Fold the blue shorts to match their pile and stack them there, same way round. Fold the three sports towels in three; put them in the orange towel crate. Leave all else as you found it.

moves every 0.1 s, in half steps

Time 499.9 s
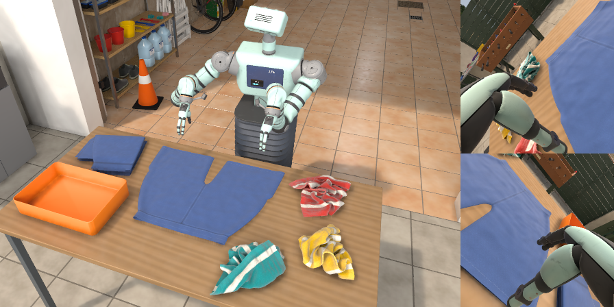C537 R448738614500600500467500406080t513490603i518589604m503590605e433740689 L535722560500600500533500594081t513510603i518411604m503410605e559738620

R503496501 L503496501
R510496501500496500500 L507496500500502500500
R520496502500488500500 L512498497500504500500m500501500
R535496504500480500500t500501500i500499500m500499500 L521498492500506500500t500499500i500501500e524504481
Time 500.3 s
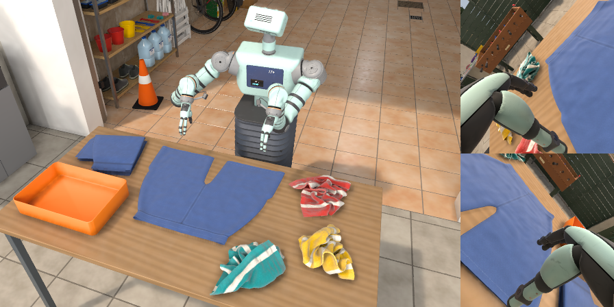C537 R451738614501600500473500404080t513490603i518589604m503590605e433741688 L537722560500600500535500594081t513510603i518411604m503411605e559738620

R547496504500470500500 L529498487500508500500e533506473
R554498505500466500500t500503501i500498501m500499500 L533498485500510500500t500497501i500502501m500501500e536506474
R559498504500464500500t500502501m500497500 L535498484501512502500m500503500e536504474
R559496504500462500500t500501500i500499500m500499500 L535498484501512502500t500499500i500501500m500501500e538504474
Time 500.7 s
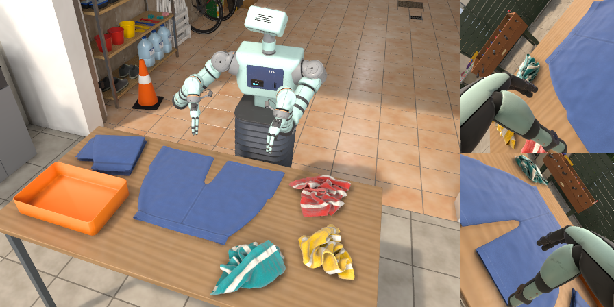C537 R462738614500600500499500400080t513492604i518587605m503588605e435743686 L543722556500600500542500591081t513508604i518413605m503413605e566739615

R559496504500462500500i500499500m500499500 L535498484498512501500i500501500m500501500e543504474
R558498503500464500500 L535498484498512501500e539502476
R558498503500464500500t500501500i500499500m500498500 L536498485500510500500t500499500i500501500m500502500e538500477
R559498504500462500500t500500501i500500501m500499500 L536498485500510500500t500500501i500500501m500501500e544500476
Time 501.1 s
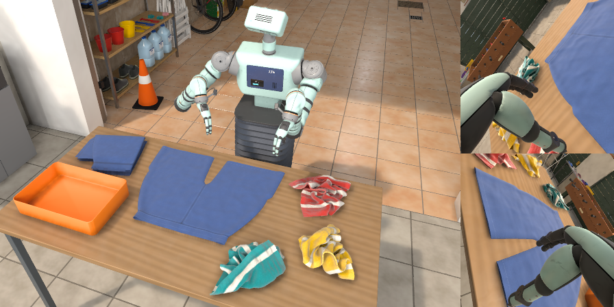C537 R475738615500600500527500404080t513493604i518586605m503586605e438744682 L551723552500600500550500587081t513507604i518414605m503414605e574739610

R557496505500462500500t500501501i500499501m500498500 L533498485500512500500t500499501i500501501m500502500e552500473
R557496505501464497500m500499500 L533498485500512500500m500501500e557498475
R558496503501464497500 L536498485500512500500e558496476
R559498504500464500500t500503501i500498500m500499500 L536496485500512500500t500499500e559494478
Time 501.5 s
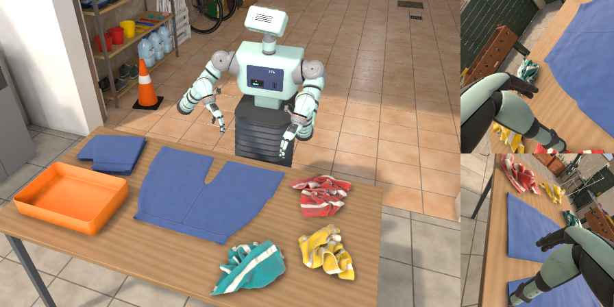C537 R487738616500600500553500415079t513493604i518585606m503585605e442745676 L558723548500600500558500582079t513507604i518415606m503415605e585739605

R557498505500464500500t500508502i500496501m500498500 L534496487501512502500m500501500e559494481
R556496504500462500500t500501500i500501499m500499500 L534498487501510502500t500498500i500499499e553492484
R556498504500462500500t500505501i500499500m500498500 L533498485498510501500t500494501i500502500m500503500e551492488
R555498506500464500500t500497499i500501499m500499500 L531498486498512501500t500499500i500501500m500501500e549490489
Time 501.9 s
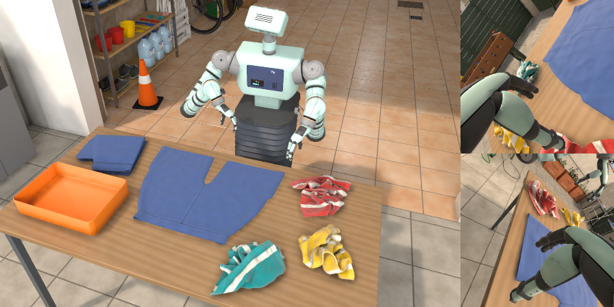C537 R500739616499600500575500434073t513498606i518583606m503584605e447746669 L565723544500600500565500576074t513503605i518416605m504417605e598737601

R554496505500466500500t500502500i500497500m500497500 L531498486500512500500m500501500e545488489
R547496504499470498500t500497499i500501500m500499500 L528496488500510500500i500501500e537488492
R534498503499478498500t500498499i500501500 L521496492500506500500e527492495
R518498503500488500500i500501500m500501500 L512496497e515496498
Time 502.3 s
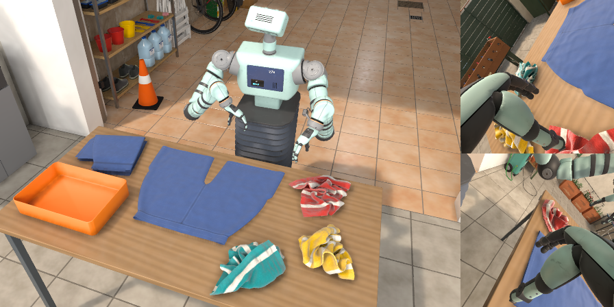C537 R509739617499600500587500450074t513496605i518583605m503582605e452746663 L570724541500600500569500572075t513504605i518417606m504417605e607735599

R507496503
hold
R499498503
hold
hold
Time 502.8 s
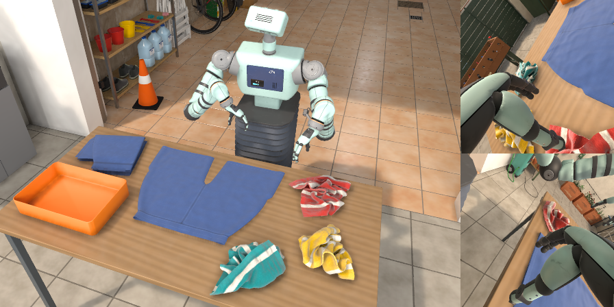C537 R509739617499600500587500451075t513495604i518583606m503583605e452746663 L570723541500600500569500572075t513504605i518417605m504417605e608734599

hold
R500494504 L500494504
hold
L500494504
L500496504
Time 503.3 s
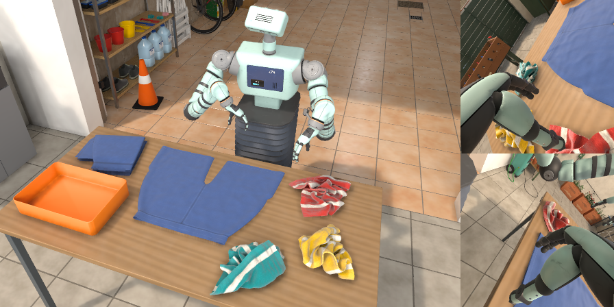C537 R509738617500600500587500451075t513495604i518583606m503583605e452745663 L570723541500600500569500572075t513504605i518417605m504417605e608734599

hold
R501498502500498500500t500501500 L501498502500502500500
R511498503500492500500 L509500499500504500500
R523500503500486500500t500501500i500499500m500499500 L519502493498506501500
R536500502500476500500 L536506485498508501500t500495501i500502500m500502500
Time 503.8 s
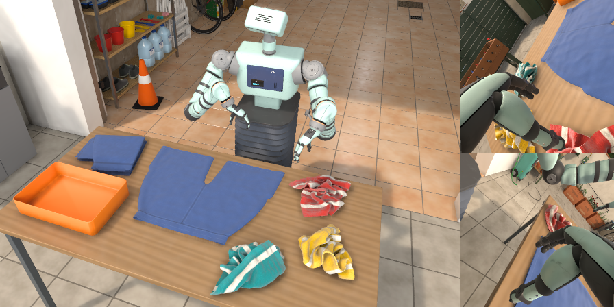C537 R512738617500600500590500456074t513496604i518583606m503583605e453745661 L572724540500600500571500570075t513504605i518417605m504417605e609734599

R546500503500468500500t500501500i500498500m500498500e536504474 L546510479500510500500t500498500
R553502503499466498500t500505501 L549510477500512500500t500496500i500502500
R555504502499464498500t500502500m500498500 L549510477500512500500t500490501i500506501m500504500
R553502503502464499500t500504500i500499500 L548510478500512500500t499500500i500501500m500501500e507492496
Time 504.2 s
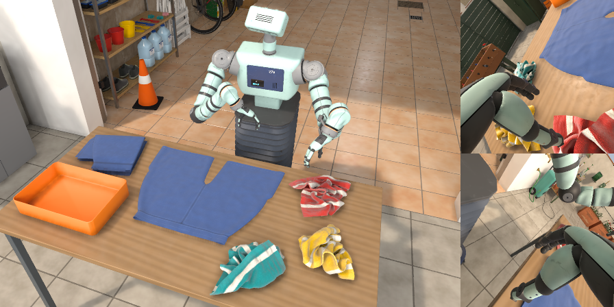C537 R523740617500600500598500481069t513499605i518581606m503581605e461745655 L583727535499600500577500564067t513499605i518420606m504419605e613733599

R553502503500464500500t500507500i500496500m500497500 L548510478499512498500t500495500i500504500m500503500e504490495
R551502504499466498500t500501500i500499500m500499500 L548512478499512498500t500504499i500499499m500501500e508486493
R549502503499468498500t500498500i500499500m500499500 L546510479500510500500t500499500m500502500
R540500504500474500500e523486477 L536506485500508500500t500503499m499500500
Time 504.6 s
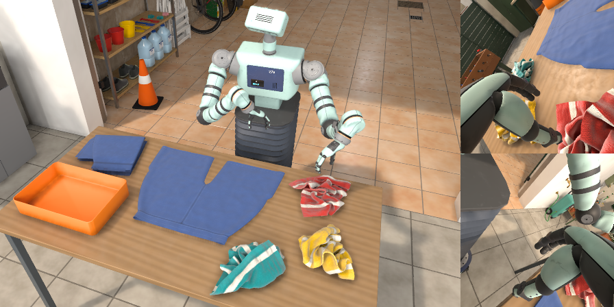C537 R535741617500600500600500507064t513502605i518579606m504579605e470744649 L594730529499600501583500556064t513498605i518422605m504422605e615730598

R525500503500482500500e510486482 L523502491497506499500m500499500
R511498503499490498500e505494492 L511498498m500499500
hold
hold
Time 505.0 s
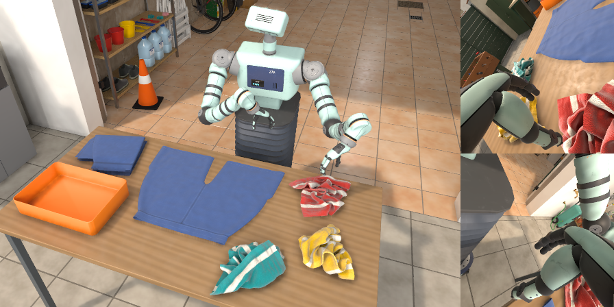C537 R538741617500600500599500516066t513500605i518579606m504579605e472742647 L597731528499600500584501554066t513500604i518421605m503421605e616729597

hold
L499496503
hold
B500501497
B502504490
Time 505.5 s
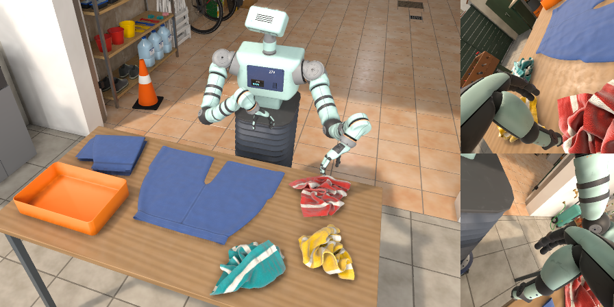C537 R538741617500600500599500516066t513500605i518579606m504579605e472742647 L597731528499600500584501554066t513500604i518421605m503421605e616729597

B504509479
B506514468
B507518458
B509522449
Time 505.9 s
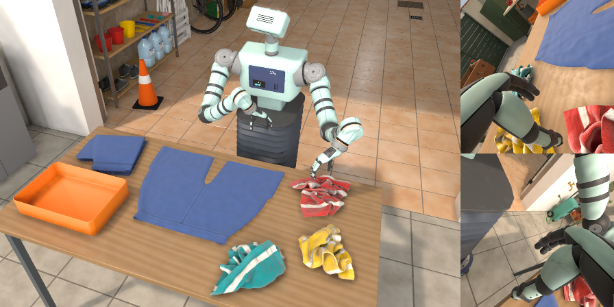C537 R535741615501600500600499506066t513500605i518579606m504579605e472742650 L585731520499600500589501546066t513500604i518421605m503421605e611729587

B511526441
R499498503 B513528434
B514530429
B514531425
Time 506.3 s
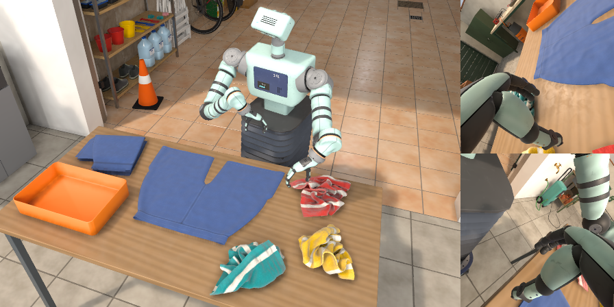C537 R528741611500600500599500487066t513500605i518579606m504579605e473742658 L559731508499600500596501527066t513500604i518421605m503421605e597729569

B515532423
B515532423
B514532424
B514531427
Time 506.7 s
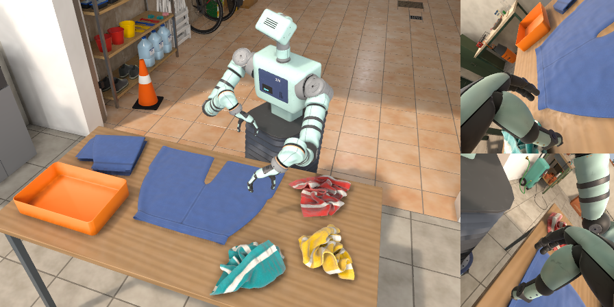C537 R519741608500600500593500464066t513500605i518579606m504579605e476742667 L524731501499600500600501504066t513500604i518421605m503421605e576729551

B513529432
B512526439
B510523446
B508519454
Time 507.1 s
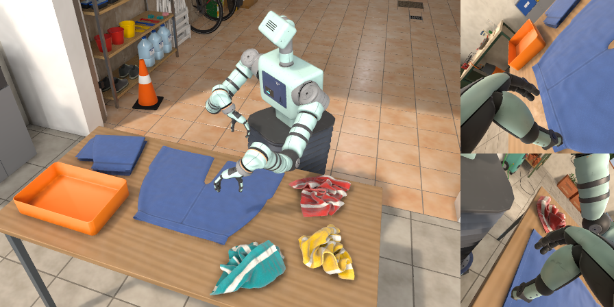C537 R511741607500600500584500446066t513500605i518579606m504579605e481742673 L495731501499600500599501485066t513500604i518421605m503421605e556729540

B506515464
B505511474
B503506485
hold
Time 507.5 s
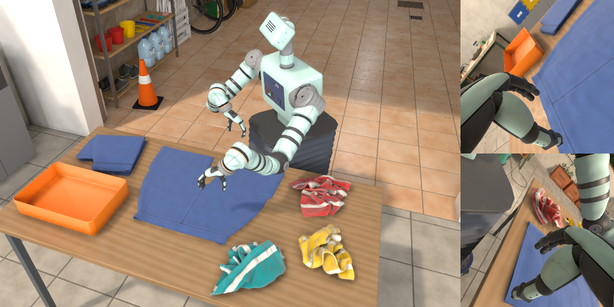C537 R507741607500600500579500439066t513500605i518579606m504579605e483742676 L483731503499600500597501476066t513500604i518421605m503421605e546729537

hold
hold
hold
hold
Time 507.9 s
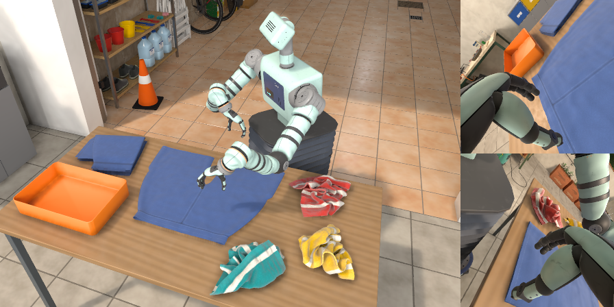C537 R507741608500600500580500439066t513500605i518579606m504579605e483742676 L483731503499600500597501476066t513500604i518421605m503421605e546729537

hold
hold
hold
R519498489500498500500t500501500m500499500e499492487 L506502494i500501500m500501500
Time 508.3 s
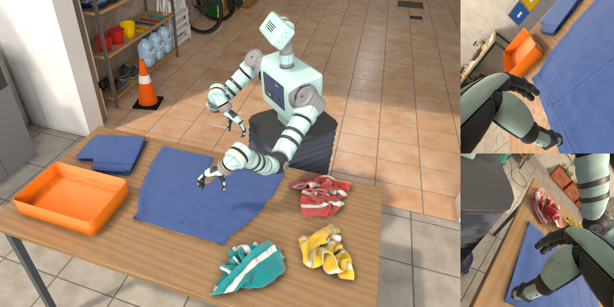C537 R507741607500600500580500439066t513500605i518579606m504579605e483742676 L483731503499600500597501476066t513500604i518421605m503421605e546729537

R536498471500494500500t500504500i500498500m500498500e498484473 L511510484498502501500t500498500i500502500m500502500
R554500451500490500500t500501500i500499500m500498500e498474459 L517518471496504500500
R568504438500488500500t500505500i500497500m500498500e500464446 L519526463496504500500t500497500i500503500m500503500
R573508435498486501500t500514500i500491500m500495500e503460442 L521530462496504500500t500495500i500503500m500501500
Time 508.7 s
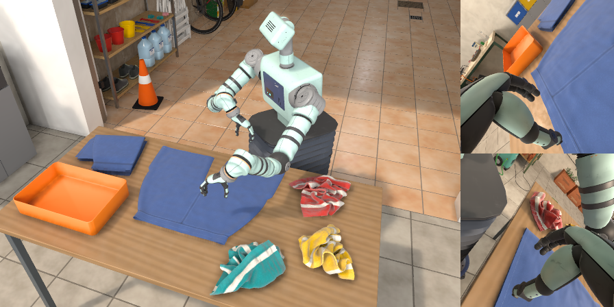C537 R518742597500600501584500445062t513502605i518577606m504577605e482736667 L486736496499600498597501474062t513498604i518423605m503423605e548729536

R572512438497486499500t500503500i500497500m500497500e505458443 L520532464494504501500t500497500m500503500
R569516444497486499500t500504500i500497500m500497500e512460446 L516534469494504501500t500495500i500503500m500502500
R565518449497486499500t500496500i500501500m500498500e526476447 L514534473494504501500t500498500m500503500
R561520454497484499500e532482448 L514536477494504501500t500496500i500503500m500501500
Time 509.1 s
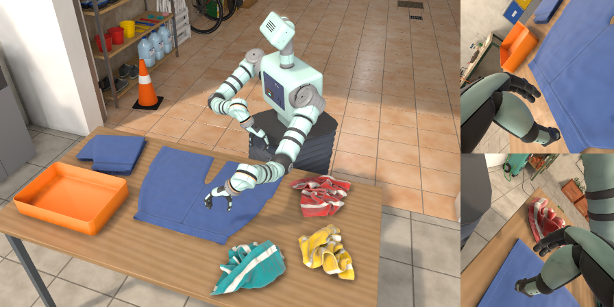C537 R533746584500600500589500455051t513509605i518572606m504573605e485728654 L489744488498600495596501471055t513493604i517427605m503426605e550730535

R559522458499484498500t500499500i500499500m500498500e529476452 L513538483494504501500t500499500m500503500
R554526462497486499500t500504500i500498500m500499500e525470457 L511538487494504501500t500496500i500503500m500501500
R550528467498488501500t500501500i500499500m500498500e526470461 L509538492494504501500t500499500i500502500m500503500
R547532474498490501500t500503500i500498500e526476466 L506542499t500496500i500502500m500501500
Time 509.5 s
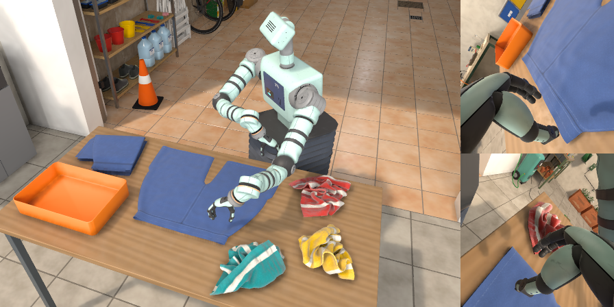C537 R545752575500600501594501465050t513509605i518571606m504572605e491721644 L491754484497600491595500468049t513491604i517430605m503428605e553733535

R543538479t500510499i500493500m500495500e523482472 L504542502t499500500m500503500
R538550482499498498500t500500499i500500499m500499500e523488477 L504544502t500497500i500503500m500501500
R533556485t500506499i500496499m500496499e524494481 L504544502t500501500i500501500m500503500
R524546490t500496500i500501500m499500500e520496486 L502534503m500502500
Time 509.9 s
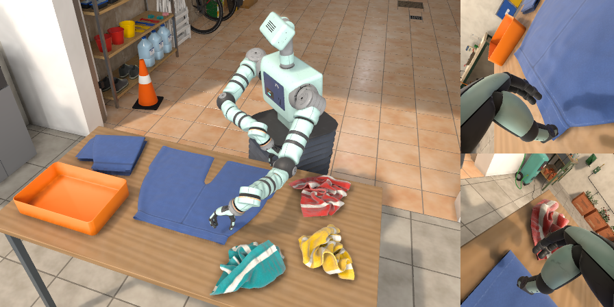C537 R554764570500600501595500467043t513513604i518568605m504569605e497718639 L492765484497599490595500467045t513489604i517432605m503430605e554736536

R517532497m499500500e513496490 L502522503t500501500
R507516500m500501500e507498496 L502510503
hold
hold
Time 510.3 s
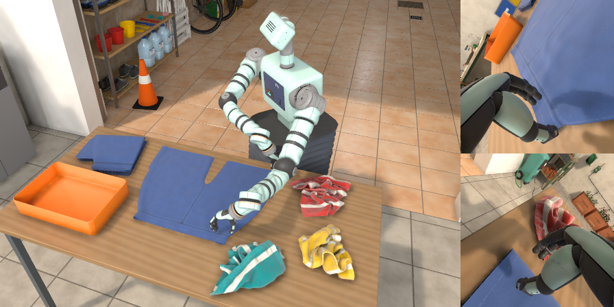C537 R555768569500600500595500467045t513511604i517568605m503568605e498718638 L492769484497599490595500467046t513490604i517432605m504431605e555737537

R502496503
L502494503
hold
hold
R500496504
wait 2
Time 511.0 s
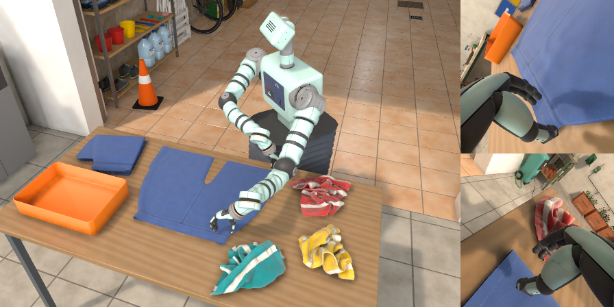C537 R556768569500600500595500467045t513511604i517568605m503568605e498718638 L492768484497599490595500467046t513490604i517432605m504431605e555737537

hold
R502508503 L502506503
R502520503e504504500 L502518503
R501524502e503500498 L502522503
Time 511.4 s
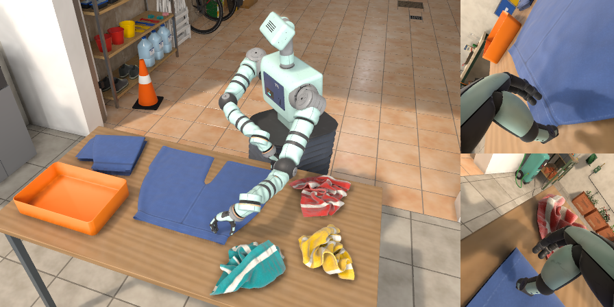C537 R556772569500600500595500467045t513511604i517568605m503568605e498718638 L492772484497599490595500467046t513490604i517432605m504431605e555738537

R501520502e505500497 L502518503
R499510503 L502510503
R500502504
L500496504
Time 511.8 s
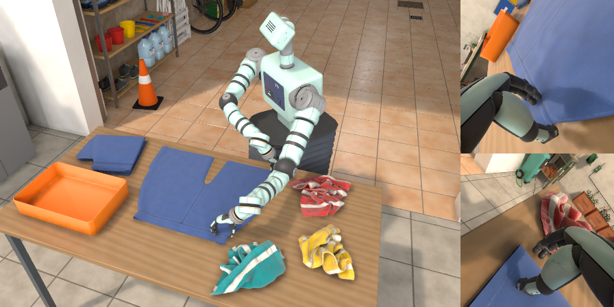C537 R555774569500600500595500467045t513511604i517568605m503568605e499718637 L492774484497599490595500467046t513490604i517432605m504431605e555739537

hold
R501496502
hold
hold
L500494504
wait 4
R502500503 L502498503
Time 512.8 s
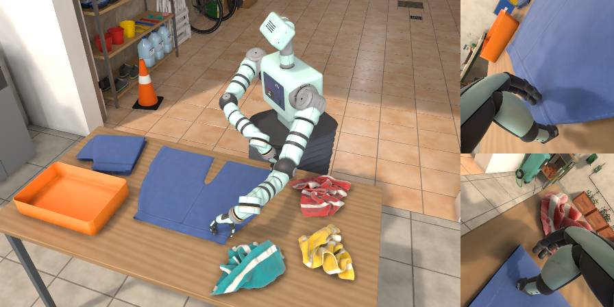C537 R556774569500600500595500467045t513511604i517568605m503568605e499718637 L492774484497599490595500467046t513490604i517432605m504431605e555739538

R502502503 L501500502
R501502502 L501500502
R499502503 L502498503
R500502504 L502500503
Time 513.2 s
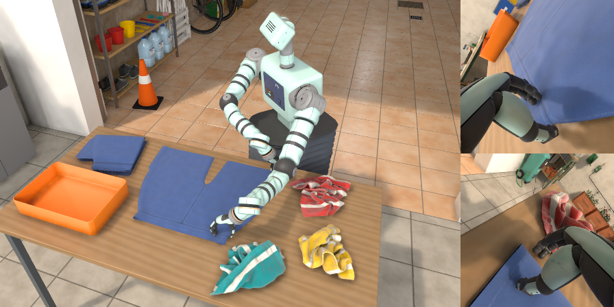C537 R556775569500600500595500467045t513511604i517568605m503568605e499719638 L492775484497599490595500467046t513490604i517432605m504431605e555739538

R501502502 L501500502
R501502502t500499500 L501500502
L502500503
R499502503
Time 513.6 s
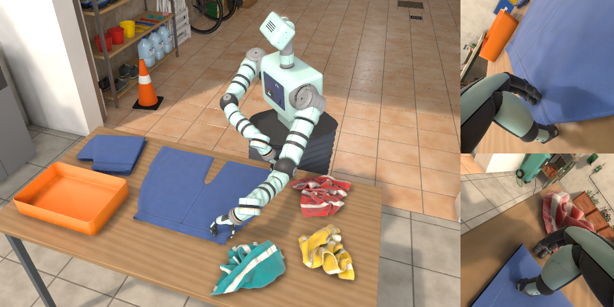C537 R556776569500600500595500467046t513510604i517568605m503568605e500719637 L492775484496599490595500467046t513490604i517432605m503431605e555738537

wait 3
L501500502i501499501
L501502502
Rt500500501
Rt500502500i500499500 L499502503t500497500i500501500m500501500
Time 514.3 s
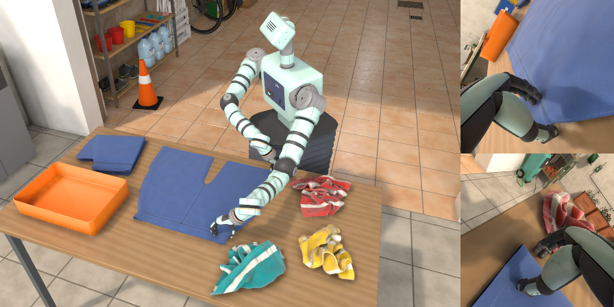C537 R556776569500600500595501468046t512510604i517568605m503568605e500719637 L492775484496599490595501468046t513490604i518432606m504431605e555738537

R497502502t501510499i500494499m500497500 L498502504t500490499i500506499m500503499
R495504503t501505500i500495500m500496501 L498502504t500495500i500504500m500505500
R495502503m500496500 L498502504t500492500i500506500m500503500
R497502502t501508500i500496500 L499502503t501483497i500513498m500507499
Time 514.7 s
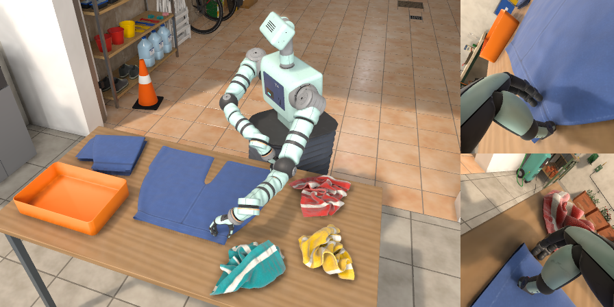C537 R555776569499600500595501467038t512514604i517564605m503565605e499719638 L491776484496599490595501467035t513483604i517436605m504436605e555738537

R497502502t502520496i500488497m500494498 L499502503t502472491i500520495m500510497
R498502504t503530491i500481495m500491498 L499502503t502475491i500520495m500511498
R498502504t503528491i500483495m500490498 L499502503t502483493i499515495m500509498
R498498504t502520492i499488496m500491498 L498498504t501491497i499510497m500507499
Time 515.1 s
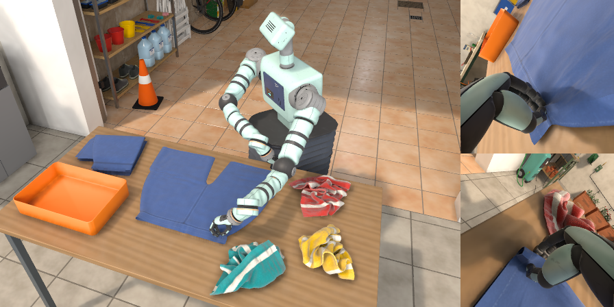C537 R554776570500600500595500467006t514535600i518549602m503557603e498719638 L490776484496599490595500467001t514462599i518450602m504447603e554738538

R498498504t502513495i499490497m500493499 L499500505t501493498i499509498m500504500
R498500504t502514494i499489497m500494499 L498500504t501490496i500512496m500504500
R498502504t502514494i500488497 L498502504t501490496i500511496
R495502503t503516493i500487496m500495499 L496502505t502487494i500513495m500505499
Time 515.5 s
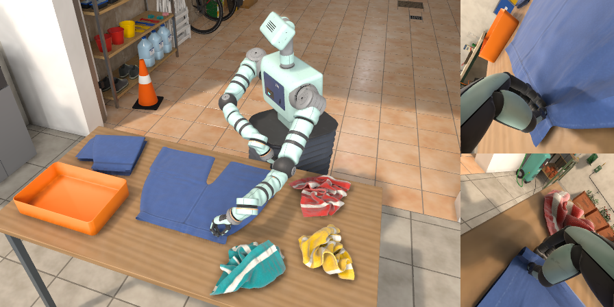C537 R554776570500600500595500467001t513536600i517549603m503550602e498720639 L489776485496599490595500468000t514462600i518452603m504452602e554737538

Ri500485495m500495499 L496502505t502488495i499512496
R495502503t503517492m500495499 L498500504t503489495i499511496m500504499
R495502503t503518492i499484494m501494499 L498502504t503488495i499511496m500504499
R495502503t503519491i499484493 L496502505t501511506i501494503m500497503
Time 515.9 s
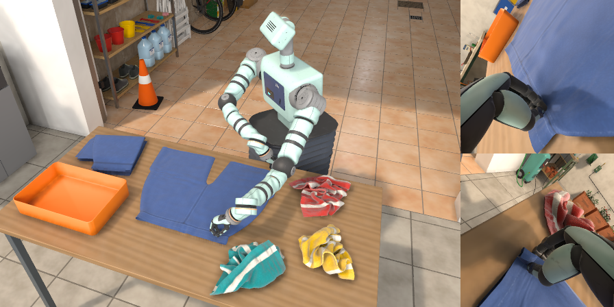C537 R553776570500600500595500467000t513536601i518549604m503549603e497720639 L489776485496599490595500467000t511458599i517457602m503454602e553737538

R495502503i499483493m500494498 Lt502508506i501497503m500500503
R495504503t503520490m500493497 L498502504t502505504i500498502m500501502
Lt502500502i500499502m500503501
Ri493486494 L499504503t502499502i500500502m500504501
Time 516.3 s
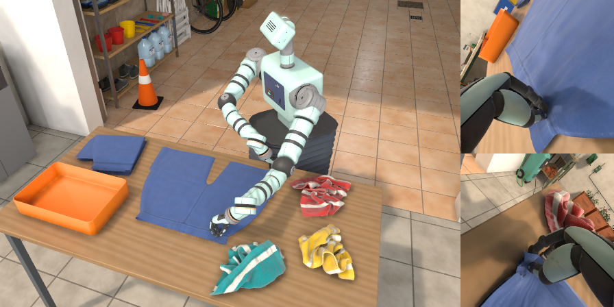C537 R552776571500600500595500467000t512538601i524545604m504549604e497720639 L488776485496599490595500467000t511463604i518458604m503455605e553737538

Rm500492497 L499504503t502498501i500501501m500504500
R498502501 L499504503t502496500i500503500m500505500
Ri497484492 Lt503493498i500502499m500503498
Rt506519491 L501504502t504481493i499511495m501508496
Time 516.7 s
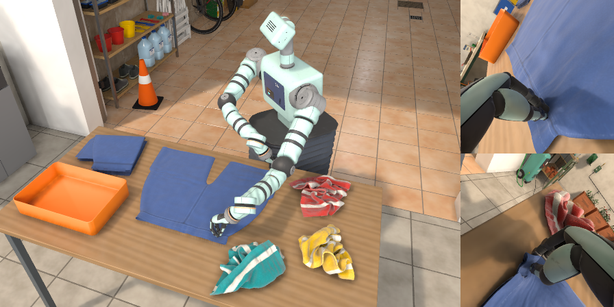C537 R552776571500600500595500467000t509538601i518546604m503549604e497720639 L488775485496599490595500467000t511464605i518459605m503458606e553737538

R500502500 Lt505470486i498518491m501511494
Lt506467483i497519490m501512494
Ri495485493m501491496
Rt506519490 Lm500511494
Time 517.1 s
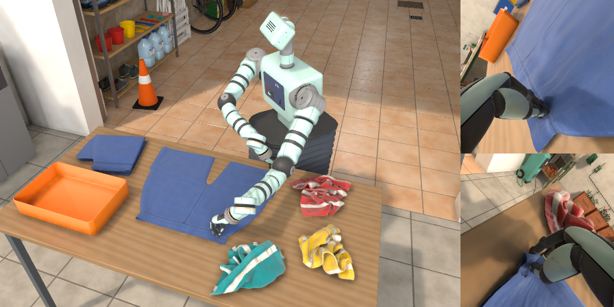C537 R552776570500600500595500467000t510538601i521545604m503549604e497720639 L488776485496599490595500467000t511459604i518463604m504460605e553737538

Rt506519490
Ri499483492m501490496
hold
L501494502t506473486i498515492m502509495
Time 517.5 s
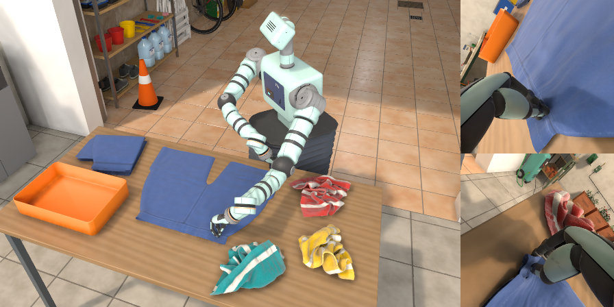C537 R552776571500600500595500467000t508538601i518545605m503550605e497720639 L488776485496599490595500467000t510458604i517463604m503460605e553737538

L503486501503500501500t505485493i499505497m501504497
Rt507520490 L504480500504502502500t503498499i500499500m501500499
L505480501505502504500t503509500i501489501m501492500
L505484501505500501500t503507501i500495501m501498500
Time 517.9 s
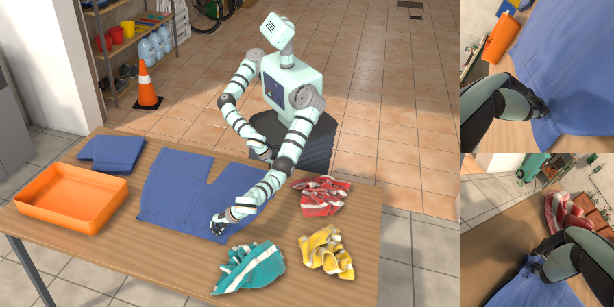C537 R552776570500600500595500467000t508538601i518545605m504550605e497720639 L488773485495600493594502467000t510458603i518460604m503457605e553736537

L505490501503500501500t502512501i501490501m501494500
L505494501501500502500t502510502i500493502m500497500
L505496501t502515502i501487502m500491500
L507496500503500501500t502507501i500495501m500497500
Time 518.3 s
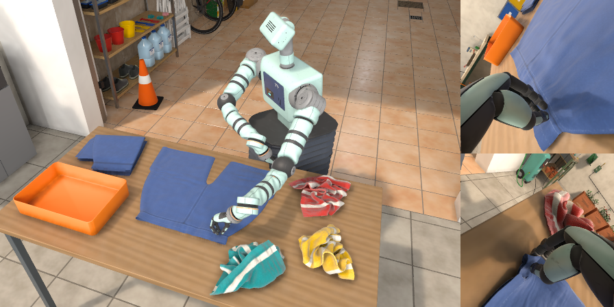C537 R552776570500600500595500467000t508538601i518545605m504550605e497720639 L489772485494600495594504467004t512469604i518452605m503451605e553736536

Rm500489495 L507496500t501509500i500492500m500493500
L507496500t501504500i500497500m500497500
L507498500t500508500i500492500m500492500
L507496500501500502500t500503500i500497500m500497500
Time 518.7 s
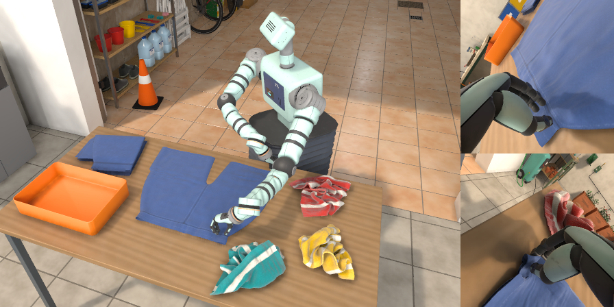C537 R552776570500600500595500467000t508538601i518545605m503550605e497720639 L490772484494600496594504467018t513476604i518445605m503445605e554736536

L505496501t500508500i500492500m500493500
L505496501t500504500i500497500m500497500
L504496500502500499500t500508500i500492500m500492500
L504496500503500501500t500503500i500497500m501497500
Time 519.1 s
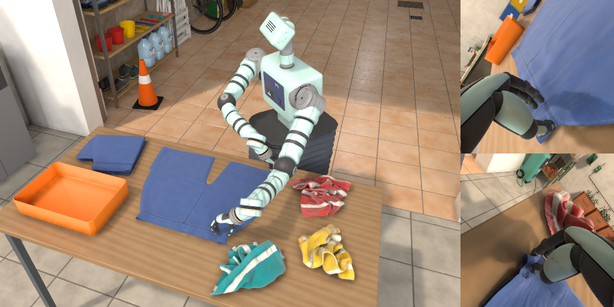C537 R552776570500600500595500467000t508538601i518545605m503550605e497720639 L491772484494600497594505467031t512483604i518439605m503439605e554735536

L505496501t500507500i500493500m501493500
L505496501t500503500i500497500m500497500
L505496501t500508500i500493500m500492500
L505496501501500502500t500503500i500498500m500497500
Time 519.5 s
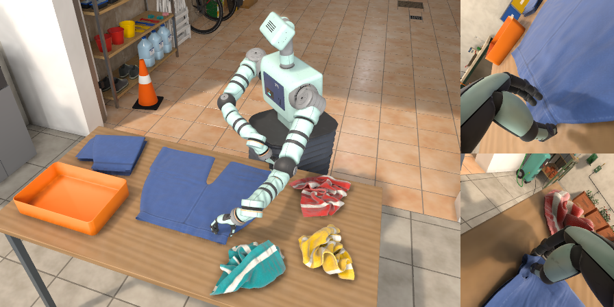C537 R552776570500600500595500467000t508538601i518545605m503550605e497720639 L492772484493600498594506467043t512488604i518432605m503432605e555735535

Lt500508500i500493500m500493500
L501498502t500506500i499494500m500494500
L501500502
L502502503
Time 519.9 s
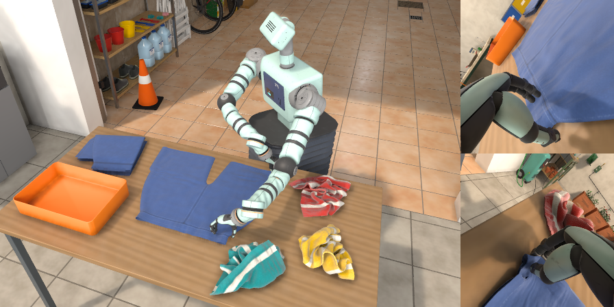C537 R552776570500600500595500467000t508538601i518545605m503550605e497720639 L492773483492600498594507467058t512496604i518425605m503425605e555735535

L502504503502500499500i500499500
L501506502
L501508502
L502508503
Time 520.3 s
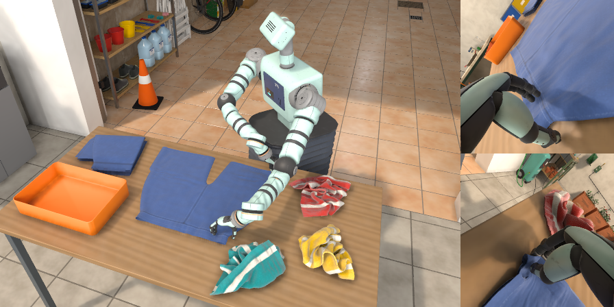C537 R552776570500600500595500467000t508538601i518545605m503550605e497720639 L492775483493600499594507467059t512497604i517425605m503424605e555735535

hold
hold
hold
L501498502
L501502502
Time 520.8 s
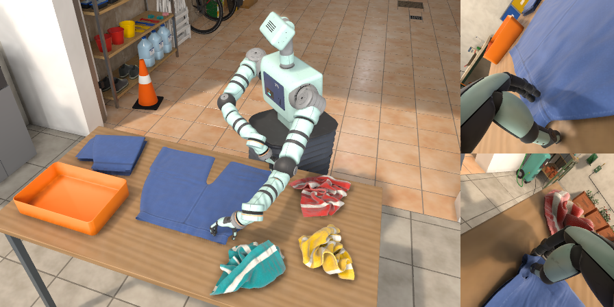C537 R552776570500600500595500467000t508538601i518545605m503550605e497720639 L492776483493600499594507467060t513497604i517425605m503424605e555735535

L501504502
L502506503
hold
hold
Lt501500501
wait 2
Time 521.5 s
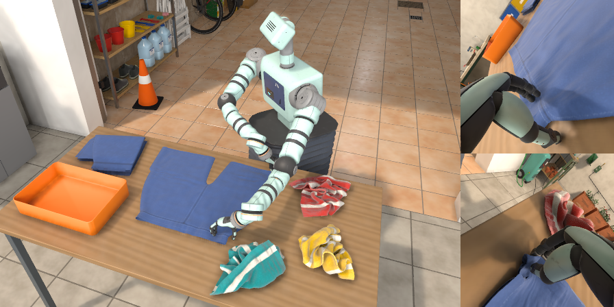C537 R552776571500600500595500467000t508538601i518545605m503550605e497720639 L492776483493600498594506467060t512497605i517425605m503424605e555735535

Lt501499500i500501500m500502500
L501506502t501496500i500502500
L501504502t501485500i500509500m500505500
Lt501473497i500516499m500509499
Lt501473497i500516499m500509499
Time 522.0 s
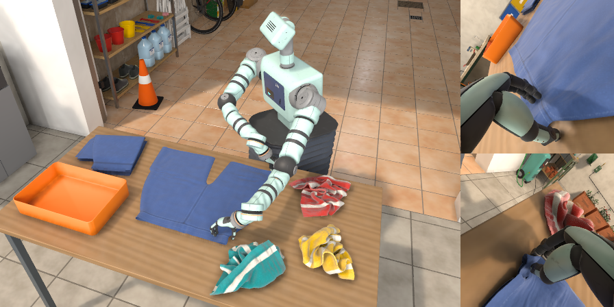C537 R552776570500600500595500467000t508538601i518545605m503549605e497720639 L492776483493600498594506467046t513490605i517433605m504429605e554734535

L500506504t500503500i500496500m500500501
L500504504t500515501i500490500m500496501
L502502503t499521501i500487500m500495501
Lt500519500i500492500m500497500
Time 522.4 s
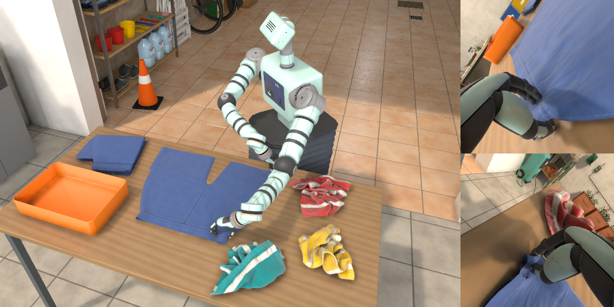C537 R552776571500600500595500467000t508538601i518545605m503550605e497720639 L492776484493600499594507467044t513485604i517429605m504429605e554734535

Lt500516499i500498500m500499500
L504506502t500508500i500502500m500502500
Lt500499500i500505500m500503500
L502506503t500498501i500502500m500501500
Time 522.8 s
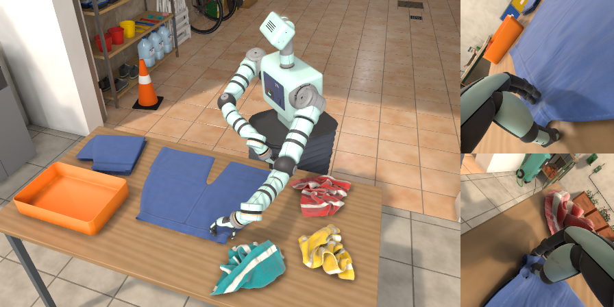C537 R552776571500600500595500467000t508538601i518545605m503550605e497720639 L492776484493600499594506467052t513494604i517428605m504430605e554734535

Lt501488500i500507500m500503500
Lt501478498i500513499m500507499
Lt502472495i500516498m500509498
Lt502477495i500512498m500509498
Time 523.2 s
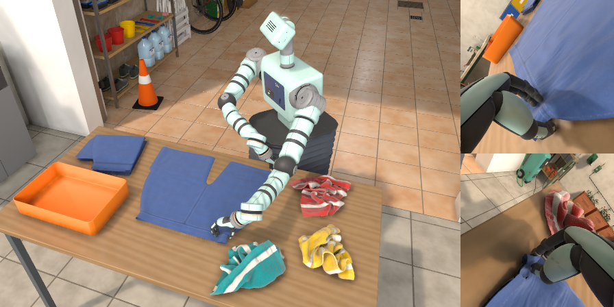C537 R552776570500600500595500467000t508538601i518545605m503549605e497720639 L492776484493600499594506467029t513479603i517439605m504436604e554734535

Lt500509501i500494501m500497501
L504500502t499520503i500490501m500494502
L504500502t498523503i500488502m500493502
Lt499516501i500491501m500495501
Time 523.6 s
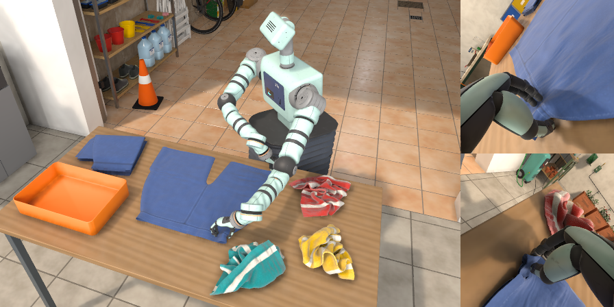C537 R552776571500600500595500467000t508538601i518545605m503550605e497720639 L491776484492600499594507467038t513484604i518433605m504433605e554735535

Lt499513500
L504506502t500505500m500501500
L504506502t500498500i500502499m500504499
Lt500496500i500502499
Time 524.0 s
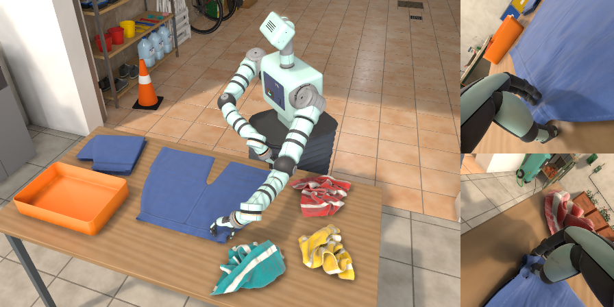C537 R552776571500600500595500467000t508538601i518545605m503550605e497720639 L491776484493600499594506467046t512490604i518430606m504433606e554734535

L501506502i500503500m500503500
Lt500499500i500502500m500500501
Lt500493500i500504500m500502500
Lt501483498i500510499m500505499
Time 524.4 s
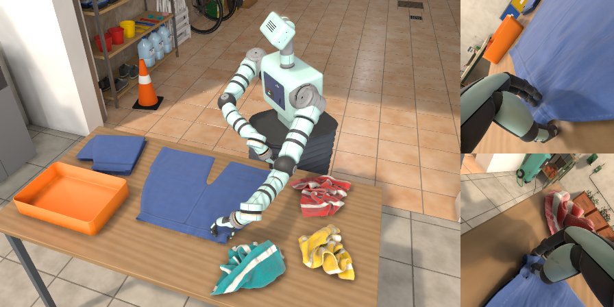C537 R552776571500600500595500467000t508538601i518545605m503550605e497720639 L491776484493600499594506467043t513489604i517433605m504435606e554734535

L502504503t502473494i500516497m500509497
Lt502474494i500515497m500508498
Lt501490498i500508499
L502502503t499502502i500502500m500503501
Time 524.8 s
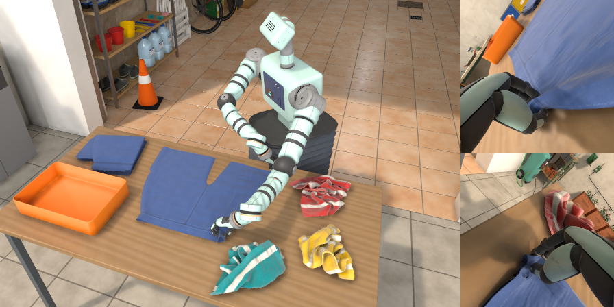C537 R552776570500600500595500467000t508538601i518545605m503550605e497720639 L491776484493600499594507467008t514465600i518446603m504444603e554734535

L502504503t499507503i500500501
Lt499506502i500499501
hold
L504506502t500503501
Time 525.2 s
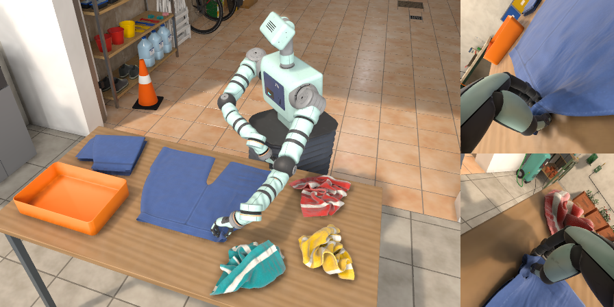C537 R552776571500600500595500467000t508538601i518545605m503550605e497720639 L491776484492600499594507467014t513472603i517446604m504445604e554734535

L501506502t500503501i500498501m500500501
Lt499506501i500496501m500498501
Lt499508501i500495501m500496501
Li500494501
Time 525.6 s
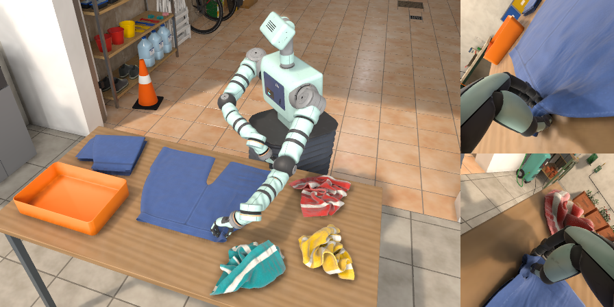C537 R552776571500600500595500467000t508538601i518545605m503550605e497720639 L491776484492600499594507467018t513475603i517445604m504443605e554734535

Lt499508502i500494501m500495501
Lt499505502i500497501m500499501
L502506503t500500501i500500501m500501500
Lt500495499i500504499m500503499
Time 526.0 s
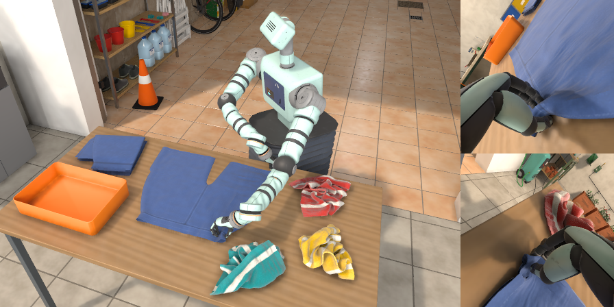C537 R552776571500600500595500467000t508538601i518545605m503550605e497720639 L491776484492600499594507467021t513476604i517443605m504442605e554734535

L502506503t500492498i500506499m500504499
hold
Lt501488496i500508498m500505499
L502504503t502484494i500512496m500506498
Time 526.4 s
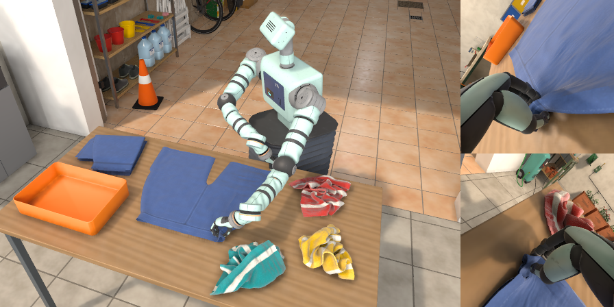C537 R552776571500600500595500467000t508538601i518545605m503550605e497720639 L490776484492600499594507467007t513467602i517448604m504446604e554734535

Lt502481492i500515495m500508498
L501506502t502484493m500507498
L499506503t502485493i499514495m500507498
Lt502484492i499515494
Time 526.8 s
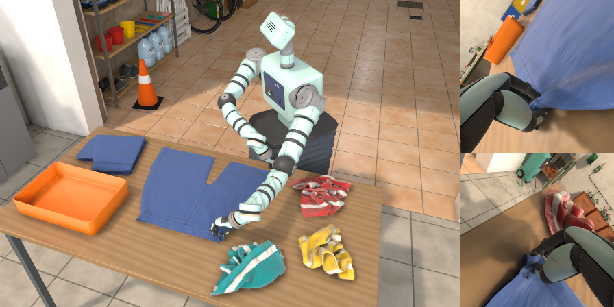C537 R552776571500600500595500467000t508538601i518545605m503550605e497720639 L490776484492600499594507467001t514463601i518449604m503449604e553734535

L500506504t502483492m500507497
Li499516494
L500506504
L500506504t501483492m501508498
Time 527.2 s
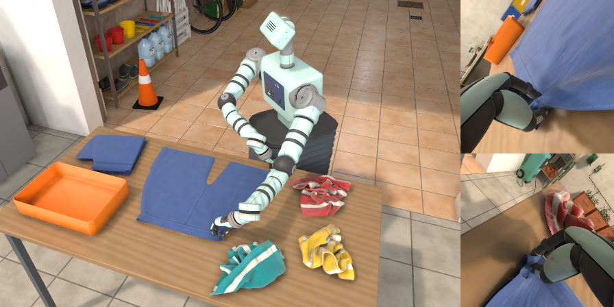C537 R552776571500600500595500467000t508538601i518545605m503550605e497720639 L490776484492600499594507467001t515463601i519450604m503450604e553734535

hold
Lt501482491i498516493m501508497
L502506503t501481491i497517493
Li497517493
Lm500508497
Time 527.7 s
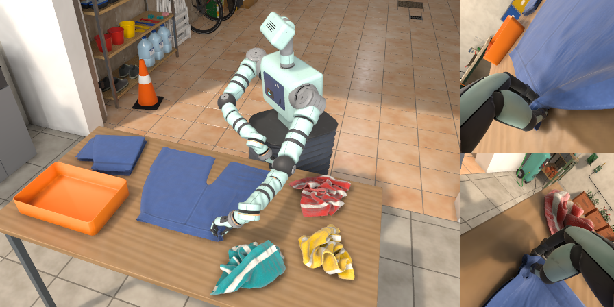C537 R552776571500600500595500467000t508538601i518545605m503550605e497720639 L490776484492600499594507467000t514463601i516449605m504450604e553734535

Li501518493
hold
Lt502481490
Lm500508496
Li499518492
L502506503
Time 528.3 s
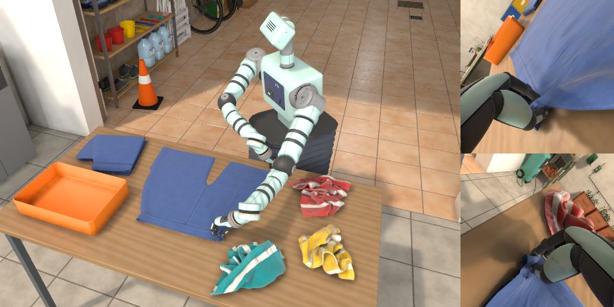C537 R552776571500600500595500467000t508538601i518545605m503550605e497720639 L489776484492600499594507467000t514463601i516449605m503451604e553734535

R498498501 L501502502
R498494501e495488499 L500498500497500499500
R497484502e490474495 L498492501
R495474503e487464494 L498484504497500499500
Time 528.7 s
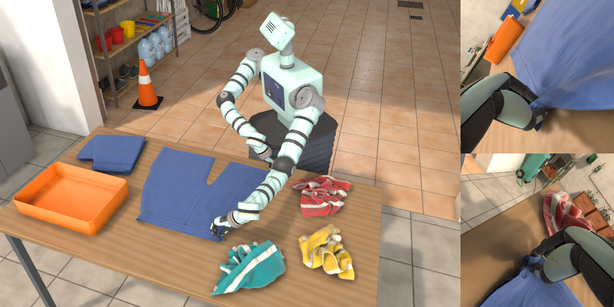C537 R551774570500600500595500467000t508538601i518545605m503549605e495717639 L489775484493600498594506467000t514463602i514450605m503451604e553734535

R493468504e487468498 L494476506495500499500
R491464505e489476502 L494474506495500499500
R491464508500502500500 L492474507496500500500
R491464508 L492474507496502500500
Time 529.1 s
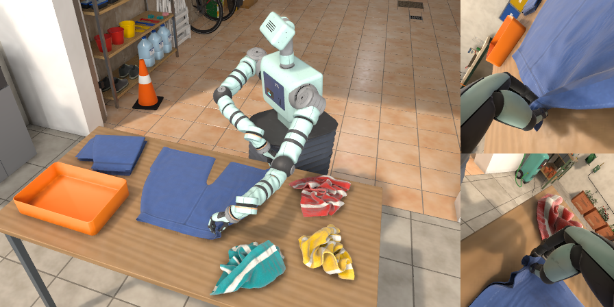C537 R549767571500600500594500466000t508538601i518544605m503549605e492710639 L487770485493600494594504466000t514463602i514450605m503452604e552734536

R488464507500502500500 L491474508496502498500m501508497
R484462508500502500500 L489474509496502498500
R485460509500502500500 L489474509495502499500
R483460510500502500500 L487474510495502499500i503518492
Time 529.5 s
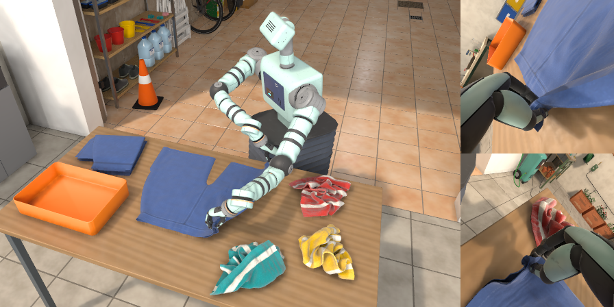C537 R545759572500600500594500465000t508538601i518544605m503549605e488705641 L484765486495599491593502465000t514463602i514450605m503452604e551733536

R481460511500504500500 L487474510495502499500t502480489
R478460511 L487474510495502499500i501519492
R477460512500502500500 L486474511496504498500t500479489i496518492
R477460512500504500500 L486476511496504498500
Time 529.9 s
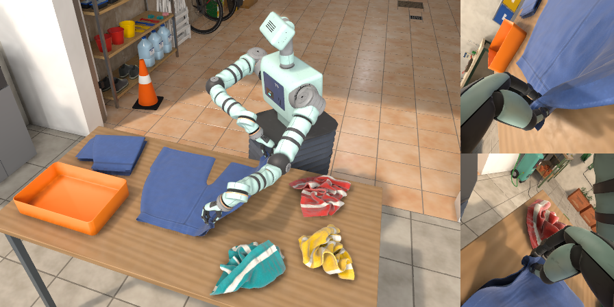C537 R540750574500600500593500463000t508538601i518544605m503549605e483700644 L481760487496599488593499462000t516464602i519451605m503453604e548731537

R477460512500504500500 L486476511496502500500m501508496
R477462512502504499500 L486476511497502502500
R475462513 L486476511498504501500t500478489
R473462514500504500500 L484478512497506499500
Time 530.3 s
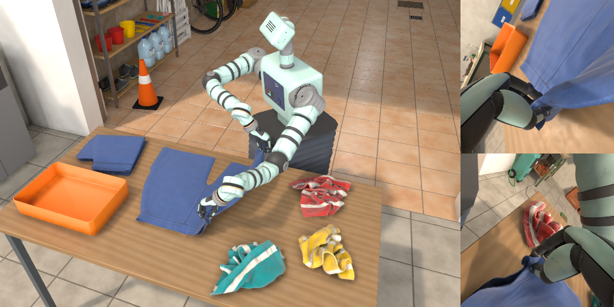C537 R534742576500600500592500460000t508538601i518544604m503549605e479695647 L477756489495599485592498460000t516463602i520451605m504453604e546729537

R470462516e480474521 L484478512
R468462517500504500500 L484478512498504501500i496519491
R467462515500504500500 L482476513497504502500
R467462515500504500500 L482478513496504500500
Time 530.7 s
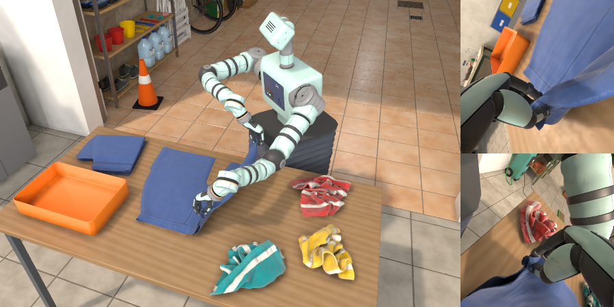C537 R527734579500600500590500457000t508538601i518544604m503549605e475690652 L473752491495598483590498457000t517463602i521451605m504453604e543727537

R465464516500504500500 L482480513497504499500
R465464516500504500500 L482480513498504501500
R472470515500504500500 L486482511498504501500
R480478510 L491486508
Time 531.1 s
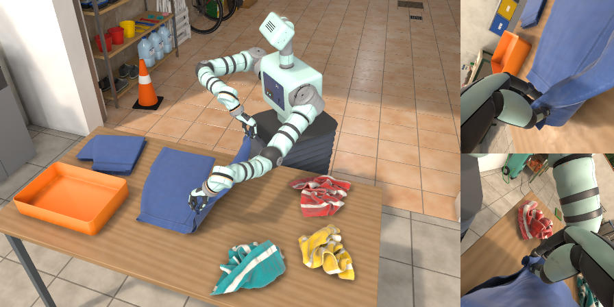C537 R520728582500600500589500455000t508538601i518544604m503549605e472686657 L469749492494598482589497455000t517463602i521451605m504453604e540723538

R490486506 L497492507
L500494504498500501500
hold
hold
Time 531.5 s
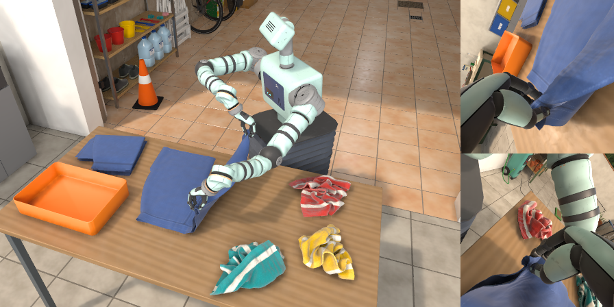C537 R519727582500600500589500455000t508538601i518544604m503549605e471685658 L469749492494598482589497455000t517463602i521451605m504453604e540723538

hold
hold
hold
L503496505
hold
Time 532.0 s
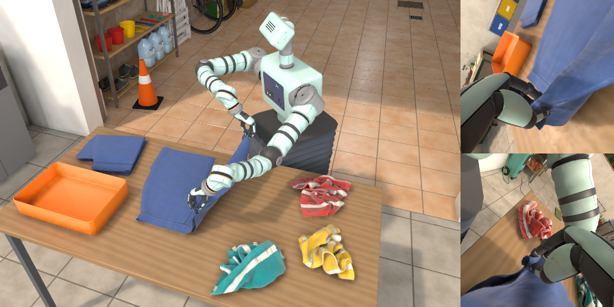C537 R519727582500600500589500455000t508538601i518544604m503549605e471685658 L469749493494598482589497455000t517463602i521451605m504453604e540723538

hold
hold
hold
R497484507498500497500 L499490503498500497500
R494470509496500493500 L499484503496500493500
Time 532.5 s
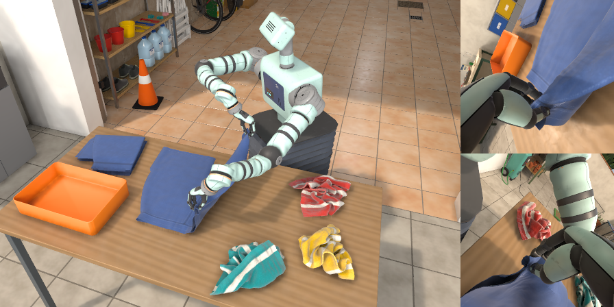C537 R518725582502600499589498455000t508538601i518544604m503549605e471685659 L468748492496598481589495455000t517463602i521451605m504453604e539723538

R493466511496500493500 L498482504496498493500
R493466511496502493500 L497484502498498492500
R495466510496502493500 L497484502497498490500
R495468508496500493500 L499484503496498493500
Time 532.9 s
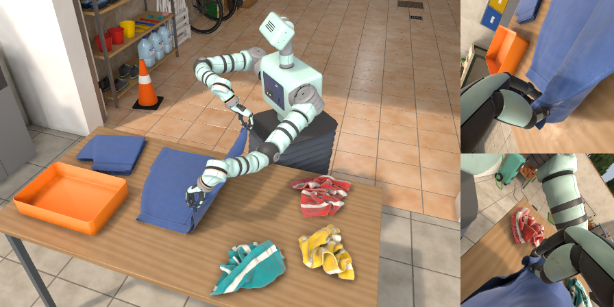C537 R517718584507600496588492454000t508538601i518544604m503549605e469684662 L467745492502598478589488456000t517463602i521451605m504453604e537718538

R497480507497498495500
R500490504 L502494503499500498500
hold
hold
hold
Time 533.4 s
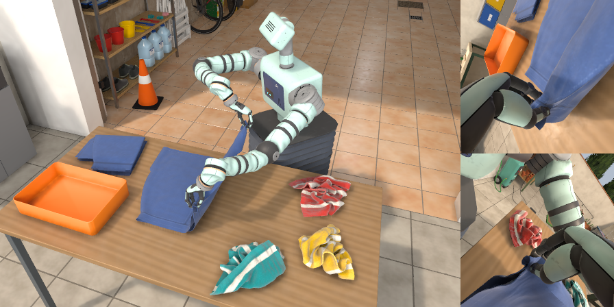C537 R517716584509599495589490455000t508538601i518544604m503549605e469684663 L467745492504597478589487456000t517463602i521451605m504453604e536717538

B501499500
B503495503
B509487507
B515478511
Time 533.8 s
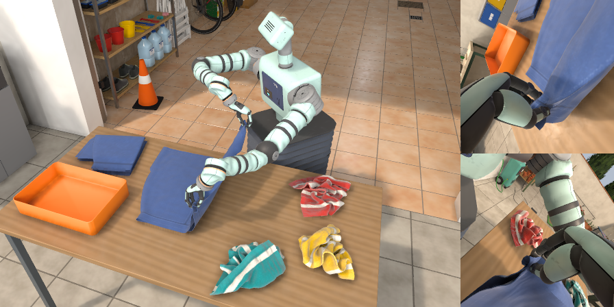C537 R515716585509600495589490456000t508538601i518544604m503549605e466684664 L467745492503597478590487458000t517463602i521451605m504453604e535717539

B521470515
B526464519
Lt500478488 B530458522
B533452525
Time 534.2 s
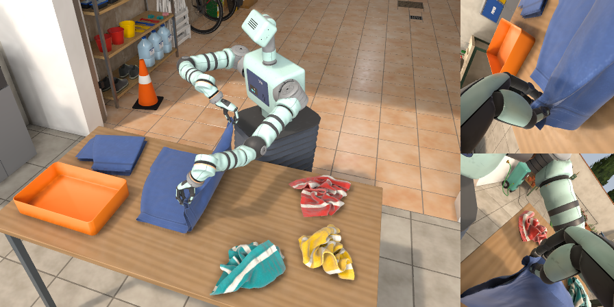C537 R500716592509599496592490462000t508538601i518544604m503549605e448685667 L457745497505597478592487463000t517463602i521451605m504453604e524717546

B536449527
B538447528
B538446528
B538447527
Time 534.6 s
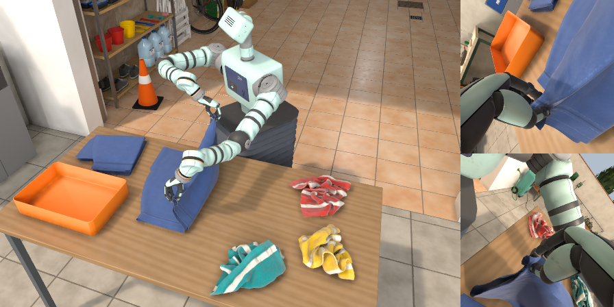C537 R480716600510599497595490470000t508538601i518544604m503549605e423684670 L446745501507597478595487471000t517463602i521451605m504453604e509717556

B536449526
B534452525
Li495519492 B531457523
B526463520
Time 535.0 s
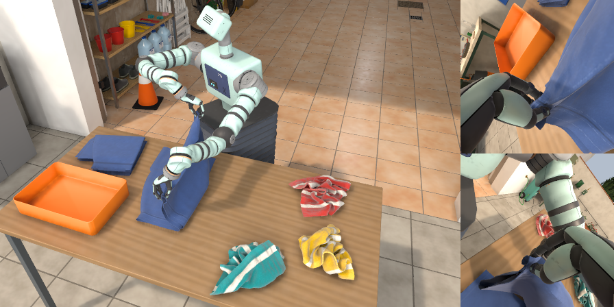C537 R462716605510599497597489477000t508538601i518544604m503549605e400684671 L436745504509597479597487479000t517464603i523451605m504453604e494717564

B521469516
Lt499477488m500509496 B516477512
B510485507
hold
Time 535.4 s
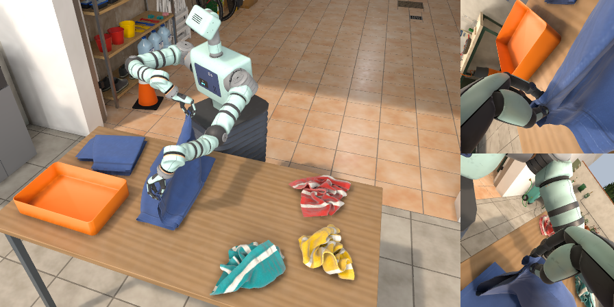C537 R454716608510599497597489480000t508538601i518544604m503549605e388684670 L431745506510597479597487482000t516461602i525453605m503457603e486717568

hold
hold
R503498501
hold
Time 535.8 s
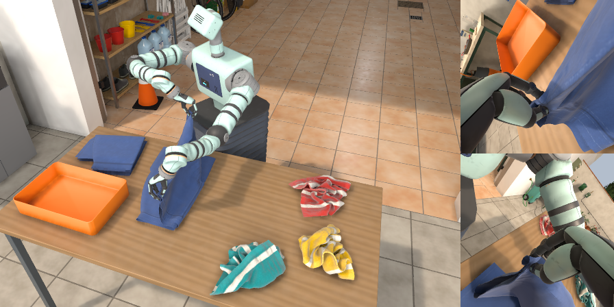C537 R455716607510600498597490480000t508538601i518544604m503549605e388684671 L432745505509597479597487482000t516461602i525453605m503457603e486717568

hold
hold
hold
hold
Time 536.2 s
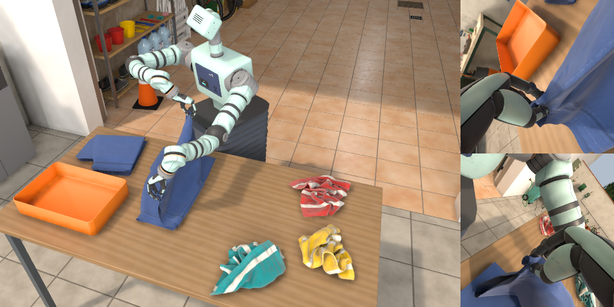C537 R455717607510599498597490480000t508538601i518544604m503549605e388684671 L431745505509597479597487482000t516461602i525453605m503457603e486717568

hold
hold
R505494501500502500500
R516490500 L505494504
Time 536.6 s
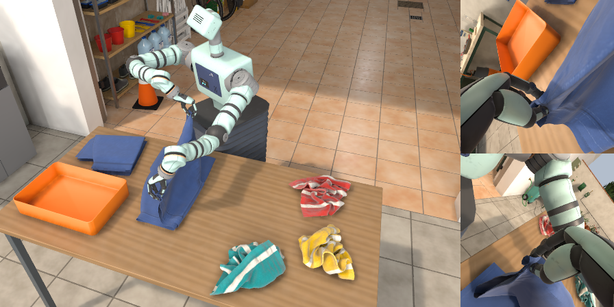C537 R456716607510599498597490479000t508538601i518544604m503549605e388684670 L432745505509597479597487482000t516461602i525453605m503457603e486717568

R527488495500504500500 L511492503498502501500
R537486492500506500500 L513492502
R541486491500508500500 L513492502498502501500
R541488491499508498500 L513490502498504501500
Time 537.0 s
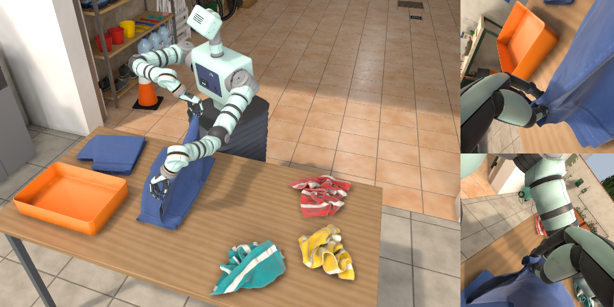C537 R464714604510599498596490474000t508538601i518544604m503549605e392681667 L434744505508597478597487480000t516461602i525453605m503457603e487718567

R541492491499506498500 L511490503
R539494491498506501500 L510492501498502501500
R540496490 L512492500496502500500
R542498489499504498500 L513492502
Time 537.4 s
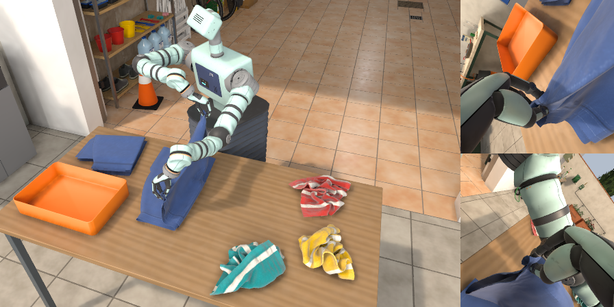C537 R473714601510599497595490471000t508538601i518544604m503549605e398679662 L436743504507597476597488479000t516461602i525453605m503457603e489719567

R540498490499506498500 L513492502498502501500
R539498491 L511492503498504501500
R532498495498502501500 L508492502
R521498496 L507494503
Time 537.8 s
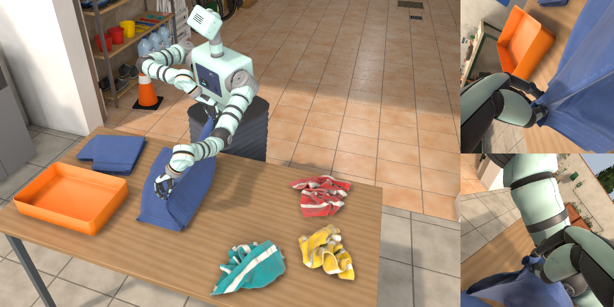C537 R480714599509599497594490468000t508538601i518544604m503549605e403678658 L438742503506597475597488477000t516461602i525453605m503457603e490719567

R509498499500502500500
Lt501479489
R500496504 L500494504
Lm501506497
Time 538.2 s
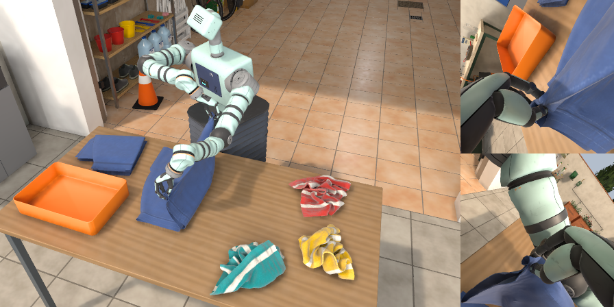C537 R481714598510599497594490468000t508538601i518544604m503549605e404678658 L438742503506597475597488477000t515460602i525453605m503456603e490719567

Lt501479488i492517492
Lm501507497
Li494519491
Li499522490
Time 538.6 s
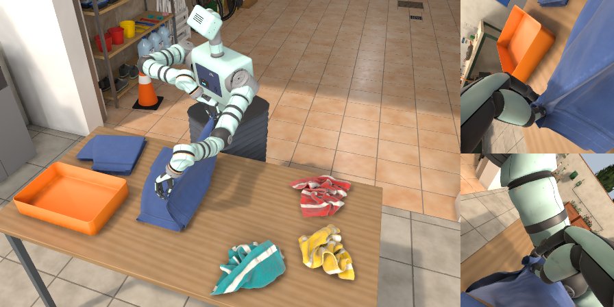C537 R481714598510599497594490468000t508538601i518544604m503549605e404678658 L439742503506597475597488477000t513459602i517451606m503456603e490719567

hold
hold
hold
hold
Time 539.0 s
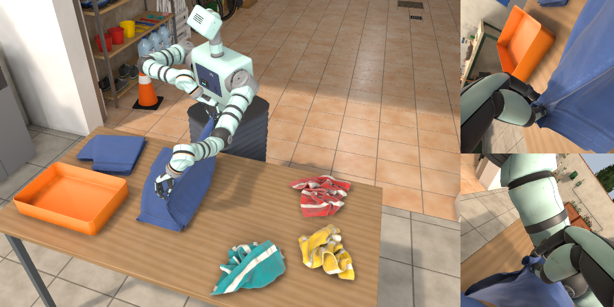C537 R481714598510599497594490468000t508538601i518544604m503549605e404678658 L438742503506597475597488477000t513460602i518451606m503456604e490719567

hold
hold
hold
hold
R500500504497500499500 L500498504
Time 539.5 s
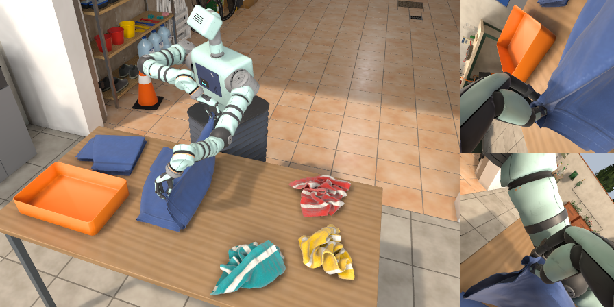C537 R481714598510599497594490468000t508538601i518544604m503549605e404678658 L438742503506597475597488477000t513460602i518451606m503456604e490719567

R500506504
R499512505499500498500 L496500505
R496514505 L494502506499500498500
R494516506499500498500e490512506 L492502507
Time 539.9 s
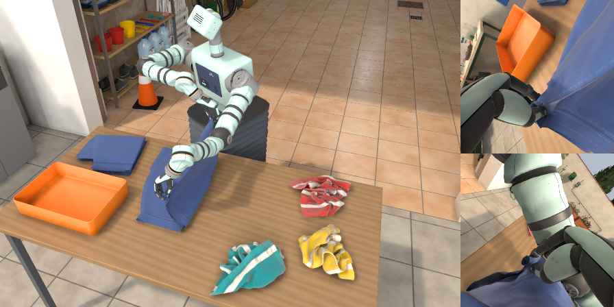C537 R481717599511599496594489468000t508538601i518544604m503549605e403681658 L438743503507597475596487477000t513460602i518451606m503456604e490719567

R491520508498500497500 L491502508499500498500
R486520508 L491504508
R480522510498500497500 L489504509496500498500
R473522514498500497500 L487504510
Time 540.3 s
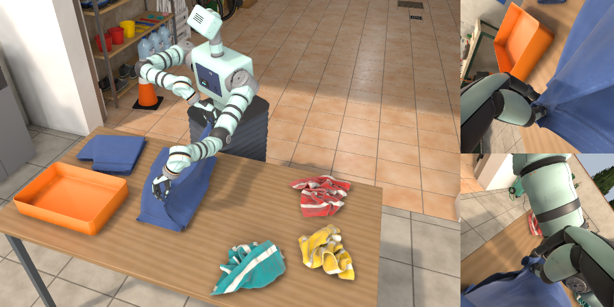C537 R478722600513599495594486468000t508538601i518544604m503549605e399685660 L435745504509596474596485477000t513460602i518451606m503456604e489720568

R467522515500500496500 L487504510498502497500
R465524516500500496500 L487504510498502497500
R464524517498500497500 L485504509496500498500
R465526516498500497500 L485506509496500498500
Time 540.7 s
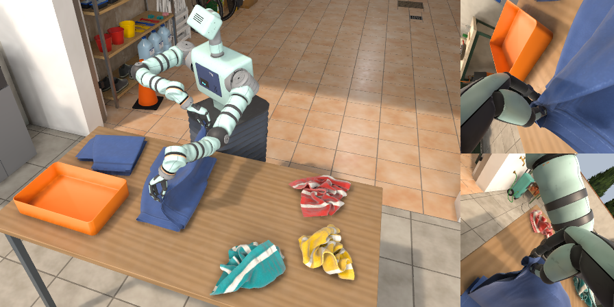C537 R470728602516598494593482468000t508538601i518544604m503549605e393691665 L432747505510595472596483477000t513460602i518451606m503456604e487720568

R465526516499500494500 L486508511496500498500
R463526516499500494500 L484510512496500498500
R461526517497500495500 L484510512495500496500
R459526518497500495500 L483510510495500496500
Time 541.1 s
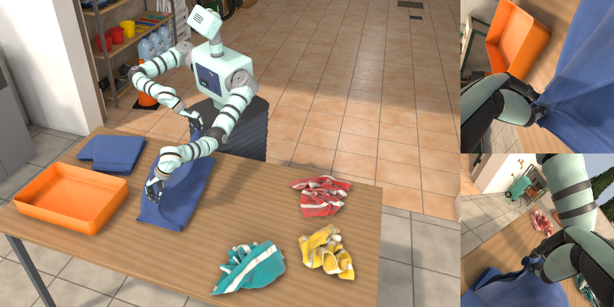C537 R462735605521597492592478468000t508538601i518544604m503549605e387699672 L428750507513594469595480478000t513460602i518451606m503456604e485721570

R459526518499500494500 L484512512496500498500
R459526518499500494500 L484512512496500498500
R459526518499500494500e482528532 L485512509495498496500
R461526517500500496500 L485512509495498496500
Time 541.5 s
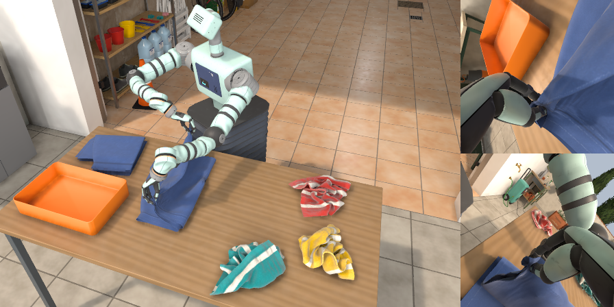C537 R453741608526596491591473468000t508538601i518544604m503549605e382707680 L424754508516593467595476479000t513460602i518451606m503456604e483721571

R461528517498500497500 L484512512497500495500
R461528517497500495500 L486512511498500497500
R463528516498500492500 L486512511496500498500
R464528515498500492500 L487512510495500496500
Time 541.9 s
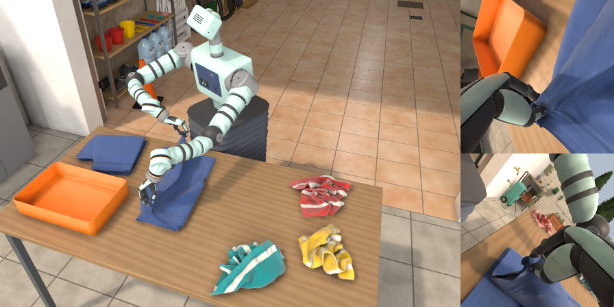C537 R444748611530595489589468469000t508538601i518544604m503549605e379714687 L421758510519592465594473480000t513460602i518451606m503456604e481721572

R464528515497500495500 L487510510495500496500
R464528515497500495500 L487512510495500496500
R466528513498500492500 L489512509495500496500
R466528513498500492500 L489512509495500496500
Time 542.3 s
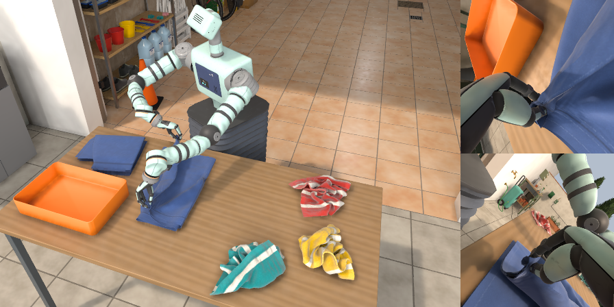C537 R436755614535593487588462470000t508538601i518544604m503549605e379721694 L418761511522590462593469481000t514460602i518451606m504456604e478721574

R467530515499500494500 L489512509495500496500
R467530515498500492500 L490512511495500496500
R468528512496500493500 L492512510495500496500
R468528512497500495500 L491512508497498495500
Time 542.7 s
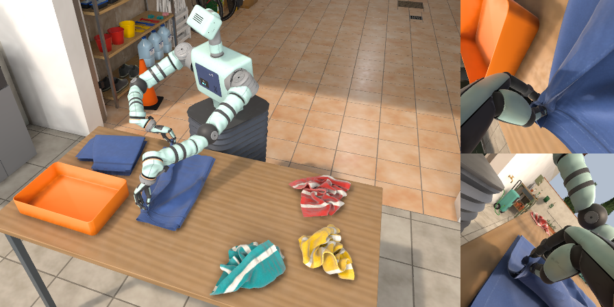C537 R429762616541590485585457470000t508538601i518544604m503549605e380727699 L415765512525588459592465482000t514460602i518451606m504456604e476720575

R471528513499500494500 L491512508497500495500
R478522511499500494500 L494508509496500498500
R485512507498500497500 L498504508496500498500
R493504504 L501500506
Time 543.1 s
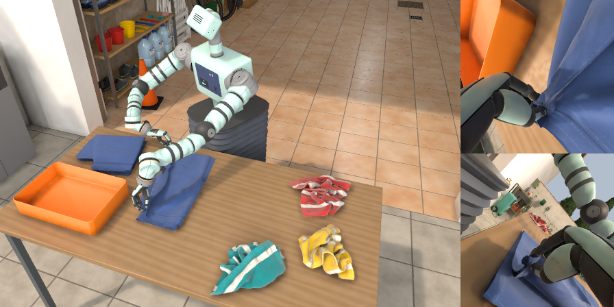C537 R423767618544588484583453471000t508538601i518544604m503549605e381731701 L413768512528586457591462483000t514460602i518451606m504456604e473718576

hold
hold
hold
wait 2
L506496506
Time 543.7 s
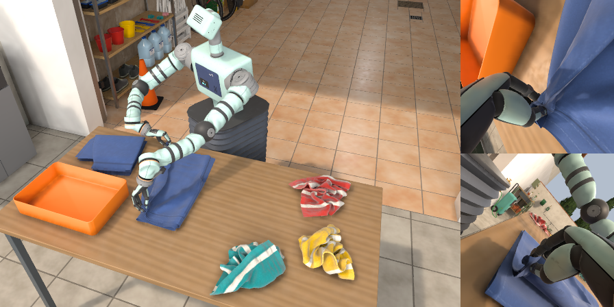C537 R423767618544588484583453471000t508538601i518544604m503549605e381731701 L413768512528586457591462483000t514460602i518451606m504456604e473718576

hold
hold
hold
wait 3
R496502505498500497500 L501498506496498498500
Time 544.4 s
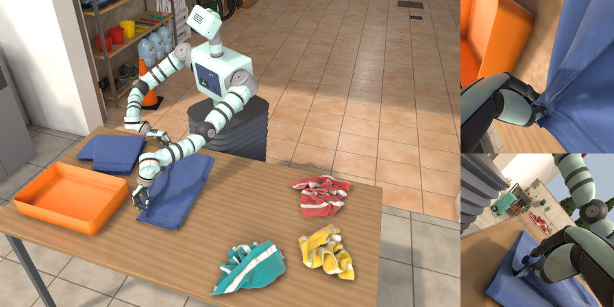C537 R423767618544588484583453471000t508538601i518544604m503549605e381731701 L413768512528586457591462483000t514460602i518451606m504456604e474718576

R491506508499500494500 L498502508493498497500
R489508509499500494500 L496504509493498497500
R486506508498500492500 L496504509493498497500
R486506508498500492500e510518501 L495502508491498496500
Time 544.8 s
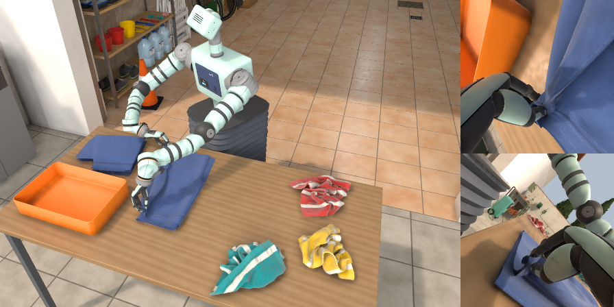C537 R421769619549585483581448472000t508538601i518544604m503549605e382733702 L412770513531583453590459486000t514460602i518451606m504456604e473719577

R489506509497500495500e512518500 L495502508491498496500
R494504506e508512498 L500500507
hold
hold
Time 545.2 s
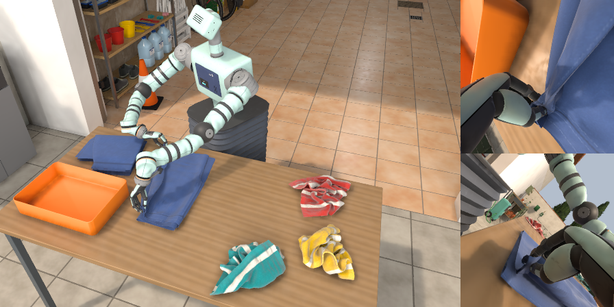C537 R419771620551584482579446472000t508538601i518544605m503549605e383736703 L411770514533581451590457489000t514460602i518451606m504456604e472721578

R501496502500500500500
hold
hold
hold
Rt507515493i498488494m501491496e506506494 L504496502t502485493i498517493m500505498
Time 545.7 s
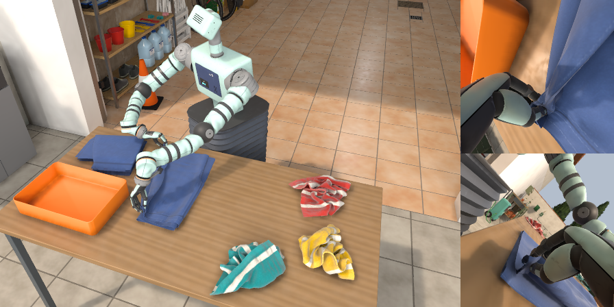C537 R419771620551584482579446472000t508538601i518544605m503549605e383736703 L411770514533581451590457489000t514460602i518451606m504456604e472720578

Rt505502499i499497498m501496498 Lt500499499i499508497m500499500
Rt505492503i500505501m501500500 Lt499509502i499502499m500495501
R502496503t506488503i501507501m501503500 L503496505501500502500t499514503i499497499m501491502
Rt506489503i500507501m500502500 Li499501499m501494502
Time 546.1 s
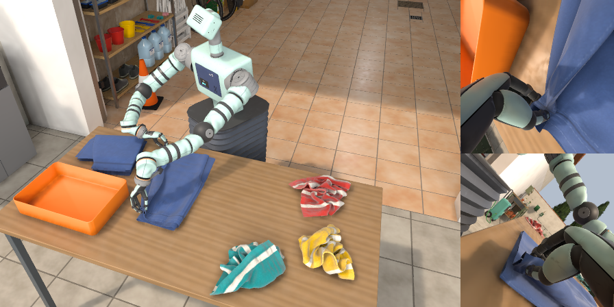C537 R419771620551584482579446472007t512530604i518550605m504551605e384737703 L411771513532581451590458489006t513469604i518449606m503451605e472720578

R501498502501500502500t503490501i500507500m500505500 Lt499514501i499495499m501491501
R501498502t500496501i500502500m500502500 Lt500505500i500498499m500495500
Rt499496500i500504500m500504500 Lt500505500i500494499m500491500
Rt499499500i500502500 Lt500501500
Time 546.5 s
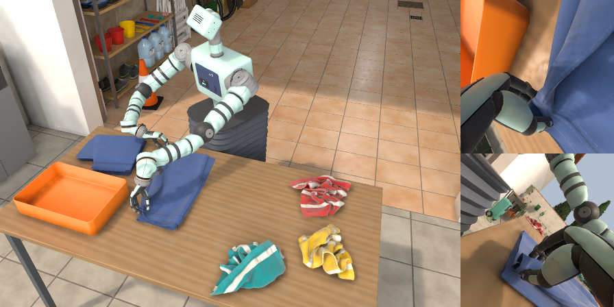C537 R419771620551584482580446472019t513523605i518555605m503555605e384736703 L411771513532581451590458489021t512477605i518444605m504443605e472720578

R501496502t499497500i500504500m500505500 Lt500503500i500494500m500491500
Rt500499500i500502500m500502500 Li499495500
R501494502t500495500i500505500m500504500 L503494505501500502500t500504500i499494500m500493499
R499494503501500502500t500498500i500502500m500501500 Lt500504500i499495500
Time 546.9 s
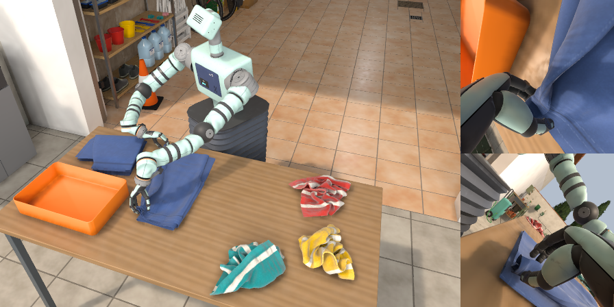C537 R419770620551584482580446472026t513520605i518559605m503559605e384736703 L411770514532582451590458488031t512480605i517437605m504435605e472720578

R496496505503500505500t500495500i500504500m500504500 L499494505501502506500t500504500i500496500
R491494505503500510500t500498500i500501500m500502500 L495494508502502511500t500504500i500496500m500497500
R484492508502498511500t500496500i500503500m500504500 L489492509502502511500m500499500
R478492511503498510500t500498500m500502500 L484492512502502511500t500503500i500500501m500501501
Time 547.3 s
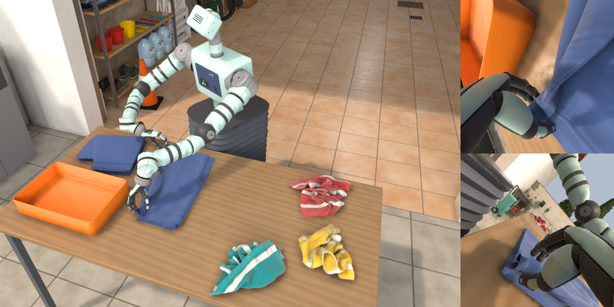C537 R415770621545588485583453472032t513517605i518562605m503562605e382734704 L409770514525584452593465487039t512484605i517433605m503432605e473722578

R474490511504500511500t500497500i500503500m500503500 L479492515502502511500i500502501m500503501
R474490511503500512500 L479492515503504512500t500503500i500501501m500502501
R478488511504500511500t500497500i500503500m500503500 L483490515503504512500
R485488509504502511500i500502500m500502500 L488488512502502511500i500499500m500499500
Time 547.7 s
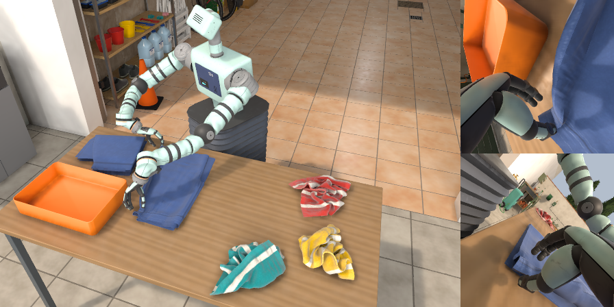C537 R410768623537592488587461470038t513514605i518565605m503565605e379730705 L403769517517587453595473484040t512487605i517434606m504435606e473723579

R491486505504504511500t500497500i500502500m500502500 L492486510504500511500
R495484503504506511500 L495484510507498512500t501502500i500498500m500498500
R496480500504508511500t500498500i500502500m500502500 L497482511506498510500
R496476500504510511500t500498500i500502500 L497480511506498510500t500502500m500498500
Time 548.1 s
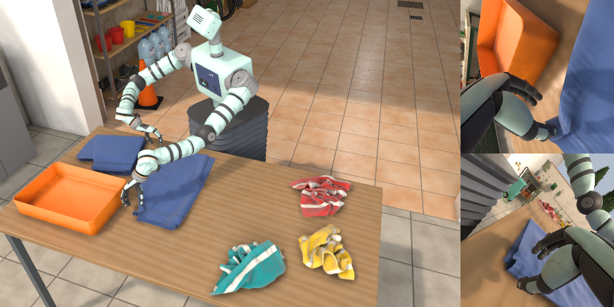C537 R408765623528595489588470464042t512512605i518566605m503567605e377726706 L401766519510590457597482484043t513488605i517433606m503433606e474724579

R497472499504510511500t500498500i500503500m500502500 L499476510507498512500t500502500i500499500
R497470499504508511500t500498500m500502500 L500472512507496512500t500502500i500498500m500498500
R499468498506508510500t500498500m500502500 L502470511507496512500t500502500
R498466497506510510500t500498500i500502500m500502500 L503470512507498512500t500502500i500498500m500498500
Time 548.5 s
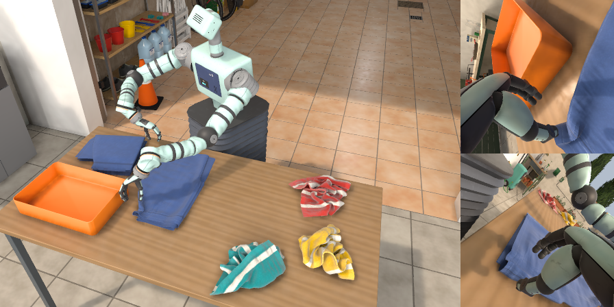C537 R407759623519598492588479457046t512510605i518569605m503569605e374720707 L401761521503593463599492486047t513490605i517431606m503431606e476727579

R498464497504508511500t500498500m500502500 L503468512506498510500t500502500
R500466496504508511500 L504468511508498509500
R501478497 L504478507
L504490502501500502500
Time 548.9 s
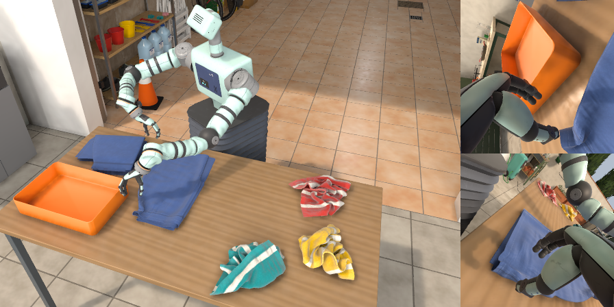C537 R406754622513599493587486452049t512508605i518570605m503570605e372714706 L401756522498594467599497486049t513492605i517430606m503430606e477729579

R502496503500500500500
hold
R501498502 L502496503
R501498502500502500500i500501500 Li500499500m500499500
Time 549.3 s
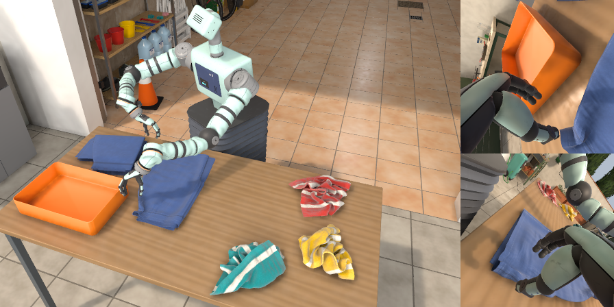C537 R406754622513599493586486452049t512508605i518570605m503571605e372714706 L401756522498594467599497486049t512492605i517430606m503430606e477729579

R500492504501506502500 L505488509503500501500
R500486507502512503500t501498500i500502500m500502500 L509478515t500501500i500498500m500498500
R500480512502522503500 L513468522505500501500
R499474514505528504500t500497500i500502500m500502500 L518462529510500501500t500502500i500498500m500498500
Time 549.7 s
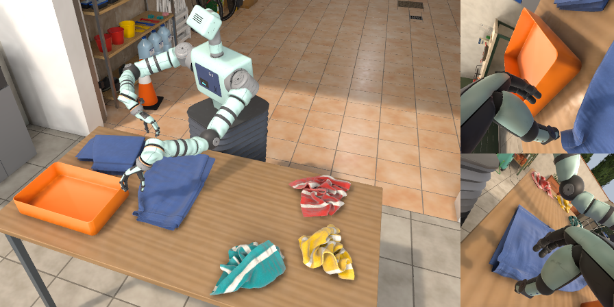C537 R406751624510599494580489441052t513507605i518572605m503572605e371712709 L403751526497595470599499486052t512492605i518428606m503428606e478730580

R496472516506532506500t500498500 L520460533510502501500
R495472515506534506500t500498500i500502500m500502500 L520460533510502501500t500503500i500498500m500498500
R495474515505532504500 L519460535512502500500t500502500
R495474515506532506500t500498500i499502500m500502500e492460521 L519462535512502500500t500502500i500498500m500498500
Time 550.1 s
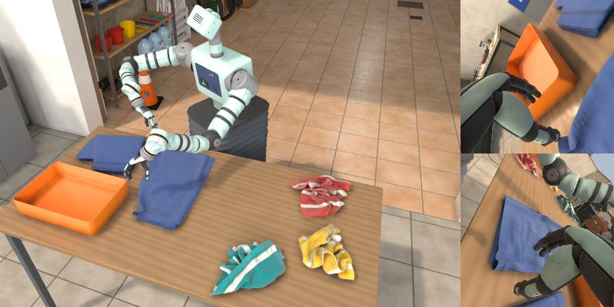C537 R404745627504600497563495423056t513505605i518574605m503574605e368705715 L407743533496597478599501485056t512495605i518426606m503426605e479732581

R493476516506534506500e493458519 L522464536512500500500e504504500
R493476516506532506500t500498500i500502500m500502500 L522468536512500500500t500502500i500498500m500498500
R493476516505532504500t500498500 L522470536510502501500
R493478516502534503500t500498500i500502500m500502500 L521470539510502501500t500502500m500498500
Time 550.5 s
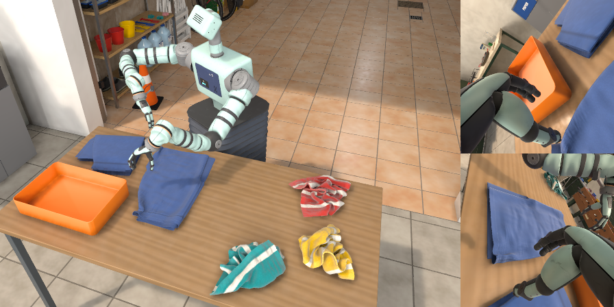C537 R402741630500600500541500409060t513503605i518576605m503576605e367696719 L411737541495599485599503484059t512496605i518424606m503424605e480734581

R491480517501534502500 L524474539509502499500t500502500
R490480518500534500500t500498500i500502500m500502500 L524476539508502498500t500502500i500498500m500498500
R490480518500534500500 L522476540507502496500
R490480518500534500500t500498500i500502500m500502500 L523478542507502496500t500502500i500498500m500498500
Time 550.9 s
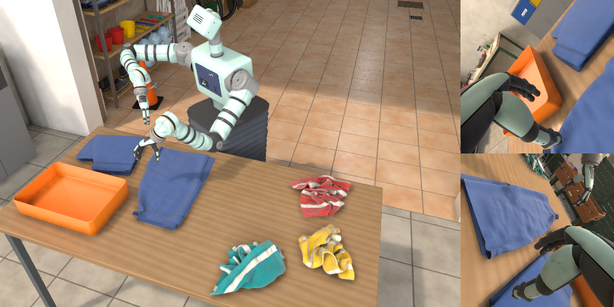C537 R399737634500600500516500401064t513501605i518578605m503578605e367691724 L416732550497599490599502483063t512498605i518423606m503422605e481736582

R490482518500534500500i500501500 L523480542508502498500
R490482518500534500500t500498500i500501500m500502500 L526480543508502498500t500502500i500498500m500498500
R487482517500532500500i500501500 L526480543508502498500e533498478
R487484517500532500500t500498500i500502500 L527482544508502498500t500502500i500498500e542494470
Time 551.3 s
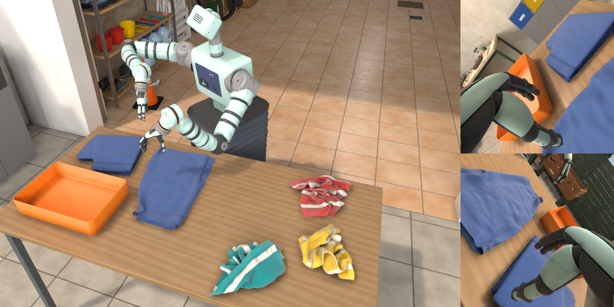C537 R396733638500600500491500400067t512499605i518579606m503579605e367686728 L421728560498600495598501482067t512500605i518421606m503421605e486737579

R487486517500534500500 L527486544508502498500m500499500e537494476
R487486517500532500500m500501500 L524488544508502498500
R489488513500524500500 L519490535
R493492511500516500500 L516492526503500498500
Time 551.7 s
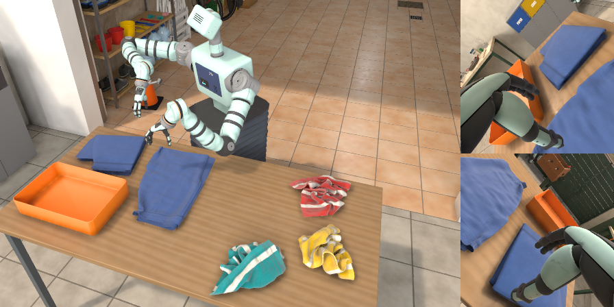C537 R393731641500600499470500405070t512498605i518580606m503580605e368683731 L425726568499600498598500481069t512502605i518420606m503420605e494737575

R497494507501510502500 L508496514503500498500
hold
hold
hold
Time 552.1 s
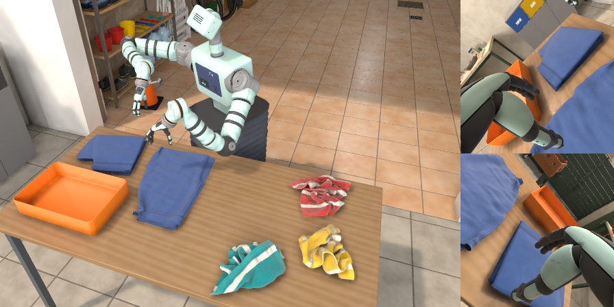C537 R393731641499600500467500406070t512498605i518580606m503580605e368682731 L426726569500600500598500481069t512502605i518420606m503420605e495736574

hold
hold
R503498501
L501496497
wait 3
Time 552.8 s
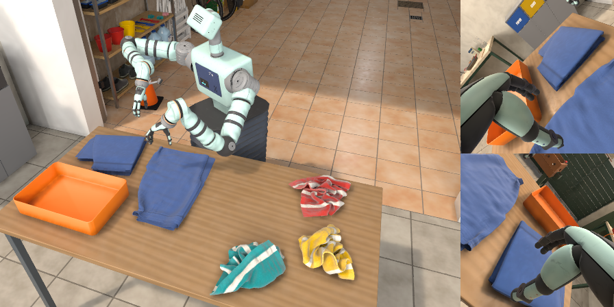C537 R393731641499600500467500406070t512498605i518580606m503580605e368682730 L426726569500600500598500481069t512502605i518420606m503420605e495736574

B499499503
B497496513
B495493528
B492489541
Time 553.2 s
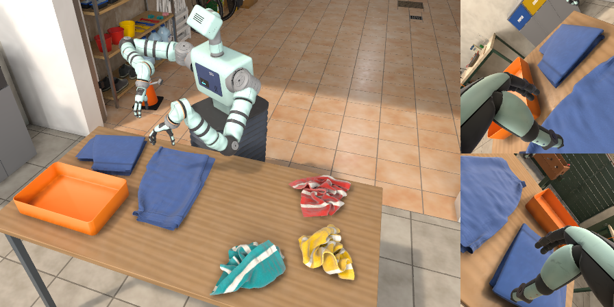C537 R395731638499600500471500404070t512498605i518580606m503580605e366682727 L431726567500600500599500485069t512502605i518420606m503420605e500736576

B489485552
B488483562
B487481568
B486480571
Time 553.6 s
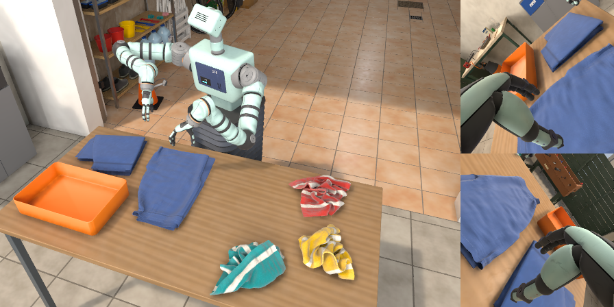C537 R405731630499600500489500401070t512498605i518580606m503580605e361682712 L453726567500600500600500504069t512502605i518420606m503420605e519736588

B486480571
B487481568
B488483561
B490486552
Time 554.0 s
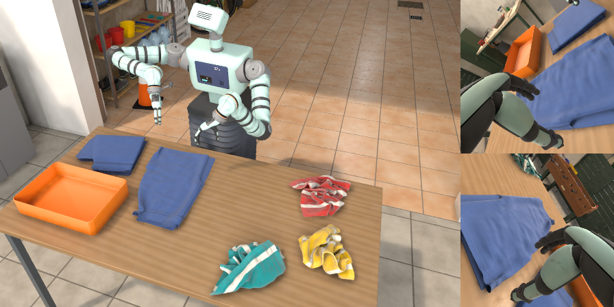C537 R418731623499600500510500400070t512498605i518580606m503580605e358682694 L478726571500600500597500524069t512502605i518420606m503420605e538736605

B492489541
B494492528
B497496514
L501498502
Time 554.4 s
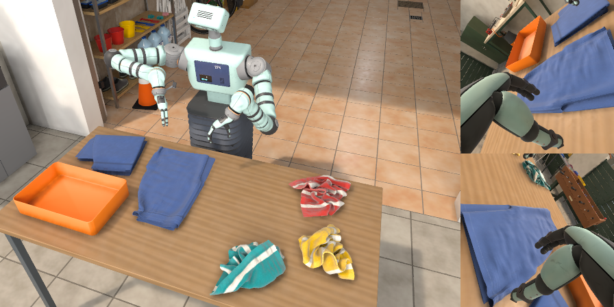C537 R424731621500600500519500402070t512498605i518580606m503580605e357682685 L489726575500600500594500533069t512502605i518420606m503420605e545736614

hold
hold
hold
hold
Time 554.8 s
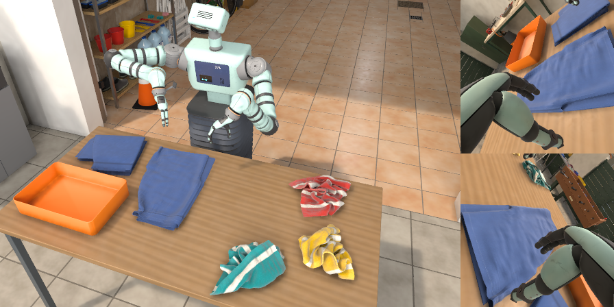C537 R424731621499600500519500402070t512498605i518580606m503580605e357682685 L489726574500600500594500533069t512502605i518420606m503420605e545736614

R495500484500504500500 L491502496500494500500t500501500m500499500
R489504458500510500500t500499500i500501500m500501500 L478508487498486501500i500499500
R483510433497514499500 L465518477498478501500
R478516417496518500500i500501500m500502500 L456526470498470501500m500499500
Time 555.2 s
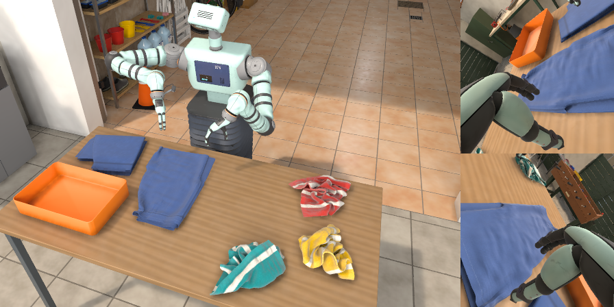C537 R422733612500600499512499401071t512497605i518581606m503581605e359684681 L484729571500600500591500542071t512503605i518419606m503419605e540738615

R477522416497522499500 L454530470497468502500e439524518
R479526419497522499500t500499500i500501500 L456532473497466502500t500501500i500499500m500499500e443522522
R481530425497522502500 L458536474497466502500m500499500
R482532431497522502500i500501500 L461538474497466502500t500501500m500499500
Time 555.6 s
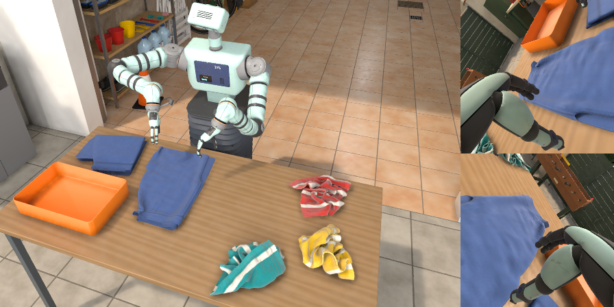C537 R417739593500600499496499400073t512496605i518582605m503582605e365690671 L474737564499600499577502564073t512503605i518418606m503418606e529742619

R483536438496522500500 L465540477497466502500m500499500
R486538443494522501500t500499500m501501500 L466542479495466503500t500501500i500499500m500499500
R489540451494522501500 L467546480496466505500m500499500
R490542457496522500500i500501500m500501500 L471548480498466504500m500499500e490506506
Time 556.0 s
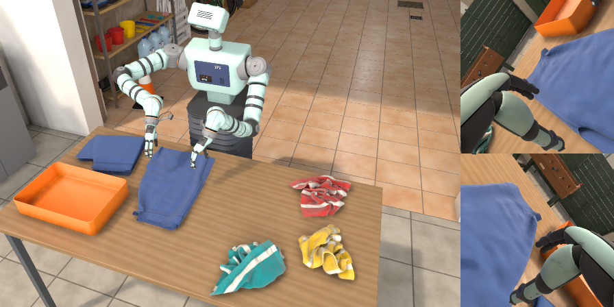C537 R413748580499600496480496402075t512495605i518583605m504583605e372696663 L466747559498600497558504581075t512505605i518417606m503417606e524745622

R493546465497518499500m500501500 L474550483498470501500e493502504
R494548471498514501500 L477552486498474501500e497500499
R497552476498512501500 L478554487498480501500e502498496
R499556482498508501500 L484554489498484501500e502498496
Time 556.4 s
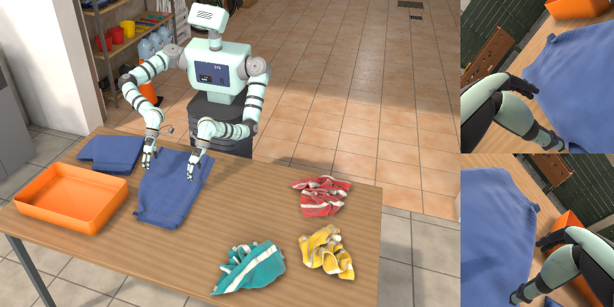C537 R412759573499600496468496405076t512495605i518584605m504584605e378703658 L460759555498600496541505591075t512505605i518417606m503417606e523745622

R500546488498504501500 L489544493498488501500
R501532497498504501500 L493530497498492501500
R501514502 L497514499
R501502502 L499502503500498500500
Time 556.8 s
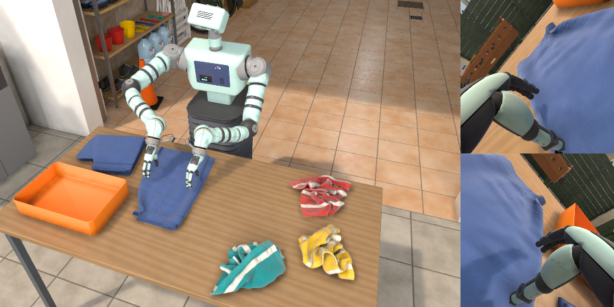C537 R411767571498600495465495406076t512495605i518584605m504584605e381708657 L458767553498600495535506594075t512505605i518417606m503417606e523746623

hold
R501496502 L501496502
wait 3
R501496502
hold
R501496502
hold
hold
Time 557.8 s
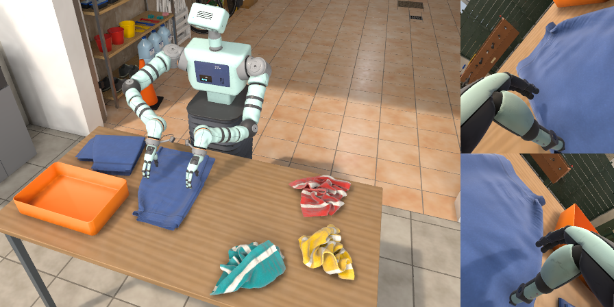C537 R411767570498600495465495406076t512495605i518584605m504584605e381708657 L458767553498600495534505594075t512505605i518417606m503417606e522746623

R503506501 L499506503
R503516501 L498516504
R504520502 L498520504
R505520501499500498500 L495520503
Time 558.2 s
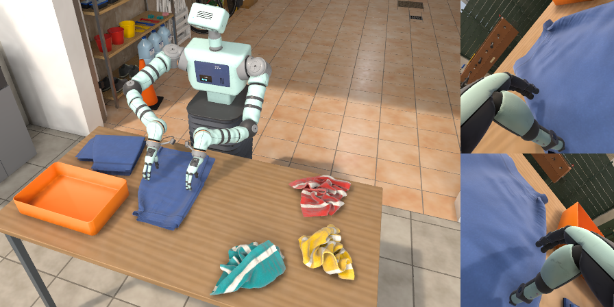C537 R412771570498600495465495406076t512495605i518584605m504584605e382710657 L458771553499600495534505594075t512505605i518417606m503417606e522746624

R505518501 L495520503
R504516502 L498518504501500502500
R501510502 L499508503
R501502502 Lt501500500
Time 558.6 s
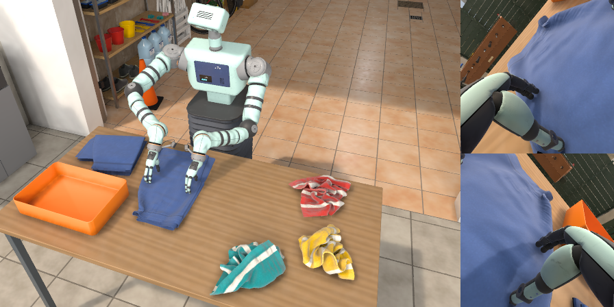C537 R412774570499600495465495406076t512495605i518584605m504584605e383713657 L457775554498600495534505594075t512505605i518417606m503417606e522747624

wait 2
Rt501500500 Lt501501500
hold
R501498502 L501500502
R501500502 L501502502
R501502502 L501504502t502501500
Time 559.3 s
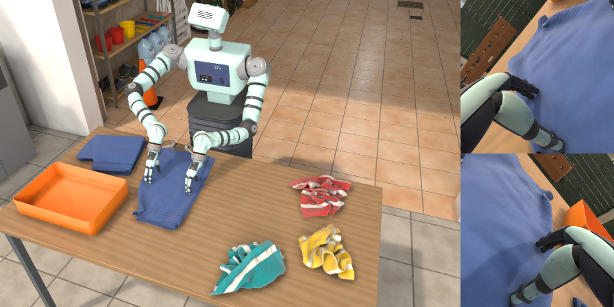C537 R412775570499600495465495406076t512495604i518584605m504584605e384713657 L457775554498600496534505594076t512505605i518417606m503417606e522747624

R501502502 L501506502
R501502502
R501504502t501501500 L501506502
hold
R501504502
hold
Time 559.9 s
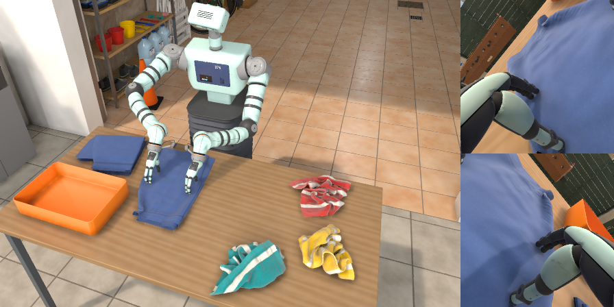C537 R413775570499600495465495406076t512495604i518584605m504584605e384713657 L457775554498600496534504594076t512505605i518417606m503417606e522746624

hold
Lt503501499
hold
Rt501502500i500499500 Lt501500500
R501502502t501510501i500494501m500497500 Lt501487502i500507501m500504500
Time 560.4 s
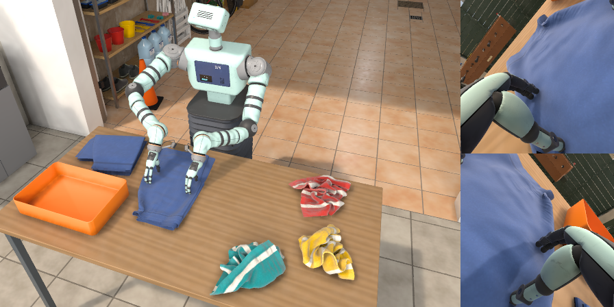C537 R413775570499600496465495406076t512495604i518584605m504584605e384713657 L457775554498600496535504594076t512505604i518417606m503417606e522747624

Rt501519502i499489502m500494500 Lt501476502i499514502m500508500
R500502500t501523501i499487501m500492500 L501506502t501472501i499516501m500509500
Rt502529499i499484500m500491500 Lt502470499i499516500m500509500
Ri500488499m500493499 Lt502475496i500512498m500507499
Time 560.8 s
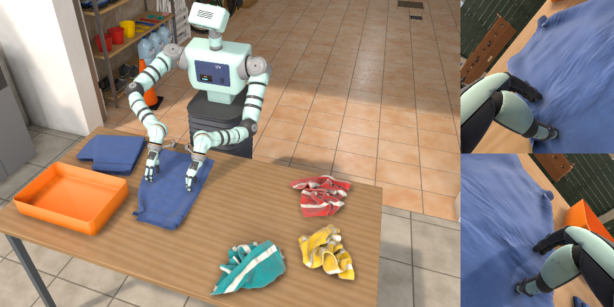C537 R413775571499600495465495406049t512511606i517570607m504576605e384713657 L457775554498600496534504594046t512487606i517433607m503426606e522747624

R498508497t502515497i500492498m500493499 L501508497t502486497i500505498m500506499
Rt501513496i500489497m500486499 Lt502484495i500514496m500518498
Rt501506498i500493498m500489500 Lt501494498i500509498m500514499
Rt500501500i501497500m500493500 L501504502t500499500i501505499m500510500
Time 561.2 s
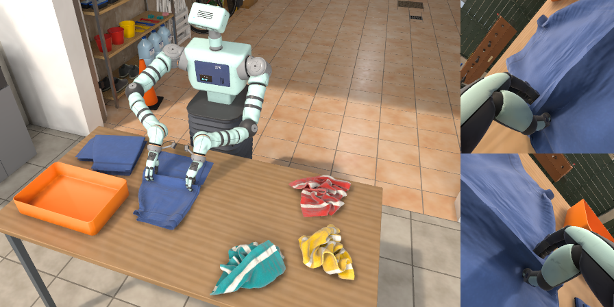C537 R413775570499600495465495406022t513526602i517559604m504564605e384713657 L457776554498600496534505594016t514470602i517444604m503439604e522747624

Rt500496501i501502500m500499500 Lt500505501i501499500m500501500
Rt500488502i500508501m500506501 Lt499514502i500491501m500493501
Rt499480502i500515501m500512501 Lt499523502i500483501m500485501
Rt499478502i500516501m500513501 Lt499525502i500482501m500484501
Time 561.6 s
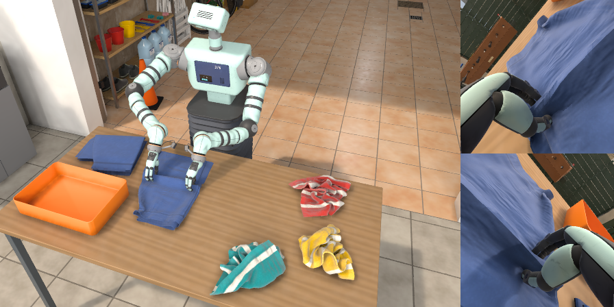C537 R413775570499600495465495406033t513521604i517566605m504568605e384713657 L457775554498600495534505594029t513478603i517437605m503435605e522747624

Rt499478501i500513500m500511500 Lt500524501i500484500m500486500
Rt500480499i500506499 Lt500521499m500491499
Rt500482498i500501499m500502499 Lt500519498i500498499
Rt501485498i500499500m500499500 Lt501515498i500501500m500501500
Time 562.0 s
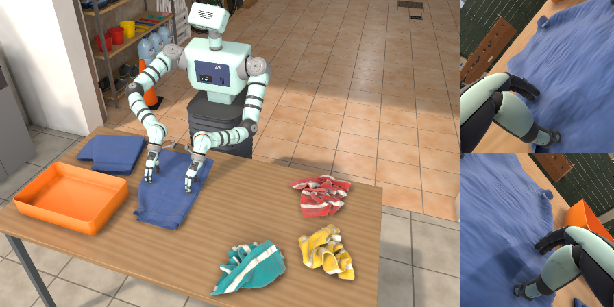C537 R412775570499600495465495406063t512502604i518577605m504578605e384713656 L457775554498600496534505594064t512498604i517422605m503421605e522747624

Rt501499500m499500500 Lt500501500i500504500m500505500
R502506503t501514501i500493501m500497500 Lt501487501i500505500m500504500
Rt502526500i500486500m500494500 Lt501475500i500512500m500506500
Rt503536496i500480498m500490499 Lt502465496i500518499m500509499
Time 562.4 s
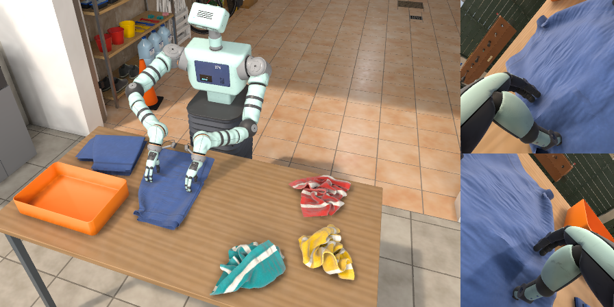C537 R413775570499600496465496406056t512504605i518571606m503575605e384713657 L457775554498600496534504594056t512496604i517428605m503425605e522747624

Rt503533494i500482497m500490498 Lt502467494i500518498m500511499
Ri500487497m500488498 Lt502478495i500513498m500511499
Rt501509497i500494498m500493499 Lt501492498i500506499
R499502503t500494502i500502501m500499501 L502504503t499507502i500498500m500501500
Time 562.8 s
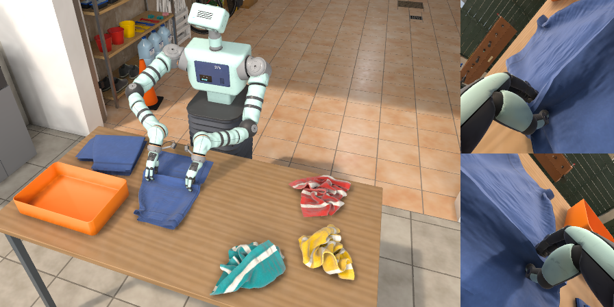C537 R413776570499600495465495406014t514532600i518556603m503563603e384713657 L457776553498600495534505594015t514468601i517444604m503437604e522747624

Rt499481504i500511502m500505502 Lt499519504i500490501m500495501
Rt499478504i500513502m500507502 L501502502t499523503i500488501m500494501
Rt499477503i500513501m500506501 Lt499523502i500488501m500494501
Rt499480501i500510500m500505500 Lt499520501i500491501m500496501
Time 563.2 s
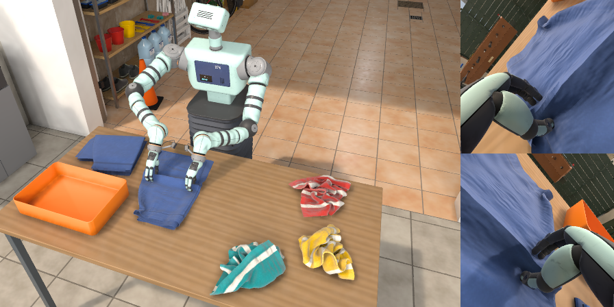C537 R413775570499600495465494406037t513519604i518567605m503569605e384713657 L457775554498600495534505594038t513483603i517433605m503431605e522747624

Rt499481500i500507500 Lt499517501i500494501
Rt499484500i500502500m500501500 Lt500515500i500498500
Rt500486499i500498500m500499500 L502508503t500512500i500502500m501499500
Rt500495500i500499500m500499500 Lt500504501i500499500
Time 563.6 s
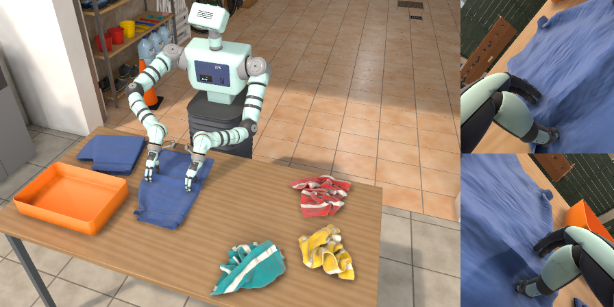C537 R413775570499600495465495406052t512507604i518572605m503571605e384713656 L457775554498600496534505594053t512494604i517428606m503429606e522747624

Rt501509500i500496500m500498500 Lt501489500i500503500m500503499
R501506502t501520498i500490499m500495499 Lt502477497i500510499m500507498
Rt502529495i500484498m500492498 L503508501t503467493i500517498m500511498
Rt502522496i500488499m500493499 Lt502473494m500509499
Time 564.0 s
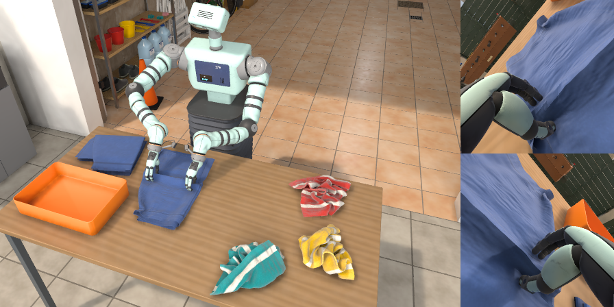C537 R413775570499600495465495406031t513521603i518563605m503566604e384713657 L457775554498600496534504594029t513478603i517437605m504435604e522747624

Rt501512498m500493500 Lt501486497m500508500
R499502503t500501501 Lt500499501i500504499m500506500
R500504504t500497501i500500501 L502504503t499503502i500502500
Rt499496502m500497500 Lt499505502i500500501m500503500
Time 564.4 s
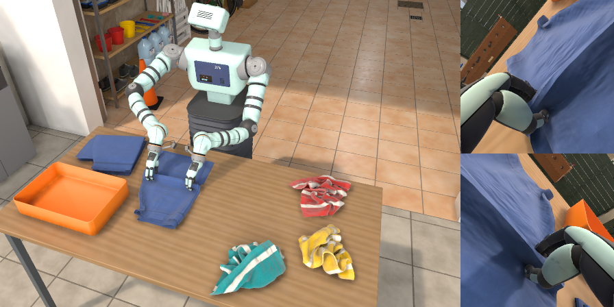C537 R413776570499600495465494406016t514530602i518558605m503561605e384713657 L457776553498600495534505594013t514467601i518442604m504442604e522747624

Rt499495502i500501500 Lt499505502i500499501
Rt499495502m500497500 L501506502t499505502m500503500
Rt499495501i500502500m500498500 Lt499506502i500498500m500502500
Rt499491502i500504501m500501501 Lt499510502i500496500m500498500
Rt499487502i500506501m500504501 Lt499514502i500494500m500495500
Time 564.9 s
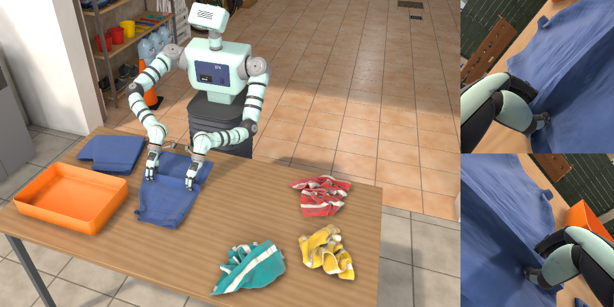C537 R413775570499600494465494406020t513527603i518559605m503560605e384713657 L457776554498600495534506594018t513471603i518441605m504441605e522747624

Rt499486502m500505500 Lt499516502i500494501m500494501
Rt500485502i500506500 Lt500516502i500494501m500495501
Rt500485501i500505500m500503500 Lt500516502m500496501
Rt500485501m500502500 Lt500516501i500497500m500497500
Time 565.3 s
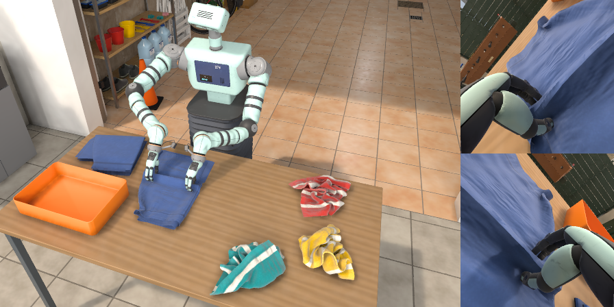C537 R413775570499600495465495406033t513519603i518565605m503565605e384713657 L457775553498600495534505594032t513480604i518435606m504435605e522747624

R501506502t500486501 Lt500516501
Rt500487501 L502508503t500515501
Rt500488501 Lt500513501
R499506503t500497501 L502506503t500502501
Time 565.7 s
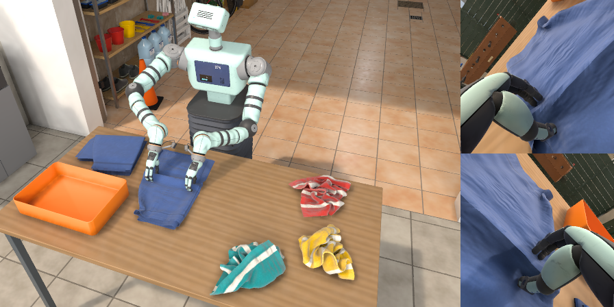C537 R413775570499600495465495406040t513513604i518566605m503566605e384713656 L457775554498600496534505594041t512487604i518434605m504434605e522747624

Rt501511499i500493499m500497499 Lt501489499i500507499m500504499
Rt502522496i500486498m500493499 Lt502477495i500514497m500507498
R499504503t503530491i500481496m500490498 Lt503469491i500519496m500510498
R500504500t503526491i499484496m500490498 Lt503474491i500516496m500510498
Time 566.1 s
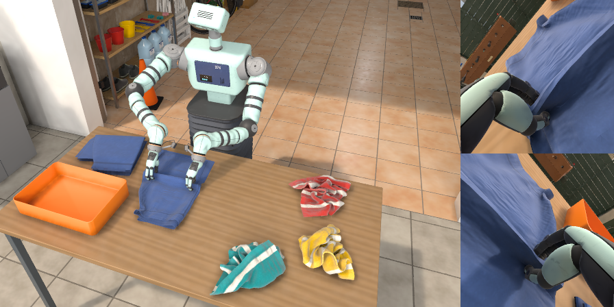C537 R413776570499600495465495406009t514534600i518553603m503558603e384713657 L457776554498600496534505594009t514466600i518447603m504441603e522747624

Rt501514495m500492499 Lt501486496m500508499
R501504502t499503500i500495499m500497500 L501502502t500497500i499505499m500505500
Rt499499502i500497500m500499501 L501504502t499501502i499503500m500502501
Rt499496503i500498501 L501506502t499503502i500502500
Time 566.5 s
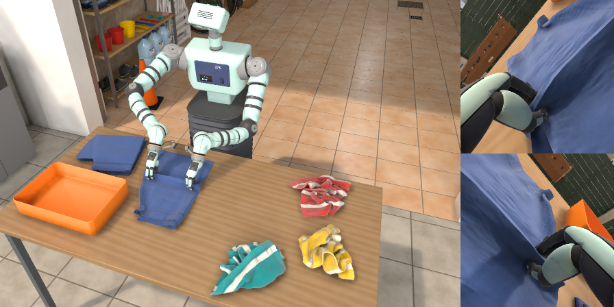C537 R413775570499600494465494406006t514535601i517553604m503556604e384714657 L457776554498600495534506594005t514465601i517448604m504445604e522747624

Rt499495503i500499501 Lt499504503i500501501
Rt499495502 Lt499505502i500500501m500500501
Rt499495502m500499501 L503508501t499506502
R501508502t499495502i501500500 Li500499501
Rt499492502i500502500m500501500 Lt499508502i500497501m500499501
R501506502t499490502i500504500m500502500 Lt499510502i500495501m500497501
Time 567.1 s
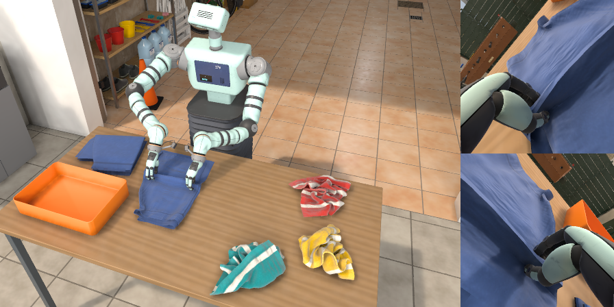C537 R413775570499600494465494406011t514531603i517553605m503555605e384714657 L457776554497600495534506594009t513469602i517448605m504445605e522747624

Rt499489502i500504501 L501508502t499511502
Rt499489502i500504501m500502501 Lt499511502i500494501m500497501
R498506501t499489502i500504501 Lt500512502m500497500
Rt499494501i501500500m500498500 L503508501t500509502i501498500m500500501
Rt499499501i500498500m500499500 L503506501t500506502m500499500
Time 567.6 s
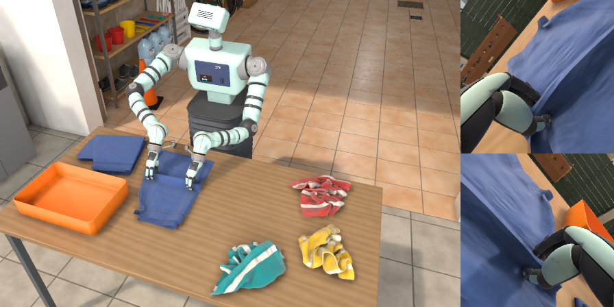C537 R413775570499600495465494406018t513526603i518557605m503557605e384713657 L457775554497600495534506594018t513474603i518444605m503443605e522747624

Rt500504499i500495499m500498499 Lt500498501i500503500m500502500
Rt500509498i500493498m500497499 L501508502t500492499i499507499m500503499
Lt501488496i499509497m500505498
R500504500t500505499i500496499 Lt501491497i500507498m500504499
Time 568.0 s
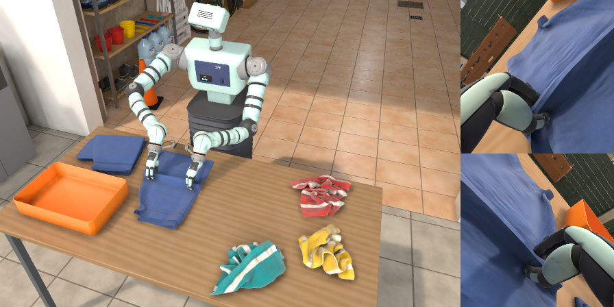C537 R413775570499600495465495406010t514531602i518552604m503555604e384714657 L457776554498600495534505594009t513469603i517448604m504446604e522747624

R500504500t501510497i499492498m500496499 Lt501490496i500508497m500505499
R500506500t501516493i499488496m500494498 Lt501489496i500509497m500505499
Rt501515494 Lt501488496
R499506503t501512495i500490497 Lt501490496
Rt502518492i500486495m501494498 Lt502483492i499514495m500506498
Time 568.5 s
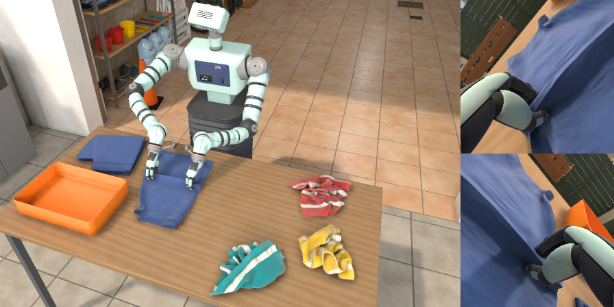C537 R413776570499600494465494406005t514534602i517551604m503552604e384714657 L457776554498600495534506594004t514466602i518450604m503448604e522747624

Rt502520491i500485494m501493498 Lt502481491i499515494m500507497
R500508500i499484494m501493498 L501508502t502481491m500507497
R501508502t502521490m500492498 Lt502480491i499516494m501507498
Ri499483493m500492497 Lm501508497
Lt503480490i500517493
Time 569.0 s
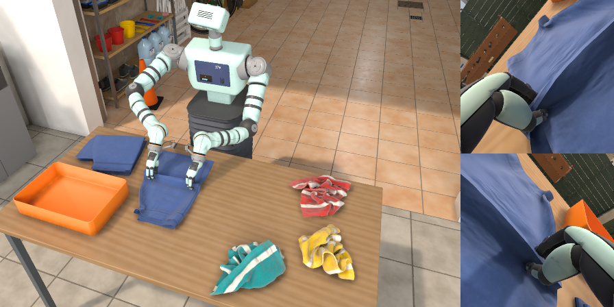C537 R413775570499600494465494406004t514535602i518551604m504551604e384714657 L457776554497600495534506594003t513465602i517450604m504449604e522747624

R500506500t502521489i499482493m500492497 L502508499t503479490i500518493m500509497
Rt501522489
hold
R501506502m500491497 L503506501t503478489
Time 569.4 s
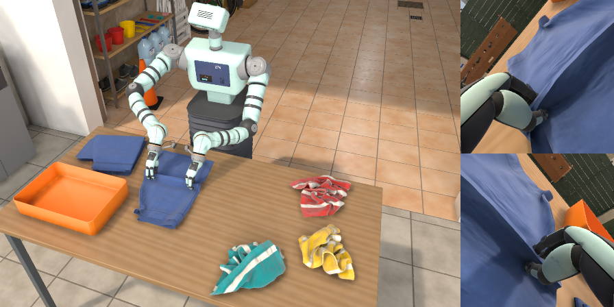C537 R412775570499600494465494406004t515534602i521550605m503551604e384714657 L456775554497600495534506594003t513466602i517450605m503450604e522747624

Li500518492
L503508501
Rt501523488
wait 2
R503500501 L503502501
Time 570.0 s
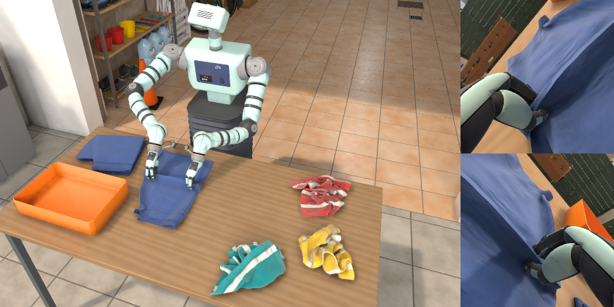C537 R412775570499600494465494406003t516534603i521550605m503550605e384714657 L456775554497600495534506594003t513466602i516450605m503450605e522747624

R503492501 L503496501
R501482502 L503484501499500498500m500509496
R502472503498498501500i496482492 L503472501497500499500
R502466503t501523489m501491496 L504466502
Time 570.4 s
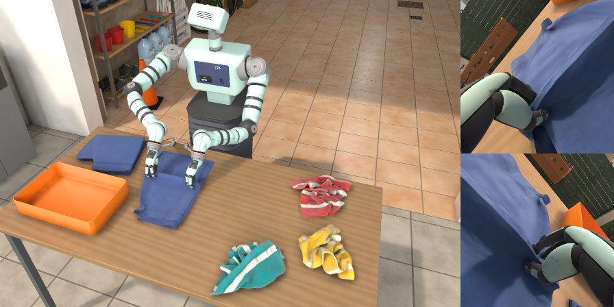C537 R412771570498600494466494406002t516534603i524548605m503550605e383712657 L457772553498600494535506594003t513466603i516450605m503451604e522747624

R502466503 L502466503498500501500
R502468503t501524488i492485494 L502466503t503477488
R501468502498500501500t501525488m501490496 L501468502498500501500
R498468501t502525487i492485493 L501468502
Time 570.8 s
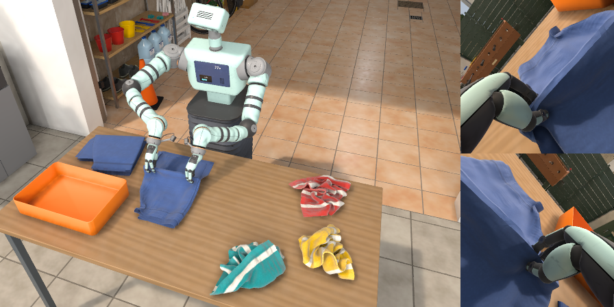C537 R413765570498600493466493406000t513537602i523546605m504550605e381709657 L457765553497600493535507594003t513466603i516450605m502451604e521746623

R499468503i493485493 L501468502
R502468503t503523488m500490495 L501468502497500499500
R501468502499500503500 L503468501
R499474503 L503474501e502486487
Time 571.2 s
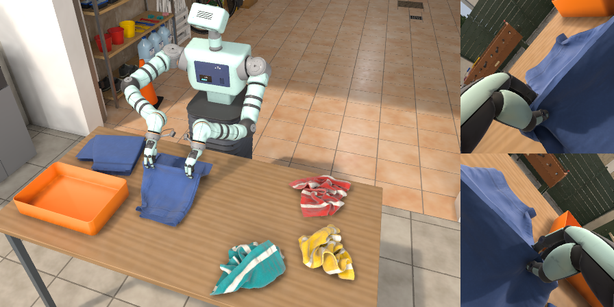C537 R412758570497600493466492406000t514537603i524546605m504550605e380706657 L457759553497600492535508593003t513466603i516450605m502451604e520744622

R499484503m500489495 L501482502e506486487
R501490502i492485493 Le505492492
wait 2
Rt503524487
hold
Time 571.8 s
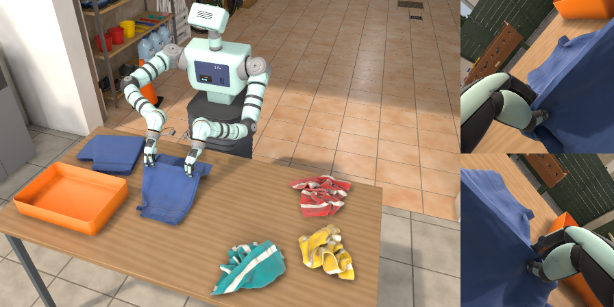C537 R412757570497600493466492406000t513537603i525545605m504549606e380704657 L457757553498600492535508593003t513466603i516450605m502451604e521743621

L502494503
R499488503 L502486503
R499478503497500499500 L501478502498500501500
R499466503 L501466502
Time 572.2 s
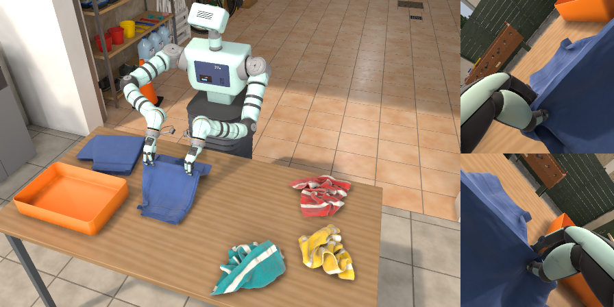C537 R412754570497600492466491406000t513537603i525545605m504549606e380704657 L457754553497600492535509593003t513466603i516450605m502451604e521742620

R502456503497500502500e496476500 L501456502497500502500
R501452502e498472497 L503450501
R500450500498500501500 L503450501497500499500
R500450500498500501500 L500450500497498499500
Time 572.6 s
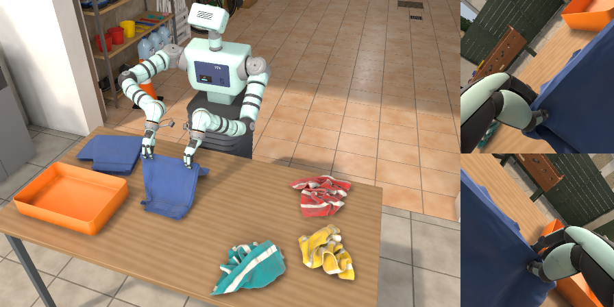C537 R412744569496599490466489406000t513537603i525545605m504549606e378698657 L457744553497599490535511593003t513466602i516450605m502451604e519740619

R500450500496500500500 L500450500497498502500
R498452501 L502452499497500502500
R499452498498500501500 L502452499
R499452498497500502500 L501452497496500500500
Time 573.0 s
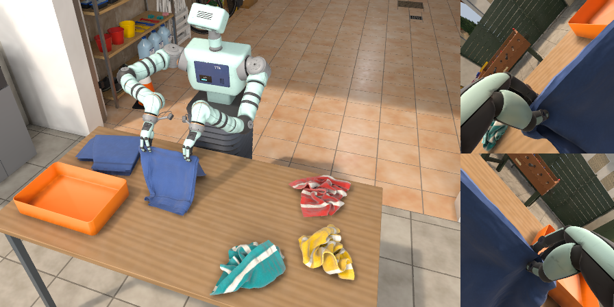C537 R412734568496599488466487407000t513537603i525545605m504549606e378693657 L456734552495599488534513593003t513466602i516450605m502451604e516736617

R499454498 L501454497
R499454498498500501500 L501452497498500501500i500519492
R499454498497500502500 L499454498497500502500
R498454497496500500500 L499454498e496472486
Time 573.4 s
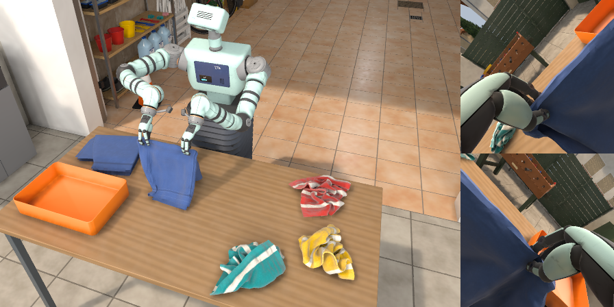C537 R411725567495599485466484407000t513537603i524545605m504549606e378689657 L456725551495599485534516593002t515466603i521452605m503451604e513731615

R498454497496500500500 L500454496497500502500t502476488m501509496
R497454495495500503500 L499456494494500501500
R497458490495500503500 L498456492494500501500
R497458488495500503500 L497456488495500503500
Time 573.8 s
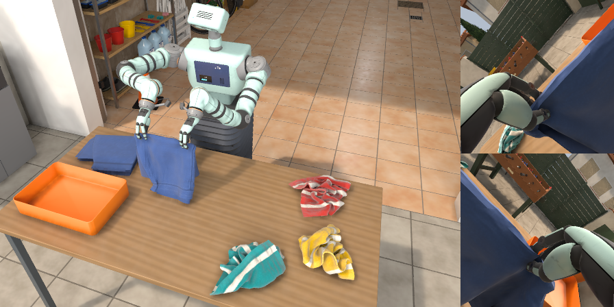C537 R410716565494598482467481408000t513537603i524545605m504549606e379685657 L455716549493598482534519592002t515466603i522452605m503451605e512725612

R495456484494500501500 L497456483495500503500
R494456483494500501500 L494454483494500501500
R492456484495500503500 L494456483494500501500
R493458481495500503500 L493458481495500503500
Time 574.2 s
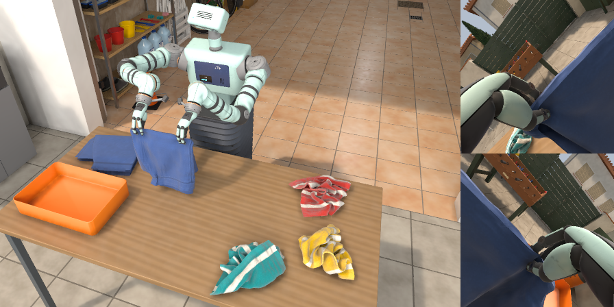C537 R409707560492597478467477409000t513537603i524545605m504549606e381682656 L453707544492597478534523591002t515466603i522452605m503451605e510718609

R492458479494500501500 L494458478495500503500
R491458477494500501500 L494458478494500501500
R492464479495500503500 L494462478494500501500
R494470483 L494470483
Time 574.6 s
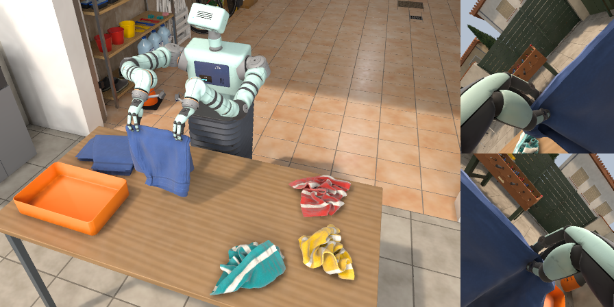C537 R407699555491596475467473409000t513537603i524545605m504549606e385679653 L451699538491596475533526590002t515466603i522452605m503451605e509709607

R496476489497500502500 L497476490497500502500
L501486497
hold
hold
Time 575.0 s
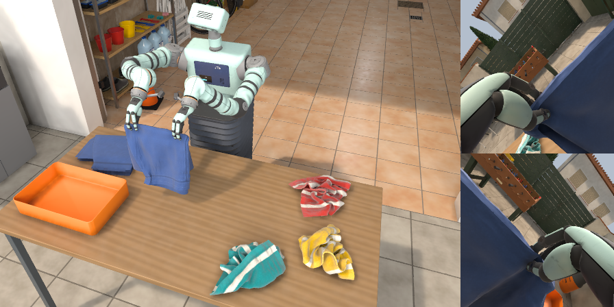C537 R406697553490596474467472410000t513537603i524545605m504549606e387678653 L451697537490596474533528590002t515466603i522452605m503451605e508707606

L502496503
hold
hold
hold
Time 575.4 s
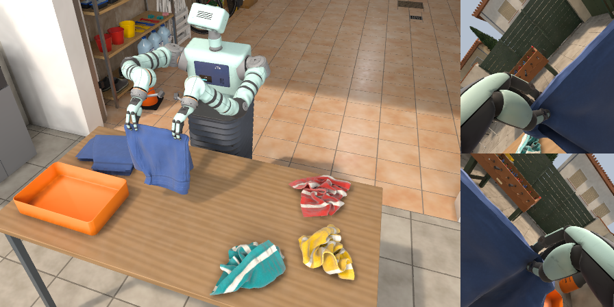C537 R406698553490596474467472410000t513537603i524545605m504549606e386678653 L451697537490596474533528590002t515466603i522452605m503451605e508707606

hold
hold
hold
hold
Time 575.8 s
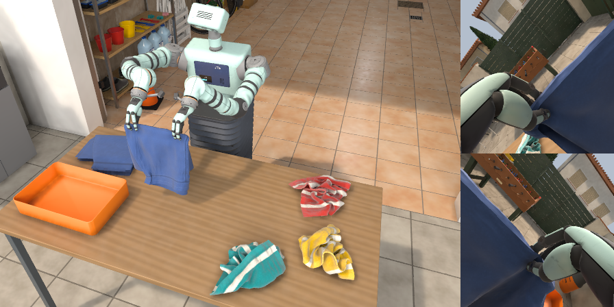C537 R406698553490596474467472410000t513537603i524545605m504549606e386678653 L451697537490596474533528590002t515466603i522452605m503451605e508707606

hold
hold
hold
hold
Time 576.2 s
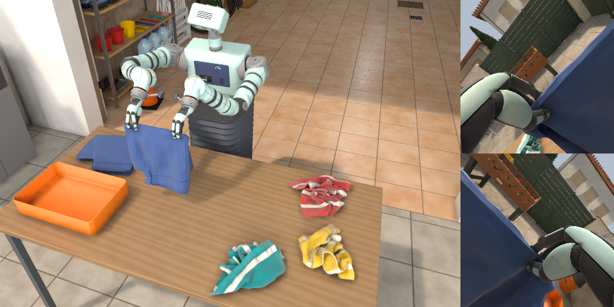C537 R406698553490596474467472410000t513537603i524545605m504549606e386678653 L451697537490596474533528590002t515466603i522452605m503451605e508707606

hold
hold
hold
hold
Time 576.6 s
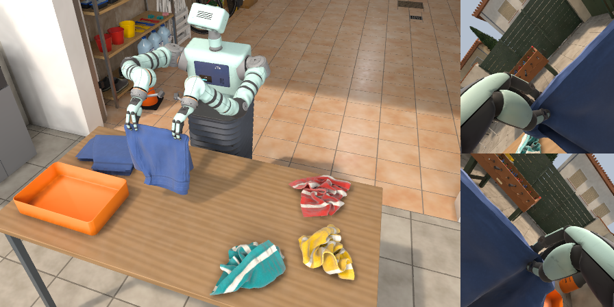C537 R406698553490596474467472410000t513537603i524545605m504549606e386678653 L451697537490596474533528590002t515466603i522452605m503451605e508707606

hold
hold
hold
hold
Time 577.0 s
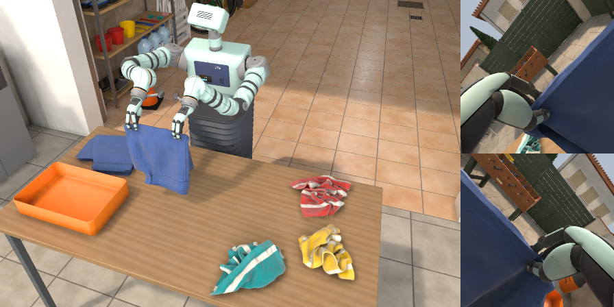C537 R406698553490596474467472410000t513537603i524545605m504549606e386678653 L451697537490596474533528590002t515466603i522452605m503451605e508707606

hold
hold
hold
hold
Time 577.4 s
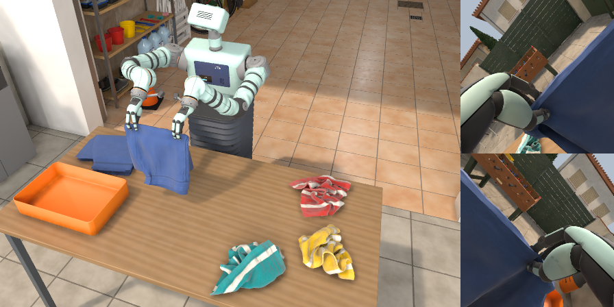C537 R406698553490596474467472410000t513537603i524545605m504549606e386678653 L451697537490596474533528590002t515466603i522452605m503451605e508707606

hold
hold
hold
B500498501
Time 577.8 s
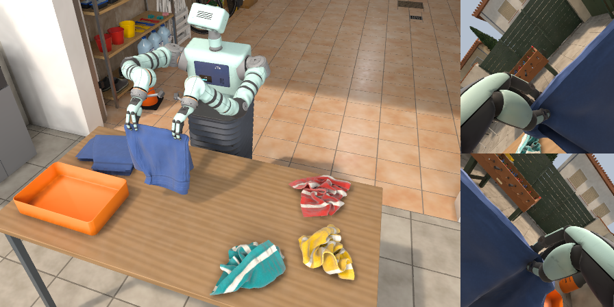C537 R406698553490596474467472410000t513537603i524545605m504549606e386678653 L451697537490596474533528590002t515466603i522452605m503451605e508707606

B499492502
B498484504
R494494506499500498500 B497476507
R491494508 B497468509
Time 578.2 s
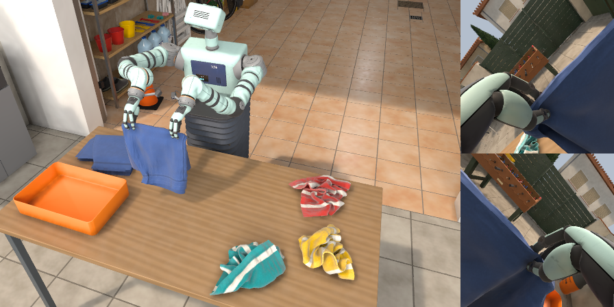C537 R402697555491596474469472409000t513537603i524545605m504549606e381678654 L447697540490596474532528591002t515466603i522452605m503451605e504707610

R494496509 B496460511
B495454512
B495449514
B495443516
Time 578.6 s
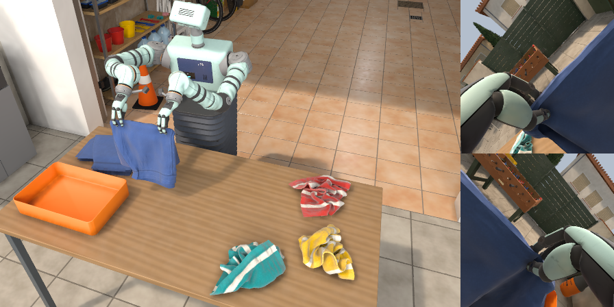C537 R389697561492596473472472408000t513537603i524545605m504549606e366678659 L434697547492596474528528592002t515466603i522452605m503451605e490707619

B494438517
B493435517
B493433518
B494432519
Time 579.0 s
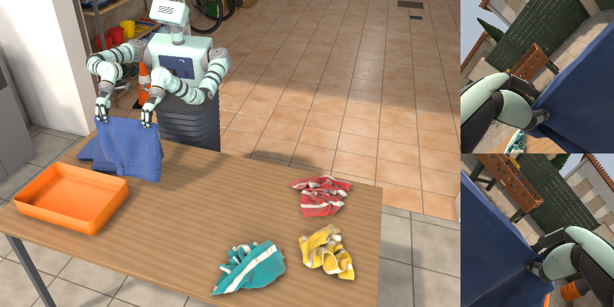C537 R371697569494596473477472407000t513537603i524545605m504549606e343678665 L417697558493596473523528593002t515466603i522452605m503451605e469707631

B494432519
B493432518
B493433518
B494437517
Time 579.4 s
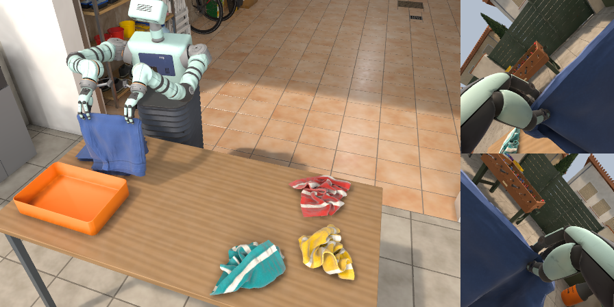C537 R352697575496596473483472405000t513537603i524545605m504549606e319678669 L398697566495596473518528594002t515466603i522452605m503451605e446707643

Rm500489495 B495440516
B495445515
B495451514
B495457512
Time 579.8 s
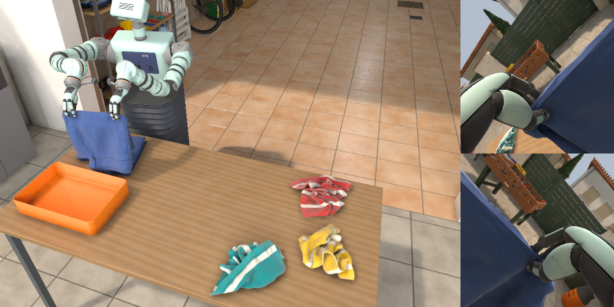C537 R336698579497596473487472405000t513537603i524545605m503549606e299678672 L383697572496596473513528595002t515466603i522452605m503451605e427707652

B496464510
B497472508
B498479505
B499487503
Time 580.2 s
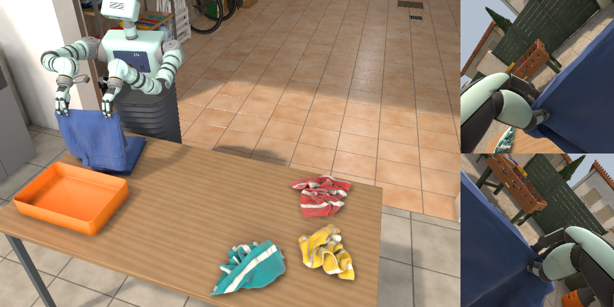C537 R329697581497596472489472405000t513537603i524545605m503549606e288678673 L376697575497596472511528595002t515466603i522452605m503451605e417707656

hold
hold
hold
hold
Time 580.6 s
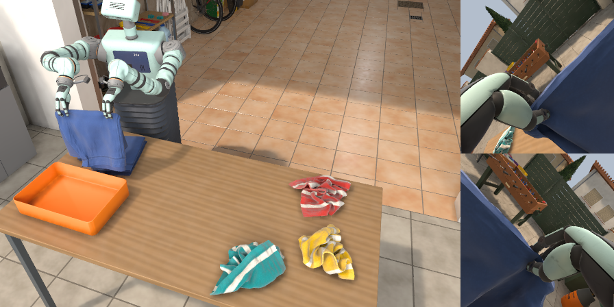C537 R330697581497596472489472405000t513537603i524545605m503549606e287678673 L377697575496596473511528595002t515466603i522452605m503451605e416707657

hold
hold
hold
hold
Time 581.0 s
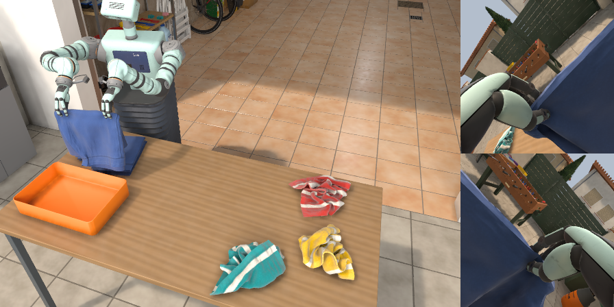C537 R329697581497596472489472405000t513537603i524545605m503549606e287678673 L376697575497596472511528595002t515466603i522452605m503451605e416707657

hold
hold
hold
L500496504
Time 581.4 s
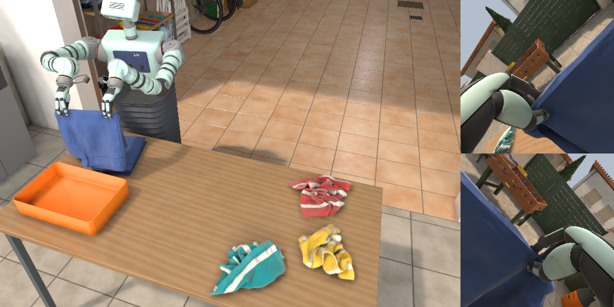C537 R329697581497596472489472405000t513537603i524545605m503549606e287678673 L376697575497596472511528595002t515466603i522452605m503451605e416707657

hold
hold
hold
hold
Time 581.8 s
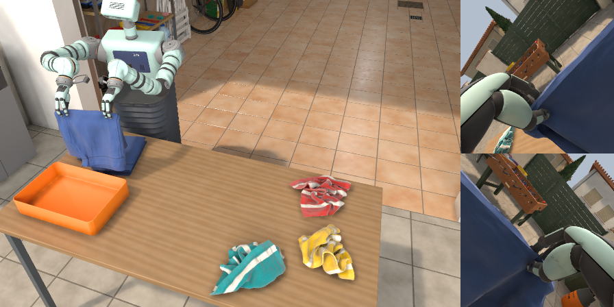C537 R329697581497596472489472405000t513537603i524545605m503549606e287678673 L376697575497596472511528595002t515466603i522452605m503451605e416707657

hold
hold
hold
hold
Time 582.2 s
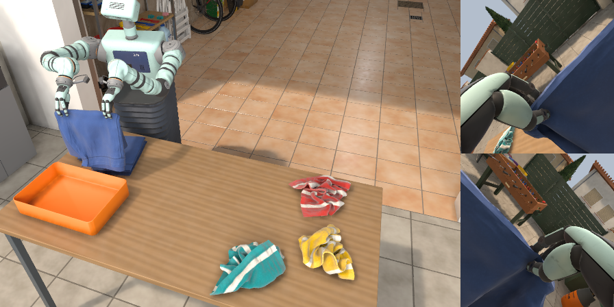C537 R329697581497596472489472405000t513537603i524545605m503549606e287678673 L376697575497596472511528595002t515466603i522452605m503451605e416707657

hold
hold
hold
hold
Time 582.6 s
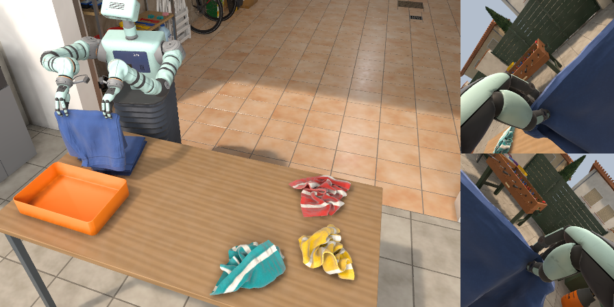C537 R329697581497596472489472405000t513537603i524545605m503549606e287678673 L376697575497596472511528595002t515466603i522452605m503451605e416707657

hold
hold
hold
R499506503 L501506502
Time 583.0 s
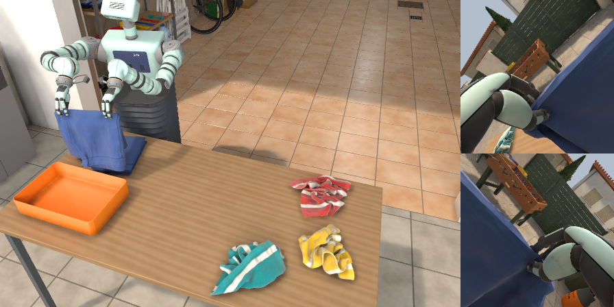C537 R329698581497596472489472405000t513537603i524545605m503549606e287678673 L376698575497596472511528595002t515466603i522452605m503451605e416707657

R499518503 L501516502
R500530500 L500528500
R498536501 L498538501
R499540503 L499540503
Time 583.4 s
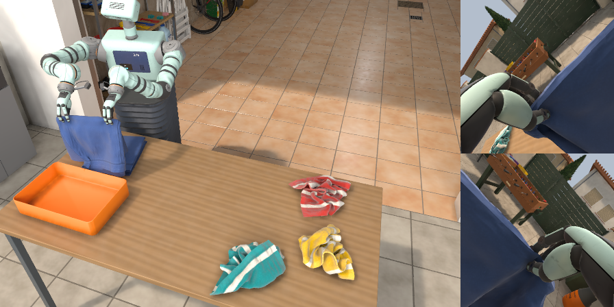C537 R329705580497596472489472405000t513537603i524545605m503549606e286682673 L376705575497596472511528595002t515466603i522453605m503451605e417711657

R498540504500502500500 L500538504
R500538507 L500538507
R501536513498500501500 L501538513
R503532524 L503534524498500501500
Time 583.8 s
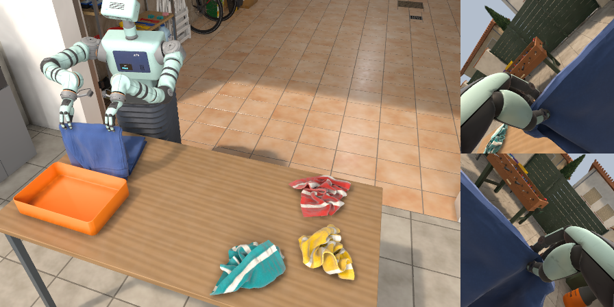C537 R329715582497596472489472405000t513537603i524545605m503549606e284687673 L376715576497596472511528595002t515466603i522453605m503451605e418718659

R505532535498500501500 L504530533497500499500
R505526539497500502500 L507526538496500500500
R503520540496500500500i492486493 L506522541496500500500
R505518544496500500500e477510512 L507518543496500500500
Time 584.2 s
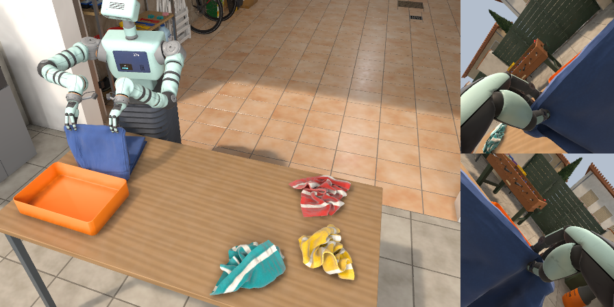C537 R330721590496595469489469406000t512537603i523545605m503549606e278690675 L377721584496595469511531594002t515466603i522453605m503451605e421729664

R506516545494500501500i493485493e478506511 L508516544496500500500
R505516546494500501500i494483492 L506516545494500501500
R505518546496500500500i496482491 L506516545496500500500
R505516544496500500500 L508516544496500500500e518532522
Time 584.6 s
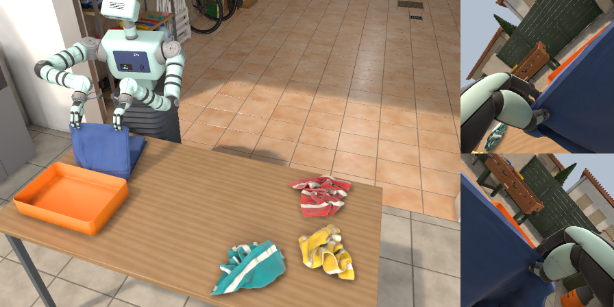C537 R331725599496593464489464407000t511538602i519547605m503548606e273692678 L378725594495593465511535593002t515466603i522453605m503451605e424738670

R504518542496500500500 L507518543496500500500
R504520542497500502500 L508520540496500500500
R506522541497500502500 L508522540496500500500
R506522541494500501500 L508524540495500499500
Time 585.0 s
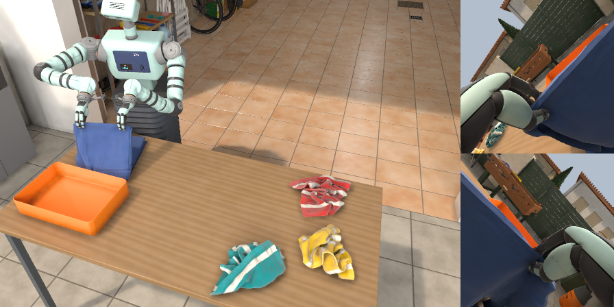C537 R332730608495592461489460409000t511538602i519547605m503548606e269696680 L379730602495592461511539591002t515466603i522452605m503451605e427746676

R505524539494500501500 L506524541495500499500
R505524539496500500500 L508524540496500500500
R505524539496500500500e494516506 L507524538496500500500
R505524539496500500500 L507524538494500501500
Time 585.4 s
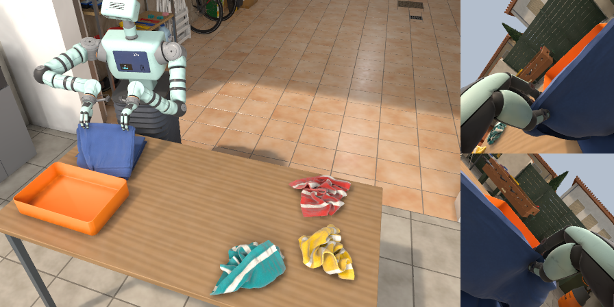C537 R333736616495590457489457411000t511538602i519547605m503548606e267701682 L380736611495590457511543589002t515466603i522452605m503451605e431753683

R505524539496500500500 L507524538494500501500
R505524539494500501500 L507524538496500500500m501510496e524520532
R504524537 L505526539496500500500e523518530
R504526537497500502500 L507526538496498500500e524518532
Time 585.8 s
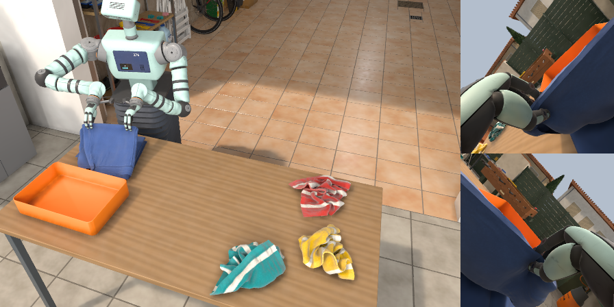C537 R334742624495588454490453412000t511538602i519547605m503548606e266706684 L381743619494588453511547588002t515466603i522452605m503451605e436758691

R505526539494500501500 L506526536496500500500t502475487
R505526539 L506526536496500500500
R505528539496500500500 L507526538496500500500
R504526537494500501500e502528508 L507526538496500500500
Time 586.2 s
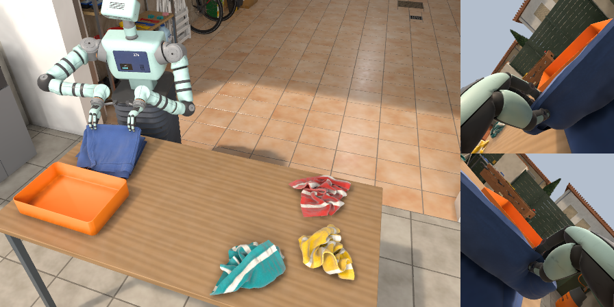C537 R335749632494586450490450414000t511538602i519547605m503548606e266714686 L382749627494586450510550586002t515466603i522452605m503451605e441762699

R504524537e502526508 L507526538496500500500
R504524537496500500500e504532511 L507526538496500500500
R505526539494500501500e506534513 L504524537494500501500
R505526539494500501500e506532513 L504524537
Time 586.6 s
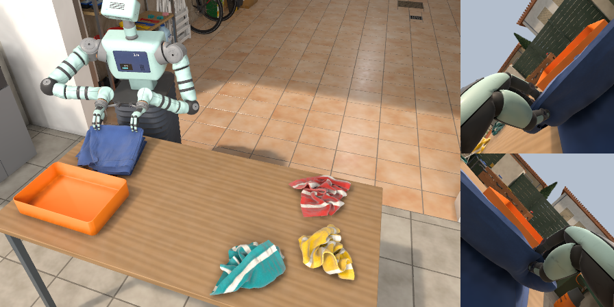C537 R336755640494584446490446416000t511538602i519547605m503548606e267721688 L383755634494584446510554584002t515466603i522452605m503451605e446765708

R505522535496500500500e506530513 L506524536496500500500
R503518528e504524511 L506518529496500500500
R504512521498500501500e502516508 L504512519
R500504512 L502506511
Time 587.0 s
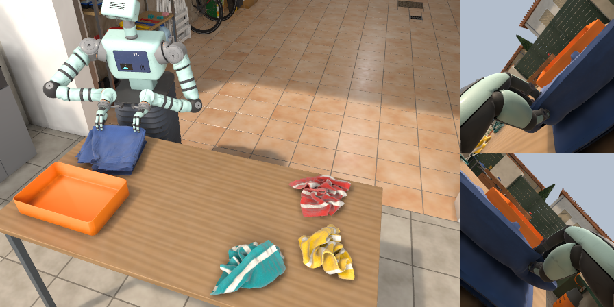C537 R337759645493583445490444418000t511538602i519547605m503548606e267726691 L384759640493583445510556582002t515466603i522452605m503451605e450765714

hold
hold
L501496502
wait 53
R500502504497500499500 L500502504496500500500
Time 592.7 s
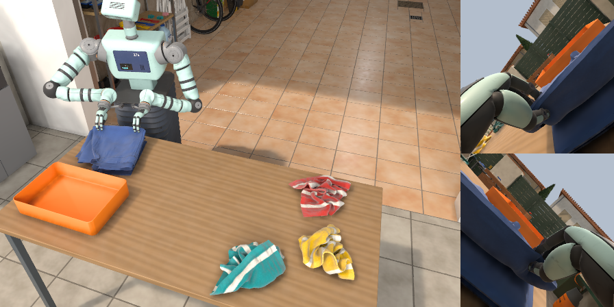C537 R336759645493583445490444418000t511538602i519547605m503548606e267727691 L383759640493583445510555583002t515466603i522452605m503451605e450765714

R500506507496500500500 L502508508
R501508509494500501500 L502510508496500500500
R501508509 L502508508494500501500
R501508509496500500500 L501508509
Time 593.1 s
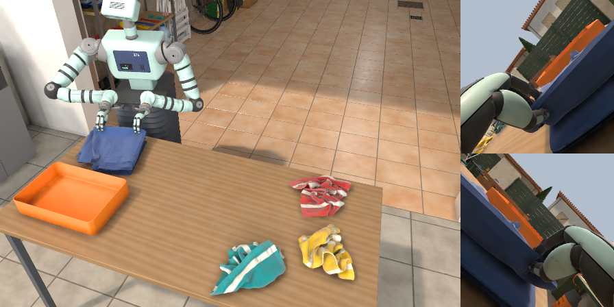C537 R336761646493581442490442419000t511538602i519547605m503548606e268729692 L384761641493581442510559580002t515466603i522452605m503451605e452765716

R500506507496500500500 L500508507496500500500
R499502505 L500504504
R500498504498500501500
hold
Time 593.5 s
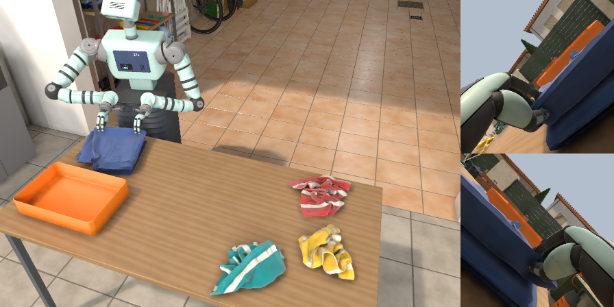C537 R336763647493580440491440421000t511538602i519547605m503549606e268730693 L383763641493580440509560579002t515466603i522452605m503451605e453765718

R499498503
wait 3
Rt505517492i498485493m501492496 Lt501481491i495514494m501508496
Rt503503499i498495498m501497498 Lt499494498i495506498m500503498
R499496503502500499500t502493502i498501500m501500500 Lt498505501i496499500m500499500
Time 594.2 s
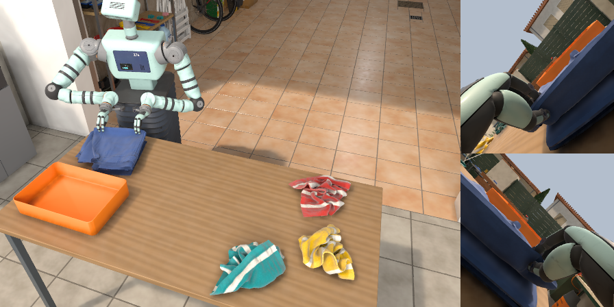C537 R336763647493580440491440421000t511537603i520548606m503549606e268730693 L383763641493580440509560579003t514467603i519451605m503451605e453765718

Rt501487502i498506500m500504499 L501496502503502501500t498508501i498496500m500496500
Rt502490502i498503500m500502500 Lt498507501i499496500m500497500
Rt501489501i499507500m500506500 L501496502t499509501i499493500m500495500
R500496500t500497500i500502500m500502500 L501496502t499504500i500497500m500498500
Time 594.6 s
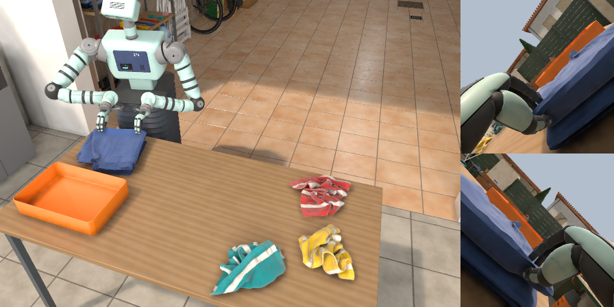C537 R336763647493580441490440420016t513525605i517553606m503553605e268730693 L384763642492581441510559580017t512476605i517446605m503446605e453765717

R500496500502500499500t500495500i500505500m500506500 Lt500504500i500495500m500496500
R501494502t500499500i500501500m500502500 L499496503t500501500i500498500m500498500
Rt500495500i500506500m500506500 L499494503502500499500t500504500i500495500m500495500
R501496502501500502500t500499500i500502500m500502500 L501494502t500502500i500498500m500497500
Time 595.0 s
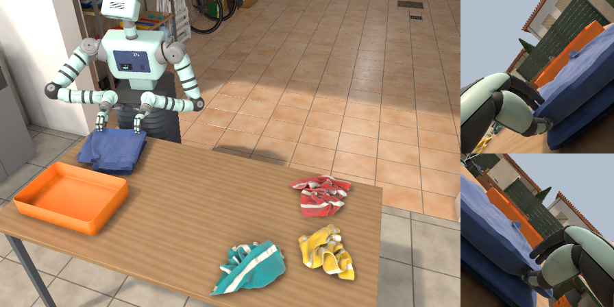C537 R336762647493581442490441420023t513521605i517557606m503557605e267730693 L384762642493581442510559580025t512479605i518442605m503442605e453765717

Rt500495500i500506500m500506500 Lt500505500i500495500m500495500
R501496502t500499500i500501500m500501500 L501496502501500502500t500502500i500498500m500498500
R499494503502500499500t500494500i500506500m500506500 L501494502t500505500i500495500m500495500
Rt500498500i500501500m500501500 Lt501502500i500498500m500498500
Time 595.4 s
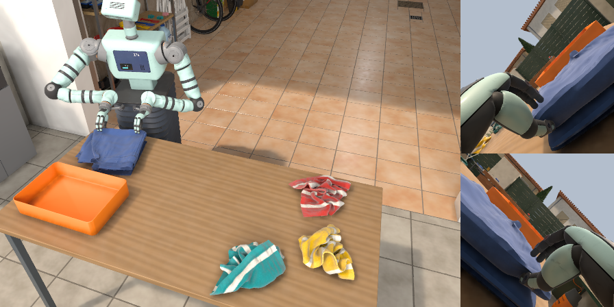C537 R336762647493582443490442419031t513518605i517562606m503562605e267730693 L384762642492581442510558581033t512483605i518438605m503438605e453765717

Rt500493500i500506500m500506500 L499494503502500499500t501506500i500495500m500494500
R501494502t500498500i500501500m500501500 L499494503t500502500i500499500m500498500
R501492502504500500500t500494500i500506500m500506500e501492495 L501490502504500500500t500506500i500495500m500495500
R500488504509500499500t500499500i500501500m500501500e499488494 L500488504506500499500t500502500i500498500m500499500
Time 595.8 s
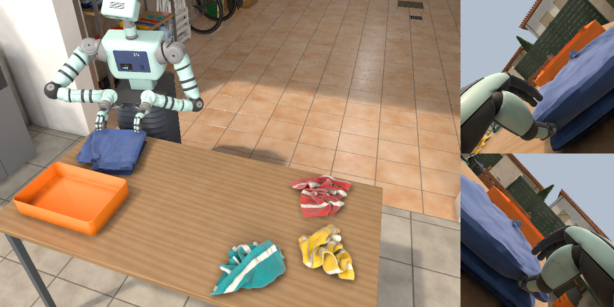C537 R336761647493583445490444418040t512513605i518566606m503566605e267729693 L384761642493583445510556582041t513488605i518434605m503433605e452765717

R500484504509500499500t500494500i500507500m500506500e498492497 L500484504509500499500t500506500i500494500m500494500
R501482506509500499500t500498500i500501500m500501500e498494497 L501480506509500499500t500502500i500498500m500498500
R501478506509500499500t500493500i500506500m500506500e498494497 L501478506509500499500t500506500i500494500m500494500
R501474506508500498500t500498500i500502500m500502500e498492497 L501476506509498499500t500502500i500498500m500498500
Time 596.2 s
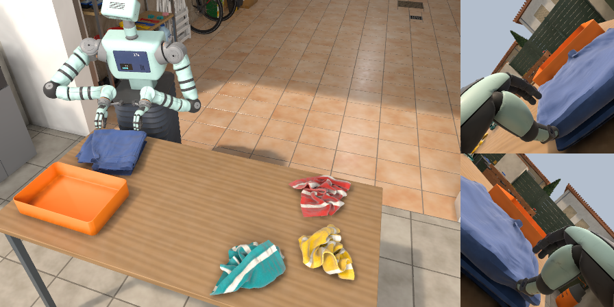C537 R336757649494587451490450414049t512508605i518570606m503570605e267727692 L384757643493587451510550586051t513492605i518429605m503429605e448766716

R501474506508502498500t500494500i500507500m500506500e498492497 L500474504508498498500t500506500i500494500m500494500
R500474504509502499500t500497500i500503500m500503500 L500474504508500498500t500502500i500498500m500498500
R498474501512500500500t500495500i500504500m500505500 L501474502513500499500t500504500i500496500m500496500
R497472499515500498500i500503500 L503472498515500498500t500503500e457502479
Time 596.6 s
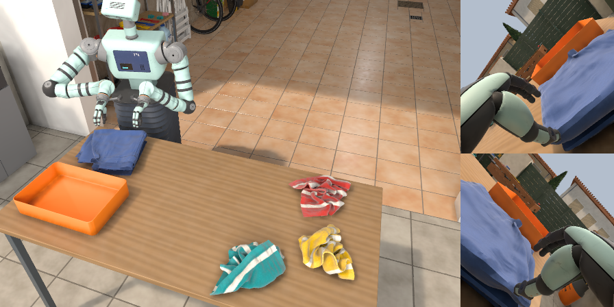C537 R336752649495591458489458410058t512504605i518575606m503575605e266726691 L384752643494591459511542590058t512496605i518425605m503425605e441767714

R493470497517500497500t500497500m500503500 L504470495515500498500t500503500i500497500m500497500e461496467
R492468495515500498500t500497500i500503500m500502500 L506468494517500497500t500503500i500497500m500497500e465492461
R491466494516500500500 L506466491517500497500i500498500e462488457
R489464493516500500500t500498500m500502500 L510464489515500498500t500502500i500498500e458486458
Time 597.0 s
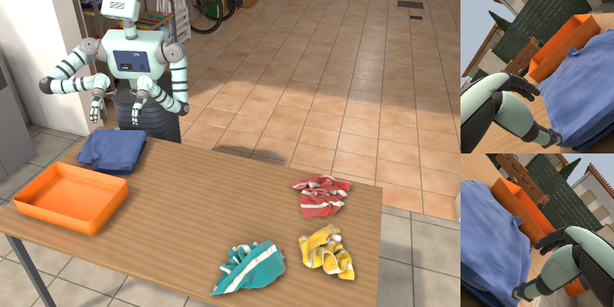C537 R334746648496595470488470405065t512501605i518578606m503577605e265720690 L385746642496595470512530595064t512499605i518422605m503422605e432766706

R488462491517500497500 L512462488515500498500e455484460
R487460489517500497500t501498500i500502500m500502500 L512460486517498497500t500502500i500498500m500498500e447480459
R486458488515500498500 L514458485517498497500i500499500e432476464
R483458487515500498500m500502500 L514458485515500498500t500502500i500498500e425474468
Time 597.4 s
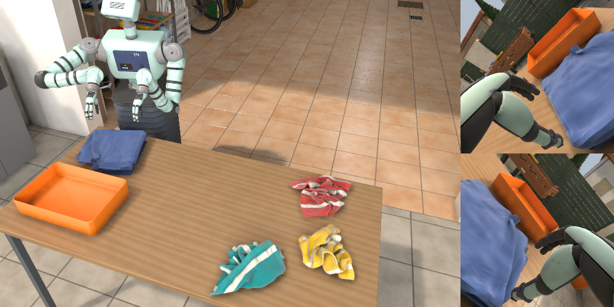C537 R331738645498598482488482402068t513499605i518580606m503579605e262711688 L388737639497598483512518598068t512501605i518420605m503420605e419762698

R483456487516500500500t500499500 L515456482515500498500i500499500e416466469
R483458487515500498500 L515458482514500496500e400458478
R490472492509500499500 L510474489508500498500e432470492
Le480490498
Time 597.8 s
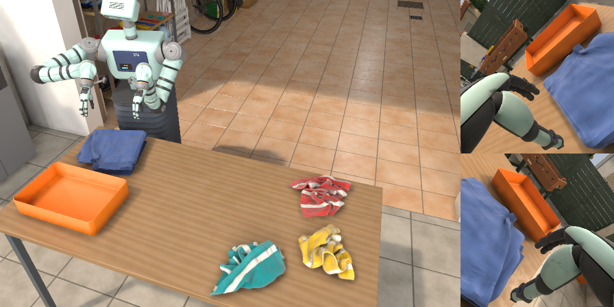C537 R328731643499600491488491401070t513498605i518580606m503581605e260704688 L390731635498600491513509599070t512502605i518419605m503420605e401754694

R503496501500500500500
hold
hold
hold
hold
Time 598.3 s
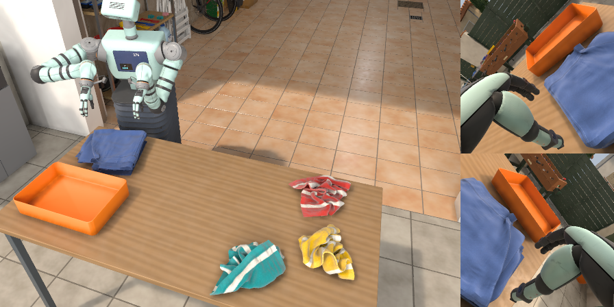C537 R328731643499600491488491401070t513498605i518580606m503581605e260704688 L390731635498600491512509599070t512502605i518419605m503420605e401754694

hold
R502496503 L502498503
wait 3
B500501500
B501504499
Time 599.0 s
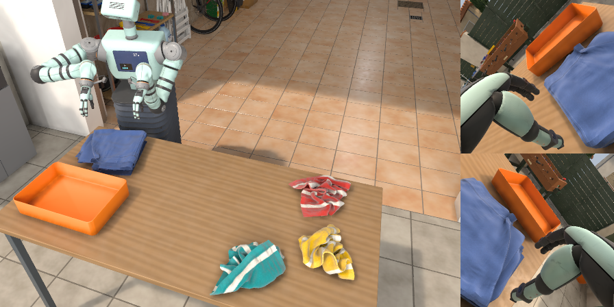C537 R328731643499600491488491401070t513498605i518580606m503581605e260703688 L391731635498600491512509599070t512502605i518419605m503420605e401754694

B501509499
B502515498
B503520497
B503524497
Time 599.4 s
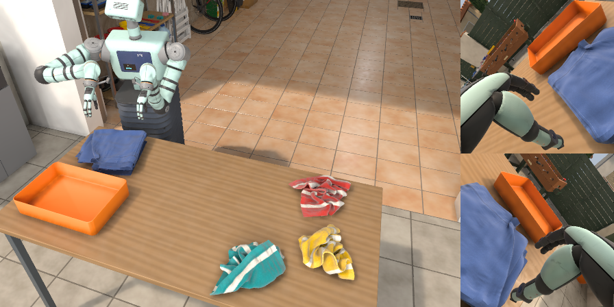C537 R334731641499600491487491401070t513498605i518580606m503581605e266703687 L397731633498600491513509599070t512502605i518419605m503420605e406754692

B503528496
B504533495
B505537495
B506541495
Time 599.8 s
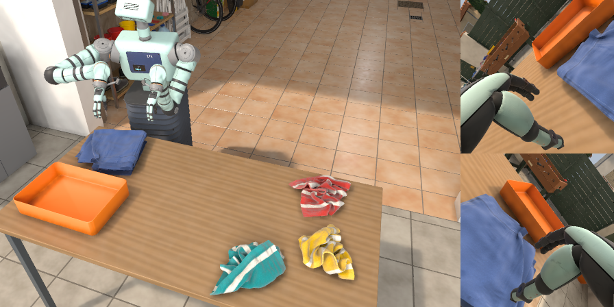C537 R347731638499600491486491401070t513498605i518580606m503581605e278703685 L410731630498600491515509598070t512502605i518419605m503420605e419754689

B506545494
B507549493
B507553493
B508556492
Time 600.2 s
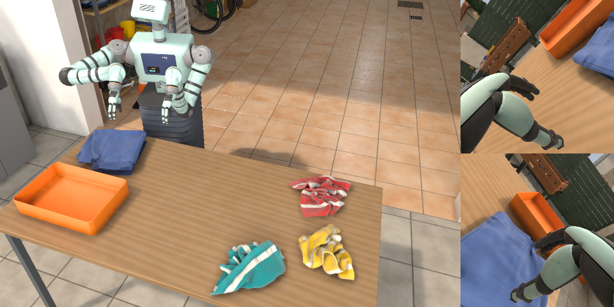C537 R367731633499600491484491402070t513498605i518580606m503581605e298703682 L429731623498600491517509598070t512502605i518419605m503420605e439754682

B508559492
B508561492
B509564491
B509566491
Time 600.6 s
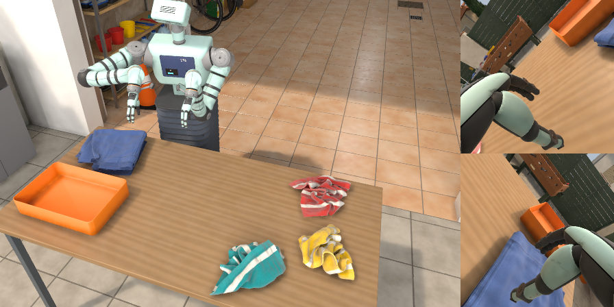C537 R390731626499600491481491402070t513498605i518580606m503581605e323704677 L452731614498600491519509598070t512502605i518419605m503420605e464754673

B509568491
B510570490
B510571490
B510571490
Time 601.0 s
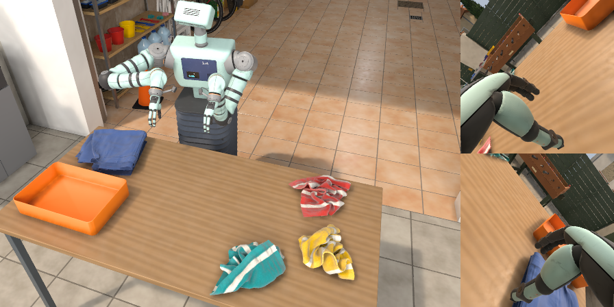C537 R417731617498600491478491403070t513498605i518580606m503581605e350704670 L479731604497600491522509597070t512502605i518419605m503420605e491754662

B510572490
B510573490
B510573490
B510572490
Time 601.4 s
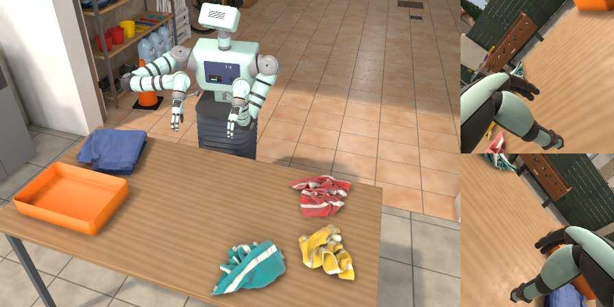C537 R444731608498600491475491404070t513498605i518580606m503581605e379704662 L505731592497600491525509596070t512502605i518419605m503420605e520754650

B510571491
B510571491
B510569490
B509567490
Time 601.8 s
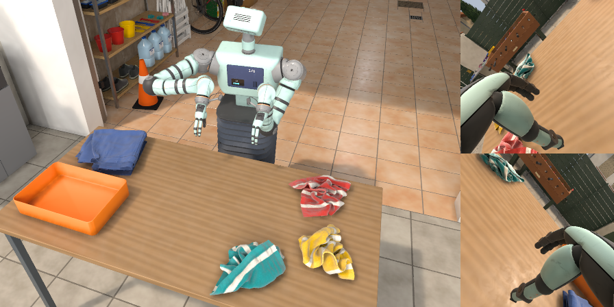C537 R471731597498600492472491404070t513498605i518580606m503581605e407704654 L531731580497600491528509595070t512502605i518419605m503420605e547754638

B509565491
B509563492
B508560492
B507557492
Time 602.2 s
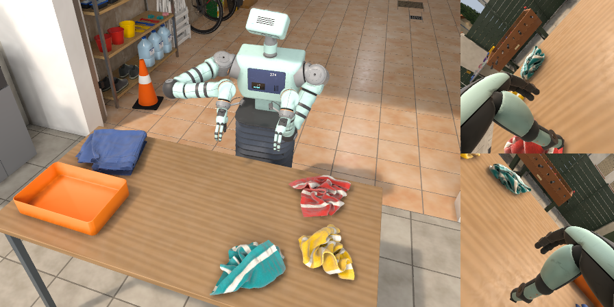C537 R493731587497600492470491405070t513498605i518580606m503581605e432703646 L553731568497600491531509595070t512502605i518419605m503420605e571754626

B507554492
B507551493
B507548494
B506544494
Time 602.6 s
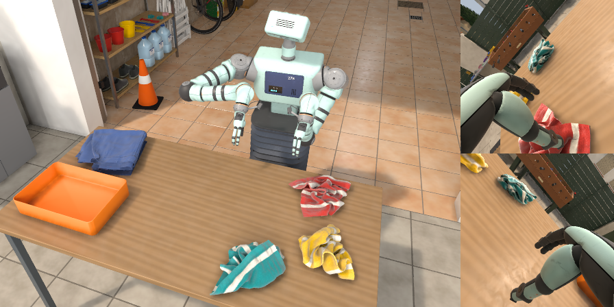C537 R511731579497600492468491406070t513498605i518580606m503581605e452703638 L571731559496600491533509594070t512502605i518419605m503420605e591754615

B505539494
B505535495
B504531496
B503526497
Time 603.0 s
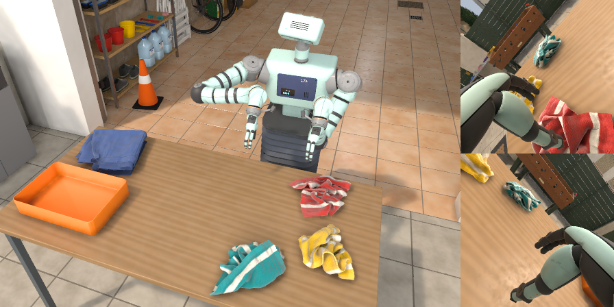C537 R524731573497600492466491406070t513498605i518580606m503581605e466703633 L583731552496600491534509594070t512502605i518419605m503420605e604754608

B503521497
B503517498
B502512498
B501507499
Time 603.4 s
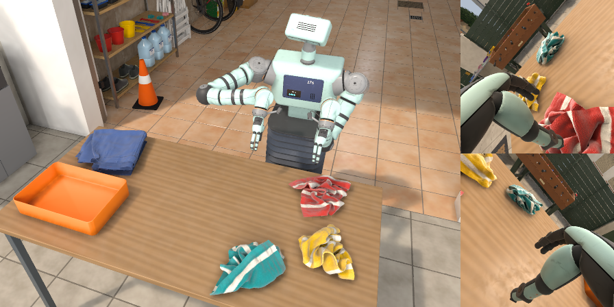C537 R529731570497600492466491406070t513498605i518580606m503581605e472703630 L588732549496600492535509593070t512502605i518419605m503420605e611754604

hold
hold
hold
hold
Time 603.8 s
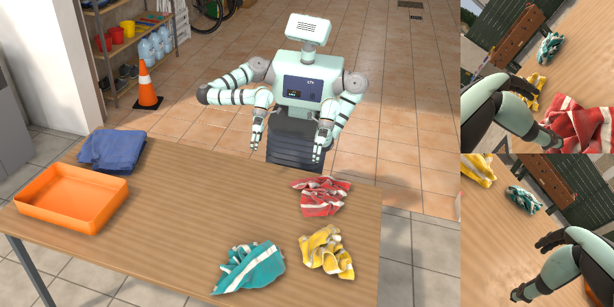C537 R529731571497600492466491406070t513498605i518580606m503581605e473703630 L588731549496600491535509593070t512502605i518419605m503420605e611754604

hold
Ri500501500 L506496499
R513496499502494499500t500502500m500499500 L517492490498502501500t500498500i500501500m500501500e519502481
R526498496503486501500t500507501i500497501m500498500 L530490477495506503500t501493501i500504501m500502500e541504464
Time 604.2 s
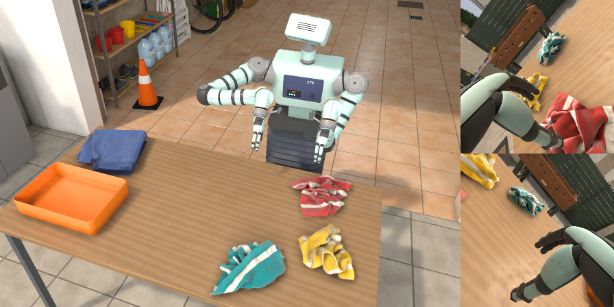C537 R530731570498600493469492405069t513499605i518581606m503580605e473704630 L590731547496599490536511593068t512501605i518420606m503420605e613754603

R541500491504478500500t500501500i500501500m501500500 L549488466493510504500t500499500i500501500m500501500e571506448
R554502489506472499500t500506501i500496501m500497500 L567488460490514503500t500494501i500504501m500502500e604506440
R559504485507468500500t500498499i500502499m500499500 L576488463489516504500t500501499i500499499m501500500e631504446
R560506487507466500500t500500499i500499499m500498500 L577492472491516505500t500498500i500501500m500502500e639500460
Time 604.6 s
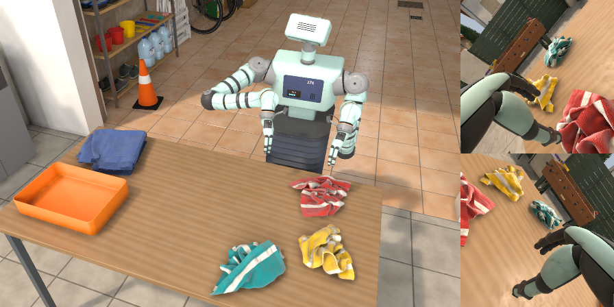C537 R542733567499600497490497401064t513502605i518579606m503578605e478707624 L604729539492598484545518587063t513497605i518422606m503422605e633756591

R559506490506466499500t500498499i500500499 L574494483498518501500t500491500i500505500m500504500e631490470
R558508491503466498500t500500499i500497500m500499500 L572500492504518495500t500501500i500499500m500500499e625478478
R555512490502468499500t500505500i500498500m500498499 L573506505509520492500t500497500i500502500m500501500e626472492
R555518490502468499500t500501500m500498500 L574512518513520490500t500504499i500499499e622472508
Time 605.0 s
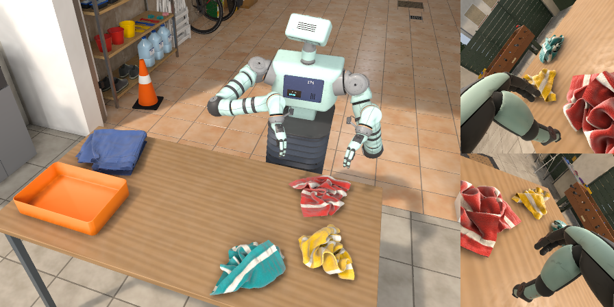C537 R554736565499600500516500401061t513503604i518577606m503577605e485712619 L620730538494599490558512580058t513495605i518424606m503423605e663752587

R556520492499466498500i500498500m500499500 L575520532515520491500t500499500i500501500m500502501
R551520492499468498500t500499500 L573522543514520492500t500503499m500501500
R541518494500476500500 L555518541509516492500t500502500
R528512497500482500500 L537514531508510493500
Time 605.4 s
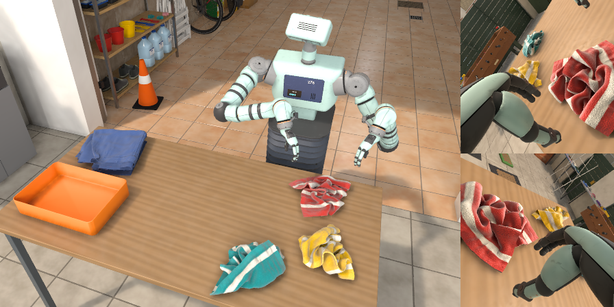C537 R565740563499600501537501407060t513503604i518576606m503576605e492718616 L635735546499600498569502573059t513497605i518424606m503425605e682749595

R512506500 L518508517
R501500502499498498500 L504500507
Le492504498
hold
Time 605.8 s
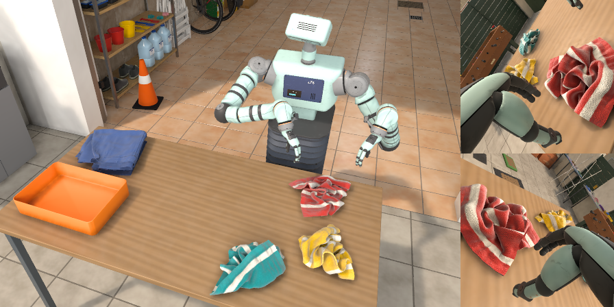C537 R566741562500600500539500408060t513503604i518576606m503576605e493719615 L636736547500600500569500572060t512497605i518425606m503425605e684749597

hold
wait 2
R498498504
L497496502
hold
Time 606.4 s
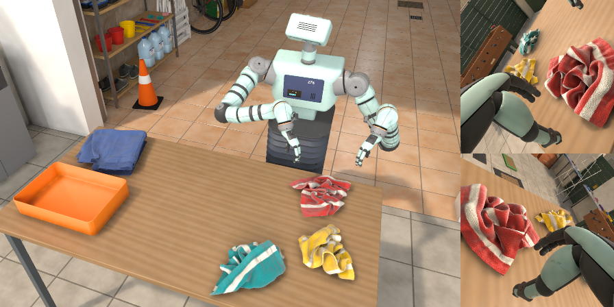C537 R566741563500600500539500408060t513503604i518576606m503576605e493719616 L636736547500600500569500572060t512497605i518425606m503425605e684749596

hold
hold
R501502502t500503500m500499500 L495506510500498500500i500498500
R503510498497500499500t500508500i500497500m500498500 L489516516498494501500t500494500i500502500m500502500e496516516
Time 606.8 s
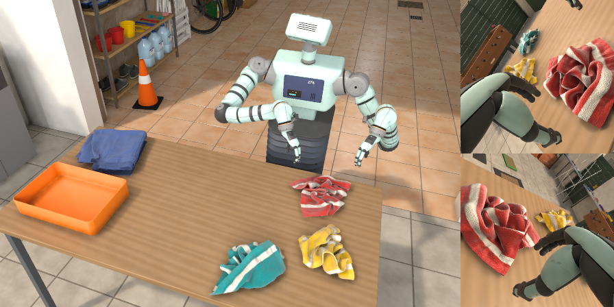C537 R566742562500600500539500408059t513504604i518576606m503576605e493720616 L635738548500600500568500573060t512497605i518424606m503425605e683750597

R508518493t500501500i500501500m500499500 L483526522498488501500t500499500i500500499e486526527
R511524491497498499500t500508500i500495500m500497500 L479532527498484501500t500497500i500502500m500503500e472538535
R513528490496498498500t500499500i500499500 L478536530497482502500i500503500
R512528493496500498500t500503500m500499500 L477538528497482502500t500494500m500502500
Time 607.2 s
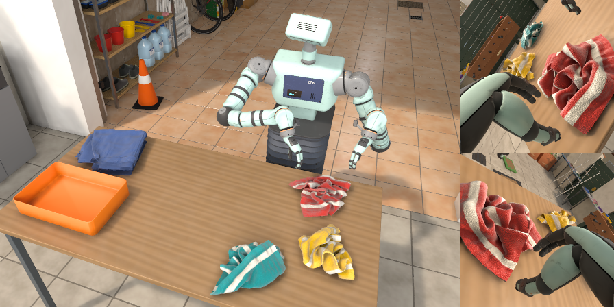C537 R569748560501600498540498408051t513509604i518573606m503573605e496724616 L631746554498600498559503581054t513494605i518427606m503428605e678757605

R510526494496500498500t500512499i500494500m500495500 L478536525497482502500t500499500i500501500m500502500
R509528495496498498500t500502500i500496500 L481534523498482501500t500497500i500503500m500504500
R506526494i500496500 L485532518498482501500t500498500i500503500e521504534
R505524497497500499500t500497500m500499500 L488528512497484502500i500504500m500503500e624438500
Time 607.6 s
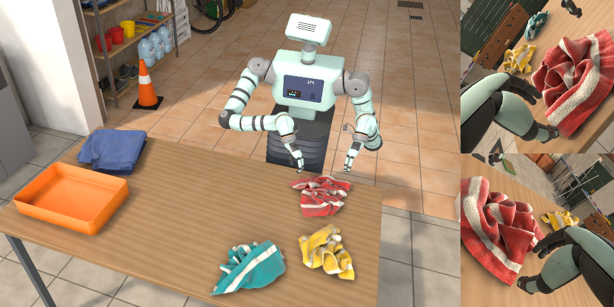C537 R570755558502600496540496409043t513512604i518569606m503569605e498729617 L627754557498600496547505588047t513491605i518430606m503431605e675763615

R506524499495500499500t500501500 L494530509497486502500t500497500i500504500m500503500e622430494
R506526499t500506500i500497500m500498500 L498534508499484503500t500495500e522494524
R500528500497500499500t500499500i500498500 L496532509499488503500t501485498i500509499m500506499e467534546
R497526502t500498500 L496528509t500497500i500502500m500501500
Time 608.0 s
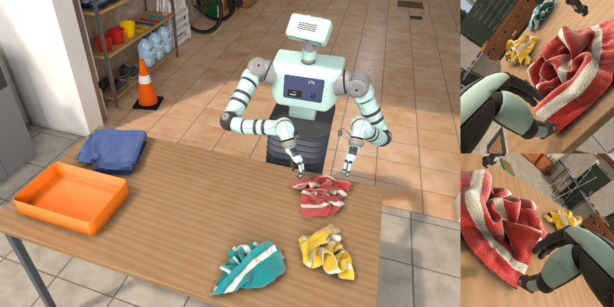C537 R572761557503600494540493409040t513514604i518566606m503567605e499733620 L626761559497600494538506592033t513482604i518436605m503436605e686759620

R498526504 L498528504t500503500i500499500m500499500
R499528503 L499530503
R501528502 L501528502
R501526502 L500526500
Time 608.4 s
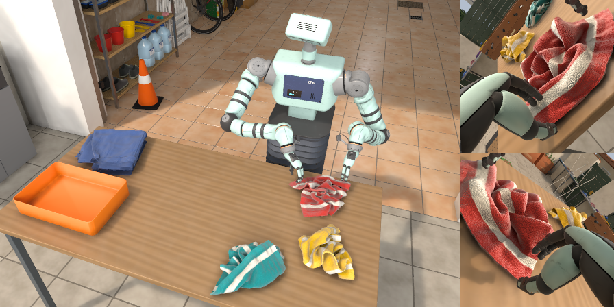C537 R572768557503600493540493409042t513512604i518566606m504567605e499737622 L626768559497600494538506592041t513487605i518434606m503434605e686760626

R499526503 L497524499
R497526502 L497524499
R499520503 L499520498
R501514502 L500512500
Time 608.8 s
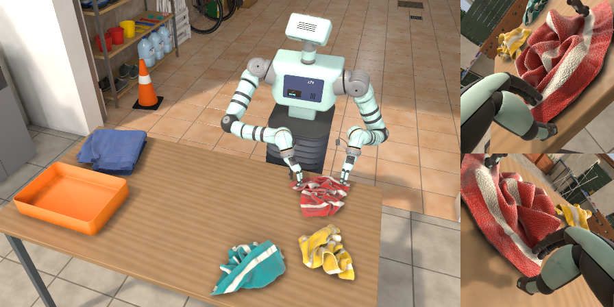C537 R571773557503600493540493409042t513512604i518566606m504567605e500739624 L626773558497600494539507592041t513487605i518434605m504433605e686760628

R501508502 L500510500
L500502500500498500500
R498498501
Li500499500
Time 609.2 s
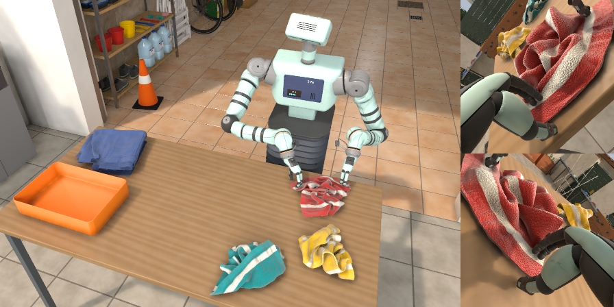C537 R571775557503600493540493409042t513512604i518566606m504567605e500740624 L626774558497600494538507592041t513487605i518434605m504433605e685761629

hold
hold
hold
R501496502
Li500498500m499501501
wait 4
L501500502
L501500502500500500500
R501500502493500497500 L501500502494500501500
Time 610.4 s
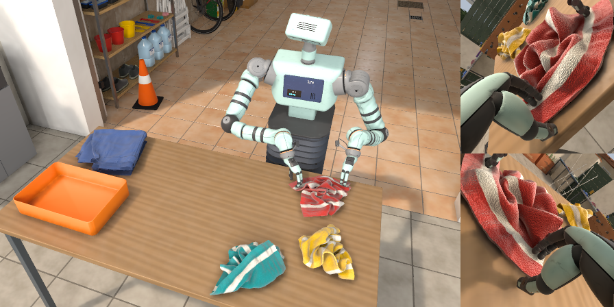C537 R572774557503600493540492409042t513512604i518566606m504567605e500740624 L626774558497600493538508592042t513488605i518433605m503434606e686761629

R499502503490500495500 L501502502490500503500
R499504503
R500504500 L499502503m500500499
R500506500
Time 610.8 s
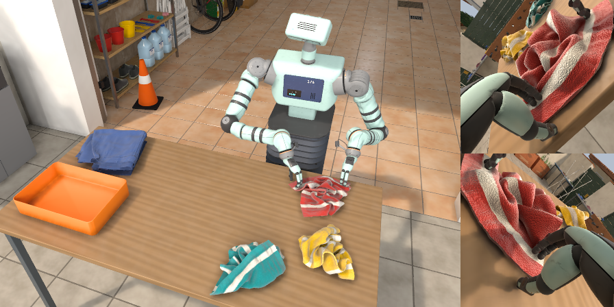C537 R572775557505599489540488409042t513512604i518566606m504567605e500742626 L626775558495599489538512592042t513488605i517433605m503433605e686760632

L500502500500500500500
Li501500500m501501500
hold
R500504500 L500502500
Rt500502501i500498500m500497500 Lt500498500i500502500m500502501
Rt500505500i500496499m500498500 L498502501t500496499m500501500
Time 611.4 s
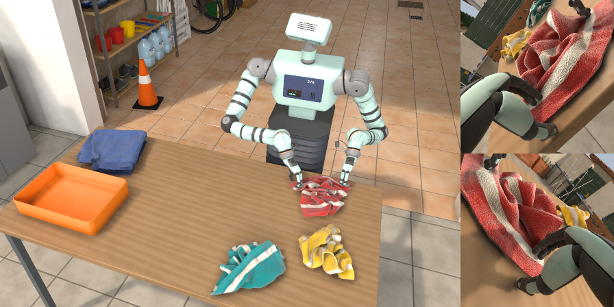C537 R572775557505599490540488409042t513512604i518566606m504566605e500741626 L626775558495599488538513592042t513488605i518433605m504433605e686760633

R500504500t501513498i500491498m500496499 L497502499t500489499i499507500m500503500
R501504497t502523495i500486497m500493498 Lt501481496i499513498m500506499
Rt502524494i500486497m500492498 L499502498t500498500i500504500m500504500
R502498499t502522493i500486497m500490498 Lt500503501i500503500m500504501
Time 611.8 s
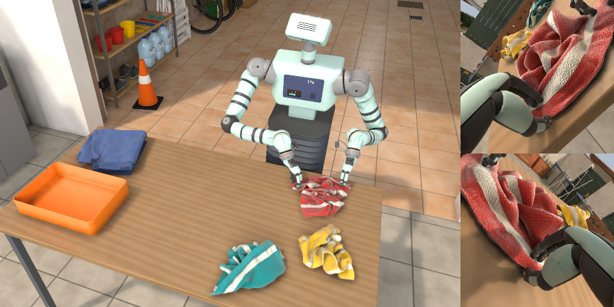C537 R572776556505599489540488409013t514530601i518553603m504559604e500742626 L625775557495599488538513592023t513474603i517439605m504437604e686761632

R503498501t501516494i499488496m500491498 L501502502t499505502i500498501m500503501
R502500499t501510497i499491498m500493499 L500502500m500503501
R502502499t500509497m500495500 Lt500497500m500504500
Rt501507498 L499504498m500505500
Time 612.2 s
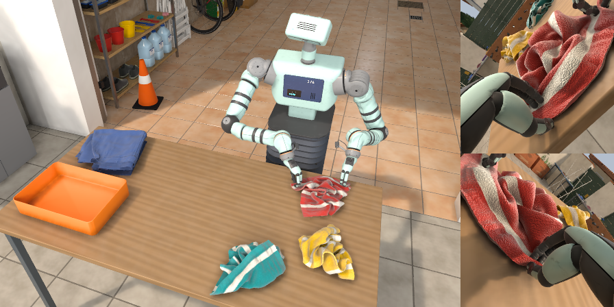C537 R572776556505599489540488409003t514536600i517550603m503552603e501742626 L625775557495599488538513592027t513479604i517440605m504439605e686761632

R501502497t501508498m500496500 L499504498t500495500
R501504497 L499502498m500505500
R501504497t501511496i500489497m500496499 L499504498t500494498i500505499m500502499
Rt501515493i500485495m500494498 L499504498t502484494i500513497m500507498
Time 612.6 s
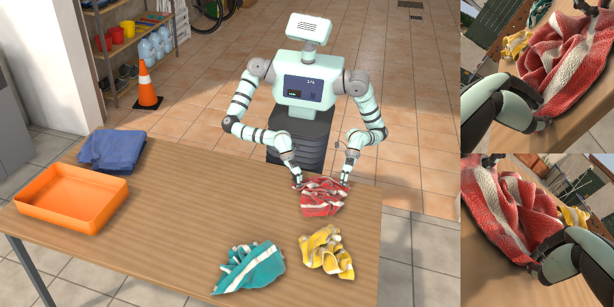C537 R572776556505599489540488409001t514536601i517550604m503550604e501742626 L625775557495599488538513592020t513474604i517441605m504441605e686761631

R501504497t502517492i500484494 L499504498t503475489i500519494m500510497
R501506497t502518491i500484493m501493497 Lt503478490i500517494
Rt502519491i500483493 L500502500t502485493m500506498
R502504499 L499502498i499514495
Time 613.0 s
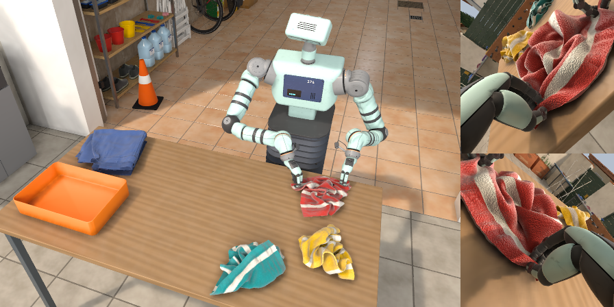C537 R572776555505599489540487409001t515535601i519549604m504548603e501742625 L625775556495599488538513592001t515462600i518448603m504448603e685761631

R501504497 L499504498t501486493m500506499
Rt501519491m500493498 Lt501485493
Li499515495m500506499
Rt501519491 Lt502484492m500506498
Rm500492497 Lt502483492i500516494m500507498
Li500516493
Rt501520490 L502504499t502482491i500517493
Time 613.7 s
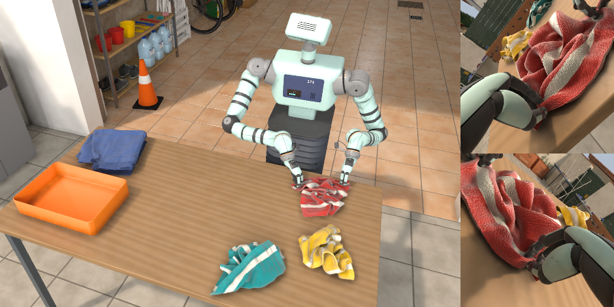C537 R573776555505599489540487409000t515537602i524547604m505548604e502741625 L625775556495599488538513592000t514462601i517449604m503450604e685761630

hold
hold
R498496501500502500500 L501494497m501507498
R494484501498506501500 L499484494500498500500
R489468502498512501500i492484493 L496470493
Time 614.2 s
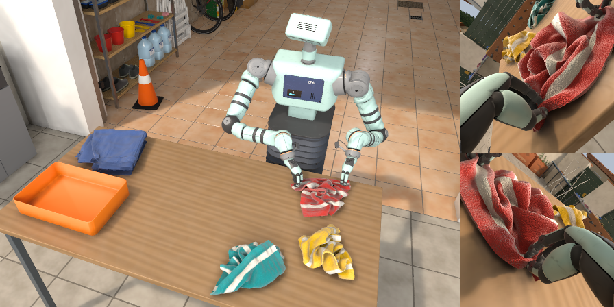C537 R572774554505599488537487408000t515537602i524547604m504548604e501742625 L624773555495599488537513592000t514462601i517449605m504451604e685761629

R487454506497516499500 L493456492498496501500t502481490
R484448508497516499500t502520489m499491496 L490448492i499518493m500507497
R483446506497516499500t502521489 L489448493498496501500
R481446504497518499500m500491496 L488446491496496500500
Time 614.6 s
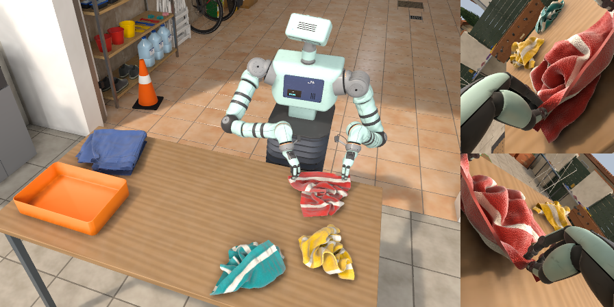C537 R568763555504599485525485404000t513537602i524544604m503547604e500740625 L622762552495599487535514593000t513462601i514449605m503452604e681762621

R480444502497518499500 L488446488t503480490i502518492
R480444502497518499500t503521489 L488446488498498501500
R481444504497516502500 L486444488498496501500m501507497
R480442505496516500500 L484442489496496500500t502480489i499519492
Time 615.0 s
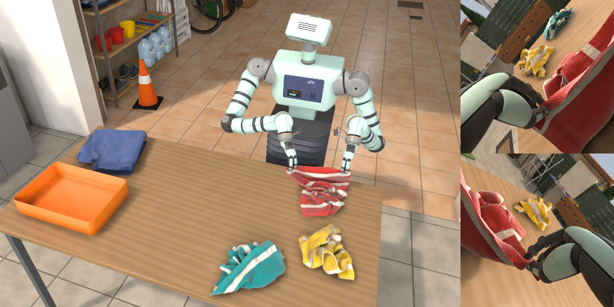C537 R564751555502598483512483402000t513538602i524544604m503548605e500738623 L620751549495599485532516593000t515462602i518449605m503452604e675761610

R479440504496514500500 L482442490494498501500
R477438505494512501500e493476485 L481440488495500503500
R475438506494512501500 L479438489494500501500
R474436504494514501500 L477436488494500501500
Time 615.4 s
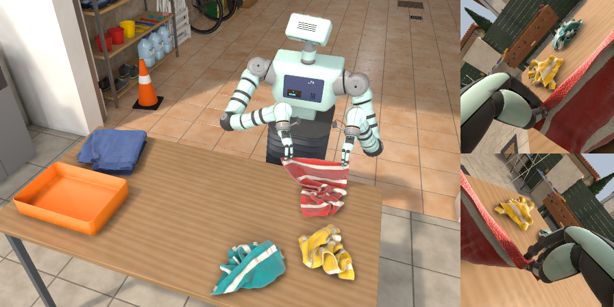C537 R558737556500598478502479402000t513538602i524544604m503548605e499734620 L615738546493598480532521592000t514462602i514449605m503453604e668758598

R474436504493514500500 L474436488492500502500
R473434502491512501500 L471434487492500502500e470464439
R472434503492512502500 L469432488494500501500e494442429
R472432503494512501500m501490495 L469432488494500501500e518422426
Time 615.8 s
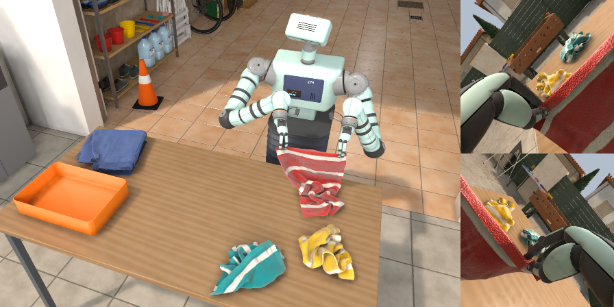C537 R552723556497596473493473404000t513538602i524544604m503548605e498728617 L609724542492597475531526591000t514462602i514449605m503453604e663748584

R472434503494512501500 L470432490493500504500e525412429
R472434503494512501500 L470430490493500504500e523406437
R471430501494512501500 L470430490495502503500e518402445
R472430503492512502500 L469430491495502503500e512404453
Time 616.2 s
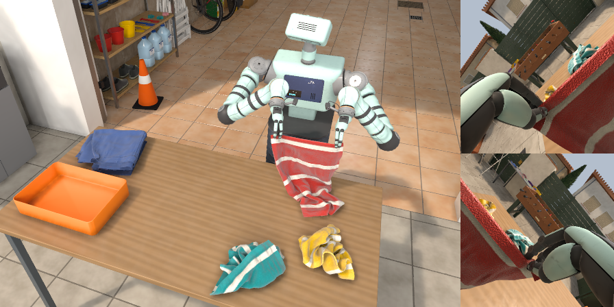C537 R546709555494595469485468406000t513538602i524544604m504548605e497720613 L602709539490595471531531590000t514462602i514449605m503453604e668727569

R472432503492514502500 L470430490493500504500e496418463
R473430502493514500500e473428493 L472430492492500502500e484430470
R475430501493512500500e460408503 L472430492492500502500e484430477
R473432502494510501500e465416507 L474430492493500504500e481438481
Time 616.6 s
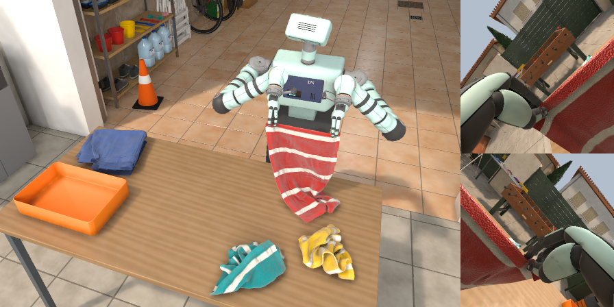C537 R540694555490593464476463410000t513538602i524544604m504548605e492704612 L596694536489593466530536588000t514462602i514449605m503453604e666709562

R475432501494506501500e480438505 L475430494495502503500e472452484
R477432500494504501500e492458502 L477432493495502503500t502480489e466460486
R476430498494504501500 L477432493492500502500e465462488
R476432498494502501500 L477432493492500502500e463462489
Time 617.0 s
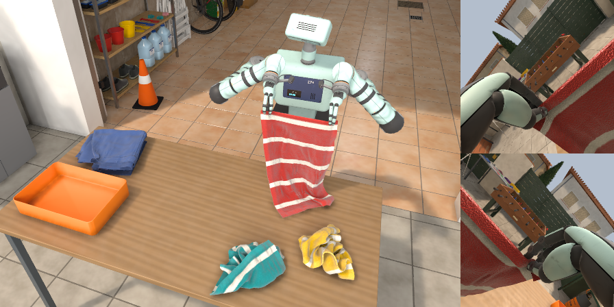C537 R534679554488591461473459413000t513538602i524544604m504548605e489692612 L590679534487591462530540587000t514462602i514449605m503453604e660697559

R477430500492502502500i492486493 L478432495494500501500
R478430499 L478430495494500501500e479450496
R477430497495502503500i493485493 L481430495493500504500e481450500
R477430497492502502500i495483492 L481430495493500504500e469460500
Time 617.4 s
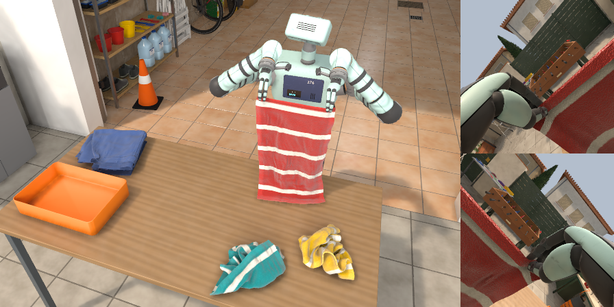C537 R530664553486589457473455415000t512538602i519548605m504548605e489684612 L585664532485590458529544585000t514462602i514449605m503453604e654685558

R477430497492502502500i497481491 L481432495494500501500e462468499
R476432496495502503500 L482432494494500501500
R479436496495502503500 L482434494492500502500
R485448498495502503500 L486448497
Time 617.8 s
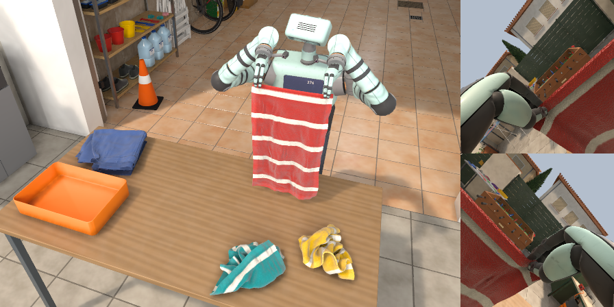C537 R525650551484587454472451417000t511538602i518548606m504548605e491677612 L581650531484588455529548583000t514462602i514449605m503453604e646676559

R488464500495502503500 L493464497496500500500
R494480501 L499480498
L503492501498500501500
hold
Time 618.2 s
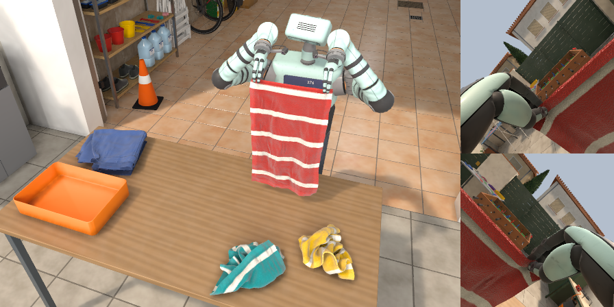C537 R524647551483586453472450418000t511538602i518548606m504548605e492674612 L580647530484587454529549582000t514462602i514449605m503453604e644673559

hold
hold
L503500501
hold
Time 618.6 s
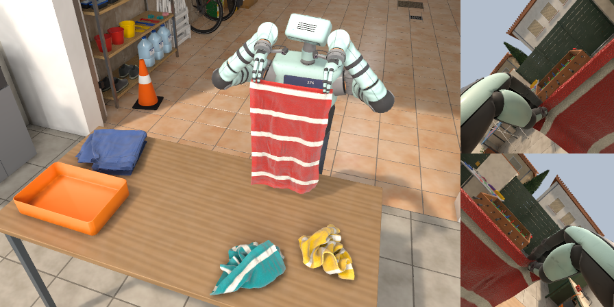C537 R524647551483586452472450418000t511538602i518548606m504548605e492674612 L580647530484587453529549582000t514462602i514449605m503453604e644673559

hold
hold
hold
hold
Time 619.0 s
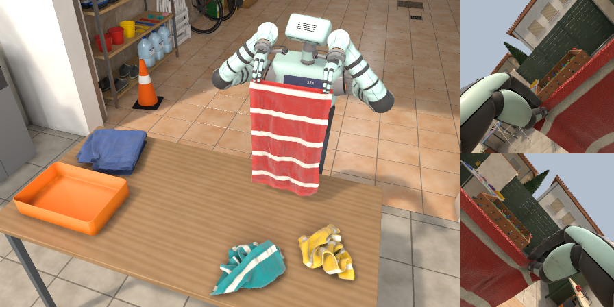C537 R524647551483586452472450418000t511538602i518548606m504548605e492674612 L580647530484587453529549582000t514462602i514449605m503453604e644673559

hold
hold
hold
hold
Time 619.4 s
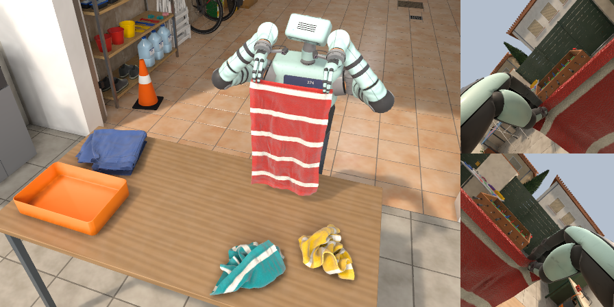C537 R524647551483586452472450418000t511538602i518548606m504548605e492674612 L580647530484587453529549582000t514462602i514449605m503453604e644673559

hold
hold
hold
hold
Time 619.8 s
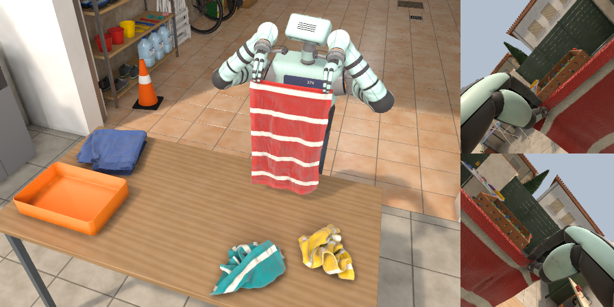C537 R524647551483586452472450418000t511538602i518548606m504548605e492674612 L580647530484587453529549582000t514462602i514449605m503453604e644673559

hold
hold
hold
hold
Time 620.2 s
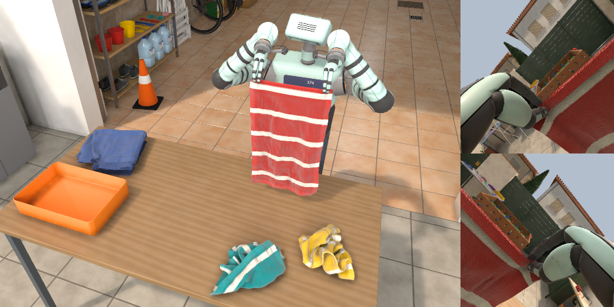C537 R524647551483586452472450418000t511538602i518548606m504548605e492674612 L580647530484587453529549582000t514462602i514449605m503453604e644673559

hold
hold
hold
hold
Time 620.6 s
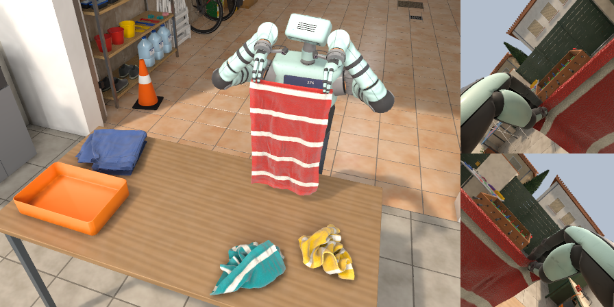C537 R524647551483586452472450418000t511538602i518548606m504548605e492674612 L580647530484587453529549582000t514462602i514449605m503453604e644673559

hold
hold
hold
hold
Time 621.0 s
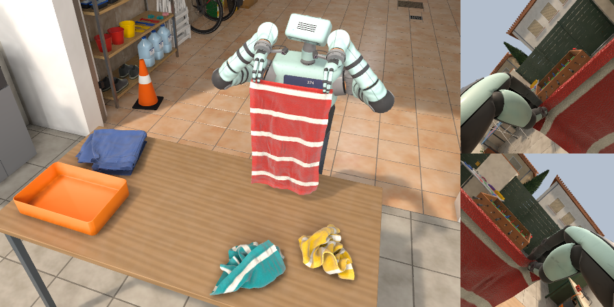C537 R524647551483586452472450418000t511538602i518548606m504548605e492674612 L580647530484587453529549582000t514462602i514449605m503453604e644673559

hold
hold
hold
hold
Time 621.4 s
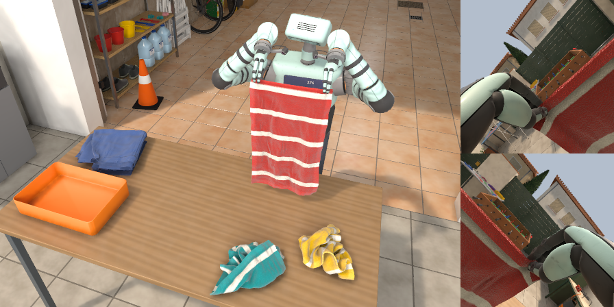C537 R524647551483586452472450418000t511538602i518548606m504548605e492674612 L580647530484587453529549582000t514462602i514449605m503453604e644673559

hold
hold
B501496500
B503487500
B506476501
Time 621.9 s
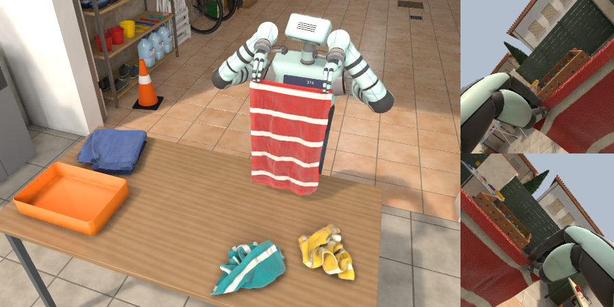C537 R524646551483586453473449418000t511538602i518548606m504548605e490674612 L579647530483587454528549582000t514462602i514449605m503453604e642673559

B509466501
B512458501
B514450501
B515444501
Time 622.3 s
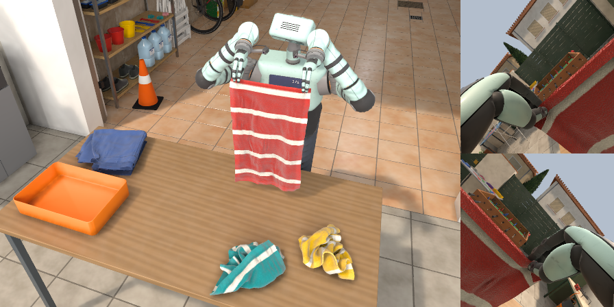C537 R504647552483586452473450418000t511538602i518548606m504548605e471675614 L559647532484587453528549582000t514462602i514449605m503453604e623673561

R499498503500500500500 B516440501
B517438501
B517437501
B517439501
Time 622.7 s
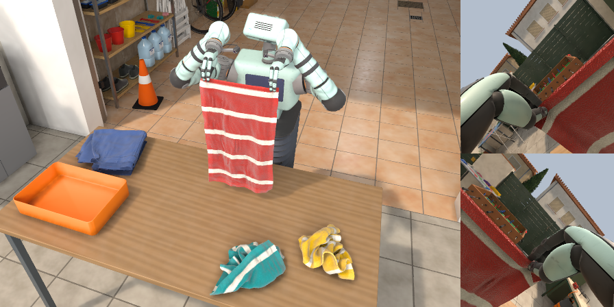C537 R476647554484586452473450418000t511538602i518548606m504548605e443674615 L532647534484587453528549582000t514462602i514449605m503453604e596673563

B516443501
B514448501
B512454501
B510463501
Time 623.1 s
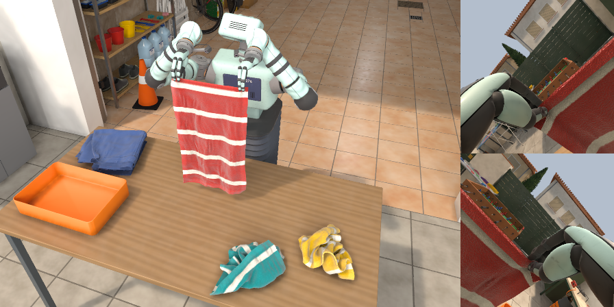C537 R451647556484586452473450418000t511538602i518548606m504548605e419674617 L507647536485587453528549582000t514462602i514449605m503453604e572673565

B507473501
B504483500
hold
hold
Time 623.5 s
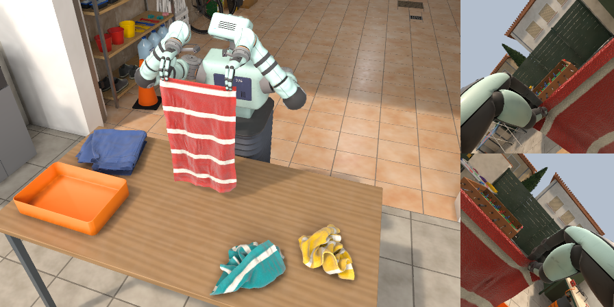C537 R442647557484586452473450418000t511538602i518548606m504548605e411674617 L498647537485587453528549582000t514462602i514449605m503453604e564673566

hold
hold
hold
hold
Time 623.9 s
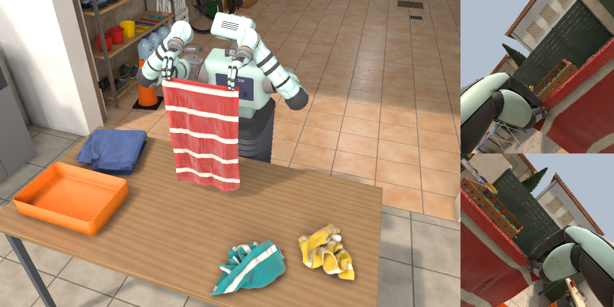C537 R444646556484586452473450418000t511538602i518548606m504548605e411674617 L500647537484587453528549582000t514462602i514449605m503453604e564673566

R498498504 L498496504
hold
hold
R496498493498500501500 L499500491498500501500
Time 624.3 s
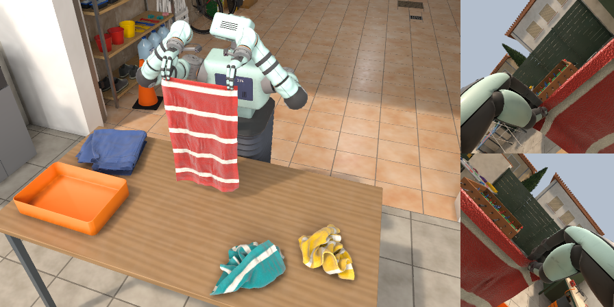C537 R444646557484586452473450418000t511538602i518548606m504548605e411674617 L500646537484587453528549582000t514462602i514449605m503453604e563673566

R487500482497500502500 L489502481496500500500
R480502470495500503500 L480502470496500500500
R475502459494502501500 L473500460494500501500
R473502456492502502500 L473500456492500502500
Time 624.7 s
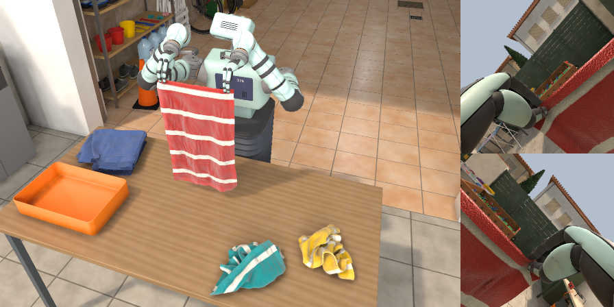C537 R440646550483585450473447420000t511538602i518548606m504548605e412677616 L495647530484585451527552581000t514461602i514449605m503453604e559675566

R475502454493500504500 L475502454490502503500
R477500453493500504500 L477502453490502503500
R477500453490500503500 L477502453490500503500
R478502452490500503500 L478502452490500503500
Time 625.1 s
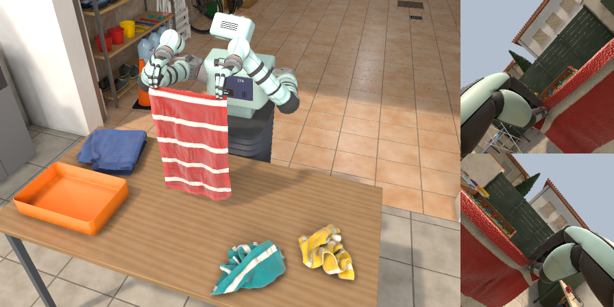C537 R435647539481582445474442423000t511538602i518548606m504548605e412679615 L490647520481582446526557578000t514461602i514449605m503453604e556677566

R480504451492502502500 L480502451489500502500
R482504450492502502500 L482502450491500501500
R482504450490500503500 L483504449492502502500
R482506450491500505500 L483506449490502503500
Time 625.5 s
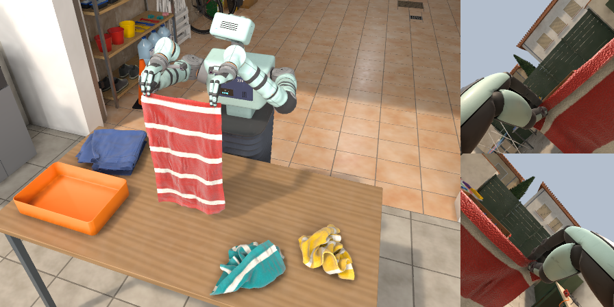C537 R430648528480578441474438426000t511538602i518548606m504548605e414679614 L485647509480579442526562574000t514461602i514449605m503453604e553677566

R483508452493500504500 L484508451490500503500
R483510452492500502500 L484510451492500502500
R483512452492500502500 L484512451492500502500
R483514452493500504500 L484514451492500502500
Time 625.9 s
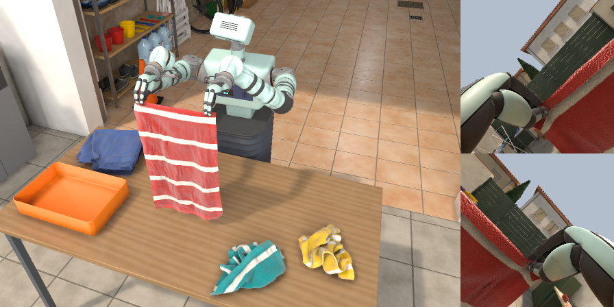C537 R426650516479575438474434429000t511538602i518548606m504548605e417679613 L481649497478575438524566571000t514461602i514449605m503453604e550677566

R484514454493498504500 L486514454491500501500
R488510465493498504500 L490512464
R491506477495500503500 L493508476496500500500
R497504490 L498504489
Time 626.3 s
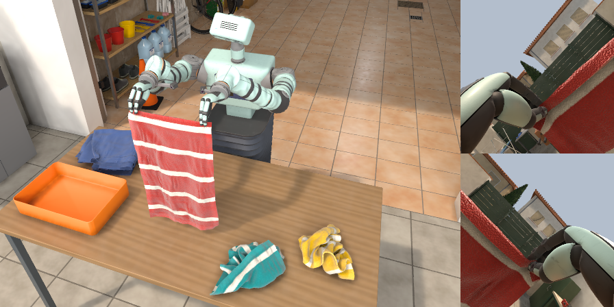C537 R423652508478572435476431432000t511538602i518548606m504548605e420678611 L478652489478573435524569569000t514461602i514449605m503453604e546677567

R500500500 L502500499
R502498503498500501500 L502498503498500501500
L502498503
hold
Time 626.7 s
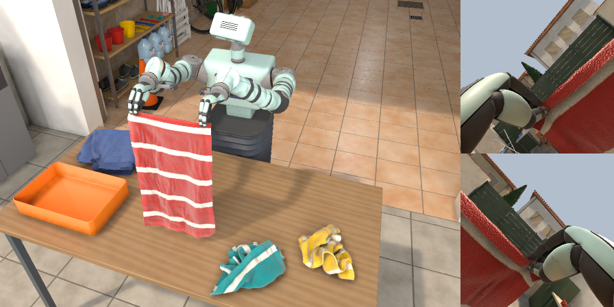C537 R423652507477572434476430432000t511538602i518548606m504548605e420679611 L478652488478572434524569568000t514461602i514449605m503453604e546677567

hold
R504506511 L506506510
R510514520503500501500 L511514519502500499500
R516524530504500500500 L517524532504500500500
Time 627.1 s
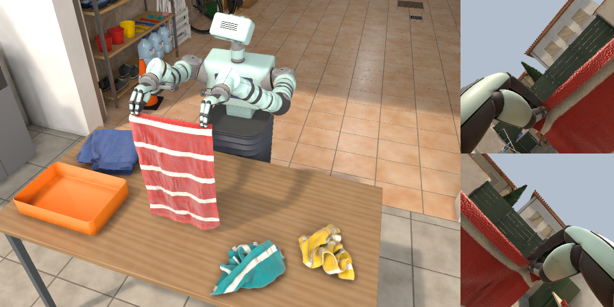C537 R424655509477572435476431432000t511538602i518548606m504548605e418681611 L479654490478572435524569568000t514461602i514449605m503453604e548680566

R520530541505500497500 L520530541504500500500
R520530549508500498500 L522530548506500499500
R519528554508500498500e475528513 L520528553508500498500e529528494
R518526557508500498500 L520526556508500498500e527524495
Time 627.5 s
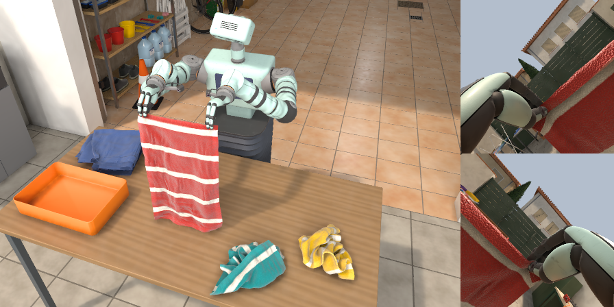C537 R428662519478575438475434429000t511538602i518548606m504548605e413689614 L483662500478575438524566571000t514461602i514449605m503453604e555688565

R517526555510500497500 L520526556510500497500
R518528552510500497500 L518528552510500497500
R518532550510500497500 L517532548510500497500
R517536548511500498500 L516536546510500497500
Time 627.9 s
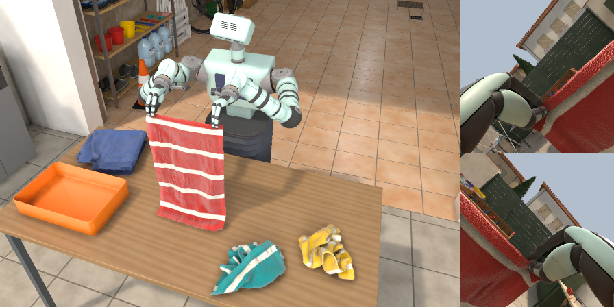C537 R432669530480579442474439425000t511538602i518548606m504548605e409695616 L487669511480579443526561575000t514461602i514449605m503453604e560694564

R516538546512500497500 L516536546511500496500
R514540546511500496500t505521489 L516538546511500496500
R515540545510500497500 L515542545510500497500
R514542543510500497500 L514544543510500497500
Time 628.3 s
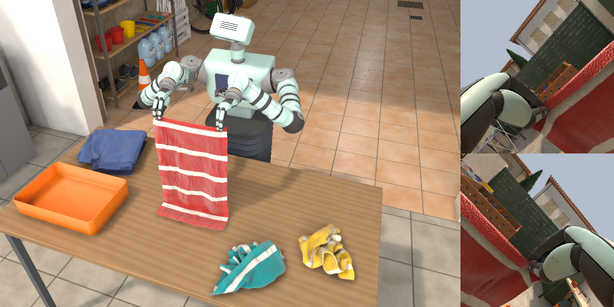C537 R436678540482584448473445421000t511538602i518548606m504548605e407702619 L490678520482584448527555579000t514461602i514449605m503453604e563700564

R514544543511500496500m500489495 L514544543511500496500e516524504
R514544543512500497500 L514544543511500496500
R516542542511500498500 L516542542511500496500
R516542542510500497500i499480490 L516542542510500497500
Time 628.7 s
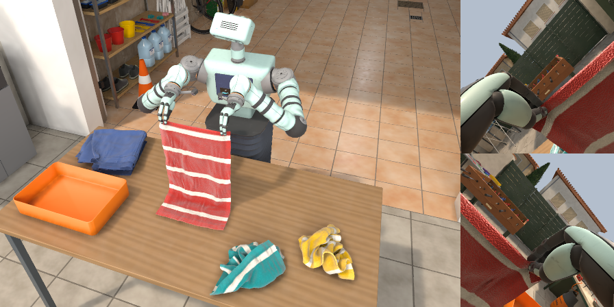C537 R439689549484588455472452417000t511538602i517548606m502548605e406709621 L493689530484588455529548583000t514462602i514449605m503453604e567706566

R513542541510502497500e492524514 L516542542510500497500
R513542541511500496500 L514542543511500496500
R514542543512500497500 L514542543511500496500
R514540543512500497500 L514542543511500496500
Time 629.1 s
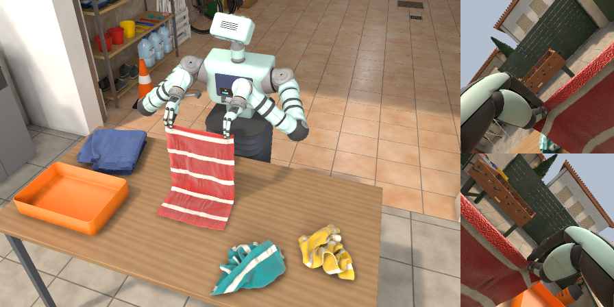C537 R442699558486591461470459414000t511538602i518548606m502548605e405715624 L497699539486591461530541586000t514462602i514449605m503453604e570712567

R516540542511500496500 L515542540511500496500i503520492
R513542541511500496500 L515542540511500496500
R515542540512500497500e481502519 L516540542511500496500
R516542542512500497500e473486521 L516540542511500496500t503479489m501506497
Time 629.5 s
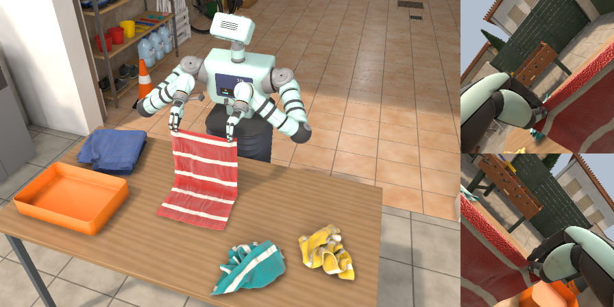C537 R445709567489594469469467411000t511538602i518548606m502548605e402718628 L500709548489594469532533589000t514462602i513449605m503453604e573715568

R514540543511500496500e469478521 L513540541511500496500
R514540543511500496500e471478522 L513542541511500496500e525488499
R513542541511500496500e480488517 L515542540511498496500m500507497e529480499
R515540540511500496500e488500514 L516540542514498496500
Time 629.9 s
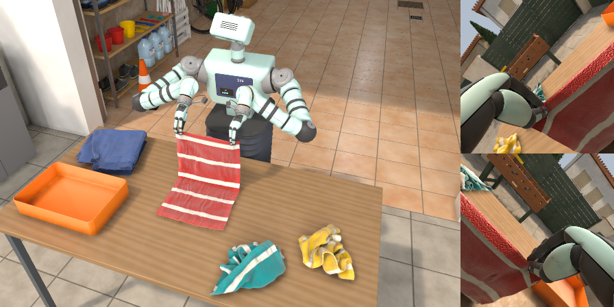C537 R448719576492597476468475408000t511538602i518548606m502548605e396713633 L503719557492597476532525591000t514462602i514449605m504453604e579714569

R516540542514500496500e493506511 L516542542514500496500
R514540543514500496500 L513542541513500494500i503520491
R514540543514500496500 L513540541513500494500m501507496
R514540543515500493500 L516540542514500496500
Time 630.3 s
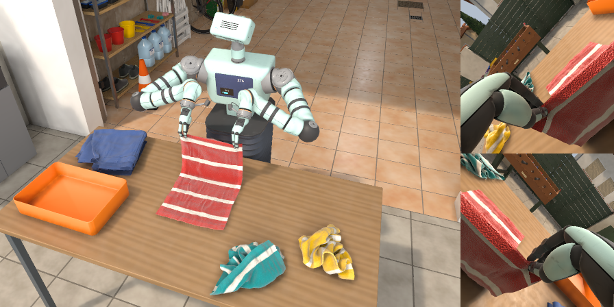C537 R451729585495599486468485407000t511538602i518548606m502548605e394714635 L506729566495599486532515593000t514462602i513449605m503453604e582715570

R515540540515500493500 L516540542514500496500t503478488
R515540540514500496500e494500509 L513540541513500494500e510496501
R515538540514500496500e501518509 L514536538513500494500e509494499
R512530532510500497500e532590514 L512528532511500496500e502522508
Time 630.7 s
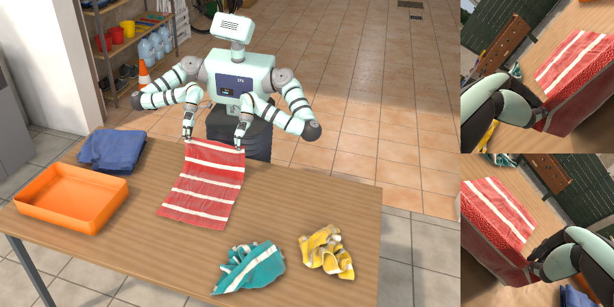C537 R454739594499600497467496406000t511538602i518548606m502548605e394716637 L509739575498600496533505594000t514462602i514449605m504453604e584714570

R508518521508500498500e545614517 L507520524508500498500e486584527
R503508510e531566512 L503508512e484582528
hold
hold
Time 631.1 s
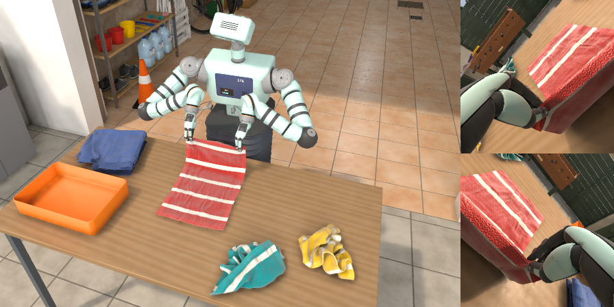C537 R455742597500600500467500406000t511538602i518548606m502547605e400731640 L510742578499600499533501594000t514462602i514449605m504453604e582726574

hold
hold
hold
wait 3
R497498495502500499500 L499498494503500498500
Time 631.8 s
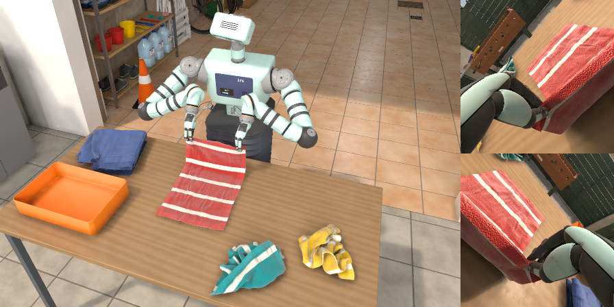C537 R455742597500600500467500406000t511538602i518548606m502547605e400730640 L510742578499600499533501594000t514462602i514449605m504453604e582726574

R493502485503500498500e510520505 L495502484505500497500e499510505
R492506475508500498500e514522503 L491506473510500497500e499512505
R489510467511500496500e517524501 L488510465511500496500e498508504
R486512462511500496500e518522499 L486514462511500496500e496504500
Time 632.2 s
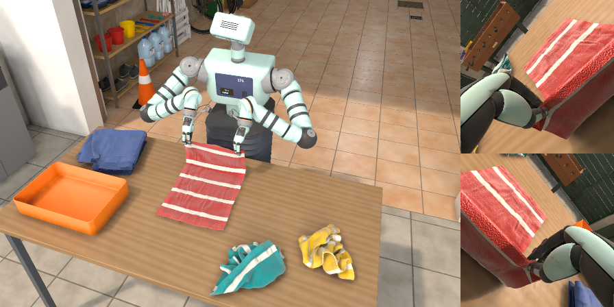C537 R454744591502600506467507406000t511538602i518548606m502547605e402734640 L508744572503600506533493594000t514462602i514449605m504453604e582727575

R486514462511500496500e514516496 L486514462511500496500e496498498
R485516464511500496500e513510494 L487514463513500494500e495496496
R487518466511500496500e510506494 L487516463514500496500e490504499
R488520465511500496500e506500491 L488518465512500497500e484514505
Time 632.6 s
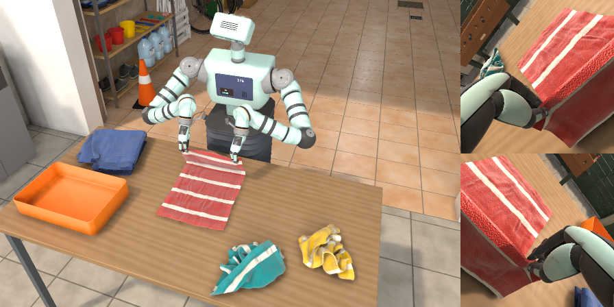C537 R450748583506599516468517407000t511538602i518548606m502547605e404736639 L505748564506598517533482593000t514462602i514449605m504453604e580727574

R488520465512500497500e504494488 L489522467511500496500e481518507
R488524468514500496500e504494488 L488526468513500494500e478518506
R489528470513500494500e513504490 L489528470514500496500e477518505
R489528470513500494500 L491530470514500496500e476518507
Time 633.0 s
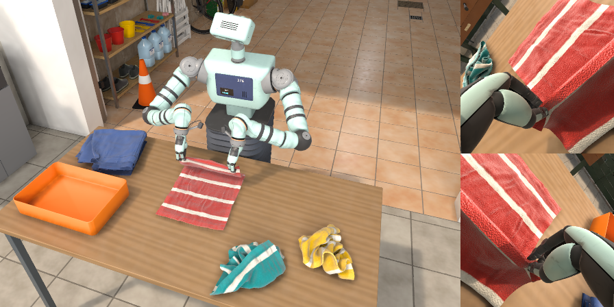C537 R448754575509596527469528409000t511537602i518548606m502547605e406735636 L503754556510596527532471590000t514462602i514450605m504453604e576730575

R490530471513500494500 L491532470513500494500
R491530473511500496500t505522488 L491532473511500496500
R491532473511500496500 L490532476511498496500
R491532473512500497500 L492532475511500496500
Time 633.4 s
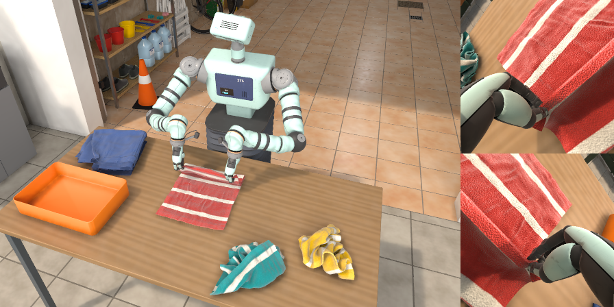C537 R446761569513592537470539413000t511537602i518547605m502547605e410737634 L500762550513592537530460587000t514462602i514450605m504453604e570733576

R492532475512500497500 L493534476511500496500
R491534477510500497500 L494534478510500497500
R493532481510500497500 L495532480510500497500
R494524487508500498500 L493524485508500498500
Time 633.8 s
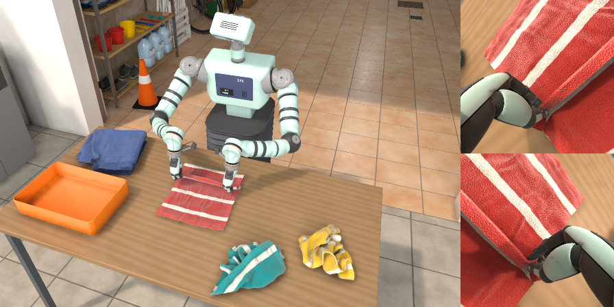C537 R444769564516588545472548417000t511537602i518547605m502547605e415737630 L499770545516588546529452583000t514462602i514450605m504453604e565734576

R497516490 L497516490504500500500
R498506497500500500500
hold
L501496502
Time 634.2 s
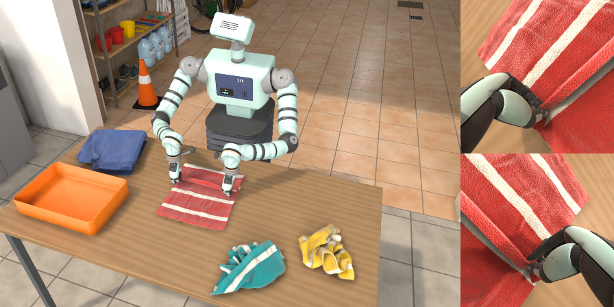C537 R443772562516587547472550418000t511537602i518547605m502547605e417737629 L498772543517586547529450582000t514462602i514450605m504453604e563734577

hold
Lt502480490i503518493m500506497
Rt504516493i499484494m501492497 L501496502497500499500t501486493i503514495m500504498
R501496502496500500500t503502499i500494498m501498499 L499496503496500500500t500488495i501513496m500503499
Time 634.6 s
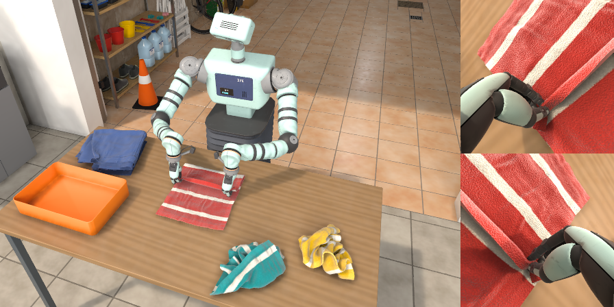C537 R443772562516587547472549418000t511537602i518547606m502547605e416737629 L498772543517587547529450582000t517463603i519450605m503455603e563734577

R501496502494500501500t502493502i500502500m501502500 L500496504495500503500t497493497i499510497m500501500
R500496504494500501500t502492502 L502496503495500503500t497502500i500504498m500497501
R500496504495500503500t502489502i498505499m501505500 L501494502494500501500t496509501i500499499m500494501
R501496502495500503500t501494501i499503499m501503500 L501494502494498501500t496509502i500500499
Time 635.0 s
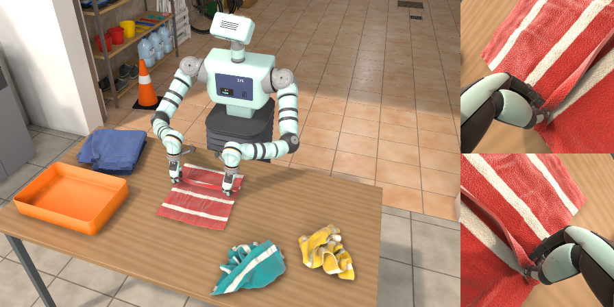C537 R443772562515589543471545416008t513529604i518550605m503550605e416738631 L498772543515589543529454584002t515466603i518450605m503452604e564735577

R501496502494502501500t500495500i500505500m500505500 L501496502494498501500t497512501i500496500m500493501
R501496502494502501500t500498500i500502501m500502500 L501496502494500501500t499507501i500497501m500496501
R501496502495500503500t500496500i500504501m500504500 L499496503494500501500t500506500i500495500m500495500
R499496503497500502500t500498500i500502500m500502500 L499496503495500503500t500502500i500497500m500498500
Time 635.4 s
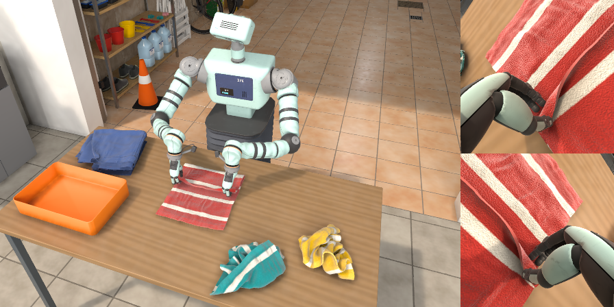C537 R443772562514591539470541414017t513525605i517554606m504554605e415739632 L498772543514591539529459586018t512476605i518446605m503446605e565736578

R499496503496500500500t500496500i500505500m500505500 L501494502495500503500t500504500i500495500m500496500
R501494502494500501500t500499500i500502500m500502500 L501494502494500501500t500502500i500497500m500498500e500510504
R501494502494500501500t500495500i500505500m500505500 L499494503494500501500t500504500i500496500m500495500
R501496502495500503500t500498500i500501500m500501500 L501496502494500501500t500502500i500498500m500498500
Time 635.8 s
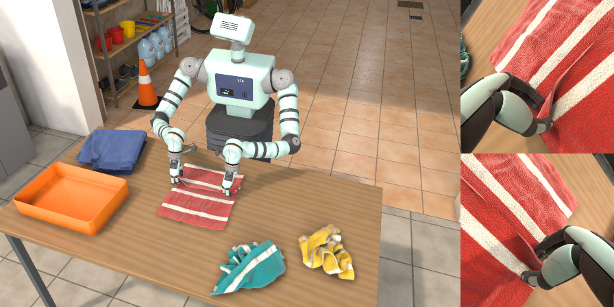C537 R443771562513593535469538413024t513522605i517558606m504558605e415740633 L498771543512593535530463588025t512479605i518442605m503442605e566737578

R499496498495500503500t500495500i500504500m500504500 L501496497494500501500t500504500i500497500m500496500
R499496494492500502500t500498500i500501500m500501500 L499496494492500502500t500502500m500498500
R494494487492500502500t500496500i500503500m500503500 L494494487493500504500t500503500i500497500m500497500
R493494481492500502500t500498500 L493494481493500504500
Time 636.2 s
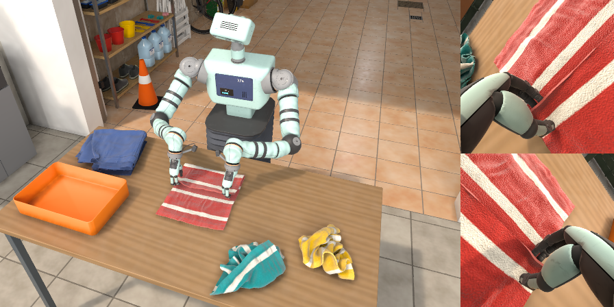C537 R442771560511595531469532411030t513518605i518561606m504561605e415740633 L497771541511595530531468590031t512482604i518439605m503438605e566738579

R493496476492500502500t500497500i500503500m500503500 L491494477492500502500t501503500i500498500m500498500
R493496476492500502500 L493496476492500502500i500498500m500498500
R491494477492500502500t500498500i500502500m500502500 L493496476492500502500t500502500i500498500
R491492477492500502500t500498500i500502500 L493492476492500502500t500502500i500498500m500498500
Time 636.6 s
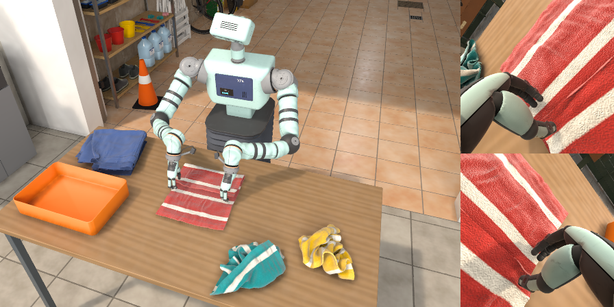C537 R440771554509596525468527409036t512515605i518564606m504564605e415739631 L495771535509596525531473591036t513485604i518436605m503436605e565737578

R492490479492500502500m500501500 L492490479492500502500
R493488481492500502500m500501500 L492488479492500502500
R493484481492500502500t500499500 L493484481492500502500t500501500
R492480479492500502500t500499500i500501500m500501500 L493480481492500502500t500501500i500499500
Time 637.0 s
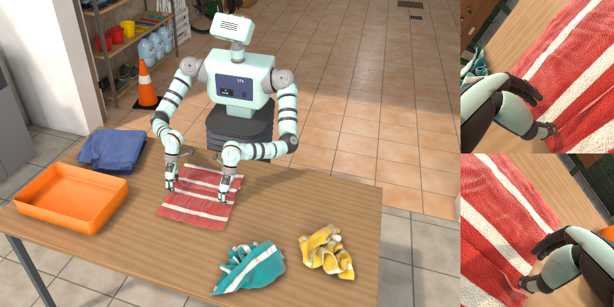C537 R439769549508598520468521408038t512514605i518565606m503565605e416737629 L493769529507598520532479593039t513486604i518435605m503435605e563735577

R492476479493500504500 L493474481492500502500
R493472481493500504500t500499500m500501500 L493472481492500502500t500501500m500499500
R493468481492500502500 L493468481492500502500
R493466481492500502500t500499500i500501500m500501500 L493466481493500504500t500501500i500499500
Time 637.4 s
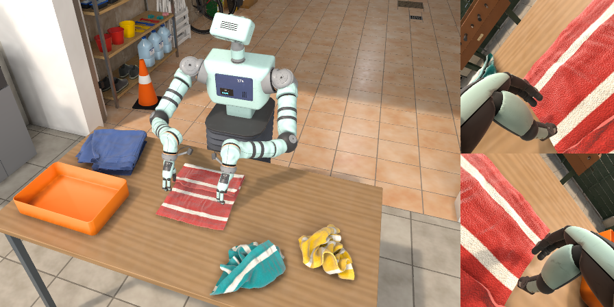C537 R437764543505599515467516407040t512513605i518566606m503566605e416734627 L492763524506599514532485594040t513487604i518434605m503434605e561732575

R492462479492500502500 L492464479493500504500
R493464481492500502500 L493464481492500502500
R497478490 L498476489
R499490498
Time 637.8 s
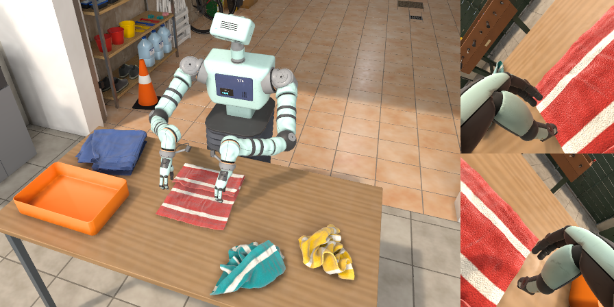C537 R435758539504599510467511406041t512513605i518566606m503566605e416731624 L490757520504599510532489594041t512488604i518434605m503434605e560729573

L501496502
hold
hold
hold
R499498491 L499498491
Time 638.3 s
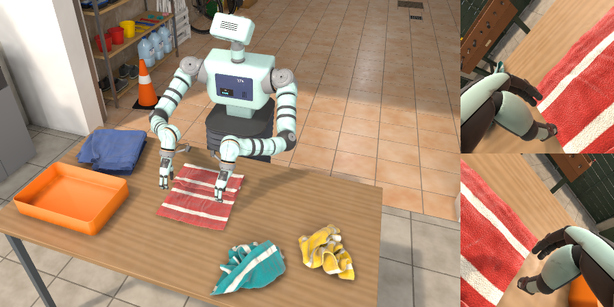C537 R435757539504599510467511406041t512513605i518566606m503566605e416731624 L490757520504599510532490594041t512488604i518434605m503434605e560729573

R496498479498500501500 L496498479498500501500
R495498465497500502500 L494500466497500502500
R495500456494500501500 L492500456497500502500
R491502454494500501500 L493502453494500501500
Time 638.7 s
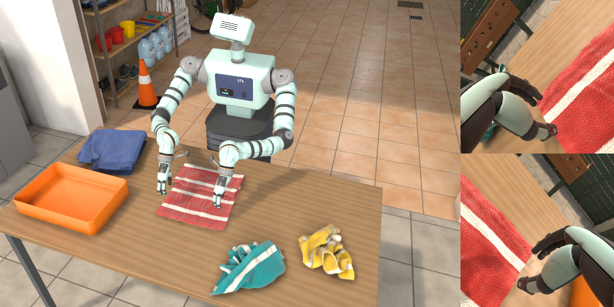C537 R434758530503600508467508406041t512513605i518566606m503567605e419727620 L488758511503600508532491594041t512488604i518434605m503434605e556726572

R490506457494500501500 L495504456494500501500
R493508462494500501500 L495508461495500503500
R495508465495500503500 L494510464495500503500
R496510470493500504500 L496510470494502501500
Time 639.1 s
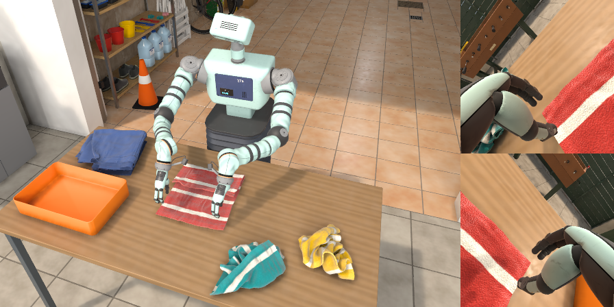C537 R432761521502600505467505406041t512513605i518566606m503567605e424722615 L487761501501600505533495594041t513488604i518434605m503434605e550722571

R494512475492500502500 L496512474492502502500
R496512479494500501500 L496514481
R495514484494500501500 L496514486495500503500
R497518490 L497520490
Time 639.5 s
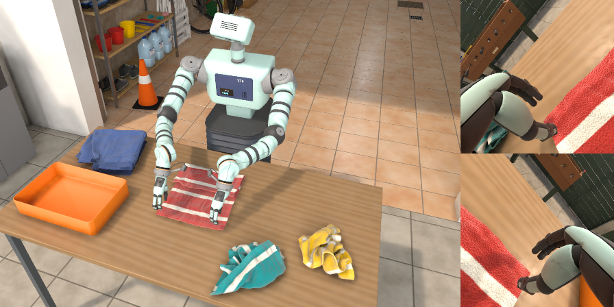C537 R431765515500600500467500406041t512513605i518566606m503567605e429720612 L486765496500600501533499594041t513488604i518434605m503434605e546720571

R497524495498500501500 L499524494
R498530497 L500530496
R499534498 L499534498
R499528503 L500528500
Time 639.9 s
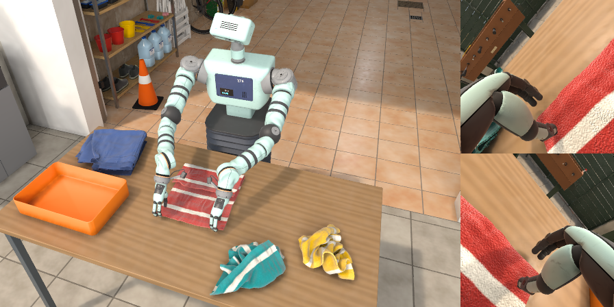C537 R430773514500600500467500406041t512513605i518566606m503567605e433719610 L485773495500600501533499594041t513488604i518434605m503434605e542720573

R501520506 L500518504
R501508506 L503508505
hold
hold
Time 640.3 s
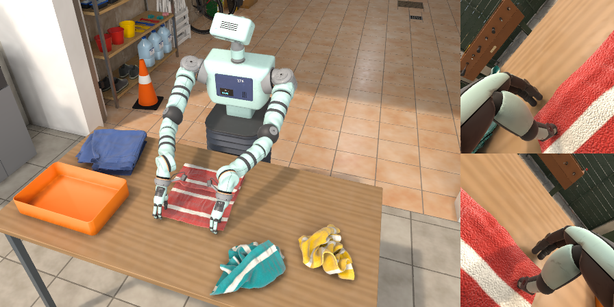C537 R430775514500600500467500406041t512513605i518566606m503567605e435719610 L485775494500600501533500594041t513488604i518434605m503434605e540720573

R501496506
hold
hold
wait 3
L502494508
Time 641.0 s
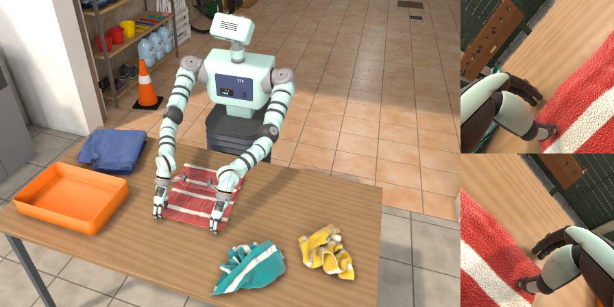C537 R430775514500600500467500406041t512512605i518566606m503567605e436718609 L485775495500600501533500594041t513488604i518434605m503434605e540720573

hold
hold
hold
R501498506 L503498505
R501500506 L503502505
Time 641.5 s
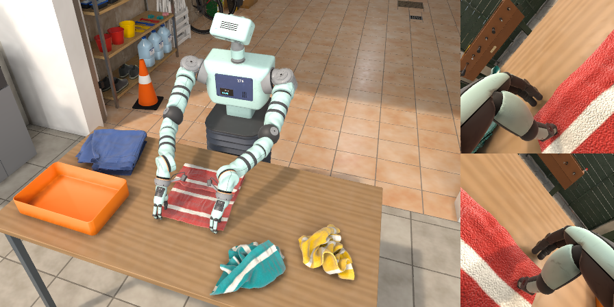C537 R430775513500600500467500406041t512512605i518566606m503567605e436718609 L485775495500600501533500594041t513488604i518434605m503434605e541721573

R501502506 L503504505
R501504509t501500500 L503504505
R501504509 L503506505
Rt501499500 Lt500501500
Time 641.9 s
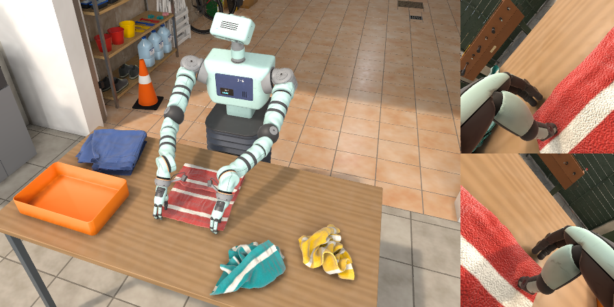C537 R430776514500600500467500406040t512514604i518566606m503567605e437718609 L485776495499600501533500594040t513487604i518434605m503434605e540721574

R500504504t501498500 Lt500502500
L501506502
R500506504t501497501
Rt501499501i500499500m500499500 Lt500500501i500501500m500501500
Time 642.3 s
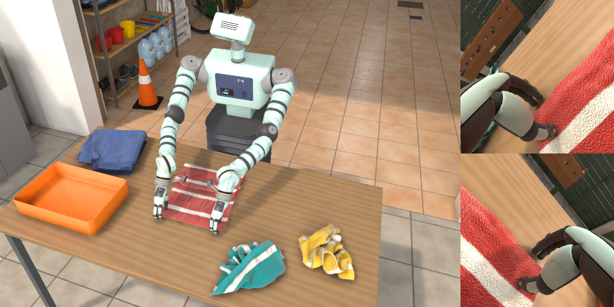C537 R430776514500600500467500406040t512513604i518566606m503567605e438717609 L485776495500600501533499594041t512487604i518434605m503434605e539720574

Rt501502501i500498500 L503506505t500497500i500502500
R501506506t501500500i500499500 Lt500500501i500501500
R501506506t500501500i500498500 L503506505t501500500i500502500m500501500
R501506506t501510498i500492498m500496499 L503506505t501490499i500506499m500503499
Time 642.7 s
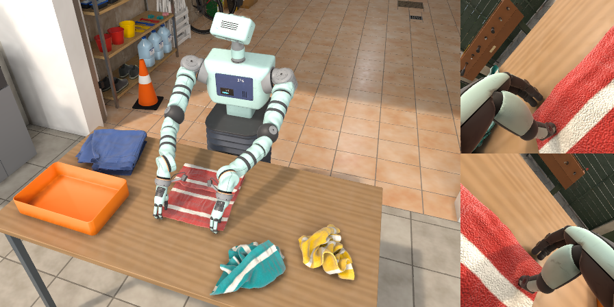C537 R430776514500600500467500405038t512515604i518565606m503566605e437718609 L485776495500600501533499594038t512485604i518435605m503435605e540721574

Rt500502500i500496500m500496500 Lt501498500i500503500m500503500
R500504507t501504500i500496500m500495500 L503506505t500496500i500504500m500505500
Rt501498501i500497501m500496501 Lt500502501i500503501
R500506504t501500501i500499500m500499500 L502504503i500504500m500505500
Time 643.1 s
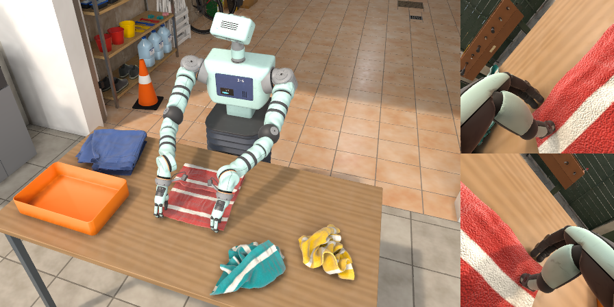C537 R430776515500600500467500406029t512518604i518559605m504561605e435719610 L485776496500600501533499594031t512483604i518440605m503439605e541721574

R501506506t501512498i500492498m500496499 L503506505i500504500m500505500
Rt503524493i500485495m500492497 Li500505500m500505500
R500506507t503529490i499482494m500490497 L505506504i500505500m500505500
Rt503523491i499486495m500491497 L506506506t501497500i500502500m500501500
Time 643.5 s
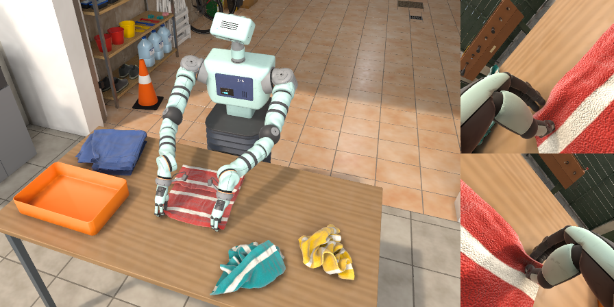C537 R431776515500600500467500406005t514533601i518548602m504553603e434721611 L486776496500600501533499594024t512482604i518445605m503445605e542722574

R501500506i499489496m500494498 L504506507t502484496i499508497m500504498
R501502506t502516493i500488496m500494499 L504506507t503474492i499515494m500507497
R501504506t502516493i500486495m500494499 L503504505t503471489i499517493m501509496
R501504506t502517493 L502502503t502480492m501507498
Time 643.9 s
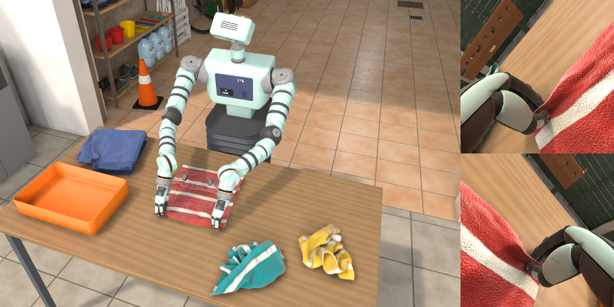C537 R431776516500600500467500406002t514535601i517548603m503550603e434722611 L486776497500600501533499594002t514467601i517453603m503452602e543723574

R501506509t502518492i499484494m501493498 L503502505t502483493i500512496m500505499
L503504505i500513495m500505499
Rt503519491i501483493m501492497 L503506505t502482492i500514495m500505499
Lt502481491i499516494m500507498
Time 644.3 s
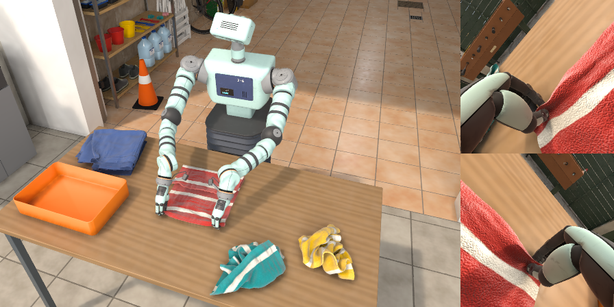C537 R431776516500600500467500406001t512535601i514548604m504549604e433722612 L486776497499600500533500594000t514466601i518453604m504454603e544724574

Ri503483493
R501508506t503520490m500492497 L500508504t502480491i498517493m500507498
Lt502479490m501507497
Li498517492m501507497
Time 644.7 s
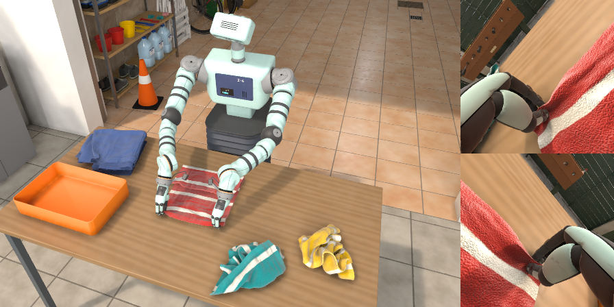C537 R431776516500600499467499406001t512535602i514548604m504548604e433722612 L486776497499600500533500594000t513466602i516454604m503456603e544724574

R499506505i502482493 Lt503478490i501518492
Rt504521490 Li500518492m500507497
hold
Rm500491496 Li499519491m500508496
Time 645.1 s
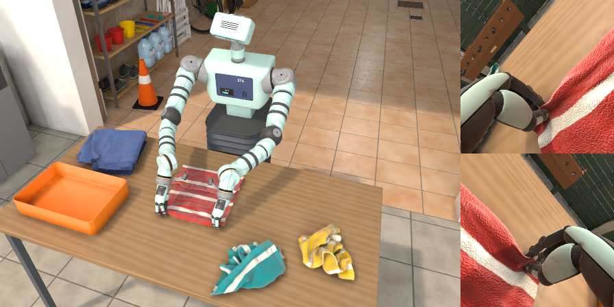C537 R431776516500600500467500406000t514535602i523545604m504549604e433722612 L486776497499600500533500594000t514466603i518454605m504456604e544724574

Rt502522490i493485493 Lt502477488
Rt503521490
Lm500508496
Rt504521489i494484492m500490496 L500508504
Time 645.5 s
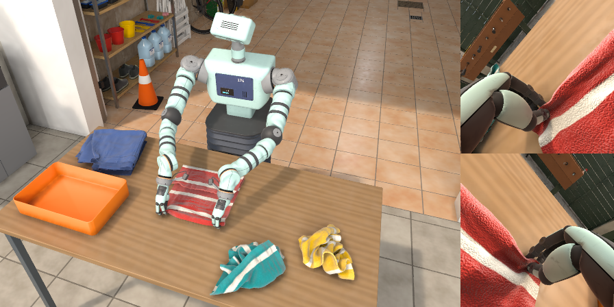C537 R431776516500600500467500406000t512536602i521546605m504549605e433722612 L486776497499600500533500594000t515466603i518454605m504456604e544724574

R499500505 L501500506499500498500
R501488509500500500500 L501490509
R502472515498500501500 L502474515498498501500
R504456521497500502500i495483492 L505456520497498502500i498519491m500508496
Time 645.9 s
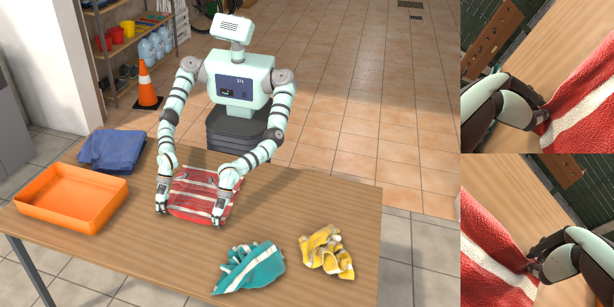C537 R431774517500600499467499406000t512536602i521545605m504548605e429725614 L486774498500600499533501594000t514466603i518454605m504456604e547725573

R508448525497500502500 L508448525496500500500t502476488
R509450527496500500500 L509450527494500501500
R509456530494500501500t505522489i497482491m500490495 L509456527494500501500i499520491m501508496
R510458532492500502500 L510456532494500501500i499520490
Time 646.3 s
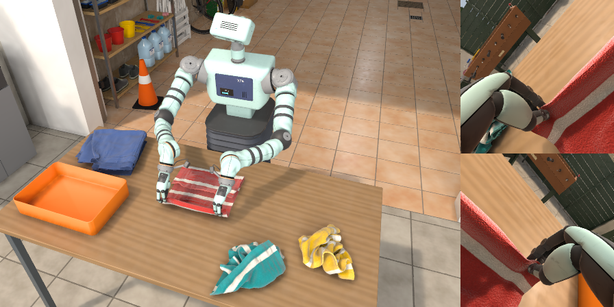C537 R433763522498600495467495406000t510536602i519546605m504548605e423728619 L488763503498600495533506594000t514467603i517454605m503457604e555728573

R512458535493500504500 L513460537492500502500t503475487m501509496
R514460538493500504500 L512462539492500502500i499520490
R513464541492500502500m501489495 L515464540492500502500
R514470543492500502500e481514523 L514470543492500502500t502474487e532510506
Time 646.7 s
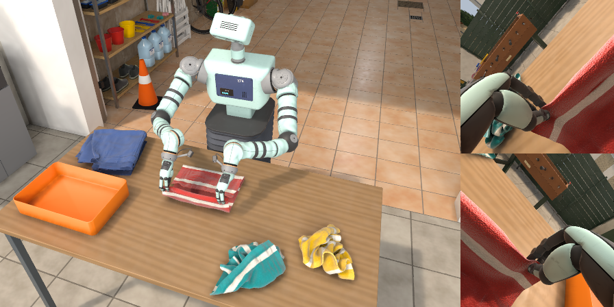C537 R435755530496599489467488406000t510536602i519546605m503548605e418733625 L490755511496599488532512594000t514467603i517455605m502459604e563732575

R515474545492500502500 L515474545493500504500
R516478546492500502500 L516476546492500502500
R517480548490500503500 L516480549490500503500i499521490
R518480550490500503500 L517482551490500503500
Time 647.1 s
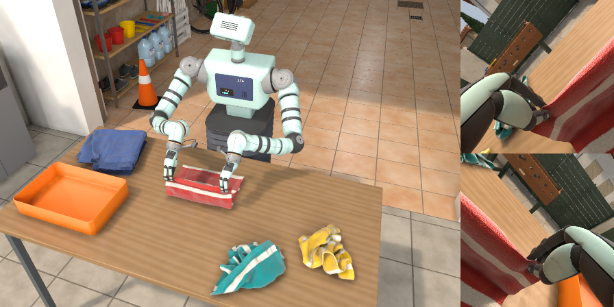C537 R439750540493598481468480407000t510536602i519546605m504548605e414738631 L494750521494598481532520593000t514467603i517455606m501458604e570735577

R519482551490500503500 L517484551490500503500
R518488550490500503500 L517488551490500503500t503473487m503508496
R518494550492500502500 L517494551492500502500
R517500548492500502500i497481491e493520530 L517500548492500502500
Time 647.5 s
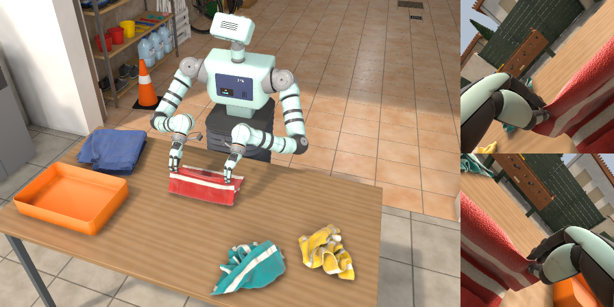C537 R443748550491596474468472409000t510536602i519546605m504548605e413744638 L497748532491596474531528591000t514467604i517455606m505458605e576741582

R517508548490500503500e490520534 L517508548492500502500t502473486m499509495
R516516549491500505500 L516516549490500503500i498521489
R516520549493500504500t506523489 L515520547490500503500e528520527
R517524548492500502500 L516522546492500502500e528518527
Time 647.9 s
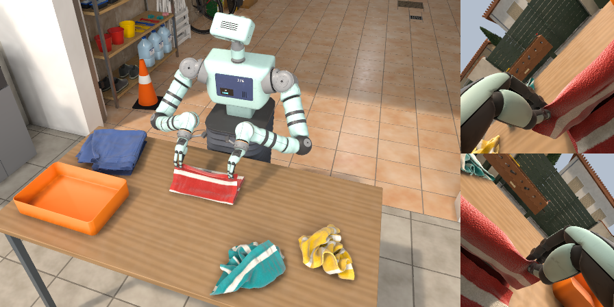C537 R446751561488594467469465411000t511536602i519546605m504548606e412749646 L501751542488594467530535589000t515467604i519455606m507458605e582746588

R516526546490500503500 L516526546491500501500e528520530
R515526545490500503500m500488494 L515528545490500503500e528520530
R516528542492500502500i497480490 L513526541492500502500e528516530
R515528540494500501500 L512528539492500502500e523514530
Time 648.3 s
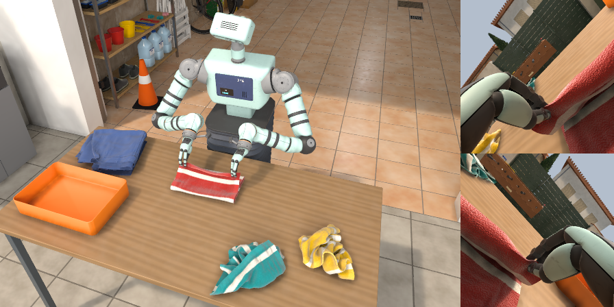C537 R449757570486591461470458414000t510537602i519546606m503549606e411753656 L504758551486591461529542586000t515467604i519455606m507458605e588750595

R514530538494500501500t506523488 L514530538492500502500e525512529
R514534538493500504500 L514532538494500501500e525512529
R513534537493500504500 L513534537494500501500e522510529
R512534535494500501500 L512536535494500501500e521510527
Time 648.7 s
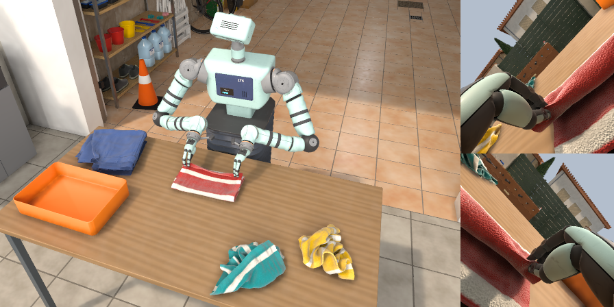C537 R452765578484588456471453417000t510537602i518546606m503549606e411756665 L507765559485588455529547583000t515467604i519455606m507458605e593753602

R509530527496500500500 L510530529494500501500
R507522519497500502500 L507520519
R504510511 L503510510
R500502504
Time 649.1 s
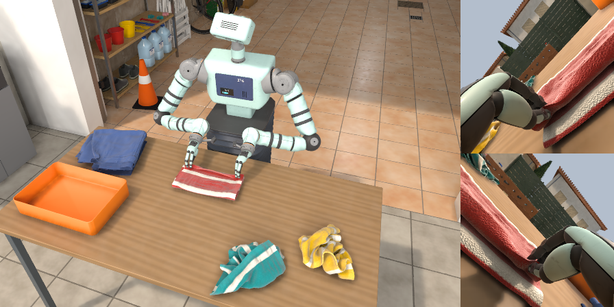C537 R454770582483587453471451418000t510537602i518546606m503549606e411757669 L508770563484587453528550582000t515467604i519455606m507458605e596754606

hold
hold
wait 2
L501498502
L499500498498500501500
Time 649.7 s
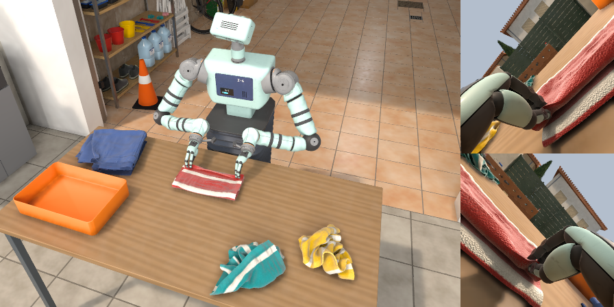C537 R453770582483587454471451418000t510537602i518546606m503549606e411757669 L508770563484587453528549582000t515467604i519455606m507458605e596754606

hold
hold
Li497521490
Rt506520490i498482491m501489495 L501496502502500499500t501476488i497518491m497508495
R501496502502500499500t504509497i499491496m501494497 L501494502t499487495i498510496m497503498
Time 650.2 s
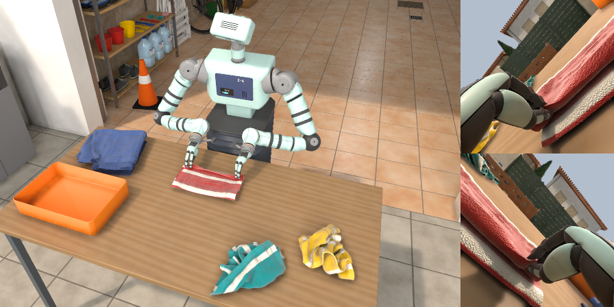C537 R453770582483587454471451418000t510537602i519546606m502549606e411757669 L508770563484587453528549582000t515467604i519455606m504458605e596754606

R501496502503500498500t503496501i499501499m501500499 L500494500503500501500t498500500i499498499m498495500
R499496503t503493502i498503500 L500494500504500500500t498502500i499498499m500495500
R498494501502500499500t503489502i499506500m501503499 L501494502503500498500t498507501i500493499m500490500
R500494500503500498500t503492502i500504500m501502499 L501494502503500498500t498504501i500497499m500495500
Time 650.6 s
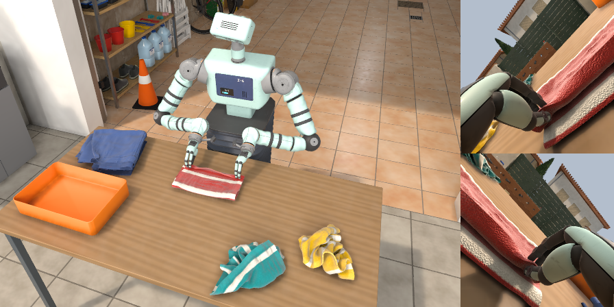C537 R453770582485588456471453417009t513529604i517551606m503550605e411757669 L508770563485588456529547584008t513471604i518450605m504450605e596754606

R501496502t501492501i500505500m500505500 Lt498508500i500493499m500493500
R501496502502500499500t500498500i500502500m500502500 L501496502502500499500t499503500i500498500m500498500
R501496502503500498500t499497500i500504500m500504501 L501496502504500500500t500505500i500495501m500496500
Rt499500499i500501500m500502500 L501494502t501502500i500498501m500498500
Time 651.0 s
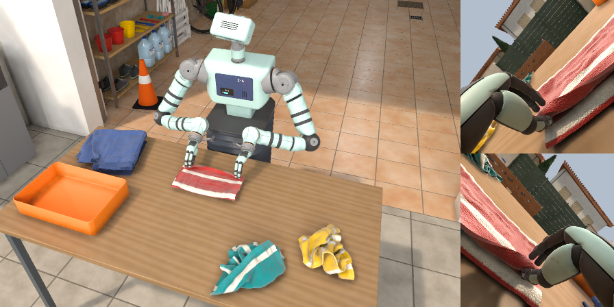C537 R453769582486590458470456416018t513524605i518555605m504554605e411757669 L508769563486590458529544585018t512476605i518445605m504446605e595754605

R500496500503500501500t500496500i500504500m500505500 L499494503502500499500t501505500i500496500m500495500
R501496502503498501500t500499500i500501500m500502500 L499494503503500498500t500502500i500499500m500498500
R499496503503500498500t500495500i500505500m500505500 Lt500505500i500495500m500495500
R498496501503500498500t500498500i500502500m500501500 L501496502503502501500t500502500i500498500m500498500
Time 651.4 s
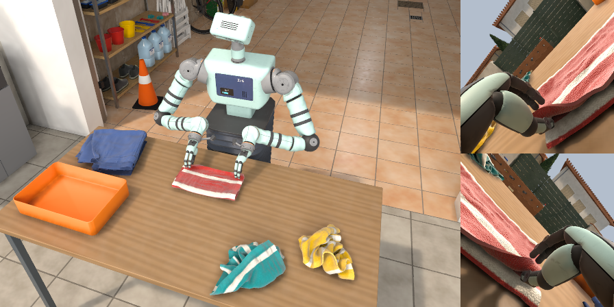C537 R453769582487591460470458414025t513521605i518558606m504558605e412757668 L508769563486591460530542586026t513480605i518442605m504441605e595755605

Rt500494500i500506500m500505500 L501496502503502501500t500505500i500495500m500495500
R501496502502500499500t500498500i500501500m500501500 L502496503503500498500t500502500i500499500m500499500
R502494508506500499500t500496500i500504500m500504500 L503496510505500497500t500504500i500496500m500496500
R505496516508500498500t500499500i500501500m500501500 L505496516506500499500t500502500i500498500m500499500e498500501
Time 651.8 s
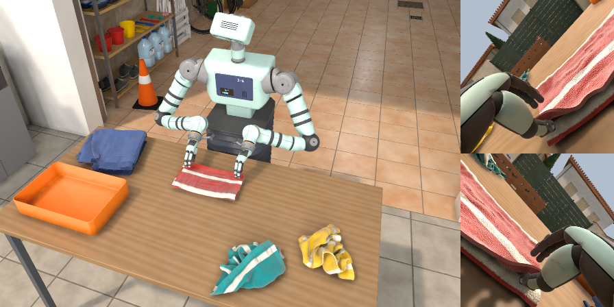C537 R454769583488592463470461413032t512517605i518562606m504562605e412758668 L509769564487592463531539587033t513483605i518438605m503438605e595755605

R507496524506500499500t500496500i500504500m500504500 L508496521506500499500t500503500i500496500m500497500
R509496527506500499500t500498500i500501500m500501500e506506510 L509496527508500498500i500498500
R510496524508500498500t500497500i500503500m500503500e507506508 L508496525507500496500t500503500i500497500m500497500
R507496519508500498500i500501500e509506504 L506496517507500496500i500499500
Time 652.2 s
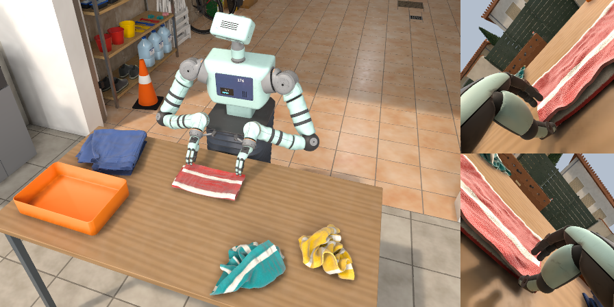C537 R456769589489594468470466411037t512514605i518564606m504564605e414759670 L511768569489594468531534589038t512486605i518435605m503435605e595756608

R502494508508500498500t500496500i500504500m500504500 L502494508508500498500t500503500i500497500m500497500
R501492502510500497500t500498500i500502500m500502500 L499492503510500497500i500498500m500498500
R500488500510500497500t500496500i500504500m500504500 L500488500510500497500t500504500i500496500m500497500
R499484498508500498500t500498500i500502500m500502500 L500484500510500497500t500502500i500498500
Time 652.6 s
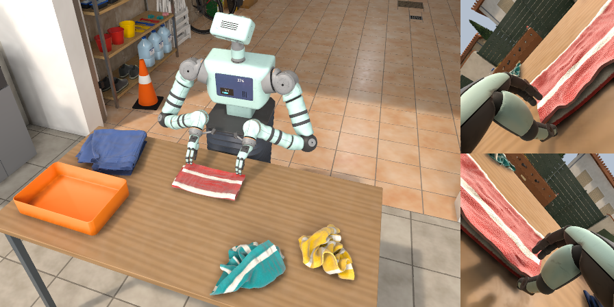C537 R456767589492596475469473409044t512511605i518568606m503568605e416761669 L511767570491596475532526591044t512489605i518432605m503432605e593757608

R499480498508500498500t500496500i500504500m500504500 L499480498510500497500t500504500i500496500m500496500
R500480496510500497500t501498500i500502500m500502500 L499478494510498497500t500502500i500498500m500498500
R499478494510502497500t501495500i500504500m500504500 L498478492510498497500t500505500i500496500m500496500
R496478493510502497500 L499478494508500498500
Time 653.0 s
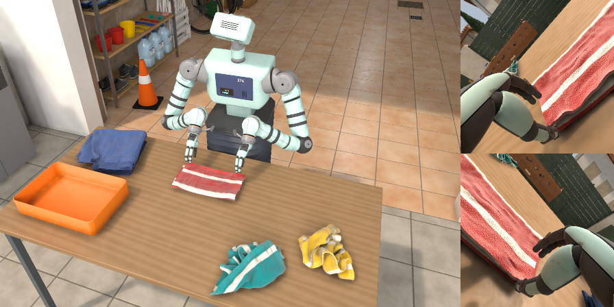C537 R455763588494598482468481407051t513507605i518571606m503571605e421762665 L510763569494598483532518593051t512493605i518429605m503429605e587759607

R498484497t500497500 L499486498
L500494500
hold
L499496503
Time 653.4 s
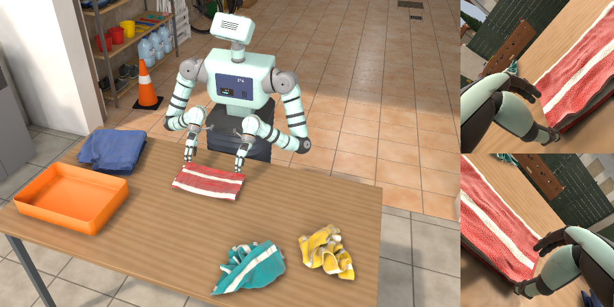C537 R455762587495598483467482407054t513506605i518573606m503573605e423763664 L510762568494598484532518593055t512495605i518427605m503427605e585759607

hold
hold
R500502500 L498502501502500499500
R500510500502500499500 L497510502
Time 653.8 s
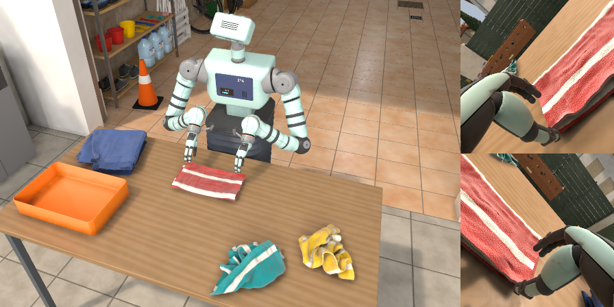C537 R455763587495598483467483407054t513506605i518573606m503573605e423763664 L510763568494599484532517593055t512495605i518427605m503427605e585759607

R500516500504498500500 L494516501503500498500e503496493
R499522498504498500500 L494522501
R499524498503500498500e485494502 L492524502503500498500
R499524498503500498500e487494501 L492524502505500497500
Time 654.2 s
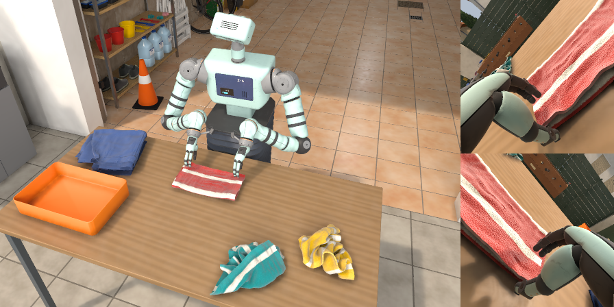C537 R455768587496599487468486406054t513506605i518573606m503573605e421762665 L508768568496599487532514594055t512495605i518427605m503427605e585759606

R497524499504500500500e492496502 L491522501
R499522498504500500500e495496503 L491522501504500500500
R500516500503500498500e494498501 L494518501
R500510500 L497512502502500499500
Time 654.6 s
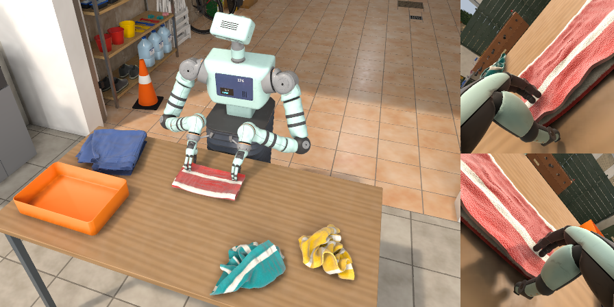C537 R455773586496599490468489406054t513506605i518573606m503573605e419761666 L507773568497599490533511594055t512495605i518427605m503427605e585759606

R500506500
hold
hold
hold
L500500500
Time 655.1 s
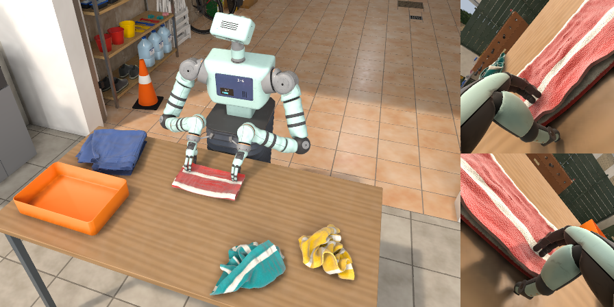C537 R455774586496599490468489406054t513506605i518573606m503573605e419761666 L507774568497599490533511594055t512495605i518427605m503427605e584759606

R501500502 L500502500
R501502502 L501504502
Ri500501500 L501506502
R500500500 L500506500
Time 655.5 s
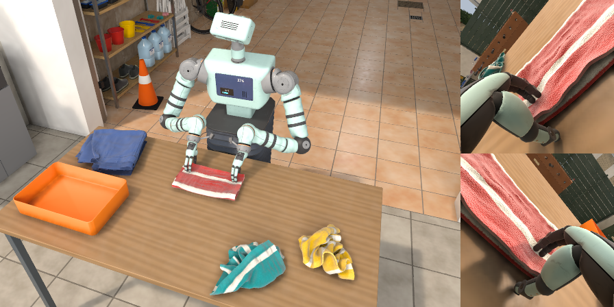C537 R455774586496599489468489406055t513505605i518573606m503573605e419761666 L507775568497599489532511594055t512495605i518427605m503427605e585759606

R500502500i500501500m500501500 L500506500
Ri500501499
R500502500 Lt501500500m501499500
Li499499500
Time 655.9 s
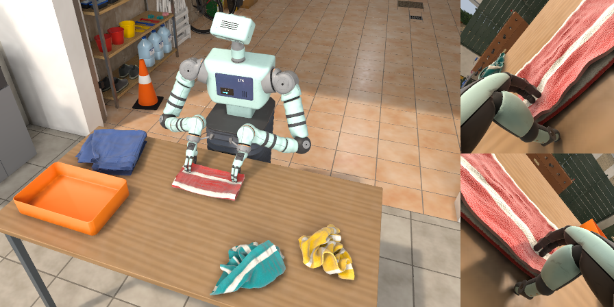C537 R455775586496599489468489406055t513505605i518573605m503573605e419761666 L507775568497599489532511594055t512495605i518427605m504427605e585759606

R500502500 L500506500
Ri500498501m500499500 Lt501499500i500501500m500500501
R499502498t500507500i500493501m500497500 Lt501492500i500505500m500503500
R498502497t500501499i500496500m500498500 L499504498t501484499i500510500m500505500
Rt500504500i500496500m500496501 L498504497t502474496i499517498m500509499
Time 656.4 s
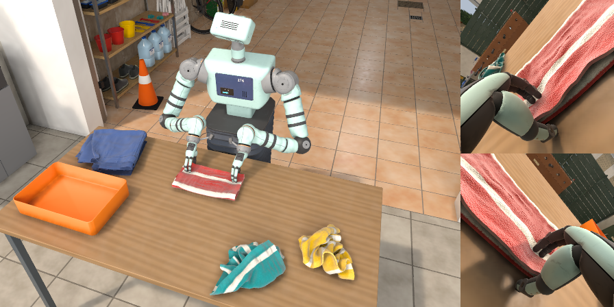C537 R454775586496599489468488406049t513509604i518570605m503571605e418761666 L506775567497599489532511594043t513485604i518430605m503430604e585759606

R499502498t500504500i500495500m500495501 L499504498t502477495i499518497m500510499
L500504500t501482495i500518497m500512499
R500502500t500508500i500495500m500498500 Lt500493498
R499502498t500501500i500498500m500498500 L500504500t499501501i500507500m500506501
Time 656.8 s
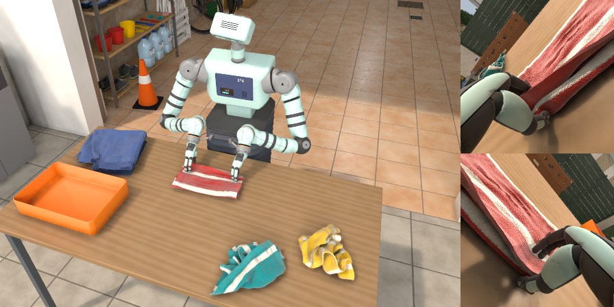C537 R454775585496599489468488406041t513514605i518568605m503568605e418761665 L506775567497599489532511594015t514469601i518443604m503441603e585759606

Rt500504500i500495500m500495500 L500506500
R499502498t500503500i500495500 L500506500t499503501i500504500
Rt500504500m500495500 L500506500t500499500i500504499m500503500
R499502498t500504500i500495500m500495500 L499506498t500499501i500503500
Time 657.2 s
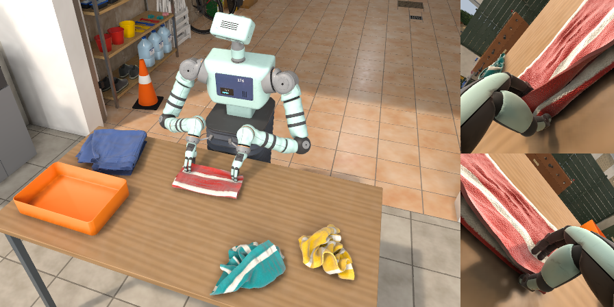C537 R454775584496599489468488406035t513517605i518565605m504565605e418761665 L506775566497599489532512594016t514473603i517445604m503443604e585759605

R499504498t500504500i500495500m500495500 Lt500493499i500507499m500504500
Rt500504500i500495500m500495500 L500504500t501484495i500512497m500507499
R500504500t500504500i499494500m500490500 L500506500t502478491i500516495m500509498
R500504500t500505500m500495500 L499506498t502479491i499516494m500509498
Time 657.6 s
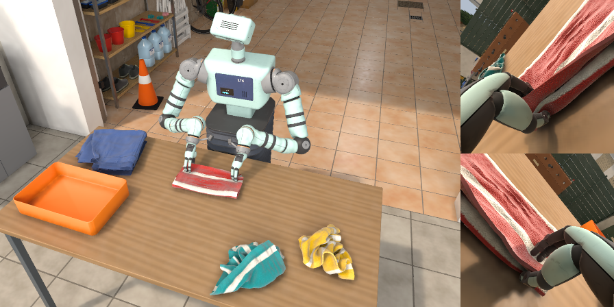C537 R454775584496599489468488406027t513521605i518561606m503560606e418761664 L506775566497599489532511594007t514468602i518448604m503447603e584759605

R500504500t499505500i500494500m500501500 Lt502480491i499516494m500508498
R500506500t499505500i500493500m500502500 L500504500i499516494
R499506498t500505499i500493499 Li500517494m501508498
Rt500506499i500497499 L501506497t502479490m501508497
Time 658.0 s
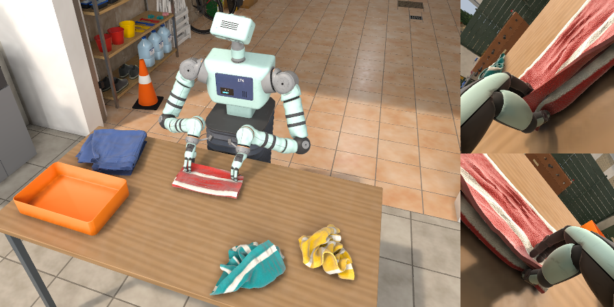C537 R453775583496599489468488406022t513525605i518558606m504560605e418760664 L505775565497599489532511594006t515468603i519449604m503449604e584758605

R501506497t500506499 Li499518493m501509497
R499506498 L499506498
R499506498t500504500 Lt501478489
Rt500504500i500499500 Lt501477489m500508497
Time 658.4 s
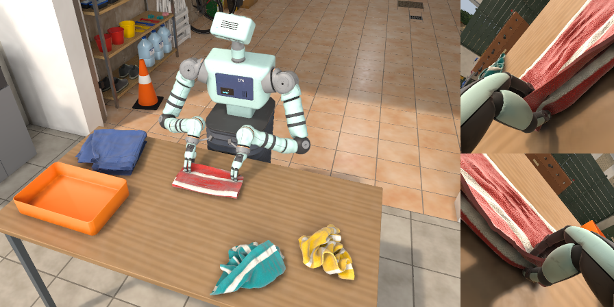C537 R453775583496599489468488406018t513528605i518558605m504559604e418760664 L505775565497599489532511594005t515468603i519451604m504450604e584758604

R499504498t500505500 Li497517493
Rt499506500
Rt499507499 L499506498m500509497
Rt499508499 Lt502476489i501518492
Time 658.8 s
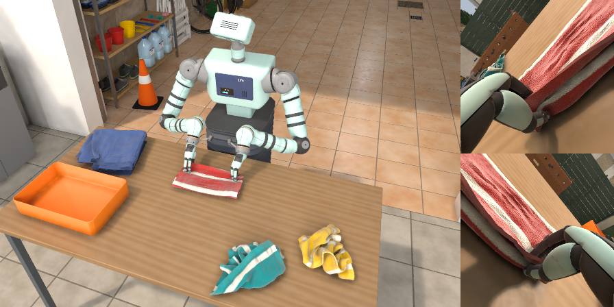C537 R453775583496599489468488406016t513531605i518558606m504560605e418760664 L505775565497599489533511594005t514468603i515451604m504451604e584758604

Rt500511496i500494499m500498500
Rt502520491i499486496m500494498
Rt503529484i499480493m500490497 L503506501502500499500i502518492
R500506500i499480492
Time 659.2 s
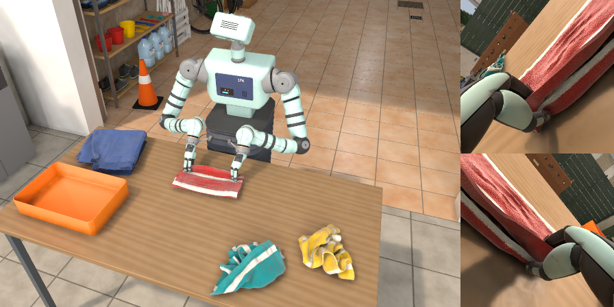C537 R453775582496599489468488406007t514538603i517556605m503558604e418760663 L505775565497599489533511594004t516468603i519451605m504451604e584758604

Ri499481493
Lt500475488i495517493m500509497
Rt503524487
Li493515493m500509496
Lt499473487m500509496
Li493515493
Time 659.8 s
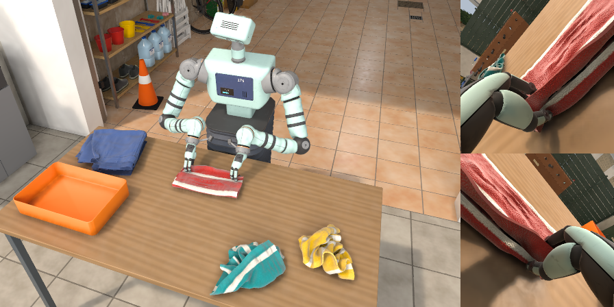C537 R454775582496599489468488406006t513538603i516556605m503558604e418760663 L505775565497599490533511594004t517469604i522453605m503452604e584758604

Li494516492
R498500501 L502502499t500473487
R496492498 L500494496500500500500
R496480493500502500500i501482494 L498480492498500501500
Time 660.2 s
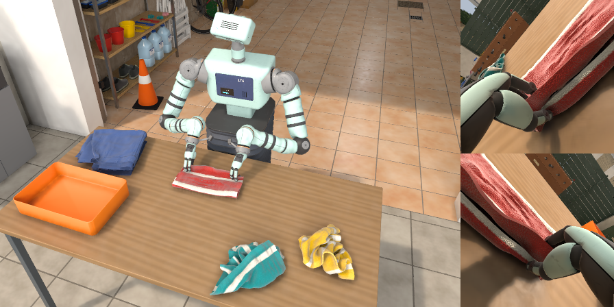C537 R453774582496599489468489406006t513538603i516555605m503557604e419760663 L505774564497599490533511594003t517469604i524454605m503452604e583758604

R494464487497502502500 L496464489497500502500i493515493
R495452484 L493454485495500503500
R495450484496500500500 L494450483494500501500t500473487i494516492m501509496
R494450483494500501500e499488471 L496450481494500501500i498519491e484486474
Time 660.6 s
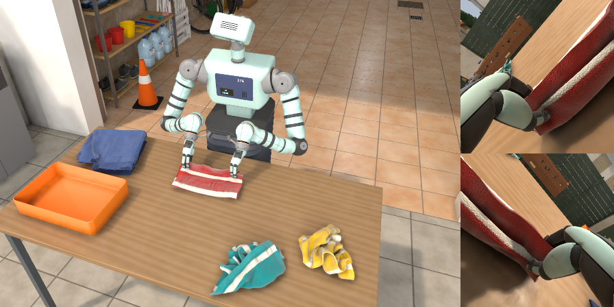C537 R452765578496599487467486407005t515538603i518555605m503557604e421760658 L504765560495599487532514594003t514468604i517452605m503453605e580757601

R493452481495500503500e499486468 L493452481495500503500
R491454477495500503500e502486468 L492454479495500503500m500509496
R493454476495500503500e502486468 L493454476494500501500
R491454477494500501500e501484467 L492454475494500501500
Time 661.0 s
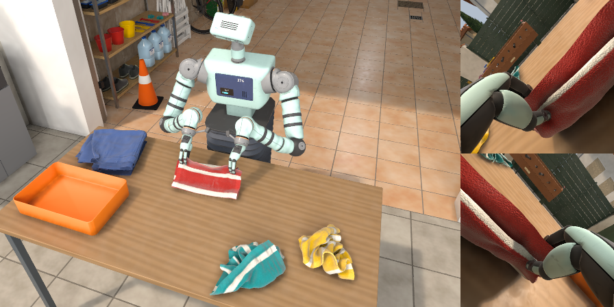C537 R450755573494598483468482407005t515538603i518556605m503557604e421757651 L502755555494598482532519593003t515468604i518452605m503453605e576754596

R492454475494500501500e499484468 L492454475494500501500
R491456473492500502500e498480466 L491454473494500501500
R490456471e496478467 L490456471494500501500t502473487
R490458471495500503500 L490458471495500503500
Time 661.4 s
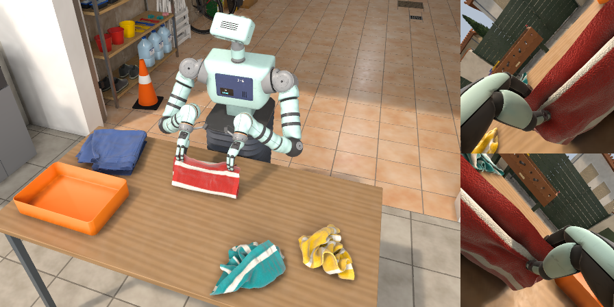C537 R448746567493598479468478408005t515538603i518556605m503557604e421753644 L500746548493597479532523592003t515468604i518452605m503452605e571750590

R490458471493500504500 L490458471495500503500
R489460470492500502500i499481493 L490458471492500502500m501510495
R488460468494500501500 L489460470492500502500i499520491
R488462468494500501500 L489462467494500501500
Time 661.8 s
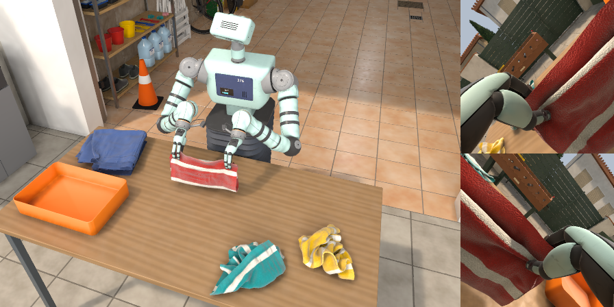C537 R445737559491596475468473409005t515539603i518556605m503557604e421748637 L497737541491596474532527591003t514468604i517452605m503452605e568745585

R488464468494500501500 L489462467495500503500
R488464468494500501500 L488464468495500503500
R489464467492500502500 L488466468492500502500
R488464465493500504500e486466476 L489466467492500502500i500521490
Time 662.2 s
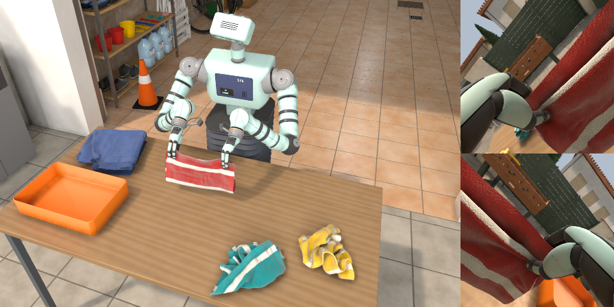C537 R442730551490595471469469410005t515539603i518556605m503557604e419742631 L494730533490595470531531590003t514468604i516452606m503452605e565739580

R487466466495500503500e486466476 L488466465494500501500
R485468464494500501500e489468478 L487466463494500501500
R487468463492500502500 L487468463493500504500t502473486
R487468463492500502500 L488468461493500504500
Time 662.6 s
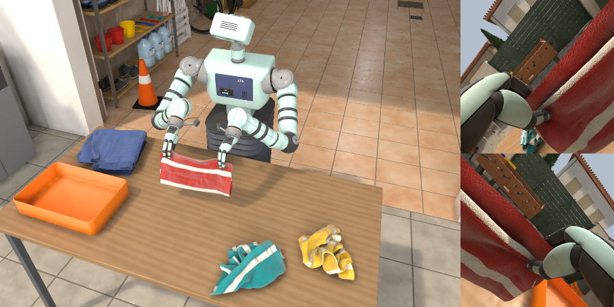C537 R439723542488594467469465411005t515539603i518556605m503557604e417735626 L491723524488593466531536588003t514468604i517452606m503452605e563733576

R486470462494500501500 L488470461494500501500
R485472460494500501500 L486472462494500501500
R485472460492500502500m500492497 L486472462493500504500
R487476466492500502500t502523487 L488476465495500503500
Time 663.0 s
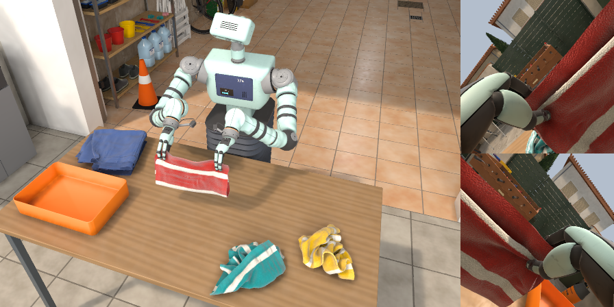C537 R436718532487592463469461413005t515539603i518556605m503557605e417728622 L488717515487592463530540587003t514468604i518452606m503452605e560727572

R492482475 L492482475496500500500e496474489
R496486486 L493486485496500500500
R498492497498500501500 L500492496
hold
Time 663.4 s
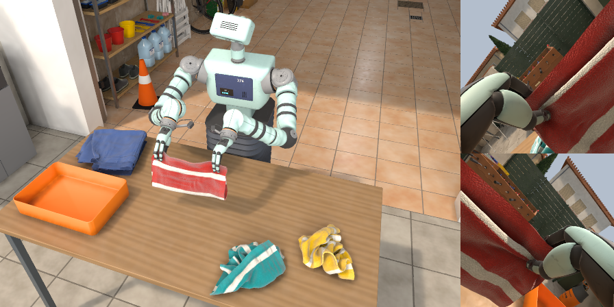C537 R434715528486591462470459414005t515539603i518556605m503557605e417725620 L487715510487591461530541586003t514468604i518452606m503452605e559723571

hold
hold
hold
hold
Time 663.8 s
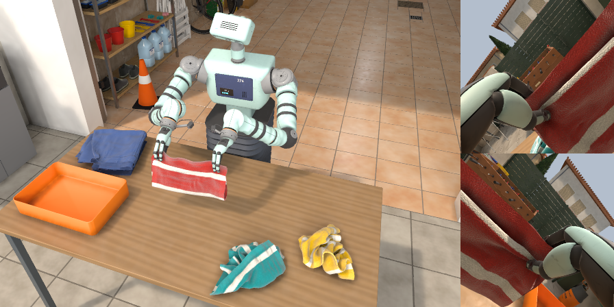C537 R434715528486591461470459414005t515539603i518556605m503557605e417725620 L487715510486591461530542586003t514468604i518452606m503452605e559723571

L500496504
hold
hold
hold
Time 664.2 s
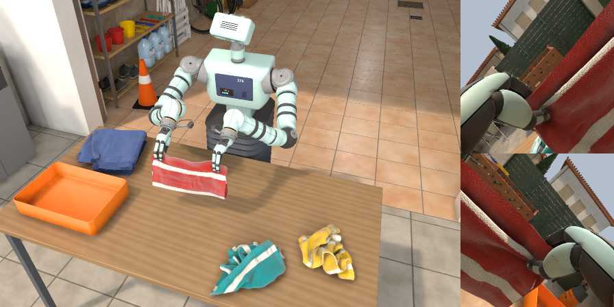C537 R434715528486591461470459414005t515539603i518556605m503557605e417725620 L487715510486591461530542586003t514468604i518452606m503452605e559723571

hold
hold
hold
hold
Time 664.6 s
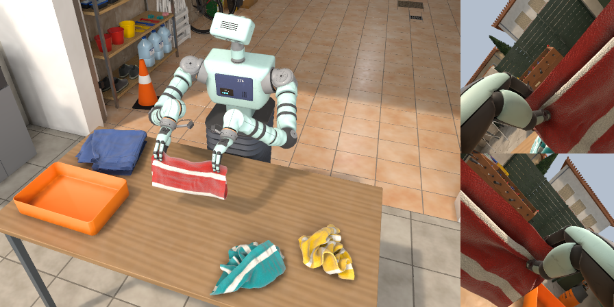C537 R434715528486591461470459414005t515539603i518556605m503557605e417725620 L487715510486591461530541586003t514468604i518452606m503452605e559723571

hold
hold
hold
hold
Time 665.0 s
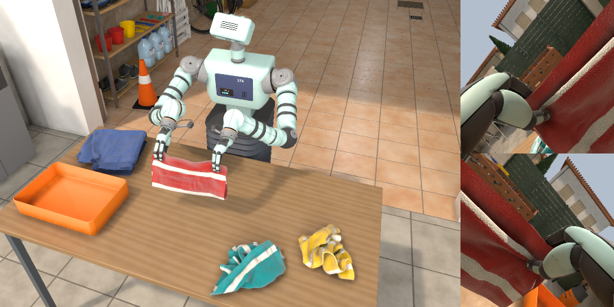C537 R434715528486591461470459414005t515539603i518556605m503557605e417725620 L487715510486591461530541586003t514468604i518452606m503452605e559723571

hold
B500499500
B500493500
B501485500
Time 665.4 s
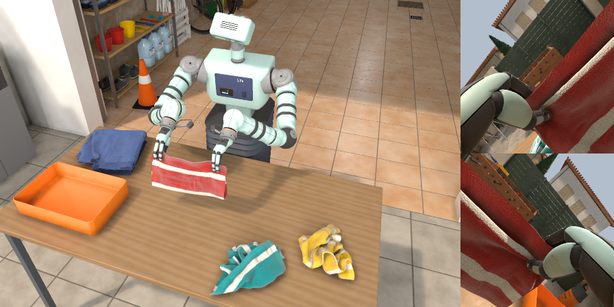C537 R433715528486591462470459414005t515539603i518556605m503557605e416725621 L486715511486591461530542586003t514468604i518452606m503452605e558723571

B501476499
B501468499
B502461499
B503455499
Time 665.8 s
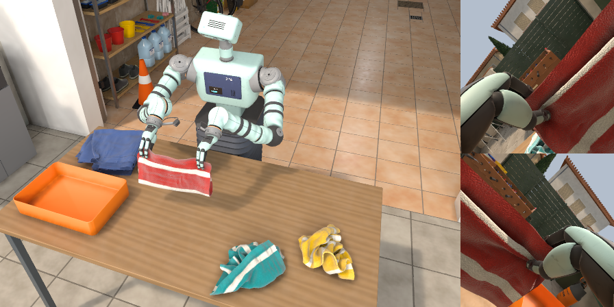C537 R417715533486591461469459414005t515539603i518556605m503557605e402725625 L470715515486591461530542586003t514468604i518452606m503452605e545723575

B503448499
B502443499
B502439499
B503435498
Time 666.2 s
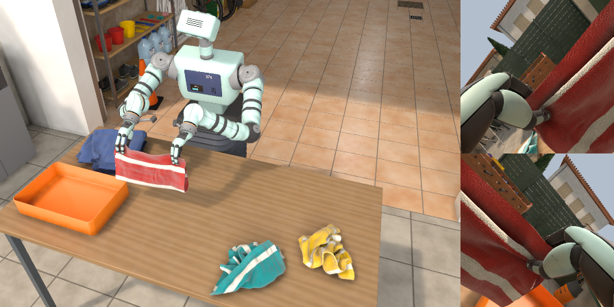C537 R392715541486591462469459414005t515539603i518556605m503557605e379725632 L445715523486591461531542586003t514468604i518452606m503452605e521723582

B503433498
B503431498
B504431499
B504432499
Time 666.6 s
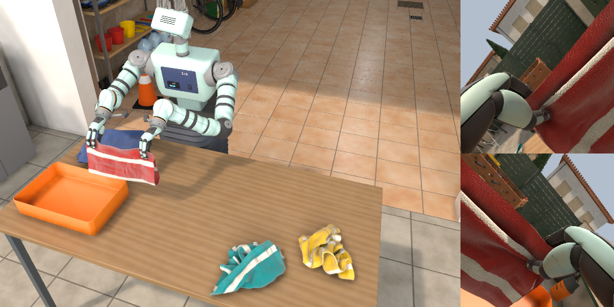C537 R362715550486591462469459414005t515539603i518556605m503557605e349725641 L414715532486591461531542586003t514468604i518452606m503452605e491723590

B503434498
B502437498
B503440499
B503444499
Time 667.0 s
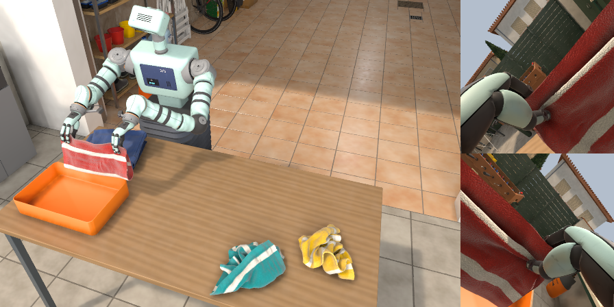C537 R335715559486591462468459414005t515539603i518556605m503557605e322725650 L387715541486591461531542585003t514468604i518452606m503452605e464723599

B502450499
B502457499
B502464499
B501471499
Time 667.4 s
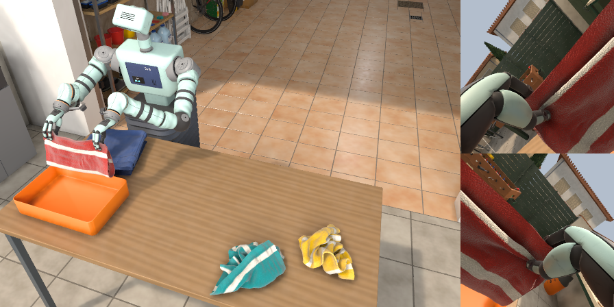C537 R316715565486591462468459415005t515539603i518556605m503557605e303725656 L368715546486591461532541585003t514468604i518452606m503452605e445723604

B501479500
B501488500
hold
hold
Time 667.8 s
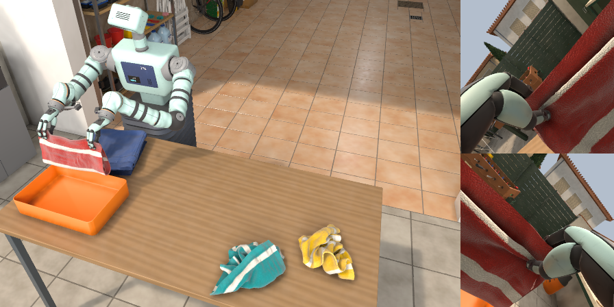C537 R312715566486591462468459415005t515539603i518556605m503557605e297725658 L364715547486591461532541585003t514468604i518452606m503452605e439723606

hold
R502496503
hold
hold
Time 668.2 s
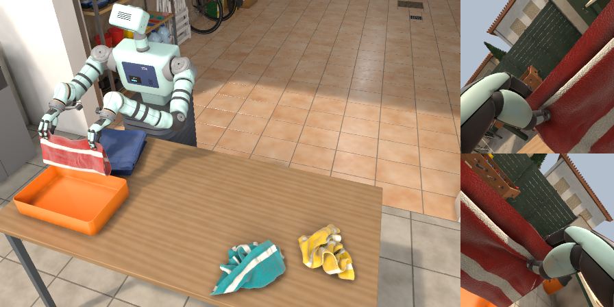C537 R313715566485591462468459415005t515539603i518556605m503557605e297725658 L365715547486591461532542585003t514468604i518452606m503452605e439723606

hold
hold
hold
hold
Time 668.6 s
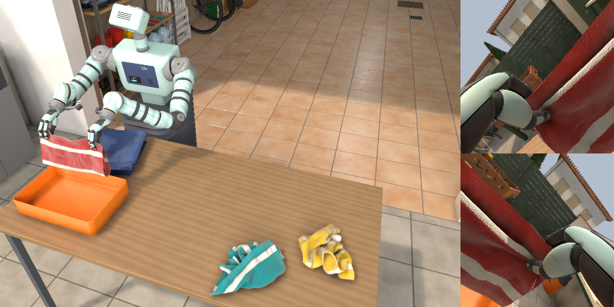C537 R313715566485591462468459415005t515539603i518556605m503557605e297725658 L365715547486591461532541585003t514468604i518452606m503452605e439723606

R501496502 L501496502
R500496496498500501500 L500496496498500501500
R499496487497500502500 L500496484497500502500
R501498474494500501500 L500498472494500501500
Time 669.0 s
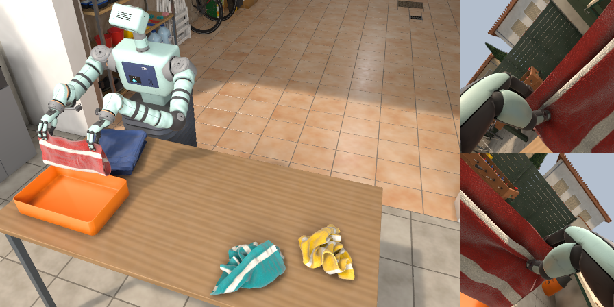C537 R313715563485591460468457415005t515539603i518556606m503557605e298724658 L365715544485590460531543585003t514467604i518452606m503452605e439723606

R500498465492500502500 L498498466492500502500
R498498462490500503500 L499498463490500503500
R496498463490500503500 L499498463490500503500
R494496464490500503500 L496498463491500505500m501511495
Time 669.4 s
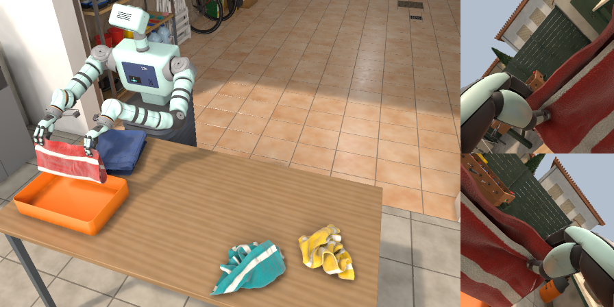C537 R312716554483588455469452418005t515540603i518557606m503557605e299721655 L364716535483587454530549582003t514467604i518452606m503452605e439721605

R495496465490498503500 L494498464490500503500
R495500465490498503500 L494498466490500503500
R494498466490500503500 L492500467490500503500
R491500470490500503500 L492500467490500503500
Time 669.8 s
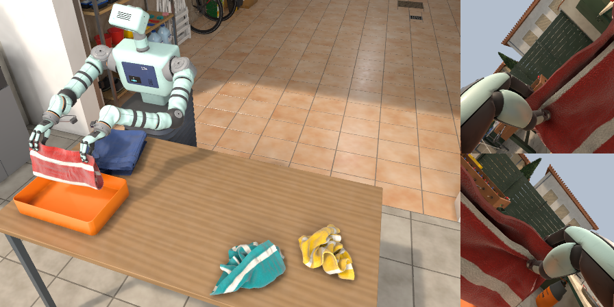C537 R311716545481584450471446421005t515540603i518557606m503557605e302718653 L362716526481584449529555578003t515467604i518452606m503452606e437719604

R489500470488500503500 L490500468490500503500
R488504468488500503500 L489506470490500503500
R487510466489500504500 L488510468490500503500
R487516466489500504500 L488516465489500504500
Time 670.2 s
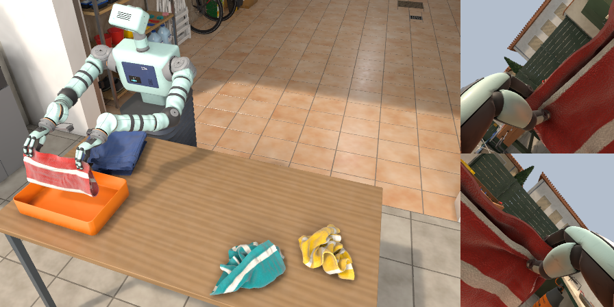C537 R308718537479579443473439426004t515540603i518557606m503558605e304716650 L359718518479580443528561575003t515467604i518451606m503452606e433717604

R488520465490500503500 L488520465489500504500
R488522468490500503500 L488522468490500506500
R489526474489500504500 L488524472489500504500
R490528480489500504500 L492528479489500504500
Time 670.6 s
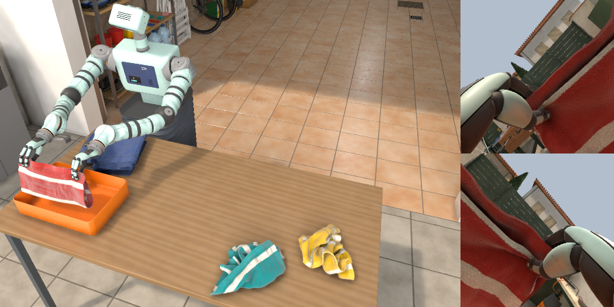C537 R305725529476574437474433430004t515540603i518557606m503558605e310713647 L356724510477574437526567569003t515467604i518451606m503452606e427716605

R494528487490500503500 L494528487490500503500
R497528495492500502500 L499530494492500502500
R500530500494500501500 L500530500
R500536504 L501534502
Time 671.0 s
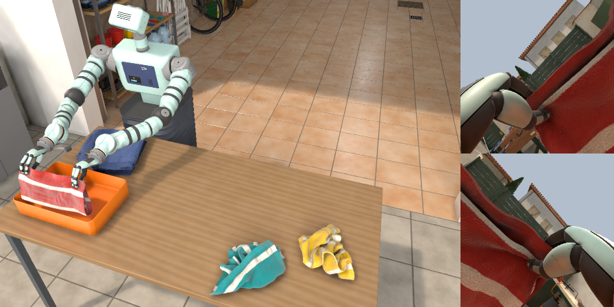C537 R304732527476571434475429434004t515540602i518557606m503558605e315714646 L355732508475571434525570567003t515467603i518451606m503452606e424718607

R501538506 L499538503
R499536505500500500500 L500538504
R500532507502500499500 L503534505
R503526512506500499500 L505528509506500499500
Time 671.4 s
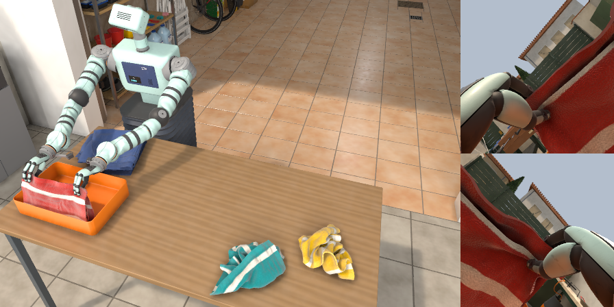C537 R304741526476572435475430433004t515540602i518557606m503558605e320714645 L355741508475572435525570567003t515467603i518451606m503452606e420720609

R505522516511500496500 L506522513511500496500
R506520522513500494500 L507518519513498494500
R507518526513500494500 L510518524513498494500e517504497
R507516531513500494500 L509516527513500494500e521506496
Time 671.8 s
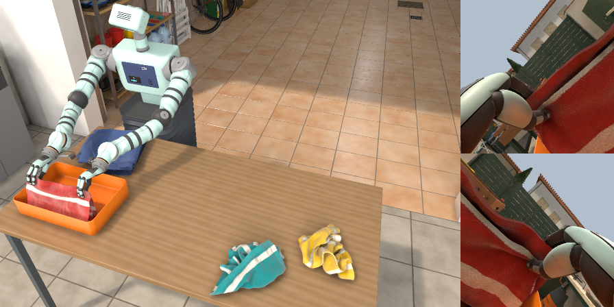C537 R305747530479579442472438426005t515540603i518557606m503557605e317717646 L357747512479579442527562574003t515467604i518451606m503452606e423721609

R511516530514500496500 L511518526513502494500
R509518527514500496500 L511518526514500496500
R508520525513500494500 L508518525514500496500
R508520525513500494500e490506506 L507518524513500494500
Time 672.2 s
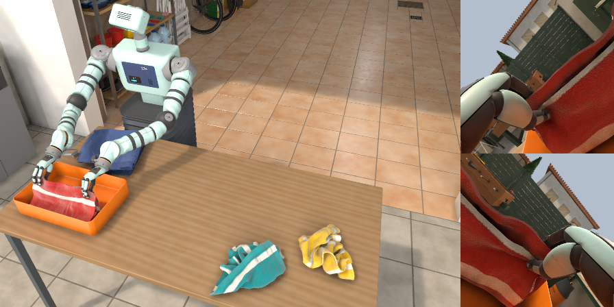C537 R307752536482585451470447420005t515539603i518556606m503557605e313723650 L358752517482585450529553580003t515467604i518452606m503452606e427724609

R507518524513500494500 L509518523513500494500
R507518524513500494500 L509520523513500494500
R510518524513500494500 L509520523514500496500
R508518525514500496500 L508518525514500496500
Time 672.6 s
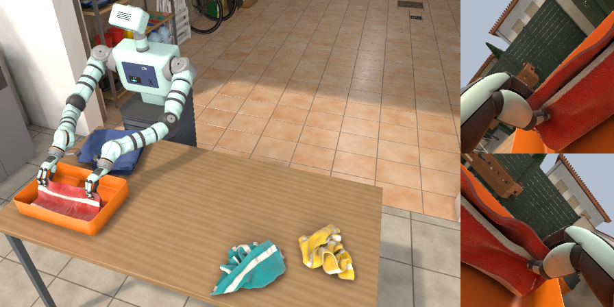C537 R309757540485590460469457415005t514539603i518556605m503557604e311725652 L360758521485590460531543585003t515468604i518452606m503452606e429727609

R507518524514500496500 L510518524513500494500
R507520524513500494500 L509518523513500494500
R507520524513500494500 L507520524514500496500
R509518523513500494500 L507520524514500496500
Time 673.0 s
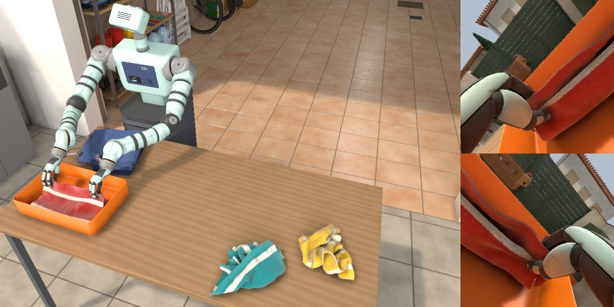C537 R311763545489594469467467412005t514539603i518555605m503556604e310728653 L362763526488594469532533589003t515468604i518452606m503453606e431729610

R509520523513500494500t502524486 L508520521513500494500t502472486
R508520521514500496500 L508520521513500494500
R506520522514498496500 L506518522514500496500
R506520522513498494500 L508518521514500496500
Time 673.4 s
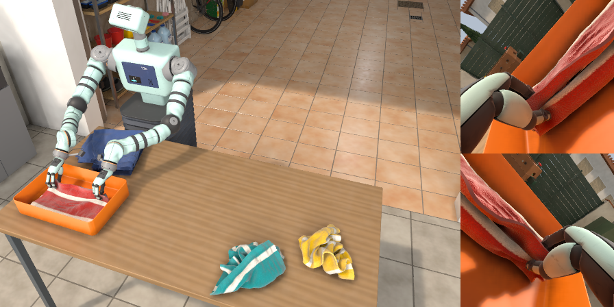C537 R312768550492597479467477408004t514538603i518555605m503556604e311730654 L364768531492597479533523592003t515468604i518452606m503453606e432730611

R507518519513500494500 L507518519513500494500
R507514515510500497500 L505514516510500497500
R504508511508500498500 L504508511508500498500
R502502508 L504504507
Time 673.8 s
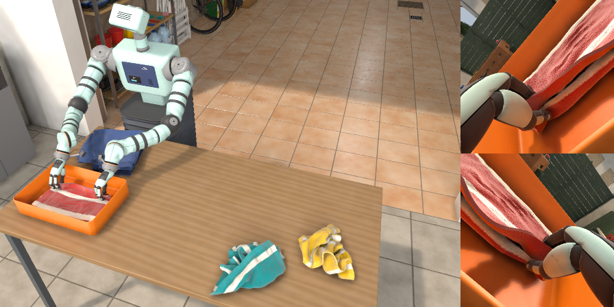C537 R313772552494599486466485407004t515538603i518555605m503556604e311730654 L365771534494599486534515593003t515468604i518452606m503453605e431731611

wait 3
R499496503t502523487i499483494 Lt502474487i499519491m501509495
Rt502522488m501493498 Lt500484494i499511496m500505498
Rt501515492i499486496m501494499 Lt498498499i500501499m500498499
R499496503502500499500t499499499i500493499m500496501 L501498502502500499500t498502500i501498500m500497500
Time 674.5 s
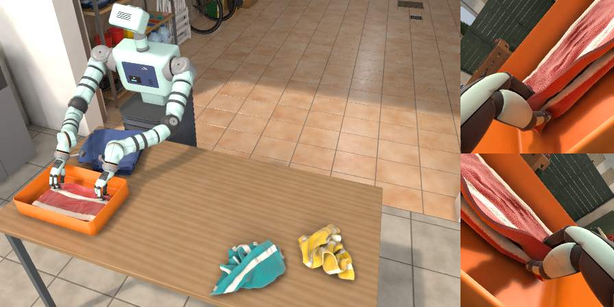C537 R313772552495599486466485407005t514537604i517554605m504555604e311730654 L365772534494599486534515593006t514470605i517451606m503452605e431731611

Rt498489501i500498500m500498501 Lt498506500i501495500m500493500
Rt498489501m500498501 Lt498503499i501498499m500497500
R500496504502500499500t499488500i500504500m500502500 Lt498507499i500493499m500492500
Ri500502500m500501500 L502496503502502499500t499504499i500495499m500497500
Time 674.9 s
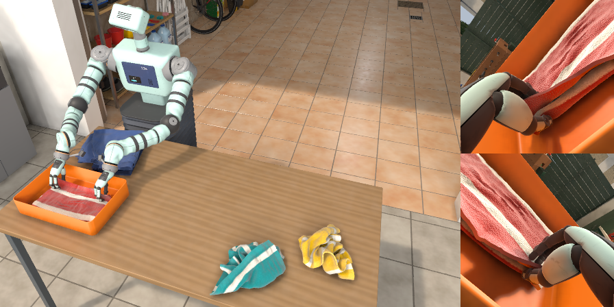C537 R313772552496599487466486407018t512524605i518554605m504554605e312730654 L365772534495599487534514593018t512476604i518446605m504445605e431731611

Rt500494499i500505500m500505500 L502494503t500506500i500492500m500494500
Rt500499500i500502500m500502500 Lt500503500i500496500m500497500
R500494504502500499500t500497500i500506500m500506500 L499494503502500499500t500504501i500496501m500495500
Rt500498500i500503500m500503500
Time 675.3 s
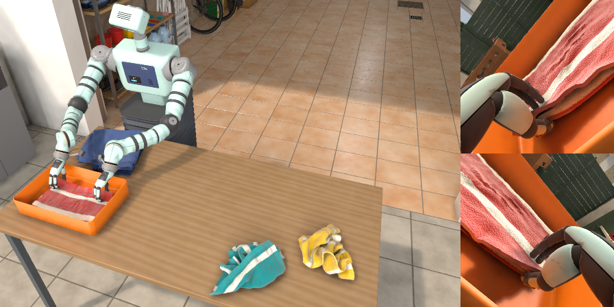C537 R313771553496599488466487407026t512520604i518559605m504559605e312730654 L365771534495599489535512593028t512481604i518440605m503441605e430730611

Rt500495500i500506500m500506500 Lt501505500i500496500m500495500
R499494503502502499500t500498500i500502500m500502500 Lt501502500i500498500m500498500
Rt500494500i500506500m500506500 L502494503502500499500t500505500i500495500m500495500
R500494504t500497500i500502500m500502500 Lt500502500i500498500m500498500
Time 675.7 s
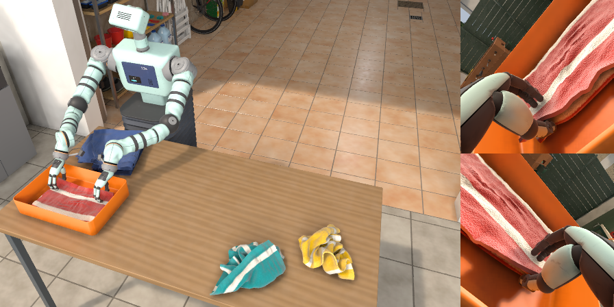C537 R313771553496599489465488407036t512515604i518564605m503564605e312729653 L365771534496599489535511593036t513485605i518436605m503436605e430730611

R501494506t501493500i500506500m500506500 L500494504t500506500i500495500m500494500
R501494506502500499500t501498500i500502500m500502500 L500494504t500502500i500498500m500498500
R500490504t500495500i500505500m500505500 L501490506502500499500t500505500i500495500m500495500
R501486506t500498500i500502500m500502500 L504486507t500502500i500498500m500498500
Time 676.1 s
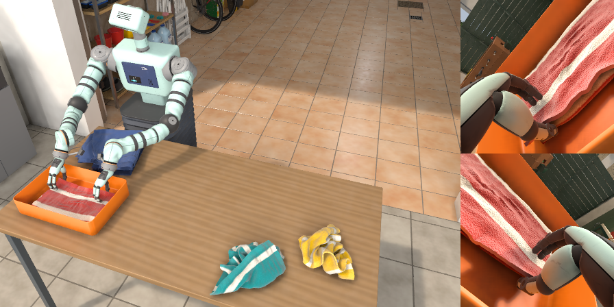C537 R313770553497599490465489407045t513511604i518568605m503568605e312729653 L365770534497599490535510593045t512489605i518432605m503432605e430729611

R502480508502500499500t500495500i500505500m500505500 L504480507t500505500i500495500m500496500
R503474510t500498500i500502500m500502500 L503474510502500499500t500502500i500498500m500498500
R503470510t500495500i500504500m500504500 L503470510t500505500i500496500m500496500
R503468510503500501500t500498500i500502500m500502500 L503468510t500502500i500498500m500498500
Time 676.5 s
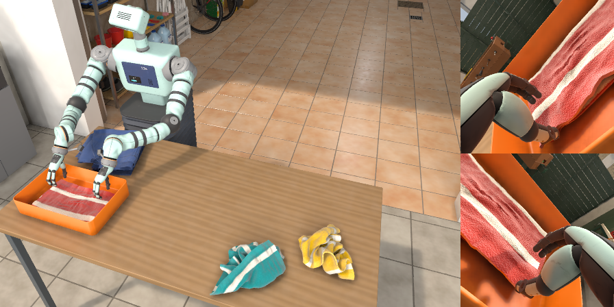C537 R314765555497600491465491407052t513507604i518572605m503572605e310729654 L366765536497600491535509593052t512493605i518428605m503428605e432729610

R503464510t500497500i500503500m500503500 L501464509502500499500t500503500i500497500m500497500
R503460510t500498500 L502460508t500503500e501482490
R502456508502498499500t500498500i500502500m500502500 L503454510i499498500m500498500
R502450508t500498500i500502500m500502500e490480492 L503450510502500499500i499498500m500498500
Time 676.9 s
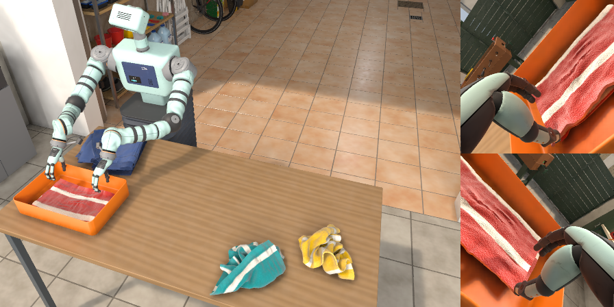C537 R314756556498600493466492406057t513505604i518574605m503574605e309728654 L366756537498600492535509593058t512496605i518426605m503426605e433727609

R502448511t500498500 L503448510
R502448511502502499500 L503448510i500499500
R503448512 L504450511502500499500
R505450516503500498500 L508450514504500500500
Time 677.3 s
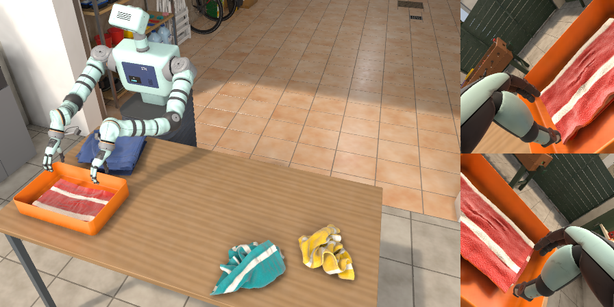C537 R315746558498600494465493407059t513503604i518575605m503575605e308725653 L367746539498600493535507593059t512496605i517425605m503425605e434724607

R502452520 L509452515504500500500
R502452522504500500500 L513452518503500498500
R501452525504500500500 L515452521503500498500
R500452528 L518452522503500498500
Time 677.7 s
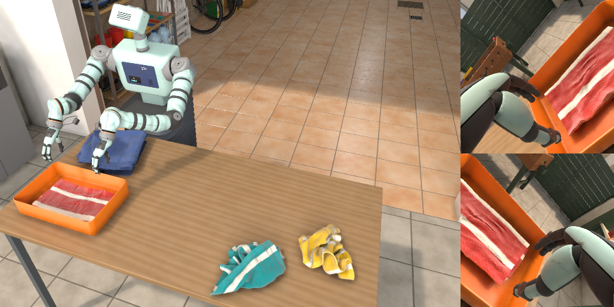C537 R315735563499600496465496406059t513503604i518575605m503575605e307723652 L370736543499600496535504594059t512496605i518425605m503425605e435721606

R498454532503500498500 L521452523503500498500
R499452533 L522452524503500498500
R500452535504500500500 L523452526504500500500
R499456533504500500500 L523456526504500500500
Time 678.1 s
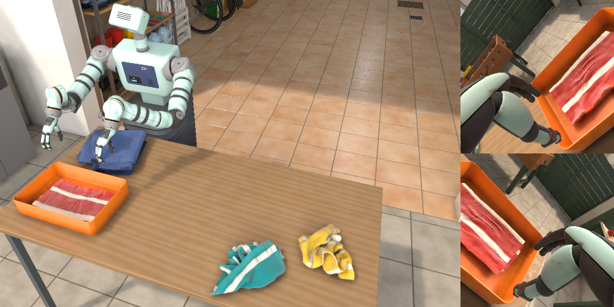C537 R314726570500600499465499406059t513503604i518575605m503575605e306723652 L375726548499600499535502594059t512496605i518425605m503425605e437720605

R499472522 L515472517
hold
R499496503
hold
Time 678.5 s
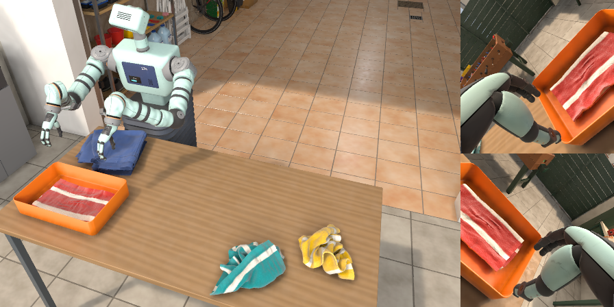C537 R314724571500600499465499406059t513503604i518575605m503575605e306722652 L376724549500600499535501594059t512496605i518425605m503425605e438719604

hold
hold
R503498505 L500494504
R501498506
R500496504
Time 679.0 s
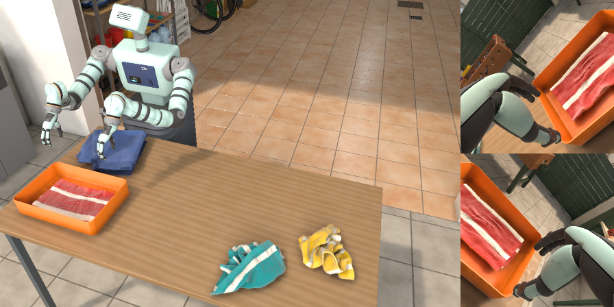C537 R314724571500600499465499406059t513503604i518575605m503575605e306722652 L376724549500600499535501594059t512496605i518425605m503425605e438719604

hold
hold
hold
B500502500
B500507500
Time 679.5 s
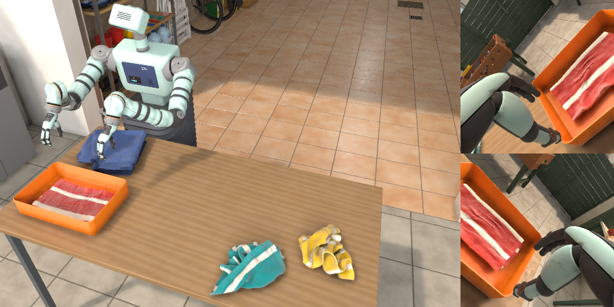C537 R314724571500600499465499406059t513503604i518575605m503575605e306722652 L376724549500600499535501594059t512496605i518425605m503425605e438719604

B500512500
L505498501 B499516500
B499520500
B499525501
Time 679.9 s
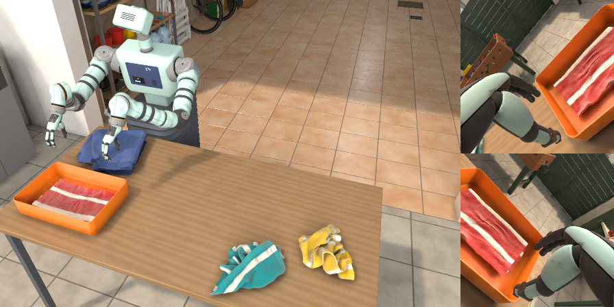C537 R321724569500600499465499406059t513503604i518575605m503575605e313722650 L382724547500600499535501594059t512496605i518425605m503425605e445719602

B499530501
B499534500
B499538500
B498542501
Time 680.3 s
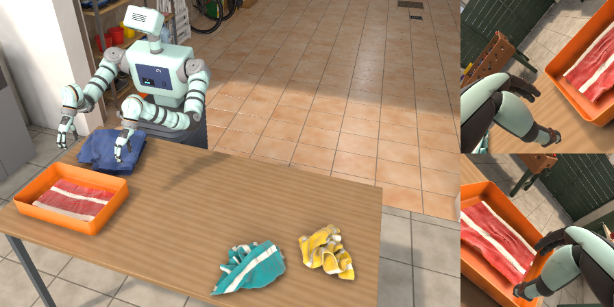C537 R335724565500600499465499406059t513503604i518575605m503575605e327722645 L396724542500600499535501594059t512496605i518425605m503425605e459719597

B498546501
B498550501
B498553501
B498556501
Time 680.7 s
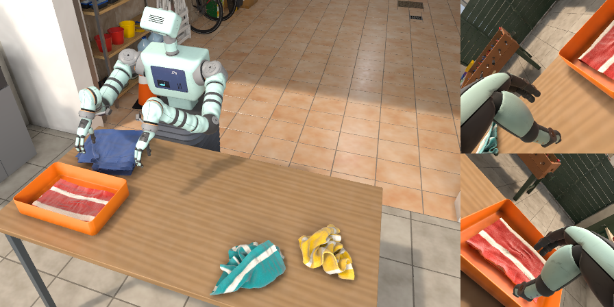C537 R356724558500600499466499406059t513503604i518575605m503575605e348722638 L418724535500600499535501594059t512496605i518425605m503425605e480719591

B498559501
B498562501
B498564501
B498566501
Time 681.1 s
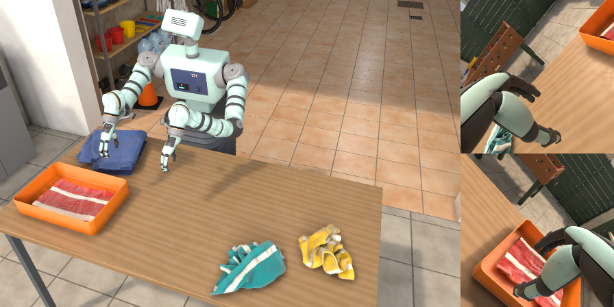C537 R383724549500600499466499406059t513503604i518575605m503575605e374722630 L444724527500600499534501594059t512496605i518425605m503425605e506719583

B497568501
B497570501
B497571501
B498572501
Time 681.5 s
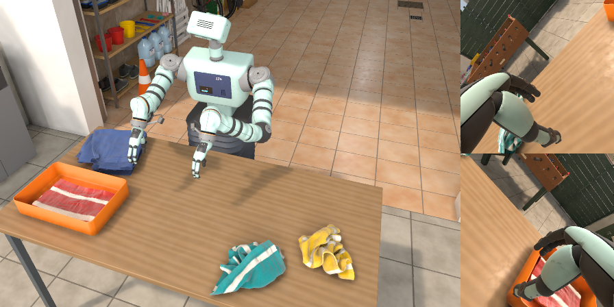C537 R413723539500600499466499406059t513503604i518575605m503575605e404722620 L474724517500600499534501594059t512496605i518425605m503425605e536719573

B498573501
B497573501
B497574501
B497574501
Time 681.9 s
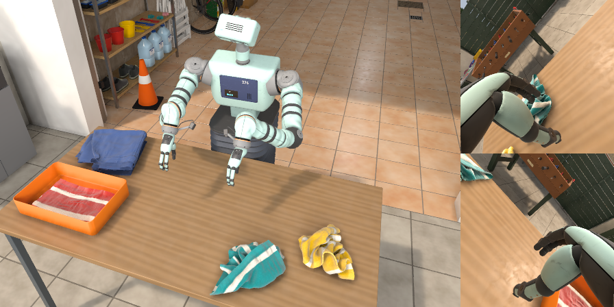C537 R444724529500600499467499406059t513503604i518575605m503575605e435722610 L506724507500600499534501594059t512496605i518425605m503425605e568719564

B497573501
B497572501
B498571501
B498569501
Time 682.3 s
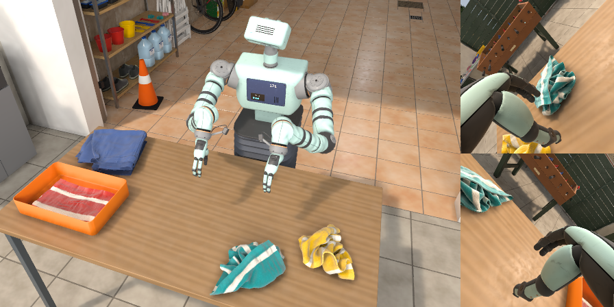C537 R476723519500600499467499406059t513503604i518575605m503575605e466722600 L538724498500600499534501594059t512496605i518425605m503425605e599719554

B497567501
B497566501
B498564501
B498561501
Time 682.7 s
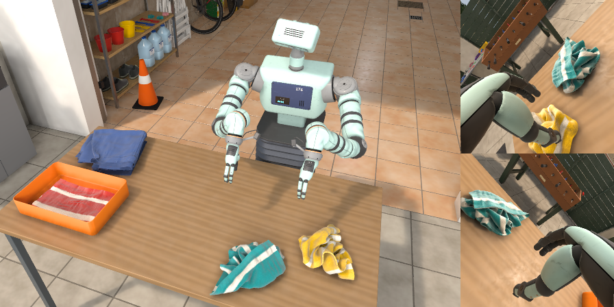C537 R505723510500600499467499406059t513503604i518575605m503575605e494722591 L566724489500600499533501594059t512496605i518425605m503425605e627719546

B498558501
R498498504 B498555501
B498552501
B498549501
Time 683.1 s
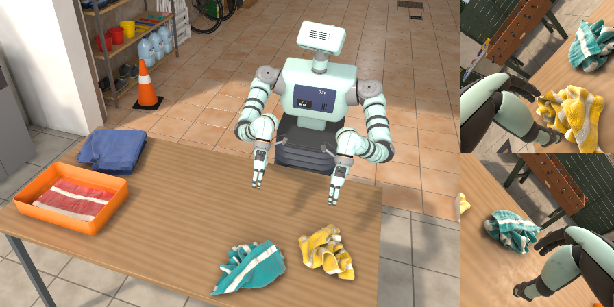C537 R529724503500600499467499405059t513503604i518575605m503575605e518722583 L590724481500600500533501594059t512496605i518425605m503425605e651719538

B498545501
B499541501
B499537500
B499532500
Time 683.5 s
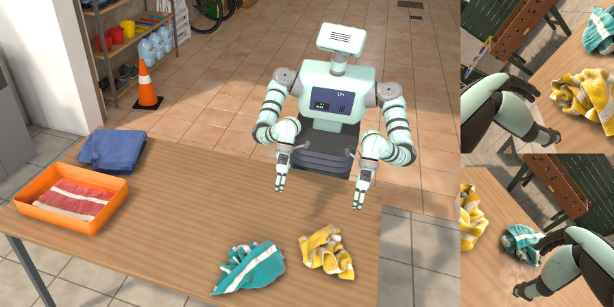C537 R547724497500600499468499405059t513503604i518575605m503575605e536722578 L609724476500600500533501594059t512496605i518425605m503425605e669719533

B499528500
B499524501
B499520501
B499515500
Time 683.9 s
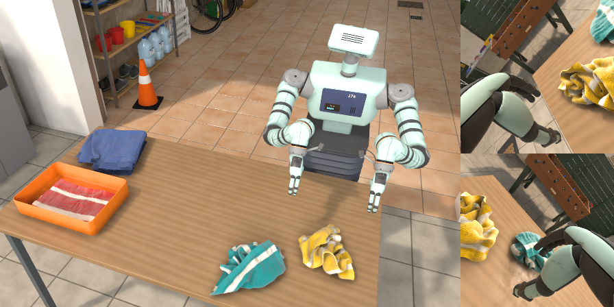C537 R558724494500600499468499405059t513503604i518575605m503575605e547722574 L620724473500600499533501595059t512496605i518425605m503425605e680719530

B500510500
B500506500
hold
hold
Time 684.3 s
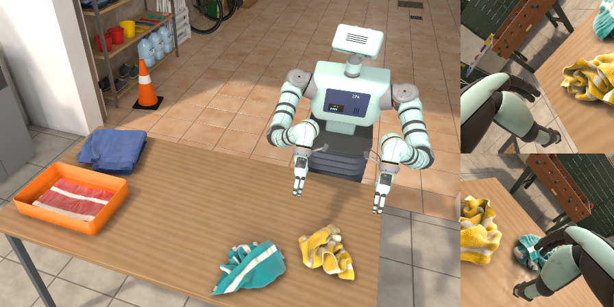C537 R561724493500600499468499405059t513503604i518575605m503575605e550722574 L622724472500600500533501594059t512496605i518425605m503425605e683719529

hold
hold
hold
R512508509500494500500t500501500i500499500m500499500 L503508512500506500500
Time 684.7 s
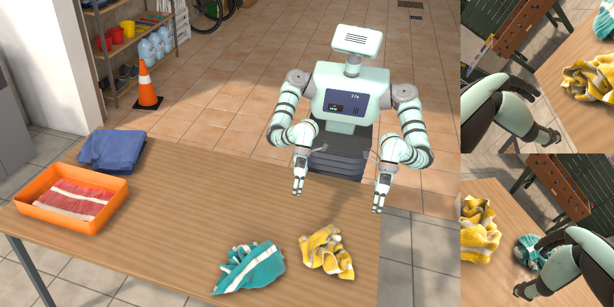C537 R560724493500600499468499405059t513503604i518575605m503575605e550722574 L622724472500600499533501595059t512496605i518425605m503425605e683719529

R523522519500488500500t500503500i500498500m500497500 L502522522500516500500t500498500i500502500m500502500
R535536528500480500500t500506500i500496500m500498500 L502536534500524500500t501496500
R545546536500474500500t500502500i500498500m500498500 L504546545500530500500t501489500i500507500m500504500
R552554539500472500500t500505500i500497500m500498500 L504552549500534500500t500497500i500503500
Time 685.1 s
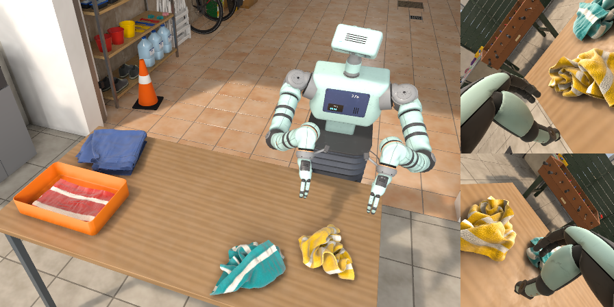C537 R568732498500600499482499402053t513507604i518572605m503573605e550731578 L622732479500600499548501588053t513492605i517427605m503427605e689726532

R554556540502472499500t501512500i500492500m500495500 L504554549502536499500t500493500i500506500m500504500
R552554539502472499500t500502500i500497500m500496500 L504554549502536499500t500501500i500501500m500502500
R548552537502472499500t500507500i500495500m500497500 L505552546500532500500t500497500i500503500
R539540530502478499500t499497500i500501500 L503540536500526500500t500491499i500506500m500503500
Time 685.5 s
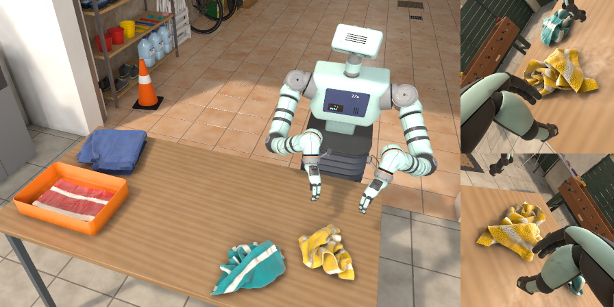C537 R579744506500600499503499400043t513513605i518567605m503569605e550741585 L623744489500600499570501572045t513489605i517431605m503430605e696736538

R527526521502486499500m500499500 L501526525502518499500t500501500i500501500m500502500
R513512511500492500500 L501512513502510499500i500499500
R505502504t500498500 L501502506
R499498503
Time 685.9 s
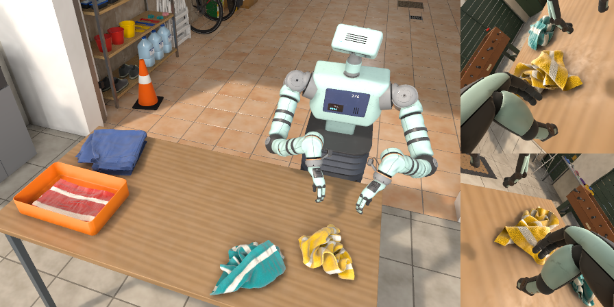C537 R583748509500600500510500401044t512511605i518568605m503568605e551744588 L623749492500600500576500565044t513488605i517433605m503432605e698738540

hold
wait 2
L498498501
R498498501
hold
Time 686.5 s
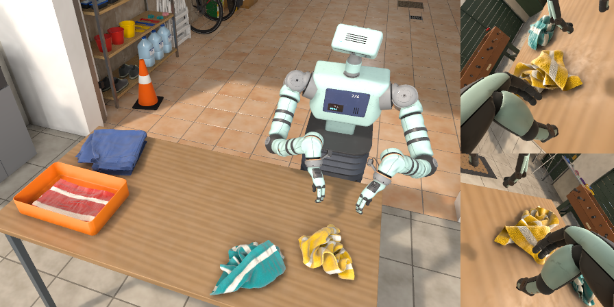C537 R583749509500600500510500401045t512511605i518568605m503568605e551744588 L623749492500600500576500565045t513489605i517432605m503432605e698738540

L501496502
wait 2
R503496501500506500500 L510490501501496506500i500499500
R508496498500512500500t500501500i500499500 L522482498504490511500t500501500i500498500m500499500
R513496494498520501500t500505500i500497500m500498500 L536474497506486517500
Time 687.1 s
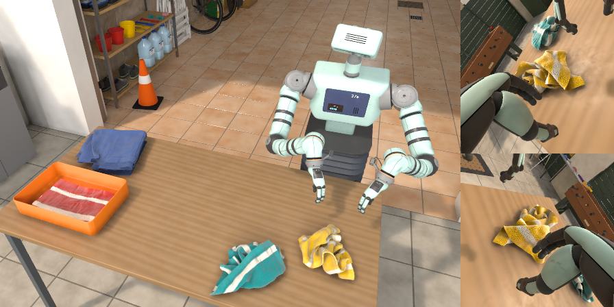C537 R583749508500600500506500400045t512511605i518568605m503568605e552744587 L625747492496600501573502568045t513489605i517431605m503432605e700738540

R518498491497526499500t500502500i500498500 L547468497507482524500t500502500i500498500m500498500
R520498490497528499500t500505500i500497500e515492486 L550464498508480525500e536510518
R518498491497530502500t500500499i500499500e506482482 L550466498510478524500t500502500m500498500e532512518
R516500492497530502500t500499500m500499500e505480481 L548468499510478524500t500502500i500499500
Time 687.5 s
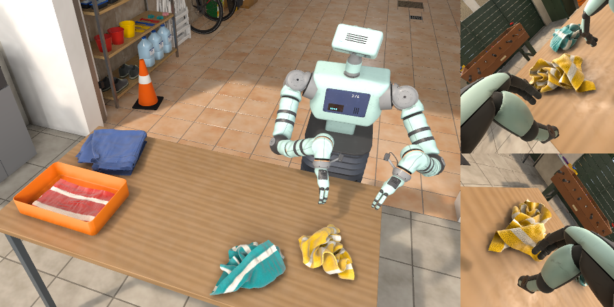C537 R587749506499600498484498401038t513515605i518565605m503567605e556742584 L636740491477597506561510579049t513491605i518430605m503430605e709740544

R516502492498530501500t500499500i500499500m500498500e506480480 L547470500508478525500t500502500i500498500m500498500
R515502491497530499500e509480480 L545472501508480525500
R515502491497528499500t500501500m500498500e514480480 L543474502510480524500t500502500i500498500m500498500
R515500491498528501500t500504500i500497500e515478479 L542476503510478524500
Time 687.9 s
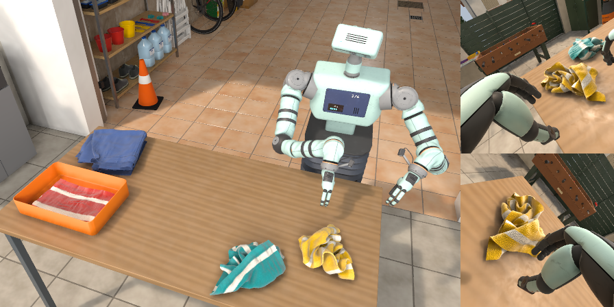C537 R591750503498600497462496407038t512514604i518564605m503565605e558738580 L645734491457590507545514588052t513493605i518428605m503428605e716743550

R515502491498530501500t500502500i500499500m500499500e517476478 L537478503508478525500t500502500
R516504492496528500500t500504500i500497500m500498500e520476479 L536480506508478525500i500499500m500499500
R515504491497528502500t500501500i500499500m500499500e524478481 L537482508509478527500i500499500
R515506491497528502500t500499500i500499500e534482482 L538482509509478527500t500501500
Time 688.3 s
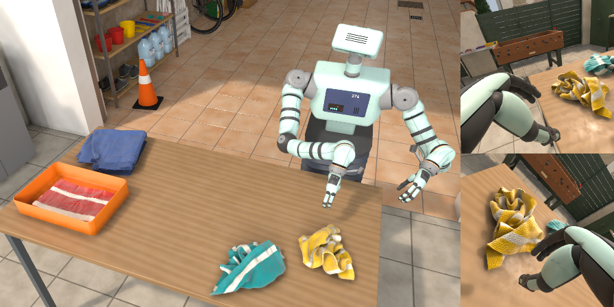C537 R595752500496600496443494418033t513517604i518562605m504563605e563733576 L654730491439579504526515595055t512494605i518427606m503427605e721747557

R517510490497528502500t500499500m500499500 L538482512508478525500t500501500i500499500m500499500
R518512487497528502500 L538482512508480525500
R516514488498528504500t500501500i500499500 L536484513509480527500t500501500i500499500m500499500
R515516491498528504500i500499500 L534486514509478527500t500501500
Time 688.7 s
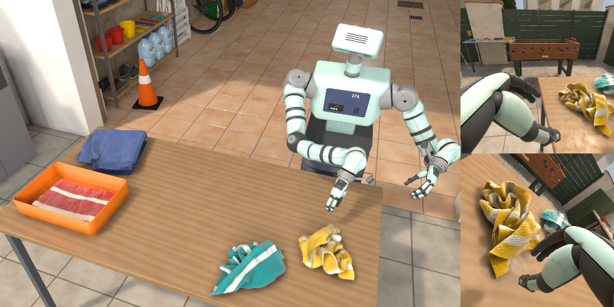C537 R598755497493600495426492433033t512516604i518562605m504562605e573731573 L662726493424565498507512599056t512495605i518426606m503426605e724751565

R515518491497528502500e540474485 L532488514510478524500t500502500i500499500m500499500
R513520490497526502500t500501500m500499500e534466482 L526490512510478524500
R508520493498526501500m499500500e535464484 L518490510508478525500i500499500m500499500
R502518496498524501500t500505500i500497500m500499500e531466486 L510494508507482524500
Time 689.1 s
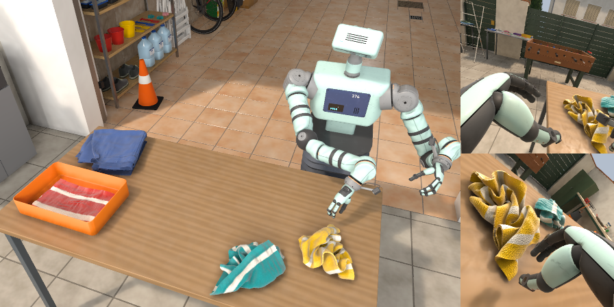C537 R601760495490599496414489450031t513517605i518561605m503561605e582725570 L668724495414550488488504599059t512497605i518425606m503425605e724756572

R502518499497520502500t500501500i500499500e526470489 L504496507507486519500
R500520500e517482494 L501498506503492510500
R497520499i500501500e510490497
R496522500i500501500e505490497 L499496503500498500500
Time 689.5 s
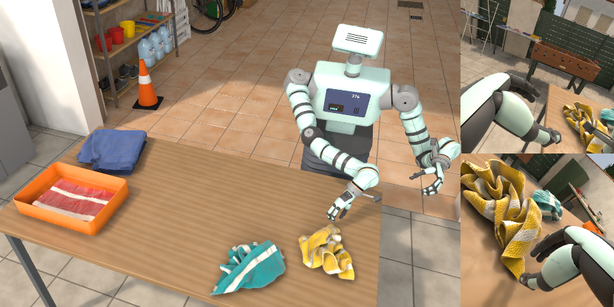C537 R602765494489599495410488458029t513518605i518560605m503561605e585721568 L669724495411542483481500598059t512497605i518425606m503425605e722758575

R495526503e505492497
R495526503e505492497
R495524503e505494497
R495518503e506496499
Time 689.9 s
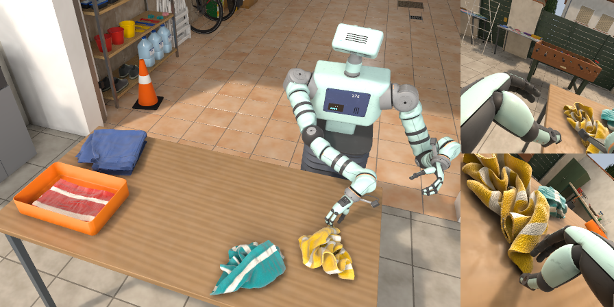C537 R601772493489599495410487458030t513518605i518560605m504561605e586719568 L669724495411542483481499598059t512497605i518425606m503425605e722758576

R496512505e506498499
R497506507e503500498
R499500505e503498498
Re506498499
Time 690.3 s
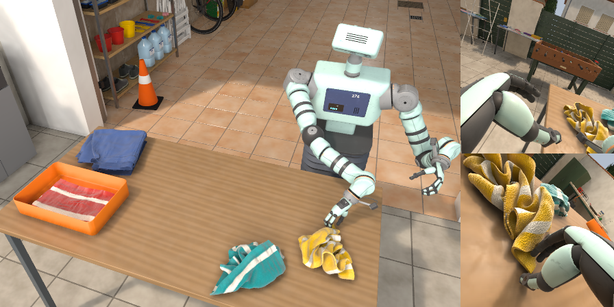C537 R600774493489599495410488458030t513518605i518560605m504561605e586719568 L669724495411542483481499598059t512497605i518425606m503425605e722758576

R498496504500502500500
R498496504
hold
hold
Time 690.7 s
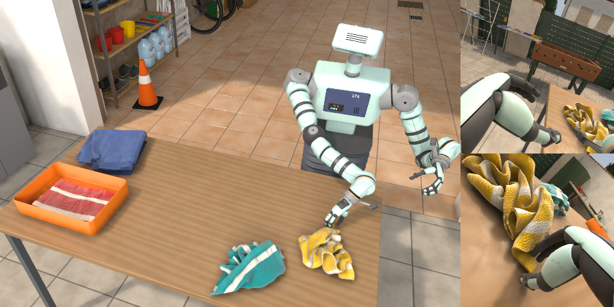C537 R600774493489599495410488459030t513518605i518560605m504561605e587719568 L669724495411542483481499598059t512497605i518425606m503425605e722758576

R500498500
R502502496
R502502499
R498500501
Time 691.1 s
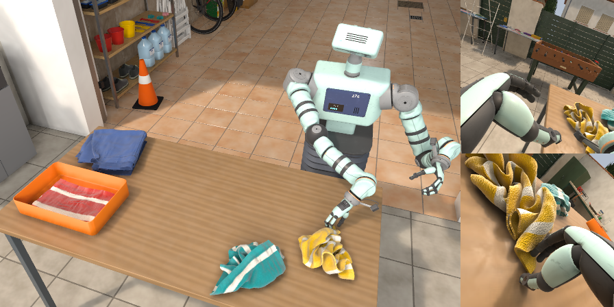C537 R601775492489599495410488459030t513518605i518560605m504561605e590718568 L669724495411542483481499598059t512497605i518425606m503425605e722758576

R498502504
R498502504
R498504504
hold
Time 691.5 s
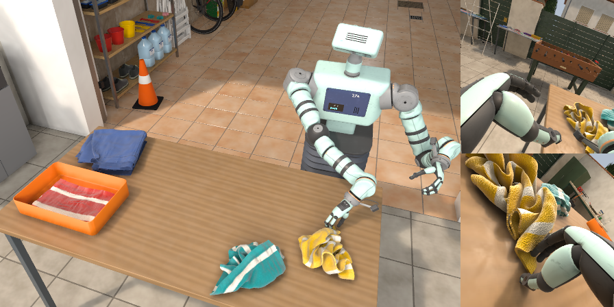C537 R601775492489599495410488459029t512518604i518560605m504561605e591717568 L669724496411542483481500598059t512497605i518425606m503425605e721758576

hold
hold
R496502505t501499500
Rt501501500i500498500m500498500
Rt501505500i500497500
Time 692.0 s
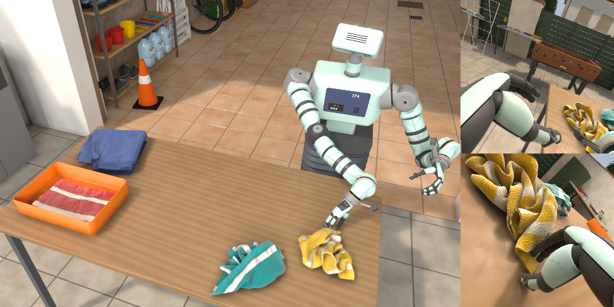C537 R601775492489599495410488458029t512518604i518560605m504560605e591718568 L669724495411542483481499598059t512497605i518425606m503425605e721758576

R496502505500500500500t501512498i500492498m500496499
Rt502520495i500487497m500494498
Rt501515496i500490498
R499502505t501510497i500492498m500496499
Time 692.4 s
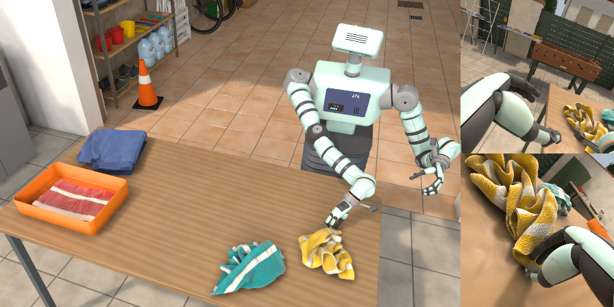C537 R600776492489599495410488458006t514534601i518551604m504555604e591718568 L669724495411542483481499598059t512497605i518425606m503425605e721758576

R499502505t500503499i500496499m500497500
Rt500498501i500499500m500499501
Rt499495502i500500501
R499504505t499494503i500501501
Rt499494502
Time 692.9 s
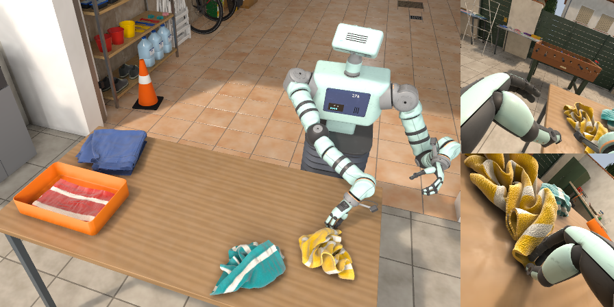C537 R600776492488599495410487458006t513533602i518550604m504553604e591718568 L669724496411542483481500598059t512497605i518425606m503425605e722758576

Ri500502501
Rm500500501
Rt500495502i500502501m500501501
R498504504t499495502m500499501
Rt500500501i500500501m500499500
Rt501507498i500496499m500497499
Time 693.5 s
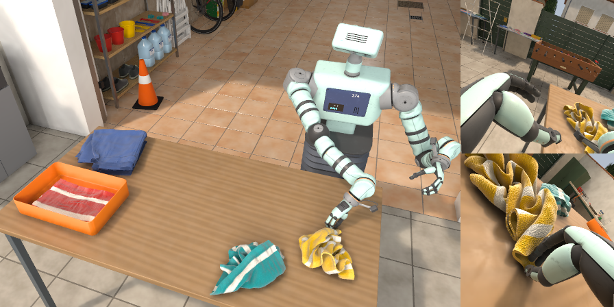C537 R600776492488599495410487458007t513532603i517550604m504552605e592717568 L669724496411542483481500598059t512497605i518425606m503425605e721758576

R496506505t501511496i500493498m500496498
Rt501511496i500492497m500495498
R499504505t501512495i499490496m500495498
R499504505t502515493i499488495m500495498
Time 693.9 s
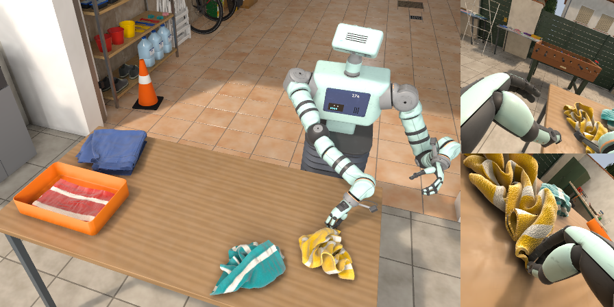C537 R600776492488599495410487459000t513538601i517548604m503548603e591718568 L669724496411542483481500598059t512497605i518425606m503425605e721758576

Rt502516491i499486494m500495498
R499502505t503513493m500496499
R496502505i500487495
Ri501486494m501496499
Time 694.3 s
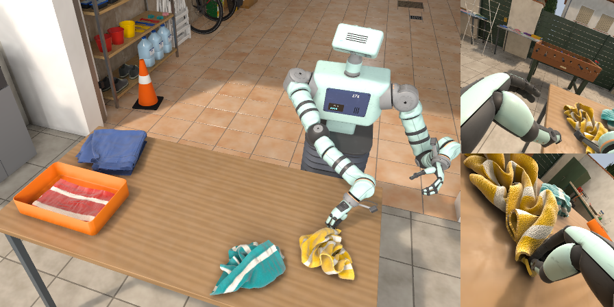C537 R600776491488599495410487458000t512543599i516546603m503545602e591717568 L669724496411542483481499598059t512497605i518425606m503425605e722758576

Rt504513493
Ri499486494m500495498
R499504505t503513494i496490496m500495498
R499496503500500500500t500488506i497507504m500502502
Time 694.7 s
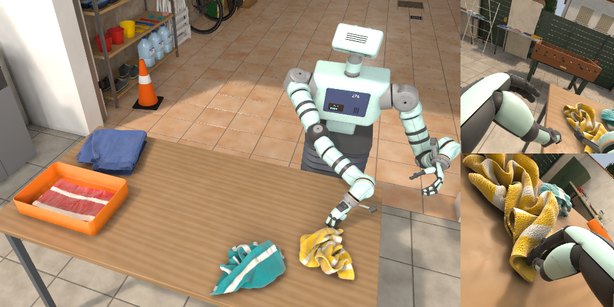C537 R600776491489599495410487458000t512546598i519540602m503545603e591718568 L669724495411542483481499598059t512497605i518425606m503425605e722758576

Rt500490507i498504504m500500503
Rt501492505i500502503m500499502
Rt502495504i500499502m500497501
Rt502498502i500498500m500495500
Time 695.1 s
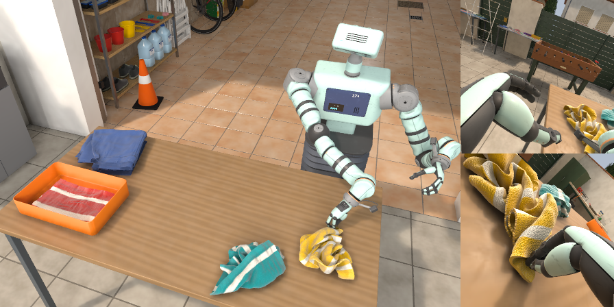C537 R600775491488599495410487458000t511542603i518541605m503544606e592717568 L669724496411542483481500598059t512497605i518425606m503425605e722758576

Ri500497499m500494500
Rt502500501m500497499
Rt503510496i498491496m501495497
Rt505521490i497484492m501491495
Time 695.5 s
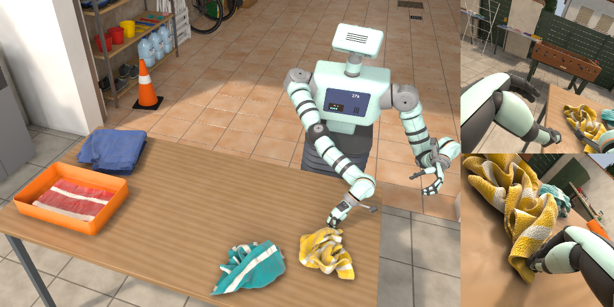C537 R600775491488599495410487458000t510542603i517540605m503542606e592717568 L669724495411542483481499598059t512497605i518425606m503425605e721758576

Rt506528485i497480488m502488493
hold
hold
Ri497484490m503489494
Rt506523487i497485491
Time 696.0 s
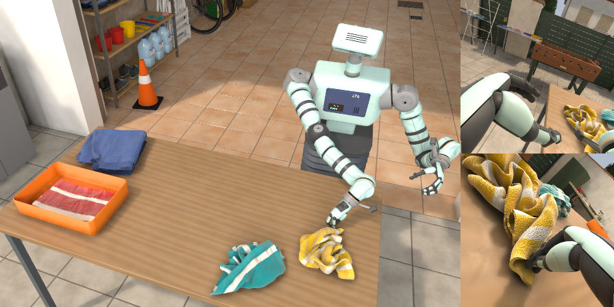C537 R599776491488599495410487458000t510547602i517536603m502541605e592717568 L669724495411542483481499598059t512497605i518425606m503425605e722758576

R499500505501500497500t506520489i497486492
R499496505504498491500t504509495i499494496m502495496
R496492505505498485500t502495501i500501500m501499499
R495490503507498484500t502485502i501511502m500507500
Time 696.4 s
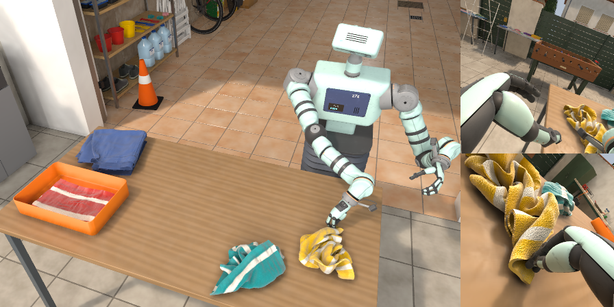C537 R599775491494600497410493457000t510547601i517537603m502543606e587717567 L669724495411542483481499598059t512497605i518425606m503425605e722758576

R496490505506498487500t502487503i501508503m500502500e481486493
R499492505504498491500t502483504i501513503m501507500e487486494
Rt502485504i501511503m501503500e495490496
R500494504501498497500t502479505i501513503m500508500
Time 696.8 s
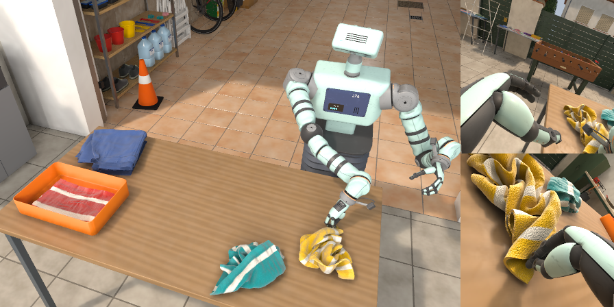C537 R600774491501600500410501456000t511546599i517537601m503546604e584715566 L669724495411542483481499598059t512497605i518425606m503425605e722758576

R502494503501498497500t502483505i501513504m500504501
R502496503502498496500t502478505i501516504m500509501
R502496503t502482505i501516505m501504501e505490497
R503496505501500497500t503484502i501515502m501508500e505488497
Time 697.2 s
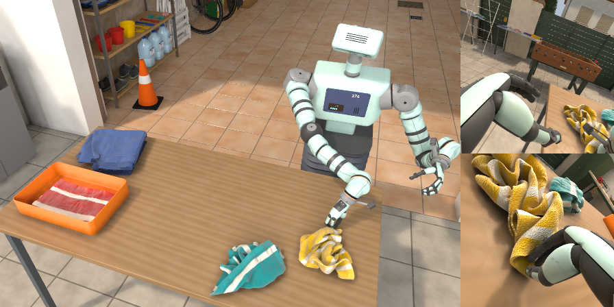C537 R601774491503600502411503455010t512529604i518550604m503553605e583714566 L669724495411542483481499598059t512497605i518425606m503425605e722758576

R503494505501498497500t501494501i500506501m501503500e503492498
R503496505501498497500t500492501i499510501m500507500e504492500
R502496503501498497500t500496500i499504500m500503500e506494499
R502496503501498497500t500492500i500508500m500507500e505494497
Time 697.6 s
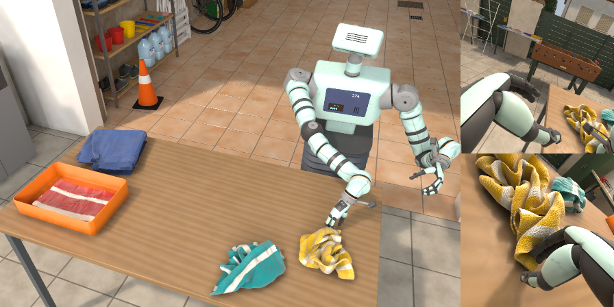C537 R602774491505600502412505454026t512520605i518559605m503559605e583712565 L669724495411542483481499598059t512497605i518425606m503425605e722758576

R503496505501498497500t500497500i500503500m500502500e502494496
R502496503502498496500t500493500i500507500m500507500e503494498
R500496504t500497500i500504500m500503500e506496499
R500496504501498497500t500493500i500508500m500507500e503496498
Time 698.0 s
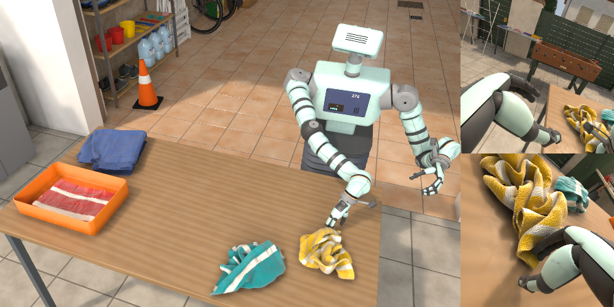C537 R602774491507600504412508453038t512514604i518565605m503565605e583711565 L669724495411542483481499598059t512497605i518425606m503425605e722758576

R500496504500498500500i500507500e504494500
R500498504495500508500i500506500e512496500
R500498504490500515500i500504500m500501500
R501500506491500517500
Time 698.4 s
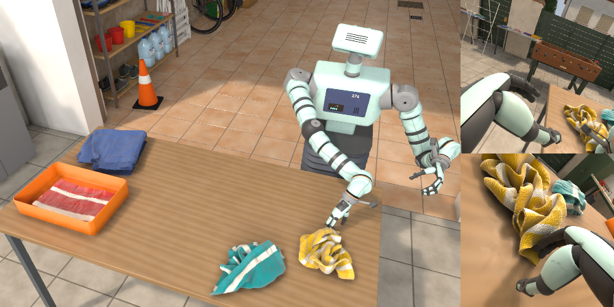C537 R603774491501600500412501452048t512509604i518572605m503569605e584710565 L669724495411542483481499598059t512497605i518425606m503425605e722758576

R501502506491500517500i500498500
R501504506490500518500i500497500
R499504505490500515500
R499500505
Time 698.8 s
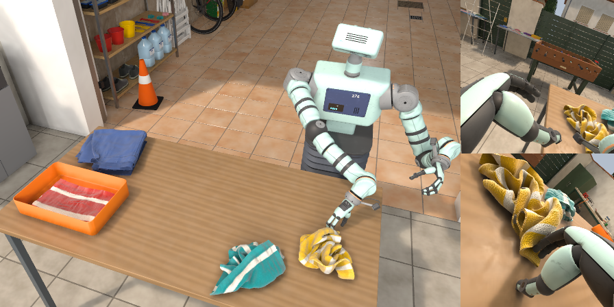C537 R603775491489599494413487452048t512509604i518570605m503569605e588712566 L669724495411542483481499598059t512497605i518425606m503425605e722758576

Ri500499500
Rt500501500
hold
R498500504502500496500
R497500502507500489500
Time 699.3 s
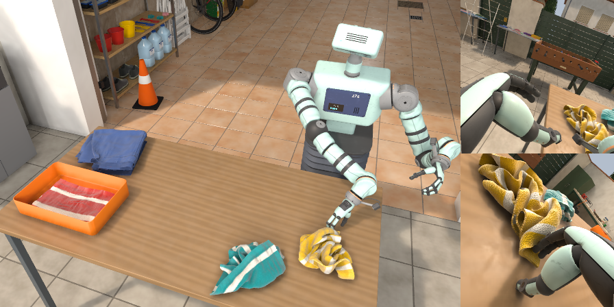C537 R603775492489599494413488452047t513509604i518569605m503569605e588712566 L669724495411542483481499598059t512497605i518425606m503425605e722758576

R494498501512500481500
R495498503513500478500
R495500503507500481500
R498502504504500491500
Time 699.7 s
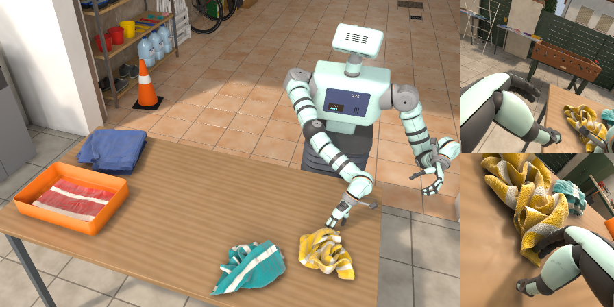C537 R603775491503600502412503452047t512510604i518569605m503569605e585711565 L669724496411542483481500598059t512497605i518425606m503425605e722758576

R499502505502500496500
hold
hold
hold
hold
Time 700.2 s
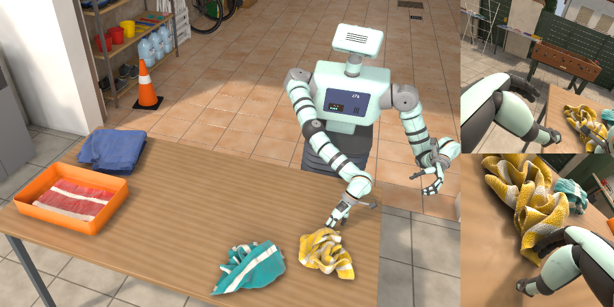C537 R603775491504600502412504452047t512510604i518570605m503569605e585711565 L669724496411542483481499598059t512497605i518425606m503425605e722758576

hold
R500500507
R502500511
R505502516i500498500
R507502519
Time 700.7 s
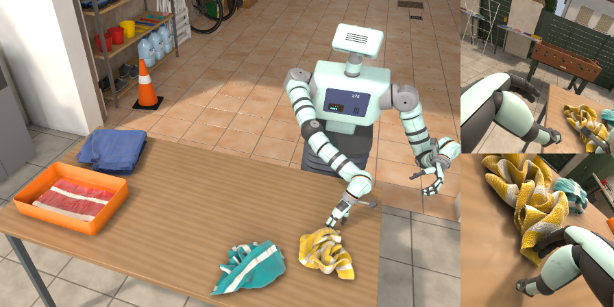C537 R603775493504600502412504452047t512510604i518571605m503569605e583711565 L669724495411542483481499598059t512497605i518425606m503425605e722758576

R507500519i500497500
R506500517i499497501
R506502517
R506502517
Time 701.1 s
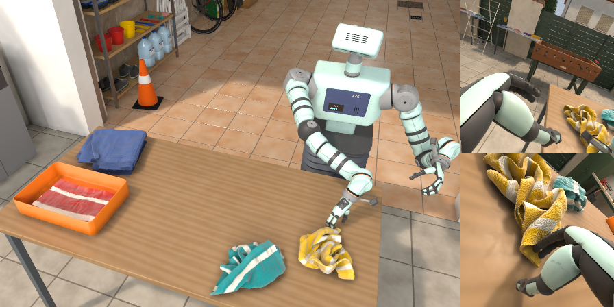C537 R605775495504600502412504452047t512510604i518570606m503569605e580711565 L669724495411542483481499598059t512497605i518425606m503425605e722758576

R504502519
R504502519i500496500
R506502517
R506502517i500496500
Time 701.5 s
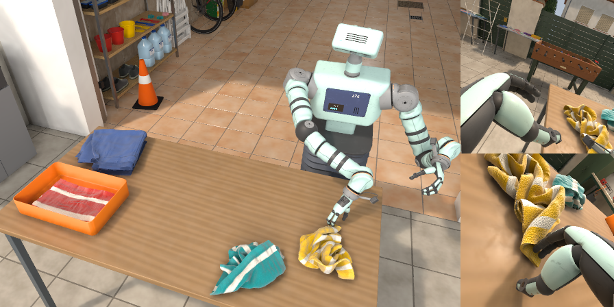C537 R606775498504600502412504452047t512510604i518570606m503569605e578711565 L669724495411542483481499598059t512497605i518425606m503425605e722758576

R506502517
R506502517
R507502519i500496499
R506502517
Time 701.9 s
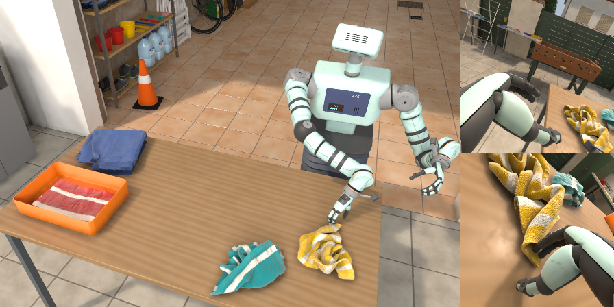C537 R607775501504600502412504452047t512510604i518569606m503569605e576711565 L669724495411542483481499598059t512497605i518425606m503425605e722758576

R508502516
R508502516i499497500
R505502516i499498500
hold
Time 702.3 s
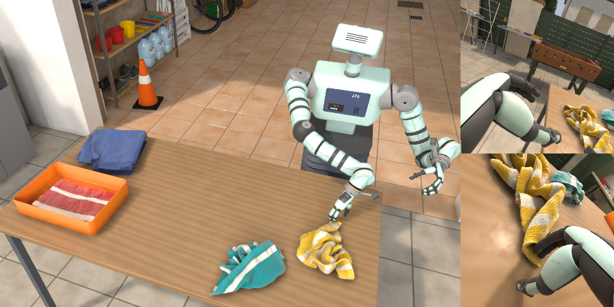C537 R609775504504600502412504452046t512510604i518567605m503569605e575712565 L669724495411542483481499598059t512497605i518425606m503425605e722758576

Ri500499500
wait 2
Ri500500501
R499496503500500500500
R499492503i500501500
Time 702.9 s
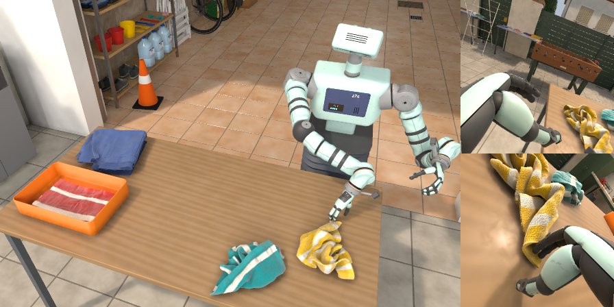C537 R609775504504600502412504452046t512510604i518567606m503569605e575711565 L669724495411542483481499598059t512497605i518425606m503425605e722758576

R499490505i500501500
R499482505498498501500
R499478503498498504500
R499482503497498507500
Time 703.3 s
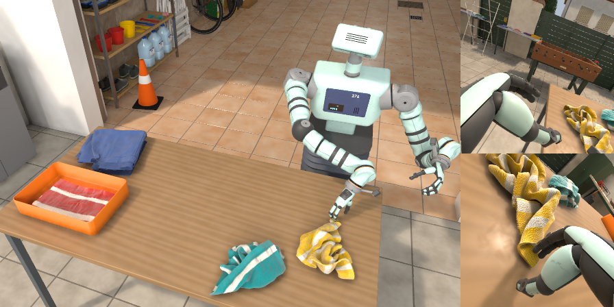C537 R609772504501600501413502451046t512510604i518568605m503569605e574710564 L669724495411542483481499598059t512497605i518425606m503425605e722758576

R498486501496496505500t500501500m500499500
R493486497498496504500
R489488493498496504500i500499500
R488490491496496505500
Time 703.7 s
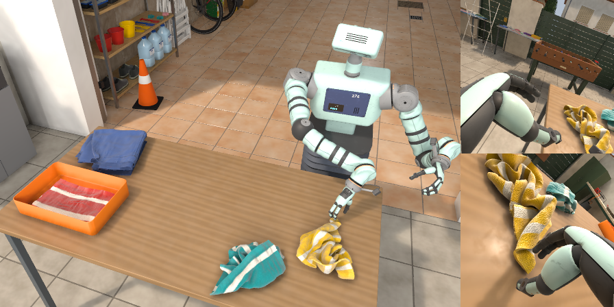C537 R607770503498600499415498448045t512510604i518568605m503568605e573709564 L669724495411542483481499598059t512497605i518425606m503425605e722758576

R490492492496496505500
R492494495498496504500
R495498499498496504500
R497504499
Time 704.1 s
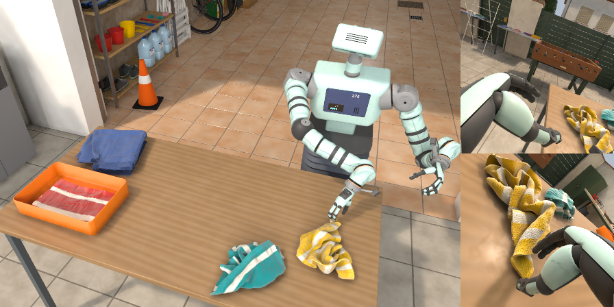C537 R606769501495600497416494446045t513510604i518568605m503568605e573708564 L669724495411542483481499598059t512497605i518425606m503425605e722758576

R499512503
R500518504
R499518503
R498516504
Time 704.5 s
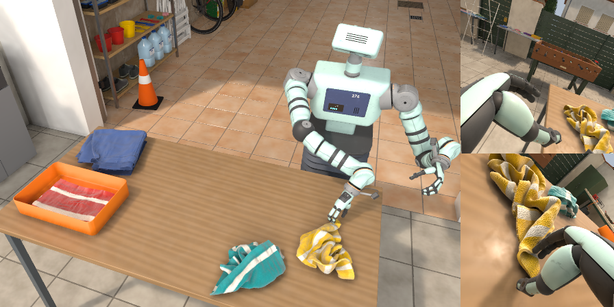C537 R606774501495600497416494446045t513510604i518568605m503568605e575711565 L669724495411542483481499598059t512497605i518425606m503425605e722758576

R498510504
R499504503
hold
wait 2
R498500504500500500500
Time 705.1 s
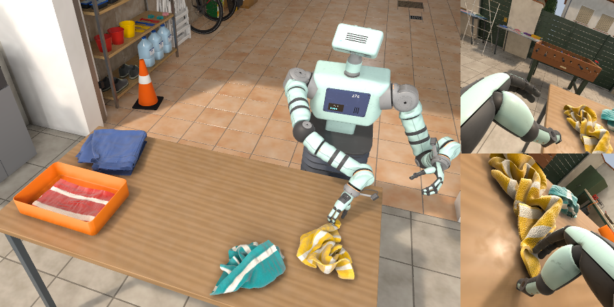C537 R606775501495600496416493446045t512510604i518568605m503568605e575712565 L669724495411542483481499598059t512497605i518425606m503425605e722758576

R498502504499500503500
hold
R499502503
hold
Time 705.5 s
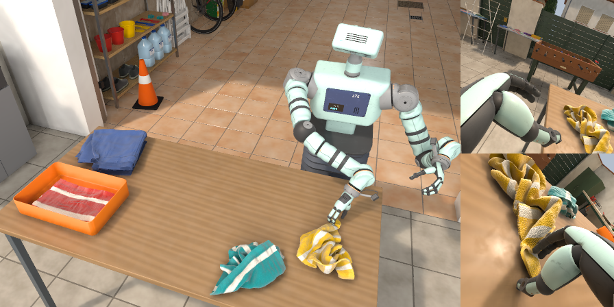C537 R606775501493600496416492446045t513510604i518567605m503568605e576712565 L669724496411542483481499598059t512497605i518425606m503425605e722758576

Rt500502500i500498500m500498500
R497502502t500503500m500499500
R497504502t501510499i500493499m500497499
R497502502t500503500i500497500m500497500
R497502502t500505500i500496500
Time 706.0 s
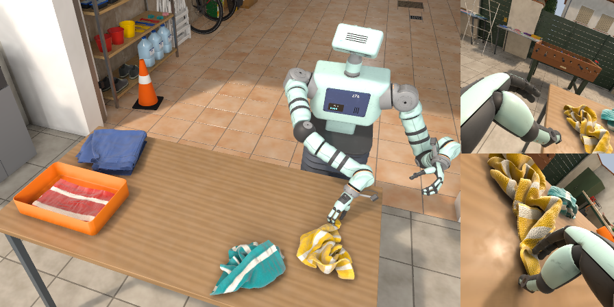C537 R605775500493600495416491446036t513517604i518565605m504566605e576712565 L669724496411542483481499598059t512497605i518425606m503425605e722758576

R497502502t500499501i500499501m500500501
R497502502t500503500i500496500m500495500
R496502500t500504500i500496500
Ri500495500m500495500
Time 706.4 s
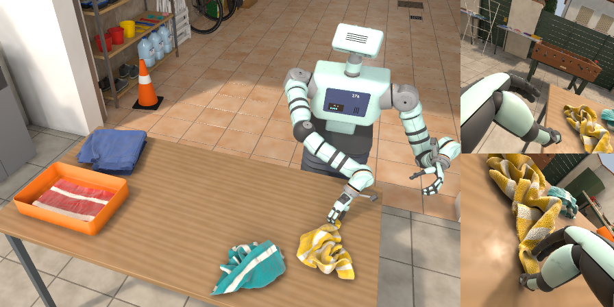C537 R605775500493600495416491446031t513518604i518562605m504562605e575712565 L669724496411542483481499598059t512497605i518425606m503425605e722758576

R497502502t500504500m500495500
R497502502t500504500i500496500m500495500
R497502502i500496500m500495500
R496502500t500504500i500495500m500495500
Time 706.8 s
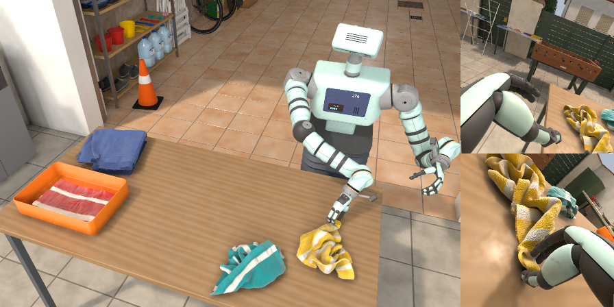C537 R604775500493600495416491446023t513523604i518559605m504557606e575712565 L669724496411542483481499598059t512497605i518425606m503425605e722758576

R496502500t500504500m500494500
R497502502i500495501m500494500
R497504502t499504500i500495500m500494499
R497504502t499504500i500495500m500494499
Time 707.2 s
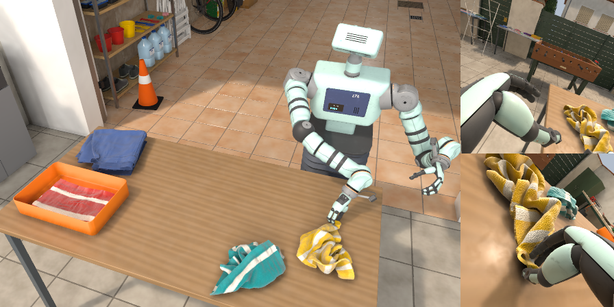C537 R603775499493600495416491446014t513527605i518555606m503551606e575712565 L669724496411542483481500598059t512497605i518425606m503425605e722758576

R497504502t500504500i500498500m500494500
R497502502t500505500i500499500m500495500
Rt500505500m500494500
R498504504t500506500m500493499
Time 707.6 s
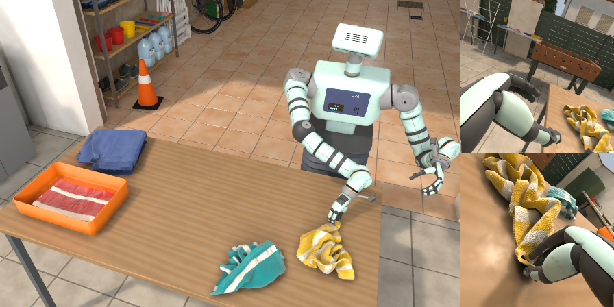C537 R603775499493600495416492446008t512529605i518553605m503547607e574712565 L669724496411542483481499598059t512497605i518425606m503425605e722758576

Rt500507499m500492499
Rt501505499i500499500
R499504503t502516495i499491498m501492496
R499504503t503526488i499484494m501489493
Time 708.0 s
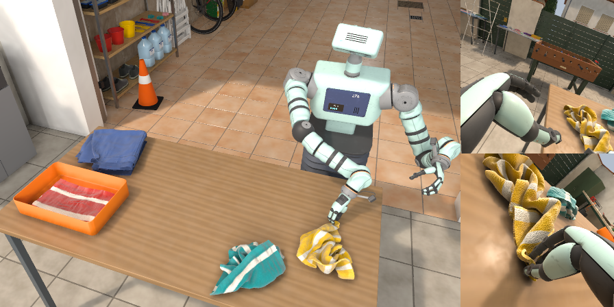C537 R603775499493600495416491446004t513531605i518552605m503544607e574712565 L669724496411542483481499598059t512497605i518425606m503425605e722758576

Rt504532483i499480492m501487492
hold
Ri498482492
Ri496484493
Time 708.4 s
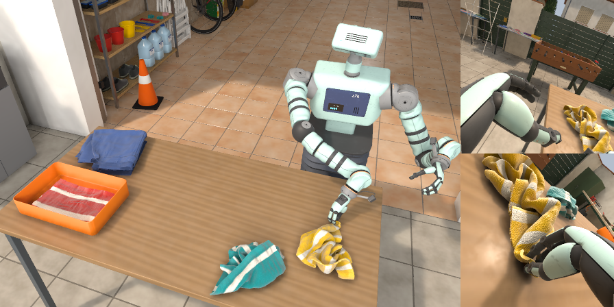C537 R602775499493600495416492446000t514534605i521549605m505545607e574712565 L669724496411542483481500598059t512497605i518425606m503425605e722758576

hold
R499496503500500500500
R499494503
R499490503
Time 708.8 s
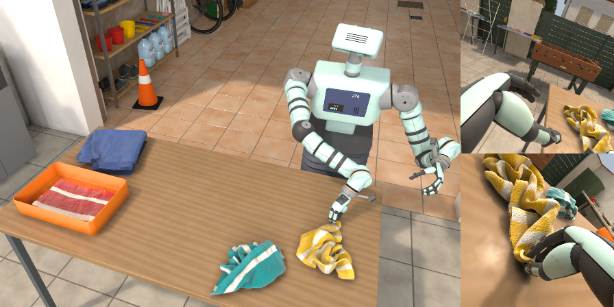C537 R603774499493600495416491446000t514534605i522549605m506545607e574712565 L669724495411542483481499598059t512497605i518425606m503425605e722758576

R499478503
R499466503
R499460505500496500500
R497458507497492502500
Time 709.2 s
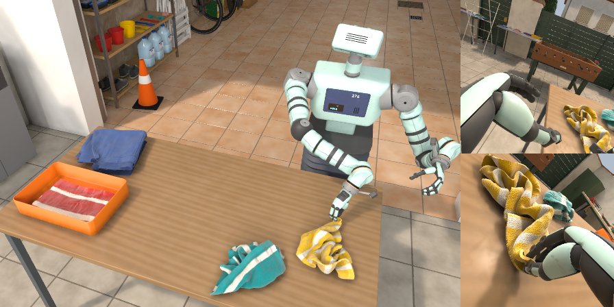C537 R603769499493600495417491445000t514534605i522548605m506545607e572709564 L669724495411542483481499598059t512497605i518425606m503425605e722758576

R495458508496490505500
R494458509498490504500
R492460510498490504500
R490460511496490505500
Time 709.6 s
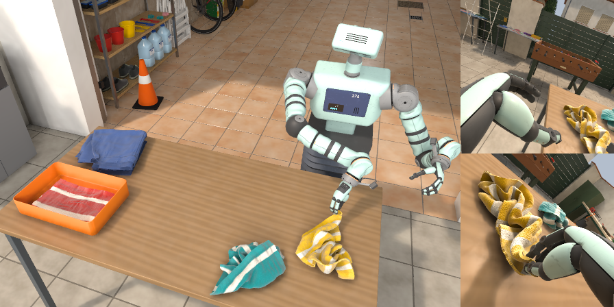C537 R601760500490599492422487439000t514534605i522548605m506545607e566704564 L669724495411542483481499598059t512497605i518425606m503425605e722758576

R489460513496490505500
R488460514496488505500
R486460515498488504500
R486462515498490504500
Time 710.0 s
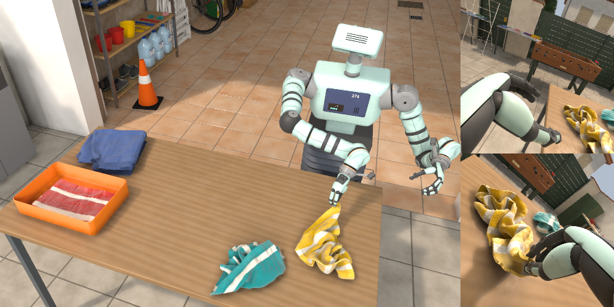C537 R599751502488598488428482433000t514534605i522549605m506545607e559699564 L669724495411542483481499598059t512497605i518425606m503425605e722758576

R488470514498492504500
R491478512498494504500
R495486508
hold
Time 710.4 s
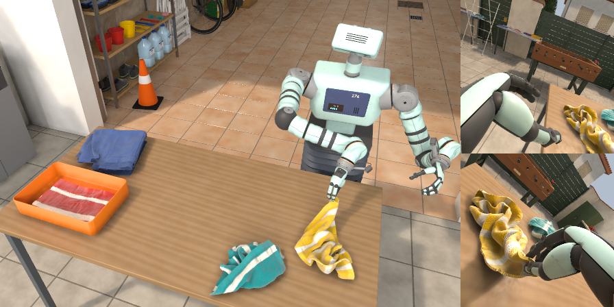C537 R597747504486598485432480430000t515534605i522549605m506545607e555696565 L669724495411542483481499598059t512497605i518425606m503425605e722758576

hold
hold
R494482506500498500500
R490466506498494501500
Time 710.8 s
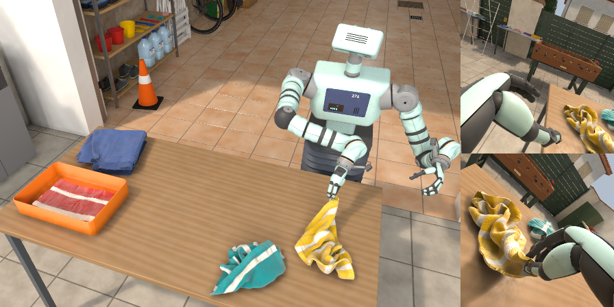C537 R596745504486598485433479429000t515534605i522549605m506545607e555695565 L669724495411542483481499598059t512497605i518425606m503425605e722758576

R485450509495490503500
R481436511495488503500
R479428512493488504500
R479426512493486504500
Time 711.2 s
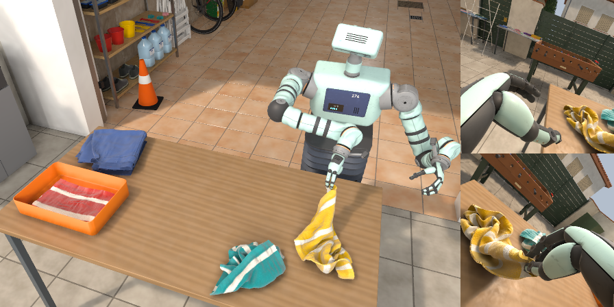C537 R593731506485597479440474424000t515534604i522549605m506545607e548688568 L669724495411542483481499598059t512497605i518425606m503425605e722758576

R478426513494486506500
R476428514494486506500
R476428514495486503500
R477428516495488503500
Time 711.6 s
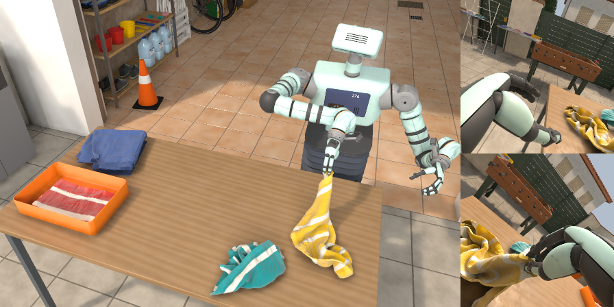C537 R587715508484595473450469419000t515535604i522549605m506545607e540680572 L669724495411542483481499598059t512497605i518425606m503425605e722758576

R477428516493488504500
R476428514493488504500
R474428516495488503500
R473430517495488503500
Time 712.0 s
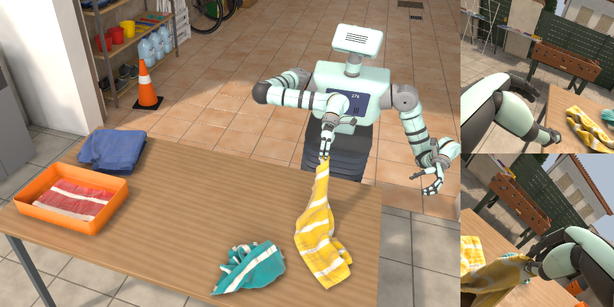C537 R582700511484593467458464417000t515535604i522549605m506544607e533673578 L669724495411542483481499598059t512497605i518425606m503425605e722758576

R473430517495488503500
R474430518494488501500
R472430519494490501500
R472430519495490503500
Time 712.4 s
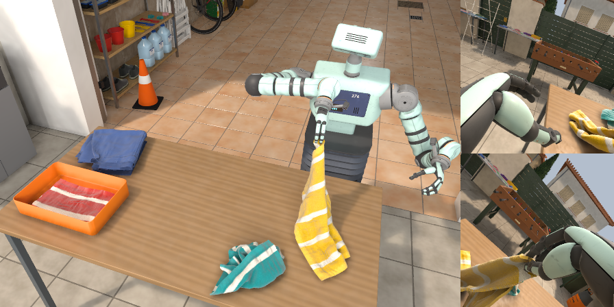C537 R576685514486591462466459415000t515535604i522549605m506544607e526669586 L669724495411542483481499598059t512497605i518425606m503425605e722758576

R472430519495488503500
R472430519494488501500
R470432520494490501500
R472436519495490503500
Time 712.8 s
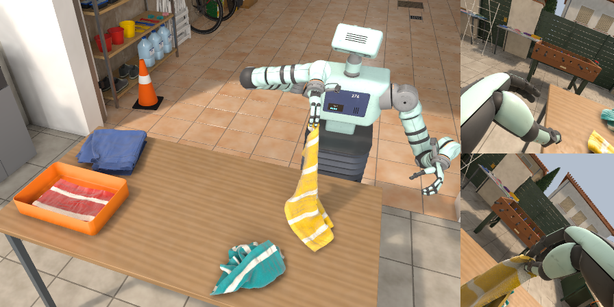C537 R570670518488589457475455414000t515535604i522549605m506544607e521665593 L669724495411542483481499598059t512497605i518425606m503425605e722758576

R477450516497492502500
R485464514496494500500
R492480507
R498492504
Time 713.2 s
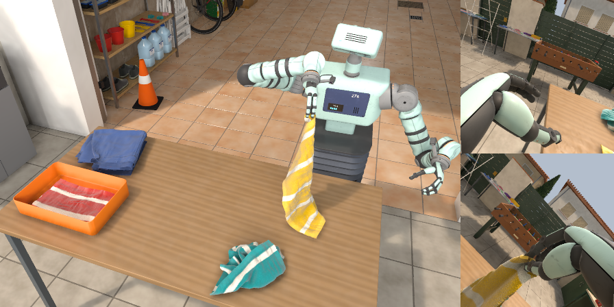C537 R567664520489588454478453414000t515535604i522549605m506544607e518664597 L669724496411542483481499598059t512497605i518425606m503425605e722758576

hold
hold
hold
hold
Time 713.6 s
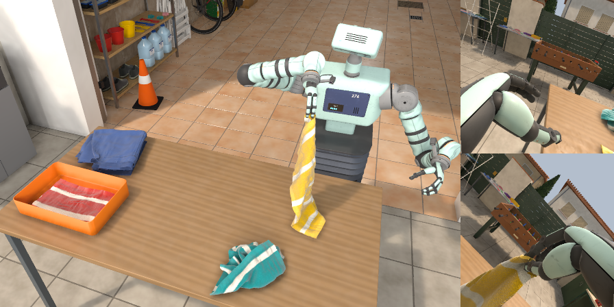C537 R567664520489588454478453414000t515535604i522549605m506544607e518664597 L669724495411542483481499598059t512497605i518425606m503425605e722758576

hold
hold
hold
hold
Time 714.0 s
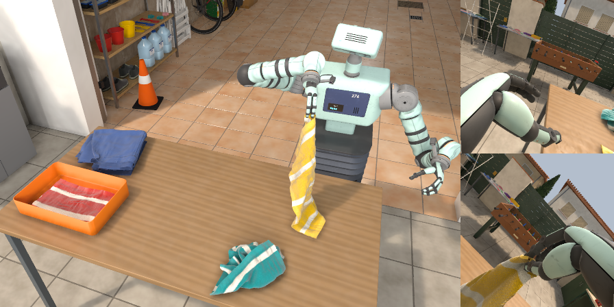C537 R567664520489588454478453414000t515535604i522549605m506544607e518664597 L669724495411542483481499598059t512497605i518425606m503425605e722758576

hold
hold
hold
hold
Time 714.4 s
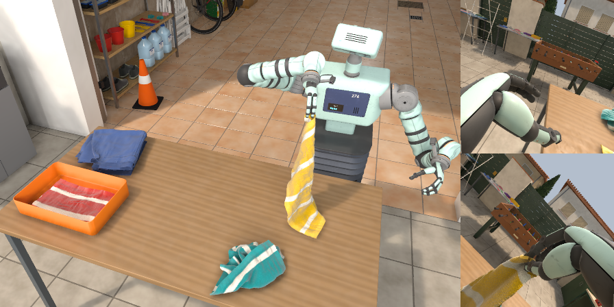C537 R567664520489588454478453414000t515535604i522549605m506544607e518664597 L669724495411542483481499598059t512497605i518425606m503425605e722758576

hold
hold
hold
hold
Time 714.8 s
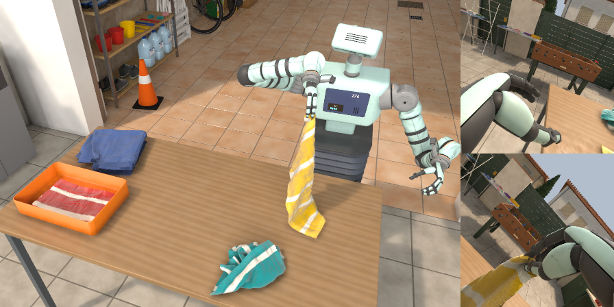C537 R567664520489588454478453414000t515535604i522549605m506544607e518664597 L669724495411542483481499598059t512497605i518425606m503425605e722758576

hold
hold
hold
hold
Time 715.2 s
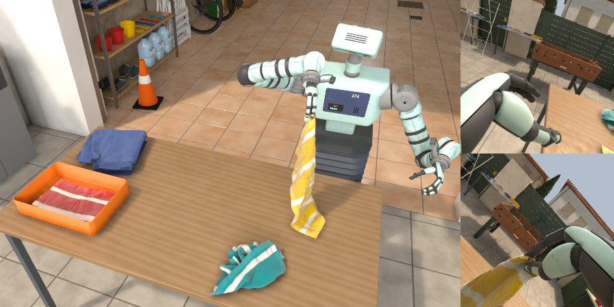C537 R567664520489588454478453414000t515535604i522549605m506544607e518664597 L669724495411542483481499598059t512497605i518425606m503425605e722758576

hold
hold
hold
hold
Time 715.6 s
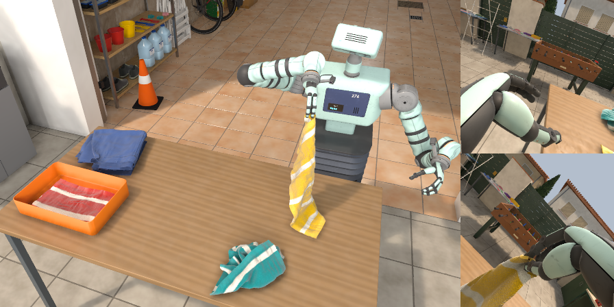C537 R567664520489588454478453414000t515535604i522549605m506544607e518664597 L669724495411542483481499598059t512497605i518425606m503425605e722758576

hold
hold
hold
hold
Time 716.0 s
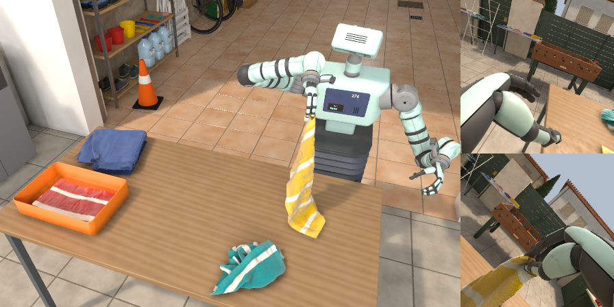C537 R567664520489588454478453414000t515535604i522549605m506544607e518664597 L669724495411542483481499598059t512497605i518425606m503425605e722758576

hold
hold
hold
hold
hold
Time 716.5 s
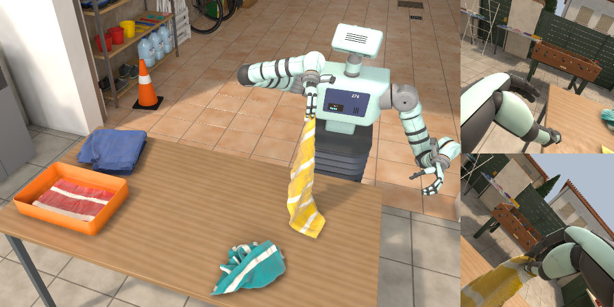C537 R567664520489588454478453414000t515535604i522549605m506544607e518664597 L669724495411542483481499598059t512497605i518425606m503425605e722758576

hold
hold
hold
hold
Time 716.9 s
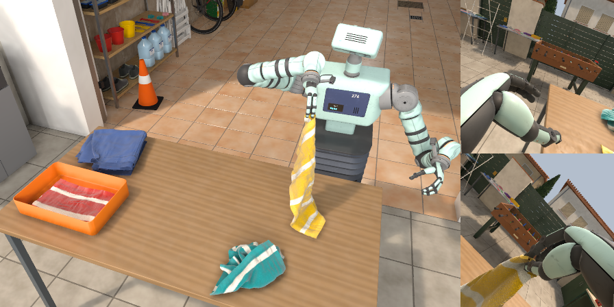C537 R567664520489588454478453414000t515535604i522549605m506544607e518664597 L669724495411542483481499598059t512497605i518425606m503425605e722758576

hold
hold
R490506506 L499496503497502495500
R476516510503498501500 L498496501491504489500t500501500i500499500
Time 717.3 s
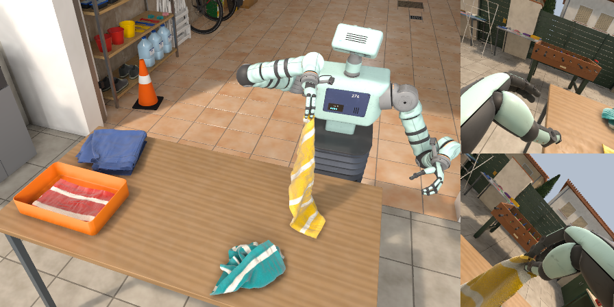C537 R566665520489589455478453414000t515535604i522549605m506544607e518664598 L669724495412544483482502598059t512497605i518425606m503425605e722758575

R462528514504498500500 L497494499485506483500t500496500i500502500m500502500
R450538518506498499500 L496494498482508478500t500499500i500501500m500501500
R444544520506496499500 L495496499480510475500t500496500i500502500m500502500
R442544521506496499500 L495496499479510473500t500501500m501500500
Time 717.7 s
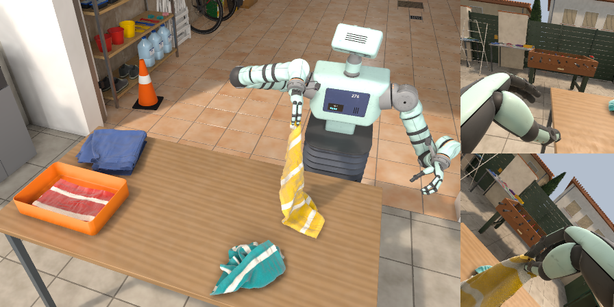C537 R555675523491590458480457412000t515535604i522549605m506544607e511670607 L668724494420556481490518598056t513494605i518426606m503426605e723757574

R444544520506498499500 L497496499482510474500m501500500e502492487
R446544519506498499500 L499498498482510474500t500501500i500499500m500501500
R446546519507496500500 L498498497480510475500i500500499m499500500
R446546519507496500500 L496498498480510475500t500499500i500501500m499501500
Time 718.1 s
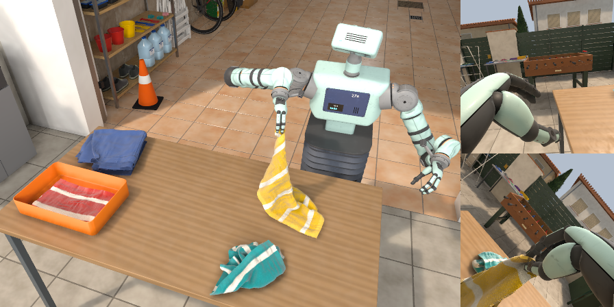C537 R542685527492592463482462409000t515535604i522549605m506544607e505676619 L668725493431569478503533594056t512495605i518426605m503427605e725755571

R445544517506498499500 L496498498480510475500t500497500i500502500m500501500
R445544517506498499500 L496498498479510473500t500499500i500501500
R446546519506496499500 L496500498479510473500t500499500i500502500
R446546519506496499500 L496500498480510475500t500494500i500505500m500503500e498498492
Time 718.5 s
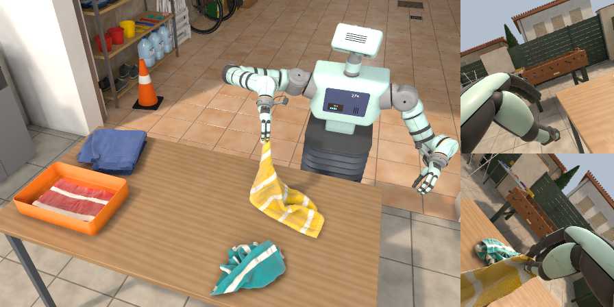C537 R530696531494594467484466407000t515535604i522549605m506544607e502679631 L667725492444578471518545587053t513494605i518428605m503427605e726753570

R446546519506498499500t501528485 L496500498480510475500t500500499i500501500m500501500
R447546516506498499500 L495502496480510475500i500499500
R447548516507498500500 L495502496480510475500t500502500
R448548518507498500500 L496502498480510475500i500499500
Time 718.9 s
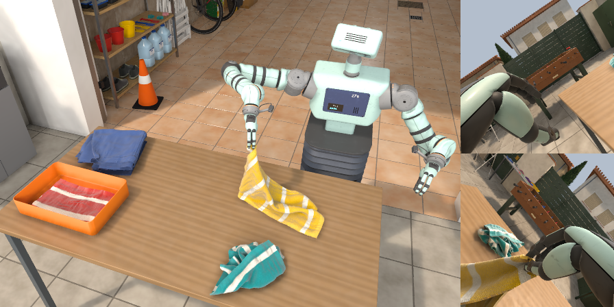C537 R518708534495596471485471405000t515535604i522549605m506544607e502679639 L666727491457582463534553578052t512493604i518429605m503428605e727752568

R449546517504498500500 L496502498480510475500
R449548517504498500500 L496502498480510475500t500499500i500501500
R449548517507498500500 L496504498480510475500m500501500
R448548515507498500500 L496504498482510474500m500500501e501496495
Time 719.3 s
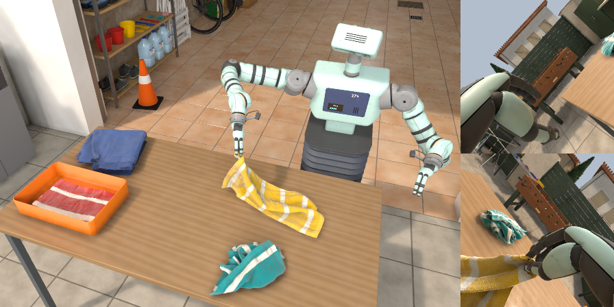C537 R506719538496597476487475404000t515535604i522549605m506544607e502679644 L666728489471583453551555566051t513492604i518429605m503429605e728750568

R448548515504498500500 L497504495488514477500t500496500i500503500m500502500
R449550517504498500500 L496504493499520482500t500499500i500501500m500501500
R449550517506498499500 L496508493507526484500t500495500i500503500m500502499
R448548515506498499500 L494508494512528486500t500499500i500501500m500501500
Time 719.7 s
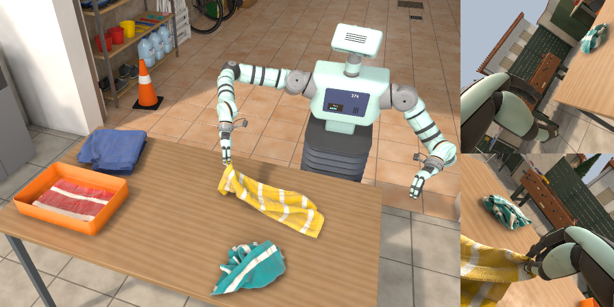C537 R494731541498598479488479403000t515535604i522549605m506544607e502682645 L664730488476587457569547556046t513489605i518431605m503430605e731745564

R448548515505498501500 L491508494515528486500t500501500i501500500
R451550516505498501500 L489512493515528486500t500501500i500499500m500501500
R451552516504498500500 L487514494515528486500e492470463
R450550514504498500500 L485514495515526486500i500501500
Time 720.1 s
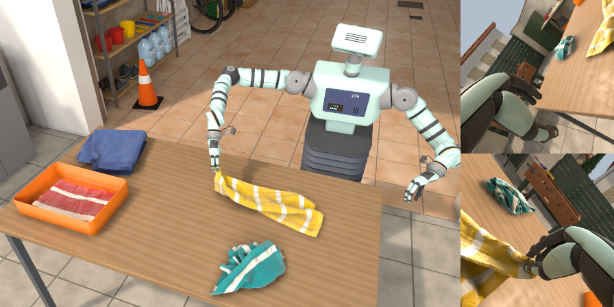C537 R483743544498599483490483402000t515535604i522549605m506544607e501687644 L661734486478594473584532544046t513490605i518431605m503431605e733737556

R450550514507498500500 L484516496514526485500t500499500i500501500m500501500
R450550514507498500500 L484518496514528485500m500500501
R450550514505498501500 L482518494513528487500t500495500i500503500m500501500
R451550516505498501500 L481518495513528487500t500499500i500501500m500502500
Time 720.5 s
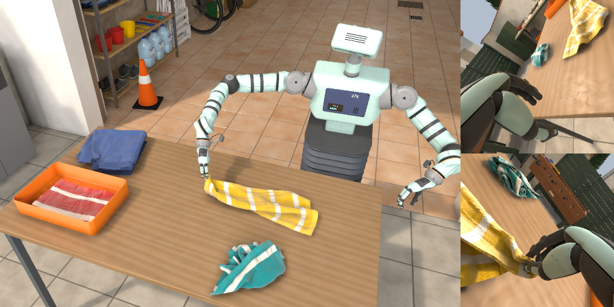C537 R471755546499599488492488401000t515535604i522549605m505544607e500696641 L657739485484598487594519528043t513488605i518433605m503432605e729731548

R453550515504498500500 L481520495515526486500t500496500i500503500
R456546512504498500500 L482518497512526486500t500501500i499500500
R466536509505500501500 L485514498510520489500i499500500
R476524507 L490508499508514493500i500499500
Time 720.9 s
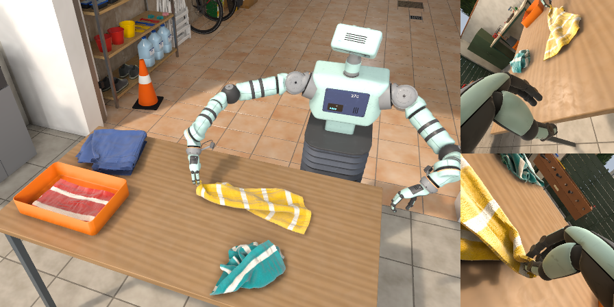C537 R462765549500600491492491401000t515535604i522549605m505544607e501705635 L654743485492600499599508512041t513488605i517434605m504433605e722726541

R490510506501500502500e502508485 L498502501
hold
hold
L501498502
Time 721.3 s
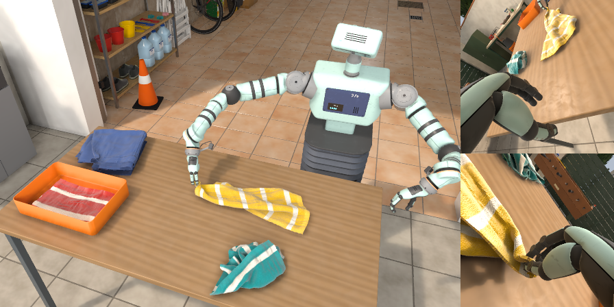C537 R461766549499600492493492401000t515535604i522549605m505544607e502706634 L653743485493600499599507510042t513488605i518433605m504433605e720725540

hold
hold
R503496501 L503498501
L503500501
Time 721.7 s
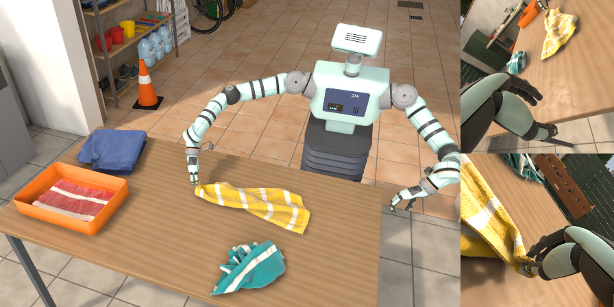C537 R461766549499600492493492401000t515535604i522549605m505544607e502706634 L653744484493600499599507510042t513488605i518433605m504433605e720726540

hold
R503496501
hold
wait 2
R501498502t501526486i495485493m499488493
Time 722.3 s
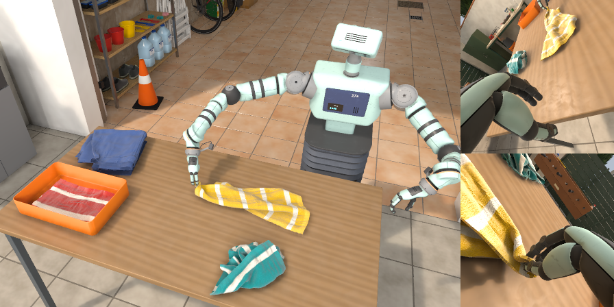C537 R461766549499600492493492401000t515535604i522549605m505544607e502706634 L653744484493600499599507510042t513488605i518433605m504433605e720726540

R501500502t499515494i496490497m499494496
R503502501t498501499i497496499m499502498
R504502502t499496500i498498500m501504499
R502500503t498494500i497499500m500505499
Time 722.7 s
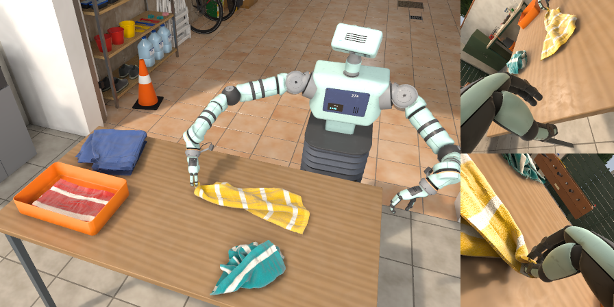C537 R461767549499600492493492401004t514532604i519549605m503547605e502707634 L653744484493600499599507510042t513488605i518433605m504433605e720726540

R501500502t498495500m500504500
R501500502t498495500i498500500m500504500
R501500502t499497500i500502500
Rt500499500
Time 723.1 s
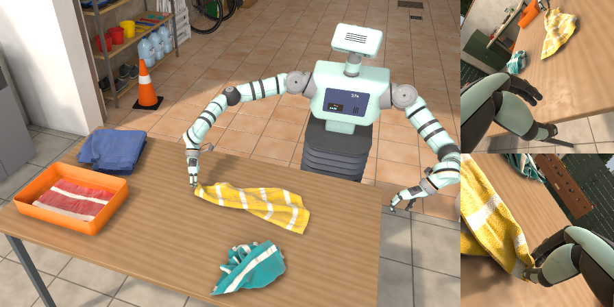C537 R461768549499600492493492401011t512527605i517550606m503551605e502707633 L653744484493600499599507510042t513488605i518433605m504433605e720726540

R501498502t501500500i501503500m500501500
R502498503m500501500
R504498502t500499500i500502500m500502500
R501498502
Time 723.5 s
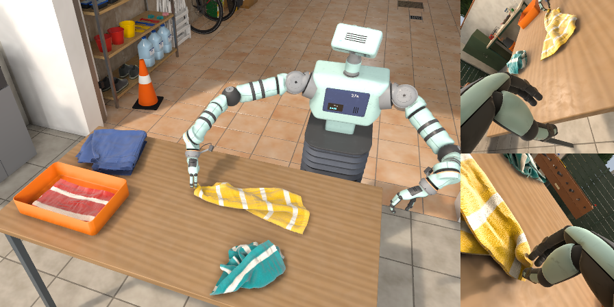C537 R461769549499600492493492401013t513526605i518553606m503553605e502708634 L653744484493600499599507510042t513488605i518433605m504433605e720726540

Rt500498500i500502500m500502500
R501498502t500498500
Rt500498500i500502500m500502500
Rt500498500
R501496502t500498500i500502500m500502500
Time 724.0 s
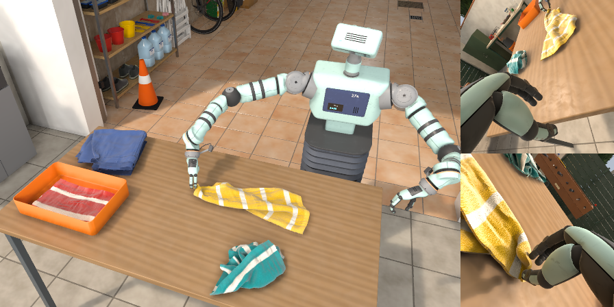C537 R461769549499600492493492401019t512524605i518555606m503555605e502708633 L653744484493600499599507510042t513488605i518433605m504433605e720726540

Rt500498500m500502500
R501496502
hold
Rt500498500i500501500m500501500
Rm500501500
R501496502i500502500m500502500
R499496503t501498500
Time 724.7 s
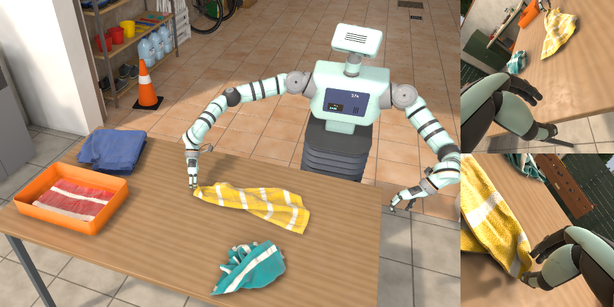C537 R460769549499600492493492401024t512521605i518558606m503558605e502708633 L653744484493600499599507510042t513488605i518433605m504433605e720726540

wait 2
Rt500499500i500502500m500501500
hold
R501496502t500498500i500502500m500502500
R498492504
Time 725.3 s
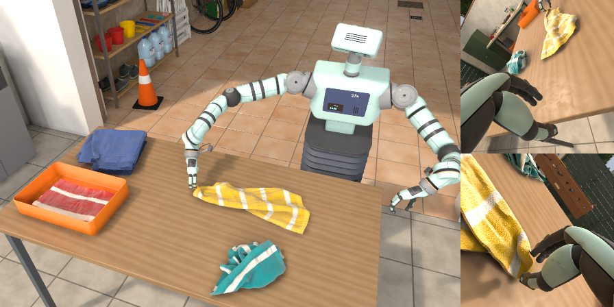C537 R460769549499600492493492401029t513519605i518560606m503560605e502708633 L653744484493600499599507510042t513488605i518433605m504433605e720726540

R498488504t500498500i500502500m500502500
R496482505500502500500t500498500m500502500
R494478506t500498500i500502500m500502500
R494476506t500498500m500502500
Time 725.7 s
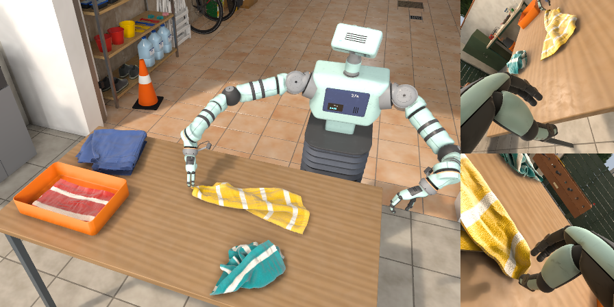C537 R458766550499600492492492401033t513517604i518562606m503562605e502707633 L653744484493600499599507510042t513488605i518433605m504433605e720726540

R494474506500502500500t500498500i500502500m500502500
R494474506t500498500
R494472506t500498500i500502500m500502500
R494472506t500498500i500502500
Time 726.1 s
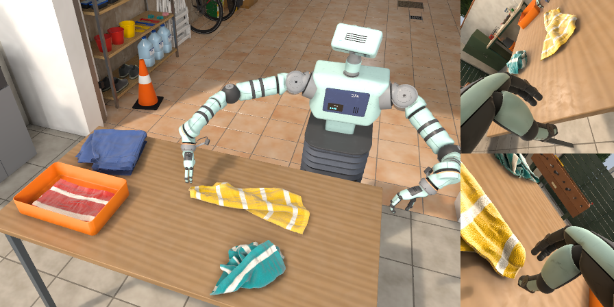C537 R456761551499600492491492401037t512515604i518564606m503565605e501705634 L653744484493600499599507510042t513488605i518433605m504433605e720726540

R496474505499502498500
R500482504
hold
R501496502
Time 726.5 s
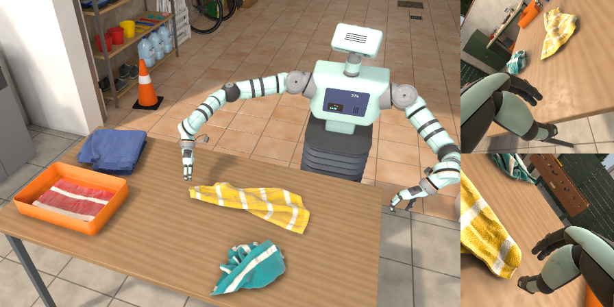C537 R456758551500600492490492401039t512514604i518565606m503565605e501703635 L653744484493600499599507510042t513488605i518433605m504433605e720726540

hold
hold
R502488503t500498500i500501500m500501500
R500482504
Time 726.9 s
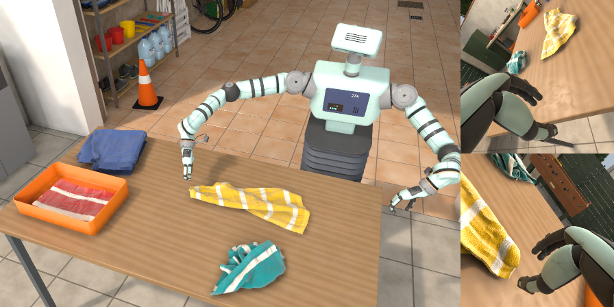C537 R456757552500600492490492401040t512513604i518566606m503566605e501703635 L653744484493600499599507510042t513488605i518433605m504433605e720726540

R502480503498502501500m500501500
R507480503
R511482503500502500500
R514482503
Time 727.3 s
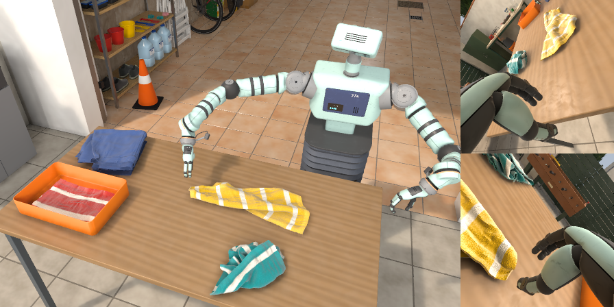C537 R457754552499600491488491401042t512512604i518566606m503566605e501700637 L653744484493600499599507510042t513488605i518433605m504433605e720726540

R518482503500502500500
R520482502
R524484502500502500500
R527484502
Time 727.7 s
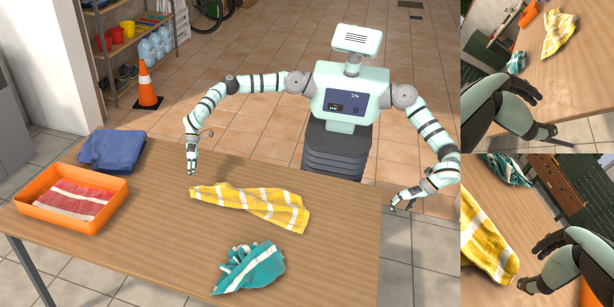C537 R461751552499600491487491401042t512512604i518566606m503566605e500696640 L653744484493600499599507510042t513488605i518433605m504433605e720726540

R532484502502502499500
R533482501
R538482501500502500500
R542484500
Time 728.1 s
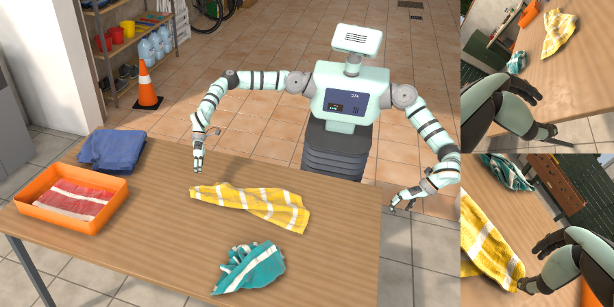C537 R469748552499600492485492401042t512512604i518566606m503566605e501691643 L653744484493600499599507510042t513488605i518433605m504433605e720726540

R545484501500502500500
R548484502500502500500
R551484499500502500500
R553484498
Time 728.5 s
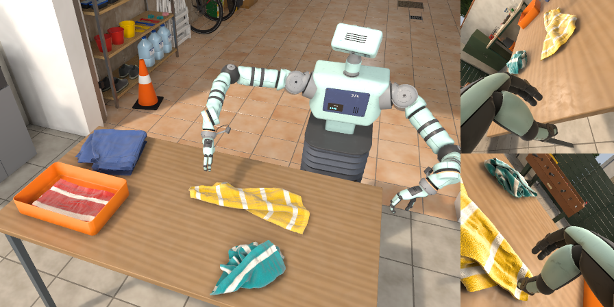C537 R479745551498600492483492402042t512512604i518566606m503566605e501686647 L653744484493600499599507510042t513488605i518433605m504433605e720726540

R556484499500502500500
R560486499
R563486499501502497500
R564486498
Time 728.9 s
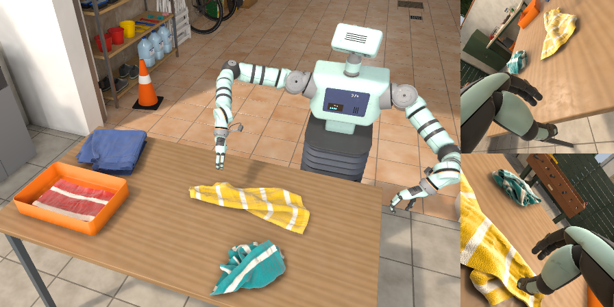C537 R492743551499600492482492402042t512512604i518566606m503566605e502682648 L653744484493600499599507510042t513488605i518433605m504433605e720726540

R569486498500502500500
R572486499
R573486498500502500500
R578488497
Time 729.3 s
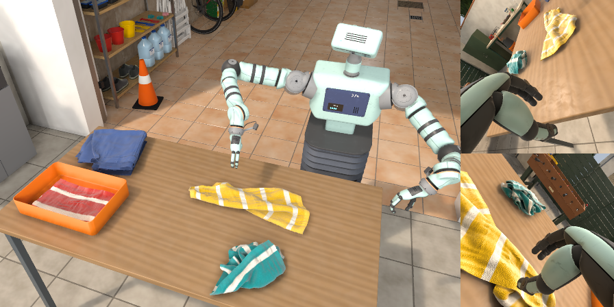C537 R508740550498600492480492402042t512512604i518566606m503566605e502681648 L653744484493600499599507510042t513488605i518433605m504433605e720726540

R580488496502502499500e496508479
R581488495
R584488496499502498500
R587488497499502498500
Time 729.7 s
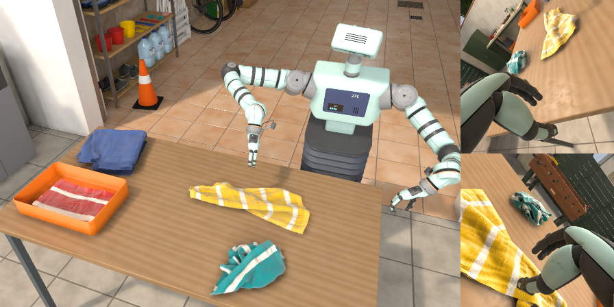C537 R526738549498600492479492403042t512512604i518566606m503566605e501683644 L653744484493600499599507510042t513488605i518433605m504433605e720726540

R590490497
R591490496502502499500
R593490495
R596492496500502500500
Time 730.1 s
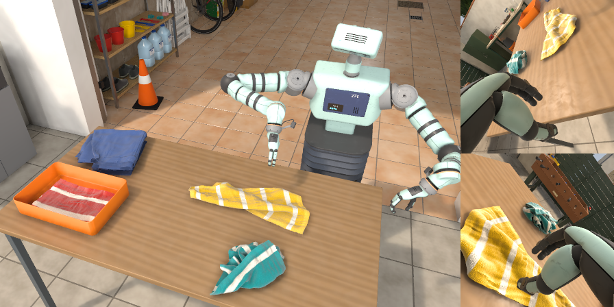C537 R546737548498600493477493403042t512512604i518566606m503566605e501690631 L653744484493600499599507510042t513488605i518433605m504433605e720726540

R597492495500502500500
R593492495
R557494498
R520496502
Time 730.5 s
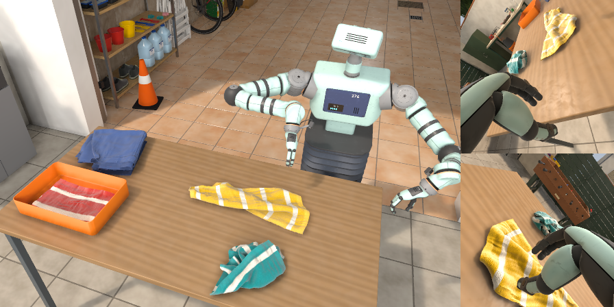C537 R562736547498600493477493403042t512512604i518566606m503566605e505696614 L654744484493600499599507510042t513488605i518433605m504433605e720726540

hold
hold
hold
hold
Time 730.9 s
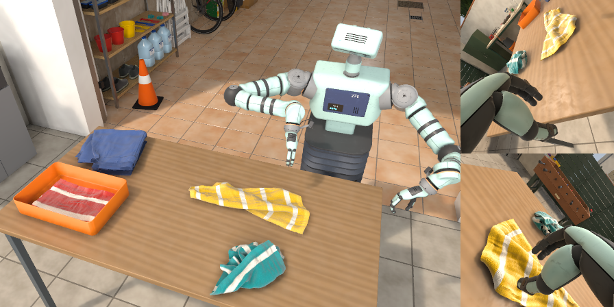C537 R562736547498600493477493403042t512512604i518566606m503566605e505696614 L653744484493600499599507510042t513488605i518433605m504433605e720726540

hold
R498498501
hold
hold
hold
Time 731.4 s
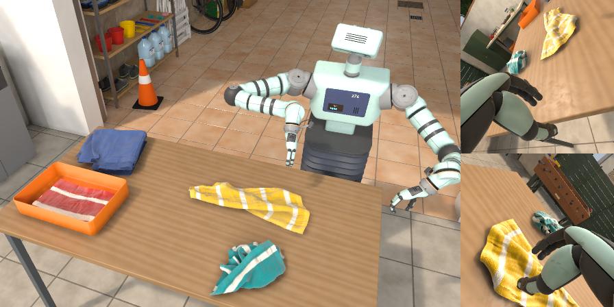C537 R562736547498600493477493403042t512512604i518566606m503566605e505696614 L653744484493600499599507510042t513488605i518433605m504433605e720726540

B500502495
B500508481
B501515463
B501520452
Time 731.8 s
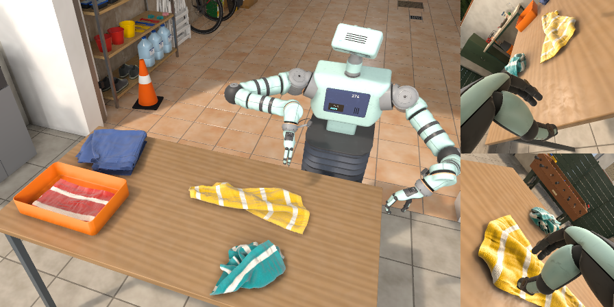C537 R559736551498600493471493405042t512512604i518566606m503566605e507696620 L647744483493600500600507505042t513488605i518433605m504433605e717726534

B501520451
B501517459
R499498503 B500510475
hold
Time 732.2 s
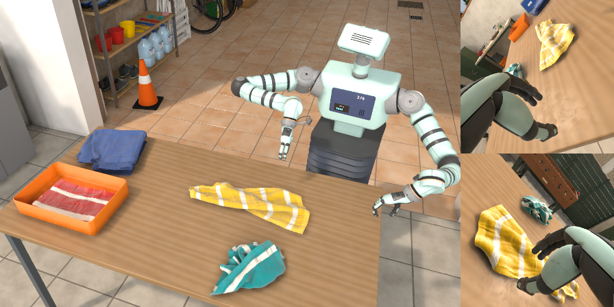C537 R557736557497600494460493409042t512512604i518566606m503566605e512696634 L636744479493600501599507493042t513488605i518433605m504433605e711726522

B500500499
B500500498
B500501496
B500503495
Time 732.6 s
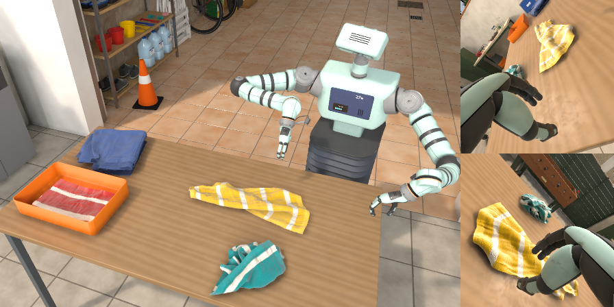C537 R556736559497600494459493409042t512512604i518566606m503566605e512696635 L634744480493600501599507492042t513488605i518433605m504433605e710726522

B500504493
B500504491
B500504490
B500504489
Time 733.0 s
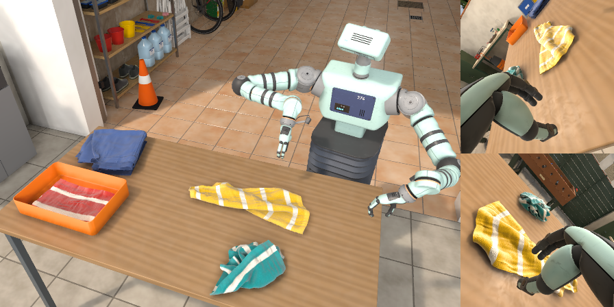C537 R556736560497600494457493410042t512512604i518566606m503566605e514696637 L632744479493600501599507489042t513488605i518433605m504433605e709726519

B500505488
B500505487
B500506486
B501506485
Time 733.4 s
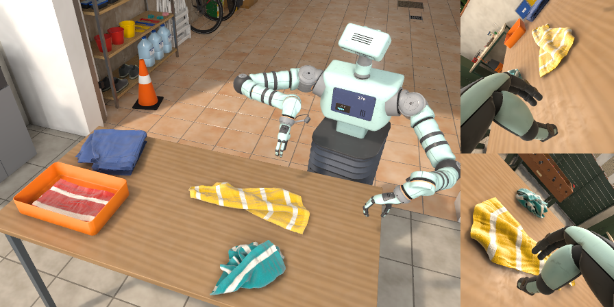C537 R555736563497600494453493412042t512512604i518566606m503566605e516696641 L628744479493600501599507485042t513488605i518433605m504433605e707726516

B501507484
B500507483
B500507483
B500507483
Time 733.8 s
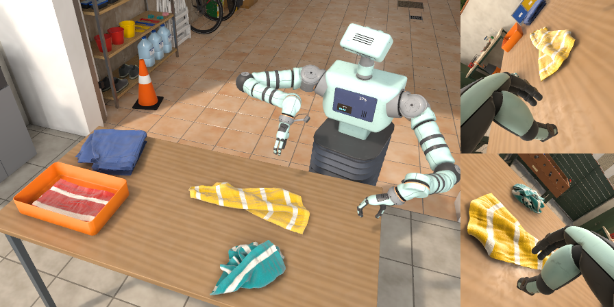C537 R554736566497600494449493414042t512512604i518566606m503566605e519696647 L623744478493600502598507480042t513488605i518433605m504433605e703726511

B500507483
B500507483
B500507483
B500507483
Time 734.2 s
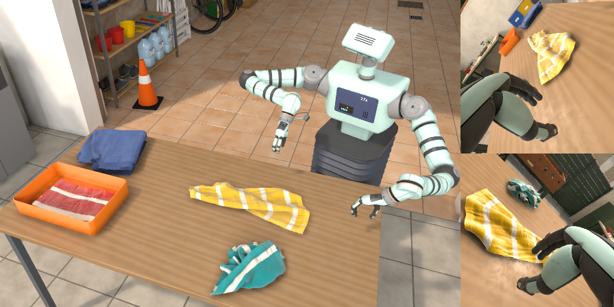C537 R553736569496600494444493417042t512512604i518566606m503566605e523696652 L617744478493600502597507475042t513488605i518433605m504433605e699726507

B500506483
B500506484
B500507484
B500506485
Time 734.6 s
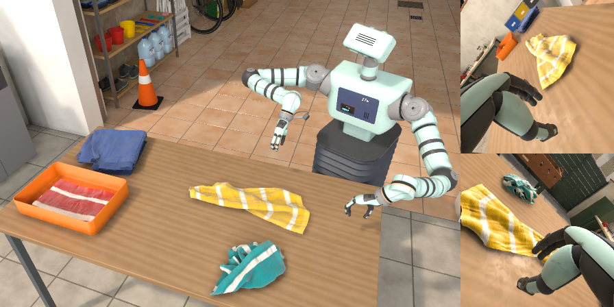C537 R552736573496600494440493420042t512512604i518566606m503566605e527696657 L612744479493600502595507470042t513488605i518433605m504433605e695726503

B500506486
B500505487
B501505488
B501504489
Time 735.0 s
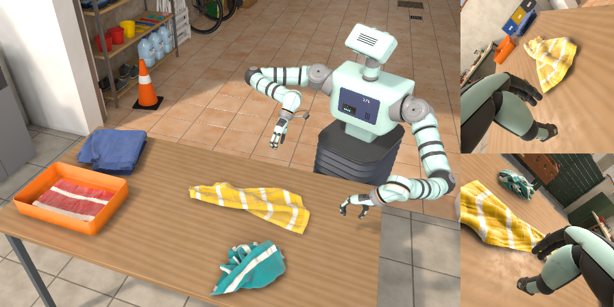C537 R552736575496600495437493423042t512512604i518566606m503566605e530696660 L608744479493600502594507466042t513488605i518433605m504433605e692726500

B500504490
B500504492
B500503493
B500502495
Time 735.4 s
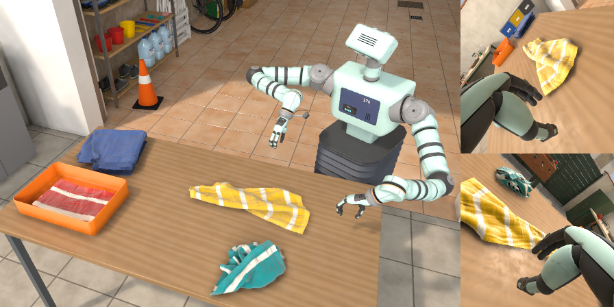C537 R552736577496600495435493424042t512512604i518566606m503566605e532696663 L605744479493600503593507464042t513488605i518433605m504433605e690726498

B500501496
B500501497
hold
hold
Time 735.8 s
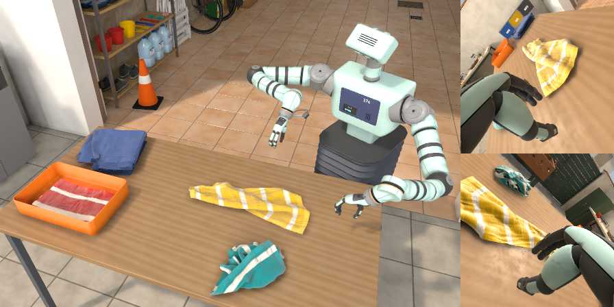C537 R552736578496600495434493425042t512512604i518566606m503566605e533696663 L604744480494600503593507463042t513488605i518433605m504433605e689726498

hold
hold
hold
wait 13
L490504506500502500500
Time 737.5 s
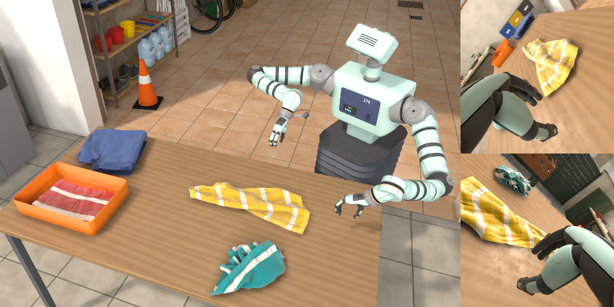C537 R552736578496600495434493425042t512512604i518566606m503566605e533696663 L604744480493600503593507463042t513488605i518433605m504433605e689726498

L477514512500504500500
L459524518500506500500
L448532522500508500500
L442536524498510501500
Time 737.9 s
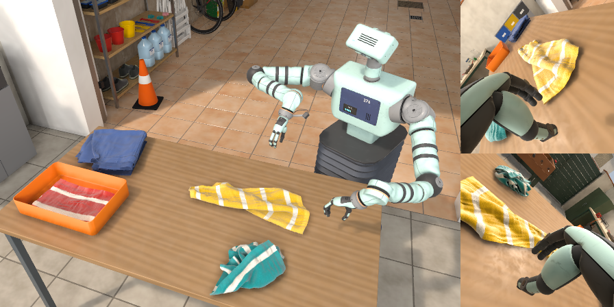C537 R552736578495600495434493425042t512512604i518566606m503566605e533696663 L594751483494600504590507458042t513488605i518433605m504433605e681728499

L442536524498510501500
L441536526500510500500
L441536526500508500500
L442536524498508501500
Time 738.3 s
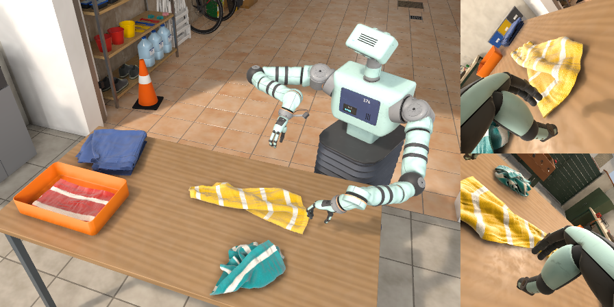C537 R552736578495600495434493425042t512512604i518566606m503566605e533696663 L580760488494600504587507451042t513488605i518433605m504433605e668730503

L445534521498508501500
L458526519498506501500
L473516514498504501500
L488506507
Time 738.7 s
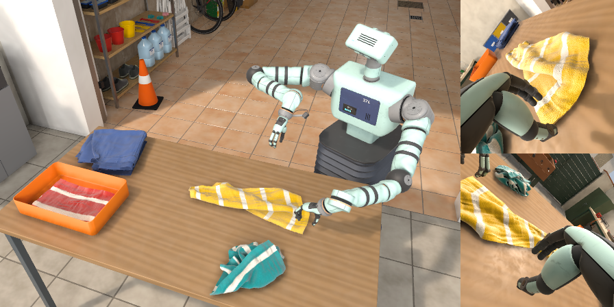C537 R552736578496600495434493425042t512512604i518566606m503566605e533696663 L571765492495600504585507447042t513488605i518433605m504433605e657730508

hold
hold
hold
L503498501500502500500
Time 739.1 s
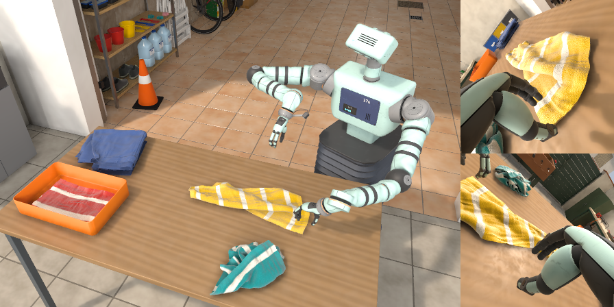C537 R552736578496600495434493425042t512512604i518566606m503566605e533696663 L571766492494600503585507447042t513488605i518433605m504433605e657730508

hold
L501498502
L499504503500498500500
L498512504
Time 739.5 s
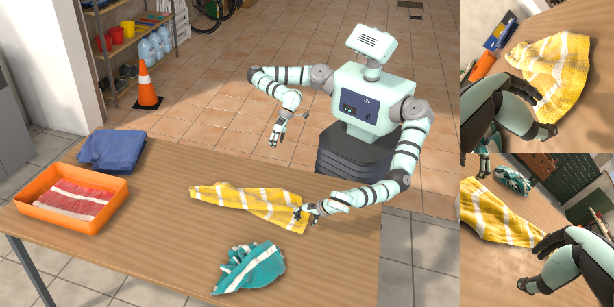C537 R552736578496600495434493425042t512512604i518566606m503566605e533696663 L571767492495600504585507447042t513488605i518433605m504433605e656730508

L496518505500498500500
L495522503
L495524503499496503500
L496522505
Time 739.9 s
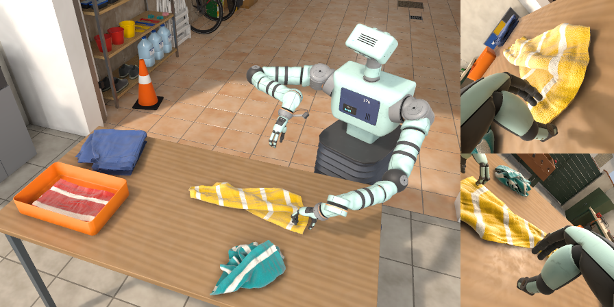C537 R552736578496600495434493425042t512512604i518566606m503566605e533696663 L569773492494600504586507449042t513488605i518433605m504433605e655732510

L498516504500498500500
L499508503
hold
hold
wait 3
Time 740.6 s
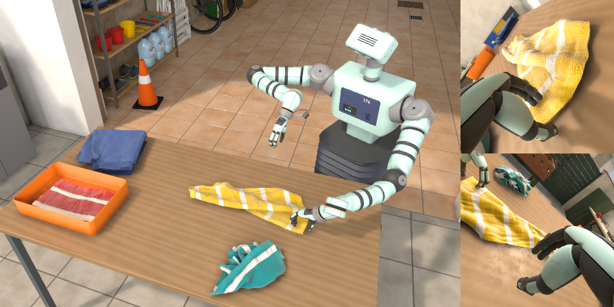C537 R552736578496600495434493425042t512512604i518566606m503566605e533696663 L569775493494600504586507450042t513488605i518433605m504433605e654732511

L504494502
hold
hold
hold
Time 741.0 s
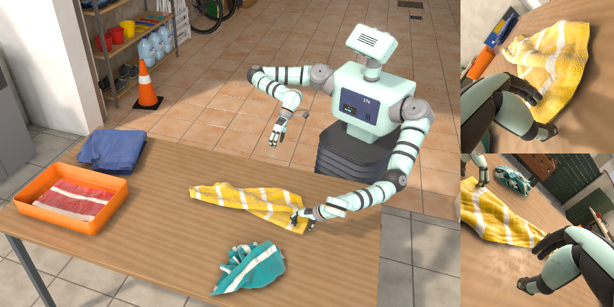C537 R552736578496600495434493425042t512512604i518566606m503566605e533696663 L569774493494600504586507450042t513488605i518433605m504433605e655733511

L503498501502500503500
L503502501504500507500
L503504501505500509500
L503502501
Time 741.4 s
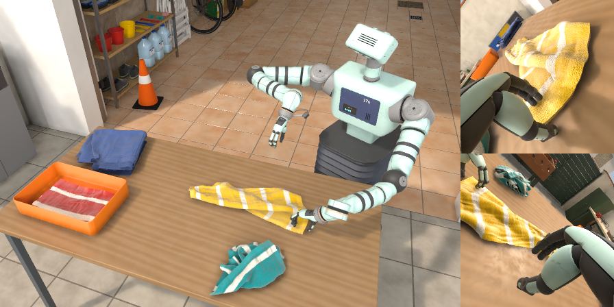C537 R552736578496600495434493425042t512512604i518566606m503566605e533696663 L569775493489599507586512450042t513488605i518433605m504433605e655734511

L504504502
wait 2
Lt501500500
L501506502
Lt501499500
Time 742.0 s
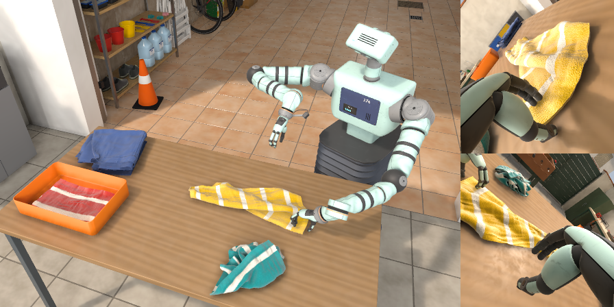C537 R552736578496600495434493425042t512512604i518566606m503566605e533696663 L569775493490599506586512450043t512489604i518433605m504433605e655734512

L503504501t501497500i500501500m500501500
L501504502t501490499i500506499m500503499
Lt502482497i500511498m500506498
L499502503t502472494i500517497m500509498
L498500504t502479495m500508499
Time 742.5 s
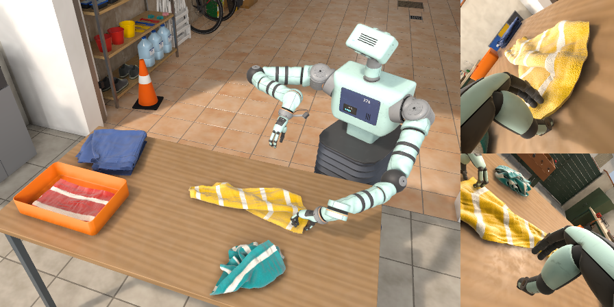C537 R552736578496600495434493425042t512512604i518566606m503566605e533696663 L569776493490599506586512450020t514474602i518444604m504439604e655734512

L500498504t502481493i499514496m500510498
L500500504t501488496i499510497m500509499
L500502504t500494498i500507498m500506499
L499504503t500493498i500508498m500505500
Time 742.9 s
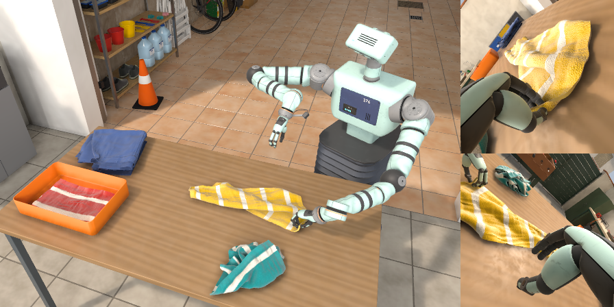C537 R552736578495600495434493425042t512512604i518566606m503566605e533696663 L568776494489599506586513450001t514463600i517450603m503448603e655734512

Lt500495498i500507498
L499504503t500493498i500509498m500504500
L499506503
L499506503t501486494i499513495m500506498
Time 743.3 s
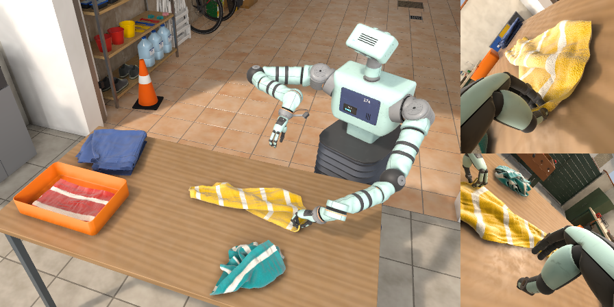C537 R552736578495600495434493425042t512512604i518566606m503566605e533696663 L567776494489599507586513450001t515464601i518451604m503450603e654734512

L499504503t501484493i499513495m500506498
L499504503t501483492i499514494m500506498
L499504503t502483492i500515494
L499504503t502482491i500516493m501505498
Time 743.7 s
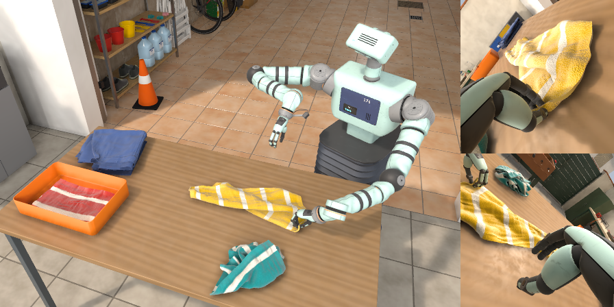C537 R552736578496600495434493425042t512512604i518566606m503566605e533696663 L567776494489599507586513450000t514464601i516451604m503453603e654734512

L499504503m501505498
hold
Lm500505498
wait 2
L501504502i501517493m500505498
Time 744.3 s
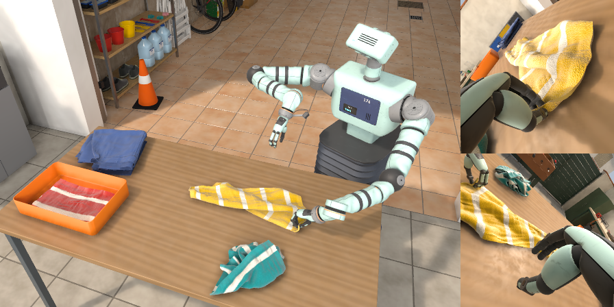C537 R552736578495600495434493425042t512512604i518566606m503566605e533696663 L567776494489599507586513450000t514463601i516451604m504454603e653733513

Lt502481491
hold
Li493512495m500506498
hold
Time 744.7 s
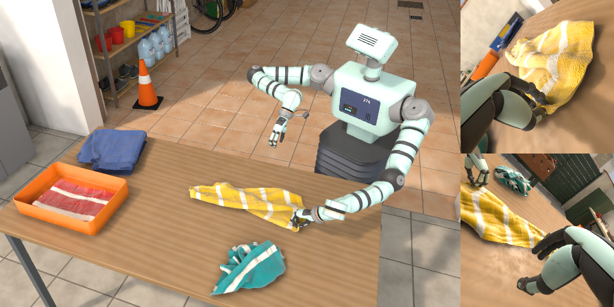C537 R552736578496600495434493425042t512512604i518566606m503566605e533696663 L566776494489599507586513450000t512462601i520455604m503453603e653733513

Lt503481490i494513494m501507497
Lt505482491i499515493m501507497
Lt505482491
hold
hold
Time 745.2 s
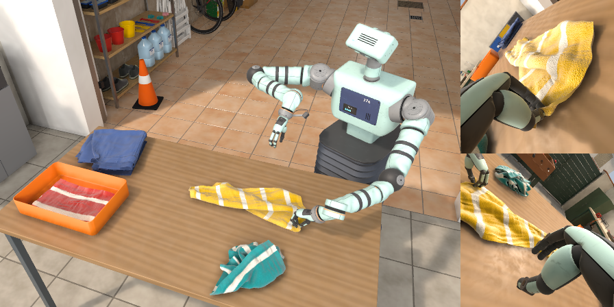C537 R552736578496600495434493425042t512512604i518566606m503566605e533696663 L566776494489599507585513450000t510462601i514455603m503453604e653733513

L503488501501500502500
L504478502502498503500
L505460504504498507500t506481490
L506442506503498510500
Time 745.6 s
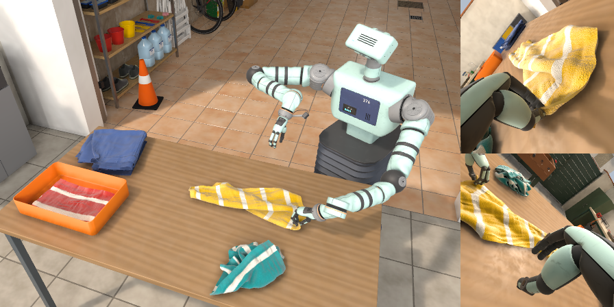C537 R552736578496600495434493425042t512512604i518566606m503566605e533696663 L566772495486599508586516451000t510462601i514455604m503453604e656734511

L508434509503496510500
L509434511505496509500
L509436511505496509500
L509438515504498507500m500508496
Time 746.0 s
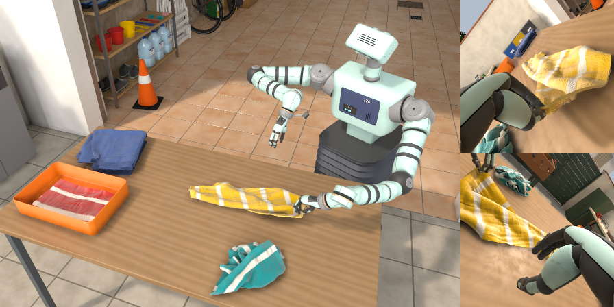C537 R552736578496600495434493425042t512512604i518566606m503566605e533696663 L568758497479597510586523454000t510462601i514455604m503453604e661734509

L510438517504498507500i502515493
L512436521504496507500
L515436521504496507500
L516438523504496507500t503480490
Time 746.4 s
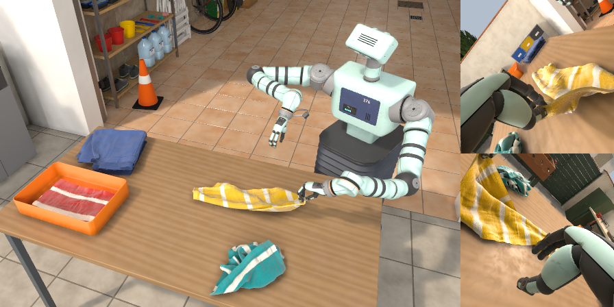C537 R552736578496600495434493425042t512512604i518566606m503566605e533696663 L570744501474596512586528457000t513462601i519455604m503455603e665732506

L514438524504496507500
L513438525504498507500i497515493
L514440527505498509500m501507497
L515442528505496509500
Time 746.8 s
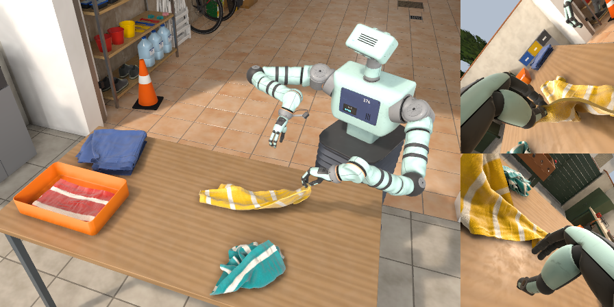C537 R552736578496600495434493425042t512512604i518566606m503566605e533696663 L572731506469594514585534460000t513461602i518455604m502455603e668730503

L515444528504496507500t503480489i498517492
L513444529504496507500
L512444532504496507500m502507497
L513446534504494507500t503479489e498492497
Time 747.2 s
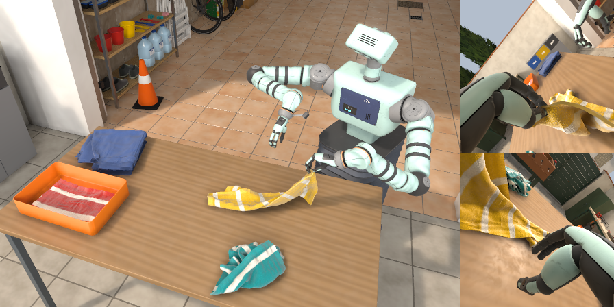C537 R552736578496600495434493425042t512512604i518566606m503566605e533696663 L575719513463592515585540464000t513461602i518455604m503456604e670727501

L515448536501494506500
L514448538501494506500m500507496
L513448541504494507500
L514450543504494507500
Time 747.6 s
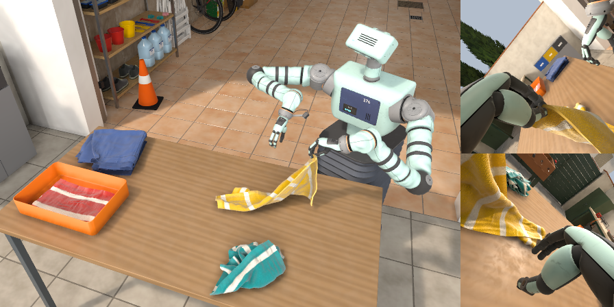C537 R552736578496600495434493425042t512512604i518566606m503566605e533696663 L577708521458590515584544469000t513461602i518455605m504456604e671725500

L514452543502494508500t503478488i498517491m500508496
L514454543502496508500
L512464535503496505500e488492500
L508474525
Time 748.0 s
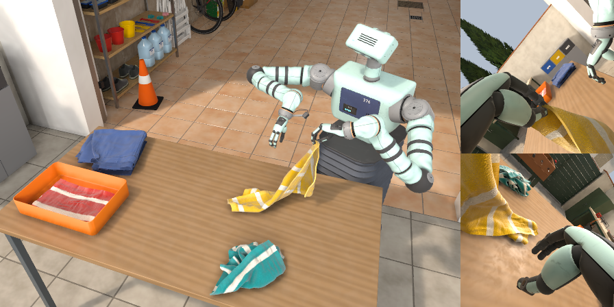C537 R552736578496600495434493425042t512512604i518566606m503566605e533696663 L580699530453587514583549474000t513461602i519455605m503456604e669721498

L506486513501500502500
hold
hold
hold
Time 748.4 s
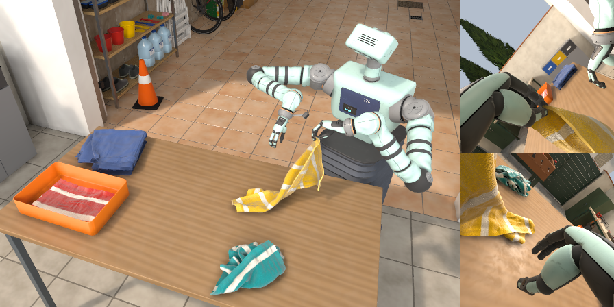C537 R552736578496600495434493425042t512512604i518566606m503566605e533696663 L580697531453587515583550474000t514461602i519455605m503456604e669721498

hold
hold
L501498502
hold
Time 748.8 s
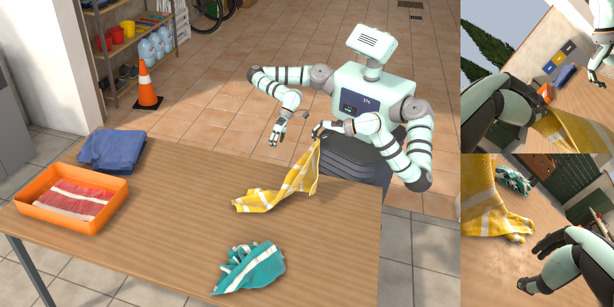C537 R552736578496600495434493425042t512512604i518566606m503566605e533696663 L580697531453587515583550474000t514461602i519455605m503456604e669721498

hold
hold
hold
hold
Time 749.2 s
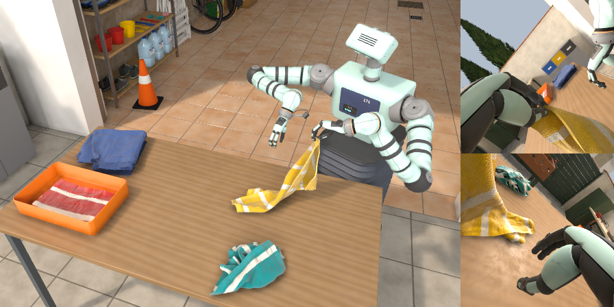C537 R552736578496600495434493425042t512512604i518566606m503566605e533696663 L580697531453587515583550474000t514461602i519455605m503456604e669721498

hold
hold
hold
hold
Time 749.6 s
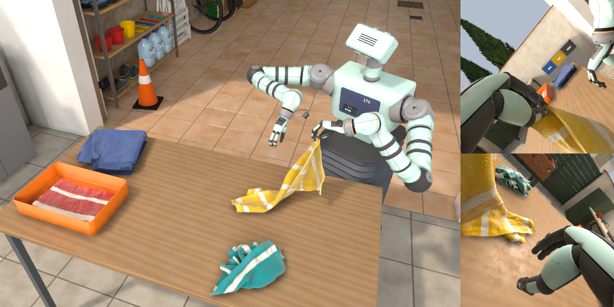C537 R552736578496600495434493425042t512512604i518566606m503566605e533696663 L580697531453587515583550474000t514461602i519455605m503456604e669721498

hold
hold
hold
hold
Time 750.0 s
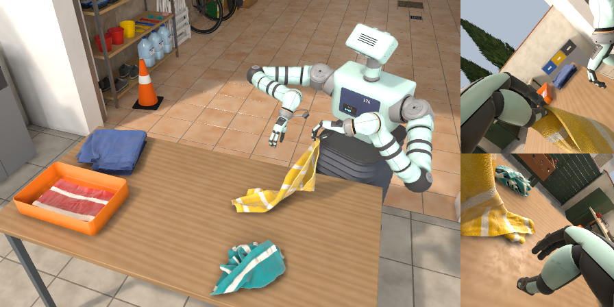C537 R552736578496600495434493425042t512512604i518566606m503566605e533696663 L580697531453587515583550474000t514461602i519455605m503456604e669721498

hold
hold
hold
hold
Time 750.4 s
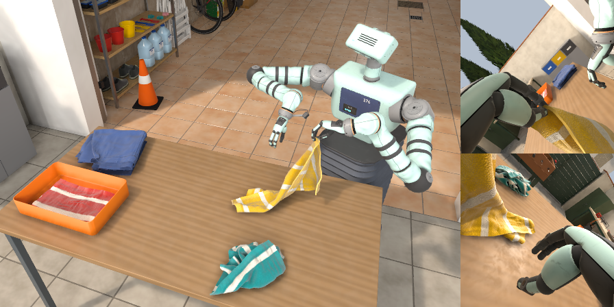C537 R552736578496600495434493425042t512512604i518566606m503566605e533696663 L580697531453587515583550474000t514461602i519455605m503456604e669721498

hold
hold
hold
hold
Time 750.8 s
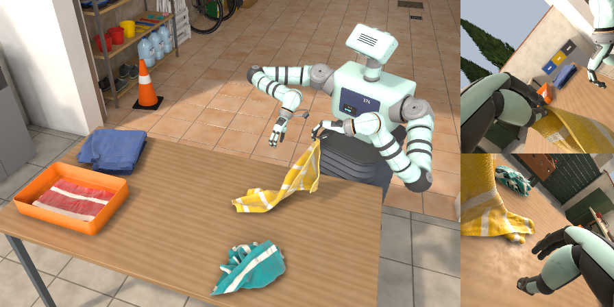C537 R552736578496600495434493425042t512512604i518566606m503566605e533696663 L580697531453587515583550474000t514461602i519455605m503456604e669721498

hold
hold
hold
hold
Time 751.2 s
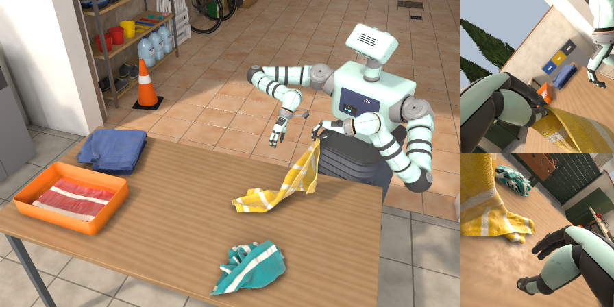C537 R552736578496600495434493425042t512512604i518566606m503566605e533696663 L580697531453587515583550474000t514461602i519455605m503456604e669721498

hold
hold
hold
hold
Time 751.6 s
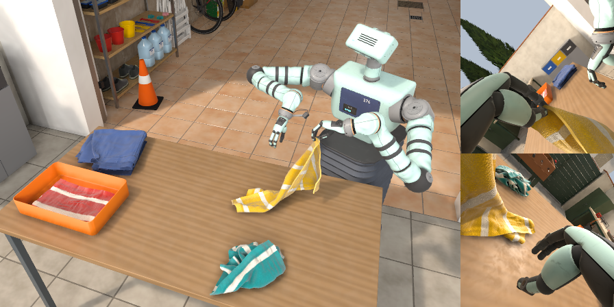C537 R552736578496600495434493425042t512512604i518566606m503566605e533696663 L580697531453587515583550474000t514461602i519455605m503456604e669721498

hold
hold
hold
hold
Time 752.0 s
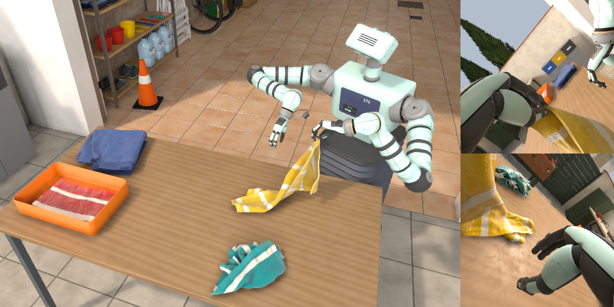C537 R552736578496600495434493425042t512512604i518566606m503566605e533696663 L580697531453587515583550474000t514461602i519455605m503456604e669721498

hold
hold
hold
hold
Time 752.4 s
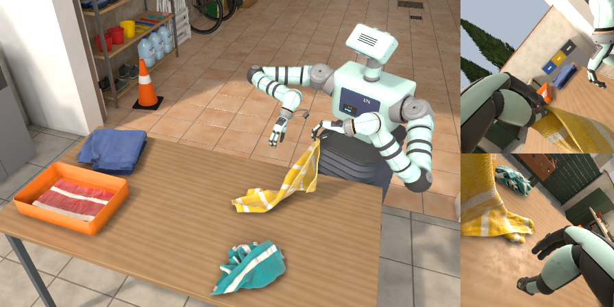C537 R552736578496600495434493425042t512512604i518566606m503566605e533696663 L580697531453587515583550474000t514461602i519455605m503456604e669721498

hold
hold
hold
hold
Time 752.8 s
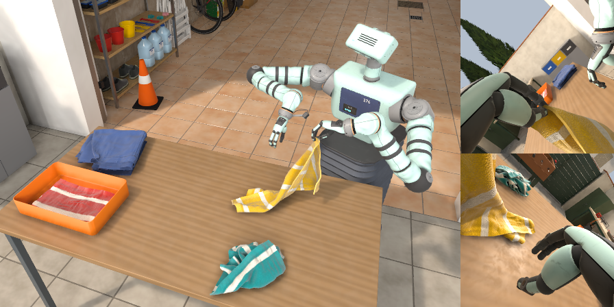C537 R552736578496600495434493425042t512512604i518566606m503566605e533696663 L580697531453587515583550474000t514461602i519455605m503456604e669721498

hold
hold
hold
hold
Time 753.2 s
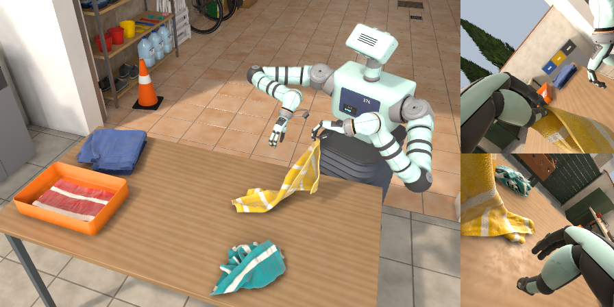C537 R552736578496600495434493425042t512512604i518566606m503566605e533696663 L580697531453587515583550474000t514461602i519455605m503456604e669721498

hold
hold
hold
L505496504495494499500
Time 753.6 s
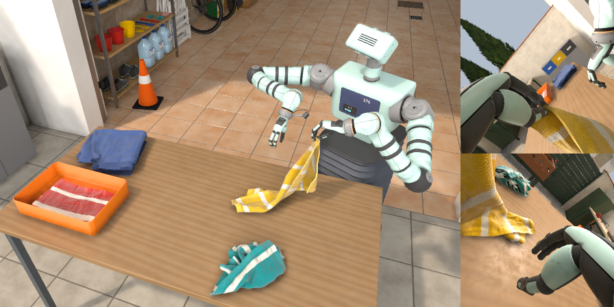C537 R552736578496600495434493425042t512512604i518566606m503566605e533696663 L580697531453587515583550474000t514461602i519455605m503456604e669721498

L504494507489490497500
L506492510484484493500
L507492515479478492500
L508492516476476491500
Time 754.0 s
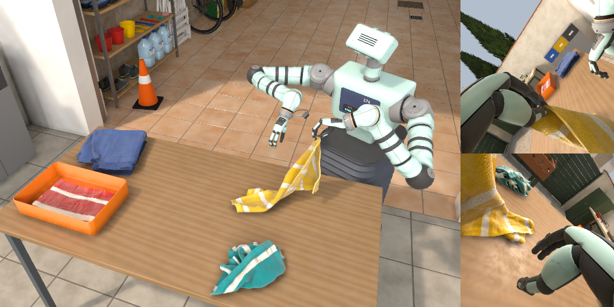C537 R552736578496600495434493425042t512512604i518566606m503566605e533696663 L581697533456590499588543479000t514461602i519455605m503456604e667714496

L508492516476476491500
L509490515476476491500
L508490516475476489500
L507492515475476489500
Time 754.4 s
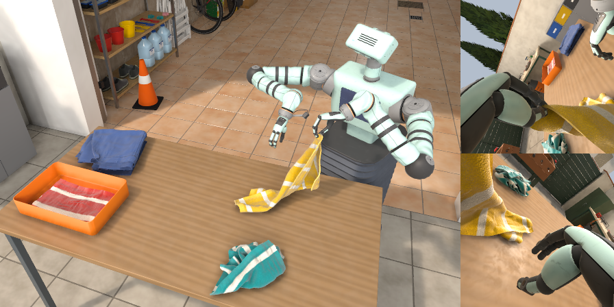C537 R552736578496600495434493425042t512512604i518566606m503566605e533696663 L582696535465590474594533489000t513461602i519455605m503456604e662700495

L507492515476476491500
L508492516476476491500
L508494516475476489500
L507494515475476489500
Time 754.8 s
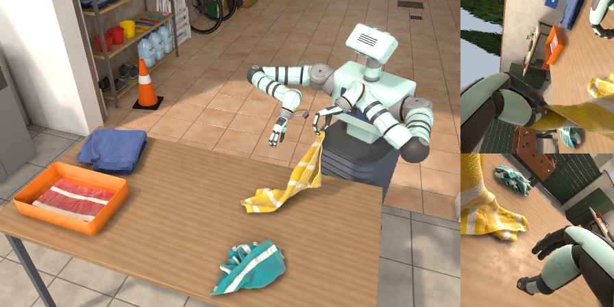C537 R552736578496600495434493425042t512512604i518566606m503566605e533696663 L583695537478585452597525501000t514461602i519455605m503456604e654684499

L507492515476476491500
L507492515478478490500
L507494512478478490500
L506494510481482493500
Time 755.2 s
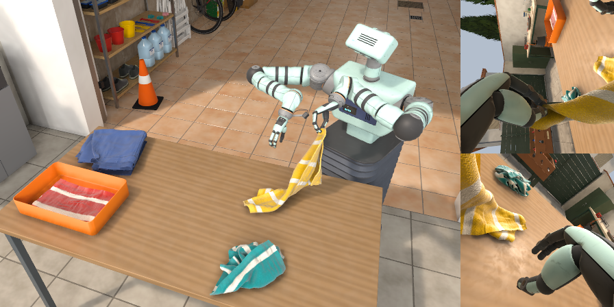C537 R552736578496600495434493425042t512512604i518566606m503566605e533696663 L585694539494575435597519514000t514461602i519455605m503456604e647666507

L505494509488488496500e483466526
L505496504495494499500e489490513
hold
hold
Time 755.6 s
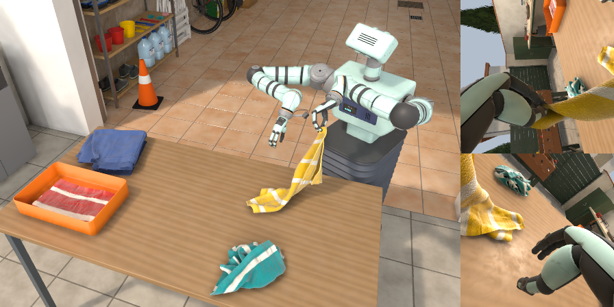C537 R552736578496600495434493425042t512512604i518566606m503566605e533696663 L585694541500571430597519519000t514461602i519455605m503456604e645661511

L503496498500500500500
hold
hold
hold
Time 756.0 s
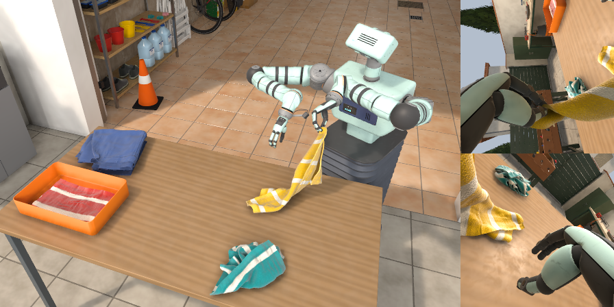C537 R552736578496600495434493425042t512512604i518566606m503566605e533696663 L585694540500571430597518519000t514461602i519455605m503456604e645661511

hold
hold
hold
hold
hold
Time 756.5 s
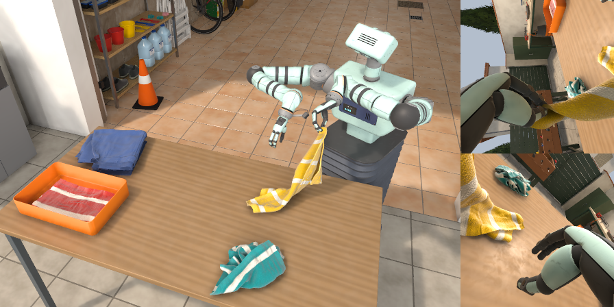C537 R552736578496600495434493425042t512512604i518566606m503566605e533696663 L585694540500571430597518519000t514461602i519455605m503456604e645661511

hold
hold
hold
R499500491498496501500t500501500
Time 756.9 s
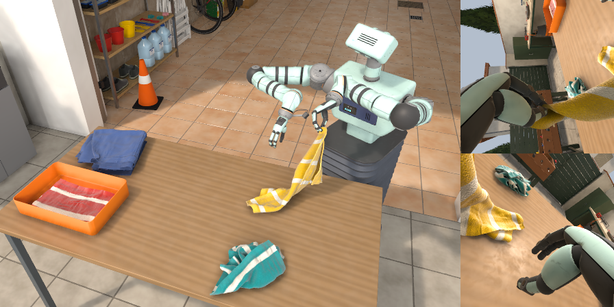C537 R552736578495600494435493425042t512512604i518566606m503566605e533696663 L585694540500571430597518519000t514461602i519455605m503456604e645661511

R496502479497492502500i500499500
R492506467495486503500t501506500i500496500m500498500
R490512460493482504500t500502500i500497500
R489516455493482504500t501505499i500496499
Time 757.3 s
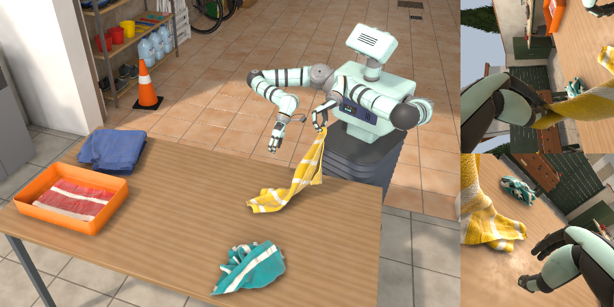C537 R549739570494599490443489418036t513515605i518563606m503565605e533700661 L585694540500571430597518519000t514461602i519455605m503456604e645661511

R491518454493480504500t501512498i500491498m500495499
R491520454493480504500t500501500i500499500m500499500
R492522456490480503500t500506499i500495499m500497499
R495524456490480503500t499497501i500501501m500499500
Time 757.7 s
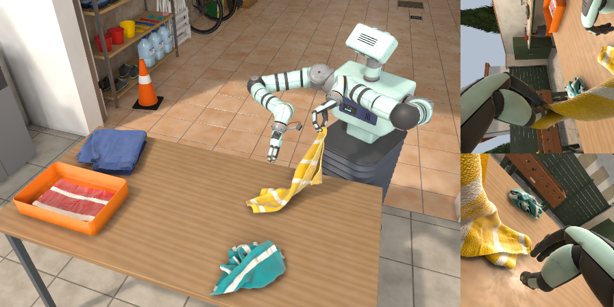C537 R547744559494598484457483411026t513521604i518558605m503562605e533707658 L585694540500571430597518518000t514461602i519455605m503456604e645661511

R495526456491480505500t500502500i500499500
R496528458491480505500t501511498i500494499m500496500
R497530460492480502500t500502500i500498500
R497530460492480502500m500496501
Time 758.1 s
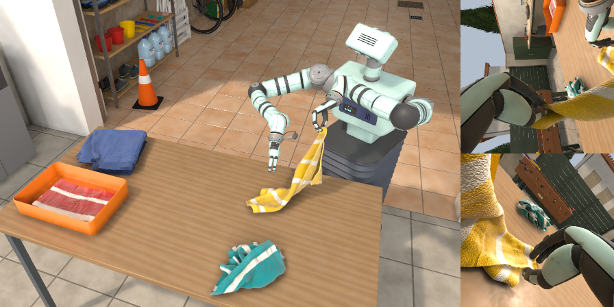C537 R545751550494597478472477407018t513526603i518555605m503558605e535713654 L585694540500571430597518519000t514461602i519455605m503456604e645661511

R497530460491480505500t499500500i500500501m500499500
R498532462491482505500t499498501i500500501m500499501
R501534462492486502500t500502500i500498500m500498500
R503538463494488501500t501511498i500492498m500495499
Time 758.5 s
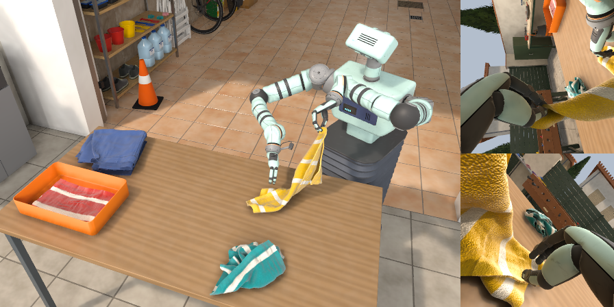C537 R544759540495596471484471406018t513525604i518555605m503556605e536719649 L585694540500571430597518519000t514461602i519455605m503456604e645661511

R508542463494490501500t500502501i500497500m500495500
R511544463494490501500t500503499i500497499m500498499
R510542466494490501500t499497501i500501501m500499500
R511534475494492501500m500499500
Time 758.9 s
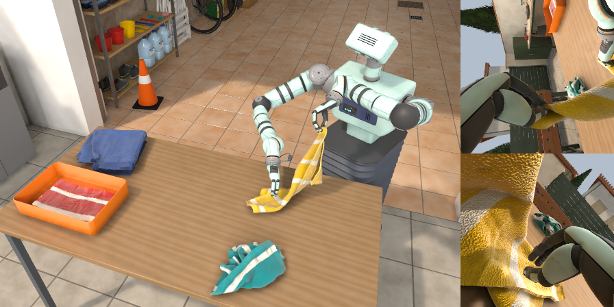C537 R546769532497594467492467406011t513529604i518551605m503553605e539725642 L585694540500571430597518519000t514461602i519455605m503456604e645661511

R509524483496496500500
R506512491
hold
hold
hold
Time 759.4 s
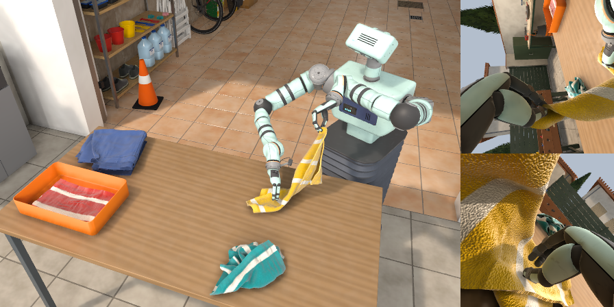C537 R547772531497594466493466406012t512527604i518552605m503552605e541727640 L585694540500571430597518519000t514461602i519455605m503456604e645661511

hold
R503496501
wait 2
R504496500
R504498500
R503500501
R503500501
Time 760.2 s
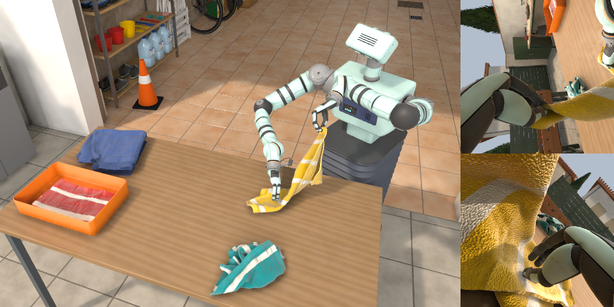C537 R547772531497594466493466406012t512527604i518552605m503552605e541728640 L585694540500571430597518519000t514461602i519455605m503456604e645661511

R502500499
R502500499
hold
R503500501
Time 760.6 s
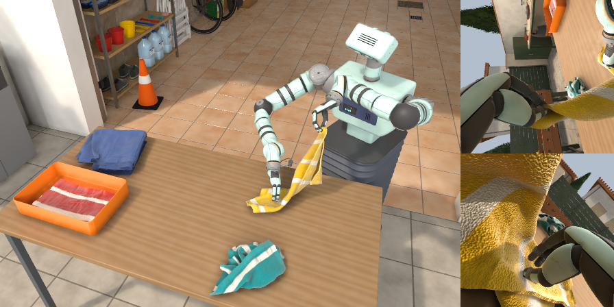C537 R547773530497594466493466406012t512527604i518552605m503552605e541728639 L585694540500571430597518519000t514461602i519455605m503456604e645661511

hold
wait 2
Rt501499500
R502498499
R502500499t501499501
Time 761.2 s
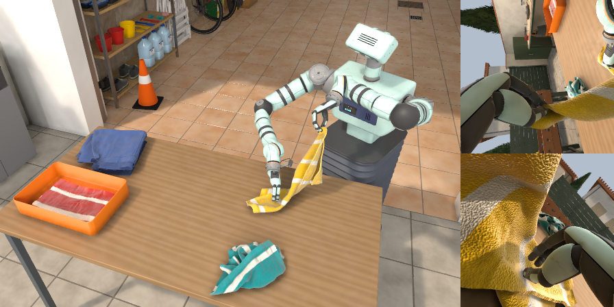C537 R547773530497594466493466406012t513527604i518552605m503552605e541728639 L585694540500571430597518519000t514461602i519455605m503456604e645661511

hold
R503500501
hold
R502502499t500499500
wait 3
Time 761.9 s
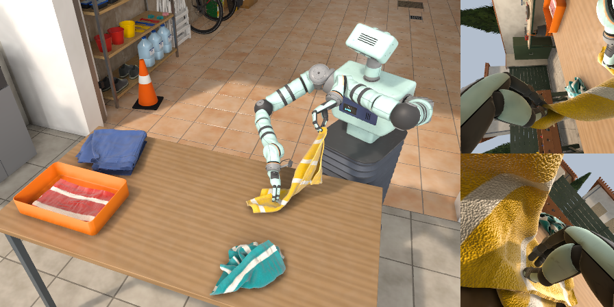C537 R547774530497594466493466406011t513528605i518552605m503552605e542728639 L585694540500571430597518518000t514461602i519455605m503456604e645661511

hold
R503502501
hold
Rt500498500
R502502499
hold
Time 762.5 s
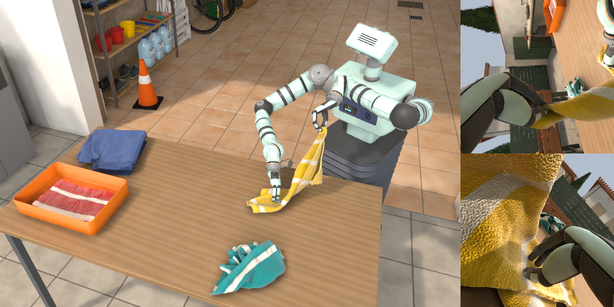C537 R547774530497594466493466406011t513528604i518552605m503552605e542728639 L585694540500571430597518518000t514461602i519455605m503456604e645661511

Rt500497501
hold
hold
hold
R493502500500502500500 L498500501503500501500
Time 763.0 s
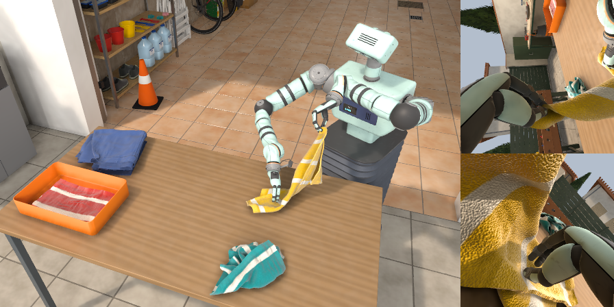C537 R547774530497594466493466406011t513528604i518552605m503552605e542728639 L585694540500571430597518519000t514461602i519455605m503456604e645661511

R479502501500506500500 L494502501e498508497
R465502500501512502500 L488504500505502501500e498510497
R454502502501514502500t498496501 L482504501508504502500e498518492
R447500502498516501500 L479504501508504502500e494524490
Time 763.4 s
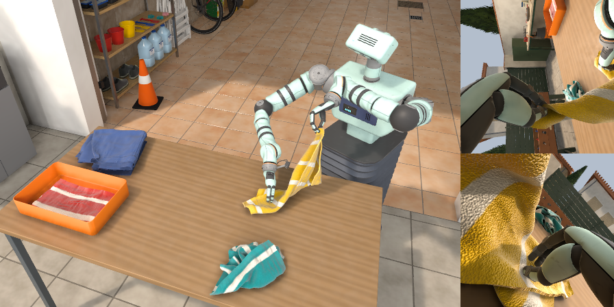C537 R540774530495594467486466407010t515529604i518552605m503552605e541728639 L582695540498575433597518518000t514461602i519455605m503456604e645663510

R445502503498518501500t497494501 L479508501508504502500
R445502503500518500500 L480508502508504502500
R445502503501518502500t496494501 L480506502509504504500
R445502503499518503500 L479506501511504503500
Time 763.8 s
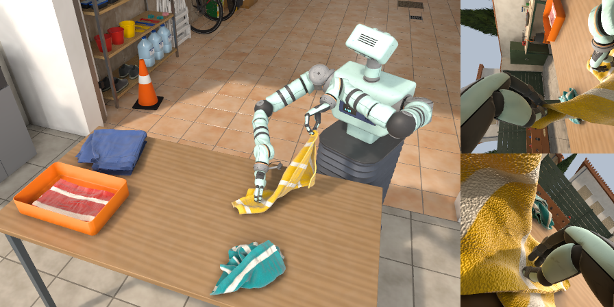C537 R528774530491594467474466410011t514528604i518552605m503552605e542729638 L577697541495579439597519516000t514461602i519455605m503456604e643669509

R445502503499518503500t496494501 L479508501510504501500
R445502503501518502500t496494501 L480508502508504502500
R445502503500518500500 L480506502508504502500
R445502503500518500500 L479506501509504504500
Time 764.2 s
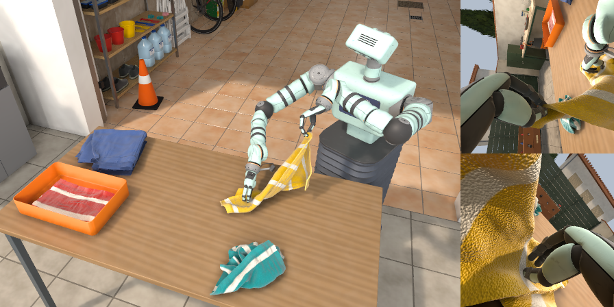C537 R516774530487594469462466414012t513527604i518552605m503552605e542729636 L572700541493583445597518515000t514461602i519455605m503456604e641675509

R445504503501518502500 L479508501509504504500
R445504503499518503500 L479508501508504502500
R445504503499518503500 L480508502510504501500
R445504503500518500500 L479508501510504501500
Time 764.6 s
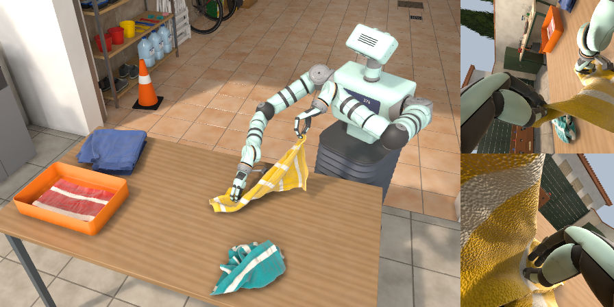C537 R504774531482594471452466420012t513527604i518552605m503552605e543729633 L567702542490587451597519514000t514461602i519455605m503456604e640680508

R445504503500518500500t496494501 L479506501509504504500e494534501
R445504503499518503500 L479506501509504504500
R448504503499516503500 L482508501508504502500
R458504504501514502500 L487506501505504501500
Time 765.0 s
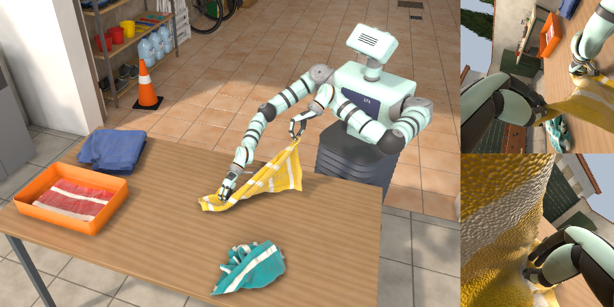C537 R493774531479594473442466426012t512527604i518552605m503552605e544727627 L563704542487590458597520512000t514461602i519455605m503456604e639686509

R472504503501510502500 L489502502505502501500
R485504502t497495501
hold
R498504504t498495501
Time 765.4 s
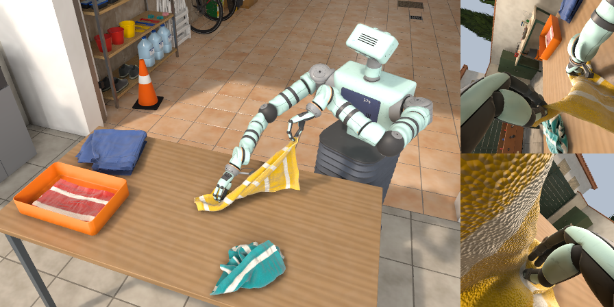C537 R489774531478594474439466429013t512526605i518552605m503552605e545726624 L561705542486591460597520512000t514461602i519455605m503456604e638687509

Rt498496501
hold
hold
hold
Rt498496500
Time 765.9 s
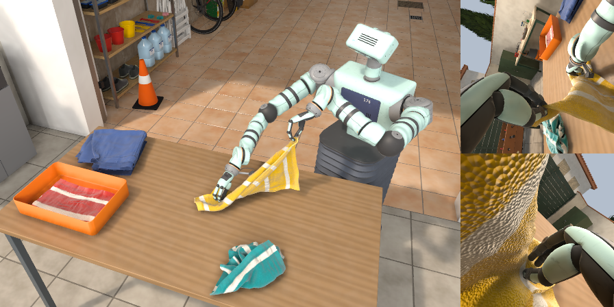C537 R489774531478594474439466429012t512527605i518552605m503552605e545726624 L561705542486591460597520512000t514461602i519455605m503456604e638687509

hold
hold
hold
hold
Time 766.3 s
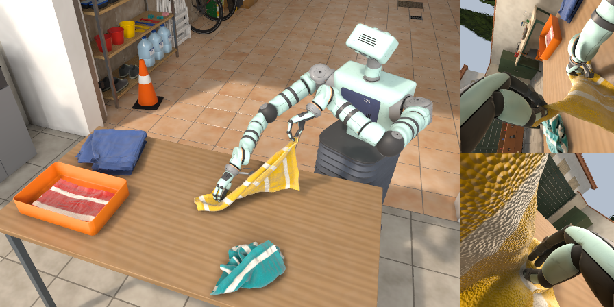C537 R489774531478594474439466429012t512527604i518552605m503552605e545726624 L561705542486591460597520512000t514461602i519455605m503456604e638687509

hold
Rt499496501
L504502500500502500500
L508508498
L514516492503502501500
Rt498497501 L520524486505502501500
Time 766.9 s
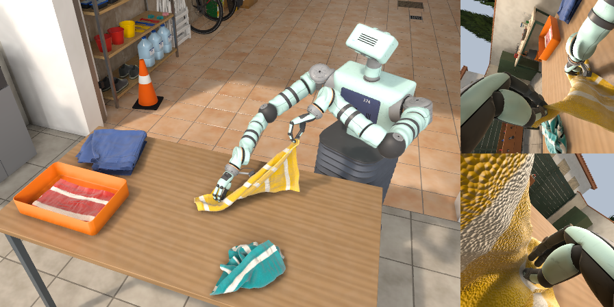C537 R489774531478594474439466429012t513527604i518552605m503552605e545726624 L563707541486591461597520511000t514461602i519455605m503456604e640689507

L524528481
L524528478504502502500
R501504502 L522524475505502501500
L519520470505500501500
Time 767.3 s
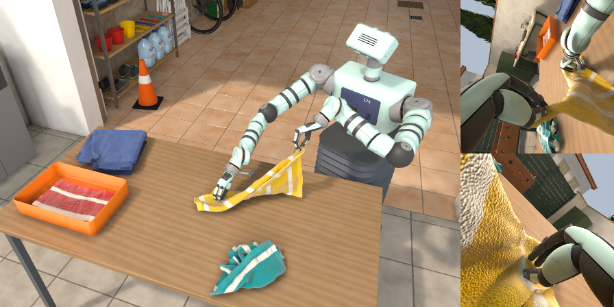C537 R489774531478594474439466429012t512527604i518552605m503552605e545726624 L568713536484592465597521510000t514461602i519455605m503456604e647695502

L516518465505500501500
Rt499496501 L515516463505502501500
L513514459504502502500
L512514458504500502500
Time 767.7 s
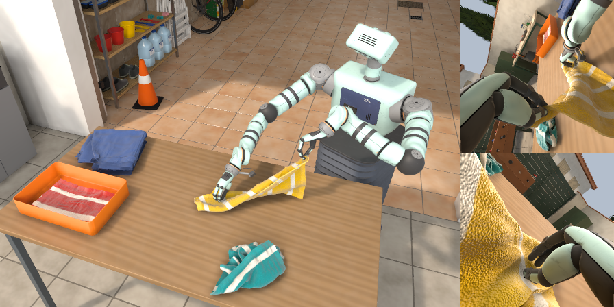C537 R489774531478594474439466429012t512527604i518552605m503552605e545726624 L571718528482593468597522510000t514461602i519455605m503456604e656700498

L510514459504500502500
L508518460504502500500
L507518461504502500500
Rt500496501 L507518461505500501500
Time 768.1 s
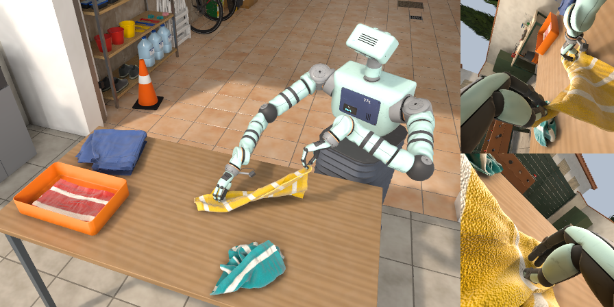C537 R489774531477594474439466429012t512527604i518552605m503552605e545726624 L573722519481594472597523510000t514461602i519455605m503456604e664704495

L508518463505500501500
L507518461505500501500
L505522462505500501500
L503522463505500501500
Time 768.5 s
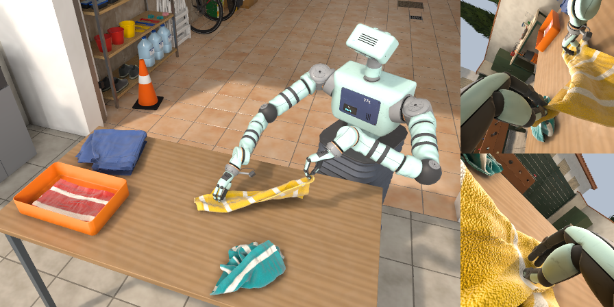C537 R489774531477594474439466429012t512527605i518552605m503552605e545726624 L574727510480595476597523511000t514461602i519455605m503456604e671708494

L503522466505500501500
L504524467
L504526467504502500500
L503526470505502501500
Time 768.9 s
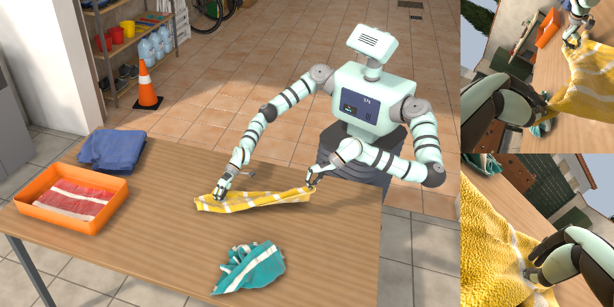C537 R489774531477594474439466429012t512527605i518552605m503552605e545726624 L575733503479596480597523511000t514461602i519455605m503456604e676711494

L504528472504500500500
L504530472504500500500
L502532473504500500500
L502534473504500500500
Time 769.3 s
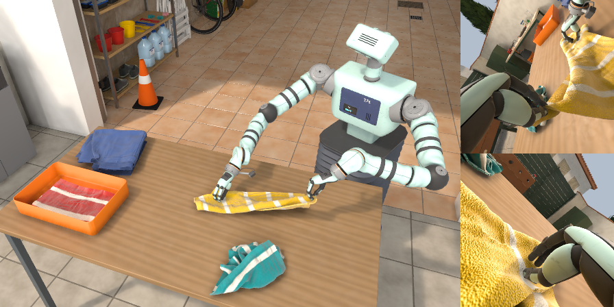C537 R489774531477594474439466429012t512527605i518552605m503552605e545726624 L575740496479596484597523512000t514461602i519455605m503456604e679714494

L502534476504500500500
L500534477504500500500
L500530481503500501500
Rt500497501 L502522487503500501500
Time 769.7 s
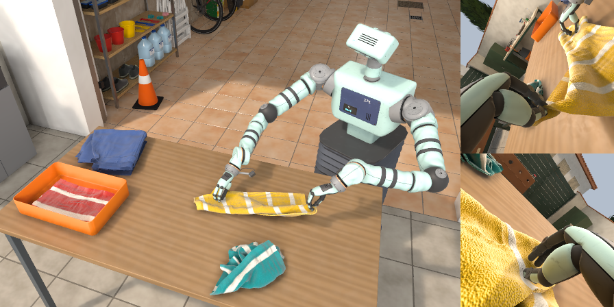C537 R489774531477594474439466429012t512527605i518552605m503552605e545726624 L576748491479597487597522512000t514461602i519455605m503456604e680717495

Rt501497501 L500514493
hold
hold
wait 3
L498496501
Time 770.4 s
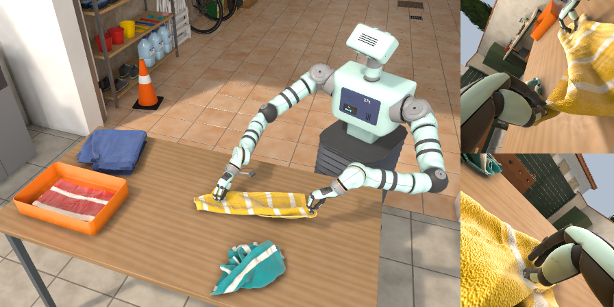C537 R489774531477594474439466429012t513527605i518552605m503552605e545726624 L576750490479597488597522512000t514461602i519455605m503456604e681718495

hold
hold
hold
R504490502502502499500t501494500i500502500m500502500 L500500500
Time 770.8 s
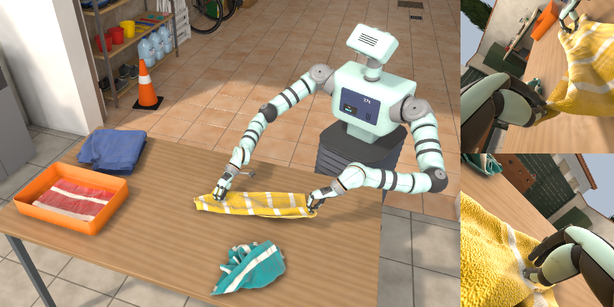C537 R489774531478594474439466429012t513527605i518552605m503552605e545726624 L575750490479597488597522512000t514461602i519455605m503456604e680718495

R509474504502504496500t501493500 L499504498502500499500
R518458506502506496500t500489500i500506500m500506500 L501506497
R526448508504508495500t500497500i500503500m500503500 L503506498502500499500
R533454508504508495500t499498500i500505500m500505500 L505506497502502499500
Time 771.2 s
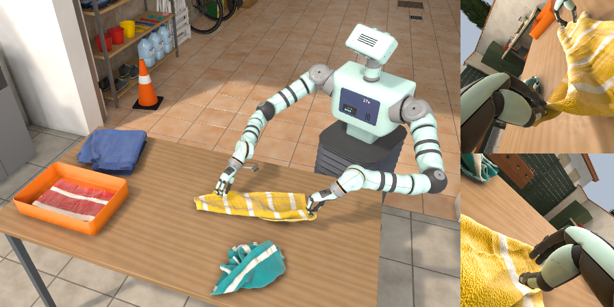C537 R493765532480595478434470431025t513519605i518556605m503556605e543724627 L575752489480597489597521513000t514461602i519455605m503456604e680719495

R540470508504510495500t500501500e495496508 L504508495501502497500
R546480507504512495500t500499500i500504500m500504500 L503510493501502497500
R552482508504512495500i500502500m500502500 L501510495503502498500
R557484510502512496500t500498500i500502500m500502500 L502510496
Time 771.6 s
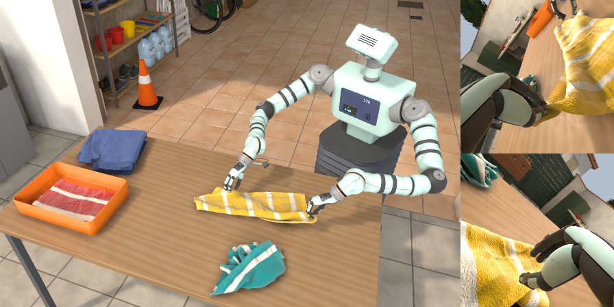C537 R503761534481597483427474436029t513519605i518560605m503560605e542725630 L576755487482598491597519511000t514461602i519455605m503456604e680719495

R561484508502512496500i500502500m500502500 L502510496501500497500
R565486507504512495500t500498500i500502500m500502500 L502510496501500497500
R570486507504512495500i500502500m500502500 L502508496502502499500
R572488508504512495500t500498500i500502500m500502500 L502510496503502498500
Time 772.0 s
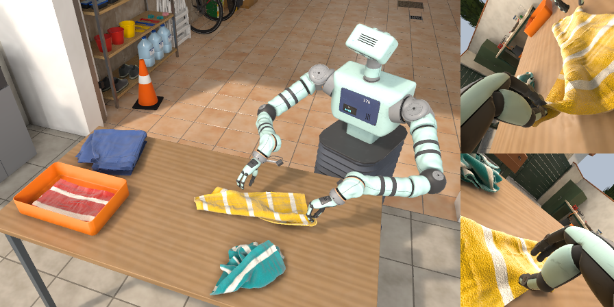C537 R518759535483598486421478443033t513517605i518562605m503562605e545730630 L576758486483598492598517511000t513461602i519455605m503456604e680720496

R574490507504512495500t500498500i500502500 L500510496502502496500
R575492504504512495500t500497500i500502500m500502500e522518478 L500508496
R573494505504512495500 L502508496502502499500
R573494505504512495500t500498500i500502500m500502500 L502510496503504498500
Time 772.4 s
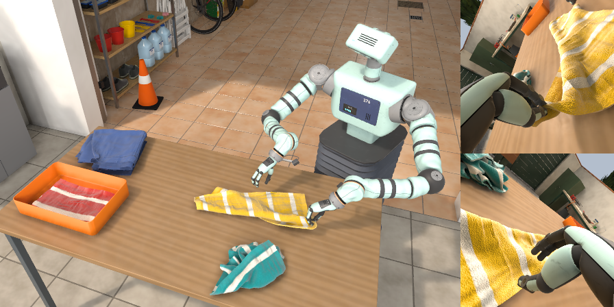C537 R534757536485598490415482450037t513514605i518564605m503564605e550735626 L576760485485599495598515510000t513461602i519455605m503456604e679720496

R572494503504512495500t500498500 L501510497503504498500
R569494503504512495500t500498500i500502500m500502500 L501510497503502498500
R565498503504514495500 L501510497502502496500
R565500503502516496500 L500510496502504496500
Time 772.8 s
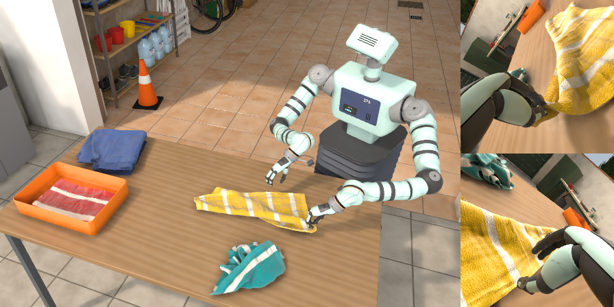C537 R549757537488599494410486459041t513512605i518566605m503566605e559742619 L576763484487599497599513507000t513461602i519455605m503456604e677721496

R564504501502518496500e556528466 L501510497
R561508500502520496500e561526465 L502508499502502499500
R561514500501520497500e567526469 L502508499503504498500
R561518500501520497500e571524474 L501508497502504496500
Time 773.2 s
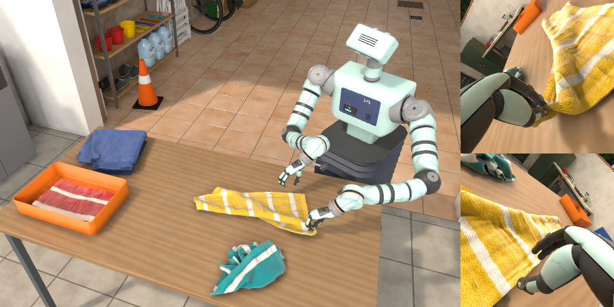C537 R563760537490599496404489473041t513512605i518566605m503567605e573749613 L576766483489599500599511505000t513461602i519455605m503456604e676721497

R561520500502520496500e569518475 L500508500501504497500
R560522499502520496500e558510479 L500508500
R556524499501518497500e545504482 L500506500499504498500
R544518499501514497500e529500487 L501504502
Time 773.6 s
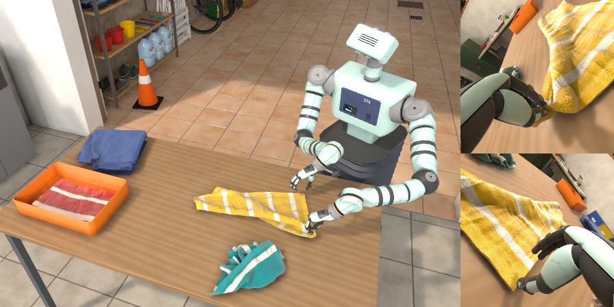C537 R575765536492600499401492487041t513512605i518566605m503567605e587752608 L576768482490600500600510502000t513460602i519456604m503456604e675722498

R531512500501510497500e517498490 L499502503499502498500
R517506501
R504500502
L502496503
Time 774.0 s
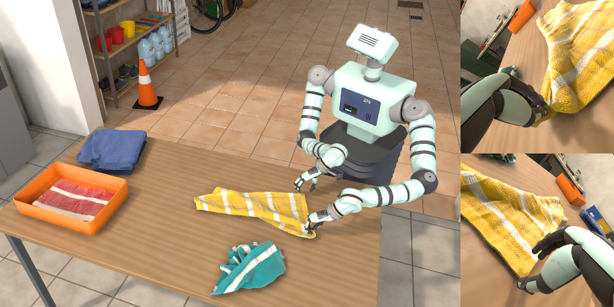C537 R578767536493600500401493490041t513512605i518566605m503567605e590752607 L576769482491600500600509502000t513460602i519456604m503456604e674722498

hold
hold
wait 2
R498496504 L500496504
hold
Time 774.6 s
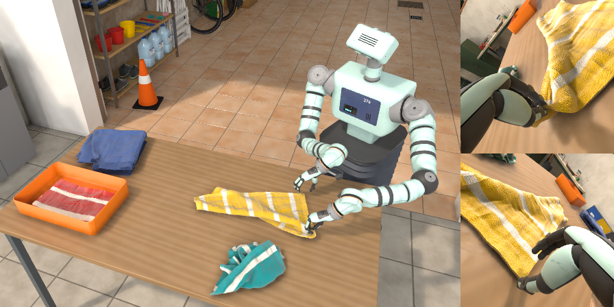C537 R578767536493600500401493490041t513512605i518566605m503567605e590752607 L576769482491600500600509502000t513460602i519456604m503456604e674722498

R500498504
hold
hold
R498502501
R497506499e480492498
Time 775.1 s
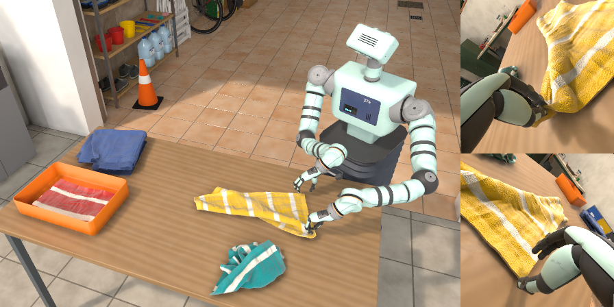C537 R578768536493600500401493490041t513512605i518566605m503567605e589752607 L576769482491600500600509502000t513460602i519456604m503456604e674722498

R497512499e473490498
R498518497e471488499
R496520498e473488498
R496518498
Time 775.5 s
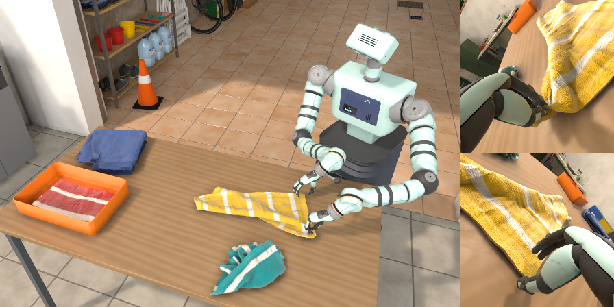C537 R577772535493600500401493490041t513512605i518566605m503567605e584750607 L576769482491600500600509502000t513460602i519456604m503456604e674722498

R496514498 L502496503
R497508499
R501502502
hold
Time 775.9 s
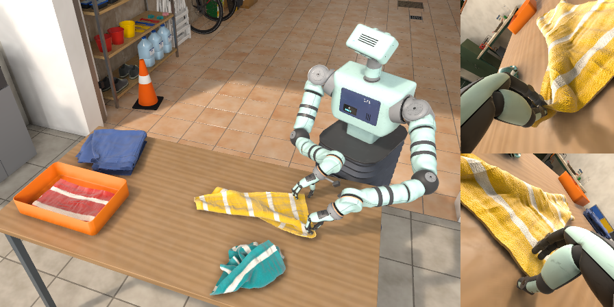C537 R577775534493600500401493490041t513512605i518566605m503567605e583749607 L576769482491600500600509502000t513460602i519456604m503456604e675722497

hold
R499496503
hold
R499500503499500505500
R502502503497500511500
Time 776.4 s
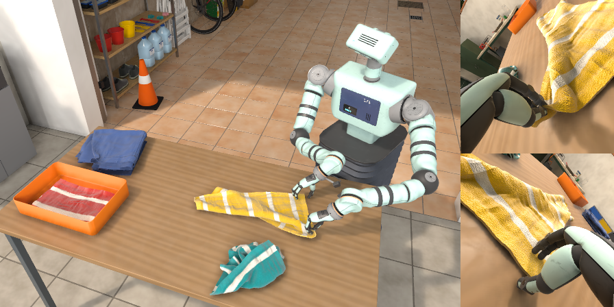C537 R577775534490599499401490490041t513512605i518566605m503567605e582749607 L576769482491600500600509502000t513460602i519456604m503456604e674722497

R502504503
R499504503
R499506503
hold
R499504503
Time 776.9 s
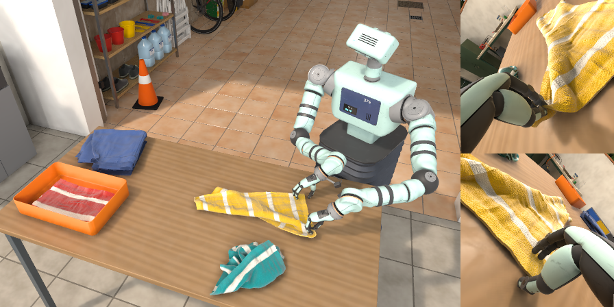C537 R577775534489599498401489490041t512513604i518566605m503567605e582749607 L576769482491600500600509502000t513460602i519456604m503456604e674722498

Rt501498500
R499502503
Rt501501500i500498500m500498500
R498502504t501505500i500497500
Rt501512499i499493499m500497499
R497502502t502521496i499488498m500494499
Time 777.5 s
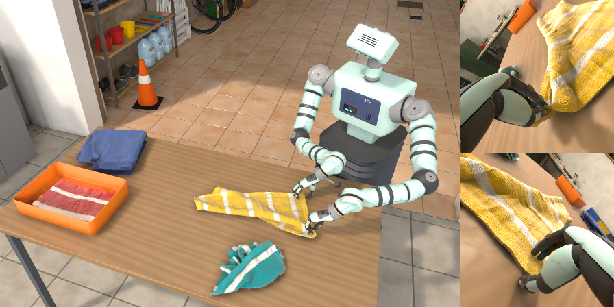C537 R577775534489599498401488490032t513518604i518561605m503564605e582749607 L576769482491600500600509502000t513460602i519456604m503456604e674722498

Rt502523494i499487497m501493498
R497500502t502522493i500485496m501490498
R498498504m500492498
R498498504t500508498i500492498m500493499
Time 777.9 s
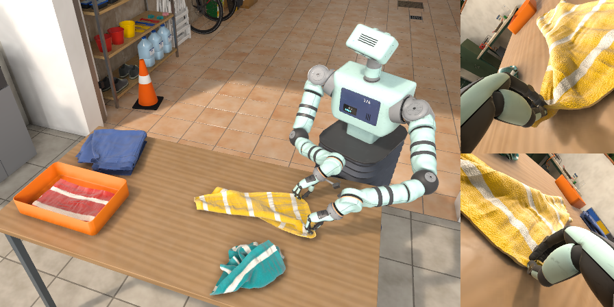C537 R576776534488599498401488490002t515537599i517550603m504554603e582749607 L576769482491600500600509502000t513460602i519456604m503456604e674722497

R498502504t500507498i500492498m500495500
R498504504
R497504502t500509497i500491498m500496500
hold
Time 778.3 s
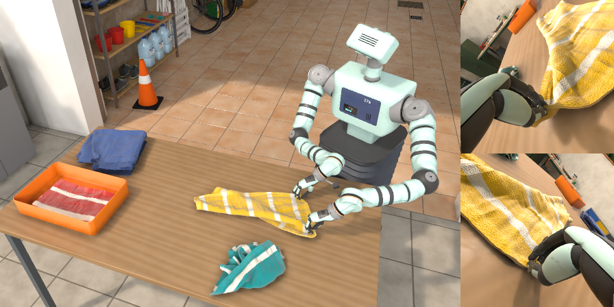C537 R575776534488599498401488490000t515537600i518549603m504550603e581749607 L576769482491600500600509502000t513460602i519456604m503456604e674722498

Rt501512495i499489496m500495499
R497504502t501515494i499487495m500495499
Rt501516493i499486495m500495499
R497504502t501517492i499485494m500495499
R498504504t501518491i499483493m500495498
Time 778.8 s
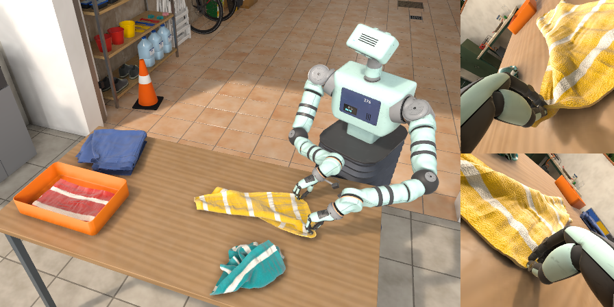C537 R575776533488599498401488490000t514537601i517549604m503547603e580748607 L576769482491600500600509502000t513460602i519456604m503456604e674722498

R496504505m500495498
hold
R498504504t503519490
Ri501482492m501495498
hold
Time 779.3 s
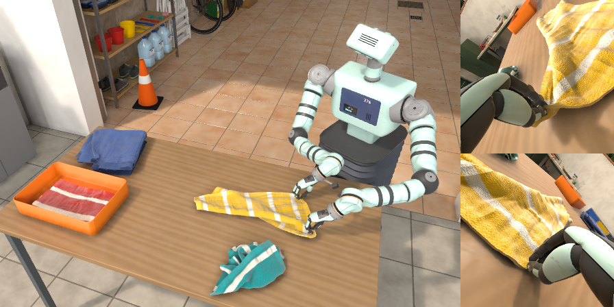C537 R574776533488599498401488490000t514537601i517549604m503546603e580748607 L576769482491600500600509502000t513460602i519456604m503456604e674722498

hold
R499506503t501519490i496484493
Ri494486494
Ri496485493
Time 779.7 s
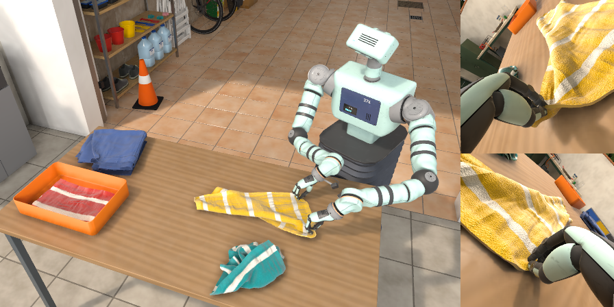C537 R574776533488599498401488490000t512538601i516547604m504545602e580748607 L576769482491600500600509502000t513460602i519456604m503456604e674722498

Rt504519490i500483493m500496499
hold
Rm500495498
Rt502520490m501494498
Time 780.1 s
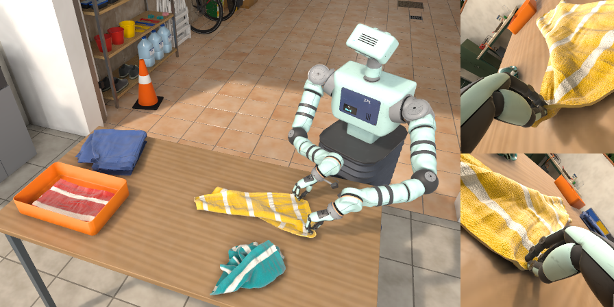C537 R574776534488599498401487490000t514538601i522544604m503545603e580748607 L576769482491600500600509502000t513460602i519456604m503456604e674722498

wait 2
Rt502521489m500493497
R499498503500500500500
R501496502501500497500t501515493i494489495m500495498
R501498502501502497500t500502499i495497499m499500500
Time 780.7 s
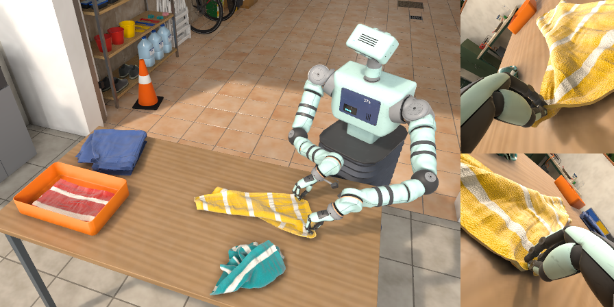C537 R574776533488599498401488490000t513539602i521544604m504545604e580748607 L576769482491600500600509502000t513460602i519456604m503456604e674722498

R502494503501502497500t500491502i497504501m500504501
R500490504501502495500t500490503i499504501m500504502
R500490504t501486503i499507501m501506502
R499492503501502497500t501489502i499505500
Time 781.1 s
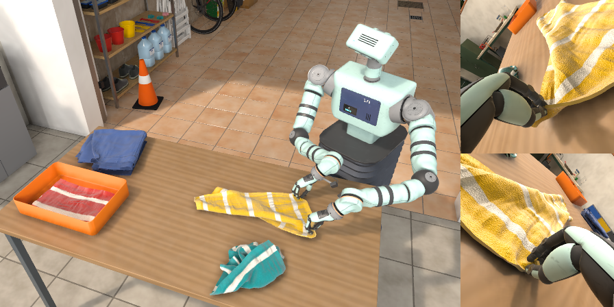C537 R574775534491600499401491492007t512531604i518549606m503551606e582749607 L576769482491600500600509502000t513460602i519456604m503456604e675722497

R501492502t501491501i499508500m501506500
Rt500499500i499504500m501502499
R499494503499502498500t500497499i499508499m501505498
R499494503t500500499i499505499m501501498
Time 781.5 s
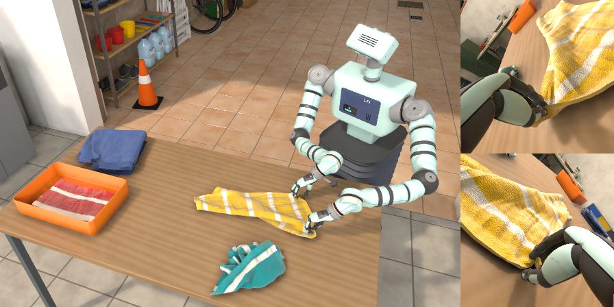C537 R574774533492600500401492493019t513524605i518555605m503557606e582749606 L576769482491600500600509502000t513460602i519456604m503456604e674722497

Rt500495499i499509499m501505498
R502494503501500497500t500496500m501503499
R500494504501502497500t500494500i498509500m501505499
R499496503t500495500i498508500m501504499e491492496
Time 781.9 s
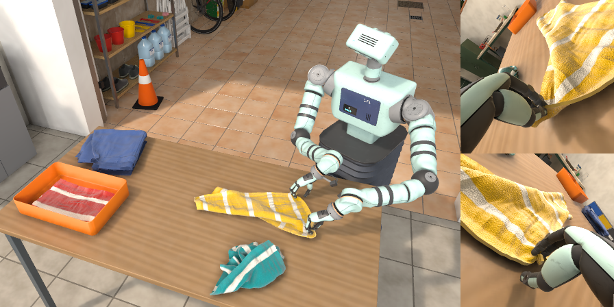C537 R574773534494600500400494494031t513520604i518563604m503564605e583749606 L576769482491600500600509502000t513460602i519456604m503456604e674722497

Rt500495500i498508500m502503499e488490496
R499496503499502498500t500495500i498507500m502503500
Rt500495500i498506500
Ri499504501
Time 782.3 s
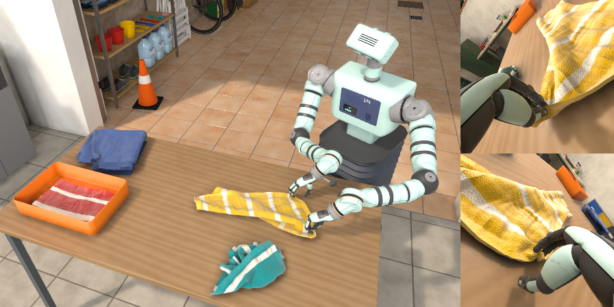C537 R574773534495600500400495495044t513514604i517570604m503570604e582748606 L576769482491600500600509502000t513460602i519456604m503456604e674722498

Ri499502501
Ri499500501m501498501
Ri499497501m501498501
Ri499496501m501498501
Ri499495500
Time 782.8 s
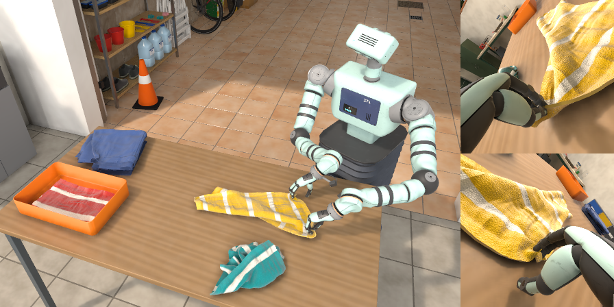C537 R574773534495600500400495495044t513512604i517571606m504567605e582748606 L576769482491600500600509502000t513460602i519456604m503456604e674722498

Ri499495499m500499500
Ri500495499
Ri500496499m500501500
hold
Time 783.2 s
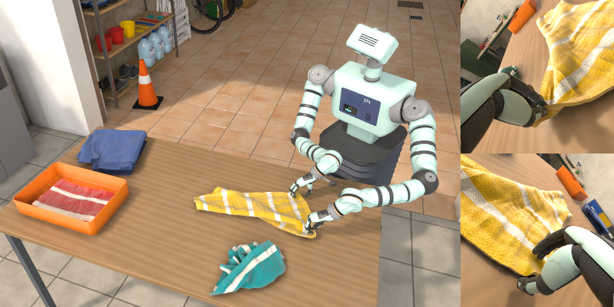C537 R574773534495600500400495495041t513512604i517565605m504566605e582748606 L576769482491600500600509502000t513460602i519456604m503456604e674722498

Ri501500500m499501500
hold
R500498504499496498500
R501500506501488497500
R501502506502486499500
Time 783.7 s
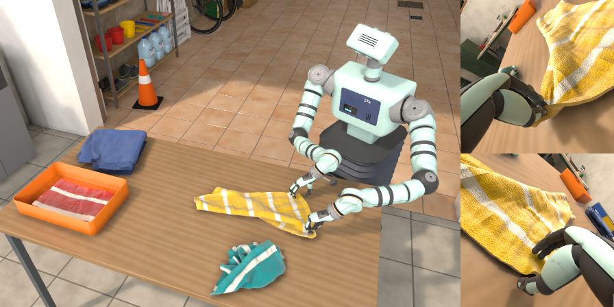C537 R574774534496600500401496489042t513512604i518566605m503567605e581748607 L576769482491600500600509502000t513460602i519456604m503456604e674722498

R500502504500486500500
R500502504499484498500
R501504506499486498500
R501502506500492500500e477492505
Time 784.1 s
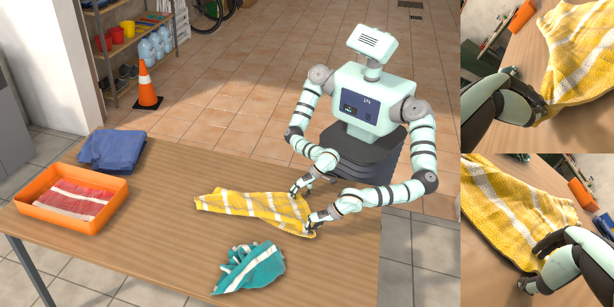C537 R574775534496600499402496479042t513512604i518566605m503567605e576747609 L576769482491600500600509502000t513460602i519456604m503456604e674722498

Re486492499
R499496503
hold
hold
R499498503
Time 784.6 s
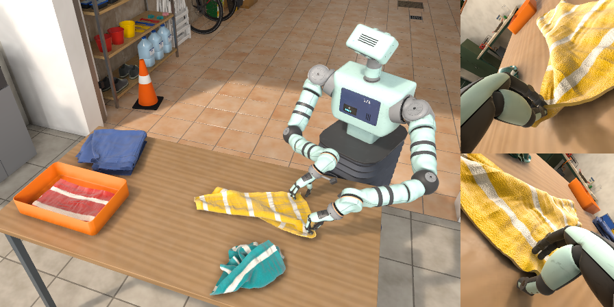C537 R574775535496600500402496479042t513512604i518566605m503567605e574747610 L576769482491600500600509502000t513460602i519456604m503456604e675722497

R499502503
R501504502
R501504502
R499504503i500501500
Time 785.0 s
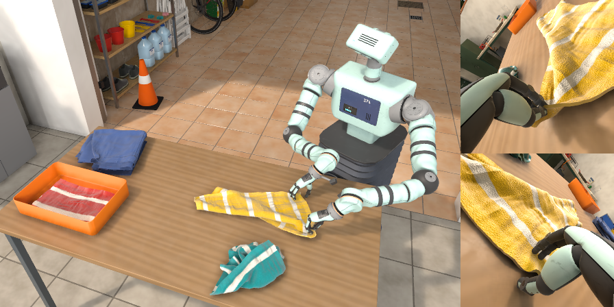C537 R574776534496600499402495479042t513512604i518566605m503567605e574747609 L576769482491600500600509502000t513460602i519456604m503456604e674722497

hold
Rt500500501i500501501
Rm501500501
Ri500502501
R502506503
hold
Ri500502500
R499506503
R499506503500500500500
R499504503499500503500t500502500i500498500m500498500
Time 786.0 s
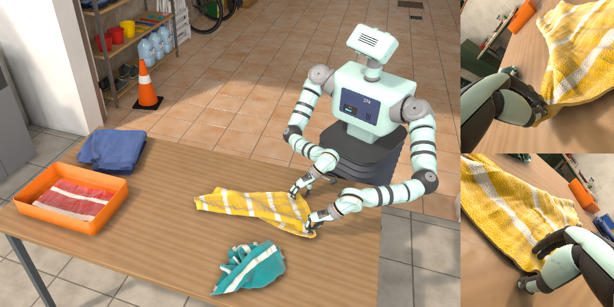C537 R574776534496600499402495479042t513512605i518567606m504566605e574747609 L576769482491600500600509502000t513460602i519456604m503456604e674722498

Rt500505499i500497499
Rt501512498i500492499m500496499
R498504504t501521496i499487498m500493499
R497504502t502524494i499485497m500492498
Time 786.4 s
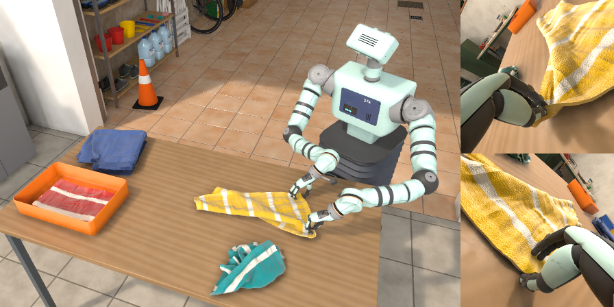C537 R574776534495600499402494479028t513521603i518560605m504563605e574747610 L576769482491600500600509502000t513460602i519456604m503456604e674722497

Rt502522493i499484496m500490498
R499502503t502517494i500486496m500490498
R498502504t501509497i500491497
R498502504i500491498m500495500
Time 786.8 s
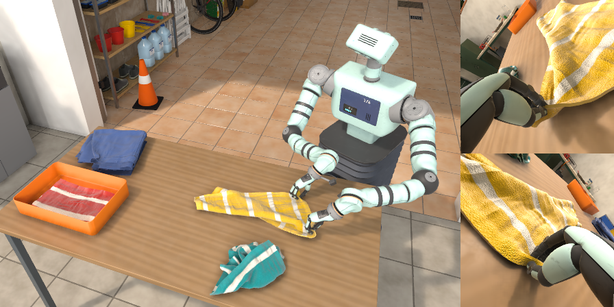C537 R573776534494600499402494479003t515536600i517550603m504553603e573746610 L576769482491600500600509502000t513460602i519456604m503456604e675722497

R498504504t500507498i500492498
R497504502t500508498i500491498m500496500
R497504502t500509497i500491497m500495499
R495506503t500512495i500489496m500494499
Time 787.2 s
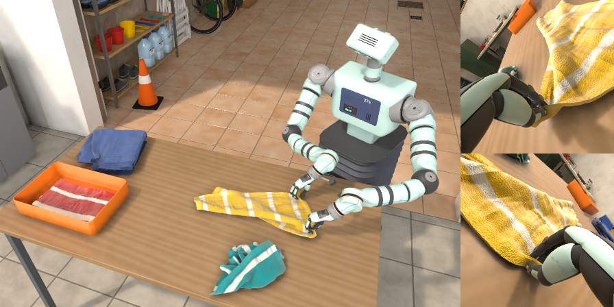C537 R573776534494600499403494478002t515536601i517549604m503551603e573746610 L576769482491600500600509502000t513460602i519456604m503456604e674722498

R495504503t501515493i499487495m500493498
Rt501516492i499486494
R497504502t501518492i499485494m500494498
R495504503t502518491m501494498
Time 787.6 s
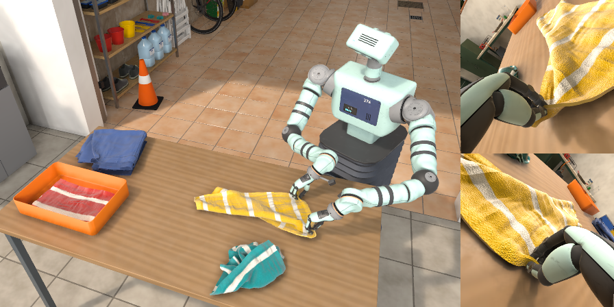C537 R572776534494600499403494478000t514536601i517549604m503548603e573746610 L576769482491600500600509502000t513460602i519456604m503456604e674722497

Ri500484494
R495504503t502519491
Rm500494498
Ri499483493
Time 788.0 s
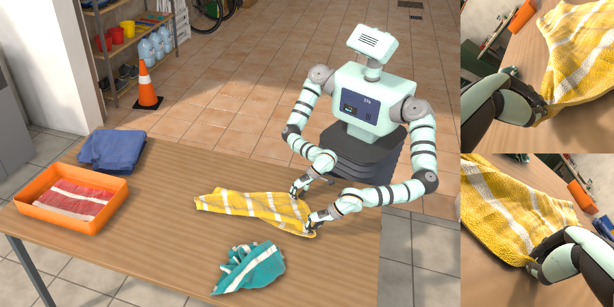C537 R571776534494600499403494479000t515536602i518548604m504547603e572745610 L576769482491600500600509502000t513460602i519456604m503456604e674722497

R499506503t501521490m500493497
R499506503
Rm500493497
Rt501522489i492487494
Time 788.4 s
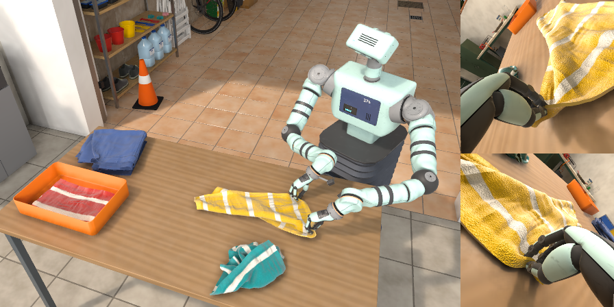C537 R571776534494600499402494479000t515536602i524545604m504546603e572745610 L576769482491600500600509502000t513460602i519456604m503456604e674722497

hold
Ri494485493
Rt504521489i499483492
hold
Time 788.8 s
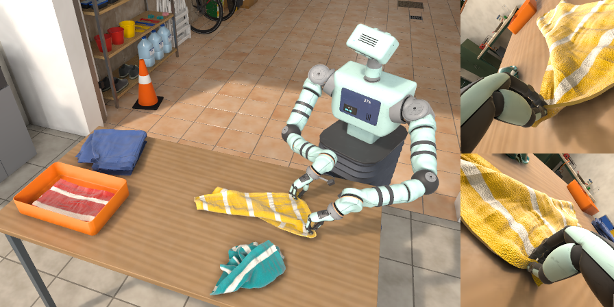C537 R571776534494600499403494479000t513536602i519547605m503546603e572745610 L576769482491600500600509502000t513460602i519456604m503456604e674722497

Rt503522489m501493497
hold
hold
hold
R499494503500500500500 L499492503501496502500
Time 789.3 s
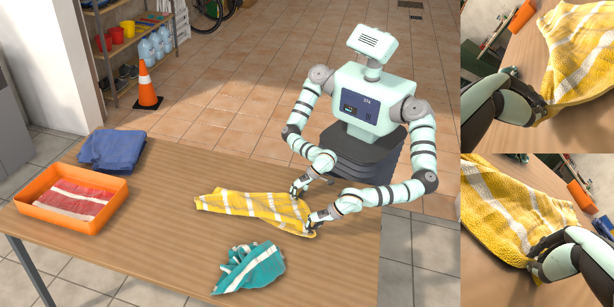C537 R571776534494600499402494479000t514536602i521546604m504546604e572745610 L576769482491600500600509502000t513460602i519456604m503456604e674722498

R496480505499502503500 L499484503501492502500
R492460507500506507500 L501476502500488504500
R491444508499508510500t502522488 L502468503499484505500
R491438508497504511500m500492496 L503460505499484505500
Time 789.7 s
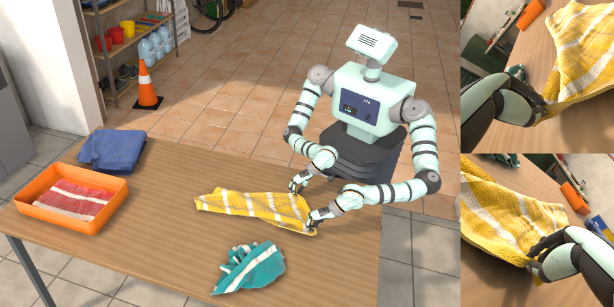C537 R569768534490599499402490482000t514537602i522547605m504546604e575747609 L576765482488599499599512511000t513460602i519456604m503456604e677721496

R489438509496502509500e503494493 L504456507498486508500i497517492
R485440509498496508500 L501454506498486508500
R483440510498492508500 L501450509497488507500
R483440510498490508500 L499446510497490507500
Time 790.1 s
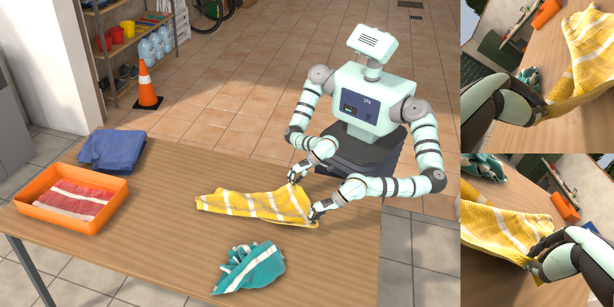C537 R566755536484599496403483480000t514537602i522546604m503546604e575746608 L576755483483598496596518521000t514461602i519456605m503456605e680718495

R483440510498490508500 L500442512500490507500
R480440510498490508500 L501438513500490507500
R478440511497490507500 L501436513497490507500
R479440512497490507500 L499434514497490507500
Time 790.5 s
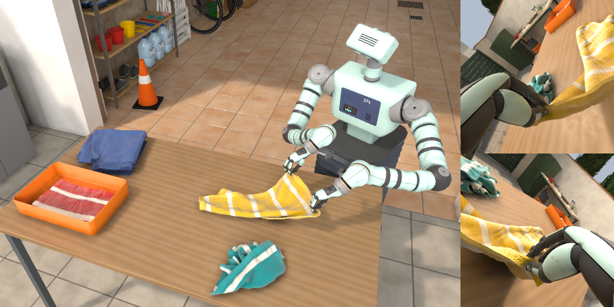C537 R561742537479598493406478473000t514537602i522546604m503546604e573744608 L576742485478597493593523528000t514461602i519456605m503456605e681714494

R479440512500490507500 L499432514497490507500
R478442511500490507500 L499432514497490507500
R480442510498490508500 L500434516497490507500
R481440511498490508500 L500434516497490507500
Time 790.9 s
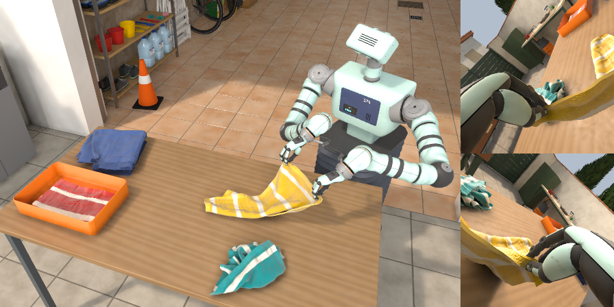C537 R556730539474596490410472466000t514537602i522546604m503546604e569740607 L576728488474596489589529534000t514461602i519456605m503456605e681708492

R481440511497492507500 L499432514500490507500
R483438510497490507500 L499434514500490507500
R483440510498490508500 L501436513497490507500
R486438511497492507500e487478489 L501438513496490505500
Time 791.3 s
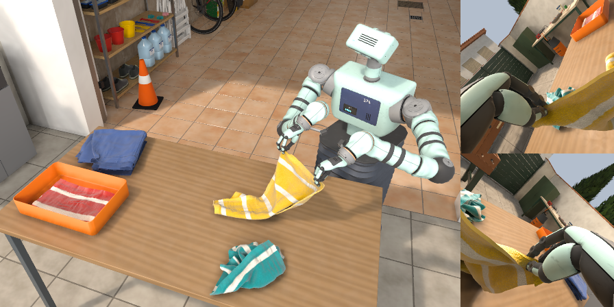C537 R552717541470594486415467460000t514537602i522546604m503546604e565735605 L576713490469594486585534541000t514461602i519456605m503456604e679702492

R487438510496492505500e495478484 L500438516498492504500
R486438508498492504500e493476485 L500438516498494504500
R486438508498492504500e492470486 L501438513498492504500
R487438510498492504500e492470486 L501440513498492504500
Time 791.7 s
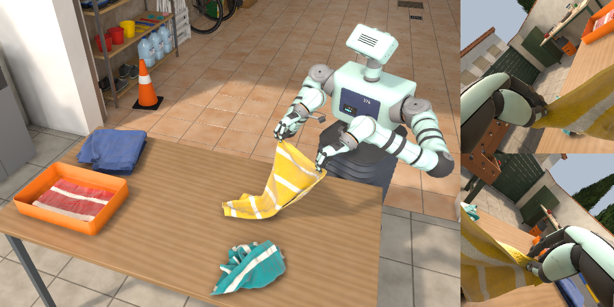C537 R548704542469593482418464455000t514537602i522546604m503546604e566731601 L576700492468593482581537545000t514461602i519456605m503456604e676695491

R489438509496494505500e489468486 L502440515497492502500
R489438509497494507500e487466487 L502438515497492502500
R487438510499492505500 L500438516498492504500
R487436510498492504500 L500438516498492504500
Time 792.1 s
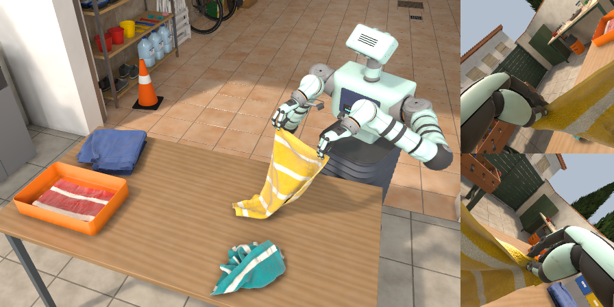C537 R545690543467592479422461451000t514537602i522546604m503545604e565723597 L576687495467592479577540549000t514461602i519456605m503456604e672688492

R489438509496492505500 L502440515498494504500m501508496
R489436509496492505500 L502438515498494504500
R489436509498494504500 L502438515496492505500
R492436510498494504500 L502440515496492505500i497517491
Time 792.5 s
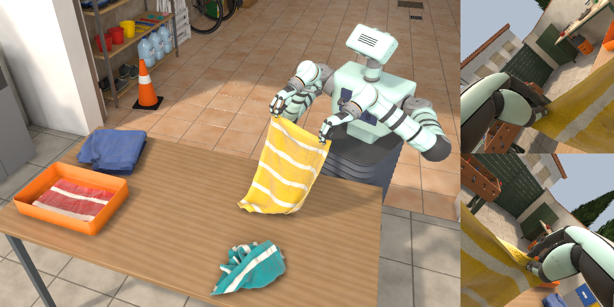C537 R542677544466591475426458447000t514537602i522546604m503545604e563714594 L576674498465590475574543552000t514461602i519456605m505457605e669680494

R492436510496492505500e474450507 L502440515498492504500
R491436508496492505500e468448512 L502438515498492504500
R492436510498492504500e473448509 L501438518498492504500
R492438510498492504500e476448510 L501438518497492502500
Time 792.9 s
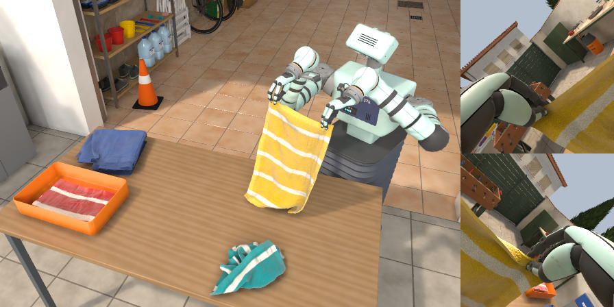C537 R540663545465589471431455444000t514537602i522546604m503545604e559703594 L576661500464589471569546556000t514461602i518456605m505457605e665671497

R494436509496492505500e476448514 L502438515495492503500
R495436508496492505500e479448515 L502440515496492505500
R495442508497494502500e482452516 L505444516498494504500
R498454508497496502500e487462513 L504456514499496503500
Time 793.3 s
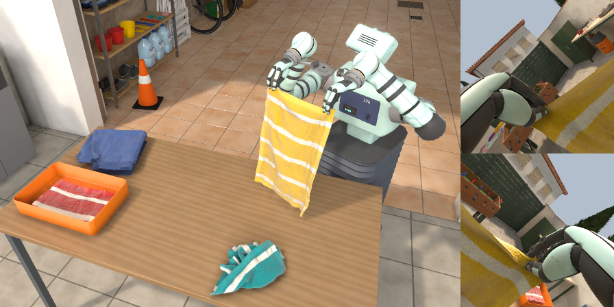C537 R538650545464588467435452441000t514537602i522546604m503545604e555691596 L576649503464587467565549559000t514461602i518456605m505457604e662663501

R500466507498496504500m501493497e490476511 L502468511499496503500
R500480504 L500482504
hold
Ri495483492
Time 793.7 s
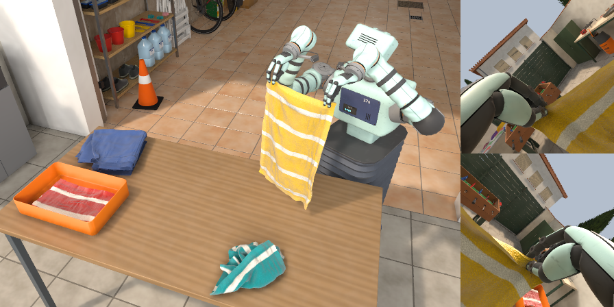C537 R537646546464587466437450440000t514537602i522546604m503545604e554687597 L576645504464587467563549560000t514461602i518456605m505457604e661660502

Rt502522488 L504498502
hold
Ri499482492
R505498504
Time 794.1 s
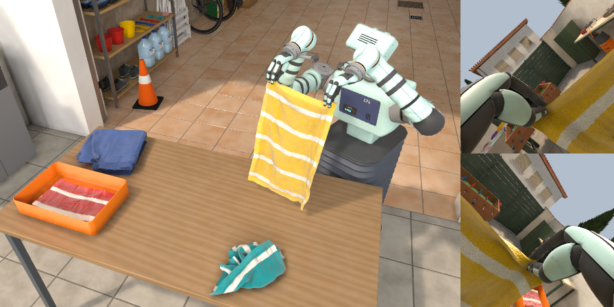C537 R538646546464587466437450441000t512537602i517547605m503545604e554687597 L576645504464587467563549560000t514461602i518456605m505457604e661660502

R505498504i500481491
Rt504522488m501493497
hold
L504496502
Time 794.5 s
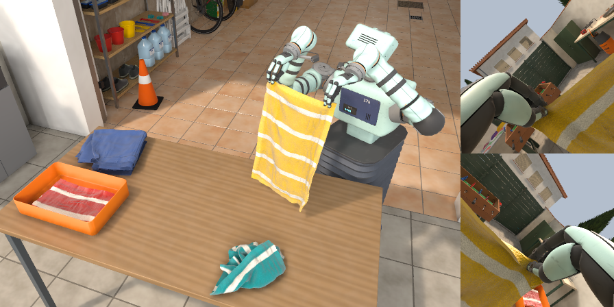C537 R538646546464587466437450441000t513537602i517547605m502544604e555687597 L576645504464587467563549560000t514461602i518456605m505457604e661660502

Rt504523488
hold
hold
Rm502492496
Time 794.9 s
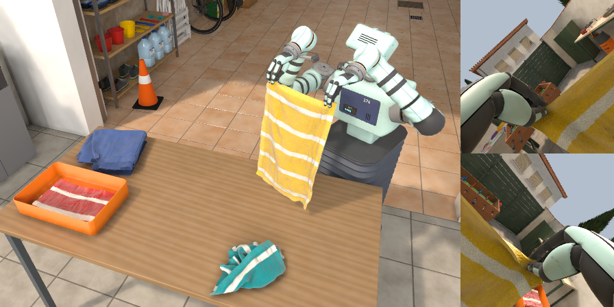C537 R538646546464587466437450441000t513537603i517547605m502545604e555687597 L577645504464587467563549560000t514461602i518456605m505457604e661660502

Ri499480491
hold
hold
Rt503524487
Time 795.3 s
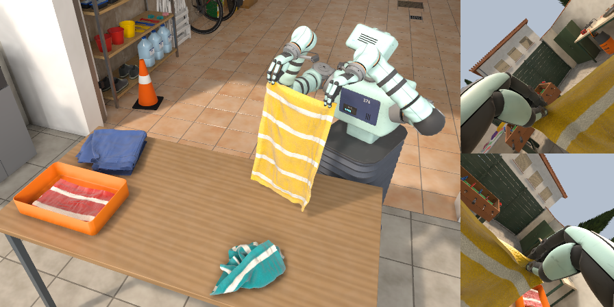C537 R538646546464587466437450441000t514537603i519546605m503545604e555687597 L577645504464587467563549560000t514461602i518456605m505457604e661660502

hold
hold
hold
hold
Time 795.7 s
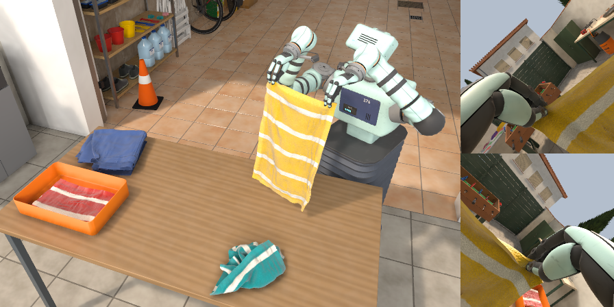C537 R538646546464587466437450441000t514537603i519546606m503545605e555687597 L577645504464587467563549560000t514461602i518456605m505457604e661660502

hold
hold
hold
hold
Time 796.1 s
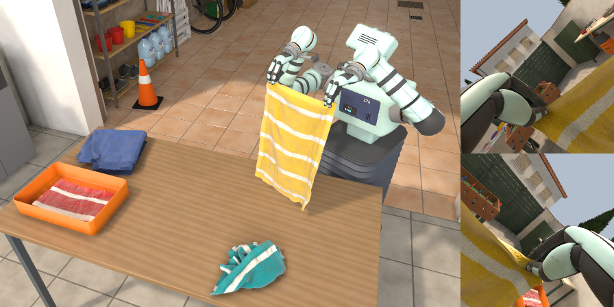C537 R538646546464587466437450441000t514537603i519546606m503545605e555687597 L577645504464587467563549560000t514461602i518456605m505457604e661660502

hold
hold
B501497501
B502492504
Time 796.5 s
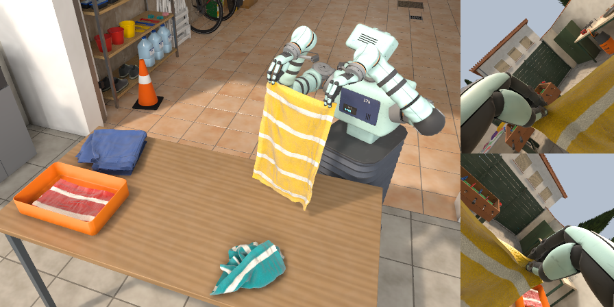C537 R538646546464587466437450440000t514537603i519546606m503545605e554687597 L577645504463587467563549560000t514461602i518456605m505457604e661660502

B503485507
B505478510
B507471513
B508466516
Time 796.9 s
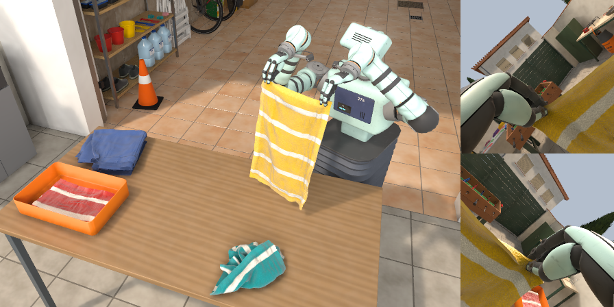C537 R532646547465587465439450439000t514537603i519546606m503545605e547688599 L573645506464587466561549561000t514461602i518456605m505457604e656660508

B510460518
B511454521
B512449523
B514445525
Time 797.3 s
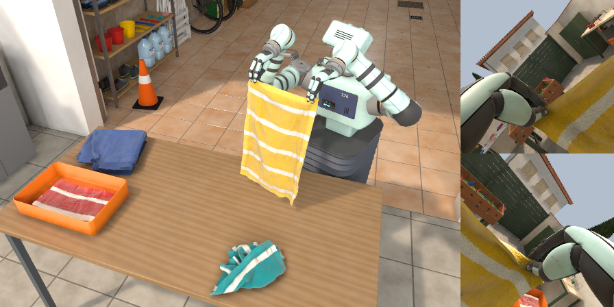C537 R520646550467587463443450435000t514537603i519546606m503545605e531688603 L563645512467587464557549565000t514461602i518456605m505457604e646660518

B515442527
B515438529
L499498503 B516435530
B517433531
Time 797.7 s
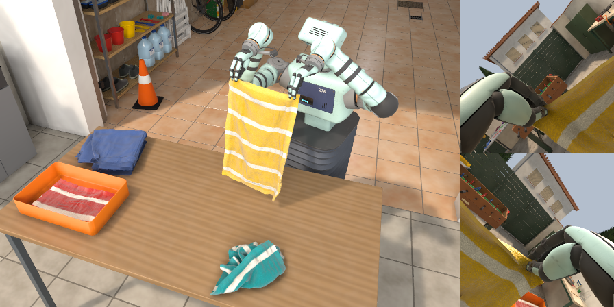C537 R503646553470587460449450430000t514537603i519546606m503545604e510687606 L549645518470587461551549570000t514461602i518456605m505457604e631660532

B518432531
B518432532
B517432532
B517432531
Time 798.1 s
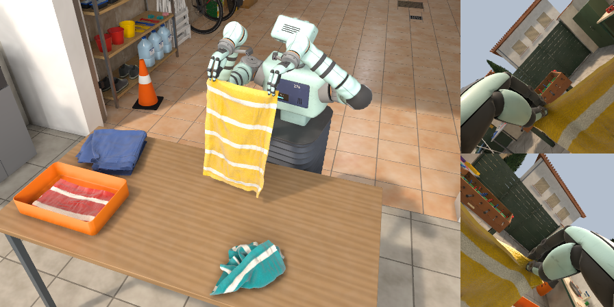C537 R483646553475587457456450425000t514537603i519546606m503545604e485687607 L532645524474587458544549575000t514461602i518456605m505457604e614660546

B517433530
B516436530
B515439529
B515441527
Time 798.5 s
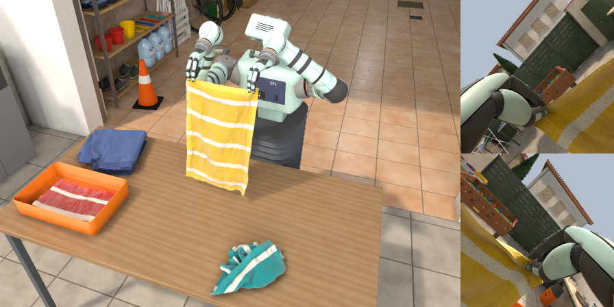C537 R464646553479587455463450422000t514537603i519546606m503544604e462687606 L516645528478587456537549579000t514461602i518456605m505458604e596660557

B514445525
B513450523
B511455521
B509460518
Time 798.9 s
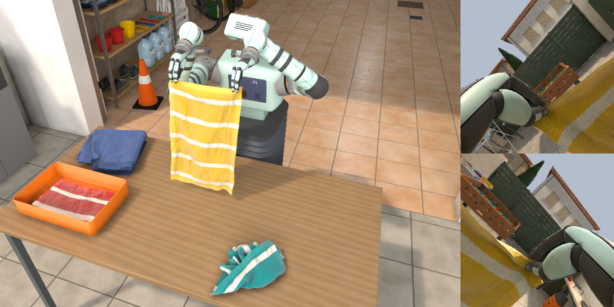C537 R450646551482587454469450419000t514537603i519546606m503544604e444687604 L503645530482587454532549581000t514461602i518456605m505458604e580660565

B508466516
B507473513
B505479510
B503485507
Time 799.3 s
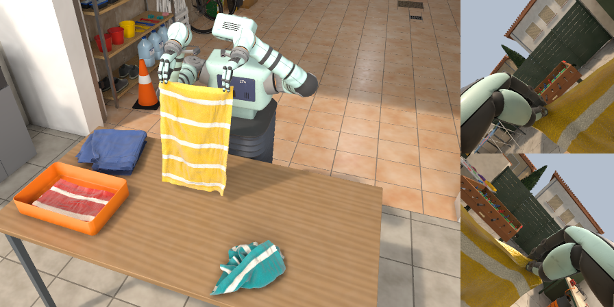C537 R442646549484587453472450418000t514537603i519546606m503544604e434687602 L496645531484587453528549582000t514461602i518456605m505458604e572660568

B502492504
hold
R508496505
hold
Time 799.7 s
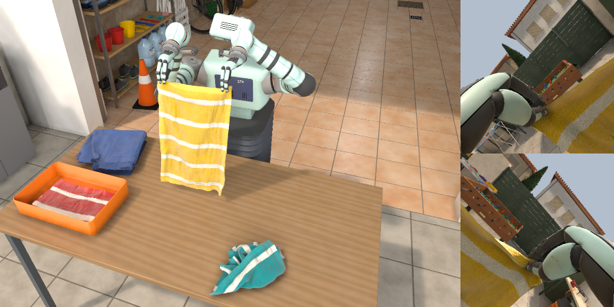C537 R441646549484587453473450418000t514537603i519546606m503544604e432687602 L495645531484587453527549582000t514461602i518456605m505458604e571660569

hold
hold
hold
hold
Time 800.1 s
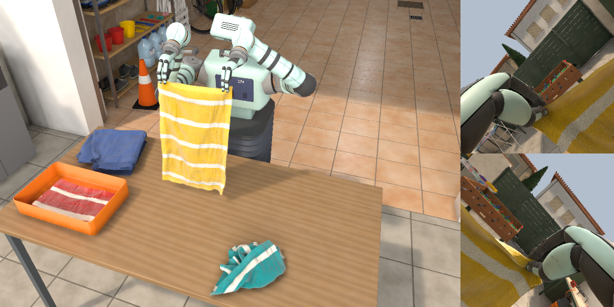C537 R441646549484587453473450418000t514537603i519546606m503544604e432688602 L495645531484587453528549582000t514461602i518456605m505458604e571660569

hold
hold
hold
hold
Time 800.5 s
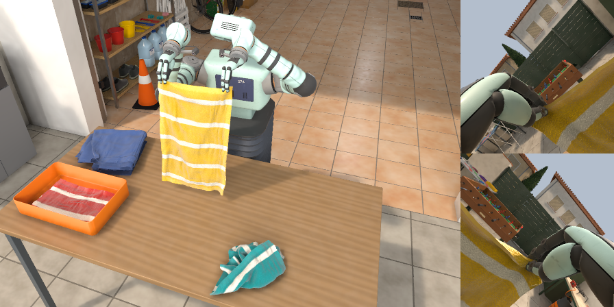C537 R442646549484587453473450418000t514537603i519546606m503544604e432688602 L496645531484587453527549582000t514461602i518456605m505458604e571660569

hold
hold
hold
hold
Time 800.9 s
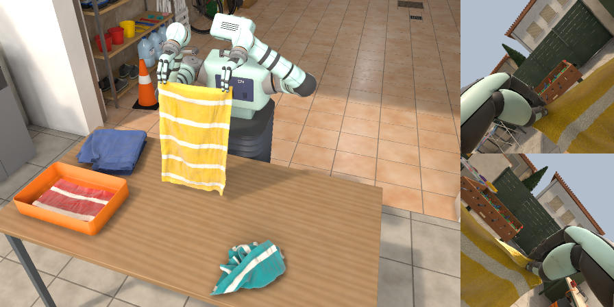C537 R442646549484587453473450418000t514537603i519546606m503544604e432688602 L496645531484587453527549582000t514461602i518456605m505458604e571660569

hold
hold
hold
hold
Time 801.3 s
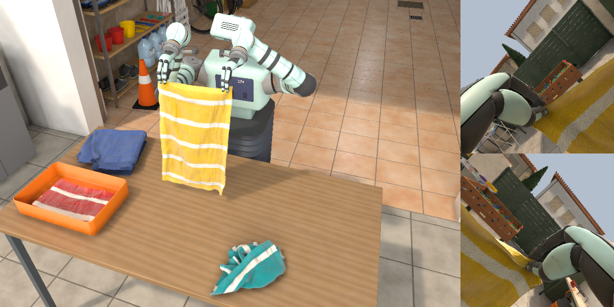C537 R442646549484587453473450418000t514537603i519546606m503544604e432688602 L496645531484587453527549582000t514461602i518456605m505458604e571660569

hold
hold
hold
hold
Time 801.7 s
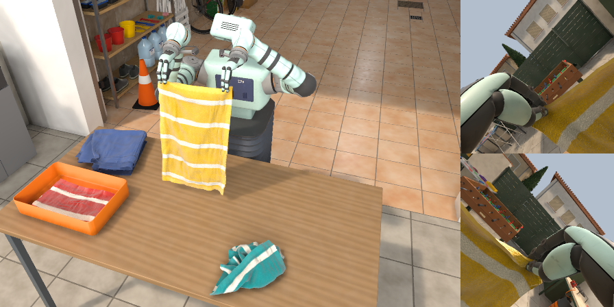C537 R442646549484587453473450418000t514537603i519546606m503544604e432688602 L496645531484587453527549582000t514461602i518456605m505458604e571660569

hold
hold
hold
hold
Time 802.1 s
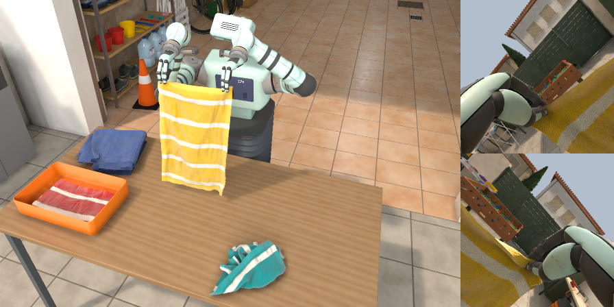C537 R442646549484587453473450418000t514537603i519546606m503544604e432688602 L496645531484587453527549582000t514461602i518456605m505458604e571660569

hold
hold
R497498495498500501500 L497498495498500501500
R492498484496500500500 L494500483496500500500
R488498472494500501500 L489502470492500502500
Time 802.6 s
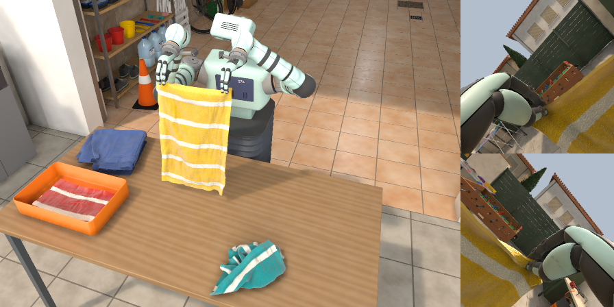C537 R441646546484586451473449419000t514537603i519546606m503544604e430687603 L495645527483586451527551581000t514461602i518456605m505458604e570661568

R484500463492500502500 L485502460490500503500
R483502456490500503500 L483504456489500502500
R482500455488500503500 L484504454489500502500
R483500456488502503500 L484504454489500504500
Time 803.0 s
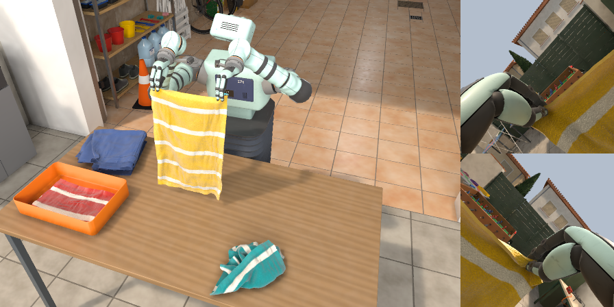C537 R437647535481582445473442423000t514537603i519546606m503544604e424687605 L491647516482582446527557577000t514461602i518456605m505458604e567665567

R485502455489502504500 L485504455489500504500
R483502456490500503500 L485506455490500503500
R483502456492498502500 L485506455492500502500
R483504456492500502500 L485506455492500502500
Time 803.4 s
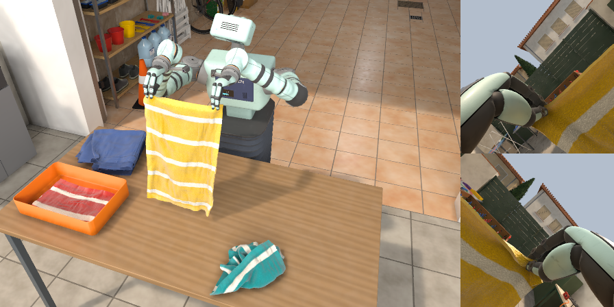C537 R433648524479578441475437426000t514537603i519546606m503545604e422686606 L487648506480578441525563574000t514461602i518456605m505458604e563669566

R485506455492500502500 L483508456492500502500
R485508455492500502500 L485508455492500502500
R483508456492500502500 L485508455492500502500
R484508458492498502500 L485508455492500502500
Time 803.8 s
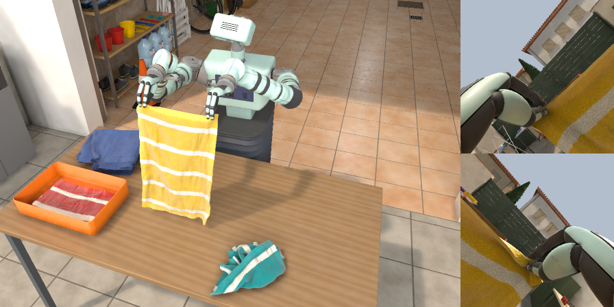C537 R429650513477574437476433430000t514537603i519547606m503545605e422686606 L483651495479575437525567570000t514461602i518456605m505458604e558671565

R486508462494498501500 L485508460492500502500
R489508470494500501500 L489506470495500503500
R493504481 L493502481497500502500
R498500492m501491496 L498500492
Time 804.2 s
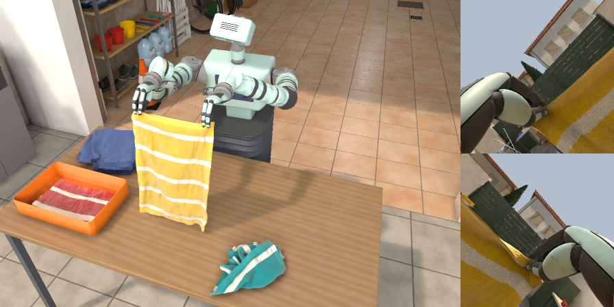C537 R426652507477572435476431432000t514537603i519547606m503545605e423685605 L481653488478572435524569568000t514461602i518456605m505458604e554672565

hold
L502496503498500501500
Rm500491495
hold
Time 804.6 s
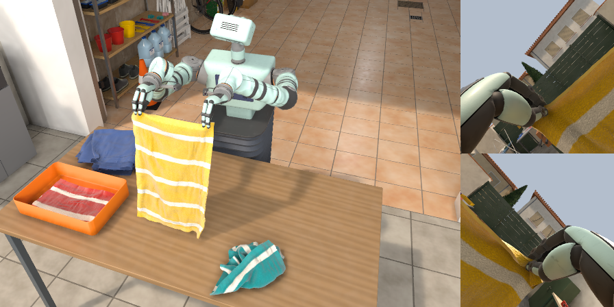C537 R427652507477572435477431432000t514537603i519546606m504544605e423684605 L481652487478572434524570568000t514461602i518456605m505458604e553672565

hold
Ri497480490
R502496503 L501496506
hold
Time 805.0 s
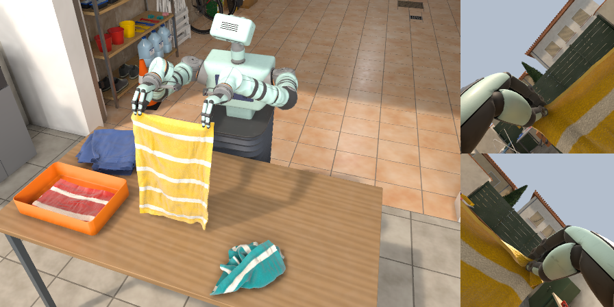C537 R427652506477572435477431432000t514537603i519546606m503544605e423684605 L481652488478572434524569568000t514461602i518456605m505458604e553672565

R501496502
R501496502
hold
hold
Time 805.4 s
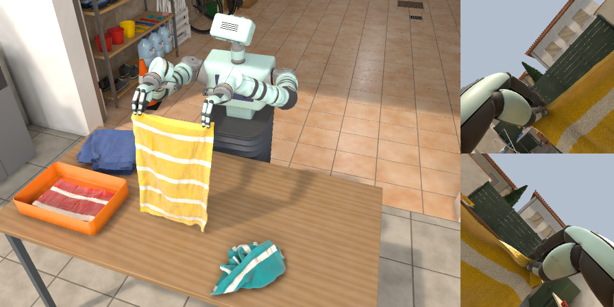C537 R427652506477572435477431432000t514537603i519546606m503544605e423684605 L481652488478572434524569568000t514461602i518456605m505458604e553672565

hold
hold
hold
hold
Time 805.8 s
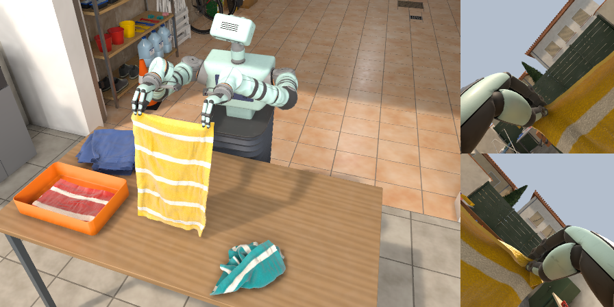C537 R427652506477572435477431432000t514537603i519546606m503544605e423684605 L481652488478572434524569568000t514461602i518456605m505458604e553672565

hold
hold
hold
hold
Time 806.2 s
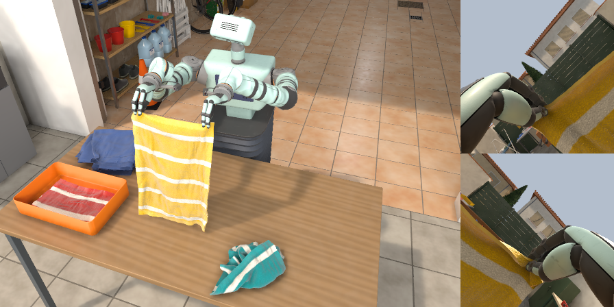C537 R427652506477572435477431432000t514537603i519546606m503544605e423684605 L481652488478572434524569568000t514461602i518456605m505458604e553672565

hold
hold
hold
hold
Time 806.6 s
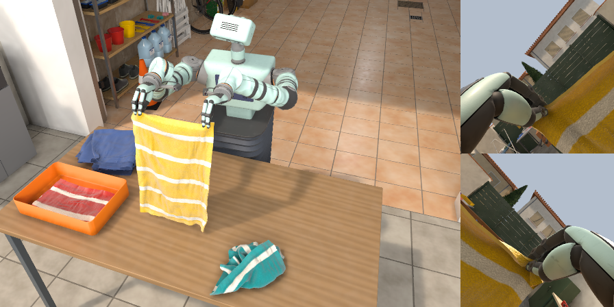C537 R427652506477572435477431432000t514537603i519546606m503544605e423684605 L481652488478572434524569568000t514461602i518456605m505458604e553672565

hold
hold
hold
hold
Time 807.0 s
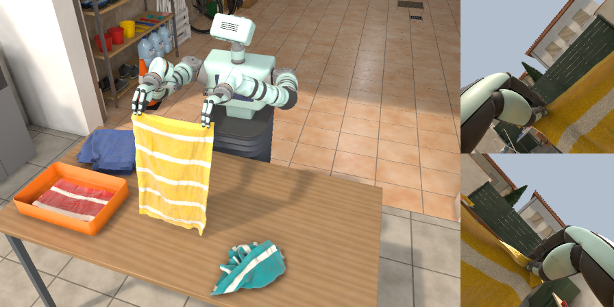C537 R427652506477572435477431432000t514537603i519546606m503544605e423684605 L481652488478572434524569568000t514461602i518456605m505458604e553672565

hold
hold
hold
hold
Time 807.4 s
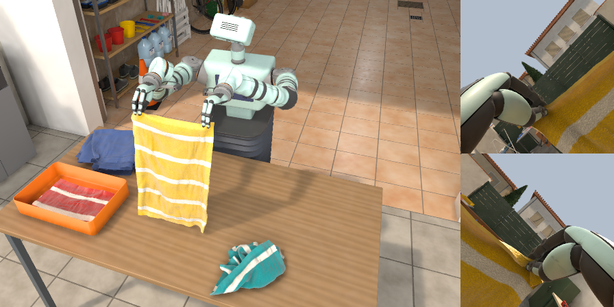C537 R427652506477572435477431432000t514537603i519546606m503544605e423684605 L481652488478572434524569568000t514461602i518456605m505458604e553672565

hold
hold
hold
hold
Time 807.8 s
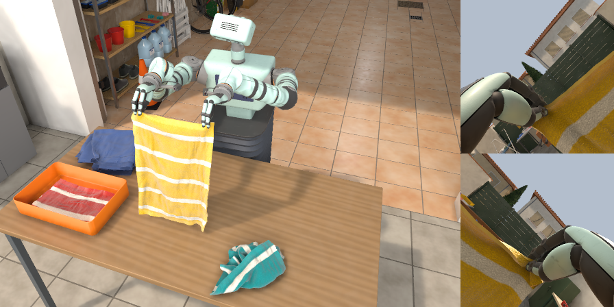C537 R427652506477572435477431432000t514537603i519546606m503544605e423684605 L481652488478572434524569568000t514461602i518456605m505458604e553672565

hold
hold
hold
hold
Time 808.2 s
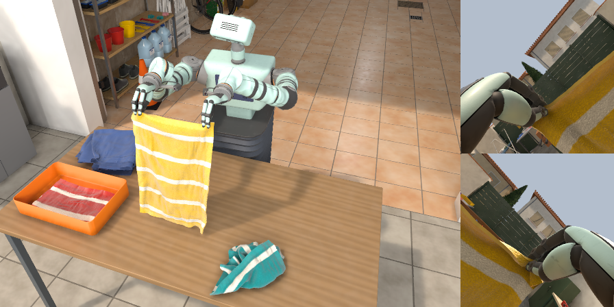C537 R427652506477572435477431432000t514537603i519546606m503544605e423684605 L481652488478572434524569568000t514461602i518456605m505458604e553672565

hold
hold
hold
hold
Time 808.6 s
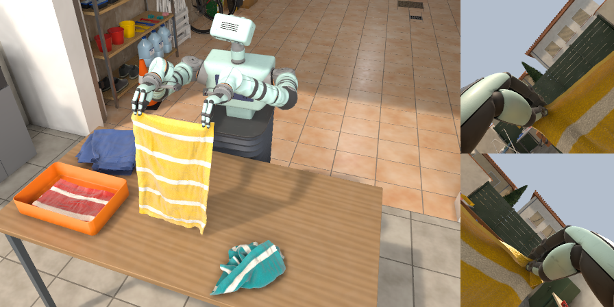C537 R427652506477572435477431432000t514537603i519546606m503544605e423684605 L481652488478572434524569568000t514461602i518456605m505458604e553672565

hold
hold
hold
hold
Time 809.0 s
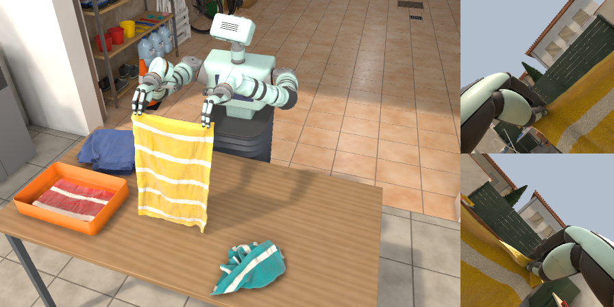C537 R427652506477572435477431432000t514537603i519546606m503544605e423684605 L481652488478572434524569568000t514461602i518456605m505458604e553672565

hold
hold
hold
R504506511 L503508510
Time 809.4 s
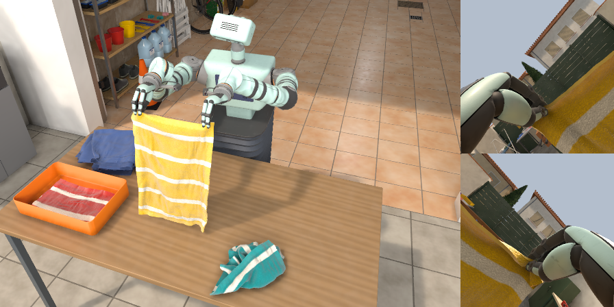C537 R427652506477572435477431432000t514537603i519546606m503544605e423684605 L481653488477572434524569568000t514461602i518456605m505458604e553672565

R507520519502500499500 L506520517502500499500
R508532528503500498500e481534507 L509530527504500500500
R511538538503500498500 L513536537504500500500e530522491
R515536545505500497500 L515538545506500499500e536522494
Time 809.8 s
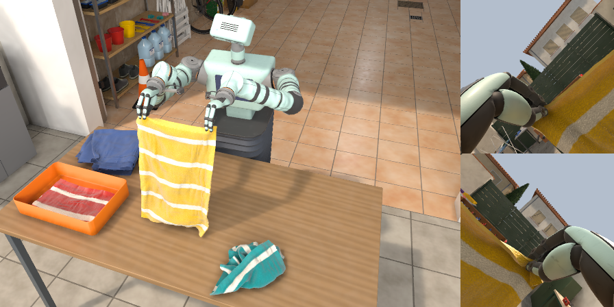C537 R429661513478574436476432430000t514537603i519546606m503544605e419692607 L483661494478574436524567570000t514461602i518456605m505458604e559676564

R518532550507500496500 L517532551508500498500
R521528555508500498500 L520526556508500498500
R521526558508500498500 L521526558508500498500
R520528553510500497500 L519528554510500497500
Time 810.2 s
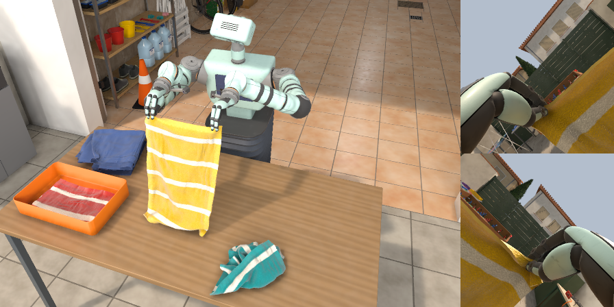C537 R433667524480577440474437427000t514537603i519546606m503544605e417701609 L487668506479577440525563573000t514461602i518456605m505458604e567681563

R519532551511500496500 L517530551511500496500
R517534548510500497500 L517532548510500497500
R516536546511500498500 L516536546510500497500e522508501
R518540545512500497500 L516538546511500496500
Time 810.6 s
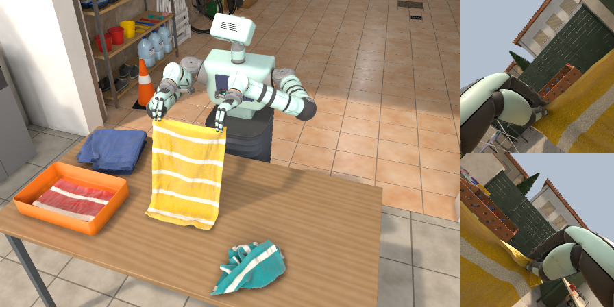C537 R436676535481582446473443423000t514537603i519546606m503544605e418710610 L490676516481582446527557578000t514461602i518456605m505458604e573683563

R518542545511500496500e505536509 L515542545511500496500
R517542544510500497500 L514542543510500497500
R515544545510500497500 L512542544510500497500
R514544543511500496500 L514544543511500496500
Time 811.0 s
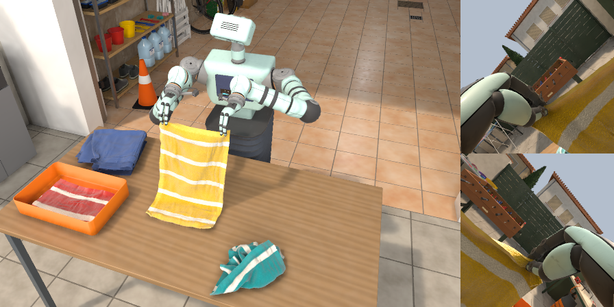C537 R440686544484586451472449419000t514537603i519546606m503544605e420719612 L494686525483586452528551581000t514461602i518456605m505458604e577687564

R516544542511500496500 L514544543511500496500
R516544542511500498500 L514544543510500497500
R514544543511500498500 L516542542510500497500
R514542543511500496500 L514542543511500496500
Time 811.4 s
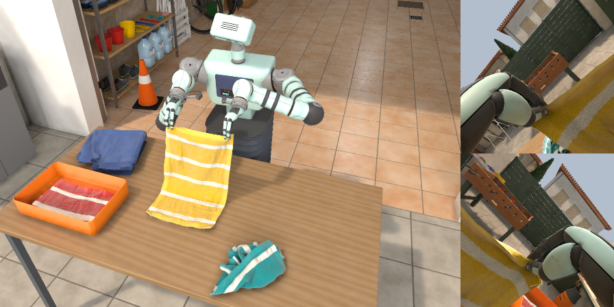C537 R443697553486590458471456415000t514537603i519546606m503544605e425729615 L497697535485590459530544585000t514461602i518456605m505458604e581690564

R516542542513500494500e537542511 L514542543513500494500
R516542542514500496500e526536512 L514542543513500494500
R516540542514500496500e499524517 L513540541513500494500
R516538542511500496500e421482527 L513540541513500494500
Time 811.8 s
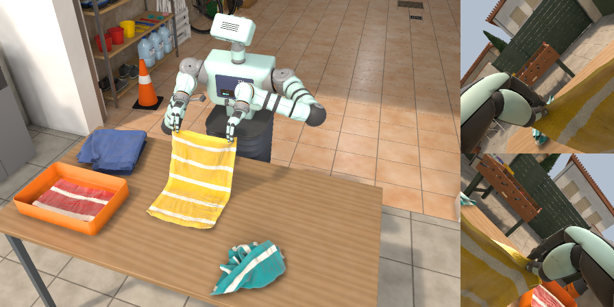C537 R447707562489594466470465411000t514537603i519546606m503544605e430738618 L500707544488594467531535589000t514461602i518456605m505458604e584692565

R514542543511500496500e377452532 L512542544513500494500
R508546544516502495500e398450532 L511544545513500494500
R511544545516500495500e422452529 L511542542511500496500
R515542545515500493500e436452525 L515542540511500496500
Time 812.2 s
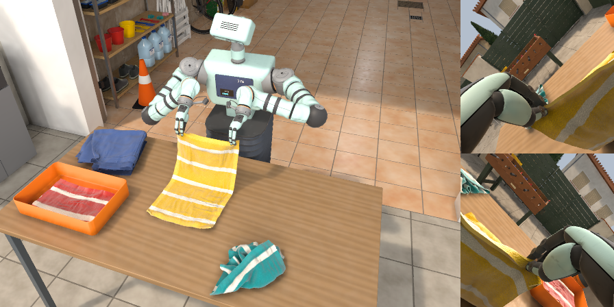C537 R449718572491597475468474409000t514537603i519546606m503544605e407727625 L503717553491597476532526591000t514461602i518456605m505458604e586693566

R516542542515500493500e448456522 L518544541514500496500
R516542542515500493500e458456519 L516542542516500495500
R516540542516500492500e465456516 L514540543516500492500
R514540543519500493500e472460512 L514542543516500492500
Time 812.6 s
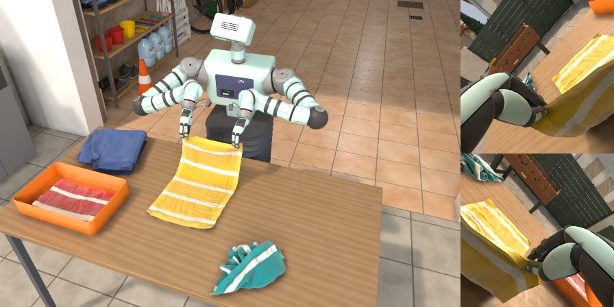C537 R453728581496599487467486407000t514537603i519546606m503544604e397717629 L507728562495599487533514593000t514461602i518456605m505458604e587696566

R513540541519500493500e478464511 L513542541517498494500
R515540540519500493500e482476509 L513540541519500493500
R514538538517500494500e491494508 L514538538517500494500
R511530530513500494500e497508507 L511530530514500496500
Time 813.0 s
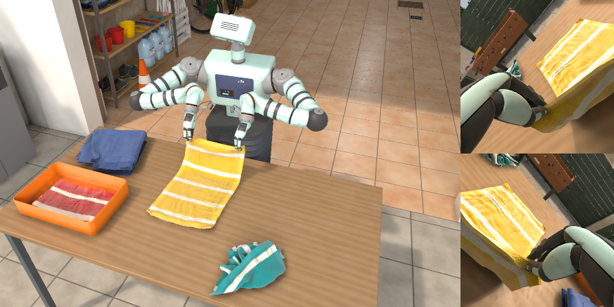C537 R456737590500600499467499406000t514536603i519546606m503544604e394711631 L510737571499600500533500594000t514460602i518456605m505457604e587699566

R509520523510500497500 L506520522510500497500
R506508513 L503508512
R500498504502500499500 L501500506502500499500
L501496502
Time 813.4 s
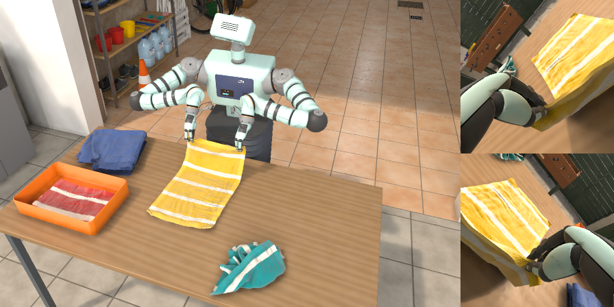C537 R456739592501600503467503406000t514536603i519546606m503544604e393712632 L510740573501600503533497594000t514460602i518456605m505457604e587700566

R501498502
hold
hold
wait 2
R501492502 L498494501
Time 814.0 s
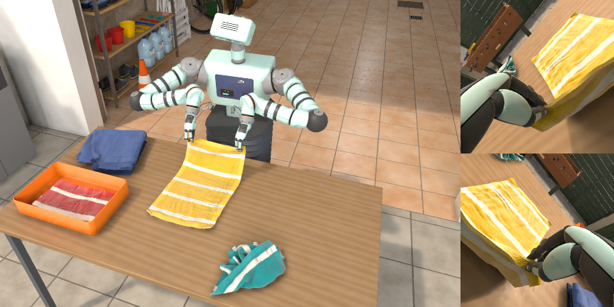C537 R456739592501600503467503406000t514536603i519546606m503544604e393712632 L510739573501600503533497594000t514460602i518456605m505457604e587700566

R499488503 L497490499500502500500
R498484501502502499500 L496484498
R498480501502504499500 L495480496502504499500
R497478502 L495478496
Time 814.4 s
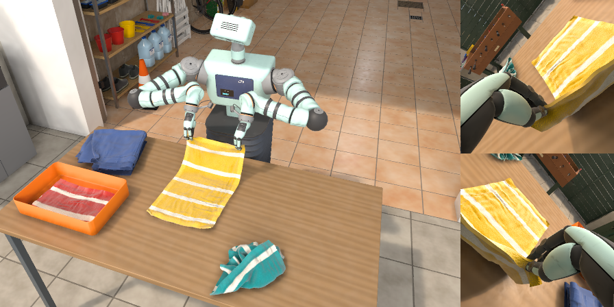C537 R456736592502600504465504406000t514536603i519546606m503544604e393708631 L509736572501600504535496594000t514460602i518456605m505457604e587698566

R497476502500504500500 L494476494500504500500
R497476502 L494476494500504500500
R498478501502504499500 L494478494502504499500
R498478501 L494478494
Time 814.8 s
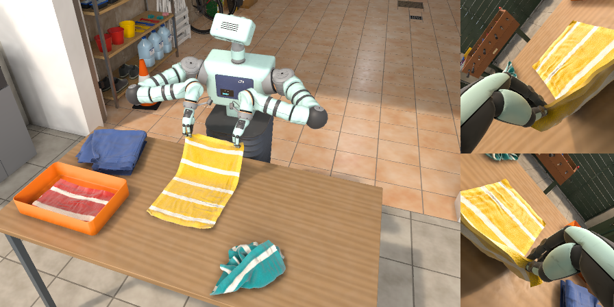C537 R455732592502600504463505407000t514536603i519546606m503544604e392703630 L508732570502600505538495593000t514460602i518456605m505457604e586695566

R497478502503502501500 L494480494500502500500
R497482502501502502500e497476499 L496484498500504500500
R498488501500502500500e497480502 L497488499
R501492502 L500492500
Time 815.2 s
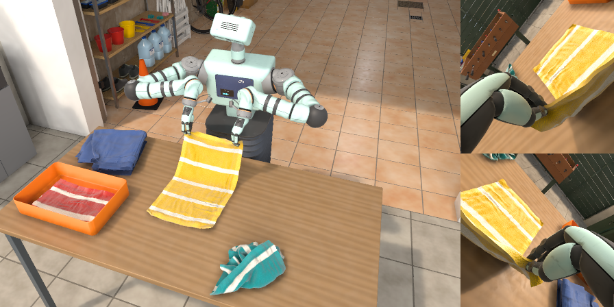C537 R454729591502600505462505408000t514536603i519546606m503544604e391697630 L507729569502600505539495592000t514460602i518456605m505457604e586694566

hold
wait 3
L500496500
hold
hold
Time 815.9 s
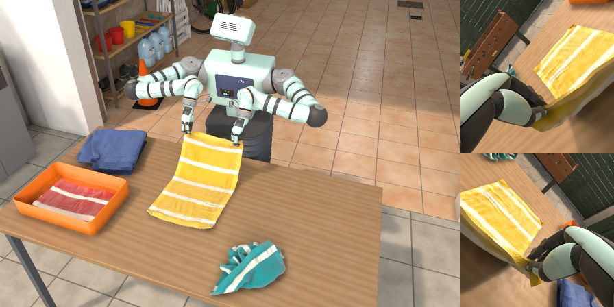C537 R454729591502600505461505408000t514536603i519546606m503544604e391696630 L507729569502600505539495592000t514460602i518456605m505457604e586694566

hold
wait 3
R501492502 L501492502
R499486503 L502488503
R500480504 L500482504
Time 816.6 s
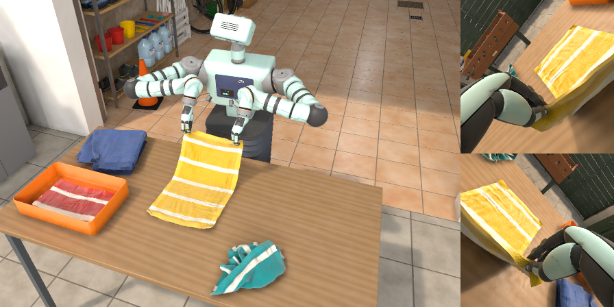C537 R454727591502600505461505408000t514536603i519546606m503544604e391695631 L507728569502600505539495592000t514460602i518456605m505457604e586693566

R502476503500502500500 L500476504
R502474503 L500472504
R500472504 L500472504
R500472504 L502474503
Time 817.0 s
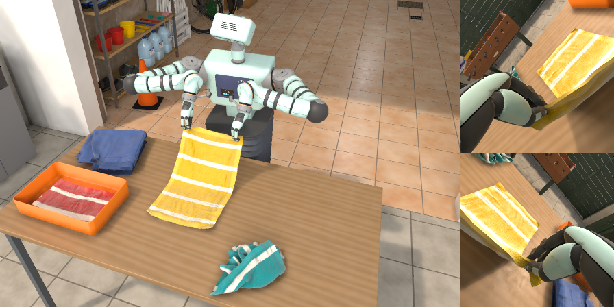C537 R454722592502600505461505408000t514536603i519546606m503544604e391690630 L507722569502600505539495592000t514460602i518456605m505457604e586688566

R502474503 L503474505502500499500
R502478503 L500478504
R501484502 L499484503
hold
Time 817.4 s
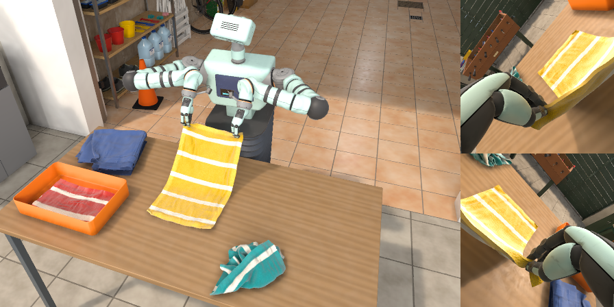C537 R454719592502600505461505408000t514536603i519546606m503544604e391686631 L507719569502600505539494592000t514460602i518456605m505457604e585684566

hold
hold
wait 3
R499504503 L499506503
R498516504e498528501 L498516504e497526495
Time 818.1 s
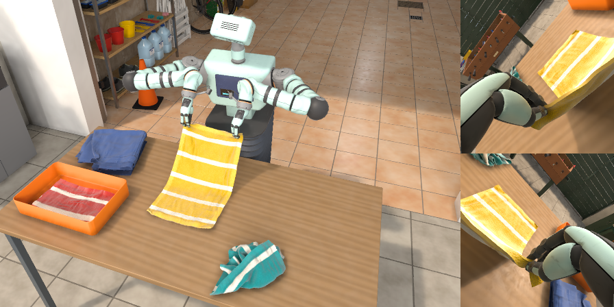C537 R454720592502600505461505408000t514536603i519546606m503544604e391686631 L507720569502600505539494592000t514460602i518456605m505457604e585685566

R495528503e497540502 L498528504
R494534501e494544506 L495536503
R494538501e495548508 L492538502
R494538501502500499500 L494538501
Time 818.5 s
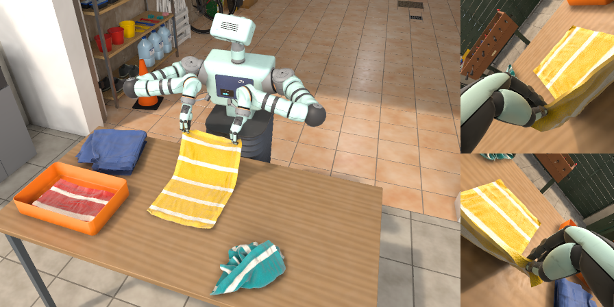C537 R452728592502600505461506408000t514536603i519546606m503544604e390695632 L505728569503600506539494592000t514460602i518456605m505457604e584692565

R496538500 L497538502
R496536498 L496536500502500499500
R493534492502500499500 L495534496504500500500
R493534488506498499500 L494532490506500499500
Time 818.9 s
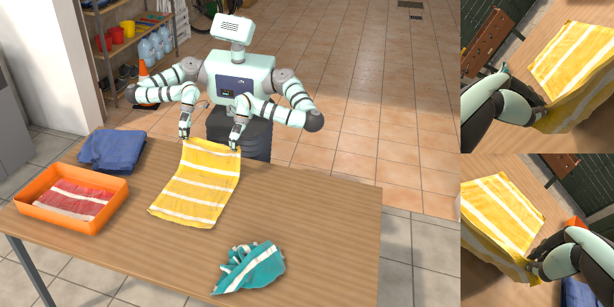C537 R451737590503600507461508408000t514536603i519546606m503544604e390704634 L504737569503600508539492592000t514460602i518455605m505457604e583699565

R491532482508498498500e505550509 L491532482507500496500
R490530476507500496500e508552509 L490530476507500496500
R489528474505500497500 L488528472506500499500
R488528472506500499500 L489528470506500499500
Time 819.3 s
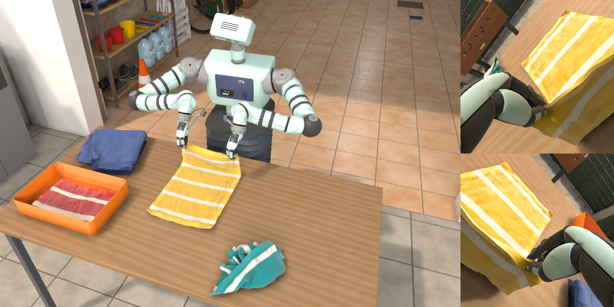C537 R449744585506599513462514409000t514536603i519546606m503544604e391714636 L501744563506599513539485591000t514460602i518455605m505457604e582705566

R490528471508500498500 L490528471508500498500
R490528471507500496500 L488528472508500498500
R488528472509500495500 L488528472510500497500
R488526472511502496500 L488526472511500496500e480524502
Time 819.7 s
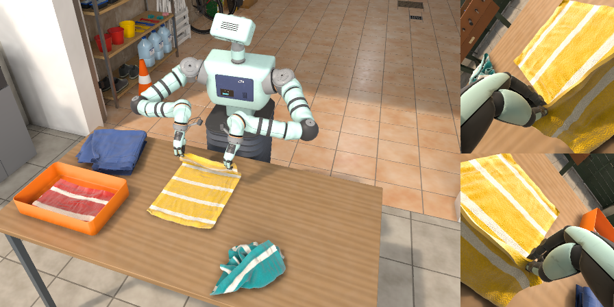C537 R446751578509597521462523410000t514536603i519546606m503544604e393720636 L499751556509597521538477590000t514460602i518455605m505457604e579711566

R490524471513500494500 L487524471511500496500e478522502
R487524471511500496500 L489526470513500494500e475518501
R487526471511500496500 L490526471513500494500e472516500
R488526472513500494500 L489526474511500496500
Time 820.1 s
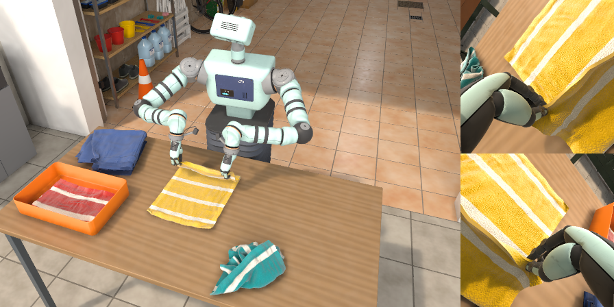C537 R443758571513594531463534413000t514536603i519546606m503544604e397723634 L496758549513594531537466587000t514460602i518455605m505457604e574714566

R489528474510500494500 L489528474511500496500
R490528476510500494500e523522488 L490528476511500496500
R491530477511500496500 L491528477511500496500
R492532479510500497500 L491530477509500495500
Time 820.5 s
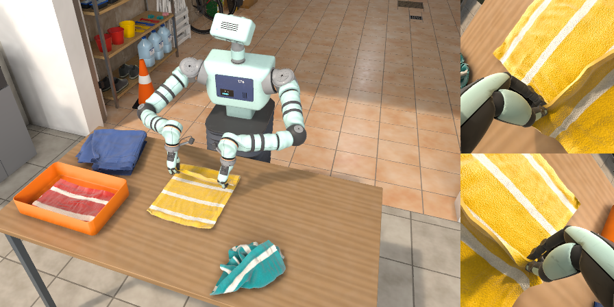C537 R441765566517590540465543417000t514536603i519546606m503544604e401727631 L494765544517590540535457583000t514460602i518455605m505457605e568717567

R492532479510500497500 L490532480509500495500
R491530482510500497500 L491530482510500497500
R494522487505500497500 L493524485508500498500
R498514492503500498500 L498516492503500498500
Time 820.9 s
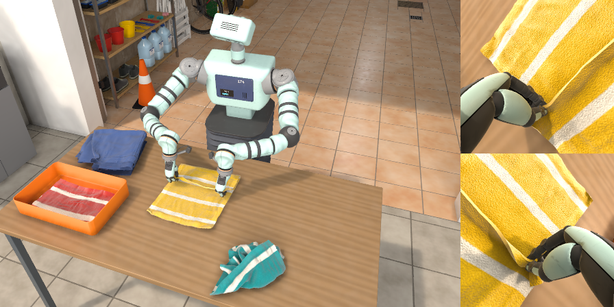C537 R439771562519587545467549420000t514536603i519546606m503544604e405729628 L492771540519587546534450580000t514460602i518455605m505457605e561720568

R498506497 L501506497
hold
hold
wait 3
R502496499
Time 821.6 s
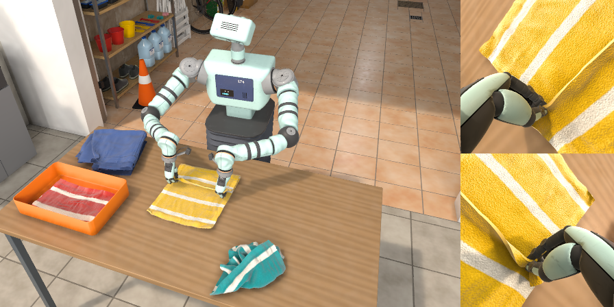C537 R439772562519587546467550420000t514536603i519546606m503544604e406729628 L492772539519587546534451580000t514460602i518455605m505457605e561720568

hold
R501496502
hold
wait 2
R499498494 L497498495
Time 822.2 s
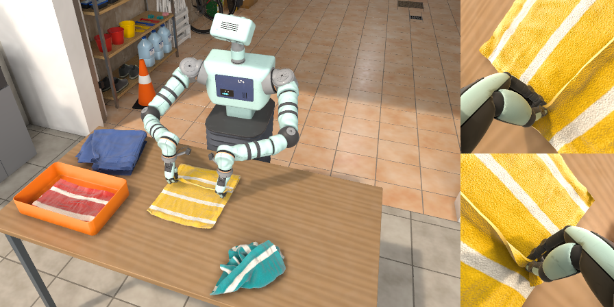C537 R439772561519587546467550420000t514536603i519546606m503544604e406729628 L492772540519587545534451580000t514460602i518455605m505457605e561720568

R494498487 L494498487502500499500
R493496485 L493496485
R493496485 L492496484
R493498485 L494496483
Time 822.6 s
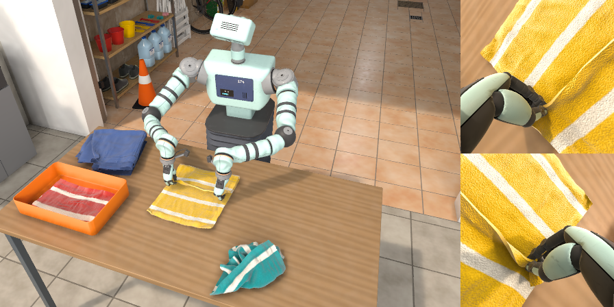C537 R437772558519587546467550420000t514536603i519546606m503544604e408729626 L490772536520586546534450580000t514460602i518455605m505457605e557719568

R494498487500500500500 L496498486
R498496492 L499498494
L500496500
hold
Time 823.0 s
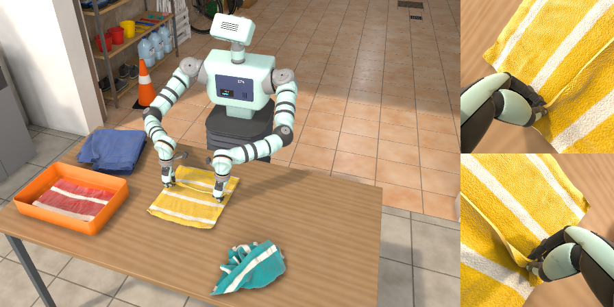C537 R437772555519587546467550420000t514536603i519546606m503544604e409728624 L489772534520586546534450580000t514460602i518455605m505457605e555719568

hold
R502496503498500501500m501492496 L501496502498498501500
R502496503497500502500t502518491i498485493m501495497 L501496502497498502500t501486493i498513494m499505497
R501496502495500503500t500504498i499496498m500501500 L502496503495500503500t500500499i499503498m499498499
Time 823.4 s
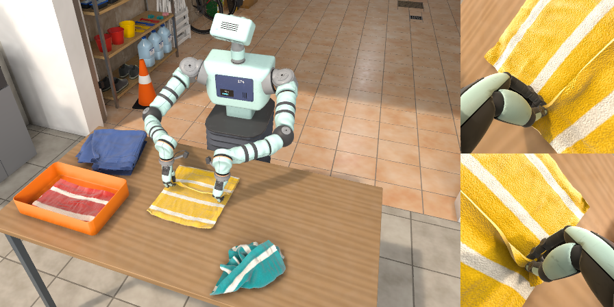C537 R437772556518588544466548419000t515536603i521546605m504544604e409728625 L489772534518587545533452581000t513460602i518455605m504457604e555719568

R501496502494500501500t498495501i498501500m500504501 L502496503494500501500t499508502i500498500m499495501
R502496503494500501500t497490501i497506500m500508501 L502496503494500501500t499514503i500493500m500490501
R502496503495500503500t498492502i497503500m500506501 L503496501495500503500i500496500m500495501
R501496502495500503500t499490500i498507499m500508500 L501494502495500503500t500512501i500492500m500493500
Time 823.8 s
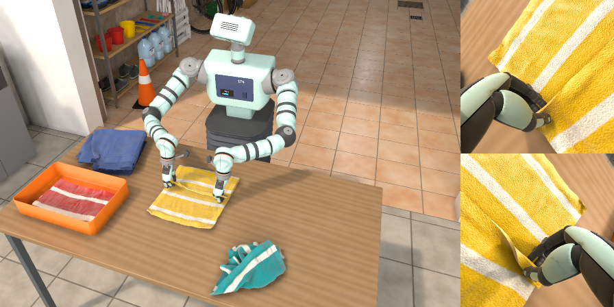C537 R437772556517590541465544417010t513528605i518550606m503551605e408729626 L489772533517590541534456583011t512472605i518449605m503449606e557719568

R501494502495500503500t500497500i499502500m500502500 L501494502495500503500t500503500i500498500m500498500
R502494503494500501500t500495500i500505500m500505500 L502496503495500503500t500504500i500495500m500495500
R502496503494500501500t500498500i501503500m500502500 L502496503494500501500t500501500i500498500m500498500
R501496502495500503500t500496500i501505500m500505500 L501494502494500501500t500504500i500495500m500495500
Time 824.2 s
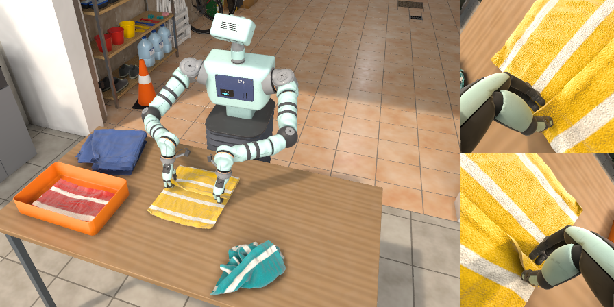C537 R437772556515592537465540415020t512523605i518555605m503556605e407730627 L489772533516592537535460585019t513477605i518445605m503445605e559720568

R501494502495500503500t500499500i500502500m500502500 L501494502495500503500t500502500i500498500m500498500
Rt500495500i500505500m500504500 L502496503495500503500t500505500i500495500m500495500
R501496502496500500500t500498500i500502500m500502500 L501496502495500503500t500502500i500498500m500498500
R499496498492500502500t500496500i500504500m500504500 L499496498492500502500t500504500i500496500m500496500
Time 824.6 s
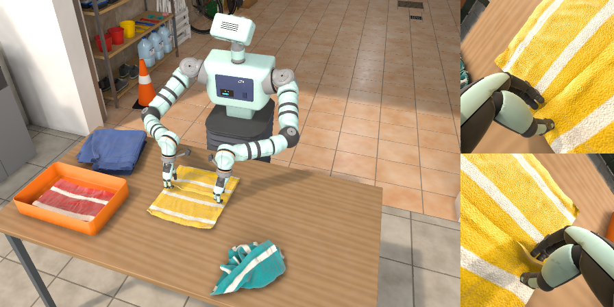C537 R437771555514593533464536414027t512520604i518559605m503559605e406730628 L489771533513593533536464586027t512480605i518440605m503440605e561720568

R497496495493500504500i500502500m500502500 L499494494492500502500t500502500i500499500m500499500
R496496489493500504500t500497500i500503500m500503500 L497494488493500504500t500503500i500497500m500497500
R494494483492500502500 L493496481493500504500
R492494479492500502500t500497500i500502500m500502500 L491496477492500502500t500503500i500497500m500497500
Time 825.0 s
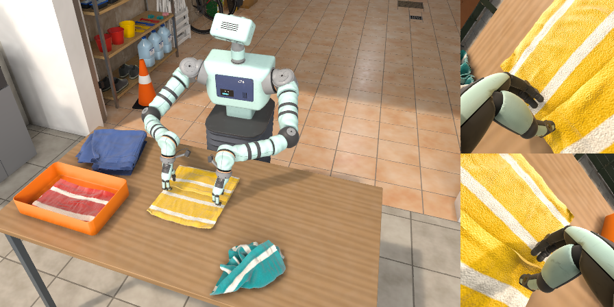C537 R435771552512595528463530412033t512517604i518562605m503563605e406730628 L488771529511595528537470588033t512483605i518438605m503437606e561721568

R490496476493500504500i500502500m500502500 L490494476492500502500
R490494476493500504500t501497500i500502500m500502500 L488494477493500504500t500503500i500498500m500498500
R490492476490500503500i500502500 L491494477492500502500
R491490477490500503500 L492492479492500502500
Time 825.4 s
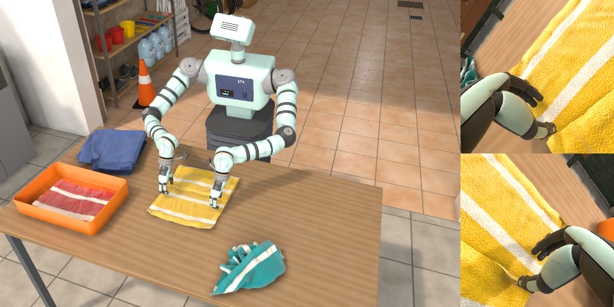C537 R432770545509597522463524410038t513514604i518565605m503565605e408729626 L485770523510597523537475590038t512486605i518435605m503435606e557720568

R490490480492500502500t500499500m500501500 L492488479492500502500i500499500m500499500
R493486481492500502500 L492484479493500504500
R492480479493500504500t500499500i500501500m500501500 L492482479493500504500t501501500
R492476479493500504500 L492478479492500502500
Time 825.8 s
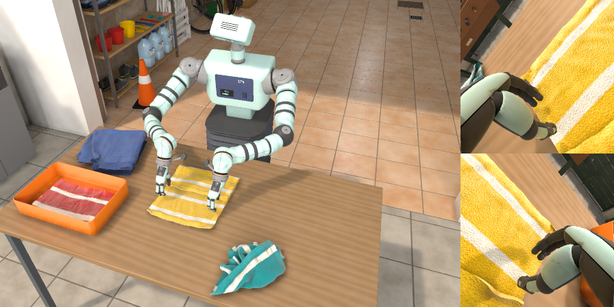C537 R430767540507598517462519409039t513513604i518565605m503565605e409728624 L483768518507598518538481591039t513486605i518435605m503435606e555718568

R492474479492500502500t500499500m500501500 L492474479492500502500t500501500i500499500m500499500
R491472477492500502500 L490470480493500504500t500501500
R489468478493500504500t500499500i500501500 L492468479493498504500t500501500
R489466478493500504500 L491466477492500502500t500501500
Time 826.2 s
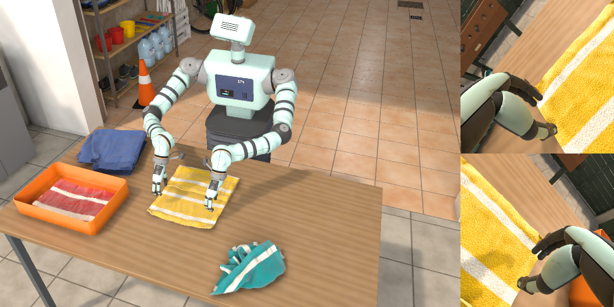C537 R428762535505599512462513408041t513513604i518566605m503566605e410725622 L481762512505599513538486592041t513487605i518434605m503434606e552715567

R492468479494500501500 L492468479492500502500
R496480489 L496480489
R499490498498500501500
hold
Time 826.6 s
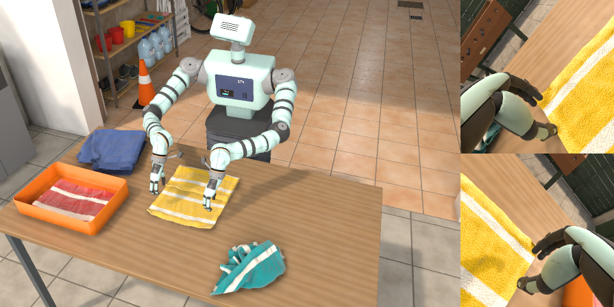C537 R427759532504599510462511408041t513512604i518566605m503566605e410722620 L480759510504599510538489592041t513488605i518434605m503434606e550713567

L502496503
hold
hold
R499496494498500501500 L500498496498500501500
R494498483 L496500486497500502500
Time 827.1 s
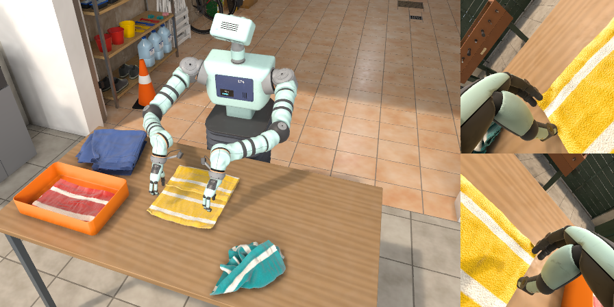C537 R426759531504599510462510408041t513512604i518566605m503566605e410722619 L479759509504600509538490592041t513488605i518434605m503434606e550713567

R489500474497500502500 L491502477494500501500
R486502469494500501500 L488504472492500502500
R485506467492500502500 L490506471490500503500
R486510469493500504500 L491510473490500503500
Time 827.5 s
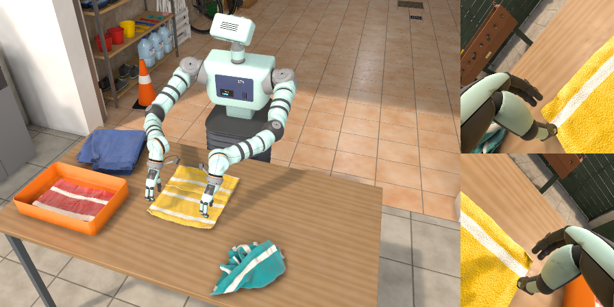C537 R423761523502600506462506408041t513512604i518567605m503566605e414720616 L476761502502600504538496592041t513488605i518434605m503434606e544712568

R491510473492500502500 L491512477491500505500
R492512479492500502500 L494514483491500505500
R493516485493500504500 L496516489490500503500
R493518488495500503500 L498516492492500502500
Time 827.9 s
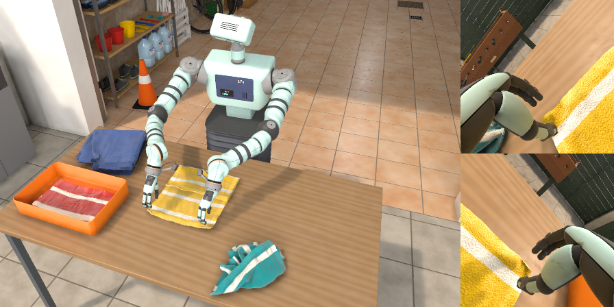C537 R421765518500600501462501408041t513512604i518567605m503566605e418720613 L475765497499600498538502592041t513488605i518434605m503434606e539713570

R495520491496500500500 L498518497494500501500
R499522494 L499522498
R499528498 L500528500498500501500
R500530500 L501528502
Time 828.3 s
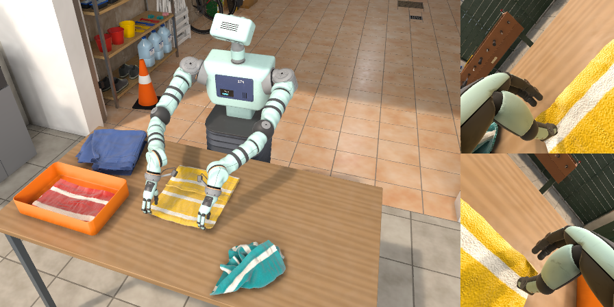C537 R420771516501600500462500408041t513512604i518567605m503566605e421721612 L474771496498600496538504592041t513488605i518434605m503434606e535714572

R501524502 L502522503498500501500
R499516503 L503514505
R502506503
hold
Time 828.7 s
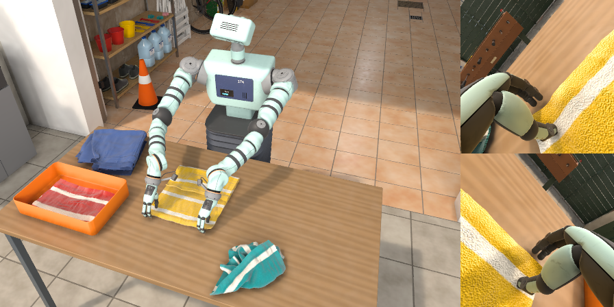C537 R420775516500600500462500408041t513512604i518567605m503566605e423722612 L473775495498600495538505592041t513488605i518434605m503434606e530714575

L505496509
hold
hold
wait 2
R501496506
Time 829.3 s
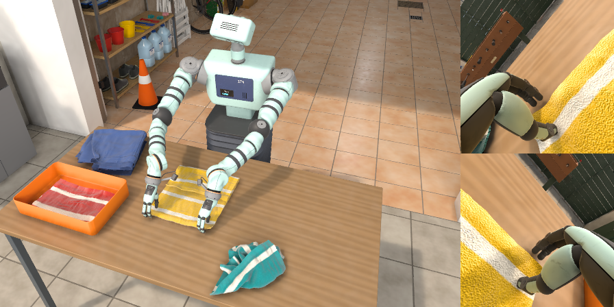C537 R420775516500600500462500408041t513512604i518567605m503566605e423722612 L473775495498600495538505592041t513488605i518434605m503434606e530715574

Lt500501500
hold
R503496505
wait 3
R502500503 L506498506
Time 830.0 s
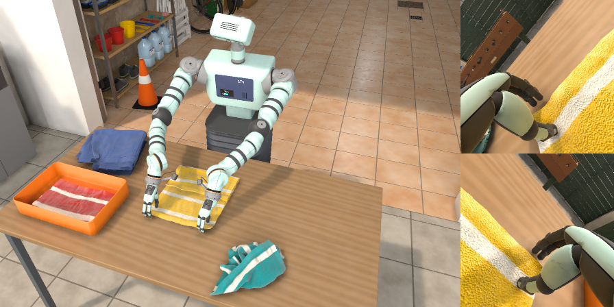C537 R420775516500600500462500408041t513512604i518567605m503566605e423722612 L473775495498600495538505592041t513488605i518434605m503434606e530715574

R502502503 L506502506
R502502503 L504504507
R500504504 L504506507
R500506504t500499500
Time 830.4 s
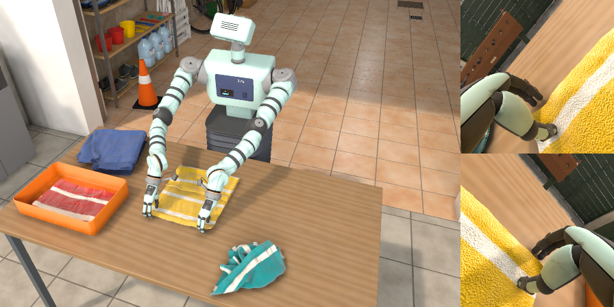C537 R420775516501600500462500408041t513513604i518567605m503566605e423722612 L474775496498600495538505592041t513487604i518434605m503434606e527714576

R501508502
hold
R501506502t500498501 Lt500503500
hold
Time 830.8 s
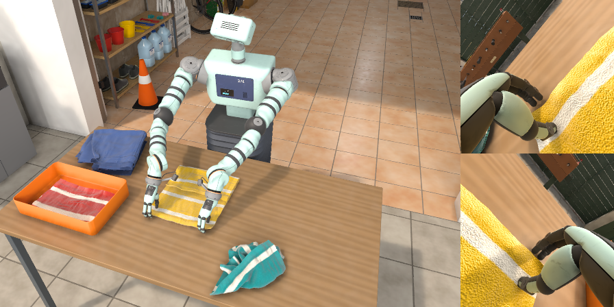C537 R420776516501600500462501408040t512513604i518567605m503566605e424722611 L474775496498600496538505592040t513486604i518434605m503434606e526713576

Rt501497501
Lt499504500
hold
Lt499505501
L503504505500500500500
R499504503t501496500 L504504507503500498500
L505504509503500498500
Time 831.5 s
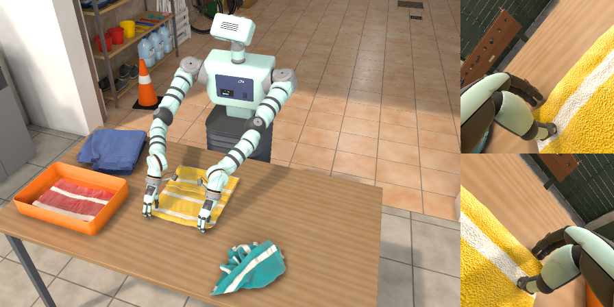C537 R420776516501600500462501408041t513513605i518567605m503566605e424722611 L474775496499600498538503592040t512486604i518434605m503434606e526713576

Rt500499500 L506504510503500498500t500502500i500501500m500501499
R503504505t500505500i500496500m500498500 Lt501496500i499503500m500503499
Rt500502500i500497500m500497500 L504504507t500498500m500503500
R501504506t501504500i500497500 L504504507t500495500i500503500
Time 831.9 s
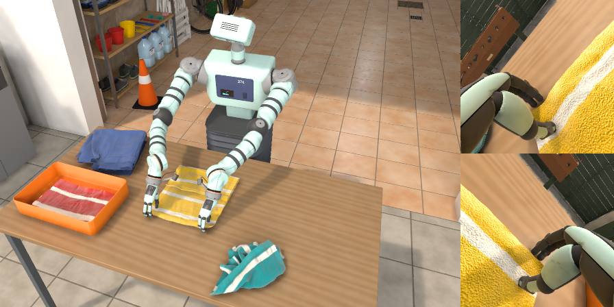C537 R420776517501600500462500408037t512515604i518564605m503564605e423723612 L474776497500600499538501592035t512484604i517437605m503436605e529714575

Rt502515497i499491498m500494498 Lt501487498i500508499m500504500
R500506504t503525493i499484496m500491497 L503504505t500497500i500504500
Rt503529491i499482495m500490497 L504504507t501491499i500506499m500504499
R500504504t502523492i500486496m500492498 Lt502482495i500512497m501508498
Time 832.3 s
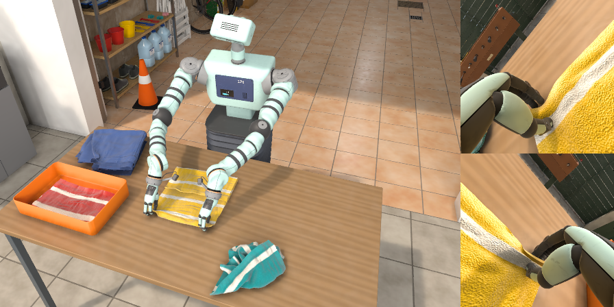C537 R420776517501600500462500408005t514535600i517551602m503555603e423723612 L474776498500600499538501592023t513477603i518443605m503440605e531716574

Ri500490497m500493499 L506504506t503474490i499517494m501510497
R501502506t501513495i500489497m500494499 Lt503477491i499515495m500509497
Rt501513494i500487496m501494499 L503500505i500511496m500507498
R501504506t501514494i500486496m501494499 L504502507t502486494m500506499
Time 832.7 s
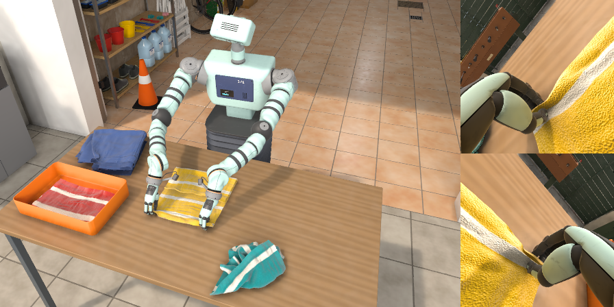C537 R420776517500600500462500408002t515536600i518551603m504551603e422724613 L475776498500600499538501592002t514464600i518450603m504449602e533717573

Rt501515493i499485495 Lt502485494i500512496m500506499
R502504508t501516493m500493498 L504504507t502485493i499514495m500505499
R502506508i499484494m500493498 L504504507t502484493i499515495m500506498
Rt501517492m500493498 L505506509i499516494
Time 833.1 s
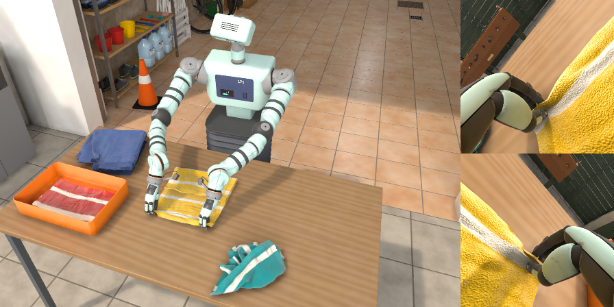C537 R421776518500600499462500408002t515536601i518551604m504550604e421724614 L475776498500600498538502592000t514463600i518450604m503451603e534717573

R501506506i499483494 Lt502484492m500506498
Rm500492497 L504506507t502483492i498517494m500507498
R501506506t501518491i499483493 L504506507
Ri500482493 L504506507i498518493m501507497
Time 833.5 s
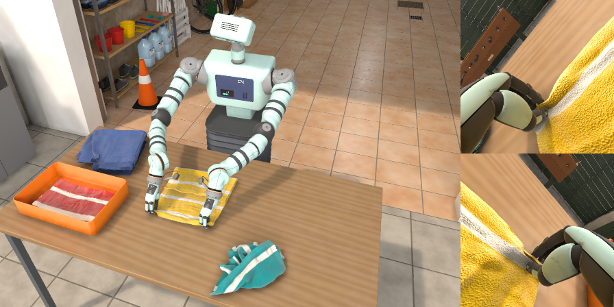C537 R421776518500600499462500408001t515536601i518551605m503549604e421725614 L475776499499600498538502592000t514463601i518450605m503452604e535718573

Rt502519491 Lt502481491m501507497
Li500518492m501507497
hold
Rm501492497 L507506503t504481490i502519492
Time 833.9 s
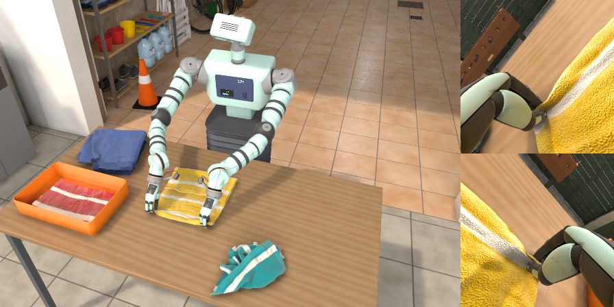C537 R421776518501600499462500408001t514536601i513551605m503549604e421725614 L475776499499600498538502592000t512463601i514450605m503452604e536718573

Rt502519491
Lm500508497
Lt502480490m500508496
Ri503481492
Lm501508496
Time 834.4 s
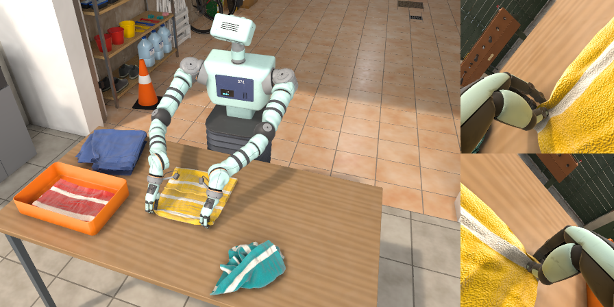C537 R421776518500600499462500408001t514536601i513551605m503548604e421725614 L475776499500600498538502592000t515463602i521452605m504453604e536718573

hold
L500504504
R500500504501498502500 L501498506
R501490506 L501488506500498500500
R503476510498498501500 L502472508
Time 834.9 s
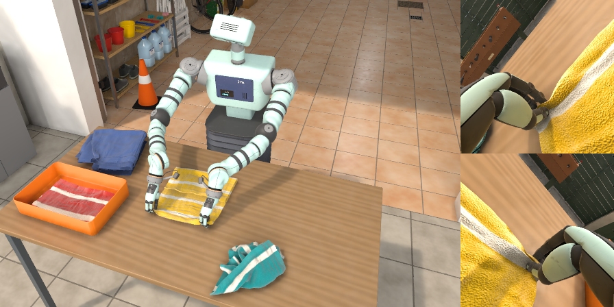C537 R421775519500600500463500407001t514536602i514551605m503548604e420725614 L475775499500600498537502593000t515463602i521452605m504453604e538718572

R507460515497496502500t502520490 L506458513499496503500t501479489
R507454519495496503500 L508454516498496504500
R509456523495498503500 L509454518497498502500
R509460523495500503500 L510458520497498502500
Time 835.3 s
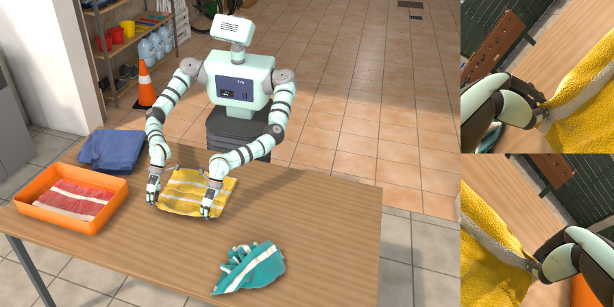C537 R422766522498600496465495407001t514537602i513551605m503549605e414726618 L476765502498600496535504594000t515463602i522452605m504453604e545718569

R510460524494500501500m500491496 L510462524494500501500
R512462528494500501500 L511464530492500502500
R512464532492500502500i503480492 L513464534493500504500
R513468534492500502500 L515468536493500504500e536498497
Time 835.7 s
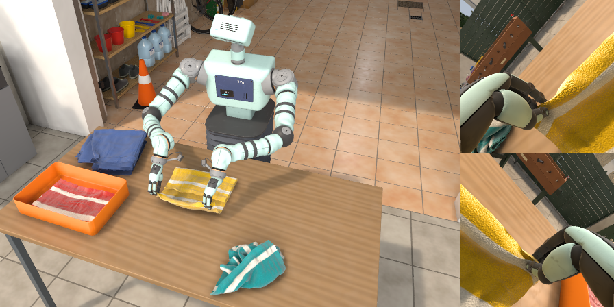C537 R424758528496599490465489407000t516536602i516551605m502548605e408727623 L478758508496599490535511593000t515463602i522452605m504453604e555719568

R515472536493500504500 L515470536492500502500
R515476536493500504500t500521489i499480491 L515476536492500502500m500509496
R516480537492500502500 L516480537492500502500
R517480539490500503500 L515480540492500502500
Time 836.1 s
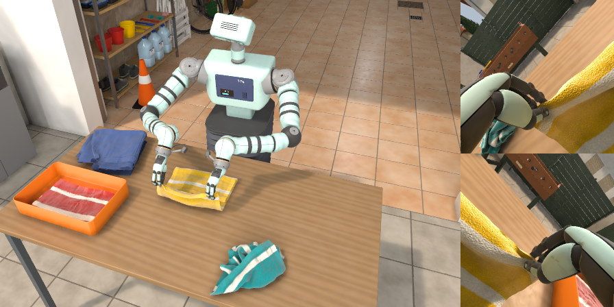C537 R427753536493598483465482408000t518536602i518550606m502547604e405729629 L482753516494598483534518592000t515463602i522452605m504453605e563720568

R516482542490500503500e482508525 L516482542492500502500i495519492
R517484544492498502500 L517484544490500503500
R517486544492500502500m501491496 L517486544490500503500i496519491
R517492544490500503500 L516492542492500502500t503478489i498520491
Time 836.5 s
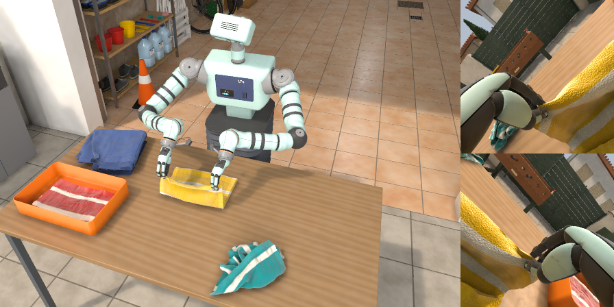C537 R431750545491597476466474410000t518536602i518551606m502547605e401732635 L485750525491597476534525591000t513463602i517452606m503454605e570723569

R516496542491500505500 L516496542492500502500
R516502542493500504500 L516502542492500502500
R518508541492500502500 L516508542492500502500m501509495e522516510
R516512542490500503500 L516512542492500502500i497521490
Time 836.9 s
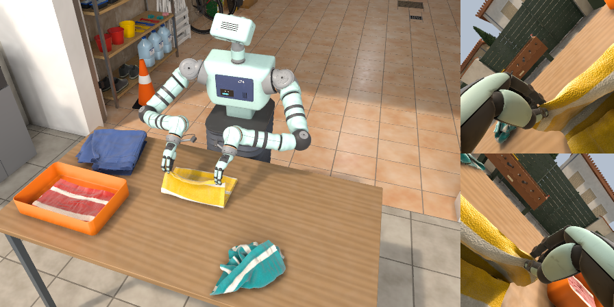C537 R434752554488595470467467411000t518536602i518551606m502547605e400736642 L488751534489595470533532589000t514463602i519452606m504453605e575727571

R516516542490500503500i498479491 L516516542492500502500m500510495
R516518542492500502500e497518530 L516518542490500503500
R517520539493500504500e497516530 L515520540491500505500t503478488
R516520537493500504500e501518529 L516520537492500502500
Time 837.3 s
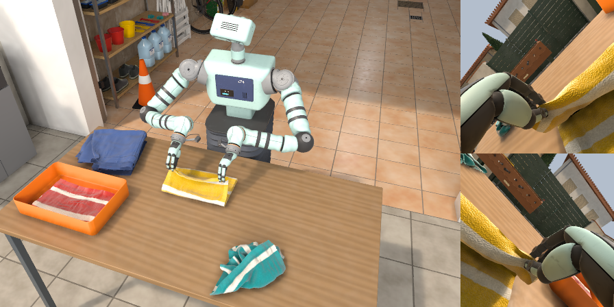C537 R437756562486592464468461414000t517536602i518551606m502547605e399741649 L491756542486592464532539586000t513463602i518451606m502454605e579733575

R515520536492500502500i498479490e501518529 L515520536492500502500t503477488
R515522536492500502500e501516529 L513522537494500501500
R513524534495500503500 L512524535494500501500
R512526535495500503500 L513526534495500503500
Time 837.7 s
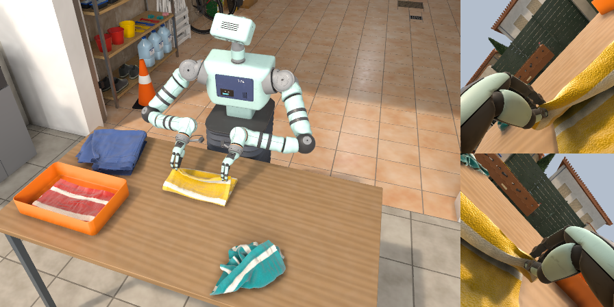C537 R440762569484590459469456416000t518536602i518551606m502547605e399745656 L494761549484590459531544584000t513463603i518451606m502453605e582738580

R512528532492500502500 L513528534495500503500
R512528532492500502500 L512528532492500502500
R510528529495500503500 L510528529492500502500e511514514
R509524523497500502500 L509524523
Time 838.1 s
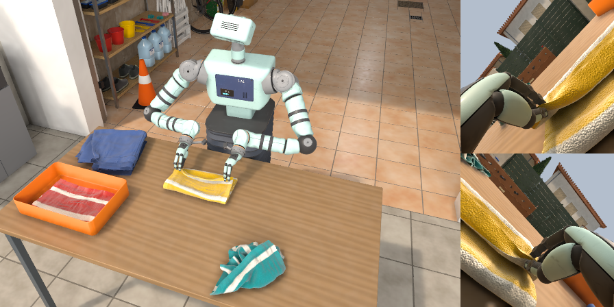C537 R442768576482587455470451418000t518536602i518551606m502547605e400748663 L496768556483587455530549582000t513463603i518451606m502453605e585742584

R508518516 L507516515498500501500
R503508510498500501500 L503508510
hold
Rt499521489
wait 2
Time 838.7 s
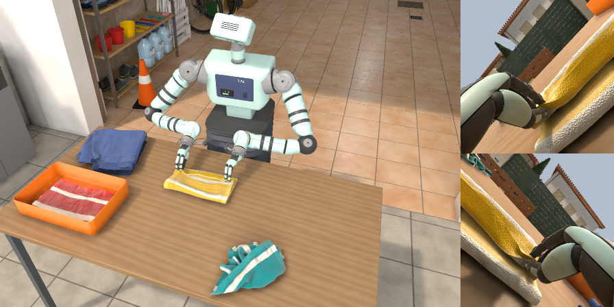C537 R443770577482587454470450419000t518536602i518551606m502547605e401749666 L497770557482587454530549582000t513463603i518451606m502453605e586744586

hold
R500498500
R499498498
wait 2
R501498502
hold
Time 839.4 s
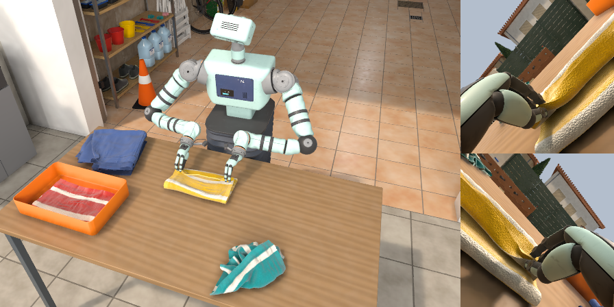C537 R443771577482587454470450419000t518536602i518551606m502547605e401749665 L497770557482587454530549582000t513463603i518451606m502453605e586744586

Rt498517493i498482493m502493497 Lt503479489i498520490
R501496502t497512495i498485494m501494497 Lt502488495i499514494m502506497
R503494501502500499500t497511496i499486495m501495498 L501496502502500499500t500503500i499503498m501499499
R503494501503500498500t497504499i500490497m500497499 Lt499508502i499499499m501497500
R501494502503500498500t496494502i501498499m500503500 L501496502502500499500t499511502i498497499m500495500
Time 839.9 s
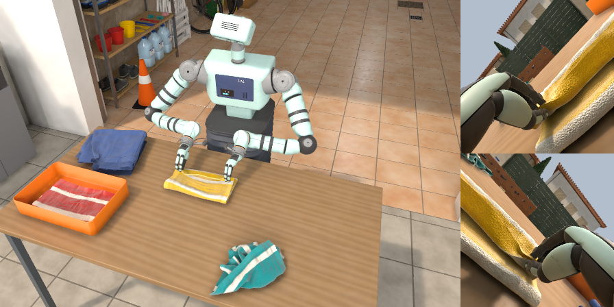C537 R443770577483588455469452418001t517536603i517551606m503548606e401749665 L497770557483588455530548582002t513466603i518451605m503451605e586744586

R501494502t495491502i500501499m500504500 L500496500503500498500t499510502m500495500
R503494501502500499500t495490502i500502499m500505500e498496492 Lt500508501i500495500m500495500
R503494501503500498500t496490500i500504499m500505499e498496489 L501496502502500499500t500504500m500497500
Rt499494500m500503500 L501496502503500498500t500503499i500496500m500497500
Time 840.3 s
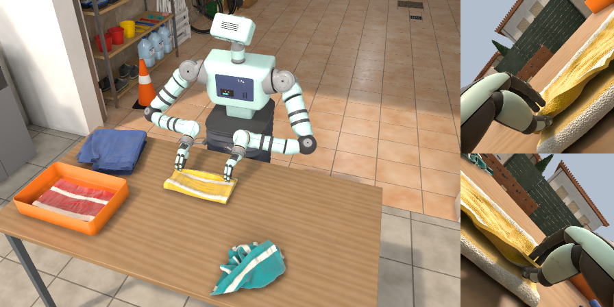C537 R443770577484589457469454417014t512526605i517552605m503553605e401749664 L497769557484589457531546583017t512476605i518446605m503446605e586744585

R501496502503500501500i500504500m500503500 L501494502
R502494503504500500500t501498500i500504500m500503500 L501494502503500501500t500503500i500496500m500496500
Rt501497500i500504501m500504500 L501496502504500500500
R502496503502500499500t501496500i500504500m500505500 Lt500504500i500496500m500496500
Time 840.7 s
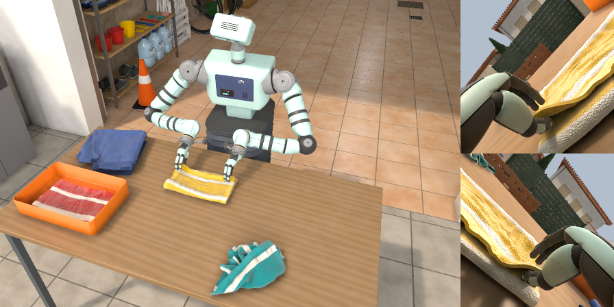C537 R443769577484590459469456416023t512522604i518557605m503557605e401749663 L497769557484590459531543584023t512479604i518442605m503442605e586743585

R502496503503500498500i500503500 L501496502502500499500m500497500
Rt500496500i500504500m500504500 L501496502502500499500t500505500i500496500m500496500
R501496502502502499500 L501496502502500499500
R503496505503502498500t500496500i500503500m500503500 L503496505503500498500t500503500i500497500m500497500
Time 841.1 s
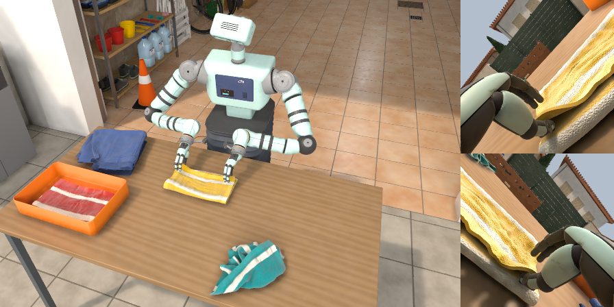C537 R444769577485591461468458415031t513518604i518561605m503562605e401749663 L497769557485591461532542585032t512483604i518438605m503438605e585743585

R507496512506500499500i500502500 L504496511505500497500
R509494518506500499500t500497500i500503500m500502500 L507496519508500498500t501502500i500498500m500498500
R508496525508500498500i500502500 L510496524508500498500
R509496527508500498500t500498500i500502500m500502500 L510496524506500499500t500503500i500498500m500498500e503502505
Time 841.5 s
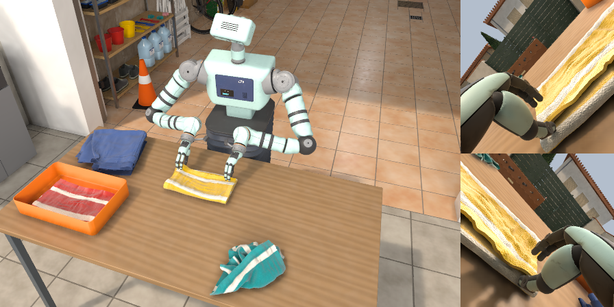C537 R445769581487593466467463413037t513514604i518564605m503564605e402750665 L498769561487593466533537587036t513485604i518436605m503436605e586745587

R508496521507500496500 L508496521505500497500t500502500
R506494513507500496500t500497500i500503500m500503500 L505494516507500496500t500503500i500497500m500497500
R503494505508500498500 L502492508510500497500
R501490502510500497500t500496500i500504500m501504500 L501490502510500497500t500504500i500496500m500496500
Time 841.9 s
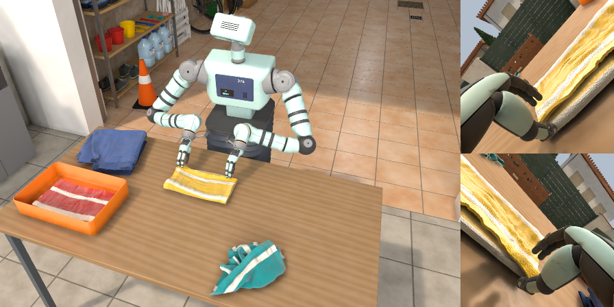C537 R446768584489595471466469411042t512512604i518567605m503567605e404752665 L500768564489595471534531589042t513488604i518433605m503433605e586745587

R500486500510500497500e500498484 L500486500510500497500
R500482500510500497500t500496500i500504500m500504500 L500482500510500497500t500504500i500496500m500496500
R499478498510500497500 L499480498510500497500
R501476497510500497500t500496500i500504500m500503500 L500476496510500497500t500504500i500496500m500497500
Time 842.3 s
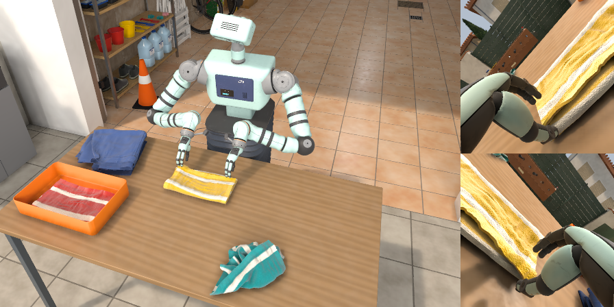C537 R446765584492597478465477409050t512508604i518571605m503571605e404752662 L499765564492597478534523591050t512492604i518429605m503429605e583745586

R501476497508500498500 L501476497510500497500e488490488
R499478498506500499500 L499478498m500498500
Rm500501500 L500488500502500499500
L501494502502500499500
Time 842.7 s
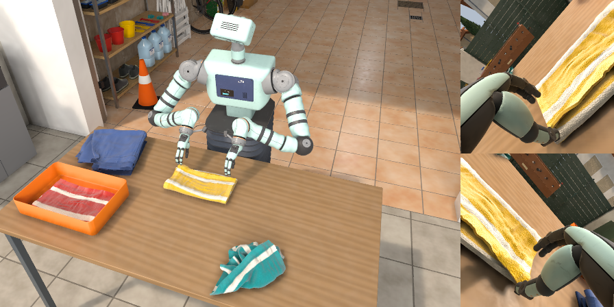C537 R446762583494598483465482408055t512506604i518573605m504573605e406752659 L499762563494598483535518592055t512494604i518427605m503427605e582744585

R501498502500500500500
hold
R500498500 L501500502
R500504500502500499500 L499506503
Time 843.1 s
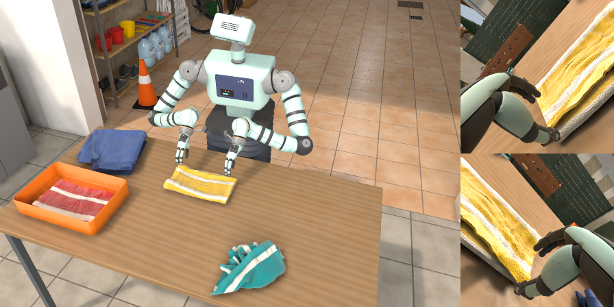C537 R446762583494598483465482408055t512505604i518573605m504573605e406752659 L499762563494598484535518592055t512494604i518427605m503427605e582744585

R501512497 L498512501502498499500
R500518496504498500500 L498520501503498498500
R499522494506498499500 L497524502503498498500
R500524493503498498500 L497526502504498500500
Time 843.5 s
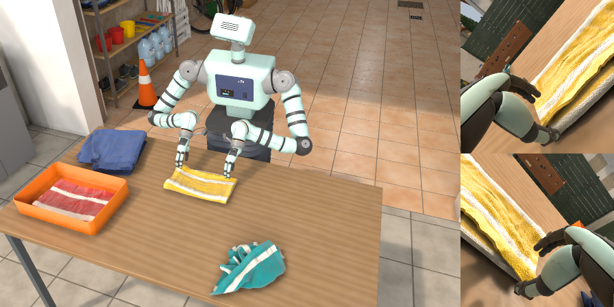C537 R446766582495599487466486407055t512505604i518573605m504573605e406752659 L499766563495599485534515593055t512494604i518427605m503427605e581745586

R500526493503498498500 L498526501504498500500
R500526496505498497500 L498524501503498498500
R500520496 L498522504503500498500
R500514496502498499500 L498516504504500500500
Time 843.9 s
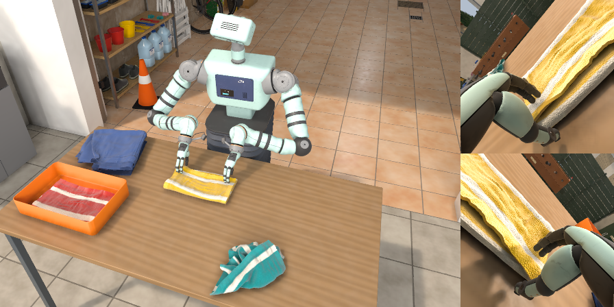C537 R445772581496599489467489406055t512505604i518573605m504573605e405752660 L498772564497599489533512594055t512494604i518427605m503427605e581747587

R501508497 L498508501e500496496
R500502500
Re495494496
hold
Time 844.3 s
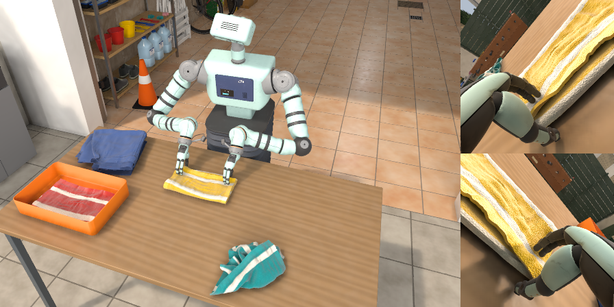C537 R445774580497599490468489406055t512505604i518573605m504573605e404751660 L498774564496599490533511594055t512494604i518427605m503427605e581746586

hold
hold
R501498502 L501498502m501500500
R501502502 L501502502
R501504502 L501506502
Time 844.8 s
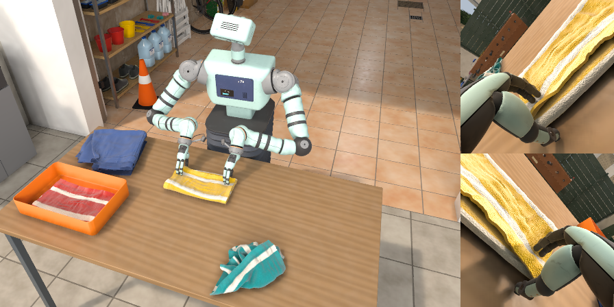C537 R445774580497599490468489406055t512505604i518573605m504573605e404751660 L498774564496599490533511594055t512494604i518427605m504427605e581746586

R500504500 L500506500
R500504500 L500506500
Rm500501500 L500506500
R501502502 L500506500
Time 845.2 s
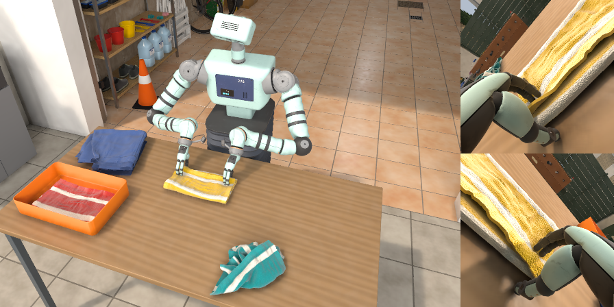C537 R445775580497599489468489406055t512505604i518573605m504573605e404751660 L498775563496599489533511594055t512495604i518427605m504427605e581747587

R500504500i500499500
L500506500i500500501m500500501
R500502500503500501500
R500504500t500502500i500498500m500500501 Lt500498500i500502500
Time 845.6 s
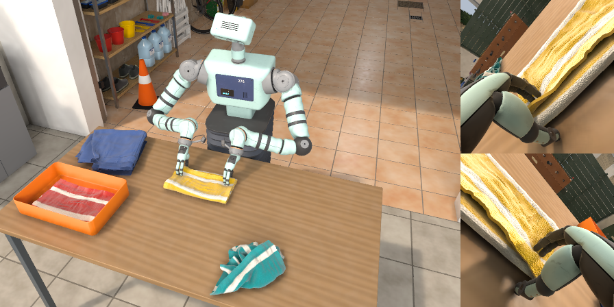C537 R445775580496599490468489406055t512505604i518573605m504573605e404751660 L498775563496599489533511594055t512495604i518427606m504427605e581746587

R499504498502500499500t501509500i500494500m500497500 Lt501492500i500505500m500502500
Rt501517499i500489500m500495500 L501506497t501484499i500510499m500505499
R499504498t502526496i499482498m500491499 L500506496t502474496i499517498m500508499
R499504498t501522495i499482498m500490499 Lt501477496i499517498m500509500
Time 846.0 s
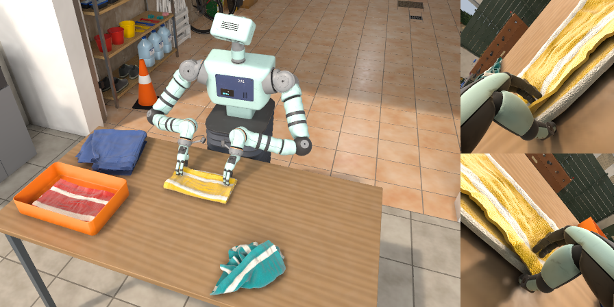C537 R445775579497599489467489406035t513520604i518567605m504569604e404751659 L497775562496599489533512594037t513481603i518433605m504431604e581746586

Rt499493501i500498500m500497501 L501504502t501481495i499518497m500511499
R501504502t499488503i500504501m500499502 L501504502t500493499i500513498m500508500
Rt499494502i500499500m500501501 L500506500t500501501i500508499m500506500
R501504497t500508499i500495500m500499500 Lt499504502m500504501
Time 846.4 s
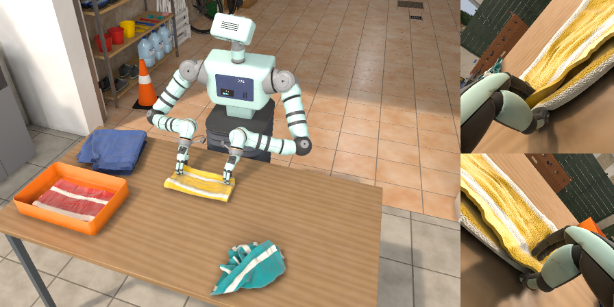C537 R445775579496599489467489406033t513518604i517563605m504564605e404751659 L497775562496599489533512594014t514468601i517443604m504440603e581746586

R500506496t501517496i500490498m500496499 L500506500t499505502i500503500m500502501
Rt502523493i500485497m500493499 L500506500t499500501i500505500m500503501
R500504500t502522491i500483495m500492499 L500508500t500499500
R500504500t502517493i500483496m500493499 L500508500t500493498i500507499m500504500
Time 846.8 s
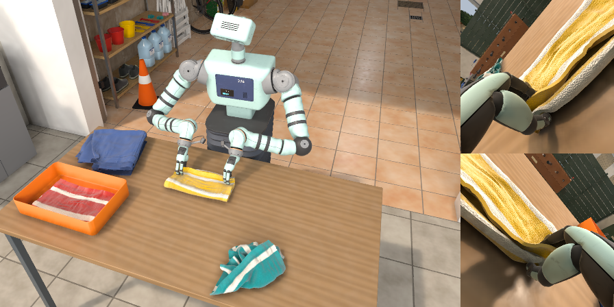C537 R445775578496599489467489406009t514536600i517556604m504559603e404751659 L497775561496599489533512594014t514471603i517446604m504443604e581746586

R500504500t501514494i500484496m500493499 L500506500t501488496i500510497m500506499
R501504497t501515493i500485495 L500506500t502482492i500514495m500508498
Rt501517492i499484494m500493498 L500508500t502480491i500516494m500508498
R500504500i499484494m500493498 L500508500t502480491i500516494m500507498
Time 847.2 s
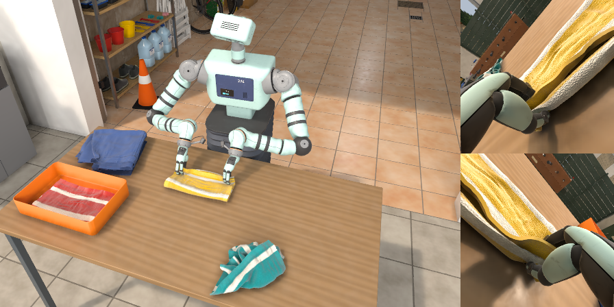C537 R445775578497599490467489406006t515536601i518554604m504556603e404750658 L497775561496599489533512594008t514468602i517448604m503447603e580746586

R499506498 L499506498m500507498
Rt502518491i500483494 L499506498
R499504498m500493498 L499506498t502479490i499516494m501507498
R498504497 L499506498
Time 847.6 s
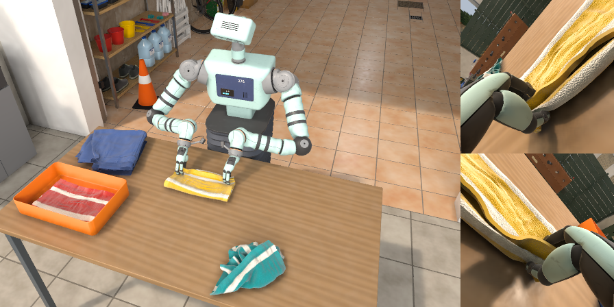C537 R444775577497599490468489406006t515536601i518553604m503555603e404750658 L497775560496599489533511594006t514468602i519449604m503449603e580746585

R500506496 L499508498i498516494
Rt501519491 L499506498t501478490i498516494m500507499
Lm500507498
Lt502477489i499517493
Ri498483493m500493498 Lt502476489m500507498
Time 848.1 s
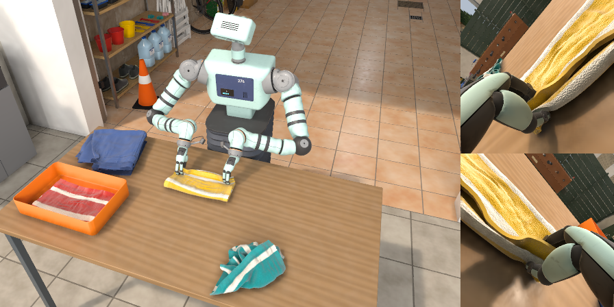C537 R444775577497599490468489406005t515536601i517553605m503554604e404750658 L497775560496599489533511594006t514469603i519450604m504450604e580745585

R499506498
hold
Lm500507497
Lt502475488i498517492
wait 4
R498494497 L500496496
R495480491498502501500 L498482489497500499500
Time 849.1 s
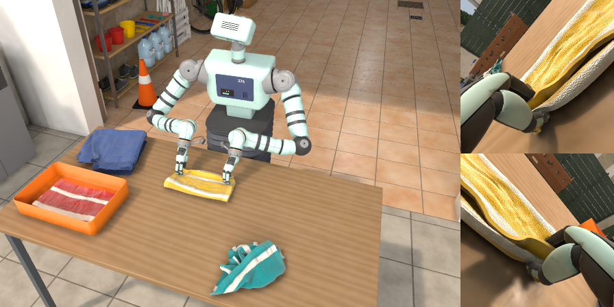C537 R444774576497599490468489406005t514536601i516553604m503554604e404750657 L496774560496599490533511594005t513468603i517450604m503451604e580745585

R493462485497500502500t502519490 L496466481496500500500
R494448483495500503500i501482493 L493450476496500500500
R495440480492500502500t502519490 L491442477494500501500
R495440477492500502500 L493440476492498502500i500518492e487474478
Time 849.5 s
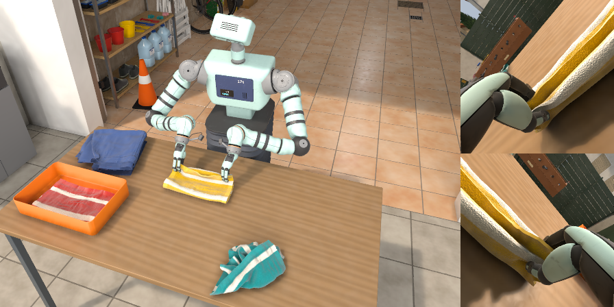C537 R443764572495599486468485406005t515536601i518553605m503553604e404748653 L495765554496599486533515593005t513468603i517450604m503450604e577742582

R494442475495500503500 L493442474495498503500
R492444472495500503500t501520490e497478464 L493444469495500503500
R493444469492500502500e496476463 L493446469492500502500m501508497
R496444467492500502500m501493497e501476462 L495446468492500502500
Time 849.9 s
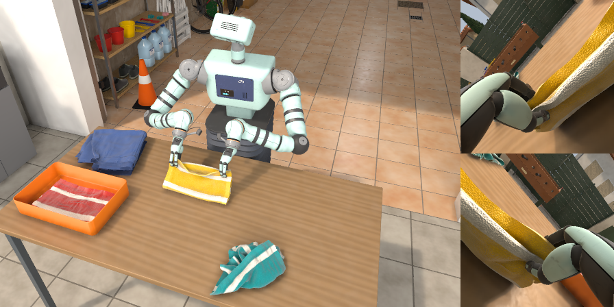C537 R441752565493598482468480407004t516536602i519554605m503554604e404744645 L493753547494598481532520593005t513467603i517450605m504450604e575737577

R496446467492500502500i498481493 L496444467494500501500
R497446464492500502500 L498444466492500502500m500508497
R499446463492500502500 L498448466492500502500
R498448462492500502500m500492497 L499448463492498502500
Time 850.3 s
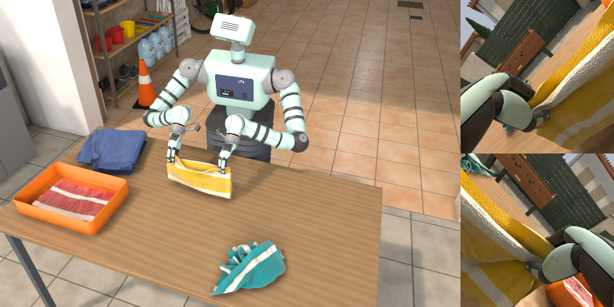C537 R440741557492597476468475408004t515536602i517553605m504554604e405739637 L492742539493597476532525592005t514467603i517450605m504450604e573730573

R498450462493500504500 L499448463492498502500i500519492
R498452462493500504500 L496450463493500504500
R497452460492498502500t502520490i500480492 L498452462493500504500
R497452460491498501500 L500454461492500502500
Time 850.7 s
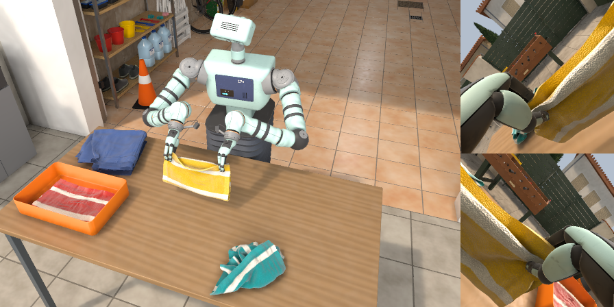C537 R439731547490595472470470410004t515536602i516553605m504553604e407732629 L491731530491595471530530590004t512467603i513450605m504451604e572724570

R498454459492500502500 L498454459492498502500
R497456457492500502500 L497454457492498502500e494466487
R496456455490500503500 L497456457490500503500t504476488
R498456454490500503500 L499456456490500503500
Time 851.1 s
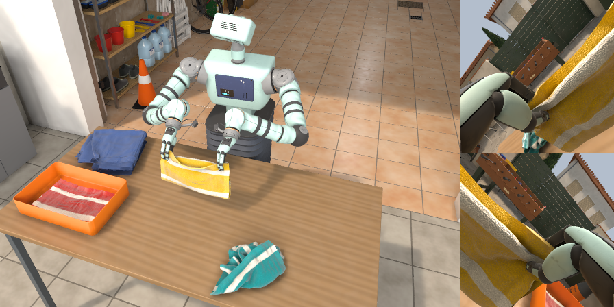C537 R438721537488593466471465411004t514537602i515554605m504553604e409725622 L490722520489593466529536589004t512467603i514450605m504451604e570717567

R498460454492500502500 L499458456492500502500
R499462456492498502500 L499460456492498502500
R498470466492498502500 L500468465492498502500
R498478478494500501500t502520490 L501478478
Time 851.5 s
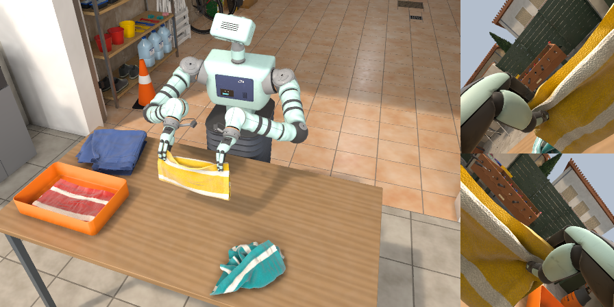C537 R438714527487592462472460413004t514537602i515554605m504553604e412719617 L490714510488591461528541587004t512467603i514450605m504451605e569712565

R499488491 L501488490
L500494500498500501500
R502496503m500492497
hold
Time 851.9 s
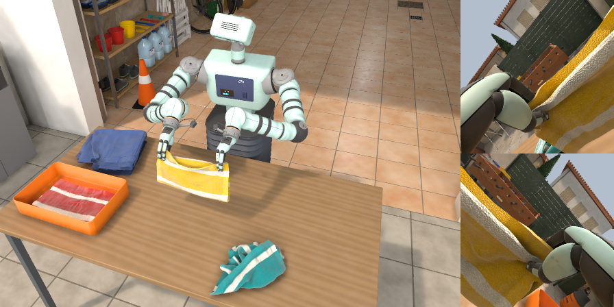C537 R438713525487591461472459413004t514537602i515554605m503553604e412718616 L490712508487591460528542586004t512467603i514450605m504451605e568712565

Lm500508496
hold
Rt502520489
hold
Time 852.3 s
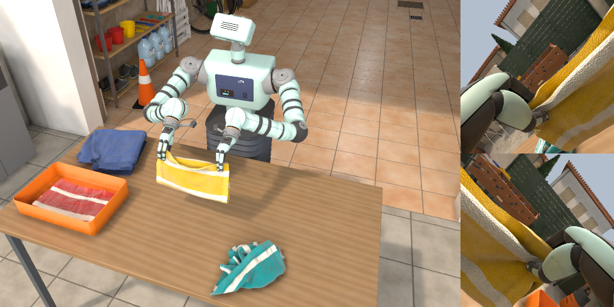C537 R438713525487591461472458413004t514537602i515554605m503553605e412718616 L490713508487591460528542586004t512467603i514450605m503451605e568712565

hold
hold
hold
hold
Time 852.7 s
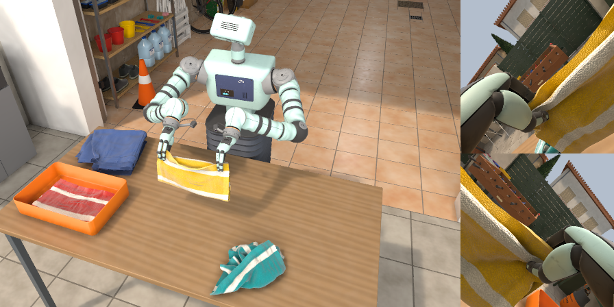C537 R438713525487591461472458413004t514537602i515554605m503553605e412718616 L490713508487591460528542586004t512467603i514450605m503451605e568712565

hold
hold
hold
hold
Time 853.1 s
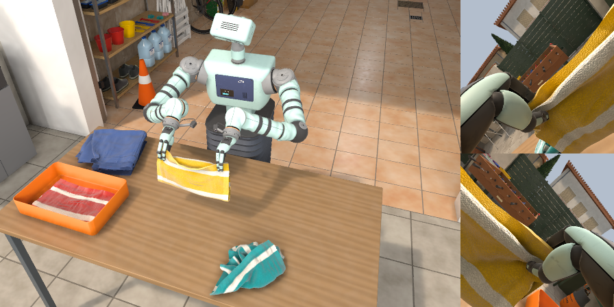C537 R438713525487591461472458413004t514537602i515554605m503553605e412718616 L490713508487591460528542586004t512467603i514450605m503451605e568712565

hold
hold
B500497500
B500491500
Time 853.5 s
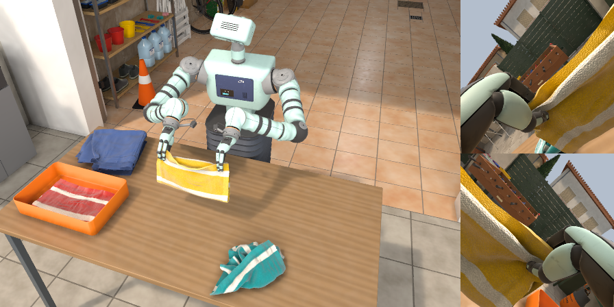C537 R438713525487591461472458413004t514537602i515554605m503553605e412718616 L490713508487591460528542586004t512467603i514450605m503451605e568712565

B500483499
R492498507 B501474499
B501466499
L493496504 B501459498
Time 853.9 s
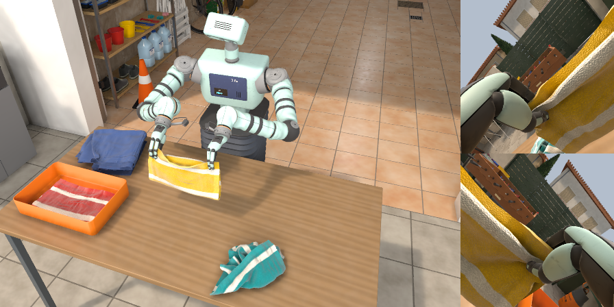C537 R428713528487591461472458414004t514537602i515554605m503553605e401718620 L479713512487591460528542586004t512467603i514450605m503451605e557712568

B501452498
B501446498
B501442497
B501438497
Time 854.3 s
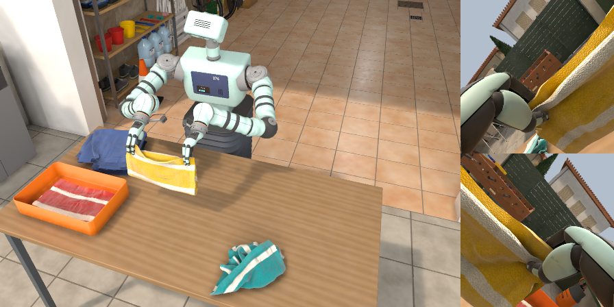C537 R404713536486591461471458414004t514537602i515554605m503553605e379718628 L456713519487591460529542586004t512467603i514450605m503451605e534712575

B501434497
B501432497
B501431497
B501430497
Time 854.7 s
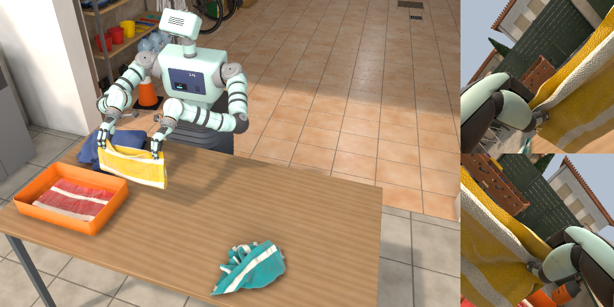C537 R374713546486591461470458414004t514537602i515554605m503553605e350718638 L425713528487591460530542586004t512467603i514450605m503451604e505712584

B501431497
B501434498
B501437498
B501440497
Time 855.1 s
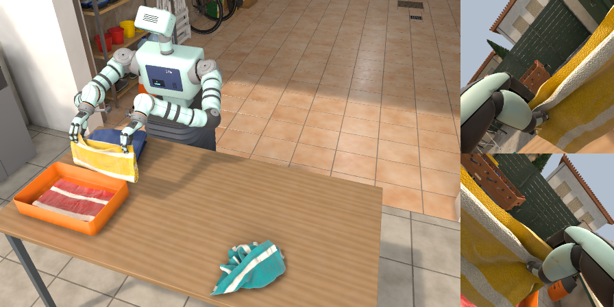C537 R344713556486591461470458414004t514537602i515554605m503553605e321718648 L396713538487591460530542586004t512467603i514450605m503451604e476712593

B501446497
B501451498
B501457499
B501464499
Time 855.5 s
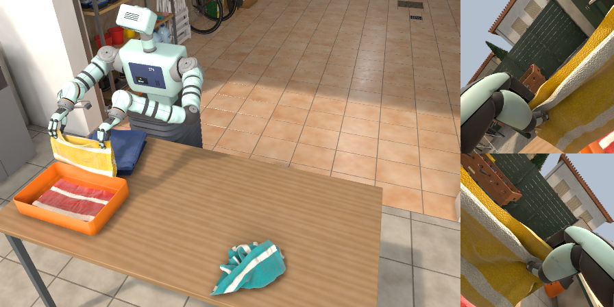C537 R322713564486591461469458414004t514537602i515554605m503553605e300718656 L373713545486591460531542585004t512467603i514450605m503451604e454712599

B501473498
B500480499
B500488500
hold
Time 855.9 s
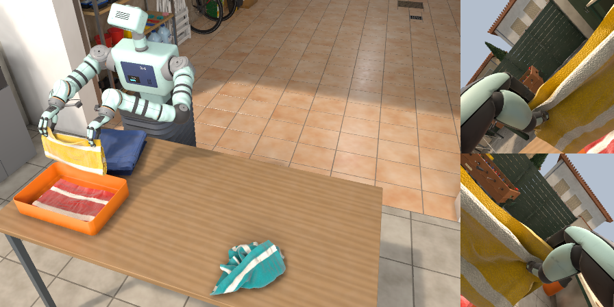C537 R313713567486591461469458415004t514537602i515554605m503553605e291718659 L364713549486591461531542585004t512467603i514450605m503451604e445712602

hold
hold
hold
hold
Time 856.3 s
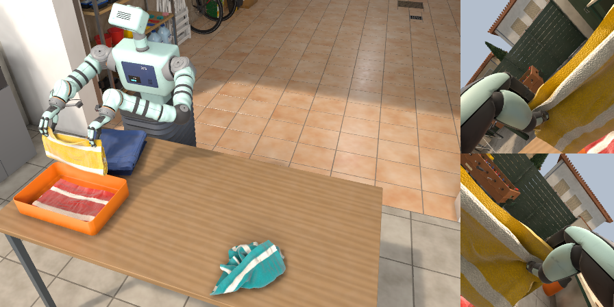C537 R314713567485591461469458414004t514537602i515554605m503553605e291718659 L365713548486591461531542585004t512467603i514450605m503451604e445712602

hold
hold
hold
hold
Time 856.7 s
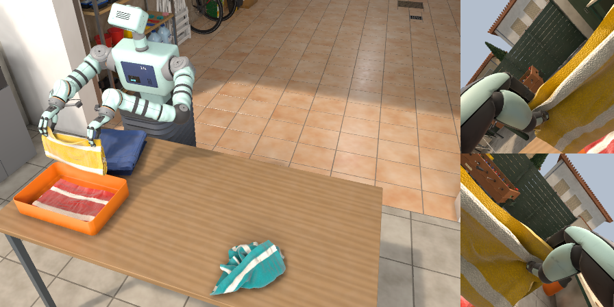C537 R313713567486591461469458415004t514537602i515554605m503553605e291718659 L364713548486591461531542585004t512467603i514450605m503451604e445712602

hold
R500496496498500501500 L500496496498500501500
R498496485497500502500 L500496484497500502500
R499498475494500501500 L498498473494500501500
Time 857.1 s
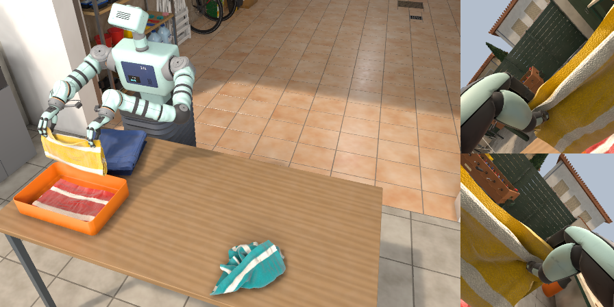C537 R313713565485590460469457415004t514537602i515554606m503553605e291718658 L364713546485590460531543585004t512467603i514450605m503451604e445712602

R498498466492500502500 L498498466492500502500
R496498463492500502500 L499496463492500502500
R496498463492500502500 L496496463492500502500
R494498464490500503500 L494498464492500502500
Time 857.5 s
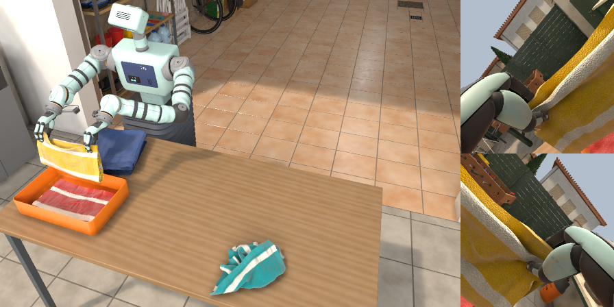C537 R312713556484588456470453417004t514537602i515554606m503553605e294716656 L363713538484588455530548583004t512467603i514450605m503451605e443711602

R495498465490500503500 L495498465490500503500
R494498466490500503500 L495498465490500503500
R492498467490502503500 L494498466491500505500
R490498468489500502500 L492500467491500505500
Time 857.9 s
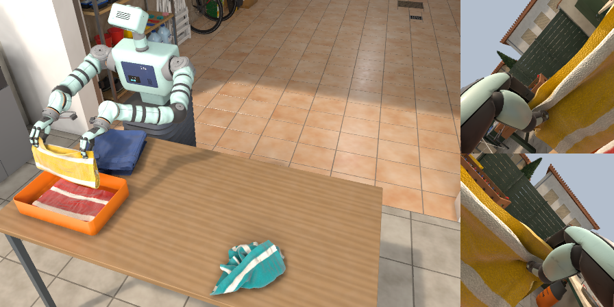C537 R311713548481585450471447421004t514538602i515554606m503554605e297713653 L362713529482585450529553580004t512467603i514449605m503451605e441710602

R490500468490500503500 L490500468490500503500
R488504468490500503500 L489502467490500503500
R487506466489500504500m501491496 L489508467490500503500
R487512466489500504500 L487512466489500504500
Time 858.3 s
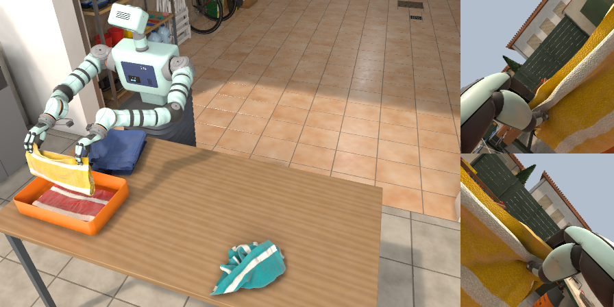C537 R308715539479580444473441424003t514538601i515554606m503554605e300711651 L359715521480581445528559576004t512466602i514449605m503451605e437709602

R487516466489500502500 L485516464489500504500
R487520466488500503500 L487520466489500504500
R489524470489500504500 L489522470489500504500
R488524477489502504500 L493524476489500504500
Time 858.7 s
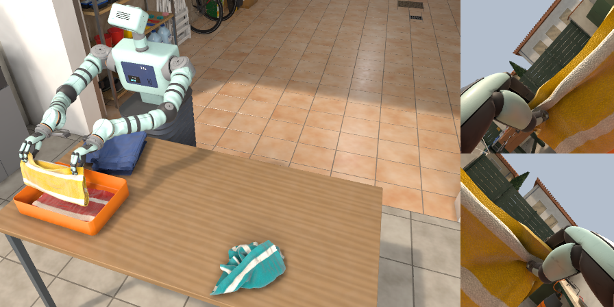C537 R305720531478575438474434429003t514538601i515554606m504554605e306710648 L356720512477576439526566571004t512466602i514449605m503451605e430710603

R492524484489502504500 L494526483489500504500
R498528492492500502500 L497528490490500503500
R497530499494500501500t502519490 L499528498i503520491
R498534501 L498534501
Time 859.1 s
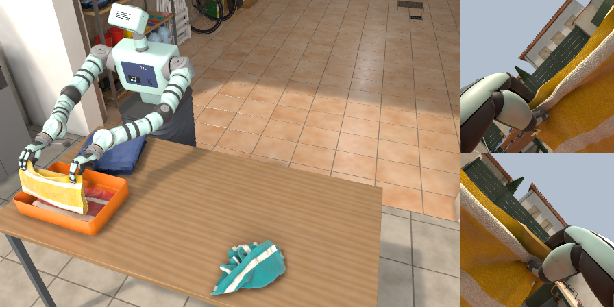C537 R304727527476571434475429434003t514538601i515554606m504554605e311711646 L355727508475571434525570567004t513466602i515449605m503451605e425712605

R499538503 L501538502498498501500
R500536504 L502538503
R501532506503500501500 L502532503502500499500
R503526510508500498500 L502526508508500498500
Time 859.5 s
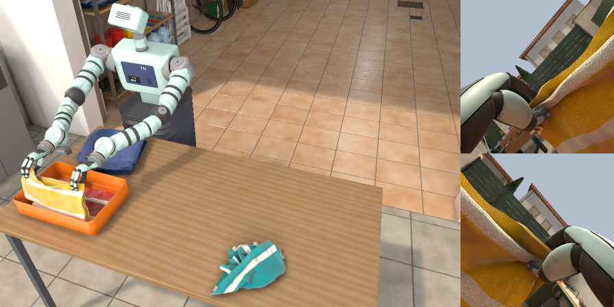C537 R303736526476571434476430433003t514538601i515554606m504554605e316712645 L354736508476571434525570567003t516466603i519449605m503451604e422716607

R505522516511500496500 L506522513511500496500e499494498
R507520524513500494500 L508520521513500494500e510498497
R508518528513500494500 L510518524513500494500
R509516530513500494500 L509518527513500494500
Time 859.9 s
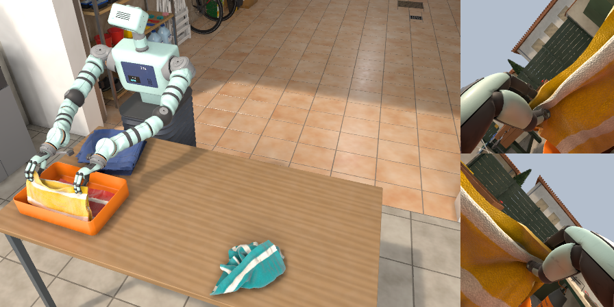C537 R305742530478578441473437427003t514538601i515554606m504554605e313716647 L356742511479578441527563573003t516466603i519449605m503451604e425716606

R510518529513500494500e480510510 L509518527513500494500
R508518525513500494500 L509518527514500496500t501476488
R508518525513500494500 L510518524514500496500
R508518525514500496500 L509518523513500494500m501508497
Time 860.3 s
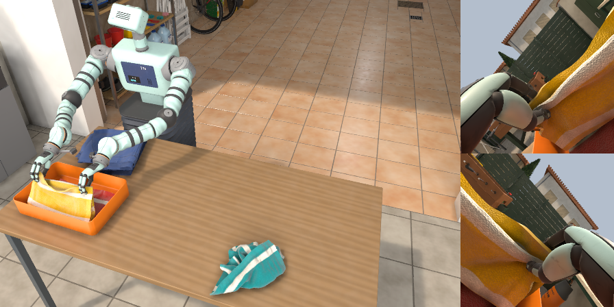C537 R307747535482584449471446421004t514537602i515554606m504553605e308719650 L358747516482584449529554579003t516467603i519450605m503452604e429719606

R507518524514500496500 L507518524513500494500i498520491
R507520524513500494500 L508518525514500496500
R508518525513500494500 L510518524514500496500
R507518524513500494500t502521489 L509520523513500494500
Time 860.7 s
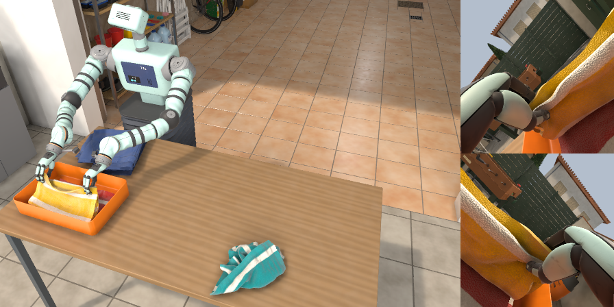C537 R308752540485590458469456416004t514537602i515554606m504553605e306722652 L359752521485590458530545584003t514467603i515450605m503453604e432721606

R507520524513500494500 L509520523513500494500
R507520524513500494500 L509518523513500494500
R507518524513500494500 L509518523513500494500
R509518523514500496500i502479492 L508520521513500494500e499496498
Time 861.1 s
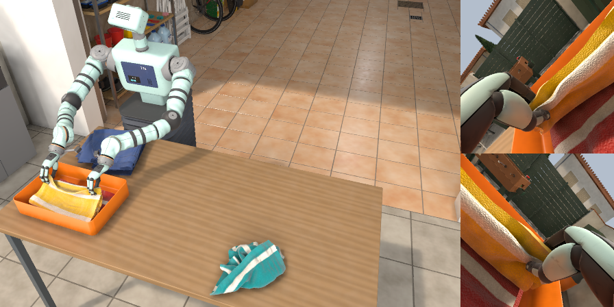C537 R310757545489594467468466412004t514537602i515553605m504553604e306724653 L361757526488594467532535588003t514467603i515450605m503453604e434723607

R508520521514500496500 L508520521514500496500t502475487
R508520521513500494500 L508518521514500496500i502520491
R506520522513500494500t499523488i494481492m500491496 L508518521513500494500
R506518522513500494500 L508520521513500494500
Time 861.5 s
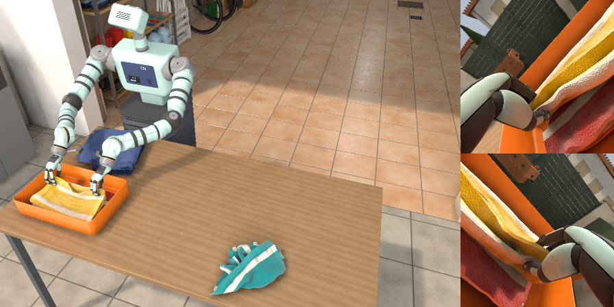C537 R312763549492597477467476409004t517535603i524551605m504553605e306726654 L363763530492597477533525591003t515468603i517450605m503453604e435723607

R507518519511500496500m500490496 L507518519513500494500
R507514515510500497500t501524487 L505514516511500496500
R504508511508500498500 L503508512508500498500t501474487m500507497
R502502508i497481491 L502502508
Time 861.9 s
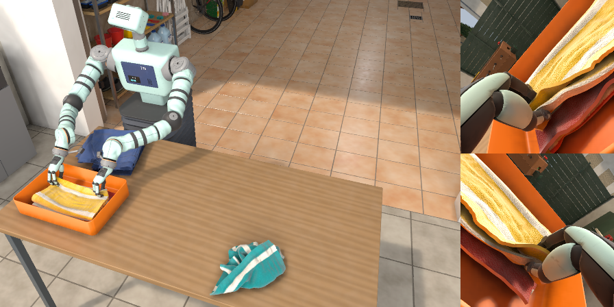C537 R313767552495599485466484407004t515535603i520551606m504552605e306726654 L364767534495599485534516593003t515468604i517451605m503453604e434724607

hold
Rt501525487i495481492
Ri492484493
Ri492483493 Li499520491
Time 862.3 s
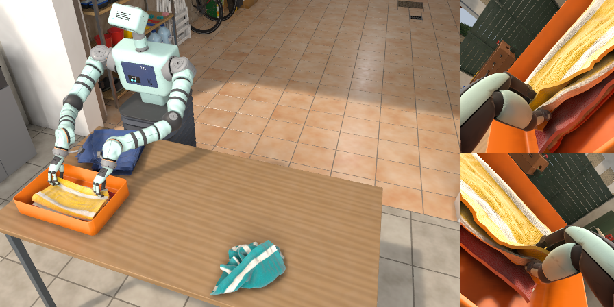C537 R313767552495599485466484407004t515534603i521551605m504552605e306727654 L364767534495599485534516593003t515468604i517451605m503453604e434724607

Ri496481492
hold
Lt501473486
Rt504523488i502482492m500492497 Lt501473487
Rt503519491i502485494m500493498 Lt500479491i498516494m501505498
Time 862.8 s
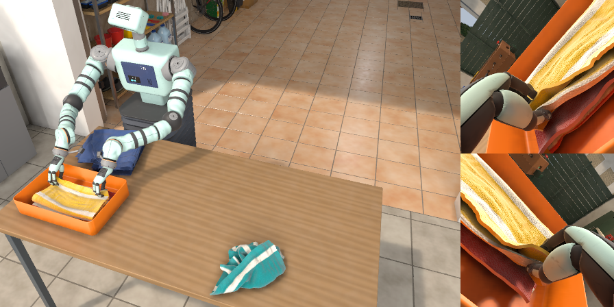C537 R313767552495599485466484407004t512535603i516551605m504552605e306726654 L364767534495599485534516593003t516468604i519451605m503453604e434724607

Rt503518492i502486494m500494498 Lt498493498i498506498m501500500
R502496503502500499500t502512495i501489496m500495498 L502496503502500499500t497503500i499499500m500496501
Rt501501499i501496498m500498499 Lt496503500m500496501
Rt500492501i500502500m500501500 Lt497506500i499496500m500493501
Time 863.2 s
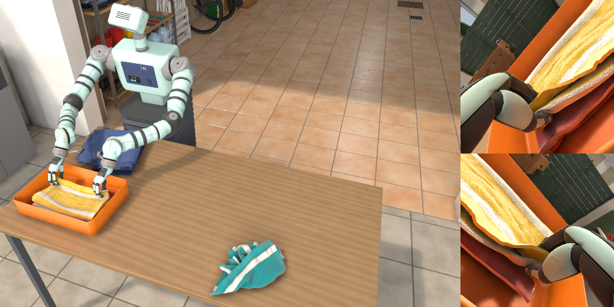C537 R313767552495599486466485407007t513532604i518551605m504552605e307726654 L364767534495599486534515593010t513472604i518449606m503450605e434723607

R500496504503500501500m500500501 L502496503502500499500t497504500i499498499m500496500
Rt499490500i500505500m500504500 Lt498507500i499494499m500495500
Rt500493500i500503500m500502500 Lt500502500i500498500m500499500
R501494502t500493500i500505500m500505500 L501494502503500501500t501504500i500495500m500496500
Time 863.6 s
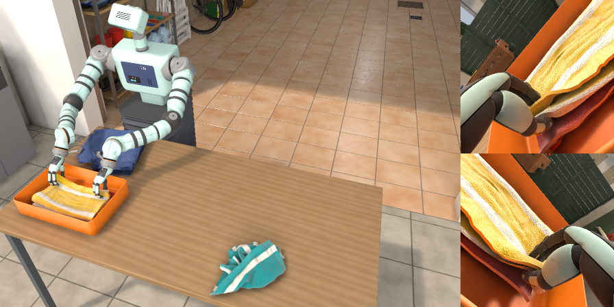C537 R313767553495599487466486407020t513522604i518555605m504555605e307726653 L364767534496599487534514593020t512478604i517444605m503445605e434723607

R501494502502500499500t500498500i500503500m500502500 Lt501502500i501498500
R502494503t500496500i500505500m500505500 L500496504t501505500i500495500m500494500
Rt500499500i500502500m500502500 L500496504t500502500i500498500m500498500
R500494504502500499500t500495500i500506500m500506500 L502494503502500499500t500505500i500495500m500495500
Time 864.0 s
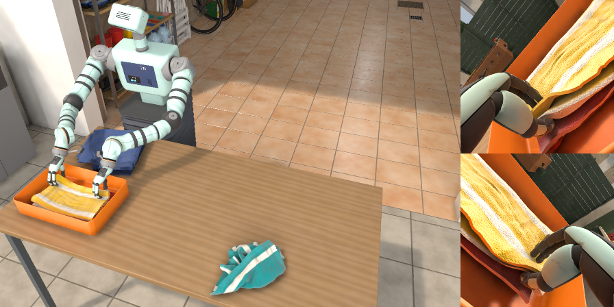C537 R313767553496599488466488407027t513519604i518559605m503559605e307725653 L364766534495599488534513593028t513481604i517440605m503440605e434723607

Rt500498500i500502500m500503500 Lt500502500i500498500m500498500
R500494504t500494500i500506500m500506500 L502494503t500506500i500494500m500494500
R500494504t500498500i500502500m500502500 L500494504502500499500t500502500i500498500m500498500
R500494504502500499500t500493500i500506500m500506500 L500494504t500506500i500494500m500494500
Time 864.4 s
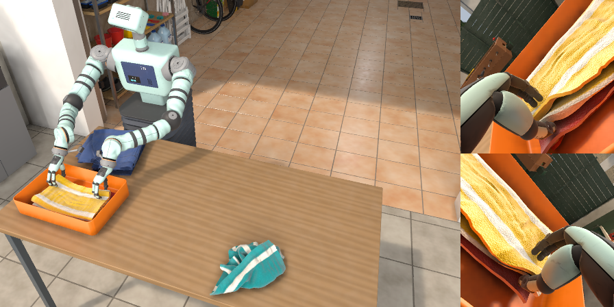C537 R313766553496599489466489407037t512515604i518564605m503564605e307725653 L364766534496599490534511593037t512485604i518436605m503436605e433722607

R500492504t500498500i500502500m500502500 L502492503t500502500i500498500m500498500
R503490505t500494500i500505500m500505500 L503490505t500506500i500494500m500494500
R502486508502500499500t500498500i500502500m500501500 L502486508502500499500t500502500i500499500m500499500
R503480510t500495500i500505500m500505500 L503480510t500505500i500495500m500495500
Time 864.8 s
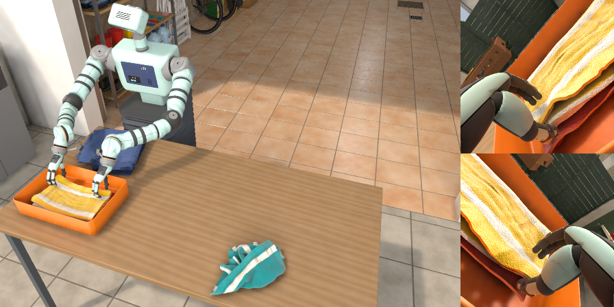C537 R314764554497600491466490407046t512510604i518569605m503568605e307725653 L365764535497599491534510593046t512490605i518431605m503431605e434722606

R504474511t500498500i500502500m500502500 L503474510t500502500i500498500m500498500
R504470511t500495500i500504500m500505500 L504470511503500501500t500505500i500495500m500495500
R503468512503500501500t500498500i500502500m500502500 L504468511t500502500i500498500m500498500
R502466511t500496500i500503500m500503500 L503466510502500499500t500504500i500497500m500497500
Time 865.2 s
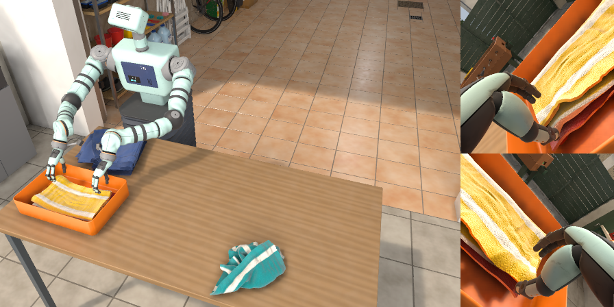C537 R314758556497600492466491406053t512506604i518572605m503573606e305724654 L366758537497600492534509593053t512493605i518427605m503427605e436721606

R502462508502500499500 L503462510
R503456510i500502500m500502500e494480494 L503456510i500498500m500498500
R503452510t501498500i500502500m500502500e494478494 L503452510502500499500t501502500i500498500m500498500
R504452511502500499500e496482493 L502452511
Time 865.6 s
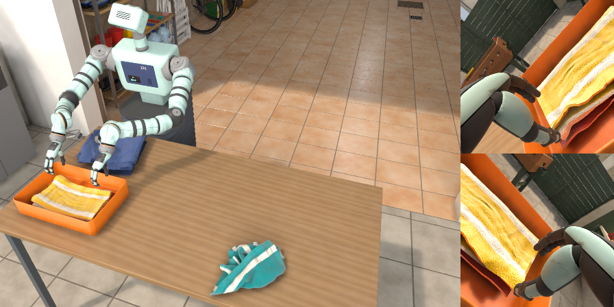C537 R315749557497600492466492406058t513504604i518575605m503575605e303721653 L366749538497600493534508594058t513496605i518425605m503425605e437718605

R503454512 L502452511
R503454512503500501500 L504454511502500499500t500501500
R502456515504500500500 L508456514503500498500
R502458520 L512458516504500500500
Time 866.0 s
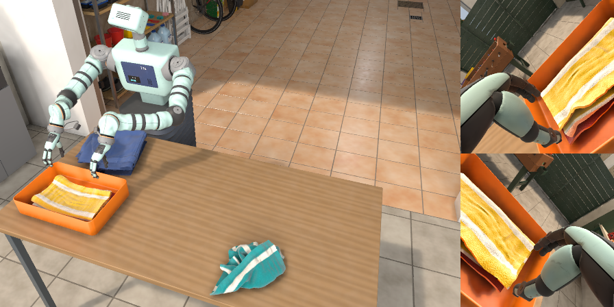C537 R315740560498600495466494406059t513503604i518575605m503575605e302719652 L367740540498600494534506594060t513497605i518425605m503425605e439714603

R502458522503500498500 L513456518504500500500
R500458523 L516456518503500498500
R499458526503500498500 L516458518503500498500
R497458530504500500500 L520460521503500498500
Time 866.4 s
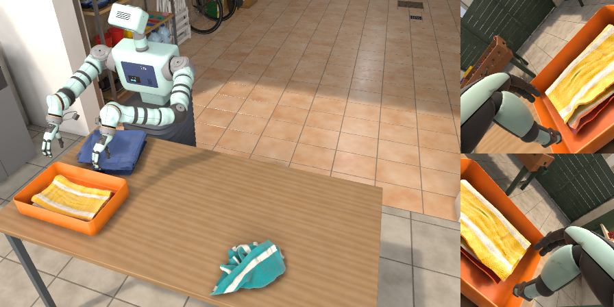C537 R315731565499600497466497406059t513503604i518575605m503575605e300717653 L371731544499600497534503594060t513497605i518425605m503425605e441711602

R498460532504500500500 L521460523503500498500e516480495
R499460533 L522460524503500498500e519478496
R496462533503500498500 L523462523503500498500
R497476523 L515476517
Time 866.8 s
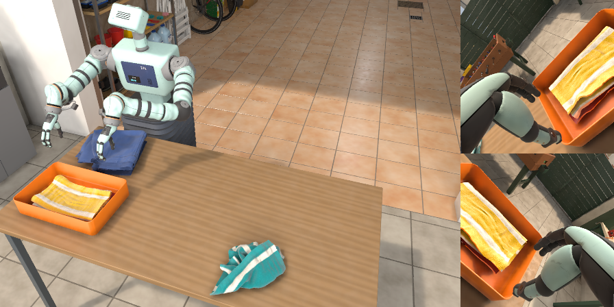C537 R315724571500600499466499406059t513503604i518575605m503575605e297716654 L375724549500600499534501594060t513497605i518425605m503425605e446707601

hold
hold
hold
hold
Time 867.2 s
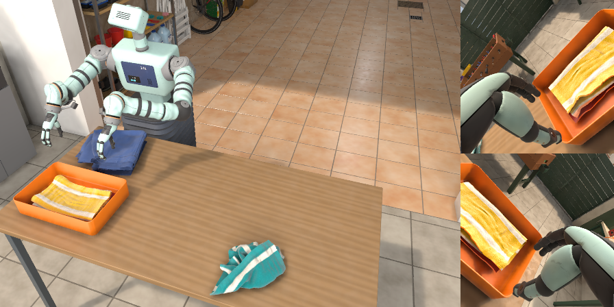C537 R315724571500600500466500406059t513503604i518575605m503575605e297716654 L376724549500600500534500594060t513497605i518425605m503425605e447707601

B499504499
B498511496
B497519493
B495527491
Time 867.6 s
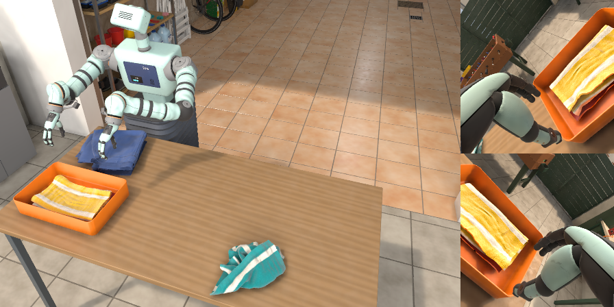C537 R318724572500600499464500407059t513503604i518575605m503575605e301716654 L378723548501600499536500593060t513497605i518425605m503425605e450707600

B494535489
B493542486
B492548484
B491553483
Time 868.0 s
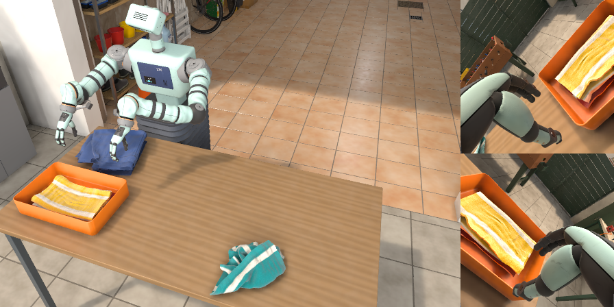C537 R331724571500600500460500408059t513503604i518575605m503575605e317716655 L391723545500600500540500592060t513497605i518425605m503425605e463707594

B491557481
B490561479
B490565478
B489567478
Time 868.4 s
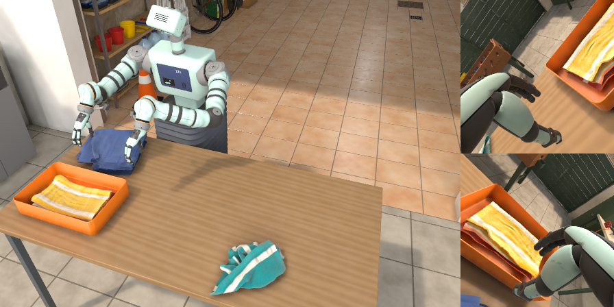C537 R350724570500600499454500411059t513503604i518575605m503575605e340716654 L407723540500600499546500589060t513497605i518425605m503425605e482707584

B489568478
B489568478
L501496502 B489568477
B489567478
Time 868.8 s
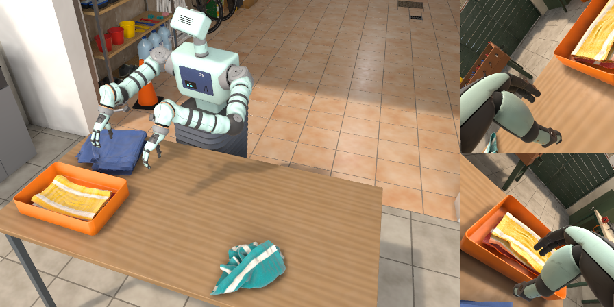C537 R370724567500600500448500414059t513503604i518575605m503575605e366716652 L426723533500600500552500585060t513497605i518425605m503425605e503707572

B490563479
B491560480
B491556481
B492550483
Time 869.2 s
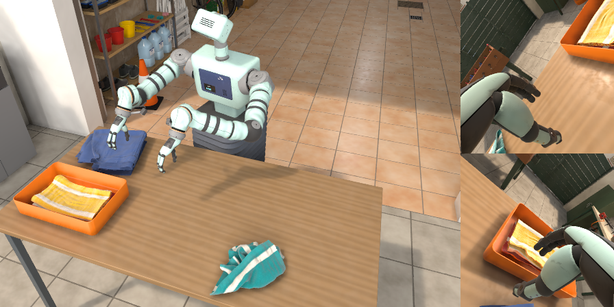C537 R387724563500600500443500418059t513503604i518575605m503575605e389716648 L441724526500600500557500582060t513497605i518425605m503425605e520707560

B493544486
L496496505500500500500 B493538488
B494531489
B496524492
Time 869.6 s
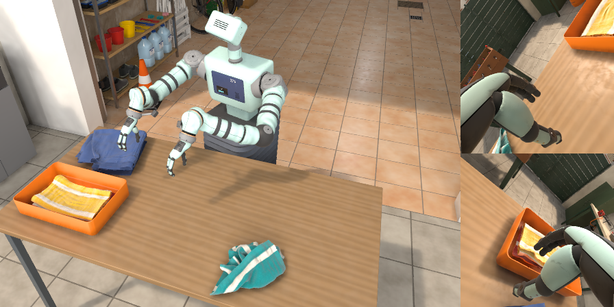C537 R398723561500600500440500420059t513503604i518575605m503575605e403716645 L450723521500600500560500580060t513497605i518425605m503425605e531707552

B498516495
B499508497
hold
hold
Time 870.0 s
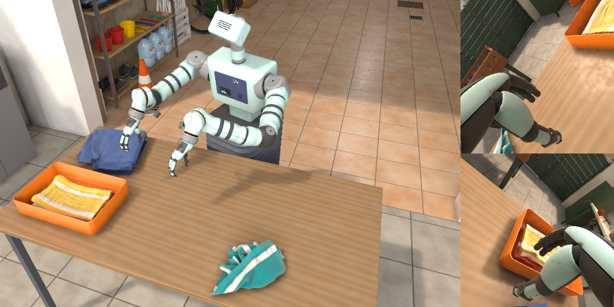C537 R399724560500600500440500420059t513503604i518575605m503575605e407716644 L451724520500600500561500580060t513497605i518425605m503425605e534707550

R500496504
hold
hold
hold
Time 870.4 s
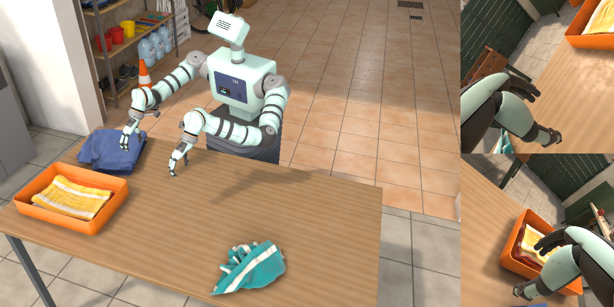C537 R399723560500600500440500420059t513503604i518575605m503575605e407716644 L451724521500600500561500580060t513497605i518425605m503425605e534707550

hold
L500496504
hold
hold
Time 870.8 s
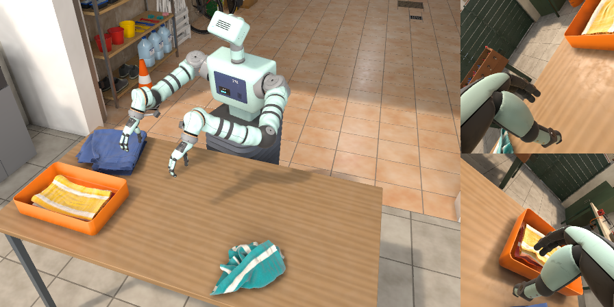C537 R399724560500600500440500420059t513503604i518575605m503575605e407716644 L451723521500600500561500580060t513497605i518425605m503425605e534707550

R507498503500498500500 L509500499498496501500
R513500502500494500500t500501500m500499500 L519504496496490500500i500501500m500501500
R524502502498490501500i500499500 L532508490493482500500t500497500i500502500
R533502501498486501500i500499500 L543514486491476501500t500493500i500505500m500502499
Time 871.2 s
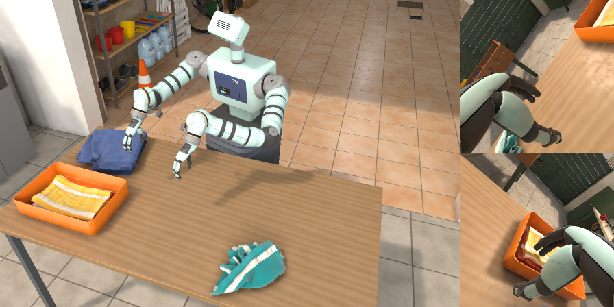C537 R403724560499600499444499417058t513504604i518575605m503575605e407717644 L456725519500600496552504585058t513496605i518426605m503425605e537708549

R538504501498484501500t500503500 L550518482488470500500t500499500i500501500m500501500
R540506501497484499500t500508500i500496500m500498499 L551518481488468500500
R539506502497482499500t500503500i500498500m500499500 L554518481488468500500t500501500i500499500m500501500
R538506501500482500500t500508500i500494500m500496500 L554518481488468500500t500501500i500501500m500501500
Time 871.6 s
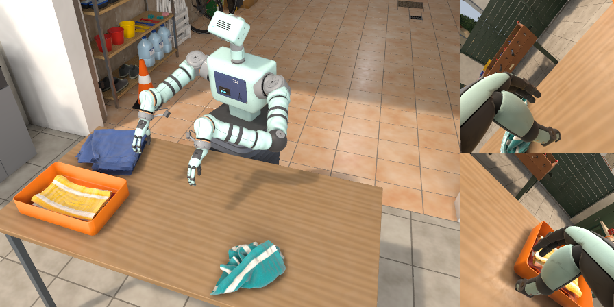C537 R411726560499600497456497410051t513509604i518572605m503573605e408720645 L468730514501599487530512595055t513495605i518427605m503427605e545711549

R539506502500482500500t500498500i500499500m500498500 L551518481488468500500t500498500i500502500
R539506502498482501500t500499500i500499500m500498500 L553518480487468498500t500492500i500506500m500502500
R538506501497482499500 L554520481487468498500t500499500i500501500m500501500
R538506501497484499500 L551518481487468501500t500494500i500505500m500504500
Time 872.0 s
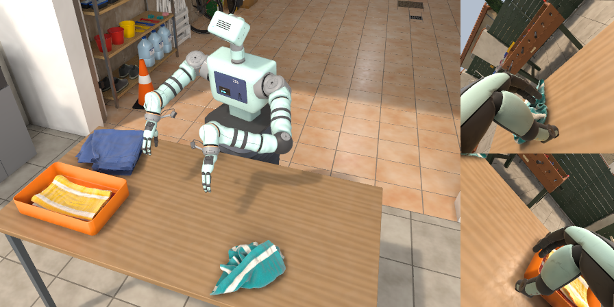C537 R420728559499600496468496405049t513508604i518570605m503571605e410722645 L479735508505598479506521598049t513491605i518430605m503428605e551714549

R539506502498484501500i500499500m500499500 L551518481487468501500t500502500i500499500m500501500
R539506502498482501500t500501500 L551520481488468500500t500501500
R538506501497482499500t500503500 L551518481487468498500m500501500
R538506501499482498500t500508500i500496500m500498500 L551518481487468498500i500501500m500501500
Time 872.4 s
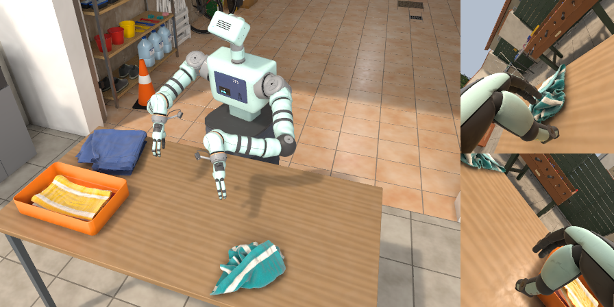C537 R428730559499600495481495402047t513510604i518569605m503570605e411725645 L491740503511595471483530594049t513491605i518430605m503430605e555718550

R539506502500482500500t500502500i500499500m500499500 L551520481488470500500t500498500i500502500
R539506502498482501500t500507500i500495500m500497500 L551520481488468500500t500493500i500505500m500502500e510514505
R538506501498484501500t500498500i500499500 L551518481488468500500t500498500i500501500m500501500
R538506501497484499500t500499500m500499500 L550516482487470498500t500493499i500505499m500504499
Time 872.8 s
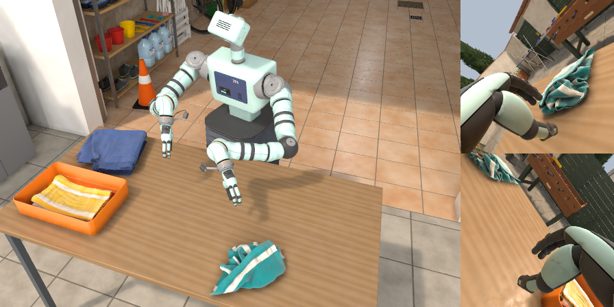C537 R437732558499600494494494400040t513514605i518566605m503568605e413727644 L503745498518592467461538584043t513488605i518433605m503431605e558722552

R532504502497486499500m500499500 L543516486488474500500t500502500i500499500m500501500
R523502503500490500500 L532510490491480501500i500498500
R514500503500494500500 L519504496495488499500
Lt500502500
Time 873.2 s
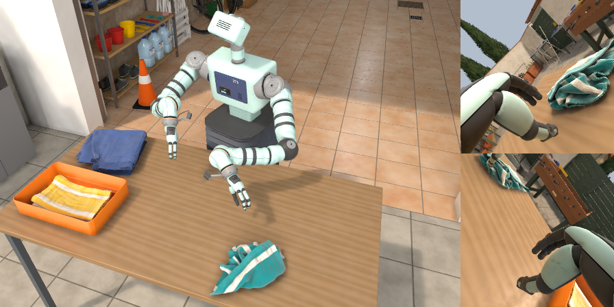C537 R441734558500600493501493400041t513512605i518566605m503567605e415728643 L509747495523591464451542576044t513489605i518432605m503432605e558725553

hold
L499496503
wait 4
R498496504 L499494505
hold
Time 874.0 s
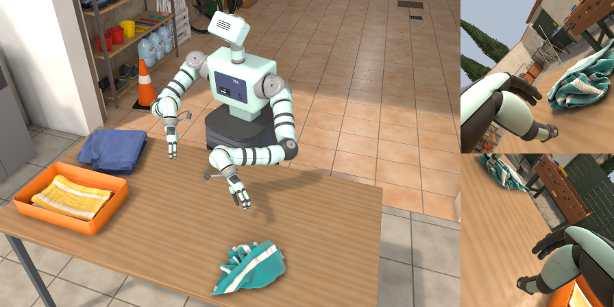C537 R441733558500600493501493400041t513512605i518566605m503567605e415728643 L509747495523590464451543576045t513490605i518432605m503432605e558725553

hold
Lt500499500i500501500
L502498496497500499500
L506500487495498496500t500498500i500502500m500502500
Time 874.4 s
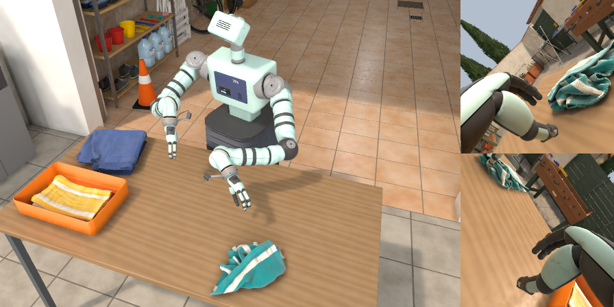C537 R441733558500600493501493400041t513512605i518566605m503567605e415728643 L509748494524590463451544575044t513489605i518433605m503432605e558725553

L510504478491498494500t500495500i500503500
L513506471489498493500t500498500i500502500m500502500
L517508466489496493500t500495499i500503500m500502500
L517510466489496493500t501488498i500508499m500505499
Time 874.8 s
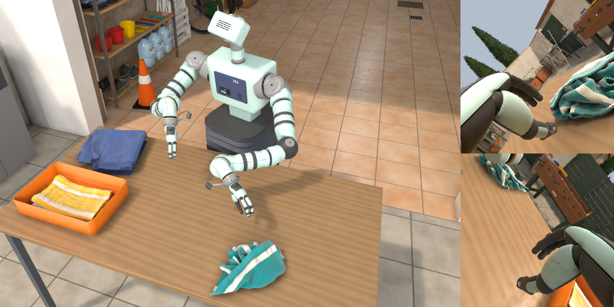C537 R441733558500600493501493400041t513512605i518566605m503567605e415728643 L513750486530585457452552570037t513485604i518436605m503435605e558723552

L515510467488498491500t500499500i500501500m500501500
L518512468486498492500t500493499i500505499m500503499e490486495
L519512470486498492500t499503501i500499501m500501501
L519512470488496491500t500497500i500502500m500501500
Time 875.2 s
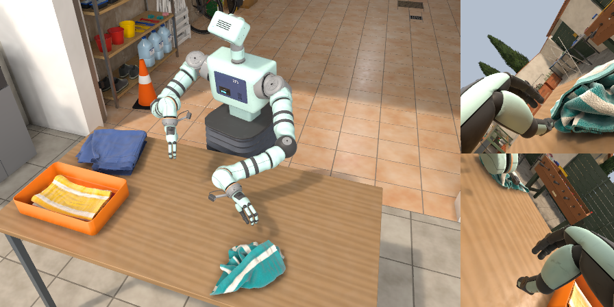C537 R441733558500600493501493400041t513512605i518566605m503567605e415728644 L517754478537578450454562564029t513480604i518439605m503438605e556720551

L519514470488496491500t501490498i500507499m500504500
L519514470489498493500t500500501i500502500
L520514471489498493500t500498500i500502500m500502500
L521514473491498494500t499505501i500498501m500501500
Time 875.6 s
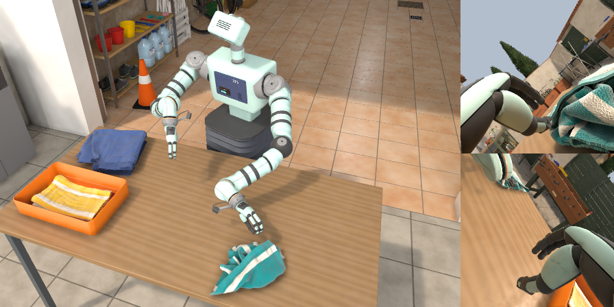C537 R441733558500600493501493400041t513512605i518566605m503567605e415728644 L521758471543572445457570557022t513477604i518443605m503441605e552721551

L524514474492498495500
L523512477492500495500t500502500m500501500
L517510482493500497500
L513506490496500498500i500501500
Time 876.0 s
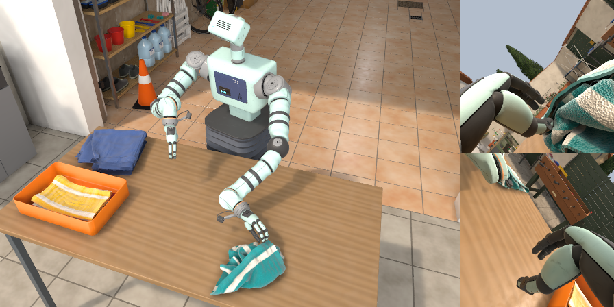C537 R441733558500600493501493400041t513512605i518566605m503567605e415728644 L526761465545568442459574553024t513479604i518442605m503442605e548722552

L507500496
hold
L500496504
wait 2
L503494501
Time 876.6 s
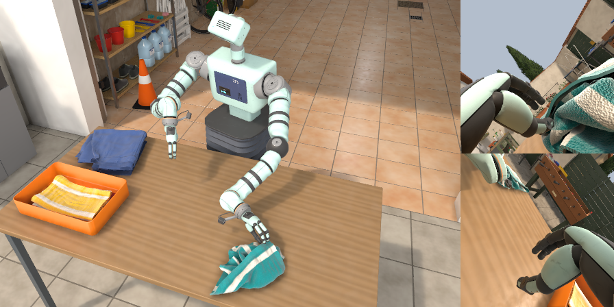C537 R441733558500600493501493400041t513512605i518566605m503567605e415728644 L527761464545567442459574553024t513479604i518443605m503442605e548722552

L504494500m500499500
L507496496m500501500
L510496494
L509496492t500497499i500503499m500501500
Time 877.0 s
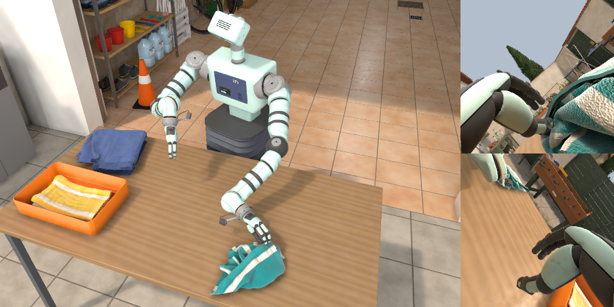C537 R441733558500600493501493400041t513512605i518566605m503567605e415728644 L528761463545567442459574553024t513479604i518443605m503442605e547722552

L511496491t500499500i500501500m500501500
L511496491t500497500i500502500
L510496494497498499500t500494499i500504499m500501500
L507496496t500501500i500499500
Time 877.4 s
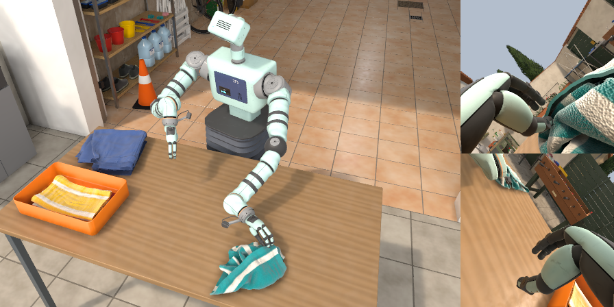C537 R441733558500600493501493400041t513512605i518566605m503567605e415728644 L530762460546567441459574553019t513476604i518445605m503443605e545722552

L506494499500500500500
L504494502
Lt500502501
hold
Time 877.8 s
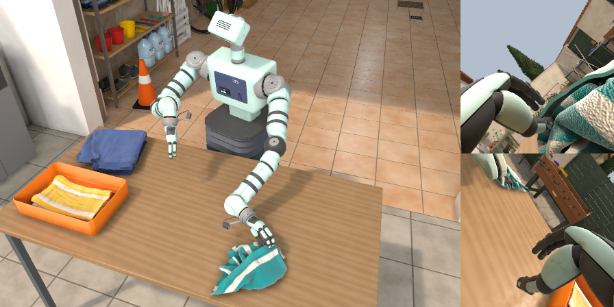C537 R441733558500600493501493400041t513512605i518566605m503567605e415728644 L531762459546567441459574553022t513478605i518443605m504444605e545721552

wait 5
Lt500497499i500501500
Lt501491498i500505499m500502500
Lt500497499i500501500m500499500
Lt500492498i500504499m500502499
L501494506t499502501i500500501m500501501
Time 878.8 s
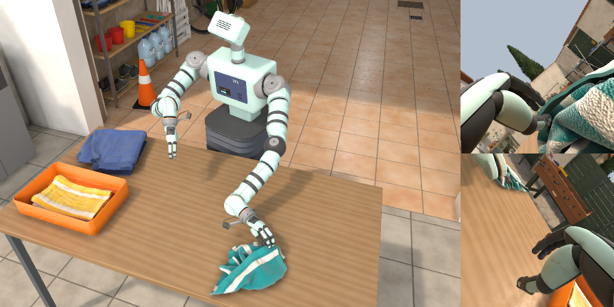C537 R441733558500600493501493400041t513512605i518566605m503567605e415728644 L531762459546567441459574553015t513473603i518446605m504444605e545721552

L501492506t500499500i500501500m500501500
Lt501490497i500508498m500504499
Lt500502501i500501500m500501500
Lt501494498i500505498m500503499
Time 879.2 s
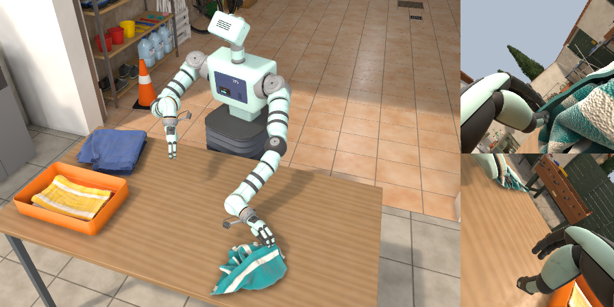C537 R441733558500600493501493400041t513512605i518566605m503567605e415728644 L531761459546567441459574553006t513467602i518451604m504447604e546721552

Lt499506502i500497501m500500501
Lm500501501
hold
hold
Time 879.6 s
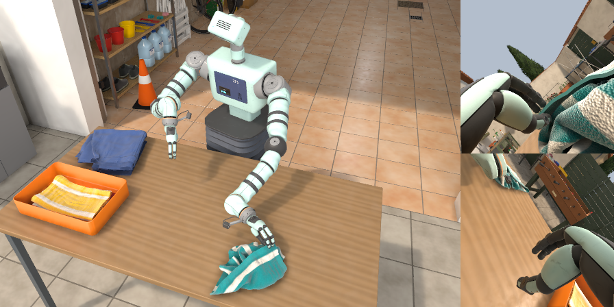C537 R441733558500600493501493400041t513512605i518566605m503567605e415728644 L531761459546567441459574553012t512473604i518448605m504448606e546721552

hold
Lt500499500m500501500
Lt501492498i500504499m500503499
L500494504t500498500i500501500m500501500
Lt501493498i500504499m500503499
Lt500502501i500500501m500502500
Lt500498500i500501500
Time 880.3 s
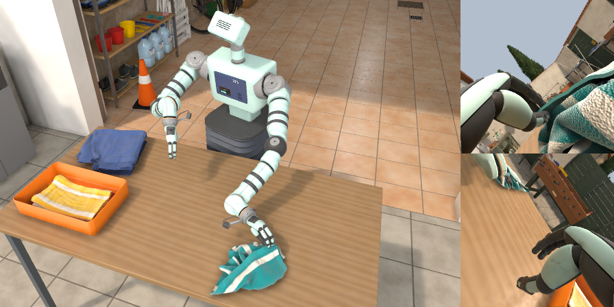C537 R441733558500600493501493400041t513512605i518566605m503567605e415728644 L531761459546567441459574553005t513468604i518451605m504451605e546721552

L500494504t501489496i499507497m500504498
Lt503477490i499515494m500508497
Lt503476488i499516493m500509496
L500494504
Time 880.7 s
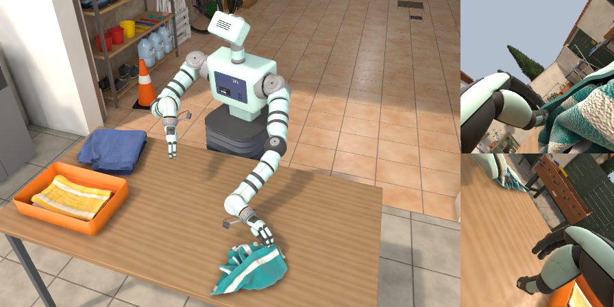C537 R441733558500600493501493400041t513512605i518566605m503567605e415728644 L531761459546567441459574553000t513465603i517452604m503455604e546721552

Lt503476488i500517493
Lm501507497
Li502517492
Lt505475487i503518492
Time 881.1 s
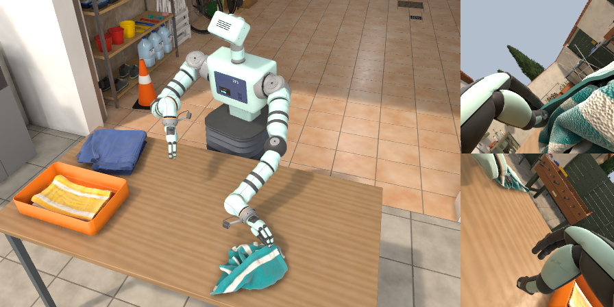C537 R441733558500600493501493400041t513512605i518566605m503567605e415728644 L531761459546567441459574553000t512465603i516452605m503455604e546721552

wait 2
Lm500507497
hold
Lm501507496
Lm501507496
Lt503475487
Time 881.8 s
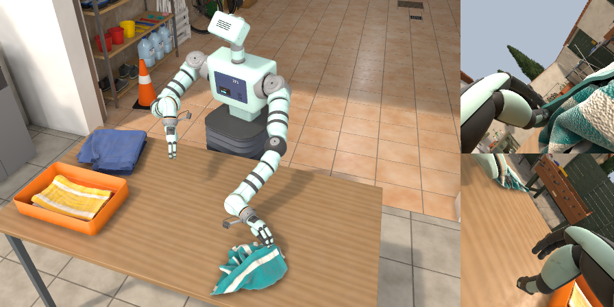C537 R441733558500600493501493400041t513512605i518566605m503567605e415728644 L531761459546567441459574553000t514465603i518453605m504456604e546721552

hold
hold
R499496505 L497488511501502502500i498518491
R496496509 L491480517504502502500
R492496514 L485472525507504503500e524482493
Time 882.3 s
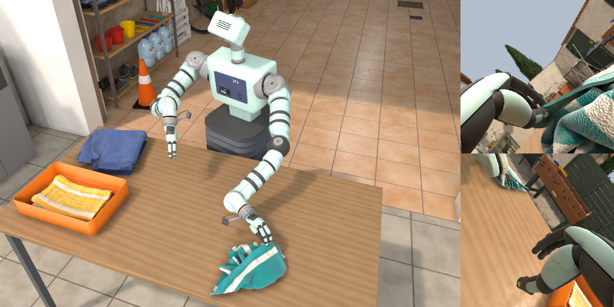C537 R440733559500600493501493400041t513512605i518566605m503567605e414728644 L530759461544569442458573555000t514464603i520453605m504456604e549720551

R489498516500498500500 L480464533508504505500e530480491
R489498516 L478464537508504505500i497518492e529484494
R489498516 L476468538508506505500
R489498516 L475470541508508505500
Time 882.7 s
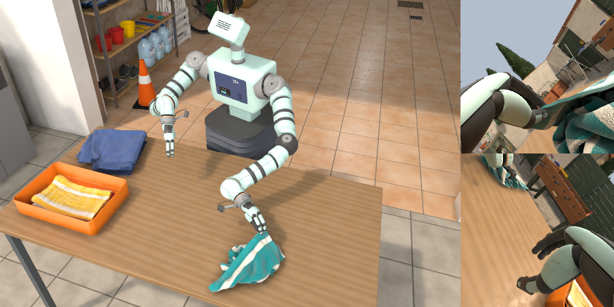C537 R438734562500600493502493400041t513512605i518566605m503567605e412729646 L524752469538574444458568561000t512464603i517453605m504456604e556717550

R490498518 L476470542508508505500i499518491m500508496
R491496517 L476472542508508505500
R490496518 L476474542507508503500
R490496518 L475478543507508503500t503474486
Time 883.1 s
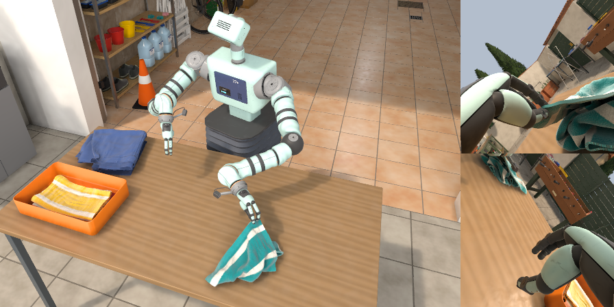C537 R436733566500600493502493400041t513512605i518566605m503567605e410730649 L519748478532578446461563567000t513464603i520454605m502457604e562716550

R490498518 L475478543507508503500i497518491e504496500
R491498517500498500500 L475478543507508503500
R491496517 L473480544509510504500
R490496518 L474480546509510504500
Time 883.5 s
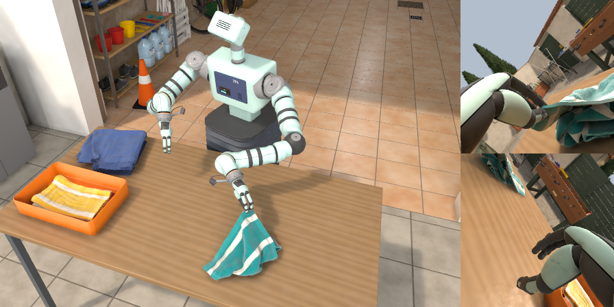C537 R433733569500600493503493400041t513512605i518566605m503567605e408731652 L513744487526582449464557574000t512464603i517453605m502457604e564716550

R491498520 L474480546507508503500
R493498519500498500500 L474480546507508503500
R493496519 L474482546507508503500e494504501
R493496519 L476482545507508503500
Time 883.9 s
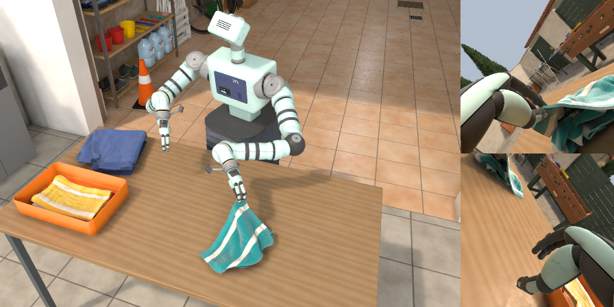C537 R432733572500600493504493400041t513512605i518566605m503567605e407731655 L507740497521585452468553579000t512464603i517453605m502457604e564718551

R493496519499498498500 L476480545508510505500
R493498519 L474480546508510505500
R493498519 L474482546508508502500
R494498518e498508508 L476482545508508502500
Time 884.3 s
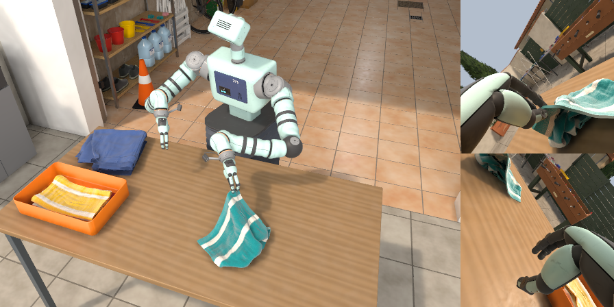C537 R430734576501600492504492400042t513512605i518566605m503567605e405732659 L501737507515588456472547584000t512464603i517453605m502457604e562721552

R494496518501498502500e498506508 L476482545508510502500e481514504
R495496519 L476482545507512500500e478520506
R495496519500498500500 L470478546507512500500e458556528
R497498518 L471480548508512502500e423616570
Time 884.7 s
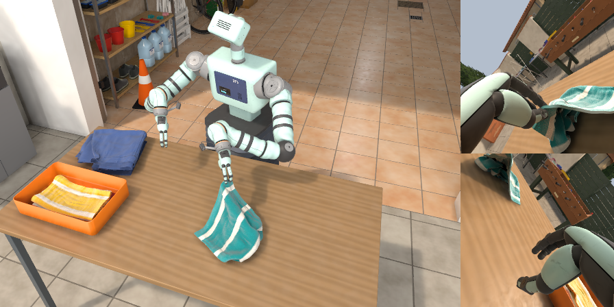C537 R429733579500600493506493400042t513512605i518566605m503567605e404733661 L494733516510591460480541589000t512464603i517453605m502457604e556729555

R497500518500498500500 L480482547508510502500e418608577
R496502521500498500500 L483486545507508500500e435564558
R498498520500498500500 L478484544506510499500e440536548
R499500517500498500500 L477484547507510500500e438530549
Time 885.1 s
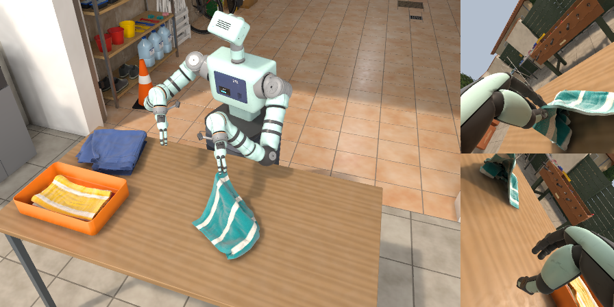C537 R428734583500600493507493401042t513512605i518566605m503567605e403734665 L489730526506594465487535593000t512464603i517453605m502457604e540747570

R500502519500498500500 L477484547507510500500e438524549
R500502519500496500500 L479484546507510500500e441518550
R500502519 L479484546507510500500e445512548
R501502518 L478484544505510501500e448506545
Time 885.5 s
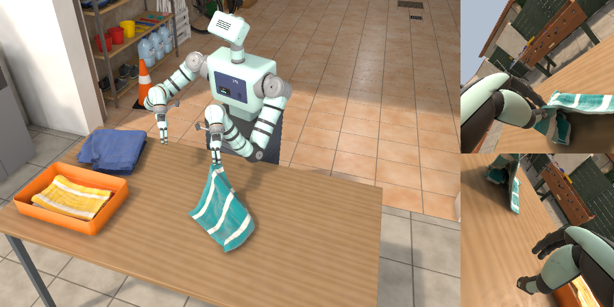C537 R428735587501600492509492401042t513512605i518566605m503567605e402735668 L484728536503595470494530595000t512464603i517453605m502457604e526751582

R500502516500498500500 L478486541505510501500e452502545
R501500513 L484488535505508501500
R502500511 L489490525504506500500
L496494512
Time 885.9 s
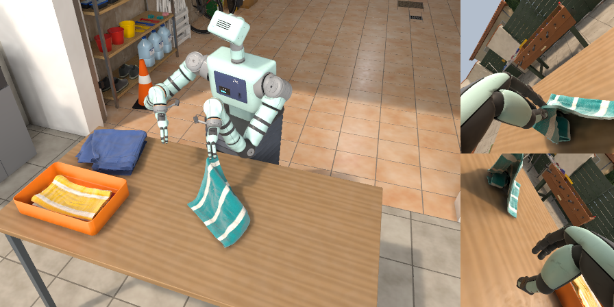C537 R427736590501600492510492401042t513512605i518566605m503567605e401736671 L480726543501596474499526596000t512464603i517453605m502457604e518752590

hold
R503496501
hold
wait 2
L503498501
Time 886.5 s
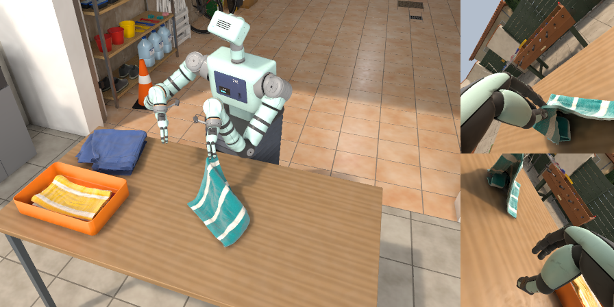C537 R428736590501600493510492401042t513512605i518566605m503567605e401736671 L480726543501596474499526596000t512464603i517453605m502457604e517752590

R504496500 L503500498
hold
R503498501 L503496501501500502500
hold
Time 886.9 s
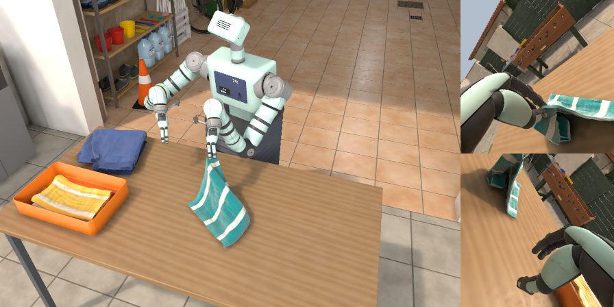C537 R428736589501600493510493401042t513512605i518566605m503567605e401736671 L481726542500597474499526597000t512464603i517453605m502457604e518752590

hold
hold
hold
R506502491500496500500 L505500501500502500500
R511508479500494500500 L511502503502504499500
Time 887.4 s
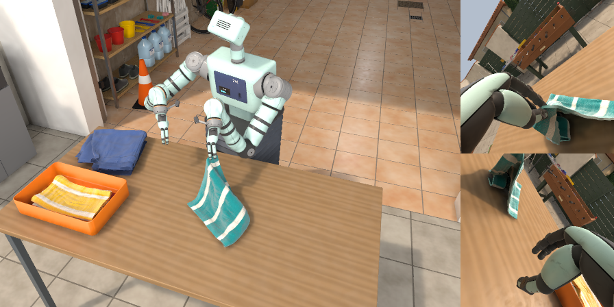C537 R428737588501600493512493401042t513512605i518566605m503567605e402736670 L481726543500597474500526597000t512464603i517453605m502457604e518752590

R515516467501492502500 L519504505503504501500
R520522460501488502500 L522506505503506501500e509512511
R521522454500488500500 L525506506503508501500
R523522453500488500500 L525506506504506500500
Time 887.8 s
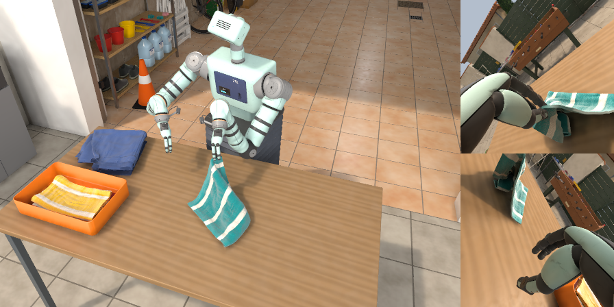C537 R432742578501600494520494402042t513512605i518566605m503567605e406738664 L486728544499597477504523597000t512464603i517453605m502457604e520754592

R526524454500488500500 L523508507503506498500
R524524455500486500500e532508464 L521510508503506498500
R526522454500486500500 L522510505504506500500
R526522454500488500500 L520510506503508501500
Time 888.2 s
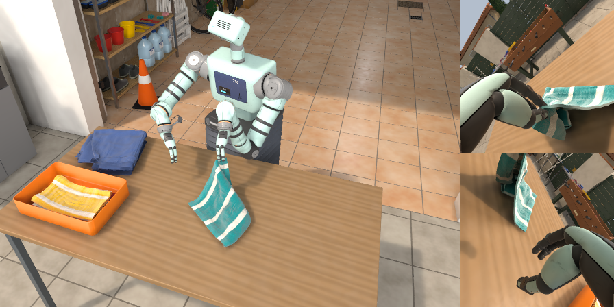C537 R438748568502600495530495405042t513512605i518566605m503567605e413739656 L490731545498598479509521597000t512464603i517453605m502457604e523757594

R527522456498488501500 L520510506503508501500
R527520456498488501500 L520510506504506500500
R527520456500488500500 L520510506504506500500
R527520456500490500500 L519510507504508500500
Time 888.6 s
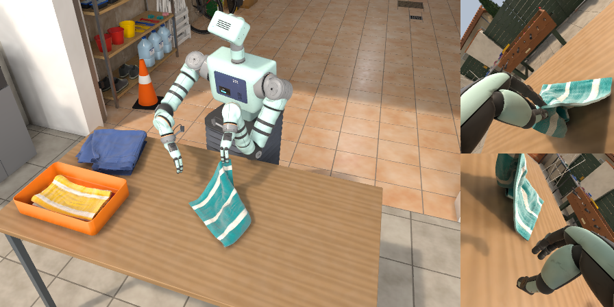C537 R444754557503600496539495408042t513512605i518566605m503567605e419737648 L494734546497598482515518597000t512464603i517453605m502457604e526759596

R530520456498490501500 L519512507
R532520457498490501500e517474466 L519512507502504499500
R532520457498490501500e507462465 L519514507502504499500
R529518459500492500500e516466465 L518514506503504501500
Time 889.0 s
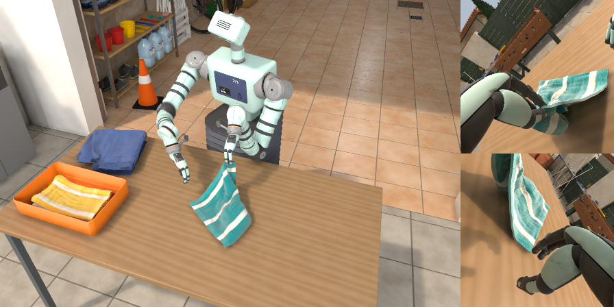C537 R450759547502600496546495411042t513512605i518566605m503567605e423732640 L498738547497599484518516597000t512464603i517453605m502457604e531762598

R529518459500492500500e533474461 L516514507503504501500
R533518459497492499500 L516514507502504499500
R535516458497492499500 L514514508502506499500
R533514461498492501500 L514514508
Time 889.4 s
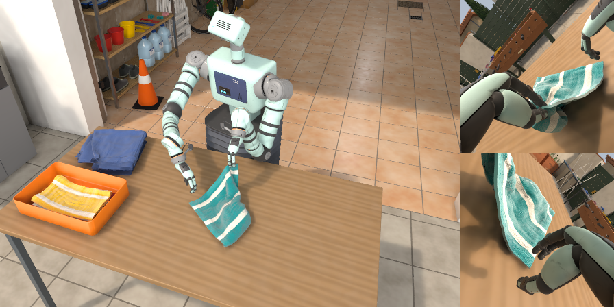C537 R458764537503600496552495415042t513512605i518566605m503567605e432726631 L501742548497599486522515596000t512464603i517453605m502457604e536764600

R526510470500492500500 L510512505503502501500
R519506481 L508508505
R509502492498498501500 L505502504500502500500
hold
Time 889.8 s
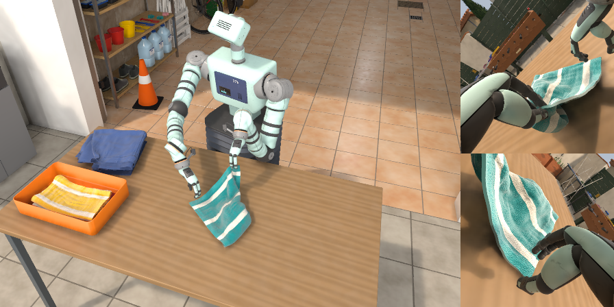C537 R461766533503600496555496416042t513512605i518566605m503567605e440721626 L503744549497599486523514596000t512464603i517453605m502457604e540766600

hold
hold
L499496503
hold
R499496505 L499496503
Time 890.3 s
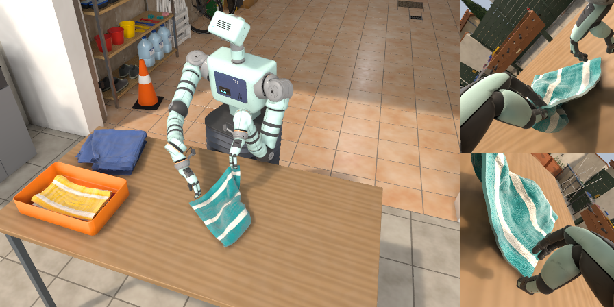C537 R461766533503600496555495416042t513512605i518566605m503567605e440721626 L503744549497599487523514596000t512464603i517453605m502457604e540766600

L498496504
R499496505
hold
hold
hold
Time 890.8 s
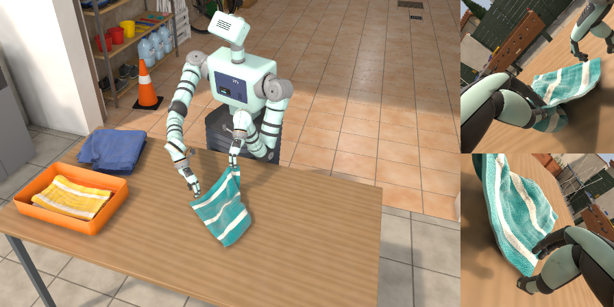C537 R461766534503600496555495416042t513512605i518566605m503567605e439722626 L502744549497599486523514596000t512464603i517453605m502457604e540766600

Le510498489
Le524496474
Le534492463
Le536490462
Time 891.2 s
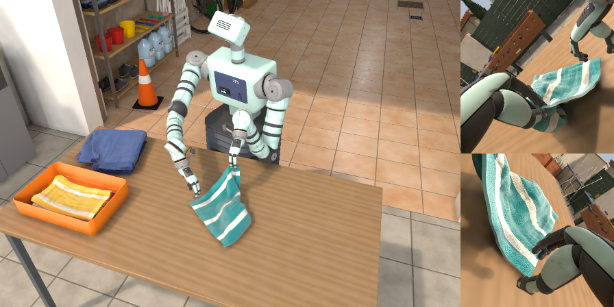C537 R461766534503600496555495416042t513512605i518566605m503567605e439722626 L502744549497599486523514596000t512464603i517453605m502457604e545765596

Le527492472
hold
hold
R501500502e500490496
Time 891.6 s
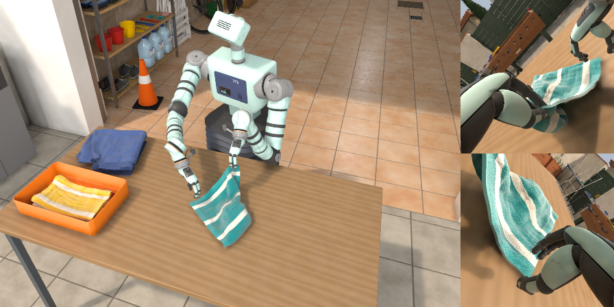C537 R461766534503600496555495416042t513512605i518566605m503567605e439722626 L503744549497599486523514596000t512464603i517453605m502457604e548764593

R503508501e503486493
R503516498e514486492
R506522494499500498500e523484488
R508522493e532480483
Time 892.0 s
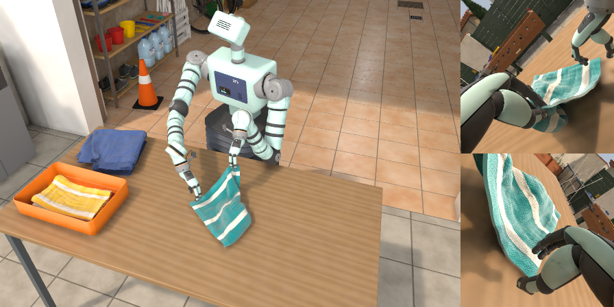C537 R462770532503600496555495416042t513512605i518566605m503567605e441719624 L502744549497599487523514596000t512464603i517453605m502457604e548764593

R505520492e544474480
R505516497e555466479
R504512502e555466483
R501502506498502501500e536478490
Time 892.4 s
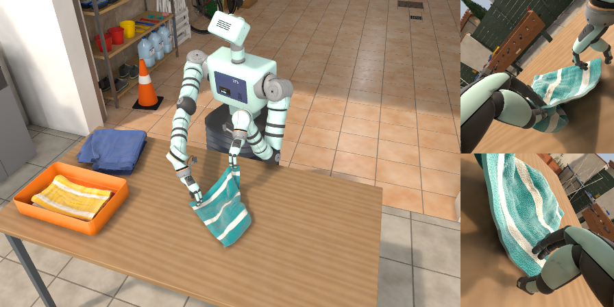C537 R463775530504600496555494416042t513512605i518566605m503567605e452712620 L502744549497599487523514596000t512464603i517453605m502457604e548764593

Re512494497
hold
hold
hold
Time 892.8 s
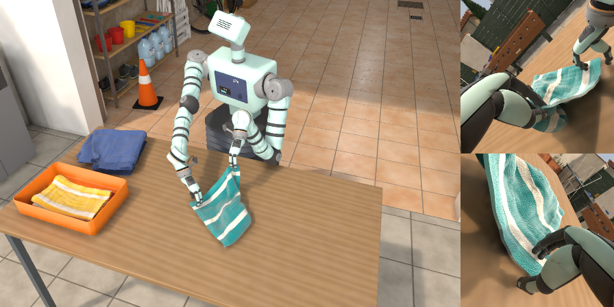C537 R463775530503600495554494416042t513512605i518566605m503567605e454711620 L502744549497599487523514596000t512464603i517453605m502457604e549764593

R501496506
R501498506
R502502508
R501502509
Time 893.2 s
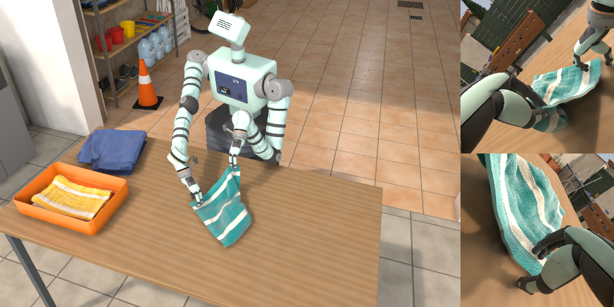C537 R463776530503600495554494416041t513512604i518566605m503567605e453712620 L503744549497599487523514596000t512464603i517453605m502457604e549764593

hold
hold
Re505500497
Rt499499500
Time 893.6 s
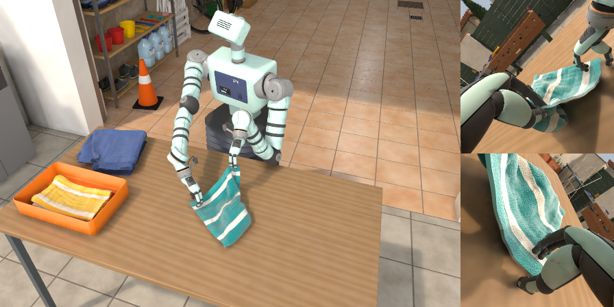C537 R463776530503600495554494416041t513513604i518567605m503567605e454712620 L503744549497599487523514596000t512464603i517453605m502457604e548764593

R499496505m500499500
R497496507 L497496502 B500500501
R497496507t500499500
R497496507e488508503 L498496504 B500500502
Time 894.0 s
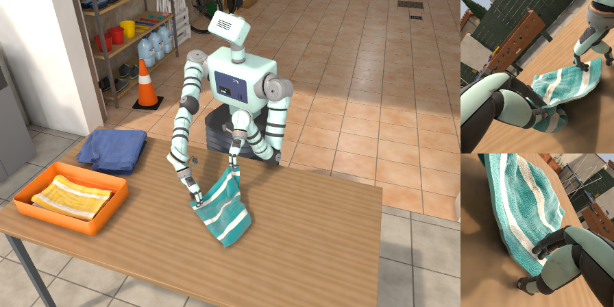C537 R463776530503600495554494416042t512512604i518567605m503567605e454712620 L502744549497599487523514596000t512464603i517453605m502457604e548764593

R497498507e494506501 L498496504
R497498507e512498497 B500500501
R497496507500502500500e517496497 L498496501500502500500 B500500501
hold
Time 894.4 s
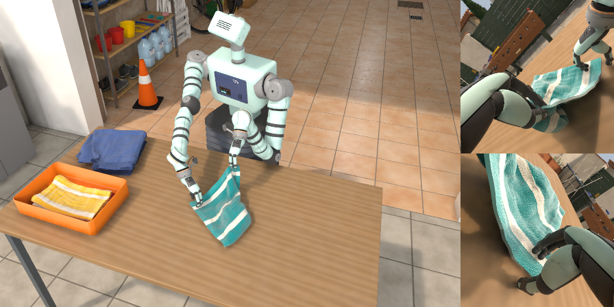C537 R463776530503600496554495416042t513512604i518567605m503566605e455712619 L503744549497599487523514596000t512464603i517453605m502457604e548764593

hold
hold
R500496507
Rm500501500
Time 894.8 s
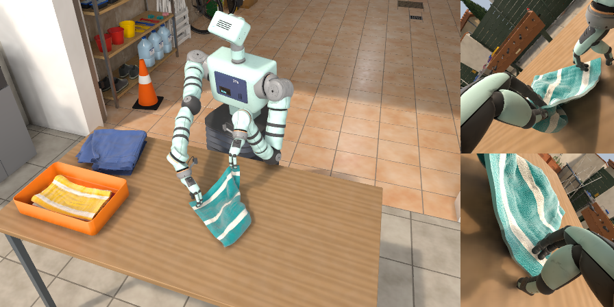C537 R463776530503600495554494416042t513512604i518567605m503566605e456711619 L502744549497599487523514596000t512464603i517453605m502457604e548764593

hold
hold
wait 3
Re498512504
Rm500501501
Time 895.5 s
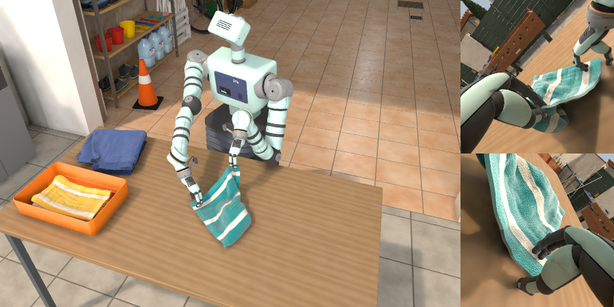C537 R463776530503600495554494416042t513512604i518567605m503567605e457712620 L502744549497599487523514596000t512464603i517453605m502457604e548764593

hold
Re495510503
Ri500500499
R498484501
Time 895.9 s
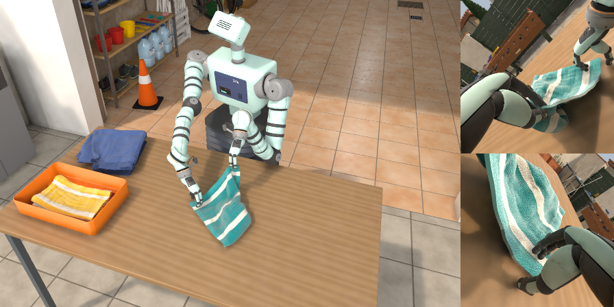C537 R463775530503600495554495416042t513512604i518567605m503567606e457714620 L502744549497599487523514596000t512464603i517453605m502457604e548764593

R500464496e448464494
R498466501i500500501m500499500e443458495
R498484508i500500501m500499499e471478499
Re493496500
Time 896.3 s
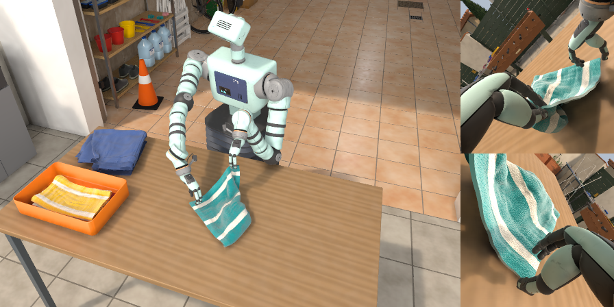C537 R462771529503600496554495416042t513512604i518567605m503567606e448707619 L502744549497599487523514596000t512464603i517453605m502457604e548764593

hold
hold
R499496505
R495496508 L498496504 B500500501
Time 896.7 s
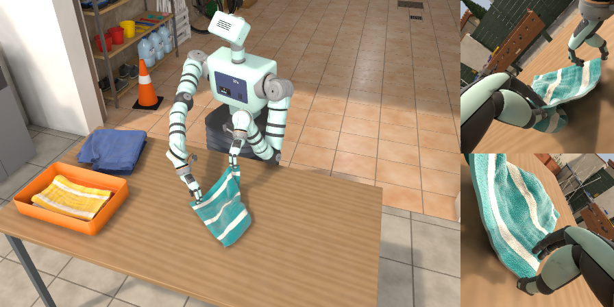C537 R462771529503600496554495416042t513512604i518567605m503566605e448707619 L503744549497599487523514596000t512464603i517453605m502457604e548764593

R494496509500502500500 L493496504500502500500 B500500503
R487494510 L489496504 B500500506
R484494512500504500500 L486496504500504500500 B500500508
R478496513 L481496504500504500500 B500499511
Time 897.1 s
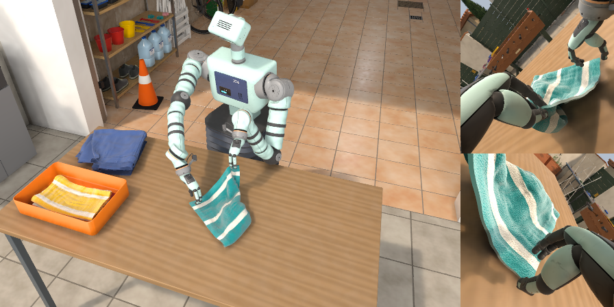C537 R462771529503600496554495416042t513512604i518567605m503566605e444704618 L502744549496599487523514596000t512464603i517453605m502457604e549763593

R474496516500504500500 L477496505500506500500 B499499513
R471496518499506498500 L473496505500506500500 B499499515
R469494519499508498500 L471496506498506501500 B500500517
R464496517500508500500 L469496507498508501500 B500500519
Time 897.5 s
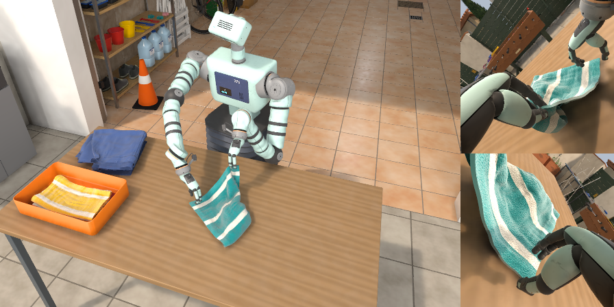C537 R462770529504600495554494416042t513512604i518567605m503566605e437700617 L502744549497599486523514596000t512464603i517453605m502457604e551762592

R461496517501508502500 L468496505500510500500 B499499520
R460496519500508500500e467478508 L465496505500510500500e494488478 B499499521
R457496521500508500500 L463494508500510500500e495486477 B499499522
R456496520500510500500 L462496507500508500500e494486478 B499499523
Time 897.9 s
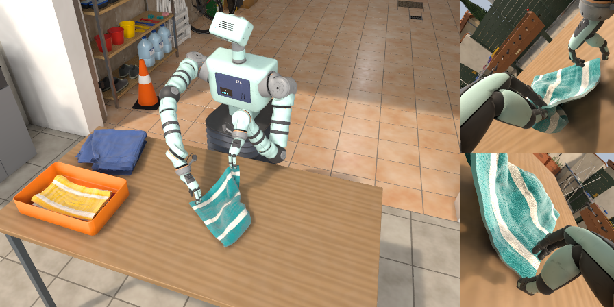C537 R462771529503600495554494416042t513512604i518567605m503566605e433695614 L502744549497599486524514596000t512464603i517453605m502457604e554760591

R456496520500510500500 L460496508501508502500 B499499523
R457496521500508500500 L462498507501510502500 B500499523
R456496520500508500500 L462496507498510501500 B500499522
R458496519500508500500 L464496506500510500500 B499499521
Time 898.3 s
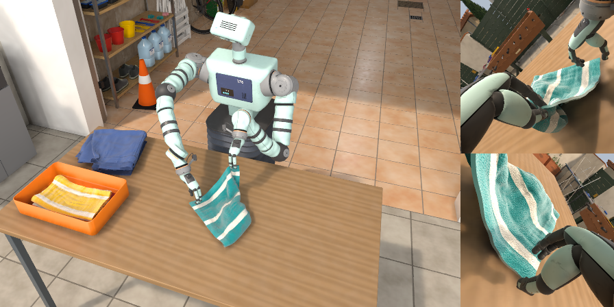C537 R462771529503600495554494416042t513512604i518567605m503566605e430691611 L502744549497599486523514596000t512464603i517453605m502457604e557758591

R462496518500508500500 L466496506500508500500 B499499521
R464496517500508500500 L469496507501508502500 B499499520
R465496516500508500500 L471496506501508502500 B500499518
R469496514500506500500 L473496505500506500500e499486482 B500500516
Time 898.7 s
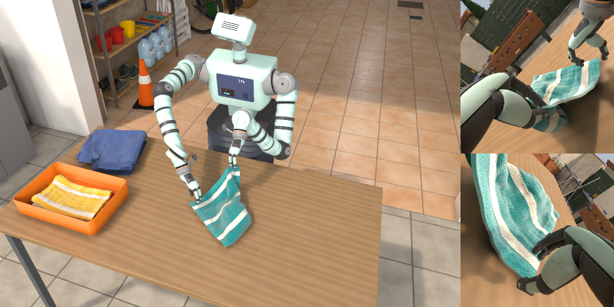C537 R462770530504600495554494416042t513512604i518567605m503566605e427687608 L502744549496599487523513596000t512464603i517453605m502457604e559756592

R472498512501506502500 L476496503498506501500e499488482 B500500514
R478498511501504502500 L480496502498506501500e497492488 B499499512
R482496509500504500500 L486496504500504500500e495494491 B499499510
R485494509 L489494504e499492494 B500500508
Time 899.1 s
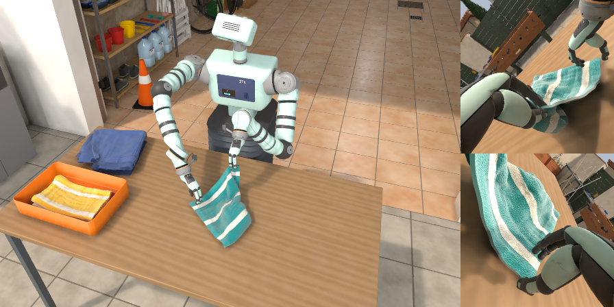C537 R462771529503600495554494416042t513512604i518567605m503566605e427685606 L502744549497599487523514596000t512464603i517453605m502457604e561754592

R491496508500502500500 L493496504500502500500e501494495 B500500505
L497498502
R501498502
hold
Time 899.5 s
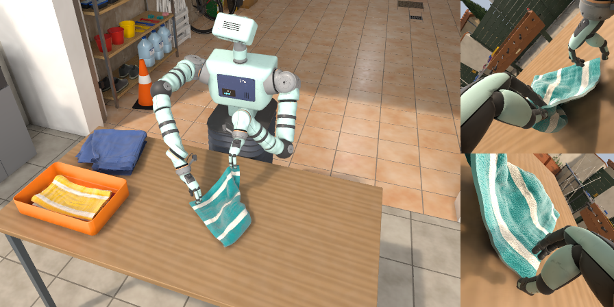C537 R462771529503600495554494416042t513512604i518567605m503566605e427685606 L502744549497599487523514596000t512464603i517453605m502457604e562754592

hold
R502502503
R502508503
R502510503501500502500
R503510505
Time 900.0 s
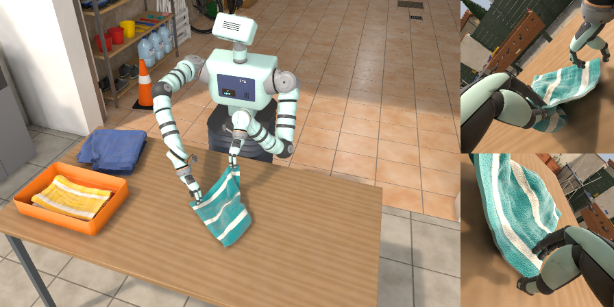C537 R463773530503600496554495416042t513512604i518567605m503566605e427686606 L502744549497599487523514596000t512464603i517453605m502457604e562754592

R503510505e496522500
R502510503e496526500
R499506503
R500498504
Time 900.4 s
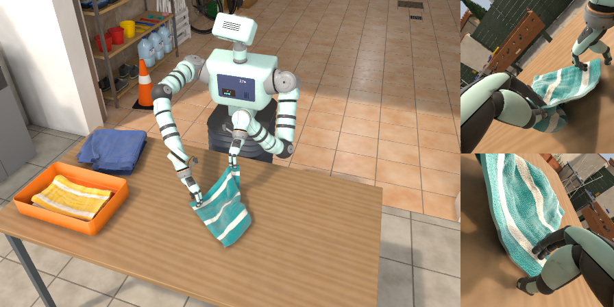C537 R463775530503600496554495416042t513512604i518567605m503566605e427689606 L502744549497599487523514596000t512464603i517453605m502457604e562754592

hold
hold
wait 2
R501498502
hold
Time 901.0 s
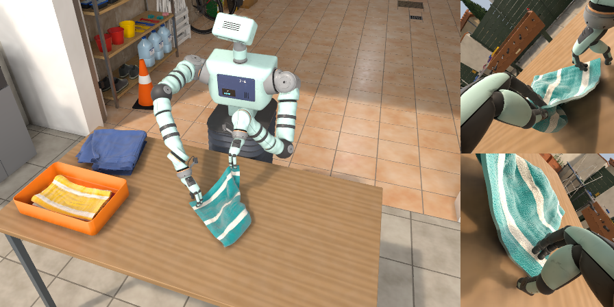C537 R463775530503600496554495416042t513512604i518567605m503566605e427689606 L502744549497599487523514596000t512464603i517453605m502457604e562754592

hold
R502496503
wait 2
R501498502
R501502502
R501504502
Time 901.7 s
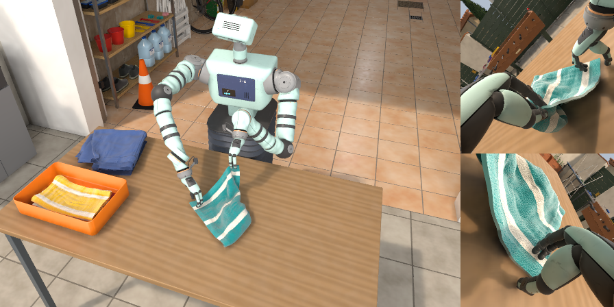C537 R463776530503600496554495416042t513512604i518566605m503566605e427690606 L502744549497599487523514596000t512464603i517453605m502457604e562754592

R501504502
R502506503t500501500
Rm500501501
hold
hold
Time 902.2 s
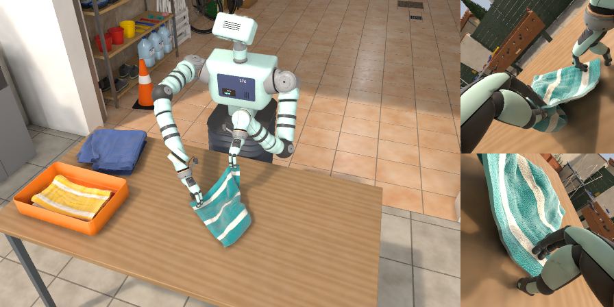C537 R463776530502600496554495416042t512512605i518567605m503566605e427690606 L502744549497599486523514596000t512464603i517453605m502457604e562754592

hold
Ri500501500
Rm500502501
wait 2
Rt501502501
R501504502
Rt501502500i500499500m500499500
Rt501509498i500494499m500497499
R503506501t501517497i500489499m500494499
Rt502526494i500484497m500491498
R503504501i500486497m500491499
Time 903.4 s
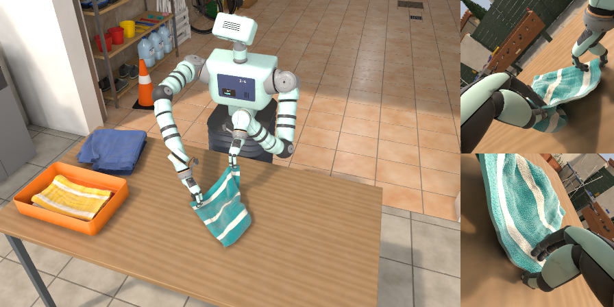C537 R463776529503600496554495416021t513526602i518559604m503561604e427691606 L502744549497599487523514596000t512464603i517453605m502457604e562754592

R501504502t502519493i499484495m500489498
R501502502t501512495i499488496m500491498
R501502502t500506498i500492498m500495499
Rt501508497i500490498m500496500
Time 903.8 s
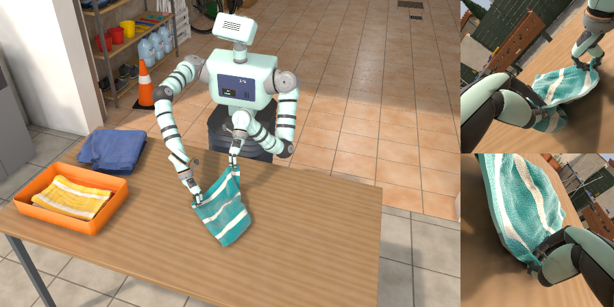C537 R464776529503600496554495416002t514537600i517551603m503552602e428691605 L502744549497599487523514596000t512464603i517453605m502457604e562754592

R500504500t500507498i500491498
Rt501511495i500488496m500495499
R501504502t501511496i500489497
R502504499t501515494i499486495m501494499
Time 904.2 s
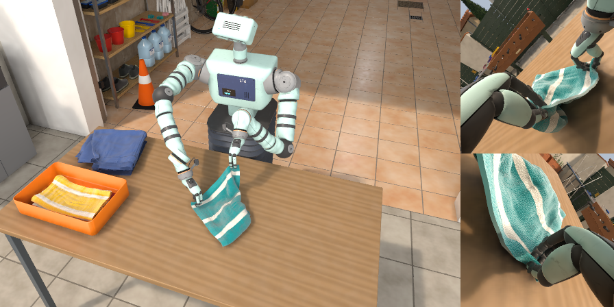C537 R464776528503600496554495416001t515536600i518549604m503549603e428692605 L502743549497599487523514596000t512464603i517453605m502457604e562754592

Rt501516493m501494499
R503506501t501518492i499485494m500493499
R503506501i500484493
R503504501t502519491m500494497
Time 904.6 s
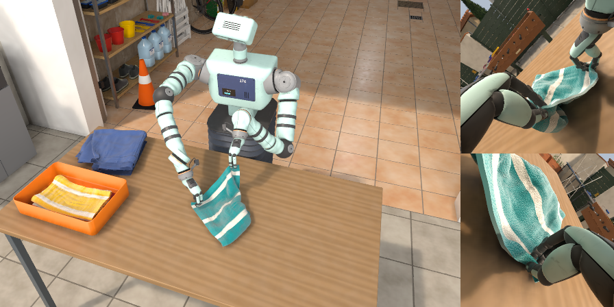C537 R464776528503600495554495416000t515536601i519549604m503547604e428692605 L502743549497599486523514596000t512464603i517453605m502457604e562754592

R503506501i498483493m501493497
R503506501t501520490
Ri495486494
Rt501521490m500493497
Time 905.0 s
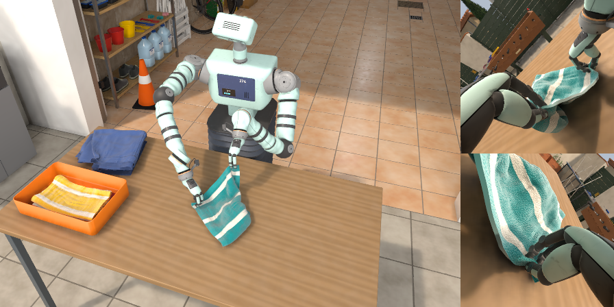C537 R464776527503600496554495416000t515535602i523546604m504546604e429692605 L502744549497599486523514596000t512464603i517453605m502457604e562754592

Ri494486494
Ri495485493
R499504503t502521489
Rt502522489
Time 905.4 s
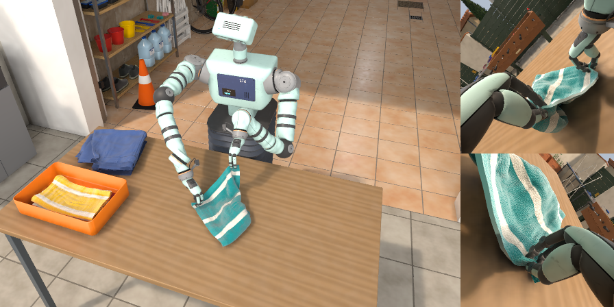C537 R464776527503600496554495416000t515535602i523546604m504546604e429692605 L502744549497599487523514596000t512464603i517453605m502457604e562754592

Rm500492497
R502504503501498502500i493486494
hold
Ri494485493
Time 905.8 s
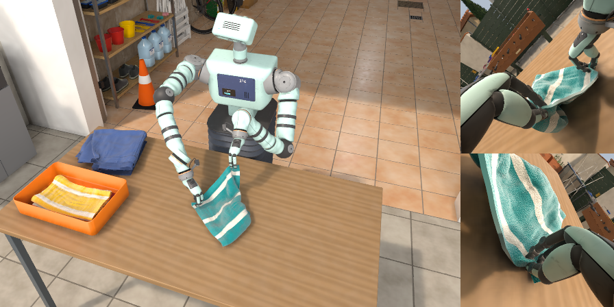C537 R465776527502600496554495416000t513536602i521546605m503546604e429692605 L502743549497599486523514596000t512464603i517453605m502457604e562754592

Rt503523488i495484492m501492496
R499506503i497483492
hold
hold
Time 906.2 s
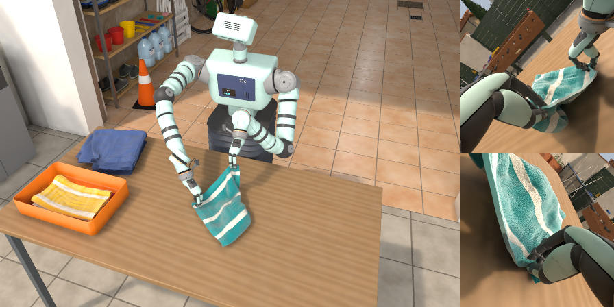C537 R465776527502600496554495416000t512536602i519546605m504546604e429692605 L502744549497599487523514596000t512464603i517453605m502457604e562754592

hold
hold
Re489526504
Re478538511
Re479544512
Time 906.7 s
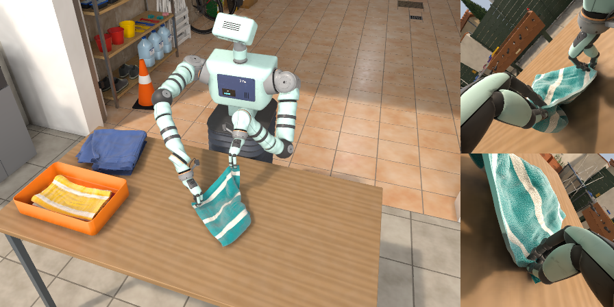C537 R465776527502600496554495416000t512536602i519546605m504546604e426695606 L502744549497599487523514596000t512464603i517453605m502457604e561754592

Re480548514
Re482554516
Re485558518
Re491564520
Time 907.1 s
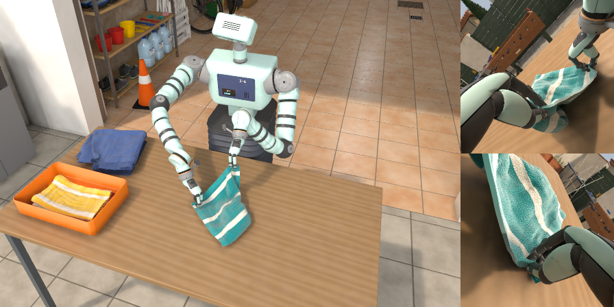C537 R465776527502600496554495416000t512536602i519546605m504546604e422705609 L502743549497599487523514596000t512464603i517453605m502457604e562754592

Re495568519
Re502568520
Re511568519
Re519568519
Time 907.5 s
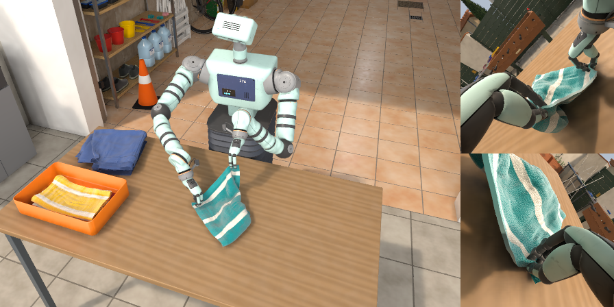C537 R465776527502600496554495416000t512536602i519546605m504546604e421718614 L502743549497599487523514596000t512464603i517453605m502457604e562754592

R502506503e528568518
Re534562517
R499496505500502500500e522540513 L500490500498498501500
R499484505497504499500e503516510 L499482498496496500500
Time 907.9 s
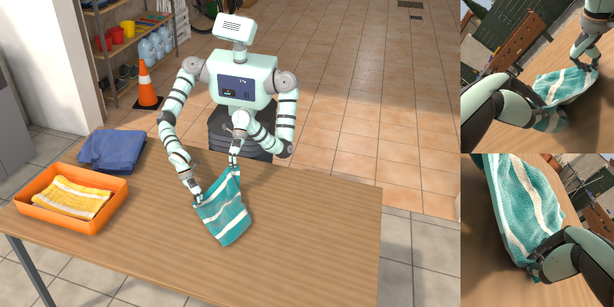C537 R465775528503600496554495416000t512536602i519546605m504546604e426730617 L502742548497599486522515596000t512464603i517453605m502457604e561754592

R496464505493508497500m500491496 L498468497494494501500
R492446507492510495500 L497458495492492502500
R488440512492512495500 L497452495491492501500
R484440517491514496500 L496450493493494500500
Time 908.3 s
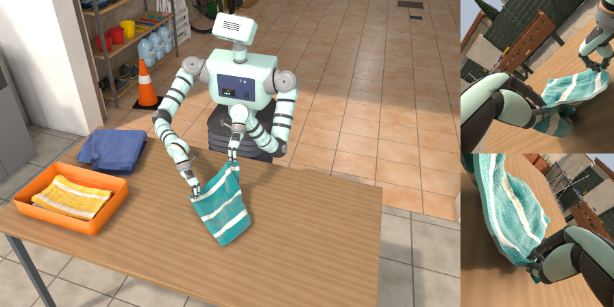C537 R462764529505599490546488412000t512535603i519546605m504546605e421729620 L501734547497598480517520596000t512464603i517453605m502457604e554752591

R483440518491514496500 L495448491494498501500
R480440514492514495500 L494450490494500501500e478476478
R479440512492514495500 L496450489494502501500e483472475
R481440511493512497500 L496450489494502501500e480472479
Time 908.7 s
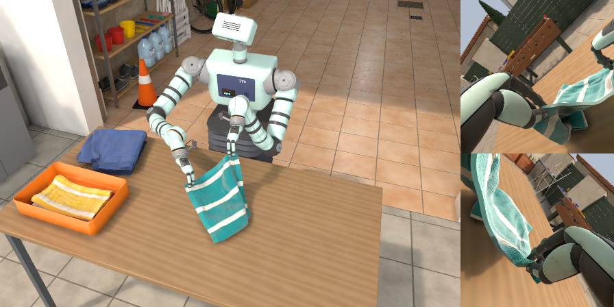C537 R458751531507598483536481409000t512535603i519546605m504546605e413728624 L500723543495597476517524596000t512464603i517453605m502457604e547747588

R483438510495512499500 L495450491494500501500e479472480
R482438509495512499500 L497450490493500500500
R482438509493512500500 L496450489493502500500
R482438509493512500500 L496450489494502501500
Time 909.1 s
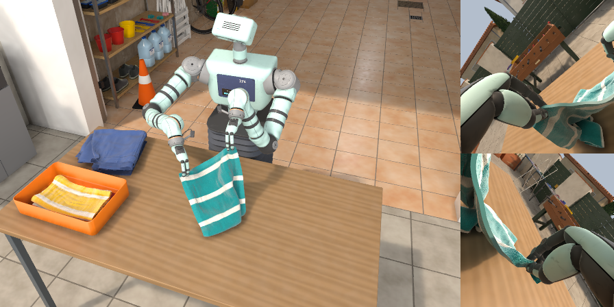C537 R453738533506597477527476407000t512535602i519546605m504546605e409723625 L499713540495596472517529594000t512464603i517453605m502457604e542741584

R482438509495512499500 L494450490494502501500
R483438510495512499500 L496450489494500501500
R483438510495512499500 L496450489494500501500
R485438509495510499500 L497448490494502501500e501462474
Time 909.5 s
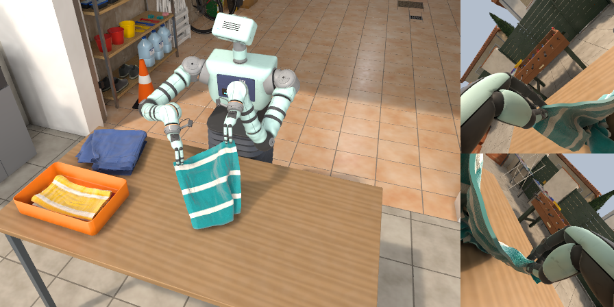C537 R449725534505596472518472406000t512535602i519546605m504546605e405718625 L497702537494594468518533593000t512464603i517453605m502457604e537734581

R486438508493510500500 L497450490494502501500
R488438507493512500500 L498450489494502501500
R488438507495512499500 L498450489494502501500
R490438506495512499500 L498448489494502501500
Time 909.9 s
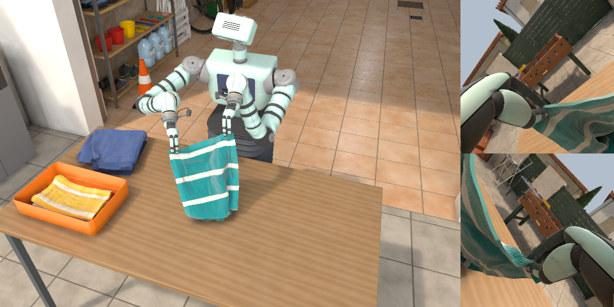C537 R446711536503595467510467406000t512535602i519546605m504546605e403712625 L496691534493593464519537591000t512464603i517453605m502457604e536726577

R492436507493512500500 L497450490494504501500
R494438506493512500500 L497450490495504503500
R496438505493512500500 L499450491495504503500e515458475
R496436505494512501500 L499450491494504501500
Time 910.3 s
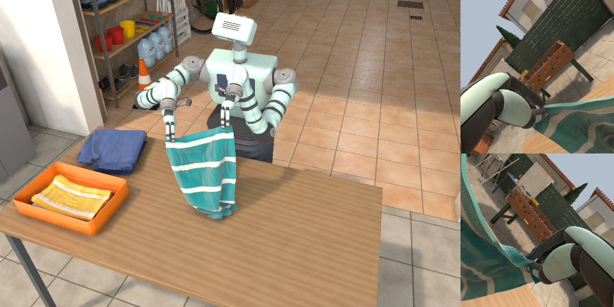C537 R444698536500593462501462407000t512535602i519546605m504546605e403705623 L495681531491592461521540589000t512464603i517453605m502457604e536717572

R496436505494512501500 L499450491494504501500
R496436505494510501500t504524488 L499448491495504503500
R497436507494510501500 L499448491494502501500
R496436505494512501500i498482491 L499450491494502501500
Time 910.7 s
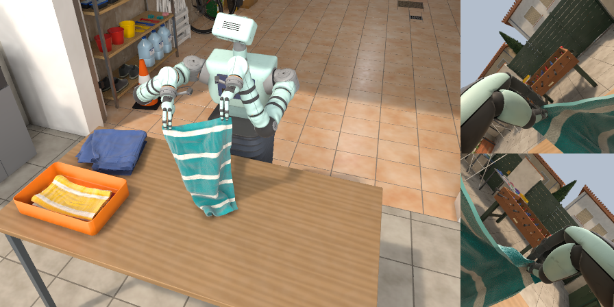C537 R443684537496591458493458409000t512536603i519546605m504546605e403697621 L494670528489590458523544587000t512464603i517453605m502457604e537707569

R498436504494512501500 L498450492495504503500
R499436505494512501500m500490495 L499450491494504501500e521454485
R499436505494512501500i499481491 L499450491494504501500
R498434504492510502500 L499450491495504503500
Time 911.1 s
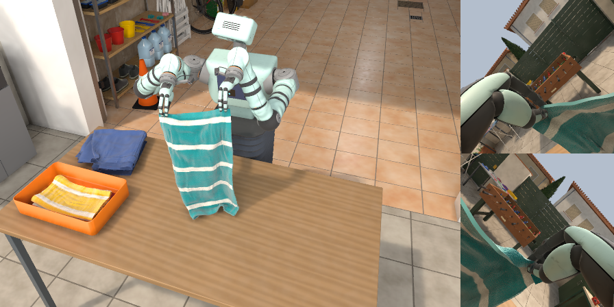C537 R442671537492589455486454412000t511536603i517547605m502546605e406688619 L493660525487588455525547585000t512464603i517453605m502457604e539697566

R499434503492510502500 L499450491495504503500
R500436504494512501500m502490495 L499448491494504501500
R500436504494512501500 L499448491492504502500
R500434504494512501500 L498450492492504502500
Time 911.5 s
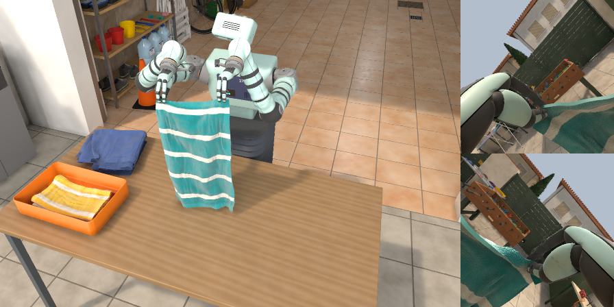C537 R441657537487587452479450416000t511536603i518546605m502546605e409679617 L492649522484586451526551582000t512464603i517453605m502457604e541688566

R500436504494510501500m502489495 L499452491494504501500
R502438503493510500500t505525487 L499452491495504503500
R502448503494510501500 L500460496
R502462503495506503500m500489494 L501470497496502500500
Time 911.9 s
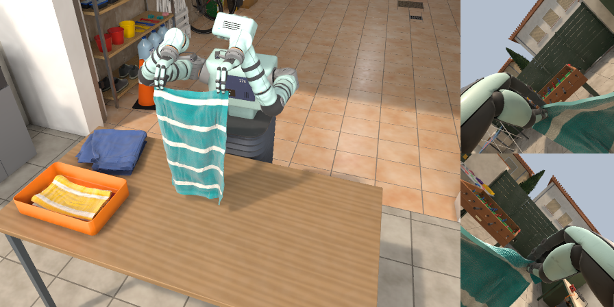C537 R441645537483584449473446420000t512536603i519546605m504546606e414671616 L491640520482584449527554580000t512464603i517453605m502457604e541680566

R502478503 L500482500
L501492502
R499498503499502498500
hold
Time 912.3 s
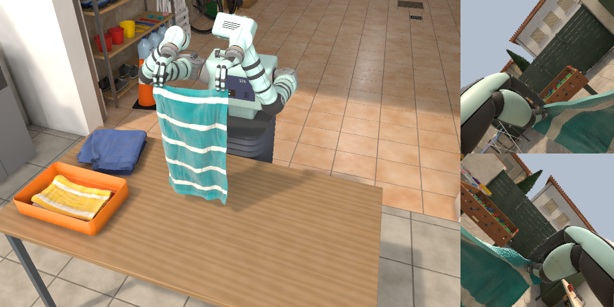C537 R441643537482584449472446421000t511536603i518546605m502546606e415670615 L491639520482584449528554579000t512464603i517453605m502457604e542678566

R502498503500500500500
hold
R502496503
hold
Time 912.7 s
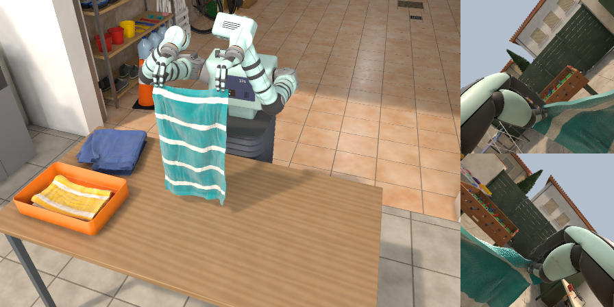C537 R441643537482584449472446421000t511536603i518546605m502546606e415670615 L491639520482584448528554579000t512464603i517453605m502457604e542678566

L503498505
hold
hold
hold
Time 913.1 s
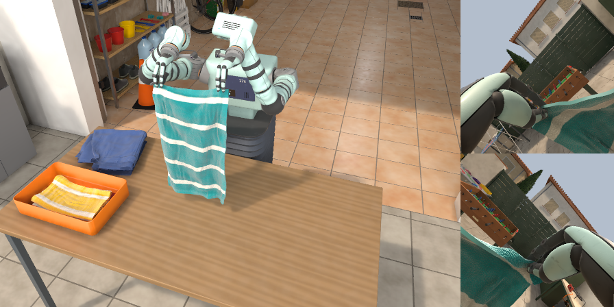C537 R441643537482584449472446421000t511536603i518546605m502546606e415669615 L492639520482584448528554579000t512464603i517453605m502457604e542679566

hold
hold
hold
hold
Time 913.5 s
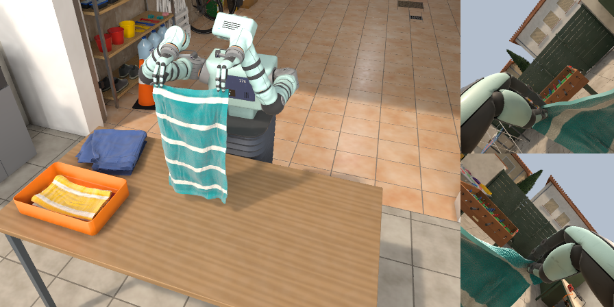C537 R441643537482584449472446421000t511536603i518546605m502546606e415669615 L492639520482584448528554579000t512464603i517453605m502457604e542679566

hold
hold
hold
hold
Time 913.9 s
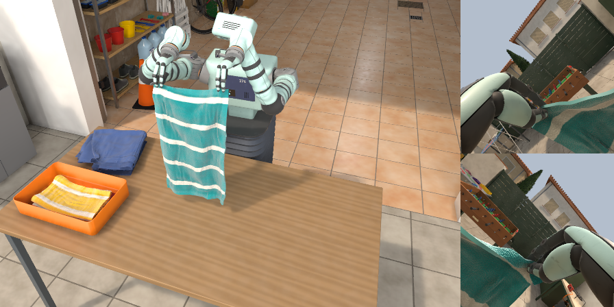C537 R441643537482584449472446421000t511536603i518546605m502546606e415669615 L492639520482584449528554579000t512464603i517453605m502457604e542679566

hold
hold
hold
hold
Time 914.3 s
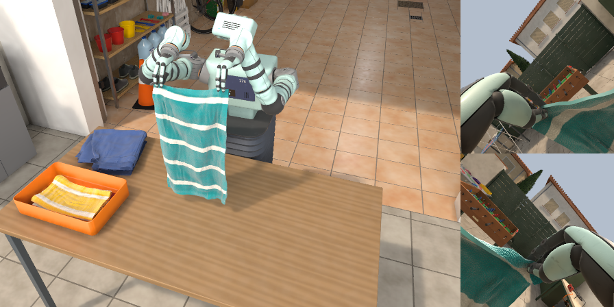C537 R441643537482584449472446421000t511536603i518546605m502546606e415669615 L492639520482584449528554579000t512464603i517453605m502457604e542679566

hold
hold
hold
hold
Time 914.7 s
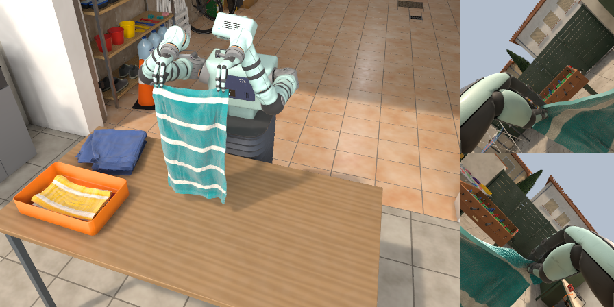C537 R441643537482584449472446421000t511536603i518546605m502546606e415669615 L492639520482584448528554579000t512464603i517453605m502457604e542679566

hold
hold
hold
R498498497498500501500 L501498497498500501500
R493500488 L499500487
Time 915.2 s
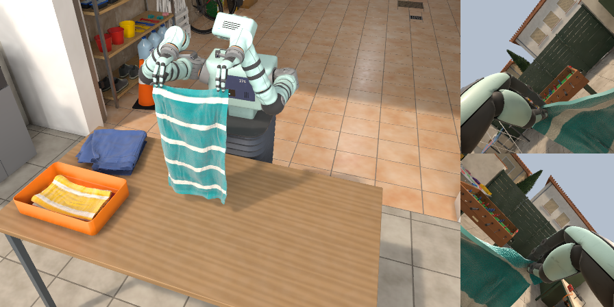C537 R440643537482584448473445421000t511536603i518546605m502546606e415670615 L491639519482584448528555579000t512464603i517453605m502457604e542679566

R488502479497500502500 L497504476497500502500
R486504473494500501500 L497506469495500503500
R484506470492500502500 L495506465493500504500
R484506470492500502500 L494506466492500502500
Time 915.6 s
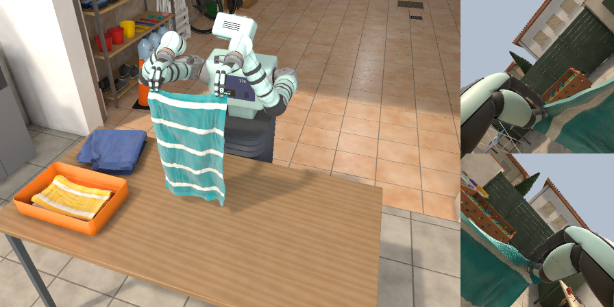C537 R437645530481582446473442423000t511536603i518546605m502546606e415672615 L490641512481582446527558577000t512464603i517453605m502457604e544680565

R487506471492500502500 L492508467492500502500
R489508470492500502500 L492510467492500502500
R488508468492500502500 L490510468492500502500
R489508470492500502500 L489510467495500503500
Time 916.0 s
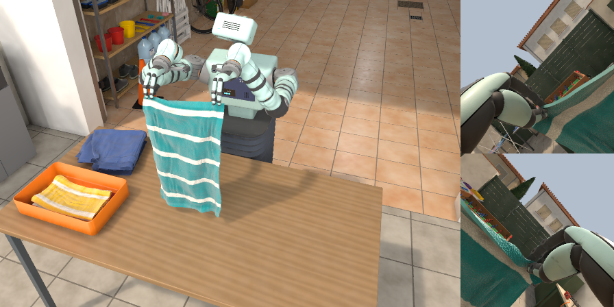C537 R434647522480578441474438426000t511536603i518546605m502546606e416674614 L488643504480578441526562574000t512464603i517453605m502457604e546681565

R489510470492500502500 L490512468495500503500
R489512470494500501500i498481490 L489512470492500502500
R490514471495500503500 L489512470492500502500
R491514473493500504500 L491512473492500502500
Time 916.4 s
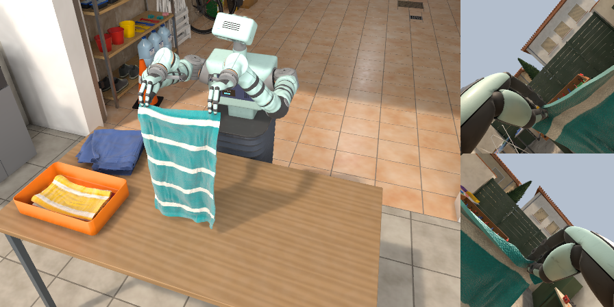C537 R431650515478576438475434429000t511536603i518546605m502546606e417676612 L485646496478575438524566571000t512464603i517453605m502457604e546682564

R494510478494500501500 L494510478
R496504486496500500500 L496506486497500502500
R498500497
L501498502
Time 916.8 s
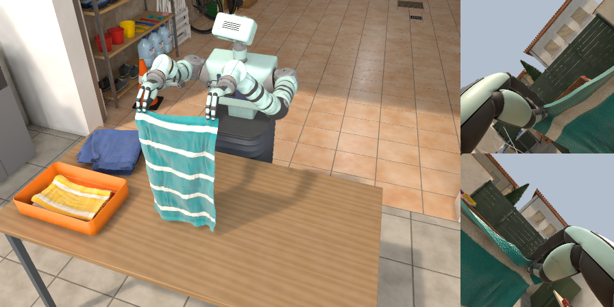C537 R430653510478573436476432431000t511536603i518546605m502546606e418677612 L484648492478573436524568569000t512464603i517453605m502457604e546683564

hold
R502496503
hold
hold
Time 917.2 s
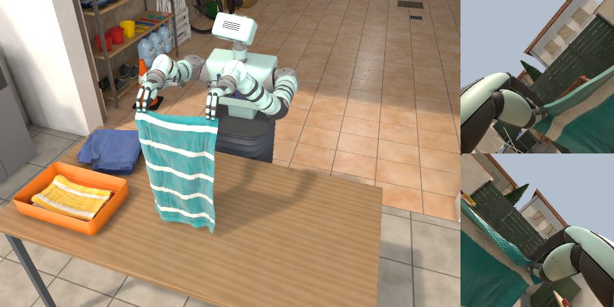C537 R430653511478573436476432431000t511536603i518546605m502546606e418677611 L484649492478573436524568569000t512464603i517453605m502457604e546683564

hold
hold
hold
hold
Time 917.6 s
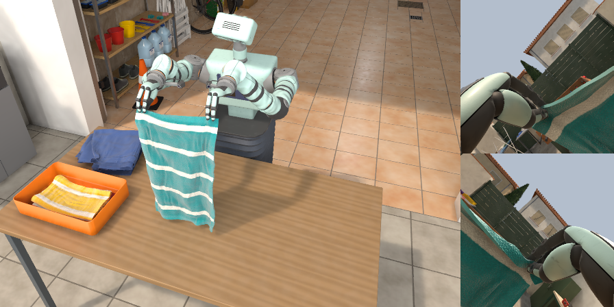C537 R430652511478573436476432431000t511536603i518546605m502546606e418677611 L484649492478573436524568569000t512464603i517453605m502457604e546683564

hold
hold
hold
hold
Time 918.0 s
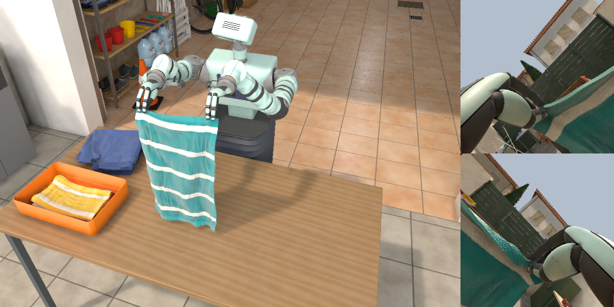C537 R430653511478573436476432431000t511536603i518546605m502546606e418677611 L484649492478573436524568569000t512464603i517453605m502457604e546683564

hold
hold
hold
hold
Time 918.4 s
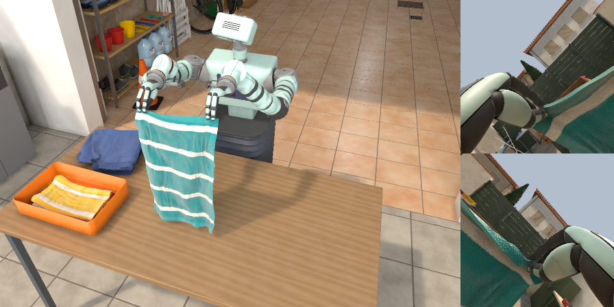C537 R430653511478573436476432431000t511536603i518546605m502546606e418677611 L484649492478573436524568569000t512464603i517453605m502457604e546683564

hold
hold
hold
hold
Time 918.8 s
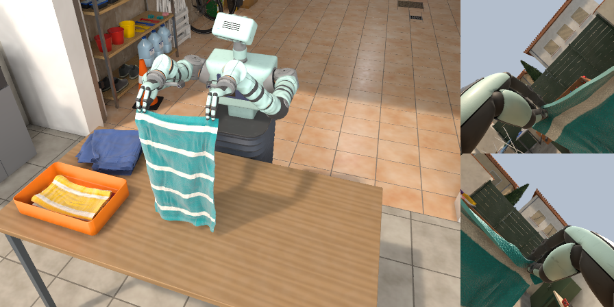C537 R430653511478573436476432431000t511536603i518546605m502546606e418677611 L484649492478573436524568569000t512464603i517453605m502457604e546683564

hold
hold
hold
R502508508 L503508510
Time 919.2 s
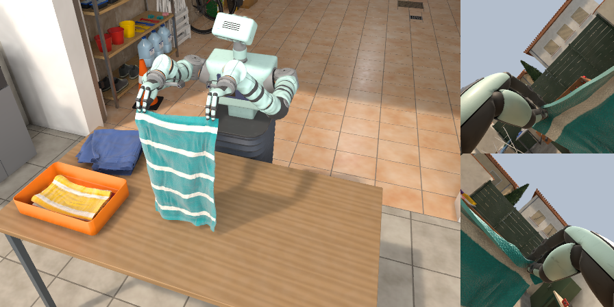C537 R430653511478573436476432431000t511536603i518546605m502546606e418677611 L484649492478573436524568569000t512464603i517453605m502457604e546683564

R504520514502500499500 L505520516502500499500
R506532522 L508530521503502498500e515528493
R510538529503500498500 L509538527503502498500e519536493
R513536534506500499500 L512536535506500499500
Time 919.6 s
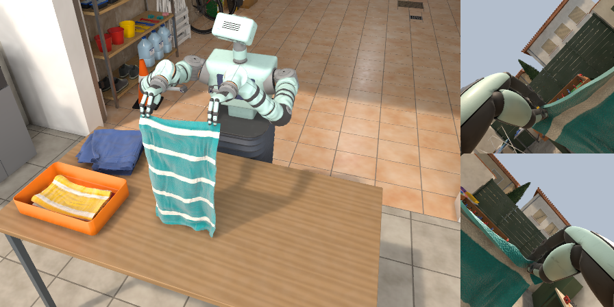C537 R431661515478575437475434429000t511536603i518546605m502546606e414683613 L485657497478575438525566571000t512464603i517453605m502457604e549690563

R515528540508500498500 L516528542508500498500
R516522549508500498500 L517522548508500498500
R519518554508500498500 L519518554507500496500
R519518554510500497500e484510512 L519518554509500495500
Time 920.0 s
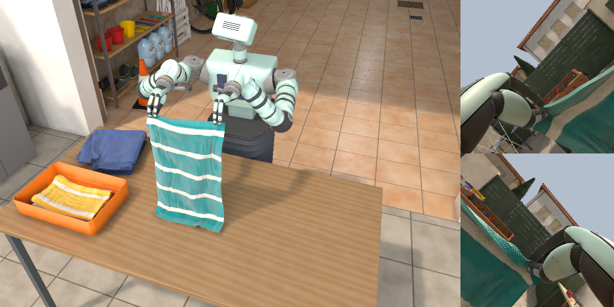C537 R435666526480579441474438426000t511536603i518546605m502546606e410688616 L489662507480579442526562574000t512464603i517453605m502457604e551697563

R519520551510500497500e486508511 L519520551510500497500
R517524548510500497500 L517522548510500497500
R515526545510500497500 L515526545510500497500
R516530542510500497500 L514530543510500497500
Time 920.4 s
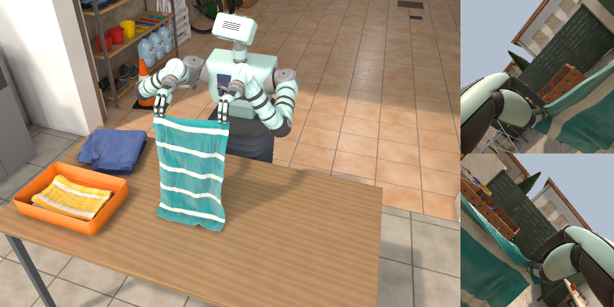C537 R438673536482583447473444422000t511536603i518546605m502546606e406691618 L493669517481583447528556578000t512464603i517453605m502457604e551704564

R516534542510500497500 L514534543510500497500
R515536540510500497500 L516534542510500497500e498534508
R515536540510500497500 L515536540510500497500e498534508
R514538538511502498500 L515538540510500497500
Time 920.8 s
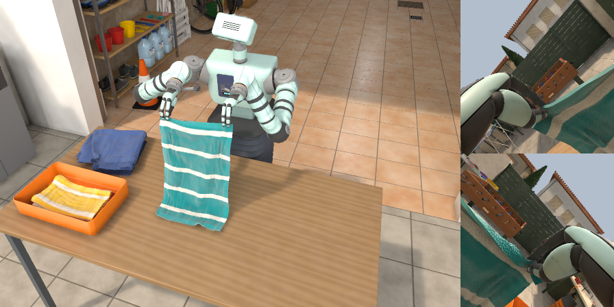C537 R441682545484586452472450418000t511536603i518546605m502546606e404695621 L496677526483586453529550581000t512464603i517453605m502457604e550712566

R513540537511502498500 L514540538510500497500
R514540538510500497500 L514540538509498495500
R514540538510500497500 L512540539509498495500
R514540538510500497500 L512538539508500498500
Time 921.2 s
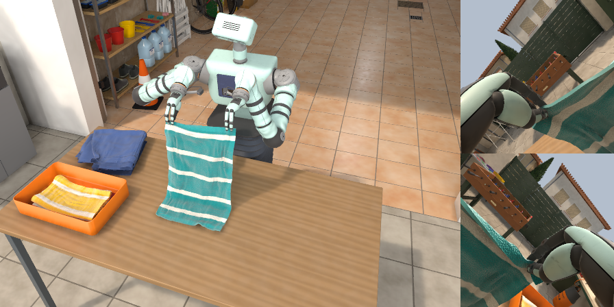C537 R444692553485590458470456415000t511536603i518546605m502546605e402699623 L498687534485590458530545584000t512464603i517453605m502457604e546722570

R514540538510500497500 L514538538510500497500e482542528
R516538537510500497500 L514536538510500497500e519522505
R516538537511500496500 L514536538510500497500e593476465
R516538537512500497500 L516538537511500496500e621450453
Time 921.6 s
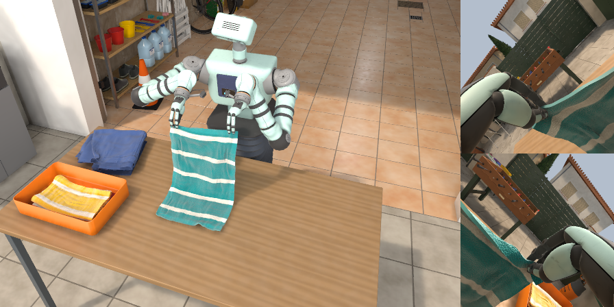C537 R447701561488593465469463412000t511536603i518546605m502546605e399702626 L501696543487592463531539587000t512464603i517453605m502457604e553726570

R517536536512500497500 L520540537514500496500e605444465
R516536537511500496500 L518538538514500496500e584446477
R514538538511500496500 L515538540514500496500e569450486
R511538538511500496500 L512536539514500496500e558452491
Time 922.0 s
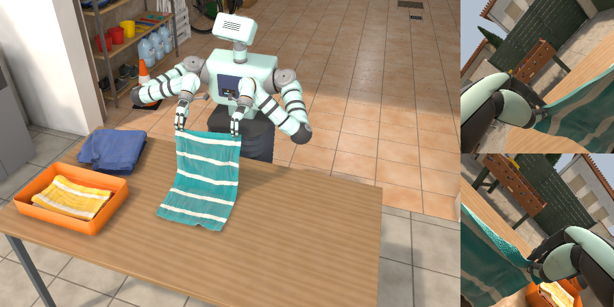C537 R450710569491596473468471410000t511536603i518546605m502546605e398703628 L504706551490595472531530590000t512464603i517453605m502457604e573714565

R511538538512500497500 L514538538514500496500e548456494
R513538537512500497500 L514538538514500496500e540460497
R516540537513500494500 L514538538514502496500e535462500
R514540538513500494500 L515538536513500494500e524470502
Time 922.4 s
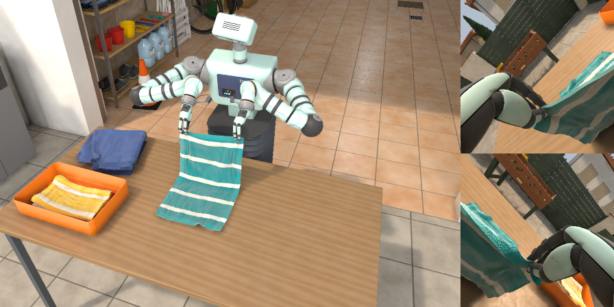C537 R453720578494598482468481407000t511536603i518546605m502546605e396704630 L507715559493598481533520592000t512464603i517453605m502457604e582704564

R513538537514500496500 L515538536513500494500e515488502
R512538535517500494500 L513538537517500494500e511504503
R512538535519500493500 L512538535520500495500
R512538535517500494500 L511538533519500493500
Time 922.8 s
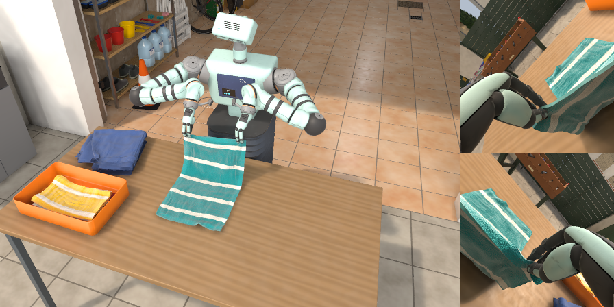C537 R455729586498600494467494406000t511536603i518546605m502546605e395705632 L510725567497600493533507594000t512464603i517453605m502457604e585703565

R513536534516500495500 L511536533517500494500
R509528527513500494500 L509528527514500496500
R507518519510500497500 L507518519510500497500
R504508511 L504508511505500497500
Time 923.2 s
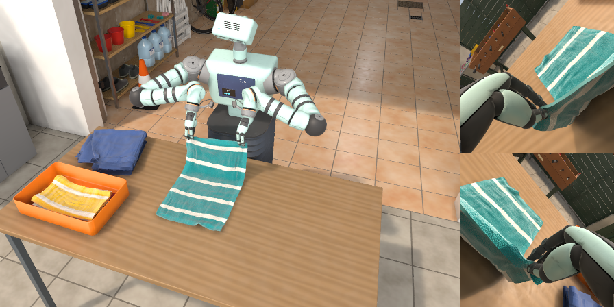C537 R457736591501600503467503406000t511536603i518546605m502546605e395707633 L512731572501600503533497594000t512464603i517453605m502457604e586704565

R502500503502500499500
hold
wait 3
L498496501
hold
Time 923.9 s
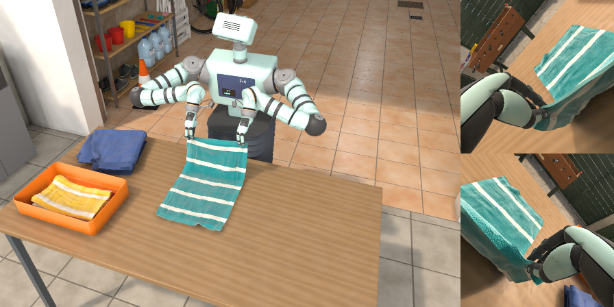C537 R457736591501600503467503406000t511536603i518546605m502546605e395707633 L512731572501600503533497594000t512464603i517453605m502457604e586704565

hold
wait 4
L500498500
R498502497502500499500 L499502494502500499500
R496506489504500500500 L497508488504500500500
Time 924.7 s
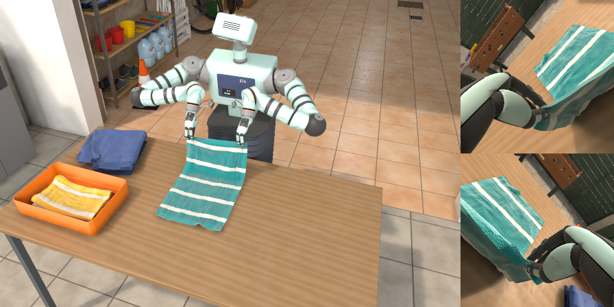C537 R457736590502600504467504406000t511536603i518546605m502546605e395708633 L512731571502600503533496594000t512464603i517453605m502457604e586705565

R493512481506500499500 L492514479506500499500e497540507
R492518475508500498500 L490520471508500498500e491546508
R490522471508500498500 L488524468510500497500e492546510
R489520470508500498500 L488524468508500498500
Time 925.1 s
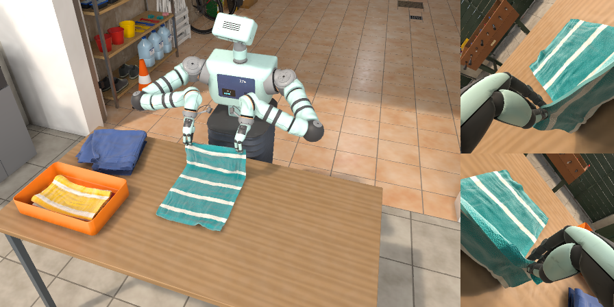C537 R455740585503599510467510406000t511536603i518546605m502546605e396713634 L509736565503599510533489594000t512464603i517453605m502457604e585713567

R490520471508500498500 L489524470508500498500
R490522471507500496500e514536501 L489524470508500498500
R491522470507500496500e515536498 L489526470508500498500
R490522471510500497500e516526495 L489526470510500497500
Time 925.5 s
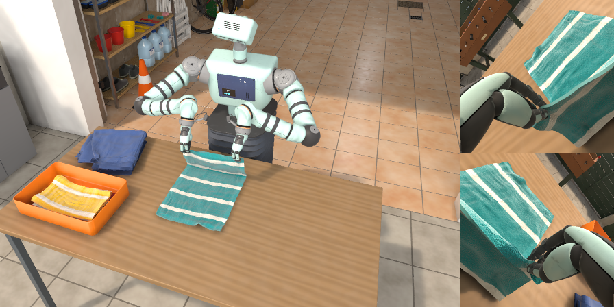C537 R453746578506598516468517407000t511536603i518546605m502546605e399720634 L507742558506598517532482593000t512464603i517453605m502457604e582720568

R490522471510500497500 L488526468510500497500
R491524473510500497500 L489526470510500497500
R491524473510500497500 L490526468510500497500
R490522471510500497500 L489526470511500498500e475524508
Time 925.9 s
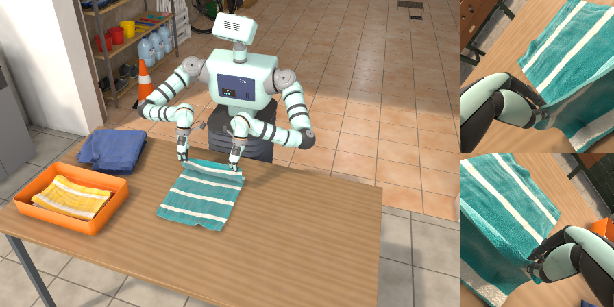C537 R451752571509596525468526409000t511536603i518546605m502546605e402723632 L504749551509596526532473591000t512464603i517453605m502457604e578724569

R490522471511500496500 L490528471510500497500e472524508
R491524473511500496500 L490530471511500496500
R492526475510500497500 L490528471510500497500
R492526475510500497500 L491528473510500497500
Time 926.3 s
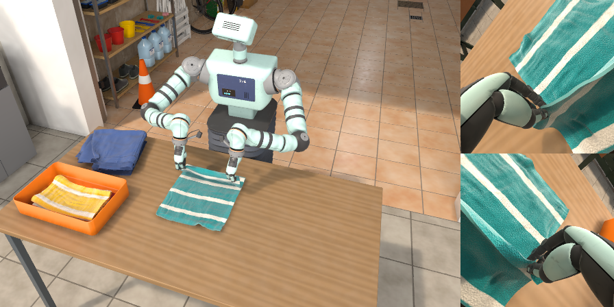C537 R448758565512593534469536412000t511536603i518546605m502546605e406726629 L502756544512593534531464588000t512464603i517453605m502457604e572728570

R492526475510500497500 L492530475510500497500
R493526476508500498500 L492532475508500498500
R493528476508500498500 L491532477508500498500
R491528477508500498500 L491532477508500498500
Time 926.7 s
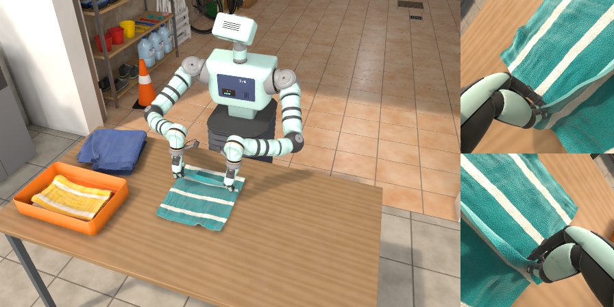C537 R446765559514590541471543415000t511535603i518546605m502546605e411727626 L500764538514590541530456585000t512464603i517453605m502457604e567730571

R492528479508500498500 L492532479508500498500
R493528481508500498500 L493532481508500498500
R494522487506500499500 L495526484506500499500
R498514492503500498500 L497516490502500499500
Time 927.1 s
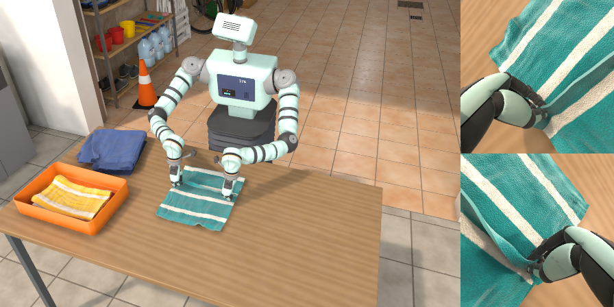C537 R445771555516587547472549418000t511535603i518546605m502546605e416728622 L498771533516587547529450582000t512464603i517453605m502457604e561730572

L501506497
R501498502 L501498502500500500500
hold
hold
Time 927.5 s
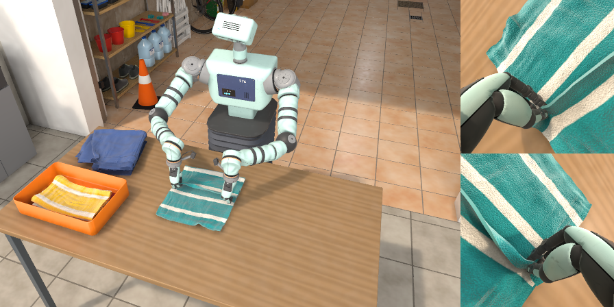C537 R445772554517587547472550418000t511535603i518546605m502546605e416728622 L498772533516586548529450581000t512464603i517453605m502457604e560730572

R501496502498500501500i498481491m502490495 L501496502497500499500t504475487
R501496502495500503500t504518492i499486494m502493497 L501496502494500501500t503482492i499514494m502504498
R499496503495500503500t503505498i499496498m501499499 L502496503495500503500t501496498i500504498m501498500
R500494504494500501500t501496501i499502500m501502500 L502494503495500503500t501505501i501499500m501495501
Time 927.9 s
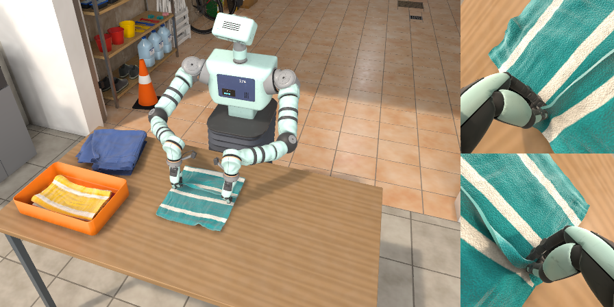C537 R445772554515588545471547417000t512535603i519546605m503546605e416729623 L498772533515588545529452583000t511464603i516453605m503456604e561731572

R501494502494500501500t501491501i499507500m500507500 L502494503494500501500t501510501i502495500m501492501
R501496502495500503500t501493501i499503500m500504500 L501496502494500501500t501507501i501497500m501495501
R499496503495500503500t501490501i499507500m500507500 L501496502494500501500t500509500i500494500m501493500
R499496503494500501500t500497500i499502500m500502500 L501494502494498501500t500503500i500497500m500498500
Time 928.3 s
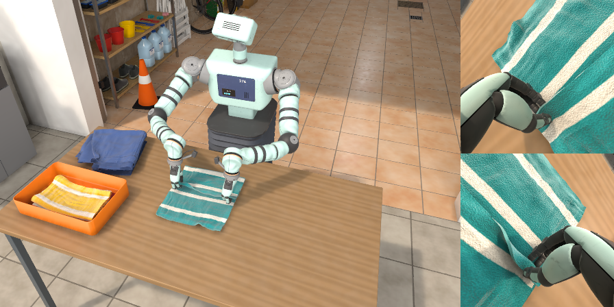C537 R444772554514590541470543415012t513527604i518551605m503552605e415729624 L498772532514590541530457585012t513473604i518449605m504448605e562731572

R502496503494500501500t500495500i500505500m500505500 L500494504495500503500t500505500i500495500m500495500
R502496503495500503500t500499500i500502500m500502500 L500496504495500503500t500502500i500497500m500497500
R501494502495500503500t500496500i500505500m500505500 L501496502494500501500t500505500i500495500m500495500
R501494502494500501500t500498500i500502500m500502500 L501496502494500501500t500503500i500498500m500498500
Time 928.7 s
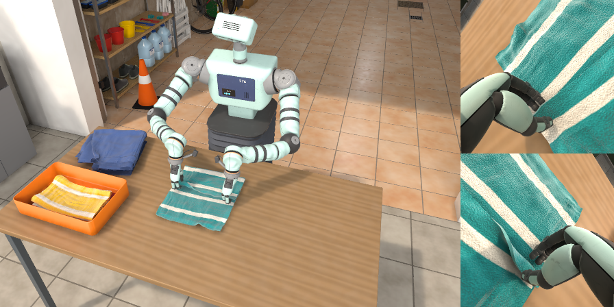C537 R445771554512592537470539413020t513523605i517556605m503556605e414730625 L498772532513592537530461587021t512477604i518444605m504444605e564732573

R501496502494500501500t500495500i500505500m500505500 L501494502494500501500t500505500i500496500m500496500
R500496500494500501500t500498500i500502500m500502500 L501494502494500501500t500503500
R499496498494500501500t500496500i500504500m500504500 L501496497494500501500t500504500i500496500m500496500
R497494495495500503500t500498500i500501500m500501500 L499496494493500504500
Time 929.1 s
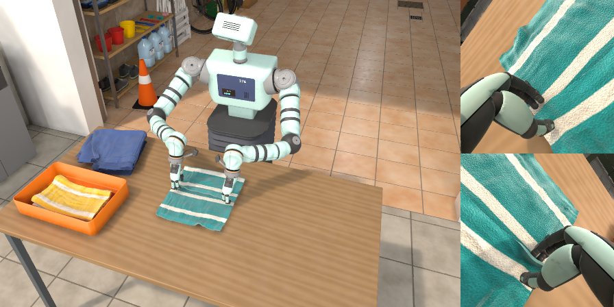C537 R444771553511594533469535411028t512520604i518560605m503560605e413731626 L498771532512594533531465589029t512481604i518440605m504440605e565733573

R496494489493500504500t500496500i500503500m500503500 L496494489493500504500t500503500i500498500m500498500
R494496483492500502500 L494494483492500502500t500503500i500498500m500498500
R493496476492500502500t500497500i500503500m500502500 L492496479492500502500m500498500
R492494475492500502500m500502500 L491496477492500502500t500502500i500498500m500498500
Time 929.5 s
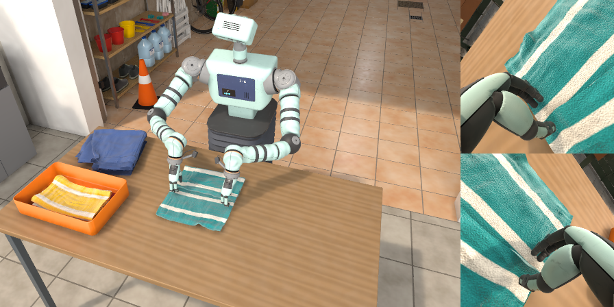C537 R443771549509596528469529410034t512516604i518563605m503563605e414730625 L496771528510596528531471590035t512485604i518437605m504437605e564732573

R492494475492500502500t500498500i500502500m500502500 L493494476492500502500
R493494476492500502500 L494492478492500502500i500498500m500498500
R491492477492500502500 L492490479492500502500t501501500m500499500
R491488477490500503500t500498500i500501500m500501500 L492488479492500502500m500499500
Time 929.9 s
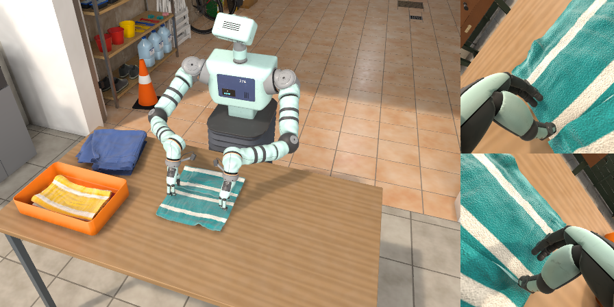C537 R441770543507597523468524408037t512514604i518565605m503565605e415729623 L494770522508597522532476592038t512486604i518435605m504435605e562731572

R492484479492500502500 L492484479492500502500
R491480477492500502500i500501500 L493482481493500504500t500501500m500499500
R493476476492500502500 L495478480492500502500
R493474476492500502500i500501500m500501500 L494474478492500502500t500501500i500499500
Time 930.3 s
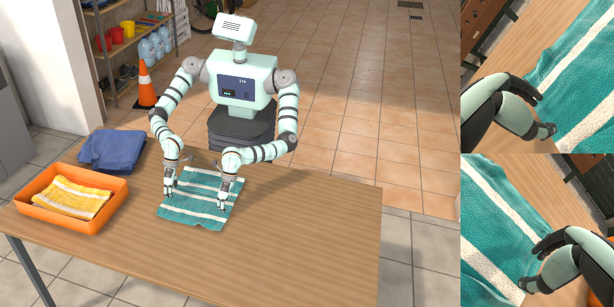C537 R439767537506598517468518407040t512513604i518565605m503565605e416727621 L492767517506598517532482593039t513486604i518435605m504434605e560728571

R492470475492500502500 L491470477492500502500t500501500
R492468475492500502500t501499500i500501500 L491468477492500502500t500501500m500499500
R491466473493500504500 L493466476492500502500
R490468476493500504500 L494468478493500504500
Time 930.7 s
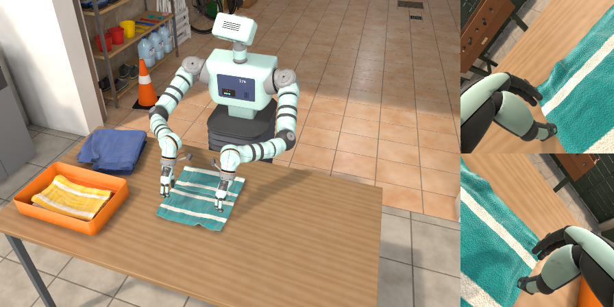C537 R436761530503599512468512406041t513513604i518566605m503566606e418723618 L490761511504599512533488594041t513487604i518434605m504434605e558725569

R496478486 L496478489
hold
hold
hold
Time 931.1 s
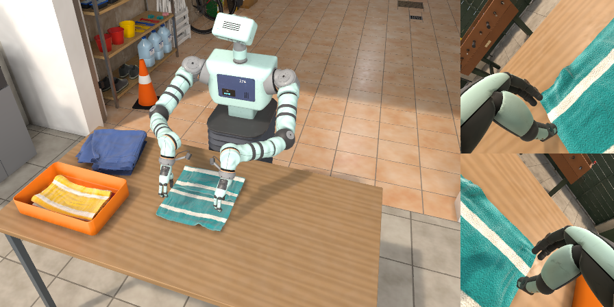C537 R436758528503599510467510406041t513512604i518566605m503566606e419721617 L489759509503599510533490594041t513487604i518434605m504433605e557723569

R496498493497500499500 L498498492497500499500
R490500483 L494500483496500500500
R486502473496500500500 L489502474496500500500
R484506465492500502500 L487506466494500501500
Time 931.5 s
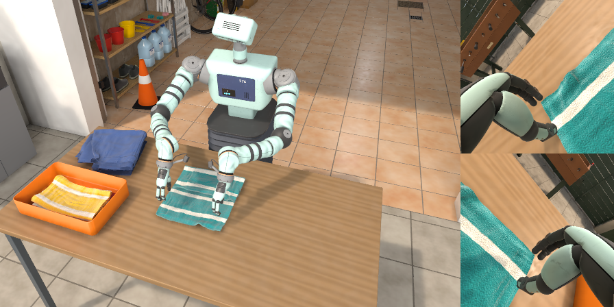C537 R433760523503600508467508406041t513512604i518566605m503566606e421720615 L487759504503600507533492594041t513487604i518434605m504433605e554721568

R481510465492500502500 L485510464492500502500
R484514470492500502500 L487514471492500502500
R487516475492500502500 L490516476492500502500
R492518479492500502500 L491520482492500502500
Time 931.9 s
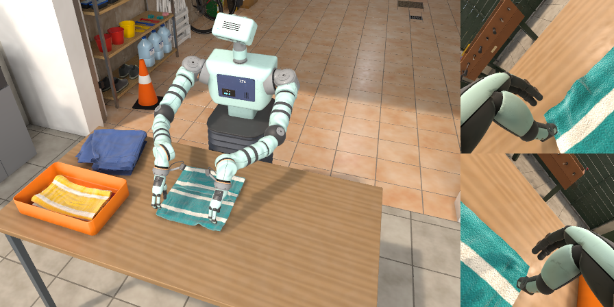C537 R430764515501600502467503405041t513512604i518566605m503566606e426717611 L484764496502600502533497594041t513487604i518434605m504433605e547719569

R494522487 L497522488492500502500
R497524490497500502500 L499524494
R497530495497500502500 L500530496
R499534498 L499532498
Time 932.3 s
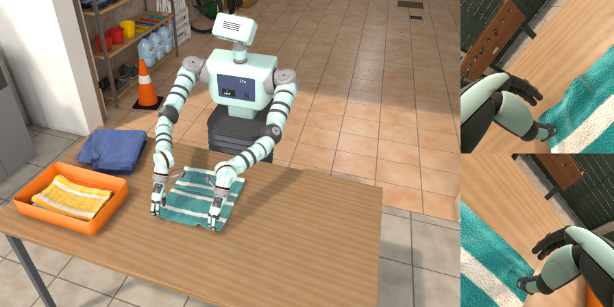C537 R429771513500600500467500405041t513512604i518566605m503566606e431717609 L484771494501600500533500594041t513487604i518434605m504433605e543719570

R501528502 L501526502
R500518504 L502518503
R501508506 L502508503
hold
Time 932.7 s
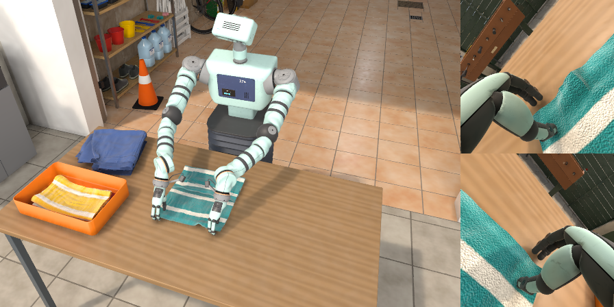C537 R429775512500600500467500405041t513512604i518566605m503566606e435717608 L483775493501600500533500594041t513487604i518434605m504433605e539718571

R501494506
hold
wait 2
L505494509
R502494508
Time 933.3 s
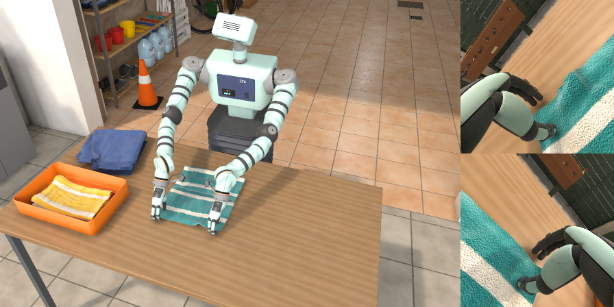C537 R428775512500600500467500405041t513512604i518566605m503566606e435717608 L483775493501600500533500594041t513487604i518434605m504433605e540719571

hold
hold
hold
R502498508 L501496506
R502500508 L503500505
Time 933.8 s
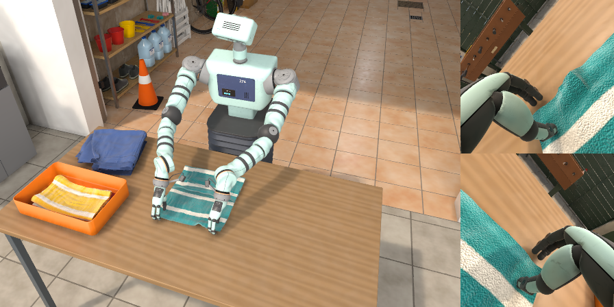C537 R429775512500600500467500405041t513512604i518566605m503566606e434718608 L483775494501600500533500594041t513487604i518434605m504433605e540719571

R501502506 L503504505
R501502506 L503504505
R501502506 L501504506t500501500
R501504506t499499500 L501504506
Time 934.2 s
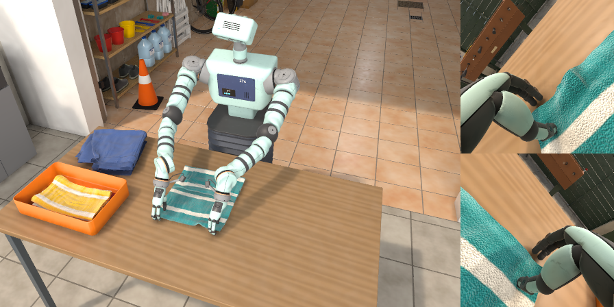C537 R429776512500600500467500405041t513513604i518566605m503566606e436717608 L484776494501600500533500594040t513487604i518434605m504433605e539719572

Lt500502501
R500504504
L502504503
R500504504 Lt500503501
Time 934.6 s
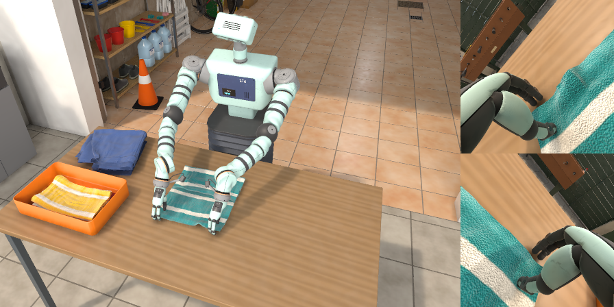C537 R429776513500600500467500405040t513513604i518566605m503566606e436717607 L484776494501600500533500594040t512486604i518434605m504433605e538719572

Rt499498501 Lt500504500
hold
Rt499497501
Lt501505500
Lt501505501
R500504504
Rt499496500 Lt501505501
Rt500501500i500499500m500499500 L503504505t501500500i500501500m500501500
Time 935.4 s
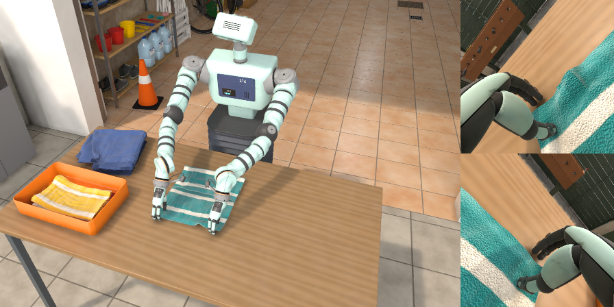C537 R429776512500600500467500405041t513513605i518566605m503566606e436717607 L484776494501600500533500594040t512487605i518434605m504433605e538718572

R500504507t501507499i500495499m500497499 Lt501493499i499505500m500503499
Rt500504500i500496500m500496500 L504504507t500497500i500504500m500505500
R501504506t500509498i500494499m500496499 Lt501491499i500505500m500503500
R501504506t500501500i500499500m500499500 Lt500499500i500501500
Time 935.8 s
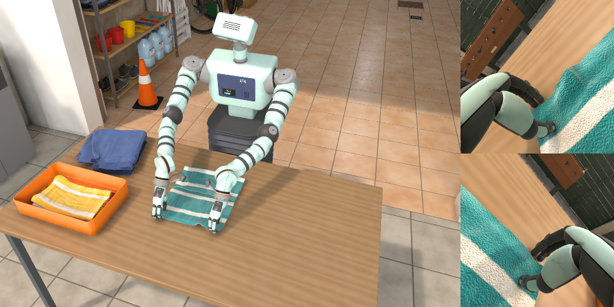C537 R429776513500600500467500405032t513517604i518561605m503562605e435718608 L484776495501600500533500594032t513483604i518439605m504437605e540720572

Rt500504500i500498500m500499500 L503504505t500498500i500501500
R500502504t501514498i500492499m500495499 Lt501488498i500508499m500505499
R501504506t502525493i500485496m500491498 L503504505t502477494i499515496m500509498
Rt503528490i499482495m501490497 L503504505t503472490i499518494m500511497
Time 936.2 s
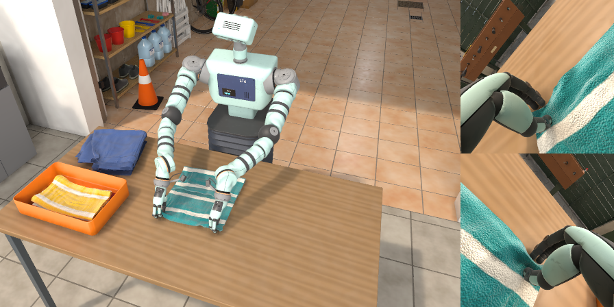C537 R429776514500600500467500405009t514532601i518551603m503556604e434719609 L484776495501600500533500594011t513470602i517449603m504443604e541720572

R501502506t503522491i499486495m501491497 L503504505t503477491i499514495m500509497
R501500506t502513495i499489497m500493499 Lt502486494i500510497m500507498
R502500508t502514494i500488496m500494499 L504500507t502486494i500511497m500505499
R502502508t502515494i500487496m500494499 L504502507t502485494i500512496m500504500
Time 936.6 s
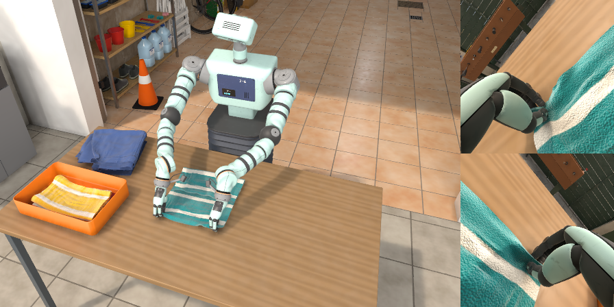C537 R429776514500600500467500405002t514536601i517550603m504551603e433720609 L484776495500600499533500594001t514464600i517451603m503450602e542721571

R502504508t502516493i500486495m500493499 L504504507t502484493i500513495m500505499
R502504508t502517492i500485494m500493498 Lt502483492i499515495m500506499
R501506509i500484494m500492498 L502504508
R501506509t502518491m500492497 L502506508t502482491i499516494m501506498
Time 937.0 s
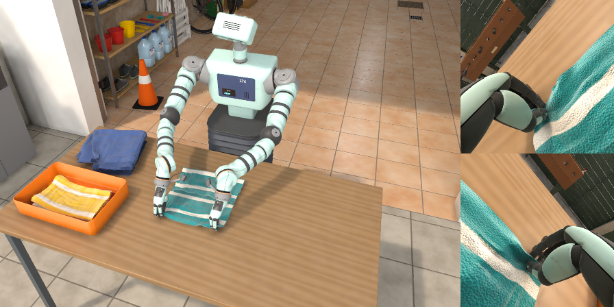C537 R429776514500600499467499405000t514536601i520549604m503549604e432720610 L484776496500600499533501594000t513464601i516452604m503452603e543722571

Ri497483494 L504506507t503481491i501517493m501506498
R501506506t502518491 Lm500506498
R501506506t502519491i498483493m501492497 Lm500507498
Ri501483493 Lt501480490m500507497
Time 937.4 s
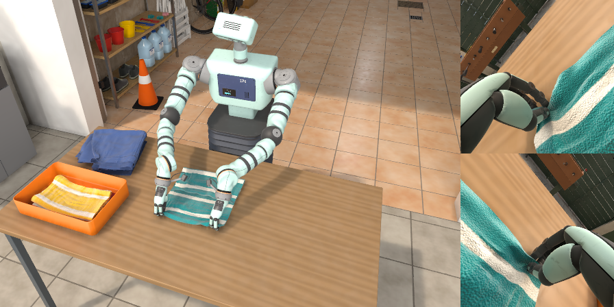C537 R430776515500600499467499405000t513536601i520548605m503549604e431721610 L485776496500600499533501594000t516464602i522453604m504453604e543722571

Rt504520490i500482492m501491496 Lt500479490m500507497
Rt503520490i494486493 Lm500507497
Ri493487494 Lt501479489i494516493
Ri496485493 Lt501479489m501508497
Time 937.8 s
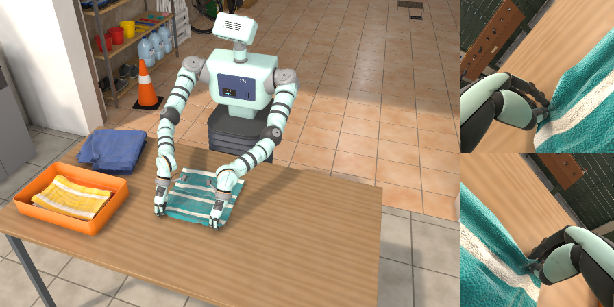C537 R430776515500600499467499405000t509537601i517546604m503549604e432721610 L484776496500600499533501594000t515464602i522453604m503453604e543722571

Lt501478489
Ri500484492m501490496 Li494516493
Rt506520490 Li494517492
Lm500508496
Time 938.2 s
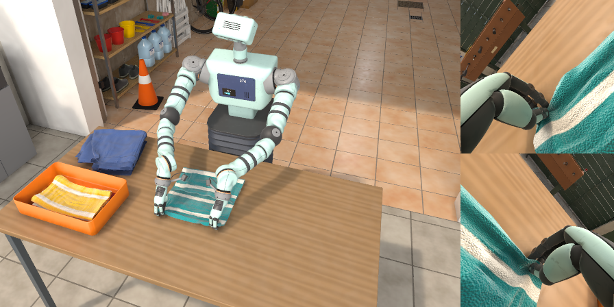C537 R430776515500600499467499405000t509537601i518546604m503549605e432721610 L484776496500600499533501594000t514464603i520453605m504454604e543722571

Rt506520490 Lt502477488i496518492
Ri499484492
Li498519491
hold
hold
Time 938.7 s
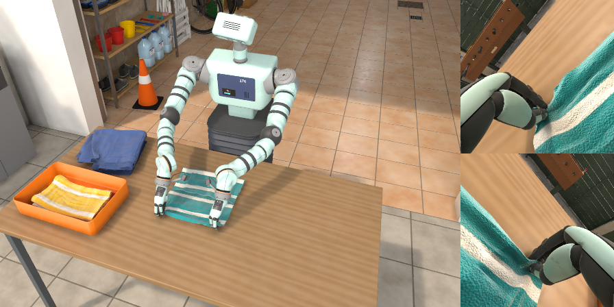C537 R430776515500600499467499405000t509537601i517546604m503549605e432721610 L484776496500600499533501594000t513464603i517453605m504455603e543722572

R497496507 L507498503500498500500
R498486508500500500500 L508488505
R500470512498500501500 L507472508498500501500
R503458517497500502500 L508458514497500502500
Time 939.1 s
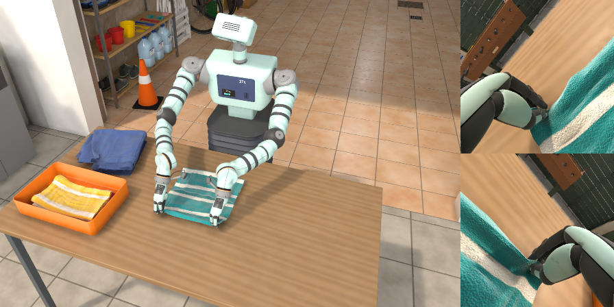C537 R430773516500600499467499405000t509537601i517546604m503549605e428722612 L485772497499600499532501595000t513464603i517453605m504455604e547723571

R507454519496500500500 L510454520497500502500
R506456522497500502500 L508456521494500501500
R507458526495500503500 L509460523494500501500
R509460527492500502500 L511462526494500501500
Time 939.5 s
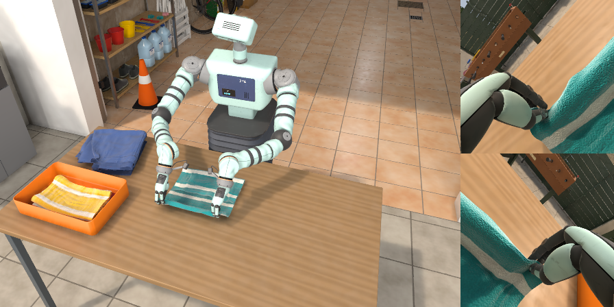C537 R431763520498600494467494406000t509537601i517546604m503549605e421724616 L486763501498600494532506594000t513464603i517453605m504455604e554725570

R510462532492500502500 L512462532492500502500
R512464535492500502500 L513462534492500502500
R513468537492500502500m501489495 L515468536492500502500
R511472538492500502500 L516474537492500502500
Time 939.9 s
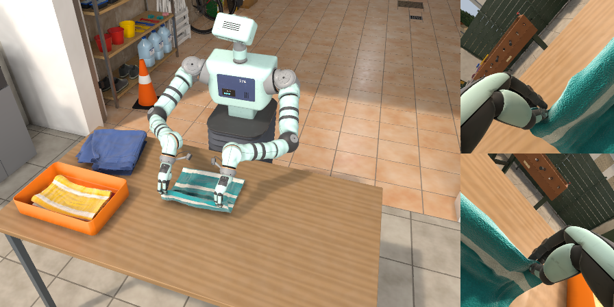C537 R434756527496599488467487406000t509537601i517546604m503549605e415727622 L489756508496599488532513594000t513464603i517453605m504455604e562729571

R512474539492500502500 L514476538492500502500
R515478540492500502500e478508522 L515478540492500502500e529512506
R514480543493500504500 L514480543492500502500e529512506
R515480545490500503500 L517482544490500503500
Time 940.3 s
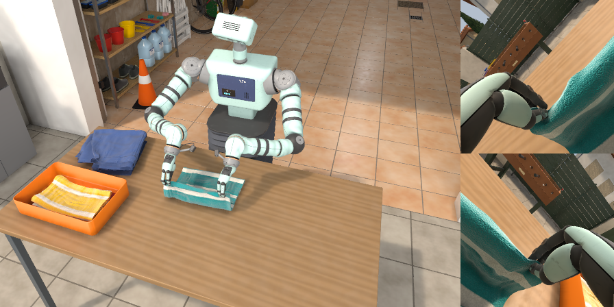C537 R437752535494598481468480407000t509537601i517546604m503549605e410729628 L491752517493598481532520593000t513464603i517453605m504455604e569733573

R515484545490500503500 L517486544490500503500
R516486546492500502500 L515488545492500502500
R515492545492500502500 L515492545492500502500
R514498543490500503500 L515496545492500502500
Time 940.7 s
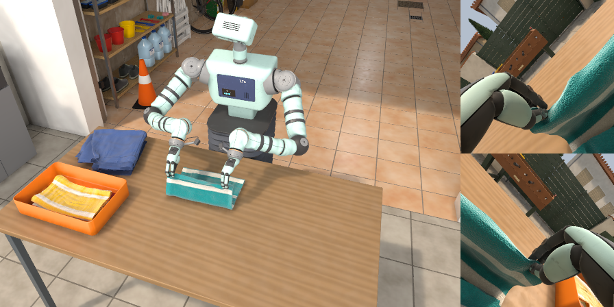C537 R440750545491596474468473409000t509537601i517546604m503549605e407734634 L495750526491596474531527591000t513464603i517453605m504455604e574737576

R515502545490500503500 L516502542492500502500
R515506545492500502500 L516508542492500502500i499519491
R515512545493500504500 L515512545490500503500e522520522
R516516542493500504500 L514516543490498503500m500507497e523518523
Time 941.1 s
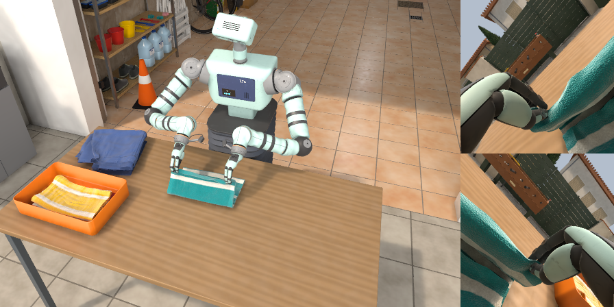C537 R443752554489594468469466411000t509537601i517546604m503549605e406739641 L498752535488594467530535589000t512464603i517454605m504455604e580742581

R516518542492500502500 L516520542492500502500e522520524
R515520540492500502500 L515520540492500502500e522520524
R514520538490500503500 L514520538492500502500t504476487m501508496e519518524
R514520538492500502500 L513520537492500502500e519516524
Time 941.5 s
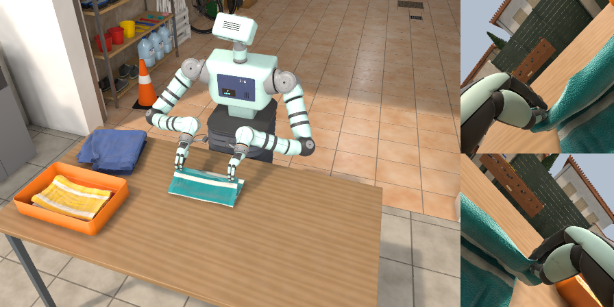C537 R446757562487591461470459414000t509537601i517546604m503549605e406744649 L501757544486591462529541587000t512464603i517455605m503456604e585747587

R511522538495500503500 L513522537494500501500m501507497e519516524
R512524535495500503500 L513524537494500501500e519514524
R512526535492500502500 L512526535494500501500
R512528535492500502500 L511528533494500501500i499518491
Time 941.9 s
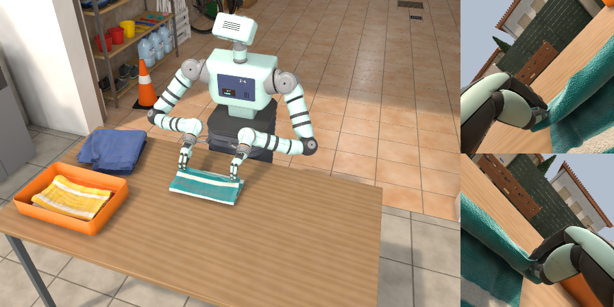C537 R449763570485589457470454416000t509538601i517546604m503549605e406748656 L503763551485589457529545584000t512464603i517455605m504456604e589750592

R512530532494500501500e499510526 L511530533494500501500
R510530529495500503500e497506523 L511528530494500501500i499518491
R507524524497500502500 L509524523495500503500t504479489m501508496
R506516517498500501500 L505516516497500502500
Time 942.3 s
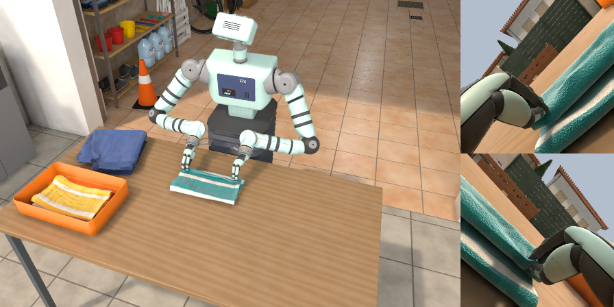C537 R451769575484587454471451418000t509538601i517546604m503549605e406750662 L505769557484587453528549582000t512460602i517459604m504455604e593753598

R503506510498500501500 L503508510
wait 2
Rt507520490
hold
R501498502
L502498499
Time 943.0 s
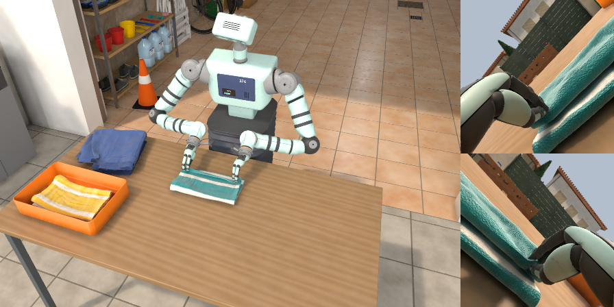C537 R451770576483587453471450418000t509538601i517546605m503549605e407750663 L505770557484587453528550582000t512460602i518459604m505455605e593753599

Ri500483492 L500498496
hold
hold
hold
Rt508519491 Lt504481490i499514493
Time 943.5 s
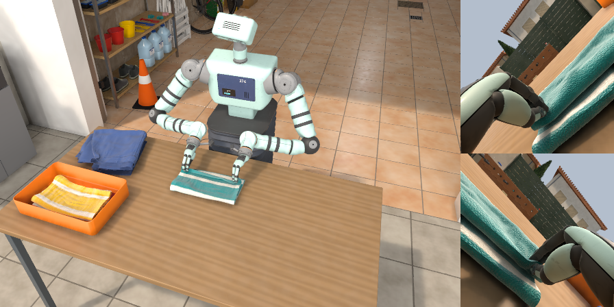C537 R451770576483587453471450418000t507538601i515547605m503550606e407751663 L505770556484587453528550582000t512460602i518459604m505455605e593753598

R500494500502500499500t507510496i502489495m501492496 L501496502502500499500t503490495i499507496m499505497
R500494500503500498500t506498502i502498500m501498499 L501494502503500498500t501504501i500497500m499498500
R501496502503500498500t505491503i502504500m501501499 L501494502503500498500t501509502i501494501m499497500
Rt505489503i501506500m500502499 Lt501514503i501491501m500493501
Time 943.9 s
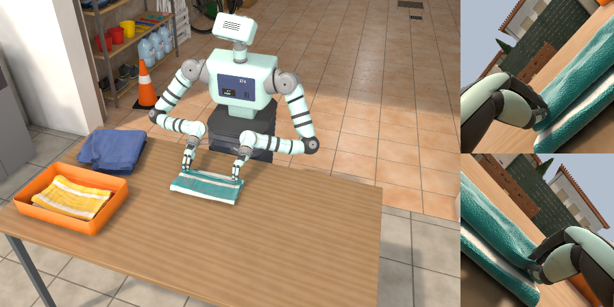C537 R451770576484588455471453417004t511532603i517548605m504550605e407750662 L505770556485588455528547583000t513465603i518454605m504452605e593753598

R501496502502500499500t505491502 L501494502502500499500i500493501m500496500
R501494502503500498500t502492501i500505500m500504500 L501494502504500500500t500512501i500490500m500492500
R501494502503500498500t500497500 Lt500503500i500493500m500496499
R501496502504500500500t499497500i500504501m500504501 L502496503502500499500t500504500i500491500m500493499
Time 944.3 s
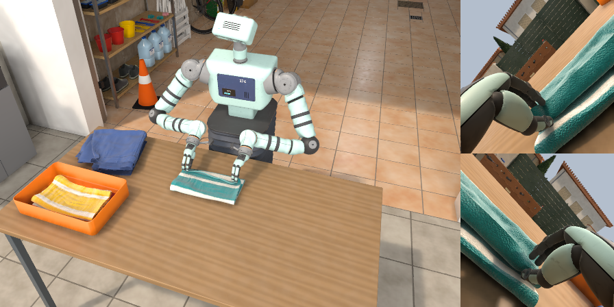C537 R451769576485589457470455416017t513524605i518554605m503554605e407750662 L505769557485589457529545584019t513476605i518444605m503444605e593753598

L502494503503500498500i500493500
R501496502502498499500t500496500i500504500m500504500 Lt500504500i499492500m500494500
R501496502503498498500t500498500i500501500m500502500 L501496502502500499500t500504500i499494500m500495500
R499496503503500498500t500496500i500504500m500504500 L502496503503500498500t500504500i499494500m500495500
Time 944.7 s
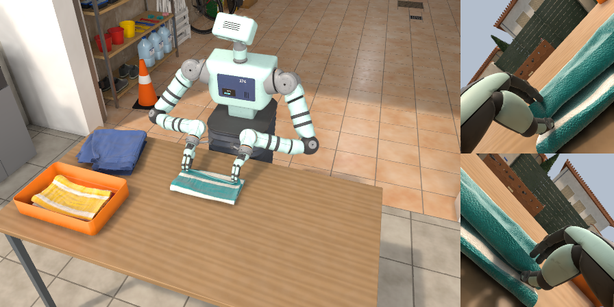C537 R451769576487590460471457414023t513521605i518558605m503557605e407750661 L505769557486590459529543585030t513480605i517436605m503437605e592753598

R501496502t500498500i500502500m500502500 Lt500505500i500495500m500496500
R502496503502500499500t500495500i500505500m500505500 L502496503502500499500m500497500
R502494503504500500500t500498500i500501500m500501500 L502496503503502498500t500504500i500497500m500498500
R502496508506500499500t500496500i500504500m500504500 L503496510506502499500t500502500e500498496
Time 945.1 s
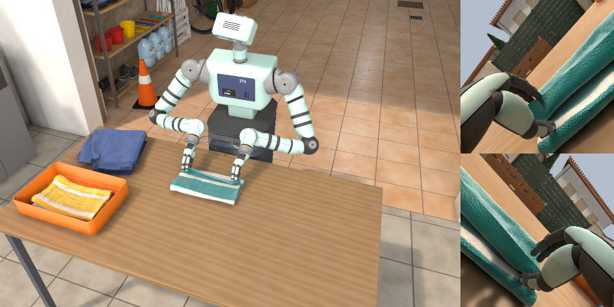C537 R451769576487592462470460413031t513518605i518561605m503561605e407750661 L506769558487592462531540586039t513484605i518432605m503433605e592754598

R505496516506500499500t500498500i500501500m500502500 L505496516506500499500t500502500e500502500
R507496524506500499500t500496500i500503500m500503500 L507496524506500499500i500499500e499506510
R509496527505500497500t500498500i500501500 L509496527508500498500t500502500e499508514
R510496524508500498500t500497500i500503500m500502500 L508494525508500498500i500500501m501500500e497508511
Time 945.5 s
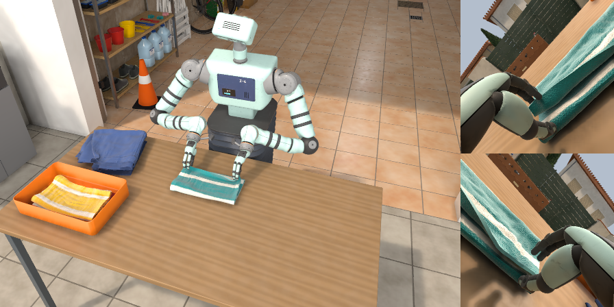C537 R453769581489594466469465412036t513515605i518564605m503564605e408752663 L507769563488594467531535588041t513486605i518432605m503432605e592755600

R506496517508500498500i500502500 L506496517507500496500t500503500i500499500m501499500e497506507
R502494508508500498500t500497500i500503500m500503500 L504494507507500496500i500499500
R501492502510500497500t500498500m500502500 L501492502508500498500t500504500i500497500m500497500
R503488501510500497500t500496500i500504500m500504500 L500488500510500497500
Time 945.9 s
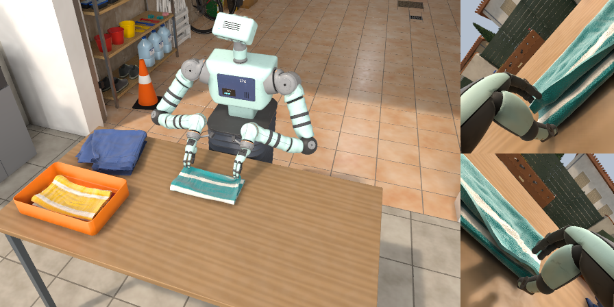C537 R453768583491596473469472409042t512512605i518567605m503567606e409753663 L508768564491596473532529590046t512489605i518430605m504430605e591756601

R500482500510500497500t500498500i500502500m500502500 L500484500510500497500t500504500i500497500m500497500
R499480498510500497500t500496500i500504500m500504500e503498482 L500480500510498497500i500497500m500497500
R499478498510500497500t500498500i500502500m500502500 L499478498510498497500t500504500i500496500m500496500
R499476498510500497500t500495500i500504500m500504500 L499476498510500497500m500496500
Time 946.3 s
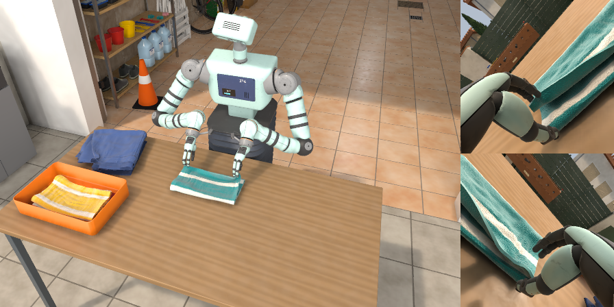C537 R453764582494598480468479407049t512509605i518570606m503570606e411753660 L508764564493598480532521592054t512493605i518426605m503426605e586757600

R499476498508500498500 L499476498508500498500
R502484499504500500500 L499482498
R500492500 L500492500502500499500i499500499
Lm500500501
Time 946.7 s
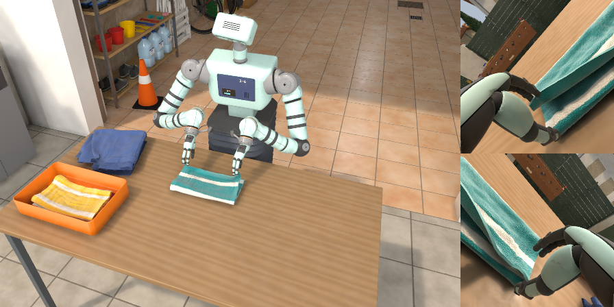C537 R453762582495598483468483407054t512505605i518573606m503573605e413753657 L508762563494599484532517593057t512494605i518425605m503425605e583758600

Li499501500m500501501
hold
Lm501502500
R502498499 Li500501500
Li500501500
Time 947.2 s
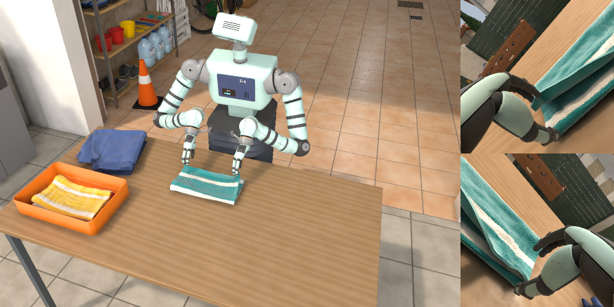C537 R453762582495598483468482407054t512505605i518573606m503573605e413753657 L508762563494598484532517593055t512494605i518426605m504426606e583758600

R500498500 Li500501500m500502499
hold
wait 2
R501502502502500499500
R503508501
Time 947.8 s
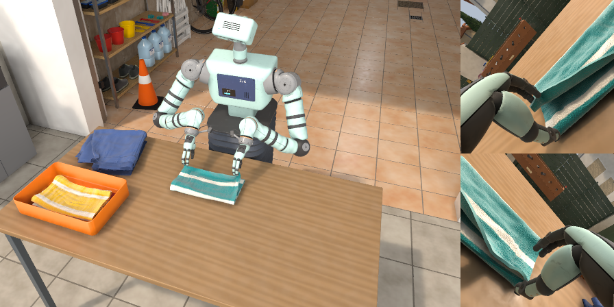C537 R453762582495599484468483407054t512505605i518573606m503573605e412753657 L508762563494598484532517593054t512494605i518427605m503427605e583758600

R503516501502500499500
R503522501504500500500
R502522499504502500500
R502522499503502498500
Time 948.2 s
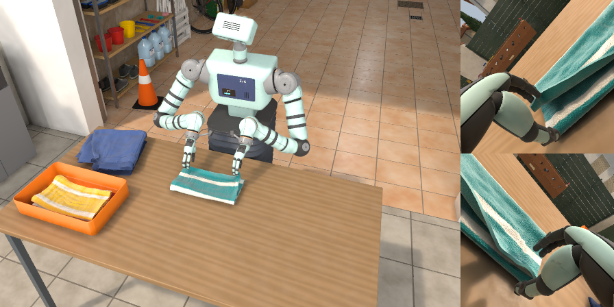C537 R453767581495599486467486407054t512505605i518573606m503573605e413754658 L508762563494598484532517593054t512494605i518427605m503427605e583758600

R503524501505500497500
R503524501e495496499
R503518501504500500500e496496498
R502510499 L501496502
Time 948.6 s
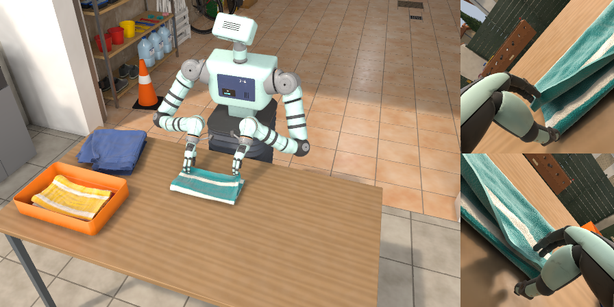C537 R454773581496599490467489406054t512505605i518573606m503573605e412754658 L508762563494598484532517593054t512494605i518427605m503427605e583758600

Li500499500
hold
hold
R501498502
R501502502 Lm500500501
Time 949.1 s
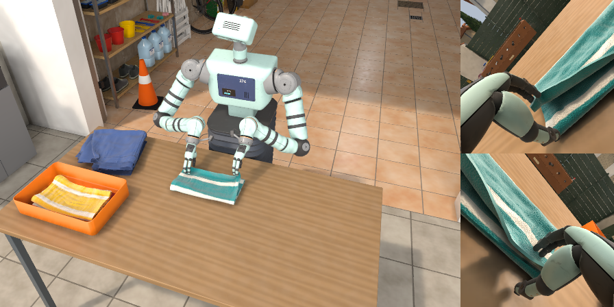C537 R454773581497599490467490406054t512505605i518573606m503573605e413754658 L508761563494598484532517593055t512494605i518427605m503427605e583758600

R501504502
R501504502
R501504502
Rm501501500
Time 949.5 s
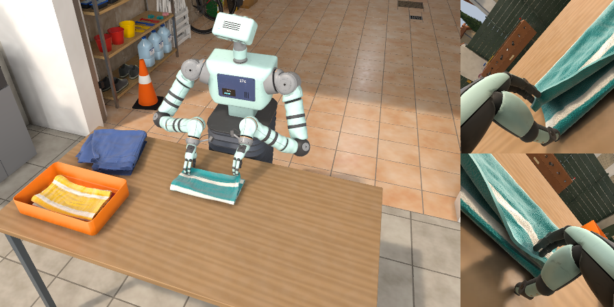C537 R454775581496599490467490406055t512505605i518573605m503573605e413754658 L508761563494598484532517593055t512494605i518427605m503427606e583758600

R500500500 Lm500500499
hold
Ri499501500
R500502500m500501500
Li499500500
Lm501500500
hold
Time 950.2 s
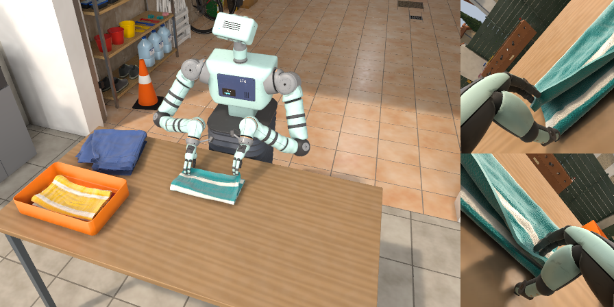C537 R454775581496599490467489406055t512505605i517573605m503573605e412754659 L508761563494598484532517593055t512494605i517427605m504427605e583758600

hold
hold
hold
R499502503i500501500
Li500501500
Lm500501500
R500502500
Ri501501499
Rm500501501
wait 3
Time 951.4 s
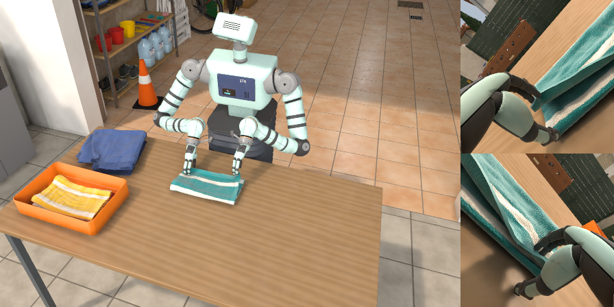C537 R454775581496599490467489406056t512505605i518574604m503573605e412754659 L508761563494598484532517593054t512494605i518427605m504427605e583758600

Rt501501500i500500501m500501501 L505498501
L508500502500502500500i500500501m500499501
L513502502500504500500
L517504501502506499500
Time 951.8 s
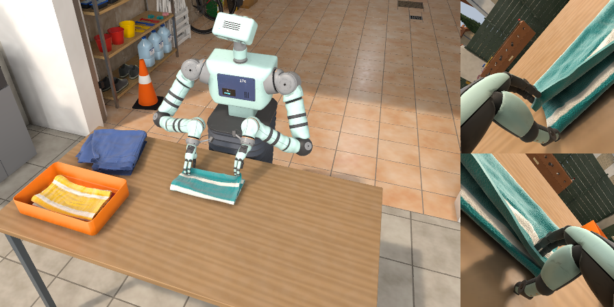C537 R454775581496599490467489406055t513506605i518573605m503573605e412754659 L510762564494599484534517592055t512494605i518427606m503426606e586757600

R500504500 L519504500502506499500e534486494
L519506500502506499500i500500499m500500499
R498502501 L520506502502506499500
Ri499500500 L520504502502506499500
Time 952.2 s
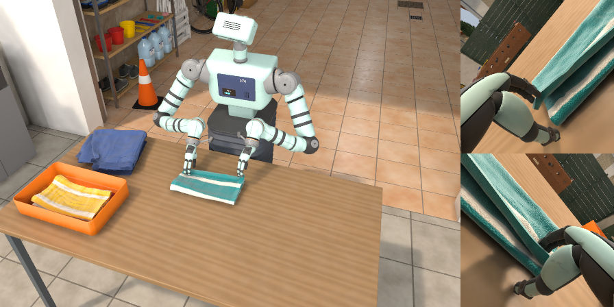C537 R454775581496599490467489406055t513506605i518573605m503573605e412754659 L514764564494599485539516591055t512494605i518427605m503426605e593754600

L517504501500506500500
L519504500500506500500i499500500m500501500
L519504500502506499500
L517504501502506499500
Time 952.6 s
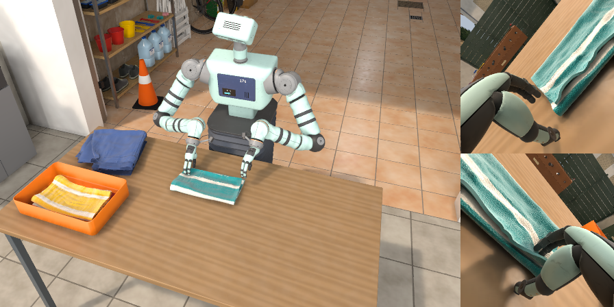C537 R454775581496599490467489406055t513506605i517573605m503573605e412754659 L518765564494599486543515589055t512494605i518427605m503427605e599752600

L513502502503504501500
L510502501
L504500502500502500500
Ri500499500m500502500
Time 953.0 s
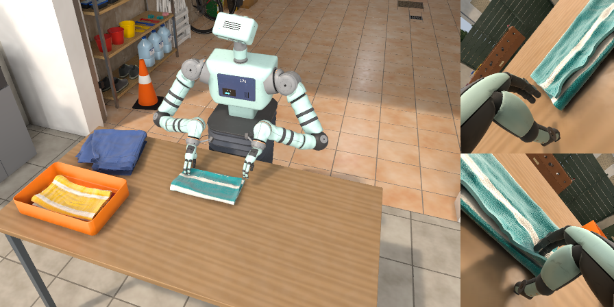C537 R454775581496599490467489406055t513506605i517573605m503573605e412754659 L520766564493599487545514588055t512494605i517427605m503427605e603750601

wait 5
L498498501
hold
hold
L489496502500498500500
Ri501499501 L478494499502494499500
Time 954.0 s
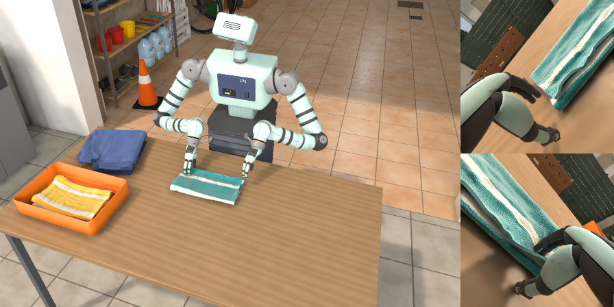C537 R454775581496599490467489406055t513506605i517573605m503573605e412754659 L519766564493599487545514588055t512494605i517427605m503427605e602751601

Ri501499500 L467494499503492498500
L461496498502490499500
Rm500502501 L461496498502490499500e443516487
Rt499500500 L467496499503490498500
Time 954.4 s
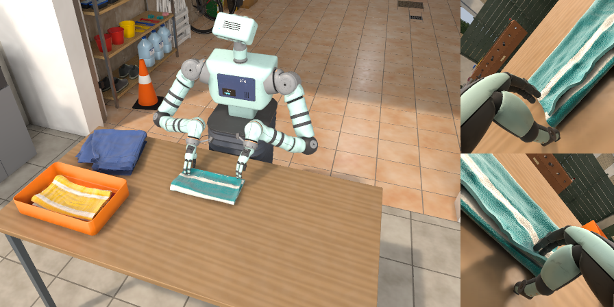C537 R454775581496599490467489406055t513506605i518573605m504573605e412754659 L511766563495599489538512592055t512494605i517427605m503427605e590755599

L476500498502490499500
L482506501500494500500
L488520500500496500500
Ri500499501 L491532501
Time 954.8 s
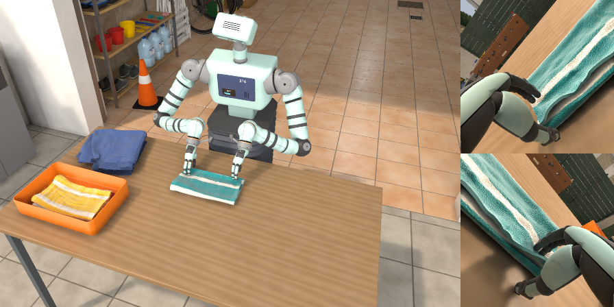C537 R454775581496599490467489406055t512506605i518573605m504573605e412754659 L507768563497599490533511594055t512494605i517427605m503427605e584757599

L496532500500498500500
R500504500i499499500 L498524501
hold
hold
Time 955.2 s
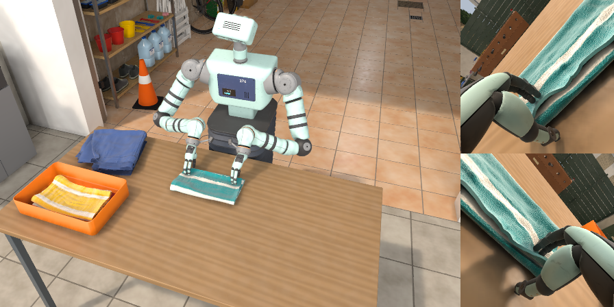C537 R454775581496599490467489406055t512506605i518573605m504573605e412754659 L506774563497599490533511594055t512494605i517427605m503427605e585757600

R501502502t501500500 L501498502
hold
R498502501
Ri500499500 L500498500
R500504500 L500502500
L500504500
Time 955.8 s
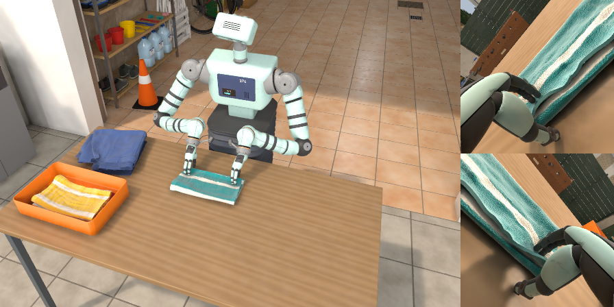C537 R454775581496599490467489406055t513506605i517573605m503573605e412754659 L506774563497599490533511594055t512494605i517427605m503427605e585757600

L500504500m500499500
R498506501 L500506500
L500506500
L500506500
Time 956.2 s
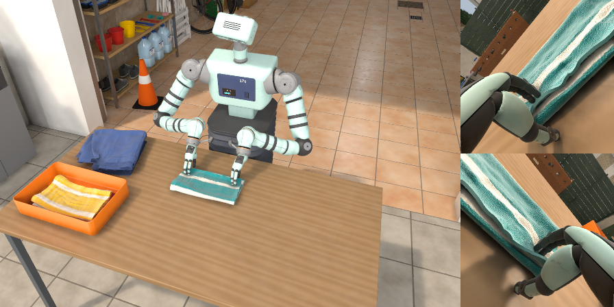C537 R454775581496599490467489406055t513506605i518573605m504573605e412754659 L506775563497599489533511594055t512494605i517427605m503427605e585757600

Rt499499500
Li501500500
R500504500i501499501
Rt499502500i500497500m500498500 Lt500498500i500503500m500502501
R499506498t500506500i500496500 L499504498t500494500i500504500m500502500
Rt501514499i500491499m500496499 Lt501487499i500509500m500504500
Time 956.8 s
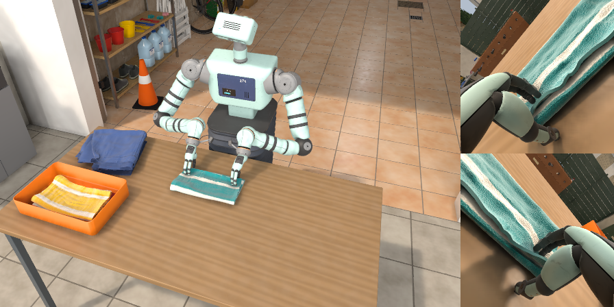C537 R454775580496599490467489406052t513507605i518572605m504572605e412754658 L506775562497599489533511594051t512492605i518428605m503428605e585757600

R499504498t501523497i500485499m500493499 L499504498t502478497i500515499m500507499
R499504498t502524495i500483498m500490499 L499504498t502477496i500517498m500509499
R500504500t501520495i499482497m500489499 L500504500t501481495i500518497m500511499
R500504500t499490502i500502500m500500501 L501504502t499509502i500498501m500500502
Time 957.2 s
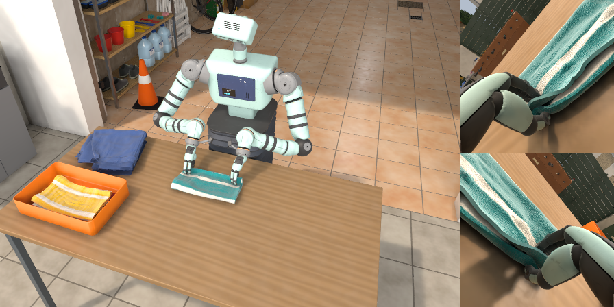C537 R454775580496599489467489406017t514531601i517560604m504563603e412754658 L505775562496599489532511594017t514469601i518441604m504438603e585757599

Rt498489504i500502501m500502502 L500504500t499510503i500499501m500498502
R500504500t499495502i500499500m500501501 Lt499504502i500502500m500499501
R498504497t500508499i500494500m500498501 L498506497t500491498i500507499m500501500
Rt501516496i500490499m500495500 Lt501486497i500509499m500503500
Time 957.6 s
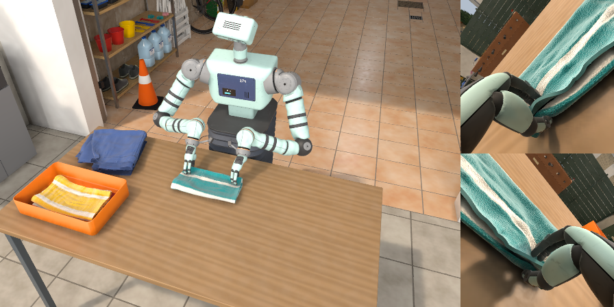C537 R454775579496599490467489406022t513526603i517559604m504562604e412754658 L505775561496599489532511594020t513473603i517441605m504439604e585757599

R498504497t500497501i500501501m500500501 L501506497t502480493i500514496m500505499
R499504498t499496501m500497501 L500506500t502481493i500515496m500505500
L500506500t502484493i499516495m500506499
R499504498t500500501m500497502 L500504500t501486493i499516495m500505499
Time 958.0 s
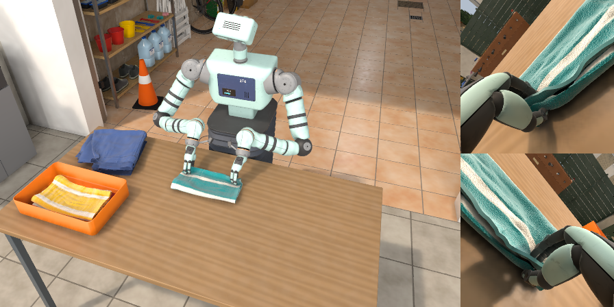C537 R453775579496599490467489406022t513524604i517558605m503560605e412753657 L505775561496599489532511594007t514464601i517445604m504443603e585757599

R498504497m500497501 L499504498t501484493i499517495m500506499
R498504497t500504500m500496500 L501506497t502484492
Rm500495500 L501506497t502483492i500517494m500506499
R498504497t500505500m500493501 L501506497t502482491i500517494m500506499
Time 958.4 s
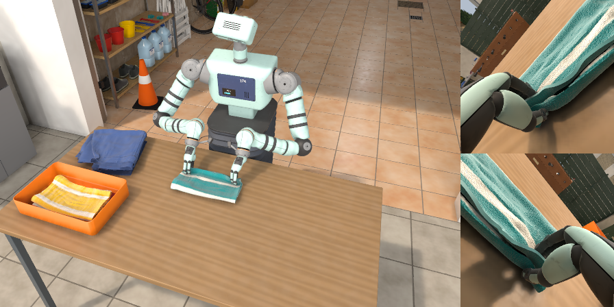C537 R453775578496599490467489406018t513526605i517558605m503557605e412753657 L505775560496599489533511594006t514464601i517447604m503445603e584757598

Rt500504499i500499500m500499500 L501506497
R498506497t501515495i500491498m500496498 L500506496t502481491i500517494m500506499
Rt502525489i500483495m500492496
R499504498t503526487i500482494m500491497 Li499517493
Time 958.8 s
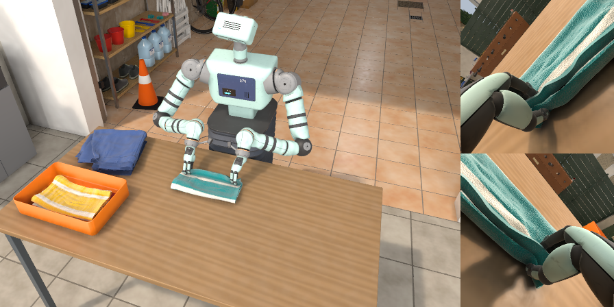C537 R453775578496599490467489406006t513535602i518553604m503554604e412753657 L505775560496599490533511594005t515465602i518447605m503447604e584756598

R499504498t503522489 L499504498t501479490i498518493m500506498
hold
Li500518493
L502506499i501519493
Rt503521489i499485494 Lm501507498
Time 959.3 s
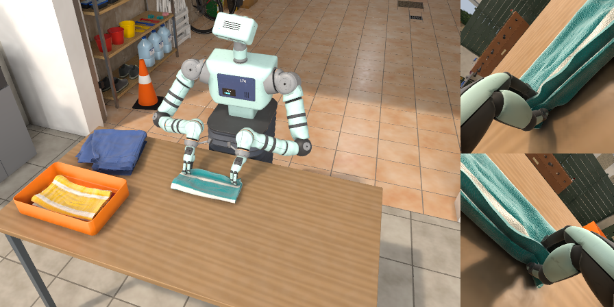C537 R453775577496599490467489406005t513536602i518553604m503553604e412753656 L505775559496599490533511594005t514464602i517447605m503447604e584756598

hold
Lt502479489
Lt502478489
hold
L500506500
R500504500 L499504498i499519492
R500496496 L499496494m500507497
R497482488498500501500 L497484488498500501500
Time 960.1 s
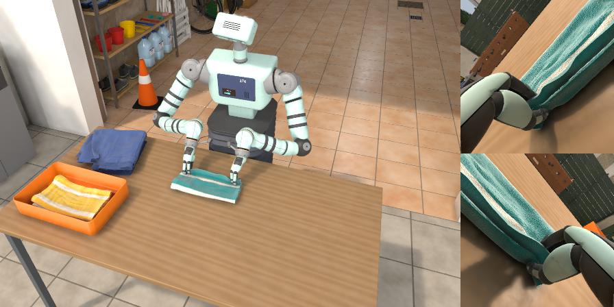C537 R452774577496599490467489406004t513536602i519553604m503553604e412753656 L504774559496599490533511594004t513464602i515447605m503448604e584756598

R495466480497500502500m500492497 L493466481497500502500
R493450474496500500500 L490450476496500500500
R492444472494500501500 L489444474494500501500
R491442473492500502500e494478466 L490444471494500501500e481480469
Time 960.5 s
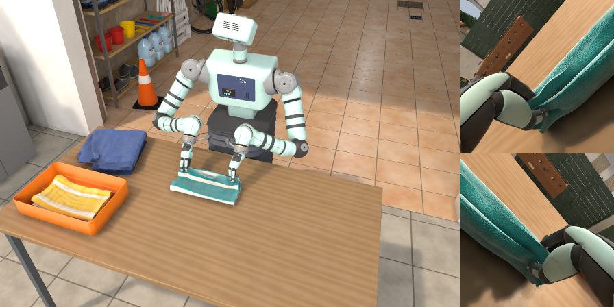C537 R451764570495599486467485407004t513536602i519553604m503553604e413751650 L502764552495599486533515593004t513464602i514447605m503448604e580755594

R490444471492500502500 L490444471492500502500
R489446470494500501500i498484494 L490444468492500502500
R490446468495500503500 L489444467493500504500
R489444467493500504500 L489446470493500504500
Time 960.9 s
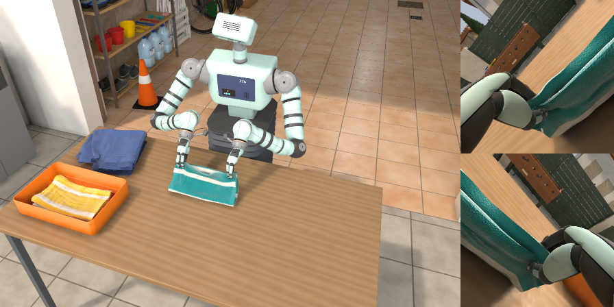C537 R448752563493598482468481407004t512536602i518553604m503553604e412746643 L499752545493598481532520592004t513464602i514447605m503448604e575750587

R488444468492500502500m501491497 L489446470494500501500
R489446470492500502500 L489446467494500501500e481470469
R489448467492500502500 L489446467492500502500e486466469
R489448467492500502500t504521489 L489448467492498502500
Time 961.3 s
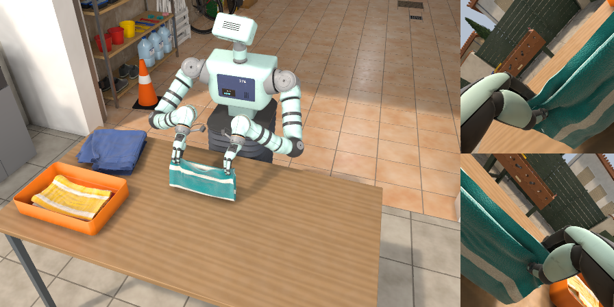C537 R445741555492597476468475409004t512536602i517553604m503553605e412741636 L497741537492597477532525591004t513464602i514447605m503447604e571744581

R488448465492500502500 L488450465492500502500
R487450463492500502500 L487450463492500502500
R487452463492500502500e495464473 L487450463492500502500i503520492
R487452463492500502500 L487452463490500503500
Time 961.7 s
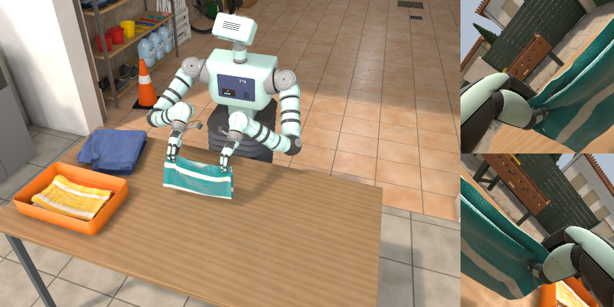C537 R442730546490595471468470410004t512537602i517553604m503553605e412734630 L493730528490595471532530590004t516464602i519448605m503447604e566737576

R486452462492500502500 L486452462490500503500m501507497
R485452460490500503500 L486454462492500502500t499478488i495519492
R485454460490500503500 L485454460493500504500m500507497
R485456460492500502500 L486456457491500505500
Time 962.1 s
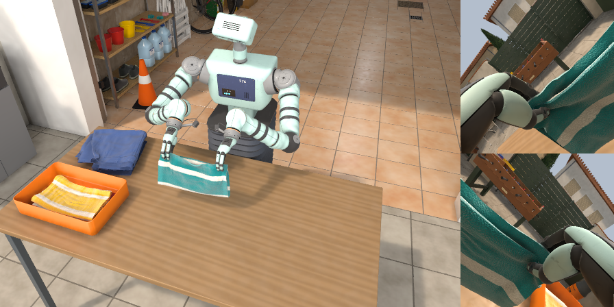C537 R439721536488593466469464412004t512537602i517553604m503553605e412726624 L490720518488593466531536588003t516464602i518447605m503449604e563729571

R487458459492500502500i499483494 L487458459490500503500
R487460459490500503500 L486460462492500502500
R490468468 L490468468492500502500
R492478479495500503500t504521489i500483493m501490496 L492476479
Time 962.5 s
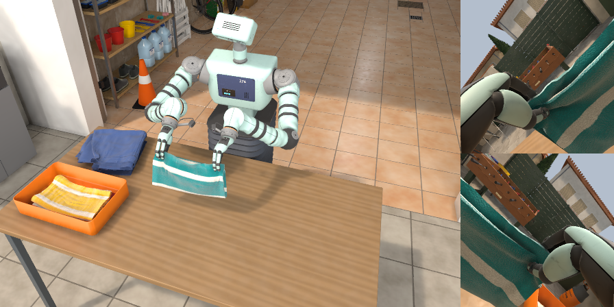C537 R436713527487591462470459414004t512537602i517553605m503553605e413720620 L487713510487591461530541586003t515464602i517447606m503449604e560722568

R497486490 L497486490
L500494500498500501500
hold
hold
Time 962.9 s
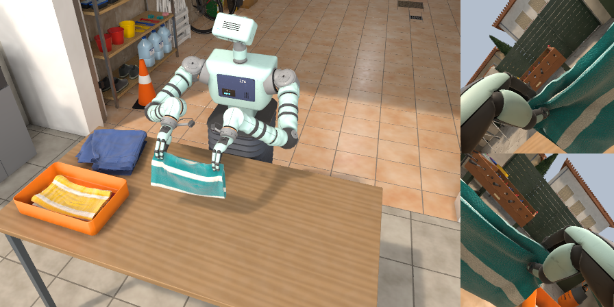C537 R435712527486591461470458414004t513537602i517553605m504553605e413719619 L487713509487591461530542586003t515464602i517447606m503449604e560721567

hold
hold
L502496503
hold
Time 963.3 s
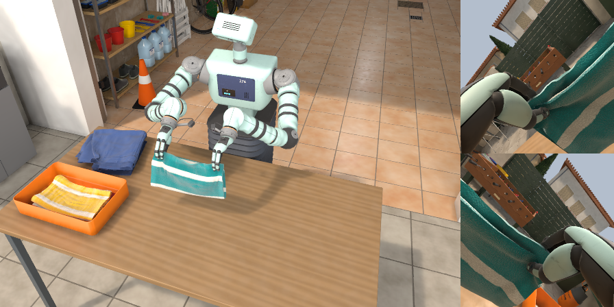C537 R435713527486591461470458414004t513537602i517553605m504553605e413719619 L487713509486591461530542586003t515464602i517447606m503449604e560721567

hold
hold
hold
hold
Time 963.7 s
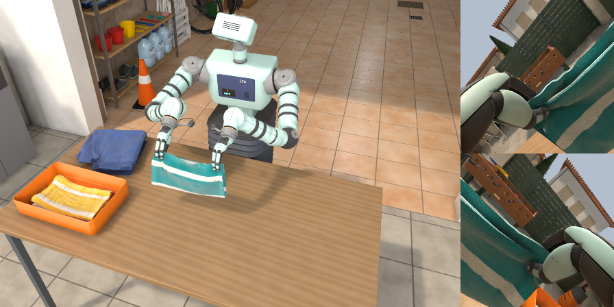C537 R435713527486591461470458414004t513537602i517553605m504553605e413719619 L487713509486591461530542586003t515464602i517447606m503449604e560721567

hold
hold
hold
hold
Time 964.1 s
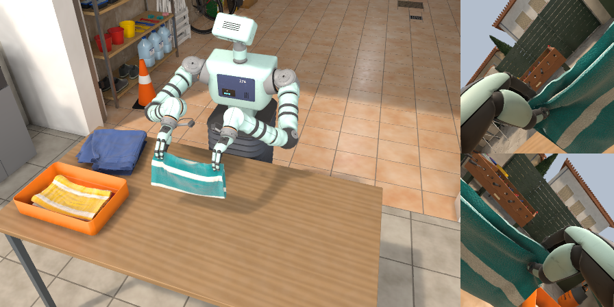C537 R435713527486591461470458414004t513537602i517553605m504553605e413719619 L487713509486591461530542586003t515464602i517447606m503449604e560721567

B500496500
B500489500
L498496504 B501481500
B501473499
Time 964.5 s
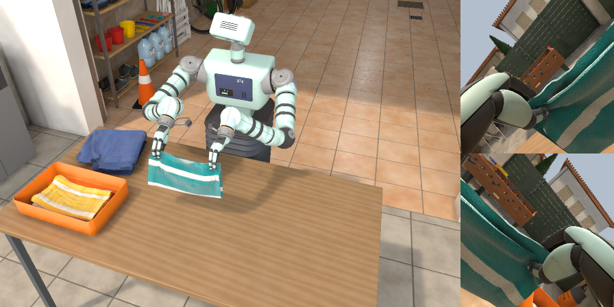C537 R431712528485591461470458414004t513537602i517553605m504553605e409719620 L482713510486591461530542586003t515464602i517447606m503449604e555721569

B501465499
R494498506 B502457499
B502451499
B502446499
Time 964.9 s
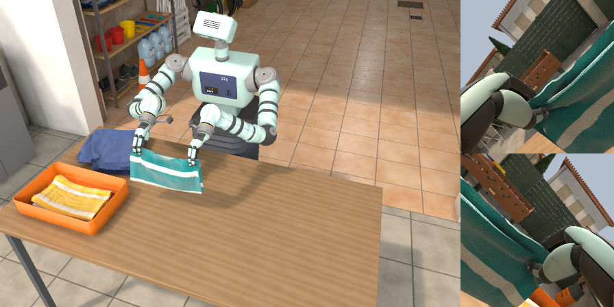C537 R410713535486591461470458414004t513537602i517553605m504553605e391719626 L462713516486591461530542586003t515464602i517447606m503449604e538721574

B502441499
L500496504 B502436499
B502434499
B503432498
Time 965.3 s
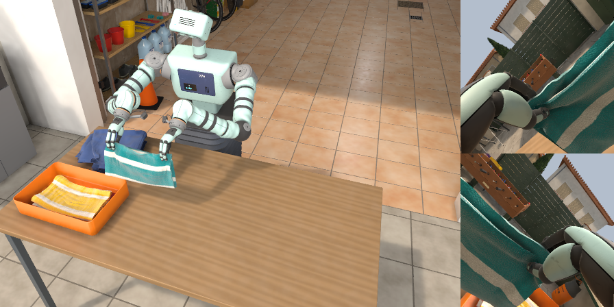C537 R383713544485591461469458414004t513537602i517553605m504553605e365719635 L434713526486591461530542586003t515464602i517447606m503449604e511722583

B503431498
B503431499
B502432499
B502435499
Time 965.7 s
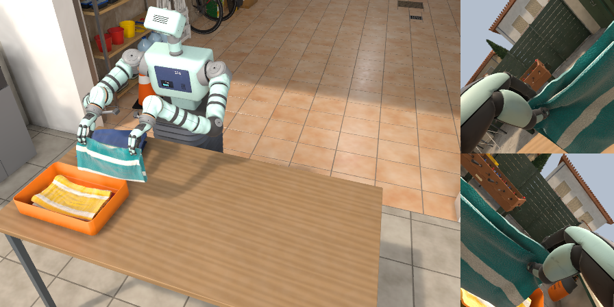C537 R353713553485591461469458415004t513537602i517553605m504553605e335719645 L404713535486591461531542586003t515464602i517447606m503449604e481722592

B502438498
B502442498
B502447499
B502452500
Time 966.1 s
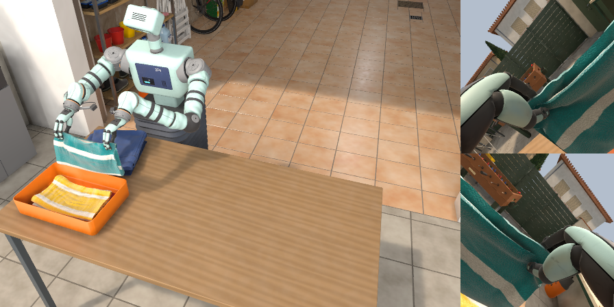C537 R328713562485591461469458415004t513537602i517553605m504553605e310719653 L379713543486591461531542585003t515464602i517447606m503449604e456722600

R507496500500500500500 B502458499
B501466499
B501474499
B501482500
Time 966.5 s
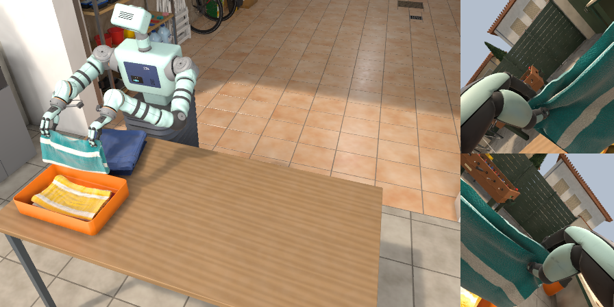C537 R314713566486591461468458415004t513537602i517553605m504553605e295719658 L365712548486591461531542585003t515464602i517447606m503449604e441722604

B500490500
hold
hold
hold
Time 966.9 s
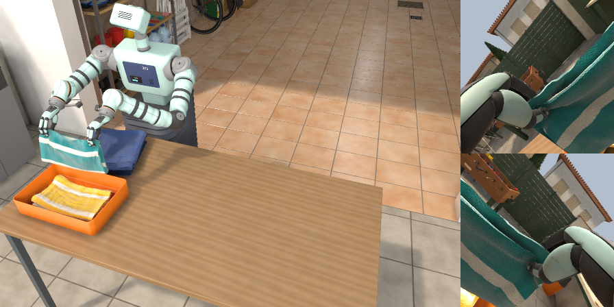C537 R314713567485591461468458415004t513537602i517553605m504553605e293719659 L365713548486591461531542585003t515464602i517447606m503449604e439722605

hold
hold
hold
hold
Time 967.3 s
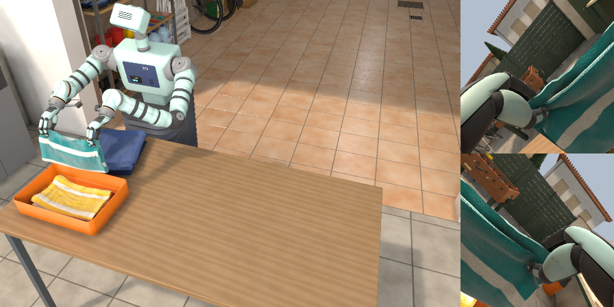C537 R313713567485591461468458415004t513537602i517553605m504553605e293719659 L364713548486591461531542585003t515464602i517447606m503449604e439722605

hold
hold
hold
hold
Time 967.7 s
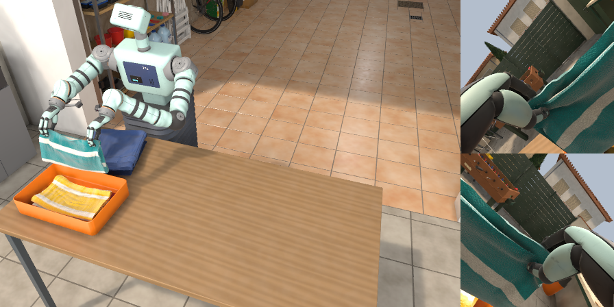C537 R313713567485591461468458415004t513537602i517553605m504553605e293719659 L365713548486591461531542585003t515464602i517447606m503449604e439722605

hold
hold
hold
hold
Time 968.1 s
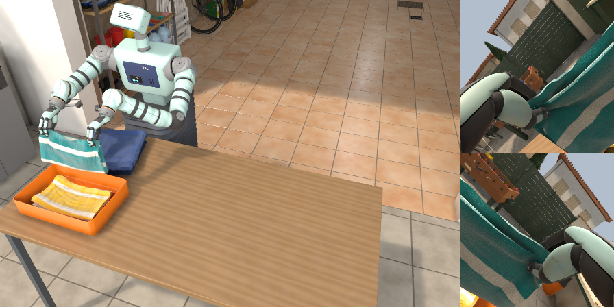C537 R313713567485591461468458415004t513537602i517553605m504553605e293719659 L365713548486591461531542585003t515464602i517447606m503449604e439722605

hold
hold
hold
R501496495498500501500 L501496495498500501500
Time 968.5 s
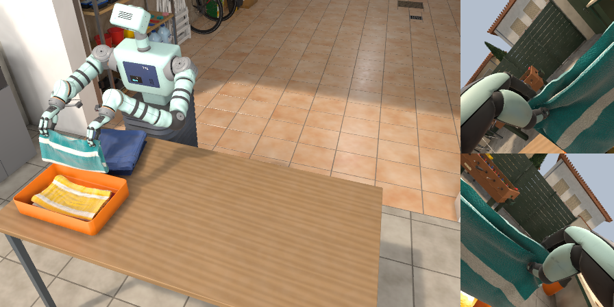C537 R313713566485591461468458415004t513537602i517553605m504553605e293719659 L365713548486591461531542585003t515464602i517447606m503449604e439722605

R501494486497500502500 L501494486497500502500
R499494475494500501500 L499494475494500501500
R496494467492500502500 L498494466492500502500
R497494464492500502500 L497494464492500502500
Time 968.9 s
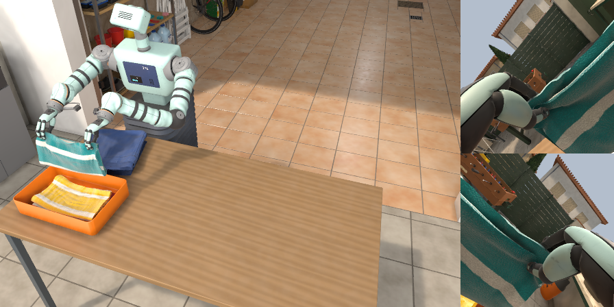C537 R313712560484589457469454417004t513537602i517553605m504553606e295717657 L364712541484589457531546583003t515463602i517447606m503449604e439720604

R497494464492500502500 L497496464492500502500
R495494465490500503500 L495496465493500504500
R494496466490500503500 L495494465491500505500m501506498
R494494466492498502500 L494496466490500503500i500521491
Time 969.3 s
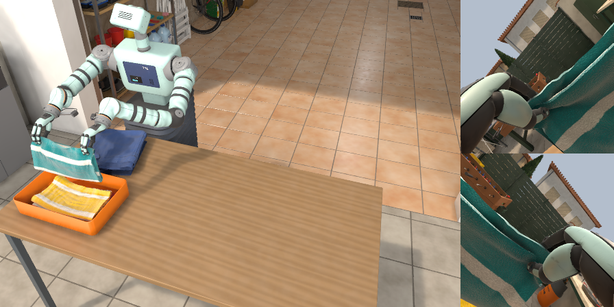C537 R312712551482586452470449419003t512537602i517553605m504554606e297715655 L363712532482586452529551581003t515463602i517447606m503449604e438717604

R492496467492500502500 L494496466492500502500
R492496467490500503500 L492496467492500502500
R490498468490500503500 L490498468490500503500m500507497
R489502467490500503500 L488500468489500504500
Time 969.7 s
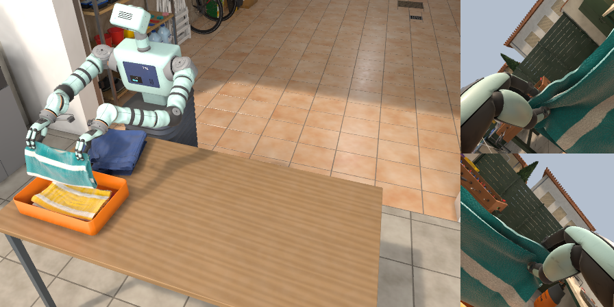C537 R309712543481582447471443423003t512537602i517553605m504554606e300712652 L360712524481582447528557577003t517464602i521448606m503448604e436715603

R488504465489500504500 L487504466489500504500
R485508464489500504500 L487510463489500504500
R485512464489500504500 L487514463489502504500
R488518468487500506500 L488516468489500504500
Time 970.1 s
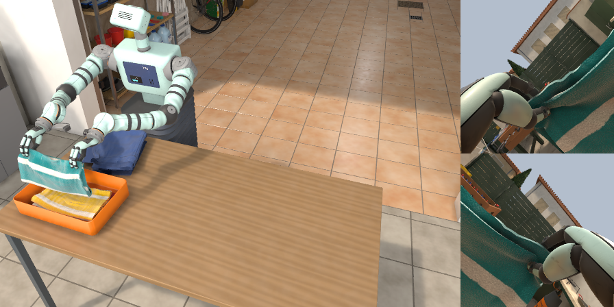C537 R306715533478577441473436428003t512538602i517553605m504554606e305709649 L357715515478577440527564572003t517463602i521448606m503448604e431713603

R490520471486500504500 L490520471489500504500
R489520478488500503500 L491522477488500503500
R493524485490500503500 L495522484489500504500t499478489
R496526493493500504500 L496526493493500504500
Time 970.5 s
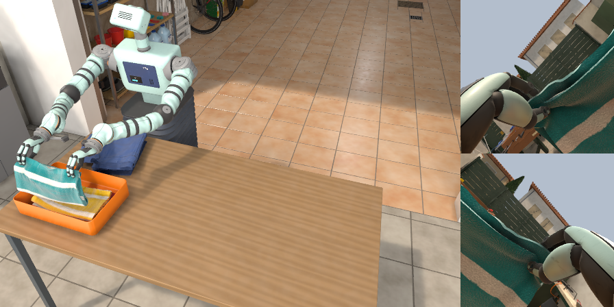C537 R304721528476572435475430433003t512538601i517553605m504554606e310709647 L355721509476572435525570567003t517463602i521448606m503448605e426713605

R499528498 L498528497496500500500
R498532501 L500530500
R501532502 L501532502498500501500t499478488m501508496
R502526503 L501528502
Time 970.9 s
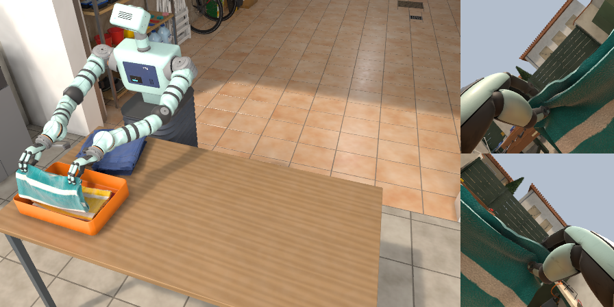C537 R304729527475571434476430433003t512538601i517553605m504554606e314711646 L355729508476571433524571566003t517463602i522447606m504448605e423715606

R501518506 L502520503
R500508507 L503508505
hold
R501494506
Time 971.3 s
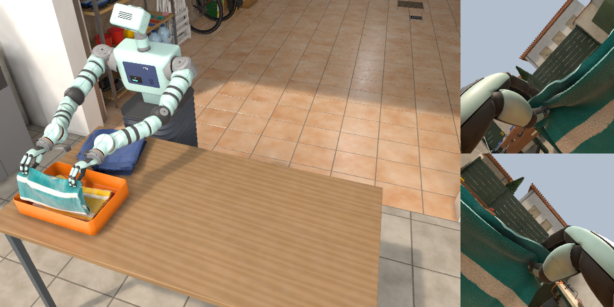C537 R303731527475571434476430433003t512538601i517553605m504554606e315712646 L355731508476571433524571566003t517463602i522447606m504448605e423716607

hold
hold
hold
R501494509
R500492512 L503492505
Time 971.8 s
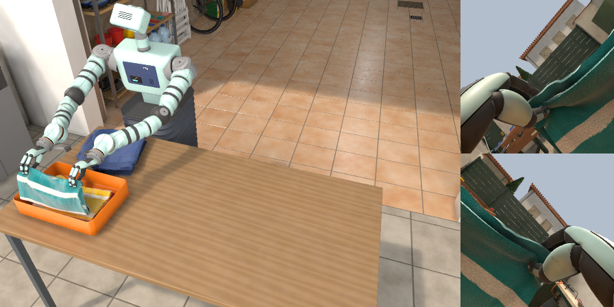C537 R304731527475571434476430433003t512538601i517553605m504554606e314712646 L355731508476571433524571566003t517463602i522447606m504448605e423716607

hold
hold
L503496505
hold
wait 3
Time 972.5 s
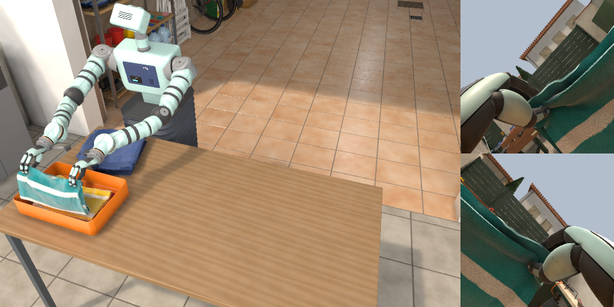C537 R303731527475571434476430433003t512538601i517553605m504554606e314713646 L355731508476571433524571566003t517463602i522447606m504448605e423716607

R504508507 L504508507502500499500
R507520508503500498500 L506520510506500499500
R508530514509500495500 L508528516510500497500
R509532523513500494500 L509530523513500494500e513506499
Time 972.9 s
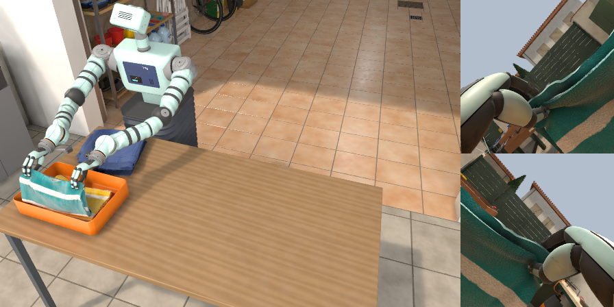C537 R305736528477574436474432431003t512538602i517553605m504554606e314715647 L355735510477574437525567569003t517463602i522447606m504448605e424718607

R509528530516500492500e480510510 L513528529517500494500
R509524534519500493500 L513524534521500492500
R512522535521500492500 L512524535521500492500
R515526536521498492500 L512526535521502492500m500508497
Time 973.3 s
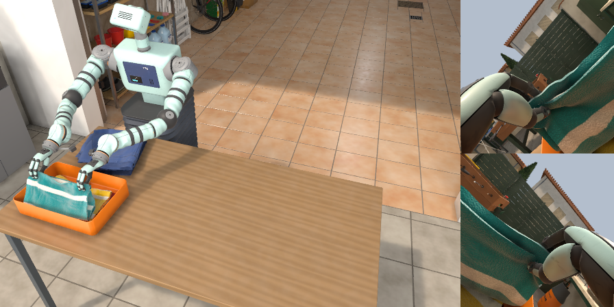C537 R307743535481583447471444422003t512537602i517553605m504554606e309718650 L358742516481583448528555578003t517463603i522448606m504448604e429721607

R512528535521498492500 L513528534521502492500
R512530535521500492500 L512530532521500492500
R513528534521500492500t504521489 L511528533521500492500
R512530532521500492500 L512528535521500492500
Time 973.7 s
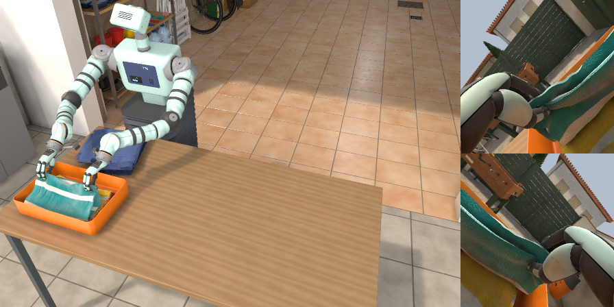C537 R310750542486591461469459414003t512537602i517553605m504553605e306722653 L361750524486591462532541586003t517464603i521448605m504449604e433724607

R512528532521500492500 L512528532522500494500
R512528532521500492500 L511530530521500492500
R510528532521500492500 L510528532521500492500
R509526527519500493500 L510526529519500493500t499476487
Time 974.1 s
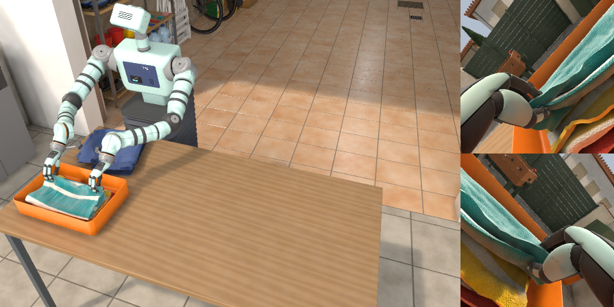C537 R312758549492597476467475409003t513536602i517552605m504553605e306724654 L363757531491597477533525591003t517464603i521449605m504449604e434727608

R509520523516500495500 L509520523515500493500
R506514517511500496500t504523488 L508514516511500496500
hold
R501498506503500501500
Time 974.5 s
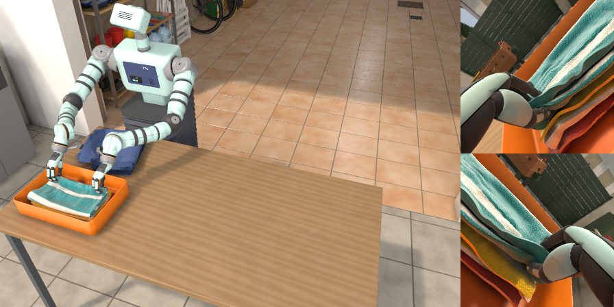C537 R313761552495599484466483407003t513536603i517552604m504553605e306725654 L365761534494599485534516593003t517465603i521449605m504449604e434728609

R502496503 L500496504502500499500
hold
hold
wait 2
R501498502 L501496502
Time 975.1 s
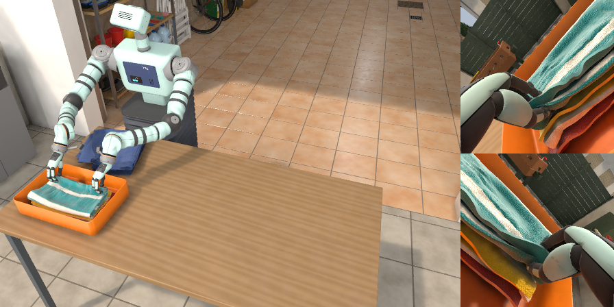C537 R313762552494599485466484407003t513536603i517552604m504553605e307725654 L365761534495599486534515593003t517465603i521449605m504449604e433727609

L500498500
hold
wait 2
R499496503t503521489 Lt499480490i495516494m500505498
R499496503502500499500i500485494 Lt498482492i496515495
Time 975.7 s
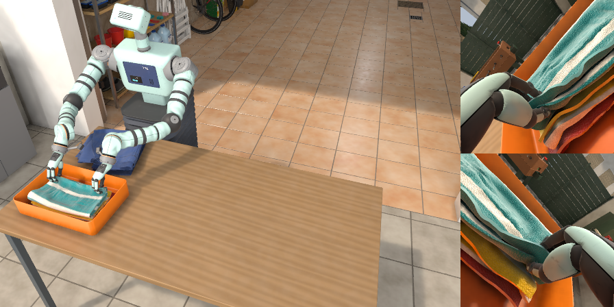C537 R313762552494599485466484407003t513536603i517552604m504553605e307725654 L364762534495599486534515593003t517465603i520449605m504449604e433727609

Rt502514493i500488496m500493497 Lt498487495i497512496m500504499
Rt501500499i500496499m499498499 Lt498499499i499505498m500501500
R499496503502500499500t500491501i499501500m499500500 L502494503502500499500t497508501i499499500m500497501
Rt500490502i499502501m499501501 Li499500500m500499501
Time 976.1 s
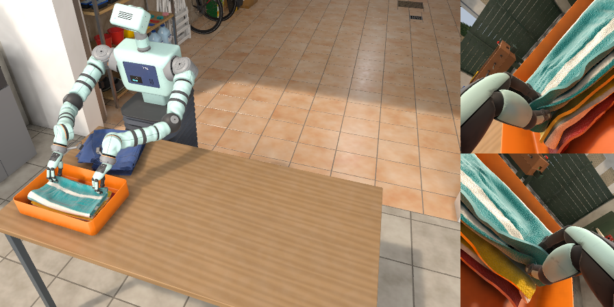C537 R313762552495599486466485407007t513532603i518552605m503552605e307724653 L364762534495599486534514593007t515469604i518448605m503449605e433727609

Rt500488502i500504501m500504501 Lt497511500i500495499m500495500
R502494503502500499500t500492501m500503500 L501496502503500501500t498506500i500498500m500499500
Rt500494500i500504500m500505500 Lt499507500i500494500m500494500
R500494504t500500499i500501500m500501500 L502494503t500502500i500498500m500497500
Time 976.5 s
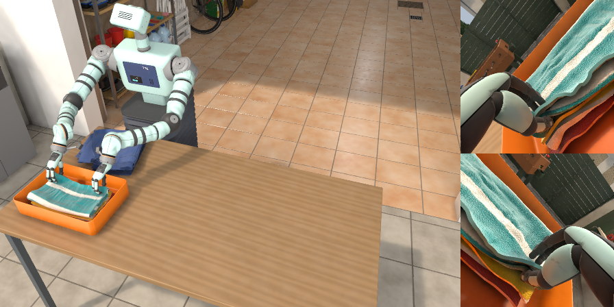C537 R313762552496599487466487407022t513521605i518556606m503556605e308724653 L364761534495599488534513593020t512478605i518445605m503445605e432727608

R500494504502500499500t500496500i500505500m500505500 Lt500505500i500494500m500494500
R500494504t500499500i500502500m500502500 L502494503502500499500t500501500i500498500m500498500
Rt500494500i500506500m500506500 Lt500506500i500494500m500494500
R500494504502500499500t500498500i500501500m500502500 L499494503t501502500i500498500m500498500
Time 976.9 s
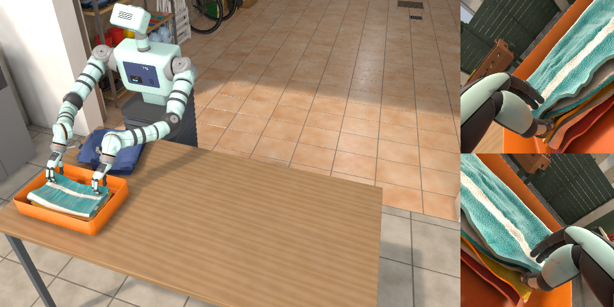C537 R313761552496599488466488407028t513519605i518560606m503560606e307724653 L365761534496599489534512593028t512481605i518440605m503440605e432726608

Rt500494500i500506500m500506500 L499494503t501506500i500494500m500494500
R500492504t500498500i500501500m500501500 L502494503502500499500t500502500i500498500m500499500
R500492504502500499500t500493500i500507500m500506500 L502494503t500507500i500494500m500494500
Rt500499500i500501500m500501500 L500492504t500502500i500498500m500498500
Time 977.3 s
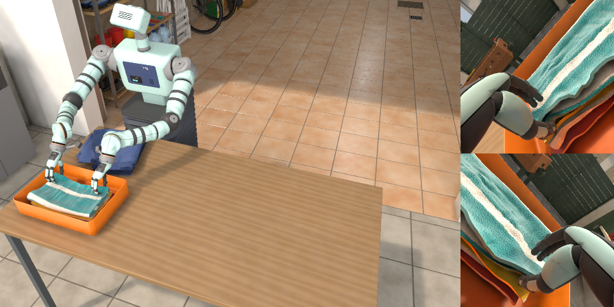C537 R313760553497599490466489407037t512514604i518564606m503564606e307723653 L365760534496599490534511593038t513486605i518435605m503436605e432726608

R503490505t500494500i500506500m500506500 L501490506t500506500i500494500m500494500
R502486508501500502500t500499500i500501500m500501500 L502486508502500499500t500501500i500498500m500498500
R503482510503500501500t500494500i500505500m500506500 L503482510t500505500i500495500m500495500
R503478510t500498500i500501500m500502500 L504476511502500499500t500502500i500498500m500498500
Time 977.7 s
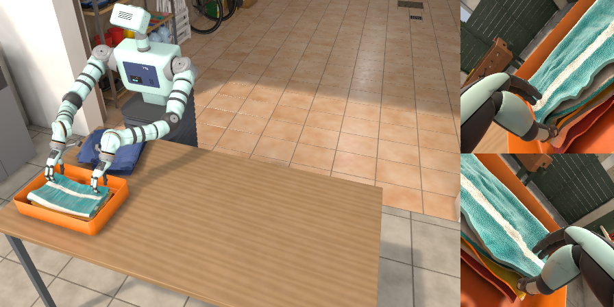C537 R314758554497600491466490406045t512510605i518568606m503568606e307723653 L365758535496599490534510593046t513490605i518431605m503431605e432726608

R504474511t500495500i500505500m500505500 L504474511t500505500i500495500m500495500
R503472512502500499500t500498500i500502500m500502500 L503472510t500502500i500498500m500498500
R502468511t500496500i500504500m500504500 L505470509502500499500t500504500i500497500m500496500
R502468508502500499500 L503468510i500498500m500498500
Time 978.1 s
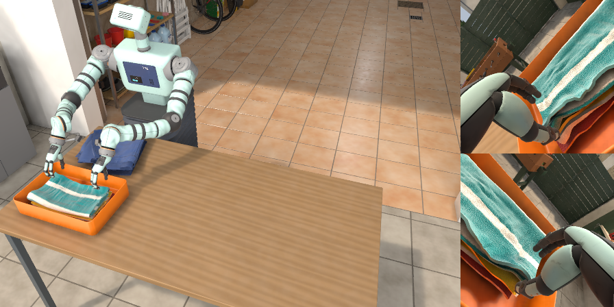C537 R314753555498600492466491406053t512506605i518572606m503573606e305722653 L366753537497600492534509593054t512494605i518427605m503427605e433725607

R501480506 L501478506
L500490504
R502496503 Le500490496
hold
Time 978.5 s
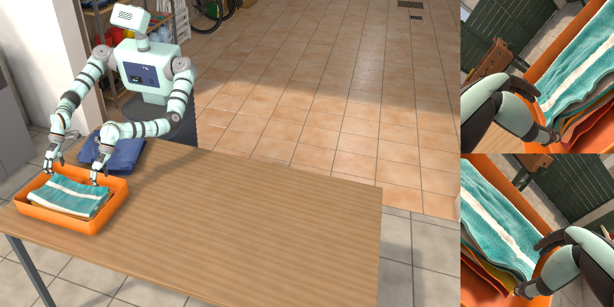C537 R314751556498600492466492406057t512505605i518574606m503575606e305721653 L366750537497600492534509593057t512496605i518426605m503426605e434723607

hold
R500484504i500501500 L502484503502500499500
R501472506502500499500t500499500m500501500 L503472505t500501500i500499500m500499500
R503458510e496478493 L502458508503500501500
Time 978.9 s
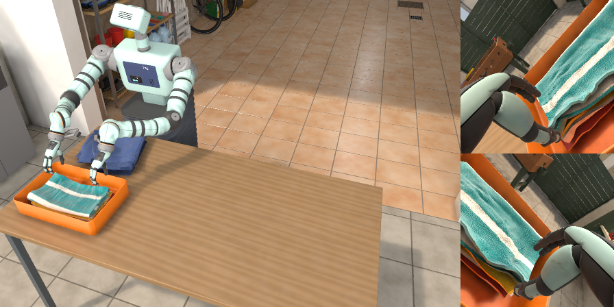C537 R314748556498600493466493406058t512504605i518574606m503575606e305720653 L366748538497600493535508594058t512496605i518425605m503425605e434722606

R506448513503500501500e495474491 L504448511504500500500
R506444517504500500500 L508444516506500499500
R505444520504500500500 L509444518
R504444526504500500500 L511446519503500498500
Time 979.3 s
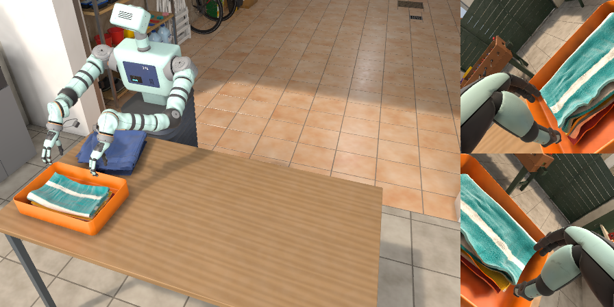C537 R316737559498600495466495406059t512504605i518575606m503575606e303716652 L367737540498600496535505594059t512496605i518425605m503425605e434718605

R503448528 L516448523503500498500
R501450532503500498500 L520448525503500498500
R501450537 L524450528
R500452539504500500500 L526452531503500498500
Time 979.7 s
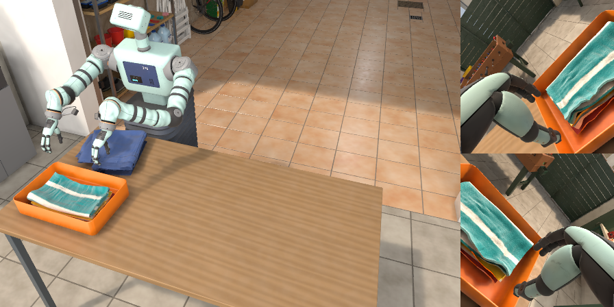C537 R316726566499600497466497406059t512504605i518575606m503575606e300714653 L371726545499600498535502594059t512496605i518425605m503425605e436716603

R499456540 L528456530
R498466536 L523466526503500498500
R499476526502502499500 L517476520
R499486514 L509486511
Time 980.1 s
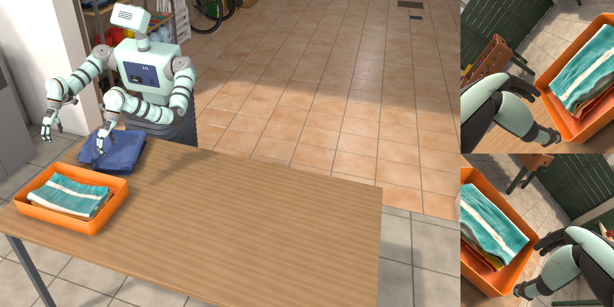C537 R315719573500600499465499406059t512504605i518575606m503575606e298714654 L376719551500600500535500594059t512496605i518425605m503425605e439715603

R501494506502500499500
hold
hold
hold
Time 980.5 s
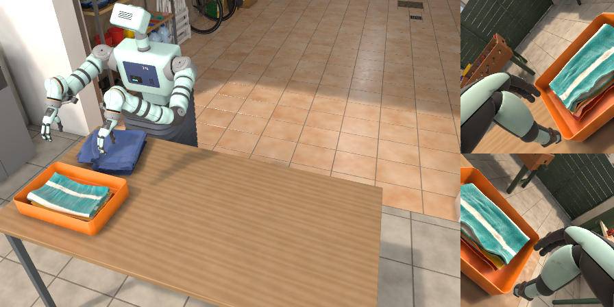C537 R315719573500600500465500406059t512504605i518575606m503575606e298713654 L377719551500600500534500594059t512496605i518425605m503425605e439715603

hold
hold
hold
hold
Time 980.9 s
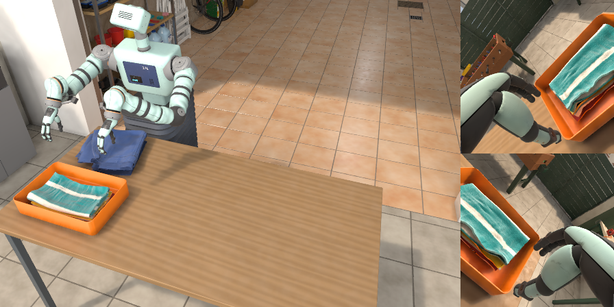C537 R315719574500600500465500406059t512504605i518575606m503575606e298713654 L377718551500600500534500594059t512496605i518425605m503425605e439715603

hold
hold
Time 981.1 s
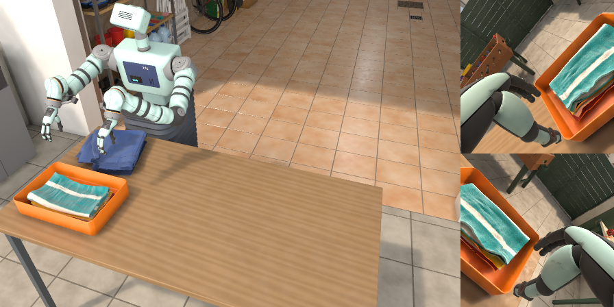C537 R315719574500600500465500406059t512504605i518575606m503575606e298713654 L377719551500600500534500594059t512496605i518425605m503425605e439715603

hold
hold
R499496503
done
